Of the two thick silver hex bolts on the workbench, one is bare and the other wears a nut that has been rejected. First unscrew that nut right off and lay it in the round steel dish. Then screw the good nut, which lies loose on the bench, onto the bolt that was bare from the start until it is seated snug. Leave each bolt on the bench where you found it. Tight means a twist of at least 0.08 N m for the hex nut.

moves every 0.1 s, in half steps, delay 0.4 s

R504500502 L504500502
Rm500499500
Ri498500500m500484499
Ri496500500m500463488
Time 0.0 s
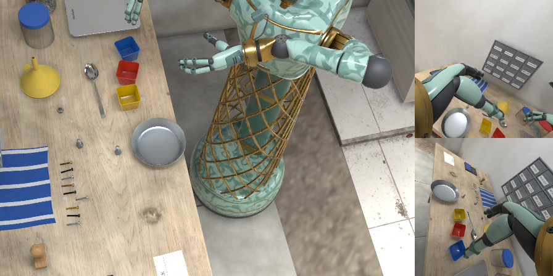C563 R488807501500600500447500415081t513490603i518589604m503590605e528747483 L520779451423536553557501582081t513510603i518411604m503411605e616753425

Ri496500500m501453468
Ri497500500m502465463
Rm501485474
hold
Rm500499494
hold
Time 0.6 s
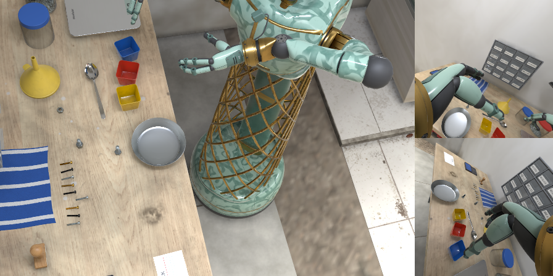C563 R488807502500600500447500415064t513490603i514589604m504544584e528747483 L520779451423536553557501582081t513510603i518411604m503411605e616753425

Lm500501500
Li498500500m500516499
Rm500500499 Li496500500m500537488
Li496500500m501547468
Li497500500m502535463
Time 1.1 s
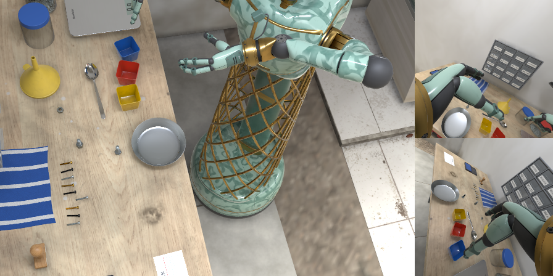C563 R488807502500600500447500415061t513489603i513589604m505536563e528747483 L520779451423536553557501582081t513510603i518411604m503411605e616753425

Lm501515474
hold
Lm500501495
Lm500500496
R502500500
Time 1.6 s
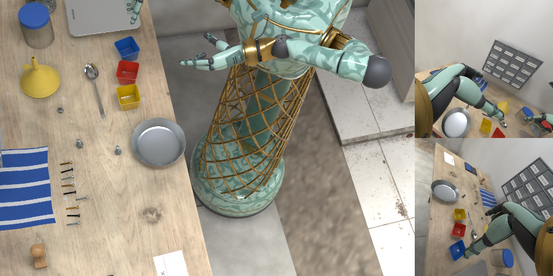C563 R488807502500600500447500415061t513489603i513589604m505536562e528747483 L520779451423536553557501582061t513510603i513411604m505462572e616753425

R498502498498498502500
R493504493496494504500
R486508487495490505500
R480514482493488507500
R477518477491486509500
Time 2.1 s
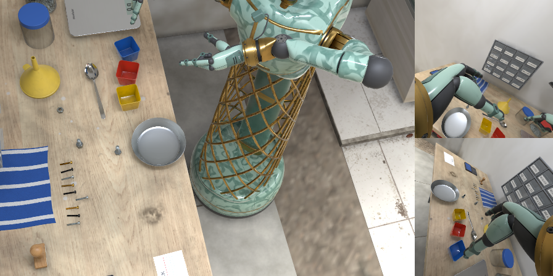C563 R488807501500600500447500415061t513489603i513589604m505536562e528747483 L520779451423536553557501582061t513511603i513411604m505463563e616753425

R472520469487484512500
R469522459484482516500e473500513
R466524452482482518500e472500517
R467524443478482521500e466504518
R466524435472484521500e460508519
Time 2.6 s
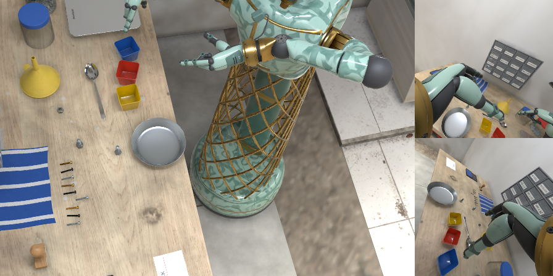C563 R482811496494600493457491410061t513489603i513589604m505536562e523748484 L520779451423536553557501582061t513511603i513411604m505463563e616753425

R467520427469488524500e458510521
R469514421465494526500e459510525
R470508417463500525500e459512527
R472500415460506523500e457516529
R476490416460514521500e457518531
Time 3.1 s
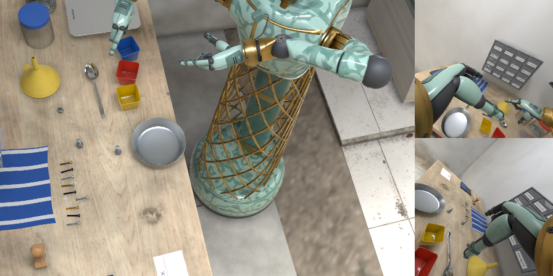C563 R471818479480593470476466409061t513489603i513589604m505536562e514748489 L520779451423536553557501582061t513511603i513411604m505463563e616753425

R479486424461522515500e457522531
R482486434462528504500e456530533
R486494445465532492500e452536534
R491502457469534479500e452544536
R494508468472534467500e454550538
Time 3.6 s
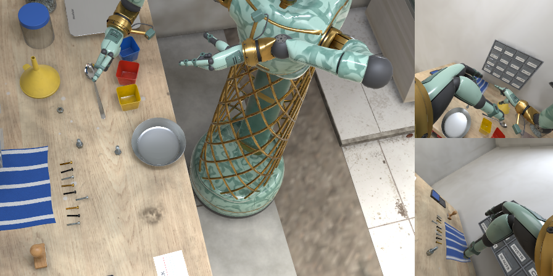C563 R462818455460571443482432429061t513489603i513589604m505536562e503752497 L520779451423536553557501582061t513511603i513411604m505463563e616753425

R496512480473536461500e456554539
R497510490477534456500e461558543
R496506498480532452500e469556546
R493502505480528452500e477554545
R491496511481526454500e483552544
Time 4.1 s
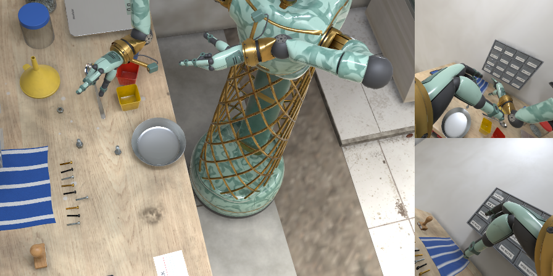C563 R457818442452562438450422461061t513489603i513589604m505536562e490762507 L520779451423536553557501582061t513511603i513411604m505463563e616753425

R492490517481522456500e489548546
R490484521481518458500e495544545
R489480525481516462500e499540544
R489476527482512466500e503536542
R489474529482510470500e506528536
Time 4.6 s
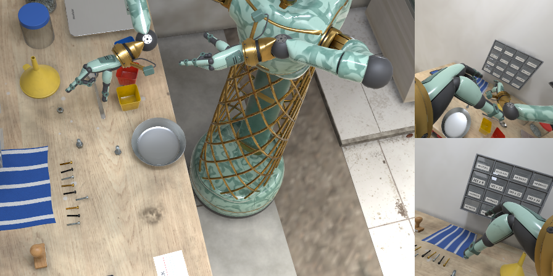C563 R455819443464570438414450494061t513489603i513589604m505536562e483777520 L520779451423536553557501582061t513511603i513411604m505463563e616753425

R490474531483508474500e508526535
R492474531484506480500
R494474531484506484500
R495476527486506487500
R497480523489504489500
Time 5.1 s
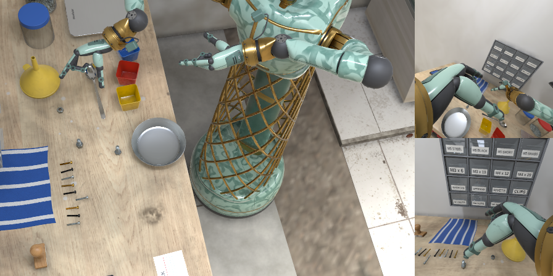C563 R452814450480569430402483511061t513489603i513589604m505536562e483788533 L520779451423536553557501582061t513511603i513411604m505463563e616753425

R498484518491502493500
R501490512496500496500
R503494508498500498500
hold
hold
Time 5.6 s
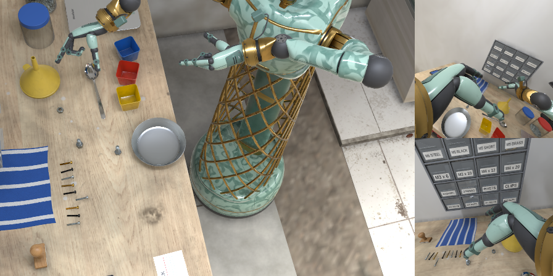C563 R449807457486561422401499517061t513489603i513589604m505536562e486793541 L520779451423536553557501582061t513511603i513411604m505463563e616753425

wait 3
R506498501
hold
hold
R504542496t500501500i500499500 L506524483493492511500
R503584488t500510501i500491501 L508546465484482522500
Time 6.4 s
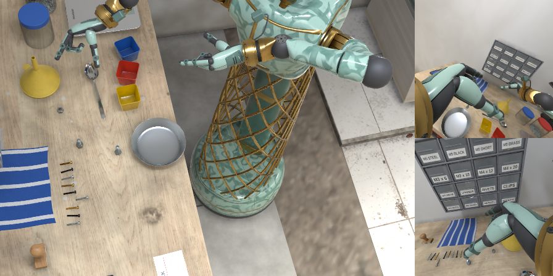C563 R449806458486560421401500517061t513489603i513589604m505536562e487794542 L520779451423536553557501582061t513511603i513411604m505463563e616753425

R500598482t500513501i500486501 L507550459483480528500
R498598480t500514501i500485501 L507550461485480528500
R499596478500502500500t500512500i500487500 L510552465485480528500
R499586476t500505500i500494500 L510550467483480528500
R502550486t500505500i500496500 L510550465483480526500
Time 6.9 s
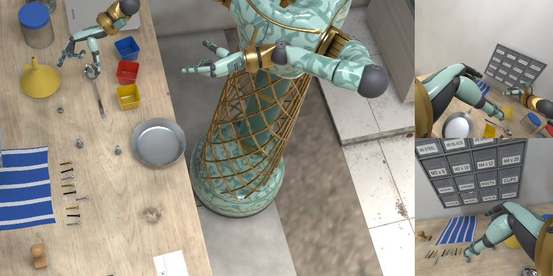C563 R449815457486560421401500517056t513492604i513585605m505536562e487795542 L520784447417533546551510585061t513511603i513411604m505463563e614760419

R504516498t499500500i500499500 L508550465483480526500
Rt500509499i500490499m500500499 L508550465483480528500
Rt500502500i500499500m501500500 L508548467483482526500
Rt501508499i501493499 L508530481490490515500
Rt500499500i500504500m500500501
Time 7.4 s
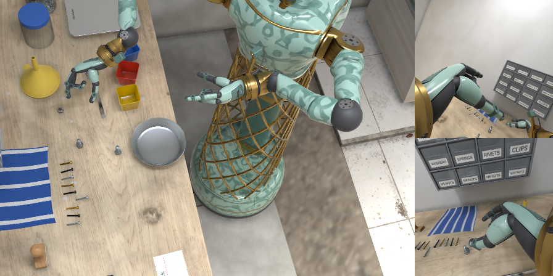C563 R448839451486560421402500518032t513508605i513568605m505536562e482793532 L521798435404515525529534590061t513511603i513411604m505463563e605780411

hold
hold
hold
hold
hold
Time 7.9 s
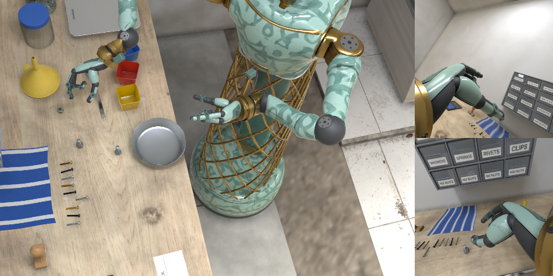C563 R448839451486560421402500518022t513515604i514562605m506536562e482793532 L522807428401500513511547588061t513511603i513411604m505463563e601793410

L506500501
hold
hold
hold
R504502502 L504504502e502510500
R504514502e500516496 L504516502e502522500
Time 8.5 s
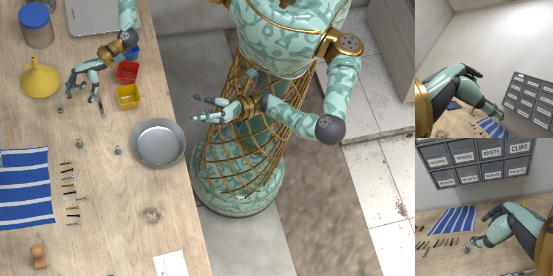C563 R448839451486560421402500518027t513512604i513567605m505536563e482793532 L523807428401500513511547588061t513511603i513411604m505463563e601793410

R502530500e499532494 L504532500e500534500
R502544500e497544494 L502544500e498546500
R504552502e497548494 L502552500e498552500
R504550502e497544492 L502552502e496550500
R502544502e497540492 L504546502e496544500
R502534502e500538496 L504534502e500536500
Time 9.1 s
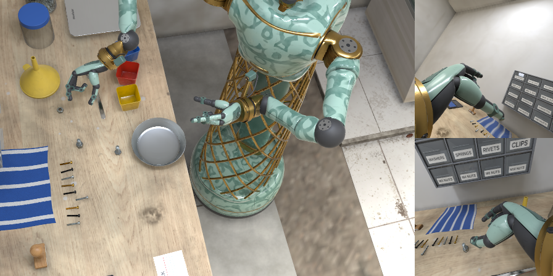C563 R448843451486560421402500518027t513512604i513567605m505536563e482797532 L523811428401500513511547588061t513511603i513411604m505463563e602798410

R504518502e500528498 L504518502e500524500
hold
hold
hold
hold
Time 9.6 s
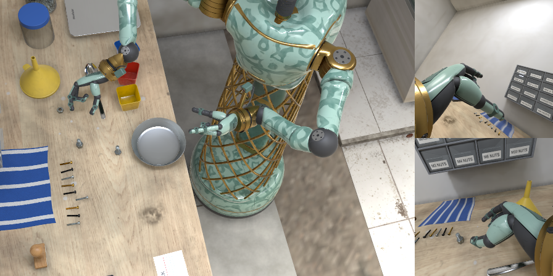C563 R448856451486560421402500518027t513512604i513567605m505536563e482809532 L523824428401500513511547588061t513511603i513411604m505463563e601811410

R502504496
R501520476500502500500
R500536452500506500500
R499546440500508500500
R501544441500508502500
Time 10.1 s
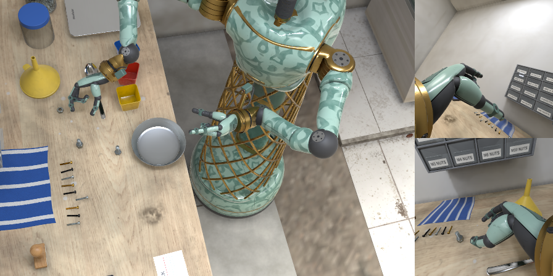C563 R448856451486560421402500518027t513512604i513567605m505536563e482810532 L523824428401500513511547588061t513511603i513411604m505463563e602811410

R501532458
R501520474
R498516482
R498514484
R501508490
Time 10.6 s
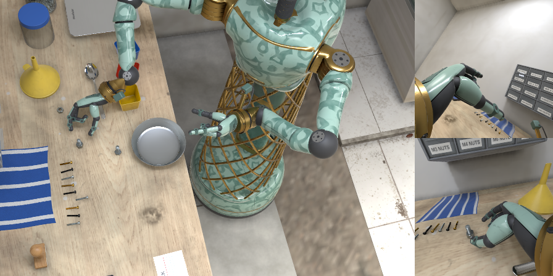C563 R447866439481560422403500523027t513512604i513567605m505536563e480810513 L523824428401500512511547588061t513511603i513411604m505463563e602811410

hold
hold
hold
hold
hold
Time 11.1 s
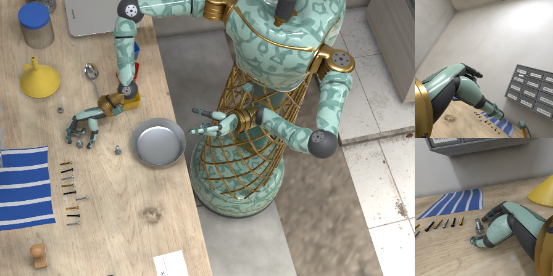C563 R446871433481560422403499524027t513512604i513567605m505536563e481813505 L523824428401500513511547588061t513511603i513411604m505463563e601811410

R502498502
hold
R502498502
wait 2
R502496504500494498500t500505500i500496500
R503494506500488498500
R503494506500490500500t500505500i500496500
R504496504t500504500i500496500
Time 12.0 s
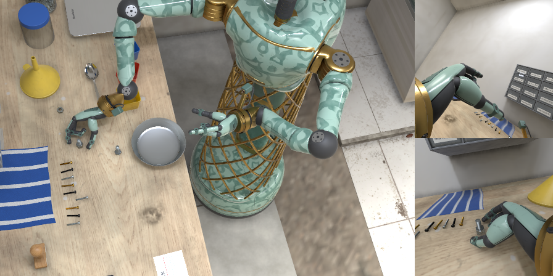C563 R446870433481560422403499524027t513512604i513567605m505536563e481813505 L523824428401500513511547588061t513511603i513411604m505463563e601811410

Rt500504500i500496500
hold
Rt500504500i500496500
hold
Rt500504500i500497500
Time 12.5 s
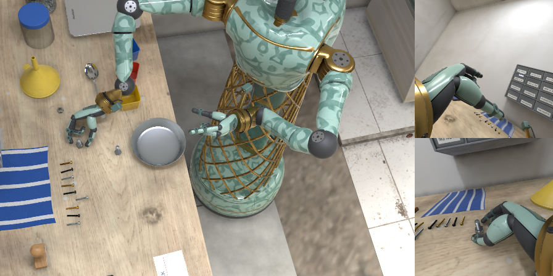C563 R446870433486560421402500517019t513518604i513561605m505536563e480812508 L523824428401500513511547588061t513511603i513411604m505463563e601811410

Rt500504500i500497500
Rt500504500i500497500
Rt500504500i500496500
Rt500504500
Rt500504500i500496500
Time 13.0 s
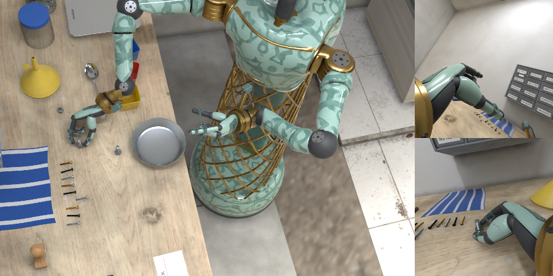C563 R446870433486560421402500517011t513523604i513557605m505536563e480812508 L523824428401500513511547588061t513511603i513411604m505463563e601811410

Rt500499500i499500500
Rt500499500i500500499
Rt500499500i500501500
Rt500498500i500503500
Rt500496500i500504500
Rt500494500i500505500
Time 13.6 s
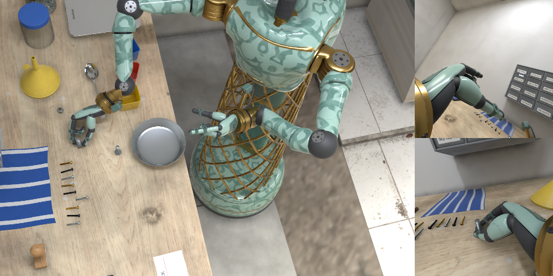C563 R446870433486560421402500517007t513526605i513554605m505536563e480812508 L523824428401500513511547588061t513511603i513411604m505463563e601811410

hold
hold
hold
Rt500499500
hold
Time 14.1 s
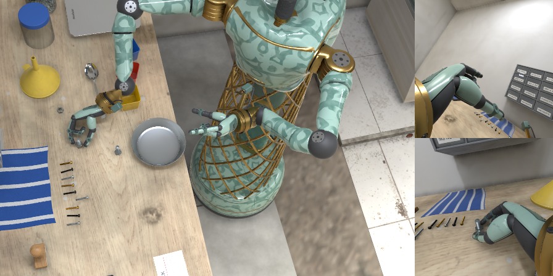C563 R446870433486560421402500517014t513521605i513558605m505536563e480812508 L523824428401500513511547588061t513511603i513411604m505463563e601811410

hold
hold
R502502500500498500500
R500504500500496500500
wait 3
Rt500506500i500496500
R502498500
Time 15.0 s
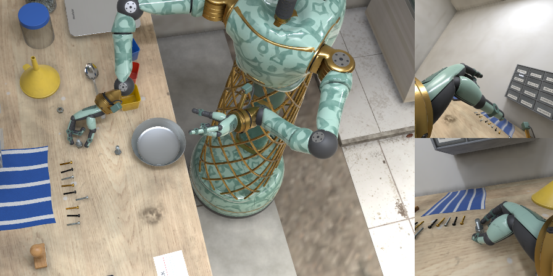C563 R446870433488560421401500516017t513519605i513560605m505536563e480813508 L523824428401500513511547588061t513511603i513411604m505463563e601811410

Rt500506500i500495500
Rt500506500i500495500
Rt500505500i500495500
Rt500506500i500495500
Rt500505498i500496498m500500499
Rt501512496i502488496m500500498
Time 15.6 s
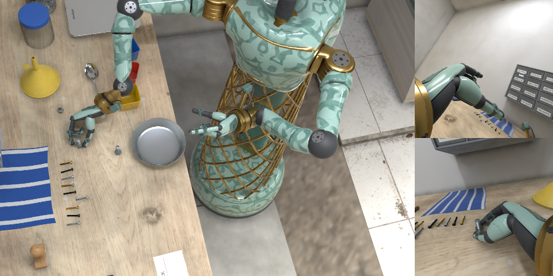C563 R446870433488560421401500516010t513524605i513556605m505536563e480813508 L523824428401500513511547588061t513511603i513411604m505463563e602811410

Rt502519492i503482492m500500497
Rt502520492i503481493
Rt502520492i503480492m500500497
hold
Rm500500497
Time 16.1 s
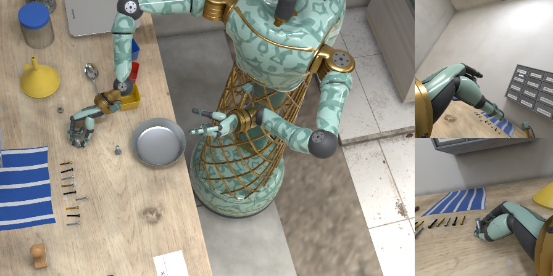C563 R446870433488560421401500516005t513528605i513553605m505536562e480813508 L523824428401500513511547588061t513511603i513411604m505463563e601811410

hold
hold
Rm500500497
hold
hold
Rm500501498
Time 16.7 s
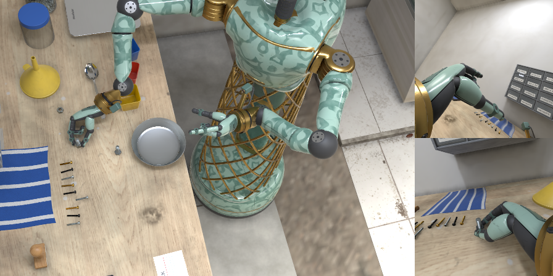C563 R446870433488560421401500516003t513529604i513552605m505537557e480813508 L523824428401500513511547588061t513511603i513411604m505463563e601811410

hold
hold
Rt501510497i502490497
Rt501500500i499500500m500499501
Rt500498500i500501500
Rt500497500i500502500
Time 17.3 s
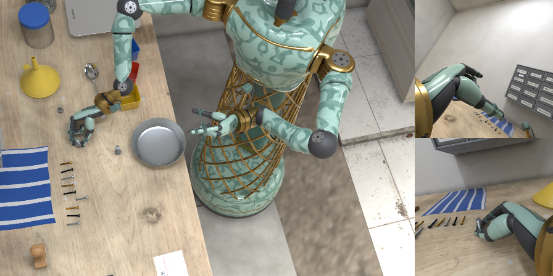C563 R446870433488560421401500516004t513529604i513552605m505538553e480813508 L523824428401500513511547588061t513511603i513411604m505463563e602811410

Rt500497500i500503500
Rt500495500i500505500m500500502
Ri500503500m500500505
Ri500501500m500500505
Rm500500505
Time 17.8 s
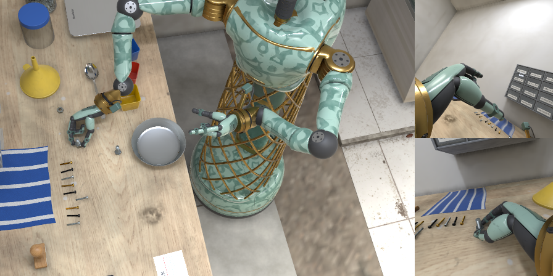C563 R446870433488560421401500516008t513526605i513555605m505537554e480813508 L523824428401500513511547588061t513511603i513411604m505463563e602811410

Rm500500504
Rm500500502
Rm500500502
R502496502
R500496504500502500500
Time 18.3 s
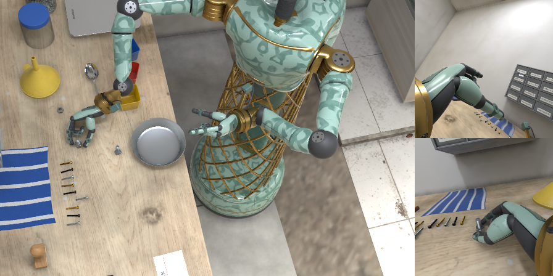C563 R446870433488560421401500516013t512521605i513558605m505536560e480813508 L523824428401500513511547588061t513511603i513411604m505463563e601811410

R500496504500504500500
hold
R504498502
hold
hold
Rt500505500i500495500
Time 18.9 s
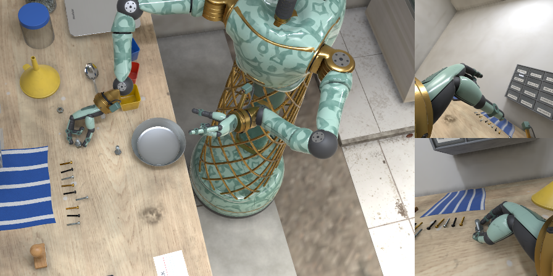C563 R445870433487560421401501517013t512521605i513558605m505536562e480812508 L523824428401500513511547588061t513511603i513411604m505463563e601811410

R502500502
Rt500505500i500495500
Rt500505500i500494500
Rt500503500i500494500
Rt501504499i501495499
Rt501512496i502488496m500500498
Rt502520492i503482492m500500497
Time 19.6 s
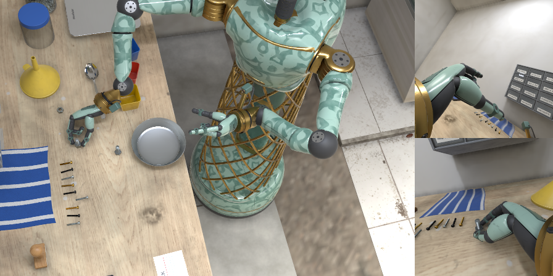C563 R445870433486560421402501517007t513525605i513554606m505536562e480812508 L523824428401500513511547588061t513511603i513411604m505463563e601811410

Rt502521492i503481492
Rt502522492i504480492m500500497
Rt502521492i504479491
Rm500500497
hold
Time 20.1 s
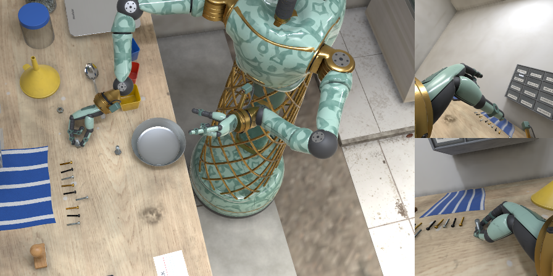C563 R445870433486560421402501517004t513527605i513551606m505536561e480812508 L523824428401500513511547588061t513511603i513411604m505463563e601811410

hold
Rm500500497
R507480507500500496500 L502500502t500492501i500508501
R514450514497500488500 L498500502t500488501i500511501
R522436518495500478500 L496498502t500487501i500514501
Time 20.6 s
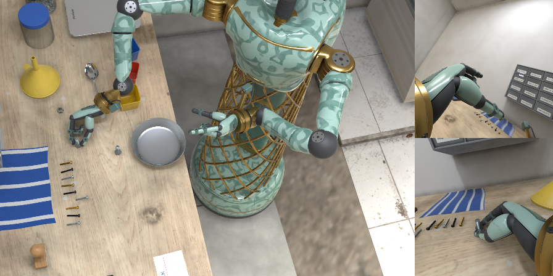C563 R445870433486560421402501517004t513528604i513551606m506537557e480812508 L523824428401500513511547588061t513511603i513411604m505463563e601811410

R526442513494498468500m500501499 L496498504t500488500i500513500
R527452509494498464500 L496500502t500488500i500513500
R531456504494498464500 L496502500t500488500i500511500
R534458502494498464500e504484520 L496500500t500495500i500504500m500500499
R536458502494500464500 L496500500t500499500i500502500
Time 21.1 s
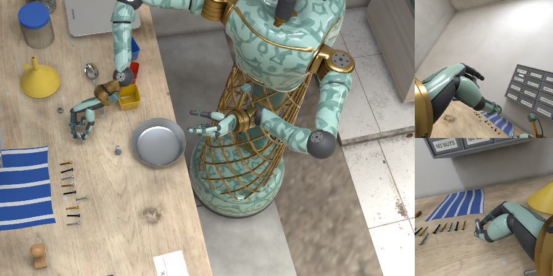C563 R448862436492560420402510518004t512528604i513551606m506537554e480807514 L522824428401500513511547588044t513500605i513423605m505463563e601812410

R540460501494500464500 L496500502t500498500i500502500
R544460501494498462500 L496498502t500499500i500501500
R548462500494498462500 L496498500t500492499i500509499m500500499
R550464498494498464500 L496500500t500498500i500501500m500500501
R550466496494498464500 L496500502t500493499i500506499m501500500
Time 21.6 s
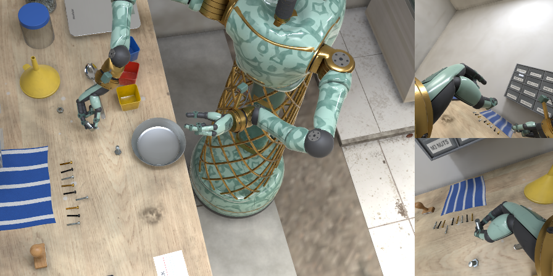C563 R456849437513554417411543515004t512528604i513551606m506538553e481801523 L520824428401500513511547588025t513487605i513436605m505463562e599812410

R550468496496498462500 L496500502t500501500i500497500m500500501
R552470496494498462500 L496500502
R552472496494498464500 L496500502
R552474496496498464500 L496500500
R552476496496498462500 L496500500
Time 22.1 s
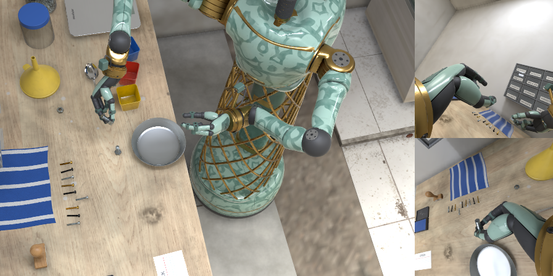C563 R469838436531542414431572510004t512528604i513551606m506538553e482799526 L517824429401500513511547588018t513482604i513441605m505463562e598812411

R550478496494500462500 L496500502502500500500
R548480496494500464500 L494500503
R548484494496498464500 L494498503
R546486495496498464500 L496498502
R548488496494498466500 L496500500
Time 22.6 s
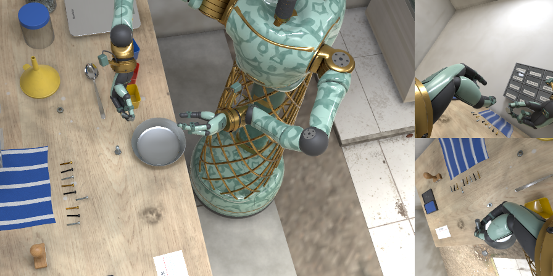C563 R483830434544524413460592506004t512528604i513551606m506538553e483798526 L515824429401500513511547588020t513483604i513438605m505463562e596812412

R556488495494498468500 L496500500
R548492496497498478500
R524496499 L502500502
R508500501500500498500
hold
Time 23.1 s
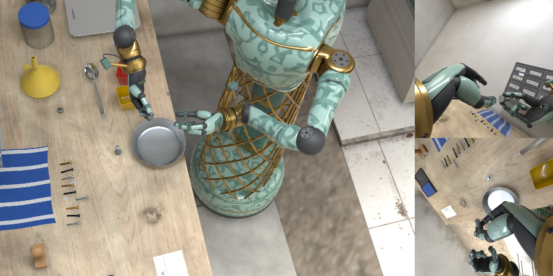C563 R495825433549504413493600501004t512528604i513551606m506538553e482800526 L513824429401500513511546588020t513483604i513438605m505463562e594812412

hold
hold
Rt504525490i505476489m500500499 L491496505496500500500t500497500i500501500
R504498502500498502500t504525489i505475488 L479496509494500501500t501489498i501509498m500500498
Rt504526489 L477498507494500501500t500496500i500503500m501500500
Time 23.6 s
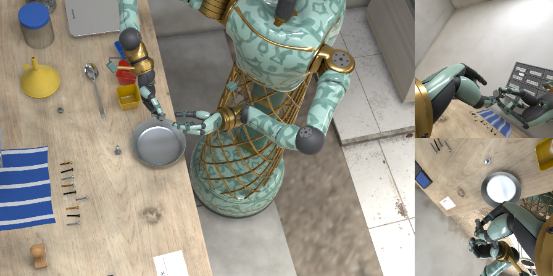C563 R501824432550498413504600500004t512528604i513551606m506538553e482800526 L512824429401500513511546588020t513483604i513438605m505463562e594812412

R502500500500498500500 L480498504494500501500t501489498i501511498m500500498
R504500500 L486498504t499504501i499497501m500500501
L492500503
L498500502t499507501
hold
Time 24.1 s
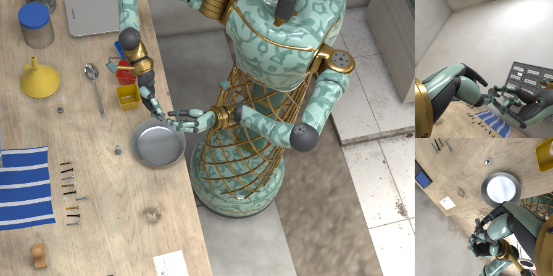C563 R501824432550498414503600500004t513528604i513551605m506538552e482800526 L507824430401500513511549586011t513477604i514443604m505463562e590812414

hold
hold
Rt503528487i506472486 L502498500497500494500t501495500i500503500
Rt503529486i506471485 L502498500495500491500i500504500
Rt503530485i506470484 L502498500497500492500t500495500i500504500
Lt500496500i500504500
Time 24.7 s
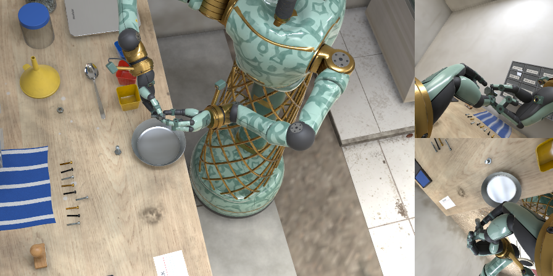C563 R501824432551498414503600500004t513528605i513551605m506538552e482800525 L505824430401500513511550586016t512481604i513441605m505463562e588813415

Lt500497500i500504500
Lt500501500i500504500
Lt500502500i500504500
Li500505500
Lt501494499i501505499
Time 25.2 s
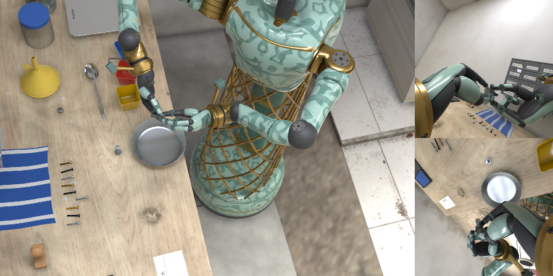C563 R501824432551498414503600500003t513528604i513551606m506538552e482800525 L505824430401506513514551585008t513475604i513446605m505463562e589810415

Lt502482495i503515494m500500498
Lt503472489i505524487m500500497
Lt503471487i505526485
Lt504470486i505527485m500500497
hold
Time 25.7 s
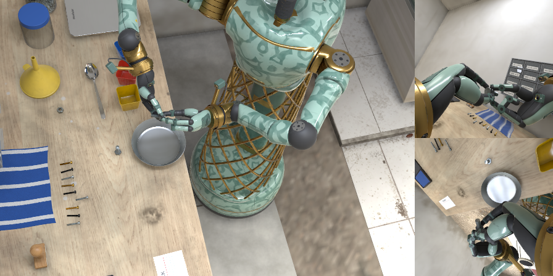C563 R501824432551498414503600500003t512529604i513551606m506538552e482800525 L505824430401506513514551585006t513476604i513450605m505463562e589810415

R506500501 Lm500500497
Rt506529486
R504500502
Lm500500498
L504498502504500502500
L504498502512498501500
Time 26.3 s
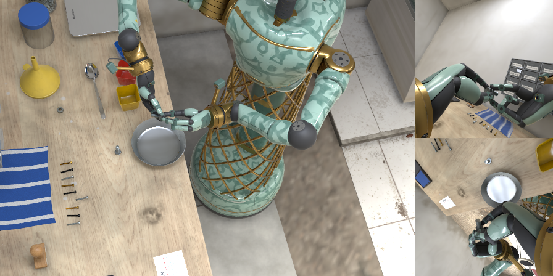C563 R501824432551498414503600500003t512529604i513551606m506538552e482800525 L505824430401506513514551585004t512474604i513451605m505463558e589810415

L504500500522498497500m500500498
L504500500532498496500
L504500502538498498500
L504500502542498497500
L504500502542498495500
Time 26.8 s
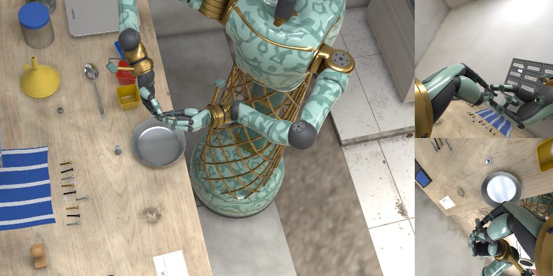C563 R501824432551498414504600500004t514528604i513551606m506538552e482800525 L505824430401505512513548587004t513474604i513451605m505463555e589811415

L504502500540498495500
L504502500540498497500
Rt501529486 L504502502542500495500t510471487i505526486m500499499
L504502502542500495500
L506502501542498495500
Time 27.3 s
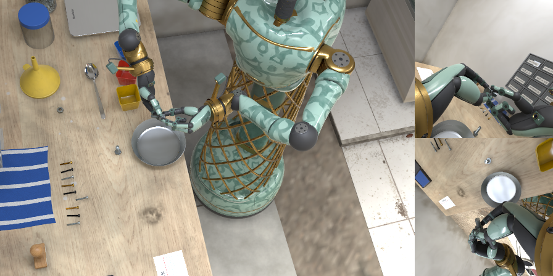C563 R501824432551498414503600500004t515528604i513551605m506538552e482800525 L505824430401504512513514598004t509473604i514451605m505463553e590811414

L506502501541498493500
L504502502541498493500t514471487e507508495
R502496500498500500500 L504502504542498495500
L504502504542498495500
L504502502540500495500
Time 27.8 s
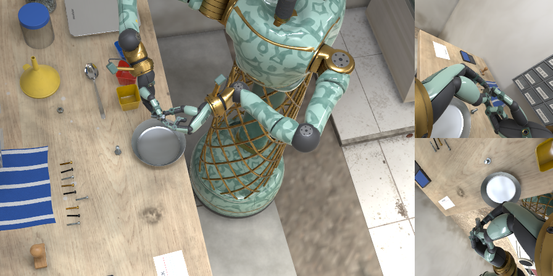C563 R501825432551498414503600500004t516528604i513551606m506538552e482800525 L505824430401503512511474596004t506473603i514451605m505462553e591812414

L504500502540500495500
R506500501 L504498502532498496500
Lt501472486i505525487
L502498502504500500500
Rt500529486 L502498502
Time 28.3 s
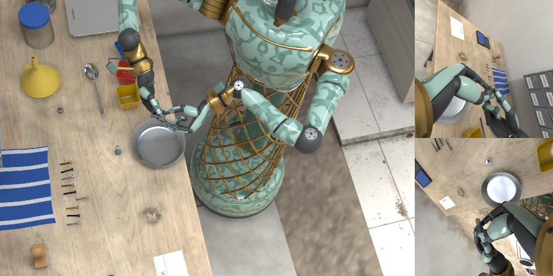C563 R501824432551498414503600500003t514528604i513551606m506538552e482800525 L505824430401504512507439579004t516473604i513451605m505462553e593813413

hold
L504498502490500503500t499474488
Rt500527487i506472485 L504498500476502505500t499475489i505525488
L502498502476502503500i505524488
Rt500526488i505473486 L502498502486500502500t499476489
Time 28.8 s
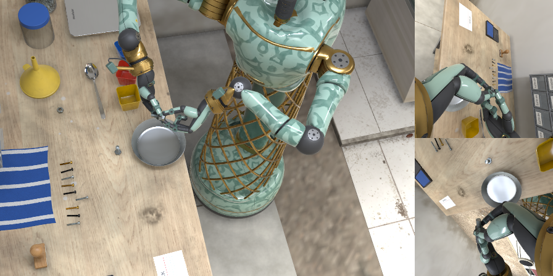C563 R501824432551498414503600499004t515528605i513551605m506538552e482800525 L505824430401504512505428569004t518472604i513450605m505462553e594812412

Lt499477490
Rt501526489i505474488
hold
Lt499488496i502513495
Lt500499500i500500501
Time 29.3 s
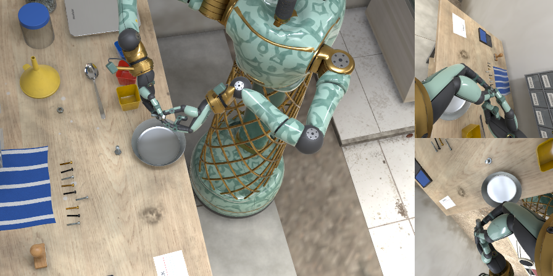C563 R501824432551498414504600499004t513528604i513550605m506538552e482800525 L505824430401504512507439579004t517472604i513449605m505462553e593812413

Lt500501500i500499500
Lt500503500i500498500
Lt500504500i500498499
Lt499507500i500494499m500500502
Lt498507500m500503504
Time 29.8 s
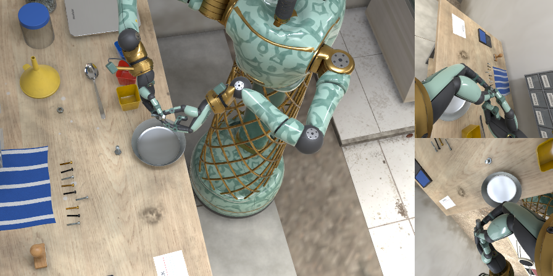C563 R501824432551498414504600499004t512527605i513551606m506537552e482800525 L505824430401504512507439579005t517473604i513448606m505462553e593812413

Lt497506500i500497500m500500505
Rt506525489i505475487 Lt496504500m500500505
Lm500500505
Lt498500500m500500502
Lt500498500m500500502
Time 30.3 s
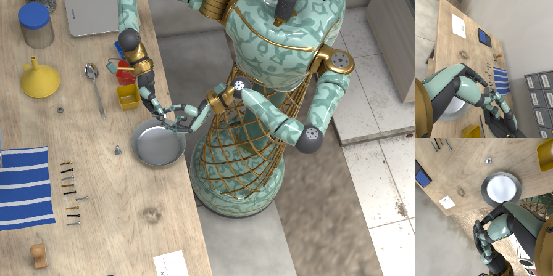C563 R501824432551498414504600500004t510528604i513551606m506537552e482800525 L505824430401504512507439579014t516479604i513442605m505463554e593812413

L504500500480500502500m500500502
L504500500442502507500
L504500502419504512500
L504498502411504512500e487506506
L502498502409504513500
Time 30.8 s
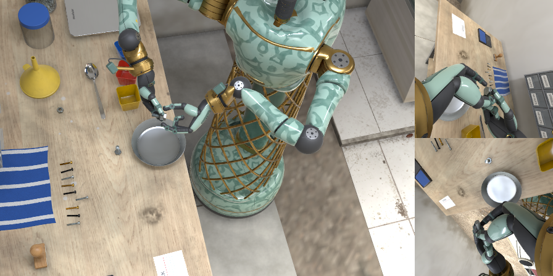C563 R501824432551498414504600499004t510527604i513550605m506537552e482800525 L505824430401504512507439579017t512482604i513441605m505463560e593812413

L502498502411504512500
Rt507526489i505476488 L504498502431502510500
L504498502466500504500
hold
hold
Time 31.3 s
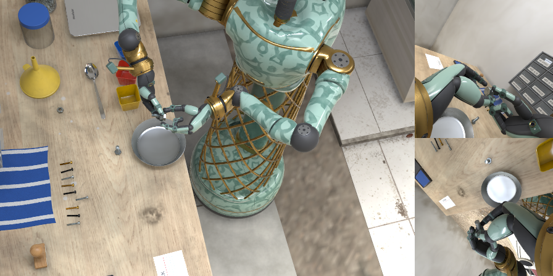C563 R501824432551498414503600499004t510527604i513550605m506537552e482800525 L505824430401504512513507599016t512481604i513441605m505464562e590812414

hold
hold
Rt501527489i505476489
hold
L504500502504500502500t500496500i500505500
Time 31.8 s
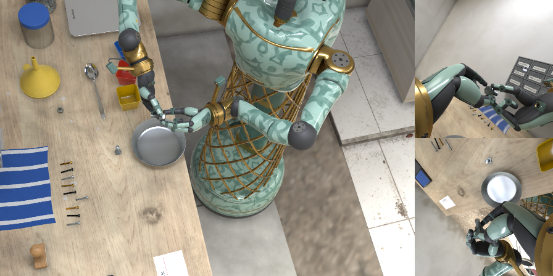C563 R501824432551498414503600499004t515527605i513550605m506537552e482800525 L505824430401504512513538592016t512481604i513441605m506464562e589811415

L506500501516500498500
L506498499522500497500t500496500i500505500
Lt500497500i500505500
L504500502504500500500t500497500i500505500
Lt500497500i500505500
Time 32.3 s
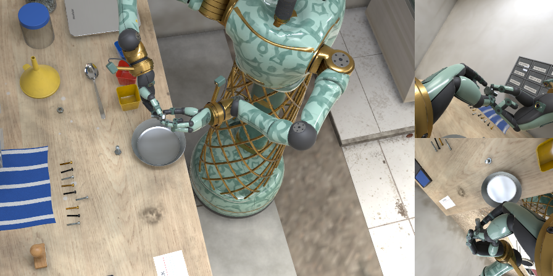C563 R501824432551498414504600499004t514528605i513551606m506537552e482800525 L505824430401504512513537592014t512480604i513442605m506464562e589811415

Lt501500500i500502499
Lt501493498i502510497m500500499
Lt501484495i503517493m500500497
Rt501525489i505474488 L502500502506500499500t502479492i504521491
L502500502526498497500m500500497
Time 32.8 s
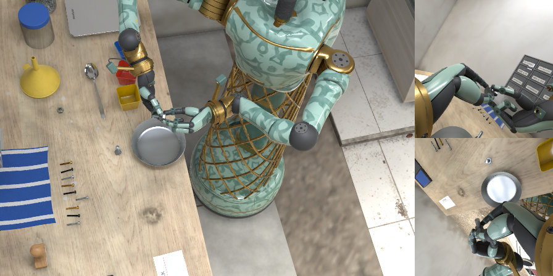C563 R501824432551498414503600499004t514528605i513551606m506537552e482800525 L505824430401504512513527595007t513475604i513448606m506464562e590811414

L504500502548498496500m500500497
L504500502572498494500i504521491
R504500502 L504502502587498490500m500500497
L504502502591498489500e515508492
L504500502581498490500
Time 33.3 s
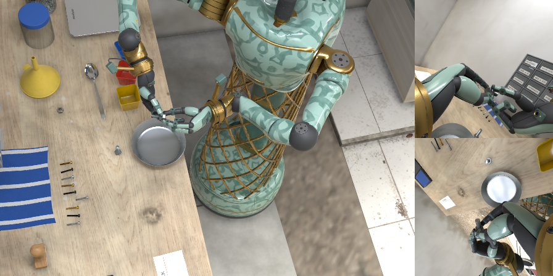C563 R501824432551498414503600499004t513528605i513551606m506537552e482800525 L505824430401504512513518598004t512474604i513450605m506464559e590811414

L504500502546498495500m500500498
L502500502514500498500
hold
Lt504481493m500499499
Lt503487496i503514495
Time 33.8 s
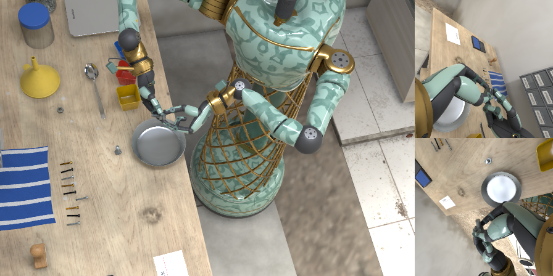C563 R501824432551498414504600499004t512528605i513551606m506537552e482800525 L505824430401503512509445583004t512473604i513450605m506463555e593813413

Lt501497499i501503499m500500501
Lt500501500i499499500m500501501
Lt500503500i499498500
Lt500504500i499497500
Lt500505500i499494499m500500501
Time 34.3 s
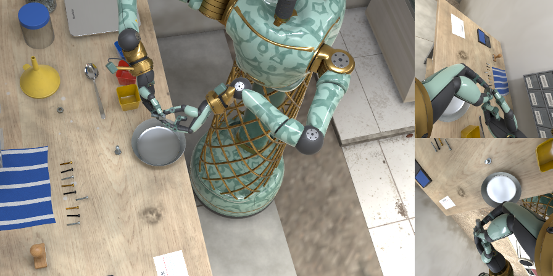C563 R501824432551498414504600499004t512528605i513551606m506537552e482800525 L505824430401503513508440579005t511473604i514450605m506463553e593813413

Rt505525489i505474487 L504500502t501504500m500500504
Lt501502501i500496500
hold
Lm500500502
L504500502488500501500t501500500m499500504
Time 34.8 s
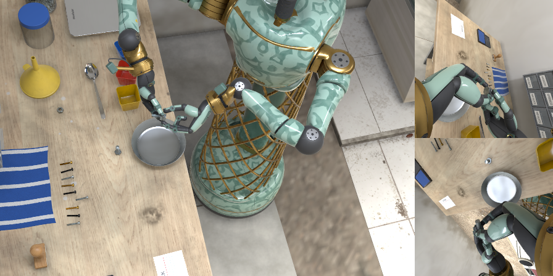C563 R501824432551498414504600499004t511528604i513551606m506537552e482800525 L505824430401503513509440579011t511478604i513445606m506463554e593813413

L504500500454500505500
L502498500423502509500m500500502
L502498502411502512500m500500501
Re499500494 L504498502411502512500e487506506
L504498502411504512500
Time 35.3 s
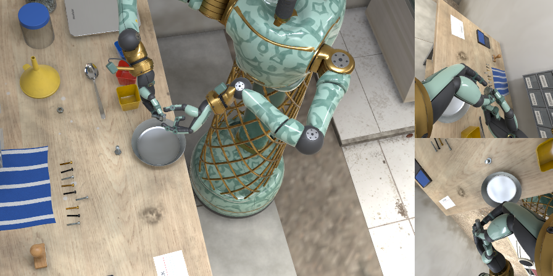C563 R501824432551498414503600499004t512528605i513551606m506537552e482800525 L505824430401503512509443582015t512480604i513441606m506464560e593812413

L504498502421504511500
L504498504454502505500
hold
L502498502
hold
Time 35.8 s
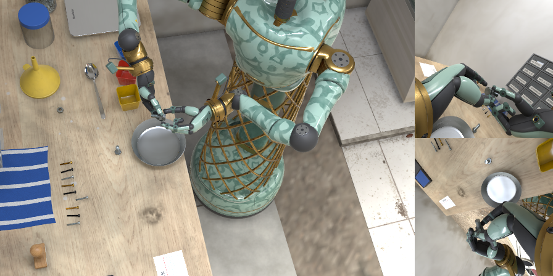C563 R501824432551498414504600499004t512528605i513551606m506537552e482800525 L505824430401503512513520597015t513480604i513441606m505464562e590812414

L504498502496500502500t500496500i500506500
L504500500481502508500
L502502500471502509500t500496500i500506500
L502502500481502506500t500496500i500506500
Li501506500
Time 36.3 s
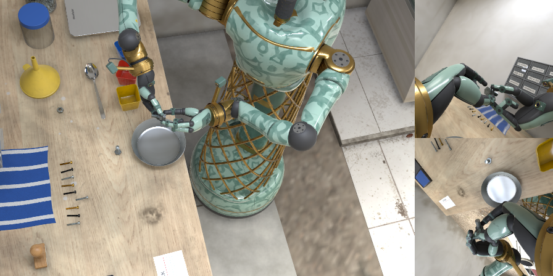C563 R501824432551498414503600499004t512528605i513551606m506537552e482800525 L505824430401503513513539591015t513480604i513441606m505464562e589812415

Lt500501500
Lt500494498i501508497
Lt501485495i502515494m500500498
Lt502477492i504520491m500500497
L504500502508500499500
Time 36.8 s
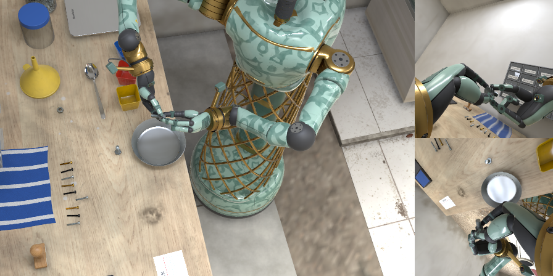C563 R501824432551498414504600500004t512528605i513551606m506537552e482800525 L505824430401500514512553584007t513475605i513448606m505464562e589812415

L504500502526500497500i504520491m500500497
L504500502548500494500
L504500502569498490500m500500497
L504500502581498488500
L504500502585500488500
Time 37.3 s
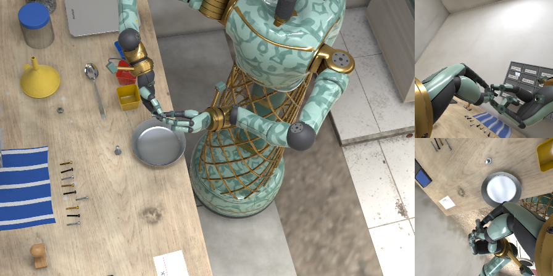C563 R501824432551498414503600499004t512528605i513551606m506537552e482800525 L505824430401500514512551585004t513474604i513450605m505464560e589812415

L504502502585500488500m500500498
L504502500587500490500
L504502502575500491500
L504500502541500493500t505479492m500499498e509506495
hold
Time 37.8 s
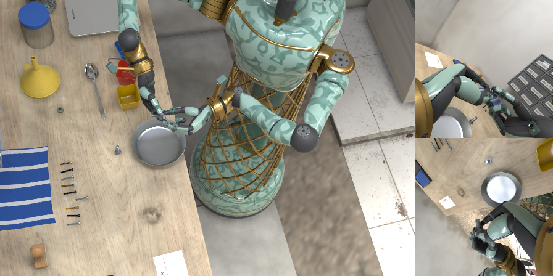C563 R501824432551498414504600500004t513528605i513551606m506537552e482800525 L505824430401500513513488598004t512474604i513451605m505463556e591813414

hold
L504500504500500502500
hold
L504500502
Lt502486496i502514495
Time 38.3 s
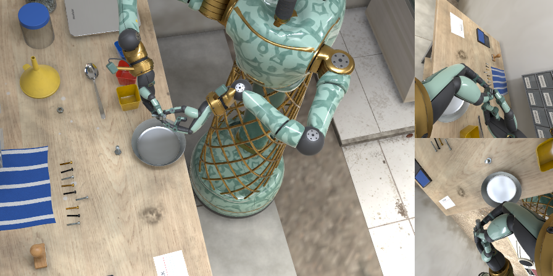C563 R501824432551498414503600500004t513528605i513551605m506537552e482800525 L505824430401500513510440579005t512474604i513451605m505463554e594813412

Lt500497499i500503499
Lt500501500i500499500
Lt500502500i500498500
Lt500503500i500497500
Lt501505500i500494500m500500501
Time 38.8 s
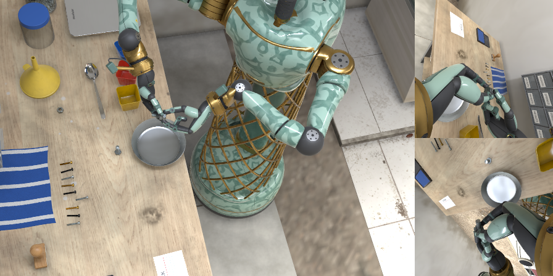C563 R501824432551498414503600499004t512528605i513551605m506537552e482800525 L505824430401500513511440579005t513474604i513450605m505462553e594813412

Lt500505500i499493500m500500502
Lt500502500i500495500m500501506
Li500498500m500500505
hold
Lm500499503
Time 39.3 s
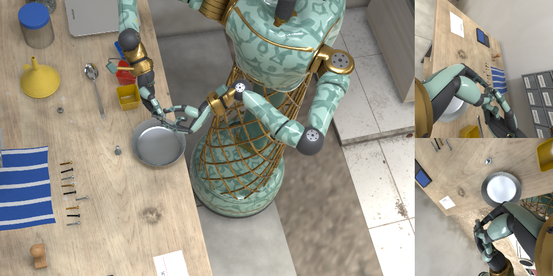C563 R501824432551498414503600499004t513528605i513551605m506537552e482800525 L505824430401500513511440579011t513478604i513446606m505462553e594813412

Lm500500502
L504500500488500501500m500500502
L504500500454500505500
L502498500423500511500m500500501
L502498502411500512500
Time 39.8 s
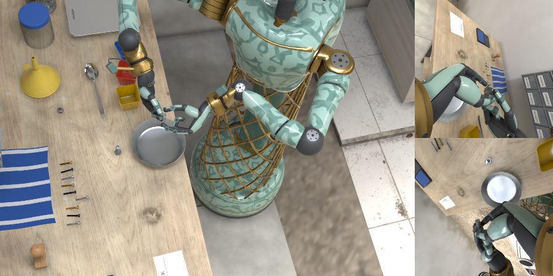C563 R501824432551498414503600499004t513528605i513551605m506537552e482800525 L505824430401500513511440579016t513480604i513441606m505463560e594813412

L504498502409500513500
L504496502409500513500m500501501
L504496502423500511500
L504498504457500507500
hold
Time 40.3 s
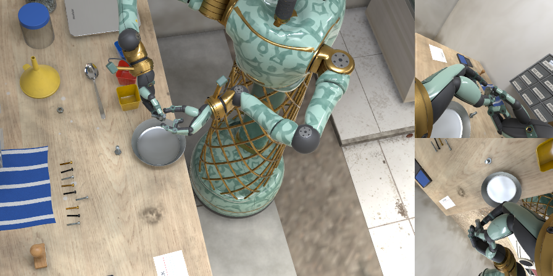C563 R501824432551498414503600499004t513528605i513551605m506537552e482800525 L505824430401500513513494599016t513480604i513441606m505463561e591813413

hold
L502498502488500501500t500499500i500503500
L502498502476500503500t500495500i500507500
L502500500484500502500
L502500500t500496500i501507499
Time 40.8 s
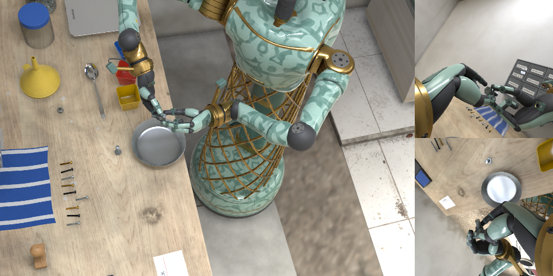C563 R501824432551498414503600499004t513528605i513551605m506537552e482800525 L505824430401500513512540591015t513480604i513441606m505464562e589812415

Lt500496500i501507500
Lt499501500i500505500
Lt500493498i501508497m500500499
Lt501484495i502515493m500500497
L504500502502500500500t503478492i504520491
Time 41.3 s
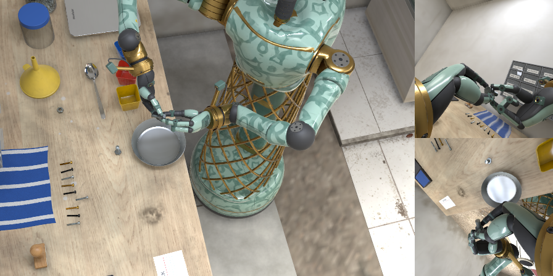C563 R501824432551498414504600499004t513528605i513551605m506537552e482800525 L505824430401501513512549586007t513476605i513448606m505464562e588812415

L504500502520500498500t502479492m500500497
L504500502544500495500t502478492i504520491m500500497e509512495
L504500502564500493500t502479492
L504500500577500489500m500500497
L504502502581500488500
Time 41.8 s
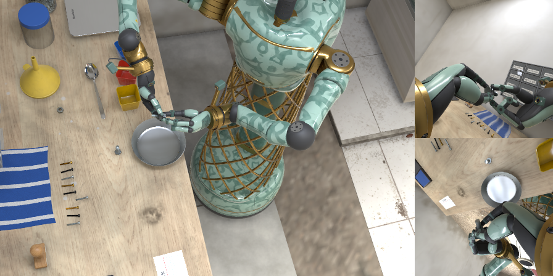C563 R501824432551498414503600499004t512528605i513551605m506537552e482800525 L505824430401501513512547588005t513474604i513451605m505464560e588812415

L504502502581500490500
L504502502583500488500t505480492m500500498
L504500502577500489500
L504500502548500494500
L504500502516500498500m500499498
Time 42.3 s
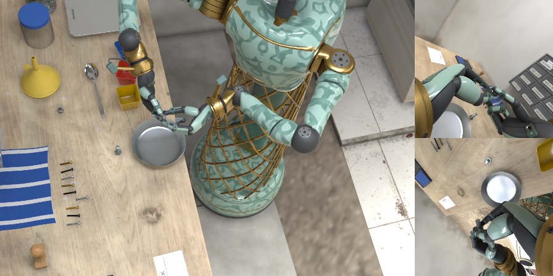C563 R501824432551498414504600500004t513528605i513551605m506537552e482800525 L505824430401500513513482597004t511474604i513450605m506463556e591813414

hold
hold
Lt503485495i503516494
Lt501495499i501505499
Lt500501500i500499500m500500501
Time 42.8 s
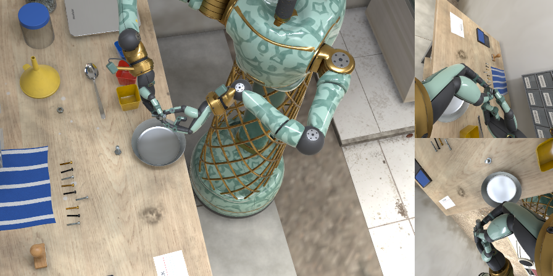C563 R501824432551498414503600500004t513528605i513551605m506537552e482800525 L505824430401500513510440579005t512474604i513450605m506463553e594813412

L504500502t500502500i499498500
Lt500503500i499497500
Lt500504500i499497500
Lt501505500i500494499m500502503
Lt501503500m500501503
Lm500502504
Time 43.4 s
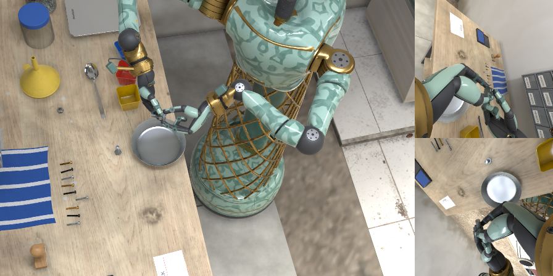C563 R501824432551498414503600499004t513528605i513551605m506537552e482800525 L505824430401500513510440579008t512476604i513448606m506462553e594813412

Lm500500505
Lm500500505
hold
L504500502494500501500m500499502
L504500500462500504500
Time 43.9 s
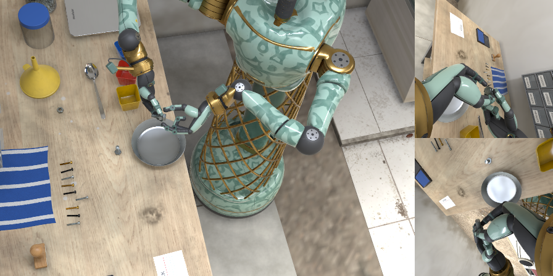C563 R501824432551498414504600499004t513528605i513551605m506537552e482800525 L505824430401500513510440579015t513480604i513442605m506464557e594813412

L504498500427500511500
Re499502494 L502498502413500512500e483508508
L502498502411500512500
L504498502409500513500
L504496502417500512500
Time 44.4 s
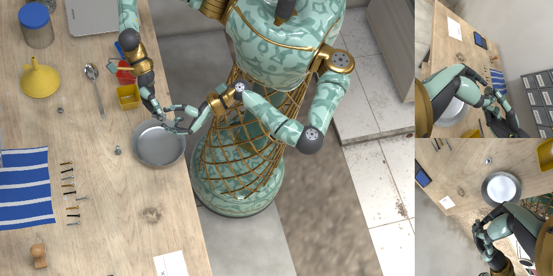C563 R501824432551498414503600499004t513528605i513551605m506537552e482800525 L505824430401501513511450586016t513480604i513441605m506464562e593813413

L504498504449502508500
hold
hold
hold
L502498500484500498500t500496500i500503500
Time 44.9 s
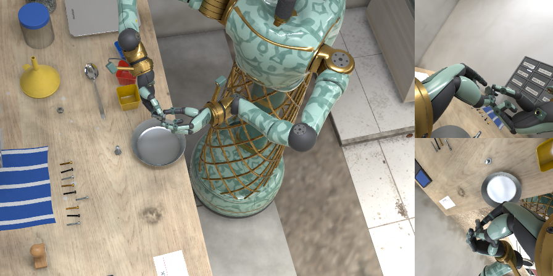C563 R501824432551498414504600499004t513528605i513551605m506537552e482800525 L505824430401501512512532594016t513480604i513441605m506463562e589813415

L502496500470500498500
L504496502480500498500i500503500
L504498502t500497500i500503500
Lt500497500i500503500
Li500503500
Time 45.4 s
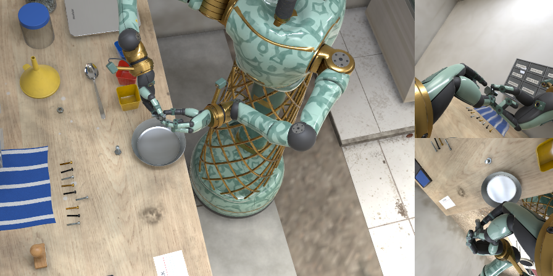C563 R501824432551498414503600499004t513528605i513551605m506537552e482800525 L505824430401502513513544589015t513480604i513442605m506463562e589812415

Lt500502500i500503500
Li500503500
Li500504500
Li500504500
Li500499500
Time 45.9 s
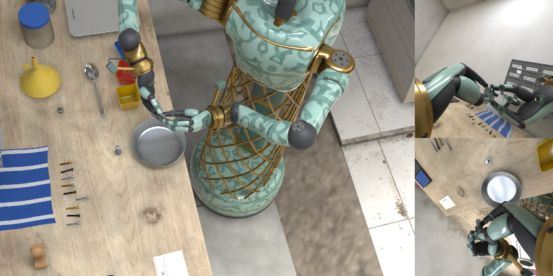C563 R501824432551498414504600499004t513528605i513551605m506537552e482800525 L505824430401504513513552585008t513475604i513446605m506463562e589811415

Lt500491498i501507497m500500499
Lt501483495i502514494m500500497
Lt502479493i504519492
Lm500500497
L504500502502500500500m500500497
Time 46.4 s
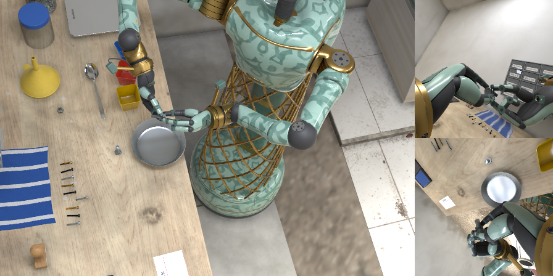C563 R501824432551498414503600500004t513528605i513551605m506537552e482800525 L505824430401504513513551585009t513478604i513449605m506463562e589811415

L504500502520500498500
L504500502544498495500m500500497
L504500502566498494500
L504500500580498493500
L504502500583498490500m500500498
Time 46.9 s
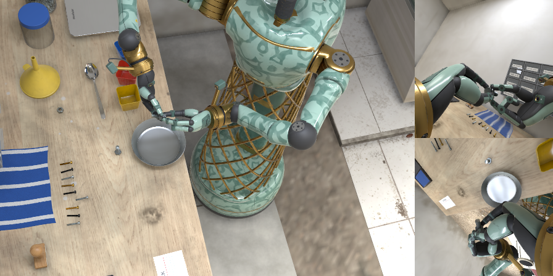C563 R501824432551498414503600499004t513528605i513551605m506537552e482800525 L505824430401504513513551585005t513475604i513451605m506463558e589811415

L504502502583498488500e513508492
L504500502585498488500
L504500502579498489500t504481493m500499498
L504500504549498492500
hold
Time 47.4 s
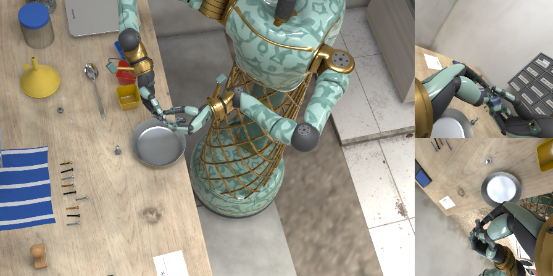C563 R501824432551498414504600499004t513528605i513551605m506537552e482800525 L505824430401502513513491599005t511474604i514451605m506463555e591812414

hold
hold
Lt502491498i501510497
Lt499500500i500501500
Lt500501500i500499500
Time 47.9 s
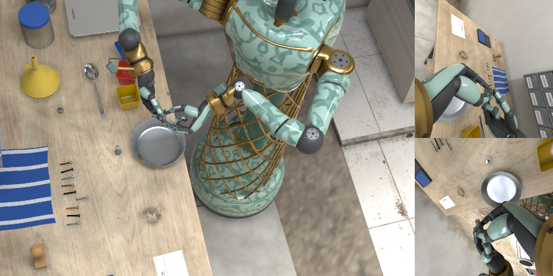C563 R501824432551498414504600500004t513528605i513551605m506537552e482800525 L505824430401503513508439579005t511474603i514450605m506462552e593812413

Lt500502500i500498500
Lt500503500i500497500
Lt501505500i500495500m500500502
Lt501503501i500494500m500501505
hold
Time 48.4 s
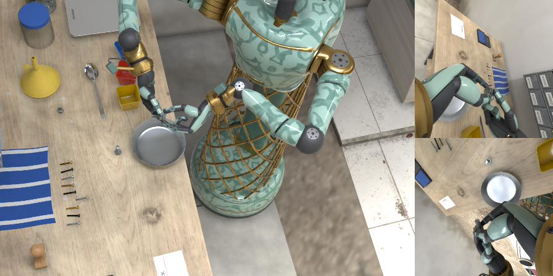C563 R501824432551498414503600499004t513528605i513551605m506537552e482800525 L505824430401503513508440580008t511476604i513448605m506462552e593812413

Lt501501500m499500505
Lm499500505
Lm500500504
Lm500500502
L504500500480500504500m500500501
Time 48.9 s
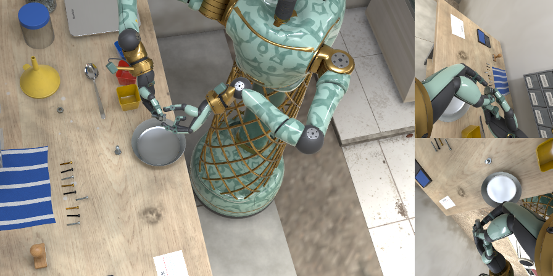C563 R501824432551498414504600499004t513528605i513551605m506537552e482800525 L505824430401503513508440580015t512480605i513441605m506463557e593812413

L502500500443502509500m500500501
L502498502417502512500
Re500498496 L504498502411502512500e487506506
L504498502411504512500
L504498502411504512500
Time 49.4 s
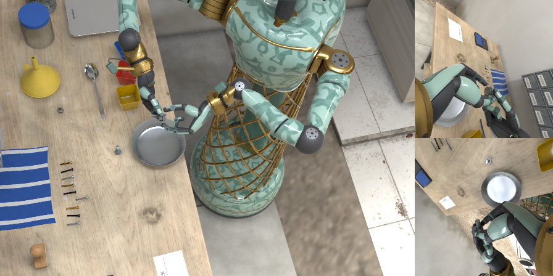C563 R501824432551498414503600499004t513528605i513551605m506537552e482800525 L505824430401503513510450586016t512480604i513441605m505463561e593812413

L504496502431502510500
L502498502466500506500
hold
hold
hold
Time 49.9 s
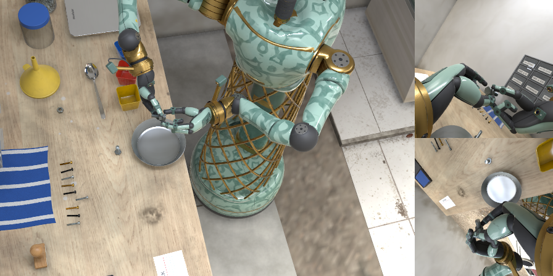C563 R501824432551498414503600499004t513528605i513551605m506537552e482800525 L505824430401503513514532594016t512480604i513441605m505463562e590812414

L506498501486502500500t500496500i499505500
L506496501472502499500
L504498502480502498500i500505500
Lt500497501i500506500
L504498500498500500500t500497501i501505500
Lt500496500i501506500
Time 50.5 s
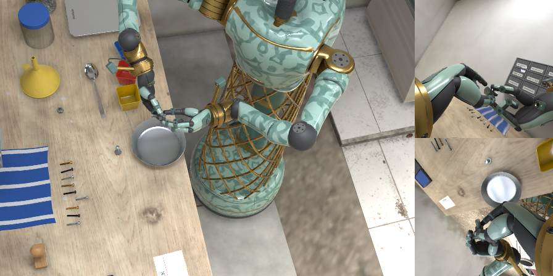C563 R501824432551498414504600499004t513528605i513551605m506537552e482800525 L505824430401503513513543589015t512480604i513442605m505463562e589811414

L504500502i501504499
Lt501488496i502512496m500500499
L502500502504500502500t502480493i503519492m500500497
L502500502522498499500t502478491i503521490
L504500502544498495500t502478492i504522490m500500497
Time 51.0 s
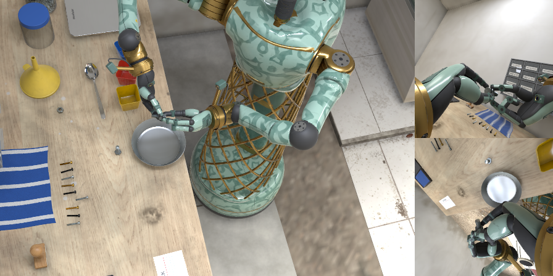C563 R501824432551498414503600499004t513528605i513551605m506537552e482800525 L505823430401506514515552584007t513476605i513449606m505463562e590810414

L504500502566498492500m500500497
L504500500579496491500t504479492
Rt502526489i505475488 L504502502583496490500t506479492m500500497
L504502502583496490500e509510495
L504502502585496488500
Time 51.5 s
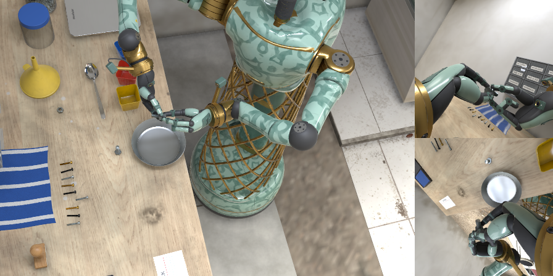C563 R501824432551498414504600499004t513528605i513551605m506537552e482800525 L505824430401505513514536592004t511473604i516450606m505463559e590811414

L504502502579498489500t507478492m500500498
L504500502548500494500
L504500502516500498500
hold
hold
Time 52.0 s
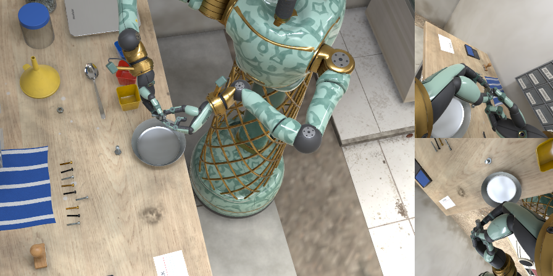C563 R501824432551498414503600499004t512528605i513551605m506537552e482799525 L505824430401504513510459590004t510473604i515450605m505463555e592812413

Lt505483494i501516493m500499499
Lt502494498i500506498m500500499
Lt500501500i501499500m500500501
Lt499502500i502498500m500501501
Lt499503500i501498500
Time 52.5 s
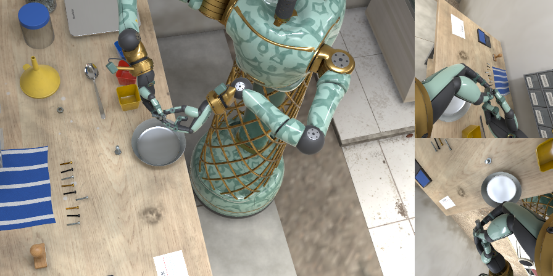C563 R501824432551498414504600499004t512528605i513551605m506537552e482800525 L505824430401504513508440579004t512473604i515450605m505463554e594812412

Lt499504500i500497500
Lt500505500i499493500m500500504
Li499495500m500500505
Lt501502500i498497500m500500505
Lm500500505
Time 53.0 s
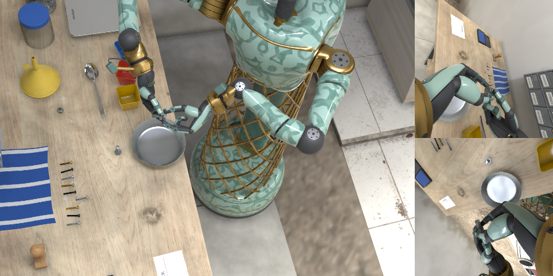C563 R501824432551498414503600499004t512528605i513551605m506537552e482800525 L506824430401504513508440580008t512476604i515447606m505463554e594812412

Lt501500500
hold
L504498502494500501500
L504498502462500506500
L502500502427502511500
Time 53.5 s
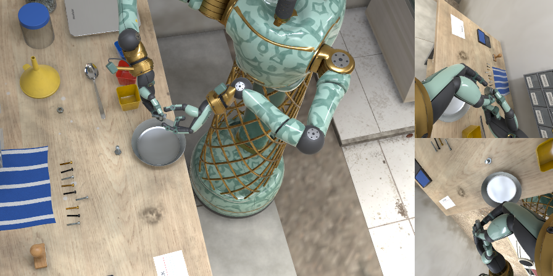C563 R501824432551498414503600499004t512528605i513551605m506537552e482800525 L506824430401504513508440580015t512480604i513441606m506464560e594812412

L502500502413504512500
L504498500411504512500e489506505
L504496502409504513500
L504496502417502512500
L504498502449502508500
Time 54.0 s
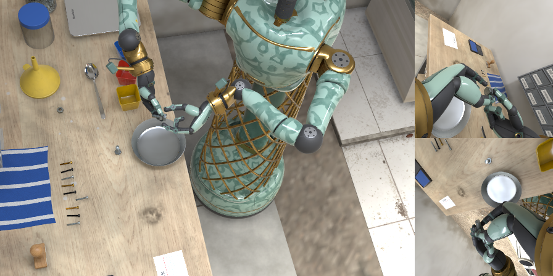C563 R501824432551498414503600499004t512528605i513551605m506537552e482800525 L505824430401503513511465593016t513481604i513441606m506463562e592811413

hold
hold
hold
L502500502481502508500t500495500i500507500
L502502500463504514500
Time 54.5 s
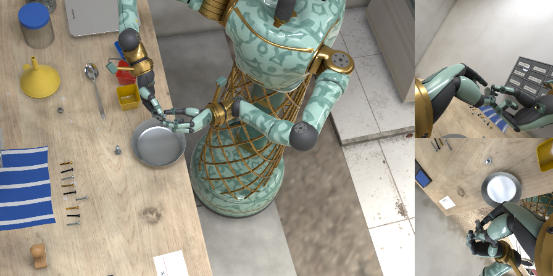C563 R501824432551498414503600500004t512528605i513551605m506537552e482800525 L506824430401504513514538591016t513481604i513441606m506463562e590811414

L504502500473502509500t500495500i501507500
Rt505526488 L504500502490500503500t500496500i501507500
Lt500498500i501507500
Lt500493498i501509497
Lt501485495i503516493m500500497
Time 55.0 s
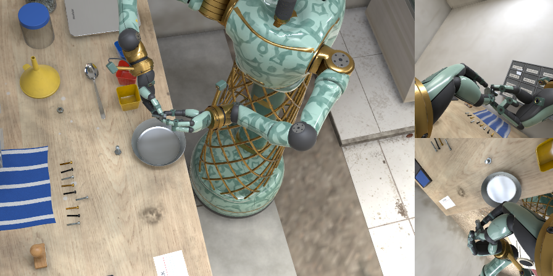C563 R501824432551498414503600499004t512528605i513551605m506537552e482800525 L505824430401500514513552584010t513477604i513446606m506463562e589812415

Lt502478492i504522489
L504500500504502500500i504521490
L504500502522500497500t502478492i503522490m500500497
L504500502544500495500
L504500502567500490500m500500497
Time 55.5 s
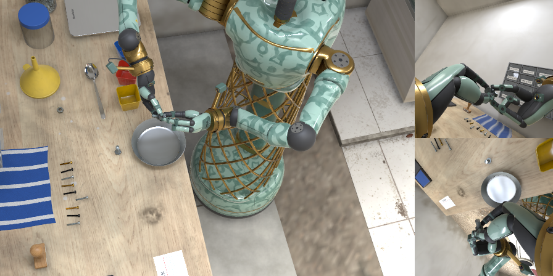C563 R501824432551498414503600499004t513528604i513551605m506537552e482800525 L505824430401500514512556582006t513475604i513450606m506463561e589812415

L504500502587500486500
Rt502525489 L504502502595500485500t506478492m500500498
L504502502595500487500
L504502502595500487500m500500498e517506492
L504502502595500485500
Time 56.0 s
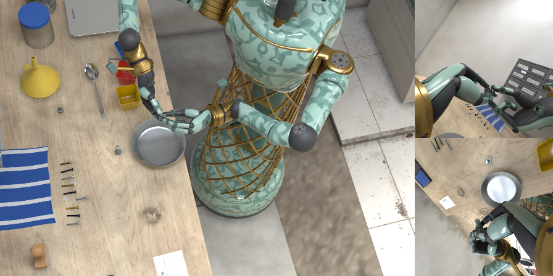C563 R501824432551498414504600500004t514528604i513551605m506537552e482800525 L505824430401499515514527595005t510474604i514451606m506463557e590813414

L506504501595500485500
L506502503587502488500t507478492m500499499
L504500504554502494500
L504500504518500498500
hold
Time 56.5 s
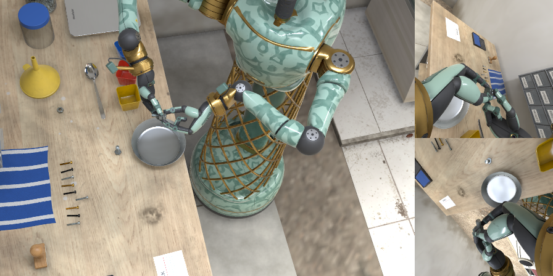C563 R501824432551498414503600499004t513528604i513551605m506537552e482799525 L505824430401500514511439579004t510474604i515451606m506463554e594813412

hold
Lt504489497i501511496
Lt499500500i500501500
L504500502t500502500i500499500
Lt500503500i500498500
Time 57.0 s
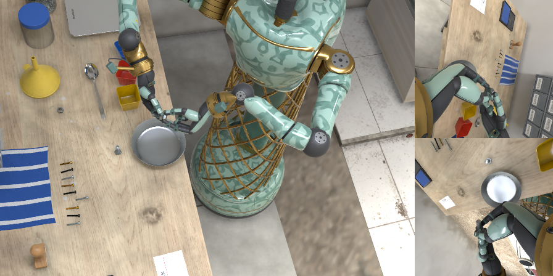C563 R501824432551498414503600499004t513528604i513551605m506537552e482800525 L506824430401499514507411546005t512474604i515451606m506462553e597813411

Lt501503500i500497500
Lt501506500i499491500m500501502
Lt501503500i498491499m500500505
Lm500500505
Li499499500m500500505
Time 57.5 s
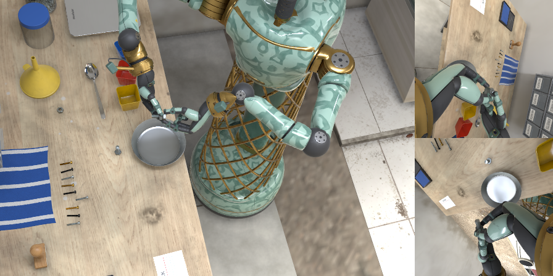C563 R501824432551498414503600500004t513528604i513551605m506537552e482800525 L506824430401499514507412546008t511477605i515449606m506462553e597812411

Lm500501504
Lm500501504
hold
L504500500476500503500
L502500500431500510500
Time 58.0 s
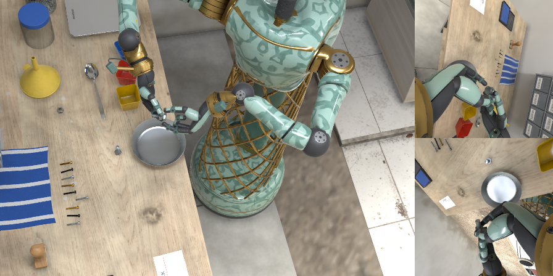C563 R501824432551498414503600499004t513528604i513551605m506537552e482800525 L506824430401499514507412547017t512480605i513440605m506463558e597812411

Re499500492 L502500502401500514500e477506509
L504498502393500517500
L504496502393500517500
L502496502391500517500
L502496500391500517500
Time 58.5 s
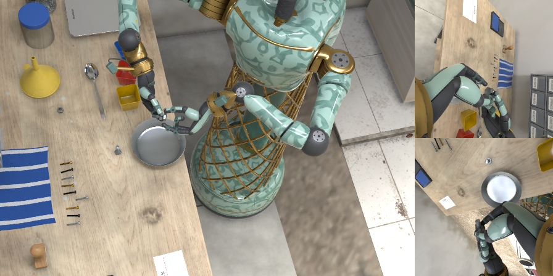C563 R501824432551498414503600499004t513528604i513551605m506537552e482800525 L506825430401500514510426567016t512480605i513441606m506464562e596812412

L504496502393500517500
L504496504393500517500
L504496504393500517500
L504498504417500514500
L504500504461500507500
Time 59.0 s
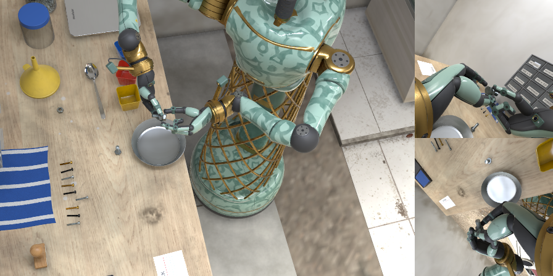C563 R501824432551498414503600499004t513528604i513551605m506537552e482800525 L505824430401500514514521597016t512480605i513441606m506464562e590813414

hold
hold
L502496502470498502500t501495500i500506500e500498500
L502496504442494501500
L502498504456496501500t500495500i500507500
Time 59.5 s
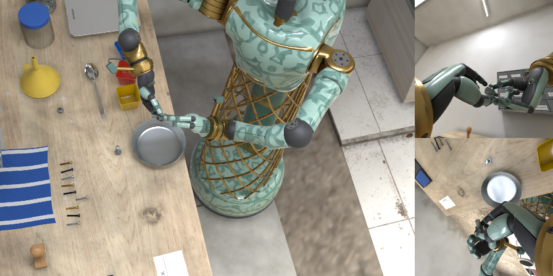C563 R501824432551498414504600500004t513528604i513551605m506537552e482800525 L506824430401500514507585552016t512480605i513441606m506464562e587811416

Lt500500499
Lt500494498i501508497m500500499
Lt500496499i501507498m499500500
L504500502t500488497i502513496m500500499
Lt501480494i503520493m500500497
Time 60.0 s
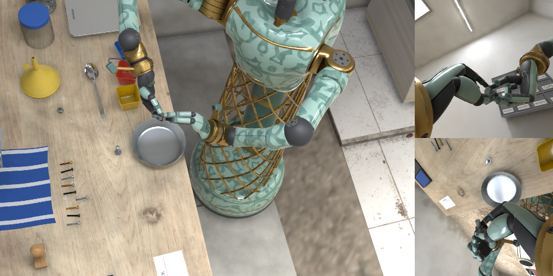C563 R501824432551498414503600499004t513528604i513551605m506537552e482800525 L506824430401503511506596526010t513477605i513445606m506464562e586809416

Lt501476492i504523491
Lt501481493i503519492m500500497
Lt502480493i504520492m500500497
Li500521491
Lt502489496i498506497m500500497
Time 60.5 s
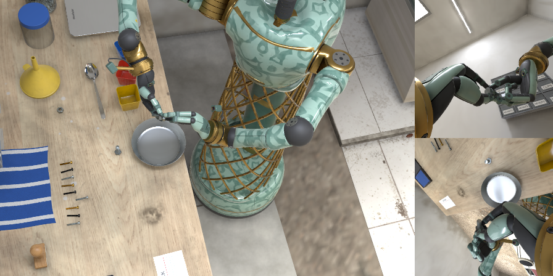C563 R501824432551498414504600499004t512528604i513551606m506537552e482800526 L506824430401503511505596526006t513475604i513450605m505464561e586809416

Lt503492497i501504498
Lt502506502i498493504m500500506
Rt499525489 Li498494504
Lt502507502i498487504
L506498501t501511501i497474502
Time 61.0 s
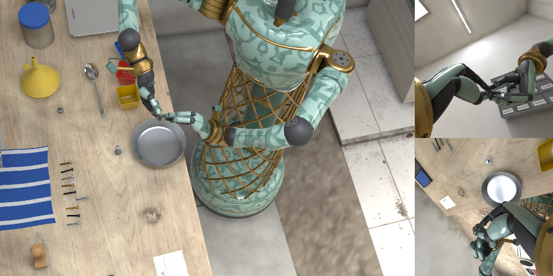C563 R501824432551497414504600499004t515528604i513551606m506537552e482800525 L506824431401503511506596526000t510467602i515461601m506464556e586809416

L512498503500498500500i498470501
L518500502t500507500i498475498
R504498502500498500500 L520500502504502500500i500496499
R502498502500492500500 L514500496523508493500i500505501
R502498500500484500500 L505500491545514487500i500508501
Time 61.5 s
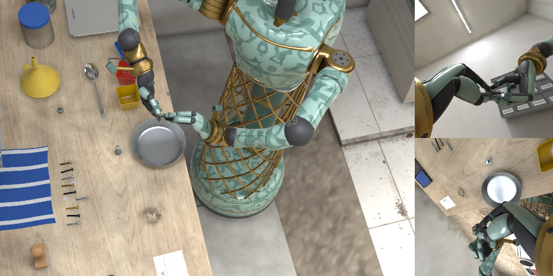C563 R501824432551498414504600499004t515528604i513551606m506537552e482800525 L506824431401503511506596526006t512476604i514451605m506464562e587809416

R500500500500480500500 L503498490554518484500
R500500500500480500500 L501498490556518483500
R502498500498482502500 L501500492556516483500
R502498500498482502500 L503500492556516483500
R502500500500480500500 L503500492557518485500
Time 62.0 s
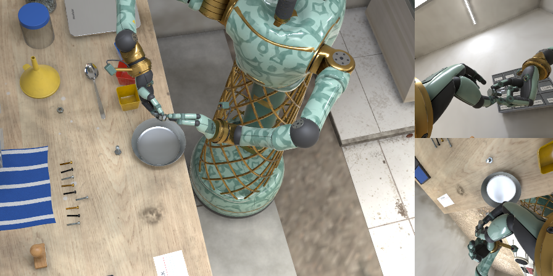C563 R501824432557498418504600500003t510528604i513551606m506537552e482800524 L509824430402506517512590542020t512483604i512436605m506464562e590807414

R502500500500480500500t506524490 L501500492557518485500
R500500498500482500500 L501500490556518483500
R500500500500482500500 L501500492552516484500
L502502496531508490500
R504498502500496500500 L504500500510502497500
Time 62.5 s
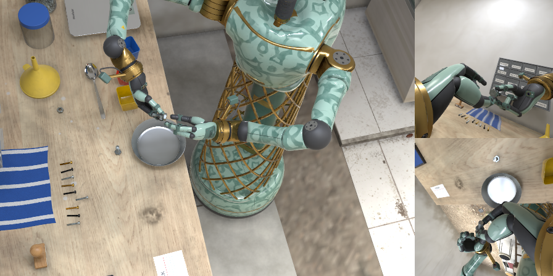C563 R501824432571498430503600500003t509529604i513551606m506537552e481800518 L509824428407506537534552578019t512483604i512438605m506464562e597804412

Rt506525489
hold
hold
hold
hold
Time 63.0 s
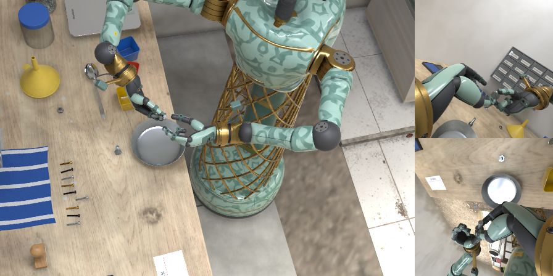C563 R500824432579497439504600500004t511528604i513551606m506537552e481800513 L508824426412500548547517586019t512483604i512438605m506464562e601802411

hold
hold
L504498514502478502500
L505498524504454502500t501494499i501506499m500500499
L505500528506444497500t500498500i500503500m499500500
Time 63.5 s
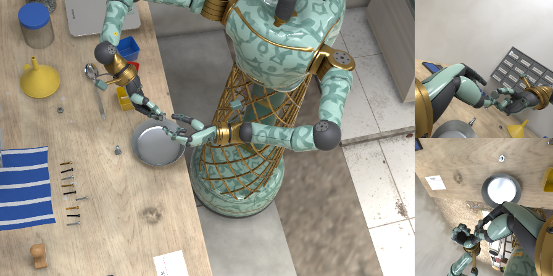C563 R500824432579497439504600501004t513528604i513551606m506537552e481800513 L508824426412500548547517586019t512483604i512438605m506464562e601802411

L503502526506446497500t501494499i501506499
L498502516502466500500t500501501i500499501m500500501
L493500505t501495499i501505499m500500499
L492498499t500502501i500498501m500499500
L496498498
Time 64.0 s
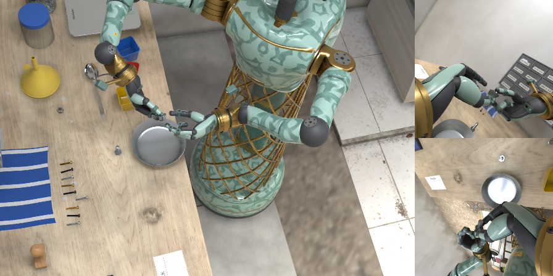C563 R501824432579498439504600501004t513528604i513551606m506537552e481800513 L508824429402499522521515597015t513480604i513442605m505464562e592802414

Lm500500501
Li499499500
hold
hold
hold
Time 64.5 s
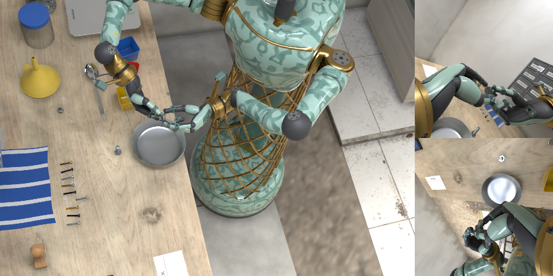C563 R501824431579498439503600501004t513528604i513551606m506537552e481800513 L506824430400500507507514599014t513479605i513442605m505463562e584805418

hold
L504498498525498487500t500495500i500504500
L502496498546496479500t500493500i500506500
L504496502533498486500i500506500
L504498504511500495500t500494500i501506500
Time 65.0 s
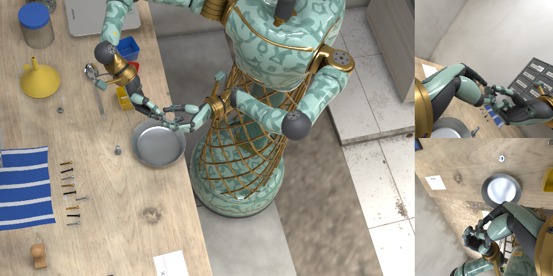C563 R500824432579497439504600501004t513528604i513551606m506537552e481800513 L506824431400500507507514599016t513480605i513441605m505464563e584805418

Lt500494500i501506500
Lt500496499i500504499
Lt501488496i502512496m500500498
Rt502525489 Lt502480492i503519492m500500497
L504500502504500500500t503478491i504521491
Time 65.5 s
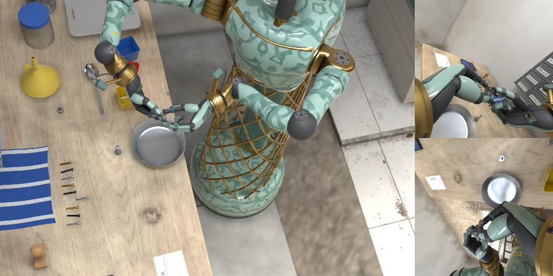C563 R501824432579498439504600500004t513528604i513551606m506537552e481800513 L506824430401509506505491599006t513474605i513447606m505464562e587802417

L504500502522498499500t502477491i504522491m500500497
L504500500542498501500
L504500500554498500500m500500497
L504502500560498499500
L504502502564498499500
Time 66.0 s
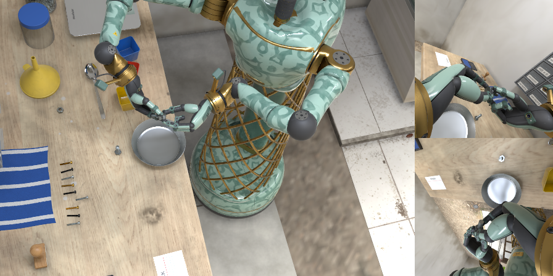C563 R500824432579498439504600501004t513528604i513551606m506537552e481800513 L505824430401509506505487599004t513472605i513449605m505463560e587802417

L504500502560496497500t503477491m500500498
L504500502536498498500
L504500504512500499500
Lm500500498
hold
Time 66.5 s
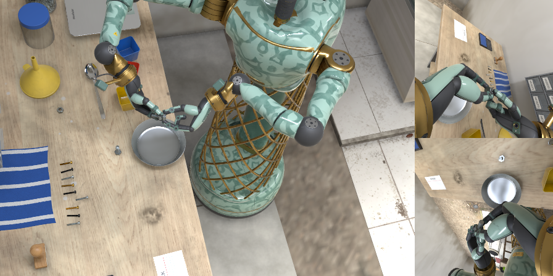C563 R501824432579498439503600501004t513528604i513551606m506537552e481800513 L506824430400506508503437578004t512472605i513449606m505463557e591804414

Lt503482494i503517494
Lt501494498i501506498m500500501
Lt500501500i500499500
Lt500502500i500498500
Lt500503500i500497500
Lt500504500i500496500
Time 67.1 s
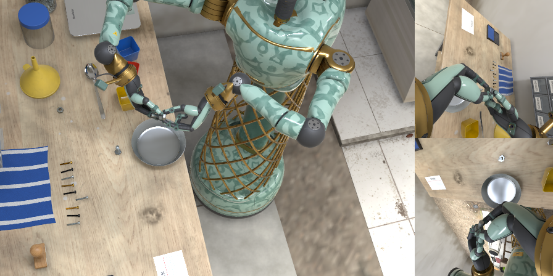C563 R500824432579498439503600501004t512528604i513551606m506537552e481800513 L506824430401506508501429571004t512472605i513449606m505463554e592804414

Lt500506500i500494500m500500502
Li500496500m500500503
Lt501502500m500500504
Lm500500505
Lm500500502
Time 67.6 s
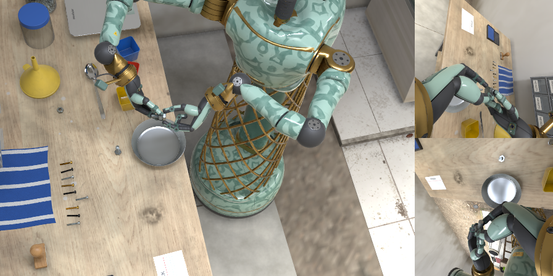C563 R500824432579498439504600501004t512528604i513551606m506537552e481800513 L506824430401506508501429571010t512476605i513445606m505463555e592804414

Lm500500502
Lm500500502
hold
L502500500492500501500
L502500500456502503500e487504506
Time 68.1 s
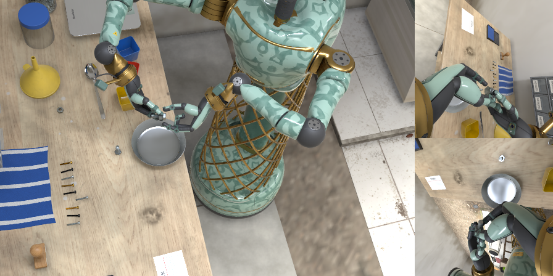C563 R500824432579498439504600501004t512528604i513551606m506537552e481800513 L506824430401506508501429571016t513480605i513441606m505463561e592804414

L504498500416506508500
L504498502400506510500
L502498502398506508500
L502498502398506508500
L504496502404506509500
L504498504442504507500
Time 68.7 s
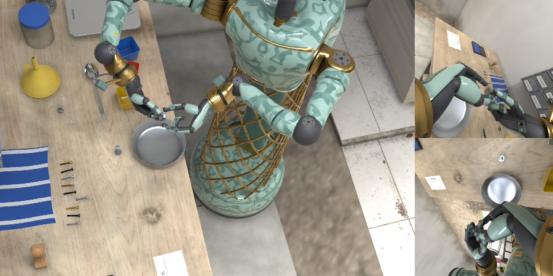C563 R500824432579498439504600501004t512528604i513551606m506537552e481800513 L506824430401506508505466594016t513480605i513441606m505463562e590804415

L504500504480502502500
hold
hold
L502500500501500506500t500494500i500506500
L500502500497498510500t500493500i500507500
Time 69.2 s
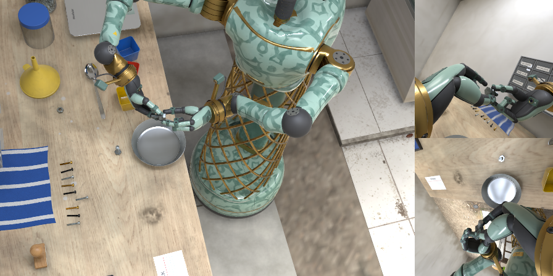C563 R500824432579498439504600501004t512528604i513551606m506537552e481800513 L505824430401506508510539592016t513480605i513441606m505463562e584802419

L500502500497498508500t500494499i500507499
L502500502t500493499i501507499
Lt500499500i501506500
Lt500492498i501507498m500500499
Lt501484494i502515494m500500497
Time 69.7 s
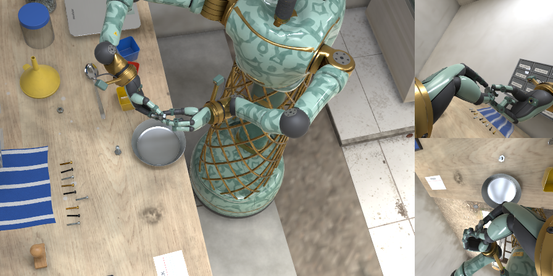C563 R500824432579498439503600501004t512528604i513551606m506537552e481800513 L505824430400502507507541591008t513476605i513446606m505463562e583804419

Rt504525490i505474487 Lt502477490i503520490
L504500500504500500500t502478491m500500497
L504500500522502499500t502478492i502520491m500500497
L504500502544502499500t505479492i498520491
L504500502566500494500t508479492m500500497
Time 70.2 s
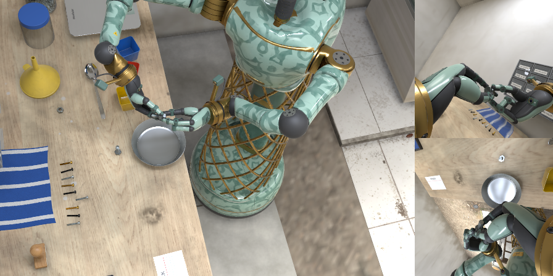C563 R501824432579498439504600500004t512528604i513551606m506537552e481800513 L505824430400501507507541591005t513474605i513450605m505463560e583804419

L504500500580500493500
L506502501586502492500
L506502501588500492500t509478492m500500498
L504500502588500492500
L504500502580500495500e523514487
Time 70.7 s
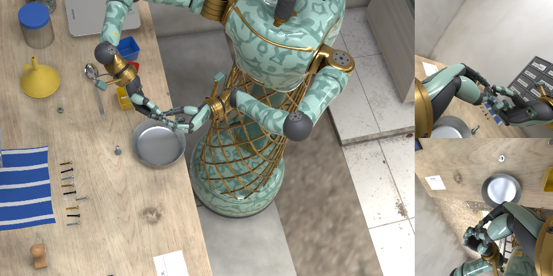C563 R501824432579498439504600501004t513527605i514550605m506537552e481800513 L505824430400501508508503600003t509473604i517450605m505463556e585805417

L504500502550500496500t508478491m500499499
hold
hold
Rt504526488i504475488
Lt506483494i500518492
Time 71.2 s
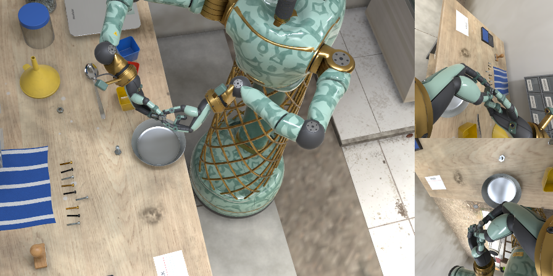C563 R501824432579498439504600501004t513527605i514550605m506537552e481800513 L505824430400500509506431572004t512473604i517450605m505463554e592806413

Lt502494498i499506498
Lt499501500i499499500
Lt499502500i499498500
Lt500503500i500497500
Lt500504500i500496500
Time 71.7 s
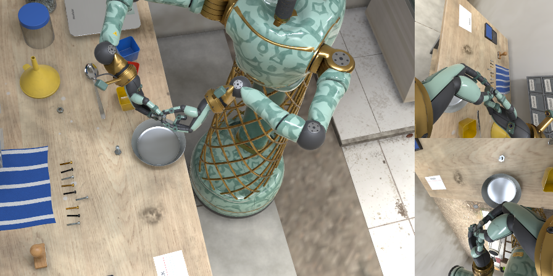C563 R500824432579497439504600501004t513527605i514550605m506537552e481800513 L505824430400501509506429571004t513473604i519450606m505462553e593806413

Lt501506500i498494500m500501504
Lt500504500i497496500m500501506
Lm500501506
Li497499500m500500505
hold
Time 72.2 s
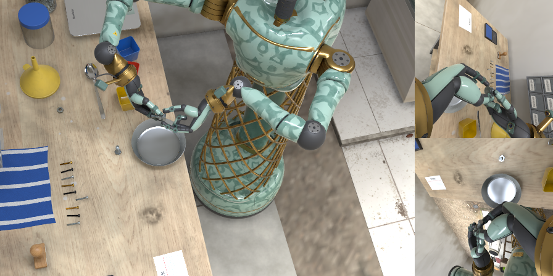C563 R500824432579498439504600501004t514528604i514551606m506537552e481800513 L505824430400501509506430571011t512477604i517445606m505462553e593806413

Lm500500502
L504500502494500501500
L504500500456500505500m500500501
L502500500416500508500
L502498502400500510500
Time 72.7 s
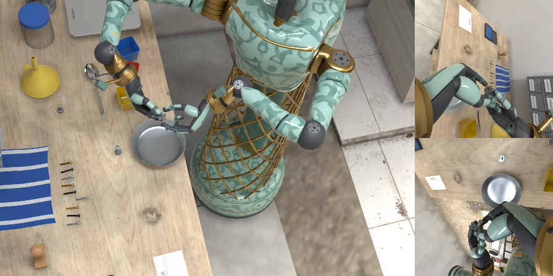C563 R500824432579498439504600501004t514528604i514551606m506537552e481800513 L505824430400501509506430571016t512480604i513441606m505463561e593806413

L504496502398500510500
L504498502398500510500
L504498502404500509500
L504498502440502507500
hold
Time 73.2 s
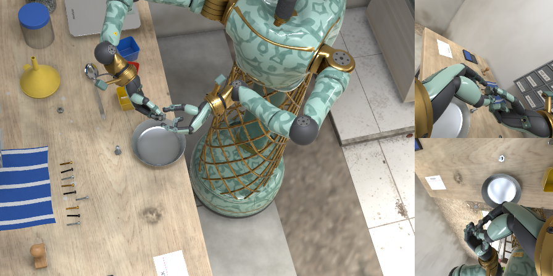C563 R500824432579498439504600501004t514528604i514551606m506537552e481800513 L505824430400501509509484598016t512481604i513441606m505464562e588805415

L504498502
hold
L502498502500500500500t500496500i500506499
L502498500493502495500t500495500i500507499
L504496498489506489500i500507500
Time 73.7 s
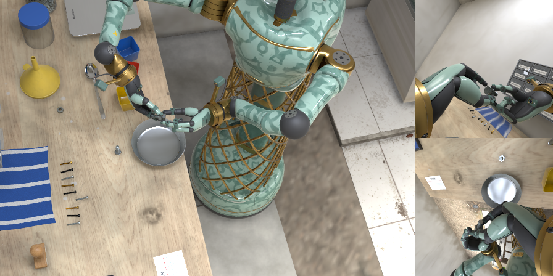C563 R500824432579498439504600501004t514528604i514551606m506537552e481800513 L505824430400501509509539591016t512481604i513441606m505464562e583804419

Lt500496500i500505500
Lt501496500i501505500
Rt504525490i504474487 Lt501500500i500502500
Lt501492498i502509497m500500499
Lt501484494i503516493m500500497
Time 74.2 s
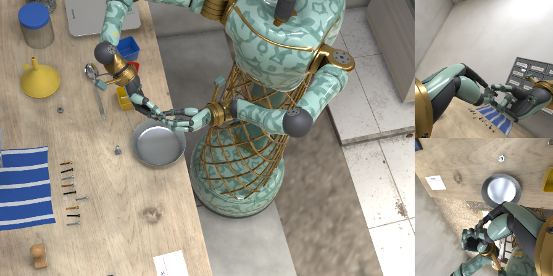C563 R500824432579497439504600500004t514528604i514551606m506537552e481800513 L505823430401506512513543589008t512476604i513448606m505464562e584802418

Lt502478492i504521491
L504498502504500500500m500500497
L504500502522498497500i504520491m500500497
L504500502544498497500
L504500502566498496500m500500497
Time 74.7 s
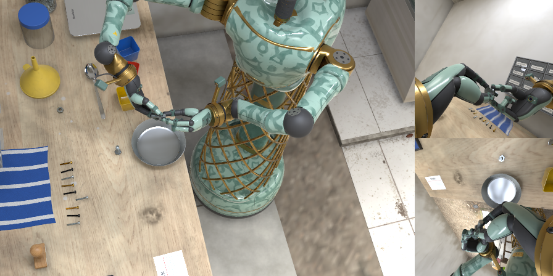C563 R500824432579497439504600501004t514527605i513551605m506537552e481800513 L505824430401506512513543589005t513475604i514451605m505463560e585801418

Rt500525489 L504502500582496492500e519512488
L504502502587496490500
L504500502589496490500m500500498
L504502502589496490500
L504502504581498490500
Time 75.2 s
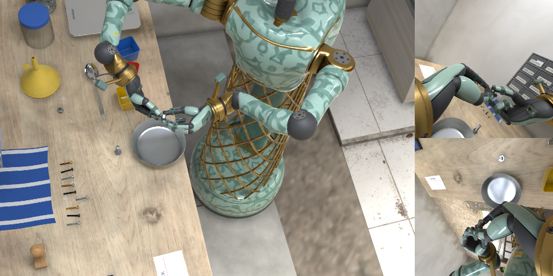C563 R501824432579498439504600501004t516528605i513551605m506537552e481800513 L505824430401505512512505599005t512474604i513451605m506463556e587802417

L504500504550498494500m500499498
L504498504518500498500
hold
L502500502
Lt503484495i503515494
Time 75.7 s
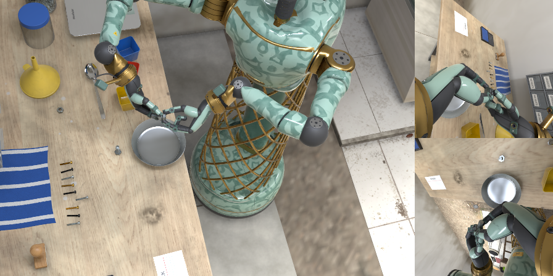C563 R500824432579498439504600501004t514527605i513551605m506537552e481800513 L505824430401504512506432573005t512474604i513451605m506463554e594802413

Lt501494499i501505499
Lt500501500i500499500
Lt500502500i499498500
Lt500503500i499498500
Lt500504500i499497500
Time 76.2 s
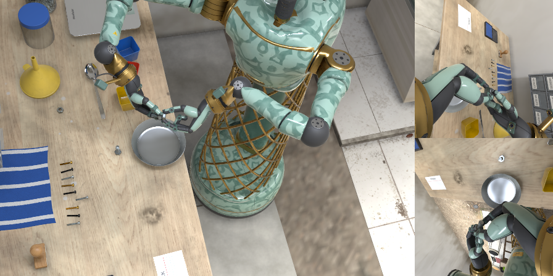C563 R500824432579498439504600501004t514527605i513550605m506537552e481800513 L505824430401504512506429570005t512474604i514450605m506462553e594802413

Lt501505500i500493500m500501504
Lt501503500i500494500
Lm500501506
Li500499500m500500506
hold
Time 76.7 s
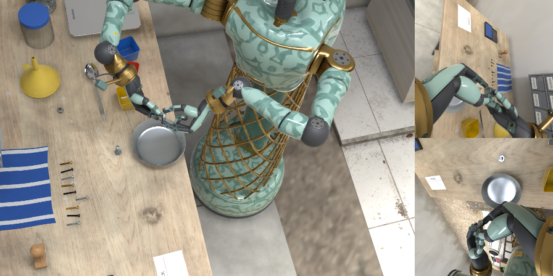C563 R500824432579498439504600501004t514527605i513550605m506537552e481800513 L505824430401504512506429570012t512478604i513446606m506462553e594802413

hold
L504500500492500501500m500500502
Rt501526489 L504500500456500505500
L504500502419502510500e473508511
L502498502401506514500
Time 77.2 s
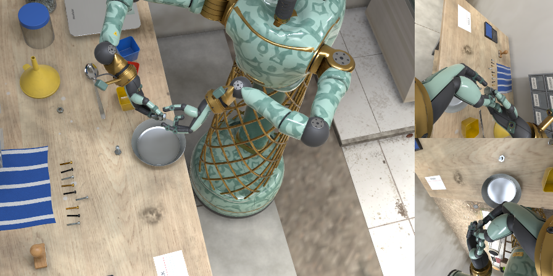C563 R500824432579498439504600501004t514527605i513550605m506537552e481800513 L505824430401504512506429570016t512481604i513441606m506463561e594802413

L502498502397506514500
L504496502397504514500
L504496502405504513500
L504498504442502507500
L504498504482502502500
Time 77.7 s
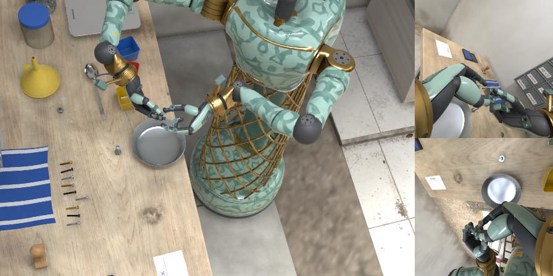C563 R500824432579498439504600501004t512528605i513551605m506537552e481800513 L505824430401505512511484598016t512481604i513441606m506463562e590803415

hold
hold
hold
Rt506525489 L504502502493496509500t500496500i500506500
L505504505488492516500t500495500
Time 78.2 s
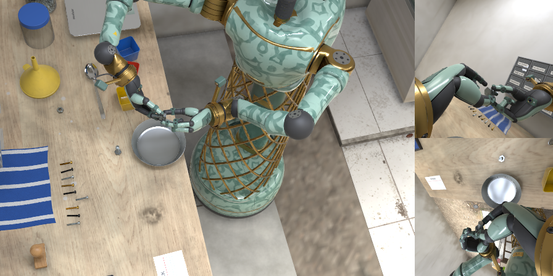C563 R500824432579498439504600501004t510528604i513551605m506537552e481800513 L505824430401505512513539591016t512481604i513441606m506463562e585802418

L503502506491494511500t500495500i500507500
Lt500496500i500507500
L504500502t500496500i501507500
Lt500497499i501505498
Lt501489497i502512495m500500498
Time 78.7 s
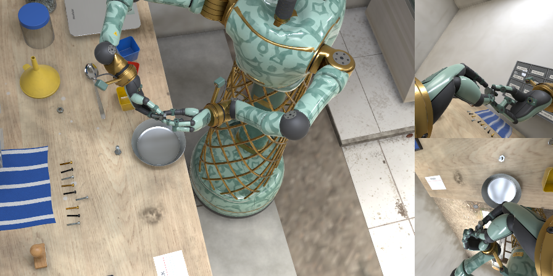C563 R500824432579498439504600501004t512527605i513551605m506537552e481800513 L505824430400499509507545589010t513477604i513446606m506463562e583805419

Lt502481493i504519491m500500497
L504500502504500500500t502479492i504521491
L504500502522502499500t502479492m500500497
L504498502544502497500t506480492i497520490m500500497
L504500500568502492500t508480493
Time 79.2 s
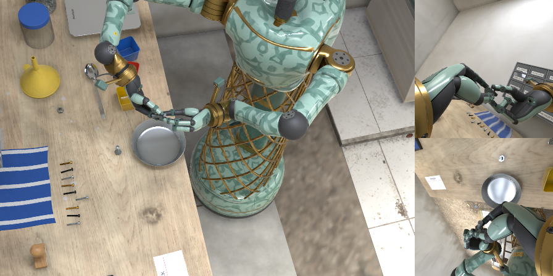C563 R501824432579498439503600501004t512527605i513551605m506537552e481800513 L505824430400498508506545589006t513475604i514450605m506463561e583806419

L504502500583504490500i504521491m500500497
L506502501590504491500
L506500501590502491500
L504500502590502491500m500500498
L504500504584502492500
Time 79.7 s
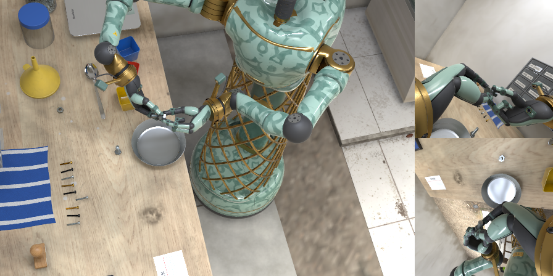C563 R500824432579498439504600501004t513527605i513551605m506537552e481800513 L505824430400499509509506599005t512474604i513451605m506463557e585806417

L504500504552502494500
L504500502518500498500m500499498
hold
hold
R504500502 Lt501485495i503516494
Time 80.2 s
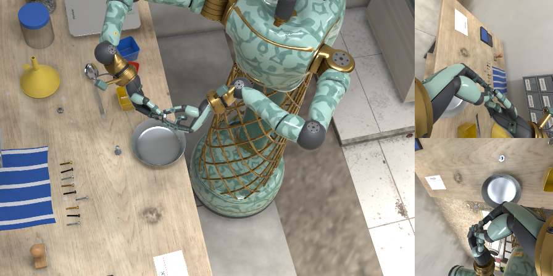C563 R501824432579497439504600501004t513527605i513550605m506537552e481800513 L506824430400498510508432573004t514474604i513450606m506463554e593806413

L504500502t500495498i501506498
Lt500501500i500499500m500500501
Lt500502500i499498500
Lt500503500i499497500
Lt501504500i500497500
Lt500506500i500493499m500502503
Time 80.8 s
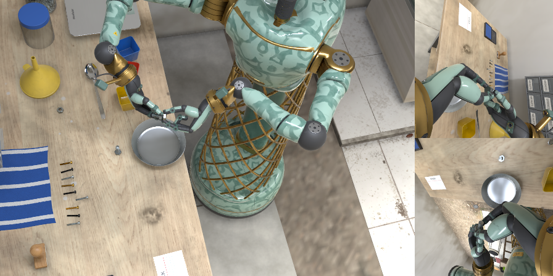C563 R501824432579498439504600501004t513527605i513550605m506537552e481800513 L505824430400498509508429570006t514474604i513450606m506462552e594806413

Lt499503500i500495499m500501503
Lm499501506
Li500499500m499500505
Lm500500505
Lm500500502
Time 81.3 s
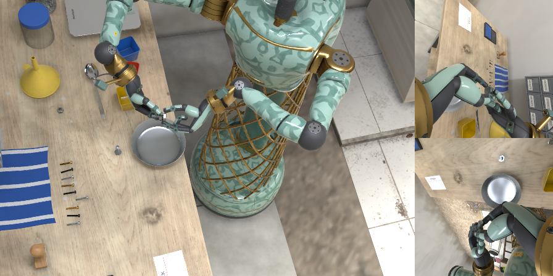C563 R501824432579498439504600501004t513527605i513550605m506537552e481800513 L505824430400498509508429570013t514479604i513444606m506463554e594806413

L504500502492500501500m500500502
L504500502456500505500
L502500500418500508500
L502498502400498510500e468504516
L504498502397498512500
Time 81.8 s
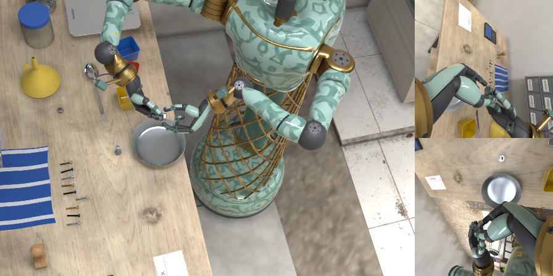C563 R501824432579498439504600501004t513527605i513550605m506537552e481800513 L506824430400498509508429570016t513481604i513441605m505464561e594806413

L504498502399498512500
L504496502405498511500
L504496502440500507500
hold
hold
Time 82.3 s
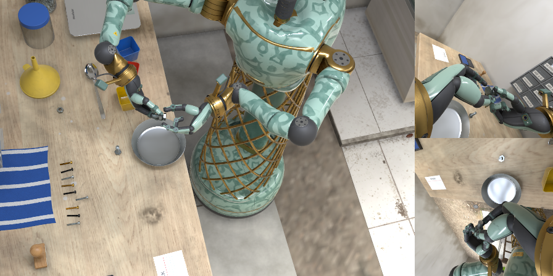C563 R500824432579497439504600501004t513527605i513550605m506537552e481800513 L505824430400499510510494599016t513481604i513441605m505464562e587806416

hold
L502498502505498493500t500495500i500504500
L502496502511498487500
Li500504500
L504498502504500498500t500496500i500504500
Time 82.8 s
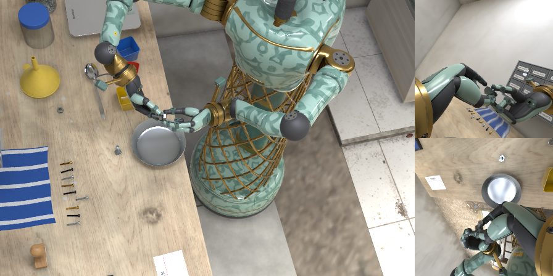C563 R501824432579498439504600501004t513527605i513550605m506537552e481800513 L506824430401498510509539592016t513481604i513441605m505464562e584805418

Li500504500
Lt499497500i500504500
Lt500501500i501505500
Lt500493498i501507498
L504500502502500500500t501485495i502514495m500500498
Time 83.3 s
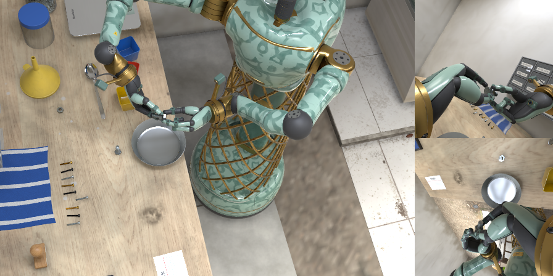C563 R501824432579498439504600501004t513527605i513550605m506537552e481800513 L505823430401504509510534594008t513476604i513445605m505464562e585803418

L504500500522500499500t502478492i503519492m500500497
L504500500544500497500
L504502500562498495500t503479492i504519492m500500497
L504502500574498493500
L504500502580498493500i500520491m500500497
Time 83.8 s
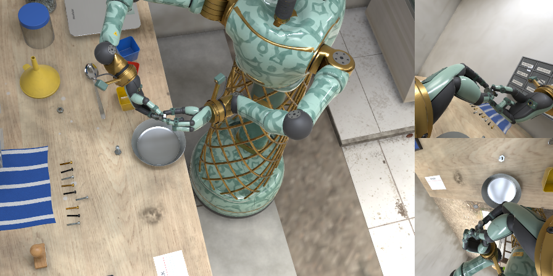C563 R501824432579498439504600501004t513527605i513551605m506537552e481800513 L505823430401504509510533594005t513474604i513449605m505464562e585803418

L504498502580498493500
L504500500580498493500t510482493i492517491m500500497
L504500500576498493500t513483493i492518490
L504500502546498497500
L504500502516500498500t514480492i500519491m500499498
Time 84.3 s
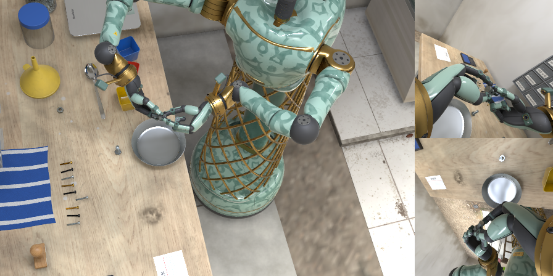C563 R501824432579497439504600500004t513527605i513550605m506537552e481800513 L505824430401504510509474596000t508470603i525453604m505464557e589804415

L504500504502500500500i502518492
hold
Lt503479491i500519491m500499499
Lt500485495i502514495
L504498500t499495499i499506498
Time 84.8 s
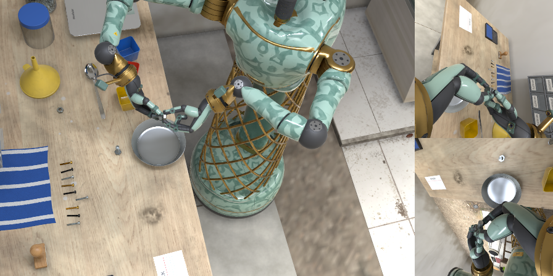C563 R501824432579498439503600501004t514527605i513550605m506537552e481800513 L506824430401503510505429570004t515473604i515450605m505463554e594804413

Lt499501500i496500499m500501501
Lt500502500i499499500
Lt501503500i500498500
Rt501526489i505475488 Lt501504500i500497500
Lt498506500i500494500m500501503
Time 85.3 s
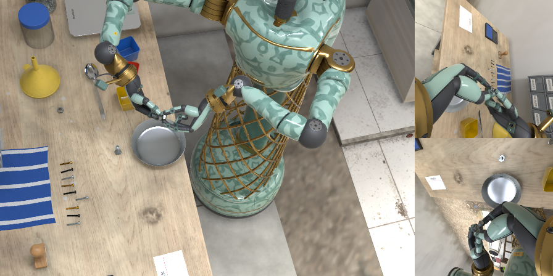C563 R501824432579498439504600501004t514527605i513550605m506537552e481800513 L506824430401503510505429571005t518473604i514448605m505462552e594805413

Lt496504500i499496500m500500505
Lm500500505
Lt497501500m500500505
Lm500500502
Lm500500502
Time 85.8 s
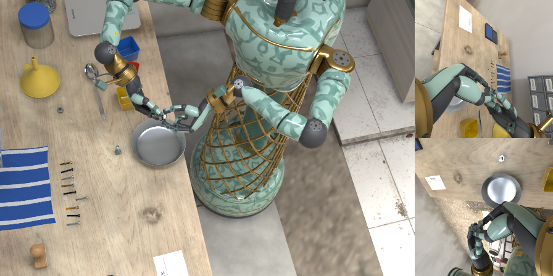C563 R501824432579498439504600501004t513527604i513551605m506537552e481800513 L506824430401503510505429571012t518478604i514444605m505463554e594804413

L504500502492500501500t499500500m500500502
L504500500456502505500
L502500500418502508500e475504511
L502498502400502510500
L504498502397504512500
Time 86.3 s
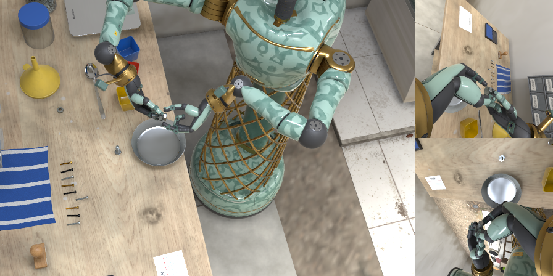C563 R501824432579498439504600501004t512527604i513551605m506537552e481800513 L506824430401503510505429571015t514480604i513441605m505464560e594804413

L504498502397504512500
L504498502407502511500
L504496502442502507500
L504498502480502502500
hold
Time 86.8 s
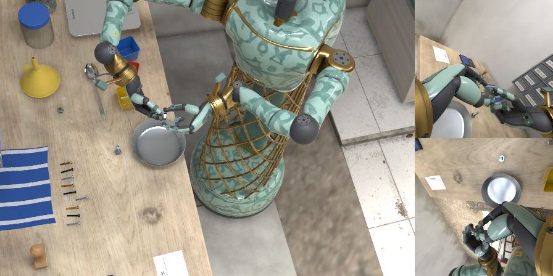C563 R500824432579497439504600501004t512528604i513551605m506537552e481800513 L505824430401503510510494599015t513480604i513441605m505464562e588804416

hold
L502500502520498500500t500496500i500504500
Rt505526489 L502500502536498498500i500505500
L504500502526500499500t500496500i500505500
Lt499496500i500505500
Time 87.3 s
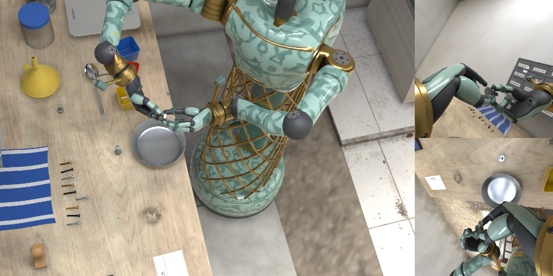C563 R501824432579498439504600501004t512528604i513551605m506537552e481800513 L506824430401503511511540591015t513480604i513441605m505464562e585803418

Li500505500
Lt500496500i501506500
Lt501496499i501505498
Lt501488496i502512495m500500498
L502498502504500500500t502480492i503519491m500500497
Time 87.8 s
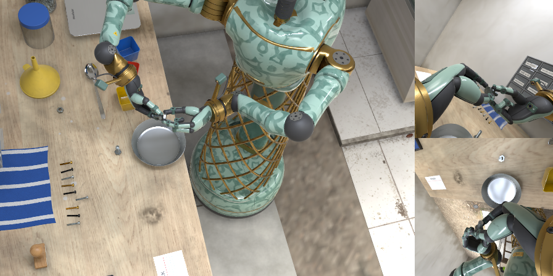C563 R501824432579498439504600501004t513527605i513551605m506537552e481800513 L506824430401502510511523597008t513476604i513447605m505464562e586804417

L504498502522500499500t502479492i504519492
L504500502544500497500i504520492m500500497
L504500502572500494500
L504500500596500491500t507481493i497519491m500500497
L504502502605500488500
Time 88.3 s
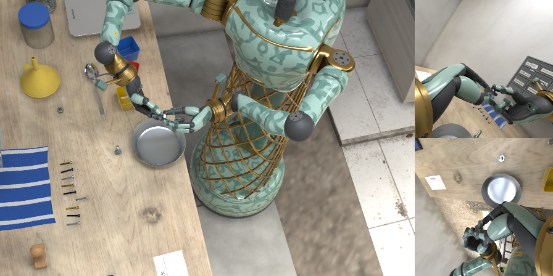C563 R501824432579497439504600501004t513527605i513550605m506537552e481800513 L505824430401502510511522597005t513474604i513450605m505464560e586804417

L506502503599498488500
Rt501526489 L504500504562500493500m500500498
hold
L504500502502500500500
Lm500499498
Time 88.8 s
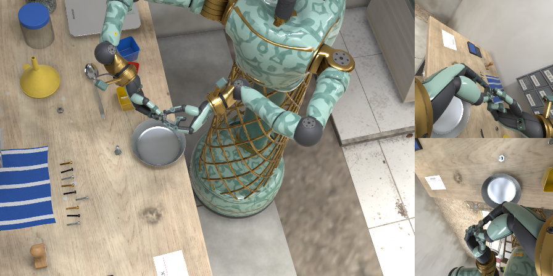C563 R501824432579498439504600501004t514527605i513551605m506537552e481800513 L505824430401501511509451587004t512473604i513450605m506464556e592804414

Lt503484494i503515494m500499499
L504500502t501495499i501505499m500500501
Lt500501500i500499500m500501501
Lt500502500i499498500
Lt500503500i499498500
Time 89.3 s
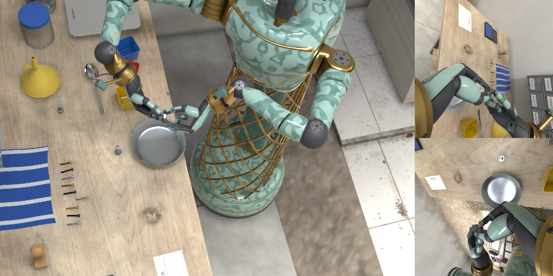C563 R500824432579497439504600501004t513527605i513551605m506537552e481800513 L506824430401501511507429570004t513473604i513450605m506463554e594804413

Lt500504500i499497500
Lt500505500i500495500m500500502
Lm500500506
Lt500502500
Lm500500503
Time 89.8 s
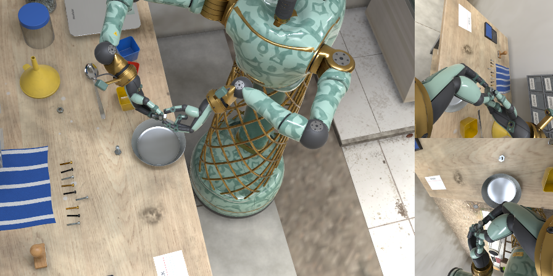C563 R501824432579498439504600501004t512527605i513551605m506537552e481800513 L506824430401501511507429570008t513476604i513447606m506464554e594804413

Lm500500502
hold
L504500502492500501500m500500502
L504500500456500505500e485508506
L502500500419502510500
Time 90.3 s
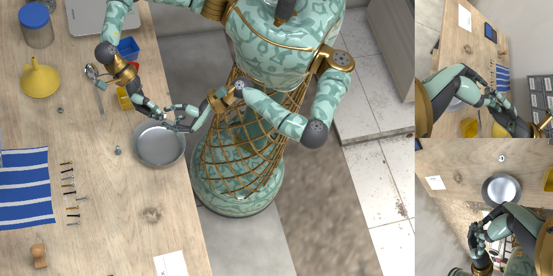C563 R501824432579498439504600501004t512527605i513551605m506537552e481800513 L506824430401501511507429570015t513480604i513442606m506464560e594804413

L502498502401502512500
L502498502397502512500
L504498502397502512500
L504496504405502513500
L504496504443500509500
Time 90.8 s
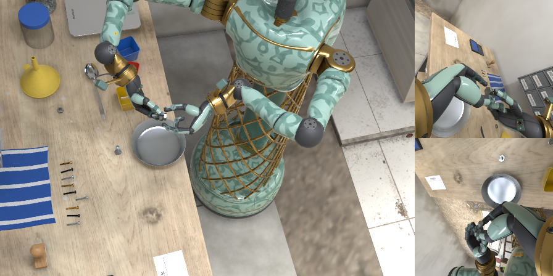C563 R501824432579498439504600501004t512527605i513551605m506537552e481800513 L506824430401502511510465593015t513480604i513441606m506464562e591805414

Rt505526489 L504498502480500502500
hold
hold
hold
hold
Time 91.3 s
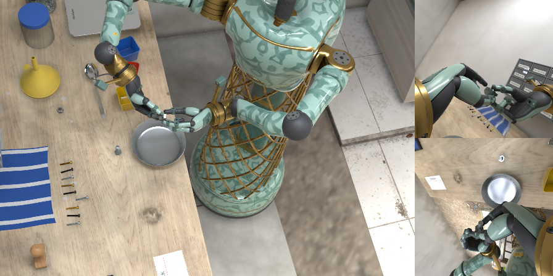C563 R500824432579498439504600501004t512527605i513551605m506537552e481800513 L506824430401501511510539591015t513480604i513441606m506464562e585804418

L504500502514498496500t500498500i500504500
L504500504523498493500t500495500i500506500
Rt501526488 L504498502516498496500i500506500
L504498502t500496500i501506500
Lt500496500i501507500
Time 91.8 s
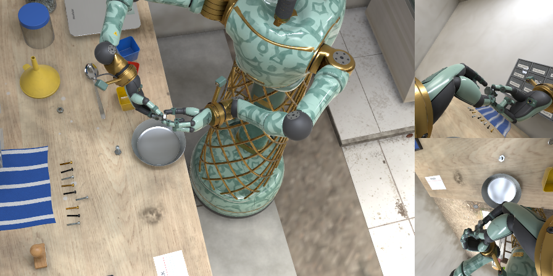C563 R501824432579498439504600501004t514527605i513551605m506537552e481800513 L506824430401502511511538592015t513480604i513442606m506464562e585804418

L504500502500500500500i500502499
Lt500496499i500506498
Lt501488496i502514494m500500498
L502500500504500500500t502481493i504521491m500500497
L502500500522500499500t502480492i504521490
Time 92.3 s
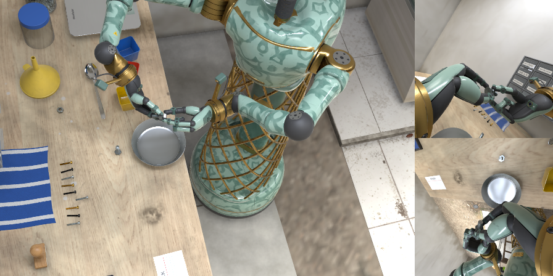C563 R501824432579498439504600501004t513528604i513551605m506537552e481800513 L506824430401504510510529595007t513475605i513449606m506464562e585804417

L504500502544500497500t502480492i504521491m500500497
L504500502568498494500
L504502502586498492500m500500497
L504502502594498491500
L504502502594498491500
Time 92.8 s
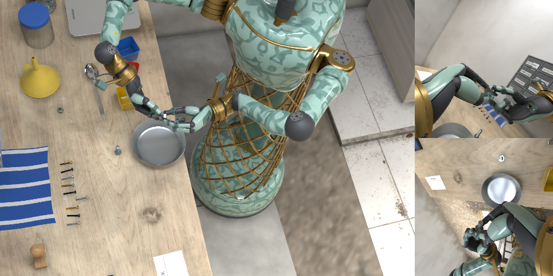C563 R500824432579498439504600501004t512528604i513551605m506537552e481800513 L506824430401503510511517598004t512474604i513451605m506464559e586804417

L504500502593498489500t504480493m500500497
L504500502593498489500e527514487
L504502504593498489500
L504502504588498492500
L504500504554500496500m500499499
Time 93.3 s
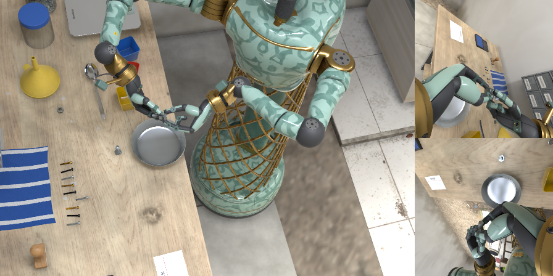C563 R501824432579498439504600501004t512528604i513551605m506537552e481800513 L506824430401502510507439579004t512474604i513450605m506464556e592804414

L504500504518500498500
hold
hold
Lt502489497i502511496
Lt499500500i500501500
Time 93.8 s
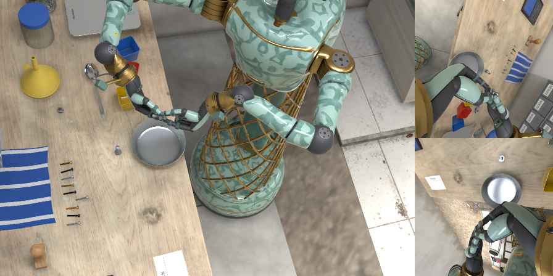C563 R501824432579498439504600501004t512528604i513551605m506537552e481800513 L506824430401502510500402521005t512474604i513451605m506463553e598808411

Lt500501500i500498500
Lt500502500i499497500
Rt504525490 Lt501503500i500496500
Lt501506500i500493500m500500502
Lt501504500m500502503
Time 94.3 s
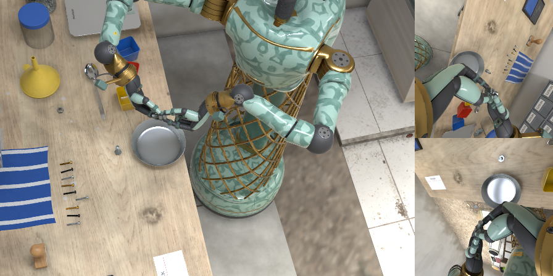C563 R500824432579498439504600501004t512528604i513551605m506537552e481800513 L506824430401503510500402521007t512476604i513450605m506463553e598807411

Lt500501500m500502506
Lm499501506
Lm499500505
Lm500499504
Lm500500502
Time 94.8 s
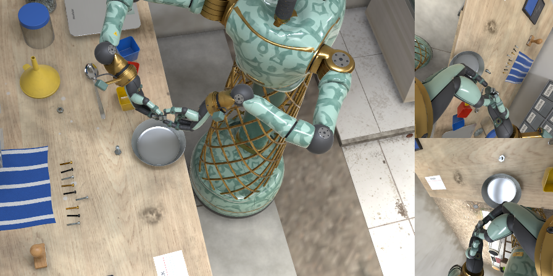C563 R501824432579498439504600501004t513528605i513551605m506537552e481800513 L506824430401503510500402521015t513481604i513442606m506464555e598807411

L502500502478502503500m500499501
L502500502438502507500
L504500500413502510500
L504498500405502511500e473496511
L504498500403502511500
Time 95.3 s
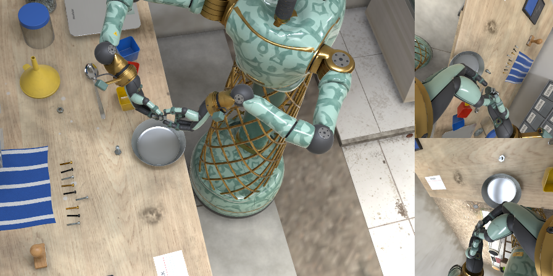C563 R501824432579498439504600501004t513528605i513551605m506537552e481800513 L506824430401503510500403523015t512480604i513441606m505464562e598807411

L504498502403502511500
L502496502405502511500
Rt502526489 L502496500405502511500
L504496500405502511500
L504498502405502511500
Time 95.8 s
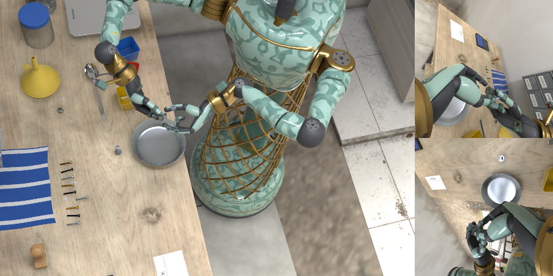C563 R501824432579497439504600501004t513528605i513551605m506537552e481800513 L506824430401503511508453588015t512480604i513441606m505464562e593805413

L504498502405504511500
L504498504405504511500
L502498504427502509500
L502498502464500504500
hold
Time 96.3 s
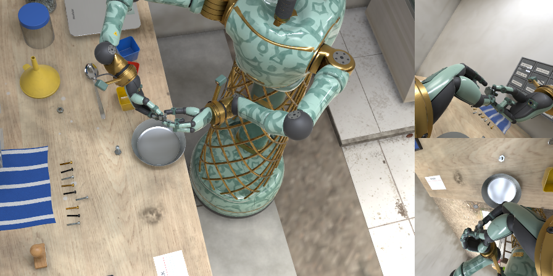C563 R501824432579498439504600501004t513528605i513551605m506537552e481800513 L506824430401503510510543590015t512480604i513441606m505464562e585803418

hold
L504498502500498496500t500496500i499505500
L502498502495496495500t500495500
Li500506500
Lt500496500i501507500
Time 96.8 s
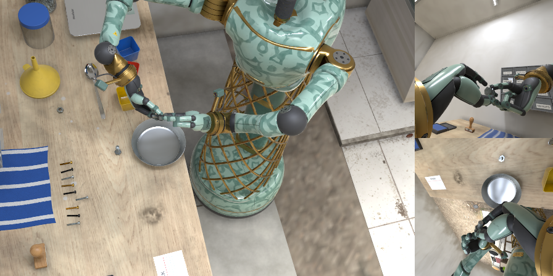C563 R501824432579498439504600501004t513528605i513551605m506537552e481800513 L506823430401503510509577563015t512480604i513441606m505464562e582802420

L504500502t500498500i501506500
Lt500501500i500507500
Lt501493498i501508497
Lt502484495i503515494m500500498
L502500502504500500500t503477491i504520490m500500497
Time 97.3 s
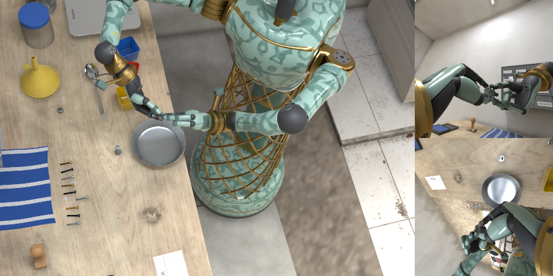C563 R500824432579497439504600500004t513528605i513551605m506537552e481800513 L506823430401505509510578562007t512476605i513448606m505464562e582801421

L504500502522500497500
L504500502546498497500t502478492i503520491m500500497
L504500500574496495500
L504500500596496493500m500500497
L504502500604498492500
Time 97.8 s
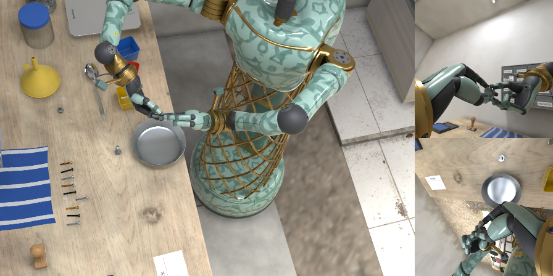C563 R501824432579498439504600501004t512528604i513551605m506537552e481800513 L506824430401506509510576564005t513474604i513451605m505463560e582801421

L504502502606498492500t507479492i502521490m500500497
L504502502607496489500e530514480
L504502502606496490500
L504502502606496490500m500499498
L504502504606496490500
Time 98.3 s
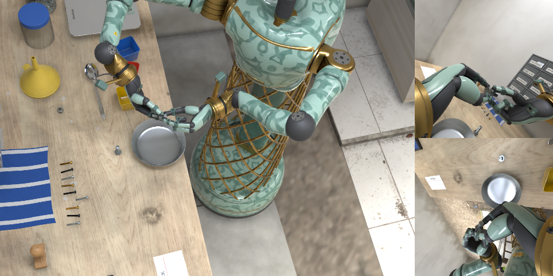C563 R501824432579498439504600501004t512528605i513551605m506537552e481800513 L506824430401504510510505599004t509473604i516450606m505463556e586803417

L504502504606496490500
L504500504600496490500
L504498504562498493500
L504500504520500498500
L504500504502502500500
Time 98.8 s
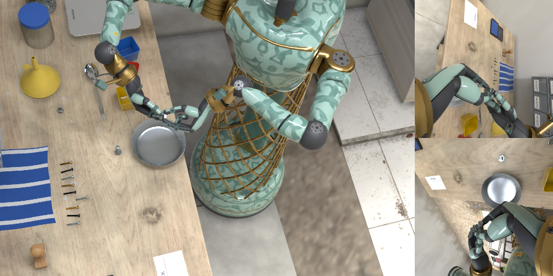C563 R501824432579498439504600501004t512528605i513551605m506537552e481800513 L506824430401504509502417556005t513474604i513451605m505462553e594806413

hold
hold
L504502504498500500500t504484495i503515494
Lt501494499i501505499
Lt500501500i500499500
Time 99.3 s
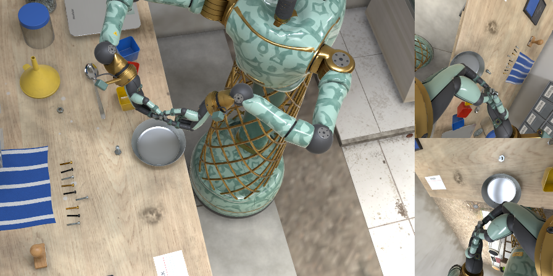C563 R501824432579498439504600501004t513527605i513551605m506537552e481800513 L506824430401504510498402520005t512474604i513451605m505462553e598807411

L502500502t500502500i499498500
Lt500503500i499497500
Lt500504500i499496500
Lt500505500i499491500m500501504
Lt501503500i499490500m500501503
Lt501501500i500495500m500501506
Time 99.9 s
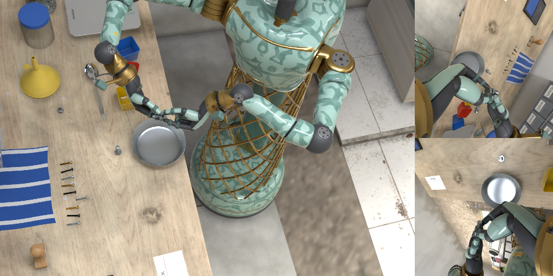C563 R500824432579498439503600501004t513527605i513551605m506537552e481800513 L506824430401504510498402521008t512476604i514449605m505462553e598807411

Li500499500m500500505
Li500501500m500500505
Lm500500503
L504500502492500501500i500501500
L504502500452502506500m500500501e487498506
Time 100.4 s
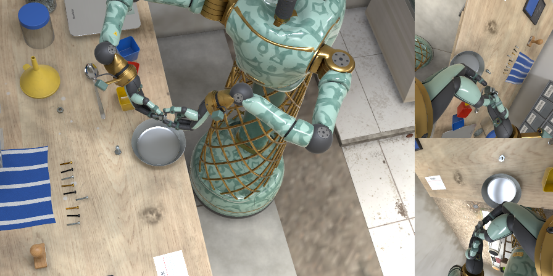C563 R501824432579498439504600501004t512528605i513551605m506537552e481800513 L506824431401504510498402521016t512481604i513440605m505463557e597807411

L504502500408504509500
L504498502391504511500
L502496502387504511500e469492514
L502496502387504513500
L504496500387504513500
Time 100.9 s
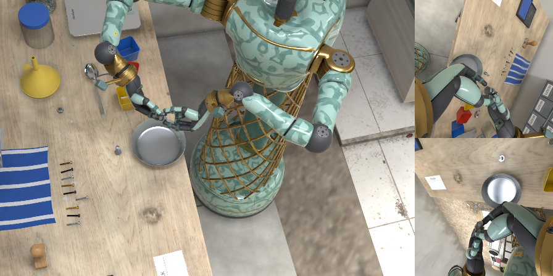C563 R501824432579498439504600501004t512528605i513551605m506537552e481800513 L506824430401504510500407536016t512480604i513441605m505464562e597807412

L504496500387504513500
L502498502389504511500
L502498504389506511500
L504496504387506511500
L504498504387504513500
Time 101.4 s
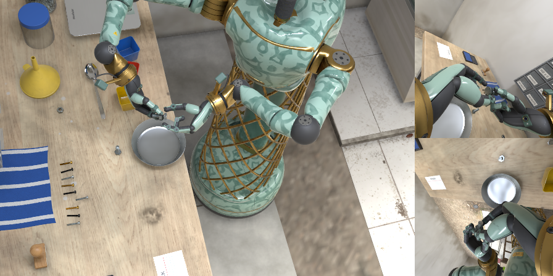C563 R500824432579497439504600500004t512528605i513551605m506537552e481800513 L506824430401504509509488599016t512480604i513441605m505464562e588804416

L504498504389504513500
L504498504389504511500
L504500504389504511500e487492514
L502500504389504511500e500494502
L504500502389504511500
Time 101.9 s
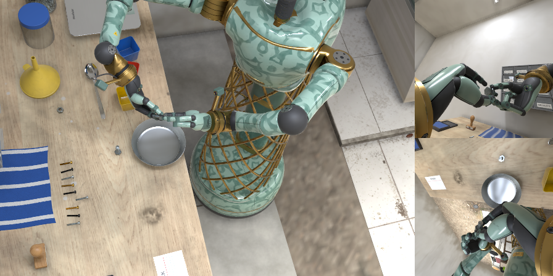C563 R501824432579498439504600501004t512528605i513551605m506537552e481800513 L506823430401504509508583556016t512480604i513441605m505464562e581802421

L504500502389504511500e499478508
L505500505389504511500
L504500504389504511500e497460523
L502500504389504511500e503456524
L504500502389504511500e509450525
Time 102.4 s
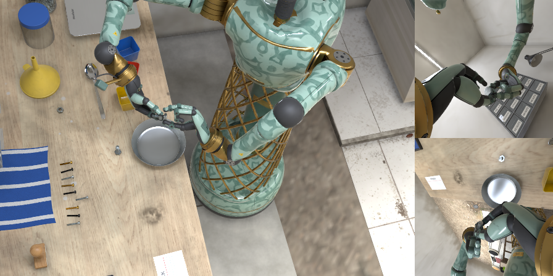C563 R501824432579498439503600501004t512528605i513551605m506537552e481800513 L506823431401504510499588453016t512480604i513441605m505464562e579798424

L504500502389504511500e513444529
L504500502387504511500e518444532
L504500502395504512500e517450538
L504500502436502507500
hold
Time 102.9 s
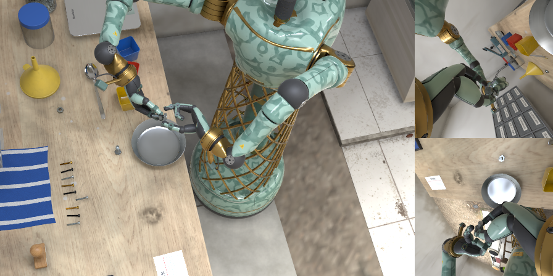C563 R500824432579497439504600501004t512528605i513551605m506537552e481800513 L506824431401504510490499400016t512480604i513441605m505464562e580785430

L504502500498500500500
hold
L504500502
hold
hold
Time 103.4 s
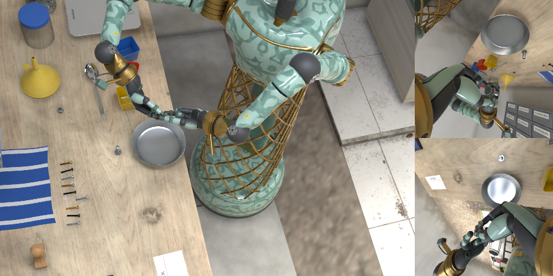C563 R501824432579497439504600500004t512528605i513551605m506537552e481800513 L506824431401504510490433427016t512480604i513441605m505464562e583773438

L505498505
hold
hold
L504500502
hold
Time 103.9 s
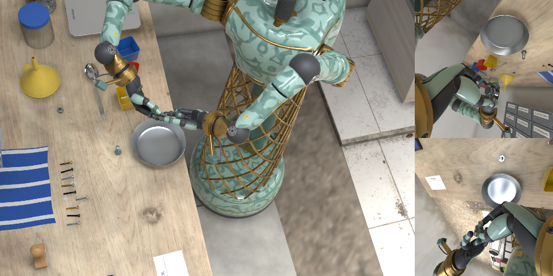C563 R501824432579498439504600501004t512528605i513551605m506537552e481800513 L506824431401504510490433426016t512480604i513441605m505464562e583773438

hold
L506502499492500503500
L508504497487498506500
L506502499491498505500
hold
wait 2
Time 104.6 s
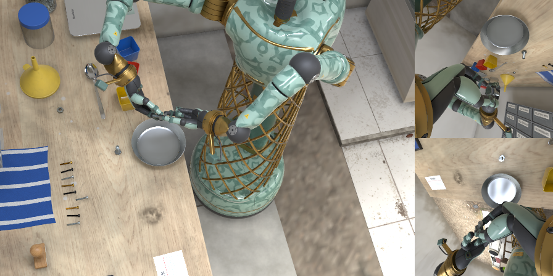C563 R501824432579498439504600501004t512528605i513551605m506537552e481800513 L506824431401503510491431428016t512480604i513441605m505464562e584773439

hold
L504502500
hold
L504500500
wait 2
Lt500496500i500504500
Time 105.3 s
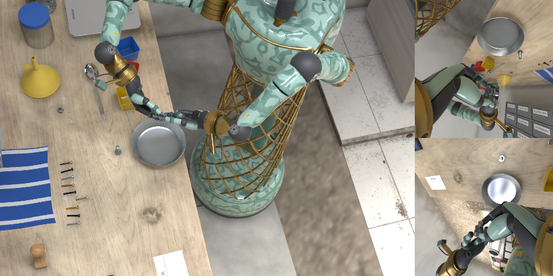C563 R501824432579498439504600501004t512528605i513551605m506537552e481800513 L506825431400502509493428431016t512480604i513441605m505464562e584772439

Lt500495500i500505500
Lt500495500i500505500
Lt500496500i500505500
Lt500496500i500505500
Lt500501500i500506500
Rt505526489i505475488 Lt500499499i500502499
Lt501490497i501509497m500500499
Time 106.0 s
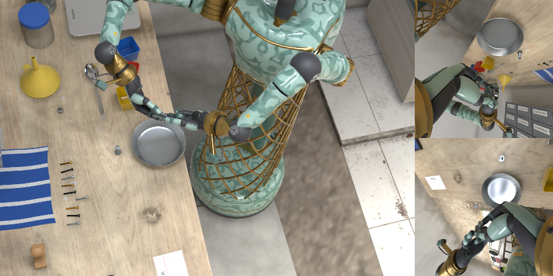C563 R501824432579498439504600501004t512528605i513551605m506537552e481800513 L506825430400502509493428431009t513476604i513445605m505464562e584772439

Lt502481494i503515494m500500497
Lt503477492i504520492
Lt502479492m500500497
Lt502479492i504520491m500500497
hold
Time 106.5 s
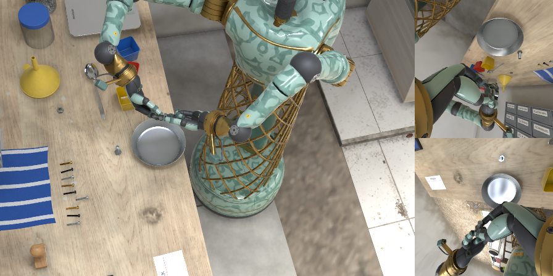C563 R501824432579498439504600501004t513528605i513551605m506537552e481800513 L506825430400502509493428431006t513475604i513449605m505464562e584772439

Lm500500497
hold
Rt502526489
Lm500500498
L504500502504500500500
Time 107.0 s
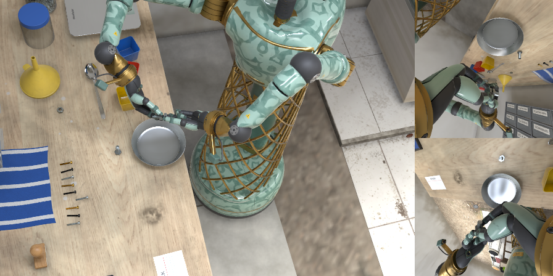C563 R501824432579498439503600501004t514528605i513551605m506537552e481800513 L506825430400502509493428431004t513473604i513450605m506463557e584772439

L506500501522500497500
L504500502544500497500m500499499
L504500502574498493500
L504498502598498491500
L504498502608498491500
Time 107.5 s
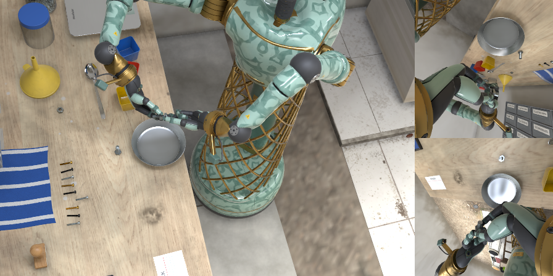C563 R501824432579498439504600500004t513528605i513551605m506537552e481800513 L506825430400502509492431428004t513474604i513450605m506463554e584773438

L506498501608498491500
L506498501608500491500
L504496502608500491500e504576465
L504498502607498489500
L506498499607498489500
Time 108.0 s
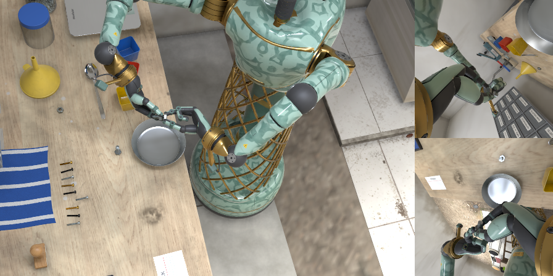C563 R501824431579498439504600501004t513528605i513551605m506537552e481800513 L506825430400502509492506401005t512473604i513450605m506462553e584785426

L506500499608500491500
L506500499608500491500
L504500500607498489500
L504500500607498489500t505479492
L506500501607500489500
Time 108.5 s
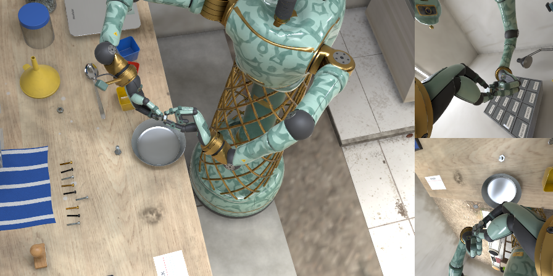C563 R501824432579498439504600501004t514528605i513551605m506537552e481800513 L506824430400501509497589455005t512473604i513450605m506462553e586802418

L506500499607500489500
L504502500607498489500
L504502500606498490500e511522495
L504502500606500490500
L506502499607500489500
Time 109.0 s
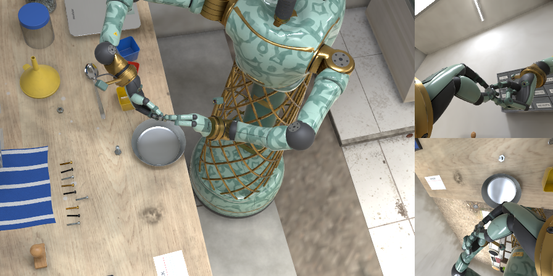C563 R501824432579498439503600501004t514528605i513551605m506537552e481800513 L507824430400501510506583555005t513473604i513450605m506462553e588812415

Rt501525489 L506504499607498489500
L504504500607498489500
L504504502607498487500e513510494
L504504502607500487500
L504502502609500489500t500479492i503519492
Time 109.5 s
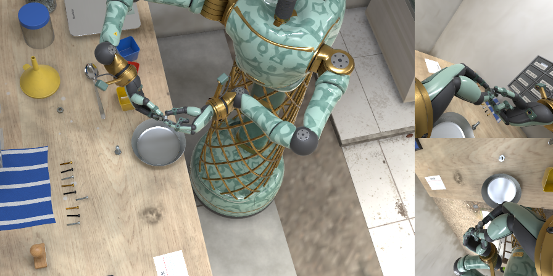C563 R501824432579498439503600501004t513528605i513551605m506537552e481800513 L507824430401501510510494599005t514474604i513450605m506462553e591816414

L506502501609498489500
L504502502607498487500e512524499
L504502502607500487500t505479492
L504502504607500489500t509479492
L504502504607498489500
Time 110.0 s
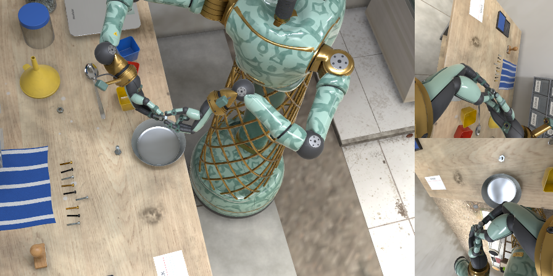C563 R501824432579498439503600501004t512528605i513551606m506537552e481800513 L507824430400501510504411545005t513474604i517450605m506462553e595818412

L504502504607500489500t512479492i497518491
L504500504607500489500e501528508
L504500504607500489500e503524508
L506498501609498489500t511478491i500519491
L506498501609498489500
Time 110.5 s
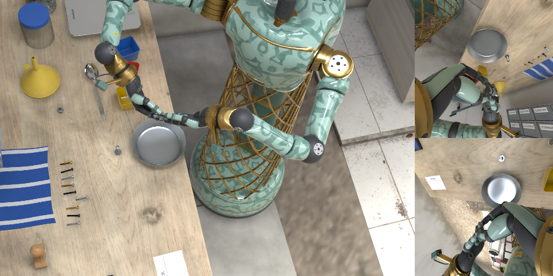C563 R501824432579498439503600501004t511528604i513551606m506537552e481800513 L507824430400501509494416446002t508472604i520452605m506462553e597825413

L504500504607500489500
L504500504607500489500
L504498504607500489500
L504498502607498489500
Rt504525489 L504500502607498489500t506479492i500521490
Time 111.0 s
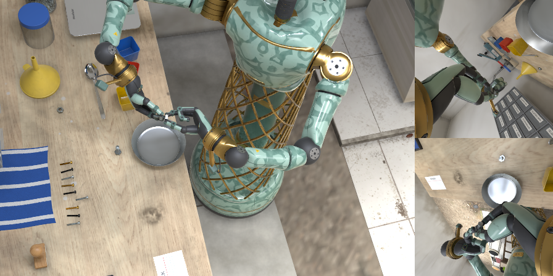C563 R501824431579498439503600501004t512528605i513551606m506537552e481800513 L507824430400501509491506401004t514473604i517450605m506462553e598836417

L504500504607500489500
L504498504602500490500i502520491
L506500501562498495500t501480492i504519492
L504500504520500500500t499481492
L504498504t497482493
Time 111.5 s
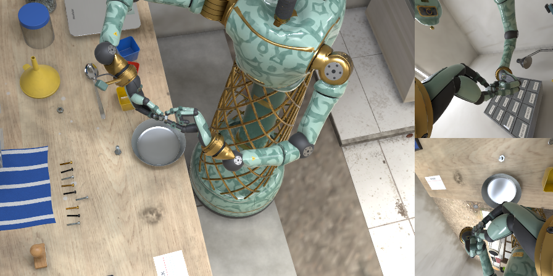C563 R501824432579498439503600501004t512528605i513551606m506537552e481800513 L507824430400502510497589455004t518472604i513449605m506462553e599853429

hold
Lt497487495i502516494
L505498505498500500500t500495499i501506499
Lt501500500i500499500
Lt501502500i500498500
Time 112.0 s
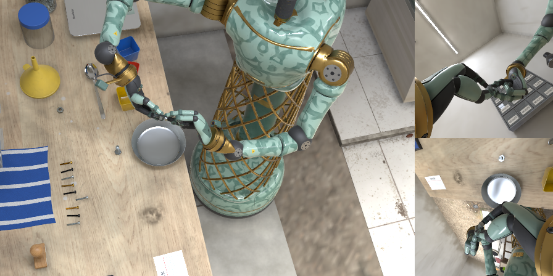C563 R501824432579498439503600501004t512528604i513551606m506537552e481800513 L507824429401501510500600492003t520471604i514448605m506462553e600859438

Lt501503499i500497499
Lt500504500i500497500
Lt497507500i500494499m500501504
Lt495506501i500495500m500501506
Lt494505500i500497500m500501506
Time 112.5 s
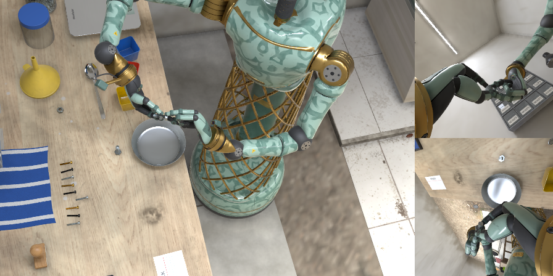C563 R501824432579498439503600500004t512528604i513551606m506537552e481800513 L507824430401501510500600491007t520473604i513446606m506462553e601860438

Lm500500505
Lt497501500
Rt505525489
L504498502492500501500m500500501
L502498502455502507500t499500500
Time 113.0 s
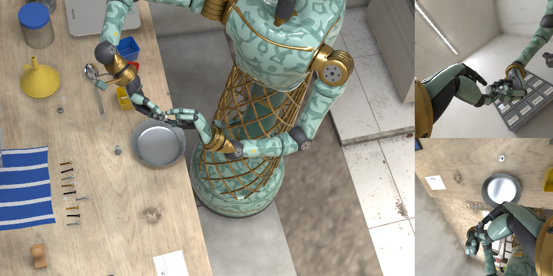C563 R501824432579498439504600501004t512528604i513551606m506537552e481800513 L507824430401501510500600491016t515481604i513440605m506464559e601860437

L502500502413504512500
L504500500395502512500
L504500502393500513500
L504500504393500513500
L504500504391500513500
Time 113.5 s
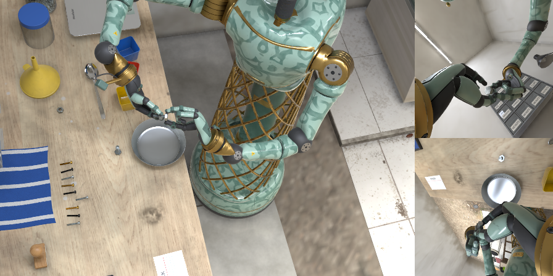C563 R501824432579498439503600500004t514528605i513551605m506537552e481800513 L507824430401500511497594467017t513481604i513440605m506464562e600858435

L504500504391500513500e499428454
L504500504393500511500
L504500502393500511500
L504500500393500513500
L504500500393500513500
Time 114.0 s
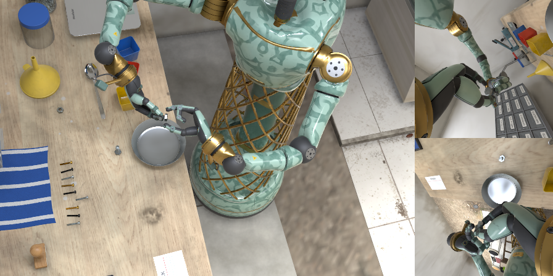C563 R501824432579498439504600501004t514528605i513551605m506537552e481800513 L507824430401500511489518402017t513481604i513440605m506464562e597842420

L504500502393500513500
L504500502393500513500
L504502500393500513500e498454496
Rt501525489 L502500500393500513500
L502500500393500513500e482472504
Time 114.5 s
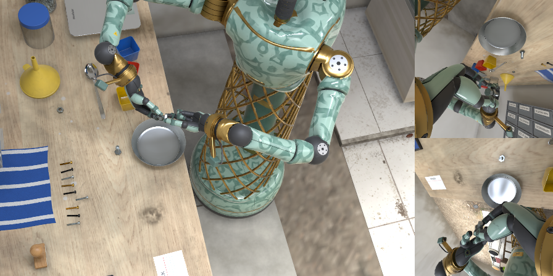C563 R501824432579498439504600501004t514528605i513551605m506537552e481800513 L507825430401500511493424435017t513481604i513440605m506464562e600824412

L504500500393500513500
L504498498393500513500e473494509
L502496498393500513500
L502496500393500513500
L502496502391500515500
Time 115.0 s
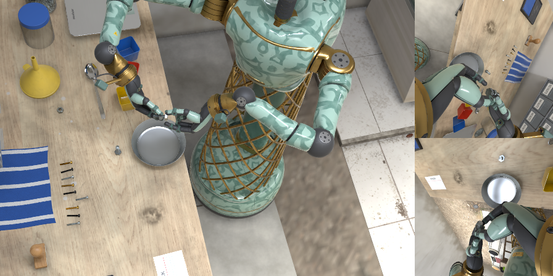C563 R501824432579498439504600501004t513528605i513551606m506537552e481800513 L507825430401501511503406533017t513481604i513440605m506464562e599811410

L502496502391502515500
L504496500393502513500
L504496500393500515500
L504498502391500515500
L504498504391500513500e483506510
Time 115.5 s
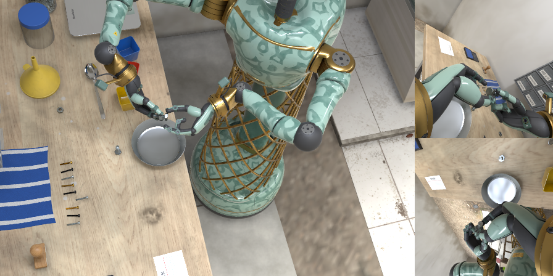C563 R501824432579498439504600501004t512528605i513551606m506537552e481799513 L507825430401501511511481598017t513481604i513440605m506464562e592809413

L504498504393500513500
L502498504393502513500
L502496504393502513500
L504498504393500513500
L504500504393500513500
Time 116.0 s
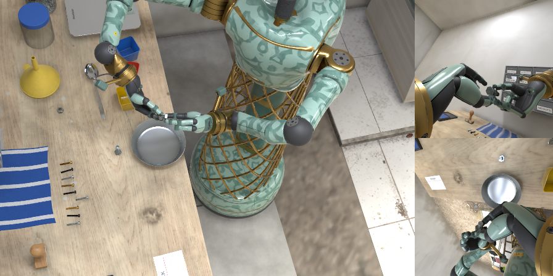C563 R501824432579498439504600501004t512528605i513551606m506537552e481800513 L507824429401501511507576565017t513481604i513440605m506464562e586809416

L504500504393500513500
L504498504393500513500
L504500504395500512500
L502500504395500512500e494462519
L502500504393500513500
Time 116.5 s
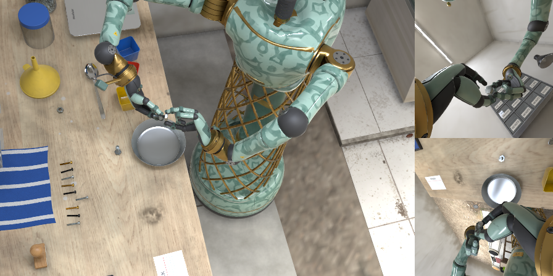C563 R501824432579498439504600501004t512528605i513551606m506537552e481800513 L507824430401500511497594467017t513481604i513440605m506464562e582803420

L504500502393500513500
L504500502393500513500e497444541
L504500502393500513500e508442537
L504500502401500512500e518446530
L506500501438500507500
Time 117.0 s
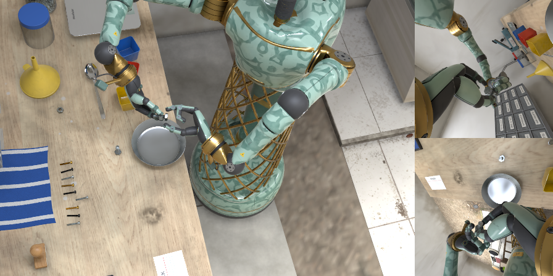C563 R501824432579498439504600501004t512528605i513551606m506537552e481800513 L507824430401500511489519402017t513481604i513440605m506464562e580791426

hold
L502500502498500500500
hold
L504500502
hold
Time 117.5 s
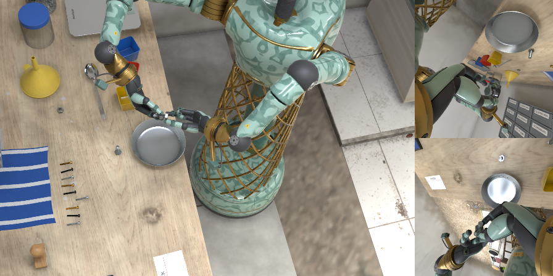C563 R501824432579497439504600500004t512528605i513551606m506537552e481800513 L507824430401500511491442419017t513481604i513440605m506464562e583776435

L504500504502500500500
L502498504520500498500
L502498502544500495500
L502498502556500493500
L502498502558498493500
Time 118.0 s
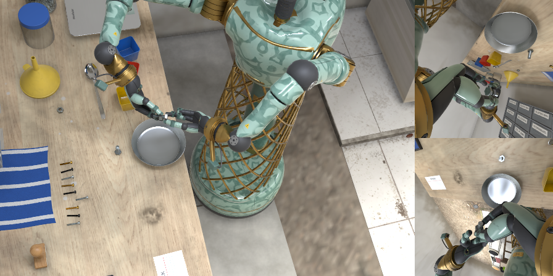C563 R501824432579498439504600501004t512528605i513551606m506537552e481800513 L507825430401501511491443419017t513481604i513440605m506464562e583776435

L504498502538498496500
L504500502514500498500
hold
Rt504525489
hold
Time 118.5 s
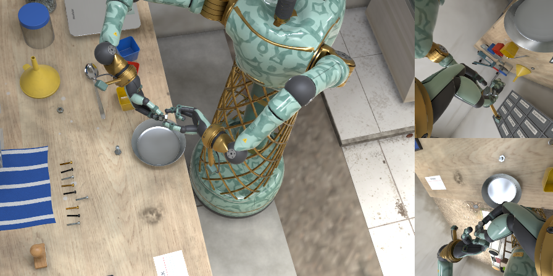C563 R500824431579498439504600501004t512528605i513551606m506537552e481800513 L506824430401501511489481402017t513481604i513440605m506464562e582782429

hold
hold
Lt500495500i500505500
hold
Li500505500
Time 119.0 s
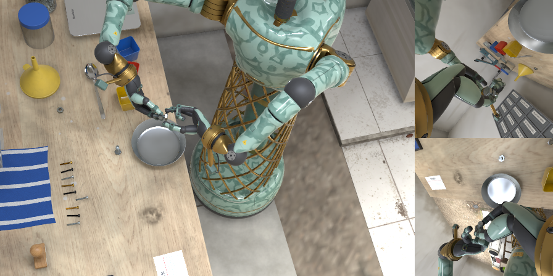C563 R501824432579497439504600500004t513528605i513551606m506537552e481800513 L506824430401501511489484402017t513481604i513440605m506464562e582784428

Lt500496500i500505500
Li500505500
Lt500497500i500505500
Lt500501500
Lt500494498i501507497
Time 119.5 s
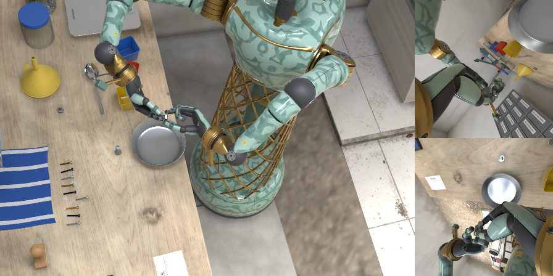C563 R501824432579498439504600501004t513528605i513551606m506537552e481800513 L506824430401501511489484402010t513477604i513445605m506464562e582784428

Lt501485495i502514494m500500498
Lt502478492i504519492m500500497
hold
Li500519492m500500497
Lt507482493i493517492
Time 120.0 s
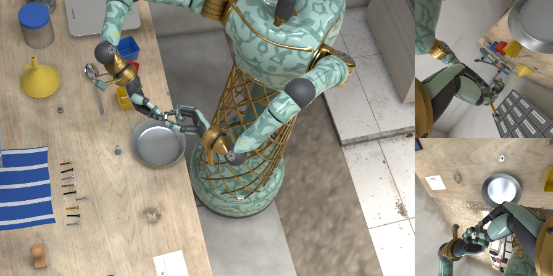C563 R501824432579498439504600501004t513528605i513551606m506537552e481800513 L506824430401501511489484402006t513475604i513450605m506464562e582784428

Lt511483494i493517491m500500497
hold
Lt512480493i502518492m500500497
hold
L504498502508500499500t505479492i503517493m500500498
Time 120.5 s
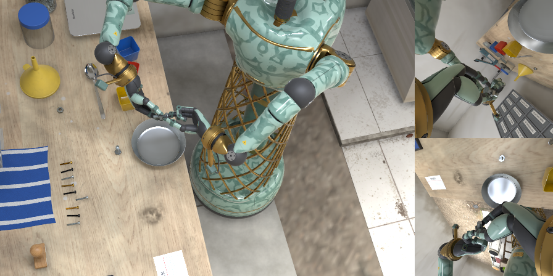C563 R501824432579497439504600500004t513528605i513551605m506537552e481800513 L506824430401502511489484402002t507472603i517451605m506463557e582784428

L506498501528500497500
L506500501554498496500t500480492m500499499
L504500502584498492500
Rt501525489 L504498502603500488500
L506498501611500487500
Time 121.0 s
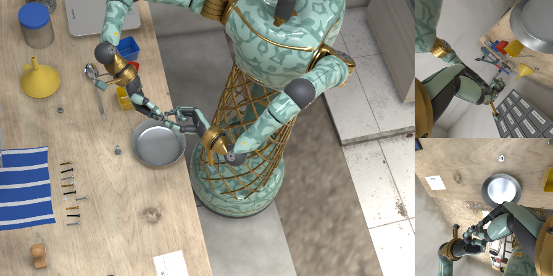C563 R501824432579498439503600501004t514528605i513551606m506537552e481800513 L506824430401502511489489401004t517474604i513450605m506463554e582784428

L506498501611498489500e507564475
L504500502611498489500
L504500500609500489500t500480493i504519492
L506498499609500487500
L506498499609500487500
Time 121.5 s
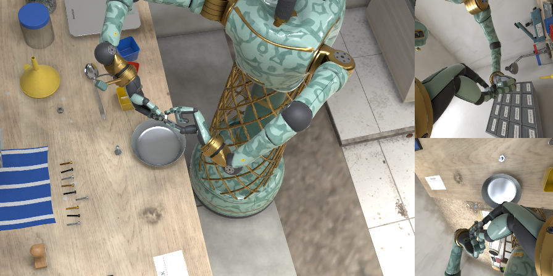C563 R501824432579498439503600501004t513528605i513551606m506537552e481800513 L507824430401501511493571429005t516473604i513450605m506462553e583797420

L504500500609498489500
L504500500609498489500
L504502500609500487500e517526490
L504502500611500487500t500480492
L504502500611498487500
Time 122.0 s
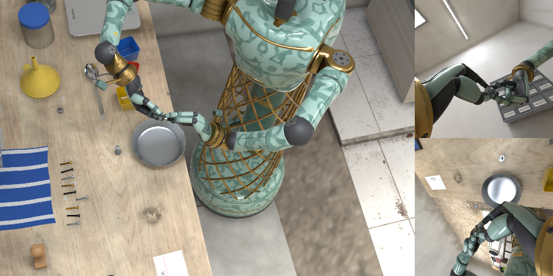C563 R501824432579498439503600501004t513528605i513551606m506537552e481800513 L507824430401501511504596528005t515473604i513450605m506462553e586808416

L504502500609498487500
L504502500609500487500
L504502500609500487500
L504504500609498487500
L506504501611498487500e519508492
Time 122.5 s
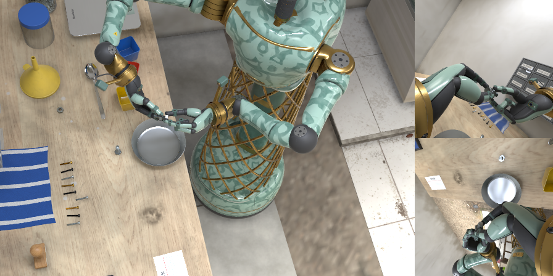C563 R501824432579498439503600501004t513528605i513551606m506537552e481800513 L507824430401501511511521597004t515473604i513450605m506462553e590814414

L506504501611500487500
L504502504611500487500
L504502504611500485500e510522499
L504502504611500487500
L504502504611500487500
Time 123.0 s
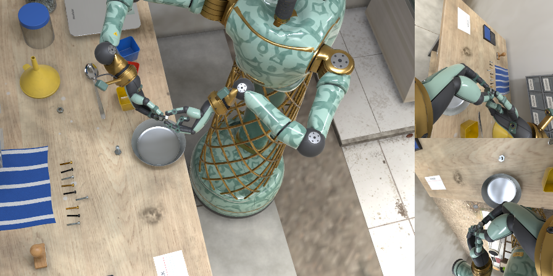C563 R501824432579498439503600501004t513528605i513551606m506537552e481800513 L507824430401500511507424565005t514473604i513450605m506462553e595815412

L505502505609500487500
L505500505609500487500
L505500505611500487500
L505498505611500487500
L505498505611500489500e496540517
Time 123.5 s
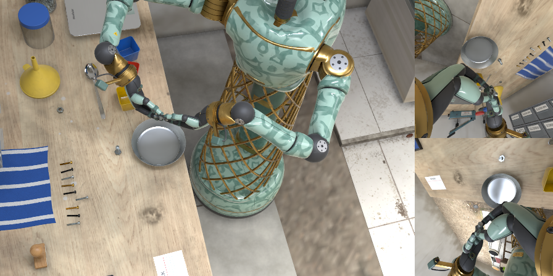C563 R501824432579498439503600501004t512528604i513551606m506537552e481800513 L507825430401501511495407465005t512473604i513450605m506462553e599821411

L504496504609498489500
L506496501609498487500
L506496503611500489500
L504498502611500489500
L504498502609500487500
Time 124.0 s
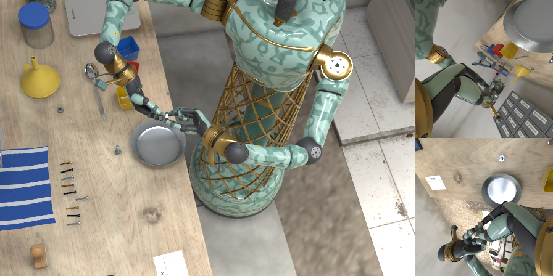C563 R500824432579498439504600501004t512528605i513551606m506537552e481800513 L507825430401501511489487401005t512473604i513450605m506462553e598832415

L504498502609500487500
L504498502609498489500e504562568
L506498499592498491500e500552568
L506498499548500494500
L504500502514500498500
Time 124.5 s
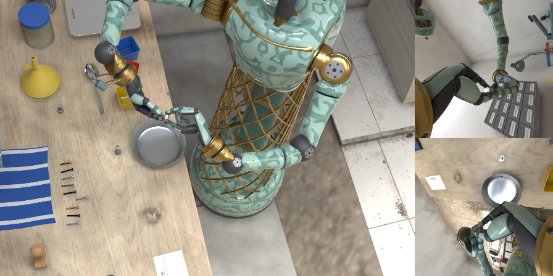C563 R501824432579498439504600501004t513528605i513551606m506537552e481800513 L507824430401501511494581441005t512473604i513450605m506462553e599849425

L504500500
Lt504480492
Lt503488496i502512496
Lt500498499i500502499
Lt500501500i500499500
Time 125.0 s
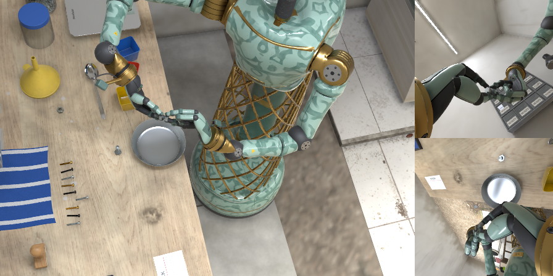C563 R501824432579498439503600501004t513528605i513551606m506537552e481800513 L507824430401501511500600492004t512473604i513450605m506462553e600859437

Lt500502500i500498500
Lt500503500i500497500
Lt500506500i500494500m500500501
Li499493500m500501505
Lm500501506
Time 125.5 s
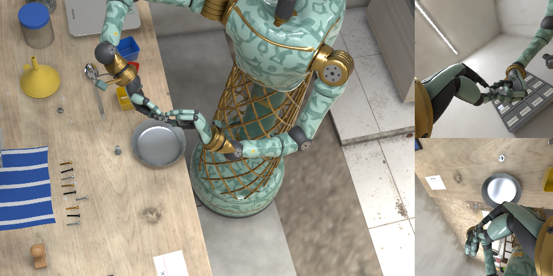C563 R501824432579498439503600501004t513528605i513551606m506537552e481800513 L507824430401501511500600492007t512475604i513448606m506462553e600859437

Lt501502500m499501506
Lm499500504
Lm500500503
hold
L504500502482500502500
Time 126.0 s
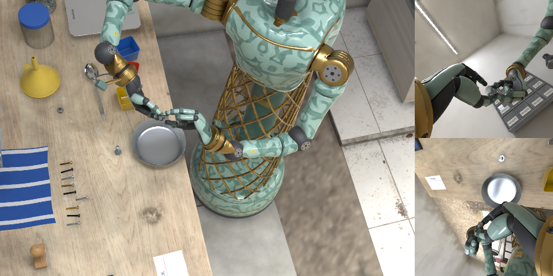C563 R501824432579498439504600501004t513528605i513551606m506537552e481800513 L507824430401501511500600491016t512481604i513440606m506464558e600859437

L502500502440500507500
L502498502405500511500
L504500502393500513500
L504500504391502513500
L504500504391502513500
L504500504393500513500e494430452
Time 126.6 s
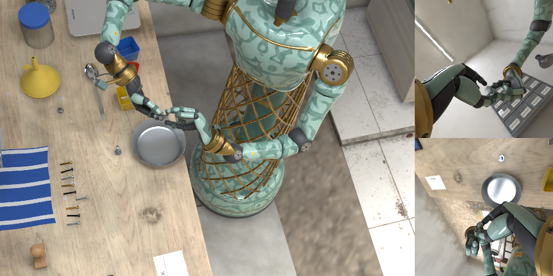C563 R501824432579498439504600500004t513528605i513551606m506537552e481800513 L507824430401501511498596471017t513481604i513439606m506464562e600857434

L504500504393500513500
L504500502393500511500
L504500502393500511500
L504500502393502513500
L504500502393502513500
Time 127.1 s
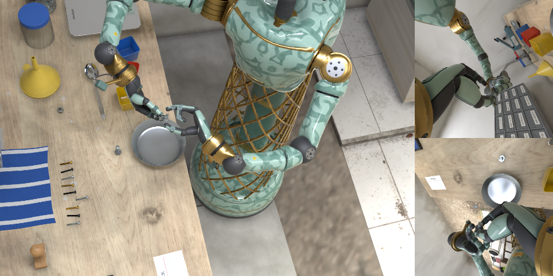C563 R500824432579498439504600501004t513528605i513551606m506537552e481800513 L507824430401500511489523403017t513481604i513439606m506464562e598840419

L504500500393500513500
L504500500393500513500e501450492
L504500500393500513500
Re499502492 L502500500393500513500e488466501
L502500500393502513500
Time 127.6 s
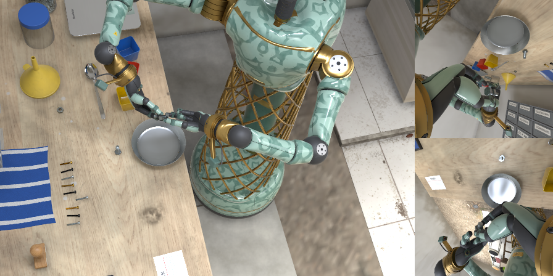C563 R501824432579497439504600501004t513528605i513551606m506537552e481800513 L507825430401501511492427432017t513481604i513439606m506464562e600823411

L502500500393500513500
L504498500393500513500e473494509
L504496500393500513500
L502498500391500515500
L502496500391502515500
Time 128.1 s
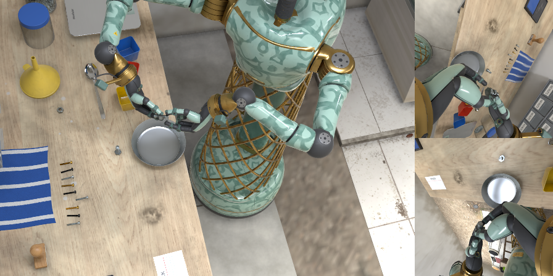C563 R501824432579498439503600501004t513528605i513551606m506537552e481800513 L507825430401501512502404529017t513481604i513439606m506464562e599811411

L502496500393502513500
L504496502393500513500
L504496502393500515500
L502496502391502515500
L502498504391502513500e487504508
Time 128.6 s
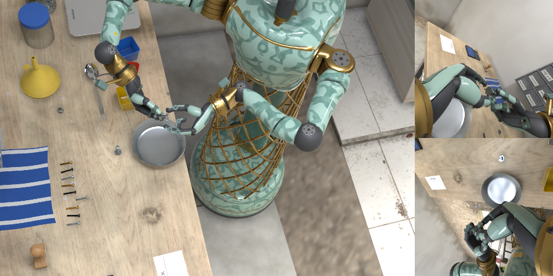C563 R501824432579498439504600501004t513528605i513551606m506537552e481800513 L507825430401501511511477597017t513481604i513439606m506464562e592809413

L504498504393500513500
L504498502393500513500
L504498504393502513500
L505498505393502513500
L504498504393500513500
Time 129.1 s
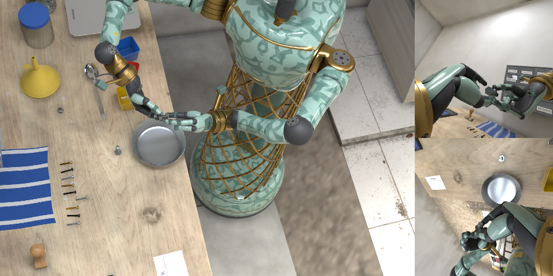C563 R500824432579498439504600501004t513528605i513551606m506537552e481800513 L507824430401501511508573568017t513481604i513439606m506464562e586808416

L504500504393500513500
L504500504393500513500
L502500504395500512500
L502500504395500512500
L504500504393500513500
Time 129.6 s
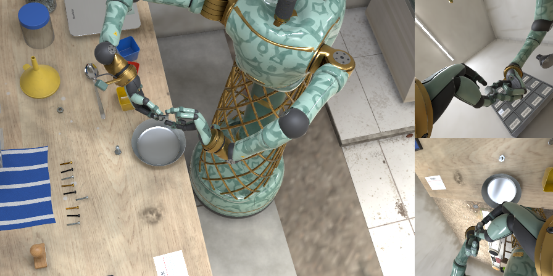C563 R501824432579498439504600501004t513528605i513551606m506537552e481800513 L507824430401501511497596471017t513481604i513439606m506464562e582803420

L504500502393500513500e496446537
L504500502393500513500e504444536
L504500502393500513500e514442535
L504500502411500510500e517454526
L504500502452500506500
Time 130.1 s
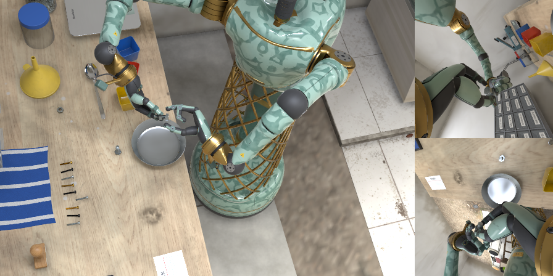C563 R501824432579498439504600501004t513528605i513551606m506537552e481800513 L507824430401500511489523403017t513481604i513439606m506464562e580790427

L504500502486500502500
hold
hold
hold
hold
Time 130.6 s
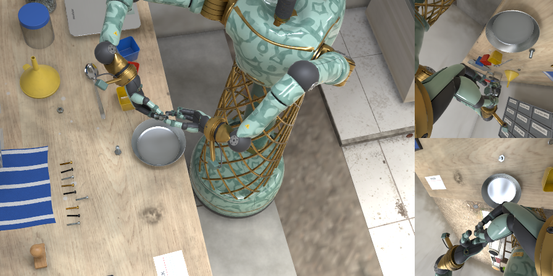C563 R501824432579497439503600500004t513528605i513551606m506537552e481800513 L507824430401500511491443419017t513481604i513439606m506464562e583776435

L504498504488500501500t500496501i500506500
L504498504478498501500
L504500502484498500500t500495500i500506500
L504500502t500494500i501507500
Lt500494500i501507500
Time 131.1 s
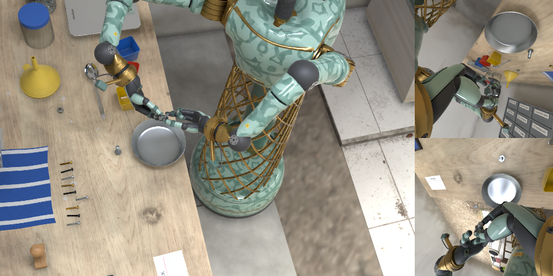C563 R501824432579498439504600501004t513528605i513551606m506537552e481800513 L507824430401501511491442419017t513481604i513439606m506464562e583775435

Lt500495500i501507500
Lt500495498i500506498
Lt501487495i502513494m500500498
Lt502479492i504520491m500500497
Lt502477491i504521490
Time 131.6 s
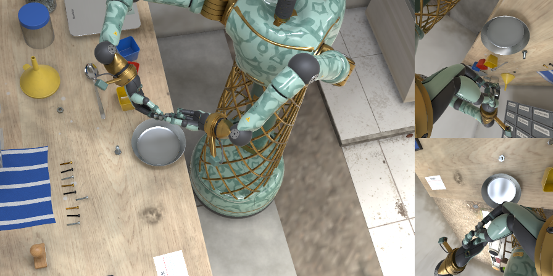C563 R500824432579498439504600501004t512528605i513551606m506537552e481800513 L507824430401502510491434426007t513475605i513448606m506464562e583773438

L504500502512500501500i504520491m500500497
L504500502532500498500
L504498500560500495500t503479492m500500497
L504498502592500491500
L504498502607500487500
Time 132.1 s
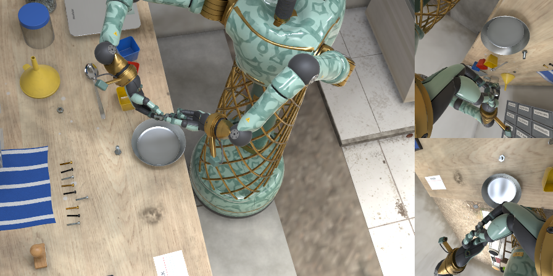C563 R501824432579498439504600501004t512528605i513551606m506537552e481800513 L507824430401502510491434425004t513474604i513450605m506464560e583773438

L506498501611500487500m500500497
L506498501613498489500
L504498502613498489500
L504498502611498489500
L506498501611500489500m500499499e512558479
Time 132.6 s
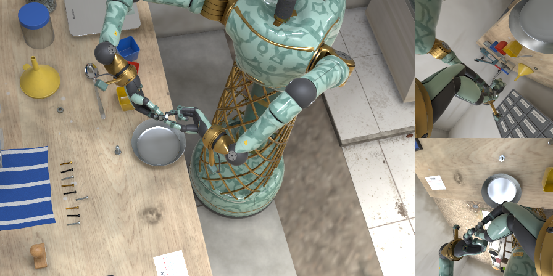C563 R501824432579498439504600501004t513528605i513551606m506537552e481800513 L507824430401501511489495401004t512474604i513450605m506464556e583785427

L506498499611500489500
L506498499611500487500
L504500500611500487500
L504500500611498489500
L504500500611498489500
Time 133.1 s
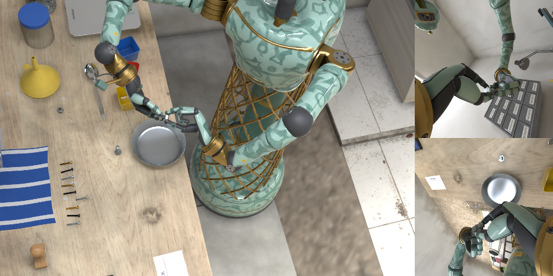C563 R501824432579498439504600501004t513528605i513551606m506537552e481800513 L507824430401501511495586450004t512474604i513450605m506463553e585802418

L504500500611500487500
L506502499611500487500
L506502499613498489500
L504502500613498489500e515518492
L504504500611500487500
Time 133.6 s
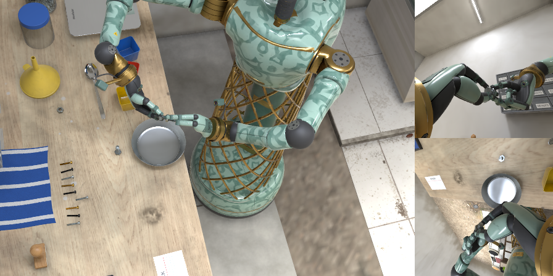C563 R501824432579498439503600501004t513528605i513551606m506537552e481800513 L507824430401501510506585553005t512474604i513450605m506462553e588811415

L504504500611500487500
L504502502611500487500
L506502501611498487500
L506504501613498487500e519514494
L504504504613500487500
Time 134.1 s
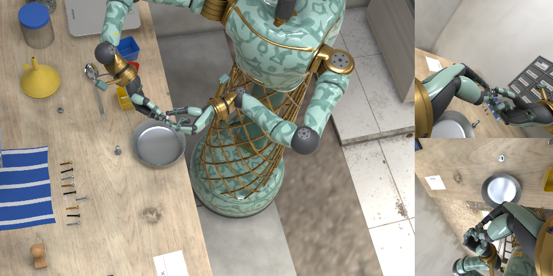C563 R501824432579498439503600501004t513528605i513551606m506537552e481801513 L507824430401501511511492599005t513474604i513450605m506462553e592815413

L504502504613500487500
L504502504613500487500e512526499
L504500504611500487500
L505500505611500487500
L505500505613500489500e491548513
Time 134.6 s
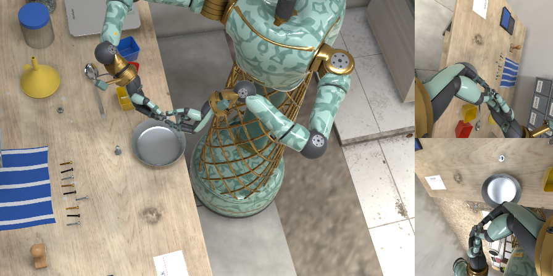C563 R501824432579498439503600501004t512528604i513551606m506537552e481800513 L507824430401501511504408539005t513474604i513450605m506462553e597817411

L507500505613500489500
L507498505611500489500e494542515
L504498504611500489500e496536515
L504498502611500487500
L506496503613500487500
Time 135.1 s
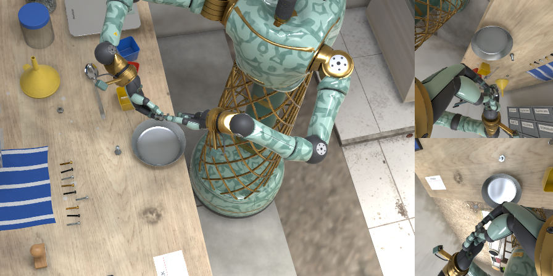C563 R501824432579498439503600501004t512528604i513551606m506537552e481800513 L507825430401501511493423437005t512474604i513450605m506462553e599826412

L504496504613498489500
L504498502611498489500
L506498501611500489500
L506498501611500489500
L504498500611500487500e504560570
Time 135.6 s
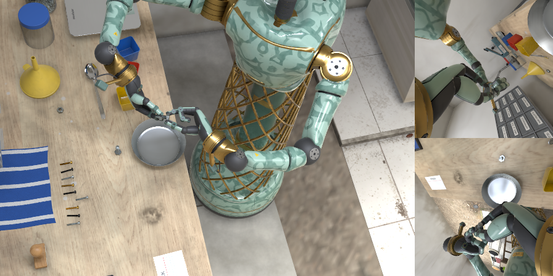C563 R501824432579498439503600501004t513528605i513551606m506537552e481800513 L507824430401501511490521403005t512474604i513450605m506462553e599839418

L504500500585500490500
L506500501540498495500
hold
L504500500500500502500
Lt505478491
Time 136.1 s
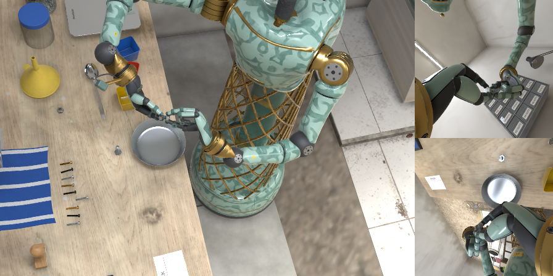C563 R501824432579498439503600501004t513528605i513551606m506537552e481800513 L507824430401501511498596474005t512474604i513450605m506462553e601857433

hold
Lt502489497i502511497
Lt499500500i500501500
Lt499502500i500499500
Lt499503500i499498499
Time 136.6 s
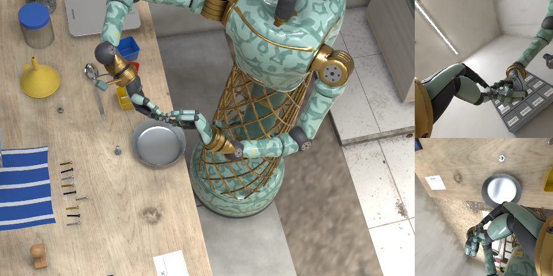C563 R501824431579498439503600501004t513528605i513551606m506537552e481800513 L507824430401501511500600492005t512474604i513450605m506462553e601860437

Lt500504500i500497499
Lt500507500i500493500m500500502
Lt500505500i500493500m500502503
Lm500502506
Li500498500m500501506
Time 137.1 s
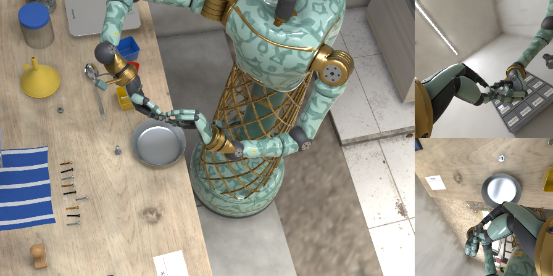C563 R501824432579498439503600501004t512528605i513551606m506537552e481800513 L508824430401500511500600491008t512476604i513447606m506462553e601860437

Lm499500505
Lm499499504
hold
L504498502474500503500
L502498502430500508500
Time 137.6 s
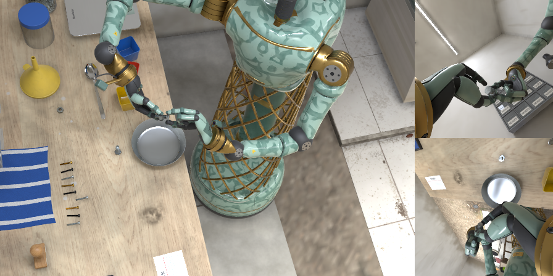C563 R501824432579498439504600501004t512528605i513551606m506537552e481800513 L508824430401501511500600491017t512481604i513440605m506464559e601860437

L502500502401500512500
L504500502393500511500
L504500502393500511500
L504500504393502513500
L505500505393502513500e493430455
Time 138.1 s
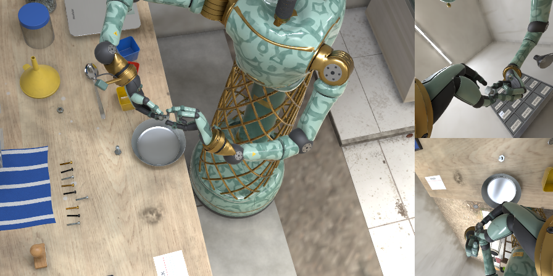C563 R501824432579498439503600500004t512528605i513551606m506537552e481800513 L507824430401500511497594467018t512482604i513439605m505464562e600856433

L504500504393500511500
L504500502391500511500
L504500502393502513500
L504500500393502513500
L504502500393500513500
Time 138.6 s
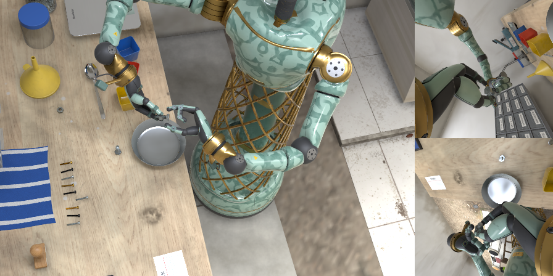C563 R501824432579498439504600501004t512528604i513551606m506537552e481800513 L507824430401500511489519402018t512482604i513439605m505464562e598840418

L504500502393500513500
L504500502393500513500
Re501498492 L504500500393500511500e492456499
L504500500393500511500
L502498500393502513500
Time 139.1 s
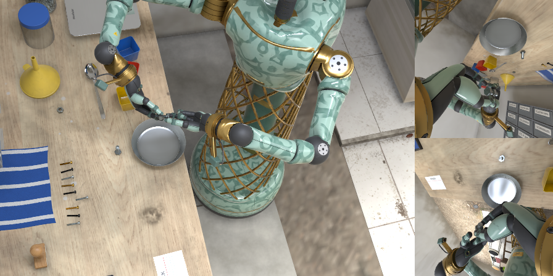C563 R501824432579498439504600501004t512528605i513551606m506537552e481800513 L507825430401501511492424435018t512482604i513439605m505464562e600822411

L502498498393502513500e475484509
L502498498393500513500
L502498500391500515500
L504496500391502515500
L504496502393502513500
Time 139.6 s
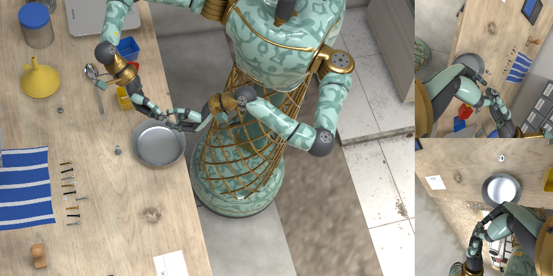C563 R501824432579497439504600500004t512528605i513551606m506537552e481800513 L508825430401501511502406533018t512482604i513439605m505464562e599810411

L502496502393500513500e471508513
L502496502393500515500
L504498502393502513500
L504498502391502513500e483500510
L504496502391502513500
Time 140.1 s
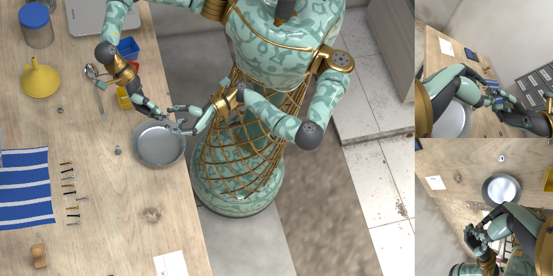C563 R501824432579498439504600501004t512528605i513551606m506537552e481800513 L508824430401501511511481598018t512482604i513439605m505464562e591808414

L502498504393502513500
L503498506393502513500
L504498504393500513500
L504498504393500513500
L504498504393502513500
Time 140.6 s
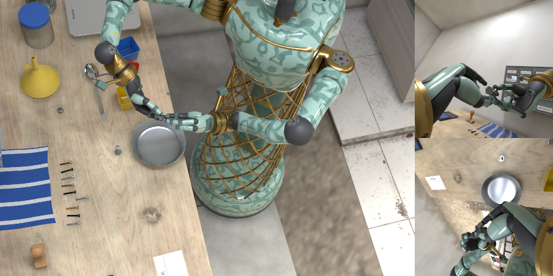C563 R501824432579498439504600501004t512528605i513551606m506537552e481800513 L508824429401501511508576565018t512482604i513439605m505464562e586808416

L504500504393502513500
L504500504393500513500
L502500504395500512500e494464517
L502500504395500512500
L504500502393500513500
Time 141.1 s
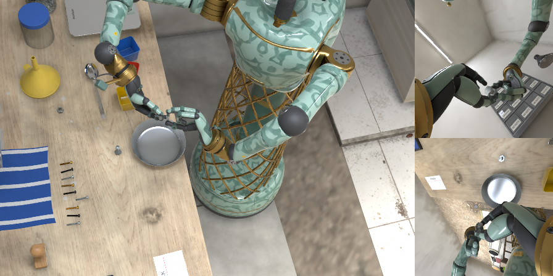C563 R501824432579498439504600501004t512528605i513551606m506537552e481800513 L508824430401501511497594467018t512482604i513439605m505464562e582802421

L504500504393500513500
L504500504393500513500e506442536
L504500502393500513500e518442532
L504500500417500510500e513458529
L504500502460500505500
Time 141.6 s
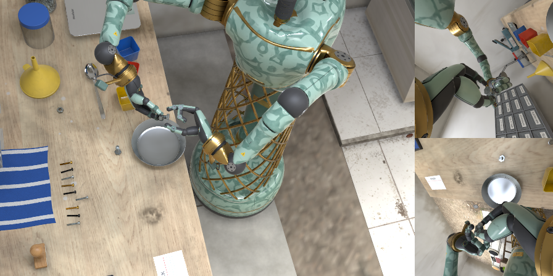C563 R501824432579498439504600501004t512528605i513551606m506537552e481800513 L507824430401501511489519402018t512482604i513439605m505464562e580789427

L504500502
hold
hold
hold
hold
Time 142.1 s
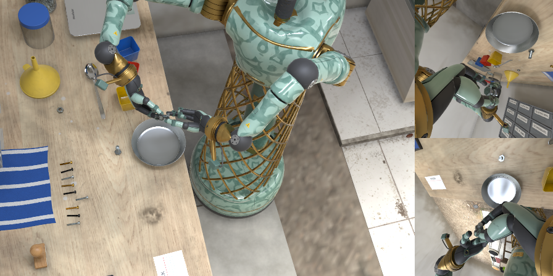C563 R501824432579497439503600500004t512528605i513551606m506537552e481800513 L508824430401501511491442419018t512482604i513439605m505464562e583775436

L504498504496500500500t501495500i500505500
L504498504494498501500e502502496
L502500502496498500500t500495500i499505500e503504494
Lt500496500i500505500
L504500502t500496500i500506500
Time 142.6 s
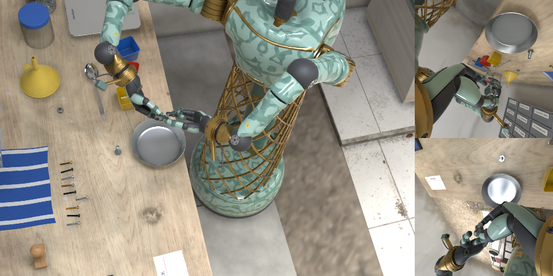C563 R501824432579498439504600501004t512528605i513551606m506537552e481800513 L508824430401501511491442419018t512482604i513439605m505464562e583775436

Lt500496500i501506500
Lt500501500i501506500
Lt500493498i501508497m500500499
L504500502502500500500t501484495i502515494m500500497
L504500502522500497500t502477491i503520490
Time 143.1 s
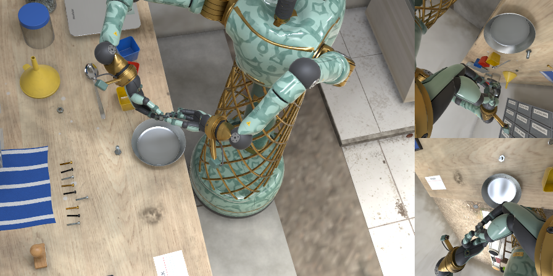C563 R501824432579498439504600501004t512528604i513551606m506537552e481800513 L507824430400501510492440420007t513475604i513447606m505464562e584774436

L504500502546500497500i503519492m500500497
L504498502576500493500t503478491i502520491m500500497
L504500500599500488500t505479492
L504500500609498489500t509481493i495520490m501500497
L506498501611498489500
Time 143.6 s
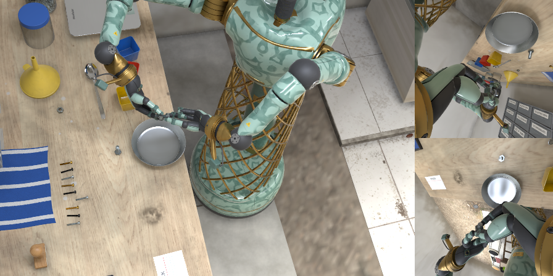C563 R501824432579497439504600500004t512528604i513551606m506537552e481800513 L507824431401501510491446416005t512474604i515450605m505463560e584776435

L506496503611500489500t512480493m500500498
L506496503611500489500t511479492i501520491m500500498
L504498502611500489500
L504498500611500489500
L504500500611500489500i503519491m500499498
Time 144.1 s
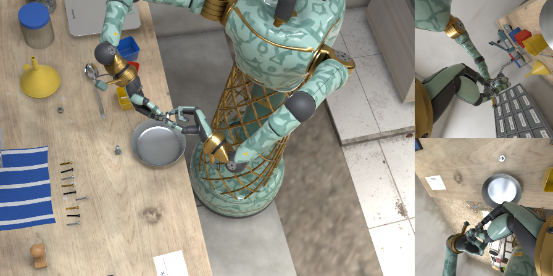C563 R501824431579498439504600501004t512528604i513551606m506537552e481800513 L507824430400501510491534406003t508472604i516451605m506463556e584792422

L504500500611500489500e514546486
L506500499611500489500
L506500499609500489500t501479492i504519492
L504500502609500487500
L504500502609500487500t500478492
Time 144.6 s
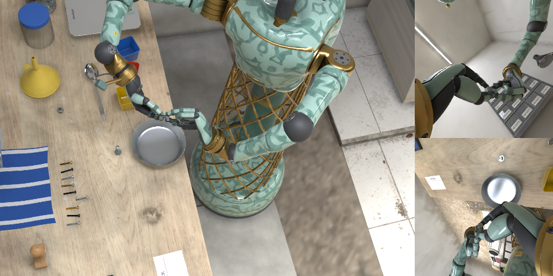C563 R501824432579498439503600501004t512528604i513551606m506537552e481800513 L507824430401501510499599486004t517474604i513450605m506463554e586806417

Rt504525489i505474487 L504500500611500489500
L504502500611498489500t500479492
L504502500609498487500
L504502500609500487500
L506502499611500489500
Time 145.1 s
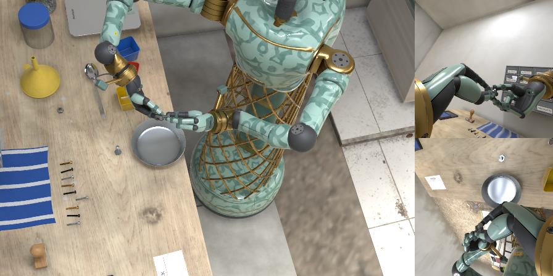C563 R501824432579498439504600501004t512528604i513551606m506537552e481800513 L508824430401501511509559580005t517473604i513450605m506462552e590813414

L506502501611500487500t500479492i504520491
L504502502611500487500e517508494
L504502502611500487500
L504502504611500487500
L504502504613500487500t500479491e512524499
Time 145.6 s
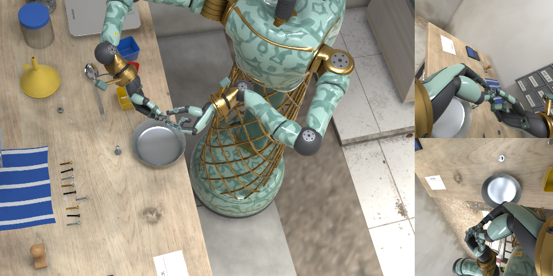C563 R501824432579498439504600501004t513528605i513551605m506537552e481800513 L508824430401500510509457590005t516473604i513450605m506462552e594815412

L504500504613500487500
L506500503611500487500e499544508
L507500505611500489500
L505500505611500489500
L504500504611500487500e495536513
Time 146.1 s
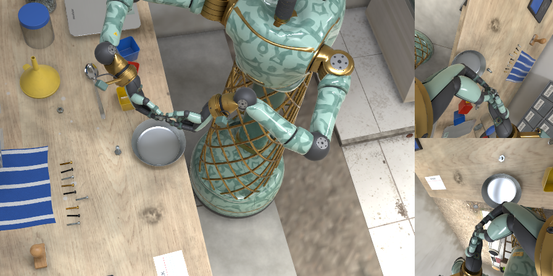C563 R501824432579498439503600501004t513528605i513551605m506537552e481800513 L508824430401501511500400504005t515473604i513450605m506462552e599818411

L505500505611500487500e499534512
L506498503611500489500
L506496503611500489500
L504496504611500489500
L504498504609500489500
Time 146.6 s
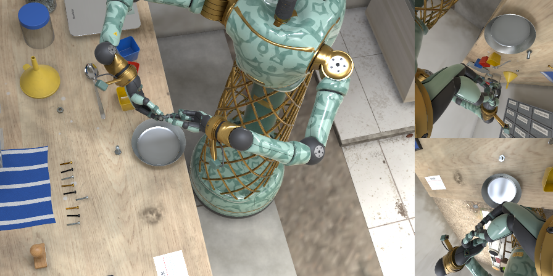C563 R501824432579498439503600501004t513528605i513551605m506537552e481800513 L508824430401501511490449414005t513473604i513450605m506462552e599830414

L504498502609500489500
L506498501611500487500
L506498501611500487500
L504498502604498490500e502554570
L506500499564498495500
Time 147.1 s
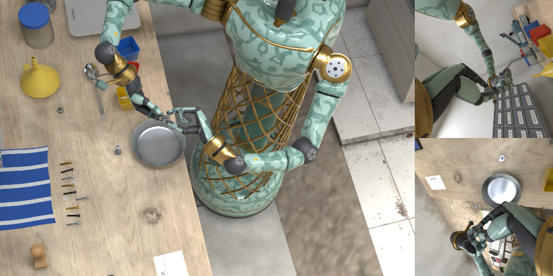C563 R501824432579498439503600501004t513528605i513551605m506537552e481800513 L508824430401501511491552415005t513473604i513450605m506462552e599845422

hold
L504500500
hold
Lt502484495i503516494
Lt501494499i501506499
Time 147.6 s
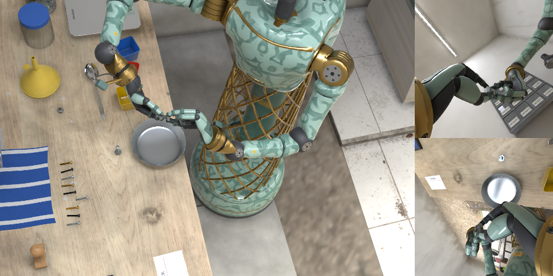C563 R501824432579498439503600501004t513528605i513551605m506537552e481800513 L508824430401501511500600491005t513473604i513450605m506462552e601860437

Lt500501500i500499500
Lt500502500i499498500
Lt500503499i499497499
Lt500504499i499497499
Lt500506500i500493499m500501504
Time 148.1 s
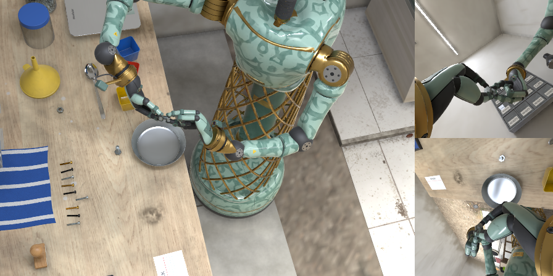C563 R501824432579498439503600501004t513528605i513551605m506537552e481800513 L508824430401500510499600491005t513474604i514449606m506462552e601860437

Li500494500
Lm500502506
Lm500500505
Lm500500505
hold
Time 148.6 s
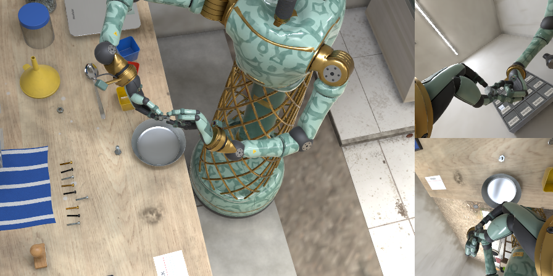C563 R501824432579498439504600501004t513528605i514551605m506537552e481800513 L508824430401500510499600491013t512479604i512444605m506463553e601860437

L504498502494500501500
L502498502454500505500
L502500504413500510500
L504500502394502510500m500500501
L504500502391502511500
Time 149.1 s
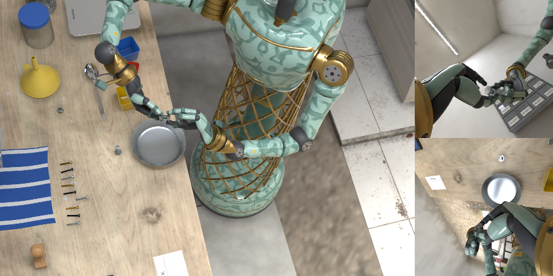C563 R501824432579498439504600501004t513528605i514551605m506537552e481800513 L508824430401500510499600491017t512482604i513440605m506464561e601860437

L504500502391500513500
L504500504393500513500
L504500504393500511500e497430456
L504500504393500511500
L504500502393500513500
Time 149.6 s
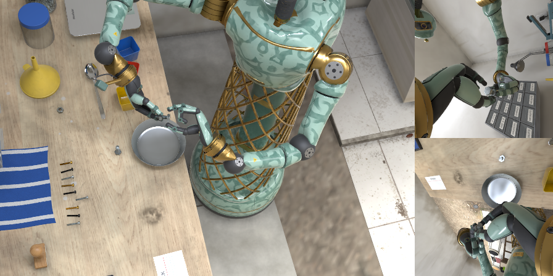C563 R501824431579498439504600501004t513528605i514551605m506537552e481800513 L508824430401501511492565425017t512482604i513440605m506464562e599849425

L504500502393502513500
Rt504525489 L504500502393502511500
L504500500393500511500
L504500500393500513500
L502500502393500513500e498456496
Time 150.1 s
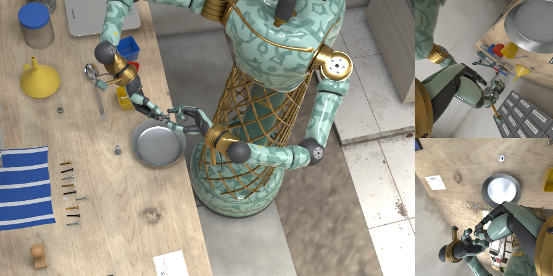C563 R501824432579498439504600500004t513528605i514551605m506537552e481800513 L508824430401500510490467406017t512482604i513440605m506464562e600831414

L502500500393500513500
L504500500393500513500
L504500498393500513500
L502498498393500513500e473488509
L502496500393500513500
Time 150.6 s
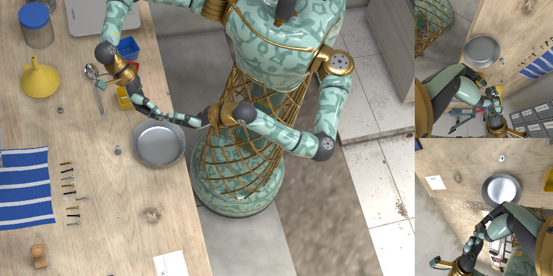C563 R501824432579497439504600500004t514528605i514551605m506537552e481800513 L508825430401501511497402482017t512482604i513440605m506464562e601815410

L502496500391500513500
L502496500391500513500e471504511
L504496502393500513500
L504498502393500513500
L502496502393502513500
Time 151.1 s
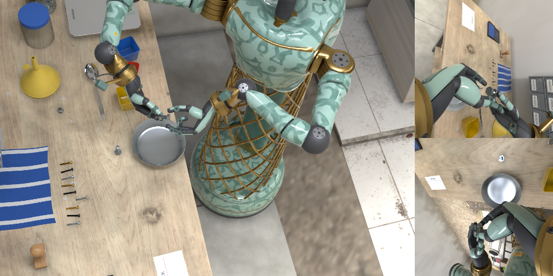C563 R501824432579498439504600501004t514528605i514551605m506537552e481800513 L508825430401501511507434575017t512482604i513440605m506464562e595809412

L502496502393502513500e481498510
L504498502391502513500
L504500504391502513500e485496510
L504498504393500513500
L504498504393500513500
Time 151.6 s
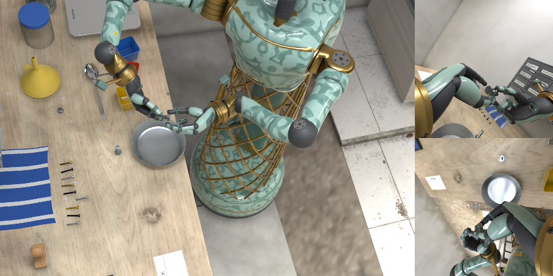C563 R501824432579498439503600501004t514528605i514551605m506537552e481800513 L508824430401501510510532594017t512482604i513440605m506464562e588808415

L502498504393502513500
L502498504393502513500
L504500504393500511500
L504500504393500513500
L504500504395500512500
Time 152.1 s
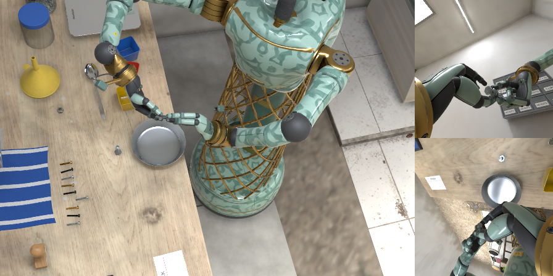C563 R501824432579498439504600501004t514528605i514551605m506537552e481800513 L508824430401501510502598518017t512482604i513440605m506464562e584806418

L504500504395500512500
L504500504393500513500
L504500504393500513500e494446535
L502500502393500513500e504442536
L504500502393500513500e512442533
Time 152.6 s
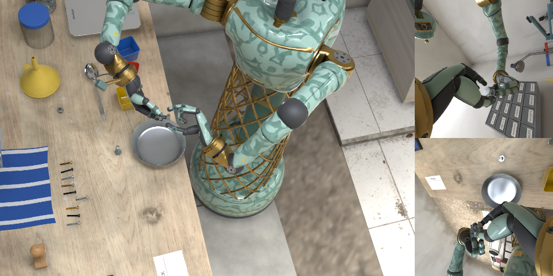C563 R501824432579498439504600501004t514528605i514551605m506537552e481800513 L508824430401500511492565425017t512482604i513440605m506464562e580796423

L504500502401500512500e518446534
L504500502438500507500
hold
L504500500498500500500
hold
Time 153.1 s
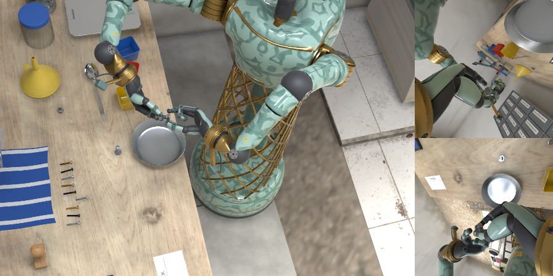C563 R500824432579497439504600501004t514528605i514551605m506537552e481800513 L508824430401500511490467406017t512482604i513440605m506464562e581780433

hold
hold
L502498504498500500500t500498500i500503500e499506494
L502498502494500499500t500496500i500504500e501506492
Li500504500
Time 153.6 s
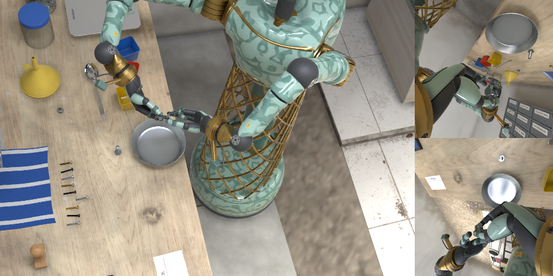C563 R500824432579498439504600501004t514528605i514551605m506537552e481800513 L508824430401500511491442419017t512482604i513440605m506464562e583775436

Lt500496500i500504500
Lt500497500i500504500
Rt502525489 Lt500497500i500504500
Lt500497500i500504500
Lt500497500i500505500
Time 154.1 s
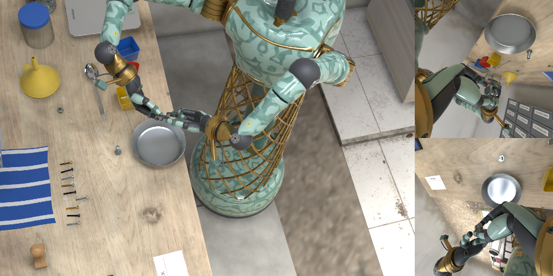C563 R501824432579498439504600501004t514528605i514551605m506537552e481800513 L508824430401501511490440420013t512479604i513443605m506464562e584775436

L504500502504500500500t500501500i500502500
L504500502522500497500t501493498i501507497m500500499
L504498502546500495500t502485495i503514494m500500497
L504498502576500493500t503478492i504519492
L504498502600498490500m500500497
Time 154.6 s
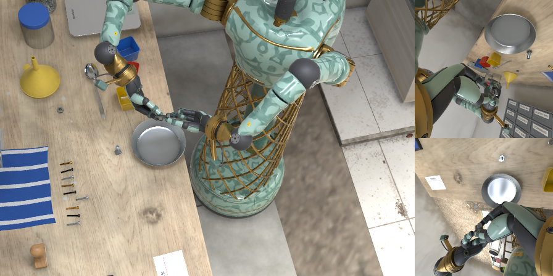C563 R501824432579498439504600501004t513528605i514551605m506537552e481800513 L508824430401501511490440420007t512475604i513448606m506464562e584775436

L504500500609498487500i499518492m500500497
L506500501611500487500t506482494i493517492
L506498501611500487500t510484494i492517491m500500497
L506498501611498487500t513486495i493518491
L504498502611498489500
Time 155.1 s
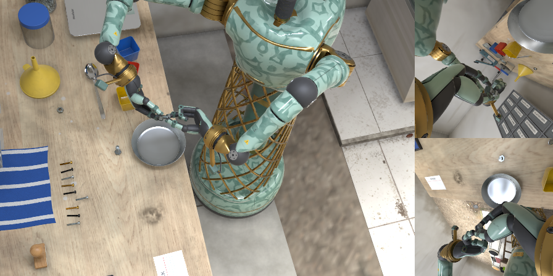C563 R501824432579498439503600501004t512528604i514551605m506537552e481800513 L508824430401501511489492401001t510472603i523452605m506464559e583785427

L504498502611498489500t511480492i501517492m500500498
L504498500611498487500
L504500500611500487500e514540486
L506500499609500487500t500481493i503517493m500499499
L506500499609500487500
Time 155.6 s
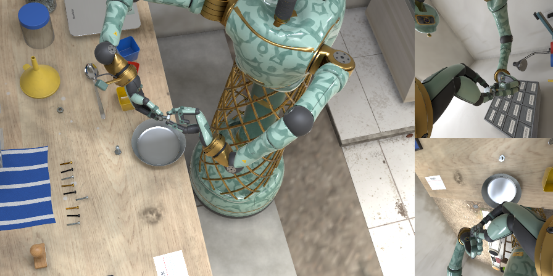C563 R501824432579498439503600501004t514528605i514551605m506537552e481800513 L508824430401501511495584446004t513474604i513451605m506464556e585801418

L504500502611500489500
L504500500611498489500
L504502500609498487500t499481493m500499499
L504502500609500487500
L504502500611500487500
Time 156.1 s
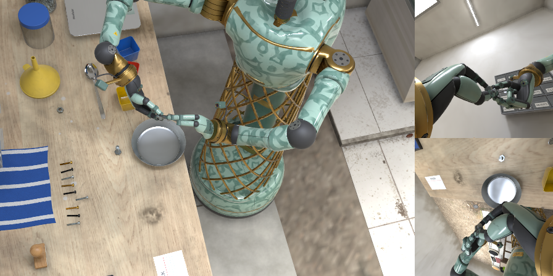C563 R501824432579498439504600501004t513527605i514551605m506537552e481800513 L508824429401501512507587548004t518473604i513450605m506463554e589810415

L504502500611498487500
L504502502611498485500e521506489
L504502502611500485500
L506502501611500487500t499481493i503519492
L506502501611498487500
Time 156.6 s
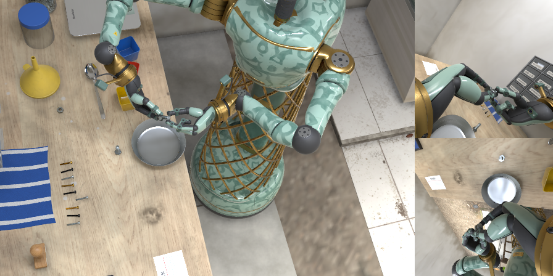C563 R501824432579498439504600501004t513527605i514551605m506537552e481800513 L508824429401501512512498599005t516473604i513450605m506462553e592813413

L504502502611498485500e514516496
L504502502611500485500t505481493i493517491
L504502504611500487500t510482493i492516491
L504502504611498487500t513483494e501544506
L504500504611500487500t514481493i499518492
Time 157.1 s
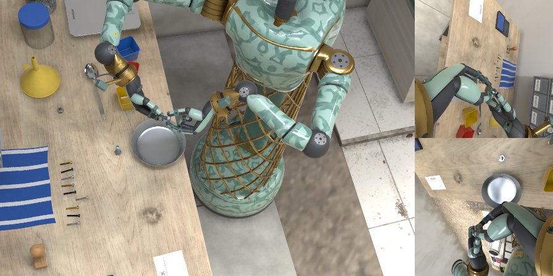C563 R501824432579498439503600501004t513528605i514551605m506537552e481800513 L508824430401501511505411545003t511473604i524452605m506462553e598814411

L504500504611500487500t511480492i501517492
L505500505611500487500
L505500505611500487500e492548519
L504498504611498487500t502480492i503516493
L504498502611498487500
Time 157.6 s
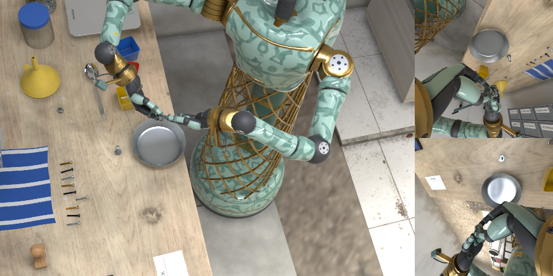C563 R501824432579498439503600501004t513528605i514551605m506537552e481800513 L508824430401501511493418443005t513474604i516451605m506462553e600823411

L504498504611500487500
L504498504609500489500t500482493i503518493
L504500504609498487500
L504500504611498487500
L504498504611500487500
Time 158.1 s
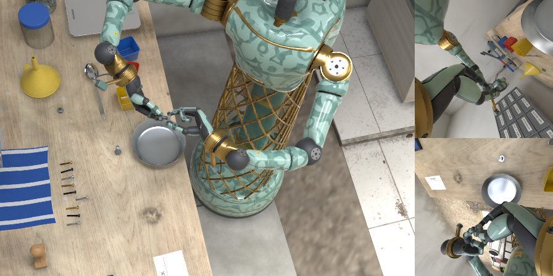C563 R501824432579498439503600501004t513528605i514551605m506537552e481800513 L508824430401501511489512401005t518473604i513450605m506462553e599838417

L504498504603500488500t499482493i503519492e502554568
L504500504564500495500
L504500504522500499500
hold
hold
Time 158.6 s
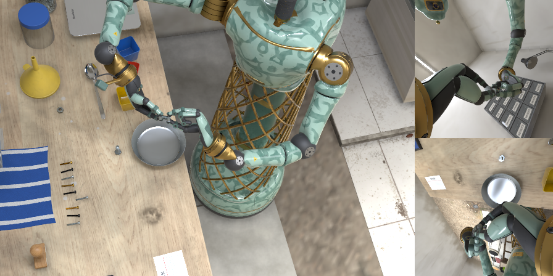C563 R501824432579498439503600501004t513528605i514551605m506537552e481800513 L508824429401501511497593463005t517473604i513449605m506462553e601855430

Lt500487495i503515494
L504498502t500495499i501505499
Lt500501500i499499500
Lt500502500i499498500
Lt500503500i499497500
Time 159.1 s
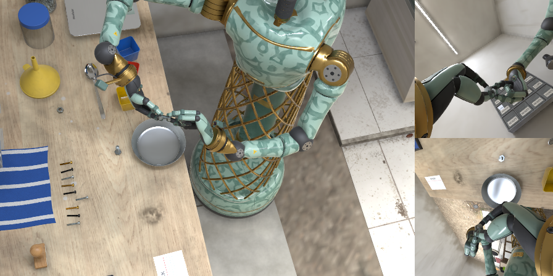C563 R501824432579498439504600501004t513528605i514551605m506537552e481800513 L508824430401501512500600492005t516473604i513449605m506462553e601860437

Lt500504500i500496500
Lt499506500i500494500m500501504
Lt498505501m500502506
Lm500502506
Lt498501500m499500505
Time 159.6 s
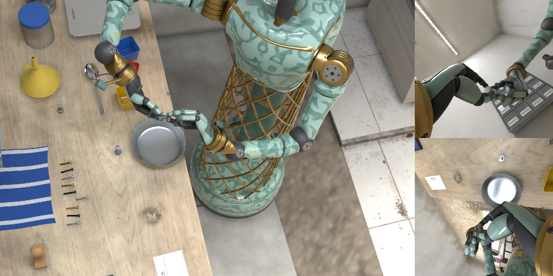C563 R501824432579498439504600500004t513527605i514551605m506537552e481800513 L508824430401501512500600491009t516475604i513446605m506462553e601859437

Lm499500504
Lt499500500m500500502
L504500502492500501500m500500502
L504500502454500505500
L502498502413500510500
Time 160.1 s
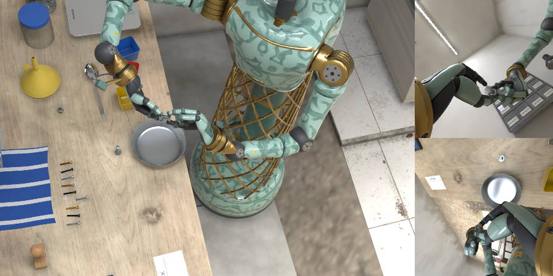C563 R501824432579498439504600501004t513527605i514551605m506537552e481800513 L508824430401501512500600491017t514481605i513440605m506464559e601859437

L502498502395502512500
L504500502393502513500
L504500504393500513500
L505500505391500513500
L504500504391502513500e497428456
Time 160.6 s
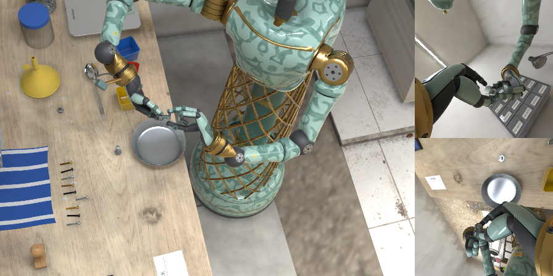C563 R501824432579498439503600500004t513527605i514551605m506537552e481800513 L508824430401501511496591458017t513481605i513440605m505464562e600855431

L504500502393502513500
L504500502393502513500
L504502502393500513500
L504500502393500513500
L504500502393502513500
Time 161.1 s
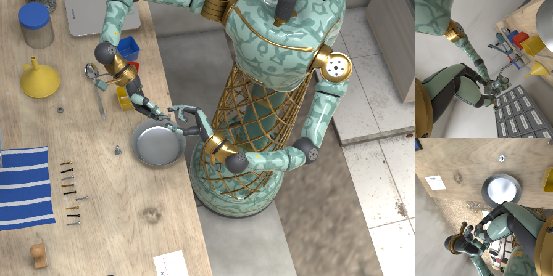C563 R501824432579498439504600501004t513527605i514551605m506537552e481800513 L508824430401501511489508401017t513481605i513440605m505464562e599838417

L504500500393502513500
L504500500393500513500
Re501498492 L504500500393500513500e492464501
L502500500393500513500
L502500500393500515500
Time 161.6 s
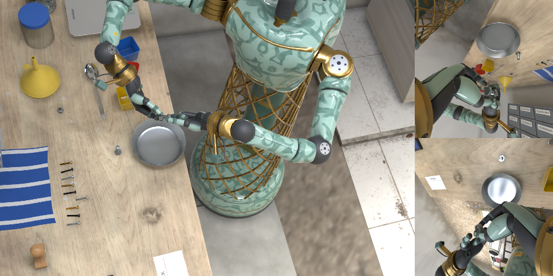C563 R501824432579498439504600501004t513527605i514551605m506537552e481800513 L508824430401501512493418444017t513481605i513440605m505464562e601821411

L502498500393502515500e477494507
L502496498393502513500
L504496498391500513500
Rt504526489i504475488 L504496500391500515500
L502496502393502515500
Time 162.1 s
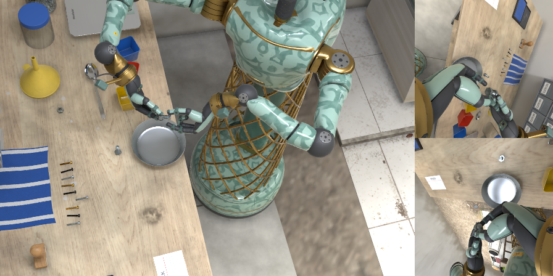C563 R501824432579498439504600500004t513527605i514551605m506537552e481800513 L508825430401501511504410542017t513481605i513440605m505464562e599810411

L502496502393502515500
L504496502393500515500
L504498502391500513500
L502498502391502513500e483498510
L502498504393502513500e491504505
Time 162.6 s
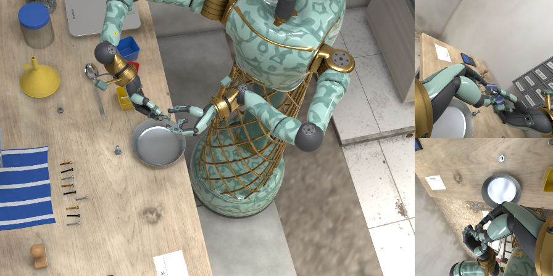C563 R501824432579498439504600501004t513528605i514551605m506537552e481799513 L508824429401501512511491599017t513481605i513440605m505464562e592809413

L504498504393502513500
L506498503393502513500
L505498505393502515500
L503498506393502515500
L502500504393500513500
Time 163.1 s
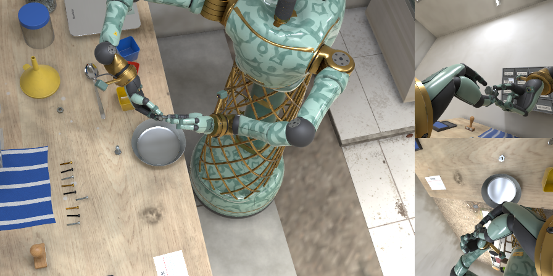C563 R500824432579498439503600501004t513528605i514551605m506537552e481800513 L508824429401501511507582556017t513481605i513440605m505464562e587809416

L504500504393500513500
L504500504395502512500
L504498502395500512500
L504498502393500513500
L504500504393500513500
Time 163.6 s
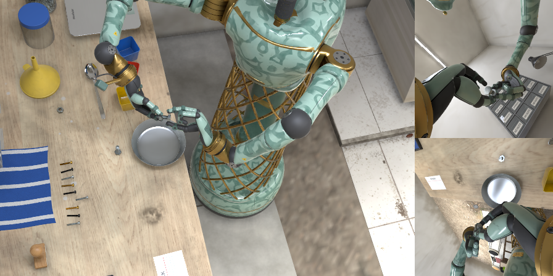C563 R500824432579498439504600501004t513528605i514551605m506537552e481799513 L508824430401501511496590457017t513481605i513440605m505464562e584802419

L502502504393500513500
L502502502393500513500e499444546
L504500502401502512500e514450535
L506498501438502507500
hold
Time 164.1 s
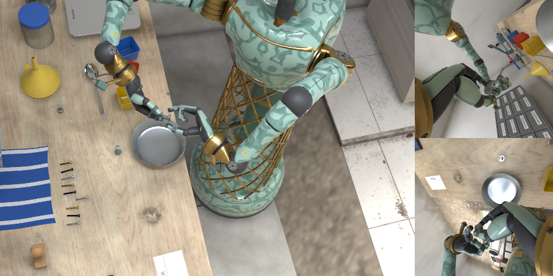C563 R501824432579498439504600501004t513528605i514551605m506537552e481799513 L508824430401501511489508401017t513481605i513440605m505464562e581787427

L504502500498500500500
hold
hold
hold
L505498505521500504500t500496500i500504500
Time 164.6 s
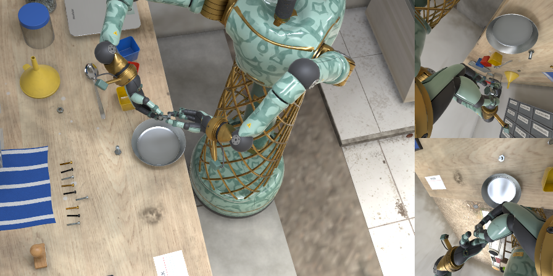C563 R501824432579498439503600500004t513528605i514551605m506537552e481800513 L508824430401501512490442419017t513481605i513440605m505464562e583775436

L505500505537500504500t500495500i500505500
L504500500526500501500t500495500i500506500
L504500500510500501500t500495500i500506500
Li500506500
Lt500495500i501506500
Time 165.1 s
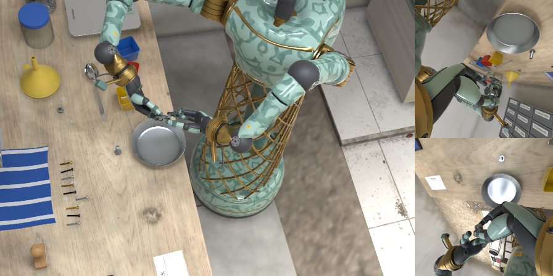C563 R500824432579497439504600500004t513528605i514551605m506537552e481800513 L508824430401500512490447416016t513481605i513441605m505464562e583776434

Lt500497499i501504499
Lt501488496i502512495m500500498
L504500502504500500500t502481493i503519492m500500497
L504500500522500497500t502478491i504520491
L504498502544500495500i504520491m500500497
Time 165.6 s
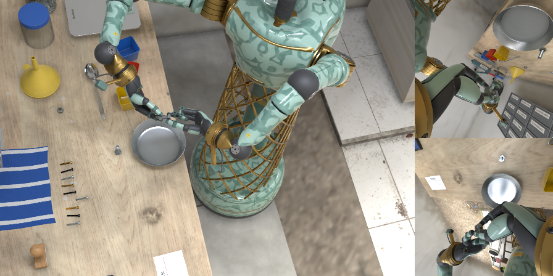C563 R500824432579498439504600501004t514528605i514551605m506537552e481800513 L508824430401498512490458410006t513475605i513448606m505464562e583779431

L504498502573502491500t502479492
L504500502597504489500m500500497
L504498502607502487500
L506498501609502487500
L506498503609502487500t503479492m500500497
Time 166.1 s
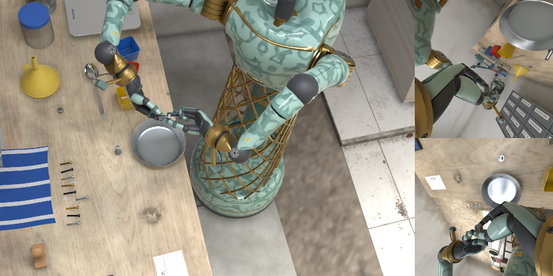C563 R501824432579498439504600501004t514527605i514551605m506537552e481800513 L508824430401498511490474404004t513473604i513450605m505464559e583782429

L504498504609502487500e510560479
L504498502607504487500
L506498499607504487500
L506498499607502487500t504479492m500499499
L504500500607502487500
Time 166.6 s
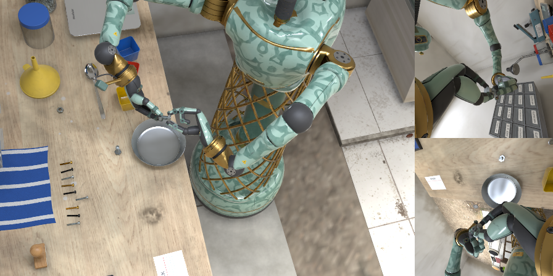C563 R501824432579498439504600501004t515527605i514551605m506537552e481800513 L508824430401498511491568427004t512474604i513450605m505463556e584799419

L504500500607502487500
L504500500607502487500
L504500500607502487500
L506502499607502487500
L506502499607502487500
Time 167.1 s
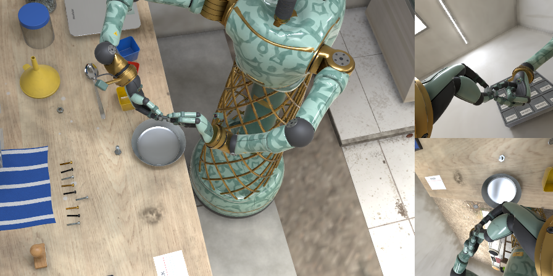C563 R501824432579498439503600501004t514527605i514551605m506537552e481800513 L508824430401498512501597523005t513473604i513450605m505463553e587810416

L504502500607502487500
L504502500609502485500e519508492
L504502502609502485500
L504502502607502487500
L504504502607502487500
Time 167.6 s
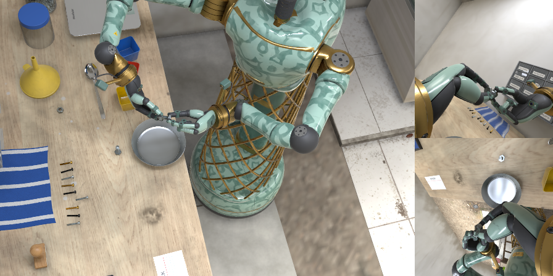C563 R501824432579498439503600501004t514527605i514551605m506537552e481800513 L508824429401498512511528595005t513474604i513450605m505462553e591814414

L506502503609502485500
L506502503609502485500e521510493
L504502504609502487500
L504502504609502487500
L504500504607504487500e506532501
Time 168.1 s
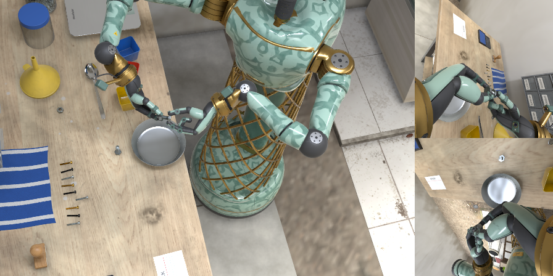C563 R501824432579498439503600501004t514527605i514551605m506537552e481800513 L508824429401498512510431572005t513474604i513450605m505462553e597814411

L504500504607504487500
L505500505609502487500
L505500505609502487500e486556518
L507498505609504487500
L507498505607504487500
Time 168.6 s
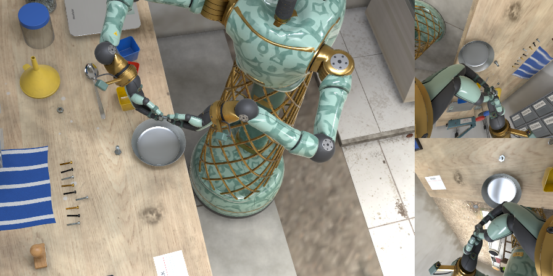C563 R501824432579498439503600501004t514527605i514551605m506537552e481800513 L508824429401498511499403476005t513474604i513450605m505462553e602819410

L504498504607502487500e491546523
L504498504609502487500
L506498503607502487500
L504498504607502487500
Rt501526488 L504498502607502487500
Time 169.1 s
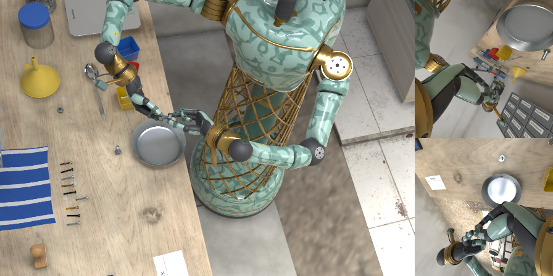C563 R501824432579498439503600501004t514527605i514551605m506537552e481800513 L509824430401499512489473404005t513474604i513450605m505462553e600833415

L506498501607502487500
L504498502609502487500e503562564
L504498502601502488500e499558577
L506500499562500493500
hold
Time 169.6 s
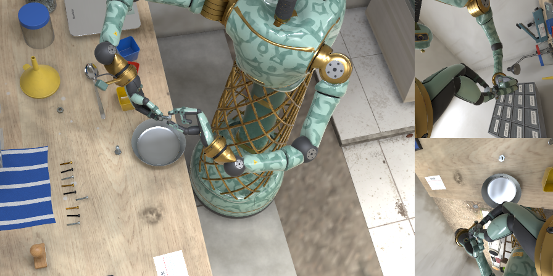C563 R501824432579498439503600501004t514527605i514551605m506537552e481799513 L509824430401499512491570430005t513474604i513450605m505462553e600848424

L504500500
hold
Rt505525489
hold
L504498504
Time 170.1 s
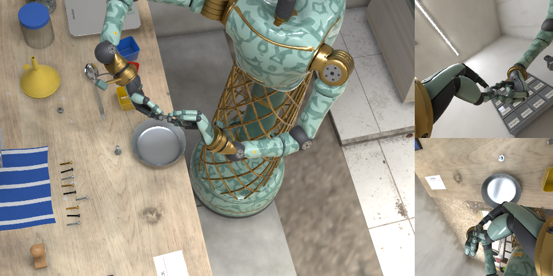C563 R501824432579498439503600501004t512528604i514551606m506537552e481799513 L509824430401499512498600492005t513474604i513450605m505462553e601860438

L504496504
hold
hold
hold
Lt501489497i501510497
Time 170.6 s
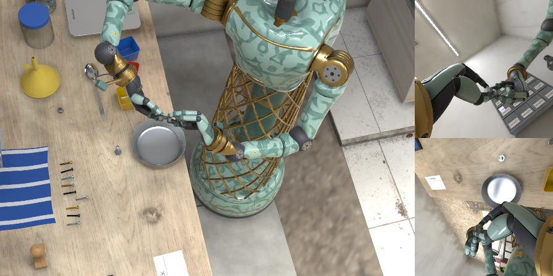C563 R501824432579498439503600501004t513528604i514551605m506537552e481800513 L509824430401499512498600491005t513474604i513450605m505462553e601860438

Lt499500500i500501500
Lt500502500i500499500
Lt500503500i500498500
L504500502t500503500i500496500
Lt500506500i500493500m500500502
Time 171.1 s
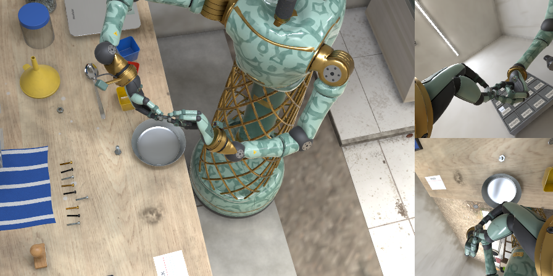C563 R501824432579498439504600501004t513528604i514551605m506537552e481799513 L509824430401499512498600491005t514474604i513450605m505462553e601860438

Lt500505500i500493500m500501504
Lt500503500
Lm500500505
Lm500500505
hold
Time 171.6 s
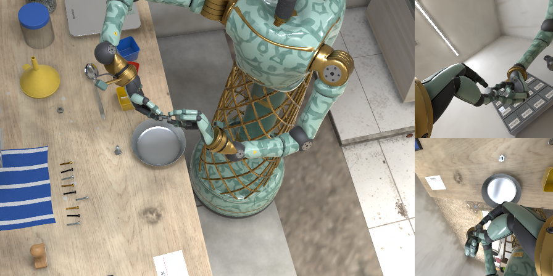C563 R501824432579498439504600501004t513528604i514551605m506537552e481800513 L509824430401499512498600491013t513479605i513445605m505462554e601860438

hold
L504498502476500505500m500500501
L502498504433498510500m500500501
L502500502401498512500
L504502502393498513500
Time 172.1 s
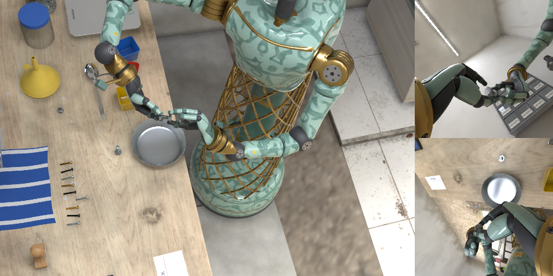C563 R501824432579498439504600501004t513528604i514551605m506537552e481800513 L509824430401499512498600491018t513482605i513440605m505463561e601860438

L504500502393498513500
L504500504391498513500
L504500504391498513500e496430450
L504500502393498513500
L504500502393498513500e507426461
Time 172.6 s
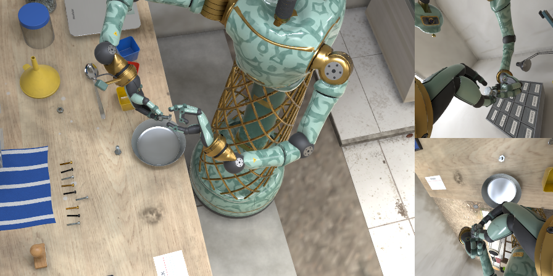C563 R500824432579498439504600501004t513528604i514551605m506537552e481800513 L509824430401498512491573432018t513482605i513440605m505463562e599851427

L504500502393498513500
L504500502393498513500
L504500502395498512500
L504500502393498513500
L504500500393498513500
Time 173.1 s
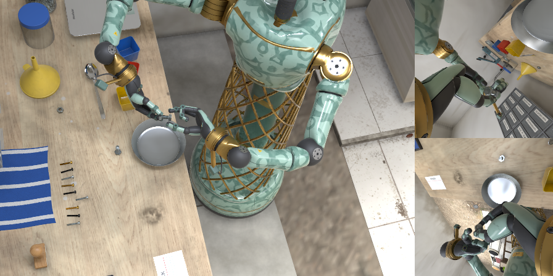C563 R501824432579498439504600500004t513528604i514551605m506537552e481800513 L509824430401498512489477403018t513482605i513440605m505463562e600833414

Re501498492 L504500500393498513500e492458499
Re499506492 L502500500393498513500
L502500498393498513500
L502498498391498515500
Rt505526489 L502498500391498515500e469500510
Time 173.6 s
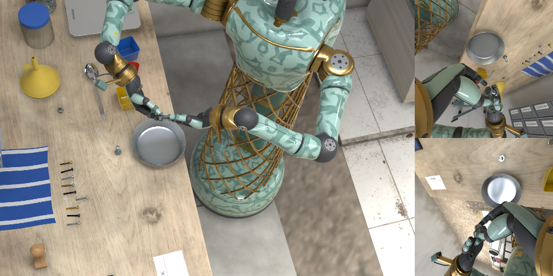C563 R501824432579497439504600501004t513528604i514551605m506537552e481800513 L509824430401498512498404471018t513482605i513440605m505463562e603815409

L504496500393498515500
L504496500393498515500
L502496500393498515500
L502496502391498513500
Rt501526489 L504496502391498513500
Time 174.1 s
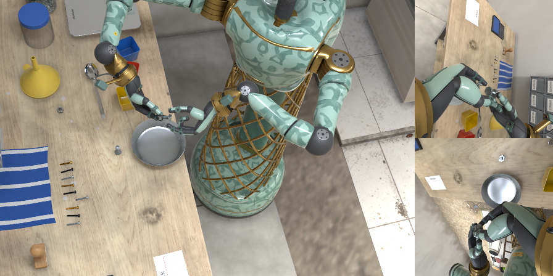C563 R500824432579498439504600501004t514528605i514551605m506537552e481800513 L509824430401499512509427568018t513482605i513440605m505463562e597810411

L504496502393500515500e479500511
L502498504393500515500e485508508
L504498504393498515500
Rt499526489 L504498502393498513500
L502498504393498513500
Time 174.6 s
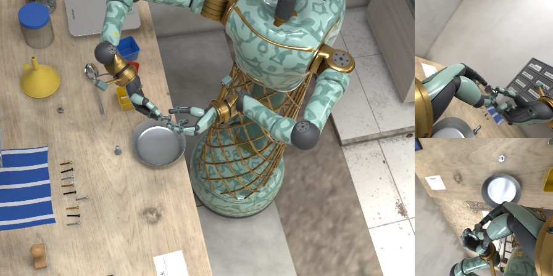C563 R501824432579498439503600501004t517528605i514551605m506537552e481800513 L509824429401499511511523597018t513482605i513440605m505463562e590809414

L503498506393498515500
L505498505393498513500
L504498504393498513500
L504500502393498513500e491474511
L504500504393498513500
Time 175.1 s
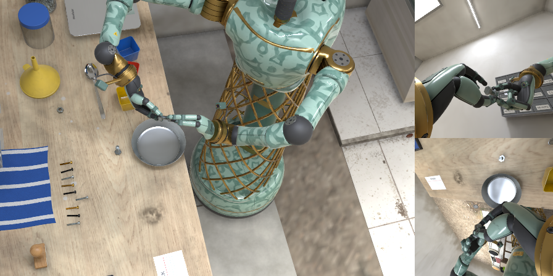C563 R501824432579498439503600501004t515528605i514551605m506537552e481801513 L509824429401498511502596529018t513482605i513440605m505463562e585807417

L504500504393498513500
L502500504393498513500
Rt505526489 L502500504393498513500
L504500502393498515500
L504500502393498515500e497442545
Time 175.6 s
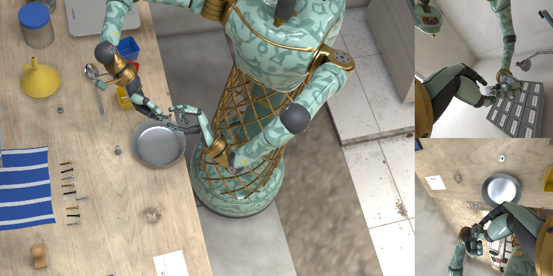C563 R501824432579498439504600501004t512528605i514551605m506537552e481800513 L509824430401498512491573432018t513482605i513440605m505463562e582799421

L504500502393498513500e509440543
L504500502419498510500e513456529
L504500502462500504500
hold
L504500500500500500500
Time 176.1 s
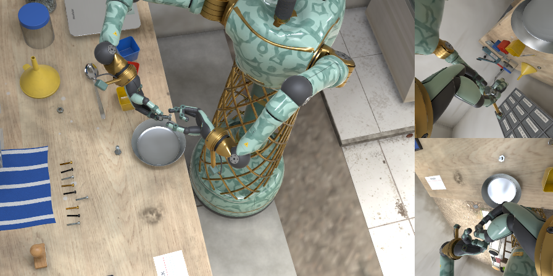C563 R500824432579497439504600500004t513528605i514551605m506537552e481800513 L509824430401498512489477403018t513482605i513440605m505463562e581782431

hold
hold
hold
L504500504t500494500i500505500
L502500504500498500500
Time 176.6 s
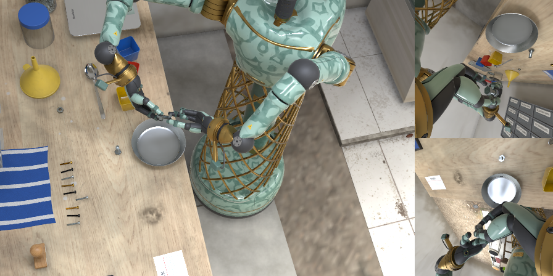C563 R501824432579498439504600501004t513528605i514551605m506537552e481800513 L509824430401499512491442419018t513482605i513440605m505463562e583775436

Lt500495500i500505500
L504500502t500495500i500506500
Li500505500
Rt505526488 Lt499495500i500506500
Lt500496499i501505499
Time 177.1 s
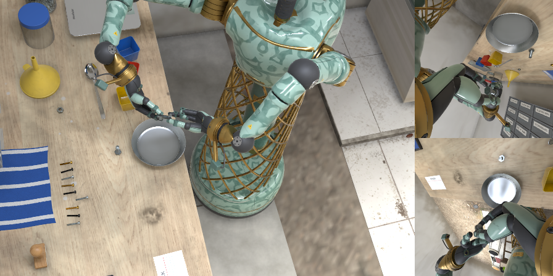C563 R501824432579498439503600501004t513528605i514551605m506537552e481800513 L509824430401499511492442419012t513478605i513443606m505463562e583775436

Lt501488496i502512495m500500498
L504500502502500500500t502480492i503519491m500500497
L504500502520500498500t502478491i503520491
L504500502546500495500m500500497
L504500502575502491500
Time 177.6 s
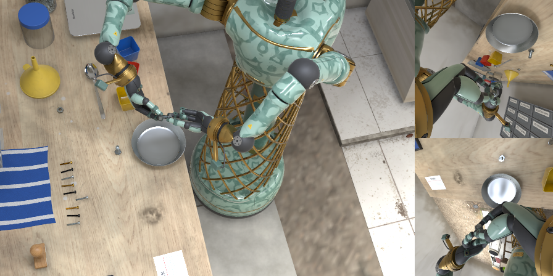C563 R501824432579498439504600501004t514528605i514551606m506537552e481800513 L509824430401499511492442419006t513475605i513448606m505463562e583775436

L504500502599502488500t505480492i497520490m500500497
L506500499611500489500t509481493i494520491
L506498499613500489500t513482493i497520490m500500497
L506496501611502487500i501520491
L506498503611502487500
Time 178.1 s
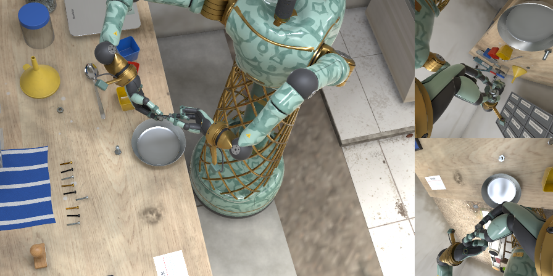C563 R501824432579498439503600501004t513528604i514551606m506537552e481800513 L509824430401499511489473404001t508471603i523452605m505463558e583781430

L506498503611502489500i503519492m500499498
L506498501611502489500
L504500500611502487500t502478492i502520491
Rt501525489 L504500500609502487500t503479492i500521490e514542486
L506500501609502487500
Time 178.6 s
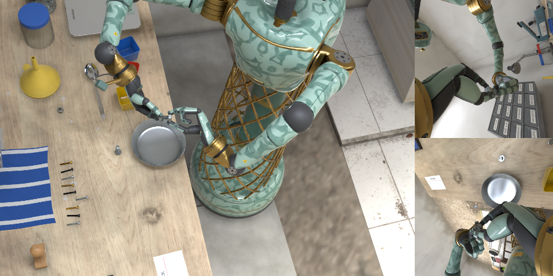C563 R501824432579498439503600501004t516528604i514551606m506537552e481800514 L509824430401499511492572431004t515473604i514450605m505463555e584799419

L506500501611502487500i504520492
L504500502611502489500
L504500502609502489500
L504500500609502487500
L504502500609502487500t501480492i504521491
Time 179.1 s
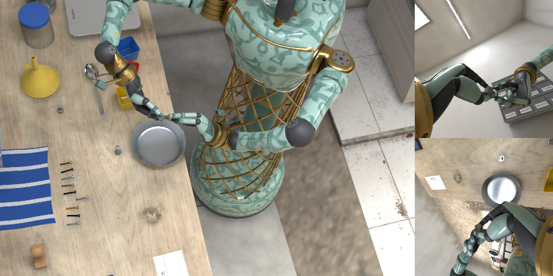C563 R501824432579498439503600501004t515528604i514551606m506537552e481800513 L509824430401499511503595530005t516473604i513450605m506462553e588809415

L504502502611500487500
L504502502611502487500
L506502501609502487500
L506502501609502485500
L504502502611502485500e525508491
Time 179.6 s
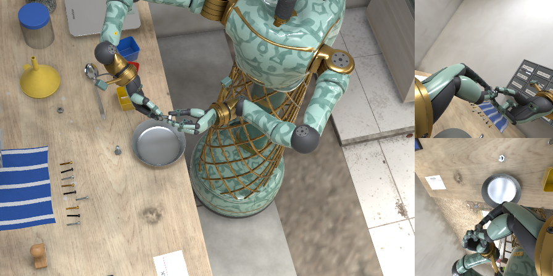C563 R501824432579497439504600501004t514528604i514551606m506537552e481800513 L509824429401499511511518598004t516473604i513449606m506462553e592813413

L504500504611502487500
L504502504611500487500t500480492
L504502504611500487500
L504500504611502487500e506534501
L506500503611502487500
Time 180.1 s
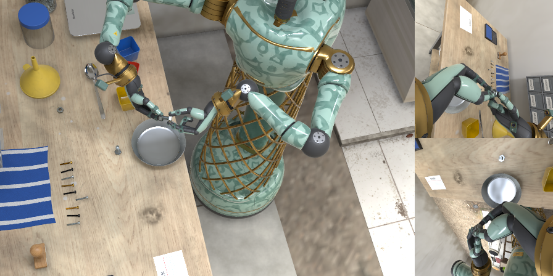C563 R501824432579498439503600501004t514528604i514551606m506537552e481800513 L509824429401499511508422563004t516473604i513449606m506462553e598814411

L505500505611502487500
L505500505611502489500
L505498505611502489500
L505498505611502487500
L506498503611502487500
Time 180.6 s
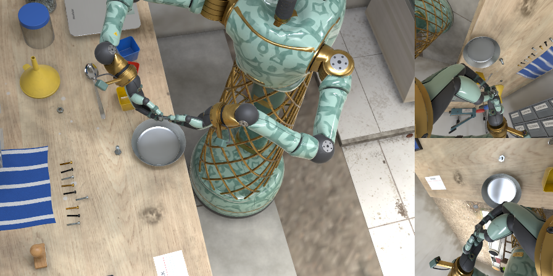C563 R501824432579498439503600501004t513528604i514551606m506537552e481800513 L509824430401500511496408461004t514473604i513449606m506462553e602820410

L506498503611502487500
L504498504609500489500
L504498504609500489500
L504498502611502487500
L504498502611502487500
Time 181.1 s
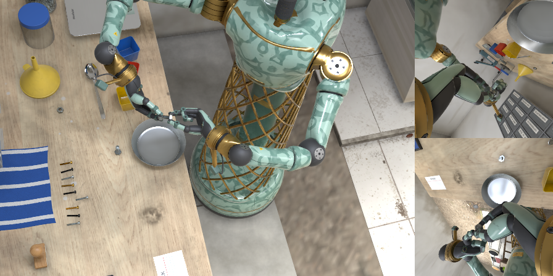C563 R501824432579498439503600501004t513528604i514551606m506537552e481800513 L509824430401500511489491401004t514473604i513449606m506462553e600835415

L504498502609500487500
L504498502601500488500e500556572
L506498501564500495500
hold
L504500500
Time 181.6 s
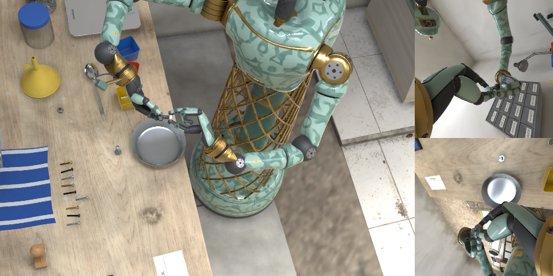C563 R501824432579498439503600501004t513528604i514551606m506537552e481800513 L509824430401500511493583445004t514473604i513449606m506462553e601852427

hold
Lt501485495i503517493
Lt500495498i501506498
Lt500501500i500499500
Lt500502500i499498500
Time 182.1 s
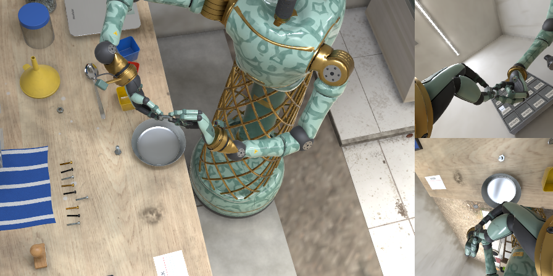C563 R501824432579498439504600501004t514528604i514551606m506537552e481800513 L509824430401499511498600492004t514473604i513449606m506462553e602860438

Lt500502500i499497500
Lt501503500i500496500
Lt500507500i500493500m500502503
Lt500505500m500502504
Lt499503500m500501506
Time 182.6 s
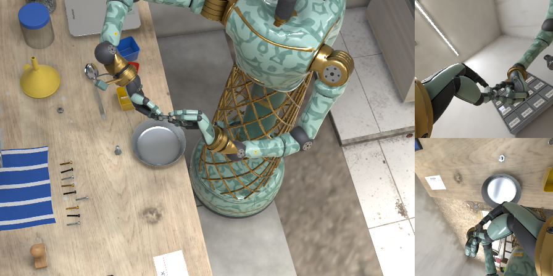C563 R501824432579498439503600501004t513528604i514551606m506537552e481800513 L509824430401499511498600491008t513475604i513447606m506462553e602860438

Lm500500505
Lm500499505
hold
L504498502494500501500
L502498502454500505500
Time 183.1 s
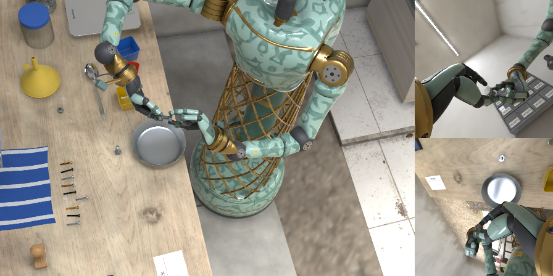C563 R501824432579498439504600501004t513528604i514551606m506537552e481800513 L509824430401499511498600491016t513481604i513440606m506464557e602860438

L502500502413500510500
L504500502395500512500
L504500502391500513500
L504500504391498513500
L504500504393498513500e494432450
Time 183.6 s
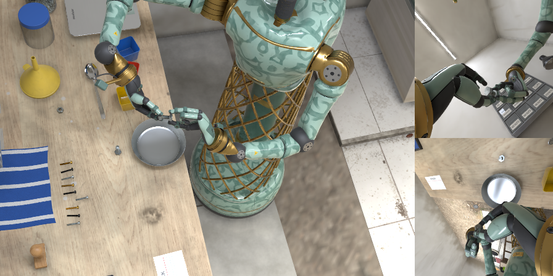C563 R501824432579498439503600500004t513528604i514551606m506537552e481800513 L509824430401499511497597476017t513481604i513440606m506463562e601858435

L504500504393500513500
L504500504393500513500e503428459
L504500502393498513500
L504500500393498513500
L504500502393500513500
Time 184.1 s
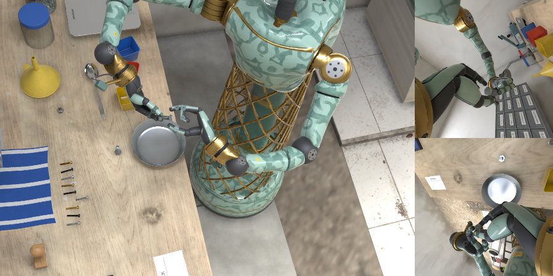C563 R501824432579498439504600501004t513528604i514551606m506537552e481800513 L509824430401499511489529405017t513481604i513440606m506463562e599842420

L504500502393500513500
L504500500393498513500
L502500500393498513500
L502500500393498513500
L504500500393498513500e480474504
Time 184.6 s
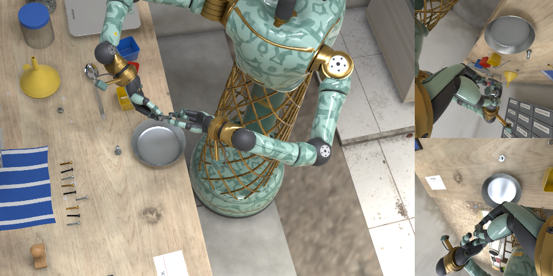C563 R501824432579498439504600501004t513528604i514551606m506537552e481800513 L509824430401499512492431428017t513481604i513440606m506463562e602824411

L504500500393500513500
L502498498393500513500
L502496498393498515500
L502496500391498515500
L502496502391500515500e469506512
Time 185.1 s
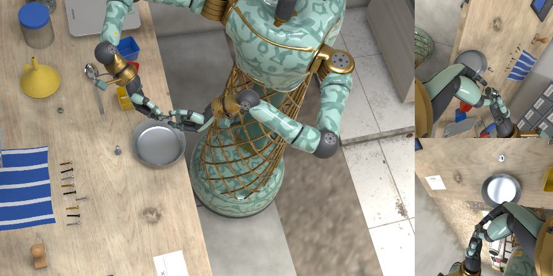C563 R501824432579497439504600500004t513528604i514551606m506537552e481800513 L509825430401500511503403523017t513481604i513440606m506463562e602811410

L504496502393500515500
L504496500393498515500
L504496502391498513500
L502498502391500513500e481506510
L502498502393500513500
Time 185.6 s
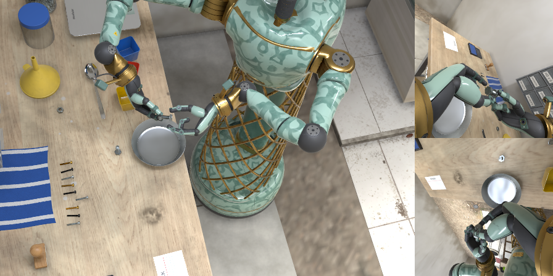C563 R500824432579498439504600501004t513528604i514551606m506537552e481800513 L509824429401499512511471595017t513481604i513440606m506463562e594809412

L504498504393500513500
L504496504393500515500
L504498504393500515500
L504500504393498513500
L504498504393498513500
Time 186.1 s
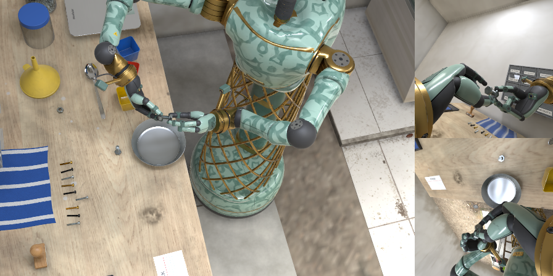C563 R501824432579498439504600501004t513528604i514551606m506537552e481801513 L509824429401500511508568572017t513481604i513440606m506463562e588809415

L502498504393500513500
L502500504393500513500
L504500504393498513500
L504500504395498512500e492458519
L504500504395498512500
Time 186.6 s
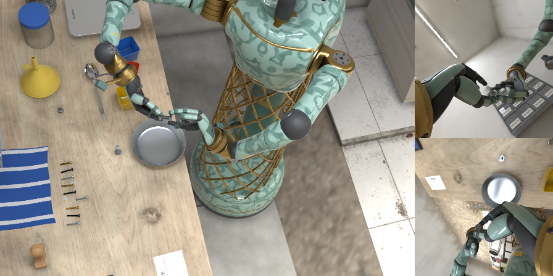C563 R501824432579498439504600501004t513528604i514551606m506537552e481801513 L509824430401499511496597477017t513481604i513440606m506463562e583803419

L504500504393498513500
L504500504393498513500
L502500502393500513500e505444542
L504500500401500512500e518450532
L506500499439500509500
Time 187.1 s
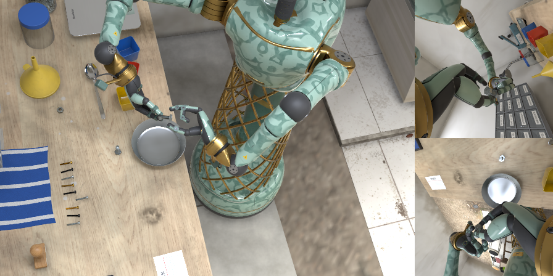C563 R501824432579498439504600500004t513528604i514551606m506537552e481800513 L509824430401499511489529405017t513481604i513440606m506463562e581790425

L504500502478500503500
hold
hold
L504500502
hold
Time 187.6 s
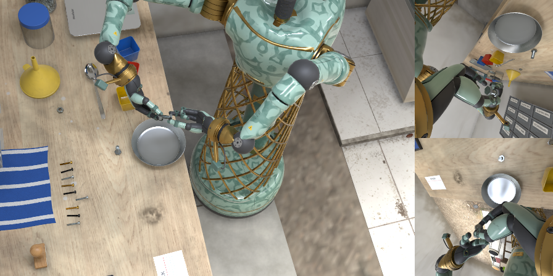C563 R501824432579497439504600500004t513528604i514551606m506537552e481800513 L509824430401499512491443418017t513481604i513440606m506463562e583775436

hold
L504500502502500502500t500495500i500507499
L504500502504500502500
Li500506500
Lt500496500i500504500
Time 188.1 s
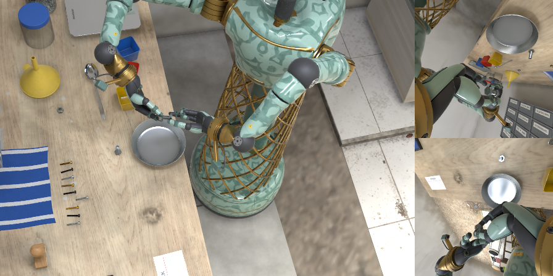C563 R501824432579498439504600501004t513528604i514551606m506537552e481800513 L509824430401500512491442419017t513481604i513440606m506463562e583775436

Li500504500
Lt500496500i501505500
Lt500499500i500501500
Lt500492497i501508497m500500499
L504500500504500500500t501484494i502516493m500500497
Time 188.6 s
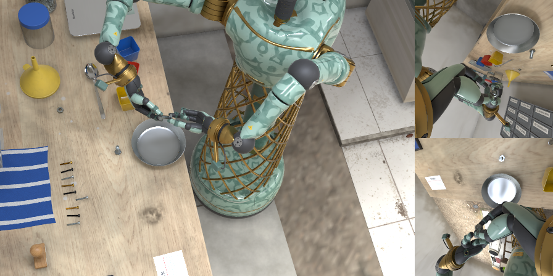C563 R501824432579498439504600501004t513528604i514551606m506537552e481800513 L509824430401499512491444418008t513476604i513447605m506463562e583775436

L504500500522502497500t502479492i504520491
L504498502546502495500m500500497
L504498502575500491500m500500497
L504498502599500488500
L506498501609502487500m500500497
L506498501611502487500
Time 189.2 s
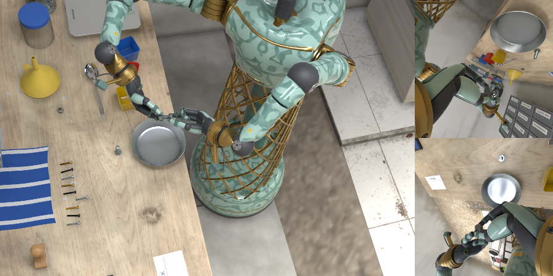C563 R501824432579498439503600501004t514528604i514551606m506537552e481800513 L509824430401499512489454412005t512474604i513450605m506463559e583777434

L504498502611502487500
L504498502609502487500m500500498e507566473
L506498501609502487500
L506498501611502487500
L504498502611502487500t504480492m500499499
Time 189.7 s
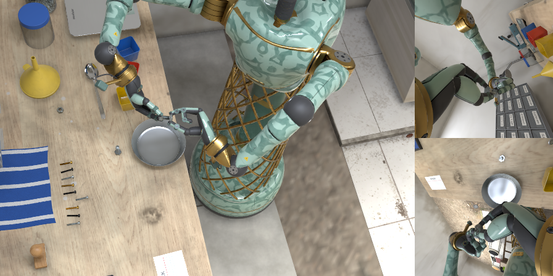C563 R501824432579498439504600501004t514528604i514551606m506537552e481800513 L509824430401499512489548413005t512474604i513450605m506463555e583793422

L504500500609502485500
L504500500609502485500
L506500499609500487500
L506500499609500487500
L504500500609502487500
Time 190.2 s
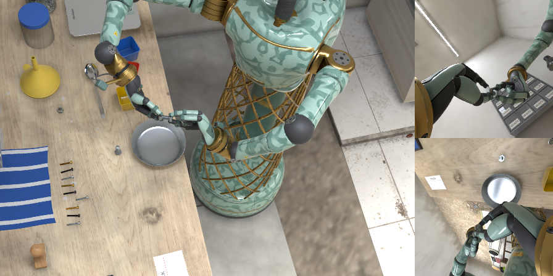C563 R501824432579498439504600501004t514528604i514551606m506537552e481800513 L509824430401499512499600501005t511473604i514450605m506462553e586806417

L504502500609502487500t505480493
L504502500609502487500e521514489
L504502500609502485500
L504502502611500485500
L504502502611500485500
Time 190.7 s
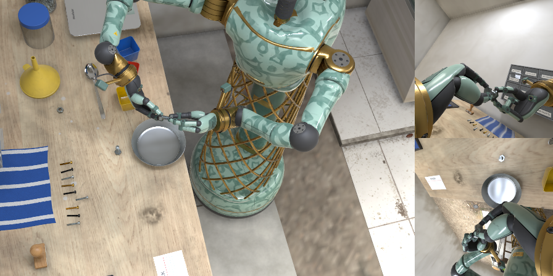C563 R501824432579498439503600501004t514528604i514551606m506537552e481800513 L509824429401499512510547588005t512473604i514450605m506462553e590811414

L504502502609502487500
L506502501609502487500e527506491
L506502501611502485500
L504502504611502485500
L505500505611500485500e516520496
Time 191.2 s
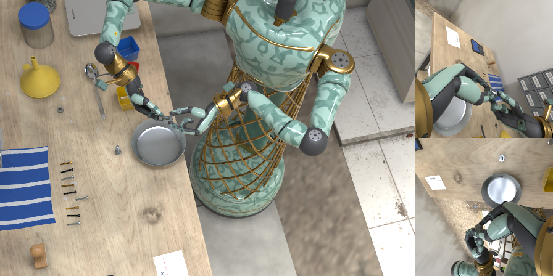C563 R501824432579498439503600501004t514528604i514551606m506537552e481800513 L509824429401499512510445583005t513474604i514450605m506462553e596812412

L504500504611500485500
L504500504611502487500
L505500505611502487500e493558511
L505500505611502487500
L505500505611502487500
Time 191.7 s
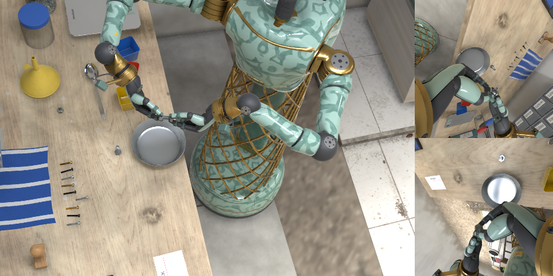C563 R501824432579498439503600501004t514528604i514551606m506537552e481800513 L510824430401500511499400492005t514474604i514450605m506462553e602815410

L506498503609502487500
L506498503609502487500
L504498504611502487500
L504498504611500487500
L504498504609500487500
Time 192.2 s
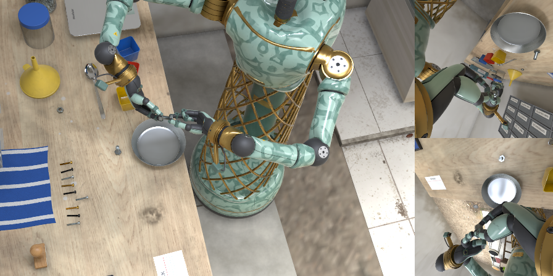C563 R501824432579498439503600501004t514528604i514551606m506537552e481800513 L510824430401500512489460409005t514474604i514450605m506462553e601828412

L504498504609502487500
L506498501609502487500
L504498502609500487500
L504498502603500488500e501558574
L506500501564502493500
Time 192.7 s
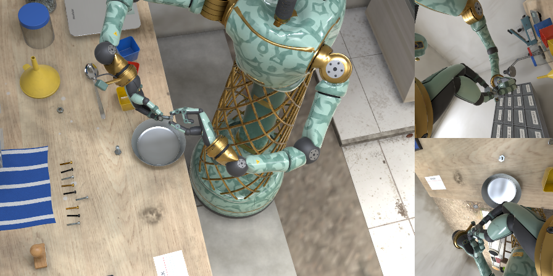C563 R501824432579498439503600501004t514528604i514551606m506537552e481800513 L510824430401499512490561422005t514474604i514450605m506462553e601845421

L504500500520500500500
L504498500
hold
hold
Lt502484495i502514495
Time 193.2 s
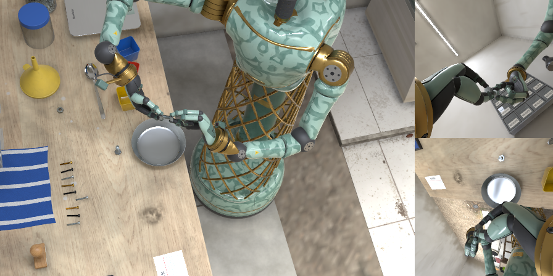C563 R501824432579498439503600501004t513528604i514551606m506537552e481800513 L510824430401499512498600492005t514474604i513450605m506462553e603860437

Lt501495499i501505499
Lt500501500i500499500
Lt500502500i500498500
Lt500503500i500497500
Lt500504500i500496500
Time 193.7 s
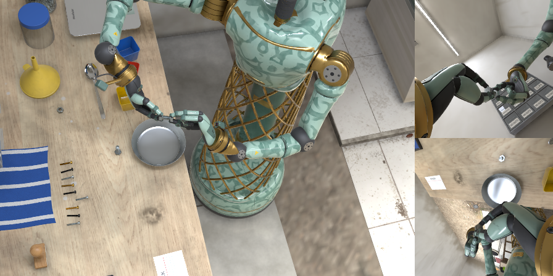C563 R501824432579498439503600501004t513528604i514551606m506537552e481800513 L510824430401499512498600491005t514474604i513450605m506462553e602860437

Lt500506500i500494500m500502503
Lt500504500m500500505
Rt504525489i504474487 Li500496500m500500505
Lm499500505
Li499499500m499501504
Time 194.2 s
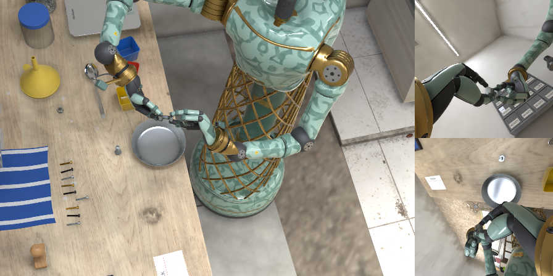C563 R501824432579498439504600501004t513528604i514551606m506537552e481800513 L510824430401499512498600491012t513478604i513445605m506462553e602860437

Lm500501503
L504500502494500501500m500500502
L502500502454500505500
L502500502413500510500
Rt500525489 L504500502395498512500
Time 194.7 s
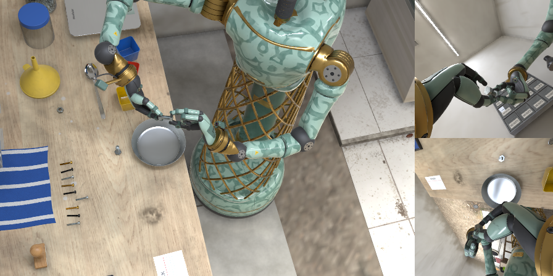C563 R501824432579498439504600501004t515528605i513551605m506537552e481800513 L510824430401499512498600491017t513481604i513440605m505464561e602860437

L504500502391498515500
L504500502391500515500
L504500504393500513500e492432451
L504500504393498513500
L504500502393498513500
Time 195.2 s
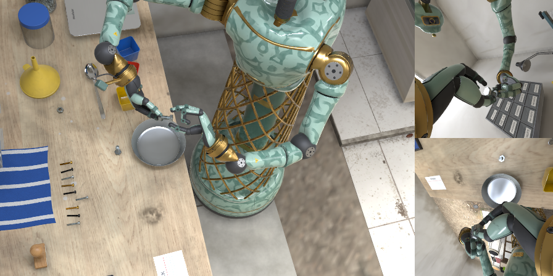C563 R501824432579498439504600501004t515528605i513551605m506537552e481800513 L510824430401499512491573432017t513481604i512440605m505463562e600852428

L504500502393498513500
L504500502393498513500
L504500502393500513500
L504500502393500513500
L502500500393498515500
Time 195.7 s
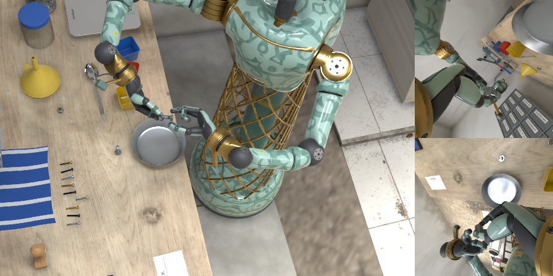C563 R501824432579498439504600501004t514528605i513551605m506537552e481800513 L510824430401499512489477403017t513481604i512440605m505463562e600835415

L502502500393498515500
L504500500393500513500e492468499
L504500500393500513500
L502498498393498515500
L502498498393498515500
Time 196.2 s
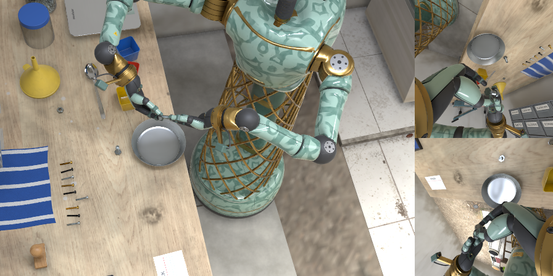C563 R501824432579498439504600501004t514528605i513551605m506537552e481800513 L510824430401499512498404471017t513481604i512440605m505463562e603819410

L502498500393498515500
Rt500524490e501500492 L504496500391498515500e473506509
L504496500391500515500
L502496502393500515500
L502496502393498515500
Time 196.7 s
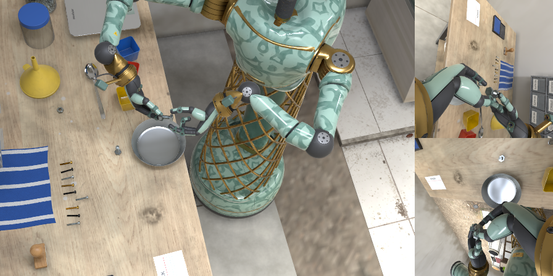C563 R501824432579498439504600501004t514528605i513551605m506537552e481800513 L510825429401500512509427568017t513481604i512440605m505463562e599812410

Rt504525489 L504496502391498515500
L504496502391500515500
L502498502393500515500
L502498504393500515500e485492508
L504498504393500513500e491492505
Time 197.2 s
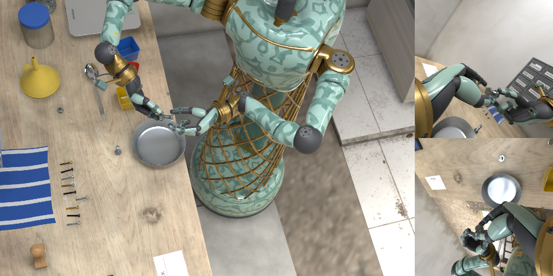C563 R501824432579498439503600501004t510528604i513551605m506537552e481800513 L510824429401499512511522597017t513481604i512440605m505463562e593812413

L504498504393498513500
L504498504393498515500
L505498505393500515500e489476509
L504500504393500513500
L504500504393498513500
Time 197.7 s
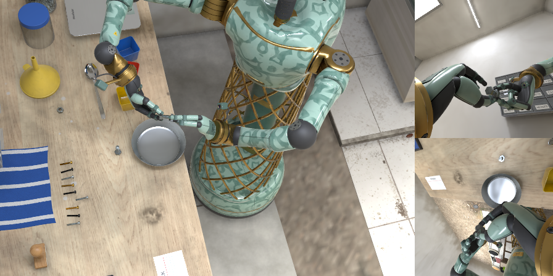C563 R500824432579498439504600501004t511528604i513551605m506537552e481800513 L510824429401499512503596529017t513481604i512440605m505463562e589810415

Rt506525489 L502498504393498515500
L502500504393500513500
L504500504393498513500
L504500504393498515500
L504500504393498515500e498440536
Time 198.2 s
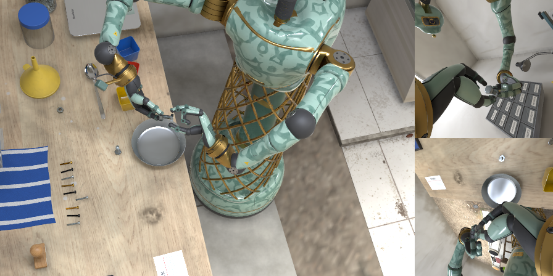C563 R501824432579498439504600501004t511528604i513551605m506537552e481800513 L510824430401499512491573432017t513481604i512440605m505463562e586801418

L504500502393498513500
L504500502401498512500
L504500502438500507500
hold
hold
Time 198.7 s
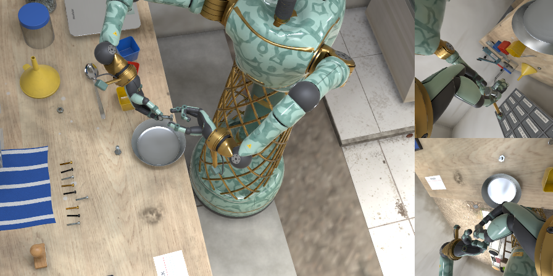C563 R501824432579497439504600501004t514528605i513551605m506537552e481800513 L510824430401499512489477403017t513481604i512440605m505463562e585784426

hold
hold
hold
L504498504506500499500t499496500i500504500
L504498502510500497500t499495500i500505500
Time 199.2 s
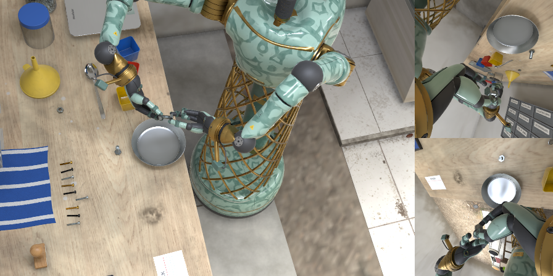C563 R501824432579498439504600501004t514528605i513551605m506537552e481800513 L510824430401499512490442419017t513481604i512440605m505463562e585775434

Rt502525489 L504500500508500497500t500495500i500505500
Lt500496500i500505500
L504500502t500496500i500505500
Lt500496500i501505500
Lt500498500
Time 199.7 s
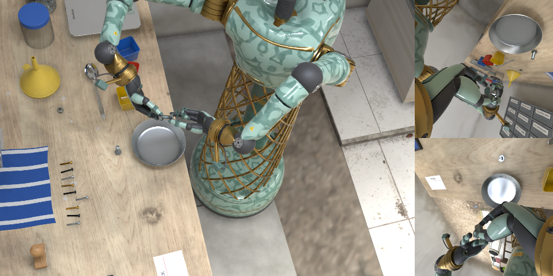C563 R501824432579498439503600500004t514528605i513551605m506537552e481800513 L510824430401500512490446416012t512478604i513444605m505463562e585775434

Lt500493498i501508497m500500499
L504500502504500500500t501485495i502515494m500500497
L504500502522500497500t502479492i503520491
L504500502546500495500m500500497
L504498502575500491500t503479492i501520491m500500497
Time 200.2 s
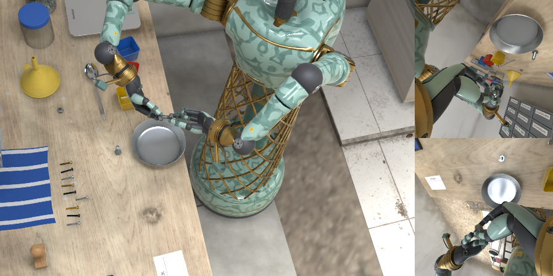C563 R501824432579498439504600501004t514528605i513551605m506537552e481800513 L510824430401500512490447416006t513475605i513448606m505463562e585776433

L504498502599500488500t506480492i494518491
L504498500609500487500t511482493i496519491m500500497
Rt501525489 L504498502609500487500i502519492
L506498503609500487500
L506498503609500487500m500500498
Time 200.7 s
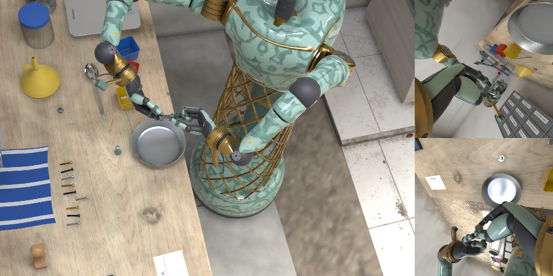C563 R501824432579498439503600500004t514527605i513551605m506537552e481800513 L510824430401501512488490401002t507471603i517450605m505463558e585782428

L504498502609500487500e512558479
L504498500609500485500
L504500500609500485500i500521491m500499499
L504500500609500487500
L504500500609500487500
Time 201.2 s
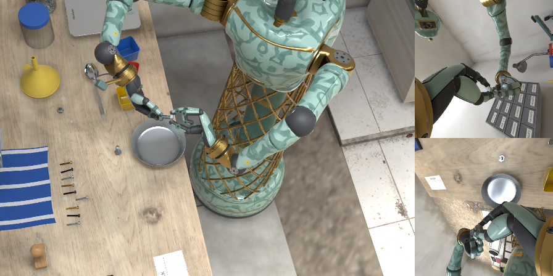C563 R501824432579498439503600501004t514527605i513551605m506537552e481800513 L510824430401500512493582443004t513473604i517450605m505463554e586799418

L504500500609500487500i503520491m500500499
L504500500609500487500
L504500500609500487500
L504502500609500487500
L504502500609500485500
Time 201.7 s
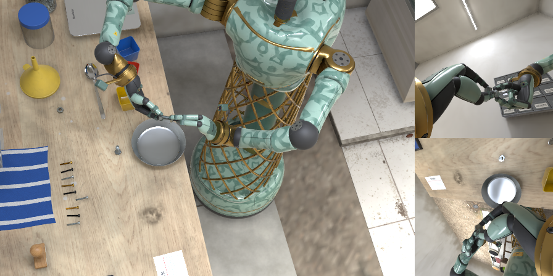C563 R501824432579498439503600501004t514527605i513551605m506537552e481800513 L510824429401500512506589544005t516473604i513450605m505462553e589809414

L504502502609500485500
L504502502609498485500e521506489
L504502500609498485500
L504502502611500487500
Rt501525489 L504502504611500487500t501479492
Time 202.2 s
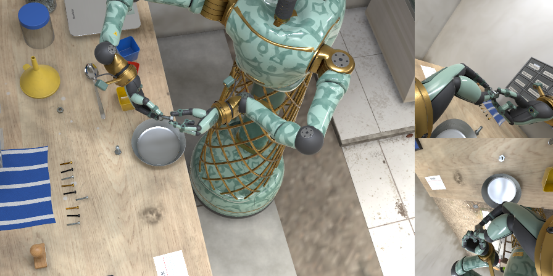C563 R501824432579498439504600501004t514527605i513551605m506537552e481800513 L510824429401500512512504599005t516473604i514450605m505462552e593812413

L504502504609500485500
L504502504609500485500e521516493
L504502504611500487500
L504502504611500487500
L504500504609502487500e497544506
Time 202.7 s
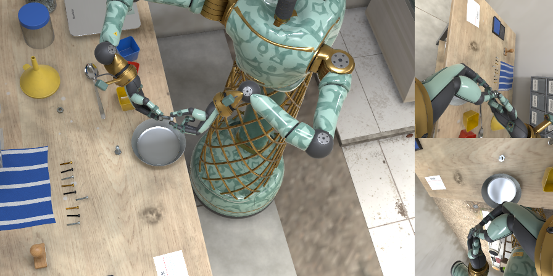C563 R501824432579498439503600501004t513527605i513551605m506537552e481800513 L510824429401500512506414551005t516473604i514450605m505462552e599813410

L504500504609502487500
L505500505611500485500
L505498505611500485500
L505498505609500487500
L504498504609500489500t501479492
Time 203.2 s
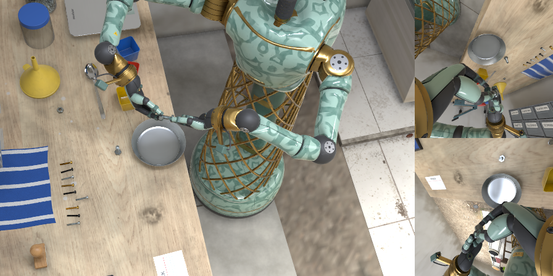C563 R501824432579498439503600501004t512527605i513550605m506537552e481800513 L510824429401500512494413451005t515473604i514450605m505462552e603820410

L504498504609500487500
L504498504609500487500
L504498502609500487500
L504498502609500487500
L504498502609500487500
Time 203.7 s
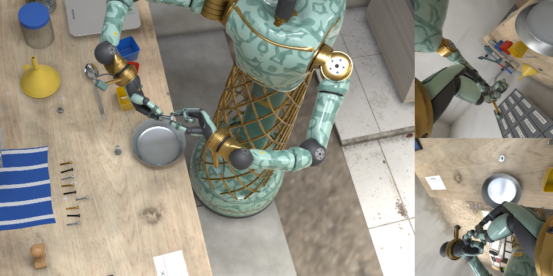C563 R501824432579498439504600501004t512527605i513550605m506537552e481800513 L510824430401500512488502401005t514473604i514450605m505462552e601835415

L504498502609500487500
L504498502603500488500e502558570
L504498500564500493500
L504498500
hold
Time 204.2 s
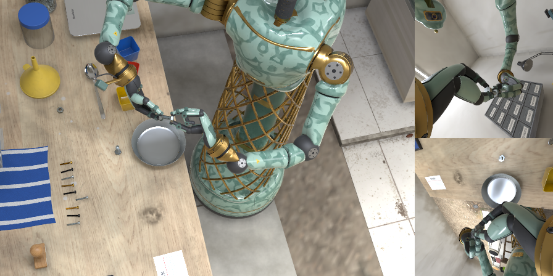C563 R501824432579498439504600501004t512527605i513551605m506537552e481800513 L510824429401500512495589454005t513473604i514450605m505462552e602851427

L504500500
hold
L504498502500500500500
L504498504t502489497i501510496
Rt504526489 Lt500499500i500501500
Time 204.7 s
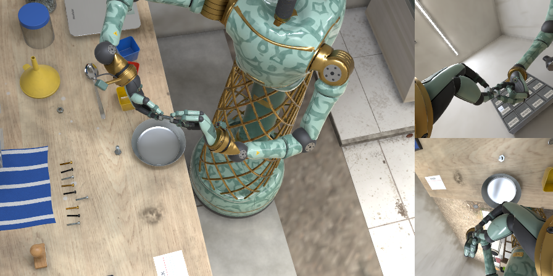C563 R501824432579498439504600501004t512527605i513550605m506537552e481800513 L510824429401500513499600491005t513473604i514450605m505462552e603859436

Lt500501500i500498500
Lt500502500i500497500
Lt500503500i500497500
Lt500507500i500493500m500501502
Lm500501506
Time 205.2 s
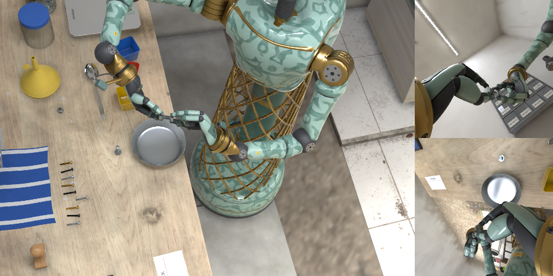C563 R501824432579498439504600501004t512527605i513551605m506537552e481800513 L510823430401500513499600491007t513475605i514449606m505462552e603859436

Lt500504500i499495500m500502506
Lt500501500i499498500m500501506
Lm500500504
Lm500499503
hold
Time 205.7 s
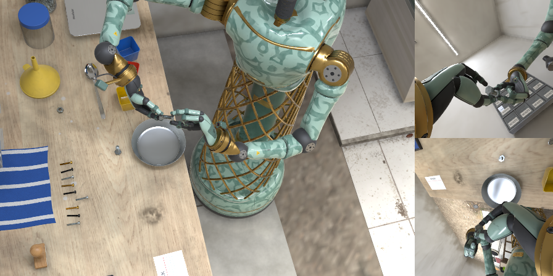C563 R501824432579498439504600501004t512527605i513551605m506537552e481800513 L510823429401500513499600491016t513481605i514441605m505464556e603859436

L502500502474500503500
L502500502431500510500m500500501
L504500502403500513500
L504500502393500513500
L504500504391500513500
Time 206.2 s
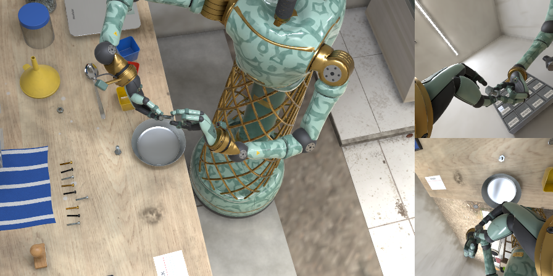C563 R501824432579498439504600501004t512527605i513551605m506537552e481800513 L510824430401500512499599489017t513482605i513440606m505464562e603859436

L504500504391500513500
L504500504393500515500e495432454
L504500504393500515500
L504500502393500513500
L504500502393500513500
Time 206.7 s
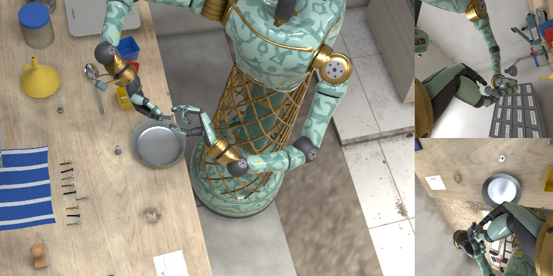C563 R501824431579498439504600501004t512527605i513551605m506537552e481800513 L510824430401500512490548413017t513482605i513440606m505464562e600847423

L504500500393500513500
L504500500393500513500
L504500502393500513500
L504500502393500515500e497456494
L502500500393500515500
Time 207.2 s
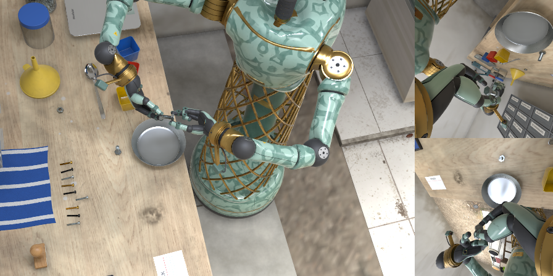C563 R501824432579498439504600501004t512527605i513551605m506537552e481800513 L510824430401500512490448415017t513482605i513440606m505464562e602830413

L502500498393500513500
L502500498393500513500e482476502
L504500500393500515500
L504498500393500515500
L502496500391500515500e471502507
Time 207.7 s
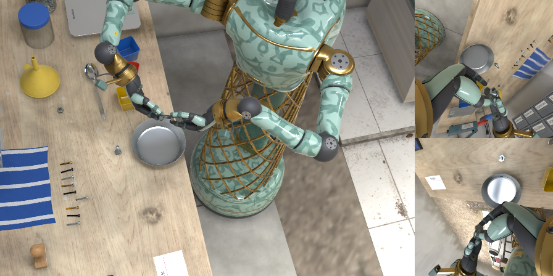C563 R501824432579498439504600501004t512527605i513551605m506537552e481800513 L510824429401500512500400502017t513482605i513440606m505464562e603815409

L502496500391500515500
L502496500393500515500
L502496500393500515500
Rt505526489i505475488 L504496502393500515500
L504496504391502515500e485504506
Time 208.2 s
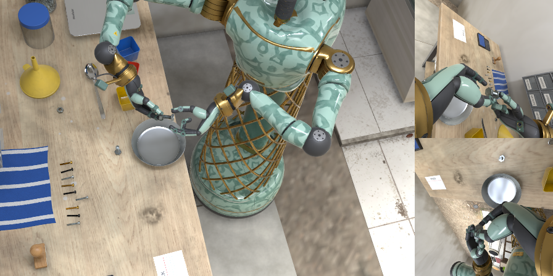C563 R501824432579498439504600501004t512527605i513551605m506537552e481800513 L510824429401501512510452587017t513482605i513440606m505464562e597811411

L504496502391502515500
L504498504393500515500
L504498504393500515500
L502498504393502513500e487486508
L502498504393500513500
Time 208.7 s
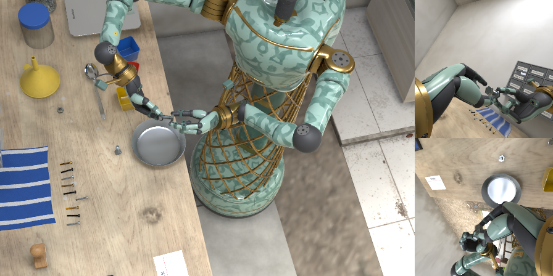C563 R501824432579498439504600501004t515527605i513550605m506537552e481800513 L510824429401500512511552585017t513482605i513440606m505464562e592811413

Rt500526488 L504498504393500515500
L505498505393502515500
L504500504393500513500
L504500504393500513500
L502500504393500515500e492462515
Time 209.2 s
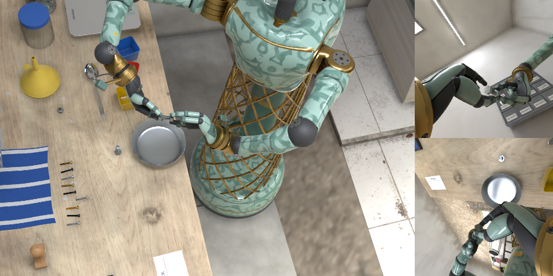C563 R501824432579498439503600501004t516527605i513550605m506537552e481800513 L510824429401500512500600498017t513482605i513440606m505464562e589807415

L502500504393500515500
L504500502393500513500
L504500504393500513500
L504500504393500515500
L504500502395500514500
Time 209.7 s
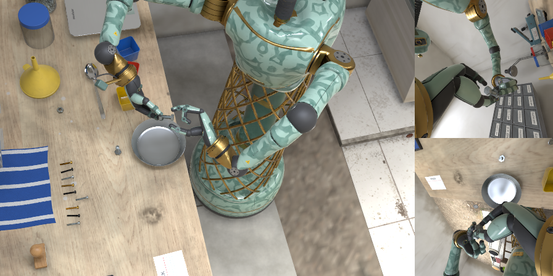C563 R501824432579498439504600500004t514528604i513551605m506537552e481800513 L510824430401500512489548413017t513482605i513440606m505464562e586796419

L504500502419500512500
L504500502460500505500
hold
hold
hold
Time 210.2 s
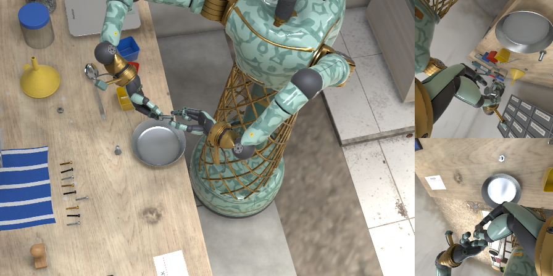C563 R501824432579497439504600500004t514528604i513551605m506537552e481800513 L510824430401500512489451414017t513482605i513440606m505464562e585777431

hold
hold
L504498504506498499500t500495500i500505500
Rt501525489i505475488 L504498504510498499500i500506500
Lt500495500i500506500
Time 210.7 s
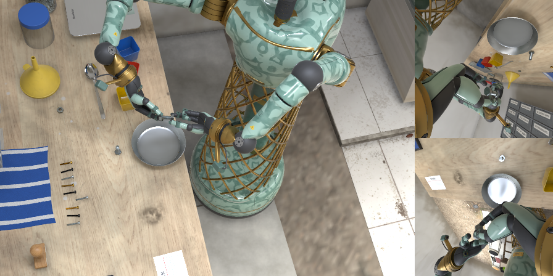C563 R501824431579498439504600501004t514528604i513551605m506537552e481800513 L510824429401501512490442419017t513482605i513440606m505464562e585775434

L504500502t500495500i500506500
Li501506500
Lt500496500i501506500
Lt500496499i501505498
Lt501488496i502512495m500500498
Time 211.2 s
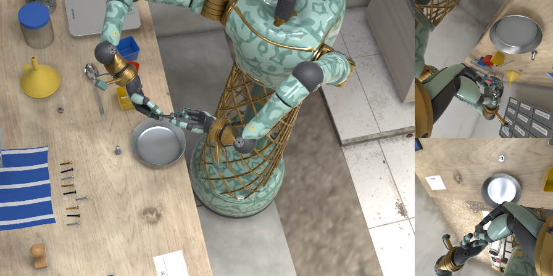C563 R501824432579498439503600501004t512528604i513551605m506537552e481800513 L510824430401501511490446416009t513477605i513446606m505464562e585775434

L504500502504500500500t502480492i503519491m500500497
L504500502522500497500t502478491i503520491
L504498502546500495500t502479492i503520491m500500497
L504498502575500491500
L504500500599498488500m500500497
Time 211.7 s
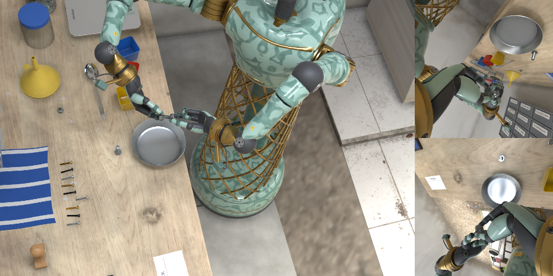C563 R501824432579497439504600501004t511528604i513551605m506537552e481800513 L510824430401501511490446416005t513474604i514450605m505464561e585775434

L504500500609498487500t504480492
Rt504525489 L506498501609500487500
L506498503609500489500t506480492m500500497
L504498502611498487500
L504498502611500487500e512556479
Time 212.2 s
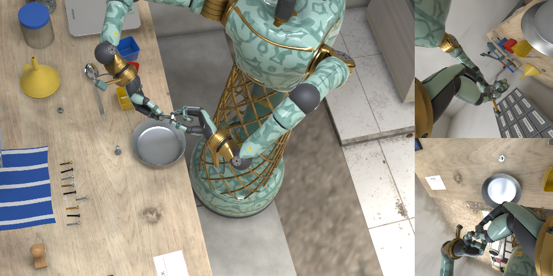C563 R501824432579498439504600501004t512528604i513551605m506537552e481800513 L510824430401501511489510401004t511473604i515450605m505464557e585785425

L504498502609500487500
L506500499609500487500m500499499
L506500499609500487500
L504500500609498487500
L504500500609498487500
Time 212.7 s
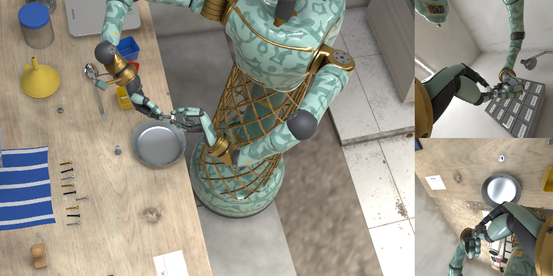C563 R501824432579498439504600501004t512528604i513551605m506537552e481800513 L510823430401501512496592461004t512473604i515450605m505464554e587801417

L504500500609500489500
L504500500609500489500
L504500500609500487500t506479492
L506502499609500485500
L504502500609500487500e519512492
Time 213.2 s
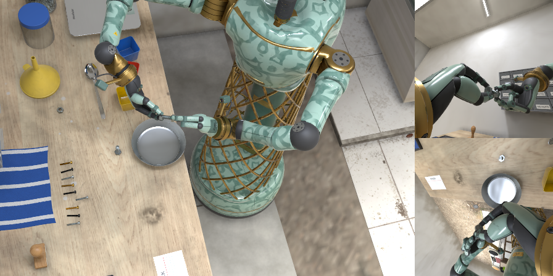C563 R501824432579498439504600501004t513527604i513551605m506537552e481800513 L510824429401501511508578562004t513473604i515450605m505463553e590810414

L504502500609498487500
L504502502609498485500
L504502502609500485500
L504502502611500487500
L506502503611500487500e523512493
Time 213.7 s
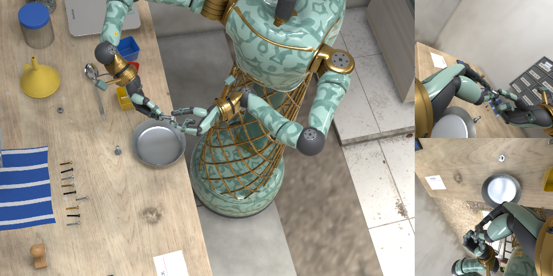C563 R501824432579498439504600501004t513527604i513551605m506537552e481800513 L510824429401500512512483598005t515473604i515450605m505463553e595813412

L506502503609500487500
L504500504609500485500
L504500504611500485500e506532501
L504502504611500487500
L504502504611500487500
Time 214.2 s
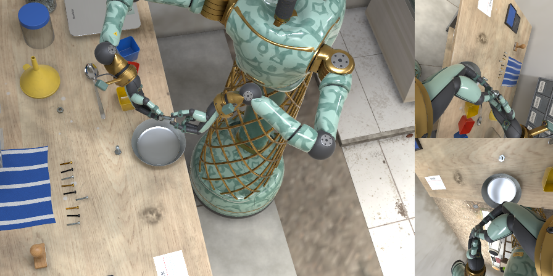C563 R501824432579498439504600501004t513527604i513551605m506537552e481800513 L511824429401500512504406533005t516473604i515450605m505463553e601814410

L504500504609500487500
L504498504609500487500e486560520
L507498505611500487500t502479492
L507500505611500487500e492550521
L504500504609500487500
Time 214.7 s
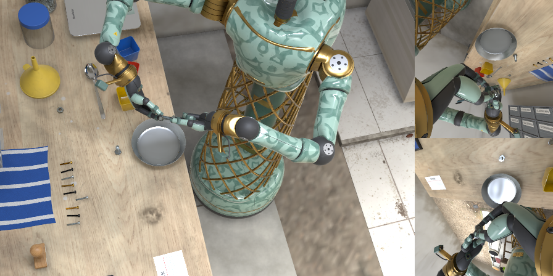C563 R501824432579498439503600501004t513527604i513551605m506537552e481800513 L511824429401501511492426433005t516473604i515450605m505463553e603822410

L504500504609500487500
L504498504611500487500
L504498504611500487500
L504498504609500487500
L504500504609500487500e504566566
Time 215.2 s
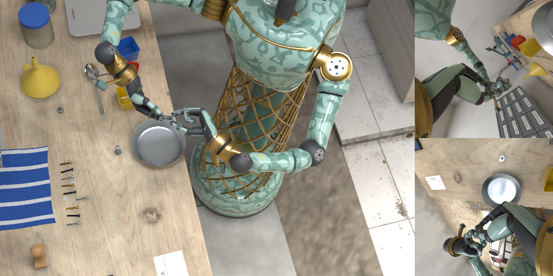C563 R501824432579498439503600501004t513528604i513551605m506537552e481800513 L511824429401501512489523403005t515473604i515450605m505463553e602837416

L505500505603500488500e499562577
L506498503564500493500
hold
L504500500502500502500
hold
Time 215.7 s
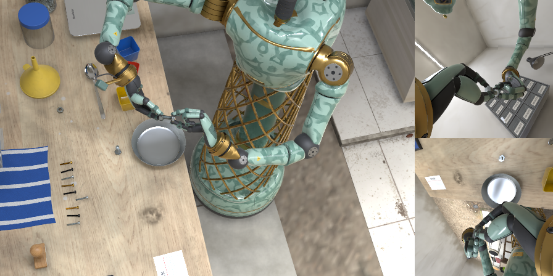C563 R501824432579498439503600501004t513528604i513551605m506537552e481800513 L511824429401501512498596473005t515473604i515450605m505463553e604855430

L504498502
Lt501484495i501516494
Lt500495499i500505499
Lt500501500i500499500
Lt500502500i501498500
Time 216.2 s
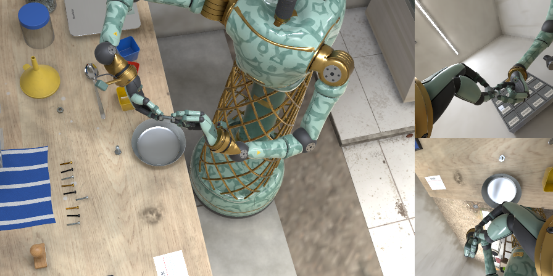C563 R501824431579498439503600501004t513528604i513551605m506537552e481800513 L511824429401500512499600492005t515473604i515450605m505463553e604860437

Lt501503500i501497500
Lt501504500i501497500
Lt499506500i499494500m500501504
Lm500500505
Lt498503500i498496500m500500506
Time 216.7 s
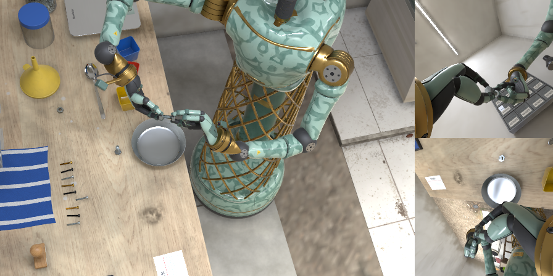C563 R501824432579498439503600501004t513528604i513551605m506537552e481800513 L511823430401500512499600492008t515476604i514447606m505463553e604860436

Lm500500505
Lm500500504
Lt499500500
L504500502492500501500
L504500502452500506500m500500501
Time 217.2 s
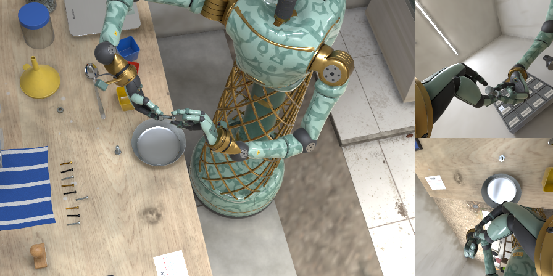C563 R501824432579498439504600501004t513528604i513551605m506537552e481800513 L511823429401500512499600491017t514482604i513441606m505463559e604860436

L502500502413500510500
L502500502395500512500
L504500502393500513500
L504500504393502513500
L504500504393502513500
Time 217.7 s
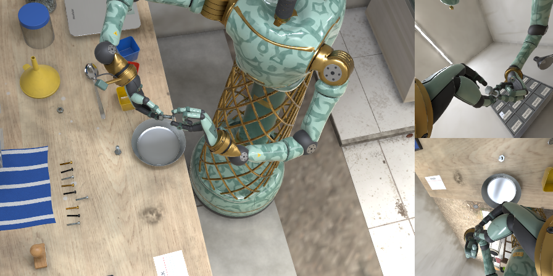C563 R501824432579498439503600500004t513528604i513551605m506537552e481800513 L511823430401500512497594467017t513482604i513440606m505463562e603858434

L504500504391500513500e497430456
L504500504393500513500
L506500501393500513500
L504500500393500513500
L504500500393502513500
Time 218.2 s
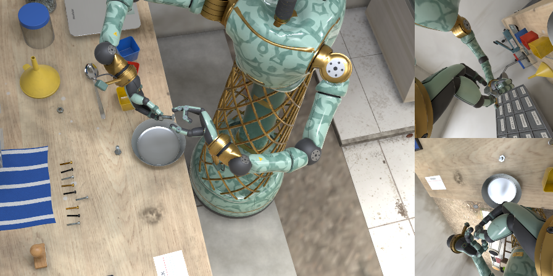C563 R501824432579498439504600501004t513528604i513551605m506537552e481800513 L511824430401501512489519402017t513482604i513440606m505463562e601842419

L504500502393502513500
L502500502393500513500
L502500500393500513500e494460497
L504500500393500515500
L504500500393500515500
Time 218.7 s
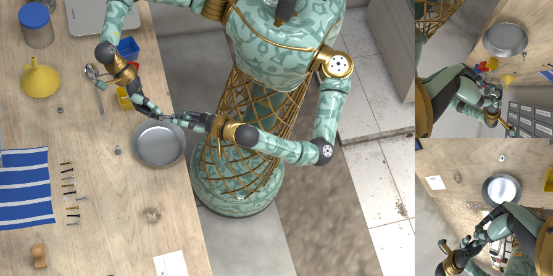C563 R501824432579498439504600501004t513528604i513551605m506537552e481800513 L511824430401501512492424435017t513482604i513440606m505463562e603825411

L504500498393500513500
L502498498393500513500e474490505
L502496500391502515500
L502496500391502515500
L502496500393500515500
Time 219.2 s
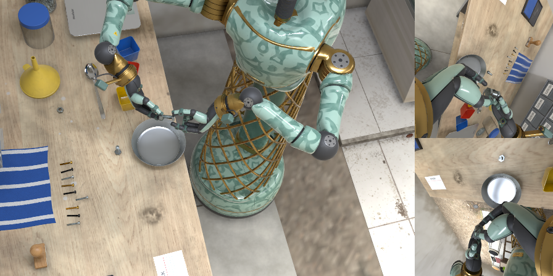C563 R501824432579498439504600501004t513528604i513551605m506537552e481800513 L511824429401501512503406533017t513482604i513440606m505463562e602813410

L502496500393500515500
L504496502393500515500e479506507
L504496502393500515500
L504498502391500515500
L502498504391502513500
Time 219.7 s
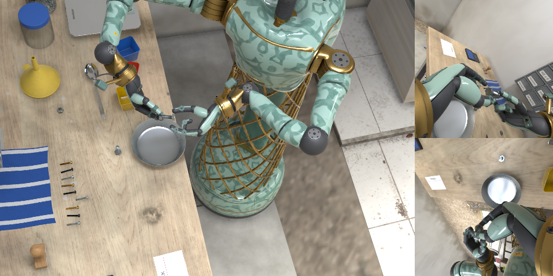C563 R501824432579498439503600501004t513528604i513551605m506537552e481800513 L511824429401501512511481598017t513482604i513440606m505463562e596811412

L502498504393502513500
L504496504393502515500e491492505
L504498504393500513500
L504500504393500513500
L504498504393502513500
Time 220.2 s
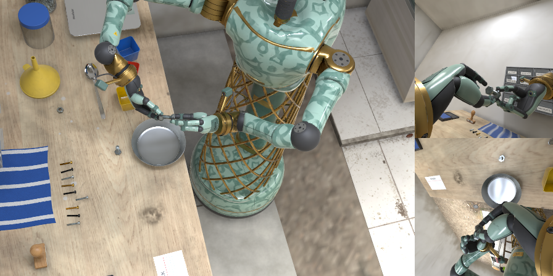C563 R501824432579498439503600501004t513528604i513551605m506537552e481800513 L511824429401501511508576565017t513482604i513440606m505463562e591810414

L503498506393502513500
L503500506393500513500
L504500504393500515500e492462515
L504500502393500515500
L504500502393500513500
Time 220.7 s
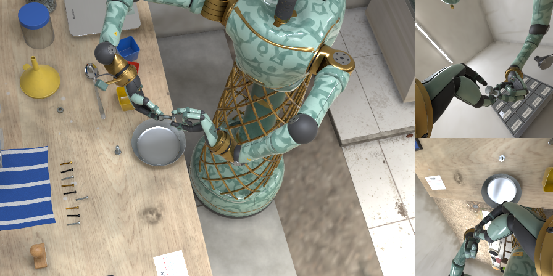C563 R501824432579498439503600501004t513528604i513551605m506537552e481800513 L511824429401501512497594467017t513482604i513440606m505463562e588804416

L504500504395500512500
L504500504395500512500
L502500504393500513500
L502500502399500512500e500444550
L504500502438500507500
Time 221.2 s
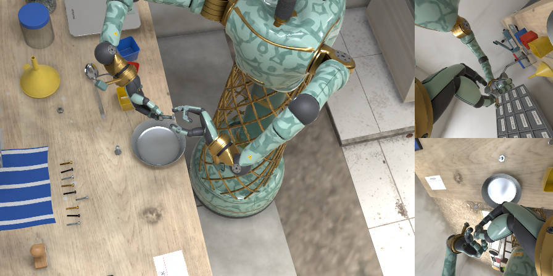C563 R501824432579498439504600501004t513528604i513551605m506537552e481800513 L511824430401500512489518402017t513482604i513440606m505463562e586790421

L506500501480500502500
hold
hold
hold
hold
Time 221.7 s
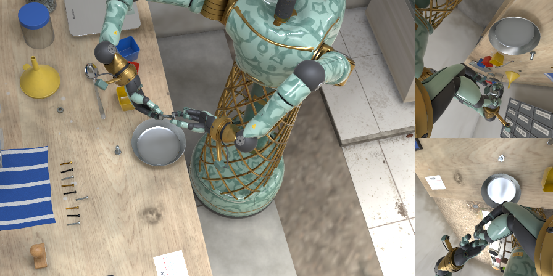C563 R501824432579497439504600500004t513528604i513551605m506537552e481800513 L511824430401501512490442419017t513482604i513440606m505463562e586774434

hold
L502500504
hold
hold
hold
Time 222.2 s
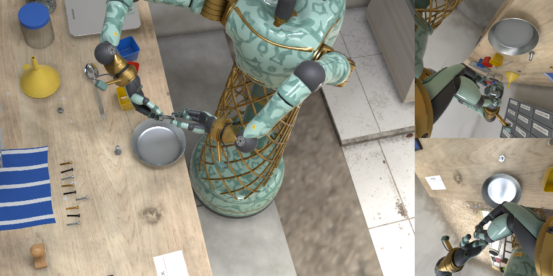C563 R501824432579498439504600501004t513528604i513551605m506537552e481800513 L511824430401501511490443419017t513482604i513440606m505463562e586774434

L504500502498500502500t500495500i500506500
L504500504496498504500
Lt500495500i500507500
Lt500496500i500507500
Lt500496500i501507500
Lt500496500i501507500
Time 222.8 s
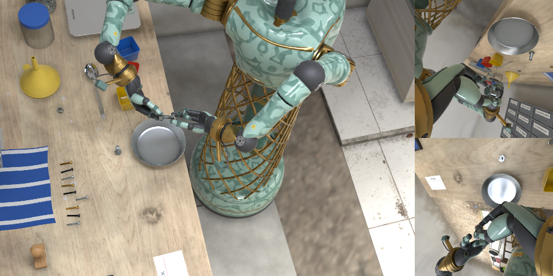C563 R501824432579498439504600501004t513528604i513551605m506537552e481800513 L511824430401500511491442419014t513479604i513443606m505463562e586774434

Lt500493498i501509497m500500499
Lt501485495i502516493m500500497
Lt502478491i504521489
Li504520490m500500497
Lt502477491i504521490m500500497
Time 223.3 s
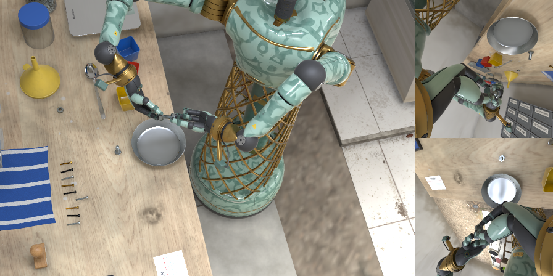C563 R500824432579498439504600500004t513528604i513551605m506537552e481800513 L511824430401499511492441419007t513476605i513450607m505463562e586774434

L504500500t502478492
Li504522490m500500497
hold
hold
L506500501522500497500m500500498
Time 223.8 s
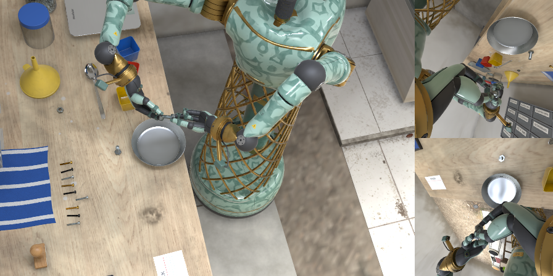C563 R501824432579498439504600501004t513528604i513551605m506537552e481800513 L511824430401499511492441419005t513474604i514451605m505463558e586774434

L504498502548500494500
L504498500576500493500
L504498500600500490500m500499498
L504498500611502487500
L506498501611502487500
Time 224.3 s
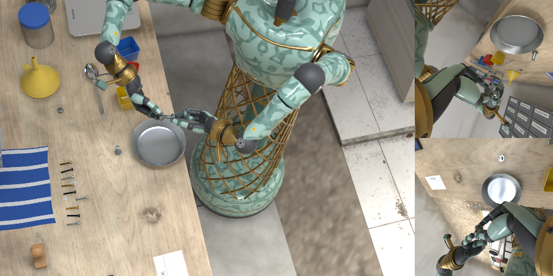C563 R501824432579498439504600501004t513528604i513551605m506537552e481800513 L511824430401500511491451413005t512474604i513451605m506463555e586775433

L506498503611500489500
L504498504611500489500
L504498502611500487500
L506498499609500487500
L506500499609500489500
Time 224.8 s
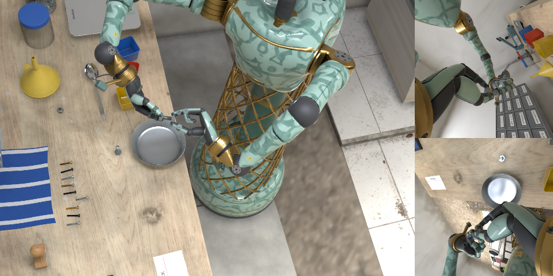C563 R501824431579498439504600501004t513527604i513551605m506537552e481800513 L511824430401500511490545411005t512474604i513451605m506462553e586792421

L504500500611502489500
L504500500611502489500t505478492i504522491e513538490
L504500500609500487500
L506500499609500487500
L504502500609502487500
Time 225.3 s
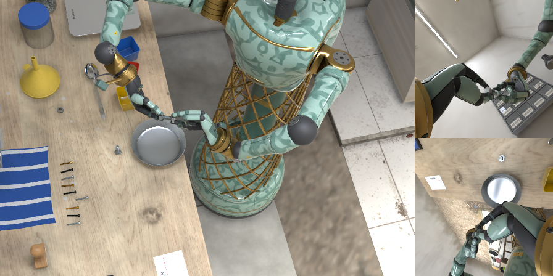C563 R501824432579498439503600501004t513527604i513551605m506537552e481800513 L511824429401500510499600498005t512474604i513451605m506462552e588805416

L504502500611502489500
L504502500611500487500
L504502500609500487500
L504502502609500487500e519508492
L504502502611500487500
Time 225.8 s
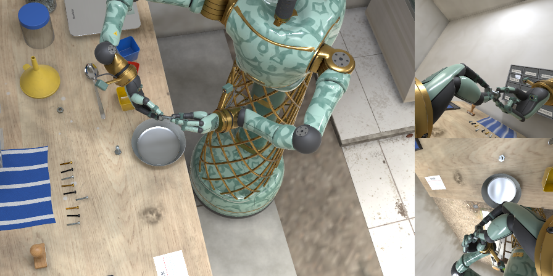C563 R501824432579498439503600501004t513527604i513551605m506537552e481799513 L511824429401500511510549587005t513474604i513451606m506462552e592812413

L504502502611500487500
L504502502611502487500
L504502504611502487500
L506502503611500487500e520516496
L504502504611500487500
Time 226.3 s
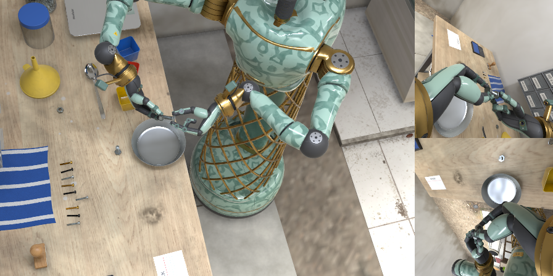C563 R501824432579498439503600501004t513527604i513551605m506537552e481800513 L511824429401499511509447584005t513474604i513451606m506462552e597814411

L504500504611502487500
L504500504611502487500e501544506
L505500505611502487500
L505500505611502489500
L505498505611500489500
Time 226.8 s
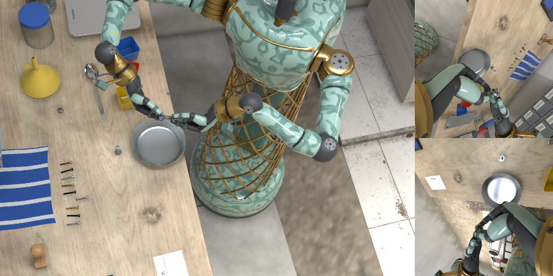C563 R501824432579498439503600501004t513527604i513551605m506537552e481800513 L511824429401500511500400493005t513474604i513451606m506462552e603816410

L505498505611500487500
L504498504611502487500e490548521
L504498504611500489500
L504498502611500489500
L506498501609500489500
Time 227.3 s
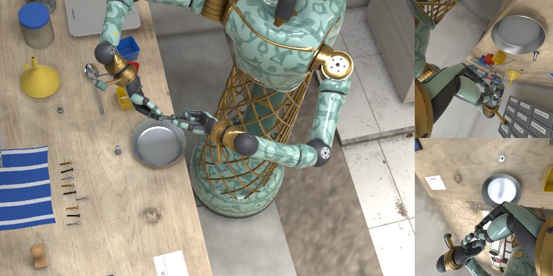C563 R501824432579498439503600501004t513527604i513551605m506537552e481800513 L511824430401500511490459409005t513474604i513451606m506462552e603829412

L504498502609500487500e498566553
L504498502611500487500
L504498502611500489500
L504498502604500490500e500556572
L504498504564502493500
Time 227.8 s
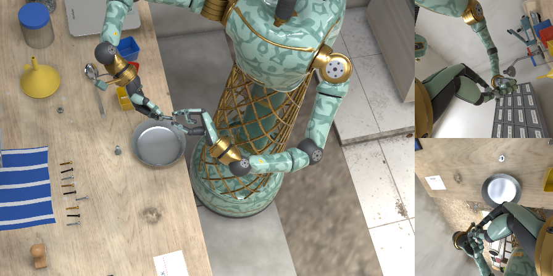C563 R501824432579498439503600501004t513527604i513551605m506537552e481800513 L511824429401500511491561421005t513474604i513450606m506462552e603845420

hold
L504500500502500502500
L504500500
hold
Lt503484495i503518493
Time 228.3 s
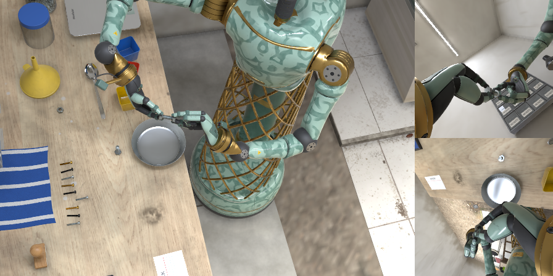C563 R501824432579498439503600501004t513527604i513551605m506537552e481800513 L511824430401500512499600491005t513474604i513450606m506462552e604860437

Lt501494499i501506498
Lt500501500i500499500
Lt500502500i499498500
Lt500503500i499497500
Lt500504500i499497500
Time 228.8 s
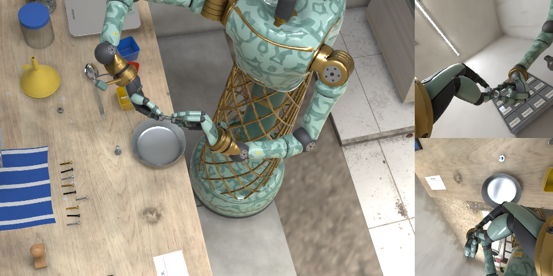C563 R501824432579498439503600501004t513527604i513551605m506537552e481800513 L511824429401499511498600492005t514474604i514450606m506462552e604860437

Lt500507500i500490499m500501504
Lt500504500i500492499m500501503
Li500495499m500501506
Li500499500m500501506
Li500501500m500500505
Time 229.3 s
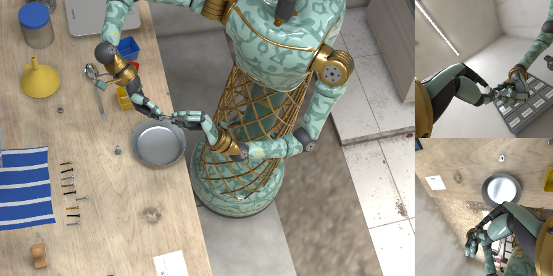C563 R501824432579498439503600501004t513527604i513551605m506537552e481800513 L511824429401499511498600491012t513478605i513446606m506462553e604860437

Lm500500503
L504498502492500501500m500500502
L504498502454498505500
L504500502413498510500
L504500502395500512500
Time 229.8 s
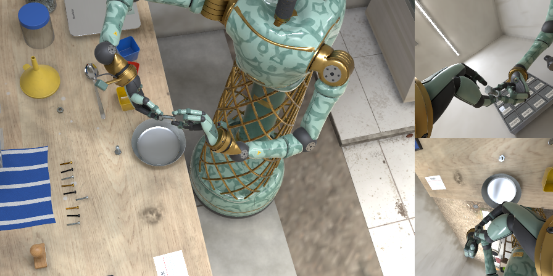C563 R501824432579498439504600501004t513527604i513551605m506537552e481800513 L511824429401499511498600491017t513482605i513439606m506464561e604860437

L504500502393500513500
L504500504391500511500
L504500504391500511500e494430448
L504500504393500513500
L504500504393500513500
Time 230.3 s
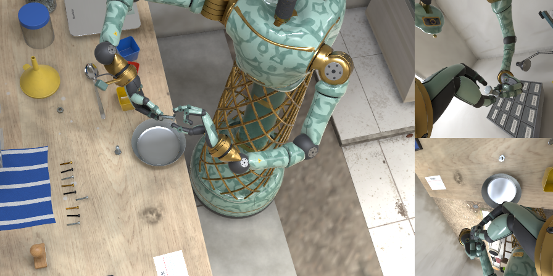C563 R501824432579498439504600501004t513527604i513551605m506537552e481800513 L511824429401499511492573432017t513482605i513440606m506464562e602853428

L504500502393500513500
L504500502393500513500e499446478
L502500502393498513500
L502500502393498513500
L504500500393500513500e501454490
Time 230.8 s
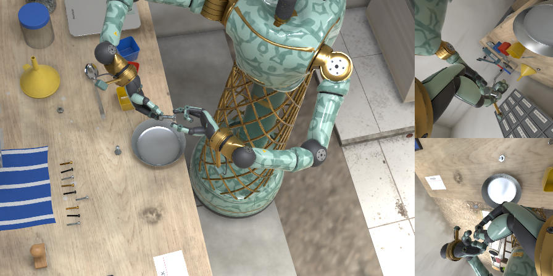C563 R501824432579498439504600500004t513527604i513551605m506537552e481800513 L511824430401500511489477403017t513482605i513440606m506464562e602836415

L504500500393500513500
L504500500393498513500
L504500498393498513500e484476502
L502500498393500513500
L502498498393500513500
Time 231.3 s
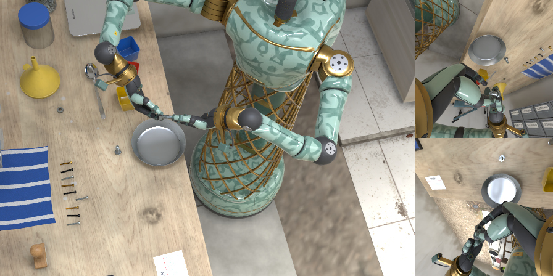C563 R501824432579498439504600500004t513527604i513551605m506537552e481800513 L511824430401499511497404471017t513482605i513440606m506464562e604821410

L502496500393500513500
Re499502492 L502496500391498515500e475504509
L504496500391498515500
L504498502393500513500
L502496502393500513500
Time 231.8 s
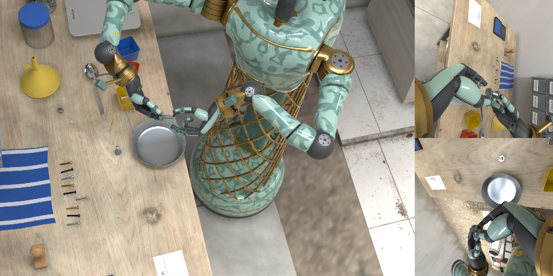C563 R501824432579498439504600501004t513527604i513551605m506537552e481800513 L511825429401500511508427568017t513482605i513440606m506464562e600814410

L502496502393500515500
Re499504494 L504496502391500515500e487498506
L504498504391500513500
L504498504393500513500
L502498504393500513500
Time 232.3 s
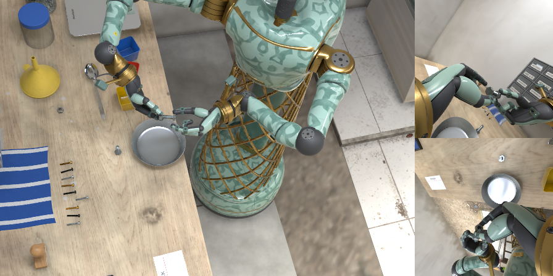C563 R501824432579498439503600501004t513527604i513551605m506537552e481800513 L511824429401500511510522597017t513482605i513440606m506464562e594813412

L502498504393500513500
L504498504393500513500
L504498504393500513500
L504498504393500513500
L504500504393500513500
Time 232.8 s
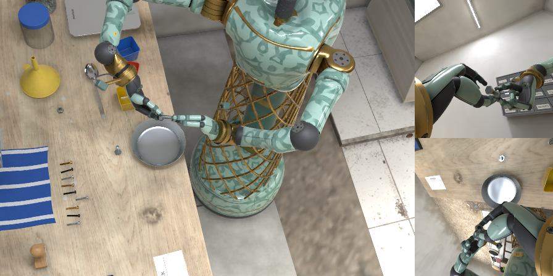C563 R501824432579498439504600501004t513527604i513551605m506537552e481800513 L511824429401500511503596529017t513482605i513440606m506464562e590810414

L504500504393500513500e494460515
L502500504393498513500
L502500504393498513500
L504500504393500513500
L504500502395500512500
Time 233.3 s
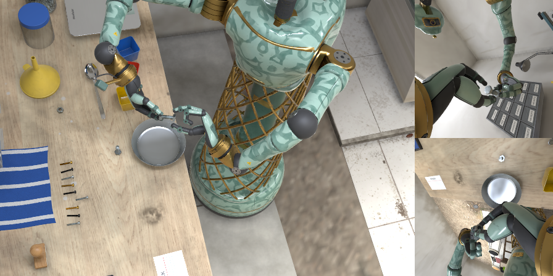C563 R501824432579498439504600501004t513527604i513551605m506537552e481800513 L511824430401499512492573432017t513482605i513440606m506464562e587800417

L504500502395498512500
L504500502401498512500
L504500502438500507500
L504500502478500503500
hold
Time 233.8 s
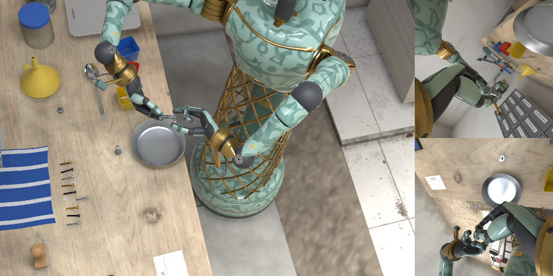C563 R501824432579498439504600501004t513527604i513551605m506537552e481801513 L511824430401500511489477403017t513482605i513440606m506464562e586783426

hold
hold
hold
L505500505496498500500t500497500i500504500
L505500505490498501500t500495500i500505500
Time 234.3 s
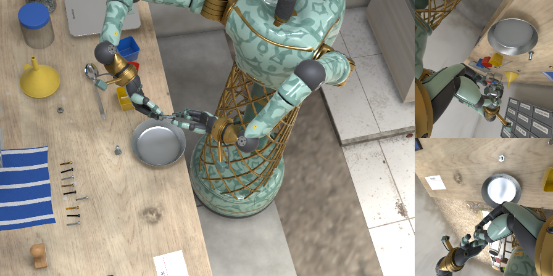C563 R501824432579498439504600501004t513527604i513551605m506537552e481801513 L511824429401500511491442419017t513482605i513440606m506464562e586774434

L502500504492498501500i500506500
Lt500495500i500506500
Lt499496500i500506500
Lt499496500i500506500
Lt500499500i500502500
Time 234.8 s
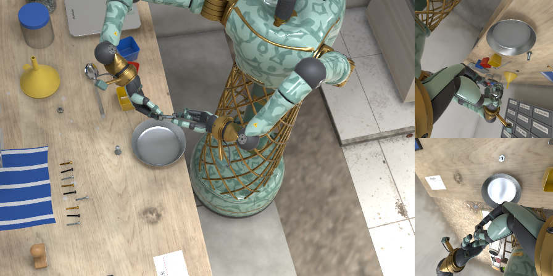C563 R501824432579498439503600500004t513527604i513551605m506537552e481801513 L512824430400500510492439421012t513478605i513444606m506464562e586773435

Lt501492498i502509497m500500499
L504498502504500500500t502483494i503517493m500500497
L504498502522500499500t502478491i504521490
L504500502544500497500m500500497
L504500502574500493500t502478492i504521491m500500497
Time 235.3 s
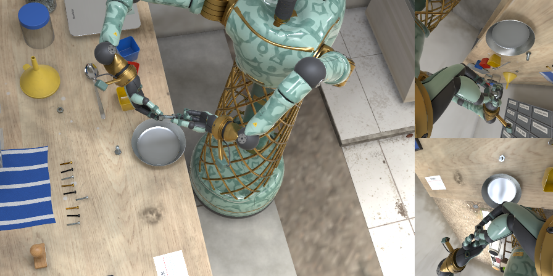C563 R501824432579498439504600501004t513527604i513551605m506537552e481801513 L511824430400500510492438422007t513475605i513449606m506464562e586773436

L504498502600500490500t503478492
L504498500609502489500m500500497
L504498502609502489500
L504498504609500489500
L504498502609500489500m500500498e506570469
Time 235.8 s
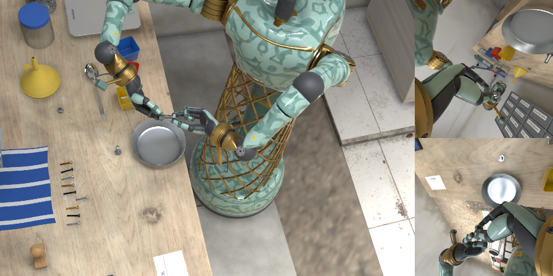C563 R501824432579498439504600501004t513527604i513551605m506537552e481801513 L511824430400500509491478403004t512474604i513450605m506464558e586779429

L506498501609500489500
L506498499607500489500
L504498500607502489500m500499498
L504500500609502489500
L504500500609500489500
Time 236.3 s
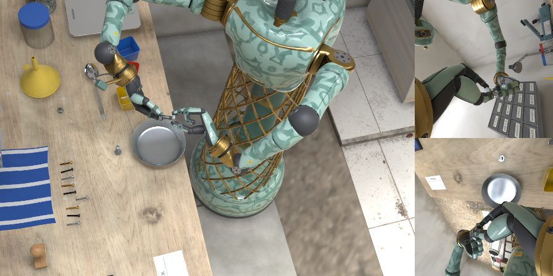C563 R501824432579498439504600501004t513527604i513551605m506537552e481801514 L511824430400500510493575434004t512474604i513450605m506463555e587797418

L504500500607500489500
L504500500607500489500
L504502500609502487500
L504502500609502487500
L504502500607500489500e517520492
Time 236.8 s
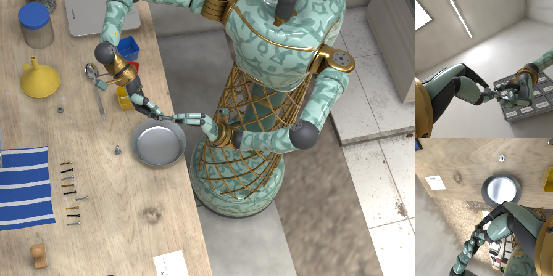C563 R501824432579498439503600501004t513527604i513551605m506537552e481801513 L511824429401500510503594533005t512474604i513450605m506462553e590809414

L504502500607500489500
L504502500609500487500
L504502502609500487500
L504504502609500487500
L504504502609500487500
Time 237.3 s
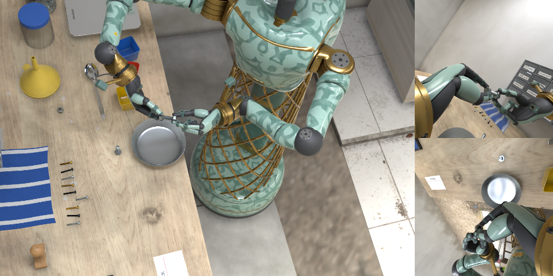C563 R501824432579498439503600501004t513527604i513551605m506537552e481801513 L511824429401499511510518598005t512474604i513450606m506462553e594814413

L504502504609500487500e521510493
L504502504609500487500
L504502504602502490500
L504500504564502495500
hold
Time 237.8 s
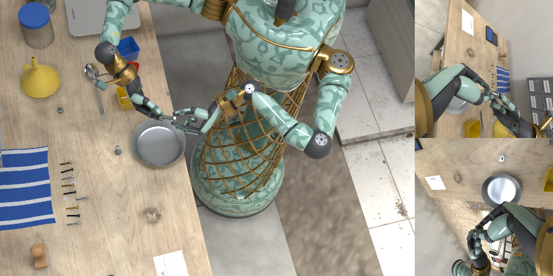C563 R501824432579498439503600501004t512528604i513551605m506537552e481801513 L511824429401500510507423563005t512474604i513450605m506462553e599814411

Lt504478492
hold
L504500502
L504500500500500500500
Lt502489496i502511496
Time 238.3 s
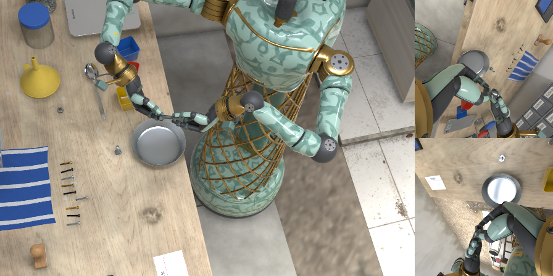C563 R501824432579498439503600501004t512527604i513551605m506537552e481801513 L512824429401499511502400508005t512474604i513450605m506462553e603817410

Lt499500500i500501500
Lt500501500i500499500
Lt500502500i500497500
Lt501503500i500496500
Lt500507500i499491500m500500502
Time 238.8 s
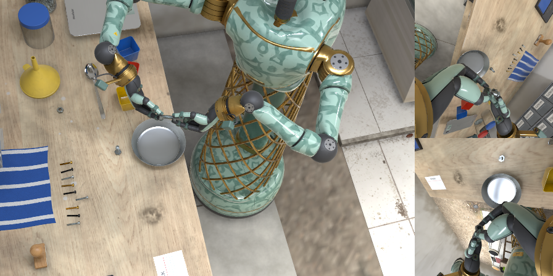C563 R501824432579498439503600501004t512527604i513551605m506537552e481801513 L512824429401500511501400509006t513474604i513450606m506462553e603817410

Lm500501506
L504500502t500503500m500501507
Li500499500m499501506
Lm499500504
hold
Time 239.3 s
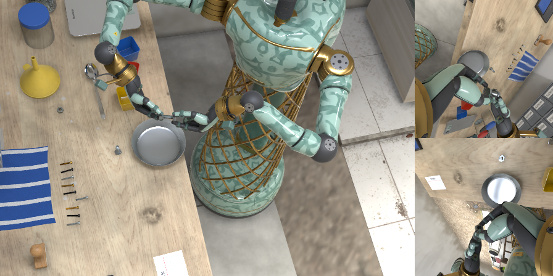C563 R501824432579498439503600501004t512528604i513551605m506537552e481801513 L512824429401500511501400509015t513480605i513443606m506463554e603817410

hold
L504500502474500503500m500500501
L504500500428500506500e484494504
L502500502396500510500
L502498502387500513500
L502498500387500513500
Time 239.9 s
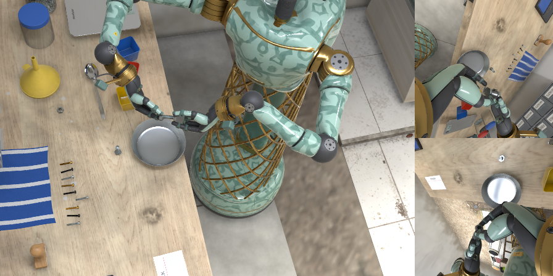C563 R501824432579498439504600501004t512528604i513551605m506537552e481801513 L512824429401500511501400509018t513482605i513440606m505464561e603817410

L504496500387500513500
L504496500389500515500
Re501500492 L504496502389500515500e481504508
L504496502387500513500
L502496502387500513500
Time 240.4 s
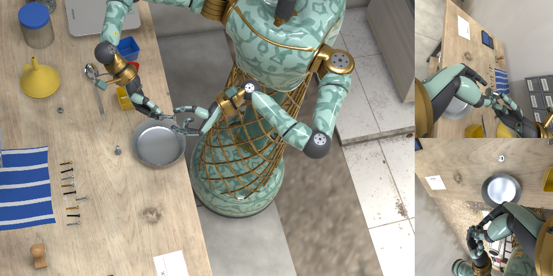C563 R500824432579497439504600500004t512528604i513551605m506537552e481801513 L512825429401501511509446584018t513482605i513440606m505464562e598814411

L502496504387500513500
L504498504387500513500
L504498504389500513500
L503498506389500511500
L504498504389500511500
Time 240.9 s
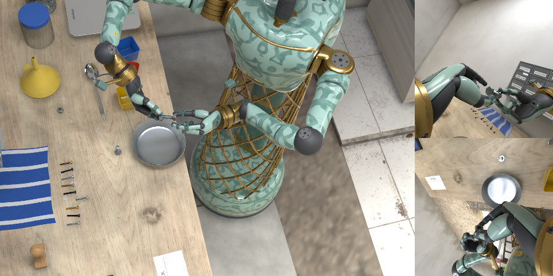C563 R501824432579498439503600501004t512528604i513551605m506537552e481801513 L512824429401500510509549586018t513482605i513440606m505464562e593813413

L504498504389500513500e491474507
L503500506387500513500
L504500504389500511500
L504500504389500511500
Rt504526489 L504500504389500513500
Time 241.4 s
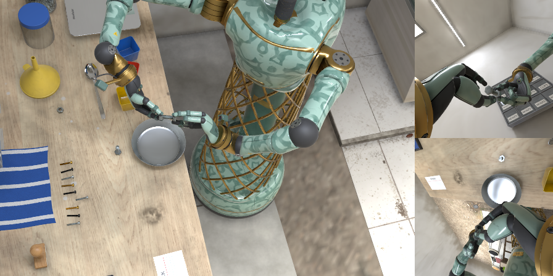C563 R501824432579498439504600501004t512528604i513551605m506537552e481801513 L512824429401500510500600496018t513482605i513440606m505464562e589806415

L502500504389500513500
L502500504389498511500
L504500502389498511500
L504500502389500513500
L504500502413500510500
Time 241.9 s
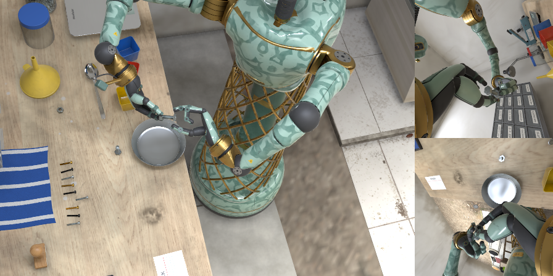C563 R501824432579498439504600501004t512528604i513551605m506537552e481800513 L512824430401500511490542410018t513482605i513440606m505464562e587793420

L504500502458500505500
hold
hold
hold
hold
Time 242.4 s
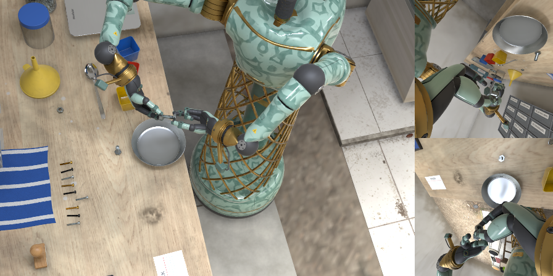C563 R501824432579497439504600500004t513527604i513551605m506537552e481800513 L512824430401500510491446417018t513482605i513440606m505464562e586774434

hold
Lt500494500i500507500
hold
Lt500494500i501508500
Lt500495500i501508500
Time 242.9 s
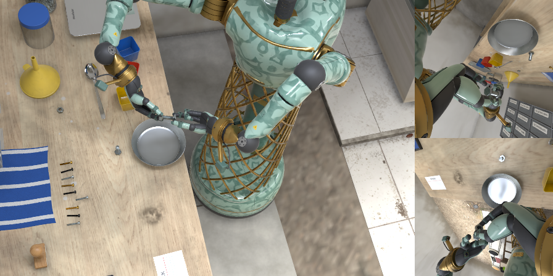C563 R501824431579498439504600501004t513527604i513551605m506537552e481800513 L512824430401500510491442419018t513482605i513440606m505464562e586773434

Lt500495500i501507500
L504498502500502500500t500499499i500504499
Lt501490497i502511496m500500499
L504500502500500500500t501480493i503519491m500500497
Lt502475490i504524488
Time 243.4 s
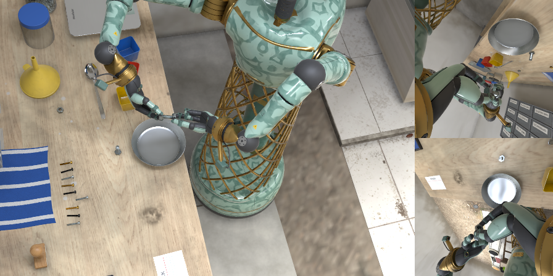C563 R501824432579498439503600501004t513527604i513551605m506537552e481800513 L512824430401500511491442419007t513476605i513448606m505464562e586773434

Lm500500497
L504500502504500500500t503474490m500500497
L504498502522500497500t503475490
L504498502546500495500m500500497
L504500502576500493500
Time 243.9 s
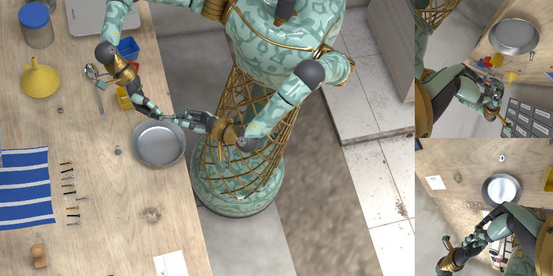C563 R501824432579497439504600501004t513527604i513551605m506537552e481800513 L512824430401500511491443419005t513475605i513451605m505464560e586774434

L504500500600500490500
L506498499609500487500m500500498
L506498501611500487500e505576457
L504498504611500487500
L504498502611500487500t507475490m500499499
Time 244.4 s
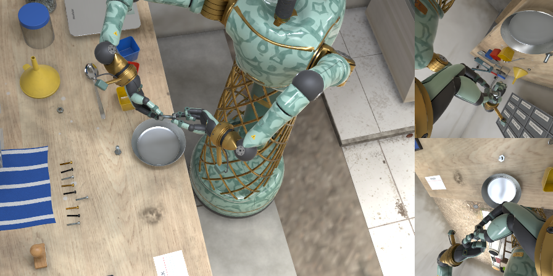C563 R501824432579498439504600501004t514527604i513551605m506537552e481800513 L512824430401500511489474404004t511474604i515451605m505464556e586780428

L506498501609500487500
L506498501609500489500
L504500500611500489500
L504500500611500487500
L504500500609500487500
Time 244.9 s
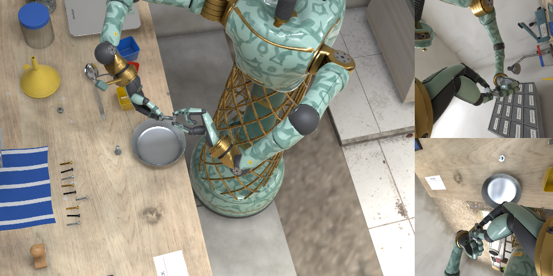C563 R501824432579498439503600501004t514527604i513551605m506537552e481800513 L512824430401500511493573432004t510474604i515451605m505463554e587798418

L504500500609500487500
L504500500609500487500e517528490
Rt501526489 L506502499609500489500
L506502499609500489500t507475489i503523489
L504502500611500487500
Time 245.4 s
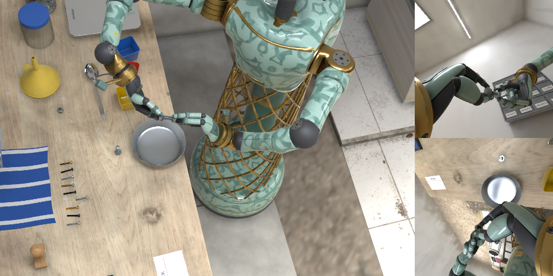C563 R501824432579498439503600501004t514527605i513551605m506537552e481800513 L512824429401500511504595531005t512474604i515451605m505463553e590808414

L504502500611500487500
L504502502609500487500
L504502502609500487500t502476491
L506502501611500487500
L506502501611500487500
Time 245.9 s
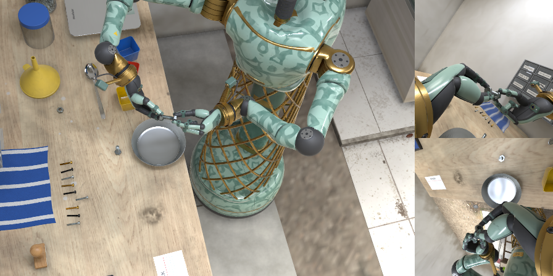C563 R501824432579498439503600501004t512527604i513551605m506537552e481800513 L512824429401500511511518598005t514474604i514451606m505463553e594814412

L504502504611502487500e525508493
L504500504611502487500
L504500504611500487500e514524498
L504500504611500487500t500476490
L504500504611502487500
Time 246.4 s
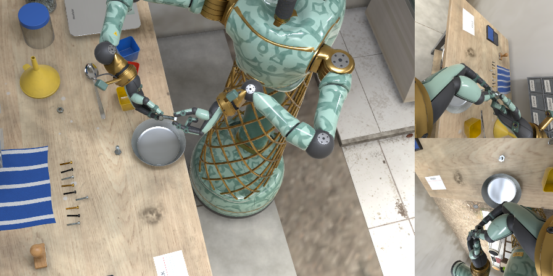C563 R501824432579498439504600501004t512527604i513551605m506537552e481800513 L512824429401500511507422562004t517474604i513451606m505463553e601813410

L504500504609502487500
L505500505609500487500e489556513
L505498505611500487500
L505498505611502487500t499476490
Rt505526489 L504498504611500489500
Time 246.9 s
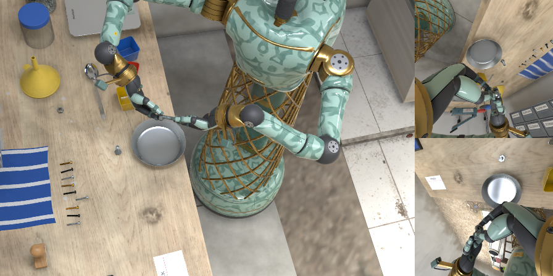C563 R501824432579498439504600500004t512527604i513551605m506537552e481800513 L512824429401500511496408461004t517473605i513450606m505463553e605819409

L504498504611500489500
L504498504609500487500
L504498504609500487500
L504498502609500487500
L504498502611500489500
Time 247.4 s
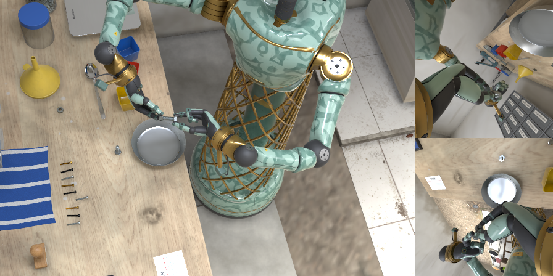C563 R500824432579498439504600501004t511527604i513551605m506537552e481800513 L512824429401500511489491401004t516474605i513450606m505463553e603835414

L504498502611500489500t499477490i505525488
L504498502601500488500e499556575
L504500502562500493500
L504500502520500500500
L504500500
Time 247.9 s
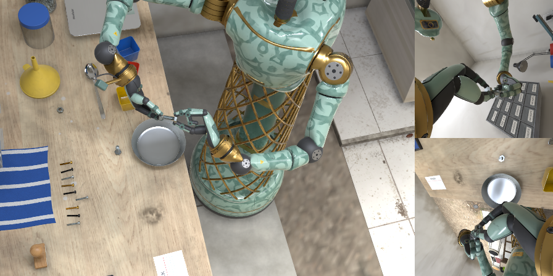C563 R501824432579498439504600501004t513527605i513551605m506537552e481800513 L512824429401500511494583445004t516473605i513450606m505463553e605853426

hold
hold
hold
R487502506501500512500 L504498504500500500500
R469506508503498526500
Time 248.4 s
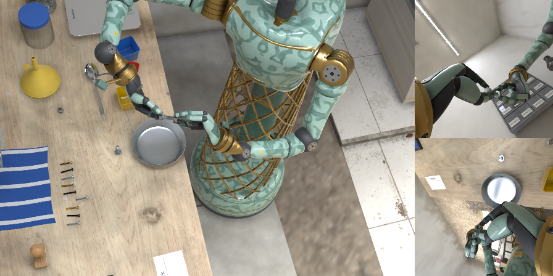C563 R501824432579497439504600500004t513527605i513551605m506537552e481800513 L513824429401500512499600492005t513474604i513451606m505463553e605860437

R474506505504498534500
R486508504502498536500
R494510503502496536500
R498512502502496536500
R500514502500496536500
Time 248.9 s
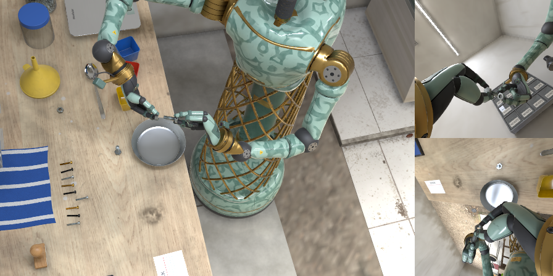C563 R497825432580506440494600502004t513527605i513551605m506537552e481799513 L513824429401500511499600492005t512474604i513451606m505463553e605860437

R502516504500498536500
R506518503500498536500t502526488
R508520503500496536500
R508522501500496536500
R510522501498496536500
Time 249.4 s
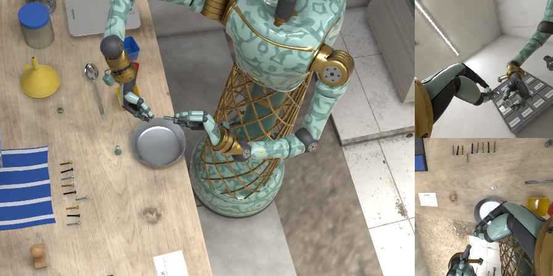C563 R494829433575533443461592502004t513527605i513551605m506537552e482795513 L513824429401500512499600491005t512474604i513451606m505463553e605860437

R512524503498496536500
R512526503498496536500
R512528503498496536500
R514528502496496537500
R514528502496494537500
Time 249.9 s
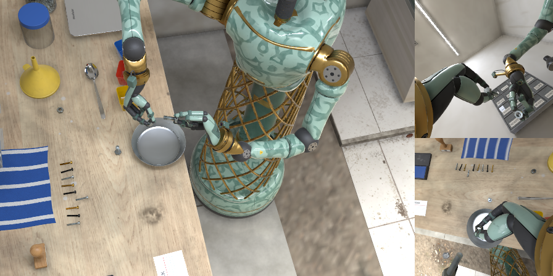C563 R494836433561557444432573500004t512528604i513551605m506537552e484791514 L513824429401500512499600491005t512474604i513451606m505463553e605860437

R514530502496494537500 Lt504476490i505524488
R514530500496496535500
R514530500494496535500
R512530503494494535500
R512532501494494535500
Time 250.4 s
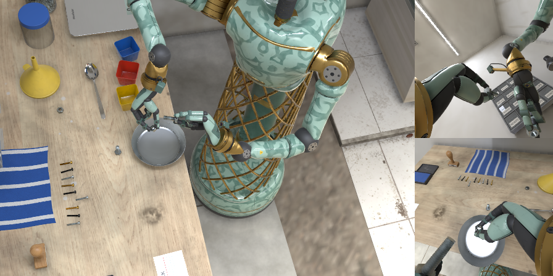C563 R497844433540573445411545495004t512528604i513551605m506537552e485787510 L513824429401500512499600491005t512474604i513451606m505463553e605860437

R512542501494494533500
R510550501495496527500
R508546501496498515500
R504538502
R502534502
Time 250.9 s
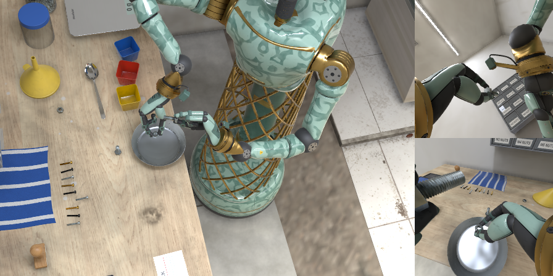C563 R499853433517580442401513489004t512528604i513551605m506537552e487788499 L513824429401500511499600491005t513474604i513451606m505463553e605860437

R502534502
R502526502
R502516502
R502510502
R504506502
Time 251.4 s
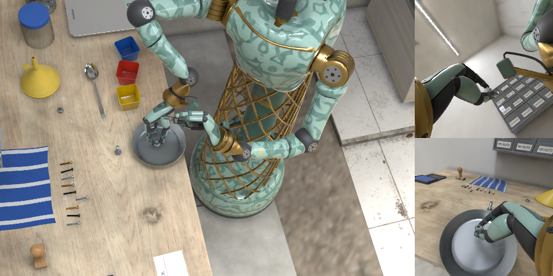C563 R500865433508580440401500486004t512528604i513551605m506537552e488796489 L513824429401500511499600491005t513474604i513451606m505463553e605860437

hold
L502500500
R502502500
hold
Rt502519493i503480492
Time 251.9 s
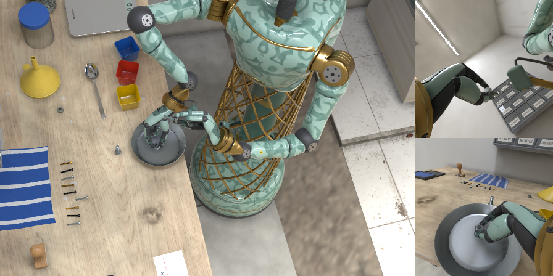C563 R500870433508580440401500487004t513528604i513551605m506537552e488800487 L513824429401500512499600491005t513474604i513451606m505463553e605860437

Rt501507498i501493498
Rt500499500i496501500
Rt501497500i491503500
Rt500496500i496502499
Rt500495500i499503499
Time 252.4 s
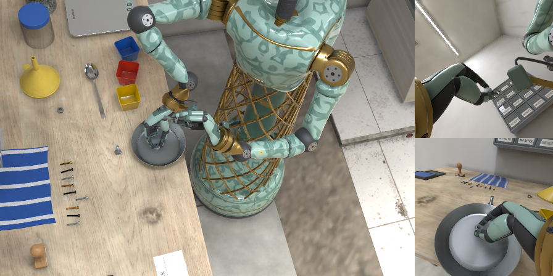C563 R500870433508580440401500487004t513528604i518551606m506537552e488800487 L513824429401500512499600491005t513474604i513451606m505463553e605860437

Rt500490500i499509499m500499504
Rt499489500i499510499m500499505
Rt499490500i499510500m500500505
Rm500500505
Rt499496500m500500505
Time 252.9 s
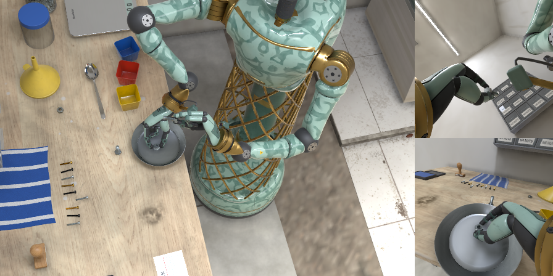C563 R499870433508580440401500487009t513525604i513554605m506537552e488800487 L513824429401500512499600491005t513474604i513451606m505463553e605860437

Rt499503500i500499500
Rt500514499i501489499m500500501
R502496502t501524495i502480496m500500497
R502490502t502526492i503477493
R502480502t499491502i499507502m500500502e497492510
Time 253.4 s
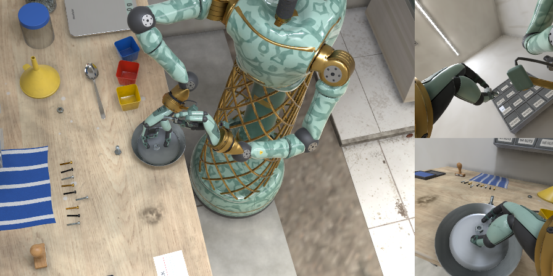C563 R500870433508580440401500487024t513514604i513564605m506536560e488800487 L513824429401500512499600491005t513474604i513451606m505463553e605860437

R504476502t498483503i498514503m500500503
R504484502t498483503i498515503m500500502
Rt500493501i500505501m499500501
R502498500t501500500
Ri500498500
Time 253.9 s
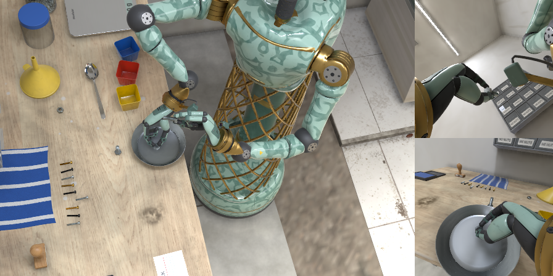C563 R499868433508580440401500487000t514531602i514550603m506536560e488799489 L513824429401500512499600492005t513474604i513451606m505463553e605861437

R500496502
R493474505499502492500
R485452510500504480500
R485450512499504472500
R491460511496506468500
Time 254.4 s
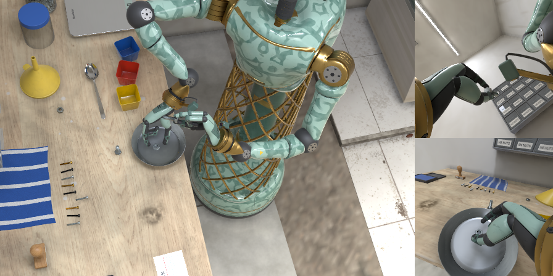C563 R499865433508580440401500487020t513517604i513562606m505536562e488797489 L513824429401500512499600491005t513474604i513451606m505463553e605861437

R493466511496508466500
R495468511498506464500
R497468510498506464500
R497468512496508466500
R500468514496510466500
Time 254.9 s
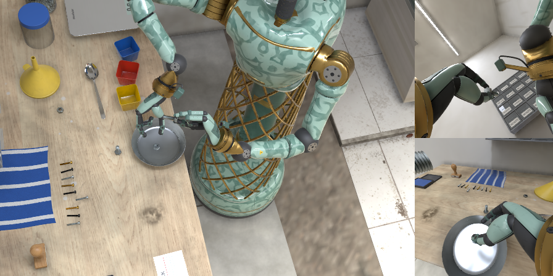C563 R496855436523575438403523491019t513517604i513562606m505536562e485791504 L513824430401500512499600491005t513474604i513451606m505463553e605861437

R500468514496510466500
R501470512496510466500
R503472512496510466500
R505474511496510466500
R505474511496510466500
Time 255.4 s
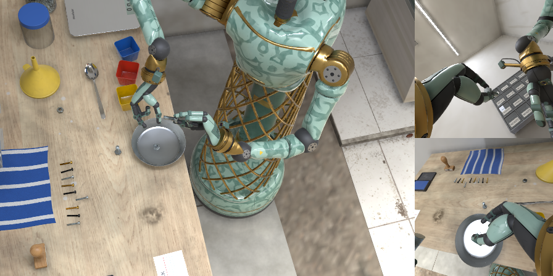C563 R495845439542562433416554496019t513517604i513562606m505536562e484790519 L513824429401500512499600491005t513474604i513451606m505463553e605861437

R507474511494510466500
R507474509494510466500
R509478509496510466500
R509480507496510468500
R511480505496510468500
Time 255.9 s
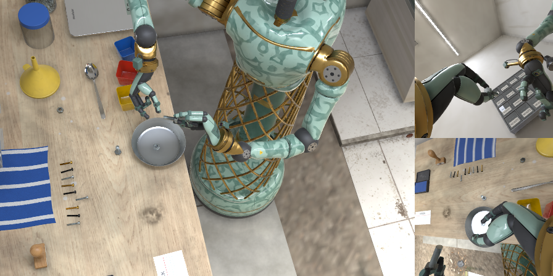C563 R496837441553543427438578501019t513517604i513562606m505536562e484795528 L513824429401500512499600491005t513474604i513451606m505463553e605861437

R512482503496512466500 Lt502476490
R512484501496512466500
R512484501496510466500
R514486498494510466500
R515490492494512468500
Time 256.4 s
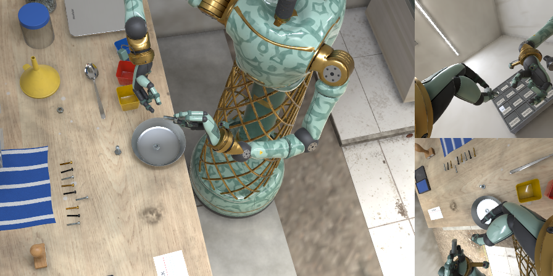C563 R498830443555522420466594502019t513517604i513562606m505536562e484800533 L513824429401500512499600491005t513474604i513451606m505463553e605861437

R520490482497512470500
R525490475497508474500
R518494484498504486500
R507498495500502496500
hold
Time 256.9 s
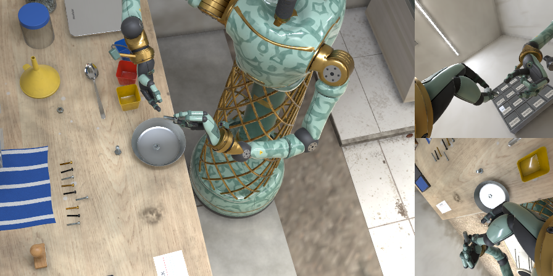C563 R500826441550501413497600500019t513517604i513562606m505536562e484803535 L513824429401500512499600491005t513474604i513451606m505463553e605861437

hold
R504500504
hold
R508500497t500502500i501496499
R511498489t500509499i501489498m500500499
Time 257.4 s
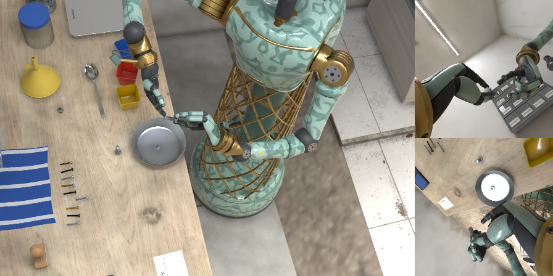C563 R502825438547496412507600499019t513517604i513562606m505536562e483801532 L513824429401500511499600491005t513474604i513451606m505463553e605861437

R512498482t500503500i500496499m500501500
R514498482500498502500t501510498i501490498m500500499
R514498482t499497501i499504501m500500501
R514498484
R511498489t499495501i499506501
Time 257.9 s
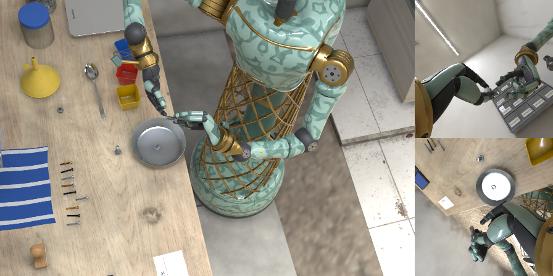C563 R504825436547496412507600499012t513522604i513555605m505536562e483800531 L513824429401500512499600491005t513474604i513451606m505463553e605861437

Rt500498500
hold
R504500502
hold
hold
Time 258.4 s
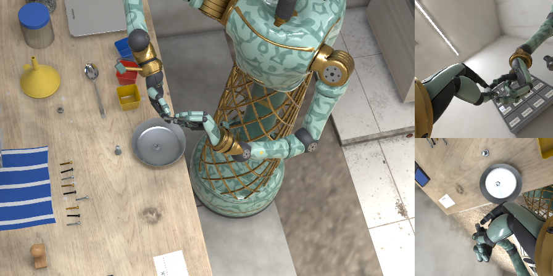C563 R506824431548496412506600499015t512520605i513558605m505536562e483796525 L513824429401500511499600491005t513474604i513451606m505463553e605861437

R502498502500498498500t500506500i500495500
R500498500500496496500
Rt500506500i500495500
Rt500505500i500495500
Rt500504500i500495500
Rt500505500i501495500
Rt500505500i501494500
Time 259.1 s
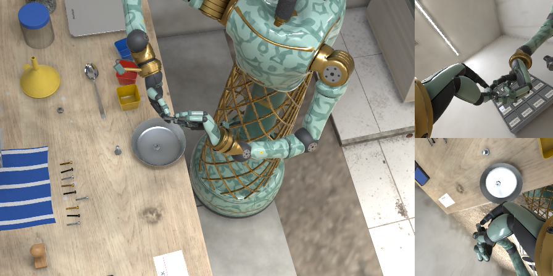C563 R506824431549495413508600499010t513524605i513555605m505536562e483797525 L513824429401500512499600491005t513474604i513451606m505463553e605861437

Rt500502500i501494500
Rt501507497i501492497m500500499
Rt501516494i502485493m500500497
Rt503522490i504480489
Rm500500497
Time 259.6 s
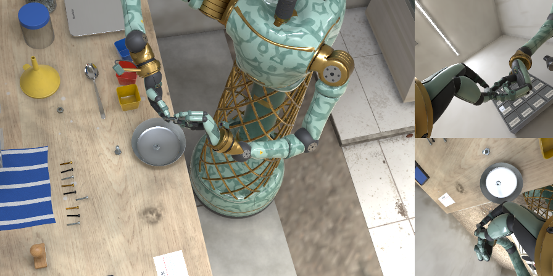C563 R506824431549495413508600499001t513529605i513549606m505536562e483797525 L513824429401500512499600491005t513474604i513451606m505463553e605861437

Rt503522491i504480491m500500497 Lt502482493i504518492
Lt501494498i501506498
Rt502515494i503486494m500500497 Lt500501500i500499500
Rt501509497i502491497 Lt500502500i500498500
Rm500500497 Lt501503500i500497500
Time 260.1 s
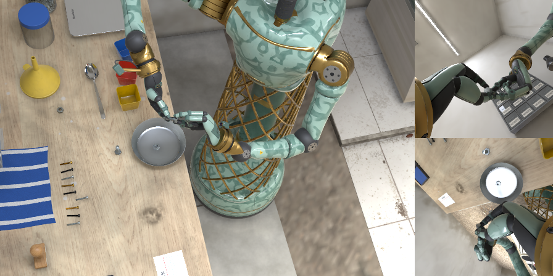C563 R506824431549495413508600499000t513531604i513547605m505537560e483797525 L513824429401500512499600491005t512474604i513451606m505463553e605861437

Ri500490496 Lt501503500i500496500
Rt501510497m500500498 Lt500510500i499488500m500500502
Lt500508500m500501506
Rt502511496i502489496m500501498 Lm500501504
Lm500500505
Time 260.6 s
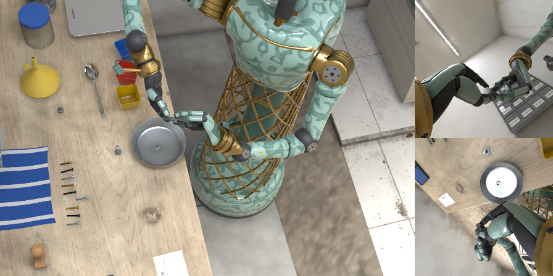C563 R506824431549495413508600499000t513531604i515548606m505537555e483797525 L513824429401500512499600491009t512477604i513448606m505463553e605861437

Lm500500504
Lm500500504
Lm500500502
Lt500499500m500500501
L506500501
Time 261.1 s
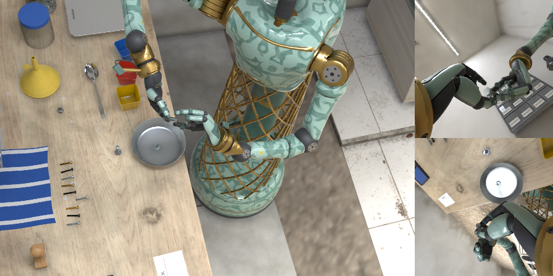C563 R505824431549495413508600499000t513531604i514548605m505538553e483797525 L513824429401500512499600491023t513486604i512437606m505464558e605861437

L522498499
R500500502500500502500 L540498497
R481502506501502512500 L548498496
R461506509503504522500 L550500494
R459510509505506528500 L548500494
R462510506506508532500 L542500497
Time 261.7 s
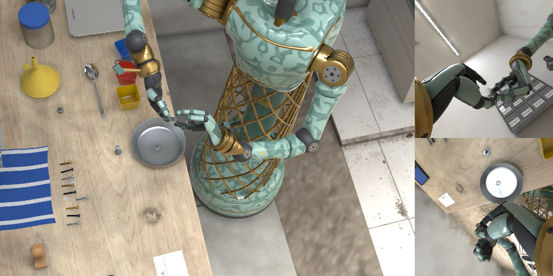C563 R505824431549495413508600499000t513531604i514548605m505538552e483797525 L514824429401500512499600491023t513485604i512436606m505464562e607861437

R464512506506508536500t502512496i502488495 L526500499
R464514506506508536500 L512498499
R462516506506508534500t502513496i502487495
R461516509508508533500i501487495 L502500502
R461518509508508533500t502514495i501486495
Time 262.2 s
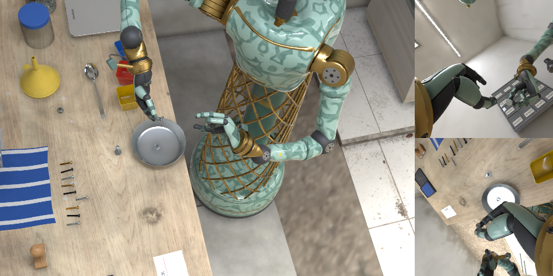C563 R496827433545508411488599502000t513531604i514548605m505538552e483795526 L526824428401500511499600491023t513485604i512436606m505464562e618862437

R461520507508508533500
R459522507508508535500t502516494i502483493
R459524507510508535500t503517493i502482492
R460524505510508533500t503519492i502480491
R460524505510508533500t503520491i502479490
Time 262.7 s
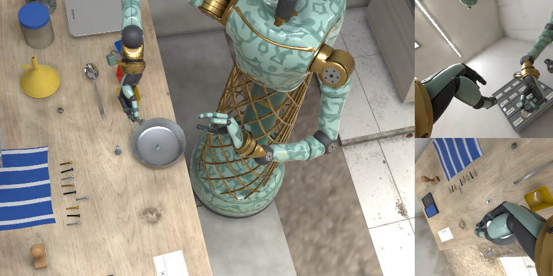C563 R484832434533526409457590510000t513531604i515548606m505538552e485792526 L527824428401500512499600491023t513485604i512436606m505464562e619862437

R460526505512508533500
R460528505512508533500t502514495i503485494
R462528504512508533500t501508497i501490496
R464526502512508533500
R466526502512508533500
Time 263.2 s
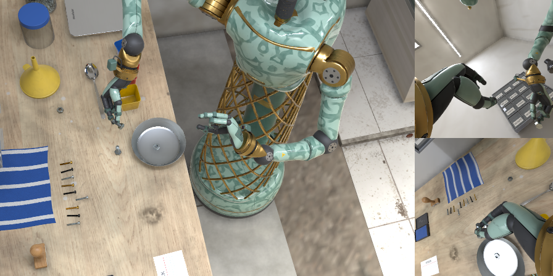C563 R471839435516542411432570521000t514532604i513548605m505538552e485788522 L528824428401500511499600491023t513485604i512436606m505464562e619862437

R468528502512508533500t502510497
R472528499512508533500
R473526497514508533500
R477526497514508531500
R479528496514508531500
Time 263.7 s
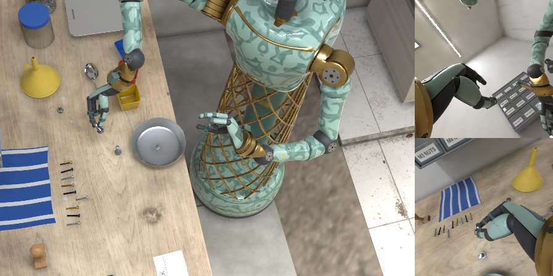C563 R459848436494554416416543533000t513530604i514548605m505538552e485789513 L527824428401500511499600491023t513485604i512436606m505464562e619862437

R479536490513506529500
R480540486511506523500
R489526491505504511500t501511496i502489496
R498506498502502504500t501510497i501491497
R502498504
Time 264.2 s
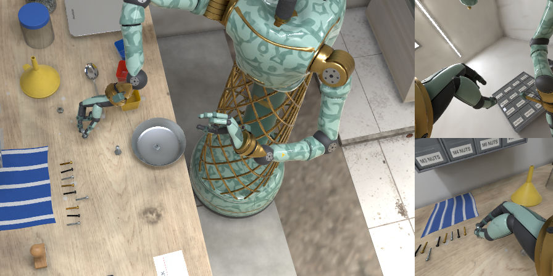C563 R450856435471559425411512543000t514530604i514548605m505538552e485793499 L528824428401500511499600491023t513485604i512436606m505464562e619862437

hold
Ri502490496
hold
L502500498
L504500498
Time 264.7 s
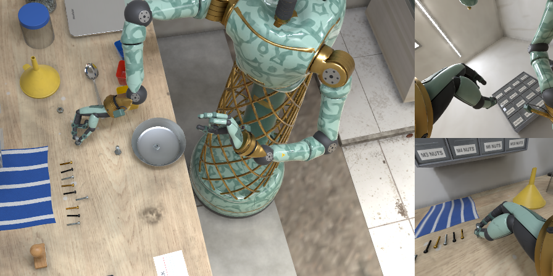C563 R447862433463559429411500546000t514531604i513548605m505538552e487798492 L527824428401500511499600491023t513485604i512436606m505464562e619862437

L504500500
hold
hold
R504506502
R504514504
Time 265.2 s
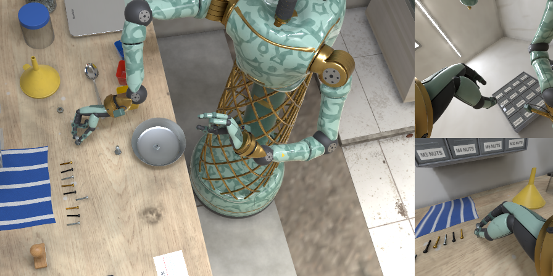C563 R447862433463559429411500546000t514531605i514548605m505538552e487798492 L527824427401500512499600491023t513485604i512436606m505464562e619862437

R504516504
R504516504
R504512502
R502506502
R502506502
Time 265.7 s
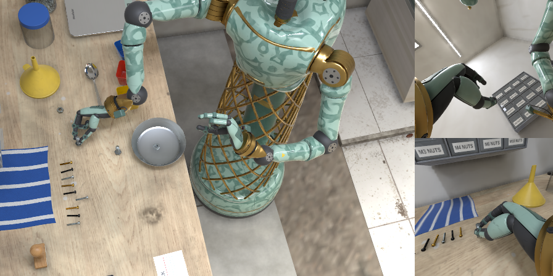C563 R447864433463559429411500546000t514531605i514548605m505538552e486800491 L527824427401500512499600491023t513485604i512436606m505464562e619862437

R504506502
R504502502
hold
Rt500512496i502488496
Rt500514495i502486495
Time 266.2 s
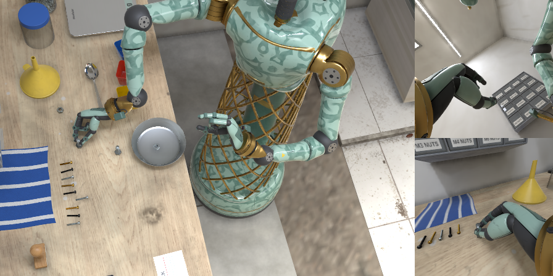C563 R447867433463559429411500546000t514531605i514548605m505538552e486802490 L527824427401500512499600491023t513485604i512436606m505464562e619862437

Rt500508497i501492497
Rt500503499i500497499
Rt500499500i500501500
Rt500498500i500502500
Rt500497500i500503500
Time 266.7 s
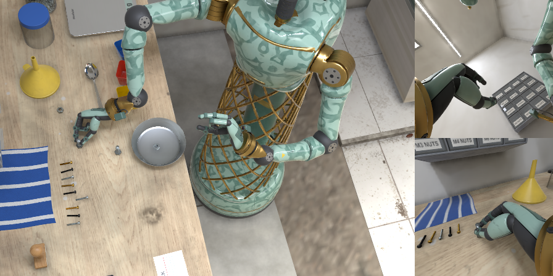C563 R447867434463559429411500546000t514531604i514548605m505538552e486802490 L528824427401500512499600491023t513485604i512436606m505464562e619862437

Rt500496500i499504500
Rt499488500i499512500m500499504
Rt499487500i499512500m500499503
Rm500499506
Ri500504500m500500505
Ri500502500m500500505
Rm500500504
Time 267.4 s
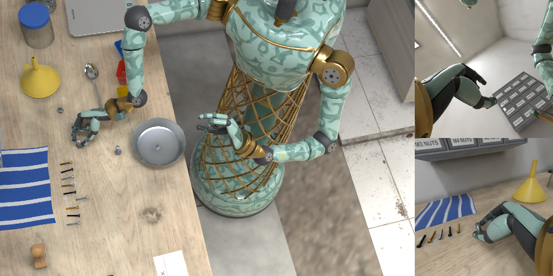C563 R447867433463560429411500546013t514522605i513557606m505537554e486802490 L527824427401500512499600491023t513485604i512436606m505464562e619862437

hold
hold
hold
hold
hold
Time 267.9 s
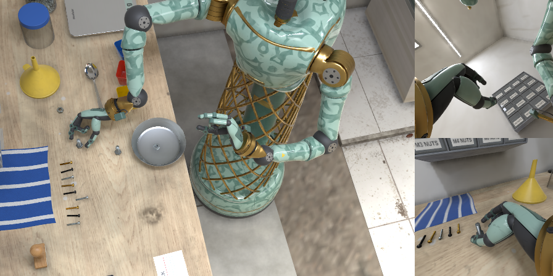C563 R447867434463559429411500546023t513514605i513564606m505536562e486802490 L527824427401500512499600491023t513485604i512436606m505464562e619862437

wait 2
R507494507
R510488513
R510486517
R512486519
R515476526
R518468530
R512478521
hold
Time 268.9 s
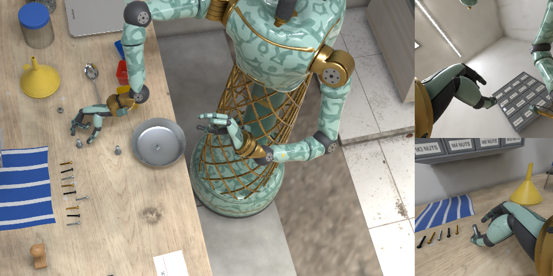C563 R448865436463559429411500546024t513514605i513564606m505536562e486800492 L527824427401500512499600491023t513485604i512436606m505464562e619862437

hold
hold
hold
R503486512500514500500
R501474524500528500500
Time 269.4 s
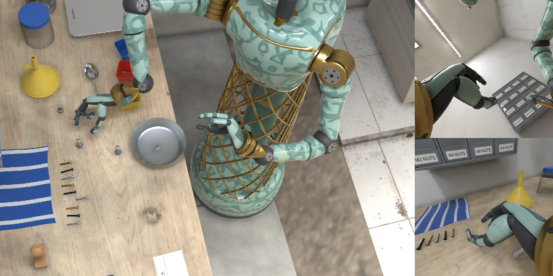C563 R451860441463559429411500546024t513514605i513564606m505536562e485796497 L528824427401500512499600491023t513485604i512436606m505464562e619862437

R500476534500534500500
R498482538500536500500
R497488541500536500500
R493492545500538500500
R489496548502538500500
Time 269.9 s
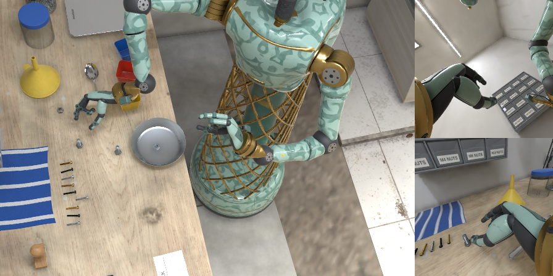C563 R450857444454560434418500558024t513514605i513564606m505536562e486794497 L527824427401500512499600491023t513485604i512436606m505464562e619862437

R489500546502536500500
R489506540500536500500
R486516534500536500500
R481528524500534502500
R480536516500528502500
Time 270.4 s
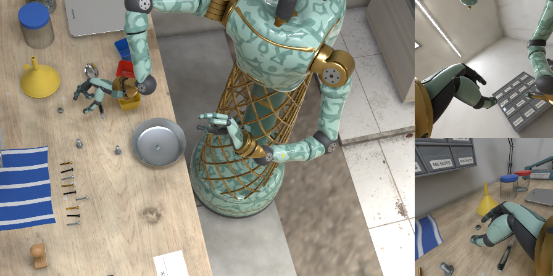C563 R447855457434560455443500582024t513514605i513564606m505536562e486793496 L527824427401500512499600491023t513485604i512436606m505464562e619862437

R489526509500516500500
hold
hold
hold
hold
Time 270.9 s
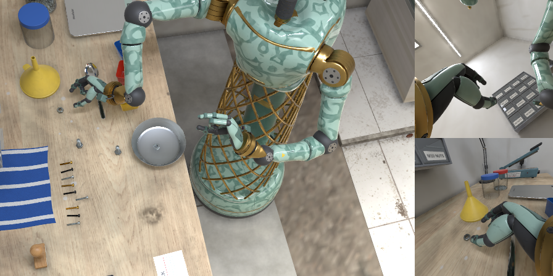C563 R441862464423560476470500595024t513514605i513564606m505536562e486800491 L527824427401500511499600492023t513485604i512436606m505464562e619862437

hold
R500498500
hold
hold
hold
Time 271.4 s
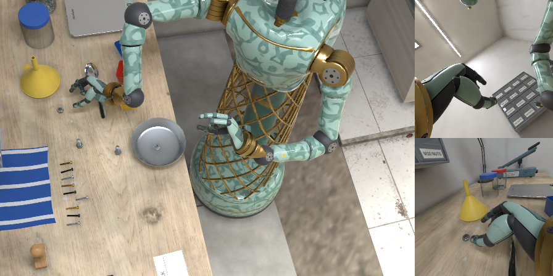C563 R441862465423560477471500596024t513514605i513564606m505536562e486801491 L528824427401500511499600491023t513485604i512436606m505464562e619862437

R491512493500506500500t500504500i500496500
R476524485500512500500t500508499i500492499m500500499
R472528481500512500500t500504499i500496499m500501500
R474526483500510500500t500499500i500502500
R483520490m500500501
R490510497
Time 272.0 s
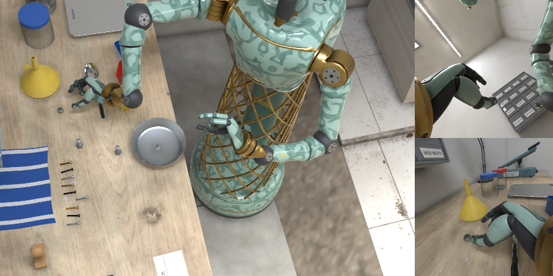C563 R439863464423560478473500596022t513515605i513563606m505536562e487802489 L528824427401500512499600491023t513485604i512436606m505464562e619862437

R490506501
R490508501
R496506500
R502504502
R504504502
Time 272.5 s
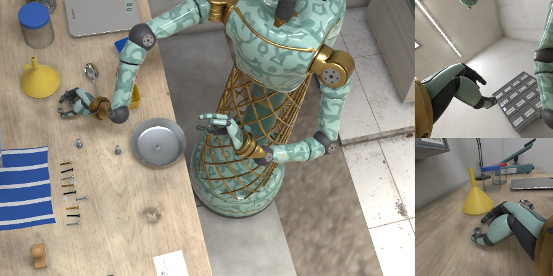C563 R432869460422560484480500598020t513517604i513562605m505537562e489812483 L527824427401500511499600492023t513485604i512436606m505464562e619862437

R504504502t499499500
Ri499500500
Rt498499500
hold
hold
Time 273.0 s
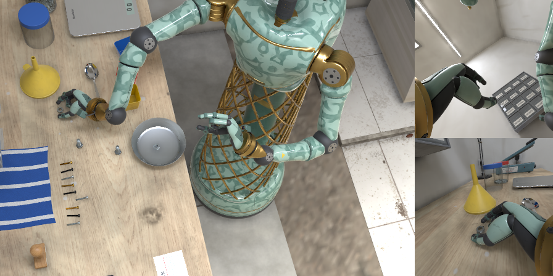C563 R431871460422560484480500598020t514517604i513562605m505537563e490814482 L528824427401500512499600491023t513485604i512436606m505464562e619862437

R506504503t498504500i499495500
R509504505500498500500
Ri499495500
Rt498504500i499494500
Rt498504500i499493499
Rt498504500i499492499
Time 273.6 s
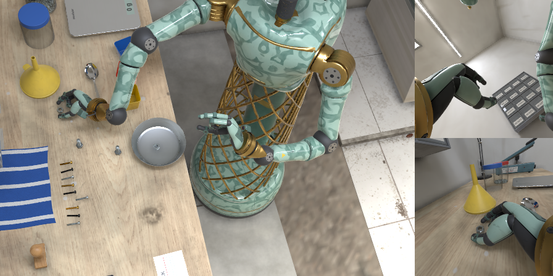C563 R431871460421560484480500598018t514518604i514562606m505536563e490815482 L528824427401500512499600491023t513485604i512436606m505464562e619862437

R502504500t499505500i500492499
Rt499505500
Rt499505500i500494500
Rt498506500i500494500
Rt499504499i500496499
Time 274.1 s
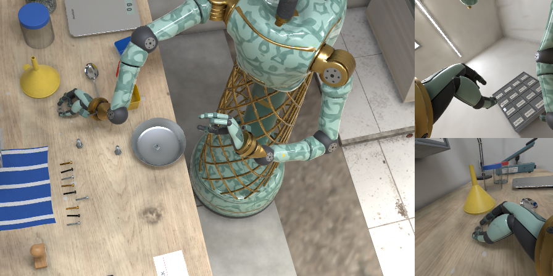C563 R431871460421559484479499598011t514523605i513556606m505536563e490814482 L528824427401500512499600491023t513485604i512436606m505464562e619862437

Rt499509497i501491496m500500498
Rt500514495i502485494m500500497
Rt500515494i502485494
R502498504498498498500t500516494i502484494m500500497
R510474501500490498500t500515495
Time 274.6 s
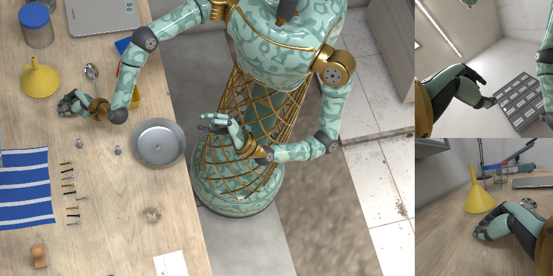C563 R432871460421560484479499598006t514526605i514552606m505536563e490814482 L528824427401500511499600491023t513485604i512436606m505464562e619862437

R520450498500480500500m500500497
R528448497500474502500t500510497i502489497
R534458496500470500500t500509497i502490497m500500497
R538468494500466500500t500508498i501492498
R541476489500466500500t500507498m500500498e493474529
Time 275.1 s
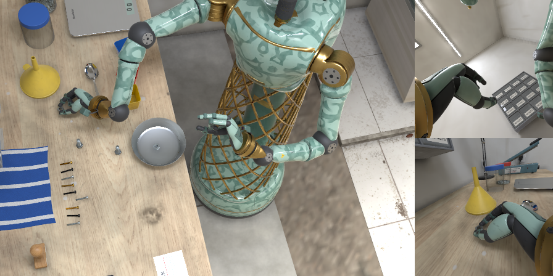C563 R432868459423561479474500596004t514527604i513551605m505537558e489811484 L527824427401500512499600492023t513485604i512436606m505464562e619862437

R545480485500466500500m500501498
R547482484500466500500
R550484484500466500500
R552488482500466500500
R552492480500466500500
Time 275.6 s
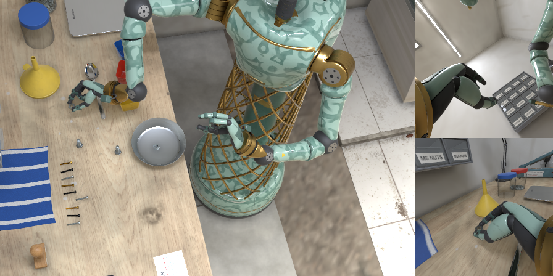C563 R442858456433560457446500584005t513527604i513552606m505537555e486797493 L528824427401500512499600491023t513485604i512436606m505464562e619862437

R550494478500466500500
R548496478500466500500
R546500479500466500500
R544502479500466500500
R542504479500466500500
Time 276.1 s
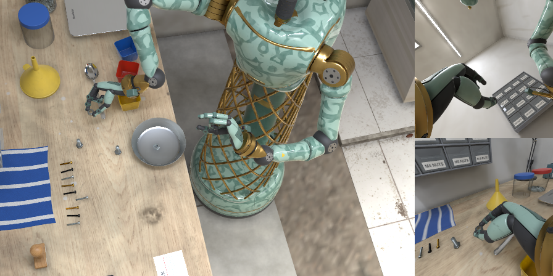C563 R456855450451560437421500562006t513526604i513552606m505538554e486792498 L528824427401500512499600491023t513485604i512436606m505464562e619862437

R538506479500466500500
R532510478500466500500
R525516473500470500500
R521520471500474500500
R514514482500484500500
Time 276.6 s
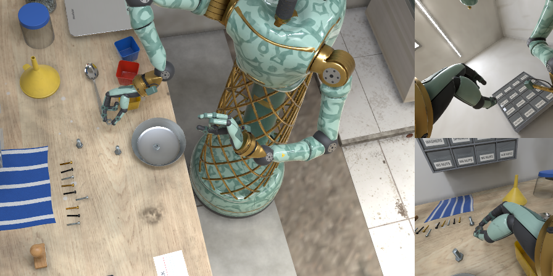C563 R468855443473560425406500533006t513526604i513552606m505538554e486790499 L527824427401500512499600491023t513485604i512436606m505464562e619862437

R505504495500494500500
hold
hold
R503502488
R503504473
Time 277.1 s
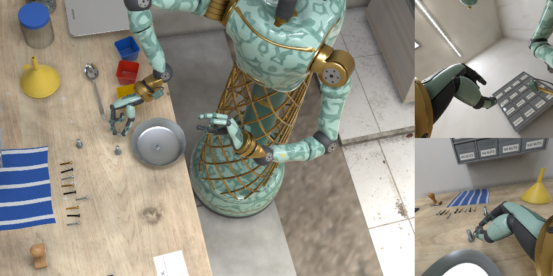C563 R474859437491560421401500512006t513526604i513552606m505538554e486793498 L527824427401500511499600491023t513485604i512436606m505464562e619862437

R502504468
R500504470
R502504480
R503504490
hold
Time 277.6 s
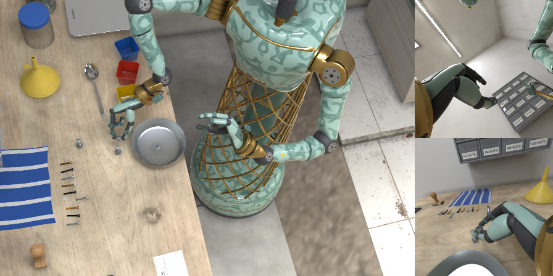C563 R474860433491560421401500511006t513526604i513552606m505538554e486793496 L527824427401500511499600491023t513485604i512436606m505464562e619862437

hold
R500502502
R500504502
R502504502
R504504502
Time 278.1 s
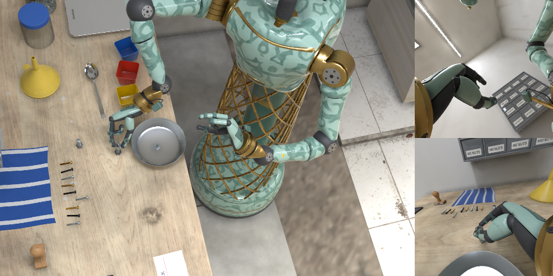C563 R474861429491560421401500511006t513526604i513552606m505538554e488794492 L528824427401500512499600491023t513485604i512436606m505464562e619862437

R504504502
R502504502t501507498m500500501
hold
hold
Rt501509498i501491497
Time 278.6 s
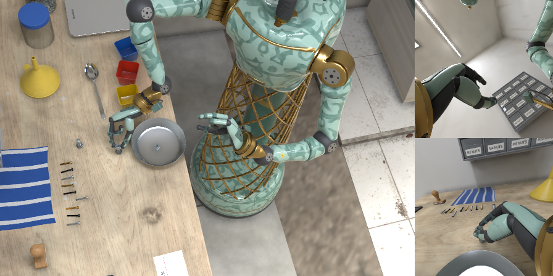C563 R474862429491560421401500512006t513526604i513552606m505538554e488795491 L527824427401500512499600491023t513485604i512436606m505464562e619862437

Rt501510497i502489496m500500499
Rt501514496i502486495
R502500500t502522492i504480491
Rt503527489i505475488
hold
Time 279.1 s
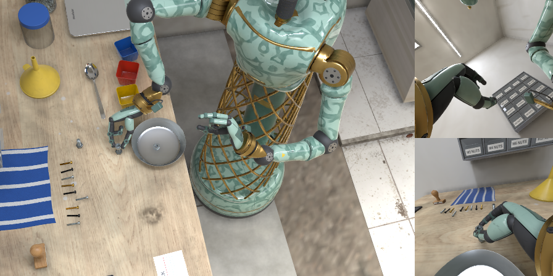C563 R473863429491560421401500511006t514526605i513551605m505538554e488796491 L528824427401500512499600491023t513485604i512436606m505464562e619862437

R504504502500502500500t502524490i505478489m500500499
R504504502500512500500t501516494i503485494
R506504499500522500500t500518493i503483493
R506502497500528500500t500521492i503480492
R506502499500530500500t501523491i504478490
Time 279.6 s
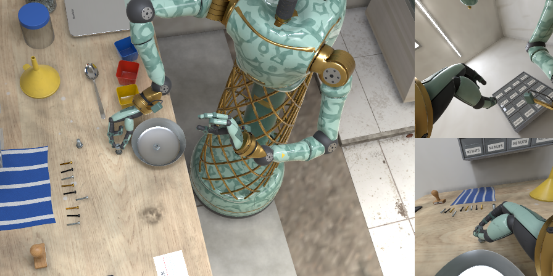C563 R473863429491560421401500512004t515527605i513550605m505538553e488796491 L528824427401500512499600491023t513485604i512436606m505464562e619862437

R504502500500530500500t501525489i502475488
R504502500500528500500t503526489i500474487
R506502501500528500500i503474487
R508502501500528500500
R506502499500528500500
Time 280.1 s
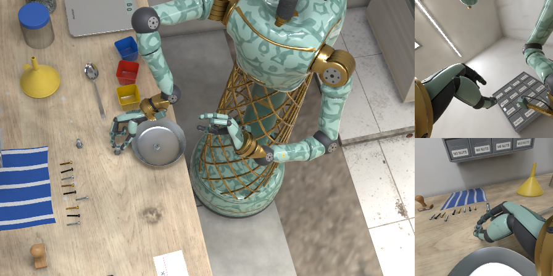C563 R474863429473560425406500534004t514527604i517550606m505538553e491797485 L528824427401500511499600492023t513485604i512436606m505464562e619862437

R506502499500530500500
R506502499500530500500
R504502498500528500500
R504502498500528498500
R504502500500528498500
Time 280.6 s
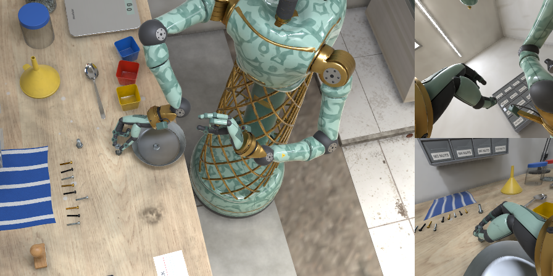C563 R474863429454560434418500558004t515527604i513550605m505538552e496800477 L528824427401500511499600491023t513485604i512436606m505464562e619862437

R504502500500528500500
R504502500500526500500
R502502502500516500500
hold
R500500502
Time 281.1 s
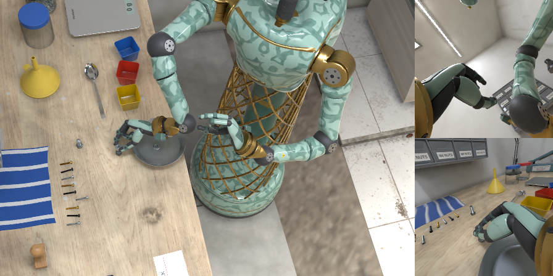C563 R474863428438560449437500578004t515527604i513550605m505538552e501804471 L528824427401500511499600492023t513485604i512436606m505464562e619862437

R500498502
R500498502
hold
Rt501520493i504481492
Rt500512496i502488495
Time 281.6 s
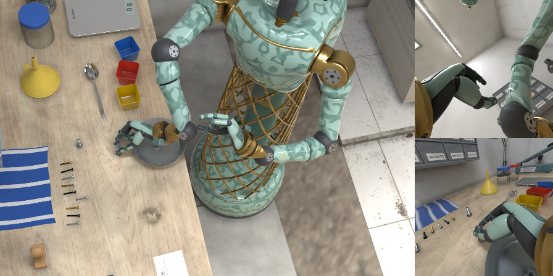C563 R475863428433560456445500583004t515527604i513550605m505538552e504807468 L528824427401500512499600492023t513485604i512436606m505464562e619862437

hold
R500498504i502488496
R500496504
R500494504
R500494504500494500500
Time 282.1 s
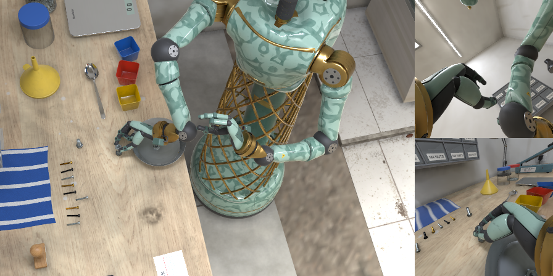C563 R475863428433560456445500583005t514527605i513551605m505538552e504806469 L528824427401500512499600492023t513485604i512436606m505464562e619862437

R498496504500480500500
R499498506500468500500
R499500506500466500500
R497500506500466500500
R497500506500466500500i502486495
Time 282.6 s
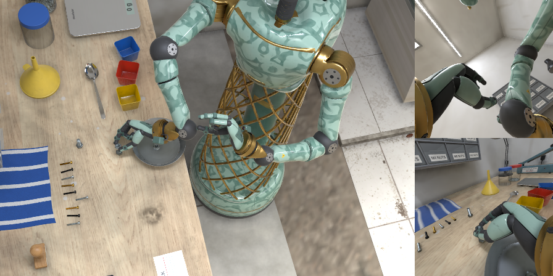C563 R474862428435560453441500581005t514527604i513551605m505538552e503805469 L528824427401500512499600492023t513485604i512436606m505464562e619862437

R496500504500466500500
R498500504500468500500
R498500504500468500500
R496498504500466500500
R496498504500466500500
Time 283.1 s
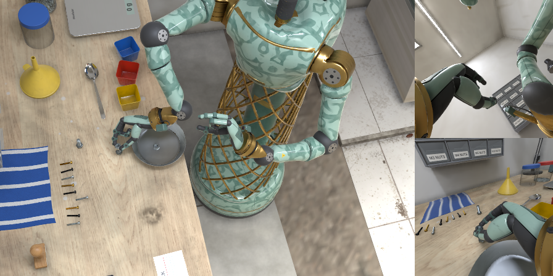C563 R474862429454560435418500558005t514527604i513551605m505538552e497800476 L528824427401500512499600491023t513485604i512436606m505464562e619862437

R498498504500466500500e476498537
R500500504500474500500
R500500502500488500500
hold
hold
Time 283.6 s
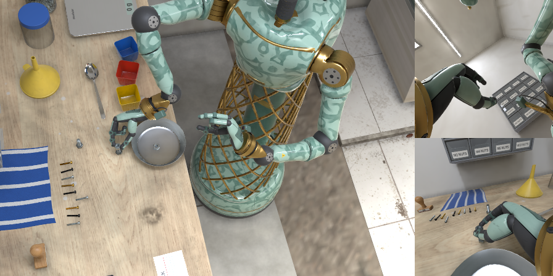C563 R474862429477560423404500529005t514527604i513551605m505538552e491796485 L528824427401500512499600491023t513485604i512436606m505464562e619862437

hold
hold
hold
hold
hold
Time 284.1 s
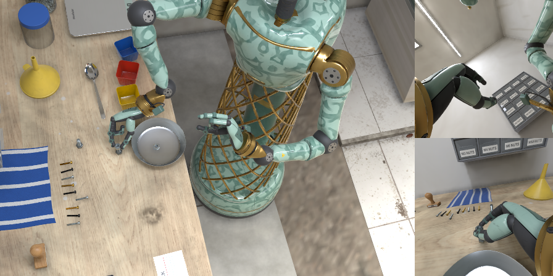C563 R473862429484560422402500520005t514527604i513551605m505538552e489796489 L527824427401500512499600492023t513485604i512436606m505464562e619861437

hold
R502502502
R502506502
R504510502
R504510502500502500500
R504506502500512500500t499513496i503485495
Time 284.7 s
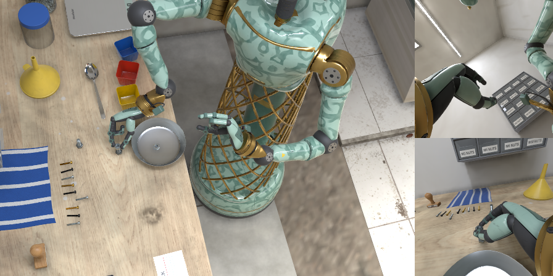C563 R473862429484560422402500520005t514527604i513551605m505538552e489796489 L528824427401500512499600491023t513485604i512436606m505464562e619861437

R504506500500524500500t499516495i503483494
R504506500502528500500t500519494i504480492
R504504500502530500500t500522492i503479490
R504504500500530500500t501525490i504477489
R506504499500530498500t502527488i505475487
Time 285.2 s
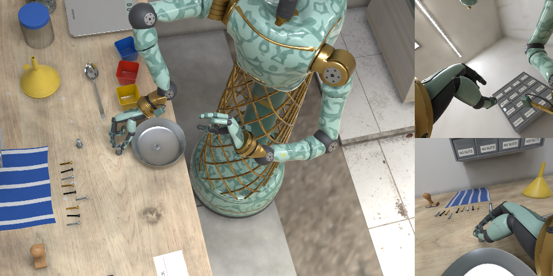C563 R474863429481560422403500524005t515527604i513551605m505538552e489797487 L528824427401500511499600491023t513485604i512436606m505464562e619861437

R506502499500530498500
R504502500500530500500
R504504500500530500500
R504504500500530500500
R504502500502530500500
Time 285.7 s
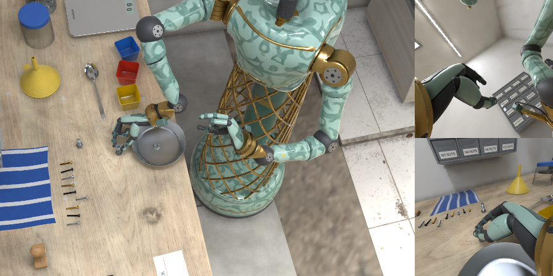C563 R474863429460560430413500550005t514527605i515550605m505538552e494800479 L528824427401500511499600492023t513485604i512436606m505464562e619861437

R504502500502530498500
R502504500500528498500
R502504502500526500500
R502502502500518500500
hold
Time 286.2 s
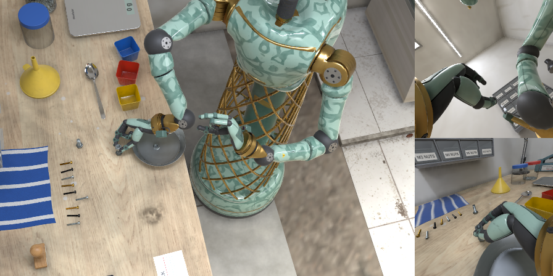C563 R474863428442560445431499572004t514527604i514550605m505538552e500804472 L528824427401500511499600492023t513485604i512436606m505464562e619861437

R500498504
R500496504
R500496504
Rt501520493i503481492
Rt501512497i502488496
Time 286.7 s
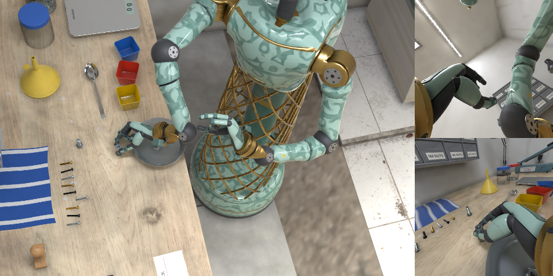C563 R475863428433560456445500584004t514527604i514550605m505538552e504808469 L528824427401500512499600492023t513485604i512436606m505464562e619861437

Rt501512496
Rt502513496
hold
R500500504
hold
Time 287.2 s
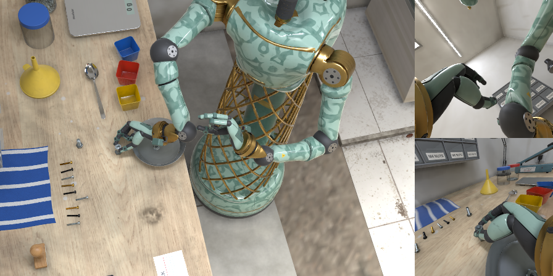C563 R474863428433560456445500584005t513526605i515550605m505538552e503807469 L528824427401500512499600492023t513485604i512436606m505464562e619861437

hold
hold
hold
R500492504500492500500t503512497i501488496 Lt500498500i501502500
R501482506500482500500 L502500502500502500500
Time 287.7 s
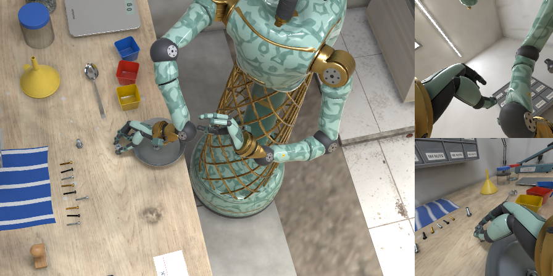C563 R474863428433560456445500584005t513526605i514551605m505538552e503807469 L528824427401500512499600492023t513485604i512436606m505464562e619861437

R499476506500474500500i501489496 Lt500499500
R497472506498470498500 L500500504498500500500
R495470509491474491500t501511496 L500500504488500501500
R493470509482482482500i502490497 L500500502476500503500
R495470507479484476500 L500500502472500503500
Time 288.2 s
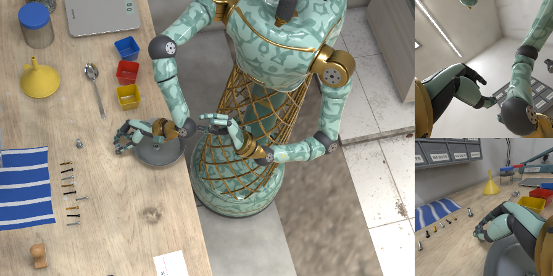C563 R474861428436560452440500580006t514526605i513551605m505538552e501804471 L528824427401500512499600492021t513484604i513437606m505464562e619861437

R497470506479484476500 L502498502472500503500
R501470506479486476500 L502498502472500503500
R505470507481486474500t500510497i501489496 L502500502472500503500
R507470507483486474500t500512497i502487495 L500500502472500503500
R509472507483486474500t500514496i502485494 L498500502472500503500
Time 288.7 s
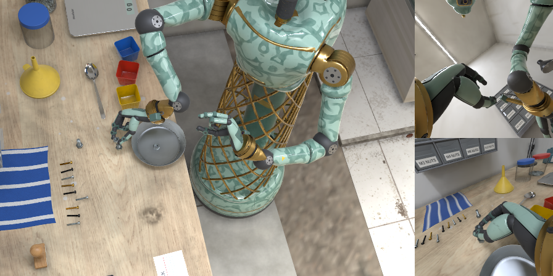C563 R473853429456560433425516564005t515527604i513551606m505538552e493794483 L528824427401500512497597477021t513484604i513438606m505464562e618860434

R511472507483484474500t501517494i503483493 L496500502472500505500
R513472507483484472500t501520493i503482493 L496500502472500505500
R515474506485486472500t502522492i504480492 L496500502472500503500
R517474506487486471500i503479491 L496500502472500503500
R519474506487484471500 L498500500472500503500
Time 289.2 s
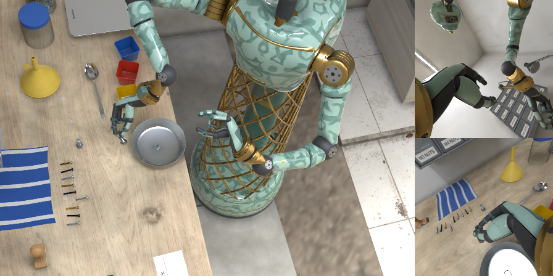C563 R475845430481554418425546548005t515526605i513550605m505538552e486790501 L527824427401500513494588452021t513484604i513438606m505464562e616856430

R521476506487484471500 L498500500472500503500
R523476505487486471500 L498500502472498503500
R523476503489486471500 L496500502472498503500
R525480503491484471500t501515495i500484494 L496500502472500503500
R527482503490484469500t501509497i499489496 L496500502472500503500
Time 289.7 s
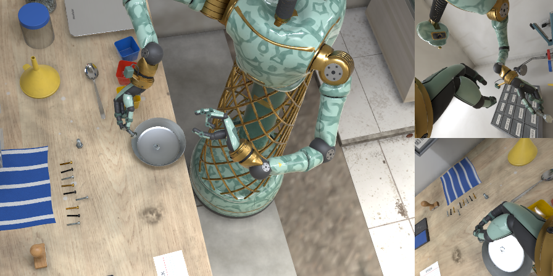C563 R479837431507543410435571529005t515527605i514551606m505538552e483793517 L525824428401500513491572431021t513484604i513438606m505464562e613853425

R527482505492486469500 L498500502472500505500e492478481
R527484505492486469500i502489496 L498500502472500505500
R529486503492484469500 L498498502472500503500
R528486501494484468500 L498498502472500503500
R530488502494490468500 L496500502472500503500
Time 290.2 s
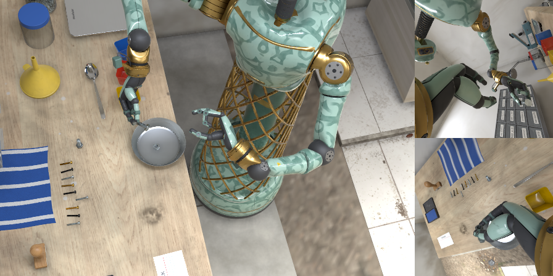C563 R486831432531528409456589512005t514527605i513551606m505538552e482797524 L523824428401500512490550414021t513484604i513438606m505464562e611849422

R534490502494494466500 L496500502472500503500
R542490501496496468500 L498500502472500503500e494474485
R546492499497500474500 L498500502472500503500e498468482
R532496500498500484500 L498500502472500503500
L498500502474500505500
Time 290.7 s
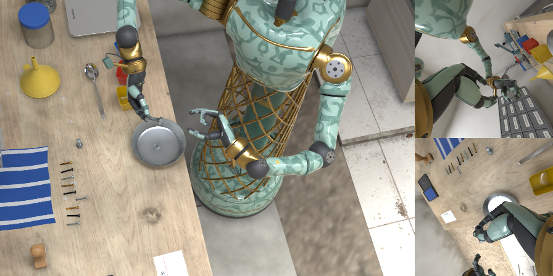C563 R493826432547510413484599502006t514526605i513550605m505538552e482800526 L521824428401500512488525404021t513484604i513438606m505464562e610844418

L500500502484500504500
hold
hold
hold
hold
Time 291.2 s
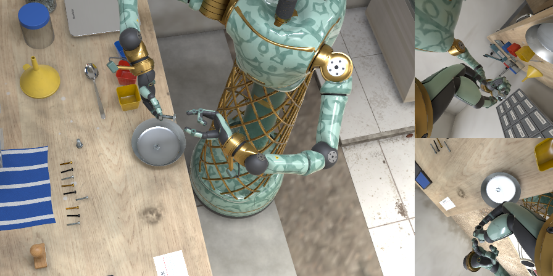C563 R501825432549498413503600500006t514526605i513550605m505538552e482802526 L520824428401500512488499401021t513484604i513438606m505464562e609837414

hold
R506498499 L502498504
R508500499 L503498506
hold
L504500502
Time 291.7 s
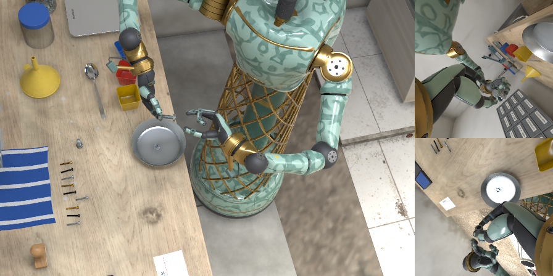C563 R501825432549498413503600500006t514526605i513550605m505538552e482802526 L520824428401500512488496401021t513484604i513438606m505464562e609837414

R504498502
hold
Rt501513496 L496500502504500498500t500498500i500504499
R504500502500502500500 L484500504510500497500t501490498i501512497m500500499
R504500502500504500500i502489496 L476500505514500496500t500497499i500504499m500500501
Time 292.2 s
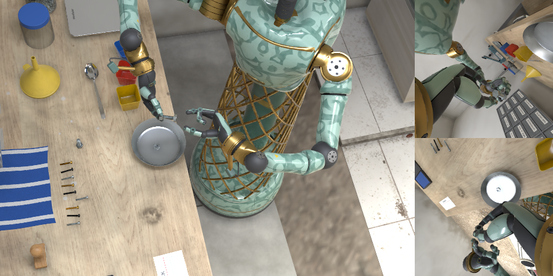C563 R501825432549498413503600500006t514526605i513550605m505538552e482801526 L520824429401500512488496401021t513484604i513438606m505464562e609837414

R504500502500504500500i502488496 L478500505516500496500t501490498i501510498m500500499
L484498504512500499500t499503501i499495501m500500501
R504498502500502500500 L488498503506500499500
L494500503
hold
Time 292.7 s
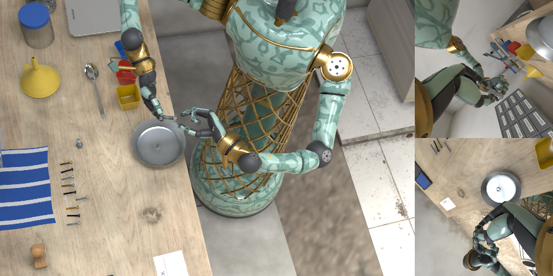C563 R501825432548498412503600500005t514526604i513551605m505538552e482801526 L515824429401501513487504401011t513478603i514445604m505464562e606837415

hold
L502498502t500495500i500502500
R504500502 Li500503500
L502498502t500495500
Lt500496500i500503500
Lt500496500i500503500
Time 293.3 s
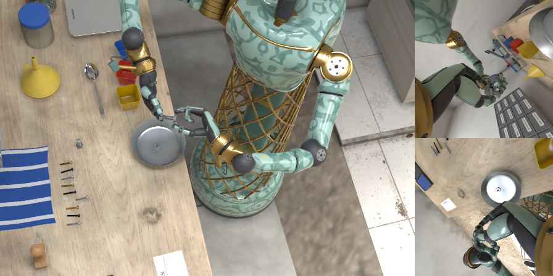C563 R501824432547498412503600500005t514526604i513551605m505538552e482801526 L512824429401502513487509401016t513481604i513441605m505464563e603837416

Lt500496500i500503500
Lt500496500i500503500
Lt500501500i499500500
L502500502496500500500t501493498i501507498m500500499
L502500502478500503500t501485494i502515495m500500497
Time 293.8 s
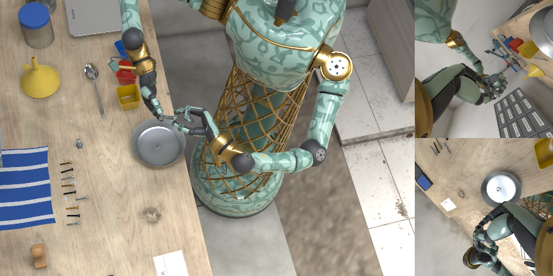C563 R501825432547498412504600500005t514526604i513551605m505538552e482801526 L512824429401502513488509401007t513474604i513445605m505464563e602837416

L504500502455500507500t502479492i503519493
L504500502425500511500m500500497
L504500502399502512500i503519493m500500497
L504500502389502513500
L504502502389502515500m500500497
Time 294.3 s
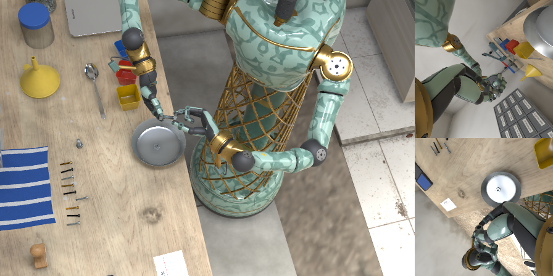C563 R501825432547498412503600500005t514526604i513551605m505538552e482801526 L512824429401502512488497401003t513471604i513447605m505464561e602836415

L502502500389502515500
L502500498387502515500e499452494
L504500500387502515500m500500498
L504500500389500515500e484472502
Rt504512497 L502500498389500515500
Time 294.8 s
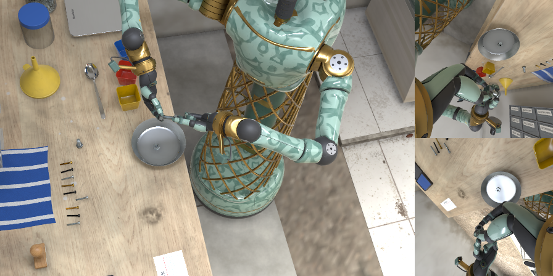C563 R501825432547498412503600499005t513527604i513551605m505538552e482801526 L512824429401501513492415448003t513471604i513447605m505464556e604821410

L502498498387500515500t501481492m500499498e474494505
Rt504513496i502486495 L502496498387500515500
Rt503516495i502484494 L502498500389502515500
Rt503518493i503481492 L502498500389502515500
Rt502512497i502488496 L504498500387500515500
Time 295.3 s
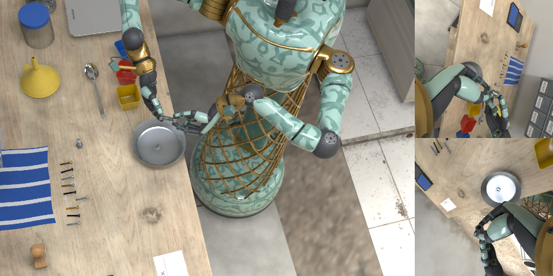C563 R501825432547498412503600500005t513527604i513551605m505538552e482802526 L512825429401502513505414551003t513471604i513447605m506463554e603811410

L504498500387500515500e479508507
L502496500387502515500
Rt502512496 L502496502387502515500
L504496504387502515500
L504498504389502515500
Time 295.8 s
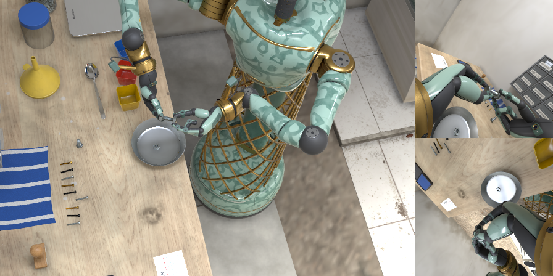C563 R501825432547498412503600499005t514527605i513551605m505538552e482801526 L512824429401502512512505599003t514471604i513447605m506463553e595811412

L504498504389502515500
L502498504389502515500t500482493i504520492
L502498504389502515500
L504498504389502515500
L504498504389502515500
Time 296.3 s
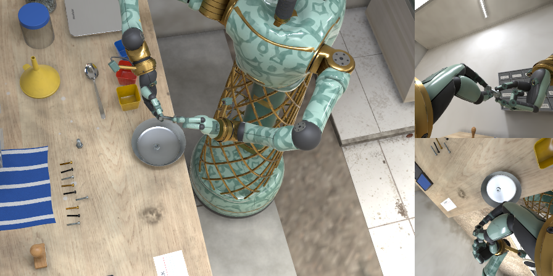C563 R501824432547498412503600499005t515527605i513551605m505538552e482801526 L512824429401502512507591541003t514470604i513447605m506463553e591809414

L504500504389500515500e491464513
L504500504389500515500t505482493
Rt500512497i502487496 L504500504389502515500
L504500504389502513500t507482493
L502500502389500515500
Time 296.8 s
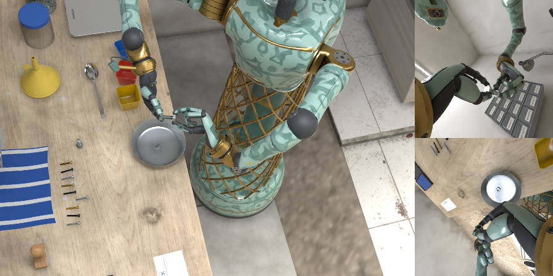C563 R501825432547498412504600499005t515527605i513551605m505538552e482801526 L512824429401501513493579439002t510470604i518448605m506463553e587800417

L502500502389500515500
L504502502389500515500
L504502502389500515500
L502500502387500515500t506481492e507448564
L502500500391502515500e520456550
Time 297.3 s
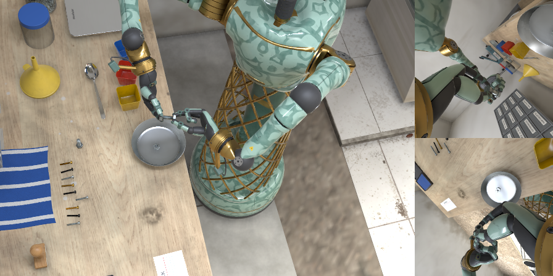C563 R501825432547498412503600499005t514527605i513551606m505538552e482801526 L511824429401501513487483402003t512471604i518448605m506463553e585784425

L504500500403502511500e525470527
Rt502513496i502486495 L502500498415500512500
Rt503512496i502487495 L502500498429500510500
Rt502512496 L504502500458500503500
hold
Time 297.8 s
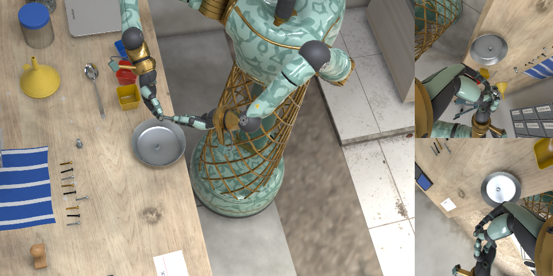C563 R501824432547498412503600499005t513527605i513551606m505538552e482801526 L511824430401501513495406467003t514471604i518448605m506463553e588767442

hold
hold
Lt503486495i499516494
Lt501496499i499504499
Lt500501500i501499500
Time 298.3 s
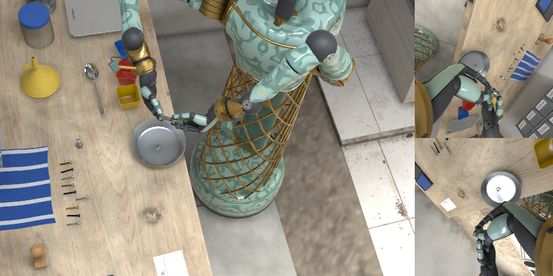C563 R501825432547498412503600500005t514526605i514551605m505538552e482801526 L511824429401502512499400509003t515471604i517448605m506463553e591763447

Lt500502500i501498500
Lt500503500i501497500
Lt500505500i501496500
Lt499507500i498494500m500501504
Lt498506500i497497500m500500505
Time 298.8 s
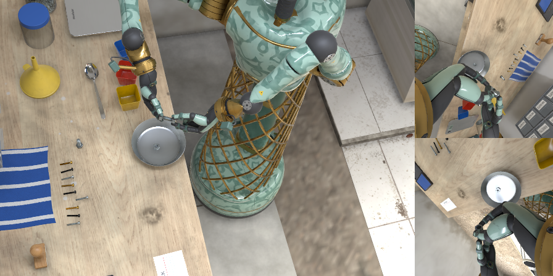C563 R501825432547498412503600500005t514526605i514551605m505538552e482801526 L511824429401501512500400509006t515473604i517446605m506463553e591763447

Li497498500m500500505
Li497500500m500500505
Lm500500505
Li498500500
L504500504506500501500
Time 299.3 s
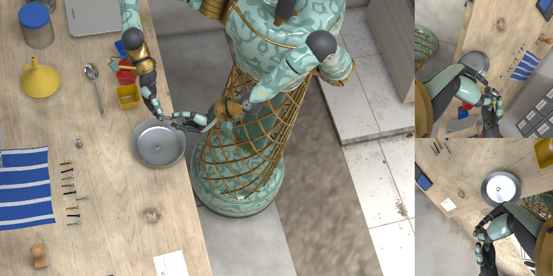C563 R501825432547498412503600500005t514526605i514551605m505538552e482801526 L511824429401502512500400509016t514481604i516440605m506463557e591763447

L502500504534500498500e502512468
L502500502564500493500
L506502499579500489500
L506502501593500487500
L504500504607498485500
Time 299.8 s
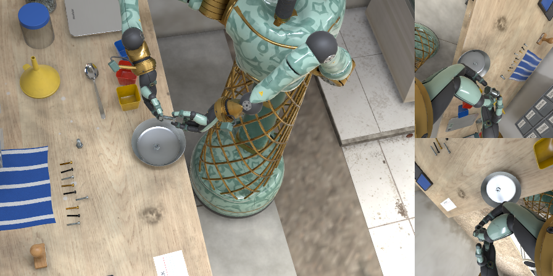C563 R501825432547498412503600499005t514526605i514551605m505538552e482801526 L511824429401501512500400503017t513482604i513440605m506463562e591763446

L504500504613498485500
L504498502613500485500
L504498502613500485500
L504498504613498487500
L504498504613498487500
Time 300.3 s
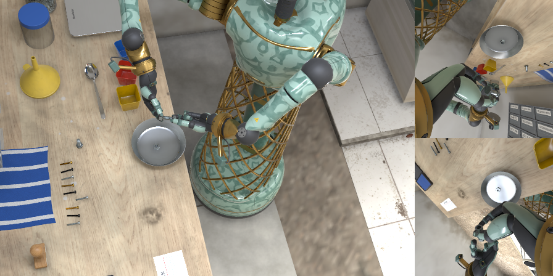C563 R501825432547498412503600500005t514526605i514551605m505538552e482801526 L511824429401501512490434426017t513482604i513440605m506463562e590771434

L504496502613498487500
L504498502613498485500
L504498502611500485500
Rt502513496i501489496 L504498500611500487500e508560483
L504498500613498487500
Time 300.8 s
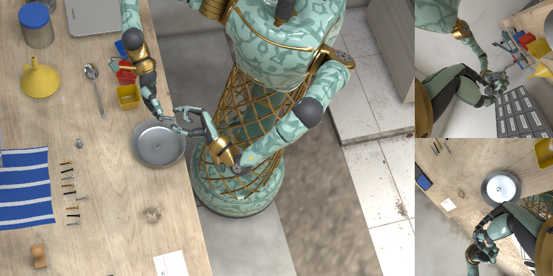C563 R501825432547498412503600500005t514526605i514551605m505538552e482801526 L511824429401501512489537408017t513482604i513440605m506463562e588791420

L504500500613498487500
L504500502611500487500
L504500500611500485500
L504500500611498485500
L504500500611498485500
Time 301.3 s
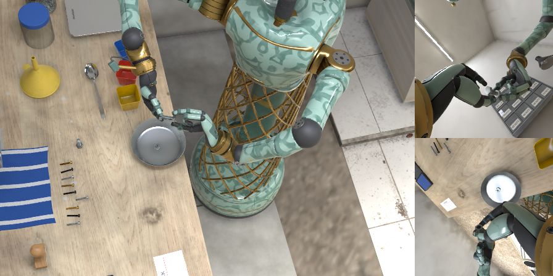C563 R501825432547498412503600500005t515527605i513551605m505538552e482801526 L511824429401501512500600491017t513482604i513440605m506463562e591806414

L502502500611498487500
L502502500611498487500
L504502500613500485500e514512496
Rt500512496i502488496 L504502500613500485500
L504502502611498485500
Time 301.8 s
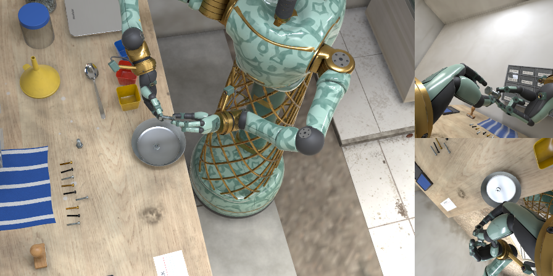C563 R501825432547498412503600500005t515527605i513551605m505538552e482801526 L511824429401501512511554583017t513482604i513440605m506463562e594813412

L504502502611498485500
L504502502613498485500
L502502504613500485500e521506493
L504502504613500485500
L504502504613498485500
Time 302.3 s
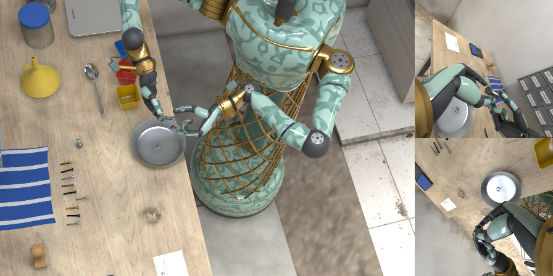C563 R501825432547498412503600500005t515527605i513551605m505538552e482801526 L511824429401501512510451586017t513482604i513440605m506463562e598815411

L504500504613498487500e506532501
L504500504613500487500
L505500505613500485500
Rt499512496 L503498506613500485500
L503500506613500487500e484560520
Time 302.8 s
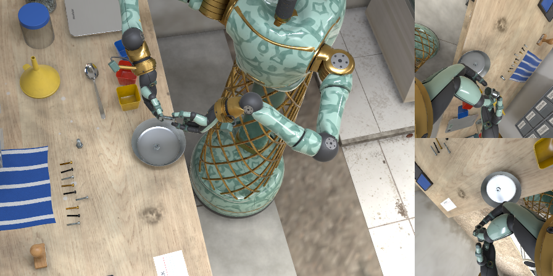C563 R501825432547498412503600500005t515527605i513551605m505538552e482801526 L511824429401501512498400496017t513482604i513440605m506463562e603816410

L505500505611500487500e488554520
L505498505611500487500
L504496504613498487500
L504498504603498488500
L504498502566500492500
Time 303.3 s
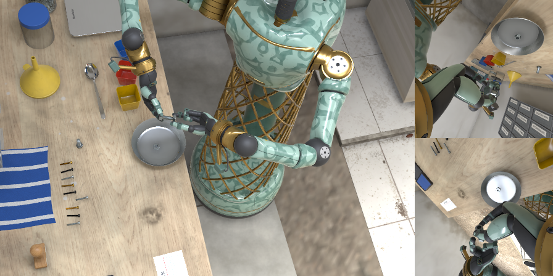C563 R501825432547498412503600500005t514527605i513551605m505538552e482801526 L511824429401501512488458410017t513482604i513440605m506463562e602829412

L504498502528502497500
L504500502508500499500
hold
hold
Lt499499500i500501500
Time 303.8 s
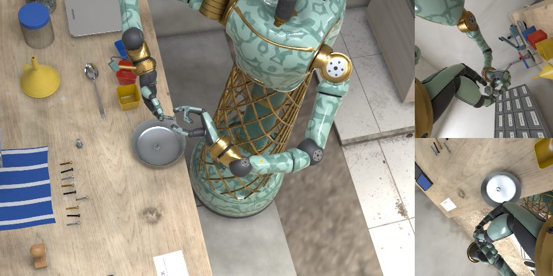C563 R501825432547498412503600500005t513527604i513551605m505538552e482801526 L511824429401501512489541409017t513482604i513440605m506463562e602842419

L505500505494498503500t499495500i500506500
L505502507492498503500t500495500
L505500505494498503500t500495500i500506500
Lt500496500i500506500
Lt500496500i501506500
Lt500496500i501506500
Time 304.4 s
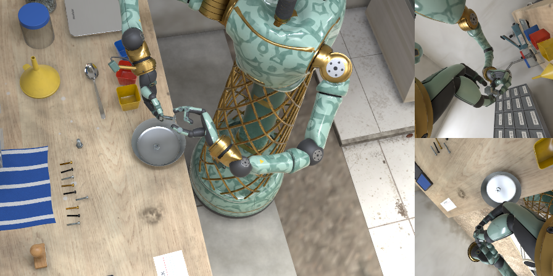C563 R501825432547498412503600500005t513527604i513551605m505538552e482801526 L511824430401501512490541409015t512480604i513442606m506463562e602843419

Lt500493498i501508497
Lt502485495i503515494m500500497
L502500502496500500500t503478491i504521490
L504500502478500503500i503520491
L504500502454500505500t502478492i503521491m500500497
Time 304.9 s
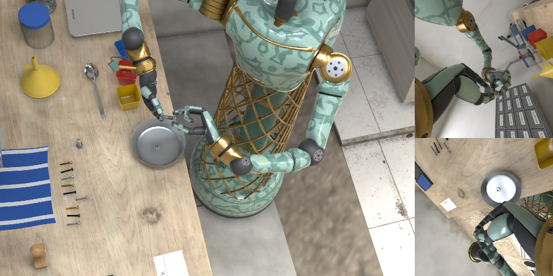C563 R501825432547498412503600500005t513527604i513551605m505538552e482801526 L512824430401500511490539408007t513475605i513449606m506463562e603843419

Rt503512497 L504500502425500509500t502479492
L504502502401500512500i501522490m500500497
L504502502391500513500
L504502502391500511500t503479492m500500498
L502500500391500511500
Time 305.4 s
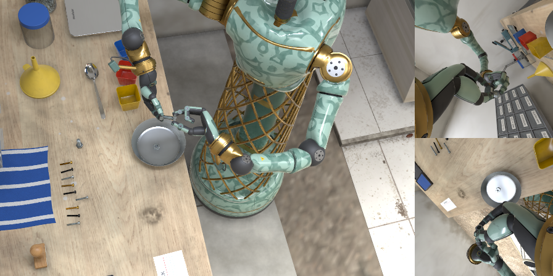C563 R501825432547498412503600499005t513527604i513551605m505538552e482801526 L512824430401500511489522403004t513473604i516450606m506463559e603840417

L502500500389500513500m500500498
L504500500389500513500e501446492
L504500500391500513500
Re499498492 L502500498391500513500t504479492m500499499e486466502
L502500498389500513500
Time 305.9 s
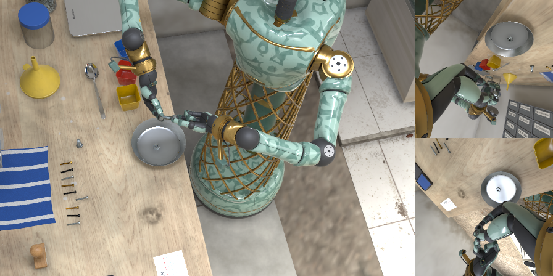C563 R501825432547498412503600499005t514527605i513551605m505538552e482801526 L511825430401500511492428431004t513474604i515450606m506463555e604823410

L502500498389500513500e474488505
L502498500389500513500
L502496500389500515500
L504496500389500515500
L504496500391500515500
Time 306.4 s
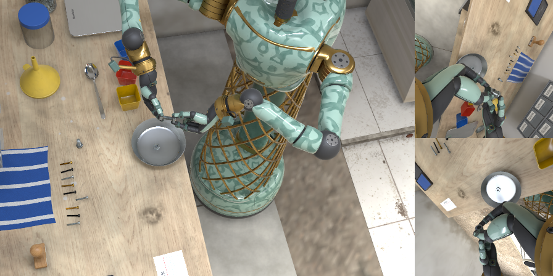C563 R501825432547498412503600500005t514527605i513551605m505538552e482801526 L511825430401500511503404529005t514474604i515450606m506462553e603811409

L502496500391500513500e475508509
L502496502389500513500
L504498502389500515500
L504496502389502515500
L502496504389502513500
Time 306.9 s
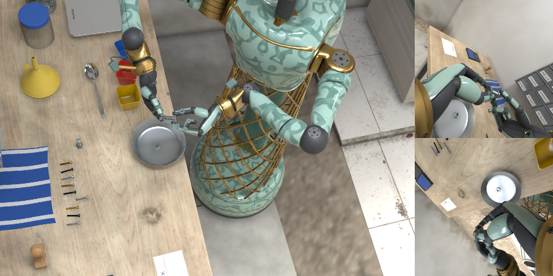C563 R501825432547498412503600499005t514527605i513551605m505538552e482801526 L511825429401500511511480597005t515474604i515450606m506462553e595810412

L502498504389500513500
L504498504391500513500
L504498504391502513500
L502500504391502513500
L502500504391500513500
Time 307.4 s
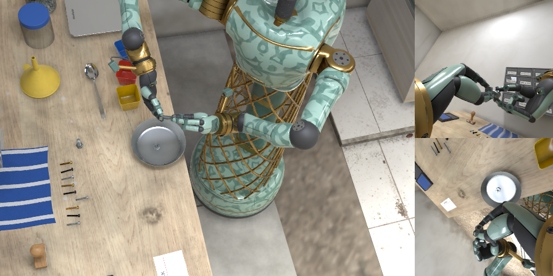C563 R501825432547498412503600499005t514527605i513551605m505538552e482801526 L511824429401500511508577564005t515474604i515450606m506462553e589809415

L505500505391500513500
L505500505391500513500
L502500504391500513500
L502500502391500513500
L504500502389500515500e496446533
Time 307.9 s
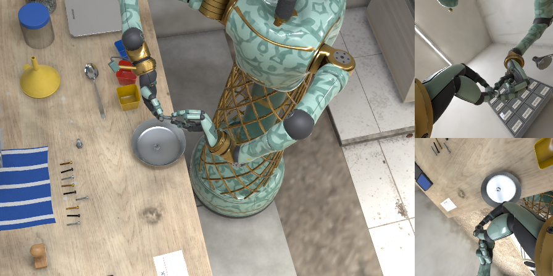C563 R501825432547498412503600500005t514527605i513551605m505538552e482801526 L511824430401500512496593464005t515474604i515450606m506462553e585802418

Rt502513495i502486495 L504500502389500515500
Rt502512496i502488496 L502502502391500513500
L502502502391500513500e504440554
Rt502513496i502486496 L504500502391500515500e519444546
Rt502516495i502484494 L504500500391500515500e525448543
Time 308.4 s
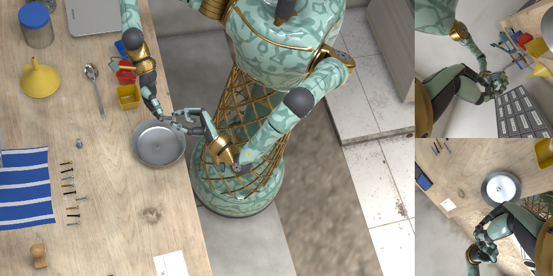C563 R501825432547498412503600499005t514527605i513551605m505538552e482801526 L511824430401500512488512401005t515474604i515450606m506462553e583787426

Rt502512497i502487496 L502500500391498513500e527458539
Rt502512496 L502500500399498512500e524470529
Rt502513496i502487495 L502498500409500513500
R504500502t501513496i502488496 L504502498430500508500
Rt501514495i502487495 L504504500466500502500
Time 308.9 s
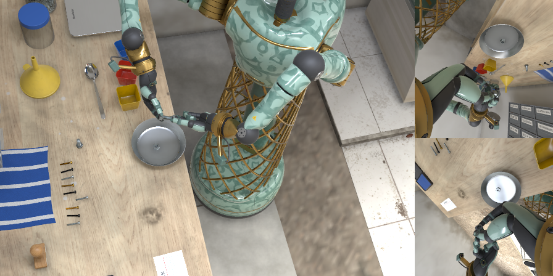C563 R501824432547498412503600499005t514527604i513551606m505538552e482801526 L511825430401500512493419441005t515474604i515450606m506462553e586769440

Rt501513496i502488496
L504500500498500500500
L504500500
L504500502
Lt500488496i501512495
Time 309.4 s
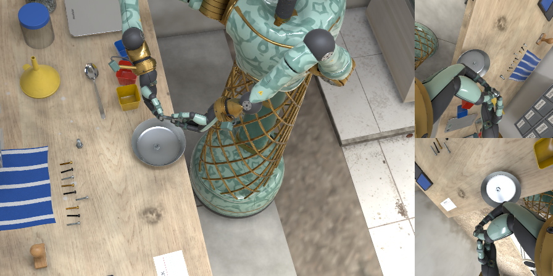C563 R501825432547498412503600499005t514527605i513551605m505538552e482801526 L511825430401500511501400508005t515474604i515450606m506462553e590763448

Lt500499500i500501500
Lt500501500i500499500
Lt500502500i500498500
Lt500503500i500497500
Lt500507500i500492500m500501502
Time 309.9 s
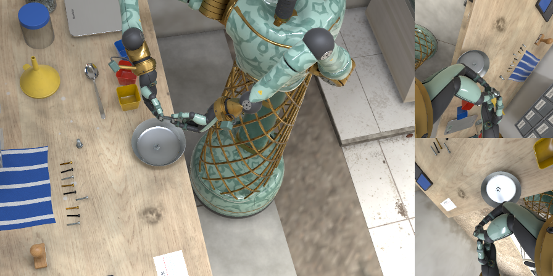C563 R501825432547498412503600500005t514527605i513551606m505538552e482801526 L511825429401500511501400509005t515474604i514450606m506462553e590763449

Lt499507500i499492500m500501504
Lt498503500m500500505
Lm500500505
Lm500500505
Lm500501504
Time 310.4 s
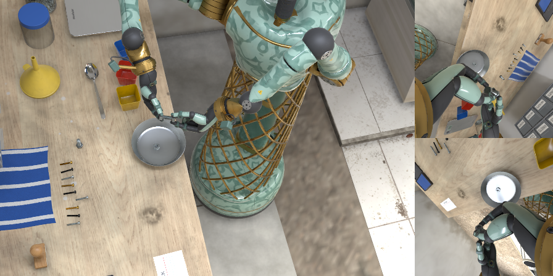C563 R501825432547498412503600500005t514527605i513551606m505538552e482801526 L511825430401500511501400509012t515479605i514445606m506462554e590763449

hold
L504500504516500498500
L502498502548500496500e509516453
L502498500574500493500
L506502501589500490500
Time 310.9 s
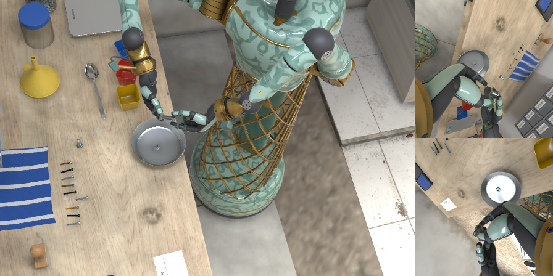C563 R501825432547498412503600500005t514527605i513551606m505538552e482801526 L511825430401500511501400509018t513482605i513440606m506463561e590763449

L506502503603500486500
L504500504611500485500
L504500504613500487500
L504498504613500487500
L504498502613500487500
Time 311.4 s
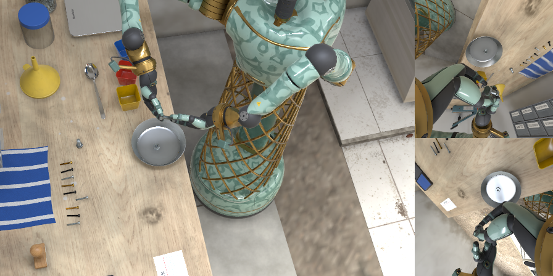C563 R501825432547498412503600500005t514527605i513551606m505538552e482801526 L511824430401499511496409460018t513482605i513439606m506464562e591768439

L504498502613500487500
L504496502613500487500
L504496502613500489500
L504498502613500489500
L504500502613500487500
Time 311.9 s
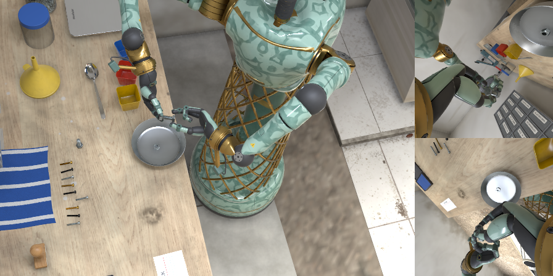C563 R501825432547498412503600500005t514527605i513551606m505538552e482801526 L511825430401501511489493401018t513482605i513439606m506464562e588785423

L504500502611500487500e512556484
L504498500611500487500
L504498500613500487500
L504500500611500487500
L504502500611500487500
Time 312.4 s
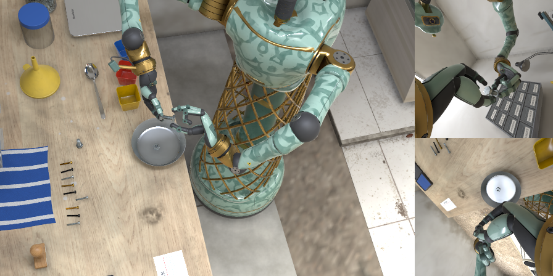C563 R501825432547498412503600500005t514527605i513551606m505538552e482801526 L511824430401500512494586449018t513482605i513439606m506464562e589803416

L502502500611500487500
L502500500611500487500
L504500500613500487500
L504502500613500487500
L504504502611500487500
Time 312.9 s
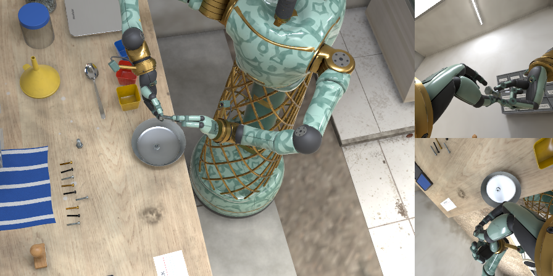C563 R501825432547498412503600500005t514527605i513551606m505538552e482801526 L511824429401500511506585553018t513482605i513439606m506464562e592813413

L504502502611500487500e515508494
L502502502613500485500
L502502502613500485500
L504502502611500487500
L504502504611500487500e518512496
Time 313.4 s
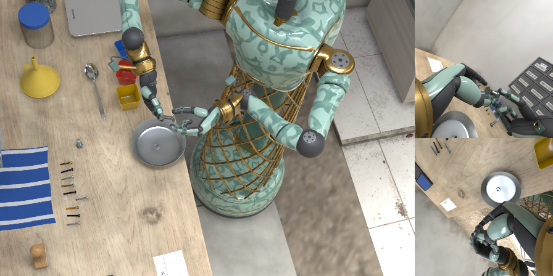C563 R501825432547498412503600500005t514527605i513551606m505538552e482801526 L511824429401500511511492599018t513482605i513439606m506464562e595816412

L504502504613500487500
L504502504613500487500
L504500504613500487500e502530504
L505500505613502487500
L503500506613502487500
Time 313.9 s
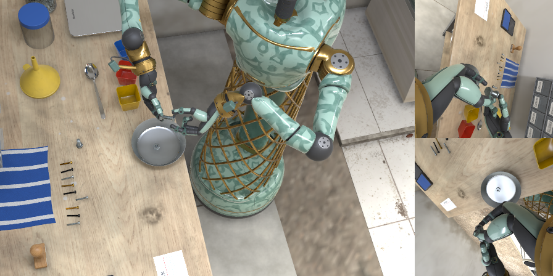C563 R501825432547498412503600500005t514527605i513551606m505538552e482801526 L511825429401500511504408539018t513482605i513439606m506464562e601817410

L505498505613502487500
L505498505613502487500e492544517
L505498505613500487500e496540517
L504498504611500487500
L504498502611500487500
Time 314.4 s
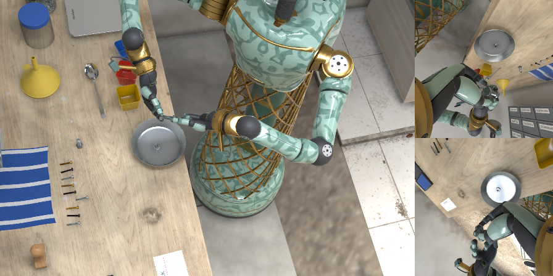C563 R501825432547498412503600500005t514527605i513551606m505538552e482801526 L511825429401500511493424436018t513482605i513439606m506464562e602826411

L504498502586500492500
L504498504546500497500
L504498504516500498500
hold
hold
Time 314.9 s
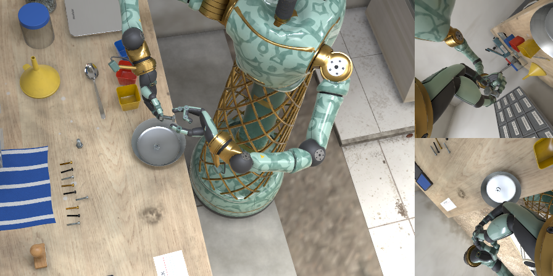C563 R501825432547498412503600500005t514527605i513551606m505538552e482801526 L511824430401501511489522403018t513482605i513439606m506464562e602840417

L502498504510498499500t500494500i500507500
L502498504522498495500
L504498504t500495500i500507500
L504498504504500500500t500495500i500507500
Li500507500
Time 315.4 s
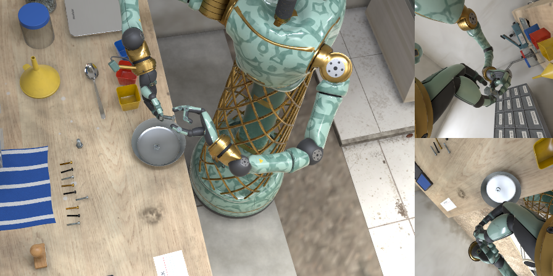C563 R501825432547498412503600500005t514527605i513551606m505538552e482801526 L511824430401500512490542410018t513482605i513439606m506464562e602843419

Lt499499500
Lt500492497i501510496m500500499
Lt501483494i503517493m500500497
L504500502496500500500t503476491i504521490
L504500502478500503500m500500497
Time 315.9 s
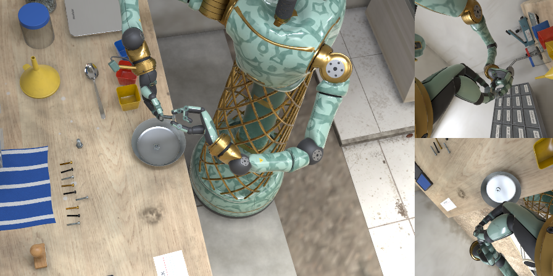C563 R501825432547498412503600500005t514527605i513551606m505538552e482801526 L511824430401501511492551415007t513475605i513449607m506464562e603845420

L504500502454500505500i504521490m500500497
L504500502425500509500
L504500502399502512500m500500497
L504500502389502513500
L504502502389500511500
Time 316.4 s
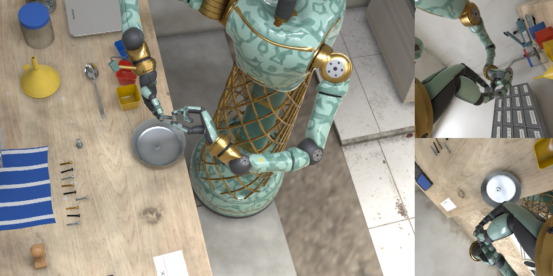C563 R501825432547498412503600500005t514527605i513551606m505538552e482801526 L511824430401501511491545411005t513474604i514451606m506464559e602844420

Rt503512497 L504502500389500511500m500500498
L504500500387502513500
L504500500387502511500e501442490
L502500500389500511500m500499498
Re499498494 L502500500389502513500e488458501
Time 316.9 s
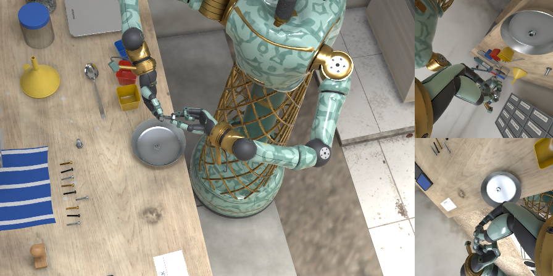C563 R501825432547498412504600499005t513527605i513551606m505538552e482801526 L511825430401501510490456411005t514475605i513451605m506463556e603828412

L504500498387502513500
L504498498387502513500e475482507
L504498498387500513500
L502498500387500515500
L502496500387502515500
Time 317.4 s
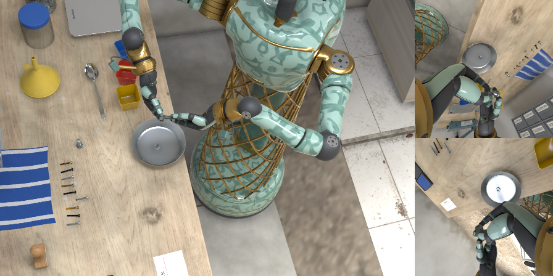C563 R501825432547498412503600499005t514527605i513551606m505538552e482802526 L511825430401502511498400498005t514475605i513451605m506462553e603813409

L502496500389502513500
L504496500389502513500
L504496500387502513500
L504496502387502515500
L504498504387502515500
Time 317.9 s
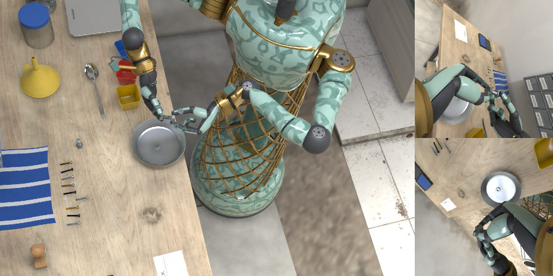C563 R501825432547498412503600500005t514527605i513551606m505538552e482801526 L511825430401501511509452587005t514475605i513451605m506462552e596809412

L502498504387500513500
L502498504389500513500e481490512
L504498504389502513500
Rt501512496 L504498504389502513500
L504498504389502513500t500477491i504521491
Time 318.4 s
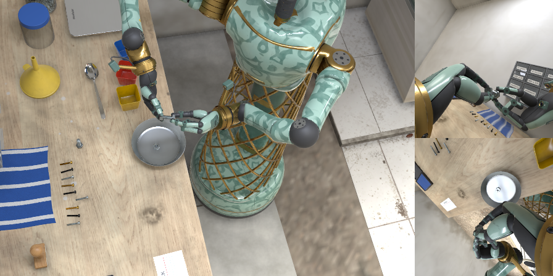C563 R501825432547498412503600500005t514527605i513551606m505538552e482801526 L511824429401501511510555583005t514475605i513451605m506462552e589807415

L504500504389502511500
L504500504389500511500
L502500504389500513500
L502500504389502513500
L504500504389500513500
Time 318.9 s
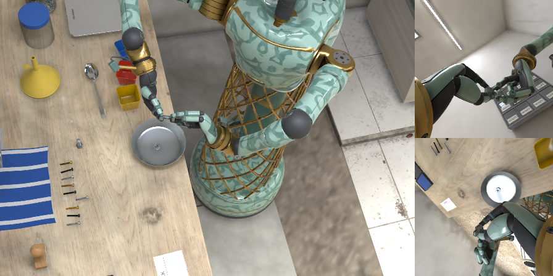C563 R501825432547498412503600500005t514527605i513551606m505538552e482801526 L511824430401501511499599489005t514475605i513451605m506462552e584802419

L504500502387500513500e494446535
L504500502387500513500e502444534
L504502502389500513500e510442535
L504502502389500513500e517442540
L504500502389502513500e523444542
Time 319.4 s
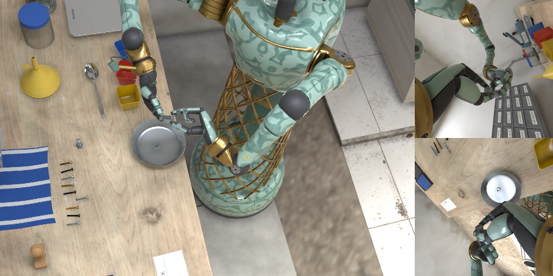C563 R501825432547498412504600499005t514527605i513551606m505538552e482801526 L511824430401501511490537408005t513474604i513450606m506462552e580790426

L502500500389502513500e527448543
L502500500391500513500e523458544
L504500500409500511500e520470530
L504500498430500508500e521486504
L502500498438500507500
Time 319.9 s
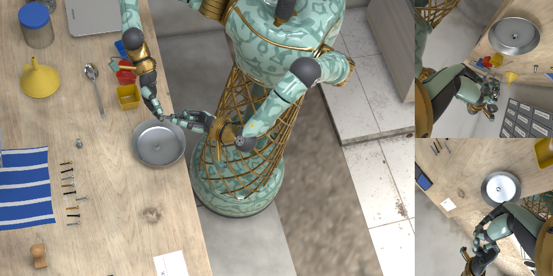C563 R501825432547498412504600499005t514527605i513551606m505538552e482801526 L511825430401501511491435425005t513474604i513450606m506462552e585772437

L504500498448500506500e506496501
L504500502470500503500
Le496502496
hold
hold
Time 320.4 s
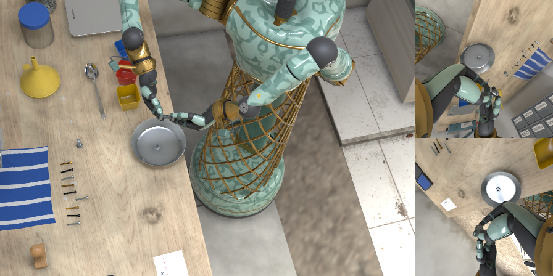C563 R501824432547498412503600499005t514526605i513551606m505538552e482801526 L510824430401501511499400496005t513474604i513450606m506462552e592764444

Lt502486495i503515494
Lt500497499i500504499
L504500502t500501500i500499500
Lt499502500i499498500
Lt500503500i500497500
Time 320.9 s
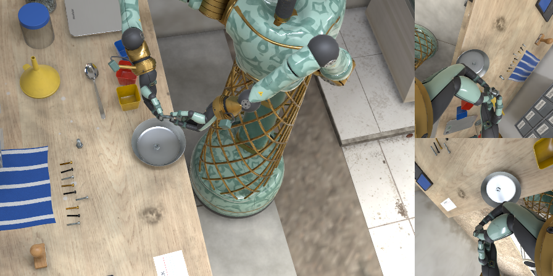C563 R501825432547498412504600499005t514526605i513551606m505538552e482801526 L510824430401501511500400509005t513474604i513450606m506462552e592764444

Lt500505500i500494500m500500501
Lt500507500i500491499m500501504
Lt500504500i500494499
Lm500501506
Lm499500505
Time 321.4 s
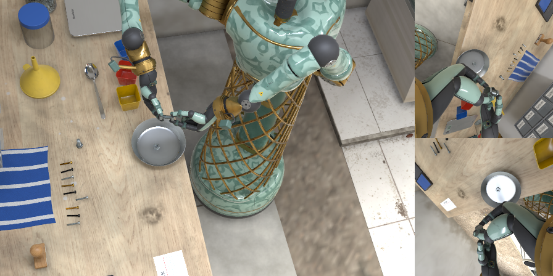C563 R501825432547498412503600500005t514527605i513551606m505538552e482801526 L510824430401501511500400509009t513477604i513447606m506462552e592764444

Lm499500505
hold
L504502502508500499500m500500502e500508486
L502500502532500496500e503514473
L504500502552500496500
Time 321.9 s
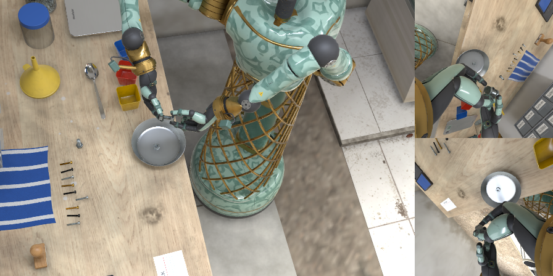C563 R501825432547498412503600500005t514527605i513551606m505538552e482801526 L510824430401501511500400509018t513482604i513440605m506464559e592764444

L506502501560500493500
L504502504573500491500
L504500504595500489500
L504500504609498487500
L504500502613498487500
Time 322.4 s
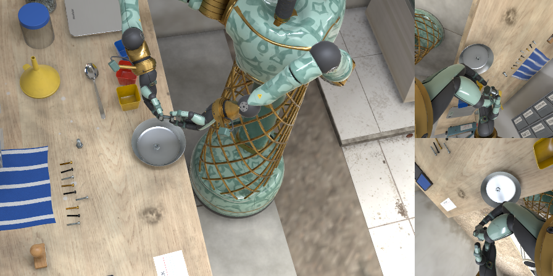C563 R501825432547498412503600500005t514527605i513551606m505538552e482801526 L510824430401500511499401487018t512482604i513439605m505464562e593766440

L504498502615500486500
L504498502613500487500
L504496504613500489500
L504496504613498489500
L504498502613498487500
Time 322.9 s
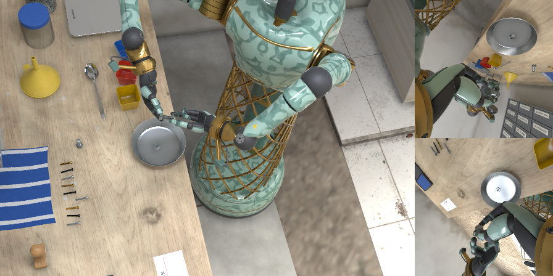C563 R501825432547498412504600500005t514527605i513551606m505538552e482801526 L510825430401501510491449414018t513482604i513439605m505464562e590777428

L504498502613500487500
L504498502611500489500e508566481
L504498500611498489500
Rt500512496 L504500500613498487500
L504500502611500487500
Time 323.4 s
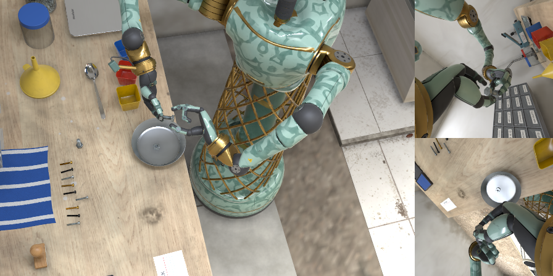C563 R501825432547498412503600500005t514527605i513551606m505538552e482801526 L510824430401501511492554416018t513482604i513439605m505464562e589796417

L504500500611500489500
L504500500611498489500
L504500500611498487500
L502502500611500487500
L502502500613500487500
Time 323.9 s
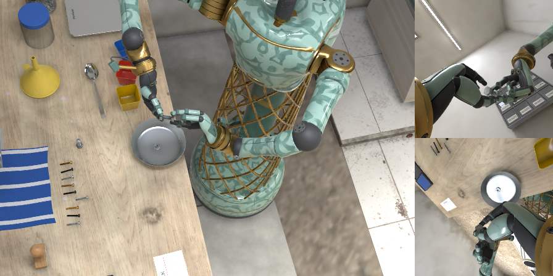C563 R501825432547498412503600500005t514527605i513551606m505538552e482801526 L510824430401501511502600510018t513482604i513439605m505464562e592810413

L504502500613498487500e508518499
L504502500611498487500
L504502500611498487500
L502502502613500487500
L504502502613500487500
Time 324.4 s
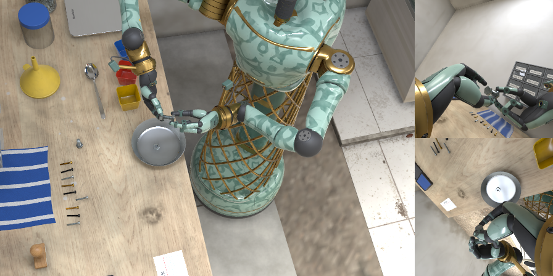C563 R501825432547498412504600500005t514527605i513551606m505538552e482801526 L510824429401501511511537592018t512482604i513439605m505464562e594816413

L504502504611498487500e514512496
L504502504613498487500
L504502504613500487500
L504500504613500487500
L504500504613500487500e503534506
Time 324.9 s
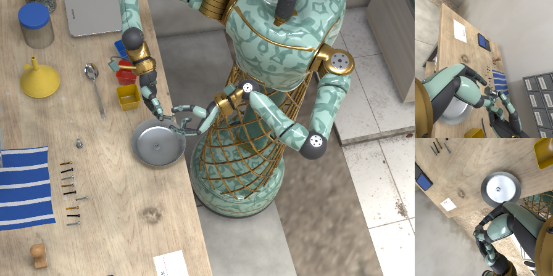C563 R501825432547498412504600500005t514527605i513551606m505538552e482801526 L510824429401501511508434575018t512482604i513439605m505464562e597818411

L503500506613500489500
L503500506611500489500e499532508
L505498505611500487500e501526508
L505498505613500487500e499530510
L504498504613500489500
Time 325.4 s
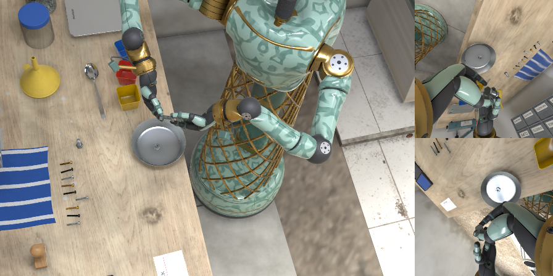C563 R501825432547498412503600500005t514527605i513551606m505538552e482801526 L511825430401501511496403476018t513482604i513439605m505464562e601823411

L504498504613500489500
L504498504613500487500
L504498502589500490500
L504498502548500496500
L504498504518500500500
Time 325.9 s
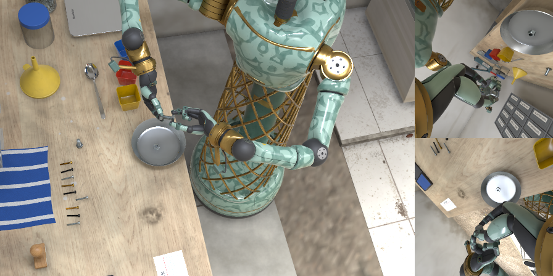C563 R501825432547498412503600500005t514527605i513551606m505538552e482801526 L510824430401501511489477403018t513482604i513439605m505464562e601833414

L504498504504500500500
hold
hold
L504500504500498500500t500496500i500504500
L502498504502496498500t500495500
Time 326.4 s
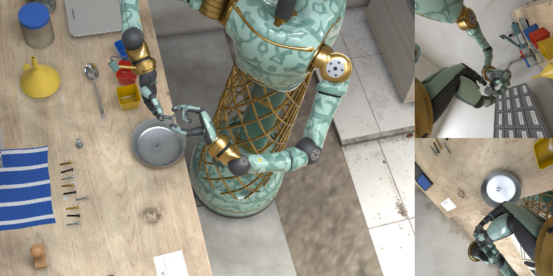C563 R501825432547498412503600499005t514527605i513551606m505538552e482801526 L511824430401501511490542410018t513482604i513439605m505464562e601844420

Li500504500
Lt500496500i500505500
L504500502t500496500
Li500505500
Lt500496500i500505500
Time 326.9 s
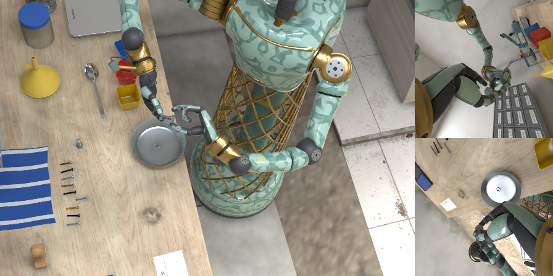C563 R501825432547498412504600500005t514527605i513551606m505538552e482801526 L510824430400502510492543410014t513479604i513442605m505464562e602844420

Lt500498500i500505500
L504500502496500500500t501493498i501507498m500500499
L504500502478500503500t501485495i502514494m500500498
L504500502454500505500t502479492i504520491m500500497
L504500504425502509500
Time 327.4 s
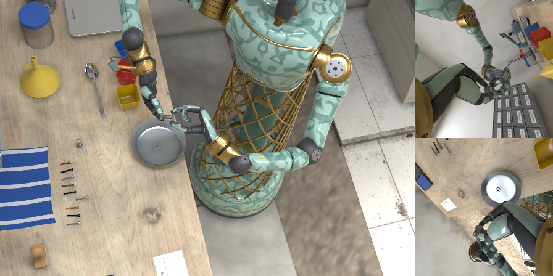C563 R501825432547498412504600500005t514527605i513551606m505538552e482801526 L510824430400502509492543410007t513475605i513447606m505464562e602844420

L504500502400502510500t502479492m500500497
L504500502391502511500
L504500502389502511500m500500497
Rt503512497 L504502502389502511500
L504500500389502511500
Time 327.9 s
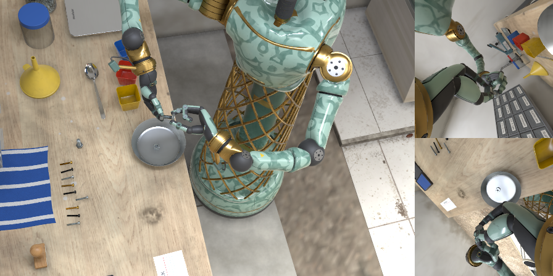C563 R501825432547498412503600500005t513527604i513551606m505538552e482801526 L510824430400501509491510401004t513473604i513449605m505463560e602839417

L502500500389502511500m500500498
L502502500389502511500
L504502498389502511500
L504500498389502511500m500499498e480472504
Rt502513496i502486495 L504498498389502511500
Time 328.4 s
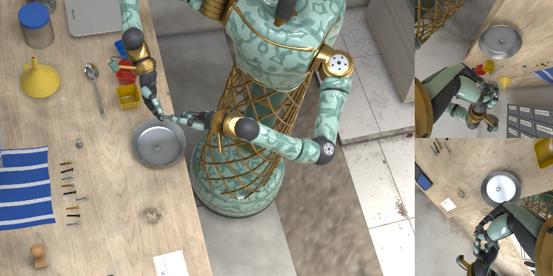C563 R501825432547498412503600499005t513527605i513551606m505538552e482801526 L510824430400501510493417444004t513473604i513449605m505463556e603821410

Rt503515495i503483494 L502498498389502513500
Rt503513496i503486495 L502498500389502513500
Rt503511496i502487495 L502496500389500513500
L502496500389502513500e467504514
L504496500389502513500
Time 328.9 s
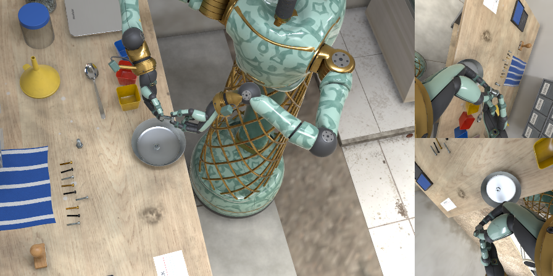C563 R501825432547498412503600499005t513527605i513551606m505538552e482801526 L510825430401502510503411546004t513473604i513449605m505462553e600809410

L504498500389502513500
L504498502389502513500
L504498504389502513500
L504498504389502513500
L504498504389502511500
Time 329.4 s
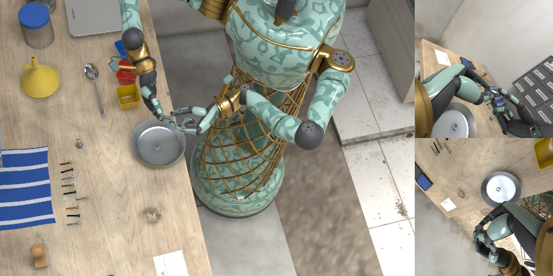C563 R501825432547498412503600499005t514526604i513551605m505538552e482801526 L510824429401502510510499599005t513473604i513449605m505462553e592808413

L504498504391502511500
L504498504391502513500
L504498504389502513500
L504500504389502511500
L502500504391500511500
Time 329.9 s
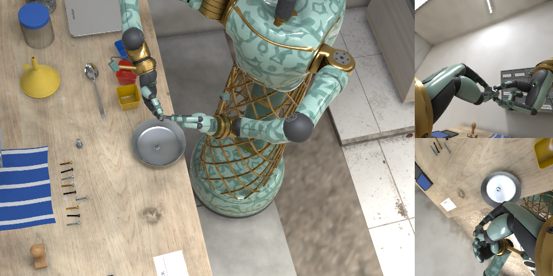C563 R501825432547498412503600500005t514526604i513551605m505538552e482801526 L510824430401502510506588548005t513473604i513449605m505462553e585805417

L504500504391500513500
L504500504389502511500
L504500502389502511500e499456522
Rt501512497i502488496 L504500502391500513500e507450523
L504500502391500513500e508446531
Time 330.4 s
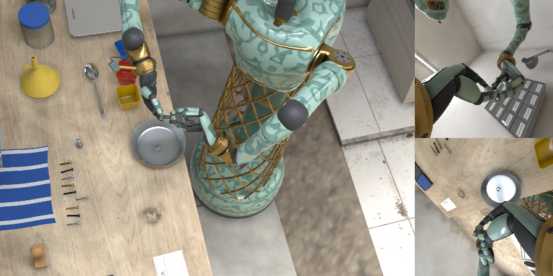C563 R501825432547498412503600500005t514526604i513551605m505538552e482801526 L510824430401501510496584446004t513473604i513449605m505462553e581797422

L504502502389502511500e512442537
L502500502389502511500e517442540
L502500502389502513500e523444542
L504502502389500513500e525450541
L504500500393500513500e523458542
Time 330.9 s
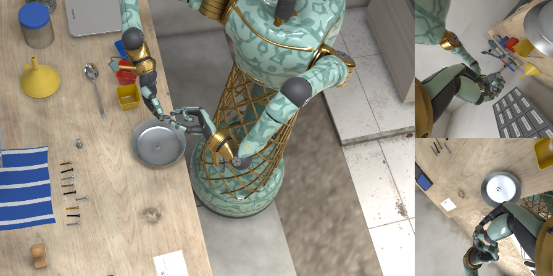C563 R501825432547498412503600499005t513526605i513551605m505538552e482801526 L510824430401501510490492401004t513473604i513449605m505462553e581783430

L504500500412502508500e517474528
L504500498434500506500e518488502
L502500498442500507500e520496486
L502500498448500506500
L504502500468500504500e497500506
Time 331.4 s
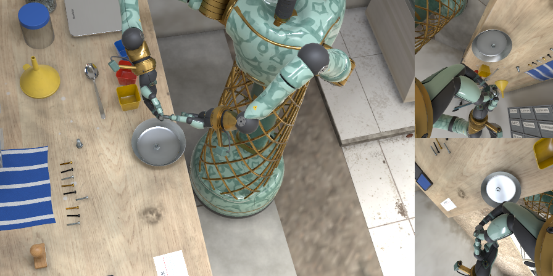C563 R501825432547498412503600499005t513526605i513551605m505538552e482801526 L510824430401501510495409459004t513473604i513449605m505462553e588767442

L504502504
L504502504498500500500
hold
Lt500484494i502515494
Lt500494499i501505499
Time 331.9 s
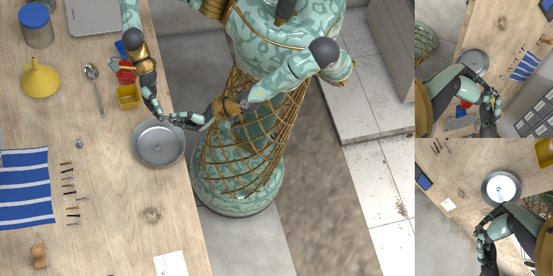C563 R501825432547498412503600500006t514526605i513551605m505538552e482801526 L510824430400501510500400508004t513473604i513449605m505462553e592764444

Lt500501500i500499500
Lt500502500i500498500
Rt503512496 Lt500503500i500497500
Lt500504500i500496500
Lt500506500i500494500m500502503
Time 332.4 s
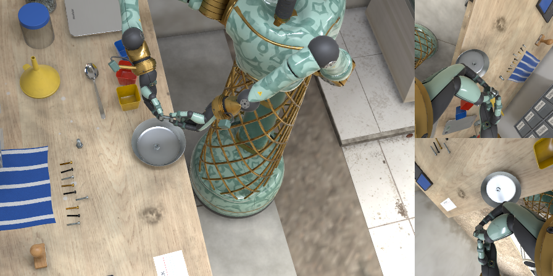C563 R501825432547498412503600500005t514526605i513551605m505538552e482801526 L510825430400501510499400509005t513473604i513449605m505462553e592764444

Lm500502504
Lm500501507
Rt499512497 Li500498500
Lm500499504
Lm500500502
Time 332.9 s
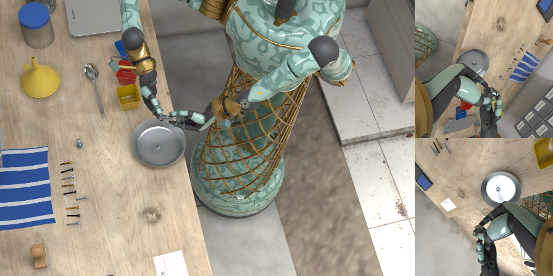C563 R501825432547498412503600500005t516527605i513551605m505538552e482801526 L510825430400501510500400509013t513479605i513443605m505463554e592764444

L504500504504500500500m500500502
L502500504524500499500e504512469
L502500502544500497500m500499501e499514472
L506502499554500494500
L506502501558500493500
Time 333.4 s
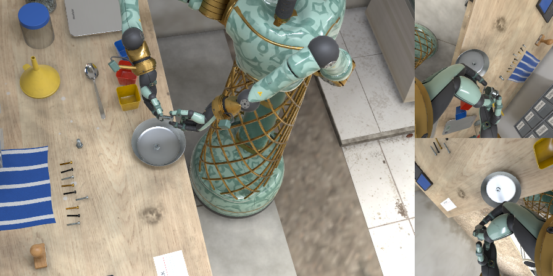C563 R501825432547498412503600500005t515526605i513551605m505538552e482801526 L510825430400501510500400508017t513482604i513440605m505464561e592764444

L504500504577500491500
L502500504601498488500
L504500504611498487500
L506498501613498489500
L504498502613498489500
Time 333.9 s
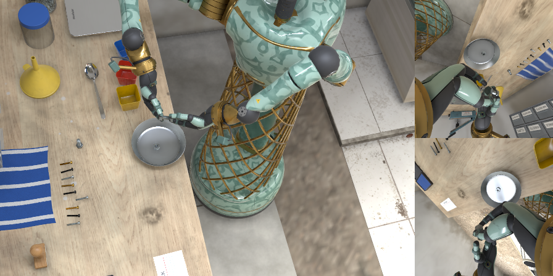C563 R501825432547498412503600500005t515526605i513551605m505538552e482801526 L510824430401501510496405470018t513482604i513440605m505463563e592767439

L504498504613498489500
L504496504613498489500
L504496502613500489500
L504498502613500489500e503578471
L504498502613498489500
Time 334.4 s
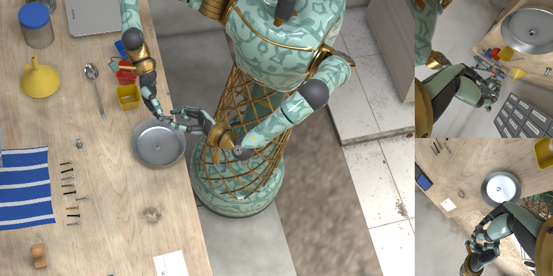C563 R501825432547498412503600500005t515526605i513551605m505538552e482801526 L510825430401502510490478403018t513482604i513440605m505463563e589782424

L504498500611498489500
L504500500611498489500
L504500500613498489500
L504500502611498489500
L504500502611498489500
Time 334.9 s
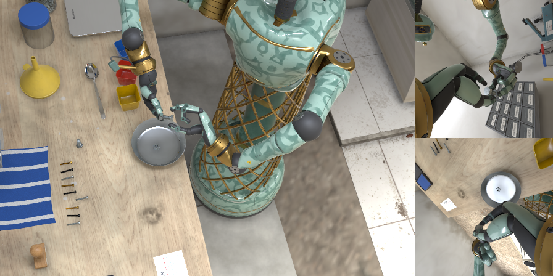C563 R501825432547498412503600500005t515526605i513551605m505538552e482801526 L510824430401502510495577437018t513482604i513440605m505463563e590802415

L502500500611498489500e510536497
L502500498611500489500
L504502500611500489500
Rt499512496 L504502500611498487500
L504502500613498487500
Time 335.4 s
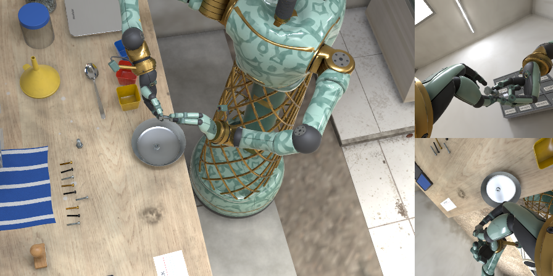C563 R501825432547498412503600500005t515526605i513551605m505538552e482801526 L510824430401501510505592539018t513482604i513440605m505463563e592813413

L504502502613498487500
L502502502611498489500
L502502502611498489500e510510497
L504502502613498487500
L504502502613500487500
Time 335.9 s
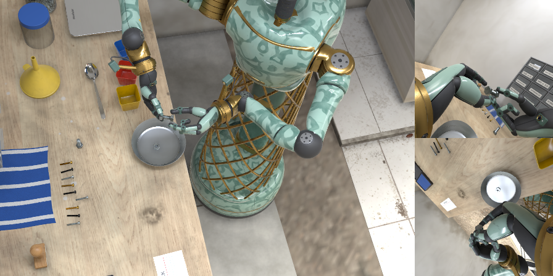C563 R501825432547498412504600500005t514526605i513551605m505538552e482801526 L510824429401501510510507599018t513482604i513440605m505463563e594818413

L504502504613500489500e512516499
L504500504613498489500
L504500504613498487500
L505500505613500489500
L505500505611500489500e503526506
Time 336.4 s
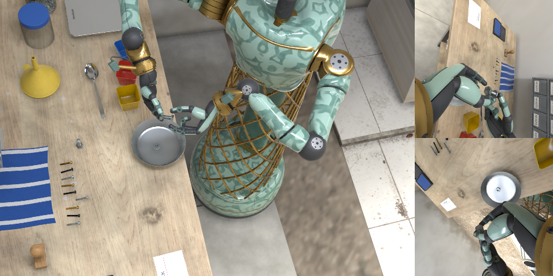C563 R501825432547498412503600500005t513526605i513551605m505538552e482801526 L510825430401502510504415552018t513482604i513440605m505463563e597820412

L505498505611500489500e503522506
L503498506613498489500e503526508
Rt502512496 L504498504613498489500e501532510
L504498504613500489500
L504498504613500489500
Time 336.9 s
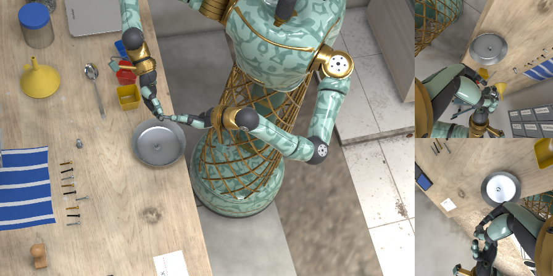C563 R501825432547498412503600500005t513526605i513551605m505538552e482801526 L510825430401502510493415449018t513482604i513440605m505463563e600827412

L504498504607500489500
L504498504574500493500
L504498502534500498500
L504498504510500499500
hold
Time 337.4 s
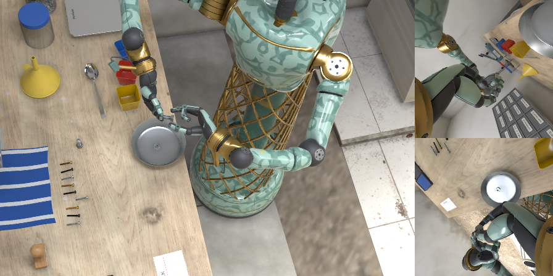C563 R501825432547498412503600500005t514526604i513551605m505538552e482801526 L510824430401502510490508401018t513482604i513440605m505463563e601838416

hold
L502498502514498500500t500497500i500503500
L502498502528498497500t500495500i500505500
L504498502520500498500
Lt500495500i500505500
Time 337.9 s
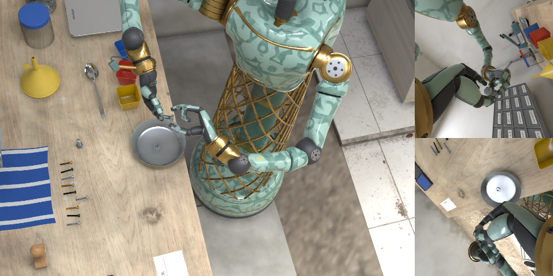C563 R501825432547498412503600500005t514526604i513551605m505538552e482801526 L510824430401502510491543410018t513482604i513440605m505463563e601844420

L504500502t500496500i500505500
Lt500496500i500505500
Lt499496500i500505500
Lt500496499i501504499
L504500502498500500500t501488496i502512495m500500498
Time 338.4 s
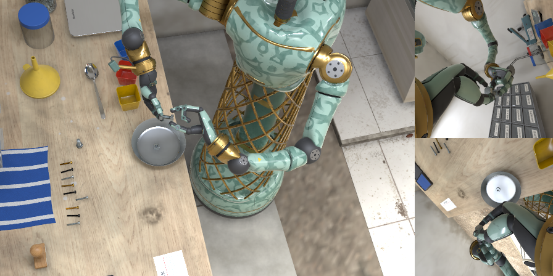C563 R501825432547498412503600500005t514526604i513551605m505538552e482801526 L510824430401502510492554416010t513477605i513445605m505463563e601846421

L504500502478500503500t502481493i503519492m500500497
L504500502454500505500t502479491i503520491
L504500502425500509500t502479492m500500497
L502500504398502510500i502521491
L504500502389502511500t505481493m500500497
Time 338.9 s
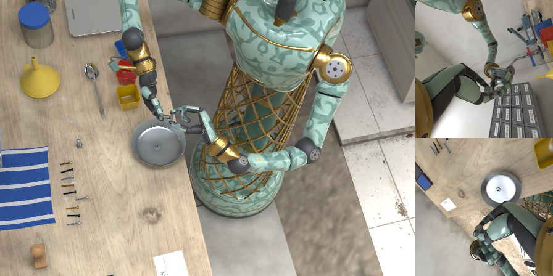C563 R501825432547498412503600500005t514526604i513551605m505538552e482801526 L510824430401502510492554416005t513474605i513449605m505463562e601846421

L504500502387502511500t508482493
L504500502387502511500
L504502500387502511500t506480492m500500498
L504502500387502511500
L502500500387502511500
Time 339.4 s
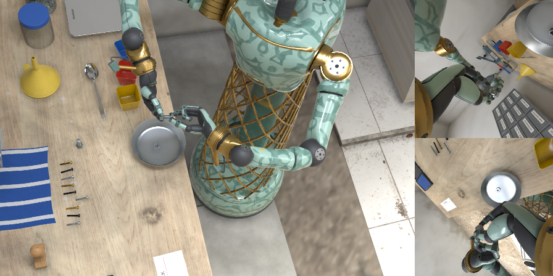C563 R501825432547498412503600499005t513527604i513551605m505538552e482801526 L510824430400502510490480403003t509471604i516449605m505463558e601833414

Re499496494 L502500500389502511500t500480492i504520492m500500498e490456499
L504500498389502513500
L502500498387502513500
L502500498387502513500e471486509
L502498498387502513500t498480492m500499499
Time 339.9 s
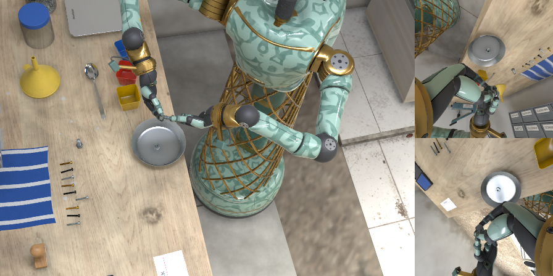C563 R501825432547498412503600499005t513527604i513551605m505538552e482801526 L510825430401502510496404474004t517473604i513450605m505463555e603815410

Rt503513496i502486495 L502496500387500513500
Rt503512497i502487496 L502496500387500513500
L502496500387502513500
L504496500387502513500e473504513
L504496502387502513500
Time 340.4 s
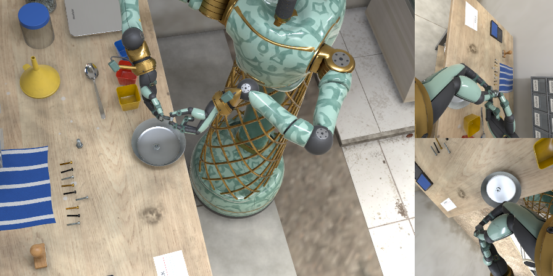C563 R501825432547498412503600499005t513527604i513551605m505538552e482801526 L510825430401502511507432573004t517473604i513450605m506463553e597809411

L504498502387502513500
L502498502387502513500
L502498504387502513500t498480492i504521491
L504498504387502513500
Rt500512496 L504498504389502511500
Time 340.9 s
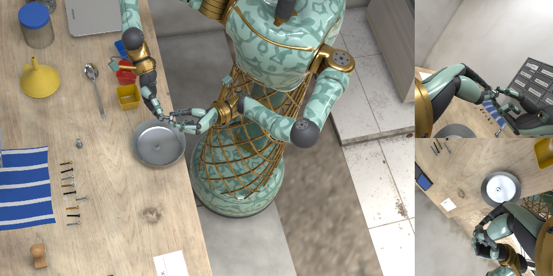C563 R501825432547498412503600499005t515527605i513551606m505538552e482801526 L510824429401502510510534593004t516473604i513449605m506462553e589808415

L504498504389502511500
L504500504389502513500
L502500504389502513500
L502500504387500513500
L504500504387500513500
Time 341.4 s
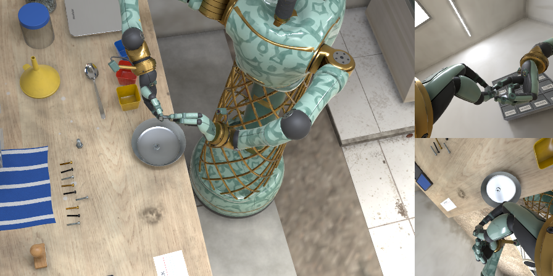C563 R501825432547498412503600499005t515527605i513551606m505538552e482801526 L510824430401501511503599512004t515473604i513449605m506462553e583803419

L504500504389500511500
L502500504389500511500e499448528
L502500502389502513500e507446529
L504500502389502513500e514444533
L504502502387500513500e519440540
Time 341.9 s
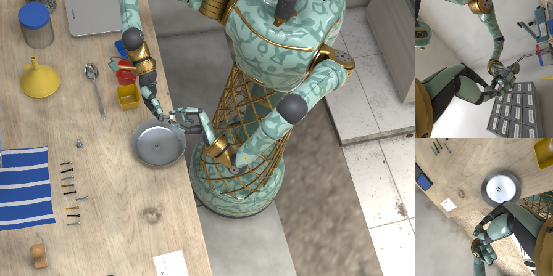C563 R501825432547498412504600500005t514527604i513551606m505538552e482801526 L510824430401501511492556418004t514473604i513449605m506462553e580793425

L504500500387500513500e525442541
L502500500387502511500e523448544
L502500500391502511500e525458539
L502500500407500511500
L502500498425500511500e516484514
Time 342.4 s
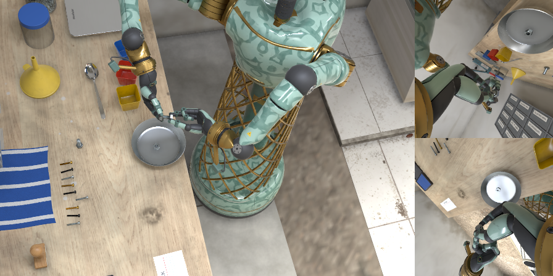C563 R501825432547498412503600499005t514527604i513551606m505538552e482801526 L510824430401501510491453412004t514473604i513449605m506462553e583776435

L502500498432500508500e512492501
L504502500450500504500t499480492i504521490
Rt502513496i502486495 Le495500507
Rt502512496i502487495 L504500502494500501500
L504500502
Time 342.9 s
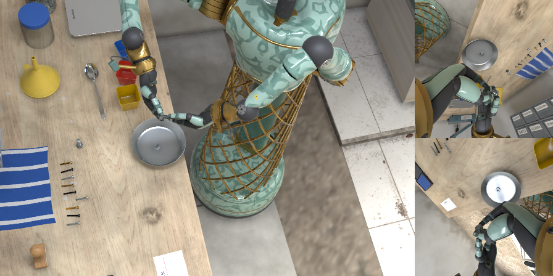C563 R501824432547498412503600499005t514527605i513551606m505538552e482801526 L509824430401501511498401486004t514473604i513449605m506462553e590765444

hold
Lt503481493i503519492
Lt502491497i501510497
Lt501500500i501500500
Lt500501500i501498500
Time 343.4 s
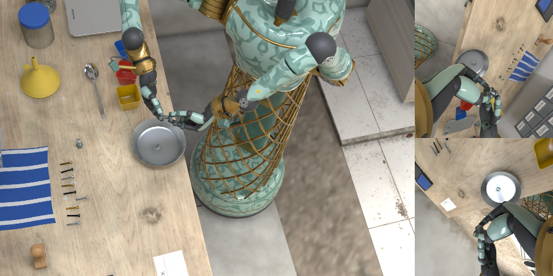C563 R501825432547498412503600500005t513526605i513550605m505538552e482801526 L509824430401502510499400509004t510473604i514450605m506462553e591764446

Lt500502500i500497500
Lt500503500i500497500
Lt501507500i500493500m500501503
Li499494500m500501506
Lt501503500m500502506
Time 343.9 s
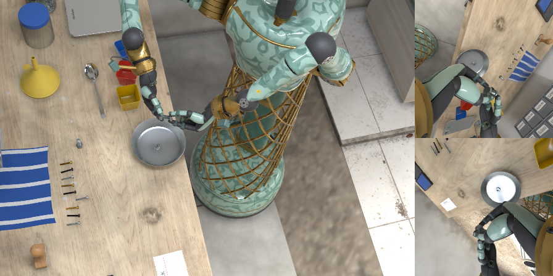C563 R501825432547498412503600500005t514526604i513550605m505538552e482801526 L509824430401502510499400509007t511475604i514448605m506462553e591764446

Lt501501500m500500505
Lt501500500m500500504
hold
hold
L502500502518500500500e503510475
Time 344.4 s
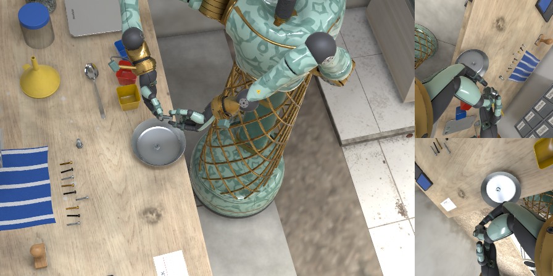C563 R501825432547498412503600500005t515526604i513550605m505538552e482801526 L509824430401502510499400509017t511482604i513441605m506464558e591764446

L502500502546500497500e504516461
L504502502562500493500
L506502501573500491500
L504500504591498489500
L504500504605498488500
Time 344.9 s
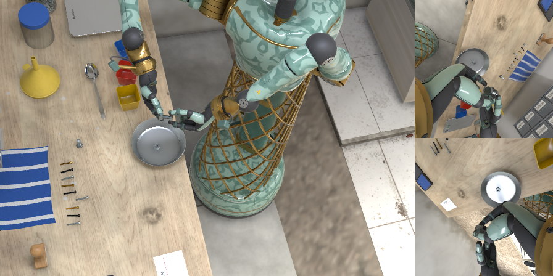C563 R501825432547498412504600499005t515526604i513550605m505538552e482801526 L509824430401501510499400503017t512482604i513440605m506464562e591764444

L504500504613498487500
L504498502615498488500
L504498502613500489500
L504498502613500489500
L504496504613498489500
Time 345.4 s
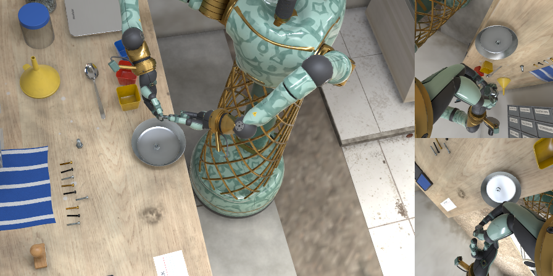C563 R501825432547498412503600500005t515526604i513550605m505538552e482801526 L509824430401501510492427432017t512482604i513440605m506464562e589772434

L504496504613498489500
Rt500512497 L504498502611498489500
L504498500611498487500
L504498500613500489500
L504500500613500489500
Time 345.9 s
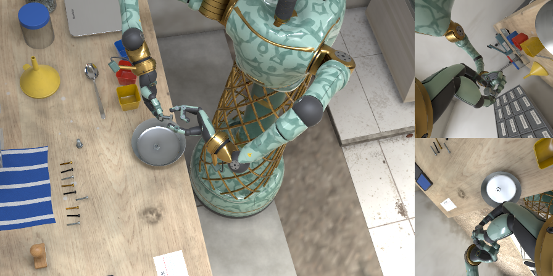C563 R501825432547498412503600500005t515526604i513550605m505538552e482801526 L509824430401501510490528405017t512482604i513440605m506464562e588792419

L504500502611498489500
L504500502611498489500
L504500500611500487500e515536492
L504500500611500487500
L504500500611498489500
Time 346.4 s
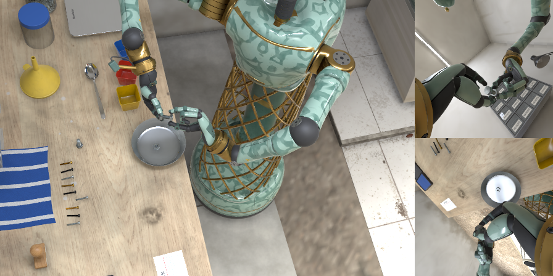C563 R501825432547498412503600500006t514526605i513550605m505538552e482801526 L509824430401501511499598482017t512482604i513440605m506464562e589807415

L502502500611498489500
L502502500613498487500
L504502500613498487500
L504502502611498487500
L504502502611498487500
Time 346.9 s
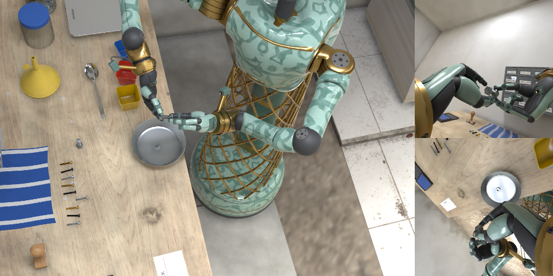C563 R501825432547498412503600500006t514526605i513550605m505538552e482801526 L510824430401501511509562578017t512482604i513440605m506464562e593816413

L504502502613498489500e512510497
L502502502613500489500
L502502502613500487500
L504500504613498487500e510514499
L504502504613498487500
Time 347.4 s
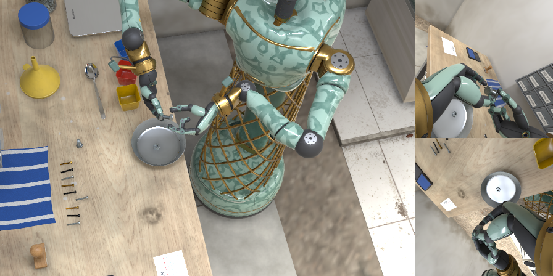C563 R501825432547498412504600500006t514526605i513550605m505538552e482801526 L509824430401502510509458591017t512482604i513440605m506464562e595817412

L504502504611500489500
L505500505611500489500e499536508
L505500505613500489500e497538510
L505500505613500489500e501528508
L505498505613500487500e503524508
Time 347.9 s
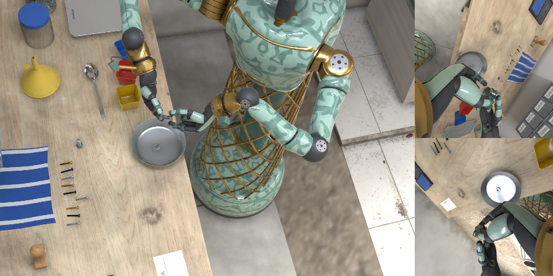C563 R501825432547498412503600500006t514526605i513550605m505538552e482801526 L509825430400502510499400504017t512482604i513440605m506464562e599821411

L504496504613500487500
L504496504611498489500
L504498504611498489500
L504498504600500490500
L504498502562500495500
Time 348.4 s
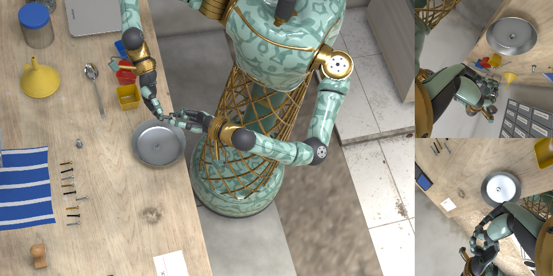C563 R501825432547498412503600500006t514526605i513550605m505538552e482801526 L509825430401502510490451414017t512482604i513440605m506464562e600830413

L504500502526500497500
L504500504508500499500
hold
hold
L502498504492500503500t501498500i500501500
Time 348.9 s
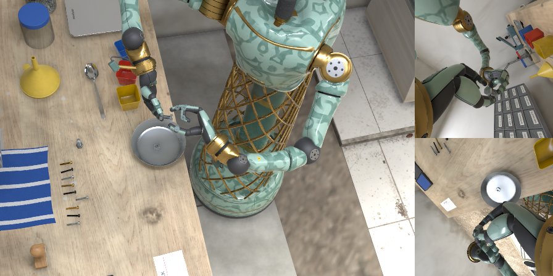C563 R501825432547498412503600500006t514526605i513550605m505538552e482801526 L509824430401501511491539408017t512482604i513440605m506464562e600843420

L502498504488498503500t501495500i500505500
L502500504490498501500t500495500
L504500504496500500500t500496500i500505500
Lt500496500i500505500
Li500505500
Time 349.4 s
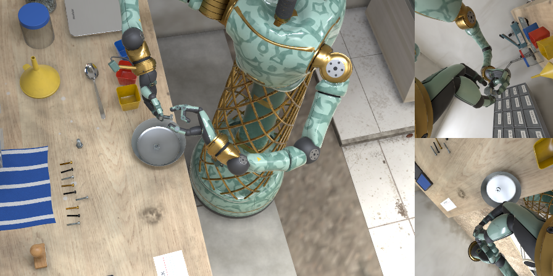C563 R501825432547498412503600500006t514526605i513550605m505538552e482801526 L509824430401501511491541409017t512481604i513440605m506464562e600844421

Lt500496500i501505500
Lt500498499i501504499
L504498502496500500500t501489497i502511496m500500499
L504498502478500503500t502482493i503518492m500500497
L504500502454500505500t502479492i503519491
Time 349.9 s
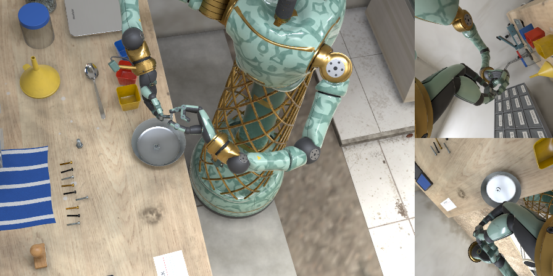C563 R501825432547498412503600500006t514526605i513550605m505538552e482801526 L509824431400501510491537408007t513475604i513447606m506464562e600844420

L504500502425500509500t502479492i503519492m500500497
L504502502400502510500m500500497
L504502502391502511500
L502500502391500513500m500500497
L504500502391500511500
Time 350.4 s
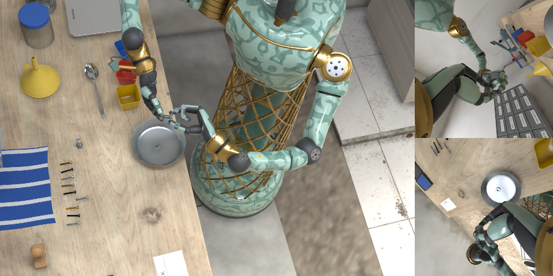C563 R501825432547498412504600499006t513526605i513550605m505538552e482801526 L509824431400501510491520402004t513474604i515450605m506463559e600841418

L504500500389500511500
L504500500389502511500i504520491m500500498
Rt502513496i502489496 L504500500391502511500
Re499498494 L502500498391500513500e486466502
Re498508496 L502500498391500513500m500499499
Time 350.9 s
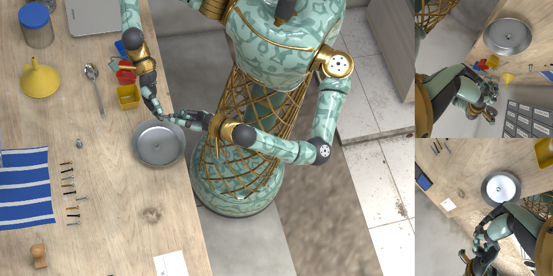C563 R501825432547498412504600499006t513526605i513550605m505538552e482801526 L509825431400501510493427432004t514473604i513450605m506463555e602824411

L502498498389500513500
L502498500389500513500
L502498500391500513500e467500512
L504496500391502513500
L504496500389502513500
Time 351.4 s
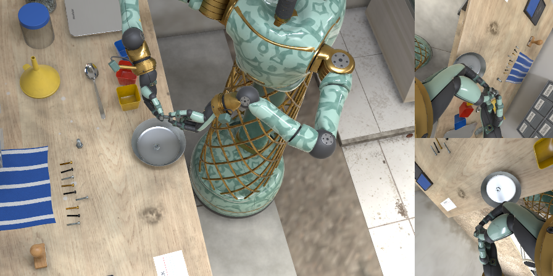C563 R501825432547498412503600499005t513527605i513551605m505538552e482802526 L509825430401501510502405531004t514473604i513450605m506463553e600812410

L502496500389500513500
Rt504512497i502487496 L502496502389500513500
L502496502391500513500
L504496502391502513500
L504498504389502513500
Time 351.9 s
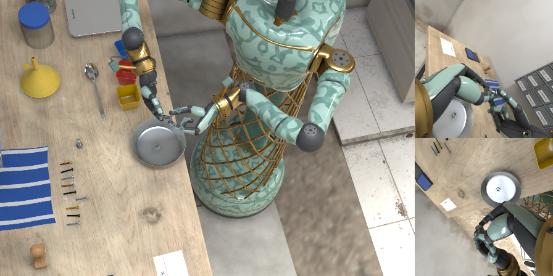C563 R501825432547498412503600499005t513527604i513551605m505538552e482802526 L509825430401501511510481598005t514473604i513450605m506462553e593810413

L504498504389500513500
L504498504391500513500
L504500504391500511500t500480492e487484512
L504500504391500511500
Rt500512496 L504500504391502511500
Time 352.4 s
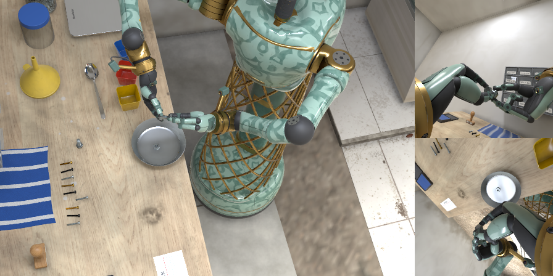C563 R501825432547498412504600499005t515527605i514551606m505538552e482802526 L509824430401500511507577563005t514473604i513450605m506462553e586807417

L504498504391502513500
L502500504391500513500
L502500504391500513500
L504500504391500513500
L504500504391500513500
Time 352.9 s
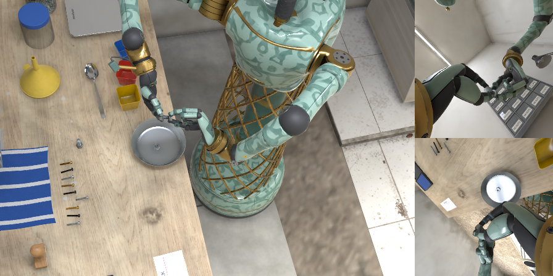C563 R501825432547498412504600500005t515527605i514551606m505538552e482802526 L509824430401501511497593463005t514473604i513450605m506462553e582801420

L504500502391500513500e506442534
L504500502391500513500e520440530
L504500500391500513500e522440536
L502500500391500513500e523444542
L502500502391500513500e525450543
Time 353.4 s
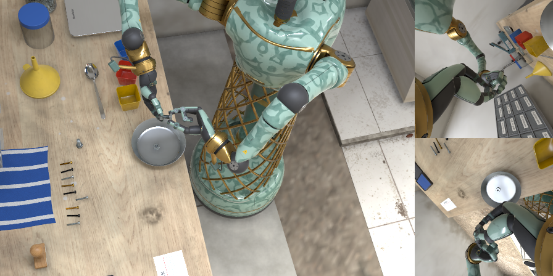C563 R501825432547498412504600499005t514527605i514551606m505538552e482802526 L509824431401500511489512401005t514473604i513450605m506462553e579787429

L502500502393500513500e527458537
Rt502512496 L504500500410500509500e521472524
L504500498430500508500e517486508
L502500498438500507500
L504500500448500506500e501496508
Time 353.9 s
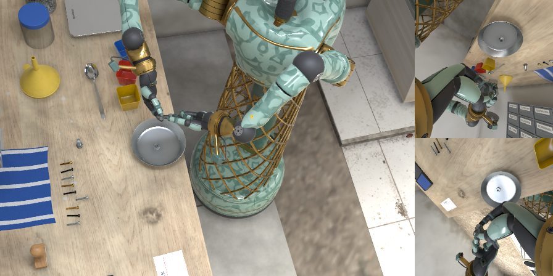C563 R501825432547498412504600499005t514527605i514551606m505538552e482802526 L509824430401500511494419441005t514473604i513450605m506462553e586770440

L504502502472500503500
hold
L504500502
L504500502500500500500
hold
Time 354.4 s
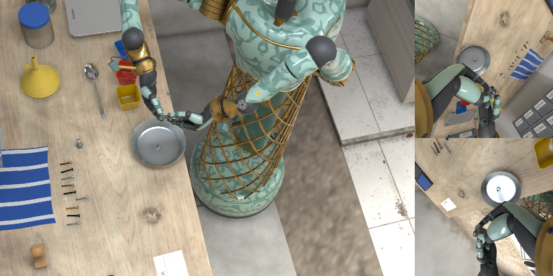C563 R501824432547498412503600499006t514526605i514550606m505538552e482802526 L509824430401500511500400505005t514473604i513450605m506462553e591764444

hold
Lt500488496i502513495
Rt503513496 Lt500498499i500502499
Lt500501500i500499500
L504500502t500502500i500498500
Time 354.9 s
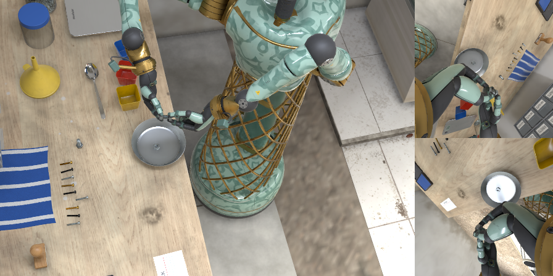C563 R501825432547498412503600500006t514526605i514550606m505538552e482802526 L509825430401501511500400509005t514473604i513450605m506462553e591764445

Lt500503500i500497500
Lt500506500i500493500m500500501
Lt500506500m500500502
Lt499504500i500495500m500500505
Lt499501500m500500505
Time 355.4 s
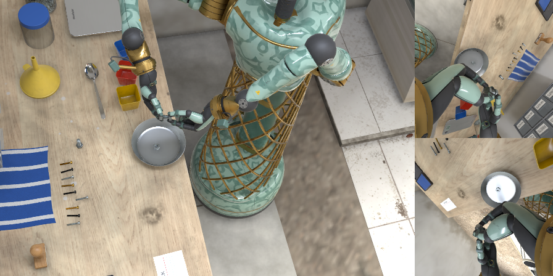C563 R501825432547498412503600500005t515526605i514550606m505538552e482802526 L509824430401501511500400509009t514476604i513447605m506462553e591764445

Lm499500505
Lm499501504
Lm500501504
L504500502510500499500m500500502
L502500502534500498500m500500501e504514467
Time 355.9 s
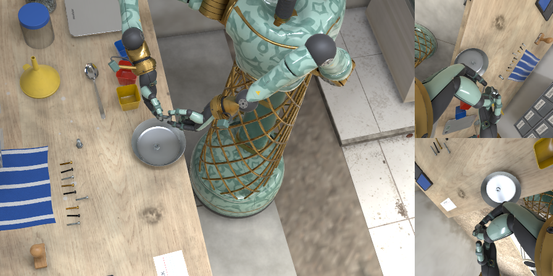C563 R501825432547498412503600500005t516526605i514550606m505538552e482802526 L509824430401501511500400509018t513482604i513440605m506463558e591764445

L504500502554500496500
L506502501562500493500
Rt500512496 L504502504575500491500
L503500506597500489500
L504500504609498487500
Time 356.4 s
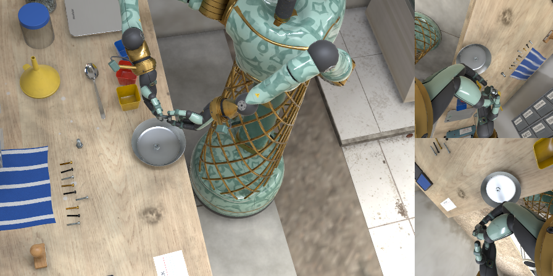C563 R501825432547498412503600500005t516526605i514550606m505538552e482802526 L509824430401500511499400492017t513481604i513440605m505463562e592765441

L506500501613500487500
L506498501613500489500
L504498502613500487500
L504496504613500487500
L504496504613500489500
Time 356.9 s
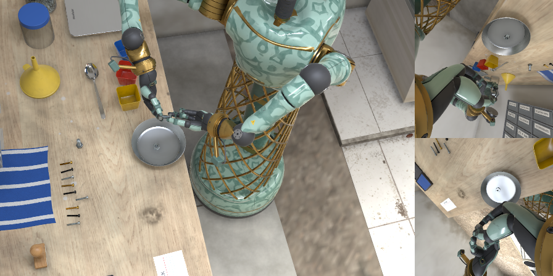C563 R501825432547498412504600500005t516526604i514550606m505538552e482802526 L509825431401501510491442419017t513481604i513440605m505463562e589774432

L504498502613498489500
L504498500613498489500e503572477
L504498500613500489500
L504498500611500489500
Rt499512497 L504500502611500487500
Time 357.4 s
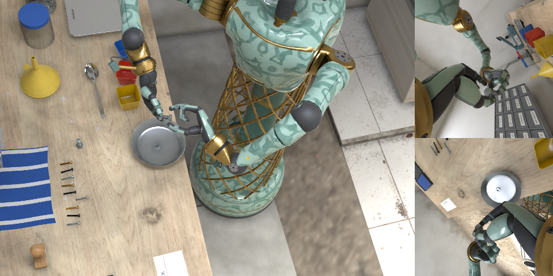C563 R501825432547498412503600500005t515526604i514550606m505538552e482802526 L509824431401501511491547412017t513481604i513440605m505463562e588794419

L504500502611500487500
L502500500611500489500e509540495
L502500500611498489500
L504500500613500487500
L504502500613500487500
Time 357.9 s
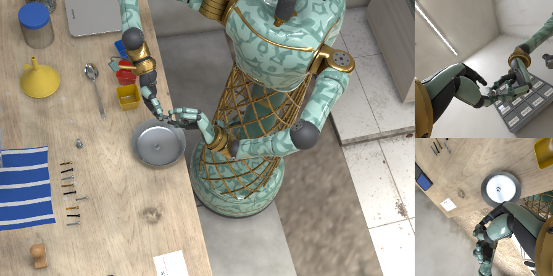C563 R501825432547498412503600500006t515526605i514550606m505538552e482802526 L509824430401501511501600501017t513481604i513440605m505463562e590809414

L504502500611498489500
L504502500611498489500
L502502500611500487500e508516499
L502502502611500487500
L504502502613500487500
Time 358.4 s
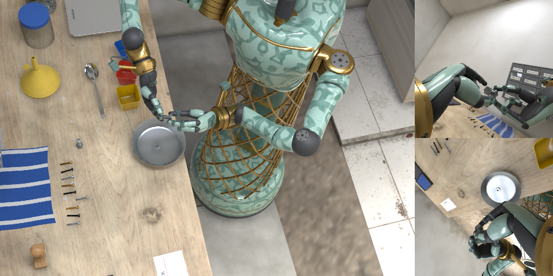C563 R501825432547498412503600500006t514526605i514550606m505538552e482802526 L509824430401501511510544589017t513481604i513440605m505463562e593817413

L504502502613500487500
L504502502613500487500
L504502504613500487500e510512499
L504500504611500487500
L504500504611500489500
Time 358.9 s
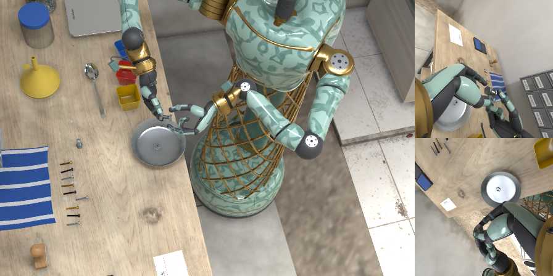C563 R501825432547498412504600500006t514526605i514550606m505538552e482802526 L509824430401501511508441580017t513481604i513440605m505463562e595820413

Rt502513496 L505500505613500489500e501534508
L505500505613500487500e499532508
L503500506613500487500e503522506
L503500506613500489500e503522506
L504498504613500489500
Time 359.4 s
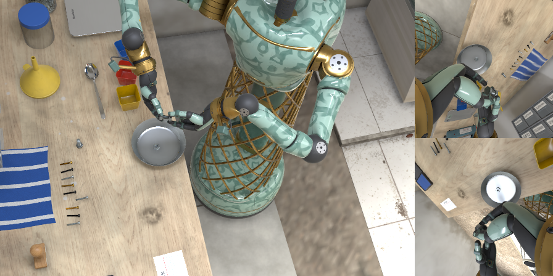C563 R501825432547498412503600500006t514526605i514550606m505538552e482802526 L509825430401500510498401485017t513481604i513440605m505463562e599823412

L506498503611500489500e498538514
L504498504611500489500
L504496504613500489500
L504496504588500492500
L504498502544500495500
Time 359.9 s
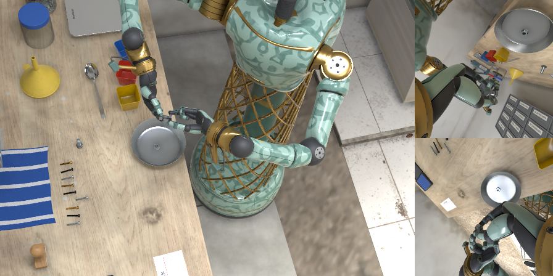C563 R501825432547498412503600500005t515526605i514550606m505538552e482802526 L509824430401501510490469406017t513481604i513440605m505463562e600832414

L504500502516500498500
hold
hold
L504498502500502502500
L504498502510504499500t500496500i500504500
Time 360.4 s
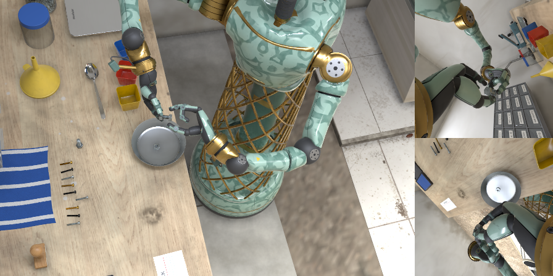C563 R501825432547498412503600499005t515526605i514550606m505538552e482802526 L509824430401501510491542410017t513481604i513440605m505463562e600843420

L504498502520504498500
L504498502516502498500i500504500
Lt500497500i500504500
Lt500497500i500504500
Lt500497500i500504500
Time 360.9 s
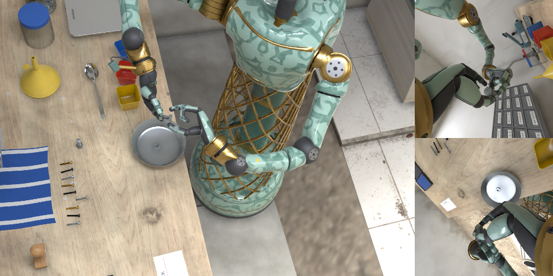C563 R501825432547498412503600500005t515526605i514550606m505538552e482802526 L509824430401501512490548413014t513480604i513442605m505463562e600844420

Lt500497500i500504500
Lt500497500i500505500
L502500502496500500500i500504499
L502500502478500505500t501489497i502511496m500500498
L504500502455500507500t501481493i503518492m500500497
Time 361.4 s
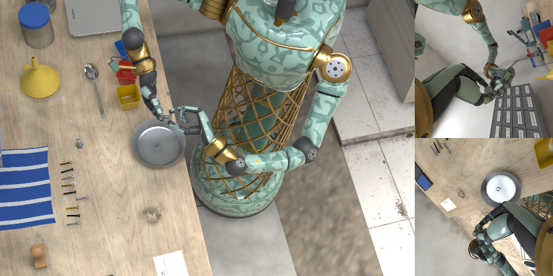C563 R501825432547498412503600500005t515526605i514550606m505538552e482802526 L509824430401501513490552415008t513475604i513447605m505463562e600845421

L504500504423500511500t502479492i504519492
L504500504399502514500t502479492i504519492m500500497
L504500502389502513500i501520491
L502502502387500513500m500500497
L502500502387500515500t505480492
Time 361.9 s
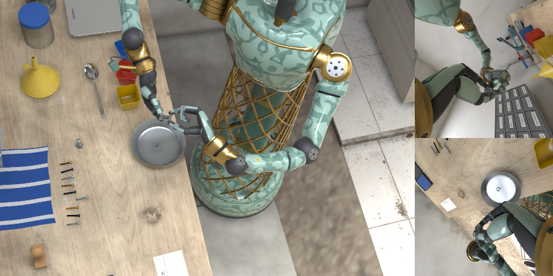C563 R501825432547498412504600500005t514526605i514551606m505538552e482802526 L509824430401500512488529405005t513474604i513450605m505463560e599842419

L504500502389500515500
L504500500389500515500m500500498
L504500500387500515500e499452494
L504502498387500515500
L502500498389500515500m500499498
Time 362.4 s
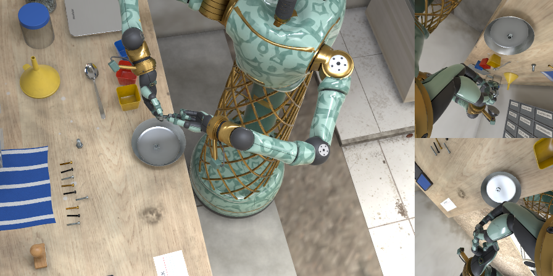C563 R501825432547498412503600499005t514526605i514551606m505538552e482802526 L509824430401501513491429430004t513473604i514450605m505463556e601825412

L502498500389500515500e480478504
L502498500387500515500
L502498498387500515500
L502496498387500515500e471506509
L502496500387500515500
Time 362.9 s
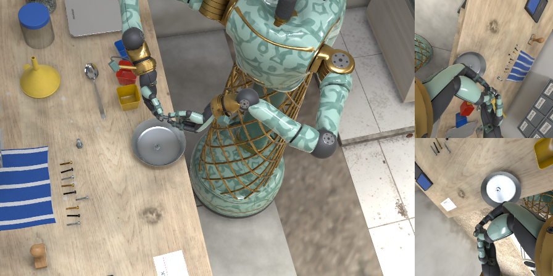C563 R501825432547498412503600499005t514526605i514551606m505538552e482802526 L509825430401501513503404529004t515473604i514450605m505463554e601812410

L502496502389502515500
L502496502389502517500
L504496502387502517500
L504496502387500515500
L502498504387500515500
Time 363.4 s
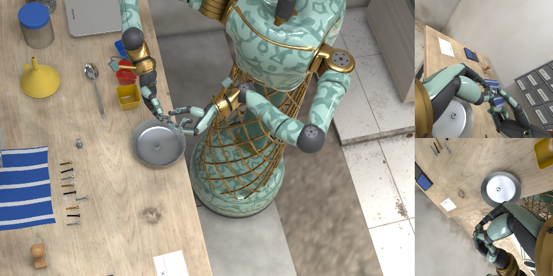C563 R501825432547498412503600499005t514526605i514551606m505538552e482802526 L509825430401501512512482598005t515473604i514450605m505462553e594811412

L502498504387502515500
L504498504387502515500t500480492
L504498504389502515500
L502498504389500515500
L502498504389500515500
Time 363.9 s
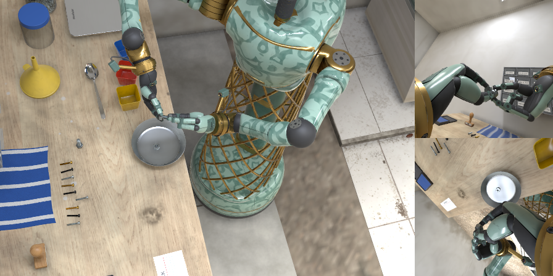C563 R501825432547498412503600499005t514526605i514551606m505538552e482802526 L509824430401501512508579561005t515473604i514450605m505462553e588809415

L505498505389500515500e489472513
L505500505389500515500
L504500504389500515500
L502500504389500513500
L502500504389500515500
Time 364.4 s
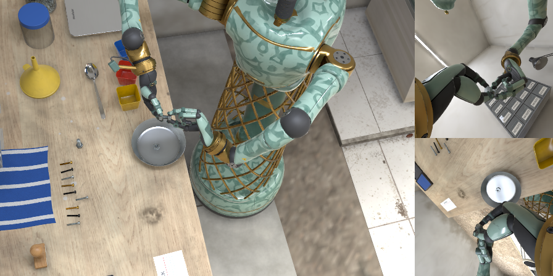C563 R501825432547498412503600499005t514526605i514551606m505538552e482802526 L508824430401500513495591458005t514473604i514450605m505462553e583803419

L502500504389500515500
L504500502387500515500e499438546
L504500502387500515500e511438545
L504500502389500515500e517442544
L504500500389500515500e523448544
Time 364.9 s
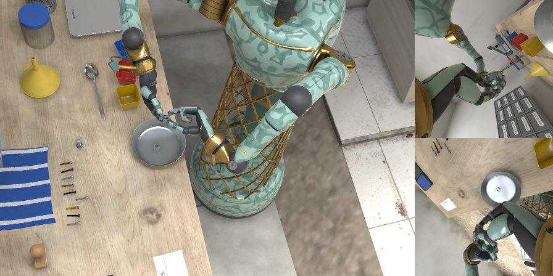C563 R501825432547498412503600499005t514526605i514551606m505538552e482802526 L508824431401500513487505401005t514473604i514450605m505462553e581789426

L502502500391500515500e526458535
L502500500405500511500e521470528
L502498498419500510500
L502500498429500510500e503488522
Rt502513496i502486494 L504502500454500505500
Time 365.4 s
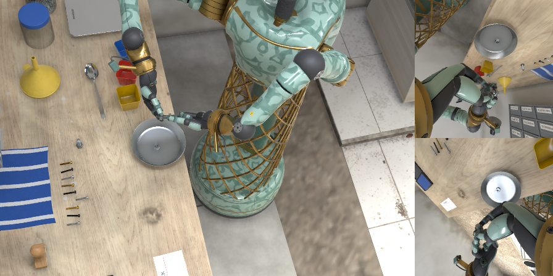C563 R501825432547498412503600499005t514526605i514551606m505538552e482802526 L508824430401500512494414449005t514473604i514450605m505462553e586771439

Rt502516495i502484493
Rt502512496i501488495
hold
Lt502484495i502516494
Lt501494498i501506498
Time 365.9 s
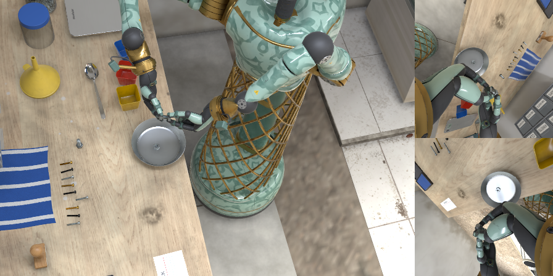C563 R501825432547498412503600499005t514526605i514550605m505538552e482802526 L508824430401501513500400509005t514473604i514450605m505462553e589764447

Lt500501500i500499500
Lt500502500i500498500
Lt500503500i500497500
Lt500503500i500496500
Lt499506500i499493500m500501504
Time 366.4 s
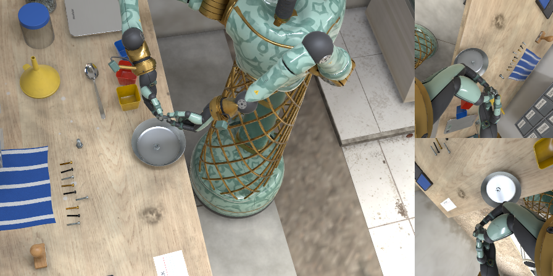C563 R501825432547498412503600500006t515526605i513550605m505538552e482802526 L508824430401501513500400508006t514474604i515449605m505462553e589764447

Lm500500505
Lt499503500i499496500m500500505
Lm500500505
Lm500501504
Lm500501503
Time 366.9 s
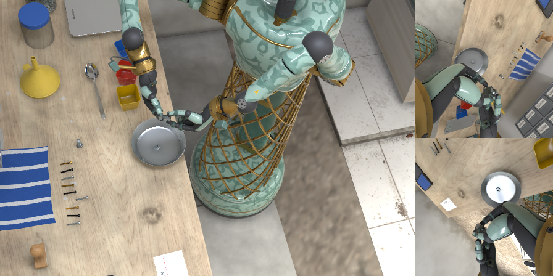C563 R501825432547498412503600500005t516526604i513550605m505538552e482802526 L508824430401501513500400508014t513480604i514442605m505463555e589764447

Rt499512497 L504500502502500500500i499500500m500500502
L502500504526500499500
L502500504556500495500
L506502499569500490500
L506502499583500488500
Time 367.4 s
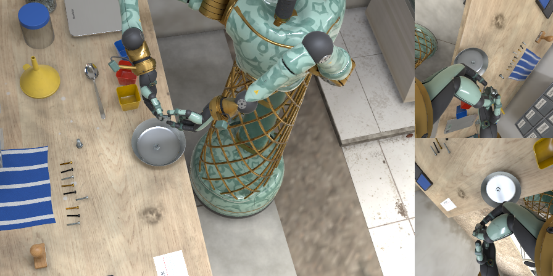C563 R501825432547498412504600500005t516526604i513550605m505538552e482802526 L508824430401501513500400508017t513482604i513440605m505464561e589764447

L504500504601500486500
L504500504611500485500
L504498504613500485500
L504498504613500485500
L504498504613500485500
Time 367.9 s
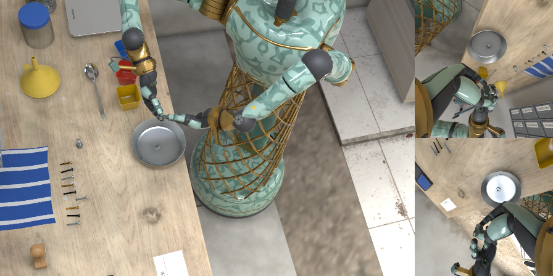C563 R501825432547498412503600500006t514526605i513550605m505538552e482802526 L508824430401500513494414449018t513482604i512440605m505463562e589769438

L504498502613500485500
L504496502613500487500
L504496502613498487500
L504498502613498485500
L504498502613500485500e508560483
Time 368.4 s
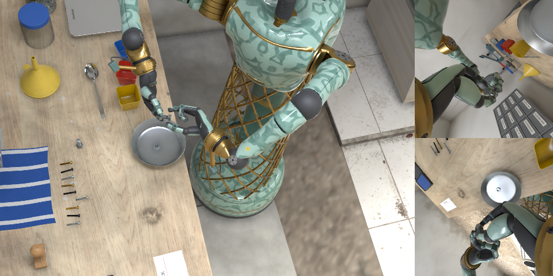C563 R501825432547498412503600500006t514526605i513550605m505538552e482802526 L508824430401501513487506401018t513482604i512440605m505463562e586787423

L504498502611500487500
L506500499611500487500
L504500500611500485500
L502500500611500485500
L504500500613500485500
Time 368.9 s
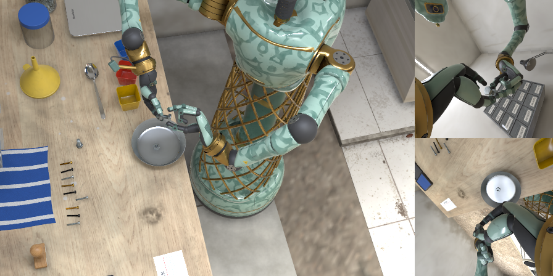C563 R501825432547498412503600500006t514526605i513550605m505538552e482802526 L508824430401501513496592461018t513482604i512440605m505463562e588804416

L504500500613498485500e513528494
L504502500611498485500
L504502500611500487500
L502502500611500487500
L502502500611500485500
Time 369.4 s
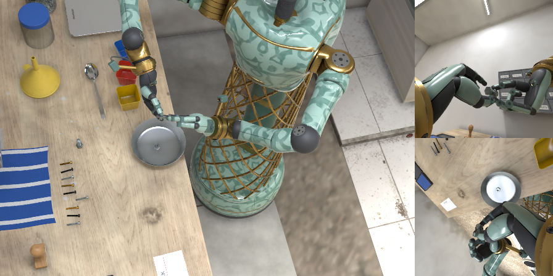C563 R501825432547498412504600499006t514526605i513550605m505538552e482802526 L508824430401501513509577563018t513482604i512440605m505463562e591813414

L504504502613500485500
L504502502613500485500
L504502502611500483500e515502494
L504502502611500483500
L504502504613500485500
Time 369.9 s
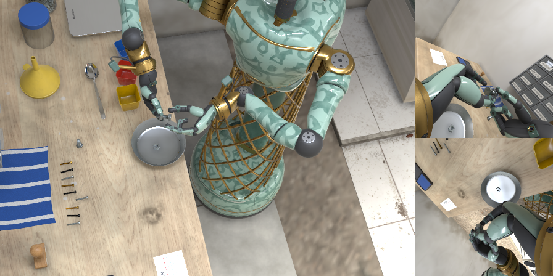C563 R501825432547498412504600500006t514526605i513550605m505538552e482802526 L508824430401500513513479597018t513482604i512440605m505463562e594817412

L504500504613498485500e510520499
L505500505613500485500
L503502506613500485500
L502500504613500485500
L505500505613500487500
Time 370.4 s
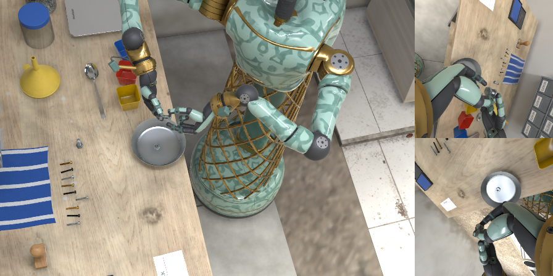C563 R501825432547498412503600500006t514526605i513550605m505538552e482802526 L508824430401500512503404526018t513482604i512440605m505463562e599817411

L505500505613500487500
L505498505613502487500e492538515
L505498505611500487500
L504498504611500485500
L504498504611500485500
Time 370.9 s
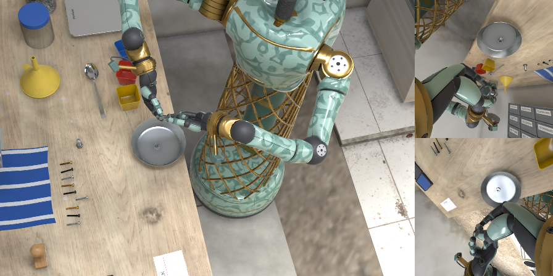C563 R501825432547498412503600500006t514526605i513550605m505538552e482802526 L508825430401501512491433427018t513482604i512440605m505463562e599826412

L504498502583500490500
L504498502542500495500
L504498504514500498500
hold
hold
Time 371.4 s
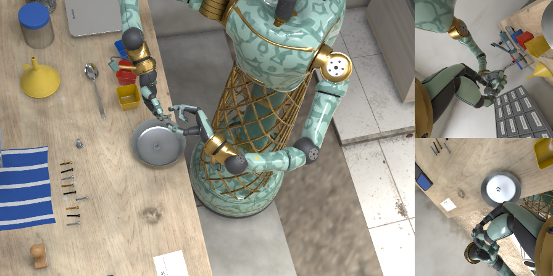C563 R501825432547498412503600500006t514526605i513550605m505538552e482802526 L508824430401501512489532406018t513482604i512440605m505463562e599840418

L504498504506498499500t500499500i500502500
L505498505514494496500t500496500i500505500
L504498504512496497500t500496500i500505500
Lt500496500i500506500
Lt500496500i501506500
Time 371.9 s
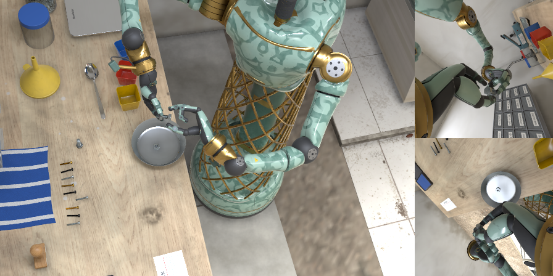C563 R501825432547498412503600500006t514526605i513550605m505538552e482802526 L508824430401501512489543411018t513482604i512440605m505463562e599843420

L504500502i501506500
Lt500497500i501506500
Lt500501500i500502499
L504500504496500500500t500492498i501508497m500500499
L504500504478500503500t501484495i502515494m500500497
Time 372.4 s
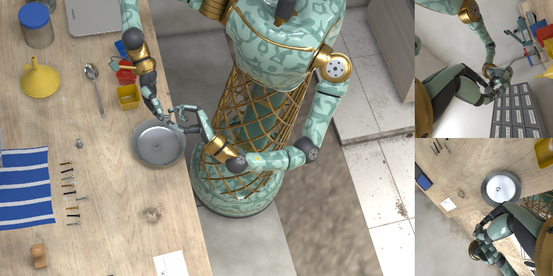C563 R501825432547498412503600500006t514526605i513550605m505538552e482802526 L508824431401502510492550414008t513476604i513448606m505463562e600845421

L504500502454500505500t502478492i503519491
L504500502423502509500m500500497
L504500502399502512500i502520491m500500497
L504500502389502513500t504480493
Rt502513496i502489496 L504500502389502511500t506481493m500500497
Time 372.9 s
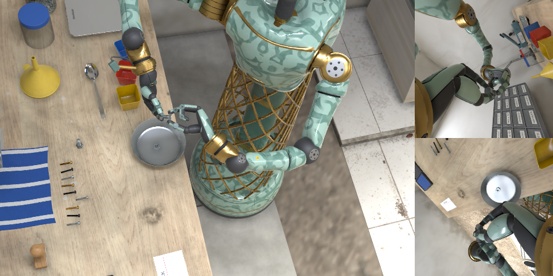C563 R501825432547498412503600500006t513526605i513550605m505538552e482802526 L509824431401502510491539408005t513475604i513451605m505463561e600844420

L504500502389502511500
L504500500387502511500
L504500500387502513500m500500498
L502500500389502513500e496450496
L502500498389500513500
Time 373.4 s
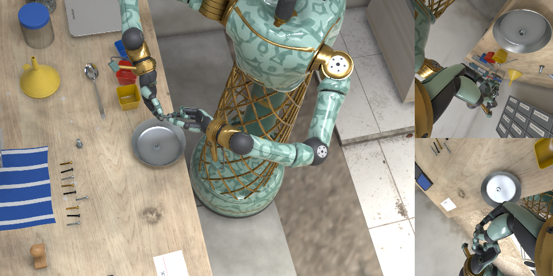C563 R501825432547498412504600499006t513526605i513551605m505538552e482802526 L509824431401502510490445417005t512474604i516451605m505463556e601828412

L504500498389500513500t503480492m500499498e484466504
L504498498389502511500
L502498498387502513500e473486509
L502496500387502513500
L502496500389502513500
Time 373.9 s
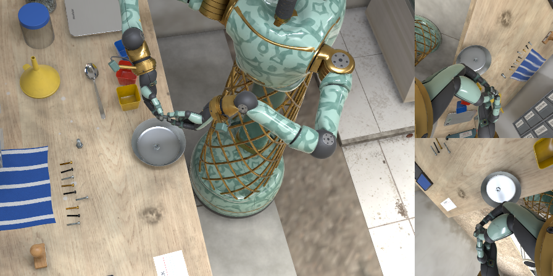C563 R501825432547498412504600499005t513526605i513551605m505538552e482802526 L508825430401502510500401511005t514474604i515451605m505463554e601812410

L502496500389502515500e471504511
L504496502387502515500
L504496502387502513500
L502496502389502513500
Rt503513496 L502496502389502513500
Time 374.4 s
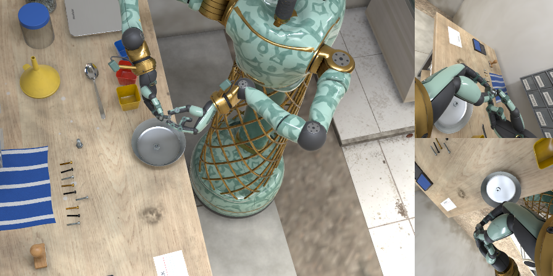C563 R501824432547498412504600499005t513526605i513551605m505538552e482802526 L508825430401502511509463592005t514474604i515450605m505462552e594807413

L504496504387502513500
L504498504387502513500
L504498504389502513500
Rt501512496 L504498504389502513500
L504498504389502513500t504481493
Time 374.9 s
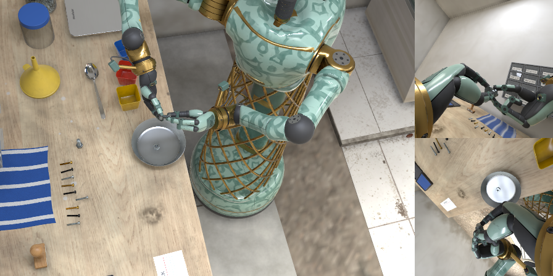C563 R501825432547498412504600499005t514527605i513551605m505538552e482802526 L508824430401502510509565575005t514474604i515450605m505462552e586806416

L504498504389502513500
L504500504389502511500
L504500504389500511500
L502500504389500513500t500480493e499466512
L502500504389502513500
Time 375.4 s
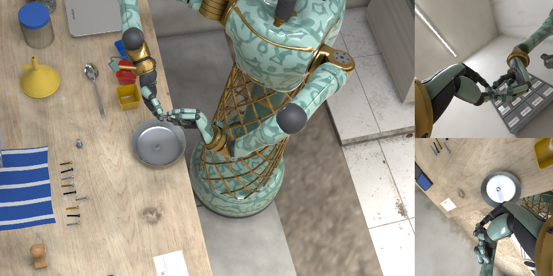C563 R501825432547498412504600500005t514527604i513551605m505538552e482802526 L508824430401501511498597477005t516474604i515450605m505462552e581802421

L504502502389500513500
L504502504389500513500e504444534
Rt502513496i502486495 L504500504389500513500e517442528
Rt503515495i503483494 L504500502389502513500e522442534
Rt503511497i502487496 L504500500389502511500e521444542
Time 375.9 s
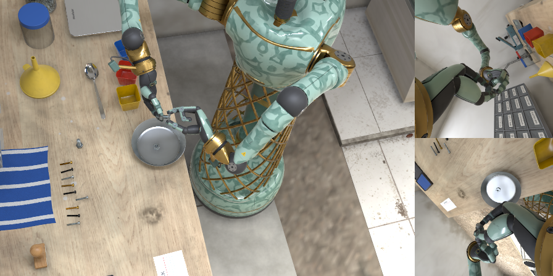C563 R501825432547498412503600499005t514527604i513552605m505538552e482802526 L508824431401501511490525404005t517474604i515450605m505462552e579791426

Rt502511497 L502500500389500513500e523450544
L502502500391500513500e525458537
L504500500404500509500e521472526
L504498498421500509500
L502500498430500508500t499481493e502490520
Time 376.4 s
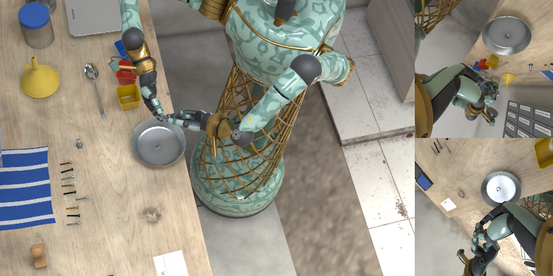C563 R501824432547498412503600499005t514527604i514551605m505538552e482802526 L508824431401501511492427433005t517474604i515450605m505462552e584773437

Rt502516495i502487495 L504502498454500505500
Rt502519493i502485494
Rt501514496i501489497 L504500502496500500500
hold
Ri502489496 Lt500483494i501518492
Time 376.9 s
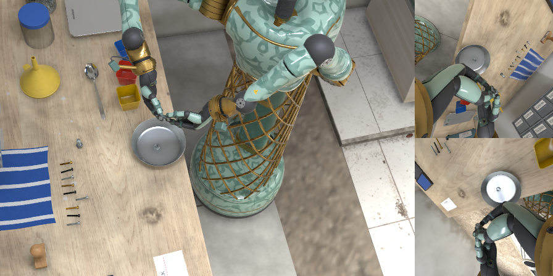C563 R501824432547498412503600499006t514526605i514550605m505538552e482802526 L508824430401501510499400505005t516474604i515450605m505462552e590765445

Rt502513496 Lt500493498i500508497
Lt501500500i501500500
Lt501502500i502498500
Lt500503500i501497500
Lt500504500i501497500
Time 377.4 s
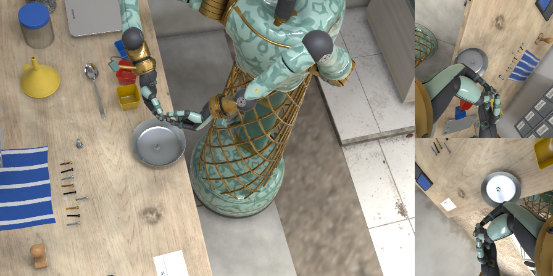C563 R501825432547498412503600500006t514526605i513550605m505538552e482802526 L508824430401502510499400509005t515474604i513450605m505462552e589764447

Lt499506500i500492500m500501504
Lt498504500i498493500m500502506
Lm500501507
Lm500500505
Lt499500500i499500500m500500504
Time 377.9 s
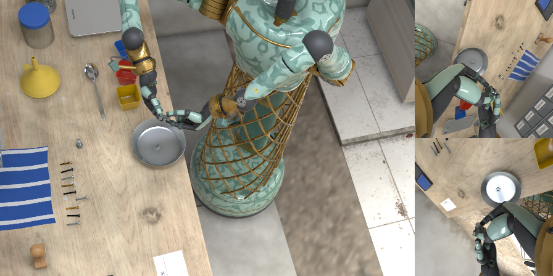C563 R501825432547498412504600500005t515526605i513551605m505538552e482802526 L508824430401501510500400509012t515478604i515446605m505462552e589764447

Rt500512496
L504502502502500500500
L502500504522500497500
L502500502548500496500
L506500499562500495500
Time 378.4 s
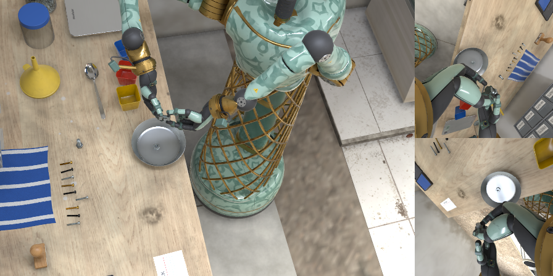C563 R501825432547498412503600500005t515526605i513551605m505538552e482802526 L508824430401501510500400509017t513481604i513440605m505464561e589764447

L506502501573500491500
L504502504593498489500
L503500506607498487500
L504498504613500487500
L506498501613500487500
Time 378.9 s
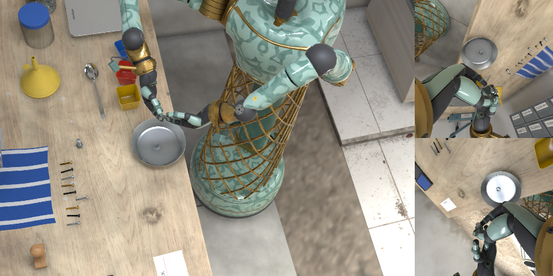C563 R501825432547498412503600500005t515527604i513551605m505538552e482802526 L508824430401501511496404472017t513481604i513440605m505464562e591767440

L506498501613498489500
L504496504613498489500
Rt499512497i502487496 L504498504613498489500
L504498502613500489500
L504498502613500489500
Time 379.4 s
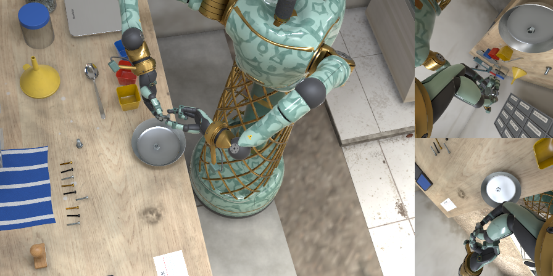C563 R501825432547498412504600500005t515527604i513551605m505538552e482802526 L508824431401502511489476404017t513481604i513440605m505464562e588780426

L502498502611498487500e504566481
L504498500611498487500
L504498500611500489500
L504500500611500489500
L504500500613498487500
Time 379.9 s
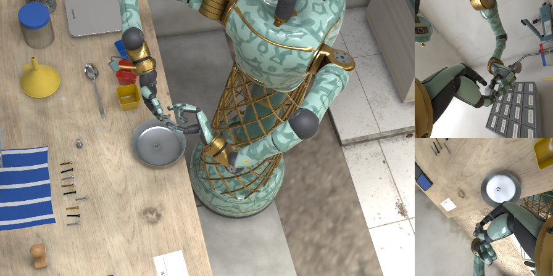C563 R501825432547498412503600500005t513527605i513551606m505538552e482802526 L508824431401501511494576435017t513481604i513440605m505464562e587800417

L504500502613498487500
L504500500611498489500
L502502500611498489500e506530499
L502502500611500487500
L504502500611500487500
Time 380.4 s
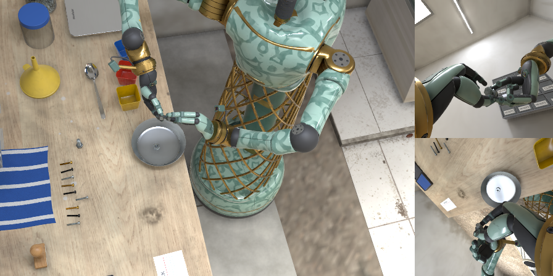C563 R501825432547498412503600500005t513527605i513551606m505538552e482802526 L508824430401502511505593538017t513481604i513440605m505464562e590812414

L504502500611498487500
L504502500613498487500
L504502502613498487500e510512497
L502502504611498487500
L502502502611498489500
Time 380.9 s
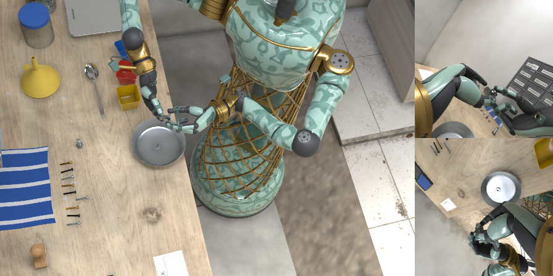C563 R501825432547498412504600500005t513527605i513551606m505538552e482802526 L508824430401501511511509599017t513481604i513440605m505464562e593818413

L504502502613498489500
L504500504613500487500
L504500504613500487500e504524504
L504500504613500487500
L505500505613500489500
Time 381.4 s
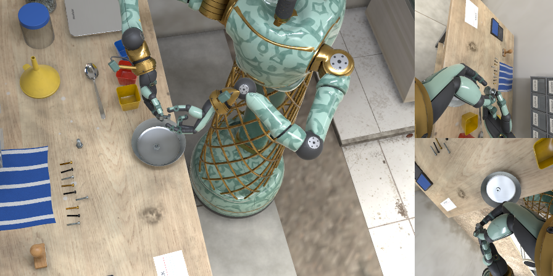C563 R501825432547498412504600500005t513527605i513551606m505538552e482802526 L508825430401501510505416554017t513481604i513440605m505464562e595820413

Rt502512496 L505500505613500489500e504520504
L505500505611500487500e506518503
L504498504611498487500e503522506
L505498505613498489500e499534512
L504496504613498489500
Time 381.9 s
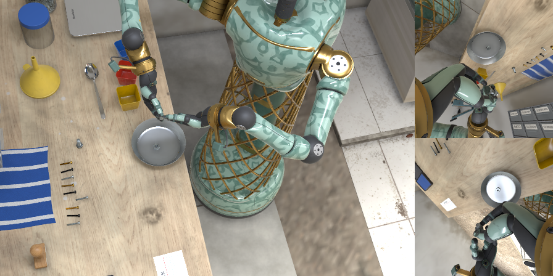C563 R501825432547498412503600500005t513527605i513551606m505538552e482802526 L508825430401501511494414450017t513481604i513440605m505464562e597827413

L504496504613500489500
L504498504598500491500
L504498504558500495500
L504498504522500499500
hold
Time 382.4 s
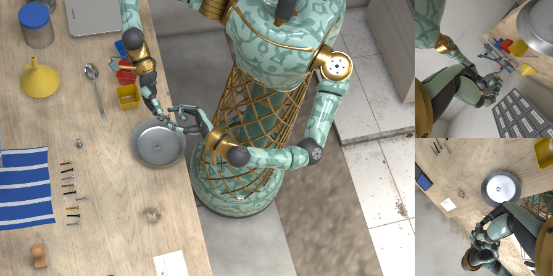C563 R501825432547498412503600500005t515527605i513551606m505538552e482802526 L508824430401502510490505401017t513481604i513440605m505464562e599835416

L504500502500500500500
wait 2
L502498502508502499500t500495500i500505500
L502500500516502496500
L504500500514502496500i500506500
Lt500496500i500506500
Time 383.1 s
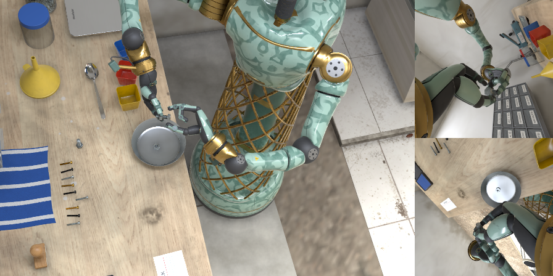C563 R501825432547498412503600500005t515527605i513551606m505538552e482802526 L508824431401501511491543410017t513481604i513440605m505464562e599844421

Li500506500
Lt499497500i500506500
Li501504499
Lt501489497i502511496m500499499
Rt499511496 L504500502496500500500t502481493i503518492m500500497
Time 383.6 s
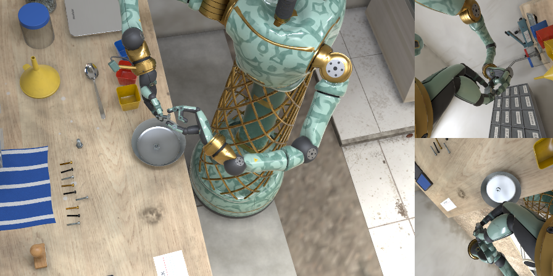C563 R501825432547498412504600500005t515527605i513551606m505538552e482802526 L508824430401502512491550414008t513476604i513446606m505464562e599844421

L504500502478500503500t503478492i504520491
L504500502454500505500t503478492i504521491m500500497
L504500502423502511500m500500497
L502500502399502514500
Rt502511497i502487495 L502500502389502513500t501479492m500500497
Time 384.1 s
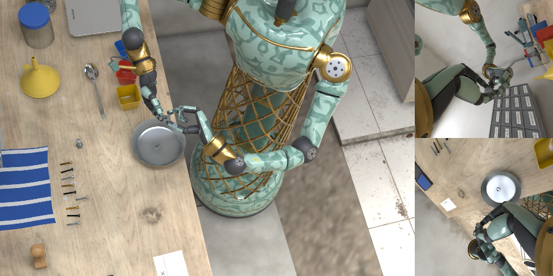C563 R501825432547498412503600500005t514527604i513551606m505538552e482802526 L508824430401502512491549414005t513475604i513450605m505463561e599844421

L504500502387502513500
L504502502389502515500
L504502502389502513500m500500498
L504500500389502513500
L502500500389502513500e494456497
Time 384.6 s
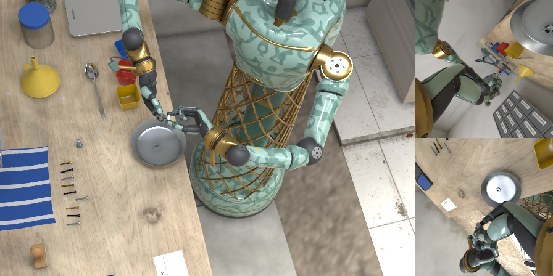C563 R501825432547498412504600499005t513527604i513551606m505538552e482802526 L508824430401502512488475404004t514474604i513450605m506463557e599831414

L502500500387502513500m500499499
L502500498387502515500
Rt502514496i502487495 L502500498389502515500
Rt502512497i502488496 L502500498389502515500e475488509
Rt502513496i502486495 L502498498387502515500
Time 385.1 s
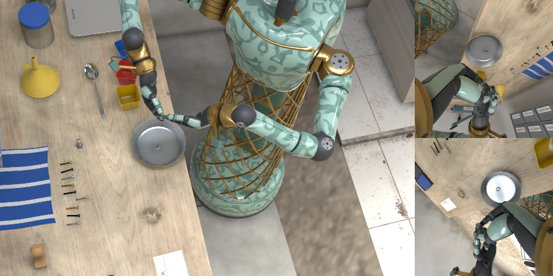C563 R501825432547498412503600499005t513526604i513551605m505538552e482802526 L508825430401502512495403478004t514474604i513451605m506463554e601816410

Rt502511497i502487496 L504496500387502515500
Rt502513496i502486495 L504496500389502515500e473504511
Rt502511497i502487496 L502496500389502515500
L502496502387502515500
L502498502387502515500
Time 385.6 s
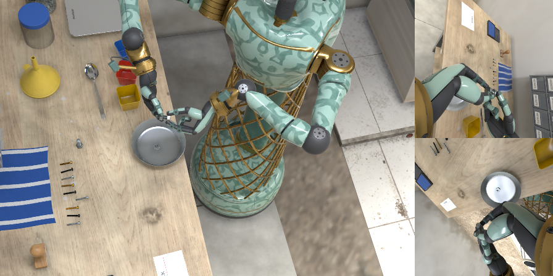C563 R501825432547498412504600500005t513527604i513551605m505538552e482802526 L508825430401502512508435575005t514474604i513451605m506462553e596809412

L502498502387502515500
L502498504389502515500
L504498504389502515500
L504498504387502513500
L502498504387502513500
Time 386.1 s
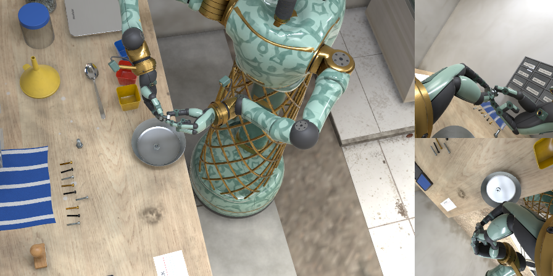C563 R501825432547498412503600499005t513527604i513551606m505538552e482802526 L508824430401502512512537592005t514474604i513450605m506462553e589809415

L502498504389502513500e487486510
L504500504389502513500
L504502504389502515500
L502500504389502515500
L502500504389502513500
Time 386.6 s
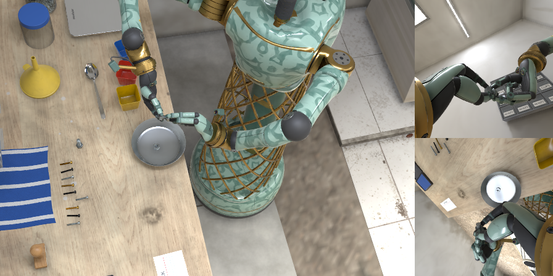C563 R501825432547498412503600499005t514527605i513551606m505538552e482802526 L508824430401502512503599510005t514474604i513450605m506462553e584805418

L502500504389502513500
L504500504389502515500
L504500504389500515500
L502500502389500515500e507440539
L502500502389502515500e518442536
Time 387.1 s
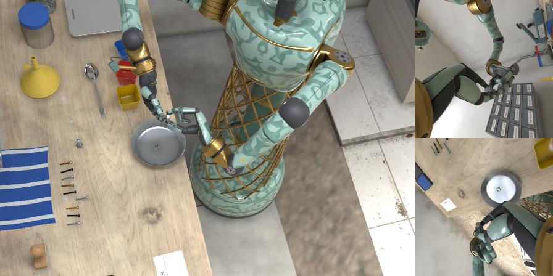C563 R501825432547498412503600499005t514527605i513551606m505538552e482802526 L508824430401502512491555417005t514474604i513450605m506462553e581795423

L504500500389502515500e521444540
L504502500389502513500e523448544
L502502500393500513500e523456540
L502500502415500510500e519472526
Rt502513496i503486494 L504500500438500507500t500479492
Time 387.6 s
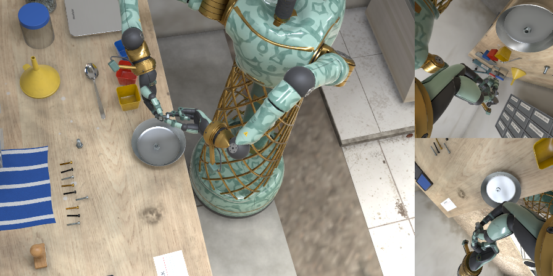C563 R501825432547498412504600499005t514527605i513551606m505538552e482802526 L507824431401501512489452413005t514474604i513450605m506462553e582777434

Rt501512496i502487495 L502500498449500508500
L502500498449500508500e513498488
L504500500460502505500e512504479
Rt502514496i502487496 L506502501
Rt502513496i502488496 L504502504496500500500
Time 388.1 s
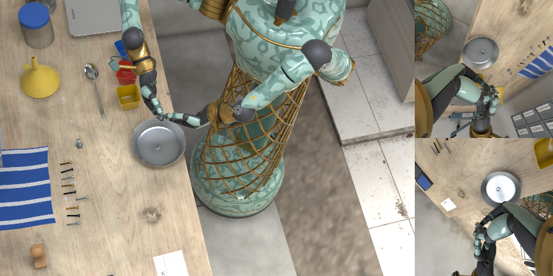C563 R501824432547498412503600499005t514527605i513551605m505538552e482802526 L508825430401502512496402482005t514474604i513450605m506462553e589766443

hold
hold
hold
hold
Lt500484494i503516493
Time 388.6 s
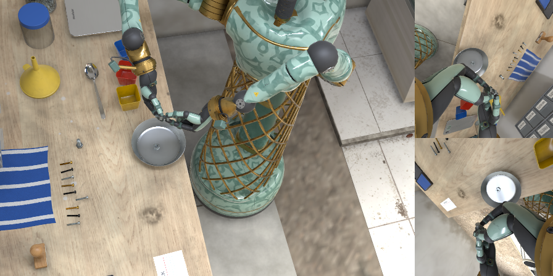C563 R501825432547498412503600500006t514526605i513551605m505538552e482802526 L508825430401502512499400509005t513474604i513450605m506462553e592765442

Lt500494498i501506498
Lt500501500i500499500
Lt500502500i500498500
Lt500503500i500497500
Lt500504500i500496500
Lt500507500i500492500m500500502
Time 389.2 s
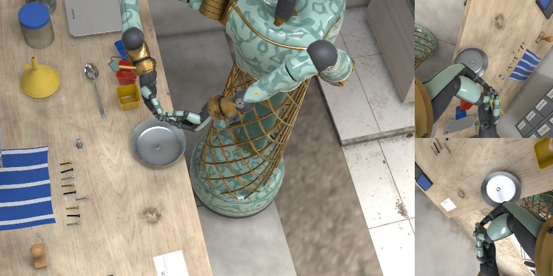C563 R501825432547498412503600500005t514526605i513551605m505538552e482802526 L507825430401502512499400509006t513474604i513450605m506462553e592765442

Lt500504500m500501506
Lm500502506
Lm500501506
hold
Lm500499503
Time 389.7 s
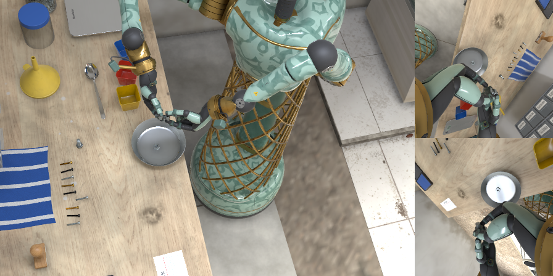C563 R501825432547498412504600500005t515526605i513551605m505538552e482802526 L507825430401502512499400509014t513480604i513444606m506462554e592765442

L504500502504500500500
L504500502520500500500e500510482
L504500502540500497500
L504502502548500494500
Rt500512497 L506504503549500492500
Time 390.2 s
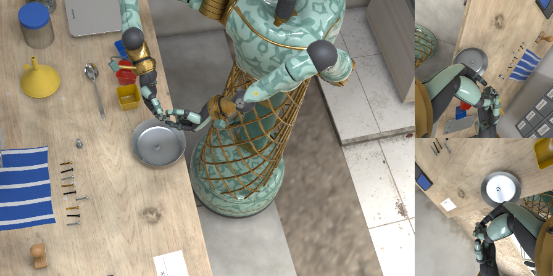C563 R501825432547498412503600500005t515526605i513551605m505538552e482802526 L507825430401502512499400509018t513482604i513440606m506464561e592765442

L504500504561498491500
L502500504587498488500
L504500504607498487500
L506498501613498487500
L504498500613498487500
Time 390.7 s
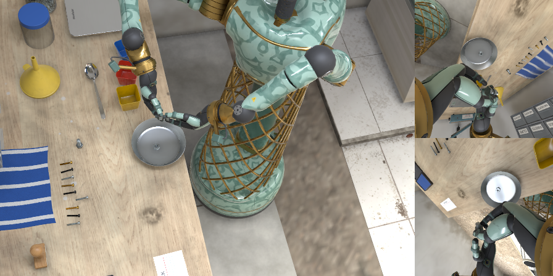C563 R501825432547498412503600500005t515526605i513551605m505538552e482802526 L508825430401501512496403474018t513482604i513440606m506463562e590767439

L504498502613498487500
L505496505613498487500
L504496504613498487500
L504498502613498487500
L504498502613498487500
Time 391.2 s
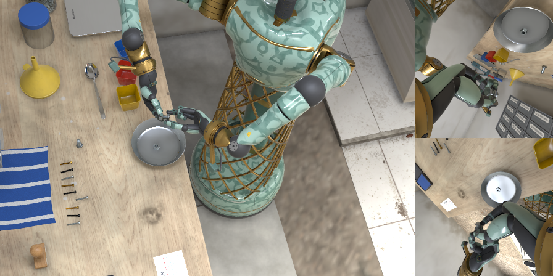C563 R501825432547498412503600500005t514526605i513551605m505538552e482802526 L507825430401502512488468406018t513482604i513440606m506463562e587782426

L504498500611498487500e510564481
L504500500611500487500
L504500500613500487500
L504498502611498487500
L504500502611498485500
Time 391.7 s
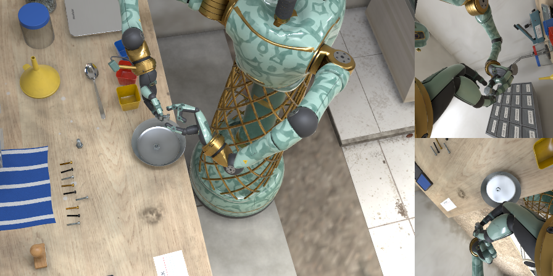C563 R501825432547498412503600500005t514526605i513551605m505538552e482802526 L507824431401502512493570429018t513482604i513440606m506463562e587801417

L504500500611498485500
L504500500611498487500
L502502500611498487500
L502502500613498487500
L504502500613498485500
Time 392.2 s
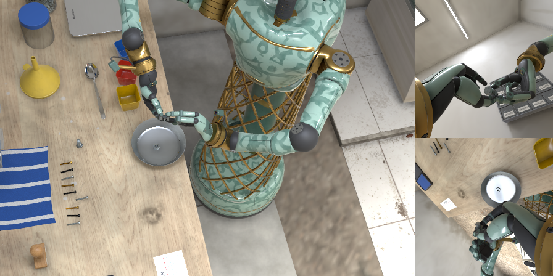C563 R501825432547498412503600500005t514526605i513551605m505538552e482802526 L507824430401502512505596529018t513482604i513440606m506463562e590812414

L504502500611498485500e510512497
L504502500611498485500
L504502502613498487500
L504502502613498487500
L502504502611498485500
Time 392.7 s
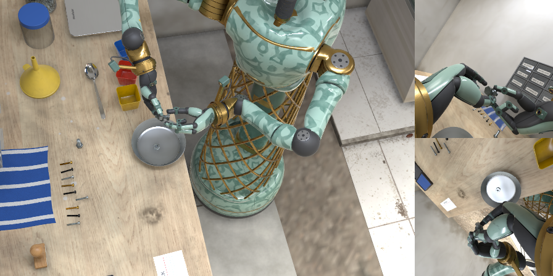C563 R501825432547498412504600500005t514526605i513551605m505538552e482802526 L507824430401502512512518598018t513482604i513440606m506463562e593817413

L502502504611498485500e512514497
L504500504613498485500
L504500504613500487500
L505500505613500487500e501532506
Rt499512496 L505500505613500487500
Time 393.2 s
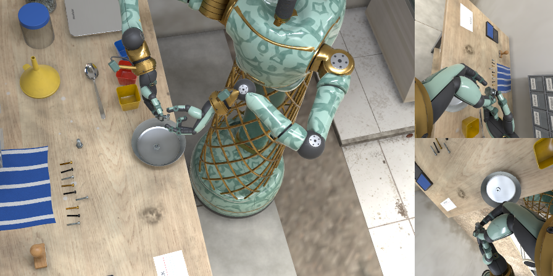C563 R501825432547498412503600500005t514526605i513551605m505538552e482802526 L507825430401502512506421561018t513482604i513440606m506463562e596818412

L505500505613500485500e497530508
L505500505613498485500e499522506
L504498504611498487500e499530510
L504498504611498487500e496538515
L504498504613498487500
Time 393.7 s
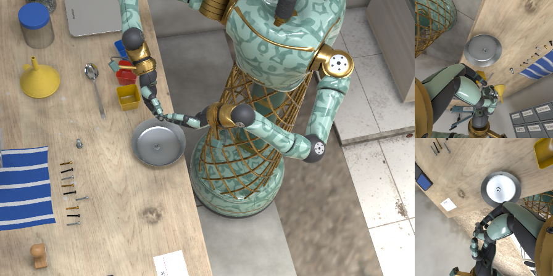C563 R501825432547498412503600500005t514526605i513551605m505538552e482802526 L507825430401502512494409458018t513482604i513440606m506463562e598825413

L504496504613498487500
L504496504593500489500
Rt502512497 L504498502554500496500
L504500502520500500500
L504500504504500500500
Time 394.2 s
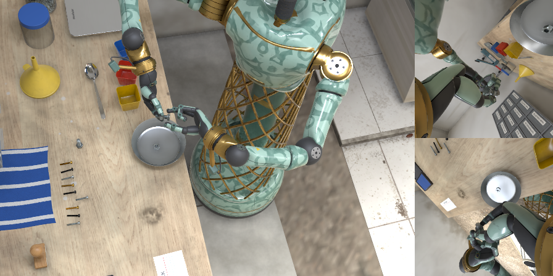C563 R501825432547498412503600500005t513526605i513551605m505538552e482802526 L508825430401502512488496401018t513482604i513440606m506463562e598835416

hold
hold
L504500504494498503500t500497500i500504500
L503500506491496505500t500495500i500505500
Li500506500
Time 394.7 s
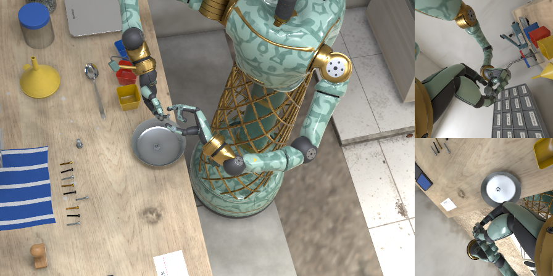C563 R501825432547498412503600499005t513526605i513551605m505538552e482802526 L508824430401502512490543410018t513482604i513440606m506463562e598843420

L504498504t500496500i500506500
Lt500496500i500506500
Lt499496500i500506500
Lt499501500i500506500
Lt500496499i501506498
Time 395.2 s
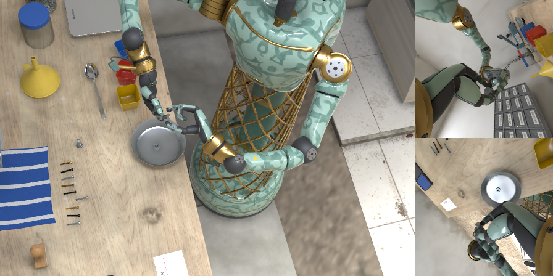C563 R501825432547498412503600500005t513526605i513551605m505538552e482802526 L507824431401500510491539408012t513478604i513444606m506463562e599843420

L504500502496500502500t501487496i502513495m500500498
L504500502478500503500t502478492i503518491m500500497
L504500502454500505500t503477492i504519491
L504500502425500509500t502477492i504520491m500500497
L504500502401500512500t502478492
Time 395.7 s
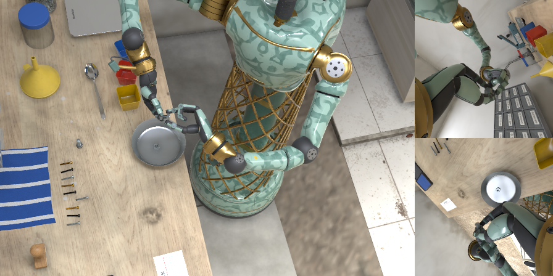C563 R501825432547498412504600500005t514526605i513551605m505538552e482802526 L508824431401500510490539408008t513477605i513451606m506463562e599843420

L504500502391500511500m500500497
L504500502389500511500
L504500502389500513500
Rt502513496i502488496 L504500502391500513500m500500498
L504500500391500511500e499444492
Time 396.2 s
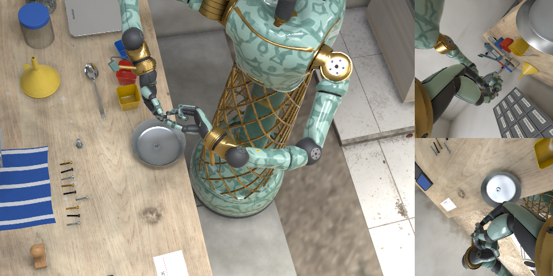C563 R501825432547498412504600499005t513526605i513551605m505538552e482802526 L507824431401499510490484402005t513475604i513451605m506463558e599834415

L502500500389500511500
Re499496494 L502500500389500513500m500500498e484464502
L502500500391500513500
L502498498391500513500
L504498498389500513500e473490509
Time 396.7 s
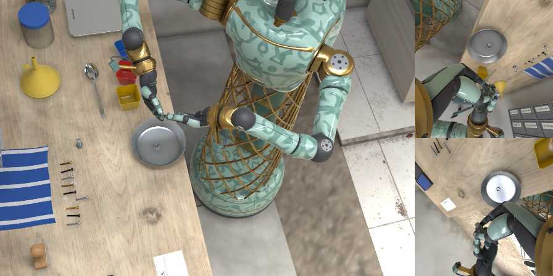C563 R501824432547498412504600499005t513526605i513551605m505538552e482802526 L508825431401500511496406467005t514474604i513451605m506463555e601817410

L504498500389500513500
L502498500389500513500
Rt504512496 L502498500389500513500
L502498502389500513500
Rt504515495i502485494 L502498502389500513500
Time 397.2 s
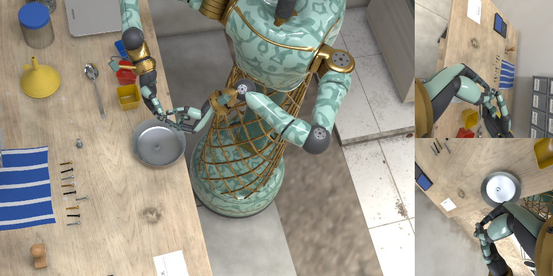C563 R501825432547498412503600499005t512527605i513551605m505538552e482801526 L507825430401500511507425566005t514474604i513451605m506463554e596809412

Rt504517494i503483493 L504498502389500513500
Rt504520493i504481492 L504498502389500513500
Rt503522492i504479491 L502500502389500513500
Rt504524490i502476488 L502500502389498513500e480498514
Rt501520491i497481491 L502498502389498513500
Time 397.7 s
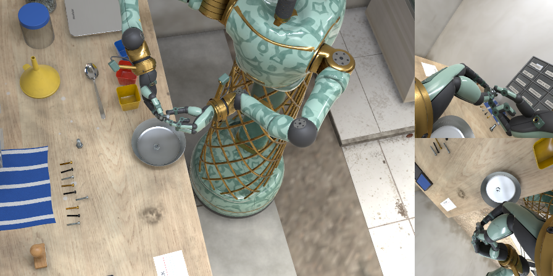C563 R501825432547498412503600500005t514527604i513551605m505538552e482801526 L507824430401500511511522597005t514474604i513451605m506463554e588808416

Rt501521490i502480490 L502498500389498513500
Rt499514494i502489495 L502498502389500513500
Rt500512495 L502498502389500513500
Rt498490504i499503503m500499510 L500498502389498513500
Rt499497501i499501500 L500500504389498513500
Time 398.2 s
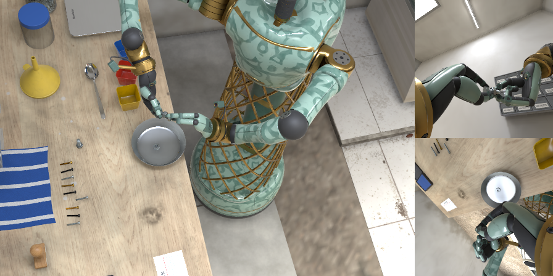C563 R501825432547498412504600499000t516536602i515541602m505538552e482802526 L507824431401500511503596527002t513472604i513453605m506463553e582805419

Rt500508497i501490495m500500505 L500500504389498513500e498464514
Rt502522490i504478488m500500498 L500500502391498513500
Rm500500497 L502502498391498513500e499450528
Rm500500497 L502500500389498513500e506444532
Rm500500497 L502500502389498513500e518440530
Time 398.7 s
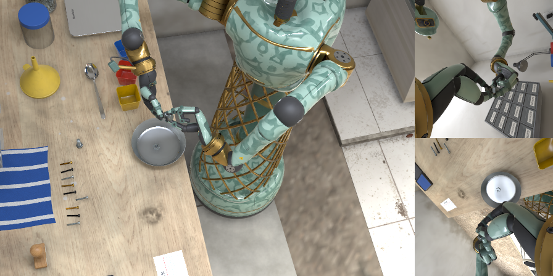C563 R501825432547498412503600500000t513534603i514545605m505536560e482802526 L507824431401500512491569429001t514471603i514453605m506463553e578797425

Rt504519491 L502500502391498513500e522440534
Rt502499503i499501502m500500506 L502498502391500513500e521444540
Rt502498502 L502498500389500513500e519450544
Rm500500505 L502500500393500513500e521458538
Rt502505498i501496499m500500499 L502500500413500510500e519474522
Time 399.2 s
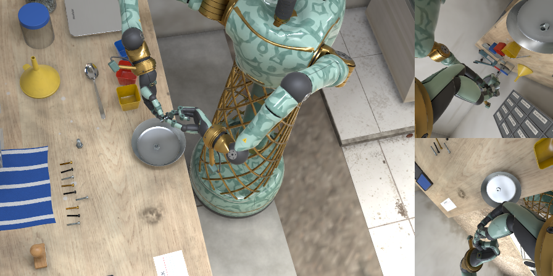C563 R501825432547498412503600499000t511537602i515542604m505537557e482802526 L507825431401500511490470405000t515470603i514453605m506463553e581781432

L502500500448500506500t500484494i504519491m500499499
Rm500500497 L504502500480500502500
Rm500500498 L504502500
Rm500500498
Ri500497499
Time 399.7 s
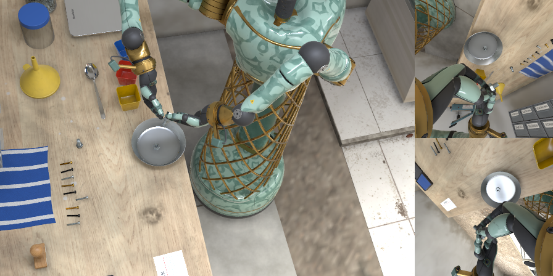C563 R501824432547498412504600499000t511534605i514543605m505536562e482801526 L507825431401500511497404473000t514470603i514453605m506463553e588767442

Rm500500499
Rt501504499
R501500506t501499499i500502500
R497500510t500489500i499512501m500500503
R492500515t501482500i499522502m500500504
R488500520t501483500i499520500m500500504
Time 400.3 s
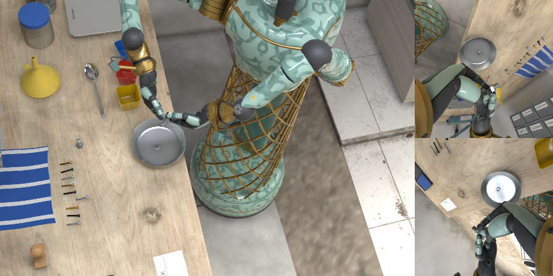C563 R501825432547498412504600500000t512535604i514543606m505536558e482802526 L507825431401500511498402481000t514470603i514454605m506462553e589766443

R485500526
R481500530t500496500i500505497
R483500526
R488500520
Rt500501500i499499500
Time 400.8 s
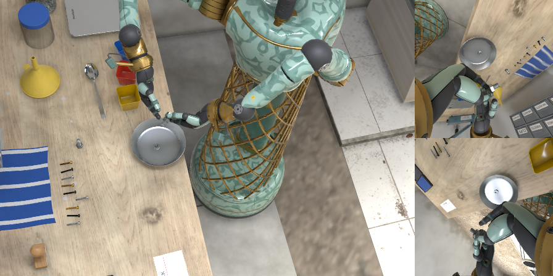C563 R499825435547498412504600499015t512520604i513559608m505536562e482803529 L507825431401500511498402481000t514470603i514454605m506462553e589766443

R502498502
hold
R504500502
hold
hold
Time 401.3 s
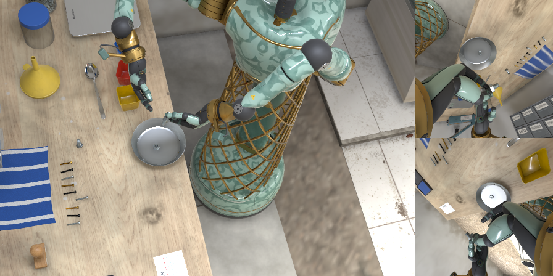C563 R494825441547498412504600499022t513516604i513563605m505536562e483806534 L507825431401500511498402481000t514470603i514454605m506462553e589766443

L504500504538500496500
L504500504578500493500
L506500499589500490500
L504500500589500490500
L504500502591500489500
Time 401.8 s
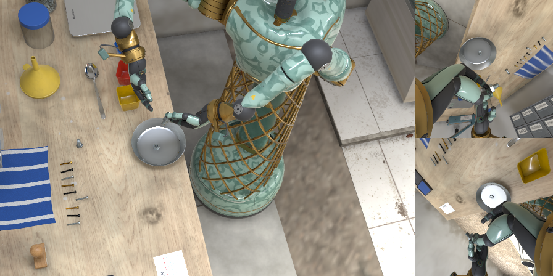C563 R494825441547498412503600499021t513516604i512562605m505536562e483806534 L507825431401500511498403477000t514470603i514454605m506462553e589766443

L504498504591500489500
L504498504590500491500
L504498502590500491500
L504498502589502490500
L504498502589502490500
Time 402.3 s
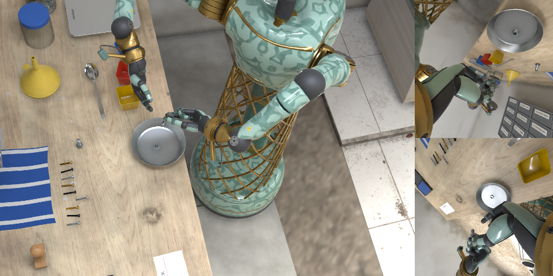C563 R494825440547498412504600500021t513516604i512562605m505536562e483806534 L507825431401500511491454412000t514470603i514454605m506462553e587777430

L504498502590500491500
L504498502590498491500
L504498502589500490500
L504498502589500490500
L504498502589500490500e509544489
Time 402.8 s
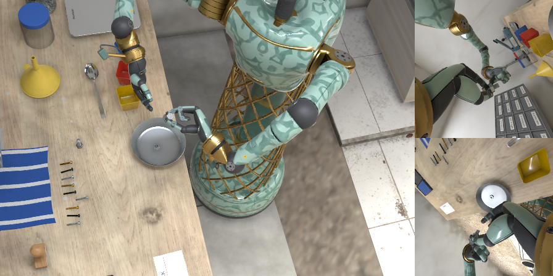C563 R494825441547498412503600500021t513516604i512562605m505536562e483806534 L507824431401500511489538408000t514470603i514454604m506462553e586794420

R504498502500500502500 L504498500589500488500
R505492505506498515500 L504498500586498482500
R507486509511496529500 L504498500586496478500
R509482507512496535500 L504498502588494476500
R511480505512496535500 L502498502588492476500
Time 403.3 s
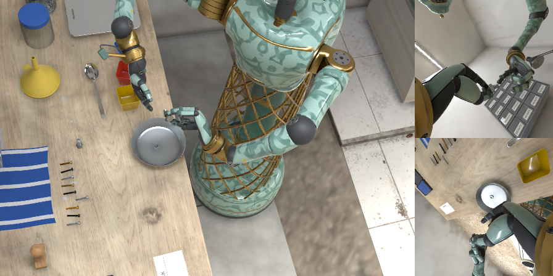C563 R494825441547498412503600500021t513516604i512562605m505536562e483806534 L507824431401500511497596471000t513470603i514454604m506462553e587806416

R512480503512496535500 L502498500586490476500
R512482501512496535500 L502498500586486476500
R516484496514496533500 L504498500586484474500
R517484492512496533500 L504498500586482474500
R521486489512496535500 L502498500584478476500e491494505
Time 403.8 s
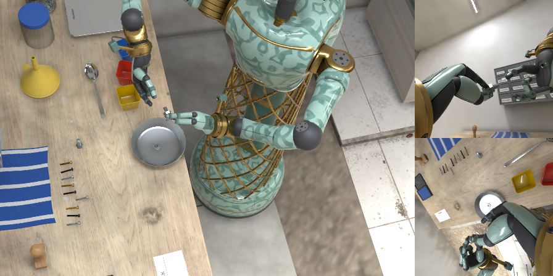C563 R495821442547520414476597509021t513516604i512562605m505536562e483802532 L507824431401513510517583553000t513470603i514454604m506462553e591809413

R523488487512496535500 L502500502578478477500
R522490485512496535500 L504502502548486484500
R520494486512496533500 L504502502517494494500
R515496490506498519500 L504500500
hold
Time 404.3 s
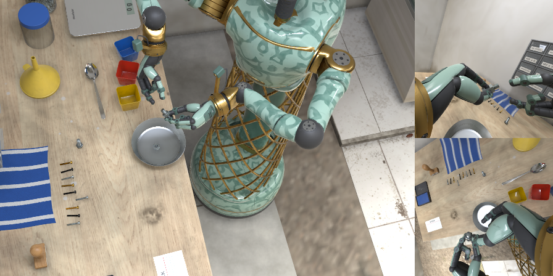C563 R499818440540545420445582519021t513516604i512562605m505536562e484792525 L507824430404527510515514598000t513470603i514454604m506462553e592807413

hold
hold
Lt502482493
hold
L504500498
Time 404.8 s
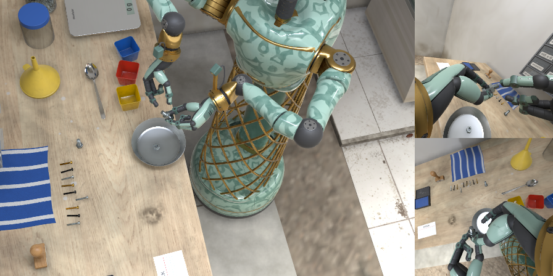C563 R502817438531557424431569523021t513516604i512562605m505536562e487783517 L507824430405530510510499599000t513470603i514454604m506462553e591806414

L504500498
hold
hold
hold
R507508491502504500500t500503500i500497500
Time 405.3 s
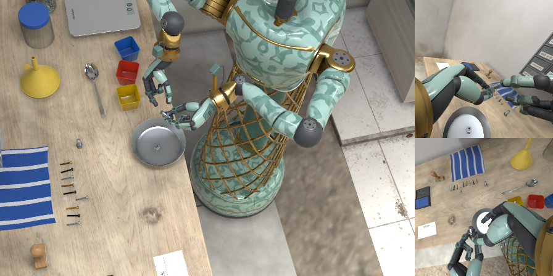C563 R502817438532557424431569522021t513516604i512562605m505536562e487783517 L507824430405531510510499599000t513470603i514454604m506462553e591806414

R512514482502508500500t501510498i502489498m500500498
R516516478502508500500t500504499i500495499m500501500
R516516478502508500500t500499500i500502500
R510512485i499505501m500500501
R507506493500502500500
R504502500
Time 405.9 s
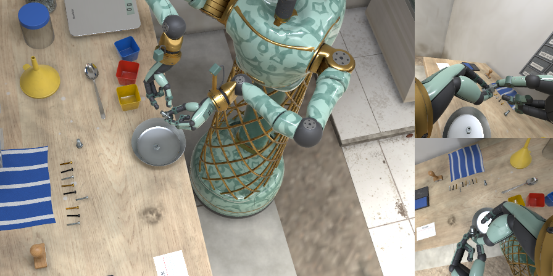C563 R503819436530557423432569525015t513520604i513558605m506536562e488782514 L507824430405531510510499599000t513470603i514454604m506462553e591806414

hold
hold
hold
R504500500504504500500t500503500i500496500
R504500500508508499500t500504500i500495500
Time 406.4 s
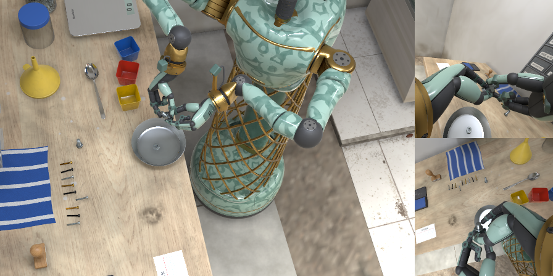C563 R504822432527558423433569529017t513519604i513560605m506537562e489781510 L507824430405531510510499599000t513470603i514454604m506462553e591806414

Ri500495500
Rt500503501i500495500
R504498502t500503501i500495500
Rt500503500i501495500
Rt500505500i501495500
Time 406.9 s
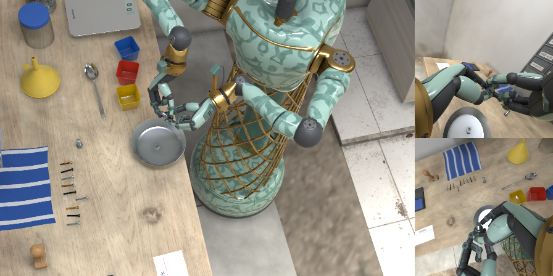C563 R504822432525560424434568532013t513521604i513557605m506537562e490780508 L507824430405531510510499599000t513470603i514454604m506462553e591806414

Rt500502500i500499500
Rt500508498i501492497m500500499
Rt501515495i502484494m500500497
Rt502521492i504480491 Lt503483493
Rt502520492m500500497
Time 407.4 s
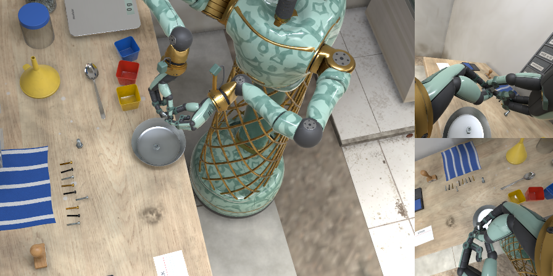C563 R504822432524560424435568533007t513525605i513552606m506537562e490779508 L507824430405531510510499599000t513470603i514454604m506462553e591806414

Ri504479491m500500497
hold
R502500502t502520493i504480492m500500497
R500500502
hold
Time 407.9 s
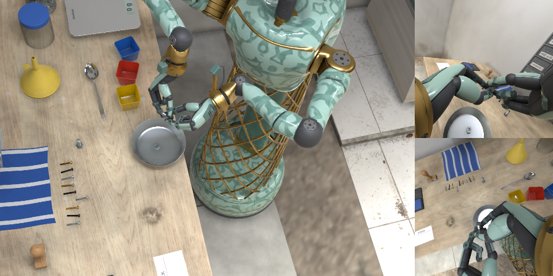C563 R504822432524560424435568533004t513527604i513550605m506537559e490779508 L507824430405531510510499599000t514470603i514454604m506462553e591806414

Rm500500498
hold
hold
Rt503524490i504478490m500501498 Lt501491497i502509496
Rt503525490 Lt499500500i500501500
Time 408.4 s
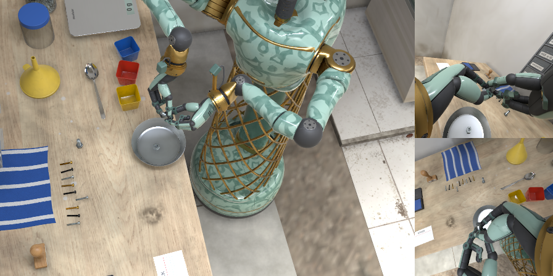C563 R504822432524560424435568533005t513526604i513550605m506537556e490780508 L507824430405531510510499599000t514470603i514454604m506462553e591806414

Ri504478489 Lt500501500i500499500
Ri504477489 Lt500503500i499498500
Lt500503500i499497500
Lt500508500i499490500m500500502
Lt499513500i499485500m500503504
Lt499510501m500501504
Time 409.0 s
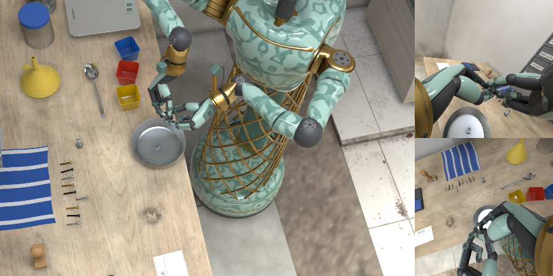C563 R504822432524560424435568533005t513526604i514549605m506538553e490780508 L507824430405531510510499599002t514472604i514452605m506462553e591806414

Lt499504500i500494500m499501506
Li500499500m499500505
Lt500499500m500500505
hold
hold
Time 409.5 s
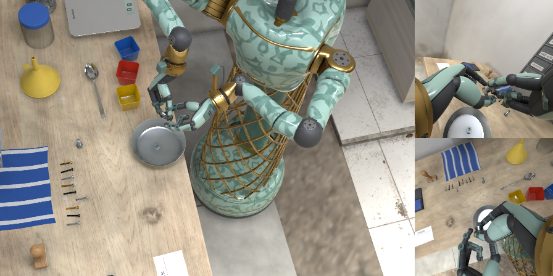C563 R504822432524560424435568533005t512526604i513549605m506538553e490780508 L507824430405531510510499599020t513484604i512438605m506464556e591806414

hold
L510498501
L520494500
L530490498
Rt504525490i504478490 L534490498
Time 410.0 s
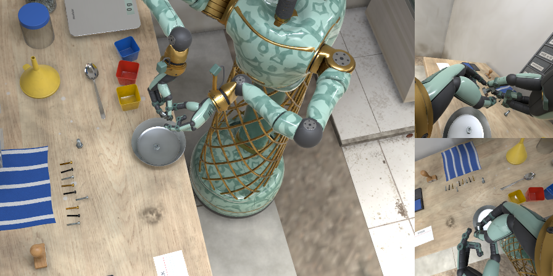C563 R504822432524560424435568533005t512526604i513549605m506538553e490780508 L507824430405531510510499599021t513484604i512437605m506464562e591806414

R504500502500500498500 L528494499524494501500
R502502502497500494500 L514498498567482506500
R498502502495500489500 L504504500595476507500
R496502502492498483500e495510505 L500506502605478506500e507540495
R498504502489498477500e482530518 L502504502608482508500
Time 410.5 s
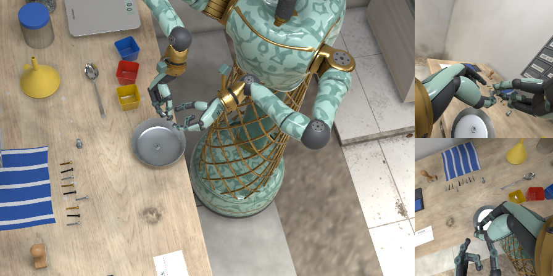C563 R504822432524560424435568533005t513526604i514550605m506538553e490780508 L513822430405530510510496599021t513484604i512437605m506464562e595804412

R498506502487498471500 L504504502610486507500
R496506502484496468500 L504506500609490505500
R496506502484496466500 L502506502607494506500
R496506502484496464500 L502504502607496502500
R496508502484496464500t505524490i504477489 L504502502606498494500e505546507
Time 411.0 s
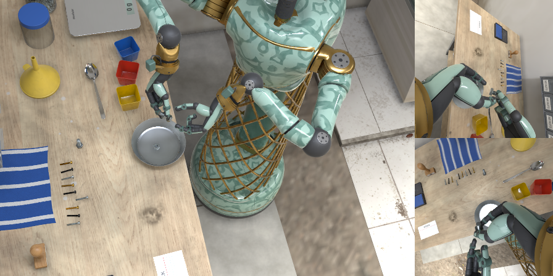C563 R503823432534550421447580527005t513527604i514550606m506538553e487784512 L513823429402513512496418557021t513484604i512437605m506464562e598812411

R498508500484496464500 L502502504607500489500e499536508
R498508500484496466500 L502504504607502487500e499524506
R498506502486498469500 L502502502605500486500
R500504502489498475500 L504500502605500486500e493534513
R502504502492498481500 L504500504607502487500
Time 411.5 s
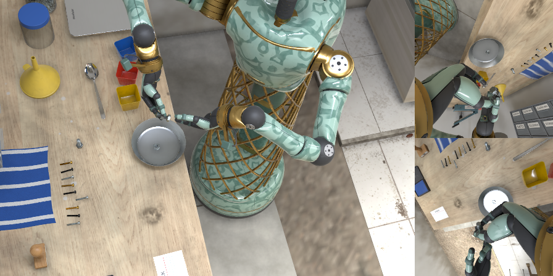C563 R502824432550523416477596512005t514526604i513550605m506538553e482795520 L513823429401500512494410457021t513484604i512437605m506464562e603824411

R502504502492500487500t499523490 L502502504607500487500
R502502502495500493500 L502502504583500490500
L504500502546500495500
L504498502518500498500
hold
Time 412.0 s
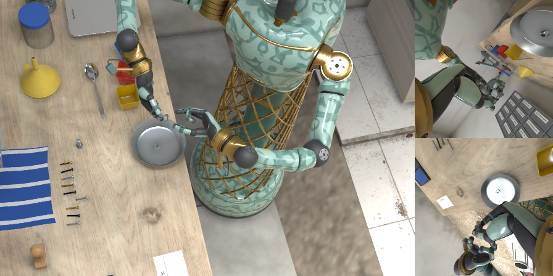C563 R501825432555500416501600501005t517527604i513550605m506538553e481803524 L513824429401500513487492401021t513484604i512437605m506464562e603834414

hold
hold
hold
R504498502t499523491 L504500504
L505500505
hold
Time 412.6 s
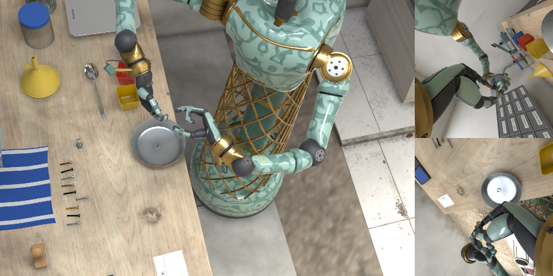C563 R501825432555498416503600499005t516527604i513550605m506538553e481804525 L513824429401500512488524404021t513484604i512437605m506464562e603840417

hold
hold
hold
hold
hold
R504500502500498502500t501525490i505475488 L492498503480502502500t500498500i500501500
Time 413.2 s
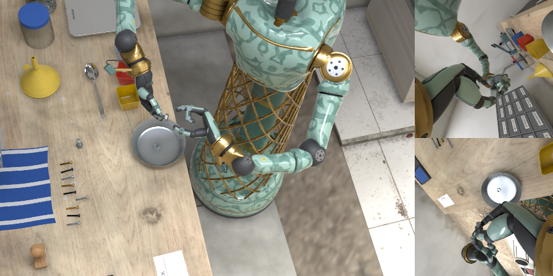C563 R501825432555498416503600499005t514526604i513550605m506538553e481803525 L513824430401500512488523403021t513484604i512437605m506464562e603840417

R504500502501496506500 L481498506458502505500t500490499i501509499m500500499
R502498502501496508500 L479500507456500505500t500498500i500502500m499500500
R502498500501496506500t503525490 L484500504466500504500t501489498i502510498m500500499
L492500503480500502500t500503501i500498501m500500501
R504498502 L496500502
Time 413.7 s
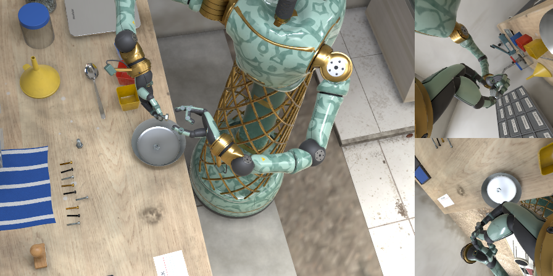C563 R501825432555498417503600499005t513526604i513550605m506538553e481803524 L512824429401500513487517402020t513483604i512437605m506464562e602839417

R504498502500500502500
hold
Rt506525490 Lt500501500
hold
hold
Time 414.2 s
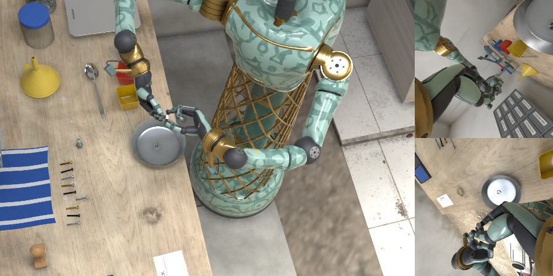C563 R501825432558501418499600500005t511527604i513550605m506538553e481803524 L507824430401501513487491401013t513479604i513442605m505464562e597834416

hold
hold
hold
hold
L504500502498500502500t500494500i500505500
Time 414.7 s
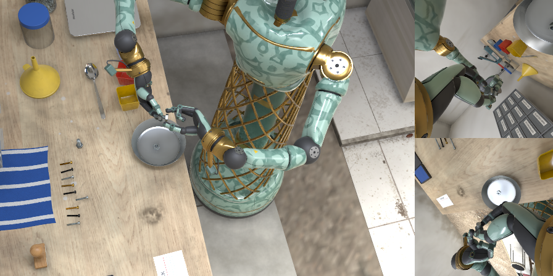C563 R501825432558501418498600500005t513526604i513550605m506538553e481803523 L507824430401501513487491401016t513481605i513440606m505464563e597834416

L504500504496502504500
Lt500494500i500506500
L502500502t500495500i500506500
Lt500495500i500506500
Lt500500499
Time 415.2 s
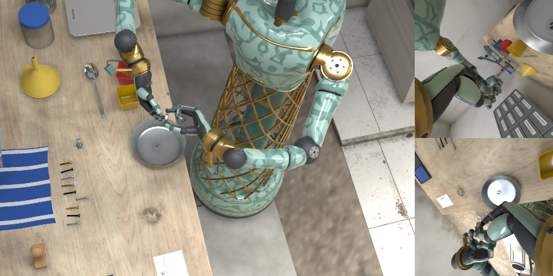C563 R501825432558501418498600500005t514526604i513550605m506538553e481803523 L507824430401500513487491401015t513480605i513441606m505464563e597834416

Lt501492497i501508497m500500499
Lt502483494i503516493m500500497
L504498502496500500500t503477491i504520490
L504500502478498505500i503519492m500500497
L504500502455498507500m500500497
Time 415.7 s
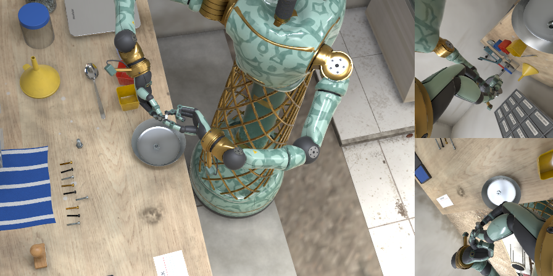C563 R501825432558501418498600500005t514526604i513550605m506538553e481803524 L507824430401499514486490401006t513475605i513448606m505464563e597834416

L504500502425500511500
L504502502401500514500i497519491m500500497
L504502502391498515500t507481493i495519491
L504500502391498515500t509481493m500500497
L504500500391498515500
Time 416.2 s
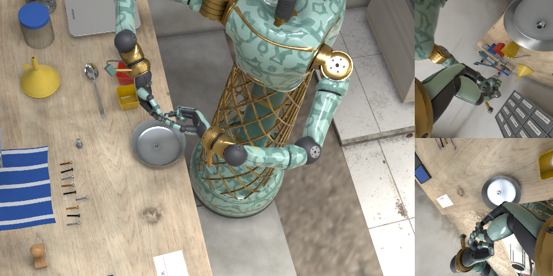C563 R501825432558501418498600500005t513527604i513550606m506538553e481803523 L507824430401499513488472405003t511472604i520450605m505464559e598831415

L504500498391498515500
R504500502 L504500500391500515500t507479492m500499498e488466501
L502500500391500515500
L502498498391498515500
L502498498391498517500e473496509
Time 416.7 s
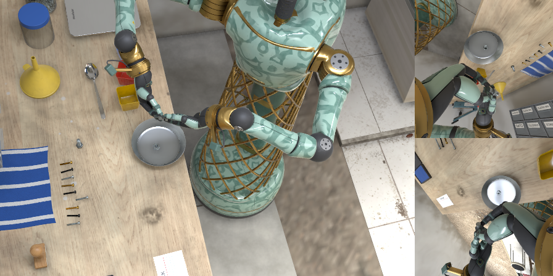C563 R501825432558501418498600500005t512527604i513550606m506538553e481803524 L507825430401499513497404473003t512473604i517450605m505463555e601816410

L502496498391500517500
L504496500391500517500
L504496500389498517500
L502494500389498517500e471508513
L502494502391500517500
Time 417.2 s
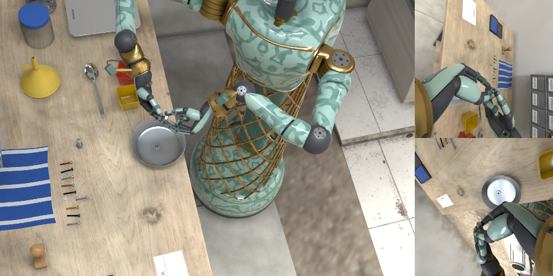C563 R501825432558501418498600500005t513527604i513550606m506538553e481803523 L506825430401500513510429570005t515473604i517450605m505462553e596809412

L504496504391500515500
R504500502 L504496504391500515500
L502496504391500517500
L504496504391500517500
L504496504391500515500t505478491
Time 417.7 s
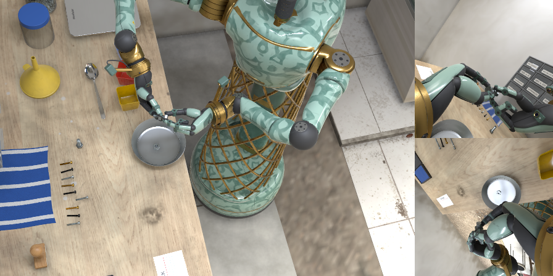C563 R501824432558501418498600500005t514526604i513550605m506538553e481803523 L506824430401500513513527595005t515473604i517450605m505462553e589810415

L504498504391500515500
Rt501525490 L504498504391500515500
L503500506391500515500
L503500506393500515500
L504500504393498515500e493470513
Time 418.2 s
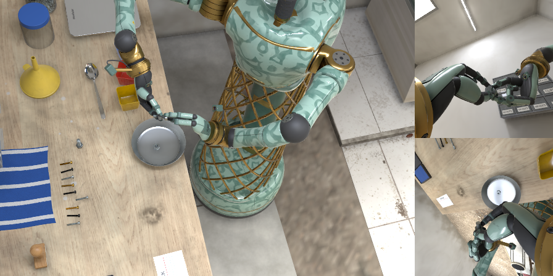C563 R501825432558501418498600500005t514526604i513550605m506538553e481803523 L506824430401500513503597523005t515474604i517450605m505462553e584807418

L504500504391498515500
L504500504391500515500
Rt506524490i505475487 L502500504393500515500
L502502502393498515500e496444537
L502502502391498517500t501478492e508440535
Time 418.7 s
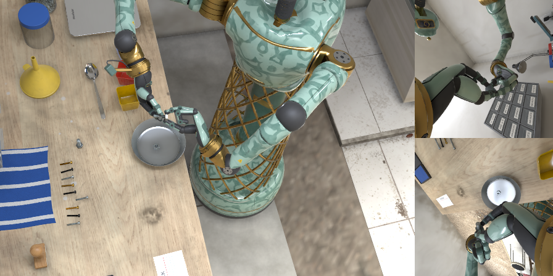C563 R501825432558501418498600500005t511527604i513550606m506538553e481803524 L506824430401499513490568427005t518473604i517450605m505462553e580799422

L504502502391498515500e514440537
L504502500391498515500e521442540
L504500500391500515500e523450538
L502500500395500514500
L502502500409498513500e517472526
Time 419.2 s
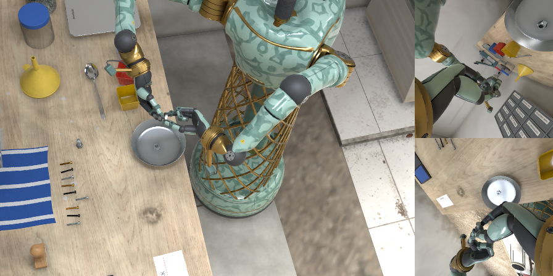C563 R500825432558501418498600500005t512527604i513550605m506538553e481803524 L506824431401499513488469406005t517473604i517450605m505462553e580782432

L502500500427498511500
L502498498435500510500
L504502498452500506500e500496504
L504502500478500503500
hold
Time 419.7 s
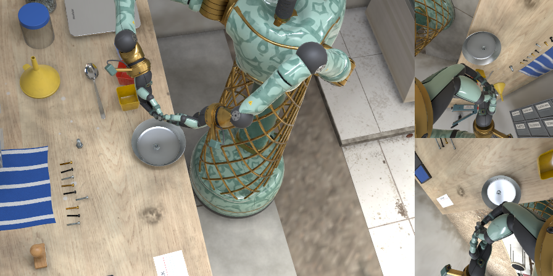C563 R501825432558501418498600500005t513526604i513550605m506538553e481803523 L506825431401499513497403475005t517473605i517450605m505462553e587768442

hold
Lt501480492
Lt500490497i499510496
Lt500501500i500499500
Lt500501500i500498500
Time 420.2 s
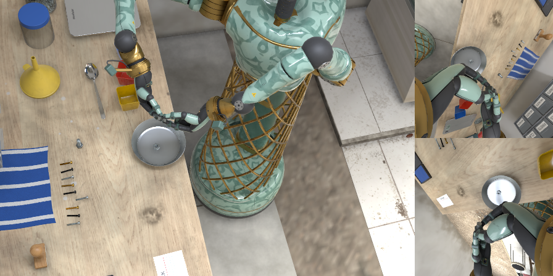C563 R501825432558501418498600500005t514526605i513549605m506538553e481803523 L506824430401499513502400509004t518473605i517450605m505462553e589765444

Lt501502500i501498500
Lt500503500i501497500
Lt499508500i500493500m500501503
Lt497506500i498494500m500501506
Lt496504500i497496500m500501506
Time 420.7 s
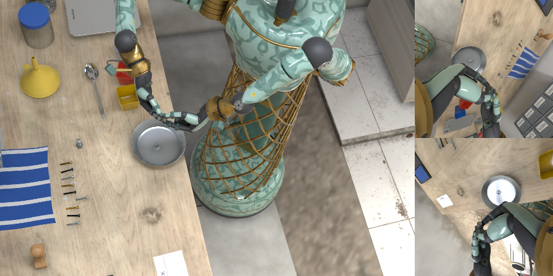C563 R501825432558501418498600500005t514526605i513549605m506538553e481803523 L506824430401499513502400509007t518475605i517447606m505462553e589765444

Li497498500m500500505
Lt498500500i498499500m500500504
Li498500500
Rt501526489i505476488
L504500504518500498500t499500500e500510484
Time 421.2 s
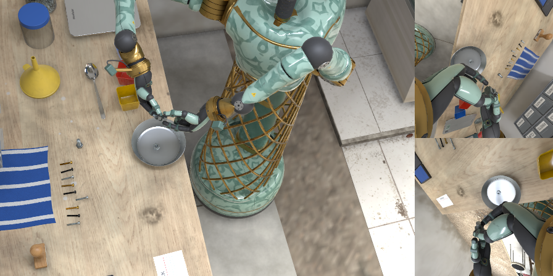C563 R501825432558501418498600500005t515526605i513549605m506538553e481803523 L506824430401499513502400509017t515482605i516441606m505464558e589766444

L504500504544500495500
L504500502560500493500
L506502501569500490500
L504502504587500488500
L504500504605502486500
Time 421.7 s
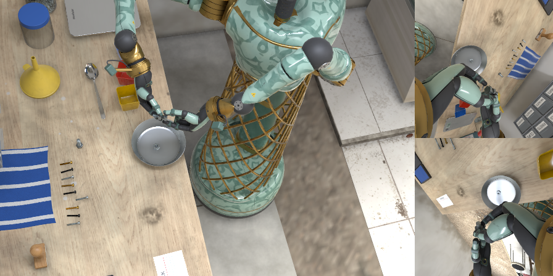C563 R501825432558501418498600500005t514526605i513549605m506538553e481803523 L506824430401499513501400503017t513482605i513440606m506464562e590766443

L504498502613502485500
L504498502613502485500
L506498503613500485500
L506498503613500485500
L504496504613502485500
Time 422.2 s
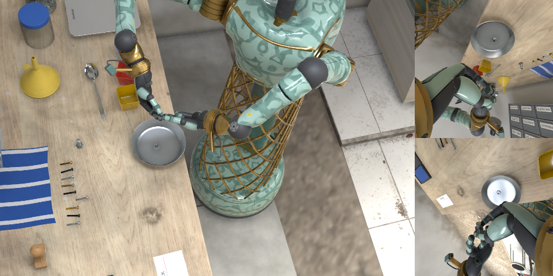C563 R501825432558501418498600500005t513526604i513549605m506538553e481803523 L506824430401499513492426434017t513482605i513440606m506464562e587774433

L504496504613502485500
L504498502613500485500
L504500500613500485500
L504500500613500487500
L504498500611500487500
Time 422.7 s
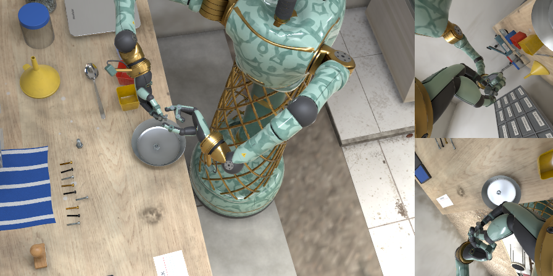C563 R501825432558501418498600500005t513526604i513549605m506538553e481803524 L506824430401500513487526404017t513482605i513440606m506464562e585794420

L504498502611502485500
L504500502611502485500
L504500500611500485500
L502500500611500485500e511528495
L502500500613502485500
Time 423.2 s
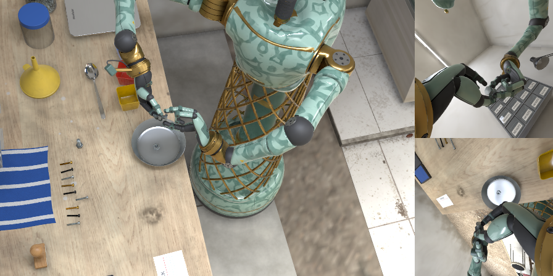C563 R501825432558501418498600500005t513526604i513549605m506538553e481803524 L506824430401499513496598480017t513482605i513440606m506464562e587809416

L504500500613502485500
L504502500611500485500
L504504500611500485500
L504502502611500485500
L504502502611500485500e513504494
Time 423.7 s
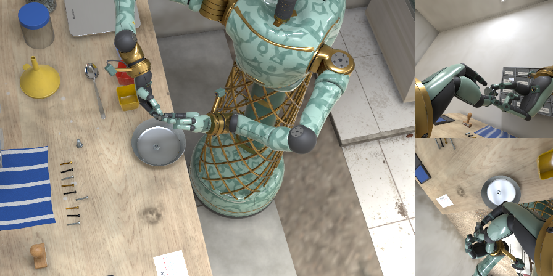C563 R501825432558501418498600500005t513526604i513549605m506538553e481803523 L506824430401499513510563577017t513482605i513440606m506464562e590816414

L502502502613502483500
L502502502613502485500
L504502502613500485500e515504494
L504502504613502483500
L504500504613502485500e510520499
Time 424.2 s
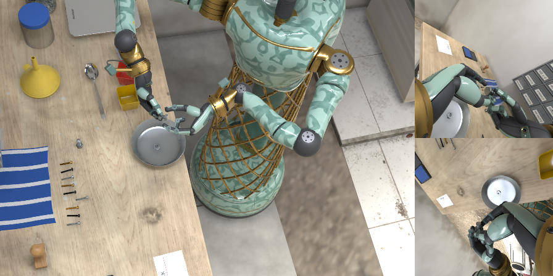C563 R501825432558501418498600500005t513526604i513549605m506538553e481803523 L506824430401499513512461591017t513482605i513440606m506464562e594817413

L504500504613500485500
L505502505613502485500e495538509
L505500505611502485500
L505500505611502485500
L505498505613502485500e490538515
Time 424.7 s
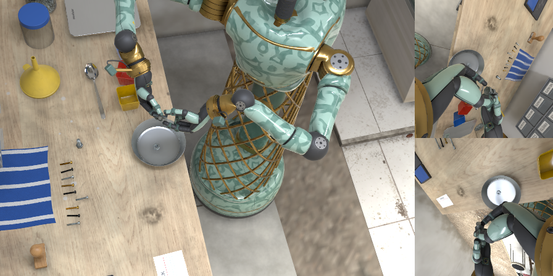C563 R501825432558501418498600500005t513526604i513549605m506538553e481803523 L506824430401499513502400507017t513482605i513440606m506464562e598819411

L505498505613502485500e492534515
L504498504613500487500
L504496504613500487500
L504496504603502486500
L504498502566502492500
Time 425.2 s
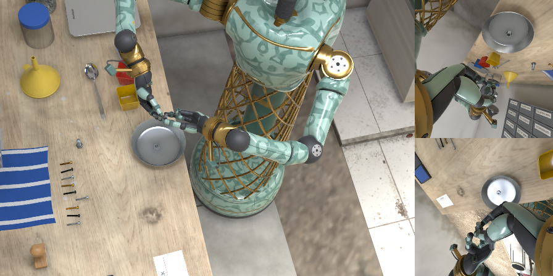C563 R501825432558501418498600500005t513526604i513549605m506538553e481803524 L506825430401500513489448415017t513482605i513440606m506464562e597829414

L504500504528500497500
Rt504525489 L504500504508500499500
hold
hold
hold
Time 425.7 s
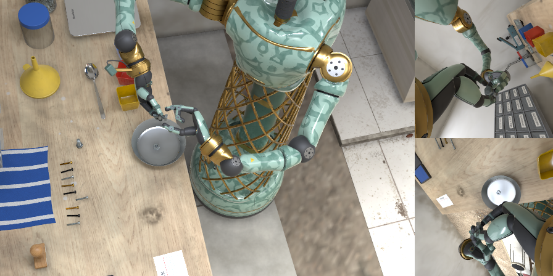C563 R501825432558501418498600500005t513526604i513549605m506538553e481803524 L506824430401499513487539409017t513482605i513440606m506464562e596842421

hold
hold
hold
L504498502512500499500t500494500i500506500
L504498502522502495500
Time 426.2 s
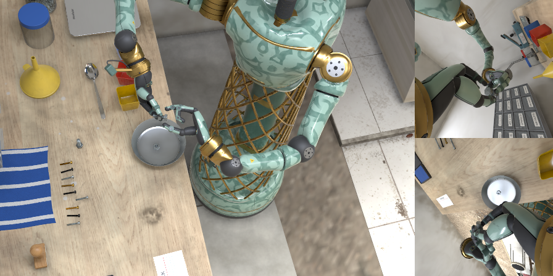C563 R501825432558501418498600500005t515526604i513549605m506538553e481803524 L506824430401499513488543410017t513482605i513440606m506464562e596842421

Rt501525490 Lt500494500i500507500
L504500502504500500500t500495500i500507500
Lt500495500i501507500
Lt500499499i501504499
Lt501491497i502509496
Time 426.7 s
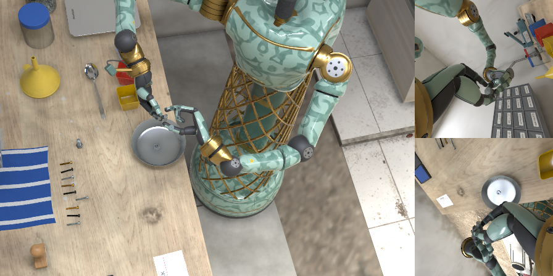C563 R501825432558501418498600500005t515526604i513549605m506538553e481803524 L506824430401500514488550414011t513478605i513444606m506464562e596843422

Lt502483494i503517493m500500498
L502498502496500500500t502477491i503521490m500500497
L504498502478500505500i503520491
L504500502455500507500i502521491m500500497
L504500502427500511500t503479492
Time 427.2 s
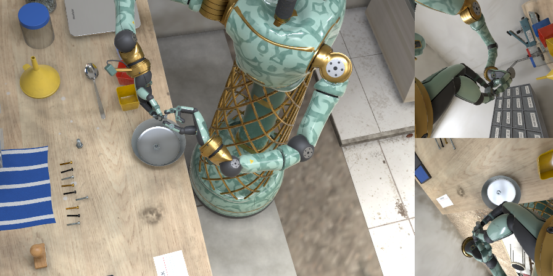C563 R501825432558501418498600500005t514526604i513549605m506538553e481803524 L506824430401500514488551415006t513475605i513450606m506464562e596844422

L504500502403500513500m500500497
L504500502393498517500
L504500502393498517500
L504500502393500515500m500500498
L504500502391500515500
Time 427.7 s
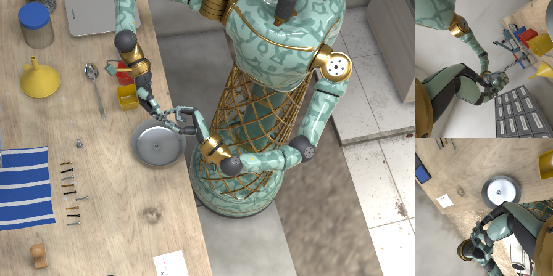C563 R501825432558501418498600500005t514526604i513549605m506538553e481803524 L506824430401500514486520403004t513473604i513450605m506464558e596838419

L504500502391500515500
L502500500393498515500m500499498
L502500500393500515500e496458498
L504500500393500515500
L502500500393500517500
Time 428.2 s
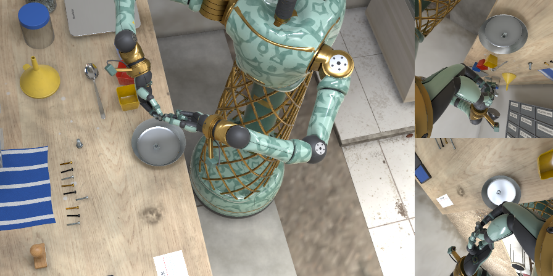C563 R501825432558501418498600500005t513526604i513549605m506538553e481803524 L506824430401500514491425435004t513473604i513450605m506463555e599822412

L502500498391500517500e479492507
L502498500391500515500
L502498500391498515500t498481493i504522490
L502498500391498517500
L502498500393500517500
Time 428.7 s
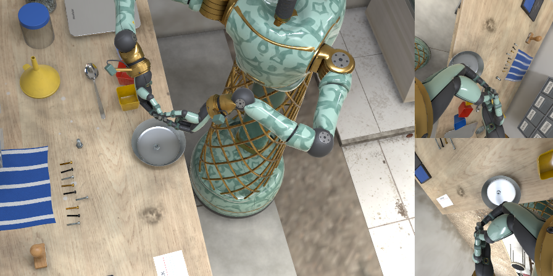C563 R501825432558501418498600500005t512526604i513549605m506538553e481803524 L506825430401500514504405531004t515473604i513450606m506463553e599811411

L502496500393500515500
L502496502391500517500e477508511
L502496502391500517500
L504498502391500517500
L502498504391500515500
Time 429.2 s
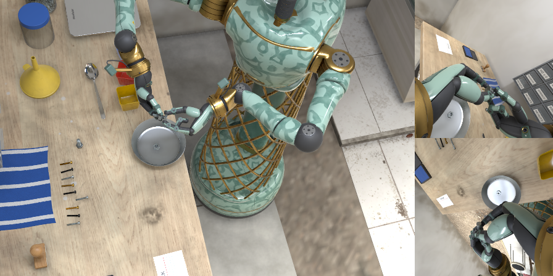C563 R501825432558501418498600500005t512526604i513549605m506538553e481803523 L506825430401500514513480597004t515473604i514450606m506463553e592810413

L502496504393500515500
L502498504393500515500
L504498504393500517500
L505498505393500515500
L503498506393500515500
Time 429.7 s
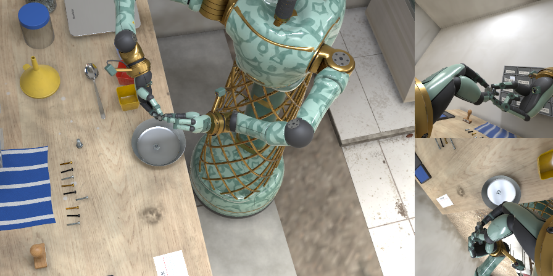C563 R501825432558501418498600500005t513526604i513549605m506538553e481803523 L506824430401500513509575565004t513473604i514450606m506463553e586810416

L502498504393500515500
L502500504393500515500
L502500504393500515500
L502500504393498515500
L502500504393498517500t502479492e497450525
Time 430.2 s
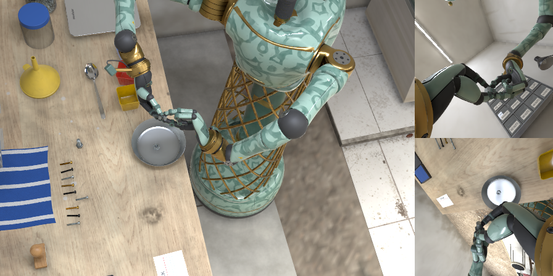C563 R501825432558501418498600500005t513526604i513549605m506538553e481803524 L506824430401500513495595468005t514474605i514450605m506463553e582804420

Rt504526489i505477489 L504500504393500515500
L504500502393500515500e500440538
L502500502399500514500
L504500502439500509500e503470526
L504500502480500504500
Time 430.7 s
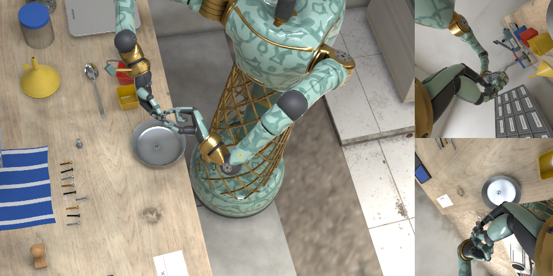C563 R501825432558501418498600500005t513526604i513549605m506538553e481803524 L506824431401500513487519403005t513474604i514450605m506463553e580791426

hold
hold
hold
hold
Lt501489496i501511496
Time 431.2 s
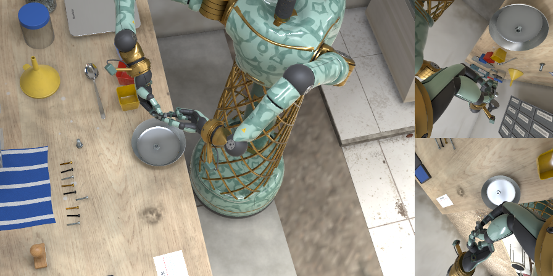C563 R501825432558501418498600500005t513526604i513549605m506538553e481803523 L506824431401500514488451414005t514474605i514450605m506463553e581779434

Lt501500500i500501500
Lt500501500i500498500
Lt500502500i500497500
Lt499503500i500497500
Lt499506500i500493500m500501502
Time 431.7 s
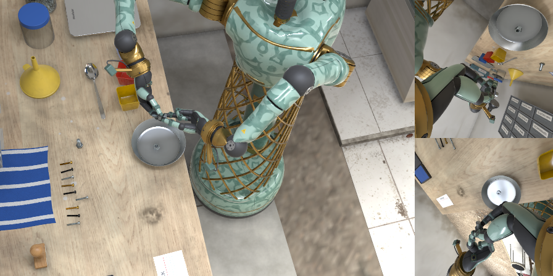C563 R501825432558501418498600500005t513526604i513549605m506538553e481803524 L506824431401500514488452413005t514474605i514450605m506463553e581779434

Lt499504500i499494500m500500505
Lt499502500m500500505
L504498502m500500505
Lm500500505
hold
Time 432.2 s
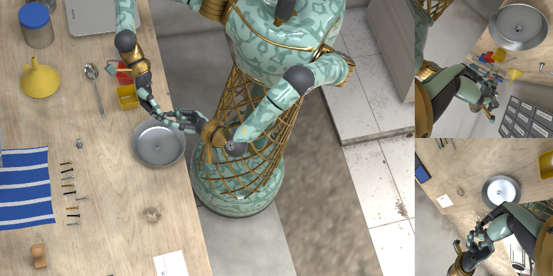C563 R501825432558501418498600500005t514526604i513549605m506538553e481803523 L506824430401500514488452413012t513479605i514445606m506463553e581779434

hold
L504500502524500497500
L502500502567500490500
L504498502597500487500
L506498501605500486500
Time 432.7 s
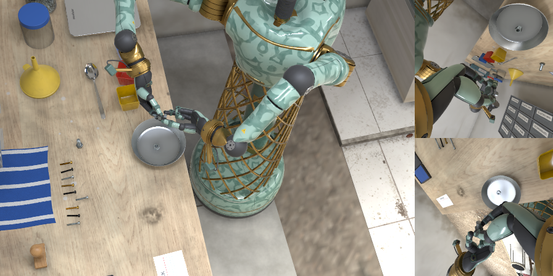C563 R501825432558501418498600500005t514526604i513549605m506538553e481803523 L506824431401500514488452413016t513481605i513441606m506463561e581779434

L504498502607500485500
L504498502607500485500
L504498504605500486500
L504498502605500486500
L504498500605500486500
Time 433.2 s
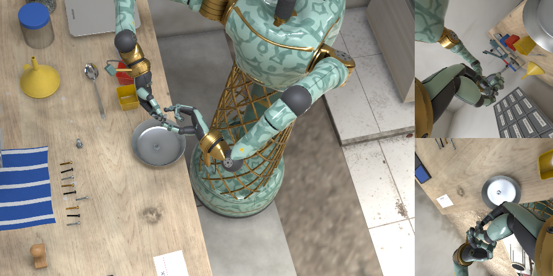C563 R501825432558501418498600500005t514526604i513549605m506538553e481803523 L506824430401500513487515402016t513481605i513441606m506463562e581791425

L506500499605500488500
L504500500607500487500
L504500502607502485500e515528488
L504500502605502486500
L504500500603500486500
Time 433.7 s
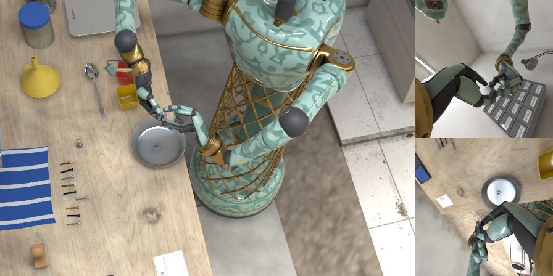C563 R501825432558501418498600500005t514526604i513549605m506538553e481803524 L506824430401500513495593463016t513481605i513441606m506463562e583804419

L504500500605500486500
L504500500605500486500
L502502500605500486500
L502502500605500486500
L504502502605500486500
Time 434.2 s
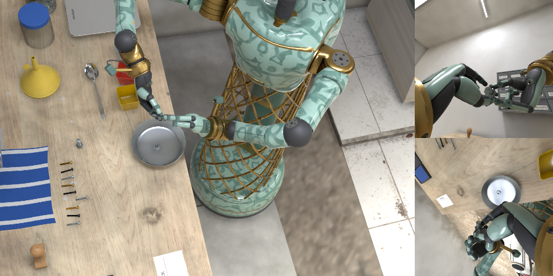C563 R501825432558501418498600500005t514526604i513549605m506538553e481803523 L506824430401500513508580560016t513481605i513441606m506463562e587811416

L504502502605500486500
L504500502585502488500
L504500502547502492500e511504495
L504500500518500496500
hold
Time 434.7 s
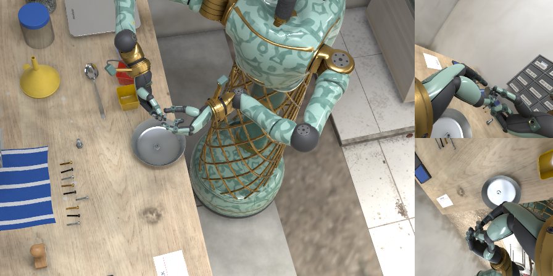C563 R501825432558501418498600500005t514526604i513549605m506538553e481803523 L506824430401500513513489599016t513481605i513441606m506463562e591812414

hold
hold
Rt502525489i505476488
hold
L504502500
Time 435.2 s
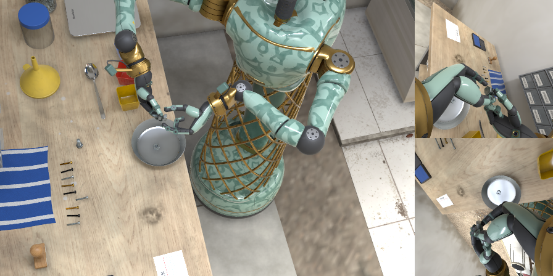C563 R501825432558501418498600500005t514526604i513549605m506538553e481803523 L506824430401500514512448585016t513481605i513441606m506463562e594812412

hold
hold
hold
L504500500504500502500t500494500i500506500
L504500500508502503500
L504500502506502501500t500494500i500506500
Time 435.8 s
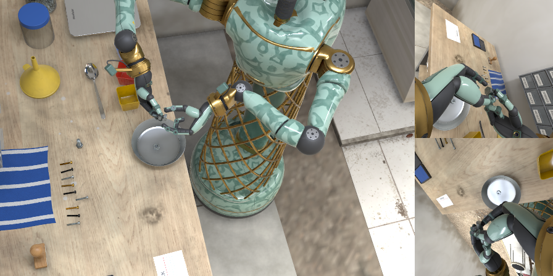C563 R501825432558501418498600500005t513526604i513550605m506538553e481803523 L506825430401500514512448585016t513481605i513441606m506463562e594812412

L504500502t500494500i500506500
Lt500500499i500506500
Lt500498499i500503499
Lt501489497i502509497m500500499
Lt502480494i503516493m500500497
L504500502496500500500t502476491i503520491
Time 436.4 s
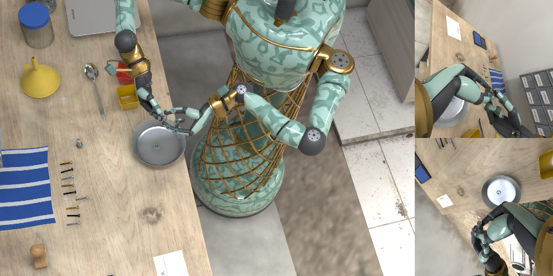C563 R501825432558501418498600500005t513526604i513550605m506538553e481803523 L506825430401499515513445583007t513475605i513448606m506463562e595813412

L504500502478498505500i503520491m500500497
L504498500455498507500i501521490m500500497
L504498500427498511500t505479492
L502498500403498513500t507479492m500500497
L502498500391498515500
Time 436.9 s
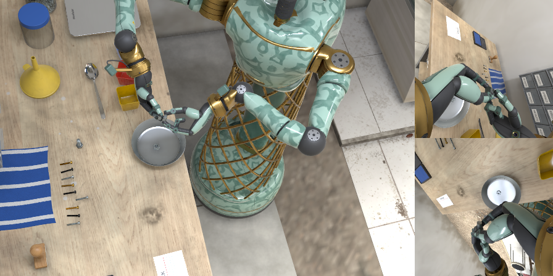C563 R501825432558501418498600500005t513526604i513550605m506538553e481803523 L506825430401499515513446583005t513474604i516450606m506463559e595813412

Re500498496 L504498502389498515500e483504508
L504496502389500517500t507478492m500500498
L504496504389500517500
L504496504389500517500
L502498504399500516500
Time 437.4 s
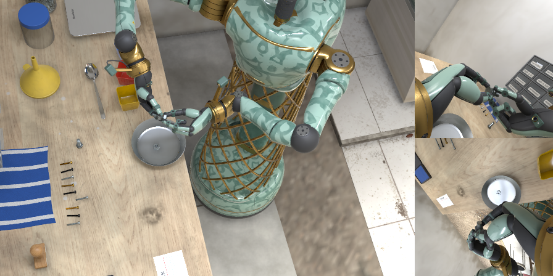C563 R501825432558501418498600500005t513526604i513550605m506538553e481803523 L506825429401499514513518597004t511473604i516450605m506463555e590813414

L503498506439500509500
L505498505478500503500
hold
hold
Lt501482494i501516494
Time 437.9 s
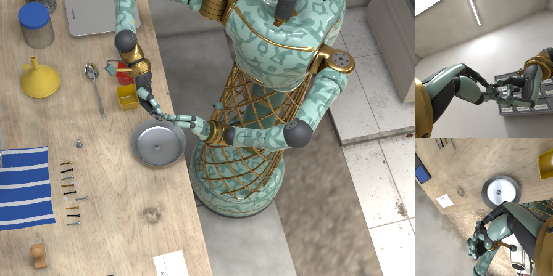C563 R501825432558501418498600500005t513526604i513550605m506538553e481803523 L506824429401499514503594533005t516474605i516451605m506463553e586811416

Lt500494498i500505498
Lt500501500i500499500
Rt506525490 Lt500502500i499498500
Lt500502500i500496500
Lt500503499i500495500
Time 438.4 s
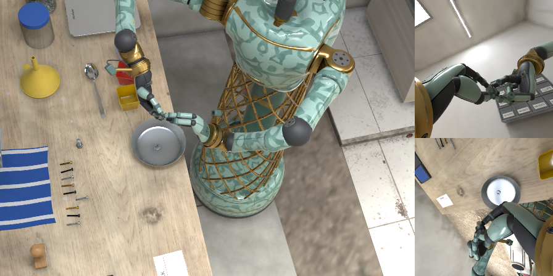C563 R501825432558501418498600500005t511526604i513550605m506538553e481803524 L506824430401499513502597523005t516474605i516451605m506463553e586810417

Lt498505499i499491500m500501504
Lt497503500i498490501m500500505
Li498490501m500500505
Li498498500m499500505
Lt499499500i499501500
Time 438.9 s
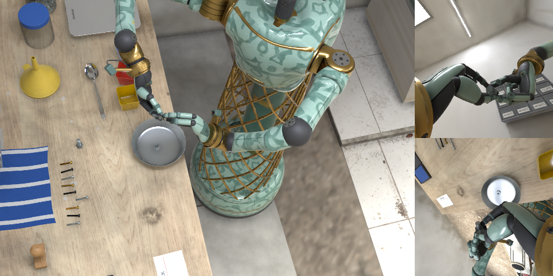C563 R501825432558501418498600500005t512526604i513549605m506538553e481803524 L506824430401499514502597523010t516478605i515449605m506463553e586810417

Lm500500503
L502500500508500499500i500502500
L502500500547500492500
L504500500589500488500
L506500499607502485500
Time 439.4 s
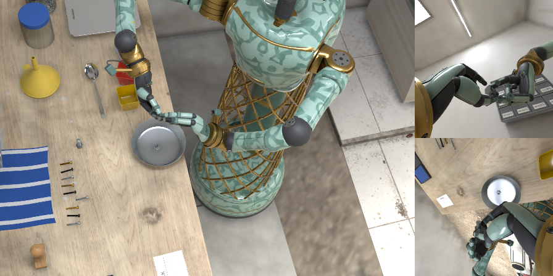C563 R501825432558501418498600500005t514526604i513549605m506538553e481803523 L506824430401499514502597524017t513481605i513440605m505464561e586810417

L504500502611502485500
L504500502611500485500
L504502500611500485500
L502502500609502485500
L502502500609502483500e521502489
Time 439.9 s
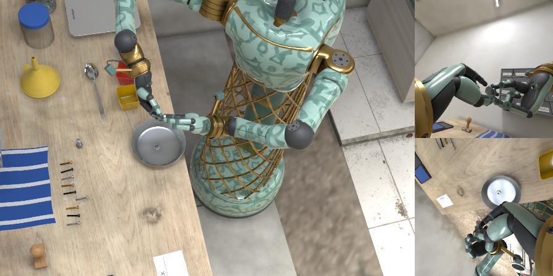C563 R501825432558501418498600500005t515526604i513549605m506538553e481803523 L506824429401499514509569572015t513480605i513441605m506463562e588812415

L504504502611502483500
L504502504603502486500
L504500502569500490500
Rt501526489 L504500502532500494500
hold
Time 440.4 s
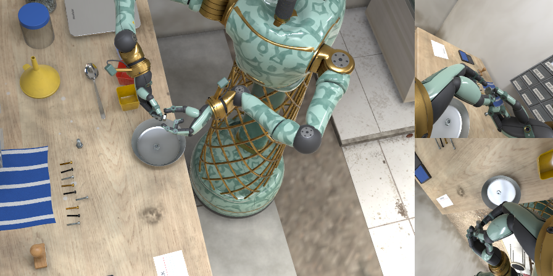C563 R501825432558501418498600500005t515526604i513549605m506538553e481803523 L505824429401499514513469594015t513480605i513441605m506463562e593813413

hold
L504500502500500500500
hold
Lt500495500i500504500
L502500500510502497500i500505500
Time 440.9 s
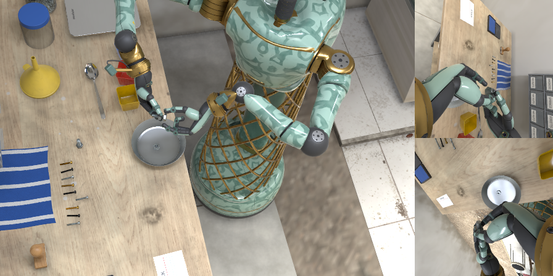C563 R501825432558501418498600500005t514526604i513549605m506538553e481803523 L506825430401499514510423564015t513480605i513441605m506463562e596812411

L502500500518504496500t500495500i500505500
L502498500514504496500t500495500i500505500
Lt499500500i500505500
Li500505500
Lt501494498i501505498
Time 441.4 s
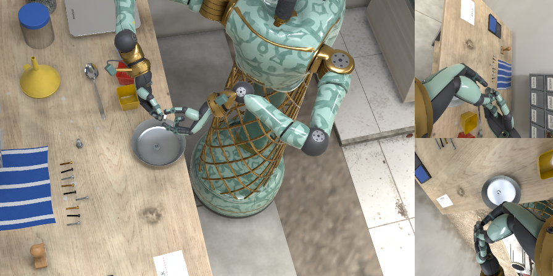C563 R501825432558501418498600500005t513526604i513549605m506538553e481803523 L506825430401500514509421561011t513477605i513444605m506463562e597812411

Lt502484496i502511496m500500498
Lt503477492i504518492m500500497
L504500500496500502500t503477491i504519491
L504500500478500505500i501520491m500500497
L504500500455498507500i500520491
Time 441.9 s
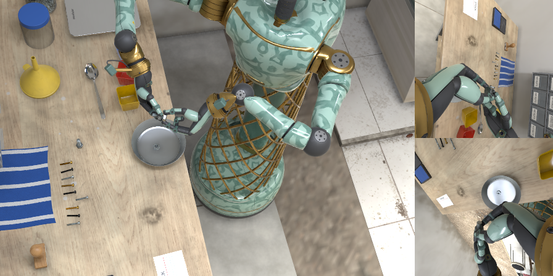C563 R501825432558501418498600500005t513526604i513549605m506538553e481803523 L505824430401500516509418556007t512476605i513449606m506463562e597811411

Re500498496 L504500502427498513500t505478492m500500497e481510506
L502500502403498515500
L502500500393498517500
L504498500391500517500m500500498
L504496500391500517500
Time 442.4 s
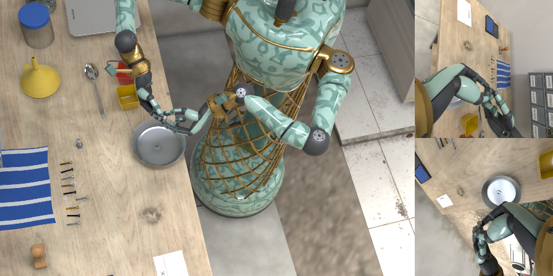C563 R501825432558501418498600500005t513526604i513549605m506538553e481803523 L506824429401500516511429569004t512473604i515450605m506463558e596811411

Re500498496 L504496500391500519500e485508508
L504496502391500519500t500478491m500499498
L502498502391500517500
L502496502391500517500
L504496504401500516500
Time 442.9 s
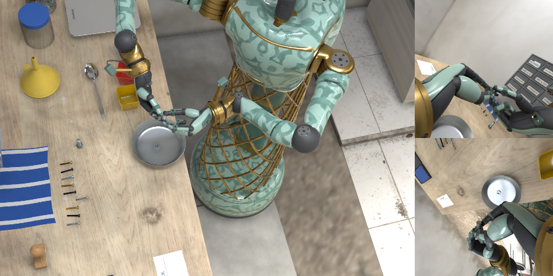C563 R501825432558501418498600500005t513526604i513549605m506538553e481802523 L505824429401501515515520597004t516473605i513450605m506463555e591813414

L504498504439500511500
hold
L504498504498500500500t499478492
hold
L502498502t498483494i503515494
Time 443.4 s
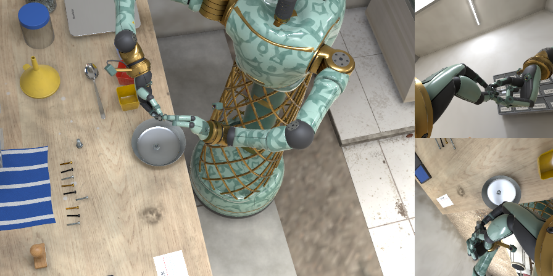C563 R501825432558501418498600500005t513526604i513549605m506538553e481802523 L505824430401500515505594533005t516473604i513450605m506462553e587811416

Lt500494498i501505498
Rt505525490 Lt501500500i500499500
Lt501502500i500498500
Lt500502499i500496500
Lt500503499i500495500
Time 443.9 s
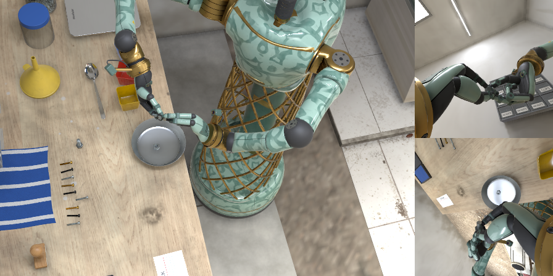C563 R501824432558501418498600500005t512526604i513549605m506538553e481802524 L506824430401500515504597524005t515474605i513450605m506462553e587811416

Lt498505500i500492501m500502503
Lt497504500i499491501m500501503
Lt497502500i499494500m500501506
Li500499500m500500505
Rt501526489 Li500501500m500500505
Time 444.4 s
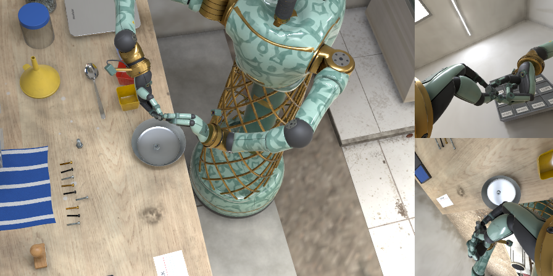C563 R501825432558501418498600500005t513526604i513549605m506538553e481802524 L505824430401500515504597524009t516477604i513448604m506462553e587811416

hold
L504500502508500499500
L504500500547504492500
L504500498589506484500m499500501
L504500500607504481500
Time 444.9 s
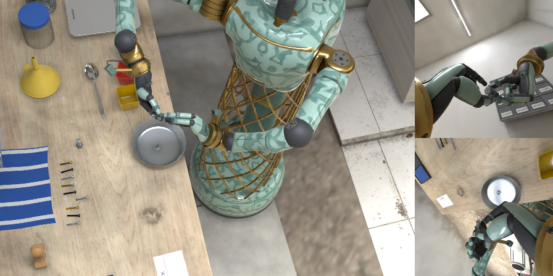C563 R501825432558501418498600500005t515526604i513549605m506538553e481802523 L505824430401500515504597524016t513480604i513440605m506464560e587810416

L504500500609502481500
L504500500608500479500
L504502500610500479500
L504504502610500479500
Re499498494 L504502502608500479500e519496492
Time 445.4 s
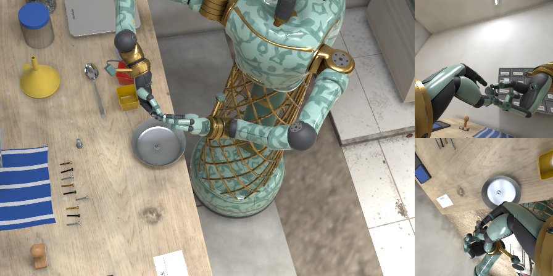C563 R501825432558501418498600500005t514526604i513549605m506538553e481802524 L505824429402500518513568572016t513481604i513441605m505464562e589812415

L504502502608500479500
L504502502602500480500
L504500502569500486500
L504500502532500494500
hold
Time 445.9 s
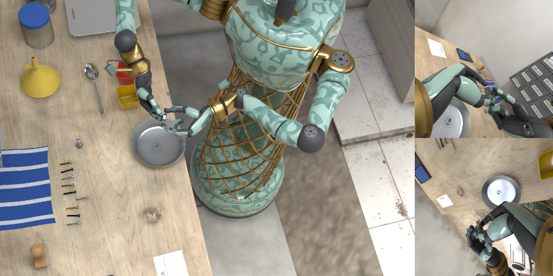C563 R501825432558501418498600500005t514526604i513549605m506538553e481802523 L505824429402500519518469593016t513481604i513441605m505464562e594811412

hold
L502502502500500498500
hold
L504500500506500497500t500496500i500504500
L504500500517502492500
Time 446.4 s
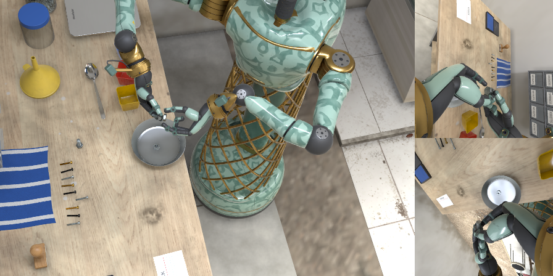C563 R501825432558501418498600500005t514526604i513549605m506538553e481802523 L506824430402499519512423563016t513481604i513441605m505464562e598809411

Rt501525489 L504500500519502492500t500496500i500505500
Lt499496500i500505500
L504500502504500500500i500505500
Lt500502500i501505500
Li500505500
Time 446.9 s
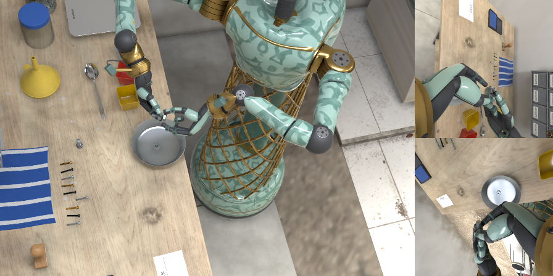C563 R501825432558501418498600500005t514526604i513549605m506538553e481802523 L505825430402502519510419558012t513478604i513443605m505464562e598807411

Lt500496499i500503499
Lt501487497i501510496m500500498
L504498502488500501500t502479494i503517493m501500497
L504500502466500506500t503478492i504519491
L502500502439500513500i504520491m500500497
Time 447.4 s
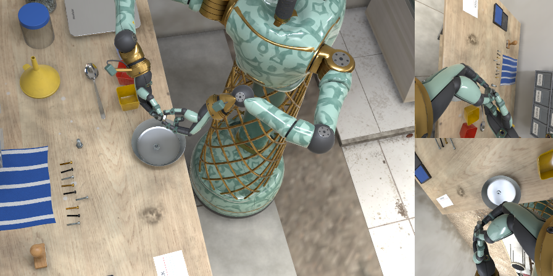C563 R501825432558501418498600500005t513526604i513549605m506538553e481802524 L505825429402503519508416554009t513478604i513449606m505464562e598807411

L502500500414500518500m500500497e479518507
L504498500398500520500t501479493
L504498500392500523500m500500497
L502498502390502523500
L502498502392502521500
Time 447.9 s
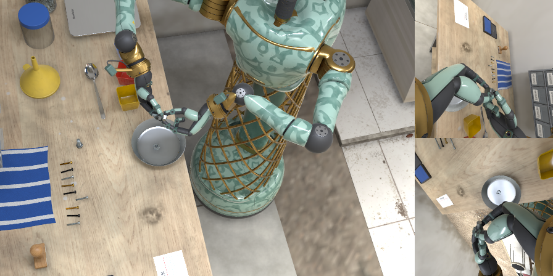C563 R501825432558501418498600500005t512526604i513549605m506538553e481802523 L505825429402503519512433573005t513474604i513451605m506464559e597807411

L504496502392502521500t501479492m500500498
L504496502392502521500
L502498504392502521500
L502498504391502519500m500499499e481498510
L504498504415502514500
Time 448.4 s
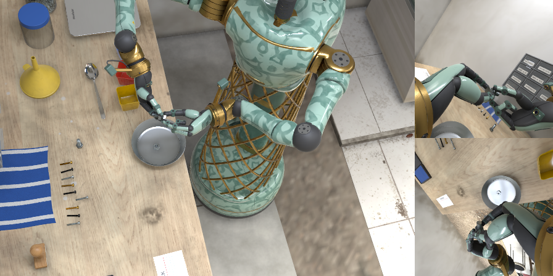C563 R501825432558501418498600500005t512526604i513550605m506538553e481802523 L505824429402502518517529594005t514475605i513451605m505463555e591811414

L504500504461502507500
Rt505525490
hold
hold
Lt500489497i502510497
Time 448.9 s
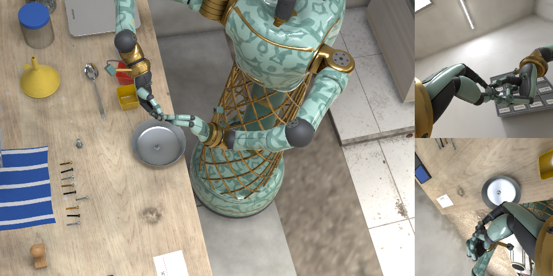C563 R501825432558501418498600500005t511527604i513550605m506538553e481802523 L505824429402502517507596527005t514474604i513451605m506463553e587809416

Lt500501500i500501500
Lt500502500i500499500
Lt500503500i500498500
Lt500503500i500497500
Lt499505500i500493500m500500502
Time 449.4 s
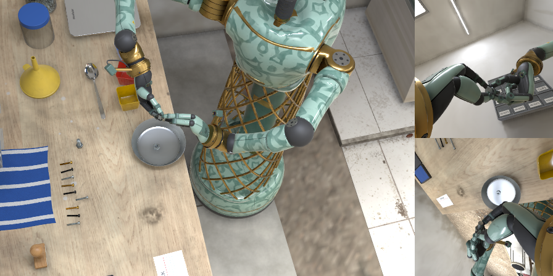C563 R501825432558501418498600500005t511527604i513550605m506538553e481802524 L505824430402502518506597524005t514474604i513450605m506462553e587809416

Lt499503500i500491500m500501504
Rt506525490 Li500491500
Lt499500500i500491500m500502504
Li500491501m500501503
Li500500501m500500504
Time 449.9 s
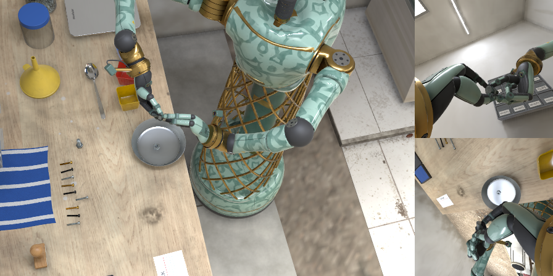C563 R501824432558501418498600500005t512526604i513549605m506538553e481802524 L505824430402502518507597524011t514479604i513448605m506462554e587809416

Li500503500m500499503
Rt501526489i505477489 L504498500520498498500
L504498500559498491500m500499501
L504500500587498484500
L504500500593498483500
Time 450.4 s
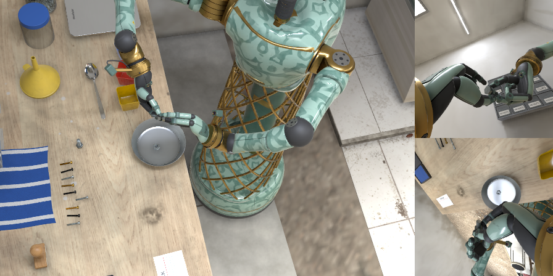C563 R501825432558501418498600500005t516526605i513549605m506538553e481802523 L505824430402502518507597524017t513480604i513437605m506464560e587809416

Rt500525489 L504500502593498483500
L504502502593498483500
L504502502575500487500
L502502500543500493500
Rt499525490i505475488 L502500500518500498500
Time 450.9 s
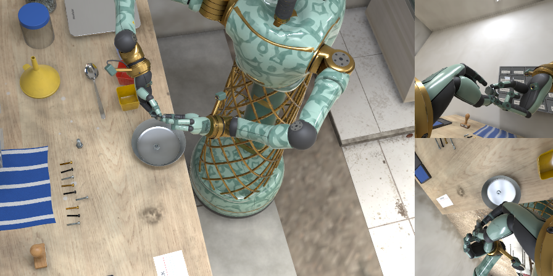C563 R501825432558501418498600500005t516526604i513549605m506538553e481802524 L505824429402502517514568572016t513480604i513441605m506463562e589810415

L504500500504500500500
hold
hold
hold
hold
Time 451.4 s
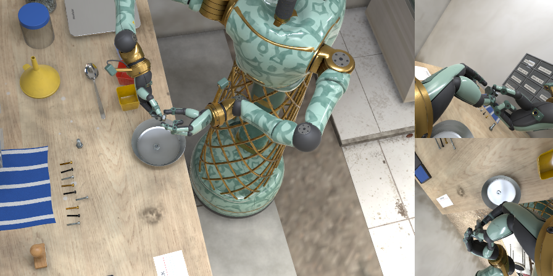C563 R501825432558501418498600500005t515527604i513550605m506538553e481802523 L505824430402502518518517597016t513480604i513441605m506463562e591811413

hold
hold
Rt505525490 Lt500499500i500499500
L504498502508504499500t500495500i500504500
L504498502514506498500i500504500
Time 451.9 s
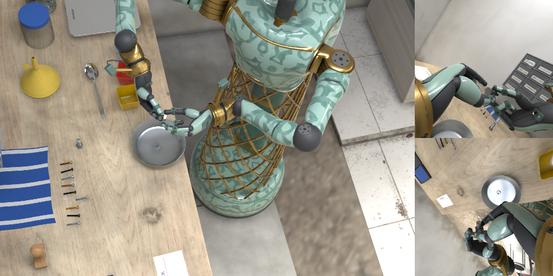C563 R501825432558501418498600500005t511527604i513550605m506538553e481802523 L505824429402502518518517597016t513480604i513441605m506463562e592810413

L506498499510504499500t500495500
Lt500496500i500504500
Lt500496500
Lt499500500i500504500
L502500502t500501500i500504500
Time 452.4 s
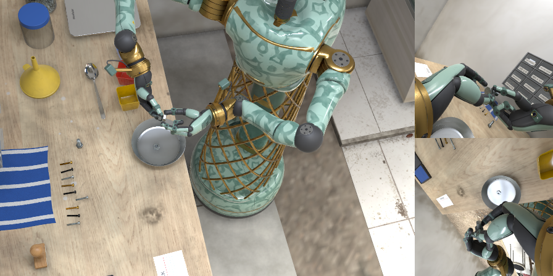C563 R501825432558501418498600500005t513526604i513550605m506538553e481802523 L505824430402502520520512597011t513477605i513443605m506463562e593810413

Lt500495498i500503499
L504500502498500500500t501485495i501510496m500500498
L504500502478500505500t502478492i503516493m500500497
L504498502457498511500t502478492i503518493
L504498502435496516500m500500497
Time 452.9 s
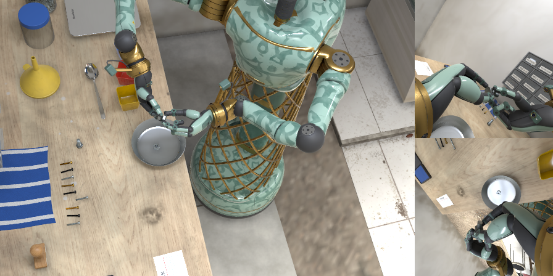C563 R501825432558501418498600500005t514526605i513550605m506538553e481802523 L506824429402502521521511597007t513475605i513447605m506463562e593810413

L502498502419498518500t502480492i503518493e483510506
L502498502414500518500m500500497
L504498502414500518500
L504498502413500516500
L504498504419500516500m500500498
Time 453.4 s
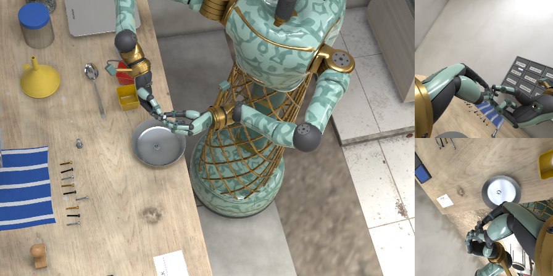C563 R501824432558501418498600500005t513526605i513550605m506538553e481802523 L506824430402501519518541590004t513472604i513448605m506463559e591811414

L504498504451500510500
L504498504482500504500
Lt501480492m500500498
hold
Lt500485495i502514495
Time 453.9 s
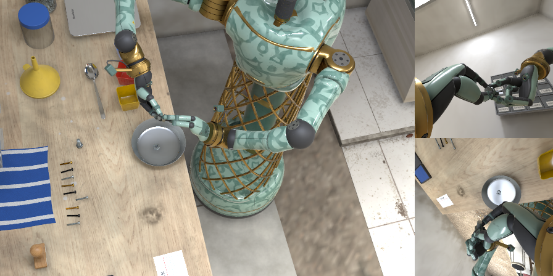C563 R501825432558501418498600500005t514526605i513549605m506538553e481802523 L506824430402501518507595531004t514472604i513448605m506463556e587810416

Lt500495499i501505499m500500501
Lt500501500i500499500
Lt500501500i500497500
Lt500502499i500496500
Lt500503499i500495500
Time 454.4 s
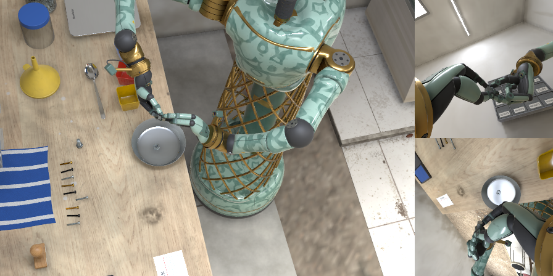C563 R501824432558501418498600500005t513526605i513549605m506538553e481802524 L506824430402501518505597523004t514472604i513448605m506463553e587810416

Lt499505500i500492501m500499503
Li500491501m500500504
Li500497501m499501506
Lm499501505
L504498500508500499500i500502500
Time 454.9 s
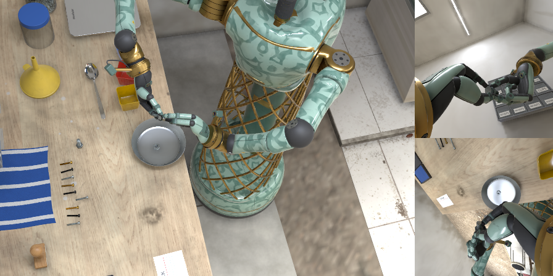C563 R501824432558501418498600500005t513526605i513549605m506538553e481802524 L506824430402501518505597523008t514476604i513447604m506463554e587810416

L504498500541500493500m500500502
L502500500575500485500
L504502500590500481500
L504500502593500483500
L504500502593498483500
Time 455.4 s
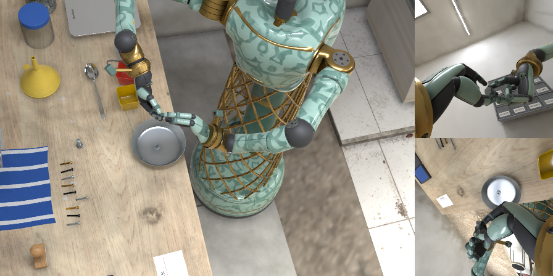C563 R501825432558501418498600500005t513526605i513549605m506538553e481802523 L506824430402501518506597526016t513480605i513440605m505464561e587810416

L504502500587498484500
L504500500559500489500e509506495
L502500500528500495500
L502500502510500497500
L504500502
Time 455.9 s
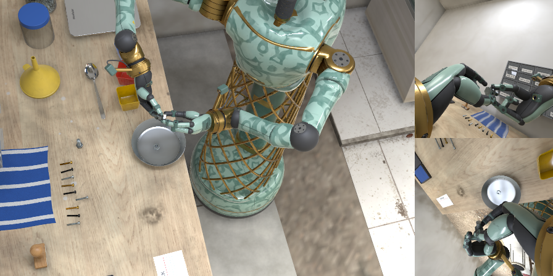C563 R501825432558501418498600500005t513526605i513549605m506538553e481802524 L506824430402501519517545587015t513480605i513441605m505464562e591811414

hold
hold
L502500502501500506500t500496500i500504500
L502502500501502508500t500495500
L502502500501502506500t500495500i500505500
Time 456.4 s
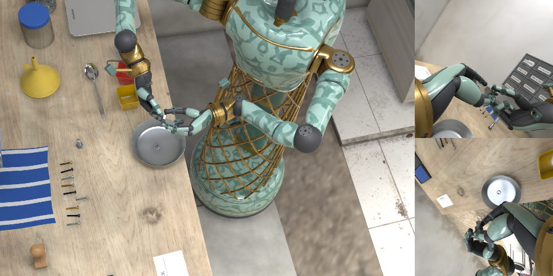C563 R501825432558501418498600500005t513526605i513549605m506538553e481802523 L506824430402501519519517597015t513480605i513441605m505464562e592812413

Lt499496500i500505500
Lt499495500i500505500
Li500505500
Lt500496499i500504499
Lt501488496i502512496m500500498
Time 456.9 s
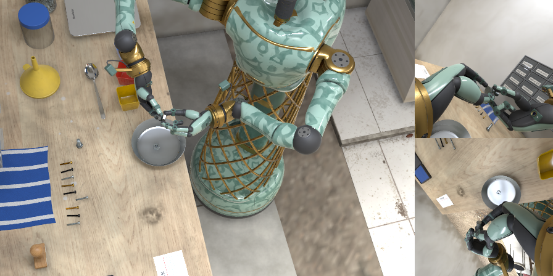C563 R501825432558501418498600500005t513526605i513549605m506538553e481802523 L505824430402497520519517597009t513476605i513446605m505464562e592813413

L502498502496500500500t502481492i503518492m500500497
L502498502478498505500t503478491i504520491
L504498502457496509500t502478491i504521491m500500497
L504498502439496511500t502478492
L504498502425496513500m500500497
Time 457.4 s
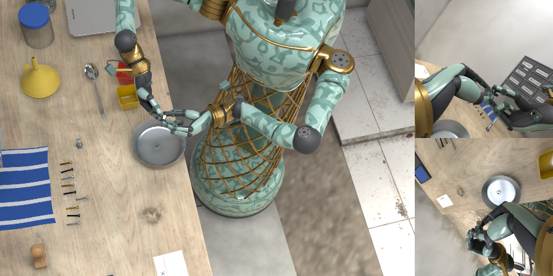C563 R501825432558501418498600500005t513526605i513549605m506538553e481802523 L505824430402497520519517597005t513474605i513449605m505464561e592813413

L504498502419496514500
L502498502419496516500
Rt504526489i505477489 L502498504421498515500i504520491m500500498
L504498504427500513500
L504498502455500507500
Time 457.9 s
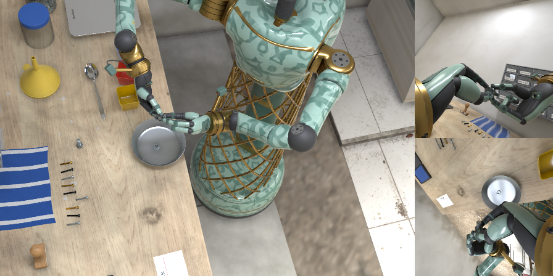C563 R501825432558501418498600500005t513526605i513549605m506538553e481802523 L505824430402498517512565575004t513473604i513450605m505463557e589813414

L504498504484500504500m500499498
hold
hold
L502498502t499483494i503515494
Lt499494498i501505498
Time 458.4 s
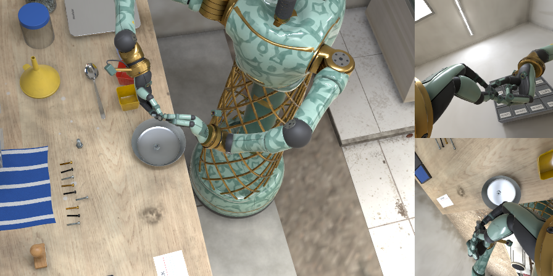C563 R501825432558501418498600500005t513526605i513549605m506538553e481802524 L505824430402498518503597526004t515473605i513450605m505463555e586811416

Lt500501500i500499500m500500501
Lt500502500i500498500
Lt500503500i500496500
Lt500503499i500495500
Lt498505500i499491501m500500502
Lt498503500i500490501m500502504
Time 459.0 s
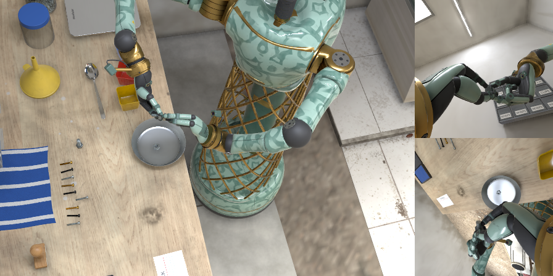C563 R501824432558501418498600500005t513526605i513549605m506538553e481802524 L505824430402498517502597525006t516475605i513449605m505462553e586811416

Lt498502500i500489501m500501503
Li500498500m500500505
Lt499500500i500502500m500500505
hold
L504500502508500497500
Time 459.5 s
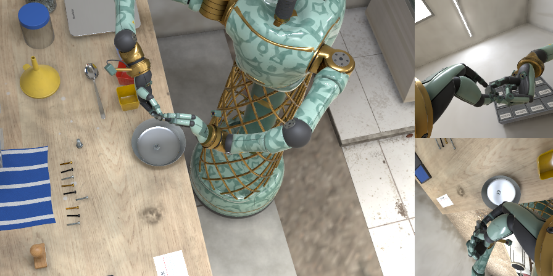C563 R501825432558501418498600500005t514526605i513550605m506538553e481802524 L505824430402498518502597525015t514480605i513442605m505463556e586811416

Rt501525489i505476488 L504500500547500490500
L504498500589500486500
L504500502609502481500
L504502500611504481500e519512490
L502502500611502481500
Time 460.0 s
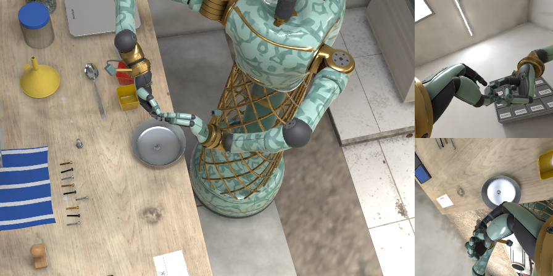C563 R501825432558501418498600500005t515526605i513550605m506538553e481802523 L505824430402498518503596528016t513480605i513441605m505464562e586811416

L502502500611502481500
L504502502611502481500
L504502502610502479500
Rt500525490 L504502502610504479500
L504502502603502482500e521496489
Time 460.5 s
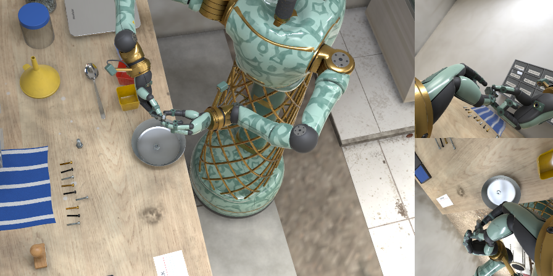C563 R501825432558501418498600500005t515527604i513550605m506538553e481802523 L505824430401498517516529594015t513480605i513441605m505464562e591813414

Re498508496 L504500502569502488500
L504502502532502494500
L504502502510500497500
hold
L502500502
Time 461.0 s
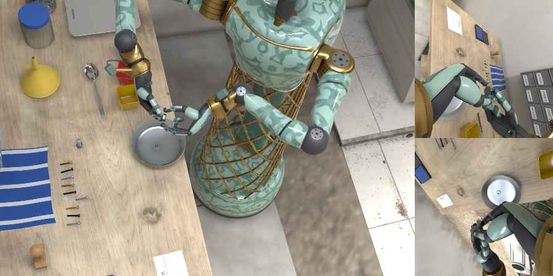C563 R501825432558501418498600500005t514527604i513550605m506538553e481802523 L505824430401498517514431571015t513480605i513441605m505464562e596811411

hold
Lt500496500i500503500
L506502499502502502500t500495500i500504500
L506504499504502504500t500495500i500504500
Lt500496500i500504500
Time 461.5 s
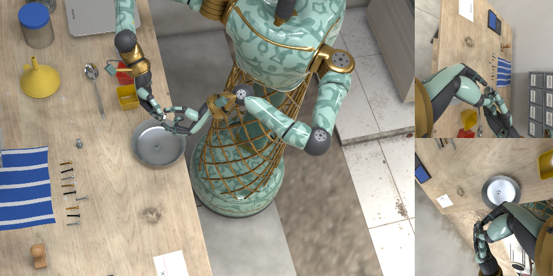C563 R501825432558501418498600500005t512526604i513550605m506538553e481803523 L505824430402498517512421560015t513480605i513441605m505464562e597811411

Lt499501500i500504500
Lt499501500i500504500
Li500505500
Li500505500
Rt504525489 Li501505500
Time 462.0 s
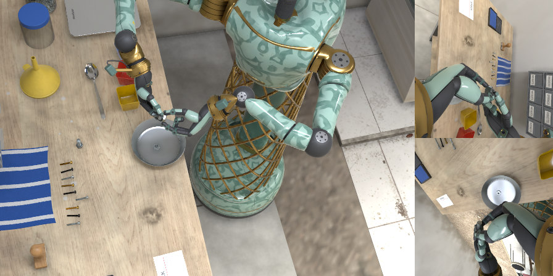C563 R501825432558501418498600500005t512526604i513550605m506538553e481803523 L506825430402496518514420559008t513476605i513446605m505464562e598812411

L504500502496500500500t501490498i501507498m500500499
L504498502478500503500t502482494i503513494m500500498
L502498502457498507500t502476491i503519490m500500497
L502498502435496512500t502478492m500500497
L504498502419496514500i502521490m500500497
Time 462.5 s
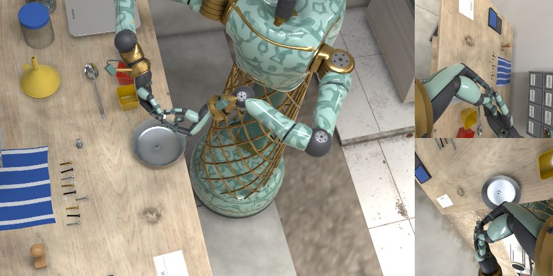C563 R501825432558501418498600500005t512526604i513550605m506538553e481803523 L506825430402497518514420559008t513478605i513451606m505464562e598812411

L504498502411496516500m500500497
L504498502411496516500t506479493
L504498502411498516500t505478492i504519491m500500497
L502498500411498516500
L504498502411498516500
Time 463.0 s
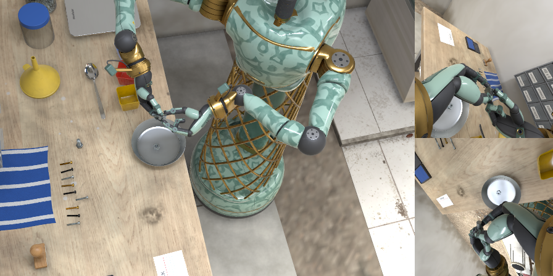C563 R501825432558501418498600500005t512527604i513550605m506538553e481803523 L505825430401498517517465592004t511474604i515451605m505464558e595812412

Rt505525490e500500498 L504498502417498514500t501478492m500499498e487506508
L504498504449500508500
L504498504482500504500
hold
hold
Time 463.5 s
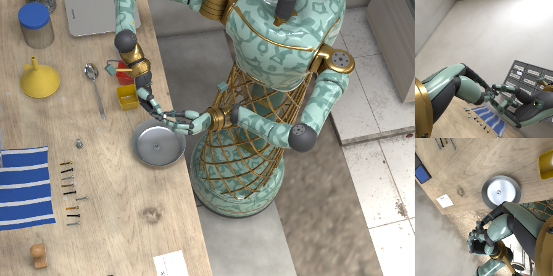C563 R501825432558501418498600500005t512527604i513550605m506538553e481803523 L505824430401498517513549586005t515475605i513451605m506463555e590813414

Lt500484495i503516494
Lt500494499i501505499
Lt500501500i500499500
Lt500502500i500499500
Lt500503499i500498499
Lt500504500i500497500
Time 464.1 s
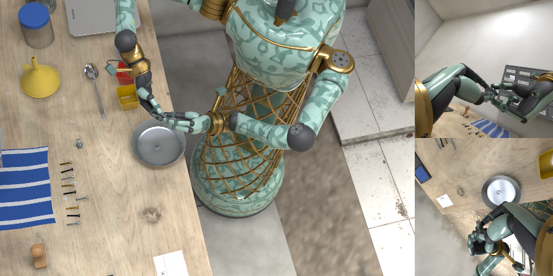C563 R501825432558501418498600500005t512527604i513550605m506538553e481803523 L505824430401498517512562578005t515474605i513451605m506462553e589814415

Lt499505500i500493500m500500502
Lt498503500m500501506
Lt498501500m500500505
Lm500500505
Lm500500504
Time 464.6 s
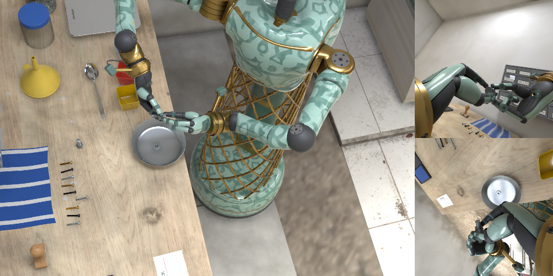C563 R501825432558501418498600500005t514526604i513550605m506538553e481803523 L505824430401498517512562578011t515478604i513447605m506462553e589814415

hold
L502500500506500499500
L502500500539500493500
L504500500577502487500
L504500502593502485500m500500501
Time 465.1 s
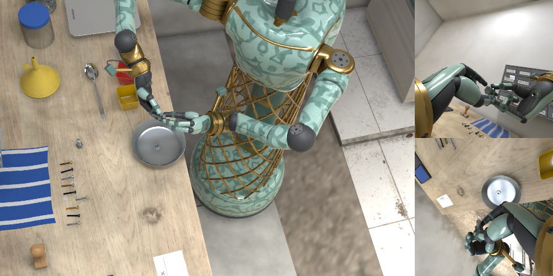C563 R501825432558501418498600500005t514527604i513550605m506538553e481803523 L505824430401498517512562578016t513481605i513441605m506463560e589814415

L504502502595502483500
L504502502595504483500
L504500502591504485500
L504500502561502491500
L504502502528500495500
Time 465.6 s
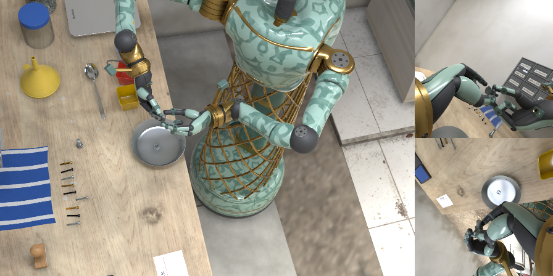C563 R501825432558501418498600500005t514527604i513550605m506538553e481803523 L505824430401497516516517597016t513481605i513441605m506463562e591814414

hold
hold
L502498500519502490500t500495500i500504500
L504496498534504482500i500505500
L504496500525504487500t500495500i500505500
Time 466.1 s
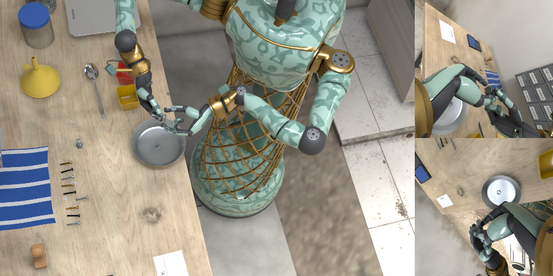C563 R501825432558501418498600500005t514527604i513550605m506538553e481803523 L505825430401497517516452586016t513481605i513441605m506463562e595812412

Lt500495500i500505500
Lt500495500i500505500
Lt499501500i500505500
Lt500495499i501504499
Lt501486496i502511496m500500498
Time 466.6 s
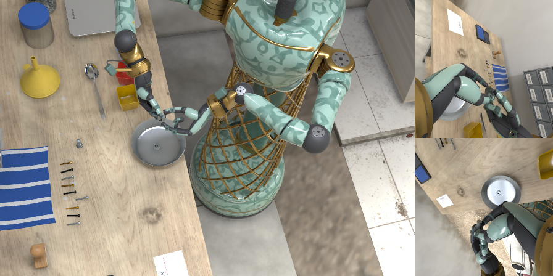C563 R501825432558501418498600500005t514527604i513550605m506538553e481803523 L505824430402503519513437577009t513476605i513445605m506463562e596808411

L504500502496500500500t502478492i503518492m500500497
L504500502478500505500t502477491i503520491e492510503
Rt501525490 L504500500457498509500t502477491i504520491m500500497
L504498500431498514500
L502498500412500518500m500500497
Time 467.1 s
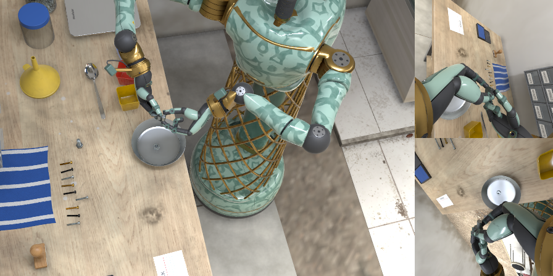C563 R501825432558501418498600500005t515527604i513550605m506538553e481803523 L505824430402503519513437576006t513474605i514449605m506463562e596808412

L502498502404502519500
L504498502401502518500e485514506
L504498500401502518500m500500497
L504498502407502517500
L504498504443502511500
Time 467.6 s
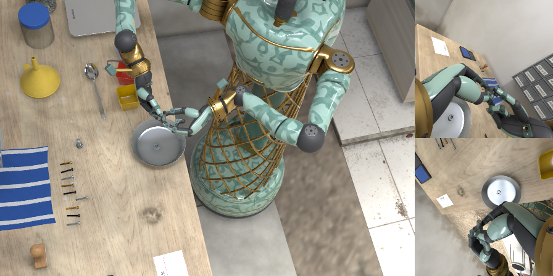C563 R501825432558501418498600500005t514527604i513550605m506538553e481803523 L505824429401503517516483597004t513473605i513450605m506463558e593810413

L502498504480502504500m500499498
L502498502
hold
L504498502
hold
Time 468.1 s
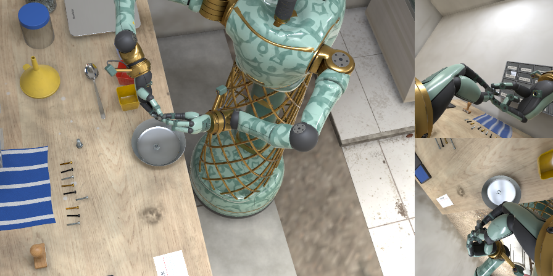C563 R501825432558501418498600500005t513526604i513550605m506538553e481803523 L505824430401503517515561578004t513473605i513450605m506463554e590812414

Lt501488497i502510497
Lt501500500i500501500
Lt500501500i500499500
Lt500502500i500497500
Lt500503500i500496500
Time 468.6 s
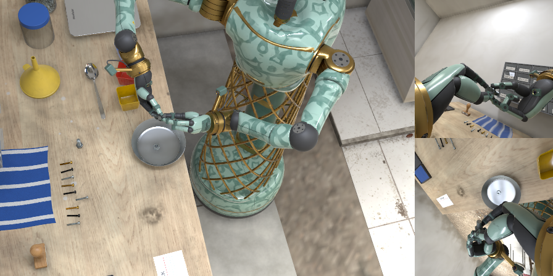C563 R501825432558501418498600500005t513526605i513550605m506538553e481803523 L505824430402503517515562577005t513473605i513450605m506462553e590811414

Lt500506500i500494500m500500502
Lm500500505
Lt499502500
Lm499500505
Lm499501504
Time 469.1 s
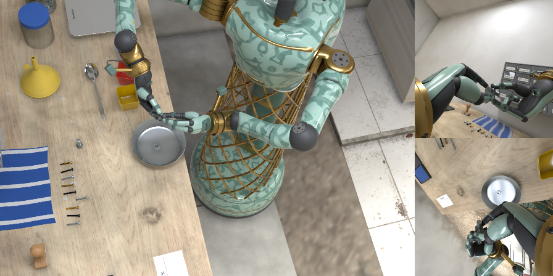C563 R501825432558501418498600500005t513526605i513550605m506538553e481803523 L505824430402503517515562577010t514476605i513446605m506462553e590811414

Lm500500502
Lm500500502
L504500500522498497500
L504500500561498491500m500501502
L504500500587498484500
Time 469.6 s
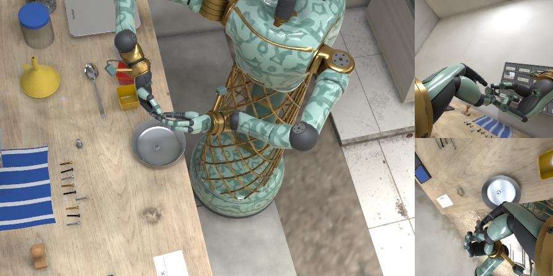C563 R501825432558501418498600500005t513526605i513550605m506538553e481803523 L505824430402503517515562577016t513480605i513441605m505463559e590811414

L504500502595498483500
L504500502595498485500
L502502502595498483500
L502502502577498485500
L504500504543500493500
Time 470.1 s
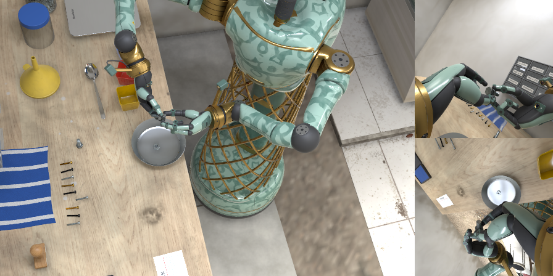C563 R501825432558501418498600500005t513526605i513550605m506538553e481803523 L505824429401503517517526595015t513480605i513441605m505463562e591812413

L504500502518500498500
hold
hold
L502504500497504506500t500494500i500504500
L502504500495508513500t500493500i500505500
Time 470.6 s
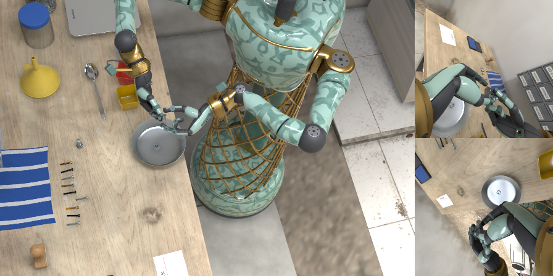C563 R501825432558501418498600500005t513526605i513550605m506538553e481803523 L505824430402502517514453587015t513480605i513441605m505464562e595809412

L504504500497506508500t500493500i500505500
Lt500495499i500506500
Lt500499499i500506500
Lt500497499i500503500
Lt500489497i501508497m500500499
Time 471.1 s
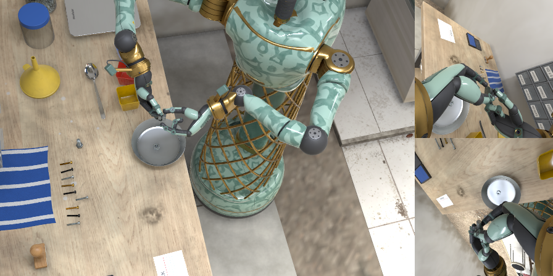C563 R501825432558501418498600500005t513526605i513550605m506538553e481803523 L505825430402498520519453586010t513476605i513444606m505464562e596812412

Lt502480494i503515494m500500497
L504498500496500500500t502475491i504520491
Re499498494 L504498500478498505500m500500497e494512503
L502498500457496509500m500500497
L502500502439496513500
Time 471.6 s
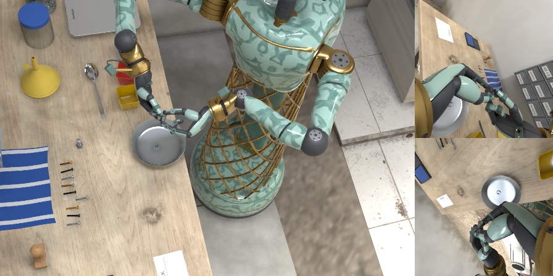C563 R501825432558501418498600500005t513527604i513550605m506538553e481803523 L505825430402497521520454586006t513475605i513449606m505464562e596812411

L504498502425494515500m500500497
L504498502419496516500
L502498502419498516500
L504498502419498516500m500500498
L504496502425498515500
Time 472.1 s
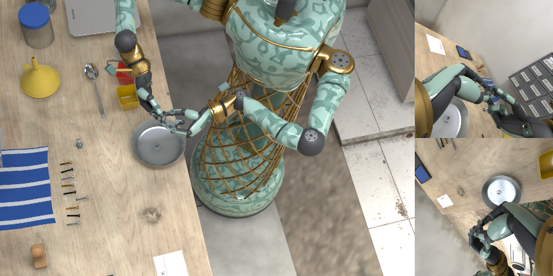C563 R501825432558501418498600500005t513526605i513550605m506538553e481803523 L505825430402497520520483596004t513473605i513449605m505463557e594814412

L504498502455500509500
L502498502484500504500m500499498
hold
hold
L504498502t502483494i503515494
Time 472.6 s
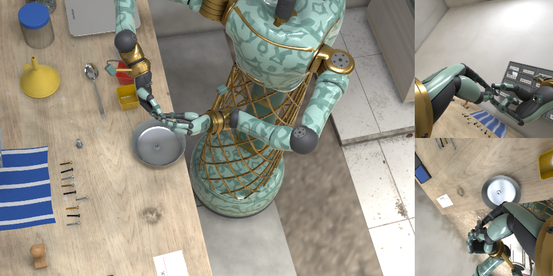C563 R501825432558501418498600500005t513526605i513550605m506538553e481803523 L505824429402498519514556582004t513473605i513449605m506463554e591815414

Lt501494498i501505498
Lt500501500i500499500m500500501
Lt500502500i499498500
Lt500503500i499497500
Lt500503500i499496500
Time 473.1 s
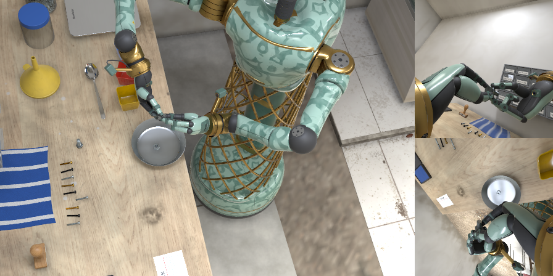C563 R501824432558501418498600500005t513526605i513550605m506538553e481803523 L505824430402498519513562577005t513473605i514449605m506462552e590815414

Lt501506499i500495500m500501504
Lt500504499i500496500m500500504
Lm500500505
Lm500500505
Lm500500502
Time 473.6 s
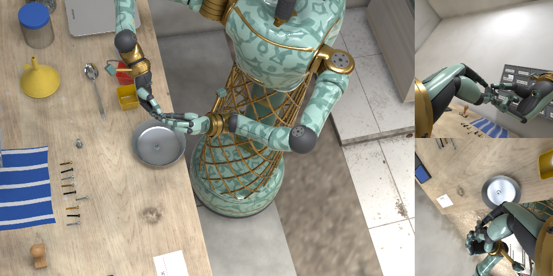C563 R501825432558501418498600500005t513526605i513550605m506538553e481803523 L505824430402498519513562577011t512477605i513445605m506462553e590815414

Lm500500502
L504500502506500499500m500500502
L504500500541500493500
L502500500577502485500t500499500
L502500502593504483500
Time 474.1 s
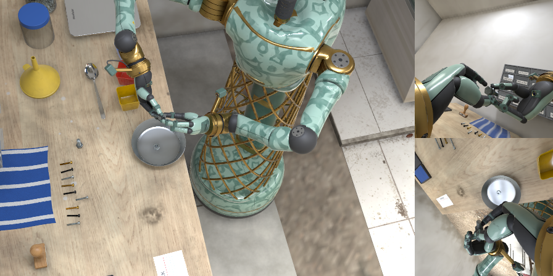C563 R501825432558501418498600500005t513526605i513550605m506538553e481803523 L505824430402498519513562577016t513481604i513441605m506463560e590815414

L504500502595502483500e513502494
L504502502594502481500
L504502502588502482500
L504500502559502489500
L504502502530502495500
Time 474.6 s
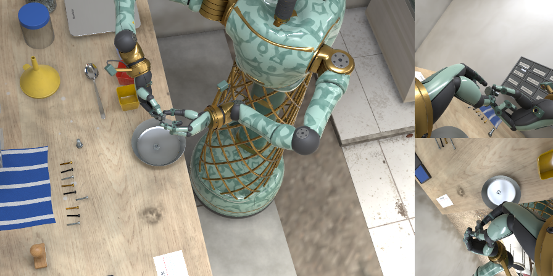C563 R501825432558501418498600500005t513526605i513550605m506538553e481803523 L505824429402497519518517597015t513480604i513441605m506463562e592815413

L504502502
hold
hold
L504500502490500501500t500496500i500505500
L504498502482500500500
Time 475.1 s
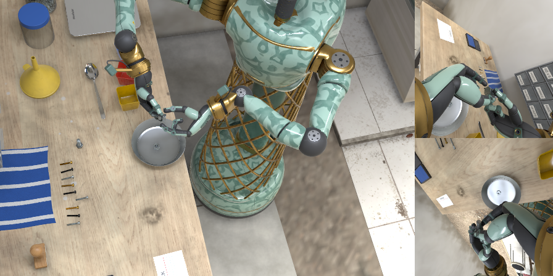C563 R501825432558501418498600500005t513526605i513550605m506538553e481803523 L505825430402497519518452586015t513480604i513441605m506463562e596813412

Li500505500
L504500500496500500500t500497500i500505500
L504500500t500497500i500505500
Lt500499500i501506500
Lt500498500i501504499
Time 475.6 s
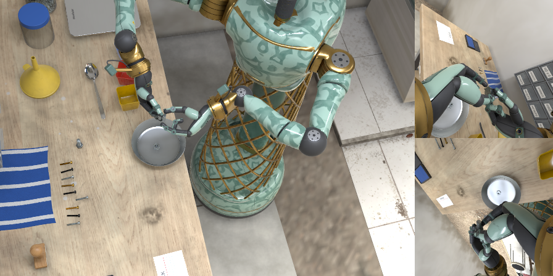C563 R501825432558501418498600500005t513526605i513550605m506538553e481803523 L505825430402499519518457589011t513477604i513445605m506463562e595813412

Lt501489497i502511496m500500499
Rt504525490 L502500502496500500500t502481493i503518492m500500497
L502498502478498505500t502479492i503519491
L504498502457498509500t502478492i504520491m500500497
L504500502439498511500m500500497
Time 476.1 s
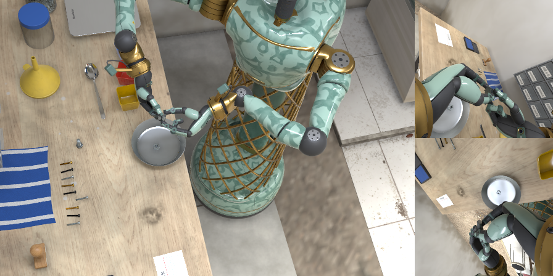C563 R501825432558501418498600500005t513526605i513550605m506538553e481803523 L505825429402499519518459589007t513476604i513449606m506463562e595813412

L504498502429496512500t503480493
L504498502425498513500t503479492m500500497
L504498502425500515500
L504498502425500515500
L504498502429500512500t501479492m500500498
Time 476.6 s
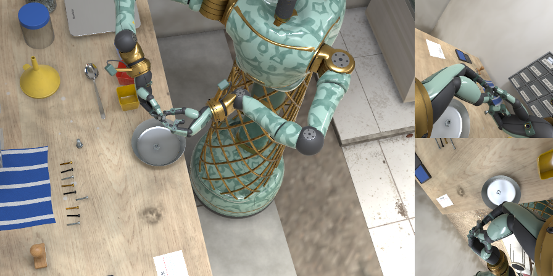C563 R501825432558501418498600500005t514526605i513550605m506538553e481803523 L505824429402499518518488598005t513474604i513451605m506463558e593813413

L504498504457500507500
L504500504486500504500
hold
hold
Lt500484495i503515494
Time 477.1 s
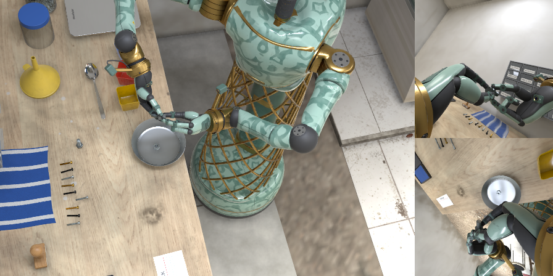C563 R501825432558501418498600500005t514526605i513550605m506538553e481803523 L505824429402500517514557581005t514474604i513451605m506463555e590813414

Lt500495499i501505499
Lt500501500i500499500
Lt500502500i499498500
Lt500503500i499498500
Lt500504500i500497500
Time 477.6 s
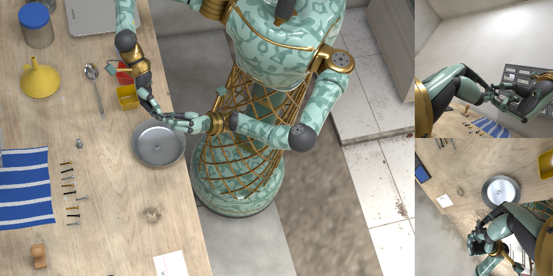C563 R501825432558501418498600500005t514526605i513550605m506538553e481803524 L505824430402499517513562578005t514474604i513450605m506463554e590814414

Lt499505500i500493499m500500502
Lt499503500i500494499m500501506
Li500496500
Lt499500500m499500505
Lm499500504
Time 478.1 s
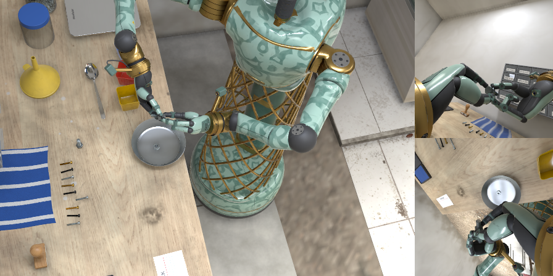C563 R501825432558501418498600500005t514526605i513550605m506538553e481803523 L505824430402499517513561578011t514478604i513446606m506463554e590814414

Lm500500502
L502498502506500499500i500501500m500500502e500506500
Rt501525490 L502498500539500493500e506508497
L504500500577500487500
L504500502593500483500
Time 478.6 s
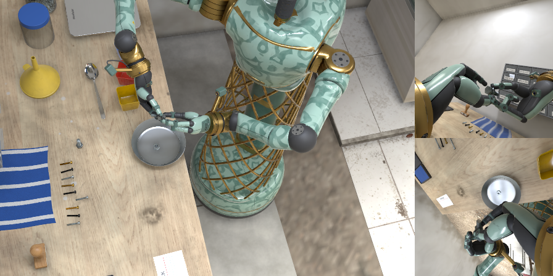C563 R501825432558501418498600500005t514526605i513550605m506538553e481803523 L505824430402499517513561578016t513480604i513440605m505464561e590814414

L504500502595500483500
L504502502595500485500
L504502502591500485500
L504500502561502489500
L504500502528502495500
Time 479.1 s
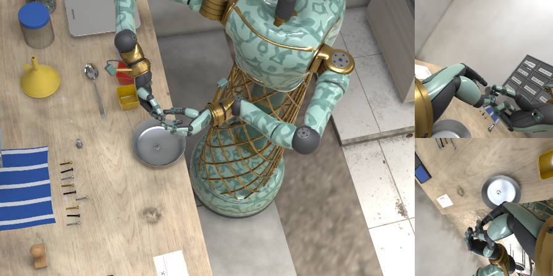C563 R501825432558501418498600500005t513526605i513550605m506538553e481803523 L505824430401500517517508598015t513480604i513441605m505464562e592814413

hold
L502502500502500500500
hold
L504500502
L504498502498500500500t500496500i500504500
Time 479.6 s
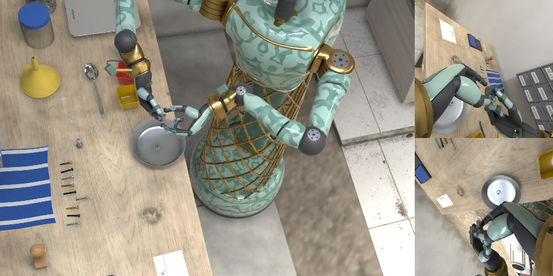C563 R501825432558501418498600500005t513526605i513550605m506538553e481803523 L505824430402499518516452586015t513480604i513441605m505464562e595812412

L504498500488504501500i500505500
L504498498482508502500t500496500i500505500
L504500500488506501500t500496500i500506500
L504500500i500505500
Lt500501500i501506500
Lt500497499i501505498
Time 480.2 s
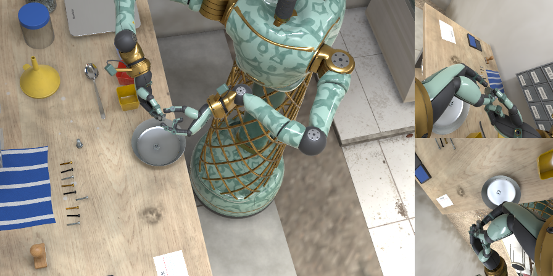C563 R501825432558501418498600500005t513526605i513550605m506538553e481803523 L505824430402500519517455587011t513478604i513444606m505464562e595812412

Lt501488497i502512496m500500498
Lt502479493i503517492m500500497
L504500502496500500500t502478492i503519492
L504500502478500505500t502478492i503520491m500500497
L504498502457498509500m500500497
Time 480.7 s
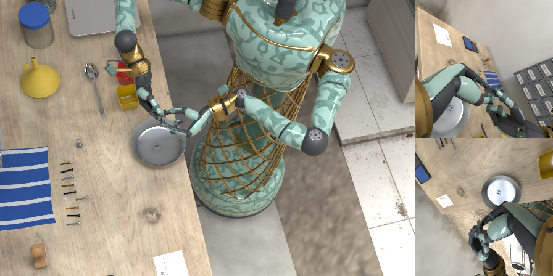C563 R501825432558501418498600500005t513526605i513550605m506538553e481803523 L505824429402500521519459589007t513477604i513450606m505464563e596812411

Re499500492 L504498502439496513500t503479492e487518506
L502498502429496516500m500500497
Rt504525490 L502498502425498517500
L504498502425500515500
L504498502425500515500m500500498
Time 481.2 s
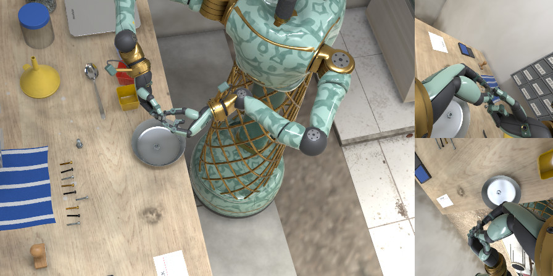C563 R501825432558501418498600500005t512526605i513550605m506538553e481803523 L505824429402501521520476595004t513474604i514451605m505464558e595813412

L504498502431500514500
L504498502457500509500
Lm500499499
hold
hold
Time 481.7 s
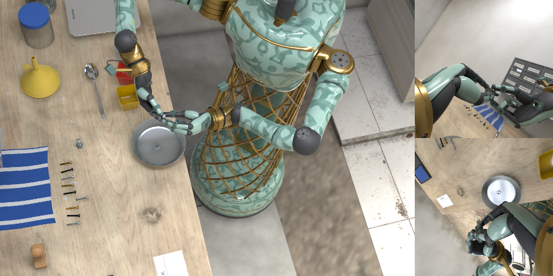C563 R501825432558501418498600500005t512526605i513550605m506538553e481803523 L505824429402500519517545588004t514474604i514451605m505464555e592815413

hold
Lt501484495i502515494m500500499
Lt501494499i501505499m500500499
Lt500501500i500499500m500500501
Lt500502500i500498500m500500501
Lt500503500i500497500
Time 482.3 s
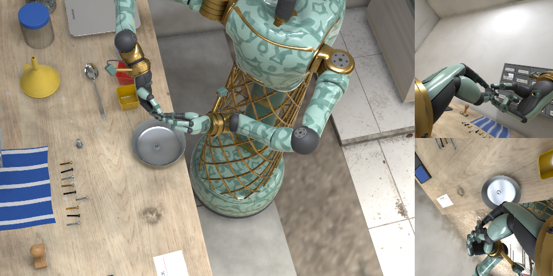C563 R501825432558501418498600500005t512526605i513550605m506538553e481803523 L505824430402500519515562577005t514474604i514451605m505463553e591815414

Lt500504500i500496500
Lt500505500i500494500m500500502
Lt499502500m500502504
Lm500501506
Lm500500506
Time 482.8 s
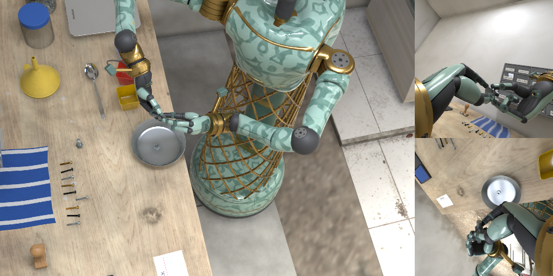C563 R501825432558501418498600500005t513526605i513550605m506538553e481803523 L505824430402500519515561577009t514477605i513448605m505462554e591815414

hold
Lm500500502
L504500502506500499500m500500501
L504500502539500493500m500500501
L502500500577500485500
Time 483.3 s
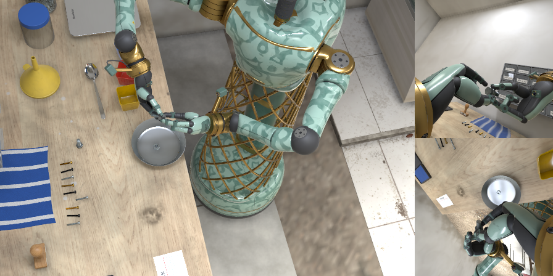C563 R501825432558501418498600500005t513526605i513550605m506538553e481803523 L505824430402500519515561577015t513480605i513442606m505464560e591815414

L502500502592500481500
Rt504525489 L504500502594500481500
L504502502595500483500
L504502502589500484500e511494495
L504502502561500487500
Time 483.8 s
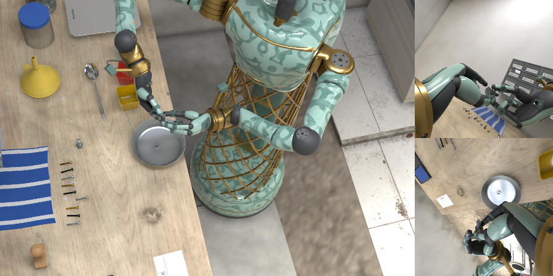C563 R501825432558501418498600500005t513526605i513550605m506538553e481803523 L505824429402500519518535592015t513480605i513442606m505464562e592815413

L504500502530500495500
hold
hold
L502498502499502490500t500495500i500505500
L502498502498504484500
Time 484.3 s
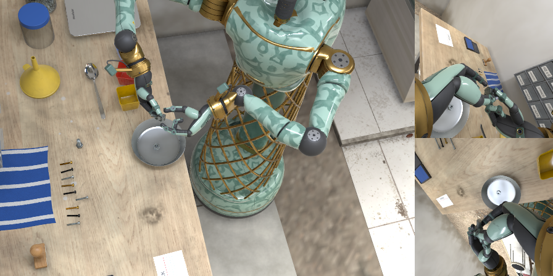C563 R501825432558501418498600500005t515527604i513550605m506538553e481803523 L505824430402500519517455588015t513480605i513442606m505464562e595813412

L502498502499504488500t500495500i500506500
Rt500524490 Lt500496500i500506500
L504498500500500500500t500495500i500506500
Lt500496499i500505499
Lt501488496i502512495m500500498
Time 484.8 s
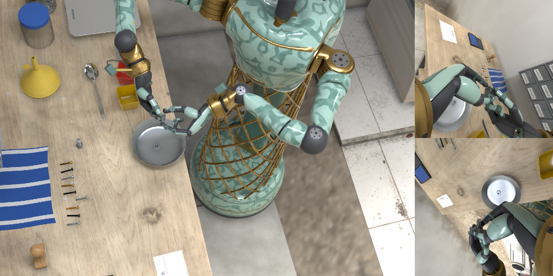C563 R501825432558501418498600500005t515527604i513550605m506538553e481803523 L505824430402506520515451586010t513477605i513445606m505464562e595810412

L502500502t502481492i503519491m500500497
L502500502496500502500t503479491i504521490
L504500502479500507500t503478492i504521491m500500497
L504500502457500511500
L504500502437500515500m500500497
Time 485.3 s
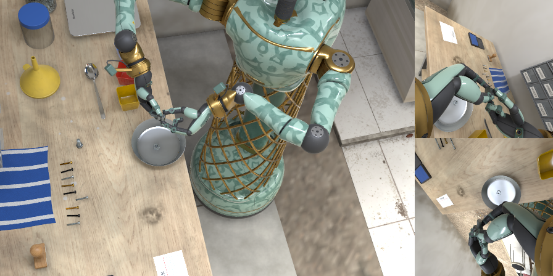C563 R501825432558501418498600500005t515527604i513550605m506538553e481803523 L505824430403508521514451586005t512474605i513449606m505463562e596809412

L502500502424502519500e486520504
L502498502418504518500
L504498502418504518500m500500498
L504498502418504518500
L504498502421504515500
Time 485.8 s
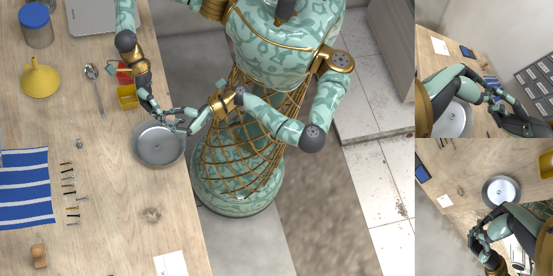C563 R501825432558501418498600500005t514527604i513550605m506538553e481803523 L505824430402506519517480596004t513473604i514450605m505463557e594810412

L502498502451504510500m500500498
L502498502
hold
hold
L504498502
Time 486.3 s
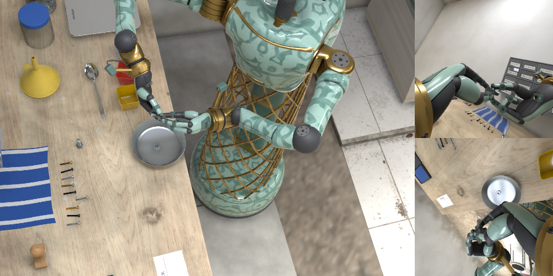C563 R501825432558501418498600500005t513527604i513550605m506538553e481803523 L505824430402506518518556581004t513473604i514450605m506463555e592812413

Lt502484495i502516494m500499499
Lt501494498i501506498m500499500
Lt500501500i500499500m500500501
Lt500502500i500498500m500501501
Lt500503500i500497500
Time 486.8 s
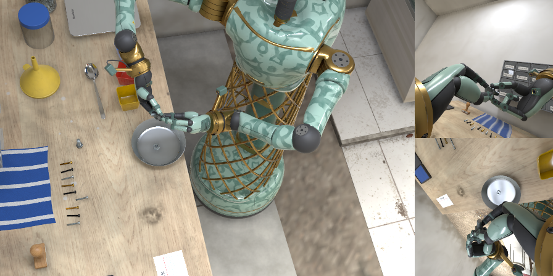C563 R501825432558501418498600500005t513527604i513550605m506538553e481803523 L505824430402505519518561577004t513473604i514450605m506463553e591812413

Lt500504500i500496500
Lt500505500i500494500m500500503
Lt500503500m500500505
Lm500500505
Lm500500505
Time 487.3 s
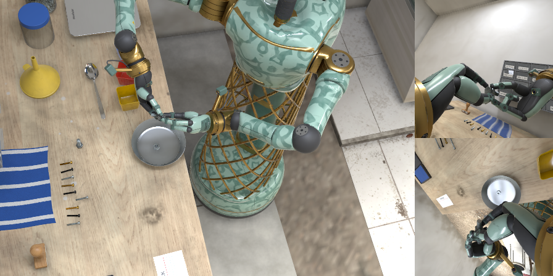C563 R501825432558501418498600500005t513527604i513550605m506538553e481803523 L505824430402505519518561577009t513477604i513447605m506463554e591812413

hold
Lm500500503
L504500502506498499500
L504500500539496493500
L502500500577496485500
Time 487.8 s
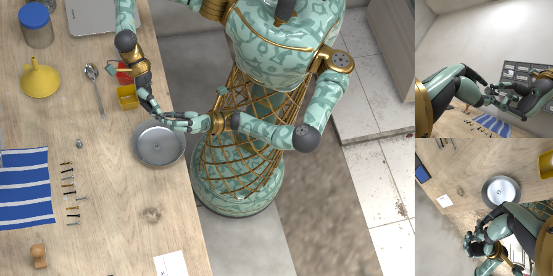C563 R501825432558501418498600500005t513527604i513550605m506538553e481803523 L505824430402505519518561577015t512480604i513441605m506464560e591812413

L502500502592496481500e506502497
L504500504595496483500
L504502502595494483500
L504502502589494484500
L504500502561498489500
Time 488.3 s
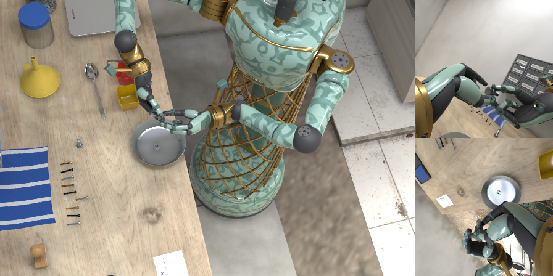C563 R501825432558501418498600500005t513527604i513550605m506538553e481803523 L505824429402506518519526595015t512480604i513441605m506464562e592812413

L504500502530500495500
hold
hold
L502504500499504506500t500496500i499504500
L502506498497508512500t500495500i499505500
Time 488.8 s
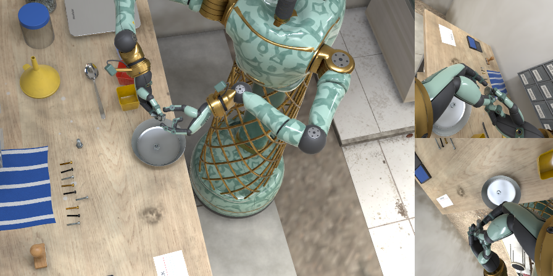C563 R501825432558501418498600500005t513527604i513550605m506538553e481803523 L505824430402505519514453587015t512480604i513441605m506464562e594811412

L504504498499506510500t500495500i500505500
Lt500496500i501506500
Lt500501500i501506500
Li501506500
Lt500495499i500504499
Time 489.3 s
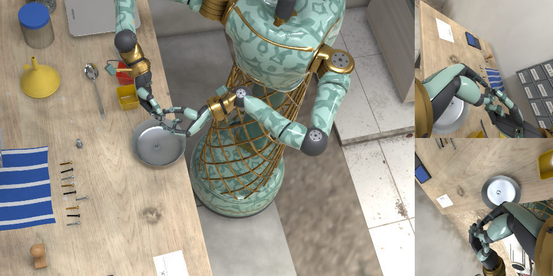C563 R501825432558501418498600500005t513527604i513550605m506538553e481803523 L505825429402500522520453586010t513477605i512445606m506464562e596813411

Ri505475487 Lt501485496i501510496m500500498
L504498502496500500500t502477492i503517492m500500497
L504498502478500505500t503477492i504519491
L502500502457498511500t503478492i504520491m500500497
L502498502437496515500e485522508
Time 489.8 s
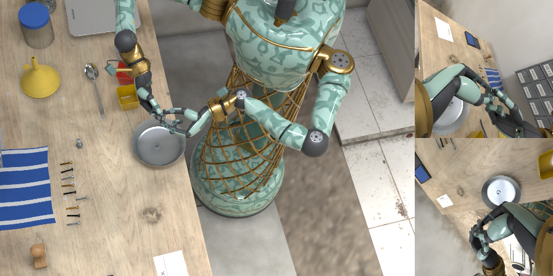C563 R501825432558501418498600500005t513527604i513550605m506538553e481803524 L505825430403499522520453586007t513476605i513450606m506464562e597813411

L504498502425494517500m500500497
L504498502419496518500
L504498502419498518500
L504498502419500518500m500500497
L504498502423500515500
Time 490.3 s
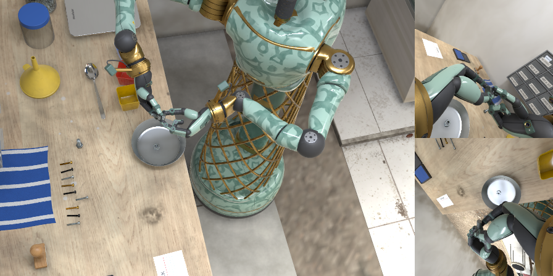C563 R501824432558501418498600500005t513526604i513550605m506538553e481803523 L505824430402499521521490597005t513474604i513451605m506463558e595816412

L504498502453500510500
hold
Lt501478492m500499499
hold
hold
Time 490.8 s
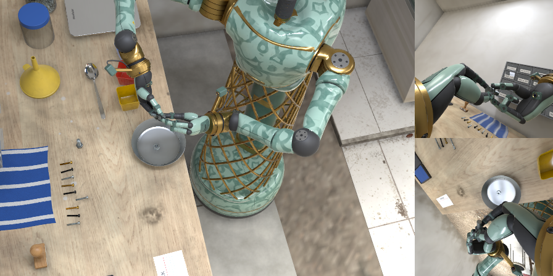C563 R501825432558501418498600500005t512527604i513550605m506538553e481803523 L505825429402500520516560579005t514474604i513451605m506463554e592817413

hold
Lt500489497i502511497
Lt501500500i500501500
Lt500502500i500499500
Lt500503500i500498500
Rt505525490 L502498502t500503499i500497499
Lt500505500i500493500m500500502
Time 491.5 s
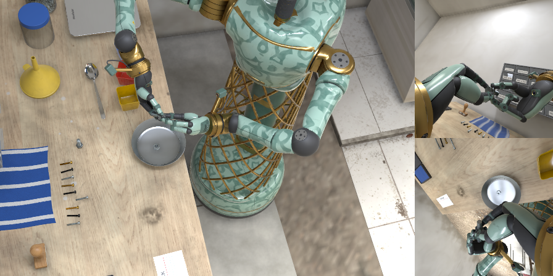C563 R501825432558501418498600500005t512527604i513550605m506538553e481803523 L505824430402499520515561577005t514474604i513450605m506462553e592817413

Lt499503500m500499503
Lm500500504
Lm499500505
hold
Lm500501503
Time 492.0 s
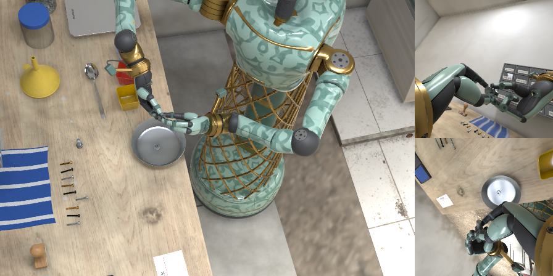C563 R501825432558501418498600500005t513526604i514549605m506538553e481803523 L505824430402499520515561577012t514479604i513446605m506462554e592817413

Lm500501503
L504500502520500496500
L504500500559500489500
L504500500587500484500m500500501
L504500502594500481500
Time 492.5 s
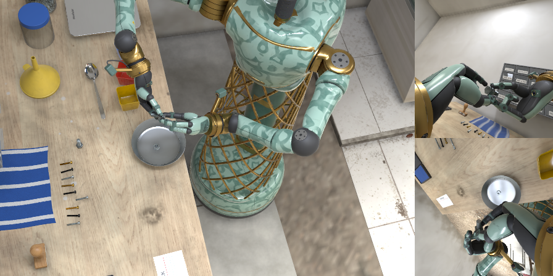C563 R501825432558501418498600500005t514526604i513549605m506538553e481803523 L505824430402499520515561577016t513481604i513441606m505463560e592817413

L504502502594502481500
L502502502594502481500e511496495
L504502502577500483500
L504502502543500491500
L504500502518500496500
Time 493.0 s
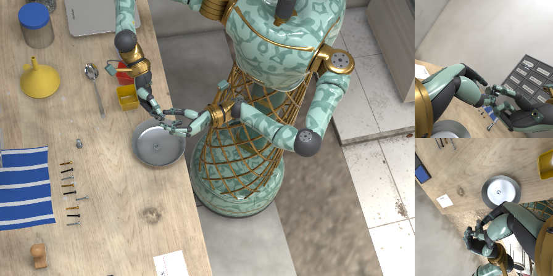C563 R501825432558501418498600500005t514526604i513549605m506538553e481803523 L505824429402499519519508598016t513481604i513441606m505463562e594816413

hold
hold
L502500500500504504500t500496500i500506500
L502500498501508506500t500495500
L502500498500508504500t500495500i500507500
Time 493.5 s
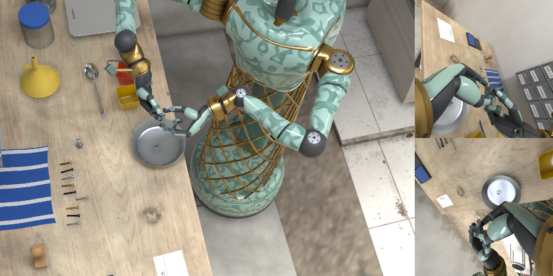C563 R501825432558501418498600500005t514526604i513549605m506538553e481803523 L505825430402499520518452586016t513481604i513441606m505463562e596815412

Lt499496500i500507500
L504500502t500501500i501507500
Lt500499500
Lt501491497i502509496m500500499
Lt502482494i503516493m500500497
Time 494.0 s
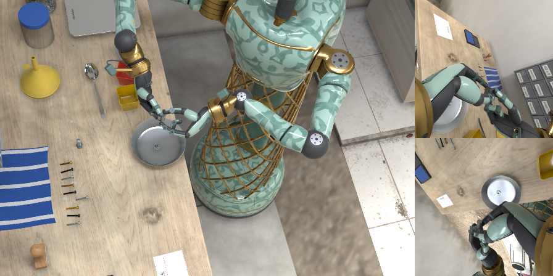C563 R501825432558501418498600500005t514526604i513549605m506538553e481803523 L504825429403496524523451584009t513477605i513447606m505463562e597816411

L502500502496498500500t502476492i503521490
L504498502478496505500t502478492i503521490m500500497
L504498502457496509500m500500497
L504498502437494513500
L504498502423494517500m500500497
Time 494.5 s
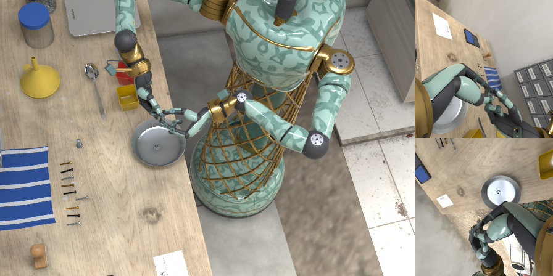C563 R501825432558501418498600500005t514526605i513549605m506538553e481803524 L504825429403496524523451584006t513475604i514451606m505463561e598816411

L502498502418496518500
L502500502418496518500
L504498502418498520500m500500498
L504498502423500517500
L504498504453500510500e496506502
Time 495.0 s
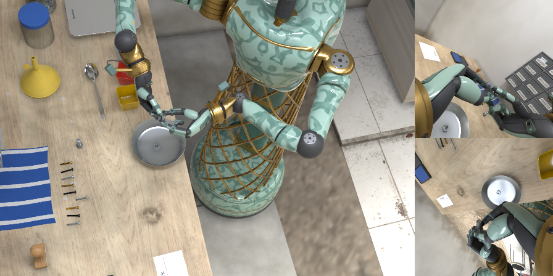C563 R501825432558501418498600500005t514526605i513549605m506538553e481803523 L504824429402498521521496598005t513475604i513451605m505463557e595818412

L504498504484500504500m500499498
hold
hold
L504500502500500500500t500484495i503516494
Lt500494498i501506498
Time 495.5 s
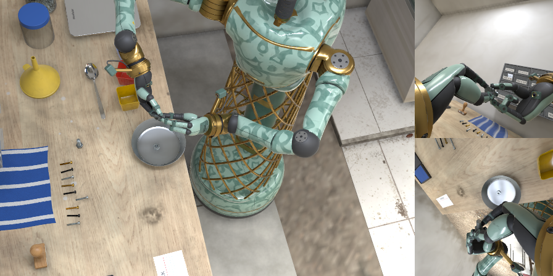C563 R501825432558501418498600500005t513526604i513549605m506538553e481803523 L504824430402498521515561578005t514474604i513451606m505463554e593819413

Lt500501500i500499500m500500501
Lt500502500i499498500
Lt500503500i500498499
Lt500504500i500497499
Lt500506500i500492499m500502503
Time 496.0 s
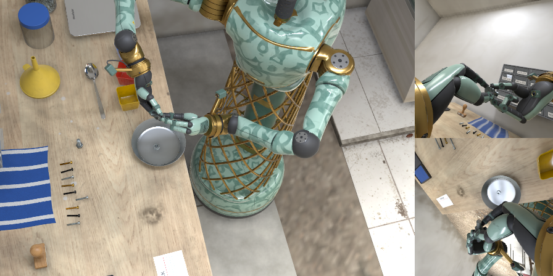C563 R501825432558501418498600500005t513526604i513549605m506538553e481803523 L504824430402498521515562577006t514475604i513450606m505462553e593819413

Lt499503500i499493500m500500504
Lt499501500i500496500m500501505
Lm500500505
Lm500500502
Lm500500502
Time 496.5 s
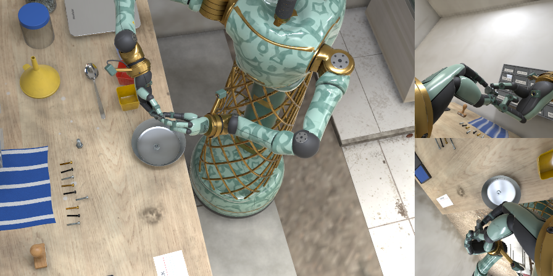C563 R501825432558501418498600500005t514526605i513549605m506538553e481803523 L505824430402498521515562577015t514481604i513443605m505463555e593819413

L502500502506500499500m500500502
L502500500541500491500
L504500500577502483500
L504500502592502481500m500500501
L504500502594502481500
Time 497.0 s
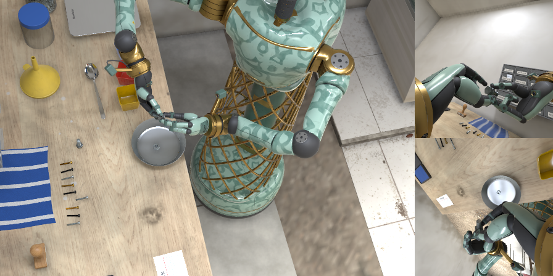C563 R501825432558501418498600500005t514526605i513549605m506538553e481803523 L504824430402498521515561578016t513481604i513441605m506463560e593819413

L504502502594502481500
L504502502588502482500
L502500502559502487500
L502500502527502493500
L504500500510500497500
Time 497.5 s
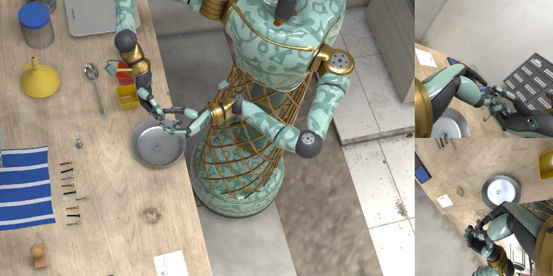C563 R501825432558501418498600500005t514526605i513549605m506538553e481803523 L504824429402497521521489597016t513481604i513441605m506464562e594818413

hold
hold
hold
L504502500500506500500t500495500i500504500
L504502500500512498500
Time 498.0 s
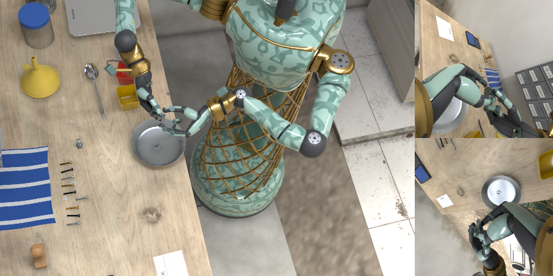C563 R501825432558501418498600500005t514526605i513549605m506538553e481803523 L504824429402498521519452585016t513481604i513441605m506464562e596815412

L504500500
Lt500496500i500504500
Lt500501500
Lt499502500i500504500
Li500504500
Li500504500
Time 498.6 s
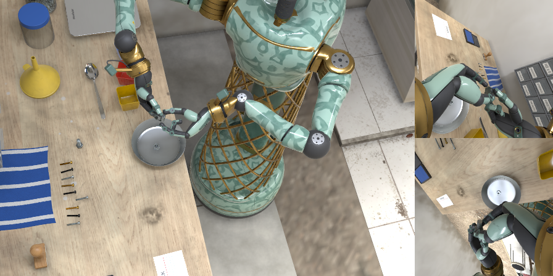C563 R501825432558501418498600500005t514526605i513549605m506538553e481803523 L505825429403499526523451584010t513477604i513444605m506464562e598815411

Li500504500
Lt500499500i500502500
Lt501491498i501507497m500500499
Lt502483495i503514494m500500497
Lt502478493i504519491
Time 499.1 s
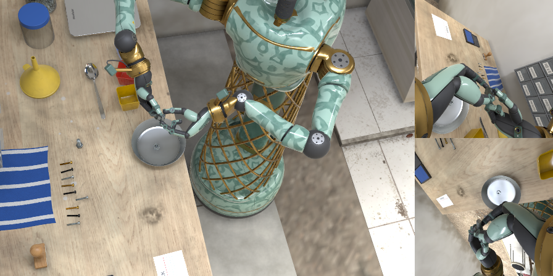C563 R501825432558501418498600500005t514526605i513549605m506538553e481803523 L504825429403499526523452584009t513478604i513450605m506464562e598814411

Lm500500497
Li504519491m500500497
hold
L504500502496500500500m500500497
L504498502479498507500
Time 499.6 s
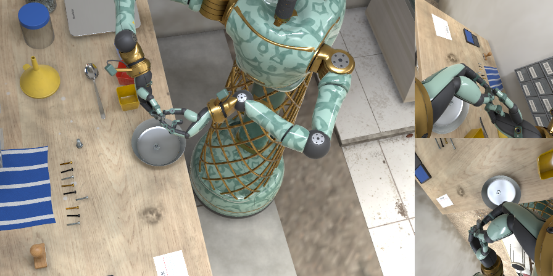C563 R501825432558501418498600500005t514526605i513549605m506538553e481803523 L504825429403499526523452584006t513476604i513452605m506463560e598814411

L504498502457496511500e491522505
L504498502437494515500m500500498
L504498502424494519500
L504498502420496519500
L504498502418498520500m500499498
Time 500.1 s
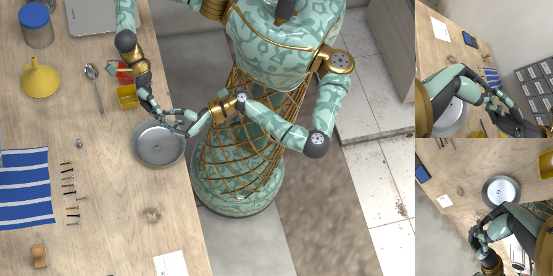C563 R501825432558501418498600500005t514526605i513549605m506538553e481803523 L505825429403499525523458588005t513476604i513452605m506463556e597815411

L504498502418500520500
L504498502423500517500
L504498504453500512500
hold
hold
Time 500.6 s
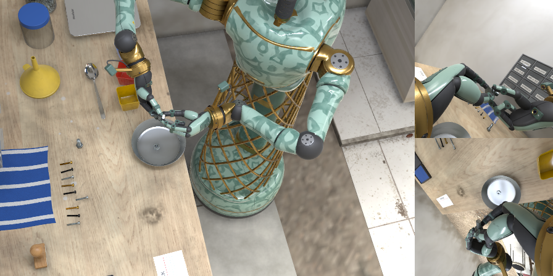C563 R501825432558501418498600500005t513526604i513549605m506538553e481803523 L504824429402499522521528594006t513476604i513452605m506463554e595820413

L504500502500500500500
Lt501485495i503515494
Lt500495499i501505499
Lt500501500i500499500
Lt500502500i499499499
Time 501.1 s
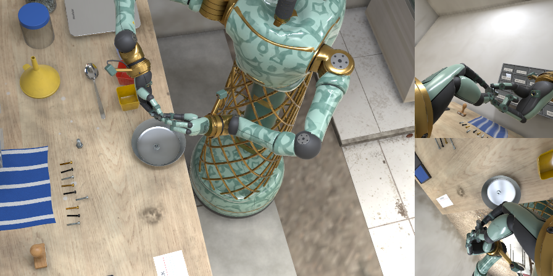C563 R501825432558501418498600500005t513526604i514549605m506538553e481803524 L505824430402499522517562577006t513475604i513452605m506462553e594820413

Lt500504500i500498499
Lt500504500i500497500
Lt500504500i500493500m500501504
Lt499501500m500500505
Lm500500505
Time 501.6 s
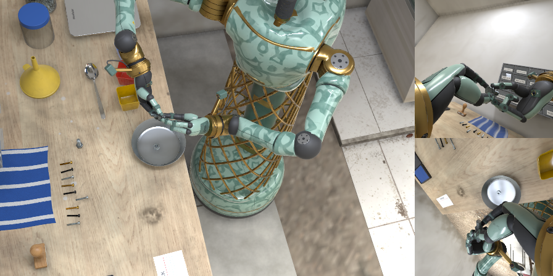C563 R501825432558501418498600500005t513526604i513549605m506538553e481803523 L505824429402499522517562577009t514477604i513449605m506462553e594820413

Lm499500505
Lm499501504
Ri505476488 Li500499501m500500502
L502498502506500499500m500500502
L502498500541500491500
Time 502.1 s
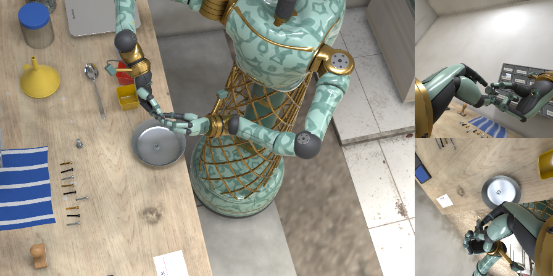C563 R501825432558501418498600500005t514526605i513549605m506538553e481803523 L505824429402499522517562577015t513480604i513442605m506463557e594820413

L504500500577500483500
L504502502590502479500m500500501
L504502502594502479500
L504500502594500479500e504490498
L504500502588500480500
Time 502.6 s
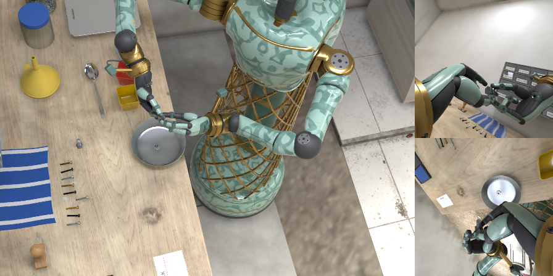C563 R501825432558501418498600500005t514526605i513549605m506538553e481803523 L504824429402499522518550585016t513480604i513441606m505463562e594820413

L504502502561502485500
L504502502529500493500
hold
hold
L502500502506502497500t500496500i500505500
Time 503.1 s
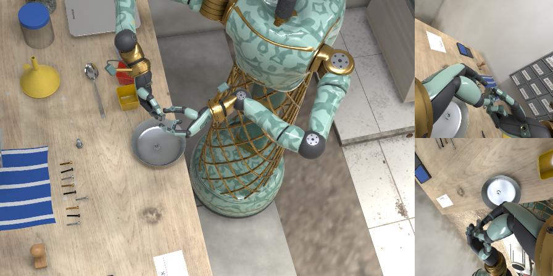C563 R501825432558501418498600500005t514526605i513549605m506538553e481803523 L505824429402499522521464591016t513480604i513441606m505463562e596817412

L502498502510502497500t500495500i500506500
L504498502506500497500i500506499
Lt500496500i500507499
Lt500496500i500506500
Lt500501500i500502500
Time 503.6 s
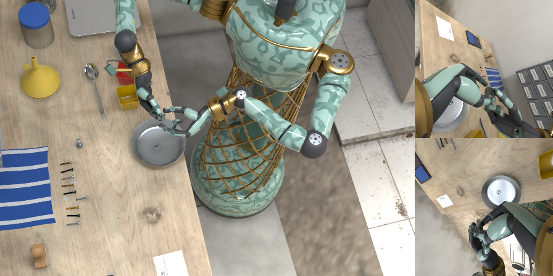C563 R501825432558501418498600500005t514526605i513549605m506538553e481803523 L505825430403499522520450584014t513479604i513442606m505463562e597816411

Lt501493498i501506498m500500499
Lt501484495i502514494m500500497
L502500502496500502500t502478492i503519492
L504500502478498505500m500500497
L504500502457498509500t502478492i503519492m500500497
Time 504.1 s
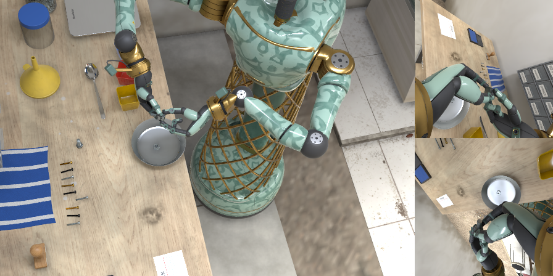C563 R501825432558501418498600500005t514526605i513549605m506538553e481803523 L505824430402500522519447583007t513476605i513449606m505463562e597815411

L502498502435496514500t502479492
L504498500421496517500i501520491m500500497e487520508
L504498500416498520500t507481493
L504498500414500518500
Rt501525489i505476488 L504500502412500518500t511480492m500500498
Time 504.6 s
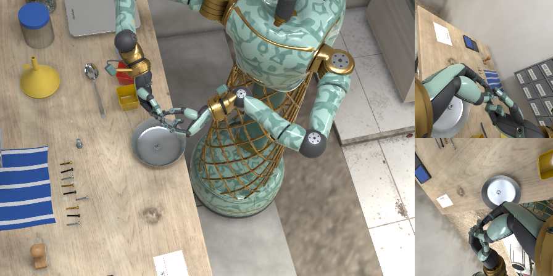C563 R501825432558501418498600500005t514526605i513549605m506538553e481803523 L505825430402500521520463591004t513473604i516450605m505463558e596816412

L504500502418500518500i503518492m500500498
L504498504451500510500
L502496504484500504500t501479492i501519491m500499498
Lt503479492i494520490
L502496504
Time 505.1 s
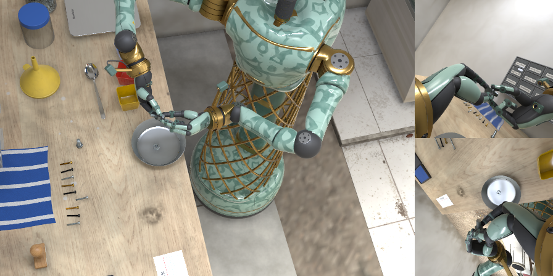C563 R501825432558501418498600500005t515526605i513549605m506538553e481803523 L505824429402500520518542589005t514474604i513451605m505463555e593819413

Lt507479492i501519491
L504500500500500500500t505484494i501514494
Lt501494499i501505499
Lt498501500i501500500
Lt497502500i501498500
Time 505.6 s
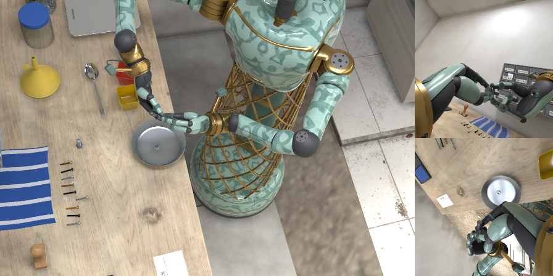C563 R501825432558501418498600500005t512526604i513549605m506538553e481803524 L505824430402500519515562577005t512474604i515450605m505462553e593818413

Lt498503500i500497500
Rt505526489 Lt499504500i501496500
Lt500505500i500494500m500501504
Lt500503500i499495500m500502506
Li498497500m500501507
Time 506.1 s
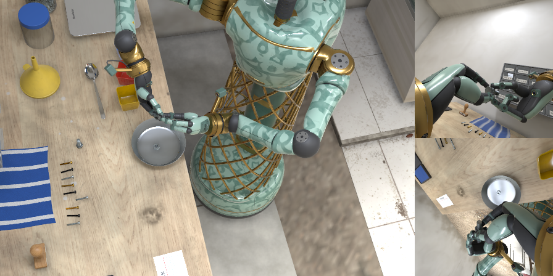C563 R501825432558501418498600500005t512526604i513549605m506538553e481803523 L505824430402500519515562577008t513476605i515448605m505462552e593818413

Lm500500505
Lm500500504
Lm500500502
L502498502506500499500
L502500502541500491500m500500501
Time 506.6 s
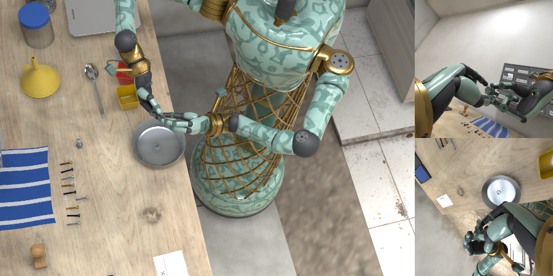C563 R501825432558501418498600500005t513526604i513549605m506538553e481803523 L505824430402500519515562577015t512480604i514442605m505464558e593818413

L504500502577500485500
L504500502593500483500
L504502502594500481500
L504502502594500481500
L504502500588500482500e506492497
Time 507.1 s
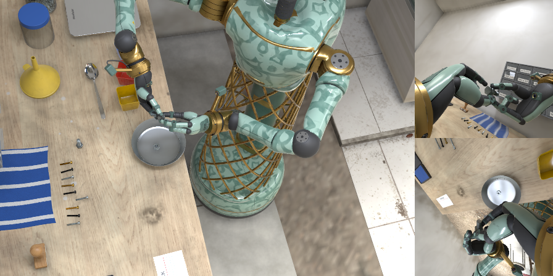C563 R501825432558501418498600500005t514526604i513549605m506538553e481803523 L504824430402500519517550585015t512481604i513441605m505464562e593818413

L504502502561500487500
L504500502530500495500
hold
hold
hold
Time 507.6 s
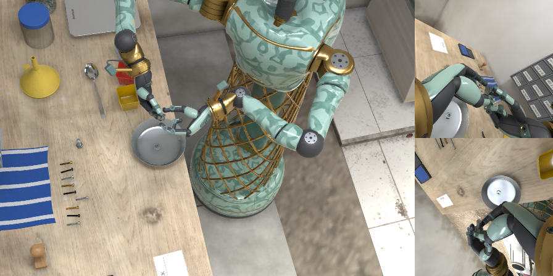C563 R501825432558501418498600500005t514526604i513549605m506538553e481803523 L504824430402500519518464591015t512481604i513441605m505464562e595817412

L502500500500508500500t501495500i500505500
L502500500502512500500
L504500498502508500500t500495500i499505500
L504498500t500496500i500505500
Lt500498500i500505500
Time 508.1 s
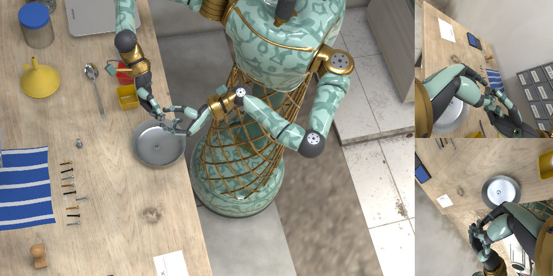C563 R501825432558501418498600500005t514526604i513549605m506538553e481803523 L505824430402500519517452586015t512481604i513441605m505464562e595816412

Lt500501500i501506500
Lt501495499i501505499
Lt501486496i502512495m500500498
L504500502496500500500t502478492i503519491m500500497
L504500502478498505500t502478492i503520491
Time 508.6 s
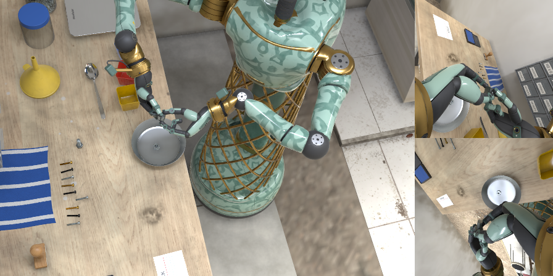C563 R501825432558501418498600500005t514526604i513549605m506538553e481803523 L504824429403500525522451584007t513475605i513448606m505464562e598816411

L504500502457496511500t503478491i504520491m500500497
L504498502437496515500t502478492m500500497
L502498502424496519500t504479492
L502500502418496520500m500500497e493522505
L504498502416498520500
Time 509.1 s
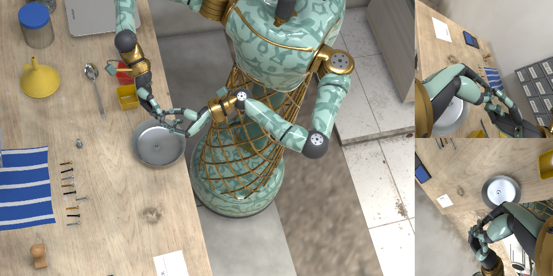C563 R501825432558501418498600500005t514526604i513549605m506538553e481803523 L504824430403500524522457588004t513474604i515450605m505464560e597816411

Rt502526489 L504496502418500520500
L504498502423500517500m500500498
L504498504451500512500
hold
Lt501478492m500499499
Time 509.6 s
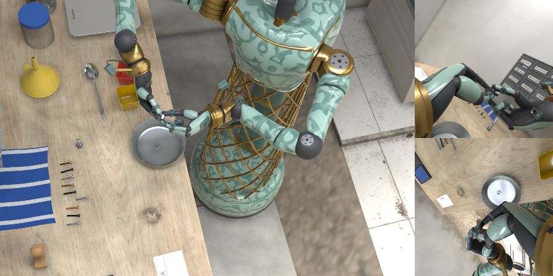C563 R501825432558501418498600500005t514526604i513549605m506538553e481803523 L504824430402500521520528594004t514474604i513450605m505464556e595820413

hold
hold
hold
Lt501489497i502511497
Lt501500500i500501500
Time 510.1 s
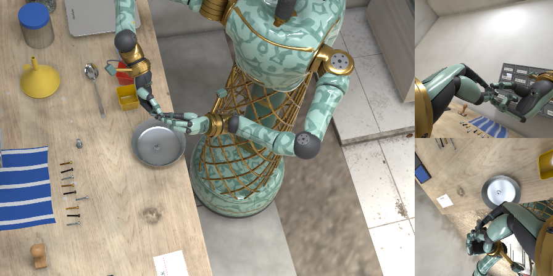C563 R501825432558501418498600500005t513526604i513549605m506538553e481803524 L504824430402500521516562577004t514474604i513450605m506463553e594820413

Lt500501500i500499500
Lt500503500i500498500
Lt500503499i500497499
Lt500505499i500493499m500500502
Lt499504500m500500503
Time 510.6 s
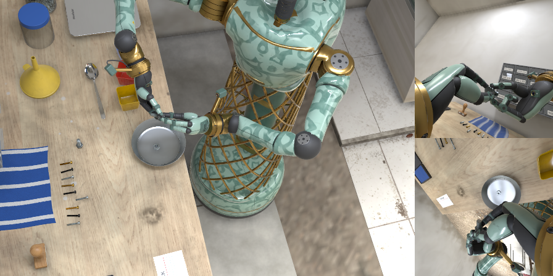C563 R501825432558501418498600500005t513526604i513549605m506538553e481803523 L504824430402500521517561577007t514475605i513449606m506463553e594820413

Lt499502500i500496500
Lm500500505
Lm500500505
L504500500522500495500m500500505
L504500500559500487500m500501503
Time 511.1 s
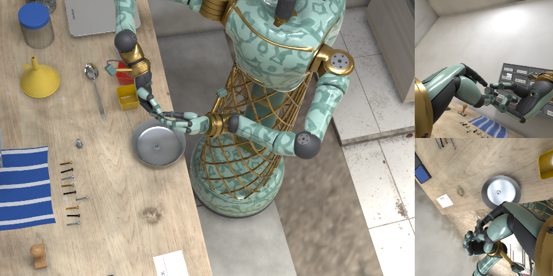C563 R501825432558501418498600500005t513526604i513549605m506538553e481803523 L504824430402500521517561577015t513480604i513442605m506463555e594820413

L504500500586500482500m500500501
L504500502594500479500m500500501
L502500502594500479500
L502502502594500479500e504492498
L504502502577502483500
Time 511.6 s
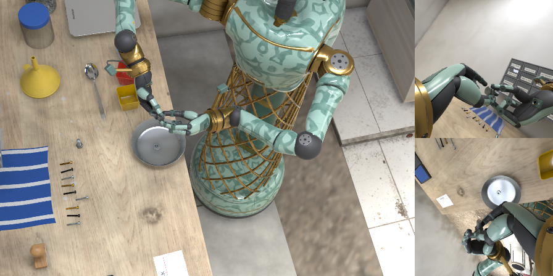C563 R501825432558501418498600500005t513526604i513549605m506538553e481803523 L504824429402500521520535592015t513480604i513441605m506463562e594820413

L504502502543502491500
L504502502516500496500
L504500502504500498500
hold
hold
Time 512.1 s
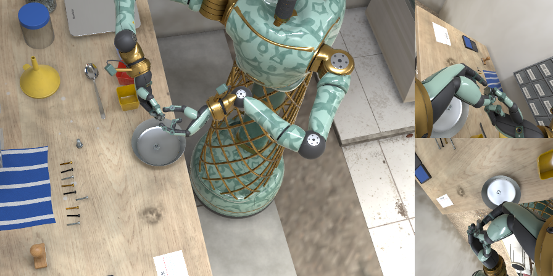C563 R501825432558501418498600500005t513526604i513549605m506538553e481803523 L504824430402500522520455587015t513480604i513441605m506463562e596818412

hold
L502502500497506506500t500496500i500503500
L502504498493512509500
L504502498495508507500i500503500
Lt500497500i500503500
Lt500497500i500503500
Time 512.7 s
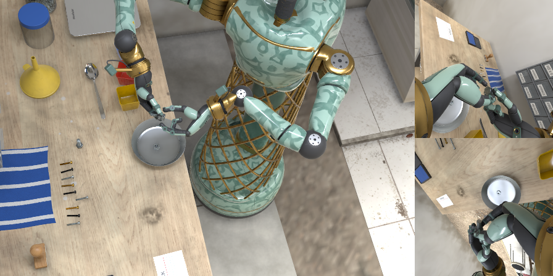C563 R501825432558501418498600500005t513526604i513549605m506538553e481803523 L504824430402500522519452585015t513480604i513441605m506463562e596817412

Lt500499500i500503500
Lt500502500i500503500
Li500503500
Li500504500
L504500500496500500500i500504500
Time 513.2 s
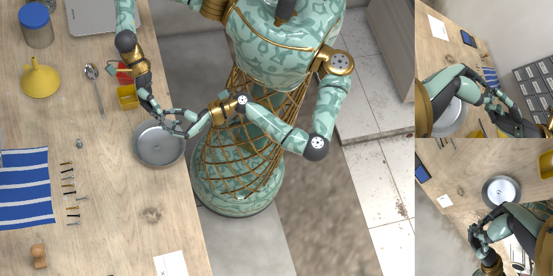C563 R501825432558501418498600500005t513526604i513549605m506538553e481803523 L504825429404496527526455586009t513476604i513446605m506463562e598819411

L504500502479498507500i500502500
L504498504457494511500t500492499i501506498m500500499
L502498504439492515500t501484495i502513494m500500497
L502498502428492519500t502478493i504519491
L502498502422494519500m500500497
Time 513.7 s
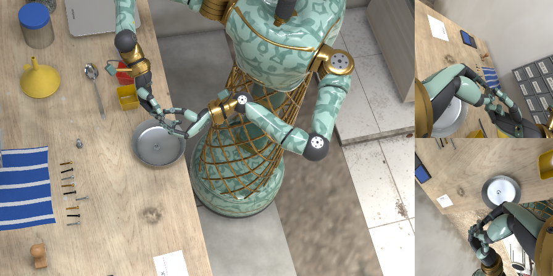C563 R501825432558501418498600500005t513526604i513549605m506538553e481803523 L504825429404497527526456586009t513478604i513450605m506463562e599819411

L504498502422496519500t501480493i504519491m500500497
L504498502422498519500e496514504
L504498502427498517500m500500497
L504498504455500511500
hold
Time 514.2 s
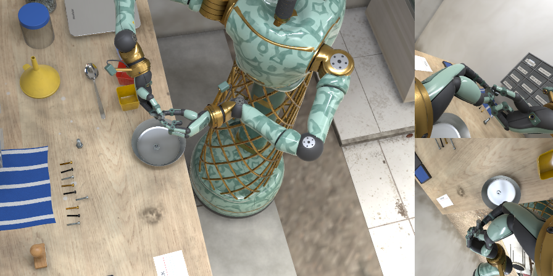C563 R501825432558501418498600500005t513526604i513549605m506538553e481803523 L504824429403497523522515596005t514475604i513451605m506463559e596822413

L504500502498500500500m500500498
L504500502
hold
Lt501485495i503515494m500500499
Lt500495499i501505499
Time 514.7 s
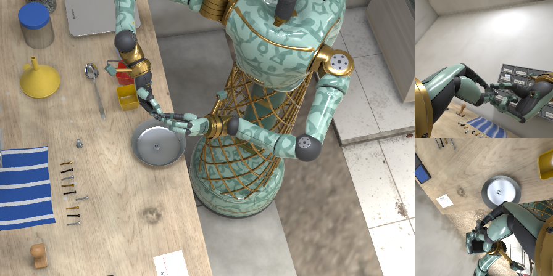C563 R501825432558501418498600500005t512526604i513549605m506538553e481803524 L504824430403497523517562577005t514475604i513451605m506463556e595824413

Lt500501500i500499500m500500501
Lt500502500i499498500m500500501
Lt500503500i499498499
Lt500504500i500497500
Rt505526489i504477489 Lt500504500i500494500m500501503
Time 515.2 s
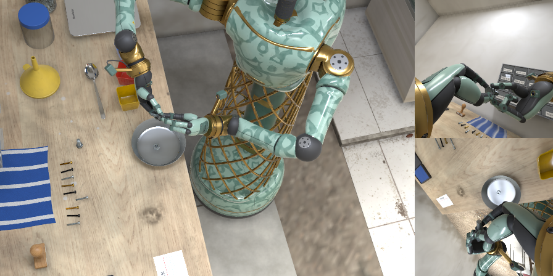C563 R501825432558501418498600500005t512526604i513549605m506538553e481803523 L504824430403498523517562577006t514475604i514450605m506463554e595824413

Lt500502500m500502504
Lt499501500
Lm499499505
Li500499500
hold
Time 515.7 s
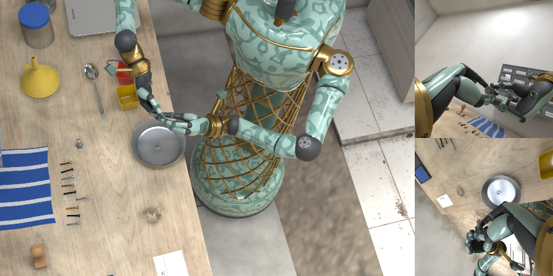C563 R501825432558501418498600500005t513526604i514549605m506538553e481803523 L504824430403498523517562577013t514480604i513446605m506463555e595824413

L502498502506500499500
L502498500539502491500
L504500500577502483500
L504500502592502479500
L504500502594502477500
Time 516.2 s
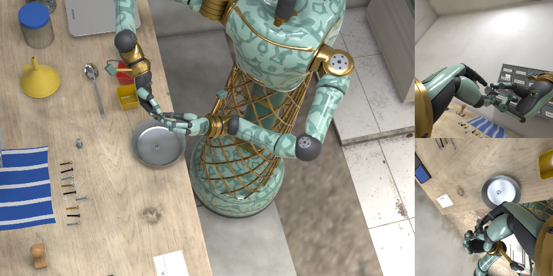C563 R501825432558501418498600500005t513526604i515549605m506538553e481803523 L504824430403498523517562577016t513481604i513442605m505463562e595824413

L504502502594502477500
L504502502588502480500
L504502502559502485500
L502500502527502493500
L502500502510500497500
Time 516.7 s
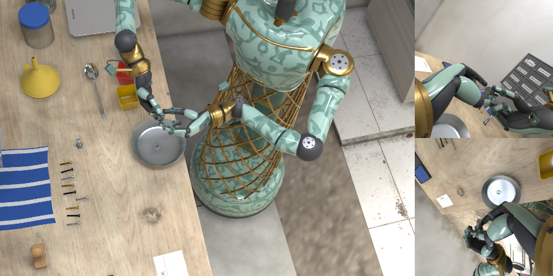C563 R501825432558501418498600500005t513526604i515549605m506538553e481803523 L504824429403497523523498597016t513481604i513441605m505463562e596822412

L504502502502500500500
hold
Rt505526489i503476488
Lt500496500i500503500
L502500500502504502500t500495500i500504500
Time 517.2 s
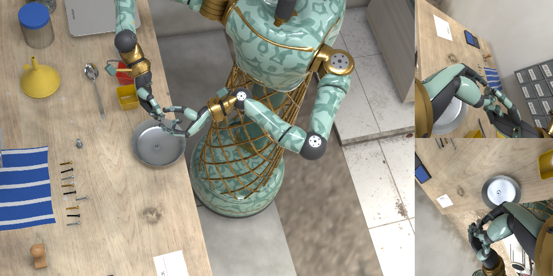C563 R501825432558501418498600500005t513526604i515549605m506538553e481803523 L504824430403497523521452585016t513481604i513441605m505463562e597818412

L502502498506508503500
L504502498504506502500t500496500i500504500
Lt500499500i500504500
Lt500502500i500504500
Rt500525490 Li500504500
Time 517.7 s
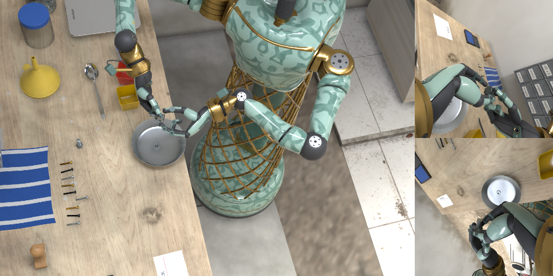C563 R501825432558501418498600500005t516526604i514549605m506538553e481803523 L504825430403497524523451584012t513478604i513443605m505463562e597819411

Li500504500
Li500505500
L504498502t501492499i501507498
Lt501484496i502514494m500500497
Rt499525489 Lt502478492i504519490
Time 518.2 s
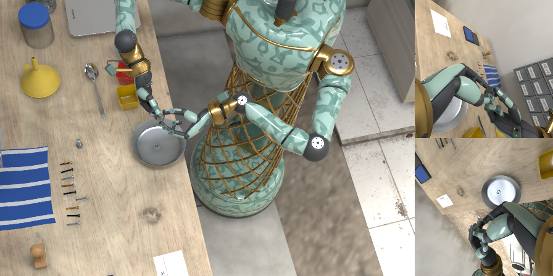C563 R501825432558501418498600500005t517527604i514549605m506538553e481803523 L504825429404496527525450583009t513478604i513449605m505463562e599819411

Lt502480493
Lt502479493i504520491m500500497
hold
Lm500500497
L504500502496500502500e498510502
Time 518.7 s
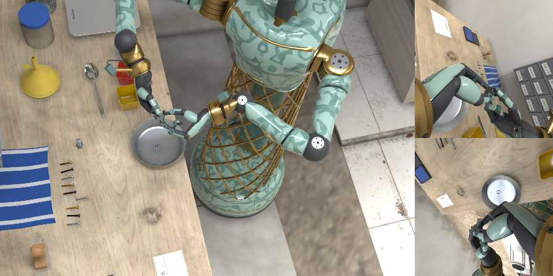C563 R501824432558501418498600500005t516526604i514549605m506538553e481803524 L504825429404496527525450583006t513476604i513451605m505463560e599819411

L504498502479498507500m500500498e495516505
L502498502459494511500
L502498502437492513500m500500498
L502498502421492517500
L502498502418494520500m500500498
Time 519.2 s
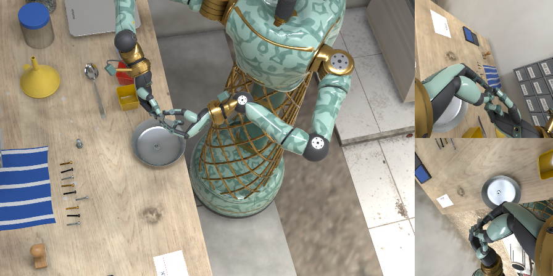C563 R501825432558501418498600500005t515526604i514549605m506538553e481803523 L504825429404495527525451583005t513475604i513451605m505463556e599820411

L504498502416496522500
L504496502416496522500
L504496502422498519500
L504498504451500512500
L502498504482500504500
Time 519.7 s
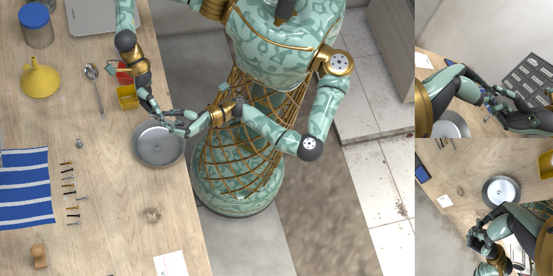C563 R501825432558501418498600500005t515526604i514549605m506538553e481803523 L504825429403497523522511597005t513475604i513451605m505463554e596824413

hold
hold
Lt502484495i503516494
Lt501495499i501505499
Lt500501500i500499500
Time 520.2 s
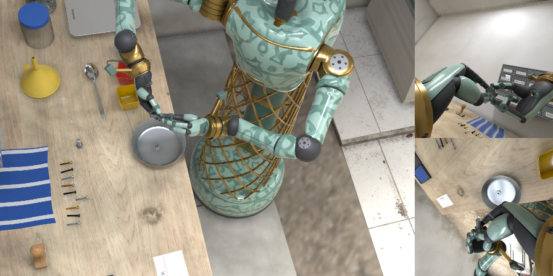C563 R501825432558501418498600500005t514526604i514549605m506538553e481803524 L504824429403497523516562577005t513475604i513451605m505463553e595824413

Lt500502500i499498500
Lt500503500i499497500
Lt500504500i500497500
L504500502t500504500i500493499m500500502
Lt500502500m500501506
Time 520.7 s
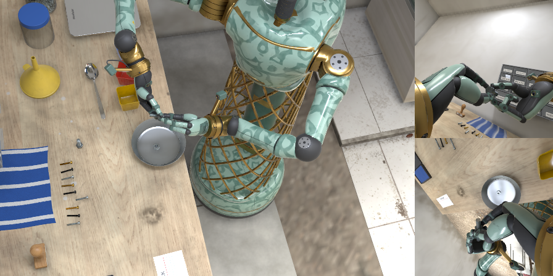C563 R501825432558501418498600500005t514526604i514549605m506538553e481803524 L504824430403497523516562577007t513476604i513450606m505463553e595824413

Li500496500m500500505
Lm500500505
Lm500500502
Lm500500502
L504500500506500499500m500500502
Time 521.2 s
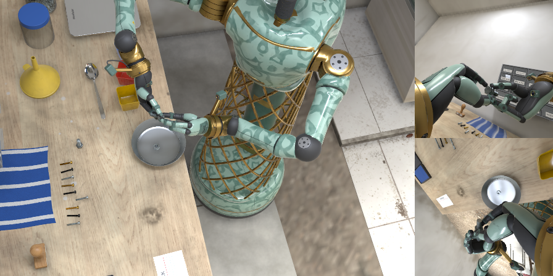C563 R501825432558501418498600500005t514526604i514550605m506538553e481803523 L504824430403497523516562577015t512480604i513443605m505463556e595824413

L504500500541500491500e500508502
L502498500577502483500m500500502
L502500502590504479500
L504500504594504479500
Rt501525490 L504502502594504477500
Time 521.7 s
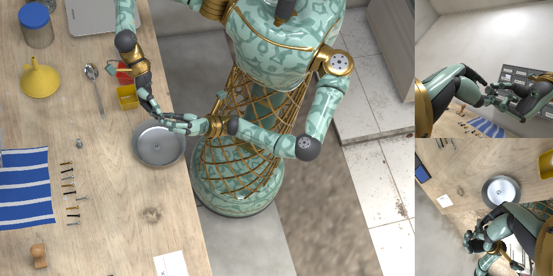C563 R501825432558501418498600500005t514526604i514550605m506538553e481803523 L504824429403497523516560578016t512480604i513441605m505463560e595824413

L504502502588504478500e504484496
L504502502561502485500
L504500502529500493500
hold
hold
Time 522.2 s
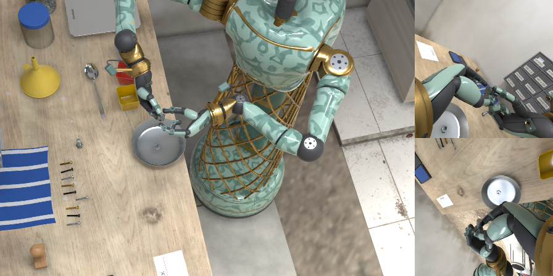C563 R501825432558501418498600500005t514526604i514550605m506538553e481803523 L504824429403497523523480595016t512480604i513441605m505464562e596822412

hold
Rt505525489
hold
Lt500498500i499502500
L502502500495504509500t500495500i499505500
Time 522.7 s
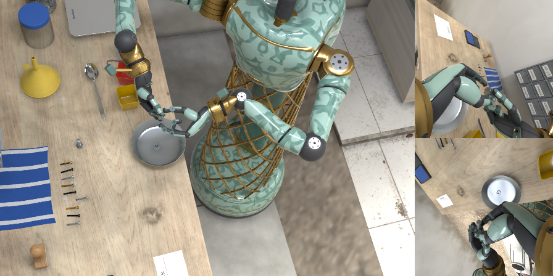C563 R501825432558501418498600500005t511526604i514549605m506538553e481803523 L504825429403497522521452585016t512480604i513441605m505463562e597821412

L502504500490508517500i500505500
Rt506525490 L504504502491508513500t500496500i500506500
L504500502t500501500i501506500
Li501506500
Li501506500
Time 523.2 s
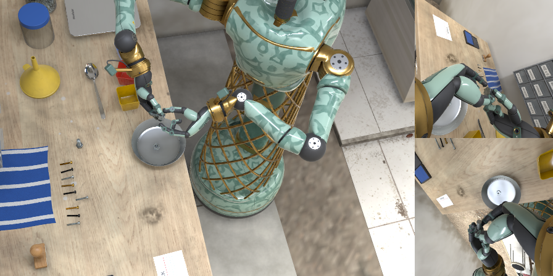C563 R501825432558501418498600500005t511527604i514549605m506538553e481803523 L504825430403495524524454586013t512479604i512443605m505463562e597822412

Lt501493499i501507498
Lt501485496i502514494m500500497
Lt502478493i504520490
hold
Lt502479493i504520491m500500497
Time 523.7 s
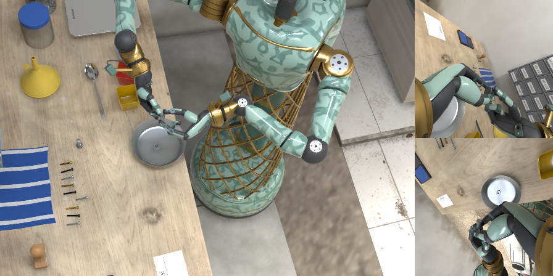C563 R501825432558501418498600500005t514526604i514549605m506538553e481803524 L504825430404490527529459586009t512478604i513450606m505463562e599824412

L504498502488496503500
L504498504474492505500m500500497
L504498504459490507500
L504498502445490510500t502479492m500500497
L504498502441492513500
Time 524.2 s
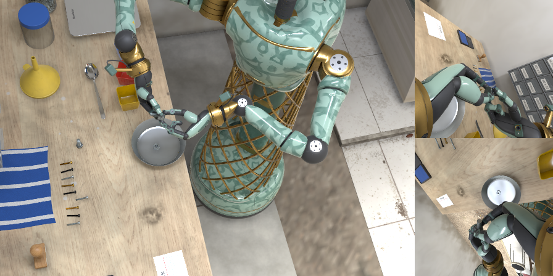C563 R501825432558501418498600500005t514526604i514549605m506538553e481803523 L504825430404490527529459586005t513475604i513452605m505463559e599824412

L504498502439494515500
L504498502437496515500m500499498e497516506
L504498502439496515500
L504498502439496515500
L502498504439496515500
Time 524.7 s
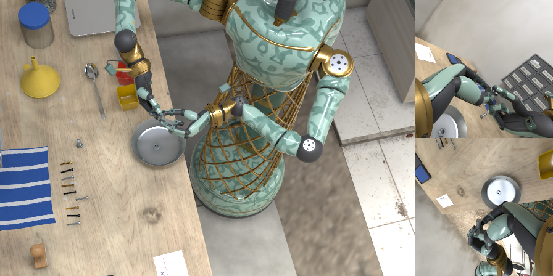C563 R501825432558501418498600500005t514526604i514549605m506538553e481803523 L504825430403493523523499597005t513475604i513451605m505463555e596826413

L502498504459498511500
hold
L504498502498500500500
hold
Lt501483494i503518492
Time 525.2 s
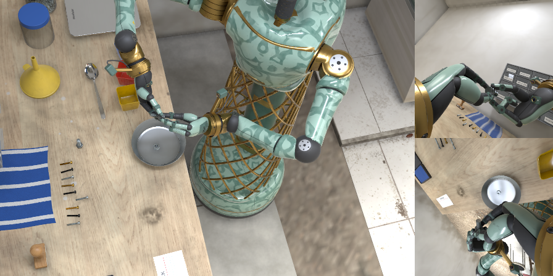C563 R501825432558501418498600500005t513526604i514549605m506538553e481803523 L504824430403493523515556581005t513474604i513451605m505462553e596828414

L504500502t500493498i501508497
Lt500501500i499500500
Lt501502500i497498500
Lt501503500i499498500
Lt501504500i499497499
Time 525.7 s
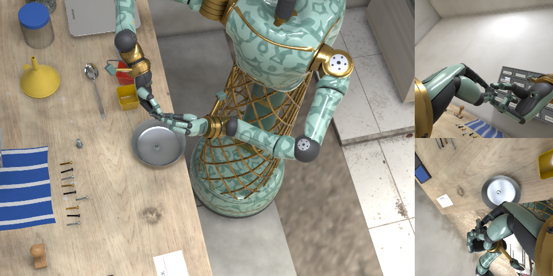C563 R501825432558501418498600500005t513526604i514549605m506538553e481803524 L504824430403493523514562577005t512474604i515451606m505462553e595828414

Lt501505500i499493499m500501503
Lt500503500i499493499
Li500496500m500501506
Lm500500505
Lm500500505
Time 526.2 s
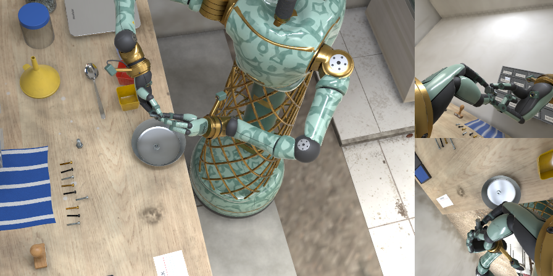C563 R501825432558501418498600500005t514526604i514549605m506538553e481803523 L504824430403493523514562577011t512478604i513447606m505462553e595828414

Lm500501503
L504498502502500500500m500500502
L504498500531502492500
L502500500569504484500
L502502502588506480500
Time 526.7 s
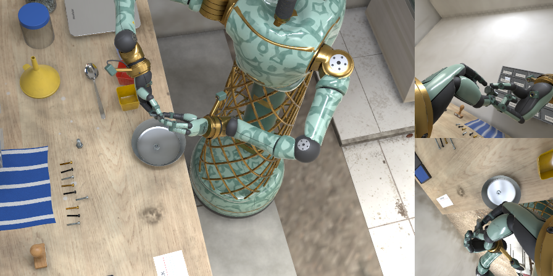C563 R501825432558501418498600500005t514526604i514549605m506538553e481803523 L504824430403493523514562577016t513481604i513441605m505463560e595828414

L504502502592508479500
L504500502592508477500
L504500502590506477500e502486496
L504502502567504484500
L502502502533502492500
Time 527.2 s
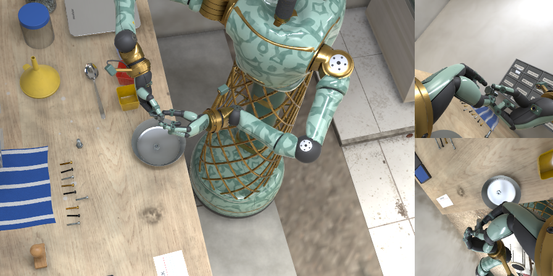C563 R501825432558501418498600500005t515526604i514549605m506538553e481803523 L504825430403493523521522595016t513481604i513441605m505463562e596827414

L502502502512502497500
hold
hold
L504496500485500492500t500498500i500502500
L504492498474502485500t500496500i500505500
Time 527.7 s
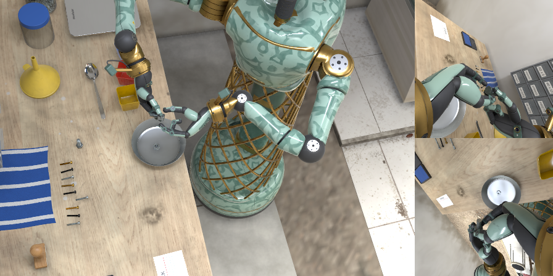C563 R501825432558501418498600500005t515526604i514549605m506538553e481803523 L504825430403493523524455586016t513481604i513441605m505463562e597824412

L504494500481502490500
L504498500494500497500t500497500i500505500
Lt500497500i500505500
Lt500497500i500505500
Lt500497500i500505500
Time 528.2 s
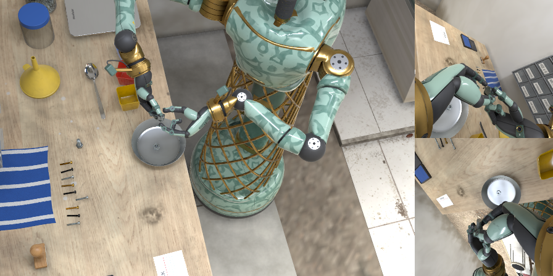C563 R501825432558501418498600500005t515526604i514549605m506538553e481803523 L504824430403501524522461589013t513479604i513443605m505463562e597820412

Li500504499
Lt501490497i502511496m500500498
Lt502482494i504518492m500500497
L502500502498500500500t502479492i504519491
L504500502492500503500t502479492i502520491m500500497
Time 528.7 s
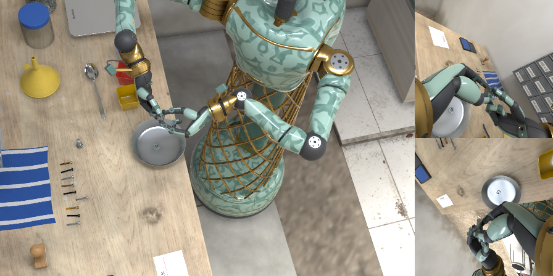C563 R501825432558501418498600500005t515526604i514549605m506538553e481803523 L504824429403503524522463590007t513476604i513449606m505463562e597819412

L504500502485498506500
L504500502473498507500m500500497
L504500502465498508500
L504500502461498511500
L502500502461498511500m500500498
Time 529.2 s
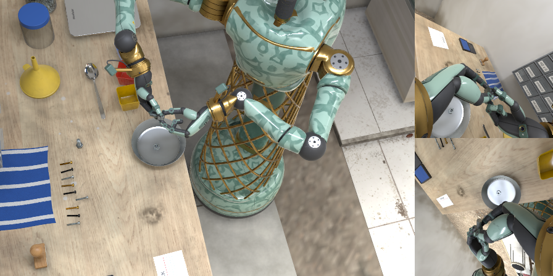C563 R501825432558501418498600500005t514526604i514549605m506538553e481803523 L504824429403503524522465591005t513474604i513451605m505463559e597819412

L502498502461498509500
L504498502461500509500
L504498502459502511500t499480493i504521491m500499498
L504498502461502511500
L502498500461500509500
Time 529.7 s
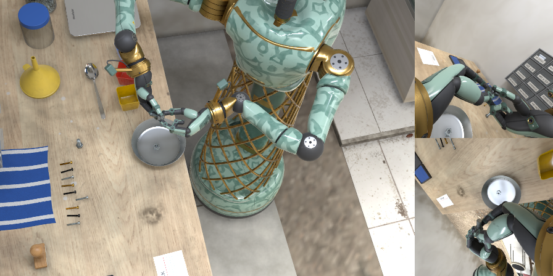C563 R501825432558501418498600500005t514526604i514549605m506538553e481803523 L504824430402502521521498598004t515474604i513450605m506463556e596822412

L502498500461500509500e498508502
L502498502459500509500t497480493
L502498502463500508500
L502498502476500505500
Rt509525490
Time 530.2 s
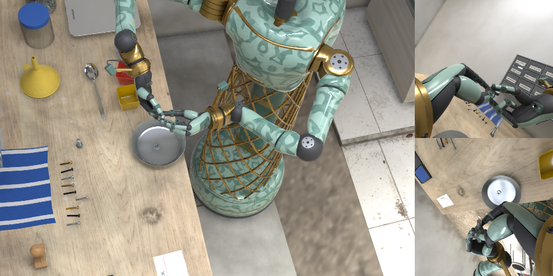C563 R501824432558501418498600500005t511526604i514549605m506538553e481803523 L504824430402502521520536591005t516474604i513450605m506462553e596822413

Lt495480492
hold
Rt511525489 L502498502500500502500
L502498502494500503500
L502498502486500504500
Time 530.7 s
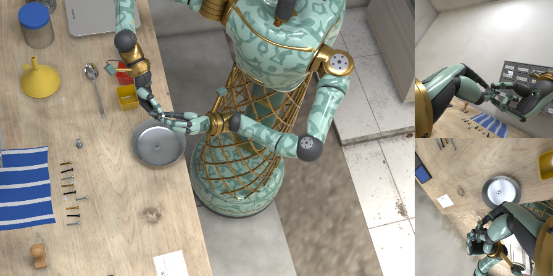C563 R500824432558501418498600500004t509527604i514549605m506538553e481803524 L504824430402503521518559579005t517474604i513450605m506462553e596823413

L502498502482502504500
L502498502482502504500t493481492i504522490
L502498502488500503500
hold
hold
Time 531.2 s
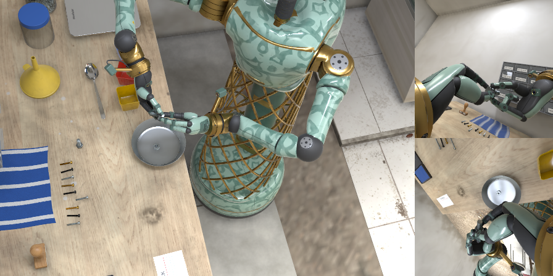C563 R501824432558501418498600500005t511526604i514550605m506538553e481803524 L504824430402502521517563576005t517473604i513450605m506462553e596823413

hold
Rt510524490i503477489 L504498502514500496500
Rt511523491i503479490 L504498500529500493500t494482493i504521491
Rt510521492i502480491 L502500500535498492500i503520491
Ri503481492 L502500502536498494500t494483494
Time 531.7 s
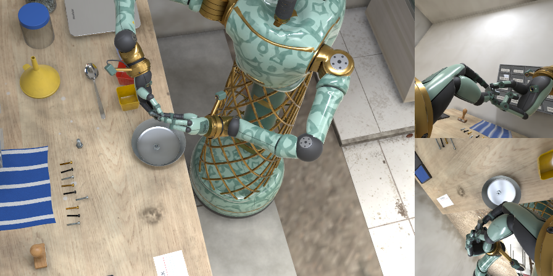C563 R501825432558501418498600500005t511527604i514550605m506538553e481803524 L504824430402502521517569570005t515474604i513450605m506462553e596823413

Rt506520493 L504500502534500494500
Rt505518494 L504500502533500492500i500519492
Rt504517494i503481492 L504502500528498495500t499486495i499516493
L502500502518500496500
Ri503482493 L502500504510500497500t505491497
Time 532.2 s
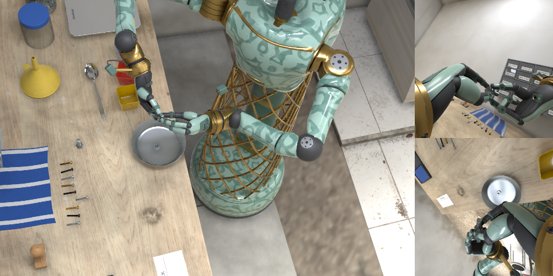C563 R501825432558501418498600500005t515527604i515551606m506538553e481803524 L504824430402502521519548585004t513473604i516451605m506462553e596823413

Rt498513495
Rt496511496 Li503516493
Rt495510496
hold
Lt501498499i501507496m500500502
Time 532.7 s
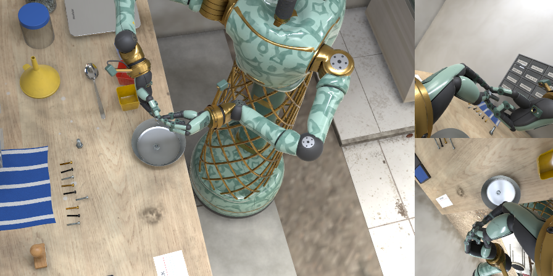C563 R501825432558501418498600500003t521530604i512553606m506538553e481803523 L504823430402502521521527594000t507467602i514453605m506462553e596822413

Lt500509502i499494500m500503504
Rt497510497i504478492 Lt499517503i498485501m500501508
Lt499518503i498484501
Rt496512496i504478491 Lt500511501i499487500
Li499495500m500500502
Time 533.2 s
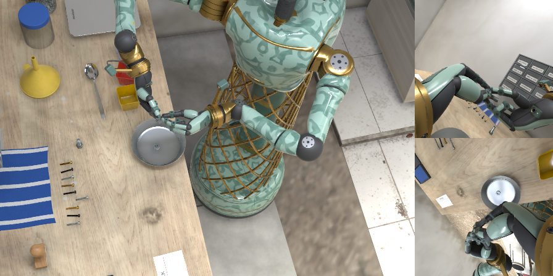C563 R501825432558502418498600500003t519530603i512554606m506538553e481803523 L504823430402502521521527594000t513465602i514455604m506462553e596822413

Rt498516494 Li500500501
Li500502500
hold
hold
Rt503517494
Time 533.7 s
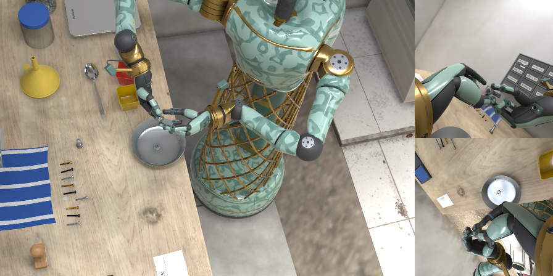C563 R501824432558501418498600500005t515526605i515550606m506538552e481803523 L504824430402503521521527594020t513482604i512436605m506463561e596822413

hold
hold
hold
hold
L522500497t500502500i500498500e518510496
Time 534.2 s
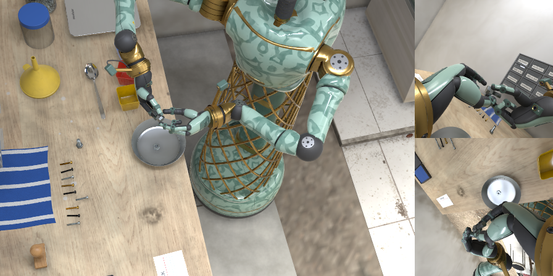C563 R501825432558501418498600500005t513526604i516550606m506538552e481803523 L504824430402503521521527594019t513483604i513439605m506464562e596822413

R502500502502498500500t504517494 L544500495e535508490
R488502501507490505500 L560500493
R476504501510482513500 L566500492
R476506499512478517500 L568500492
R482506498514474516500 L564500493
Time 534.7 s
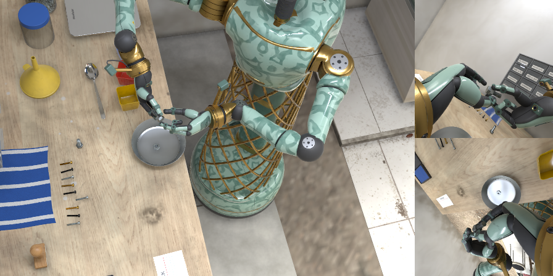C563 R500825432558501418498600500005t513526604i516550606m506538552e481803523 L506824429402503521521527594020t513483604i513438605m506464562e597823412

R486506498514474518500 L542498497
R486506498512474521500
R486508498512474521500 L502500502
R486510498510474519500
R486510498509474521500
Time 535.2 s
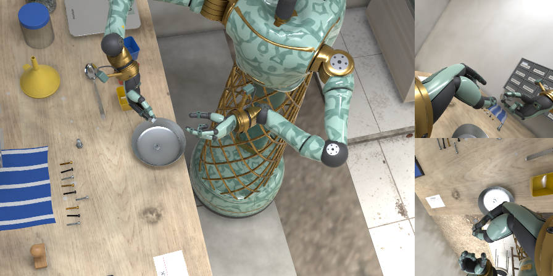C563 R495826432570515430487599508005t516526604i516550606m506538552e481801516 L523824427402503521521527594022t513485604i512437605m506464562e613822409

R488512497509474523500
R490512497509474523500
R489512495507474521500
R487514495505474522500
R488516497503474524500
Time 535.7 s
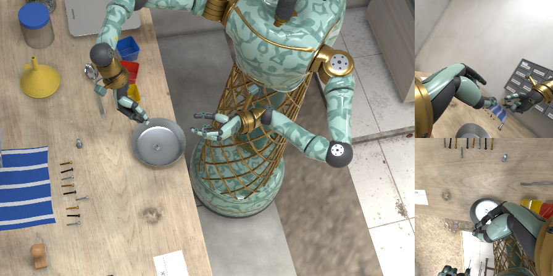C563 R490830432580536453465593513005t516526604i516550606m506538552e483797503 L524824427402503521521527594022t513485604i512437605m506464562e614822409

R490518497503474524500
R490518497501474524500
R490516497499474524500
R492516499499474524500
R492518499499474522500t500517495
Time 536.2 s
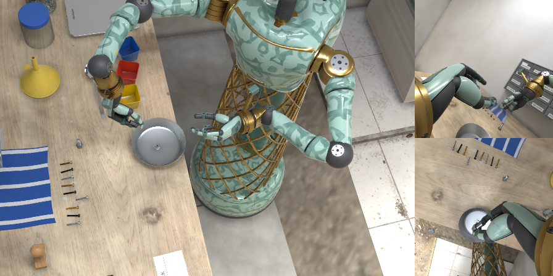C563 R486834431579556476444583506005t516526604i516550606m506538552e487796493 L524824427402503521521527594022t513485604i512437605m506464562e614822409

R492518497497474523500
R492520497495474523500
R492520499495474523500
R492520501493474523500
R494520501491474523500
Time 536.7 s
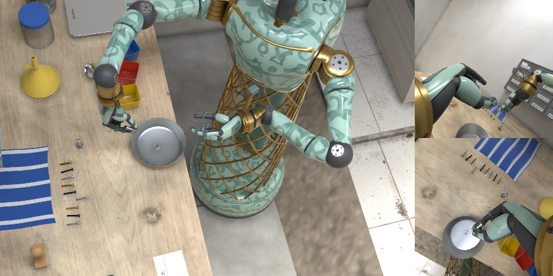C563 R482840430569572495428568489005t516526605i516550606m506538552e489796489 L524824427402503521521527594022t513485604i512437605m506464562e614822409

R494518499490474521500
R494518499490474521500t502518494i501482492
R494520501490474521500
R496520500488474520500
R496522500486474518500
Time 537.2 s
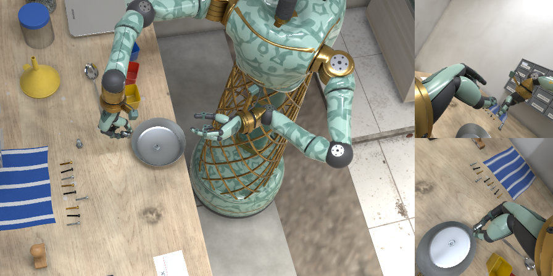C563 R478846429551586506420550466006t515526605i516549605m506538552e487796491 L524824427402503521521527594022t513485604i512437605m506464562e614822409

R496522500486474518500
R496520500484474518500
R498518502484472518500
R498518502484474516500
R498520502484474514500
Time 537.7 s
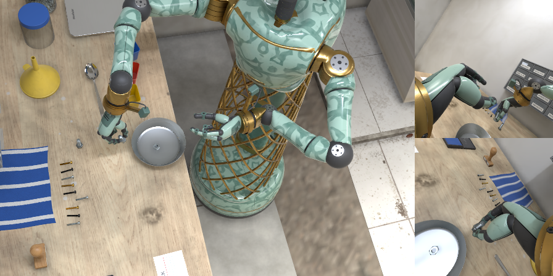C563 R475852429532594507424530442006t515526605i515549605m506538552e485798496 L524824427402503521521527594022t513485604i512437605m506464562e614822409

R500530502483476512500
R500536502485480510500
R500524502493488507500
hold
hold
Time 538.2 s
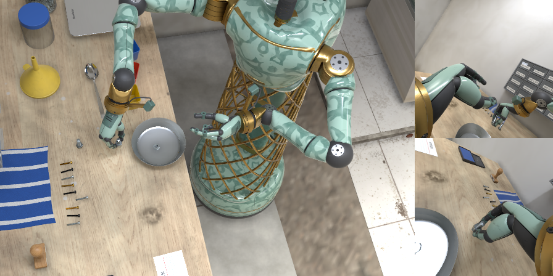C563 R472858428516599498439508421006t515526605i515549605m506538552e482801503 L524824427402503521521527594022t513485604i512437605m506464562e614822409

hold
hold
hold
hold
R504498504 L502500502
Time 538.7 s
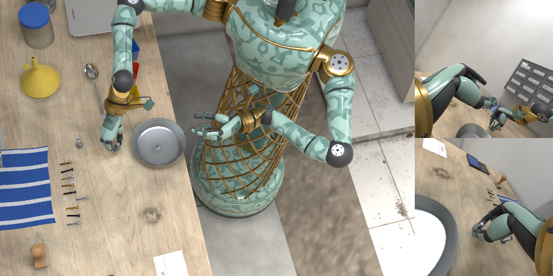C563 R472863428512599493447500415006t515526605i515549605m506538552e481804505 L524824427402502521521527594022t513485604i512437605m506464562e614822409

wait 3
R504510500501500494500
R502520500503500488500
R502524502505500487500
R502522502505500489500
R502516502
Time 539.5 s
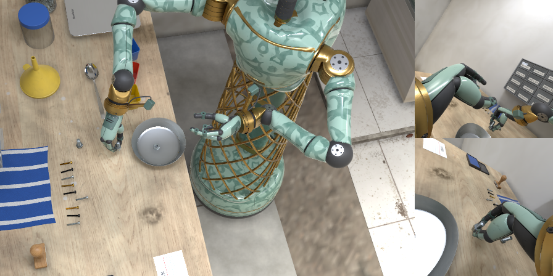C563 R472863428512599493447500415006t515526605i515549605m506538552e481804505 L524824427402503521521527594022t513485604i512437605m506464562e614822409

R504508502500500498500
R504506502
R504506502
hold
hold
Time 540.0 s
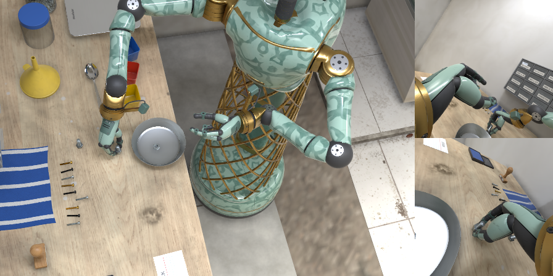C563 R472869428522598496447508416006t515526605i515549605m506538552e481807503 L524824427402503521521527594022t513485604i512437605m506464562e614822409

L502500502
hold
hold
R504502502
hold
hold
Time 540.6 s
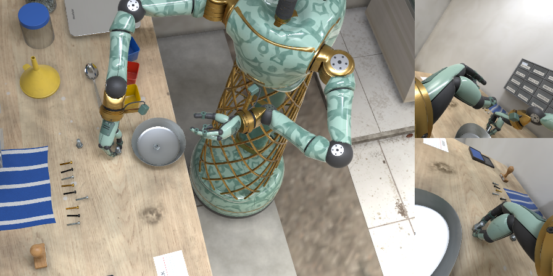C563 R472870428522597496447508415006t515525605i515549605m506538552e481808502 L524824427402503521521527594022t513485604i512437605m506464562e614822409

R504502502
R504504502
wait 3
Rt502514496i501486495
Rt501505499i500495499
Rt500499500i500501500
Rt499498500i499502500
Rt500497500i500503500
Rt500496500i500504500
Rt498489499i499514500m500499504
Ri498518499m500500505
Rt498494499i498518499m500500505
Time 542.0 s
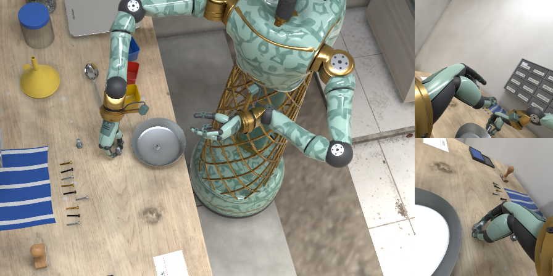C563 R472870428522597496447508415009t516523605i515551606m506538552e481808502 L524824427402503521521527594022t513485604i512437605m506464562e614822409

Ri497513499m499500505
Rt499500500i497508499m499500504
Rm500499504
Ri498502500
Ri499500501
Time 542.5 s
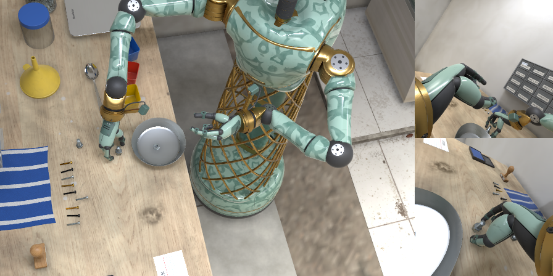C563 R472870428522598496447508415026t514513604i514566605m506537557e481808502 L524824427402502521521527594022t513485604i512437605m506464562e614822409

Ri500499501
R500494504i501498501
R500486504i501497501
R500478502i501496501
R500474502i501496500
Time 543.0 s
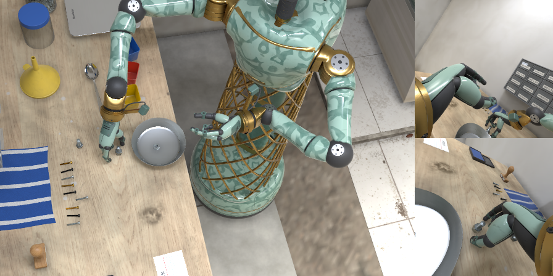C563 R472870428522598495447508415029t513513604i511571604m505536562e481808502 L524824427402502521521527594022t513485604i512437605m506464562e614822409

R498462504
R496450504
R495446505
R494444503
R494444503
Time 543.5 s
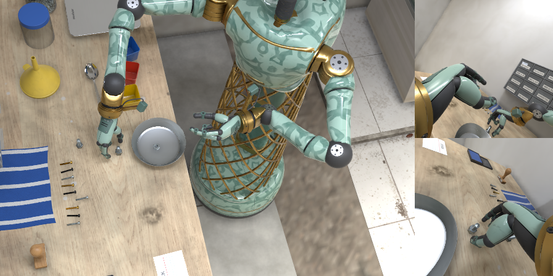C563 R471865428522598496447508415026t513513604i513567605m506536562e481806503 L524824427402503521521527594022t513485604i512437605m506464562e614822409

R494444503
R494444503
R496448504
R500468504
hold
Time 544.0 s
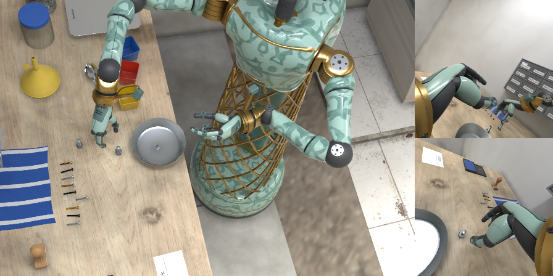C563 R468850429522597496447508415026t513513604i513566605m506536562e482801505 L524824427402502521521527594022t513485604i512437605m506464562e614822409

hold
hold
hold
hold
hold
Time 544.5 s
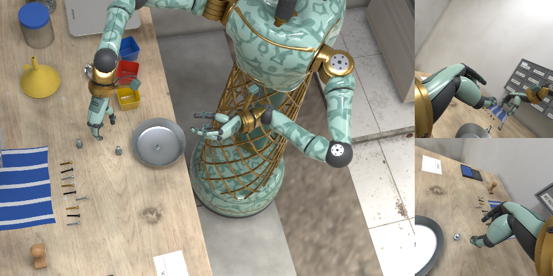C563 R467842429522598496447508415026t513513604i513566605m506536562e482798505 L524824427402502521521527594022t513485604i512437605m506464562e614822409

hold
hold
hold
hold
hold
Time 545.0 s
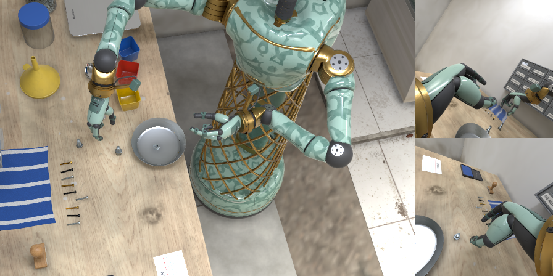C563 R467842429522598496447508415026t513513604i513566605m506536562e482798505 L524824427402503521521527594022t513485604i512437605m506464562e614822409

hold
hold
hold
hold
hold
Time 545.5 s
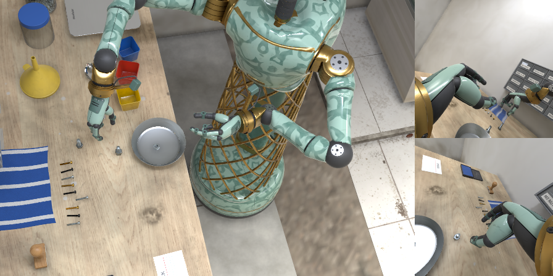C563 R467842429522598496447508415026t513513604i513566605m506536562e482798505 L524824427402503521521527594022t513485604i512437605m506464562e614822409

done
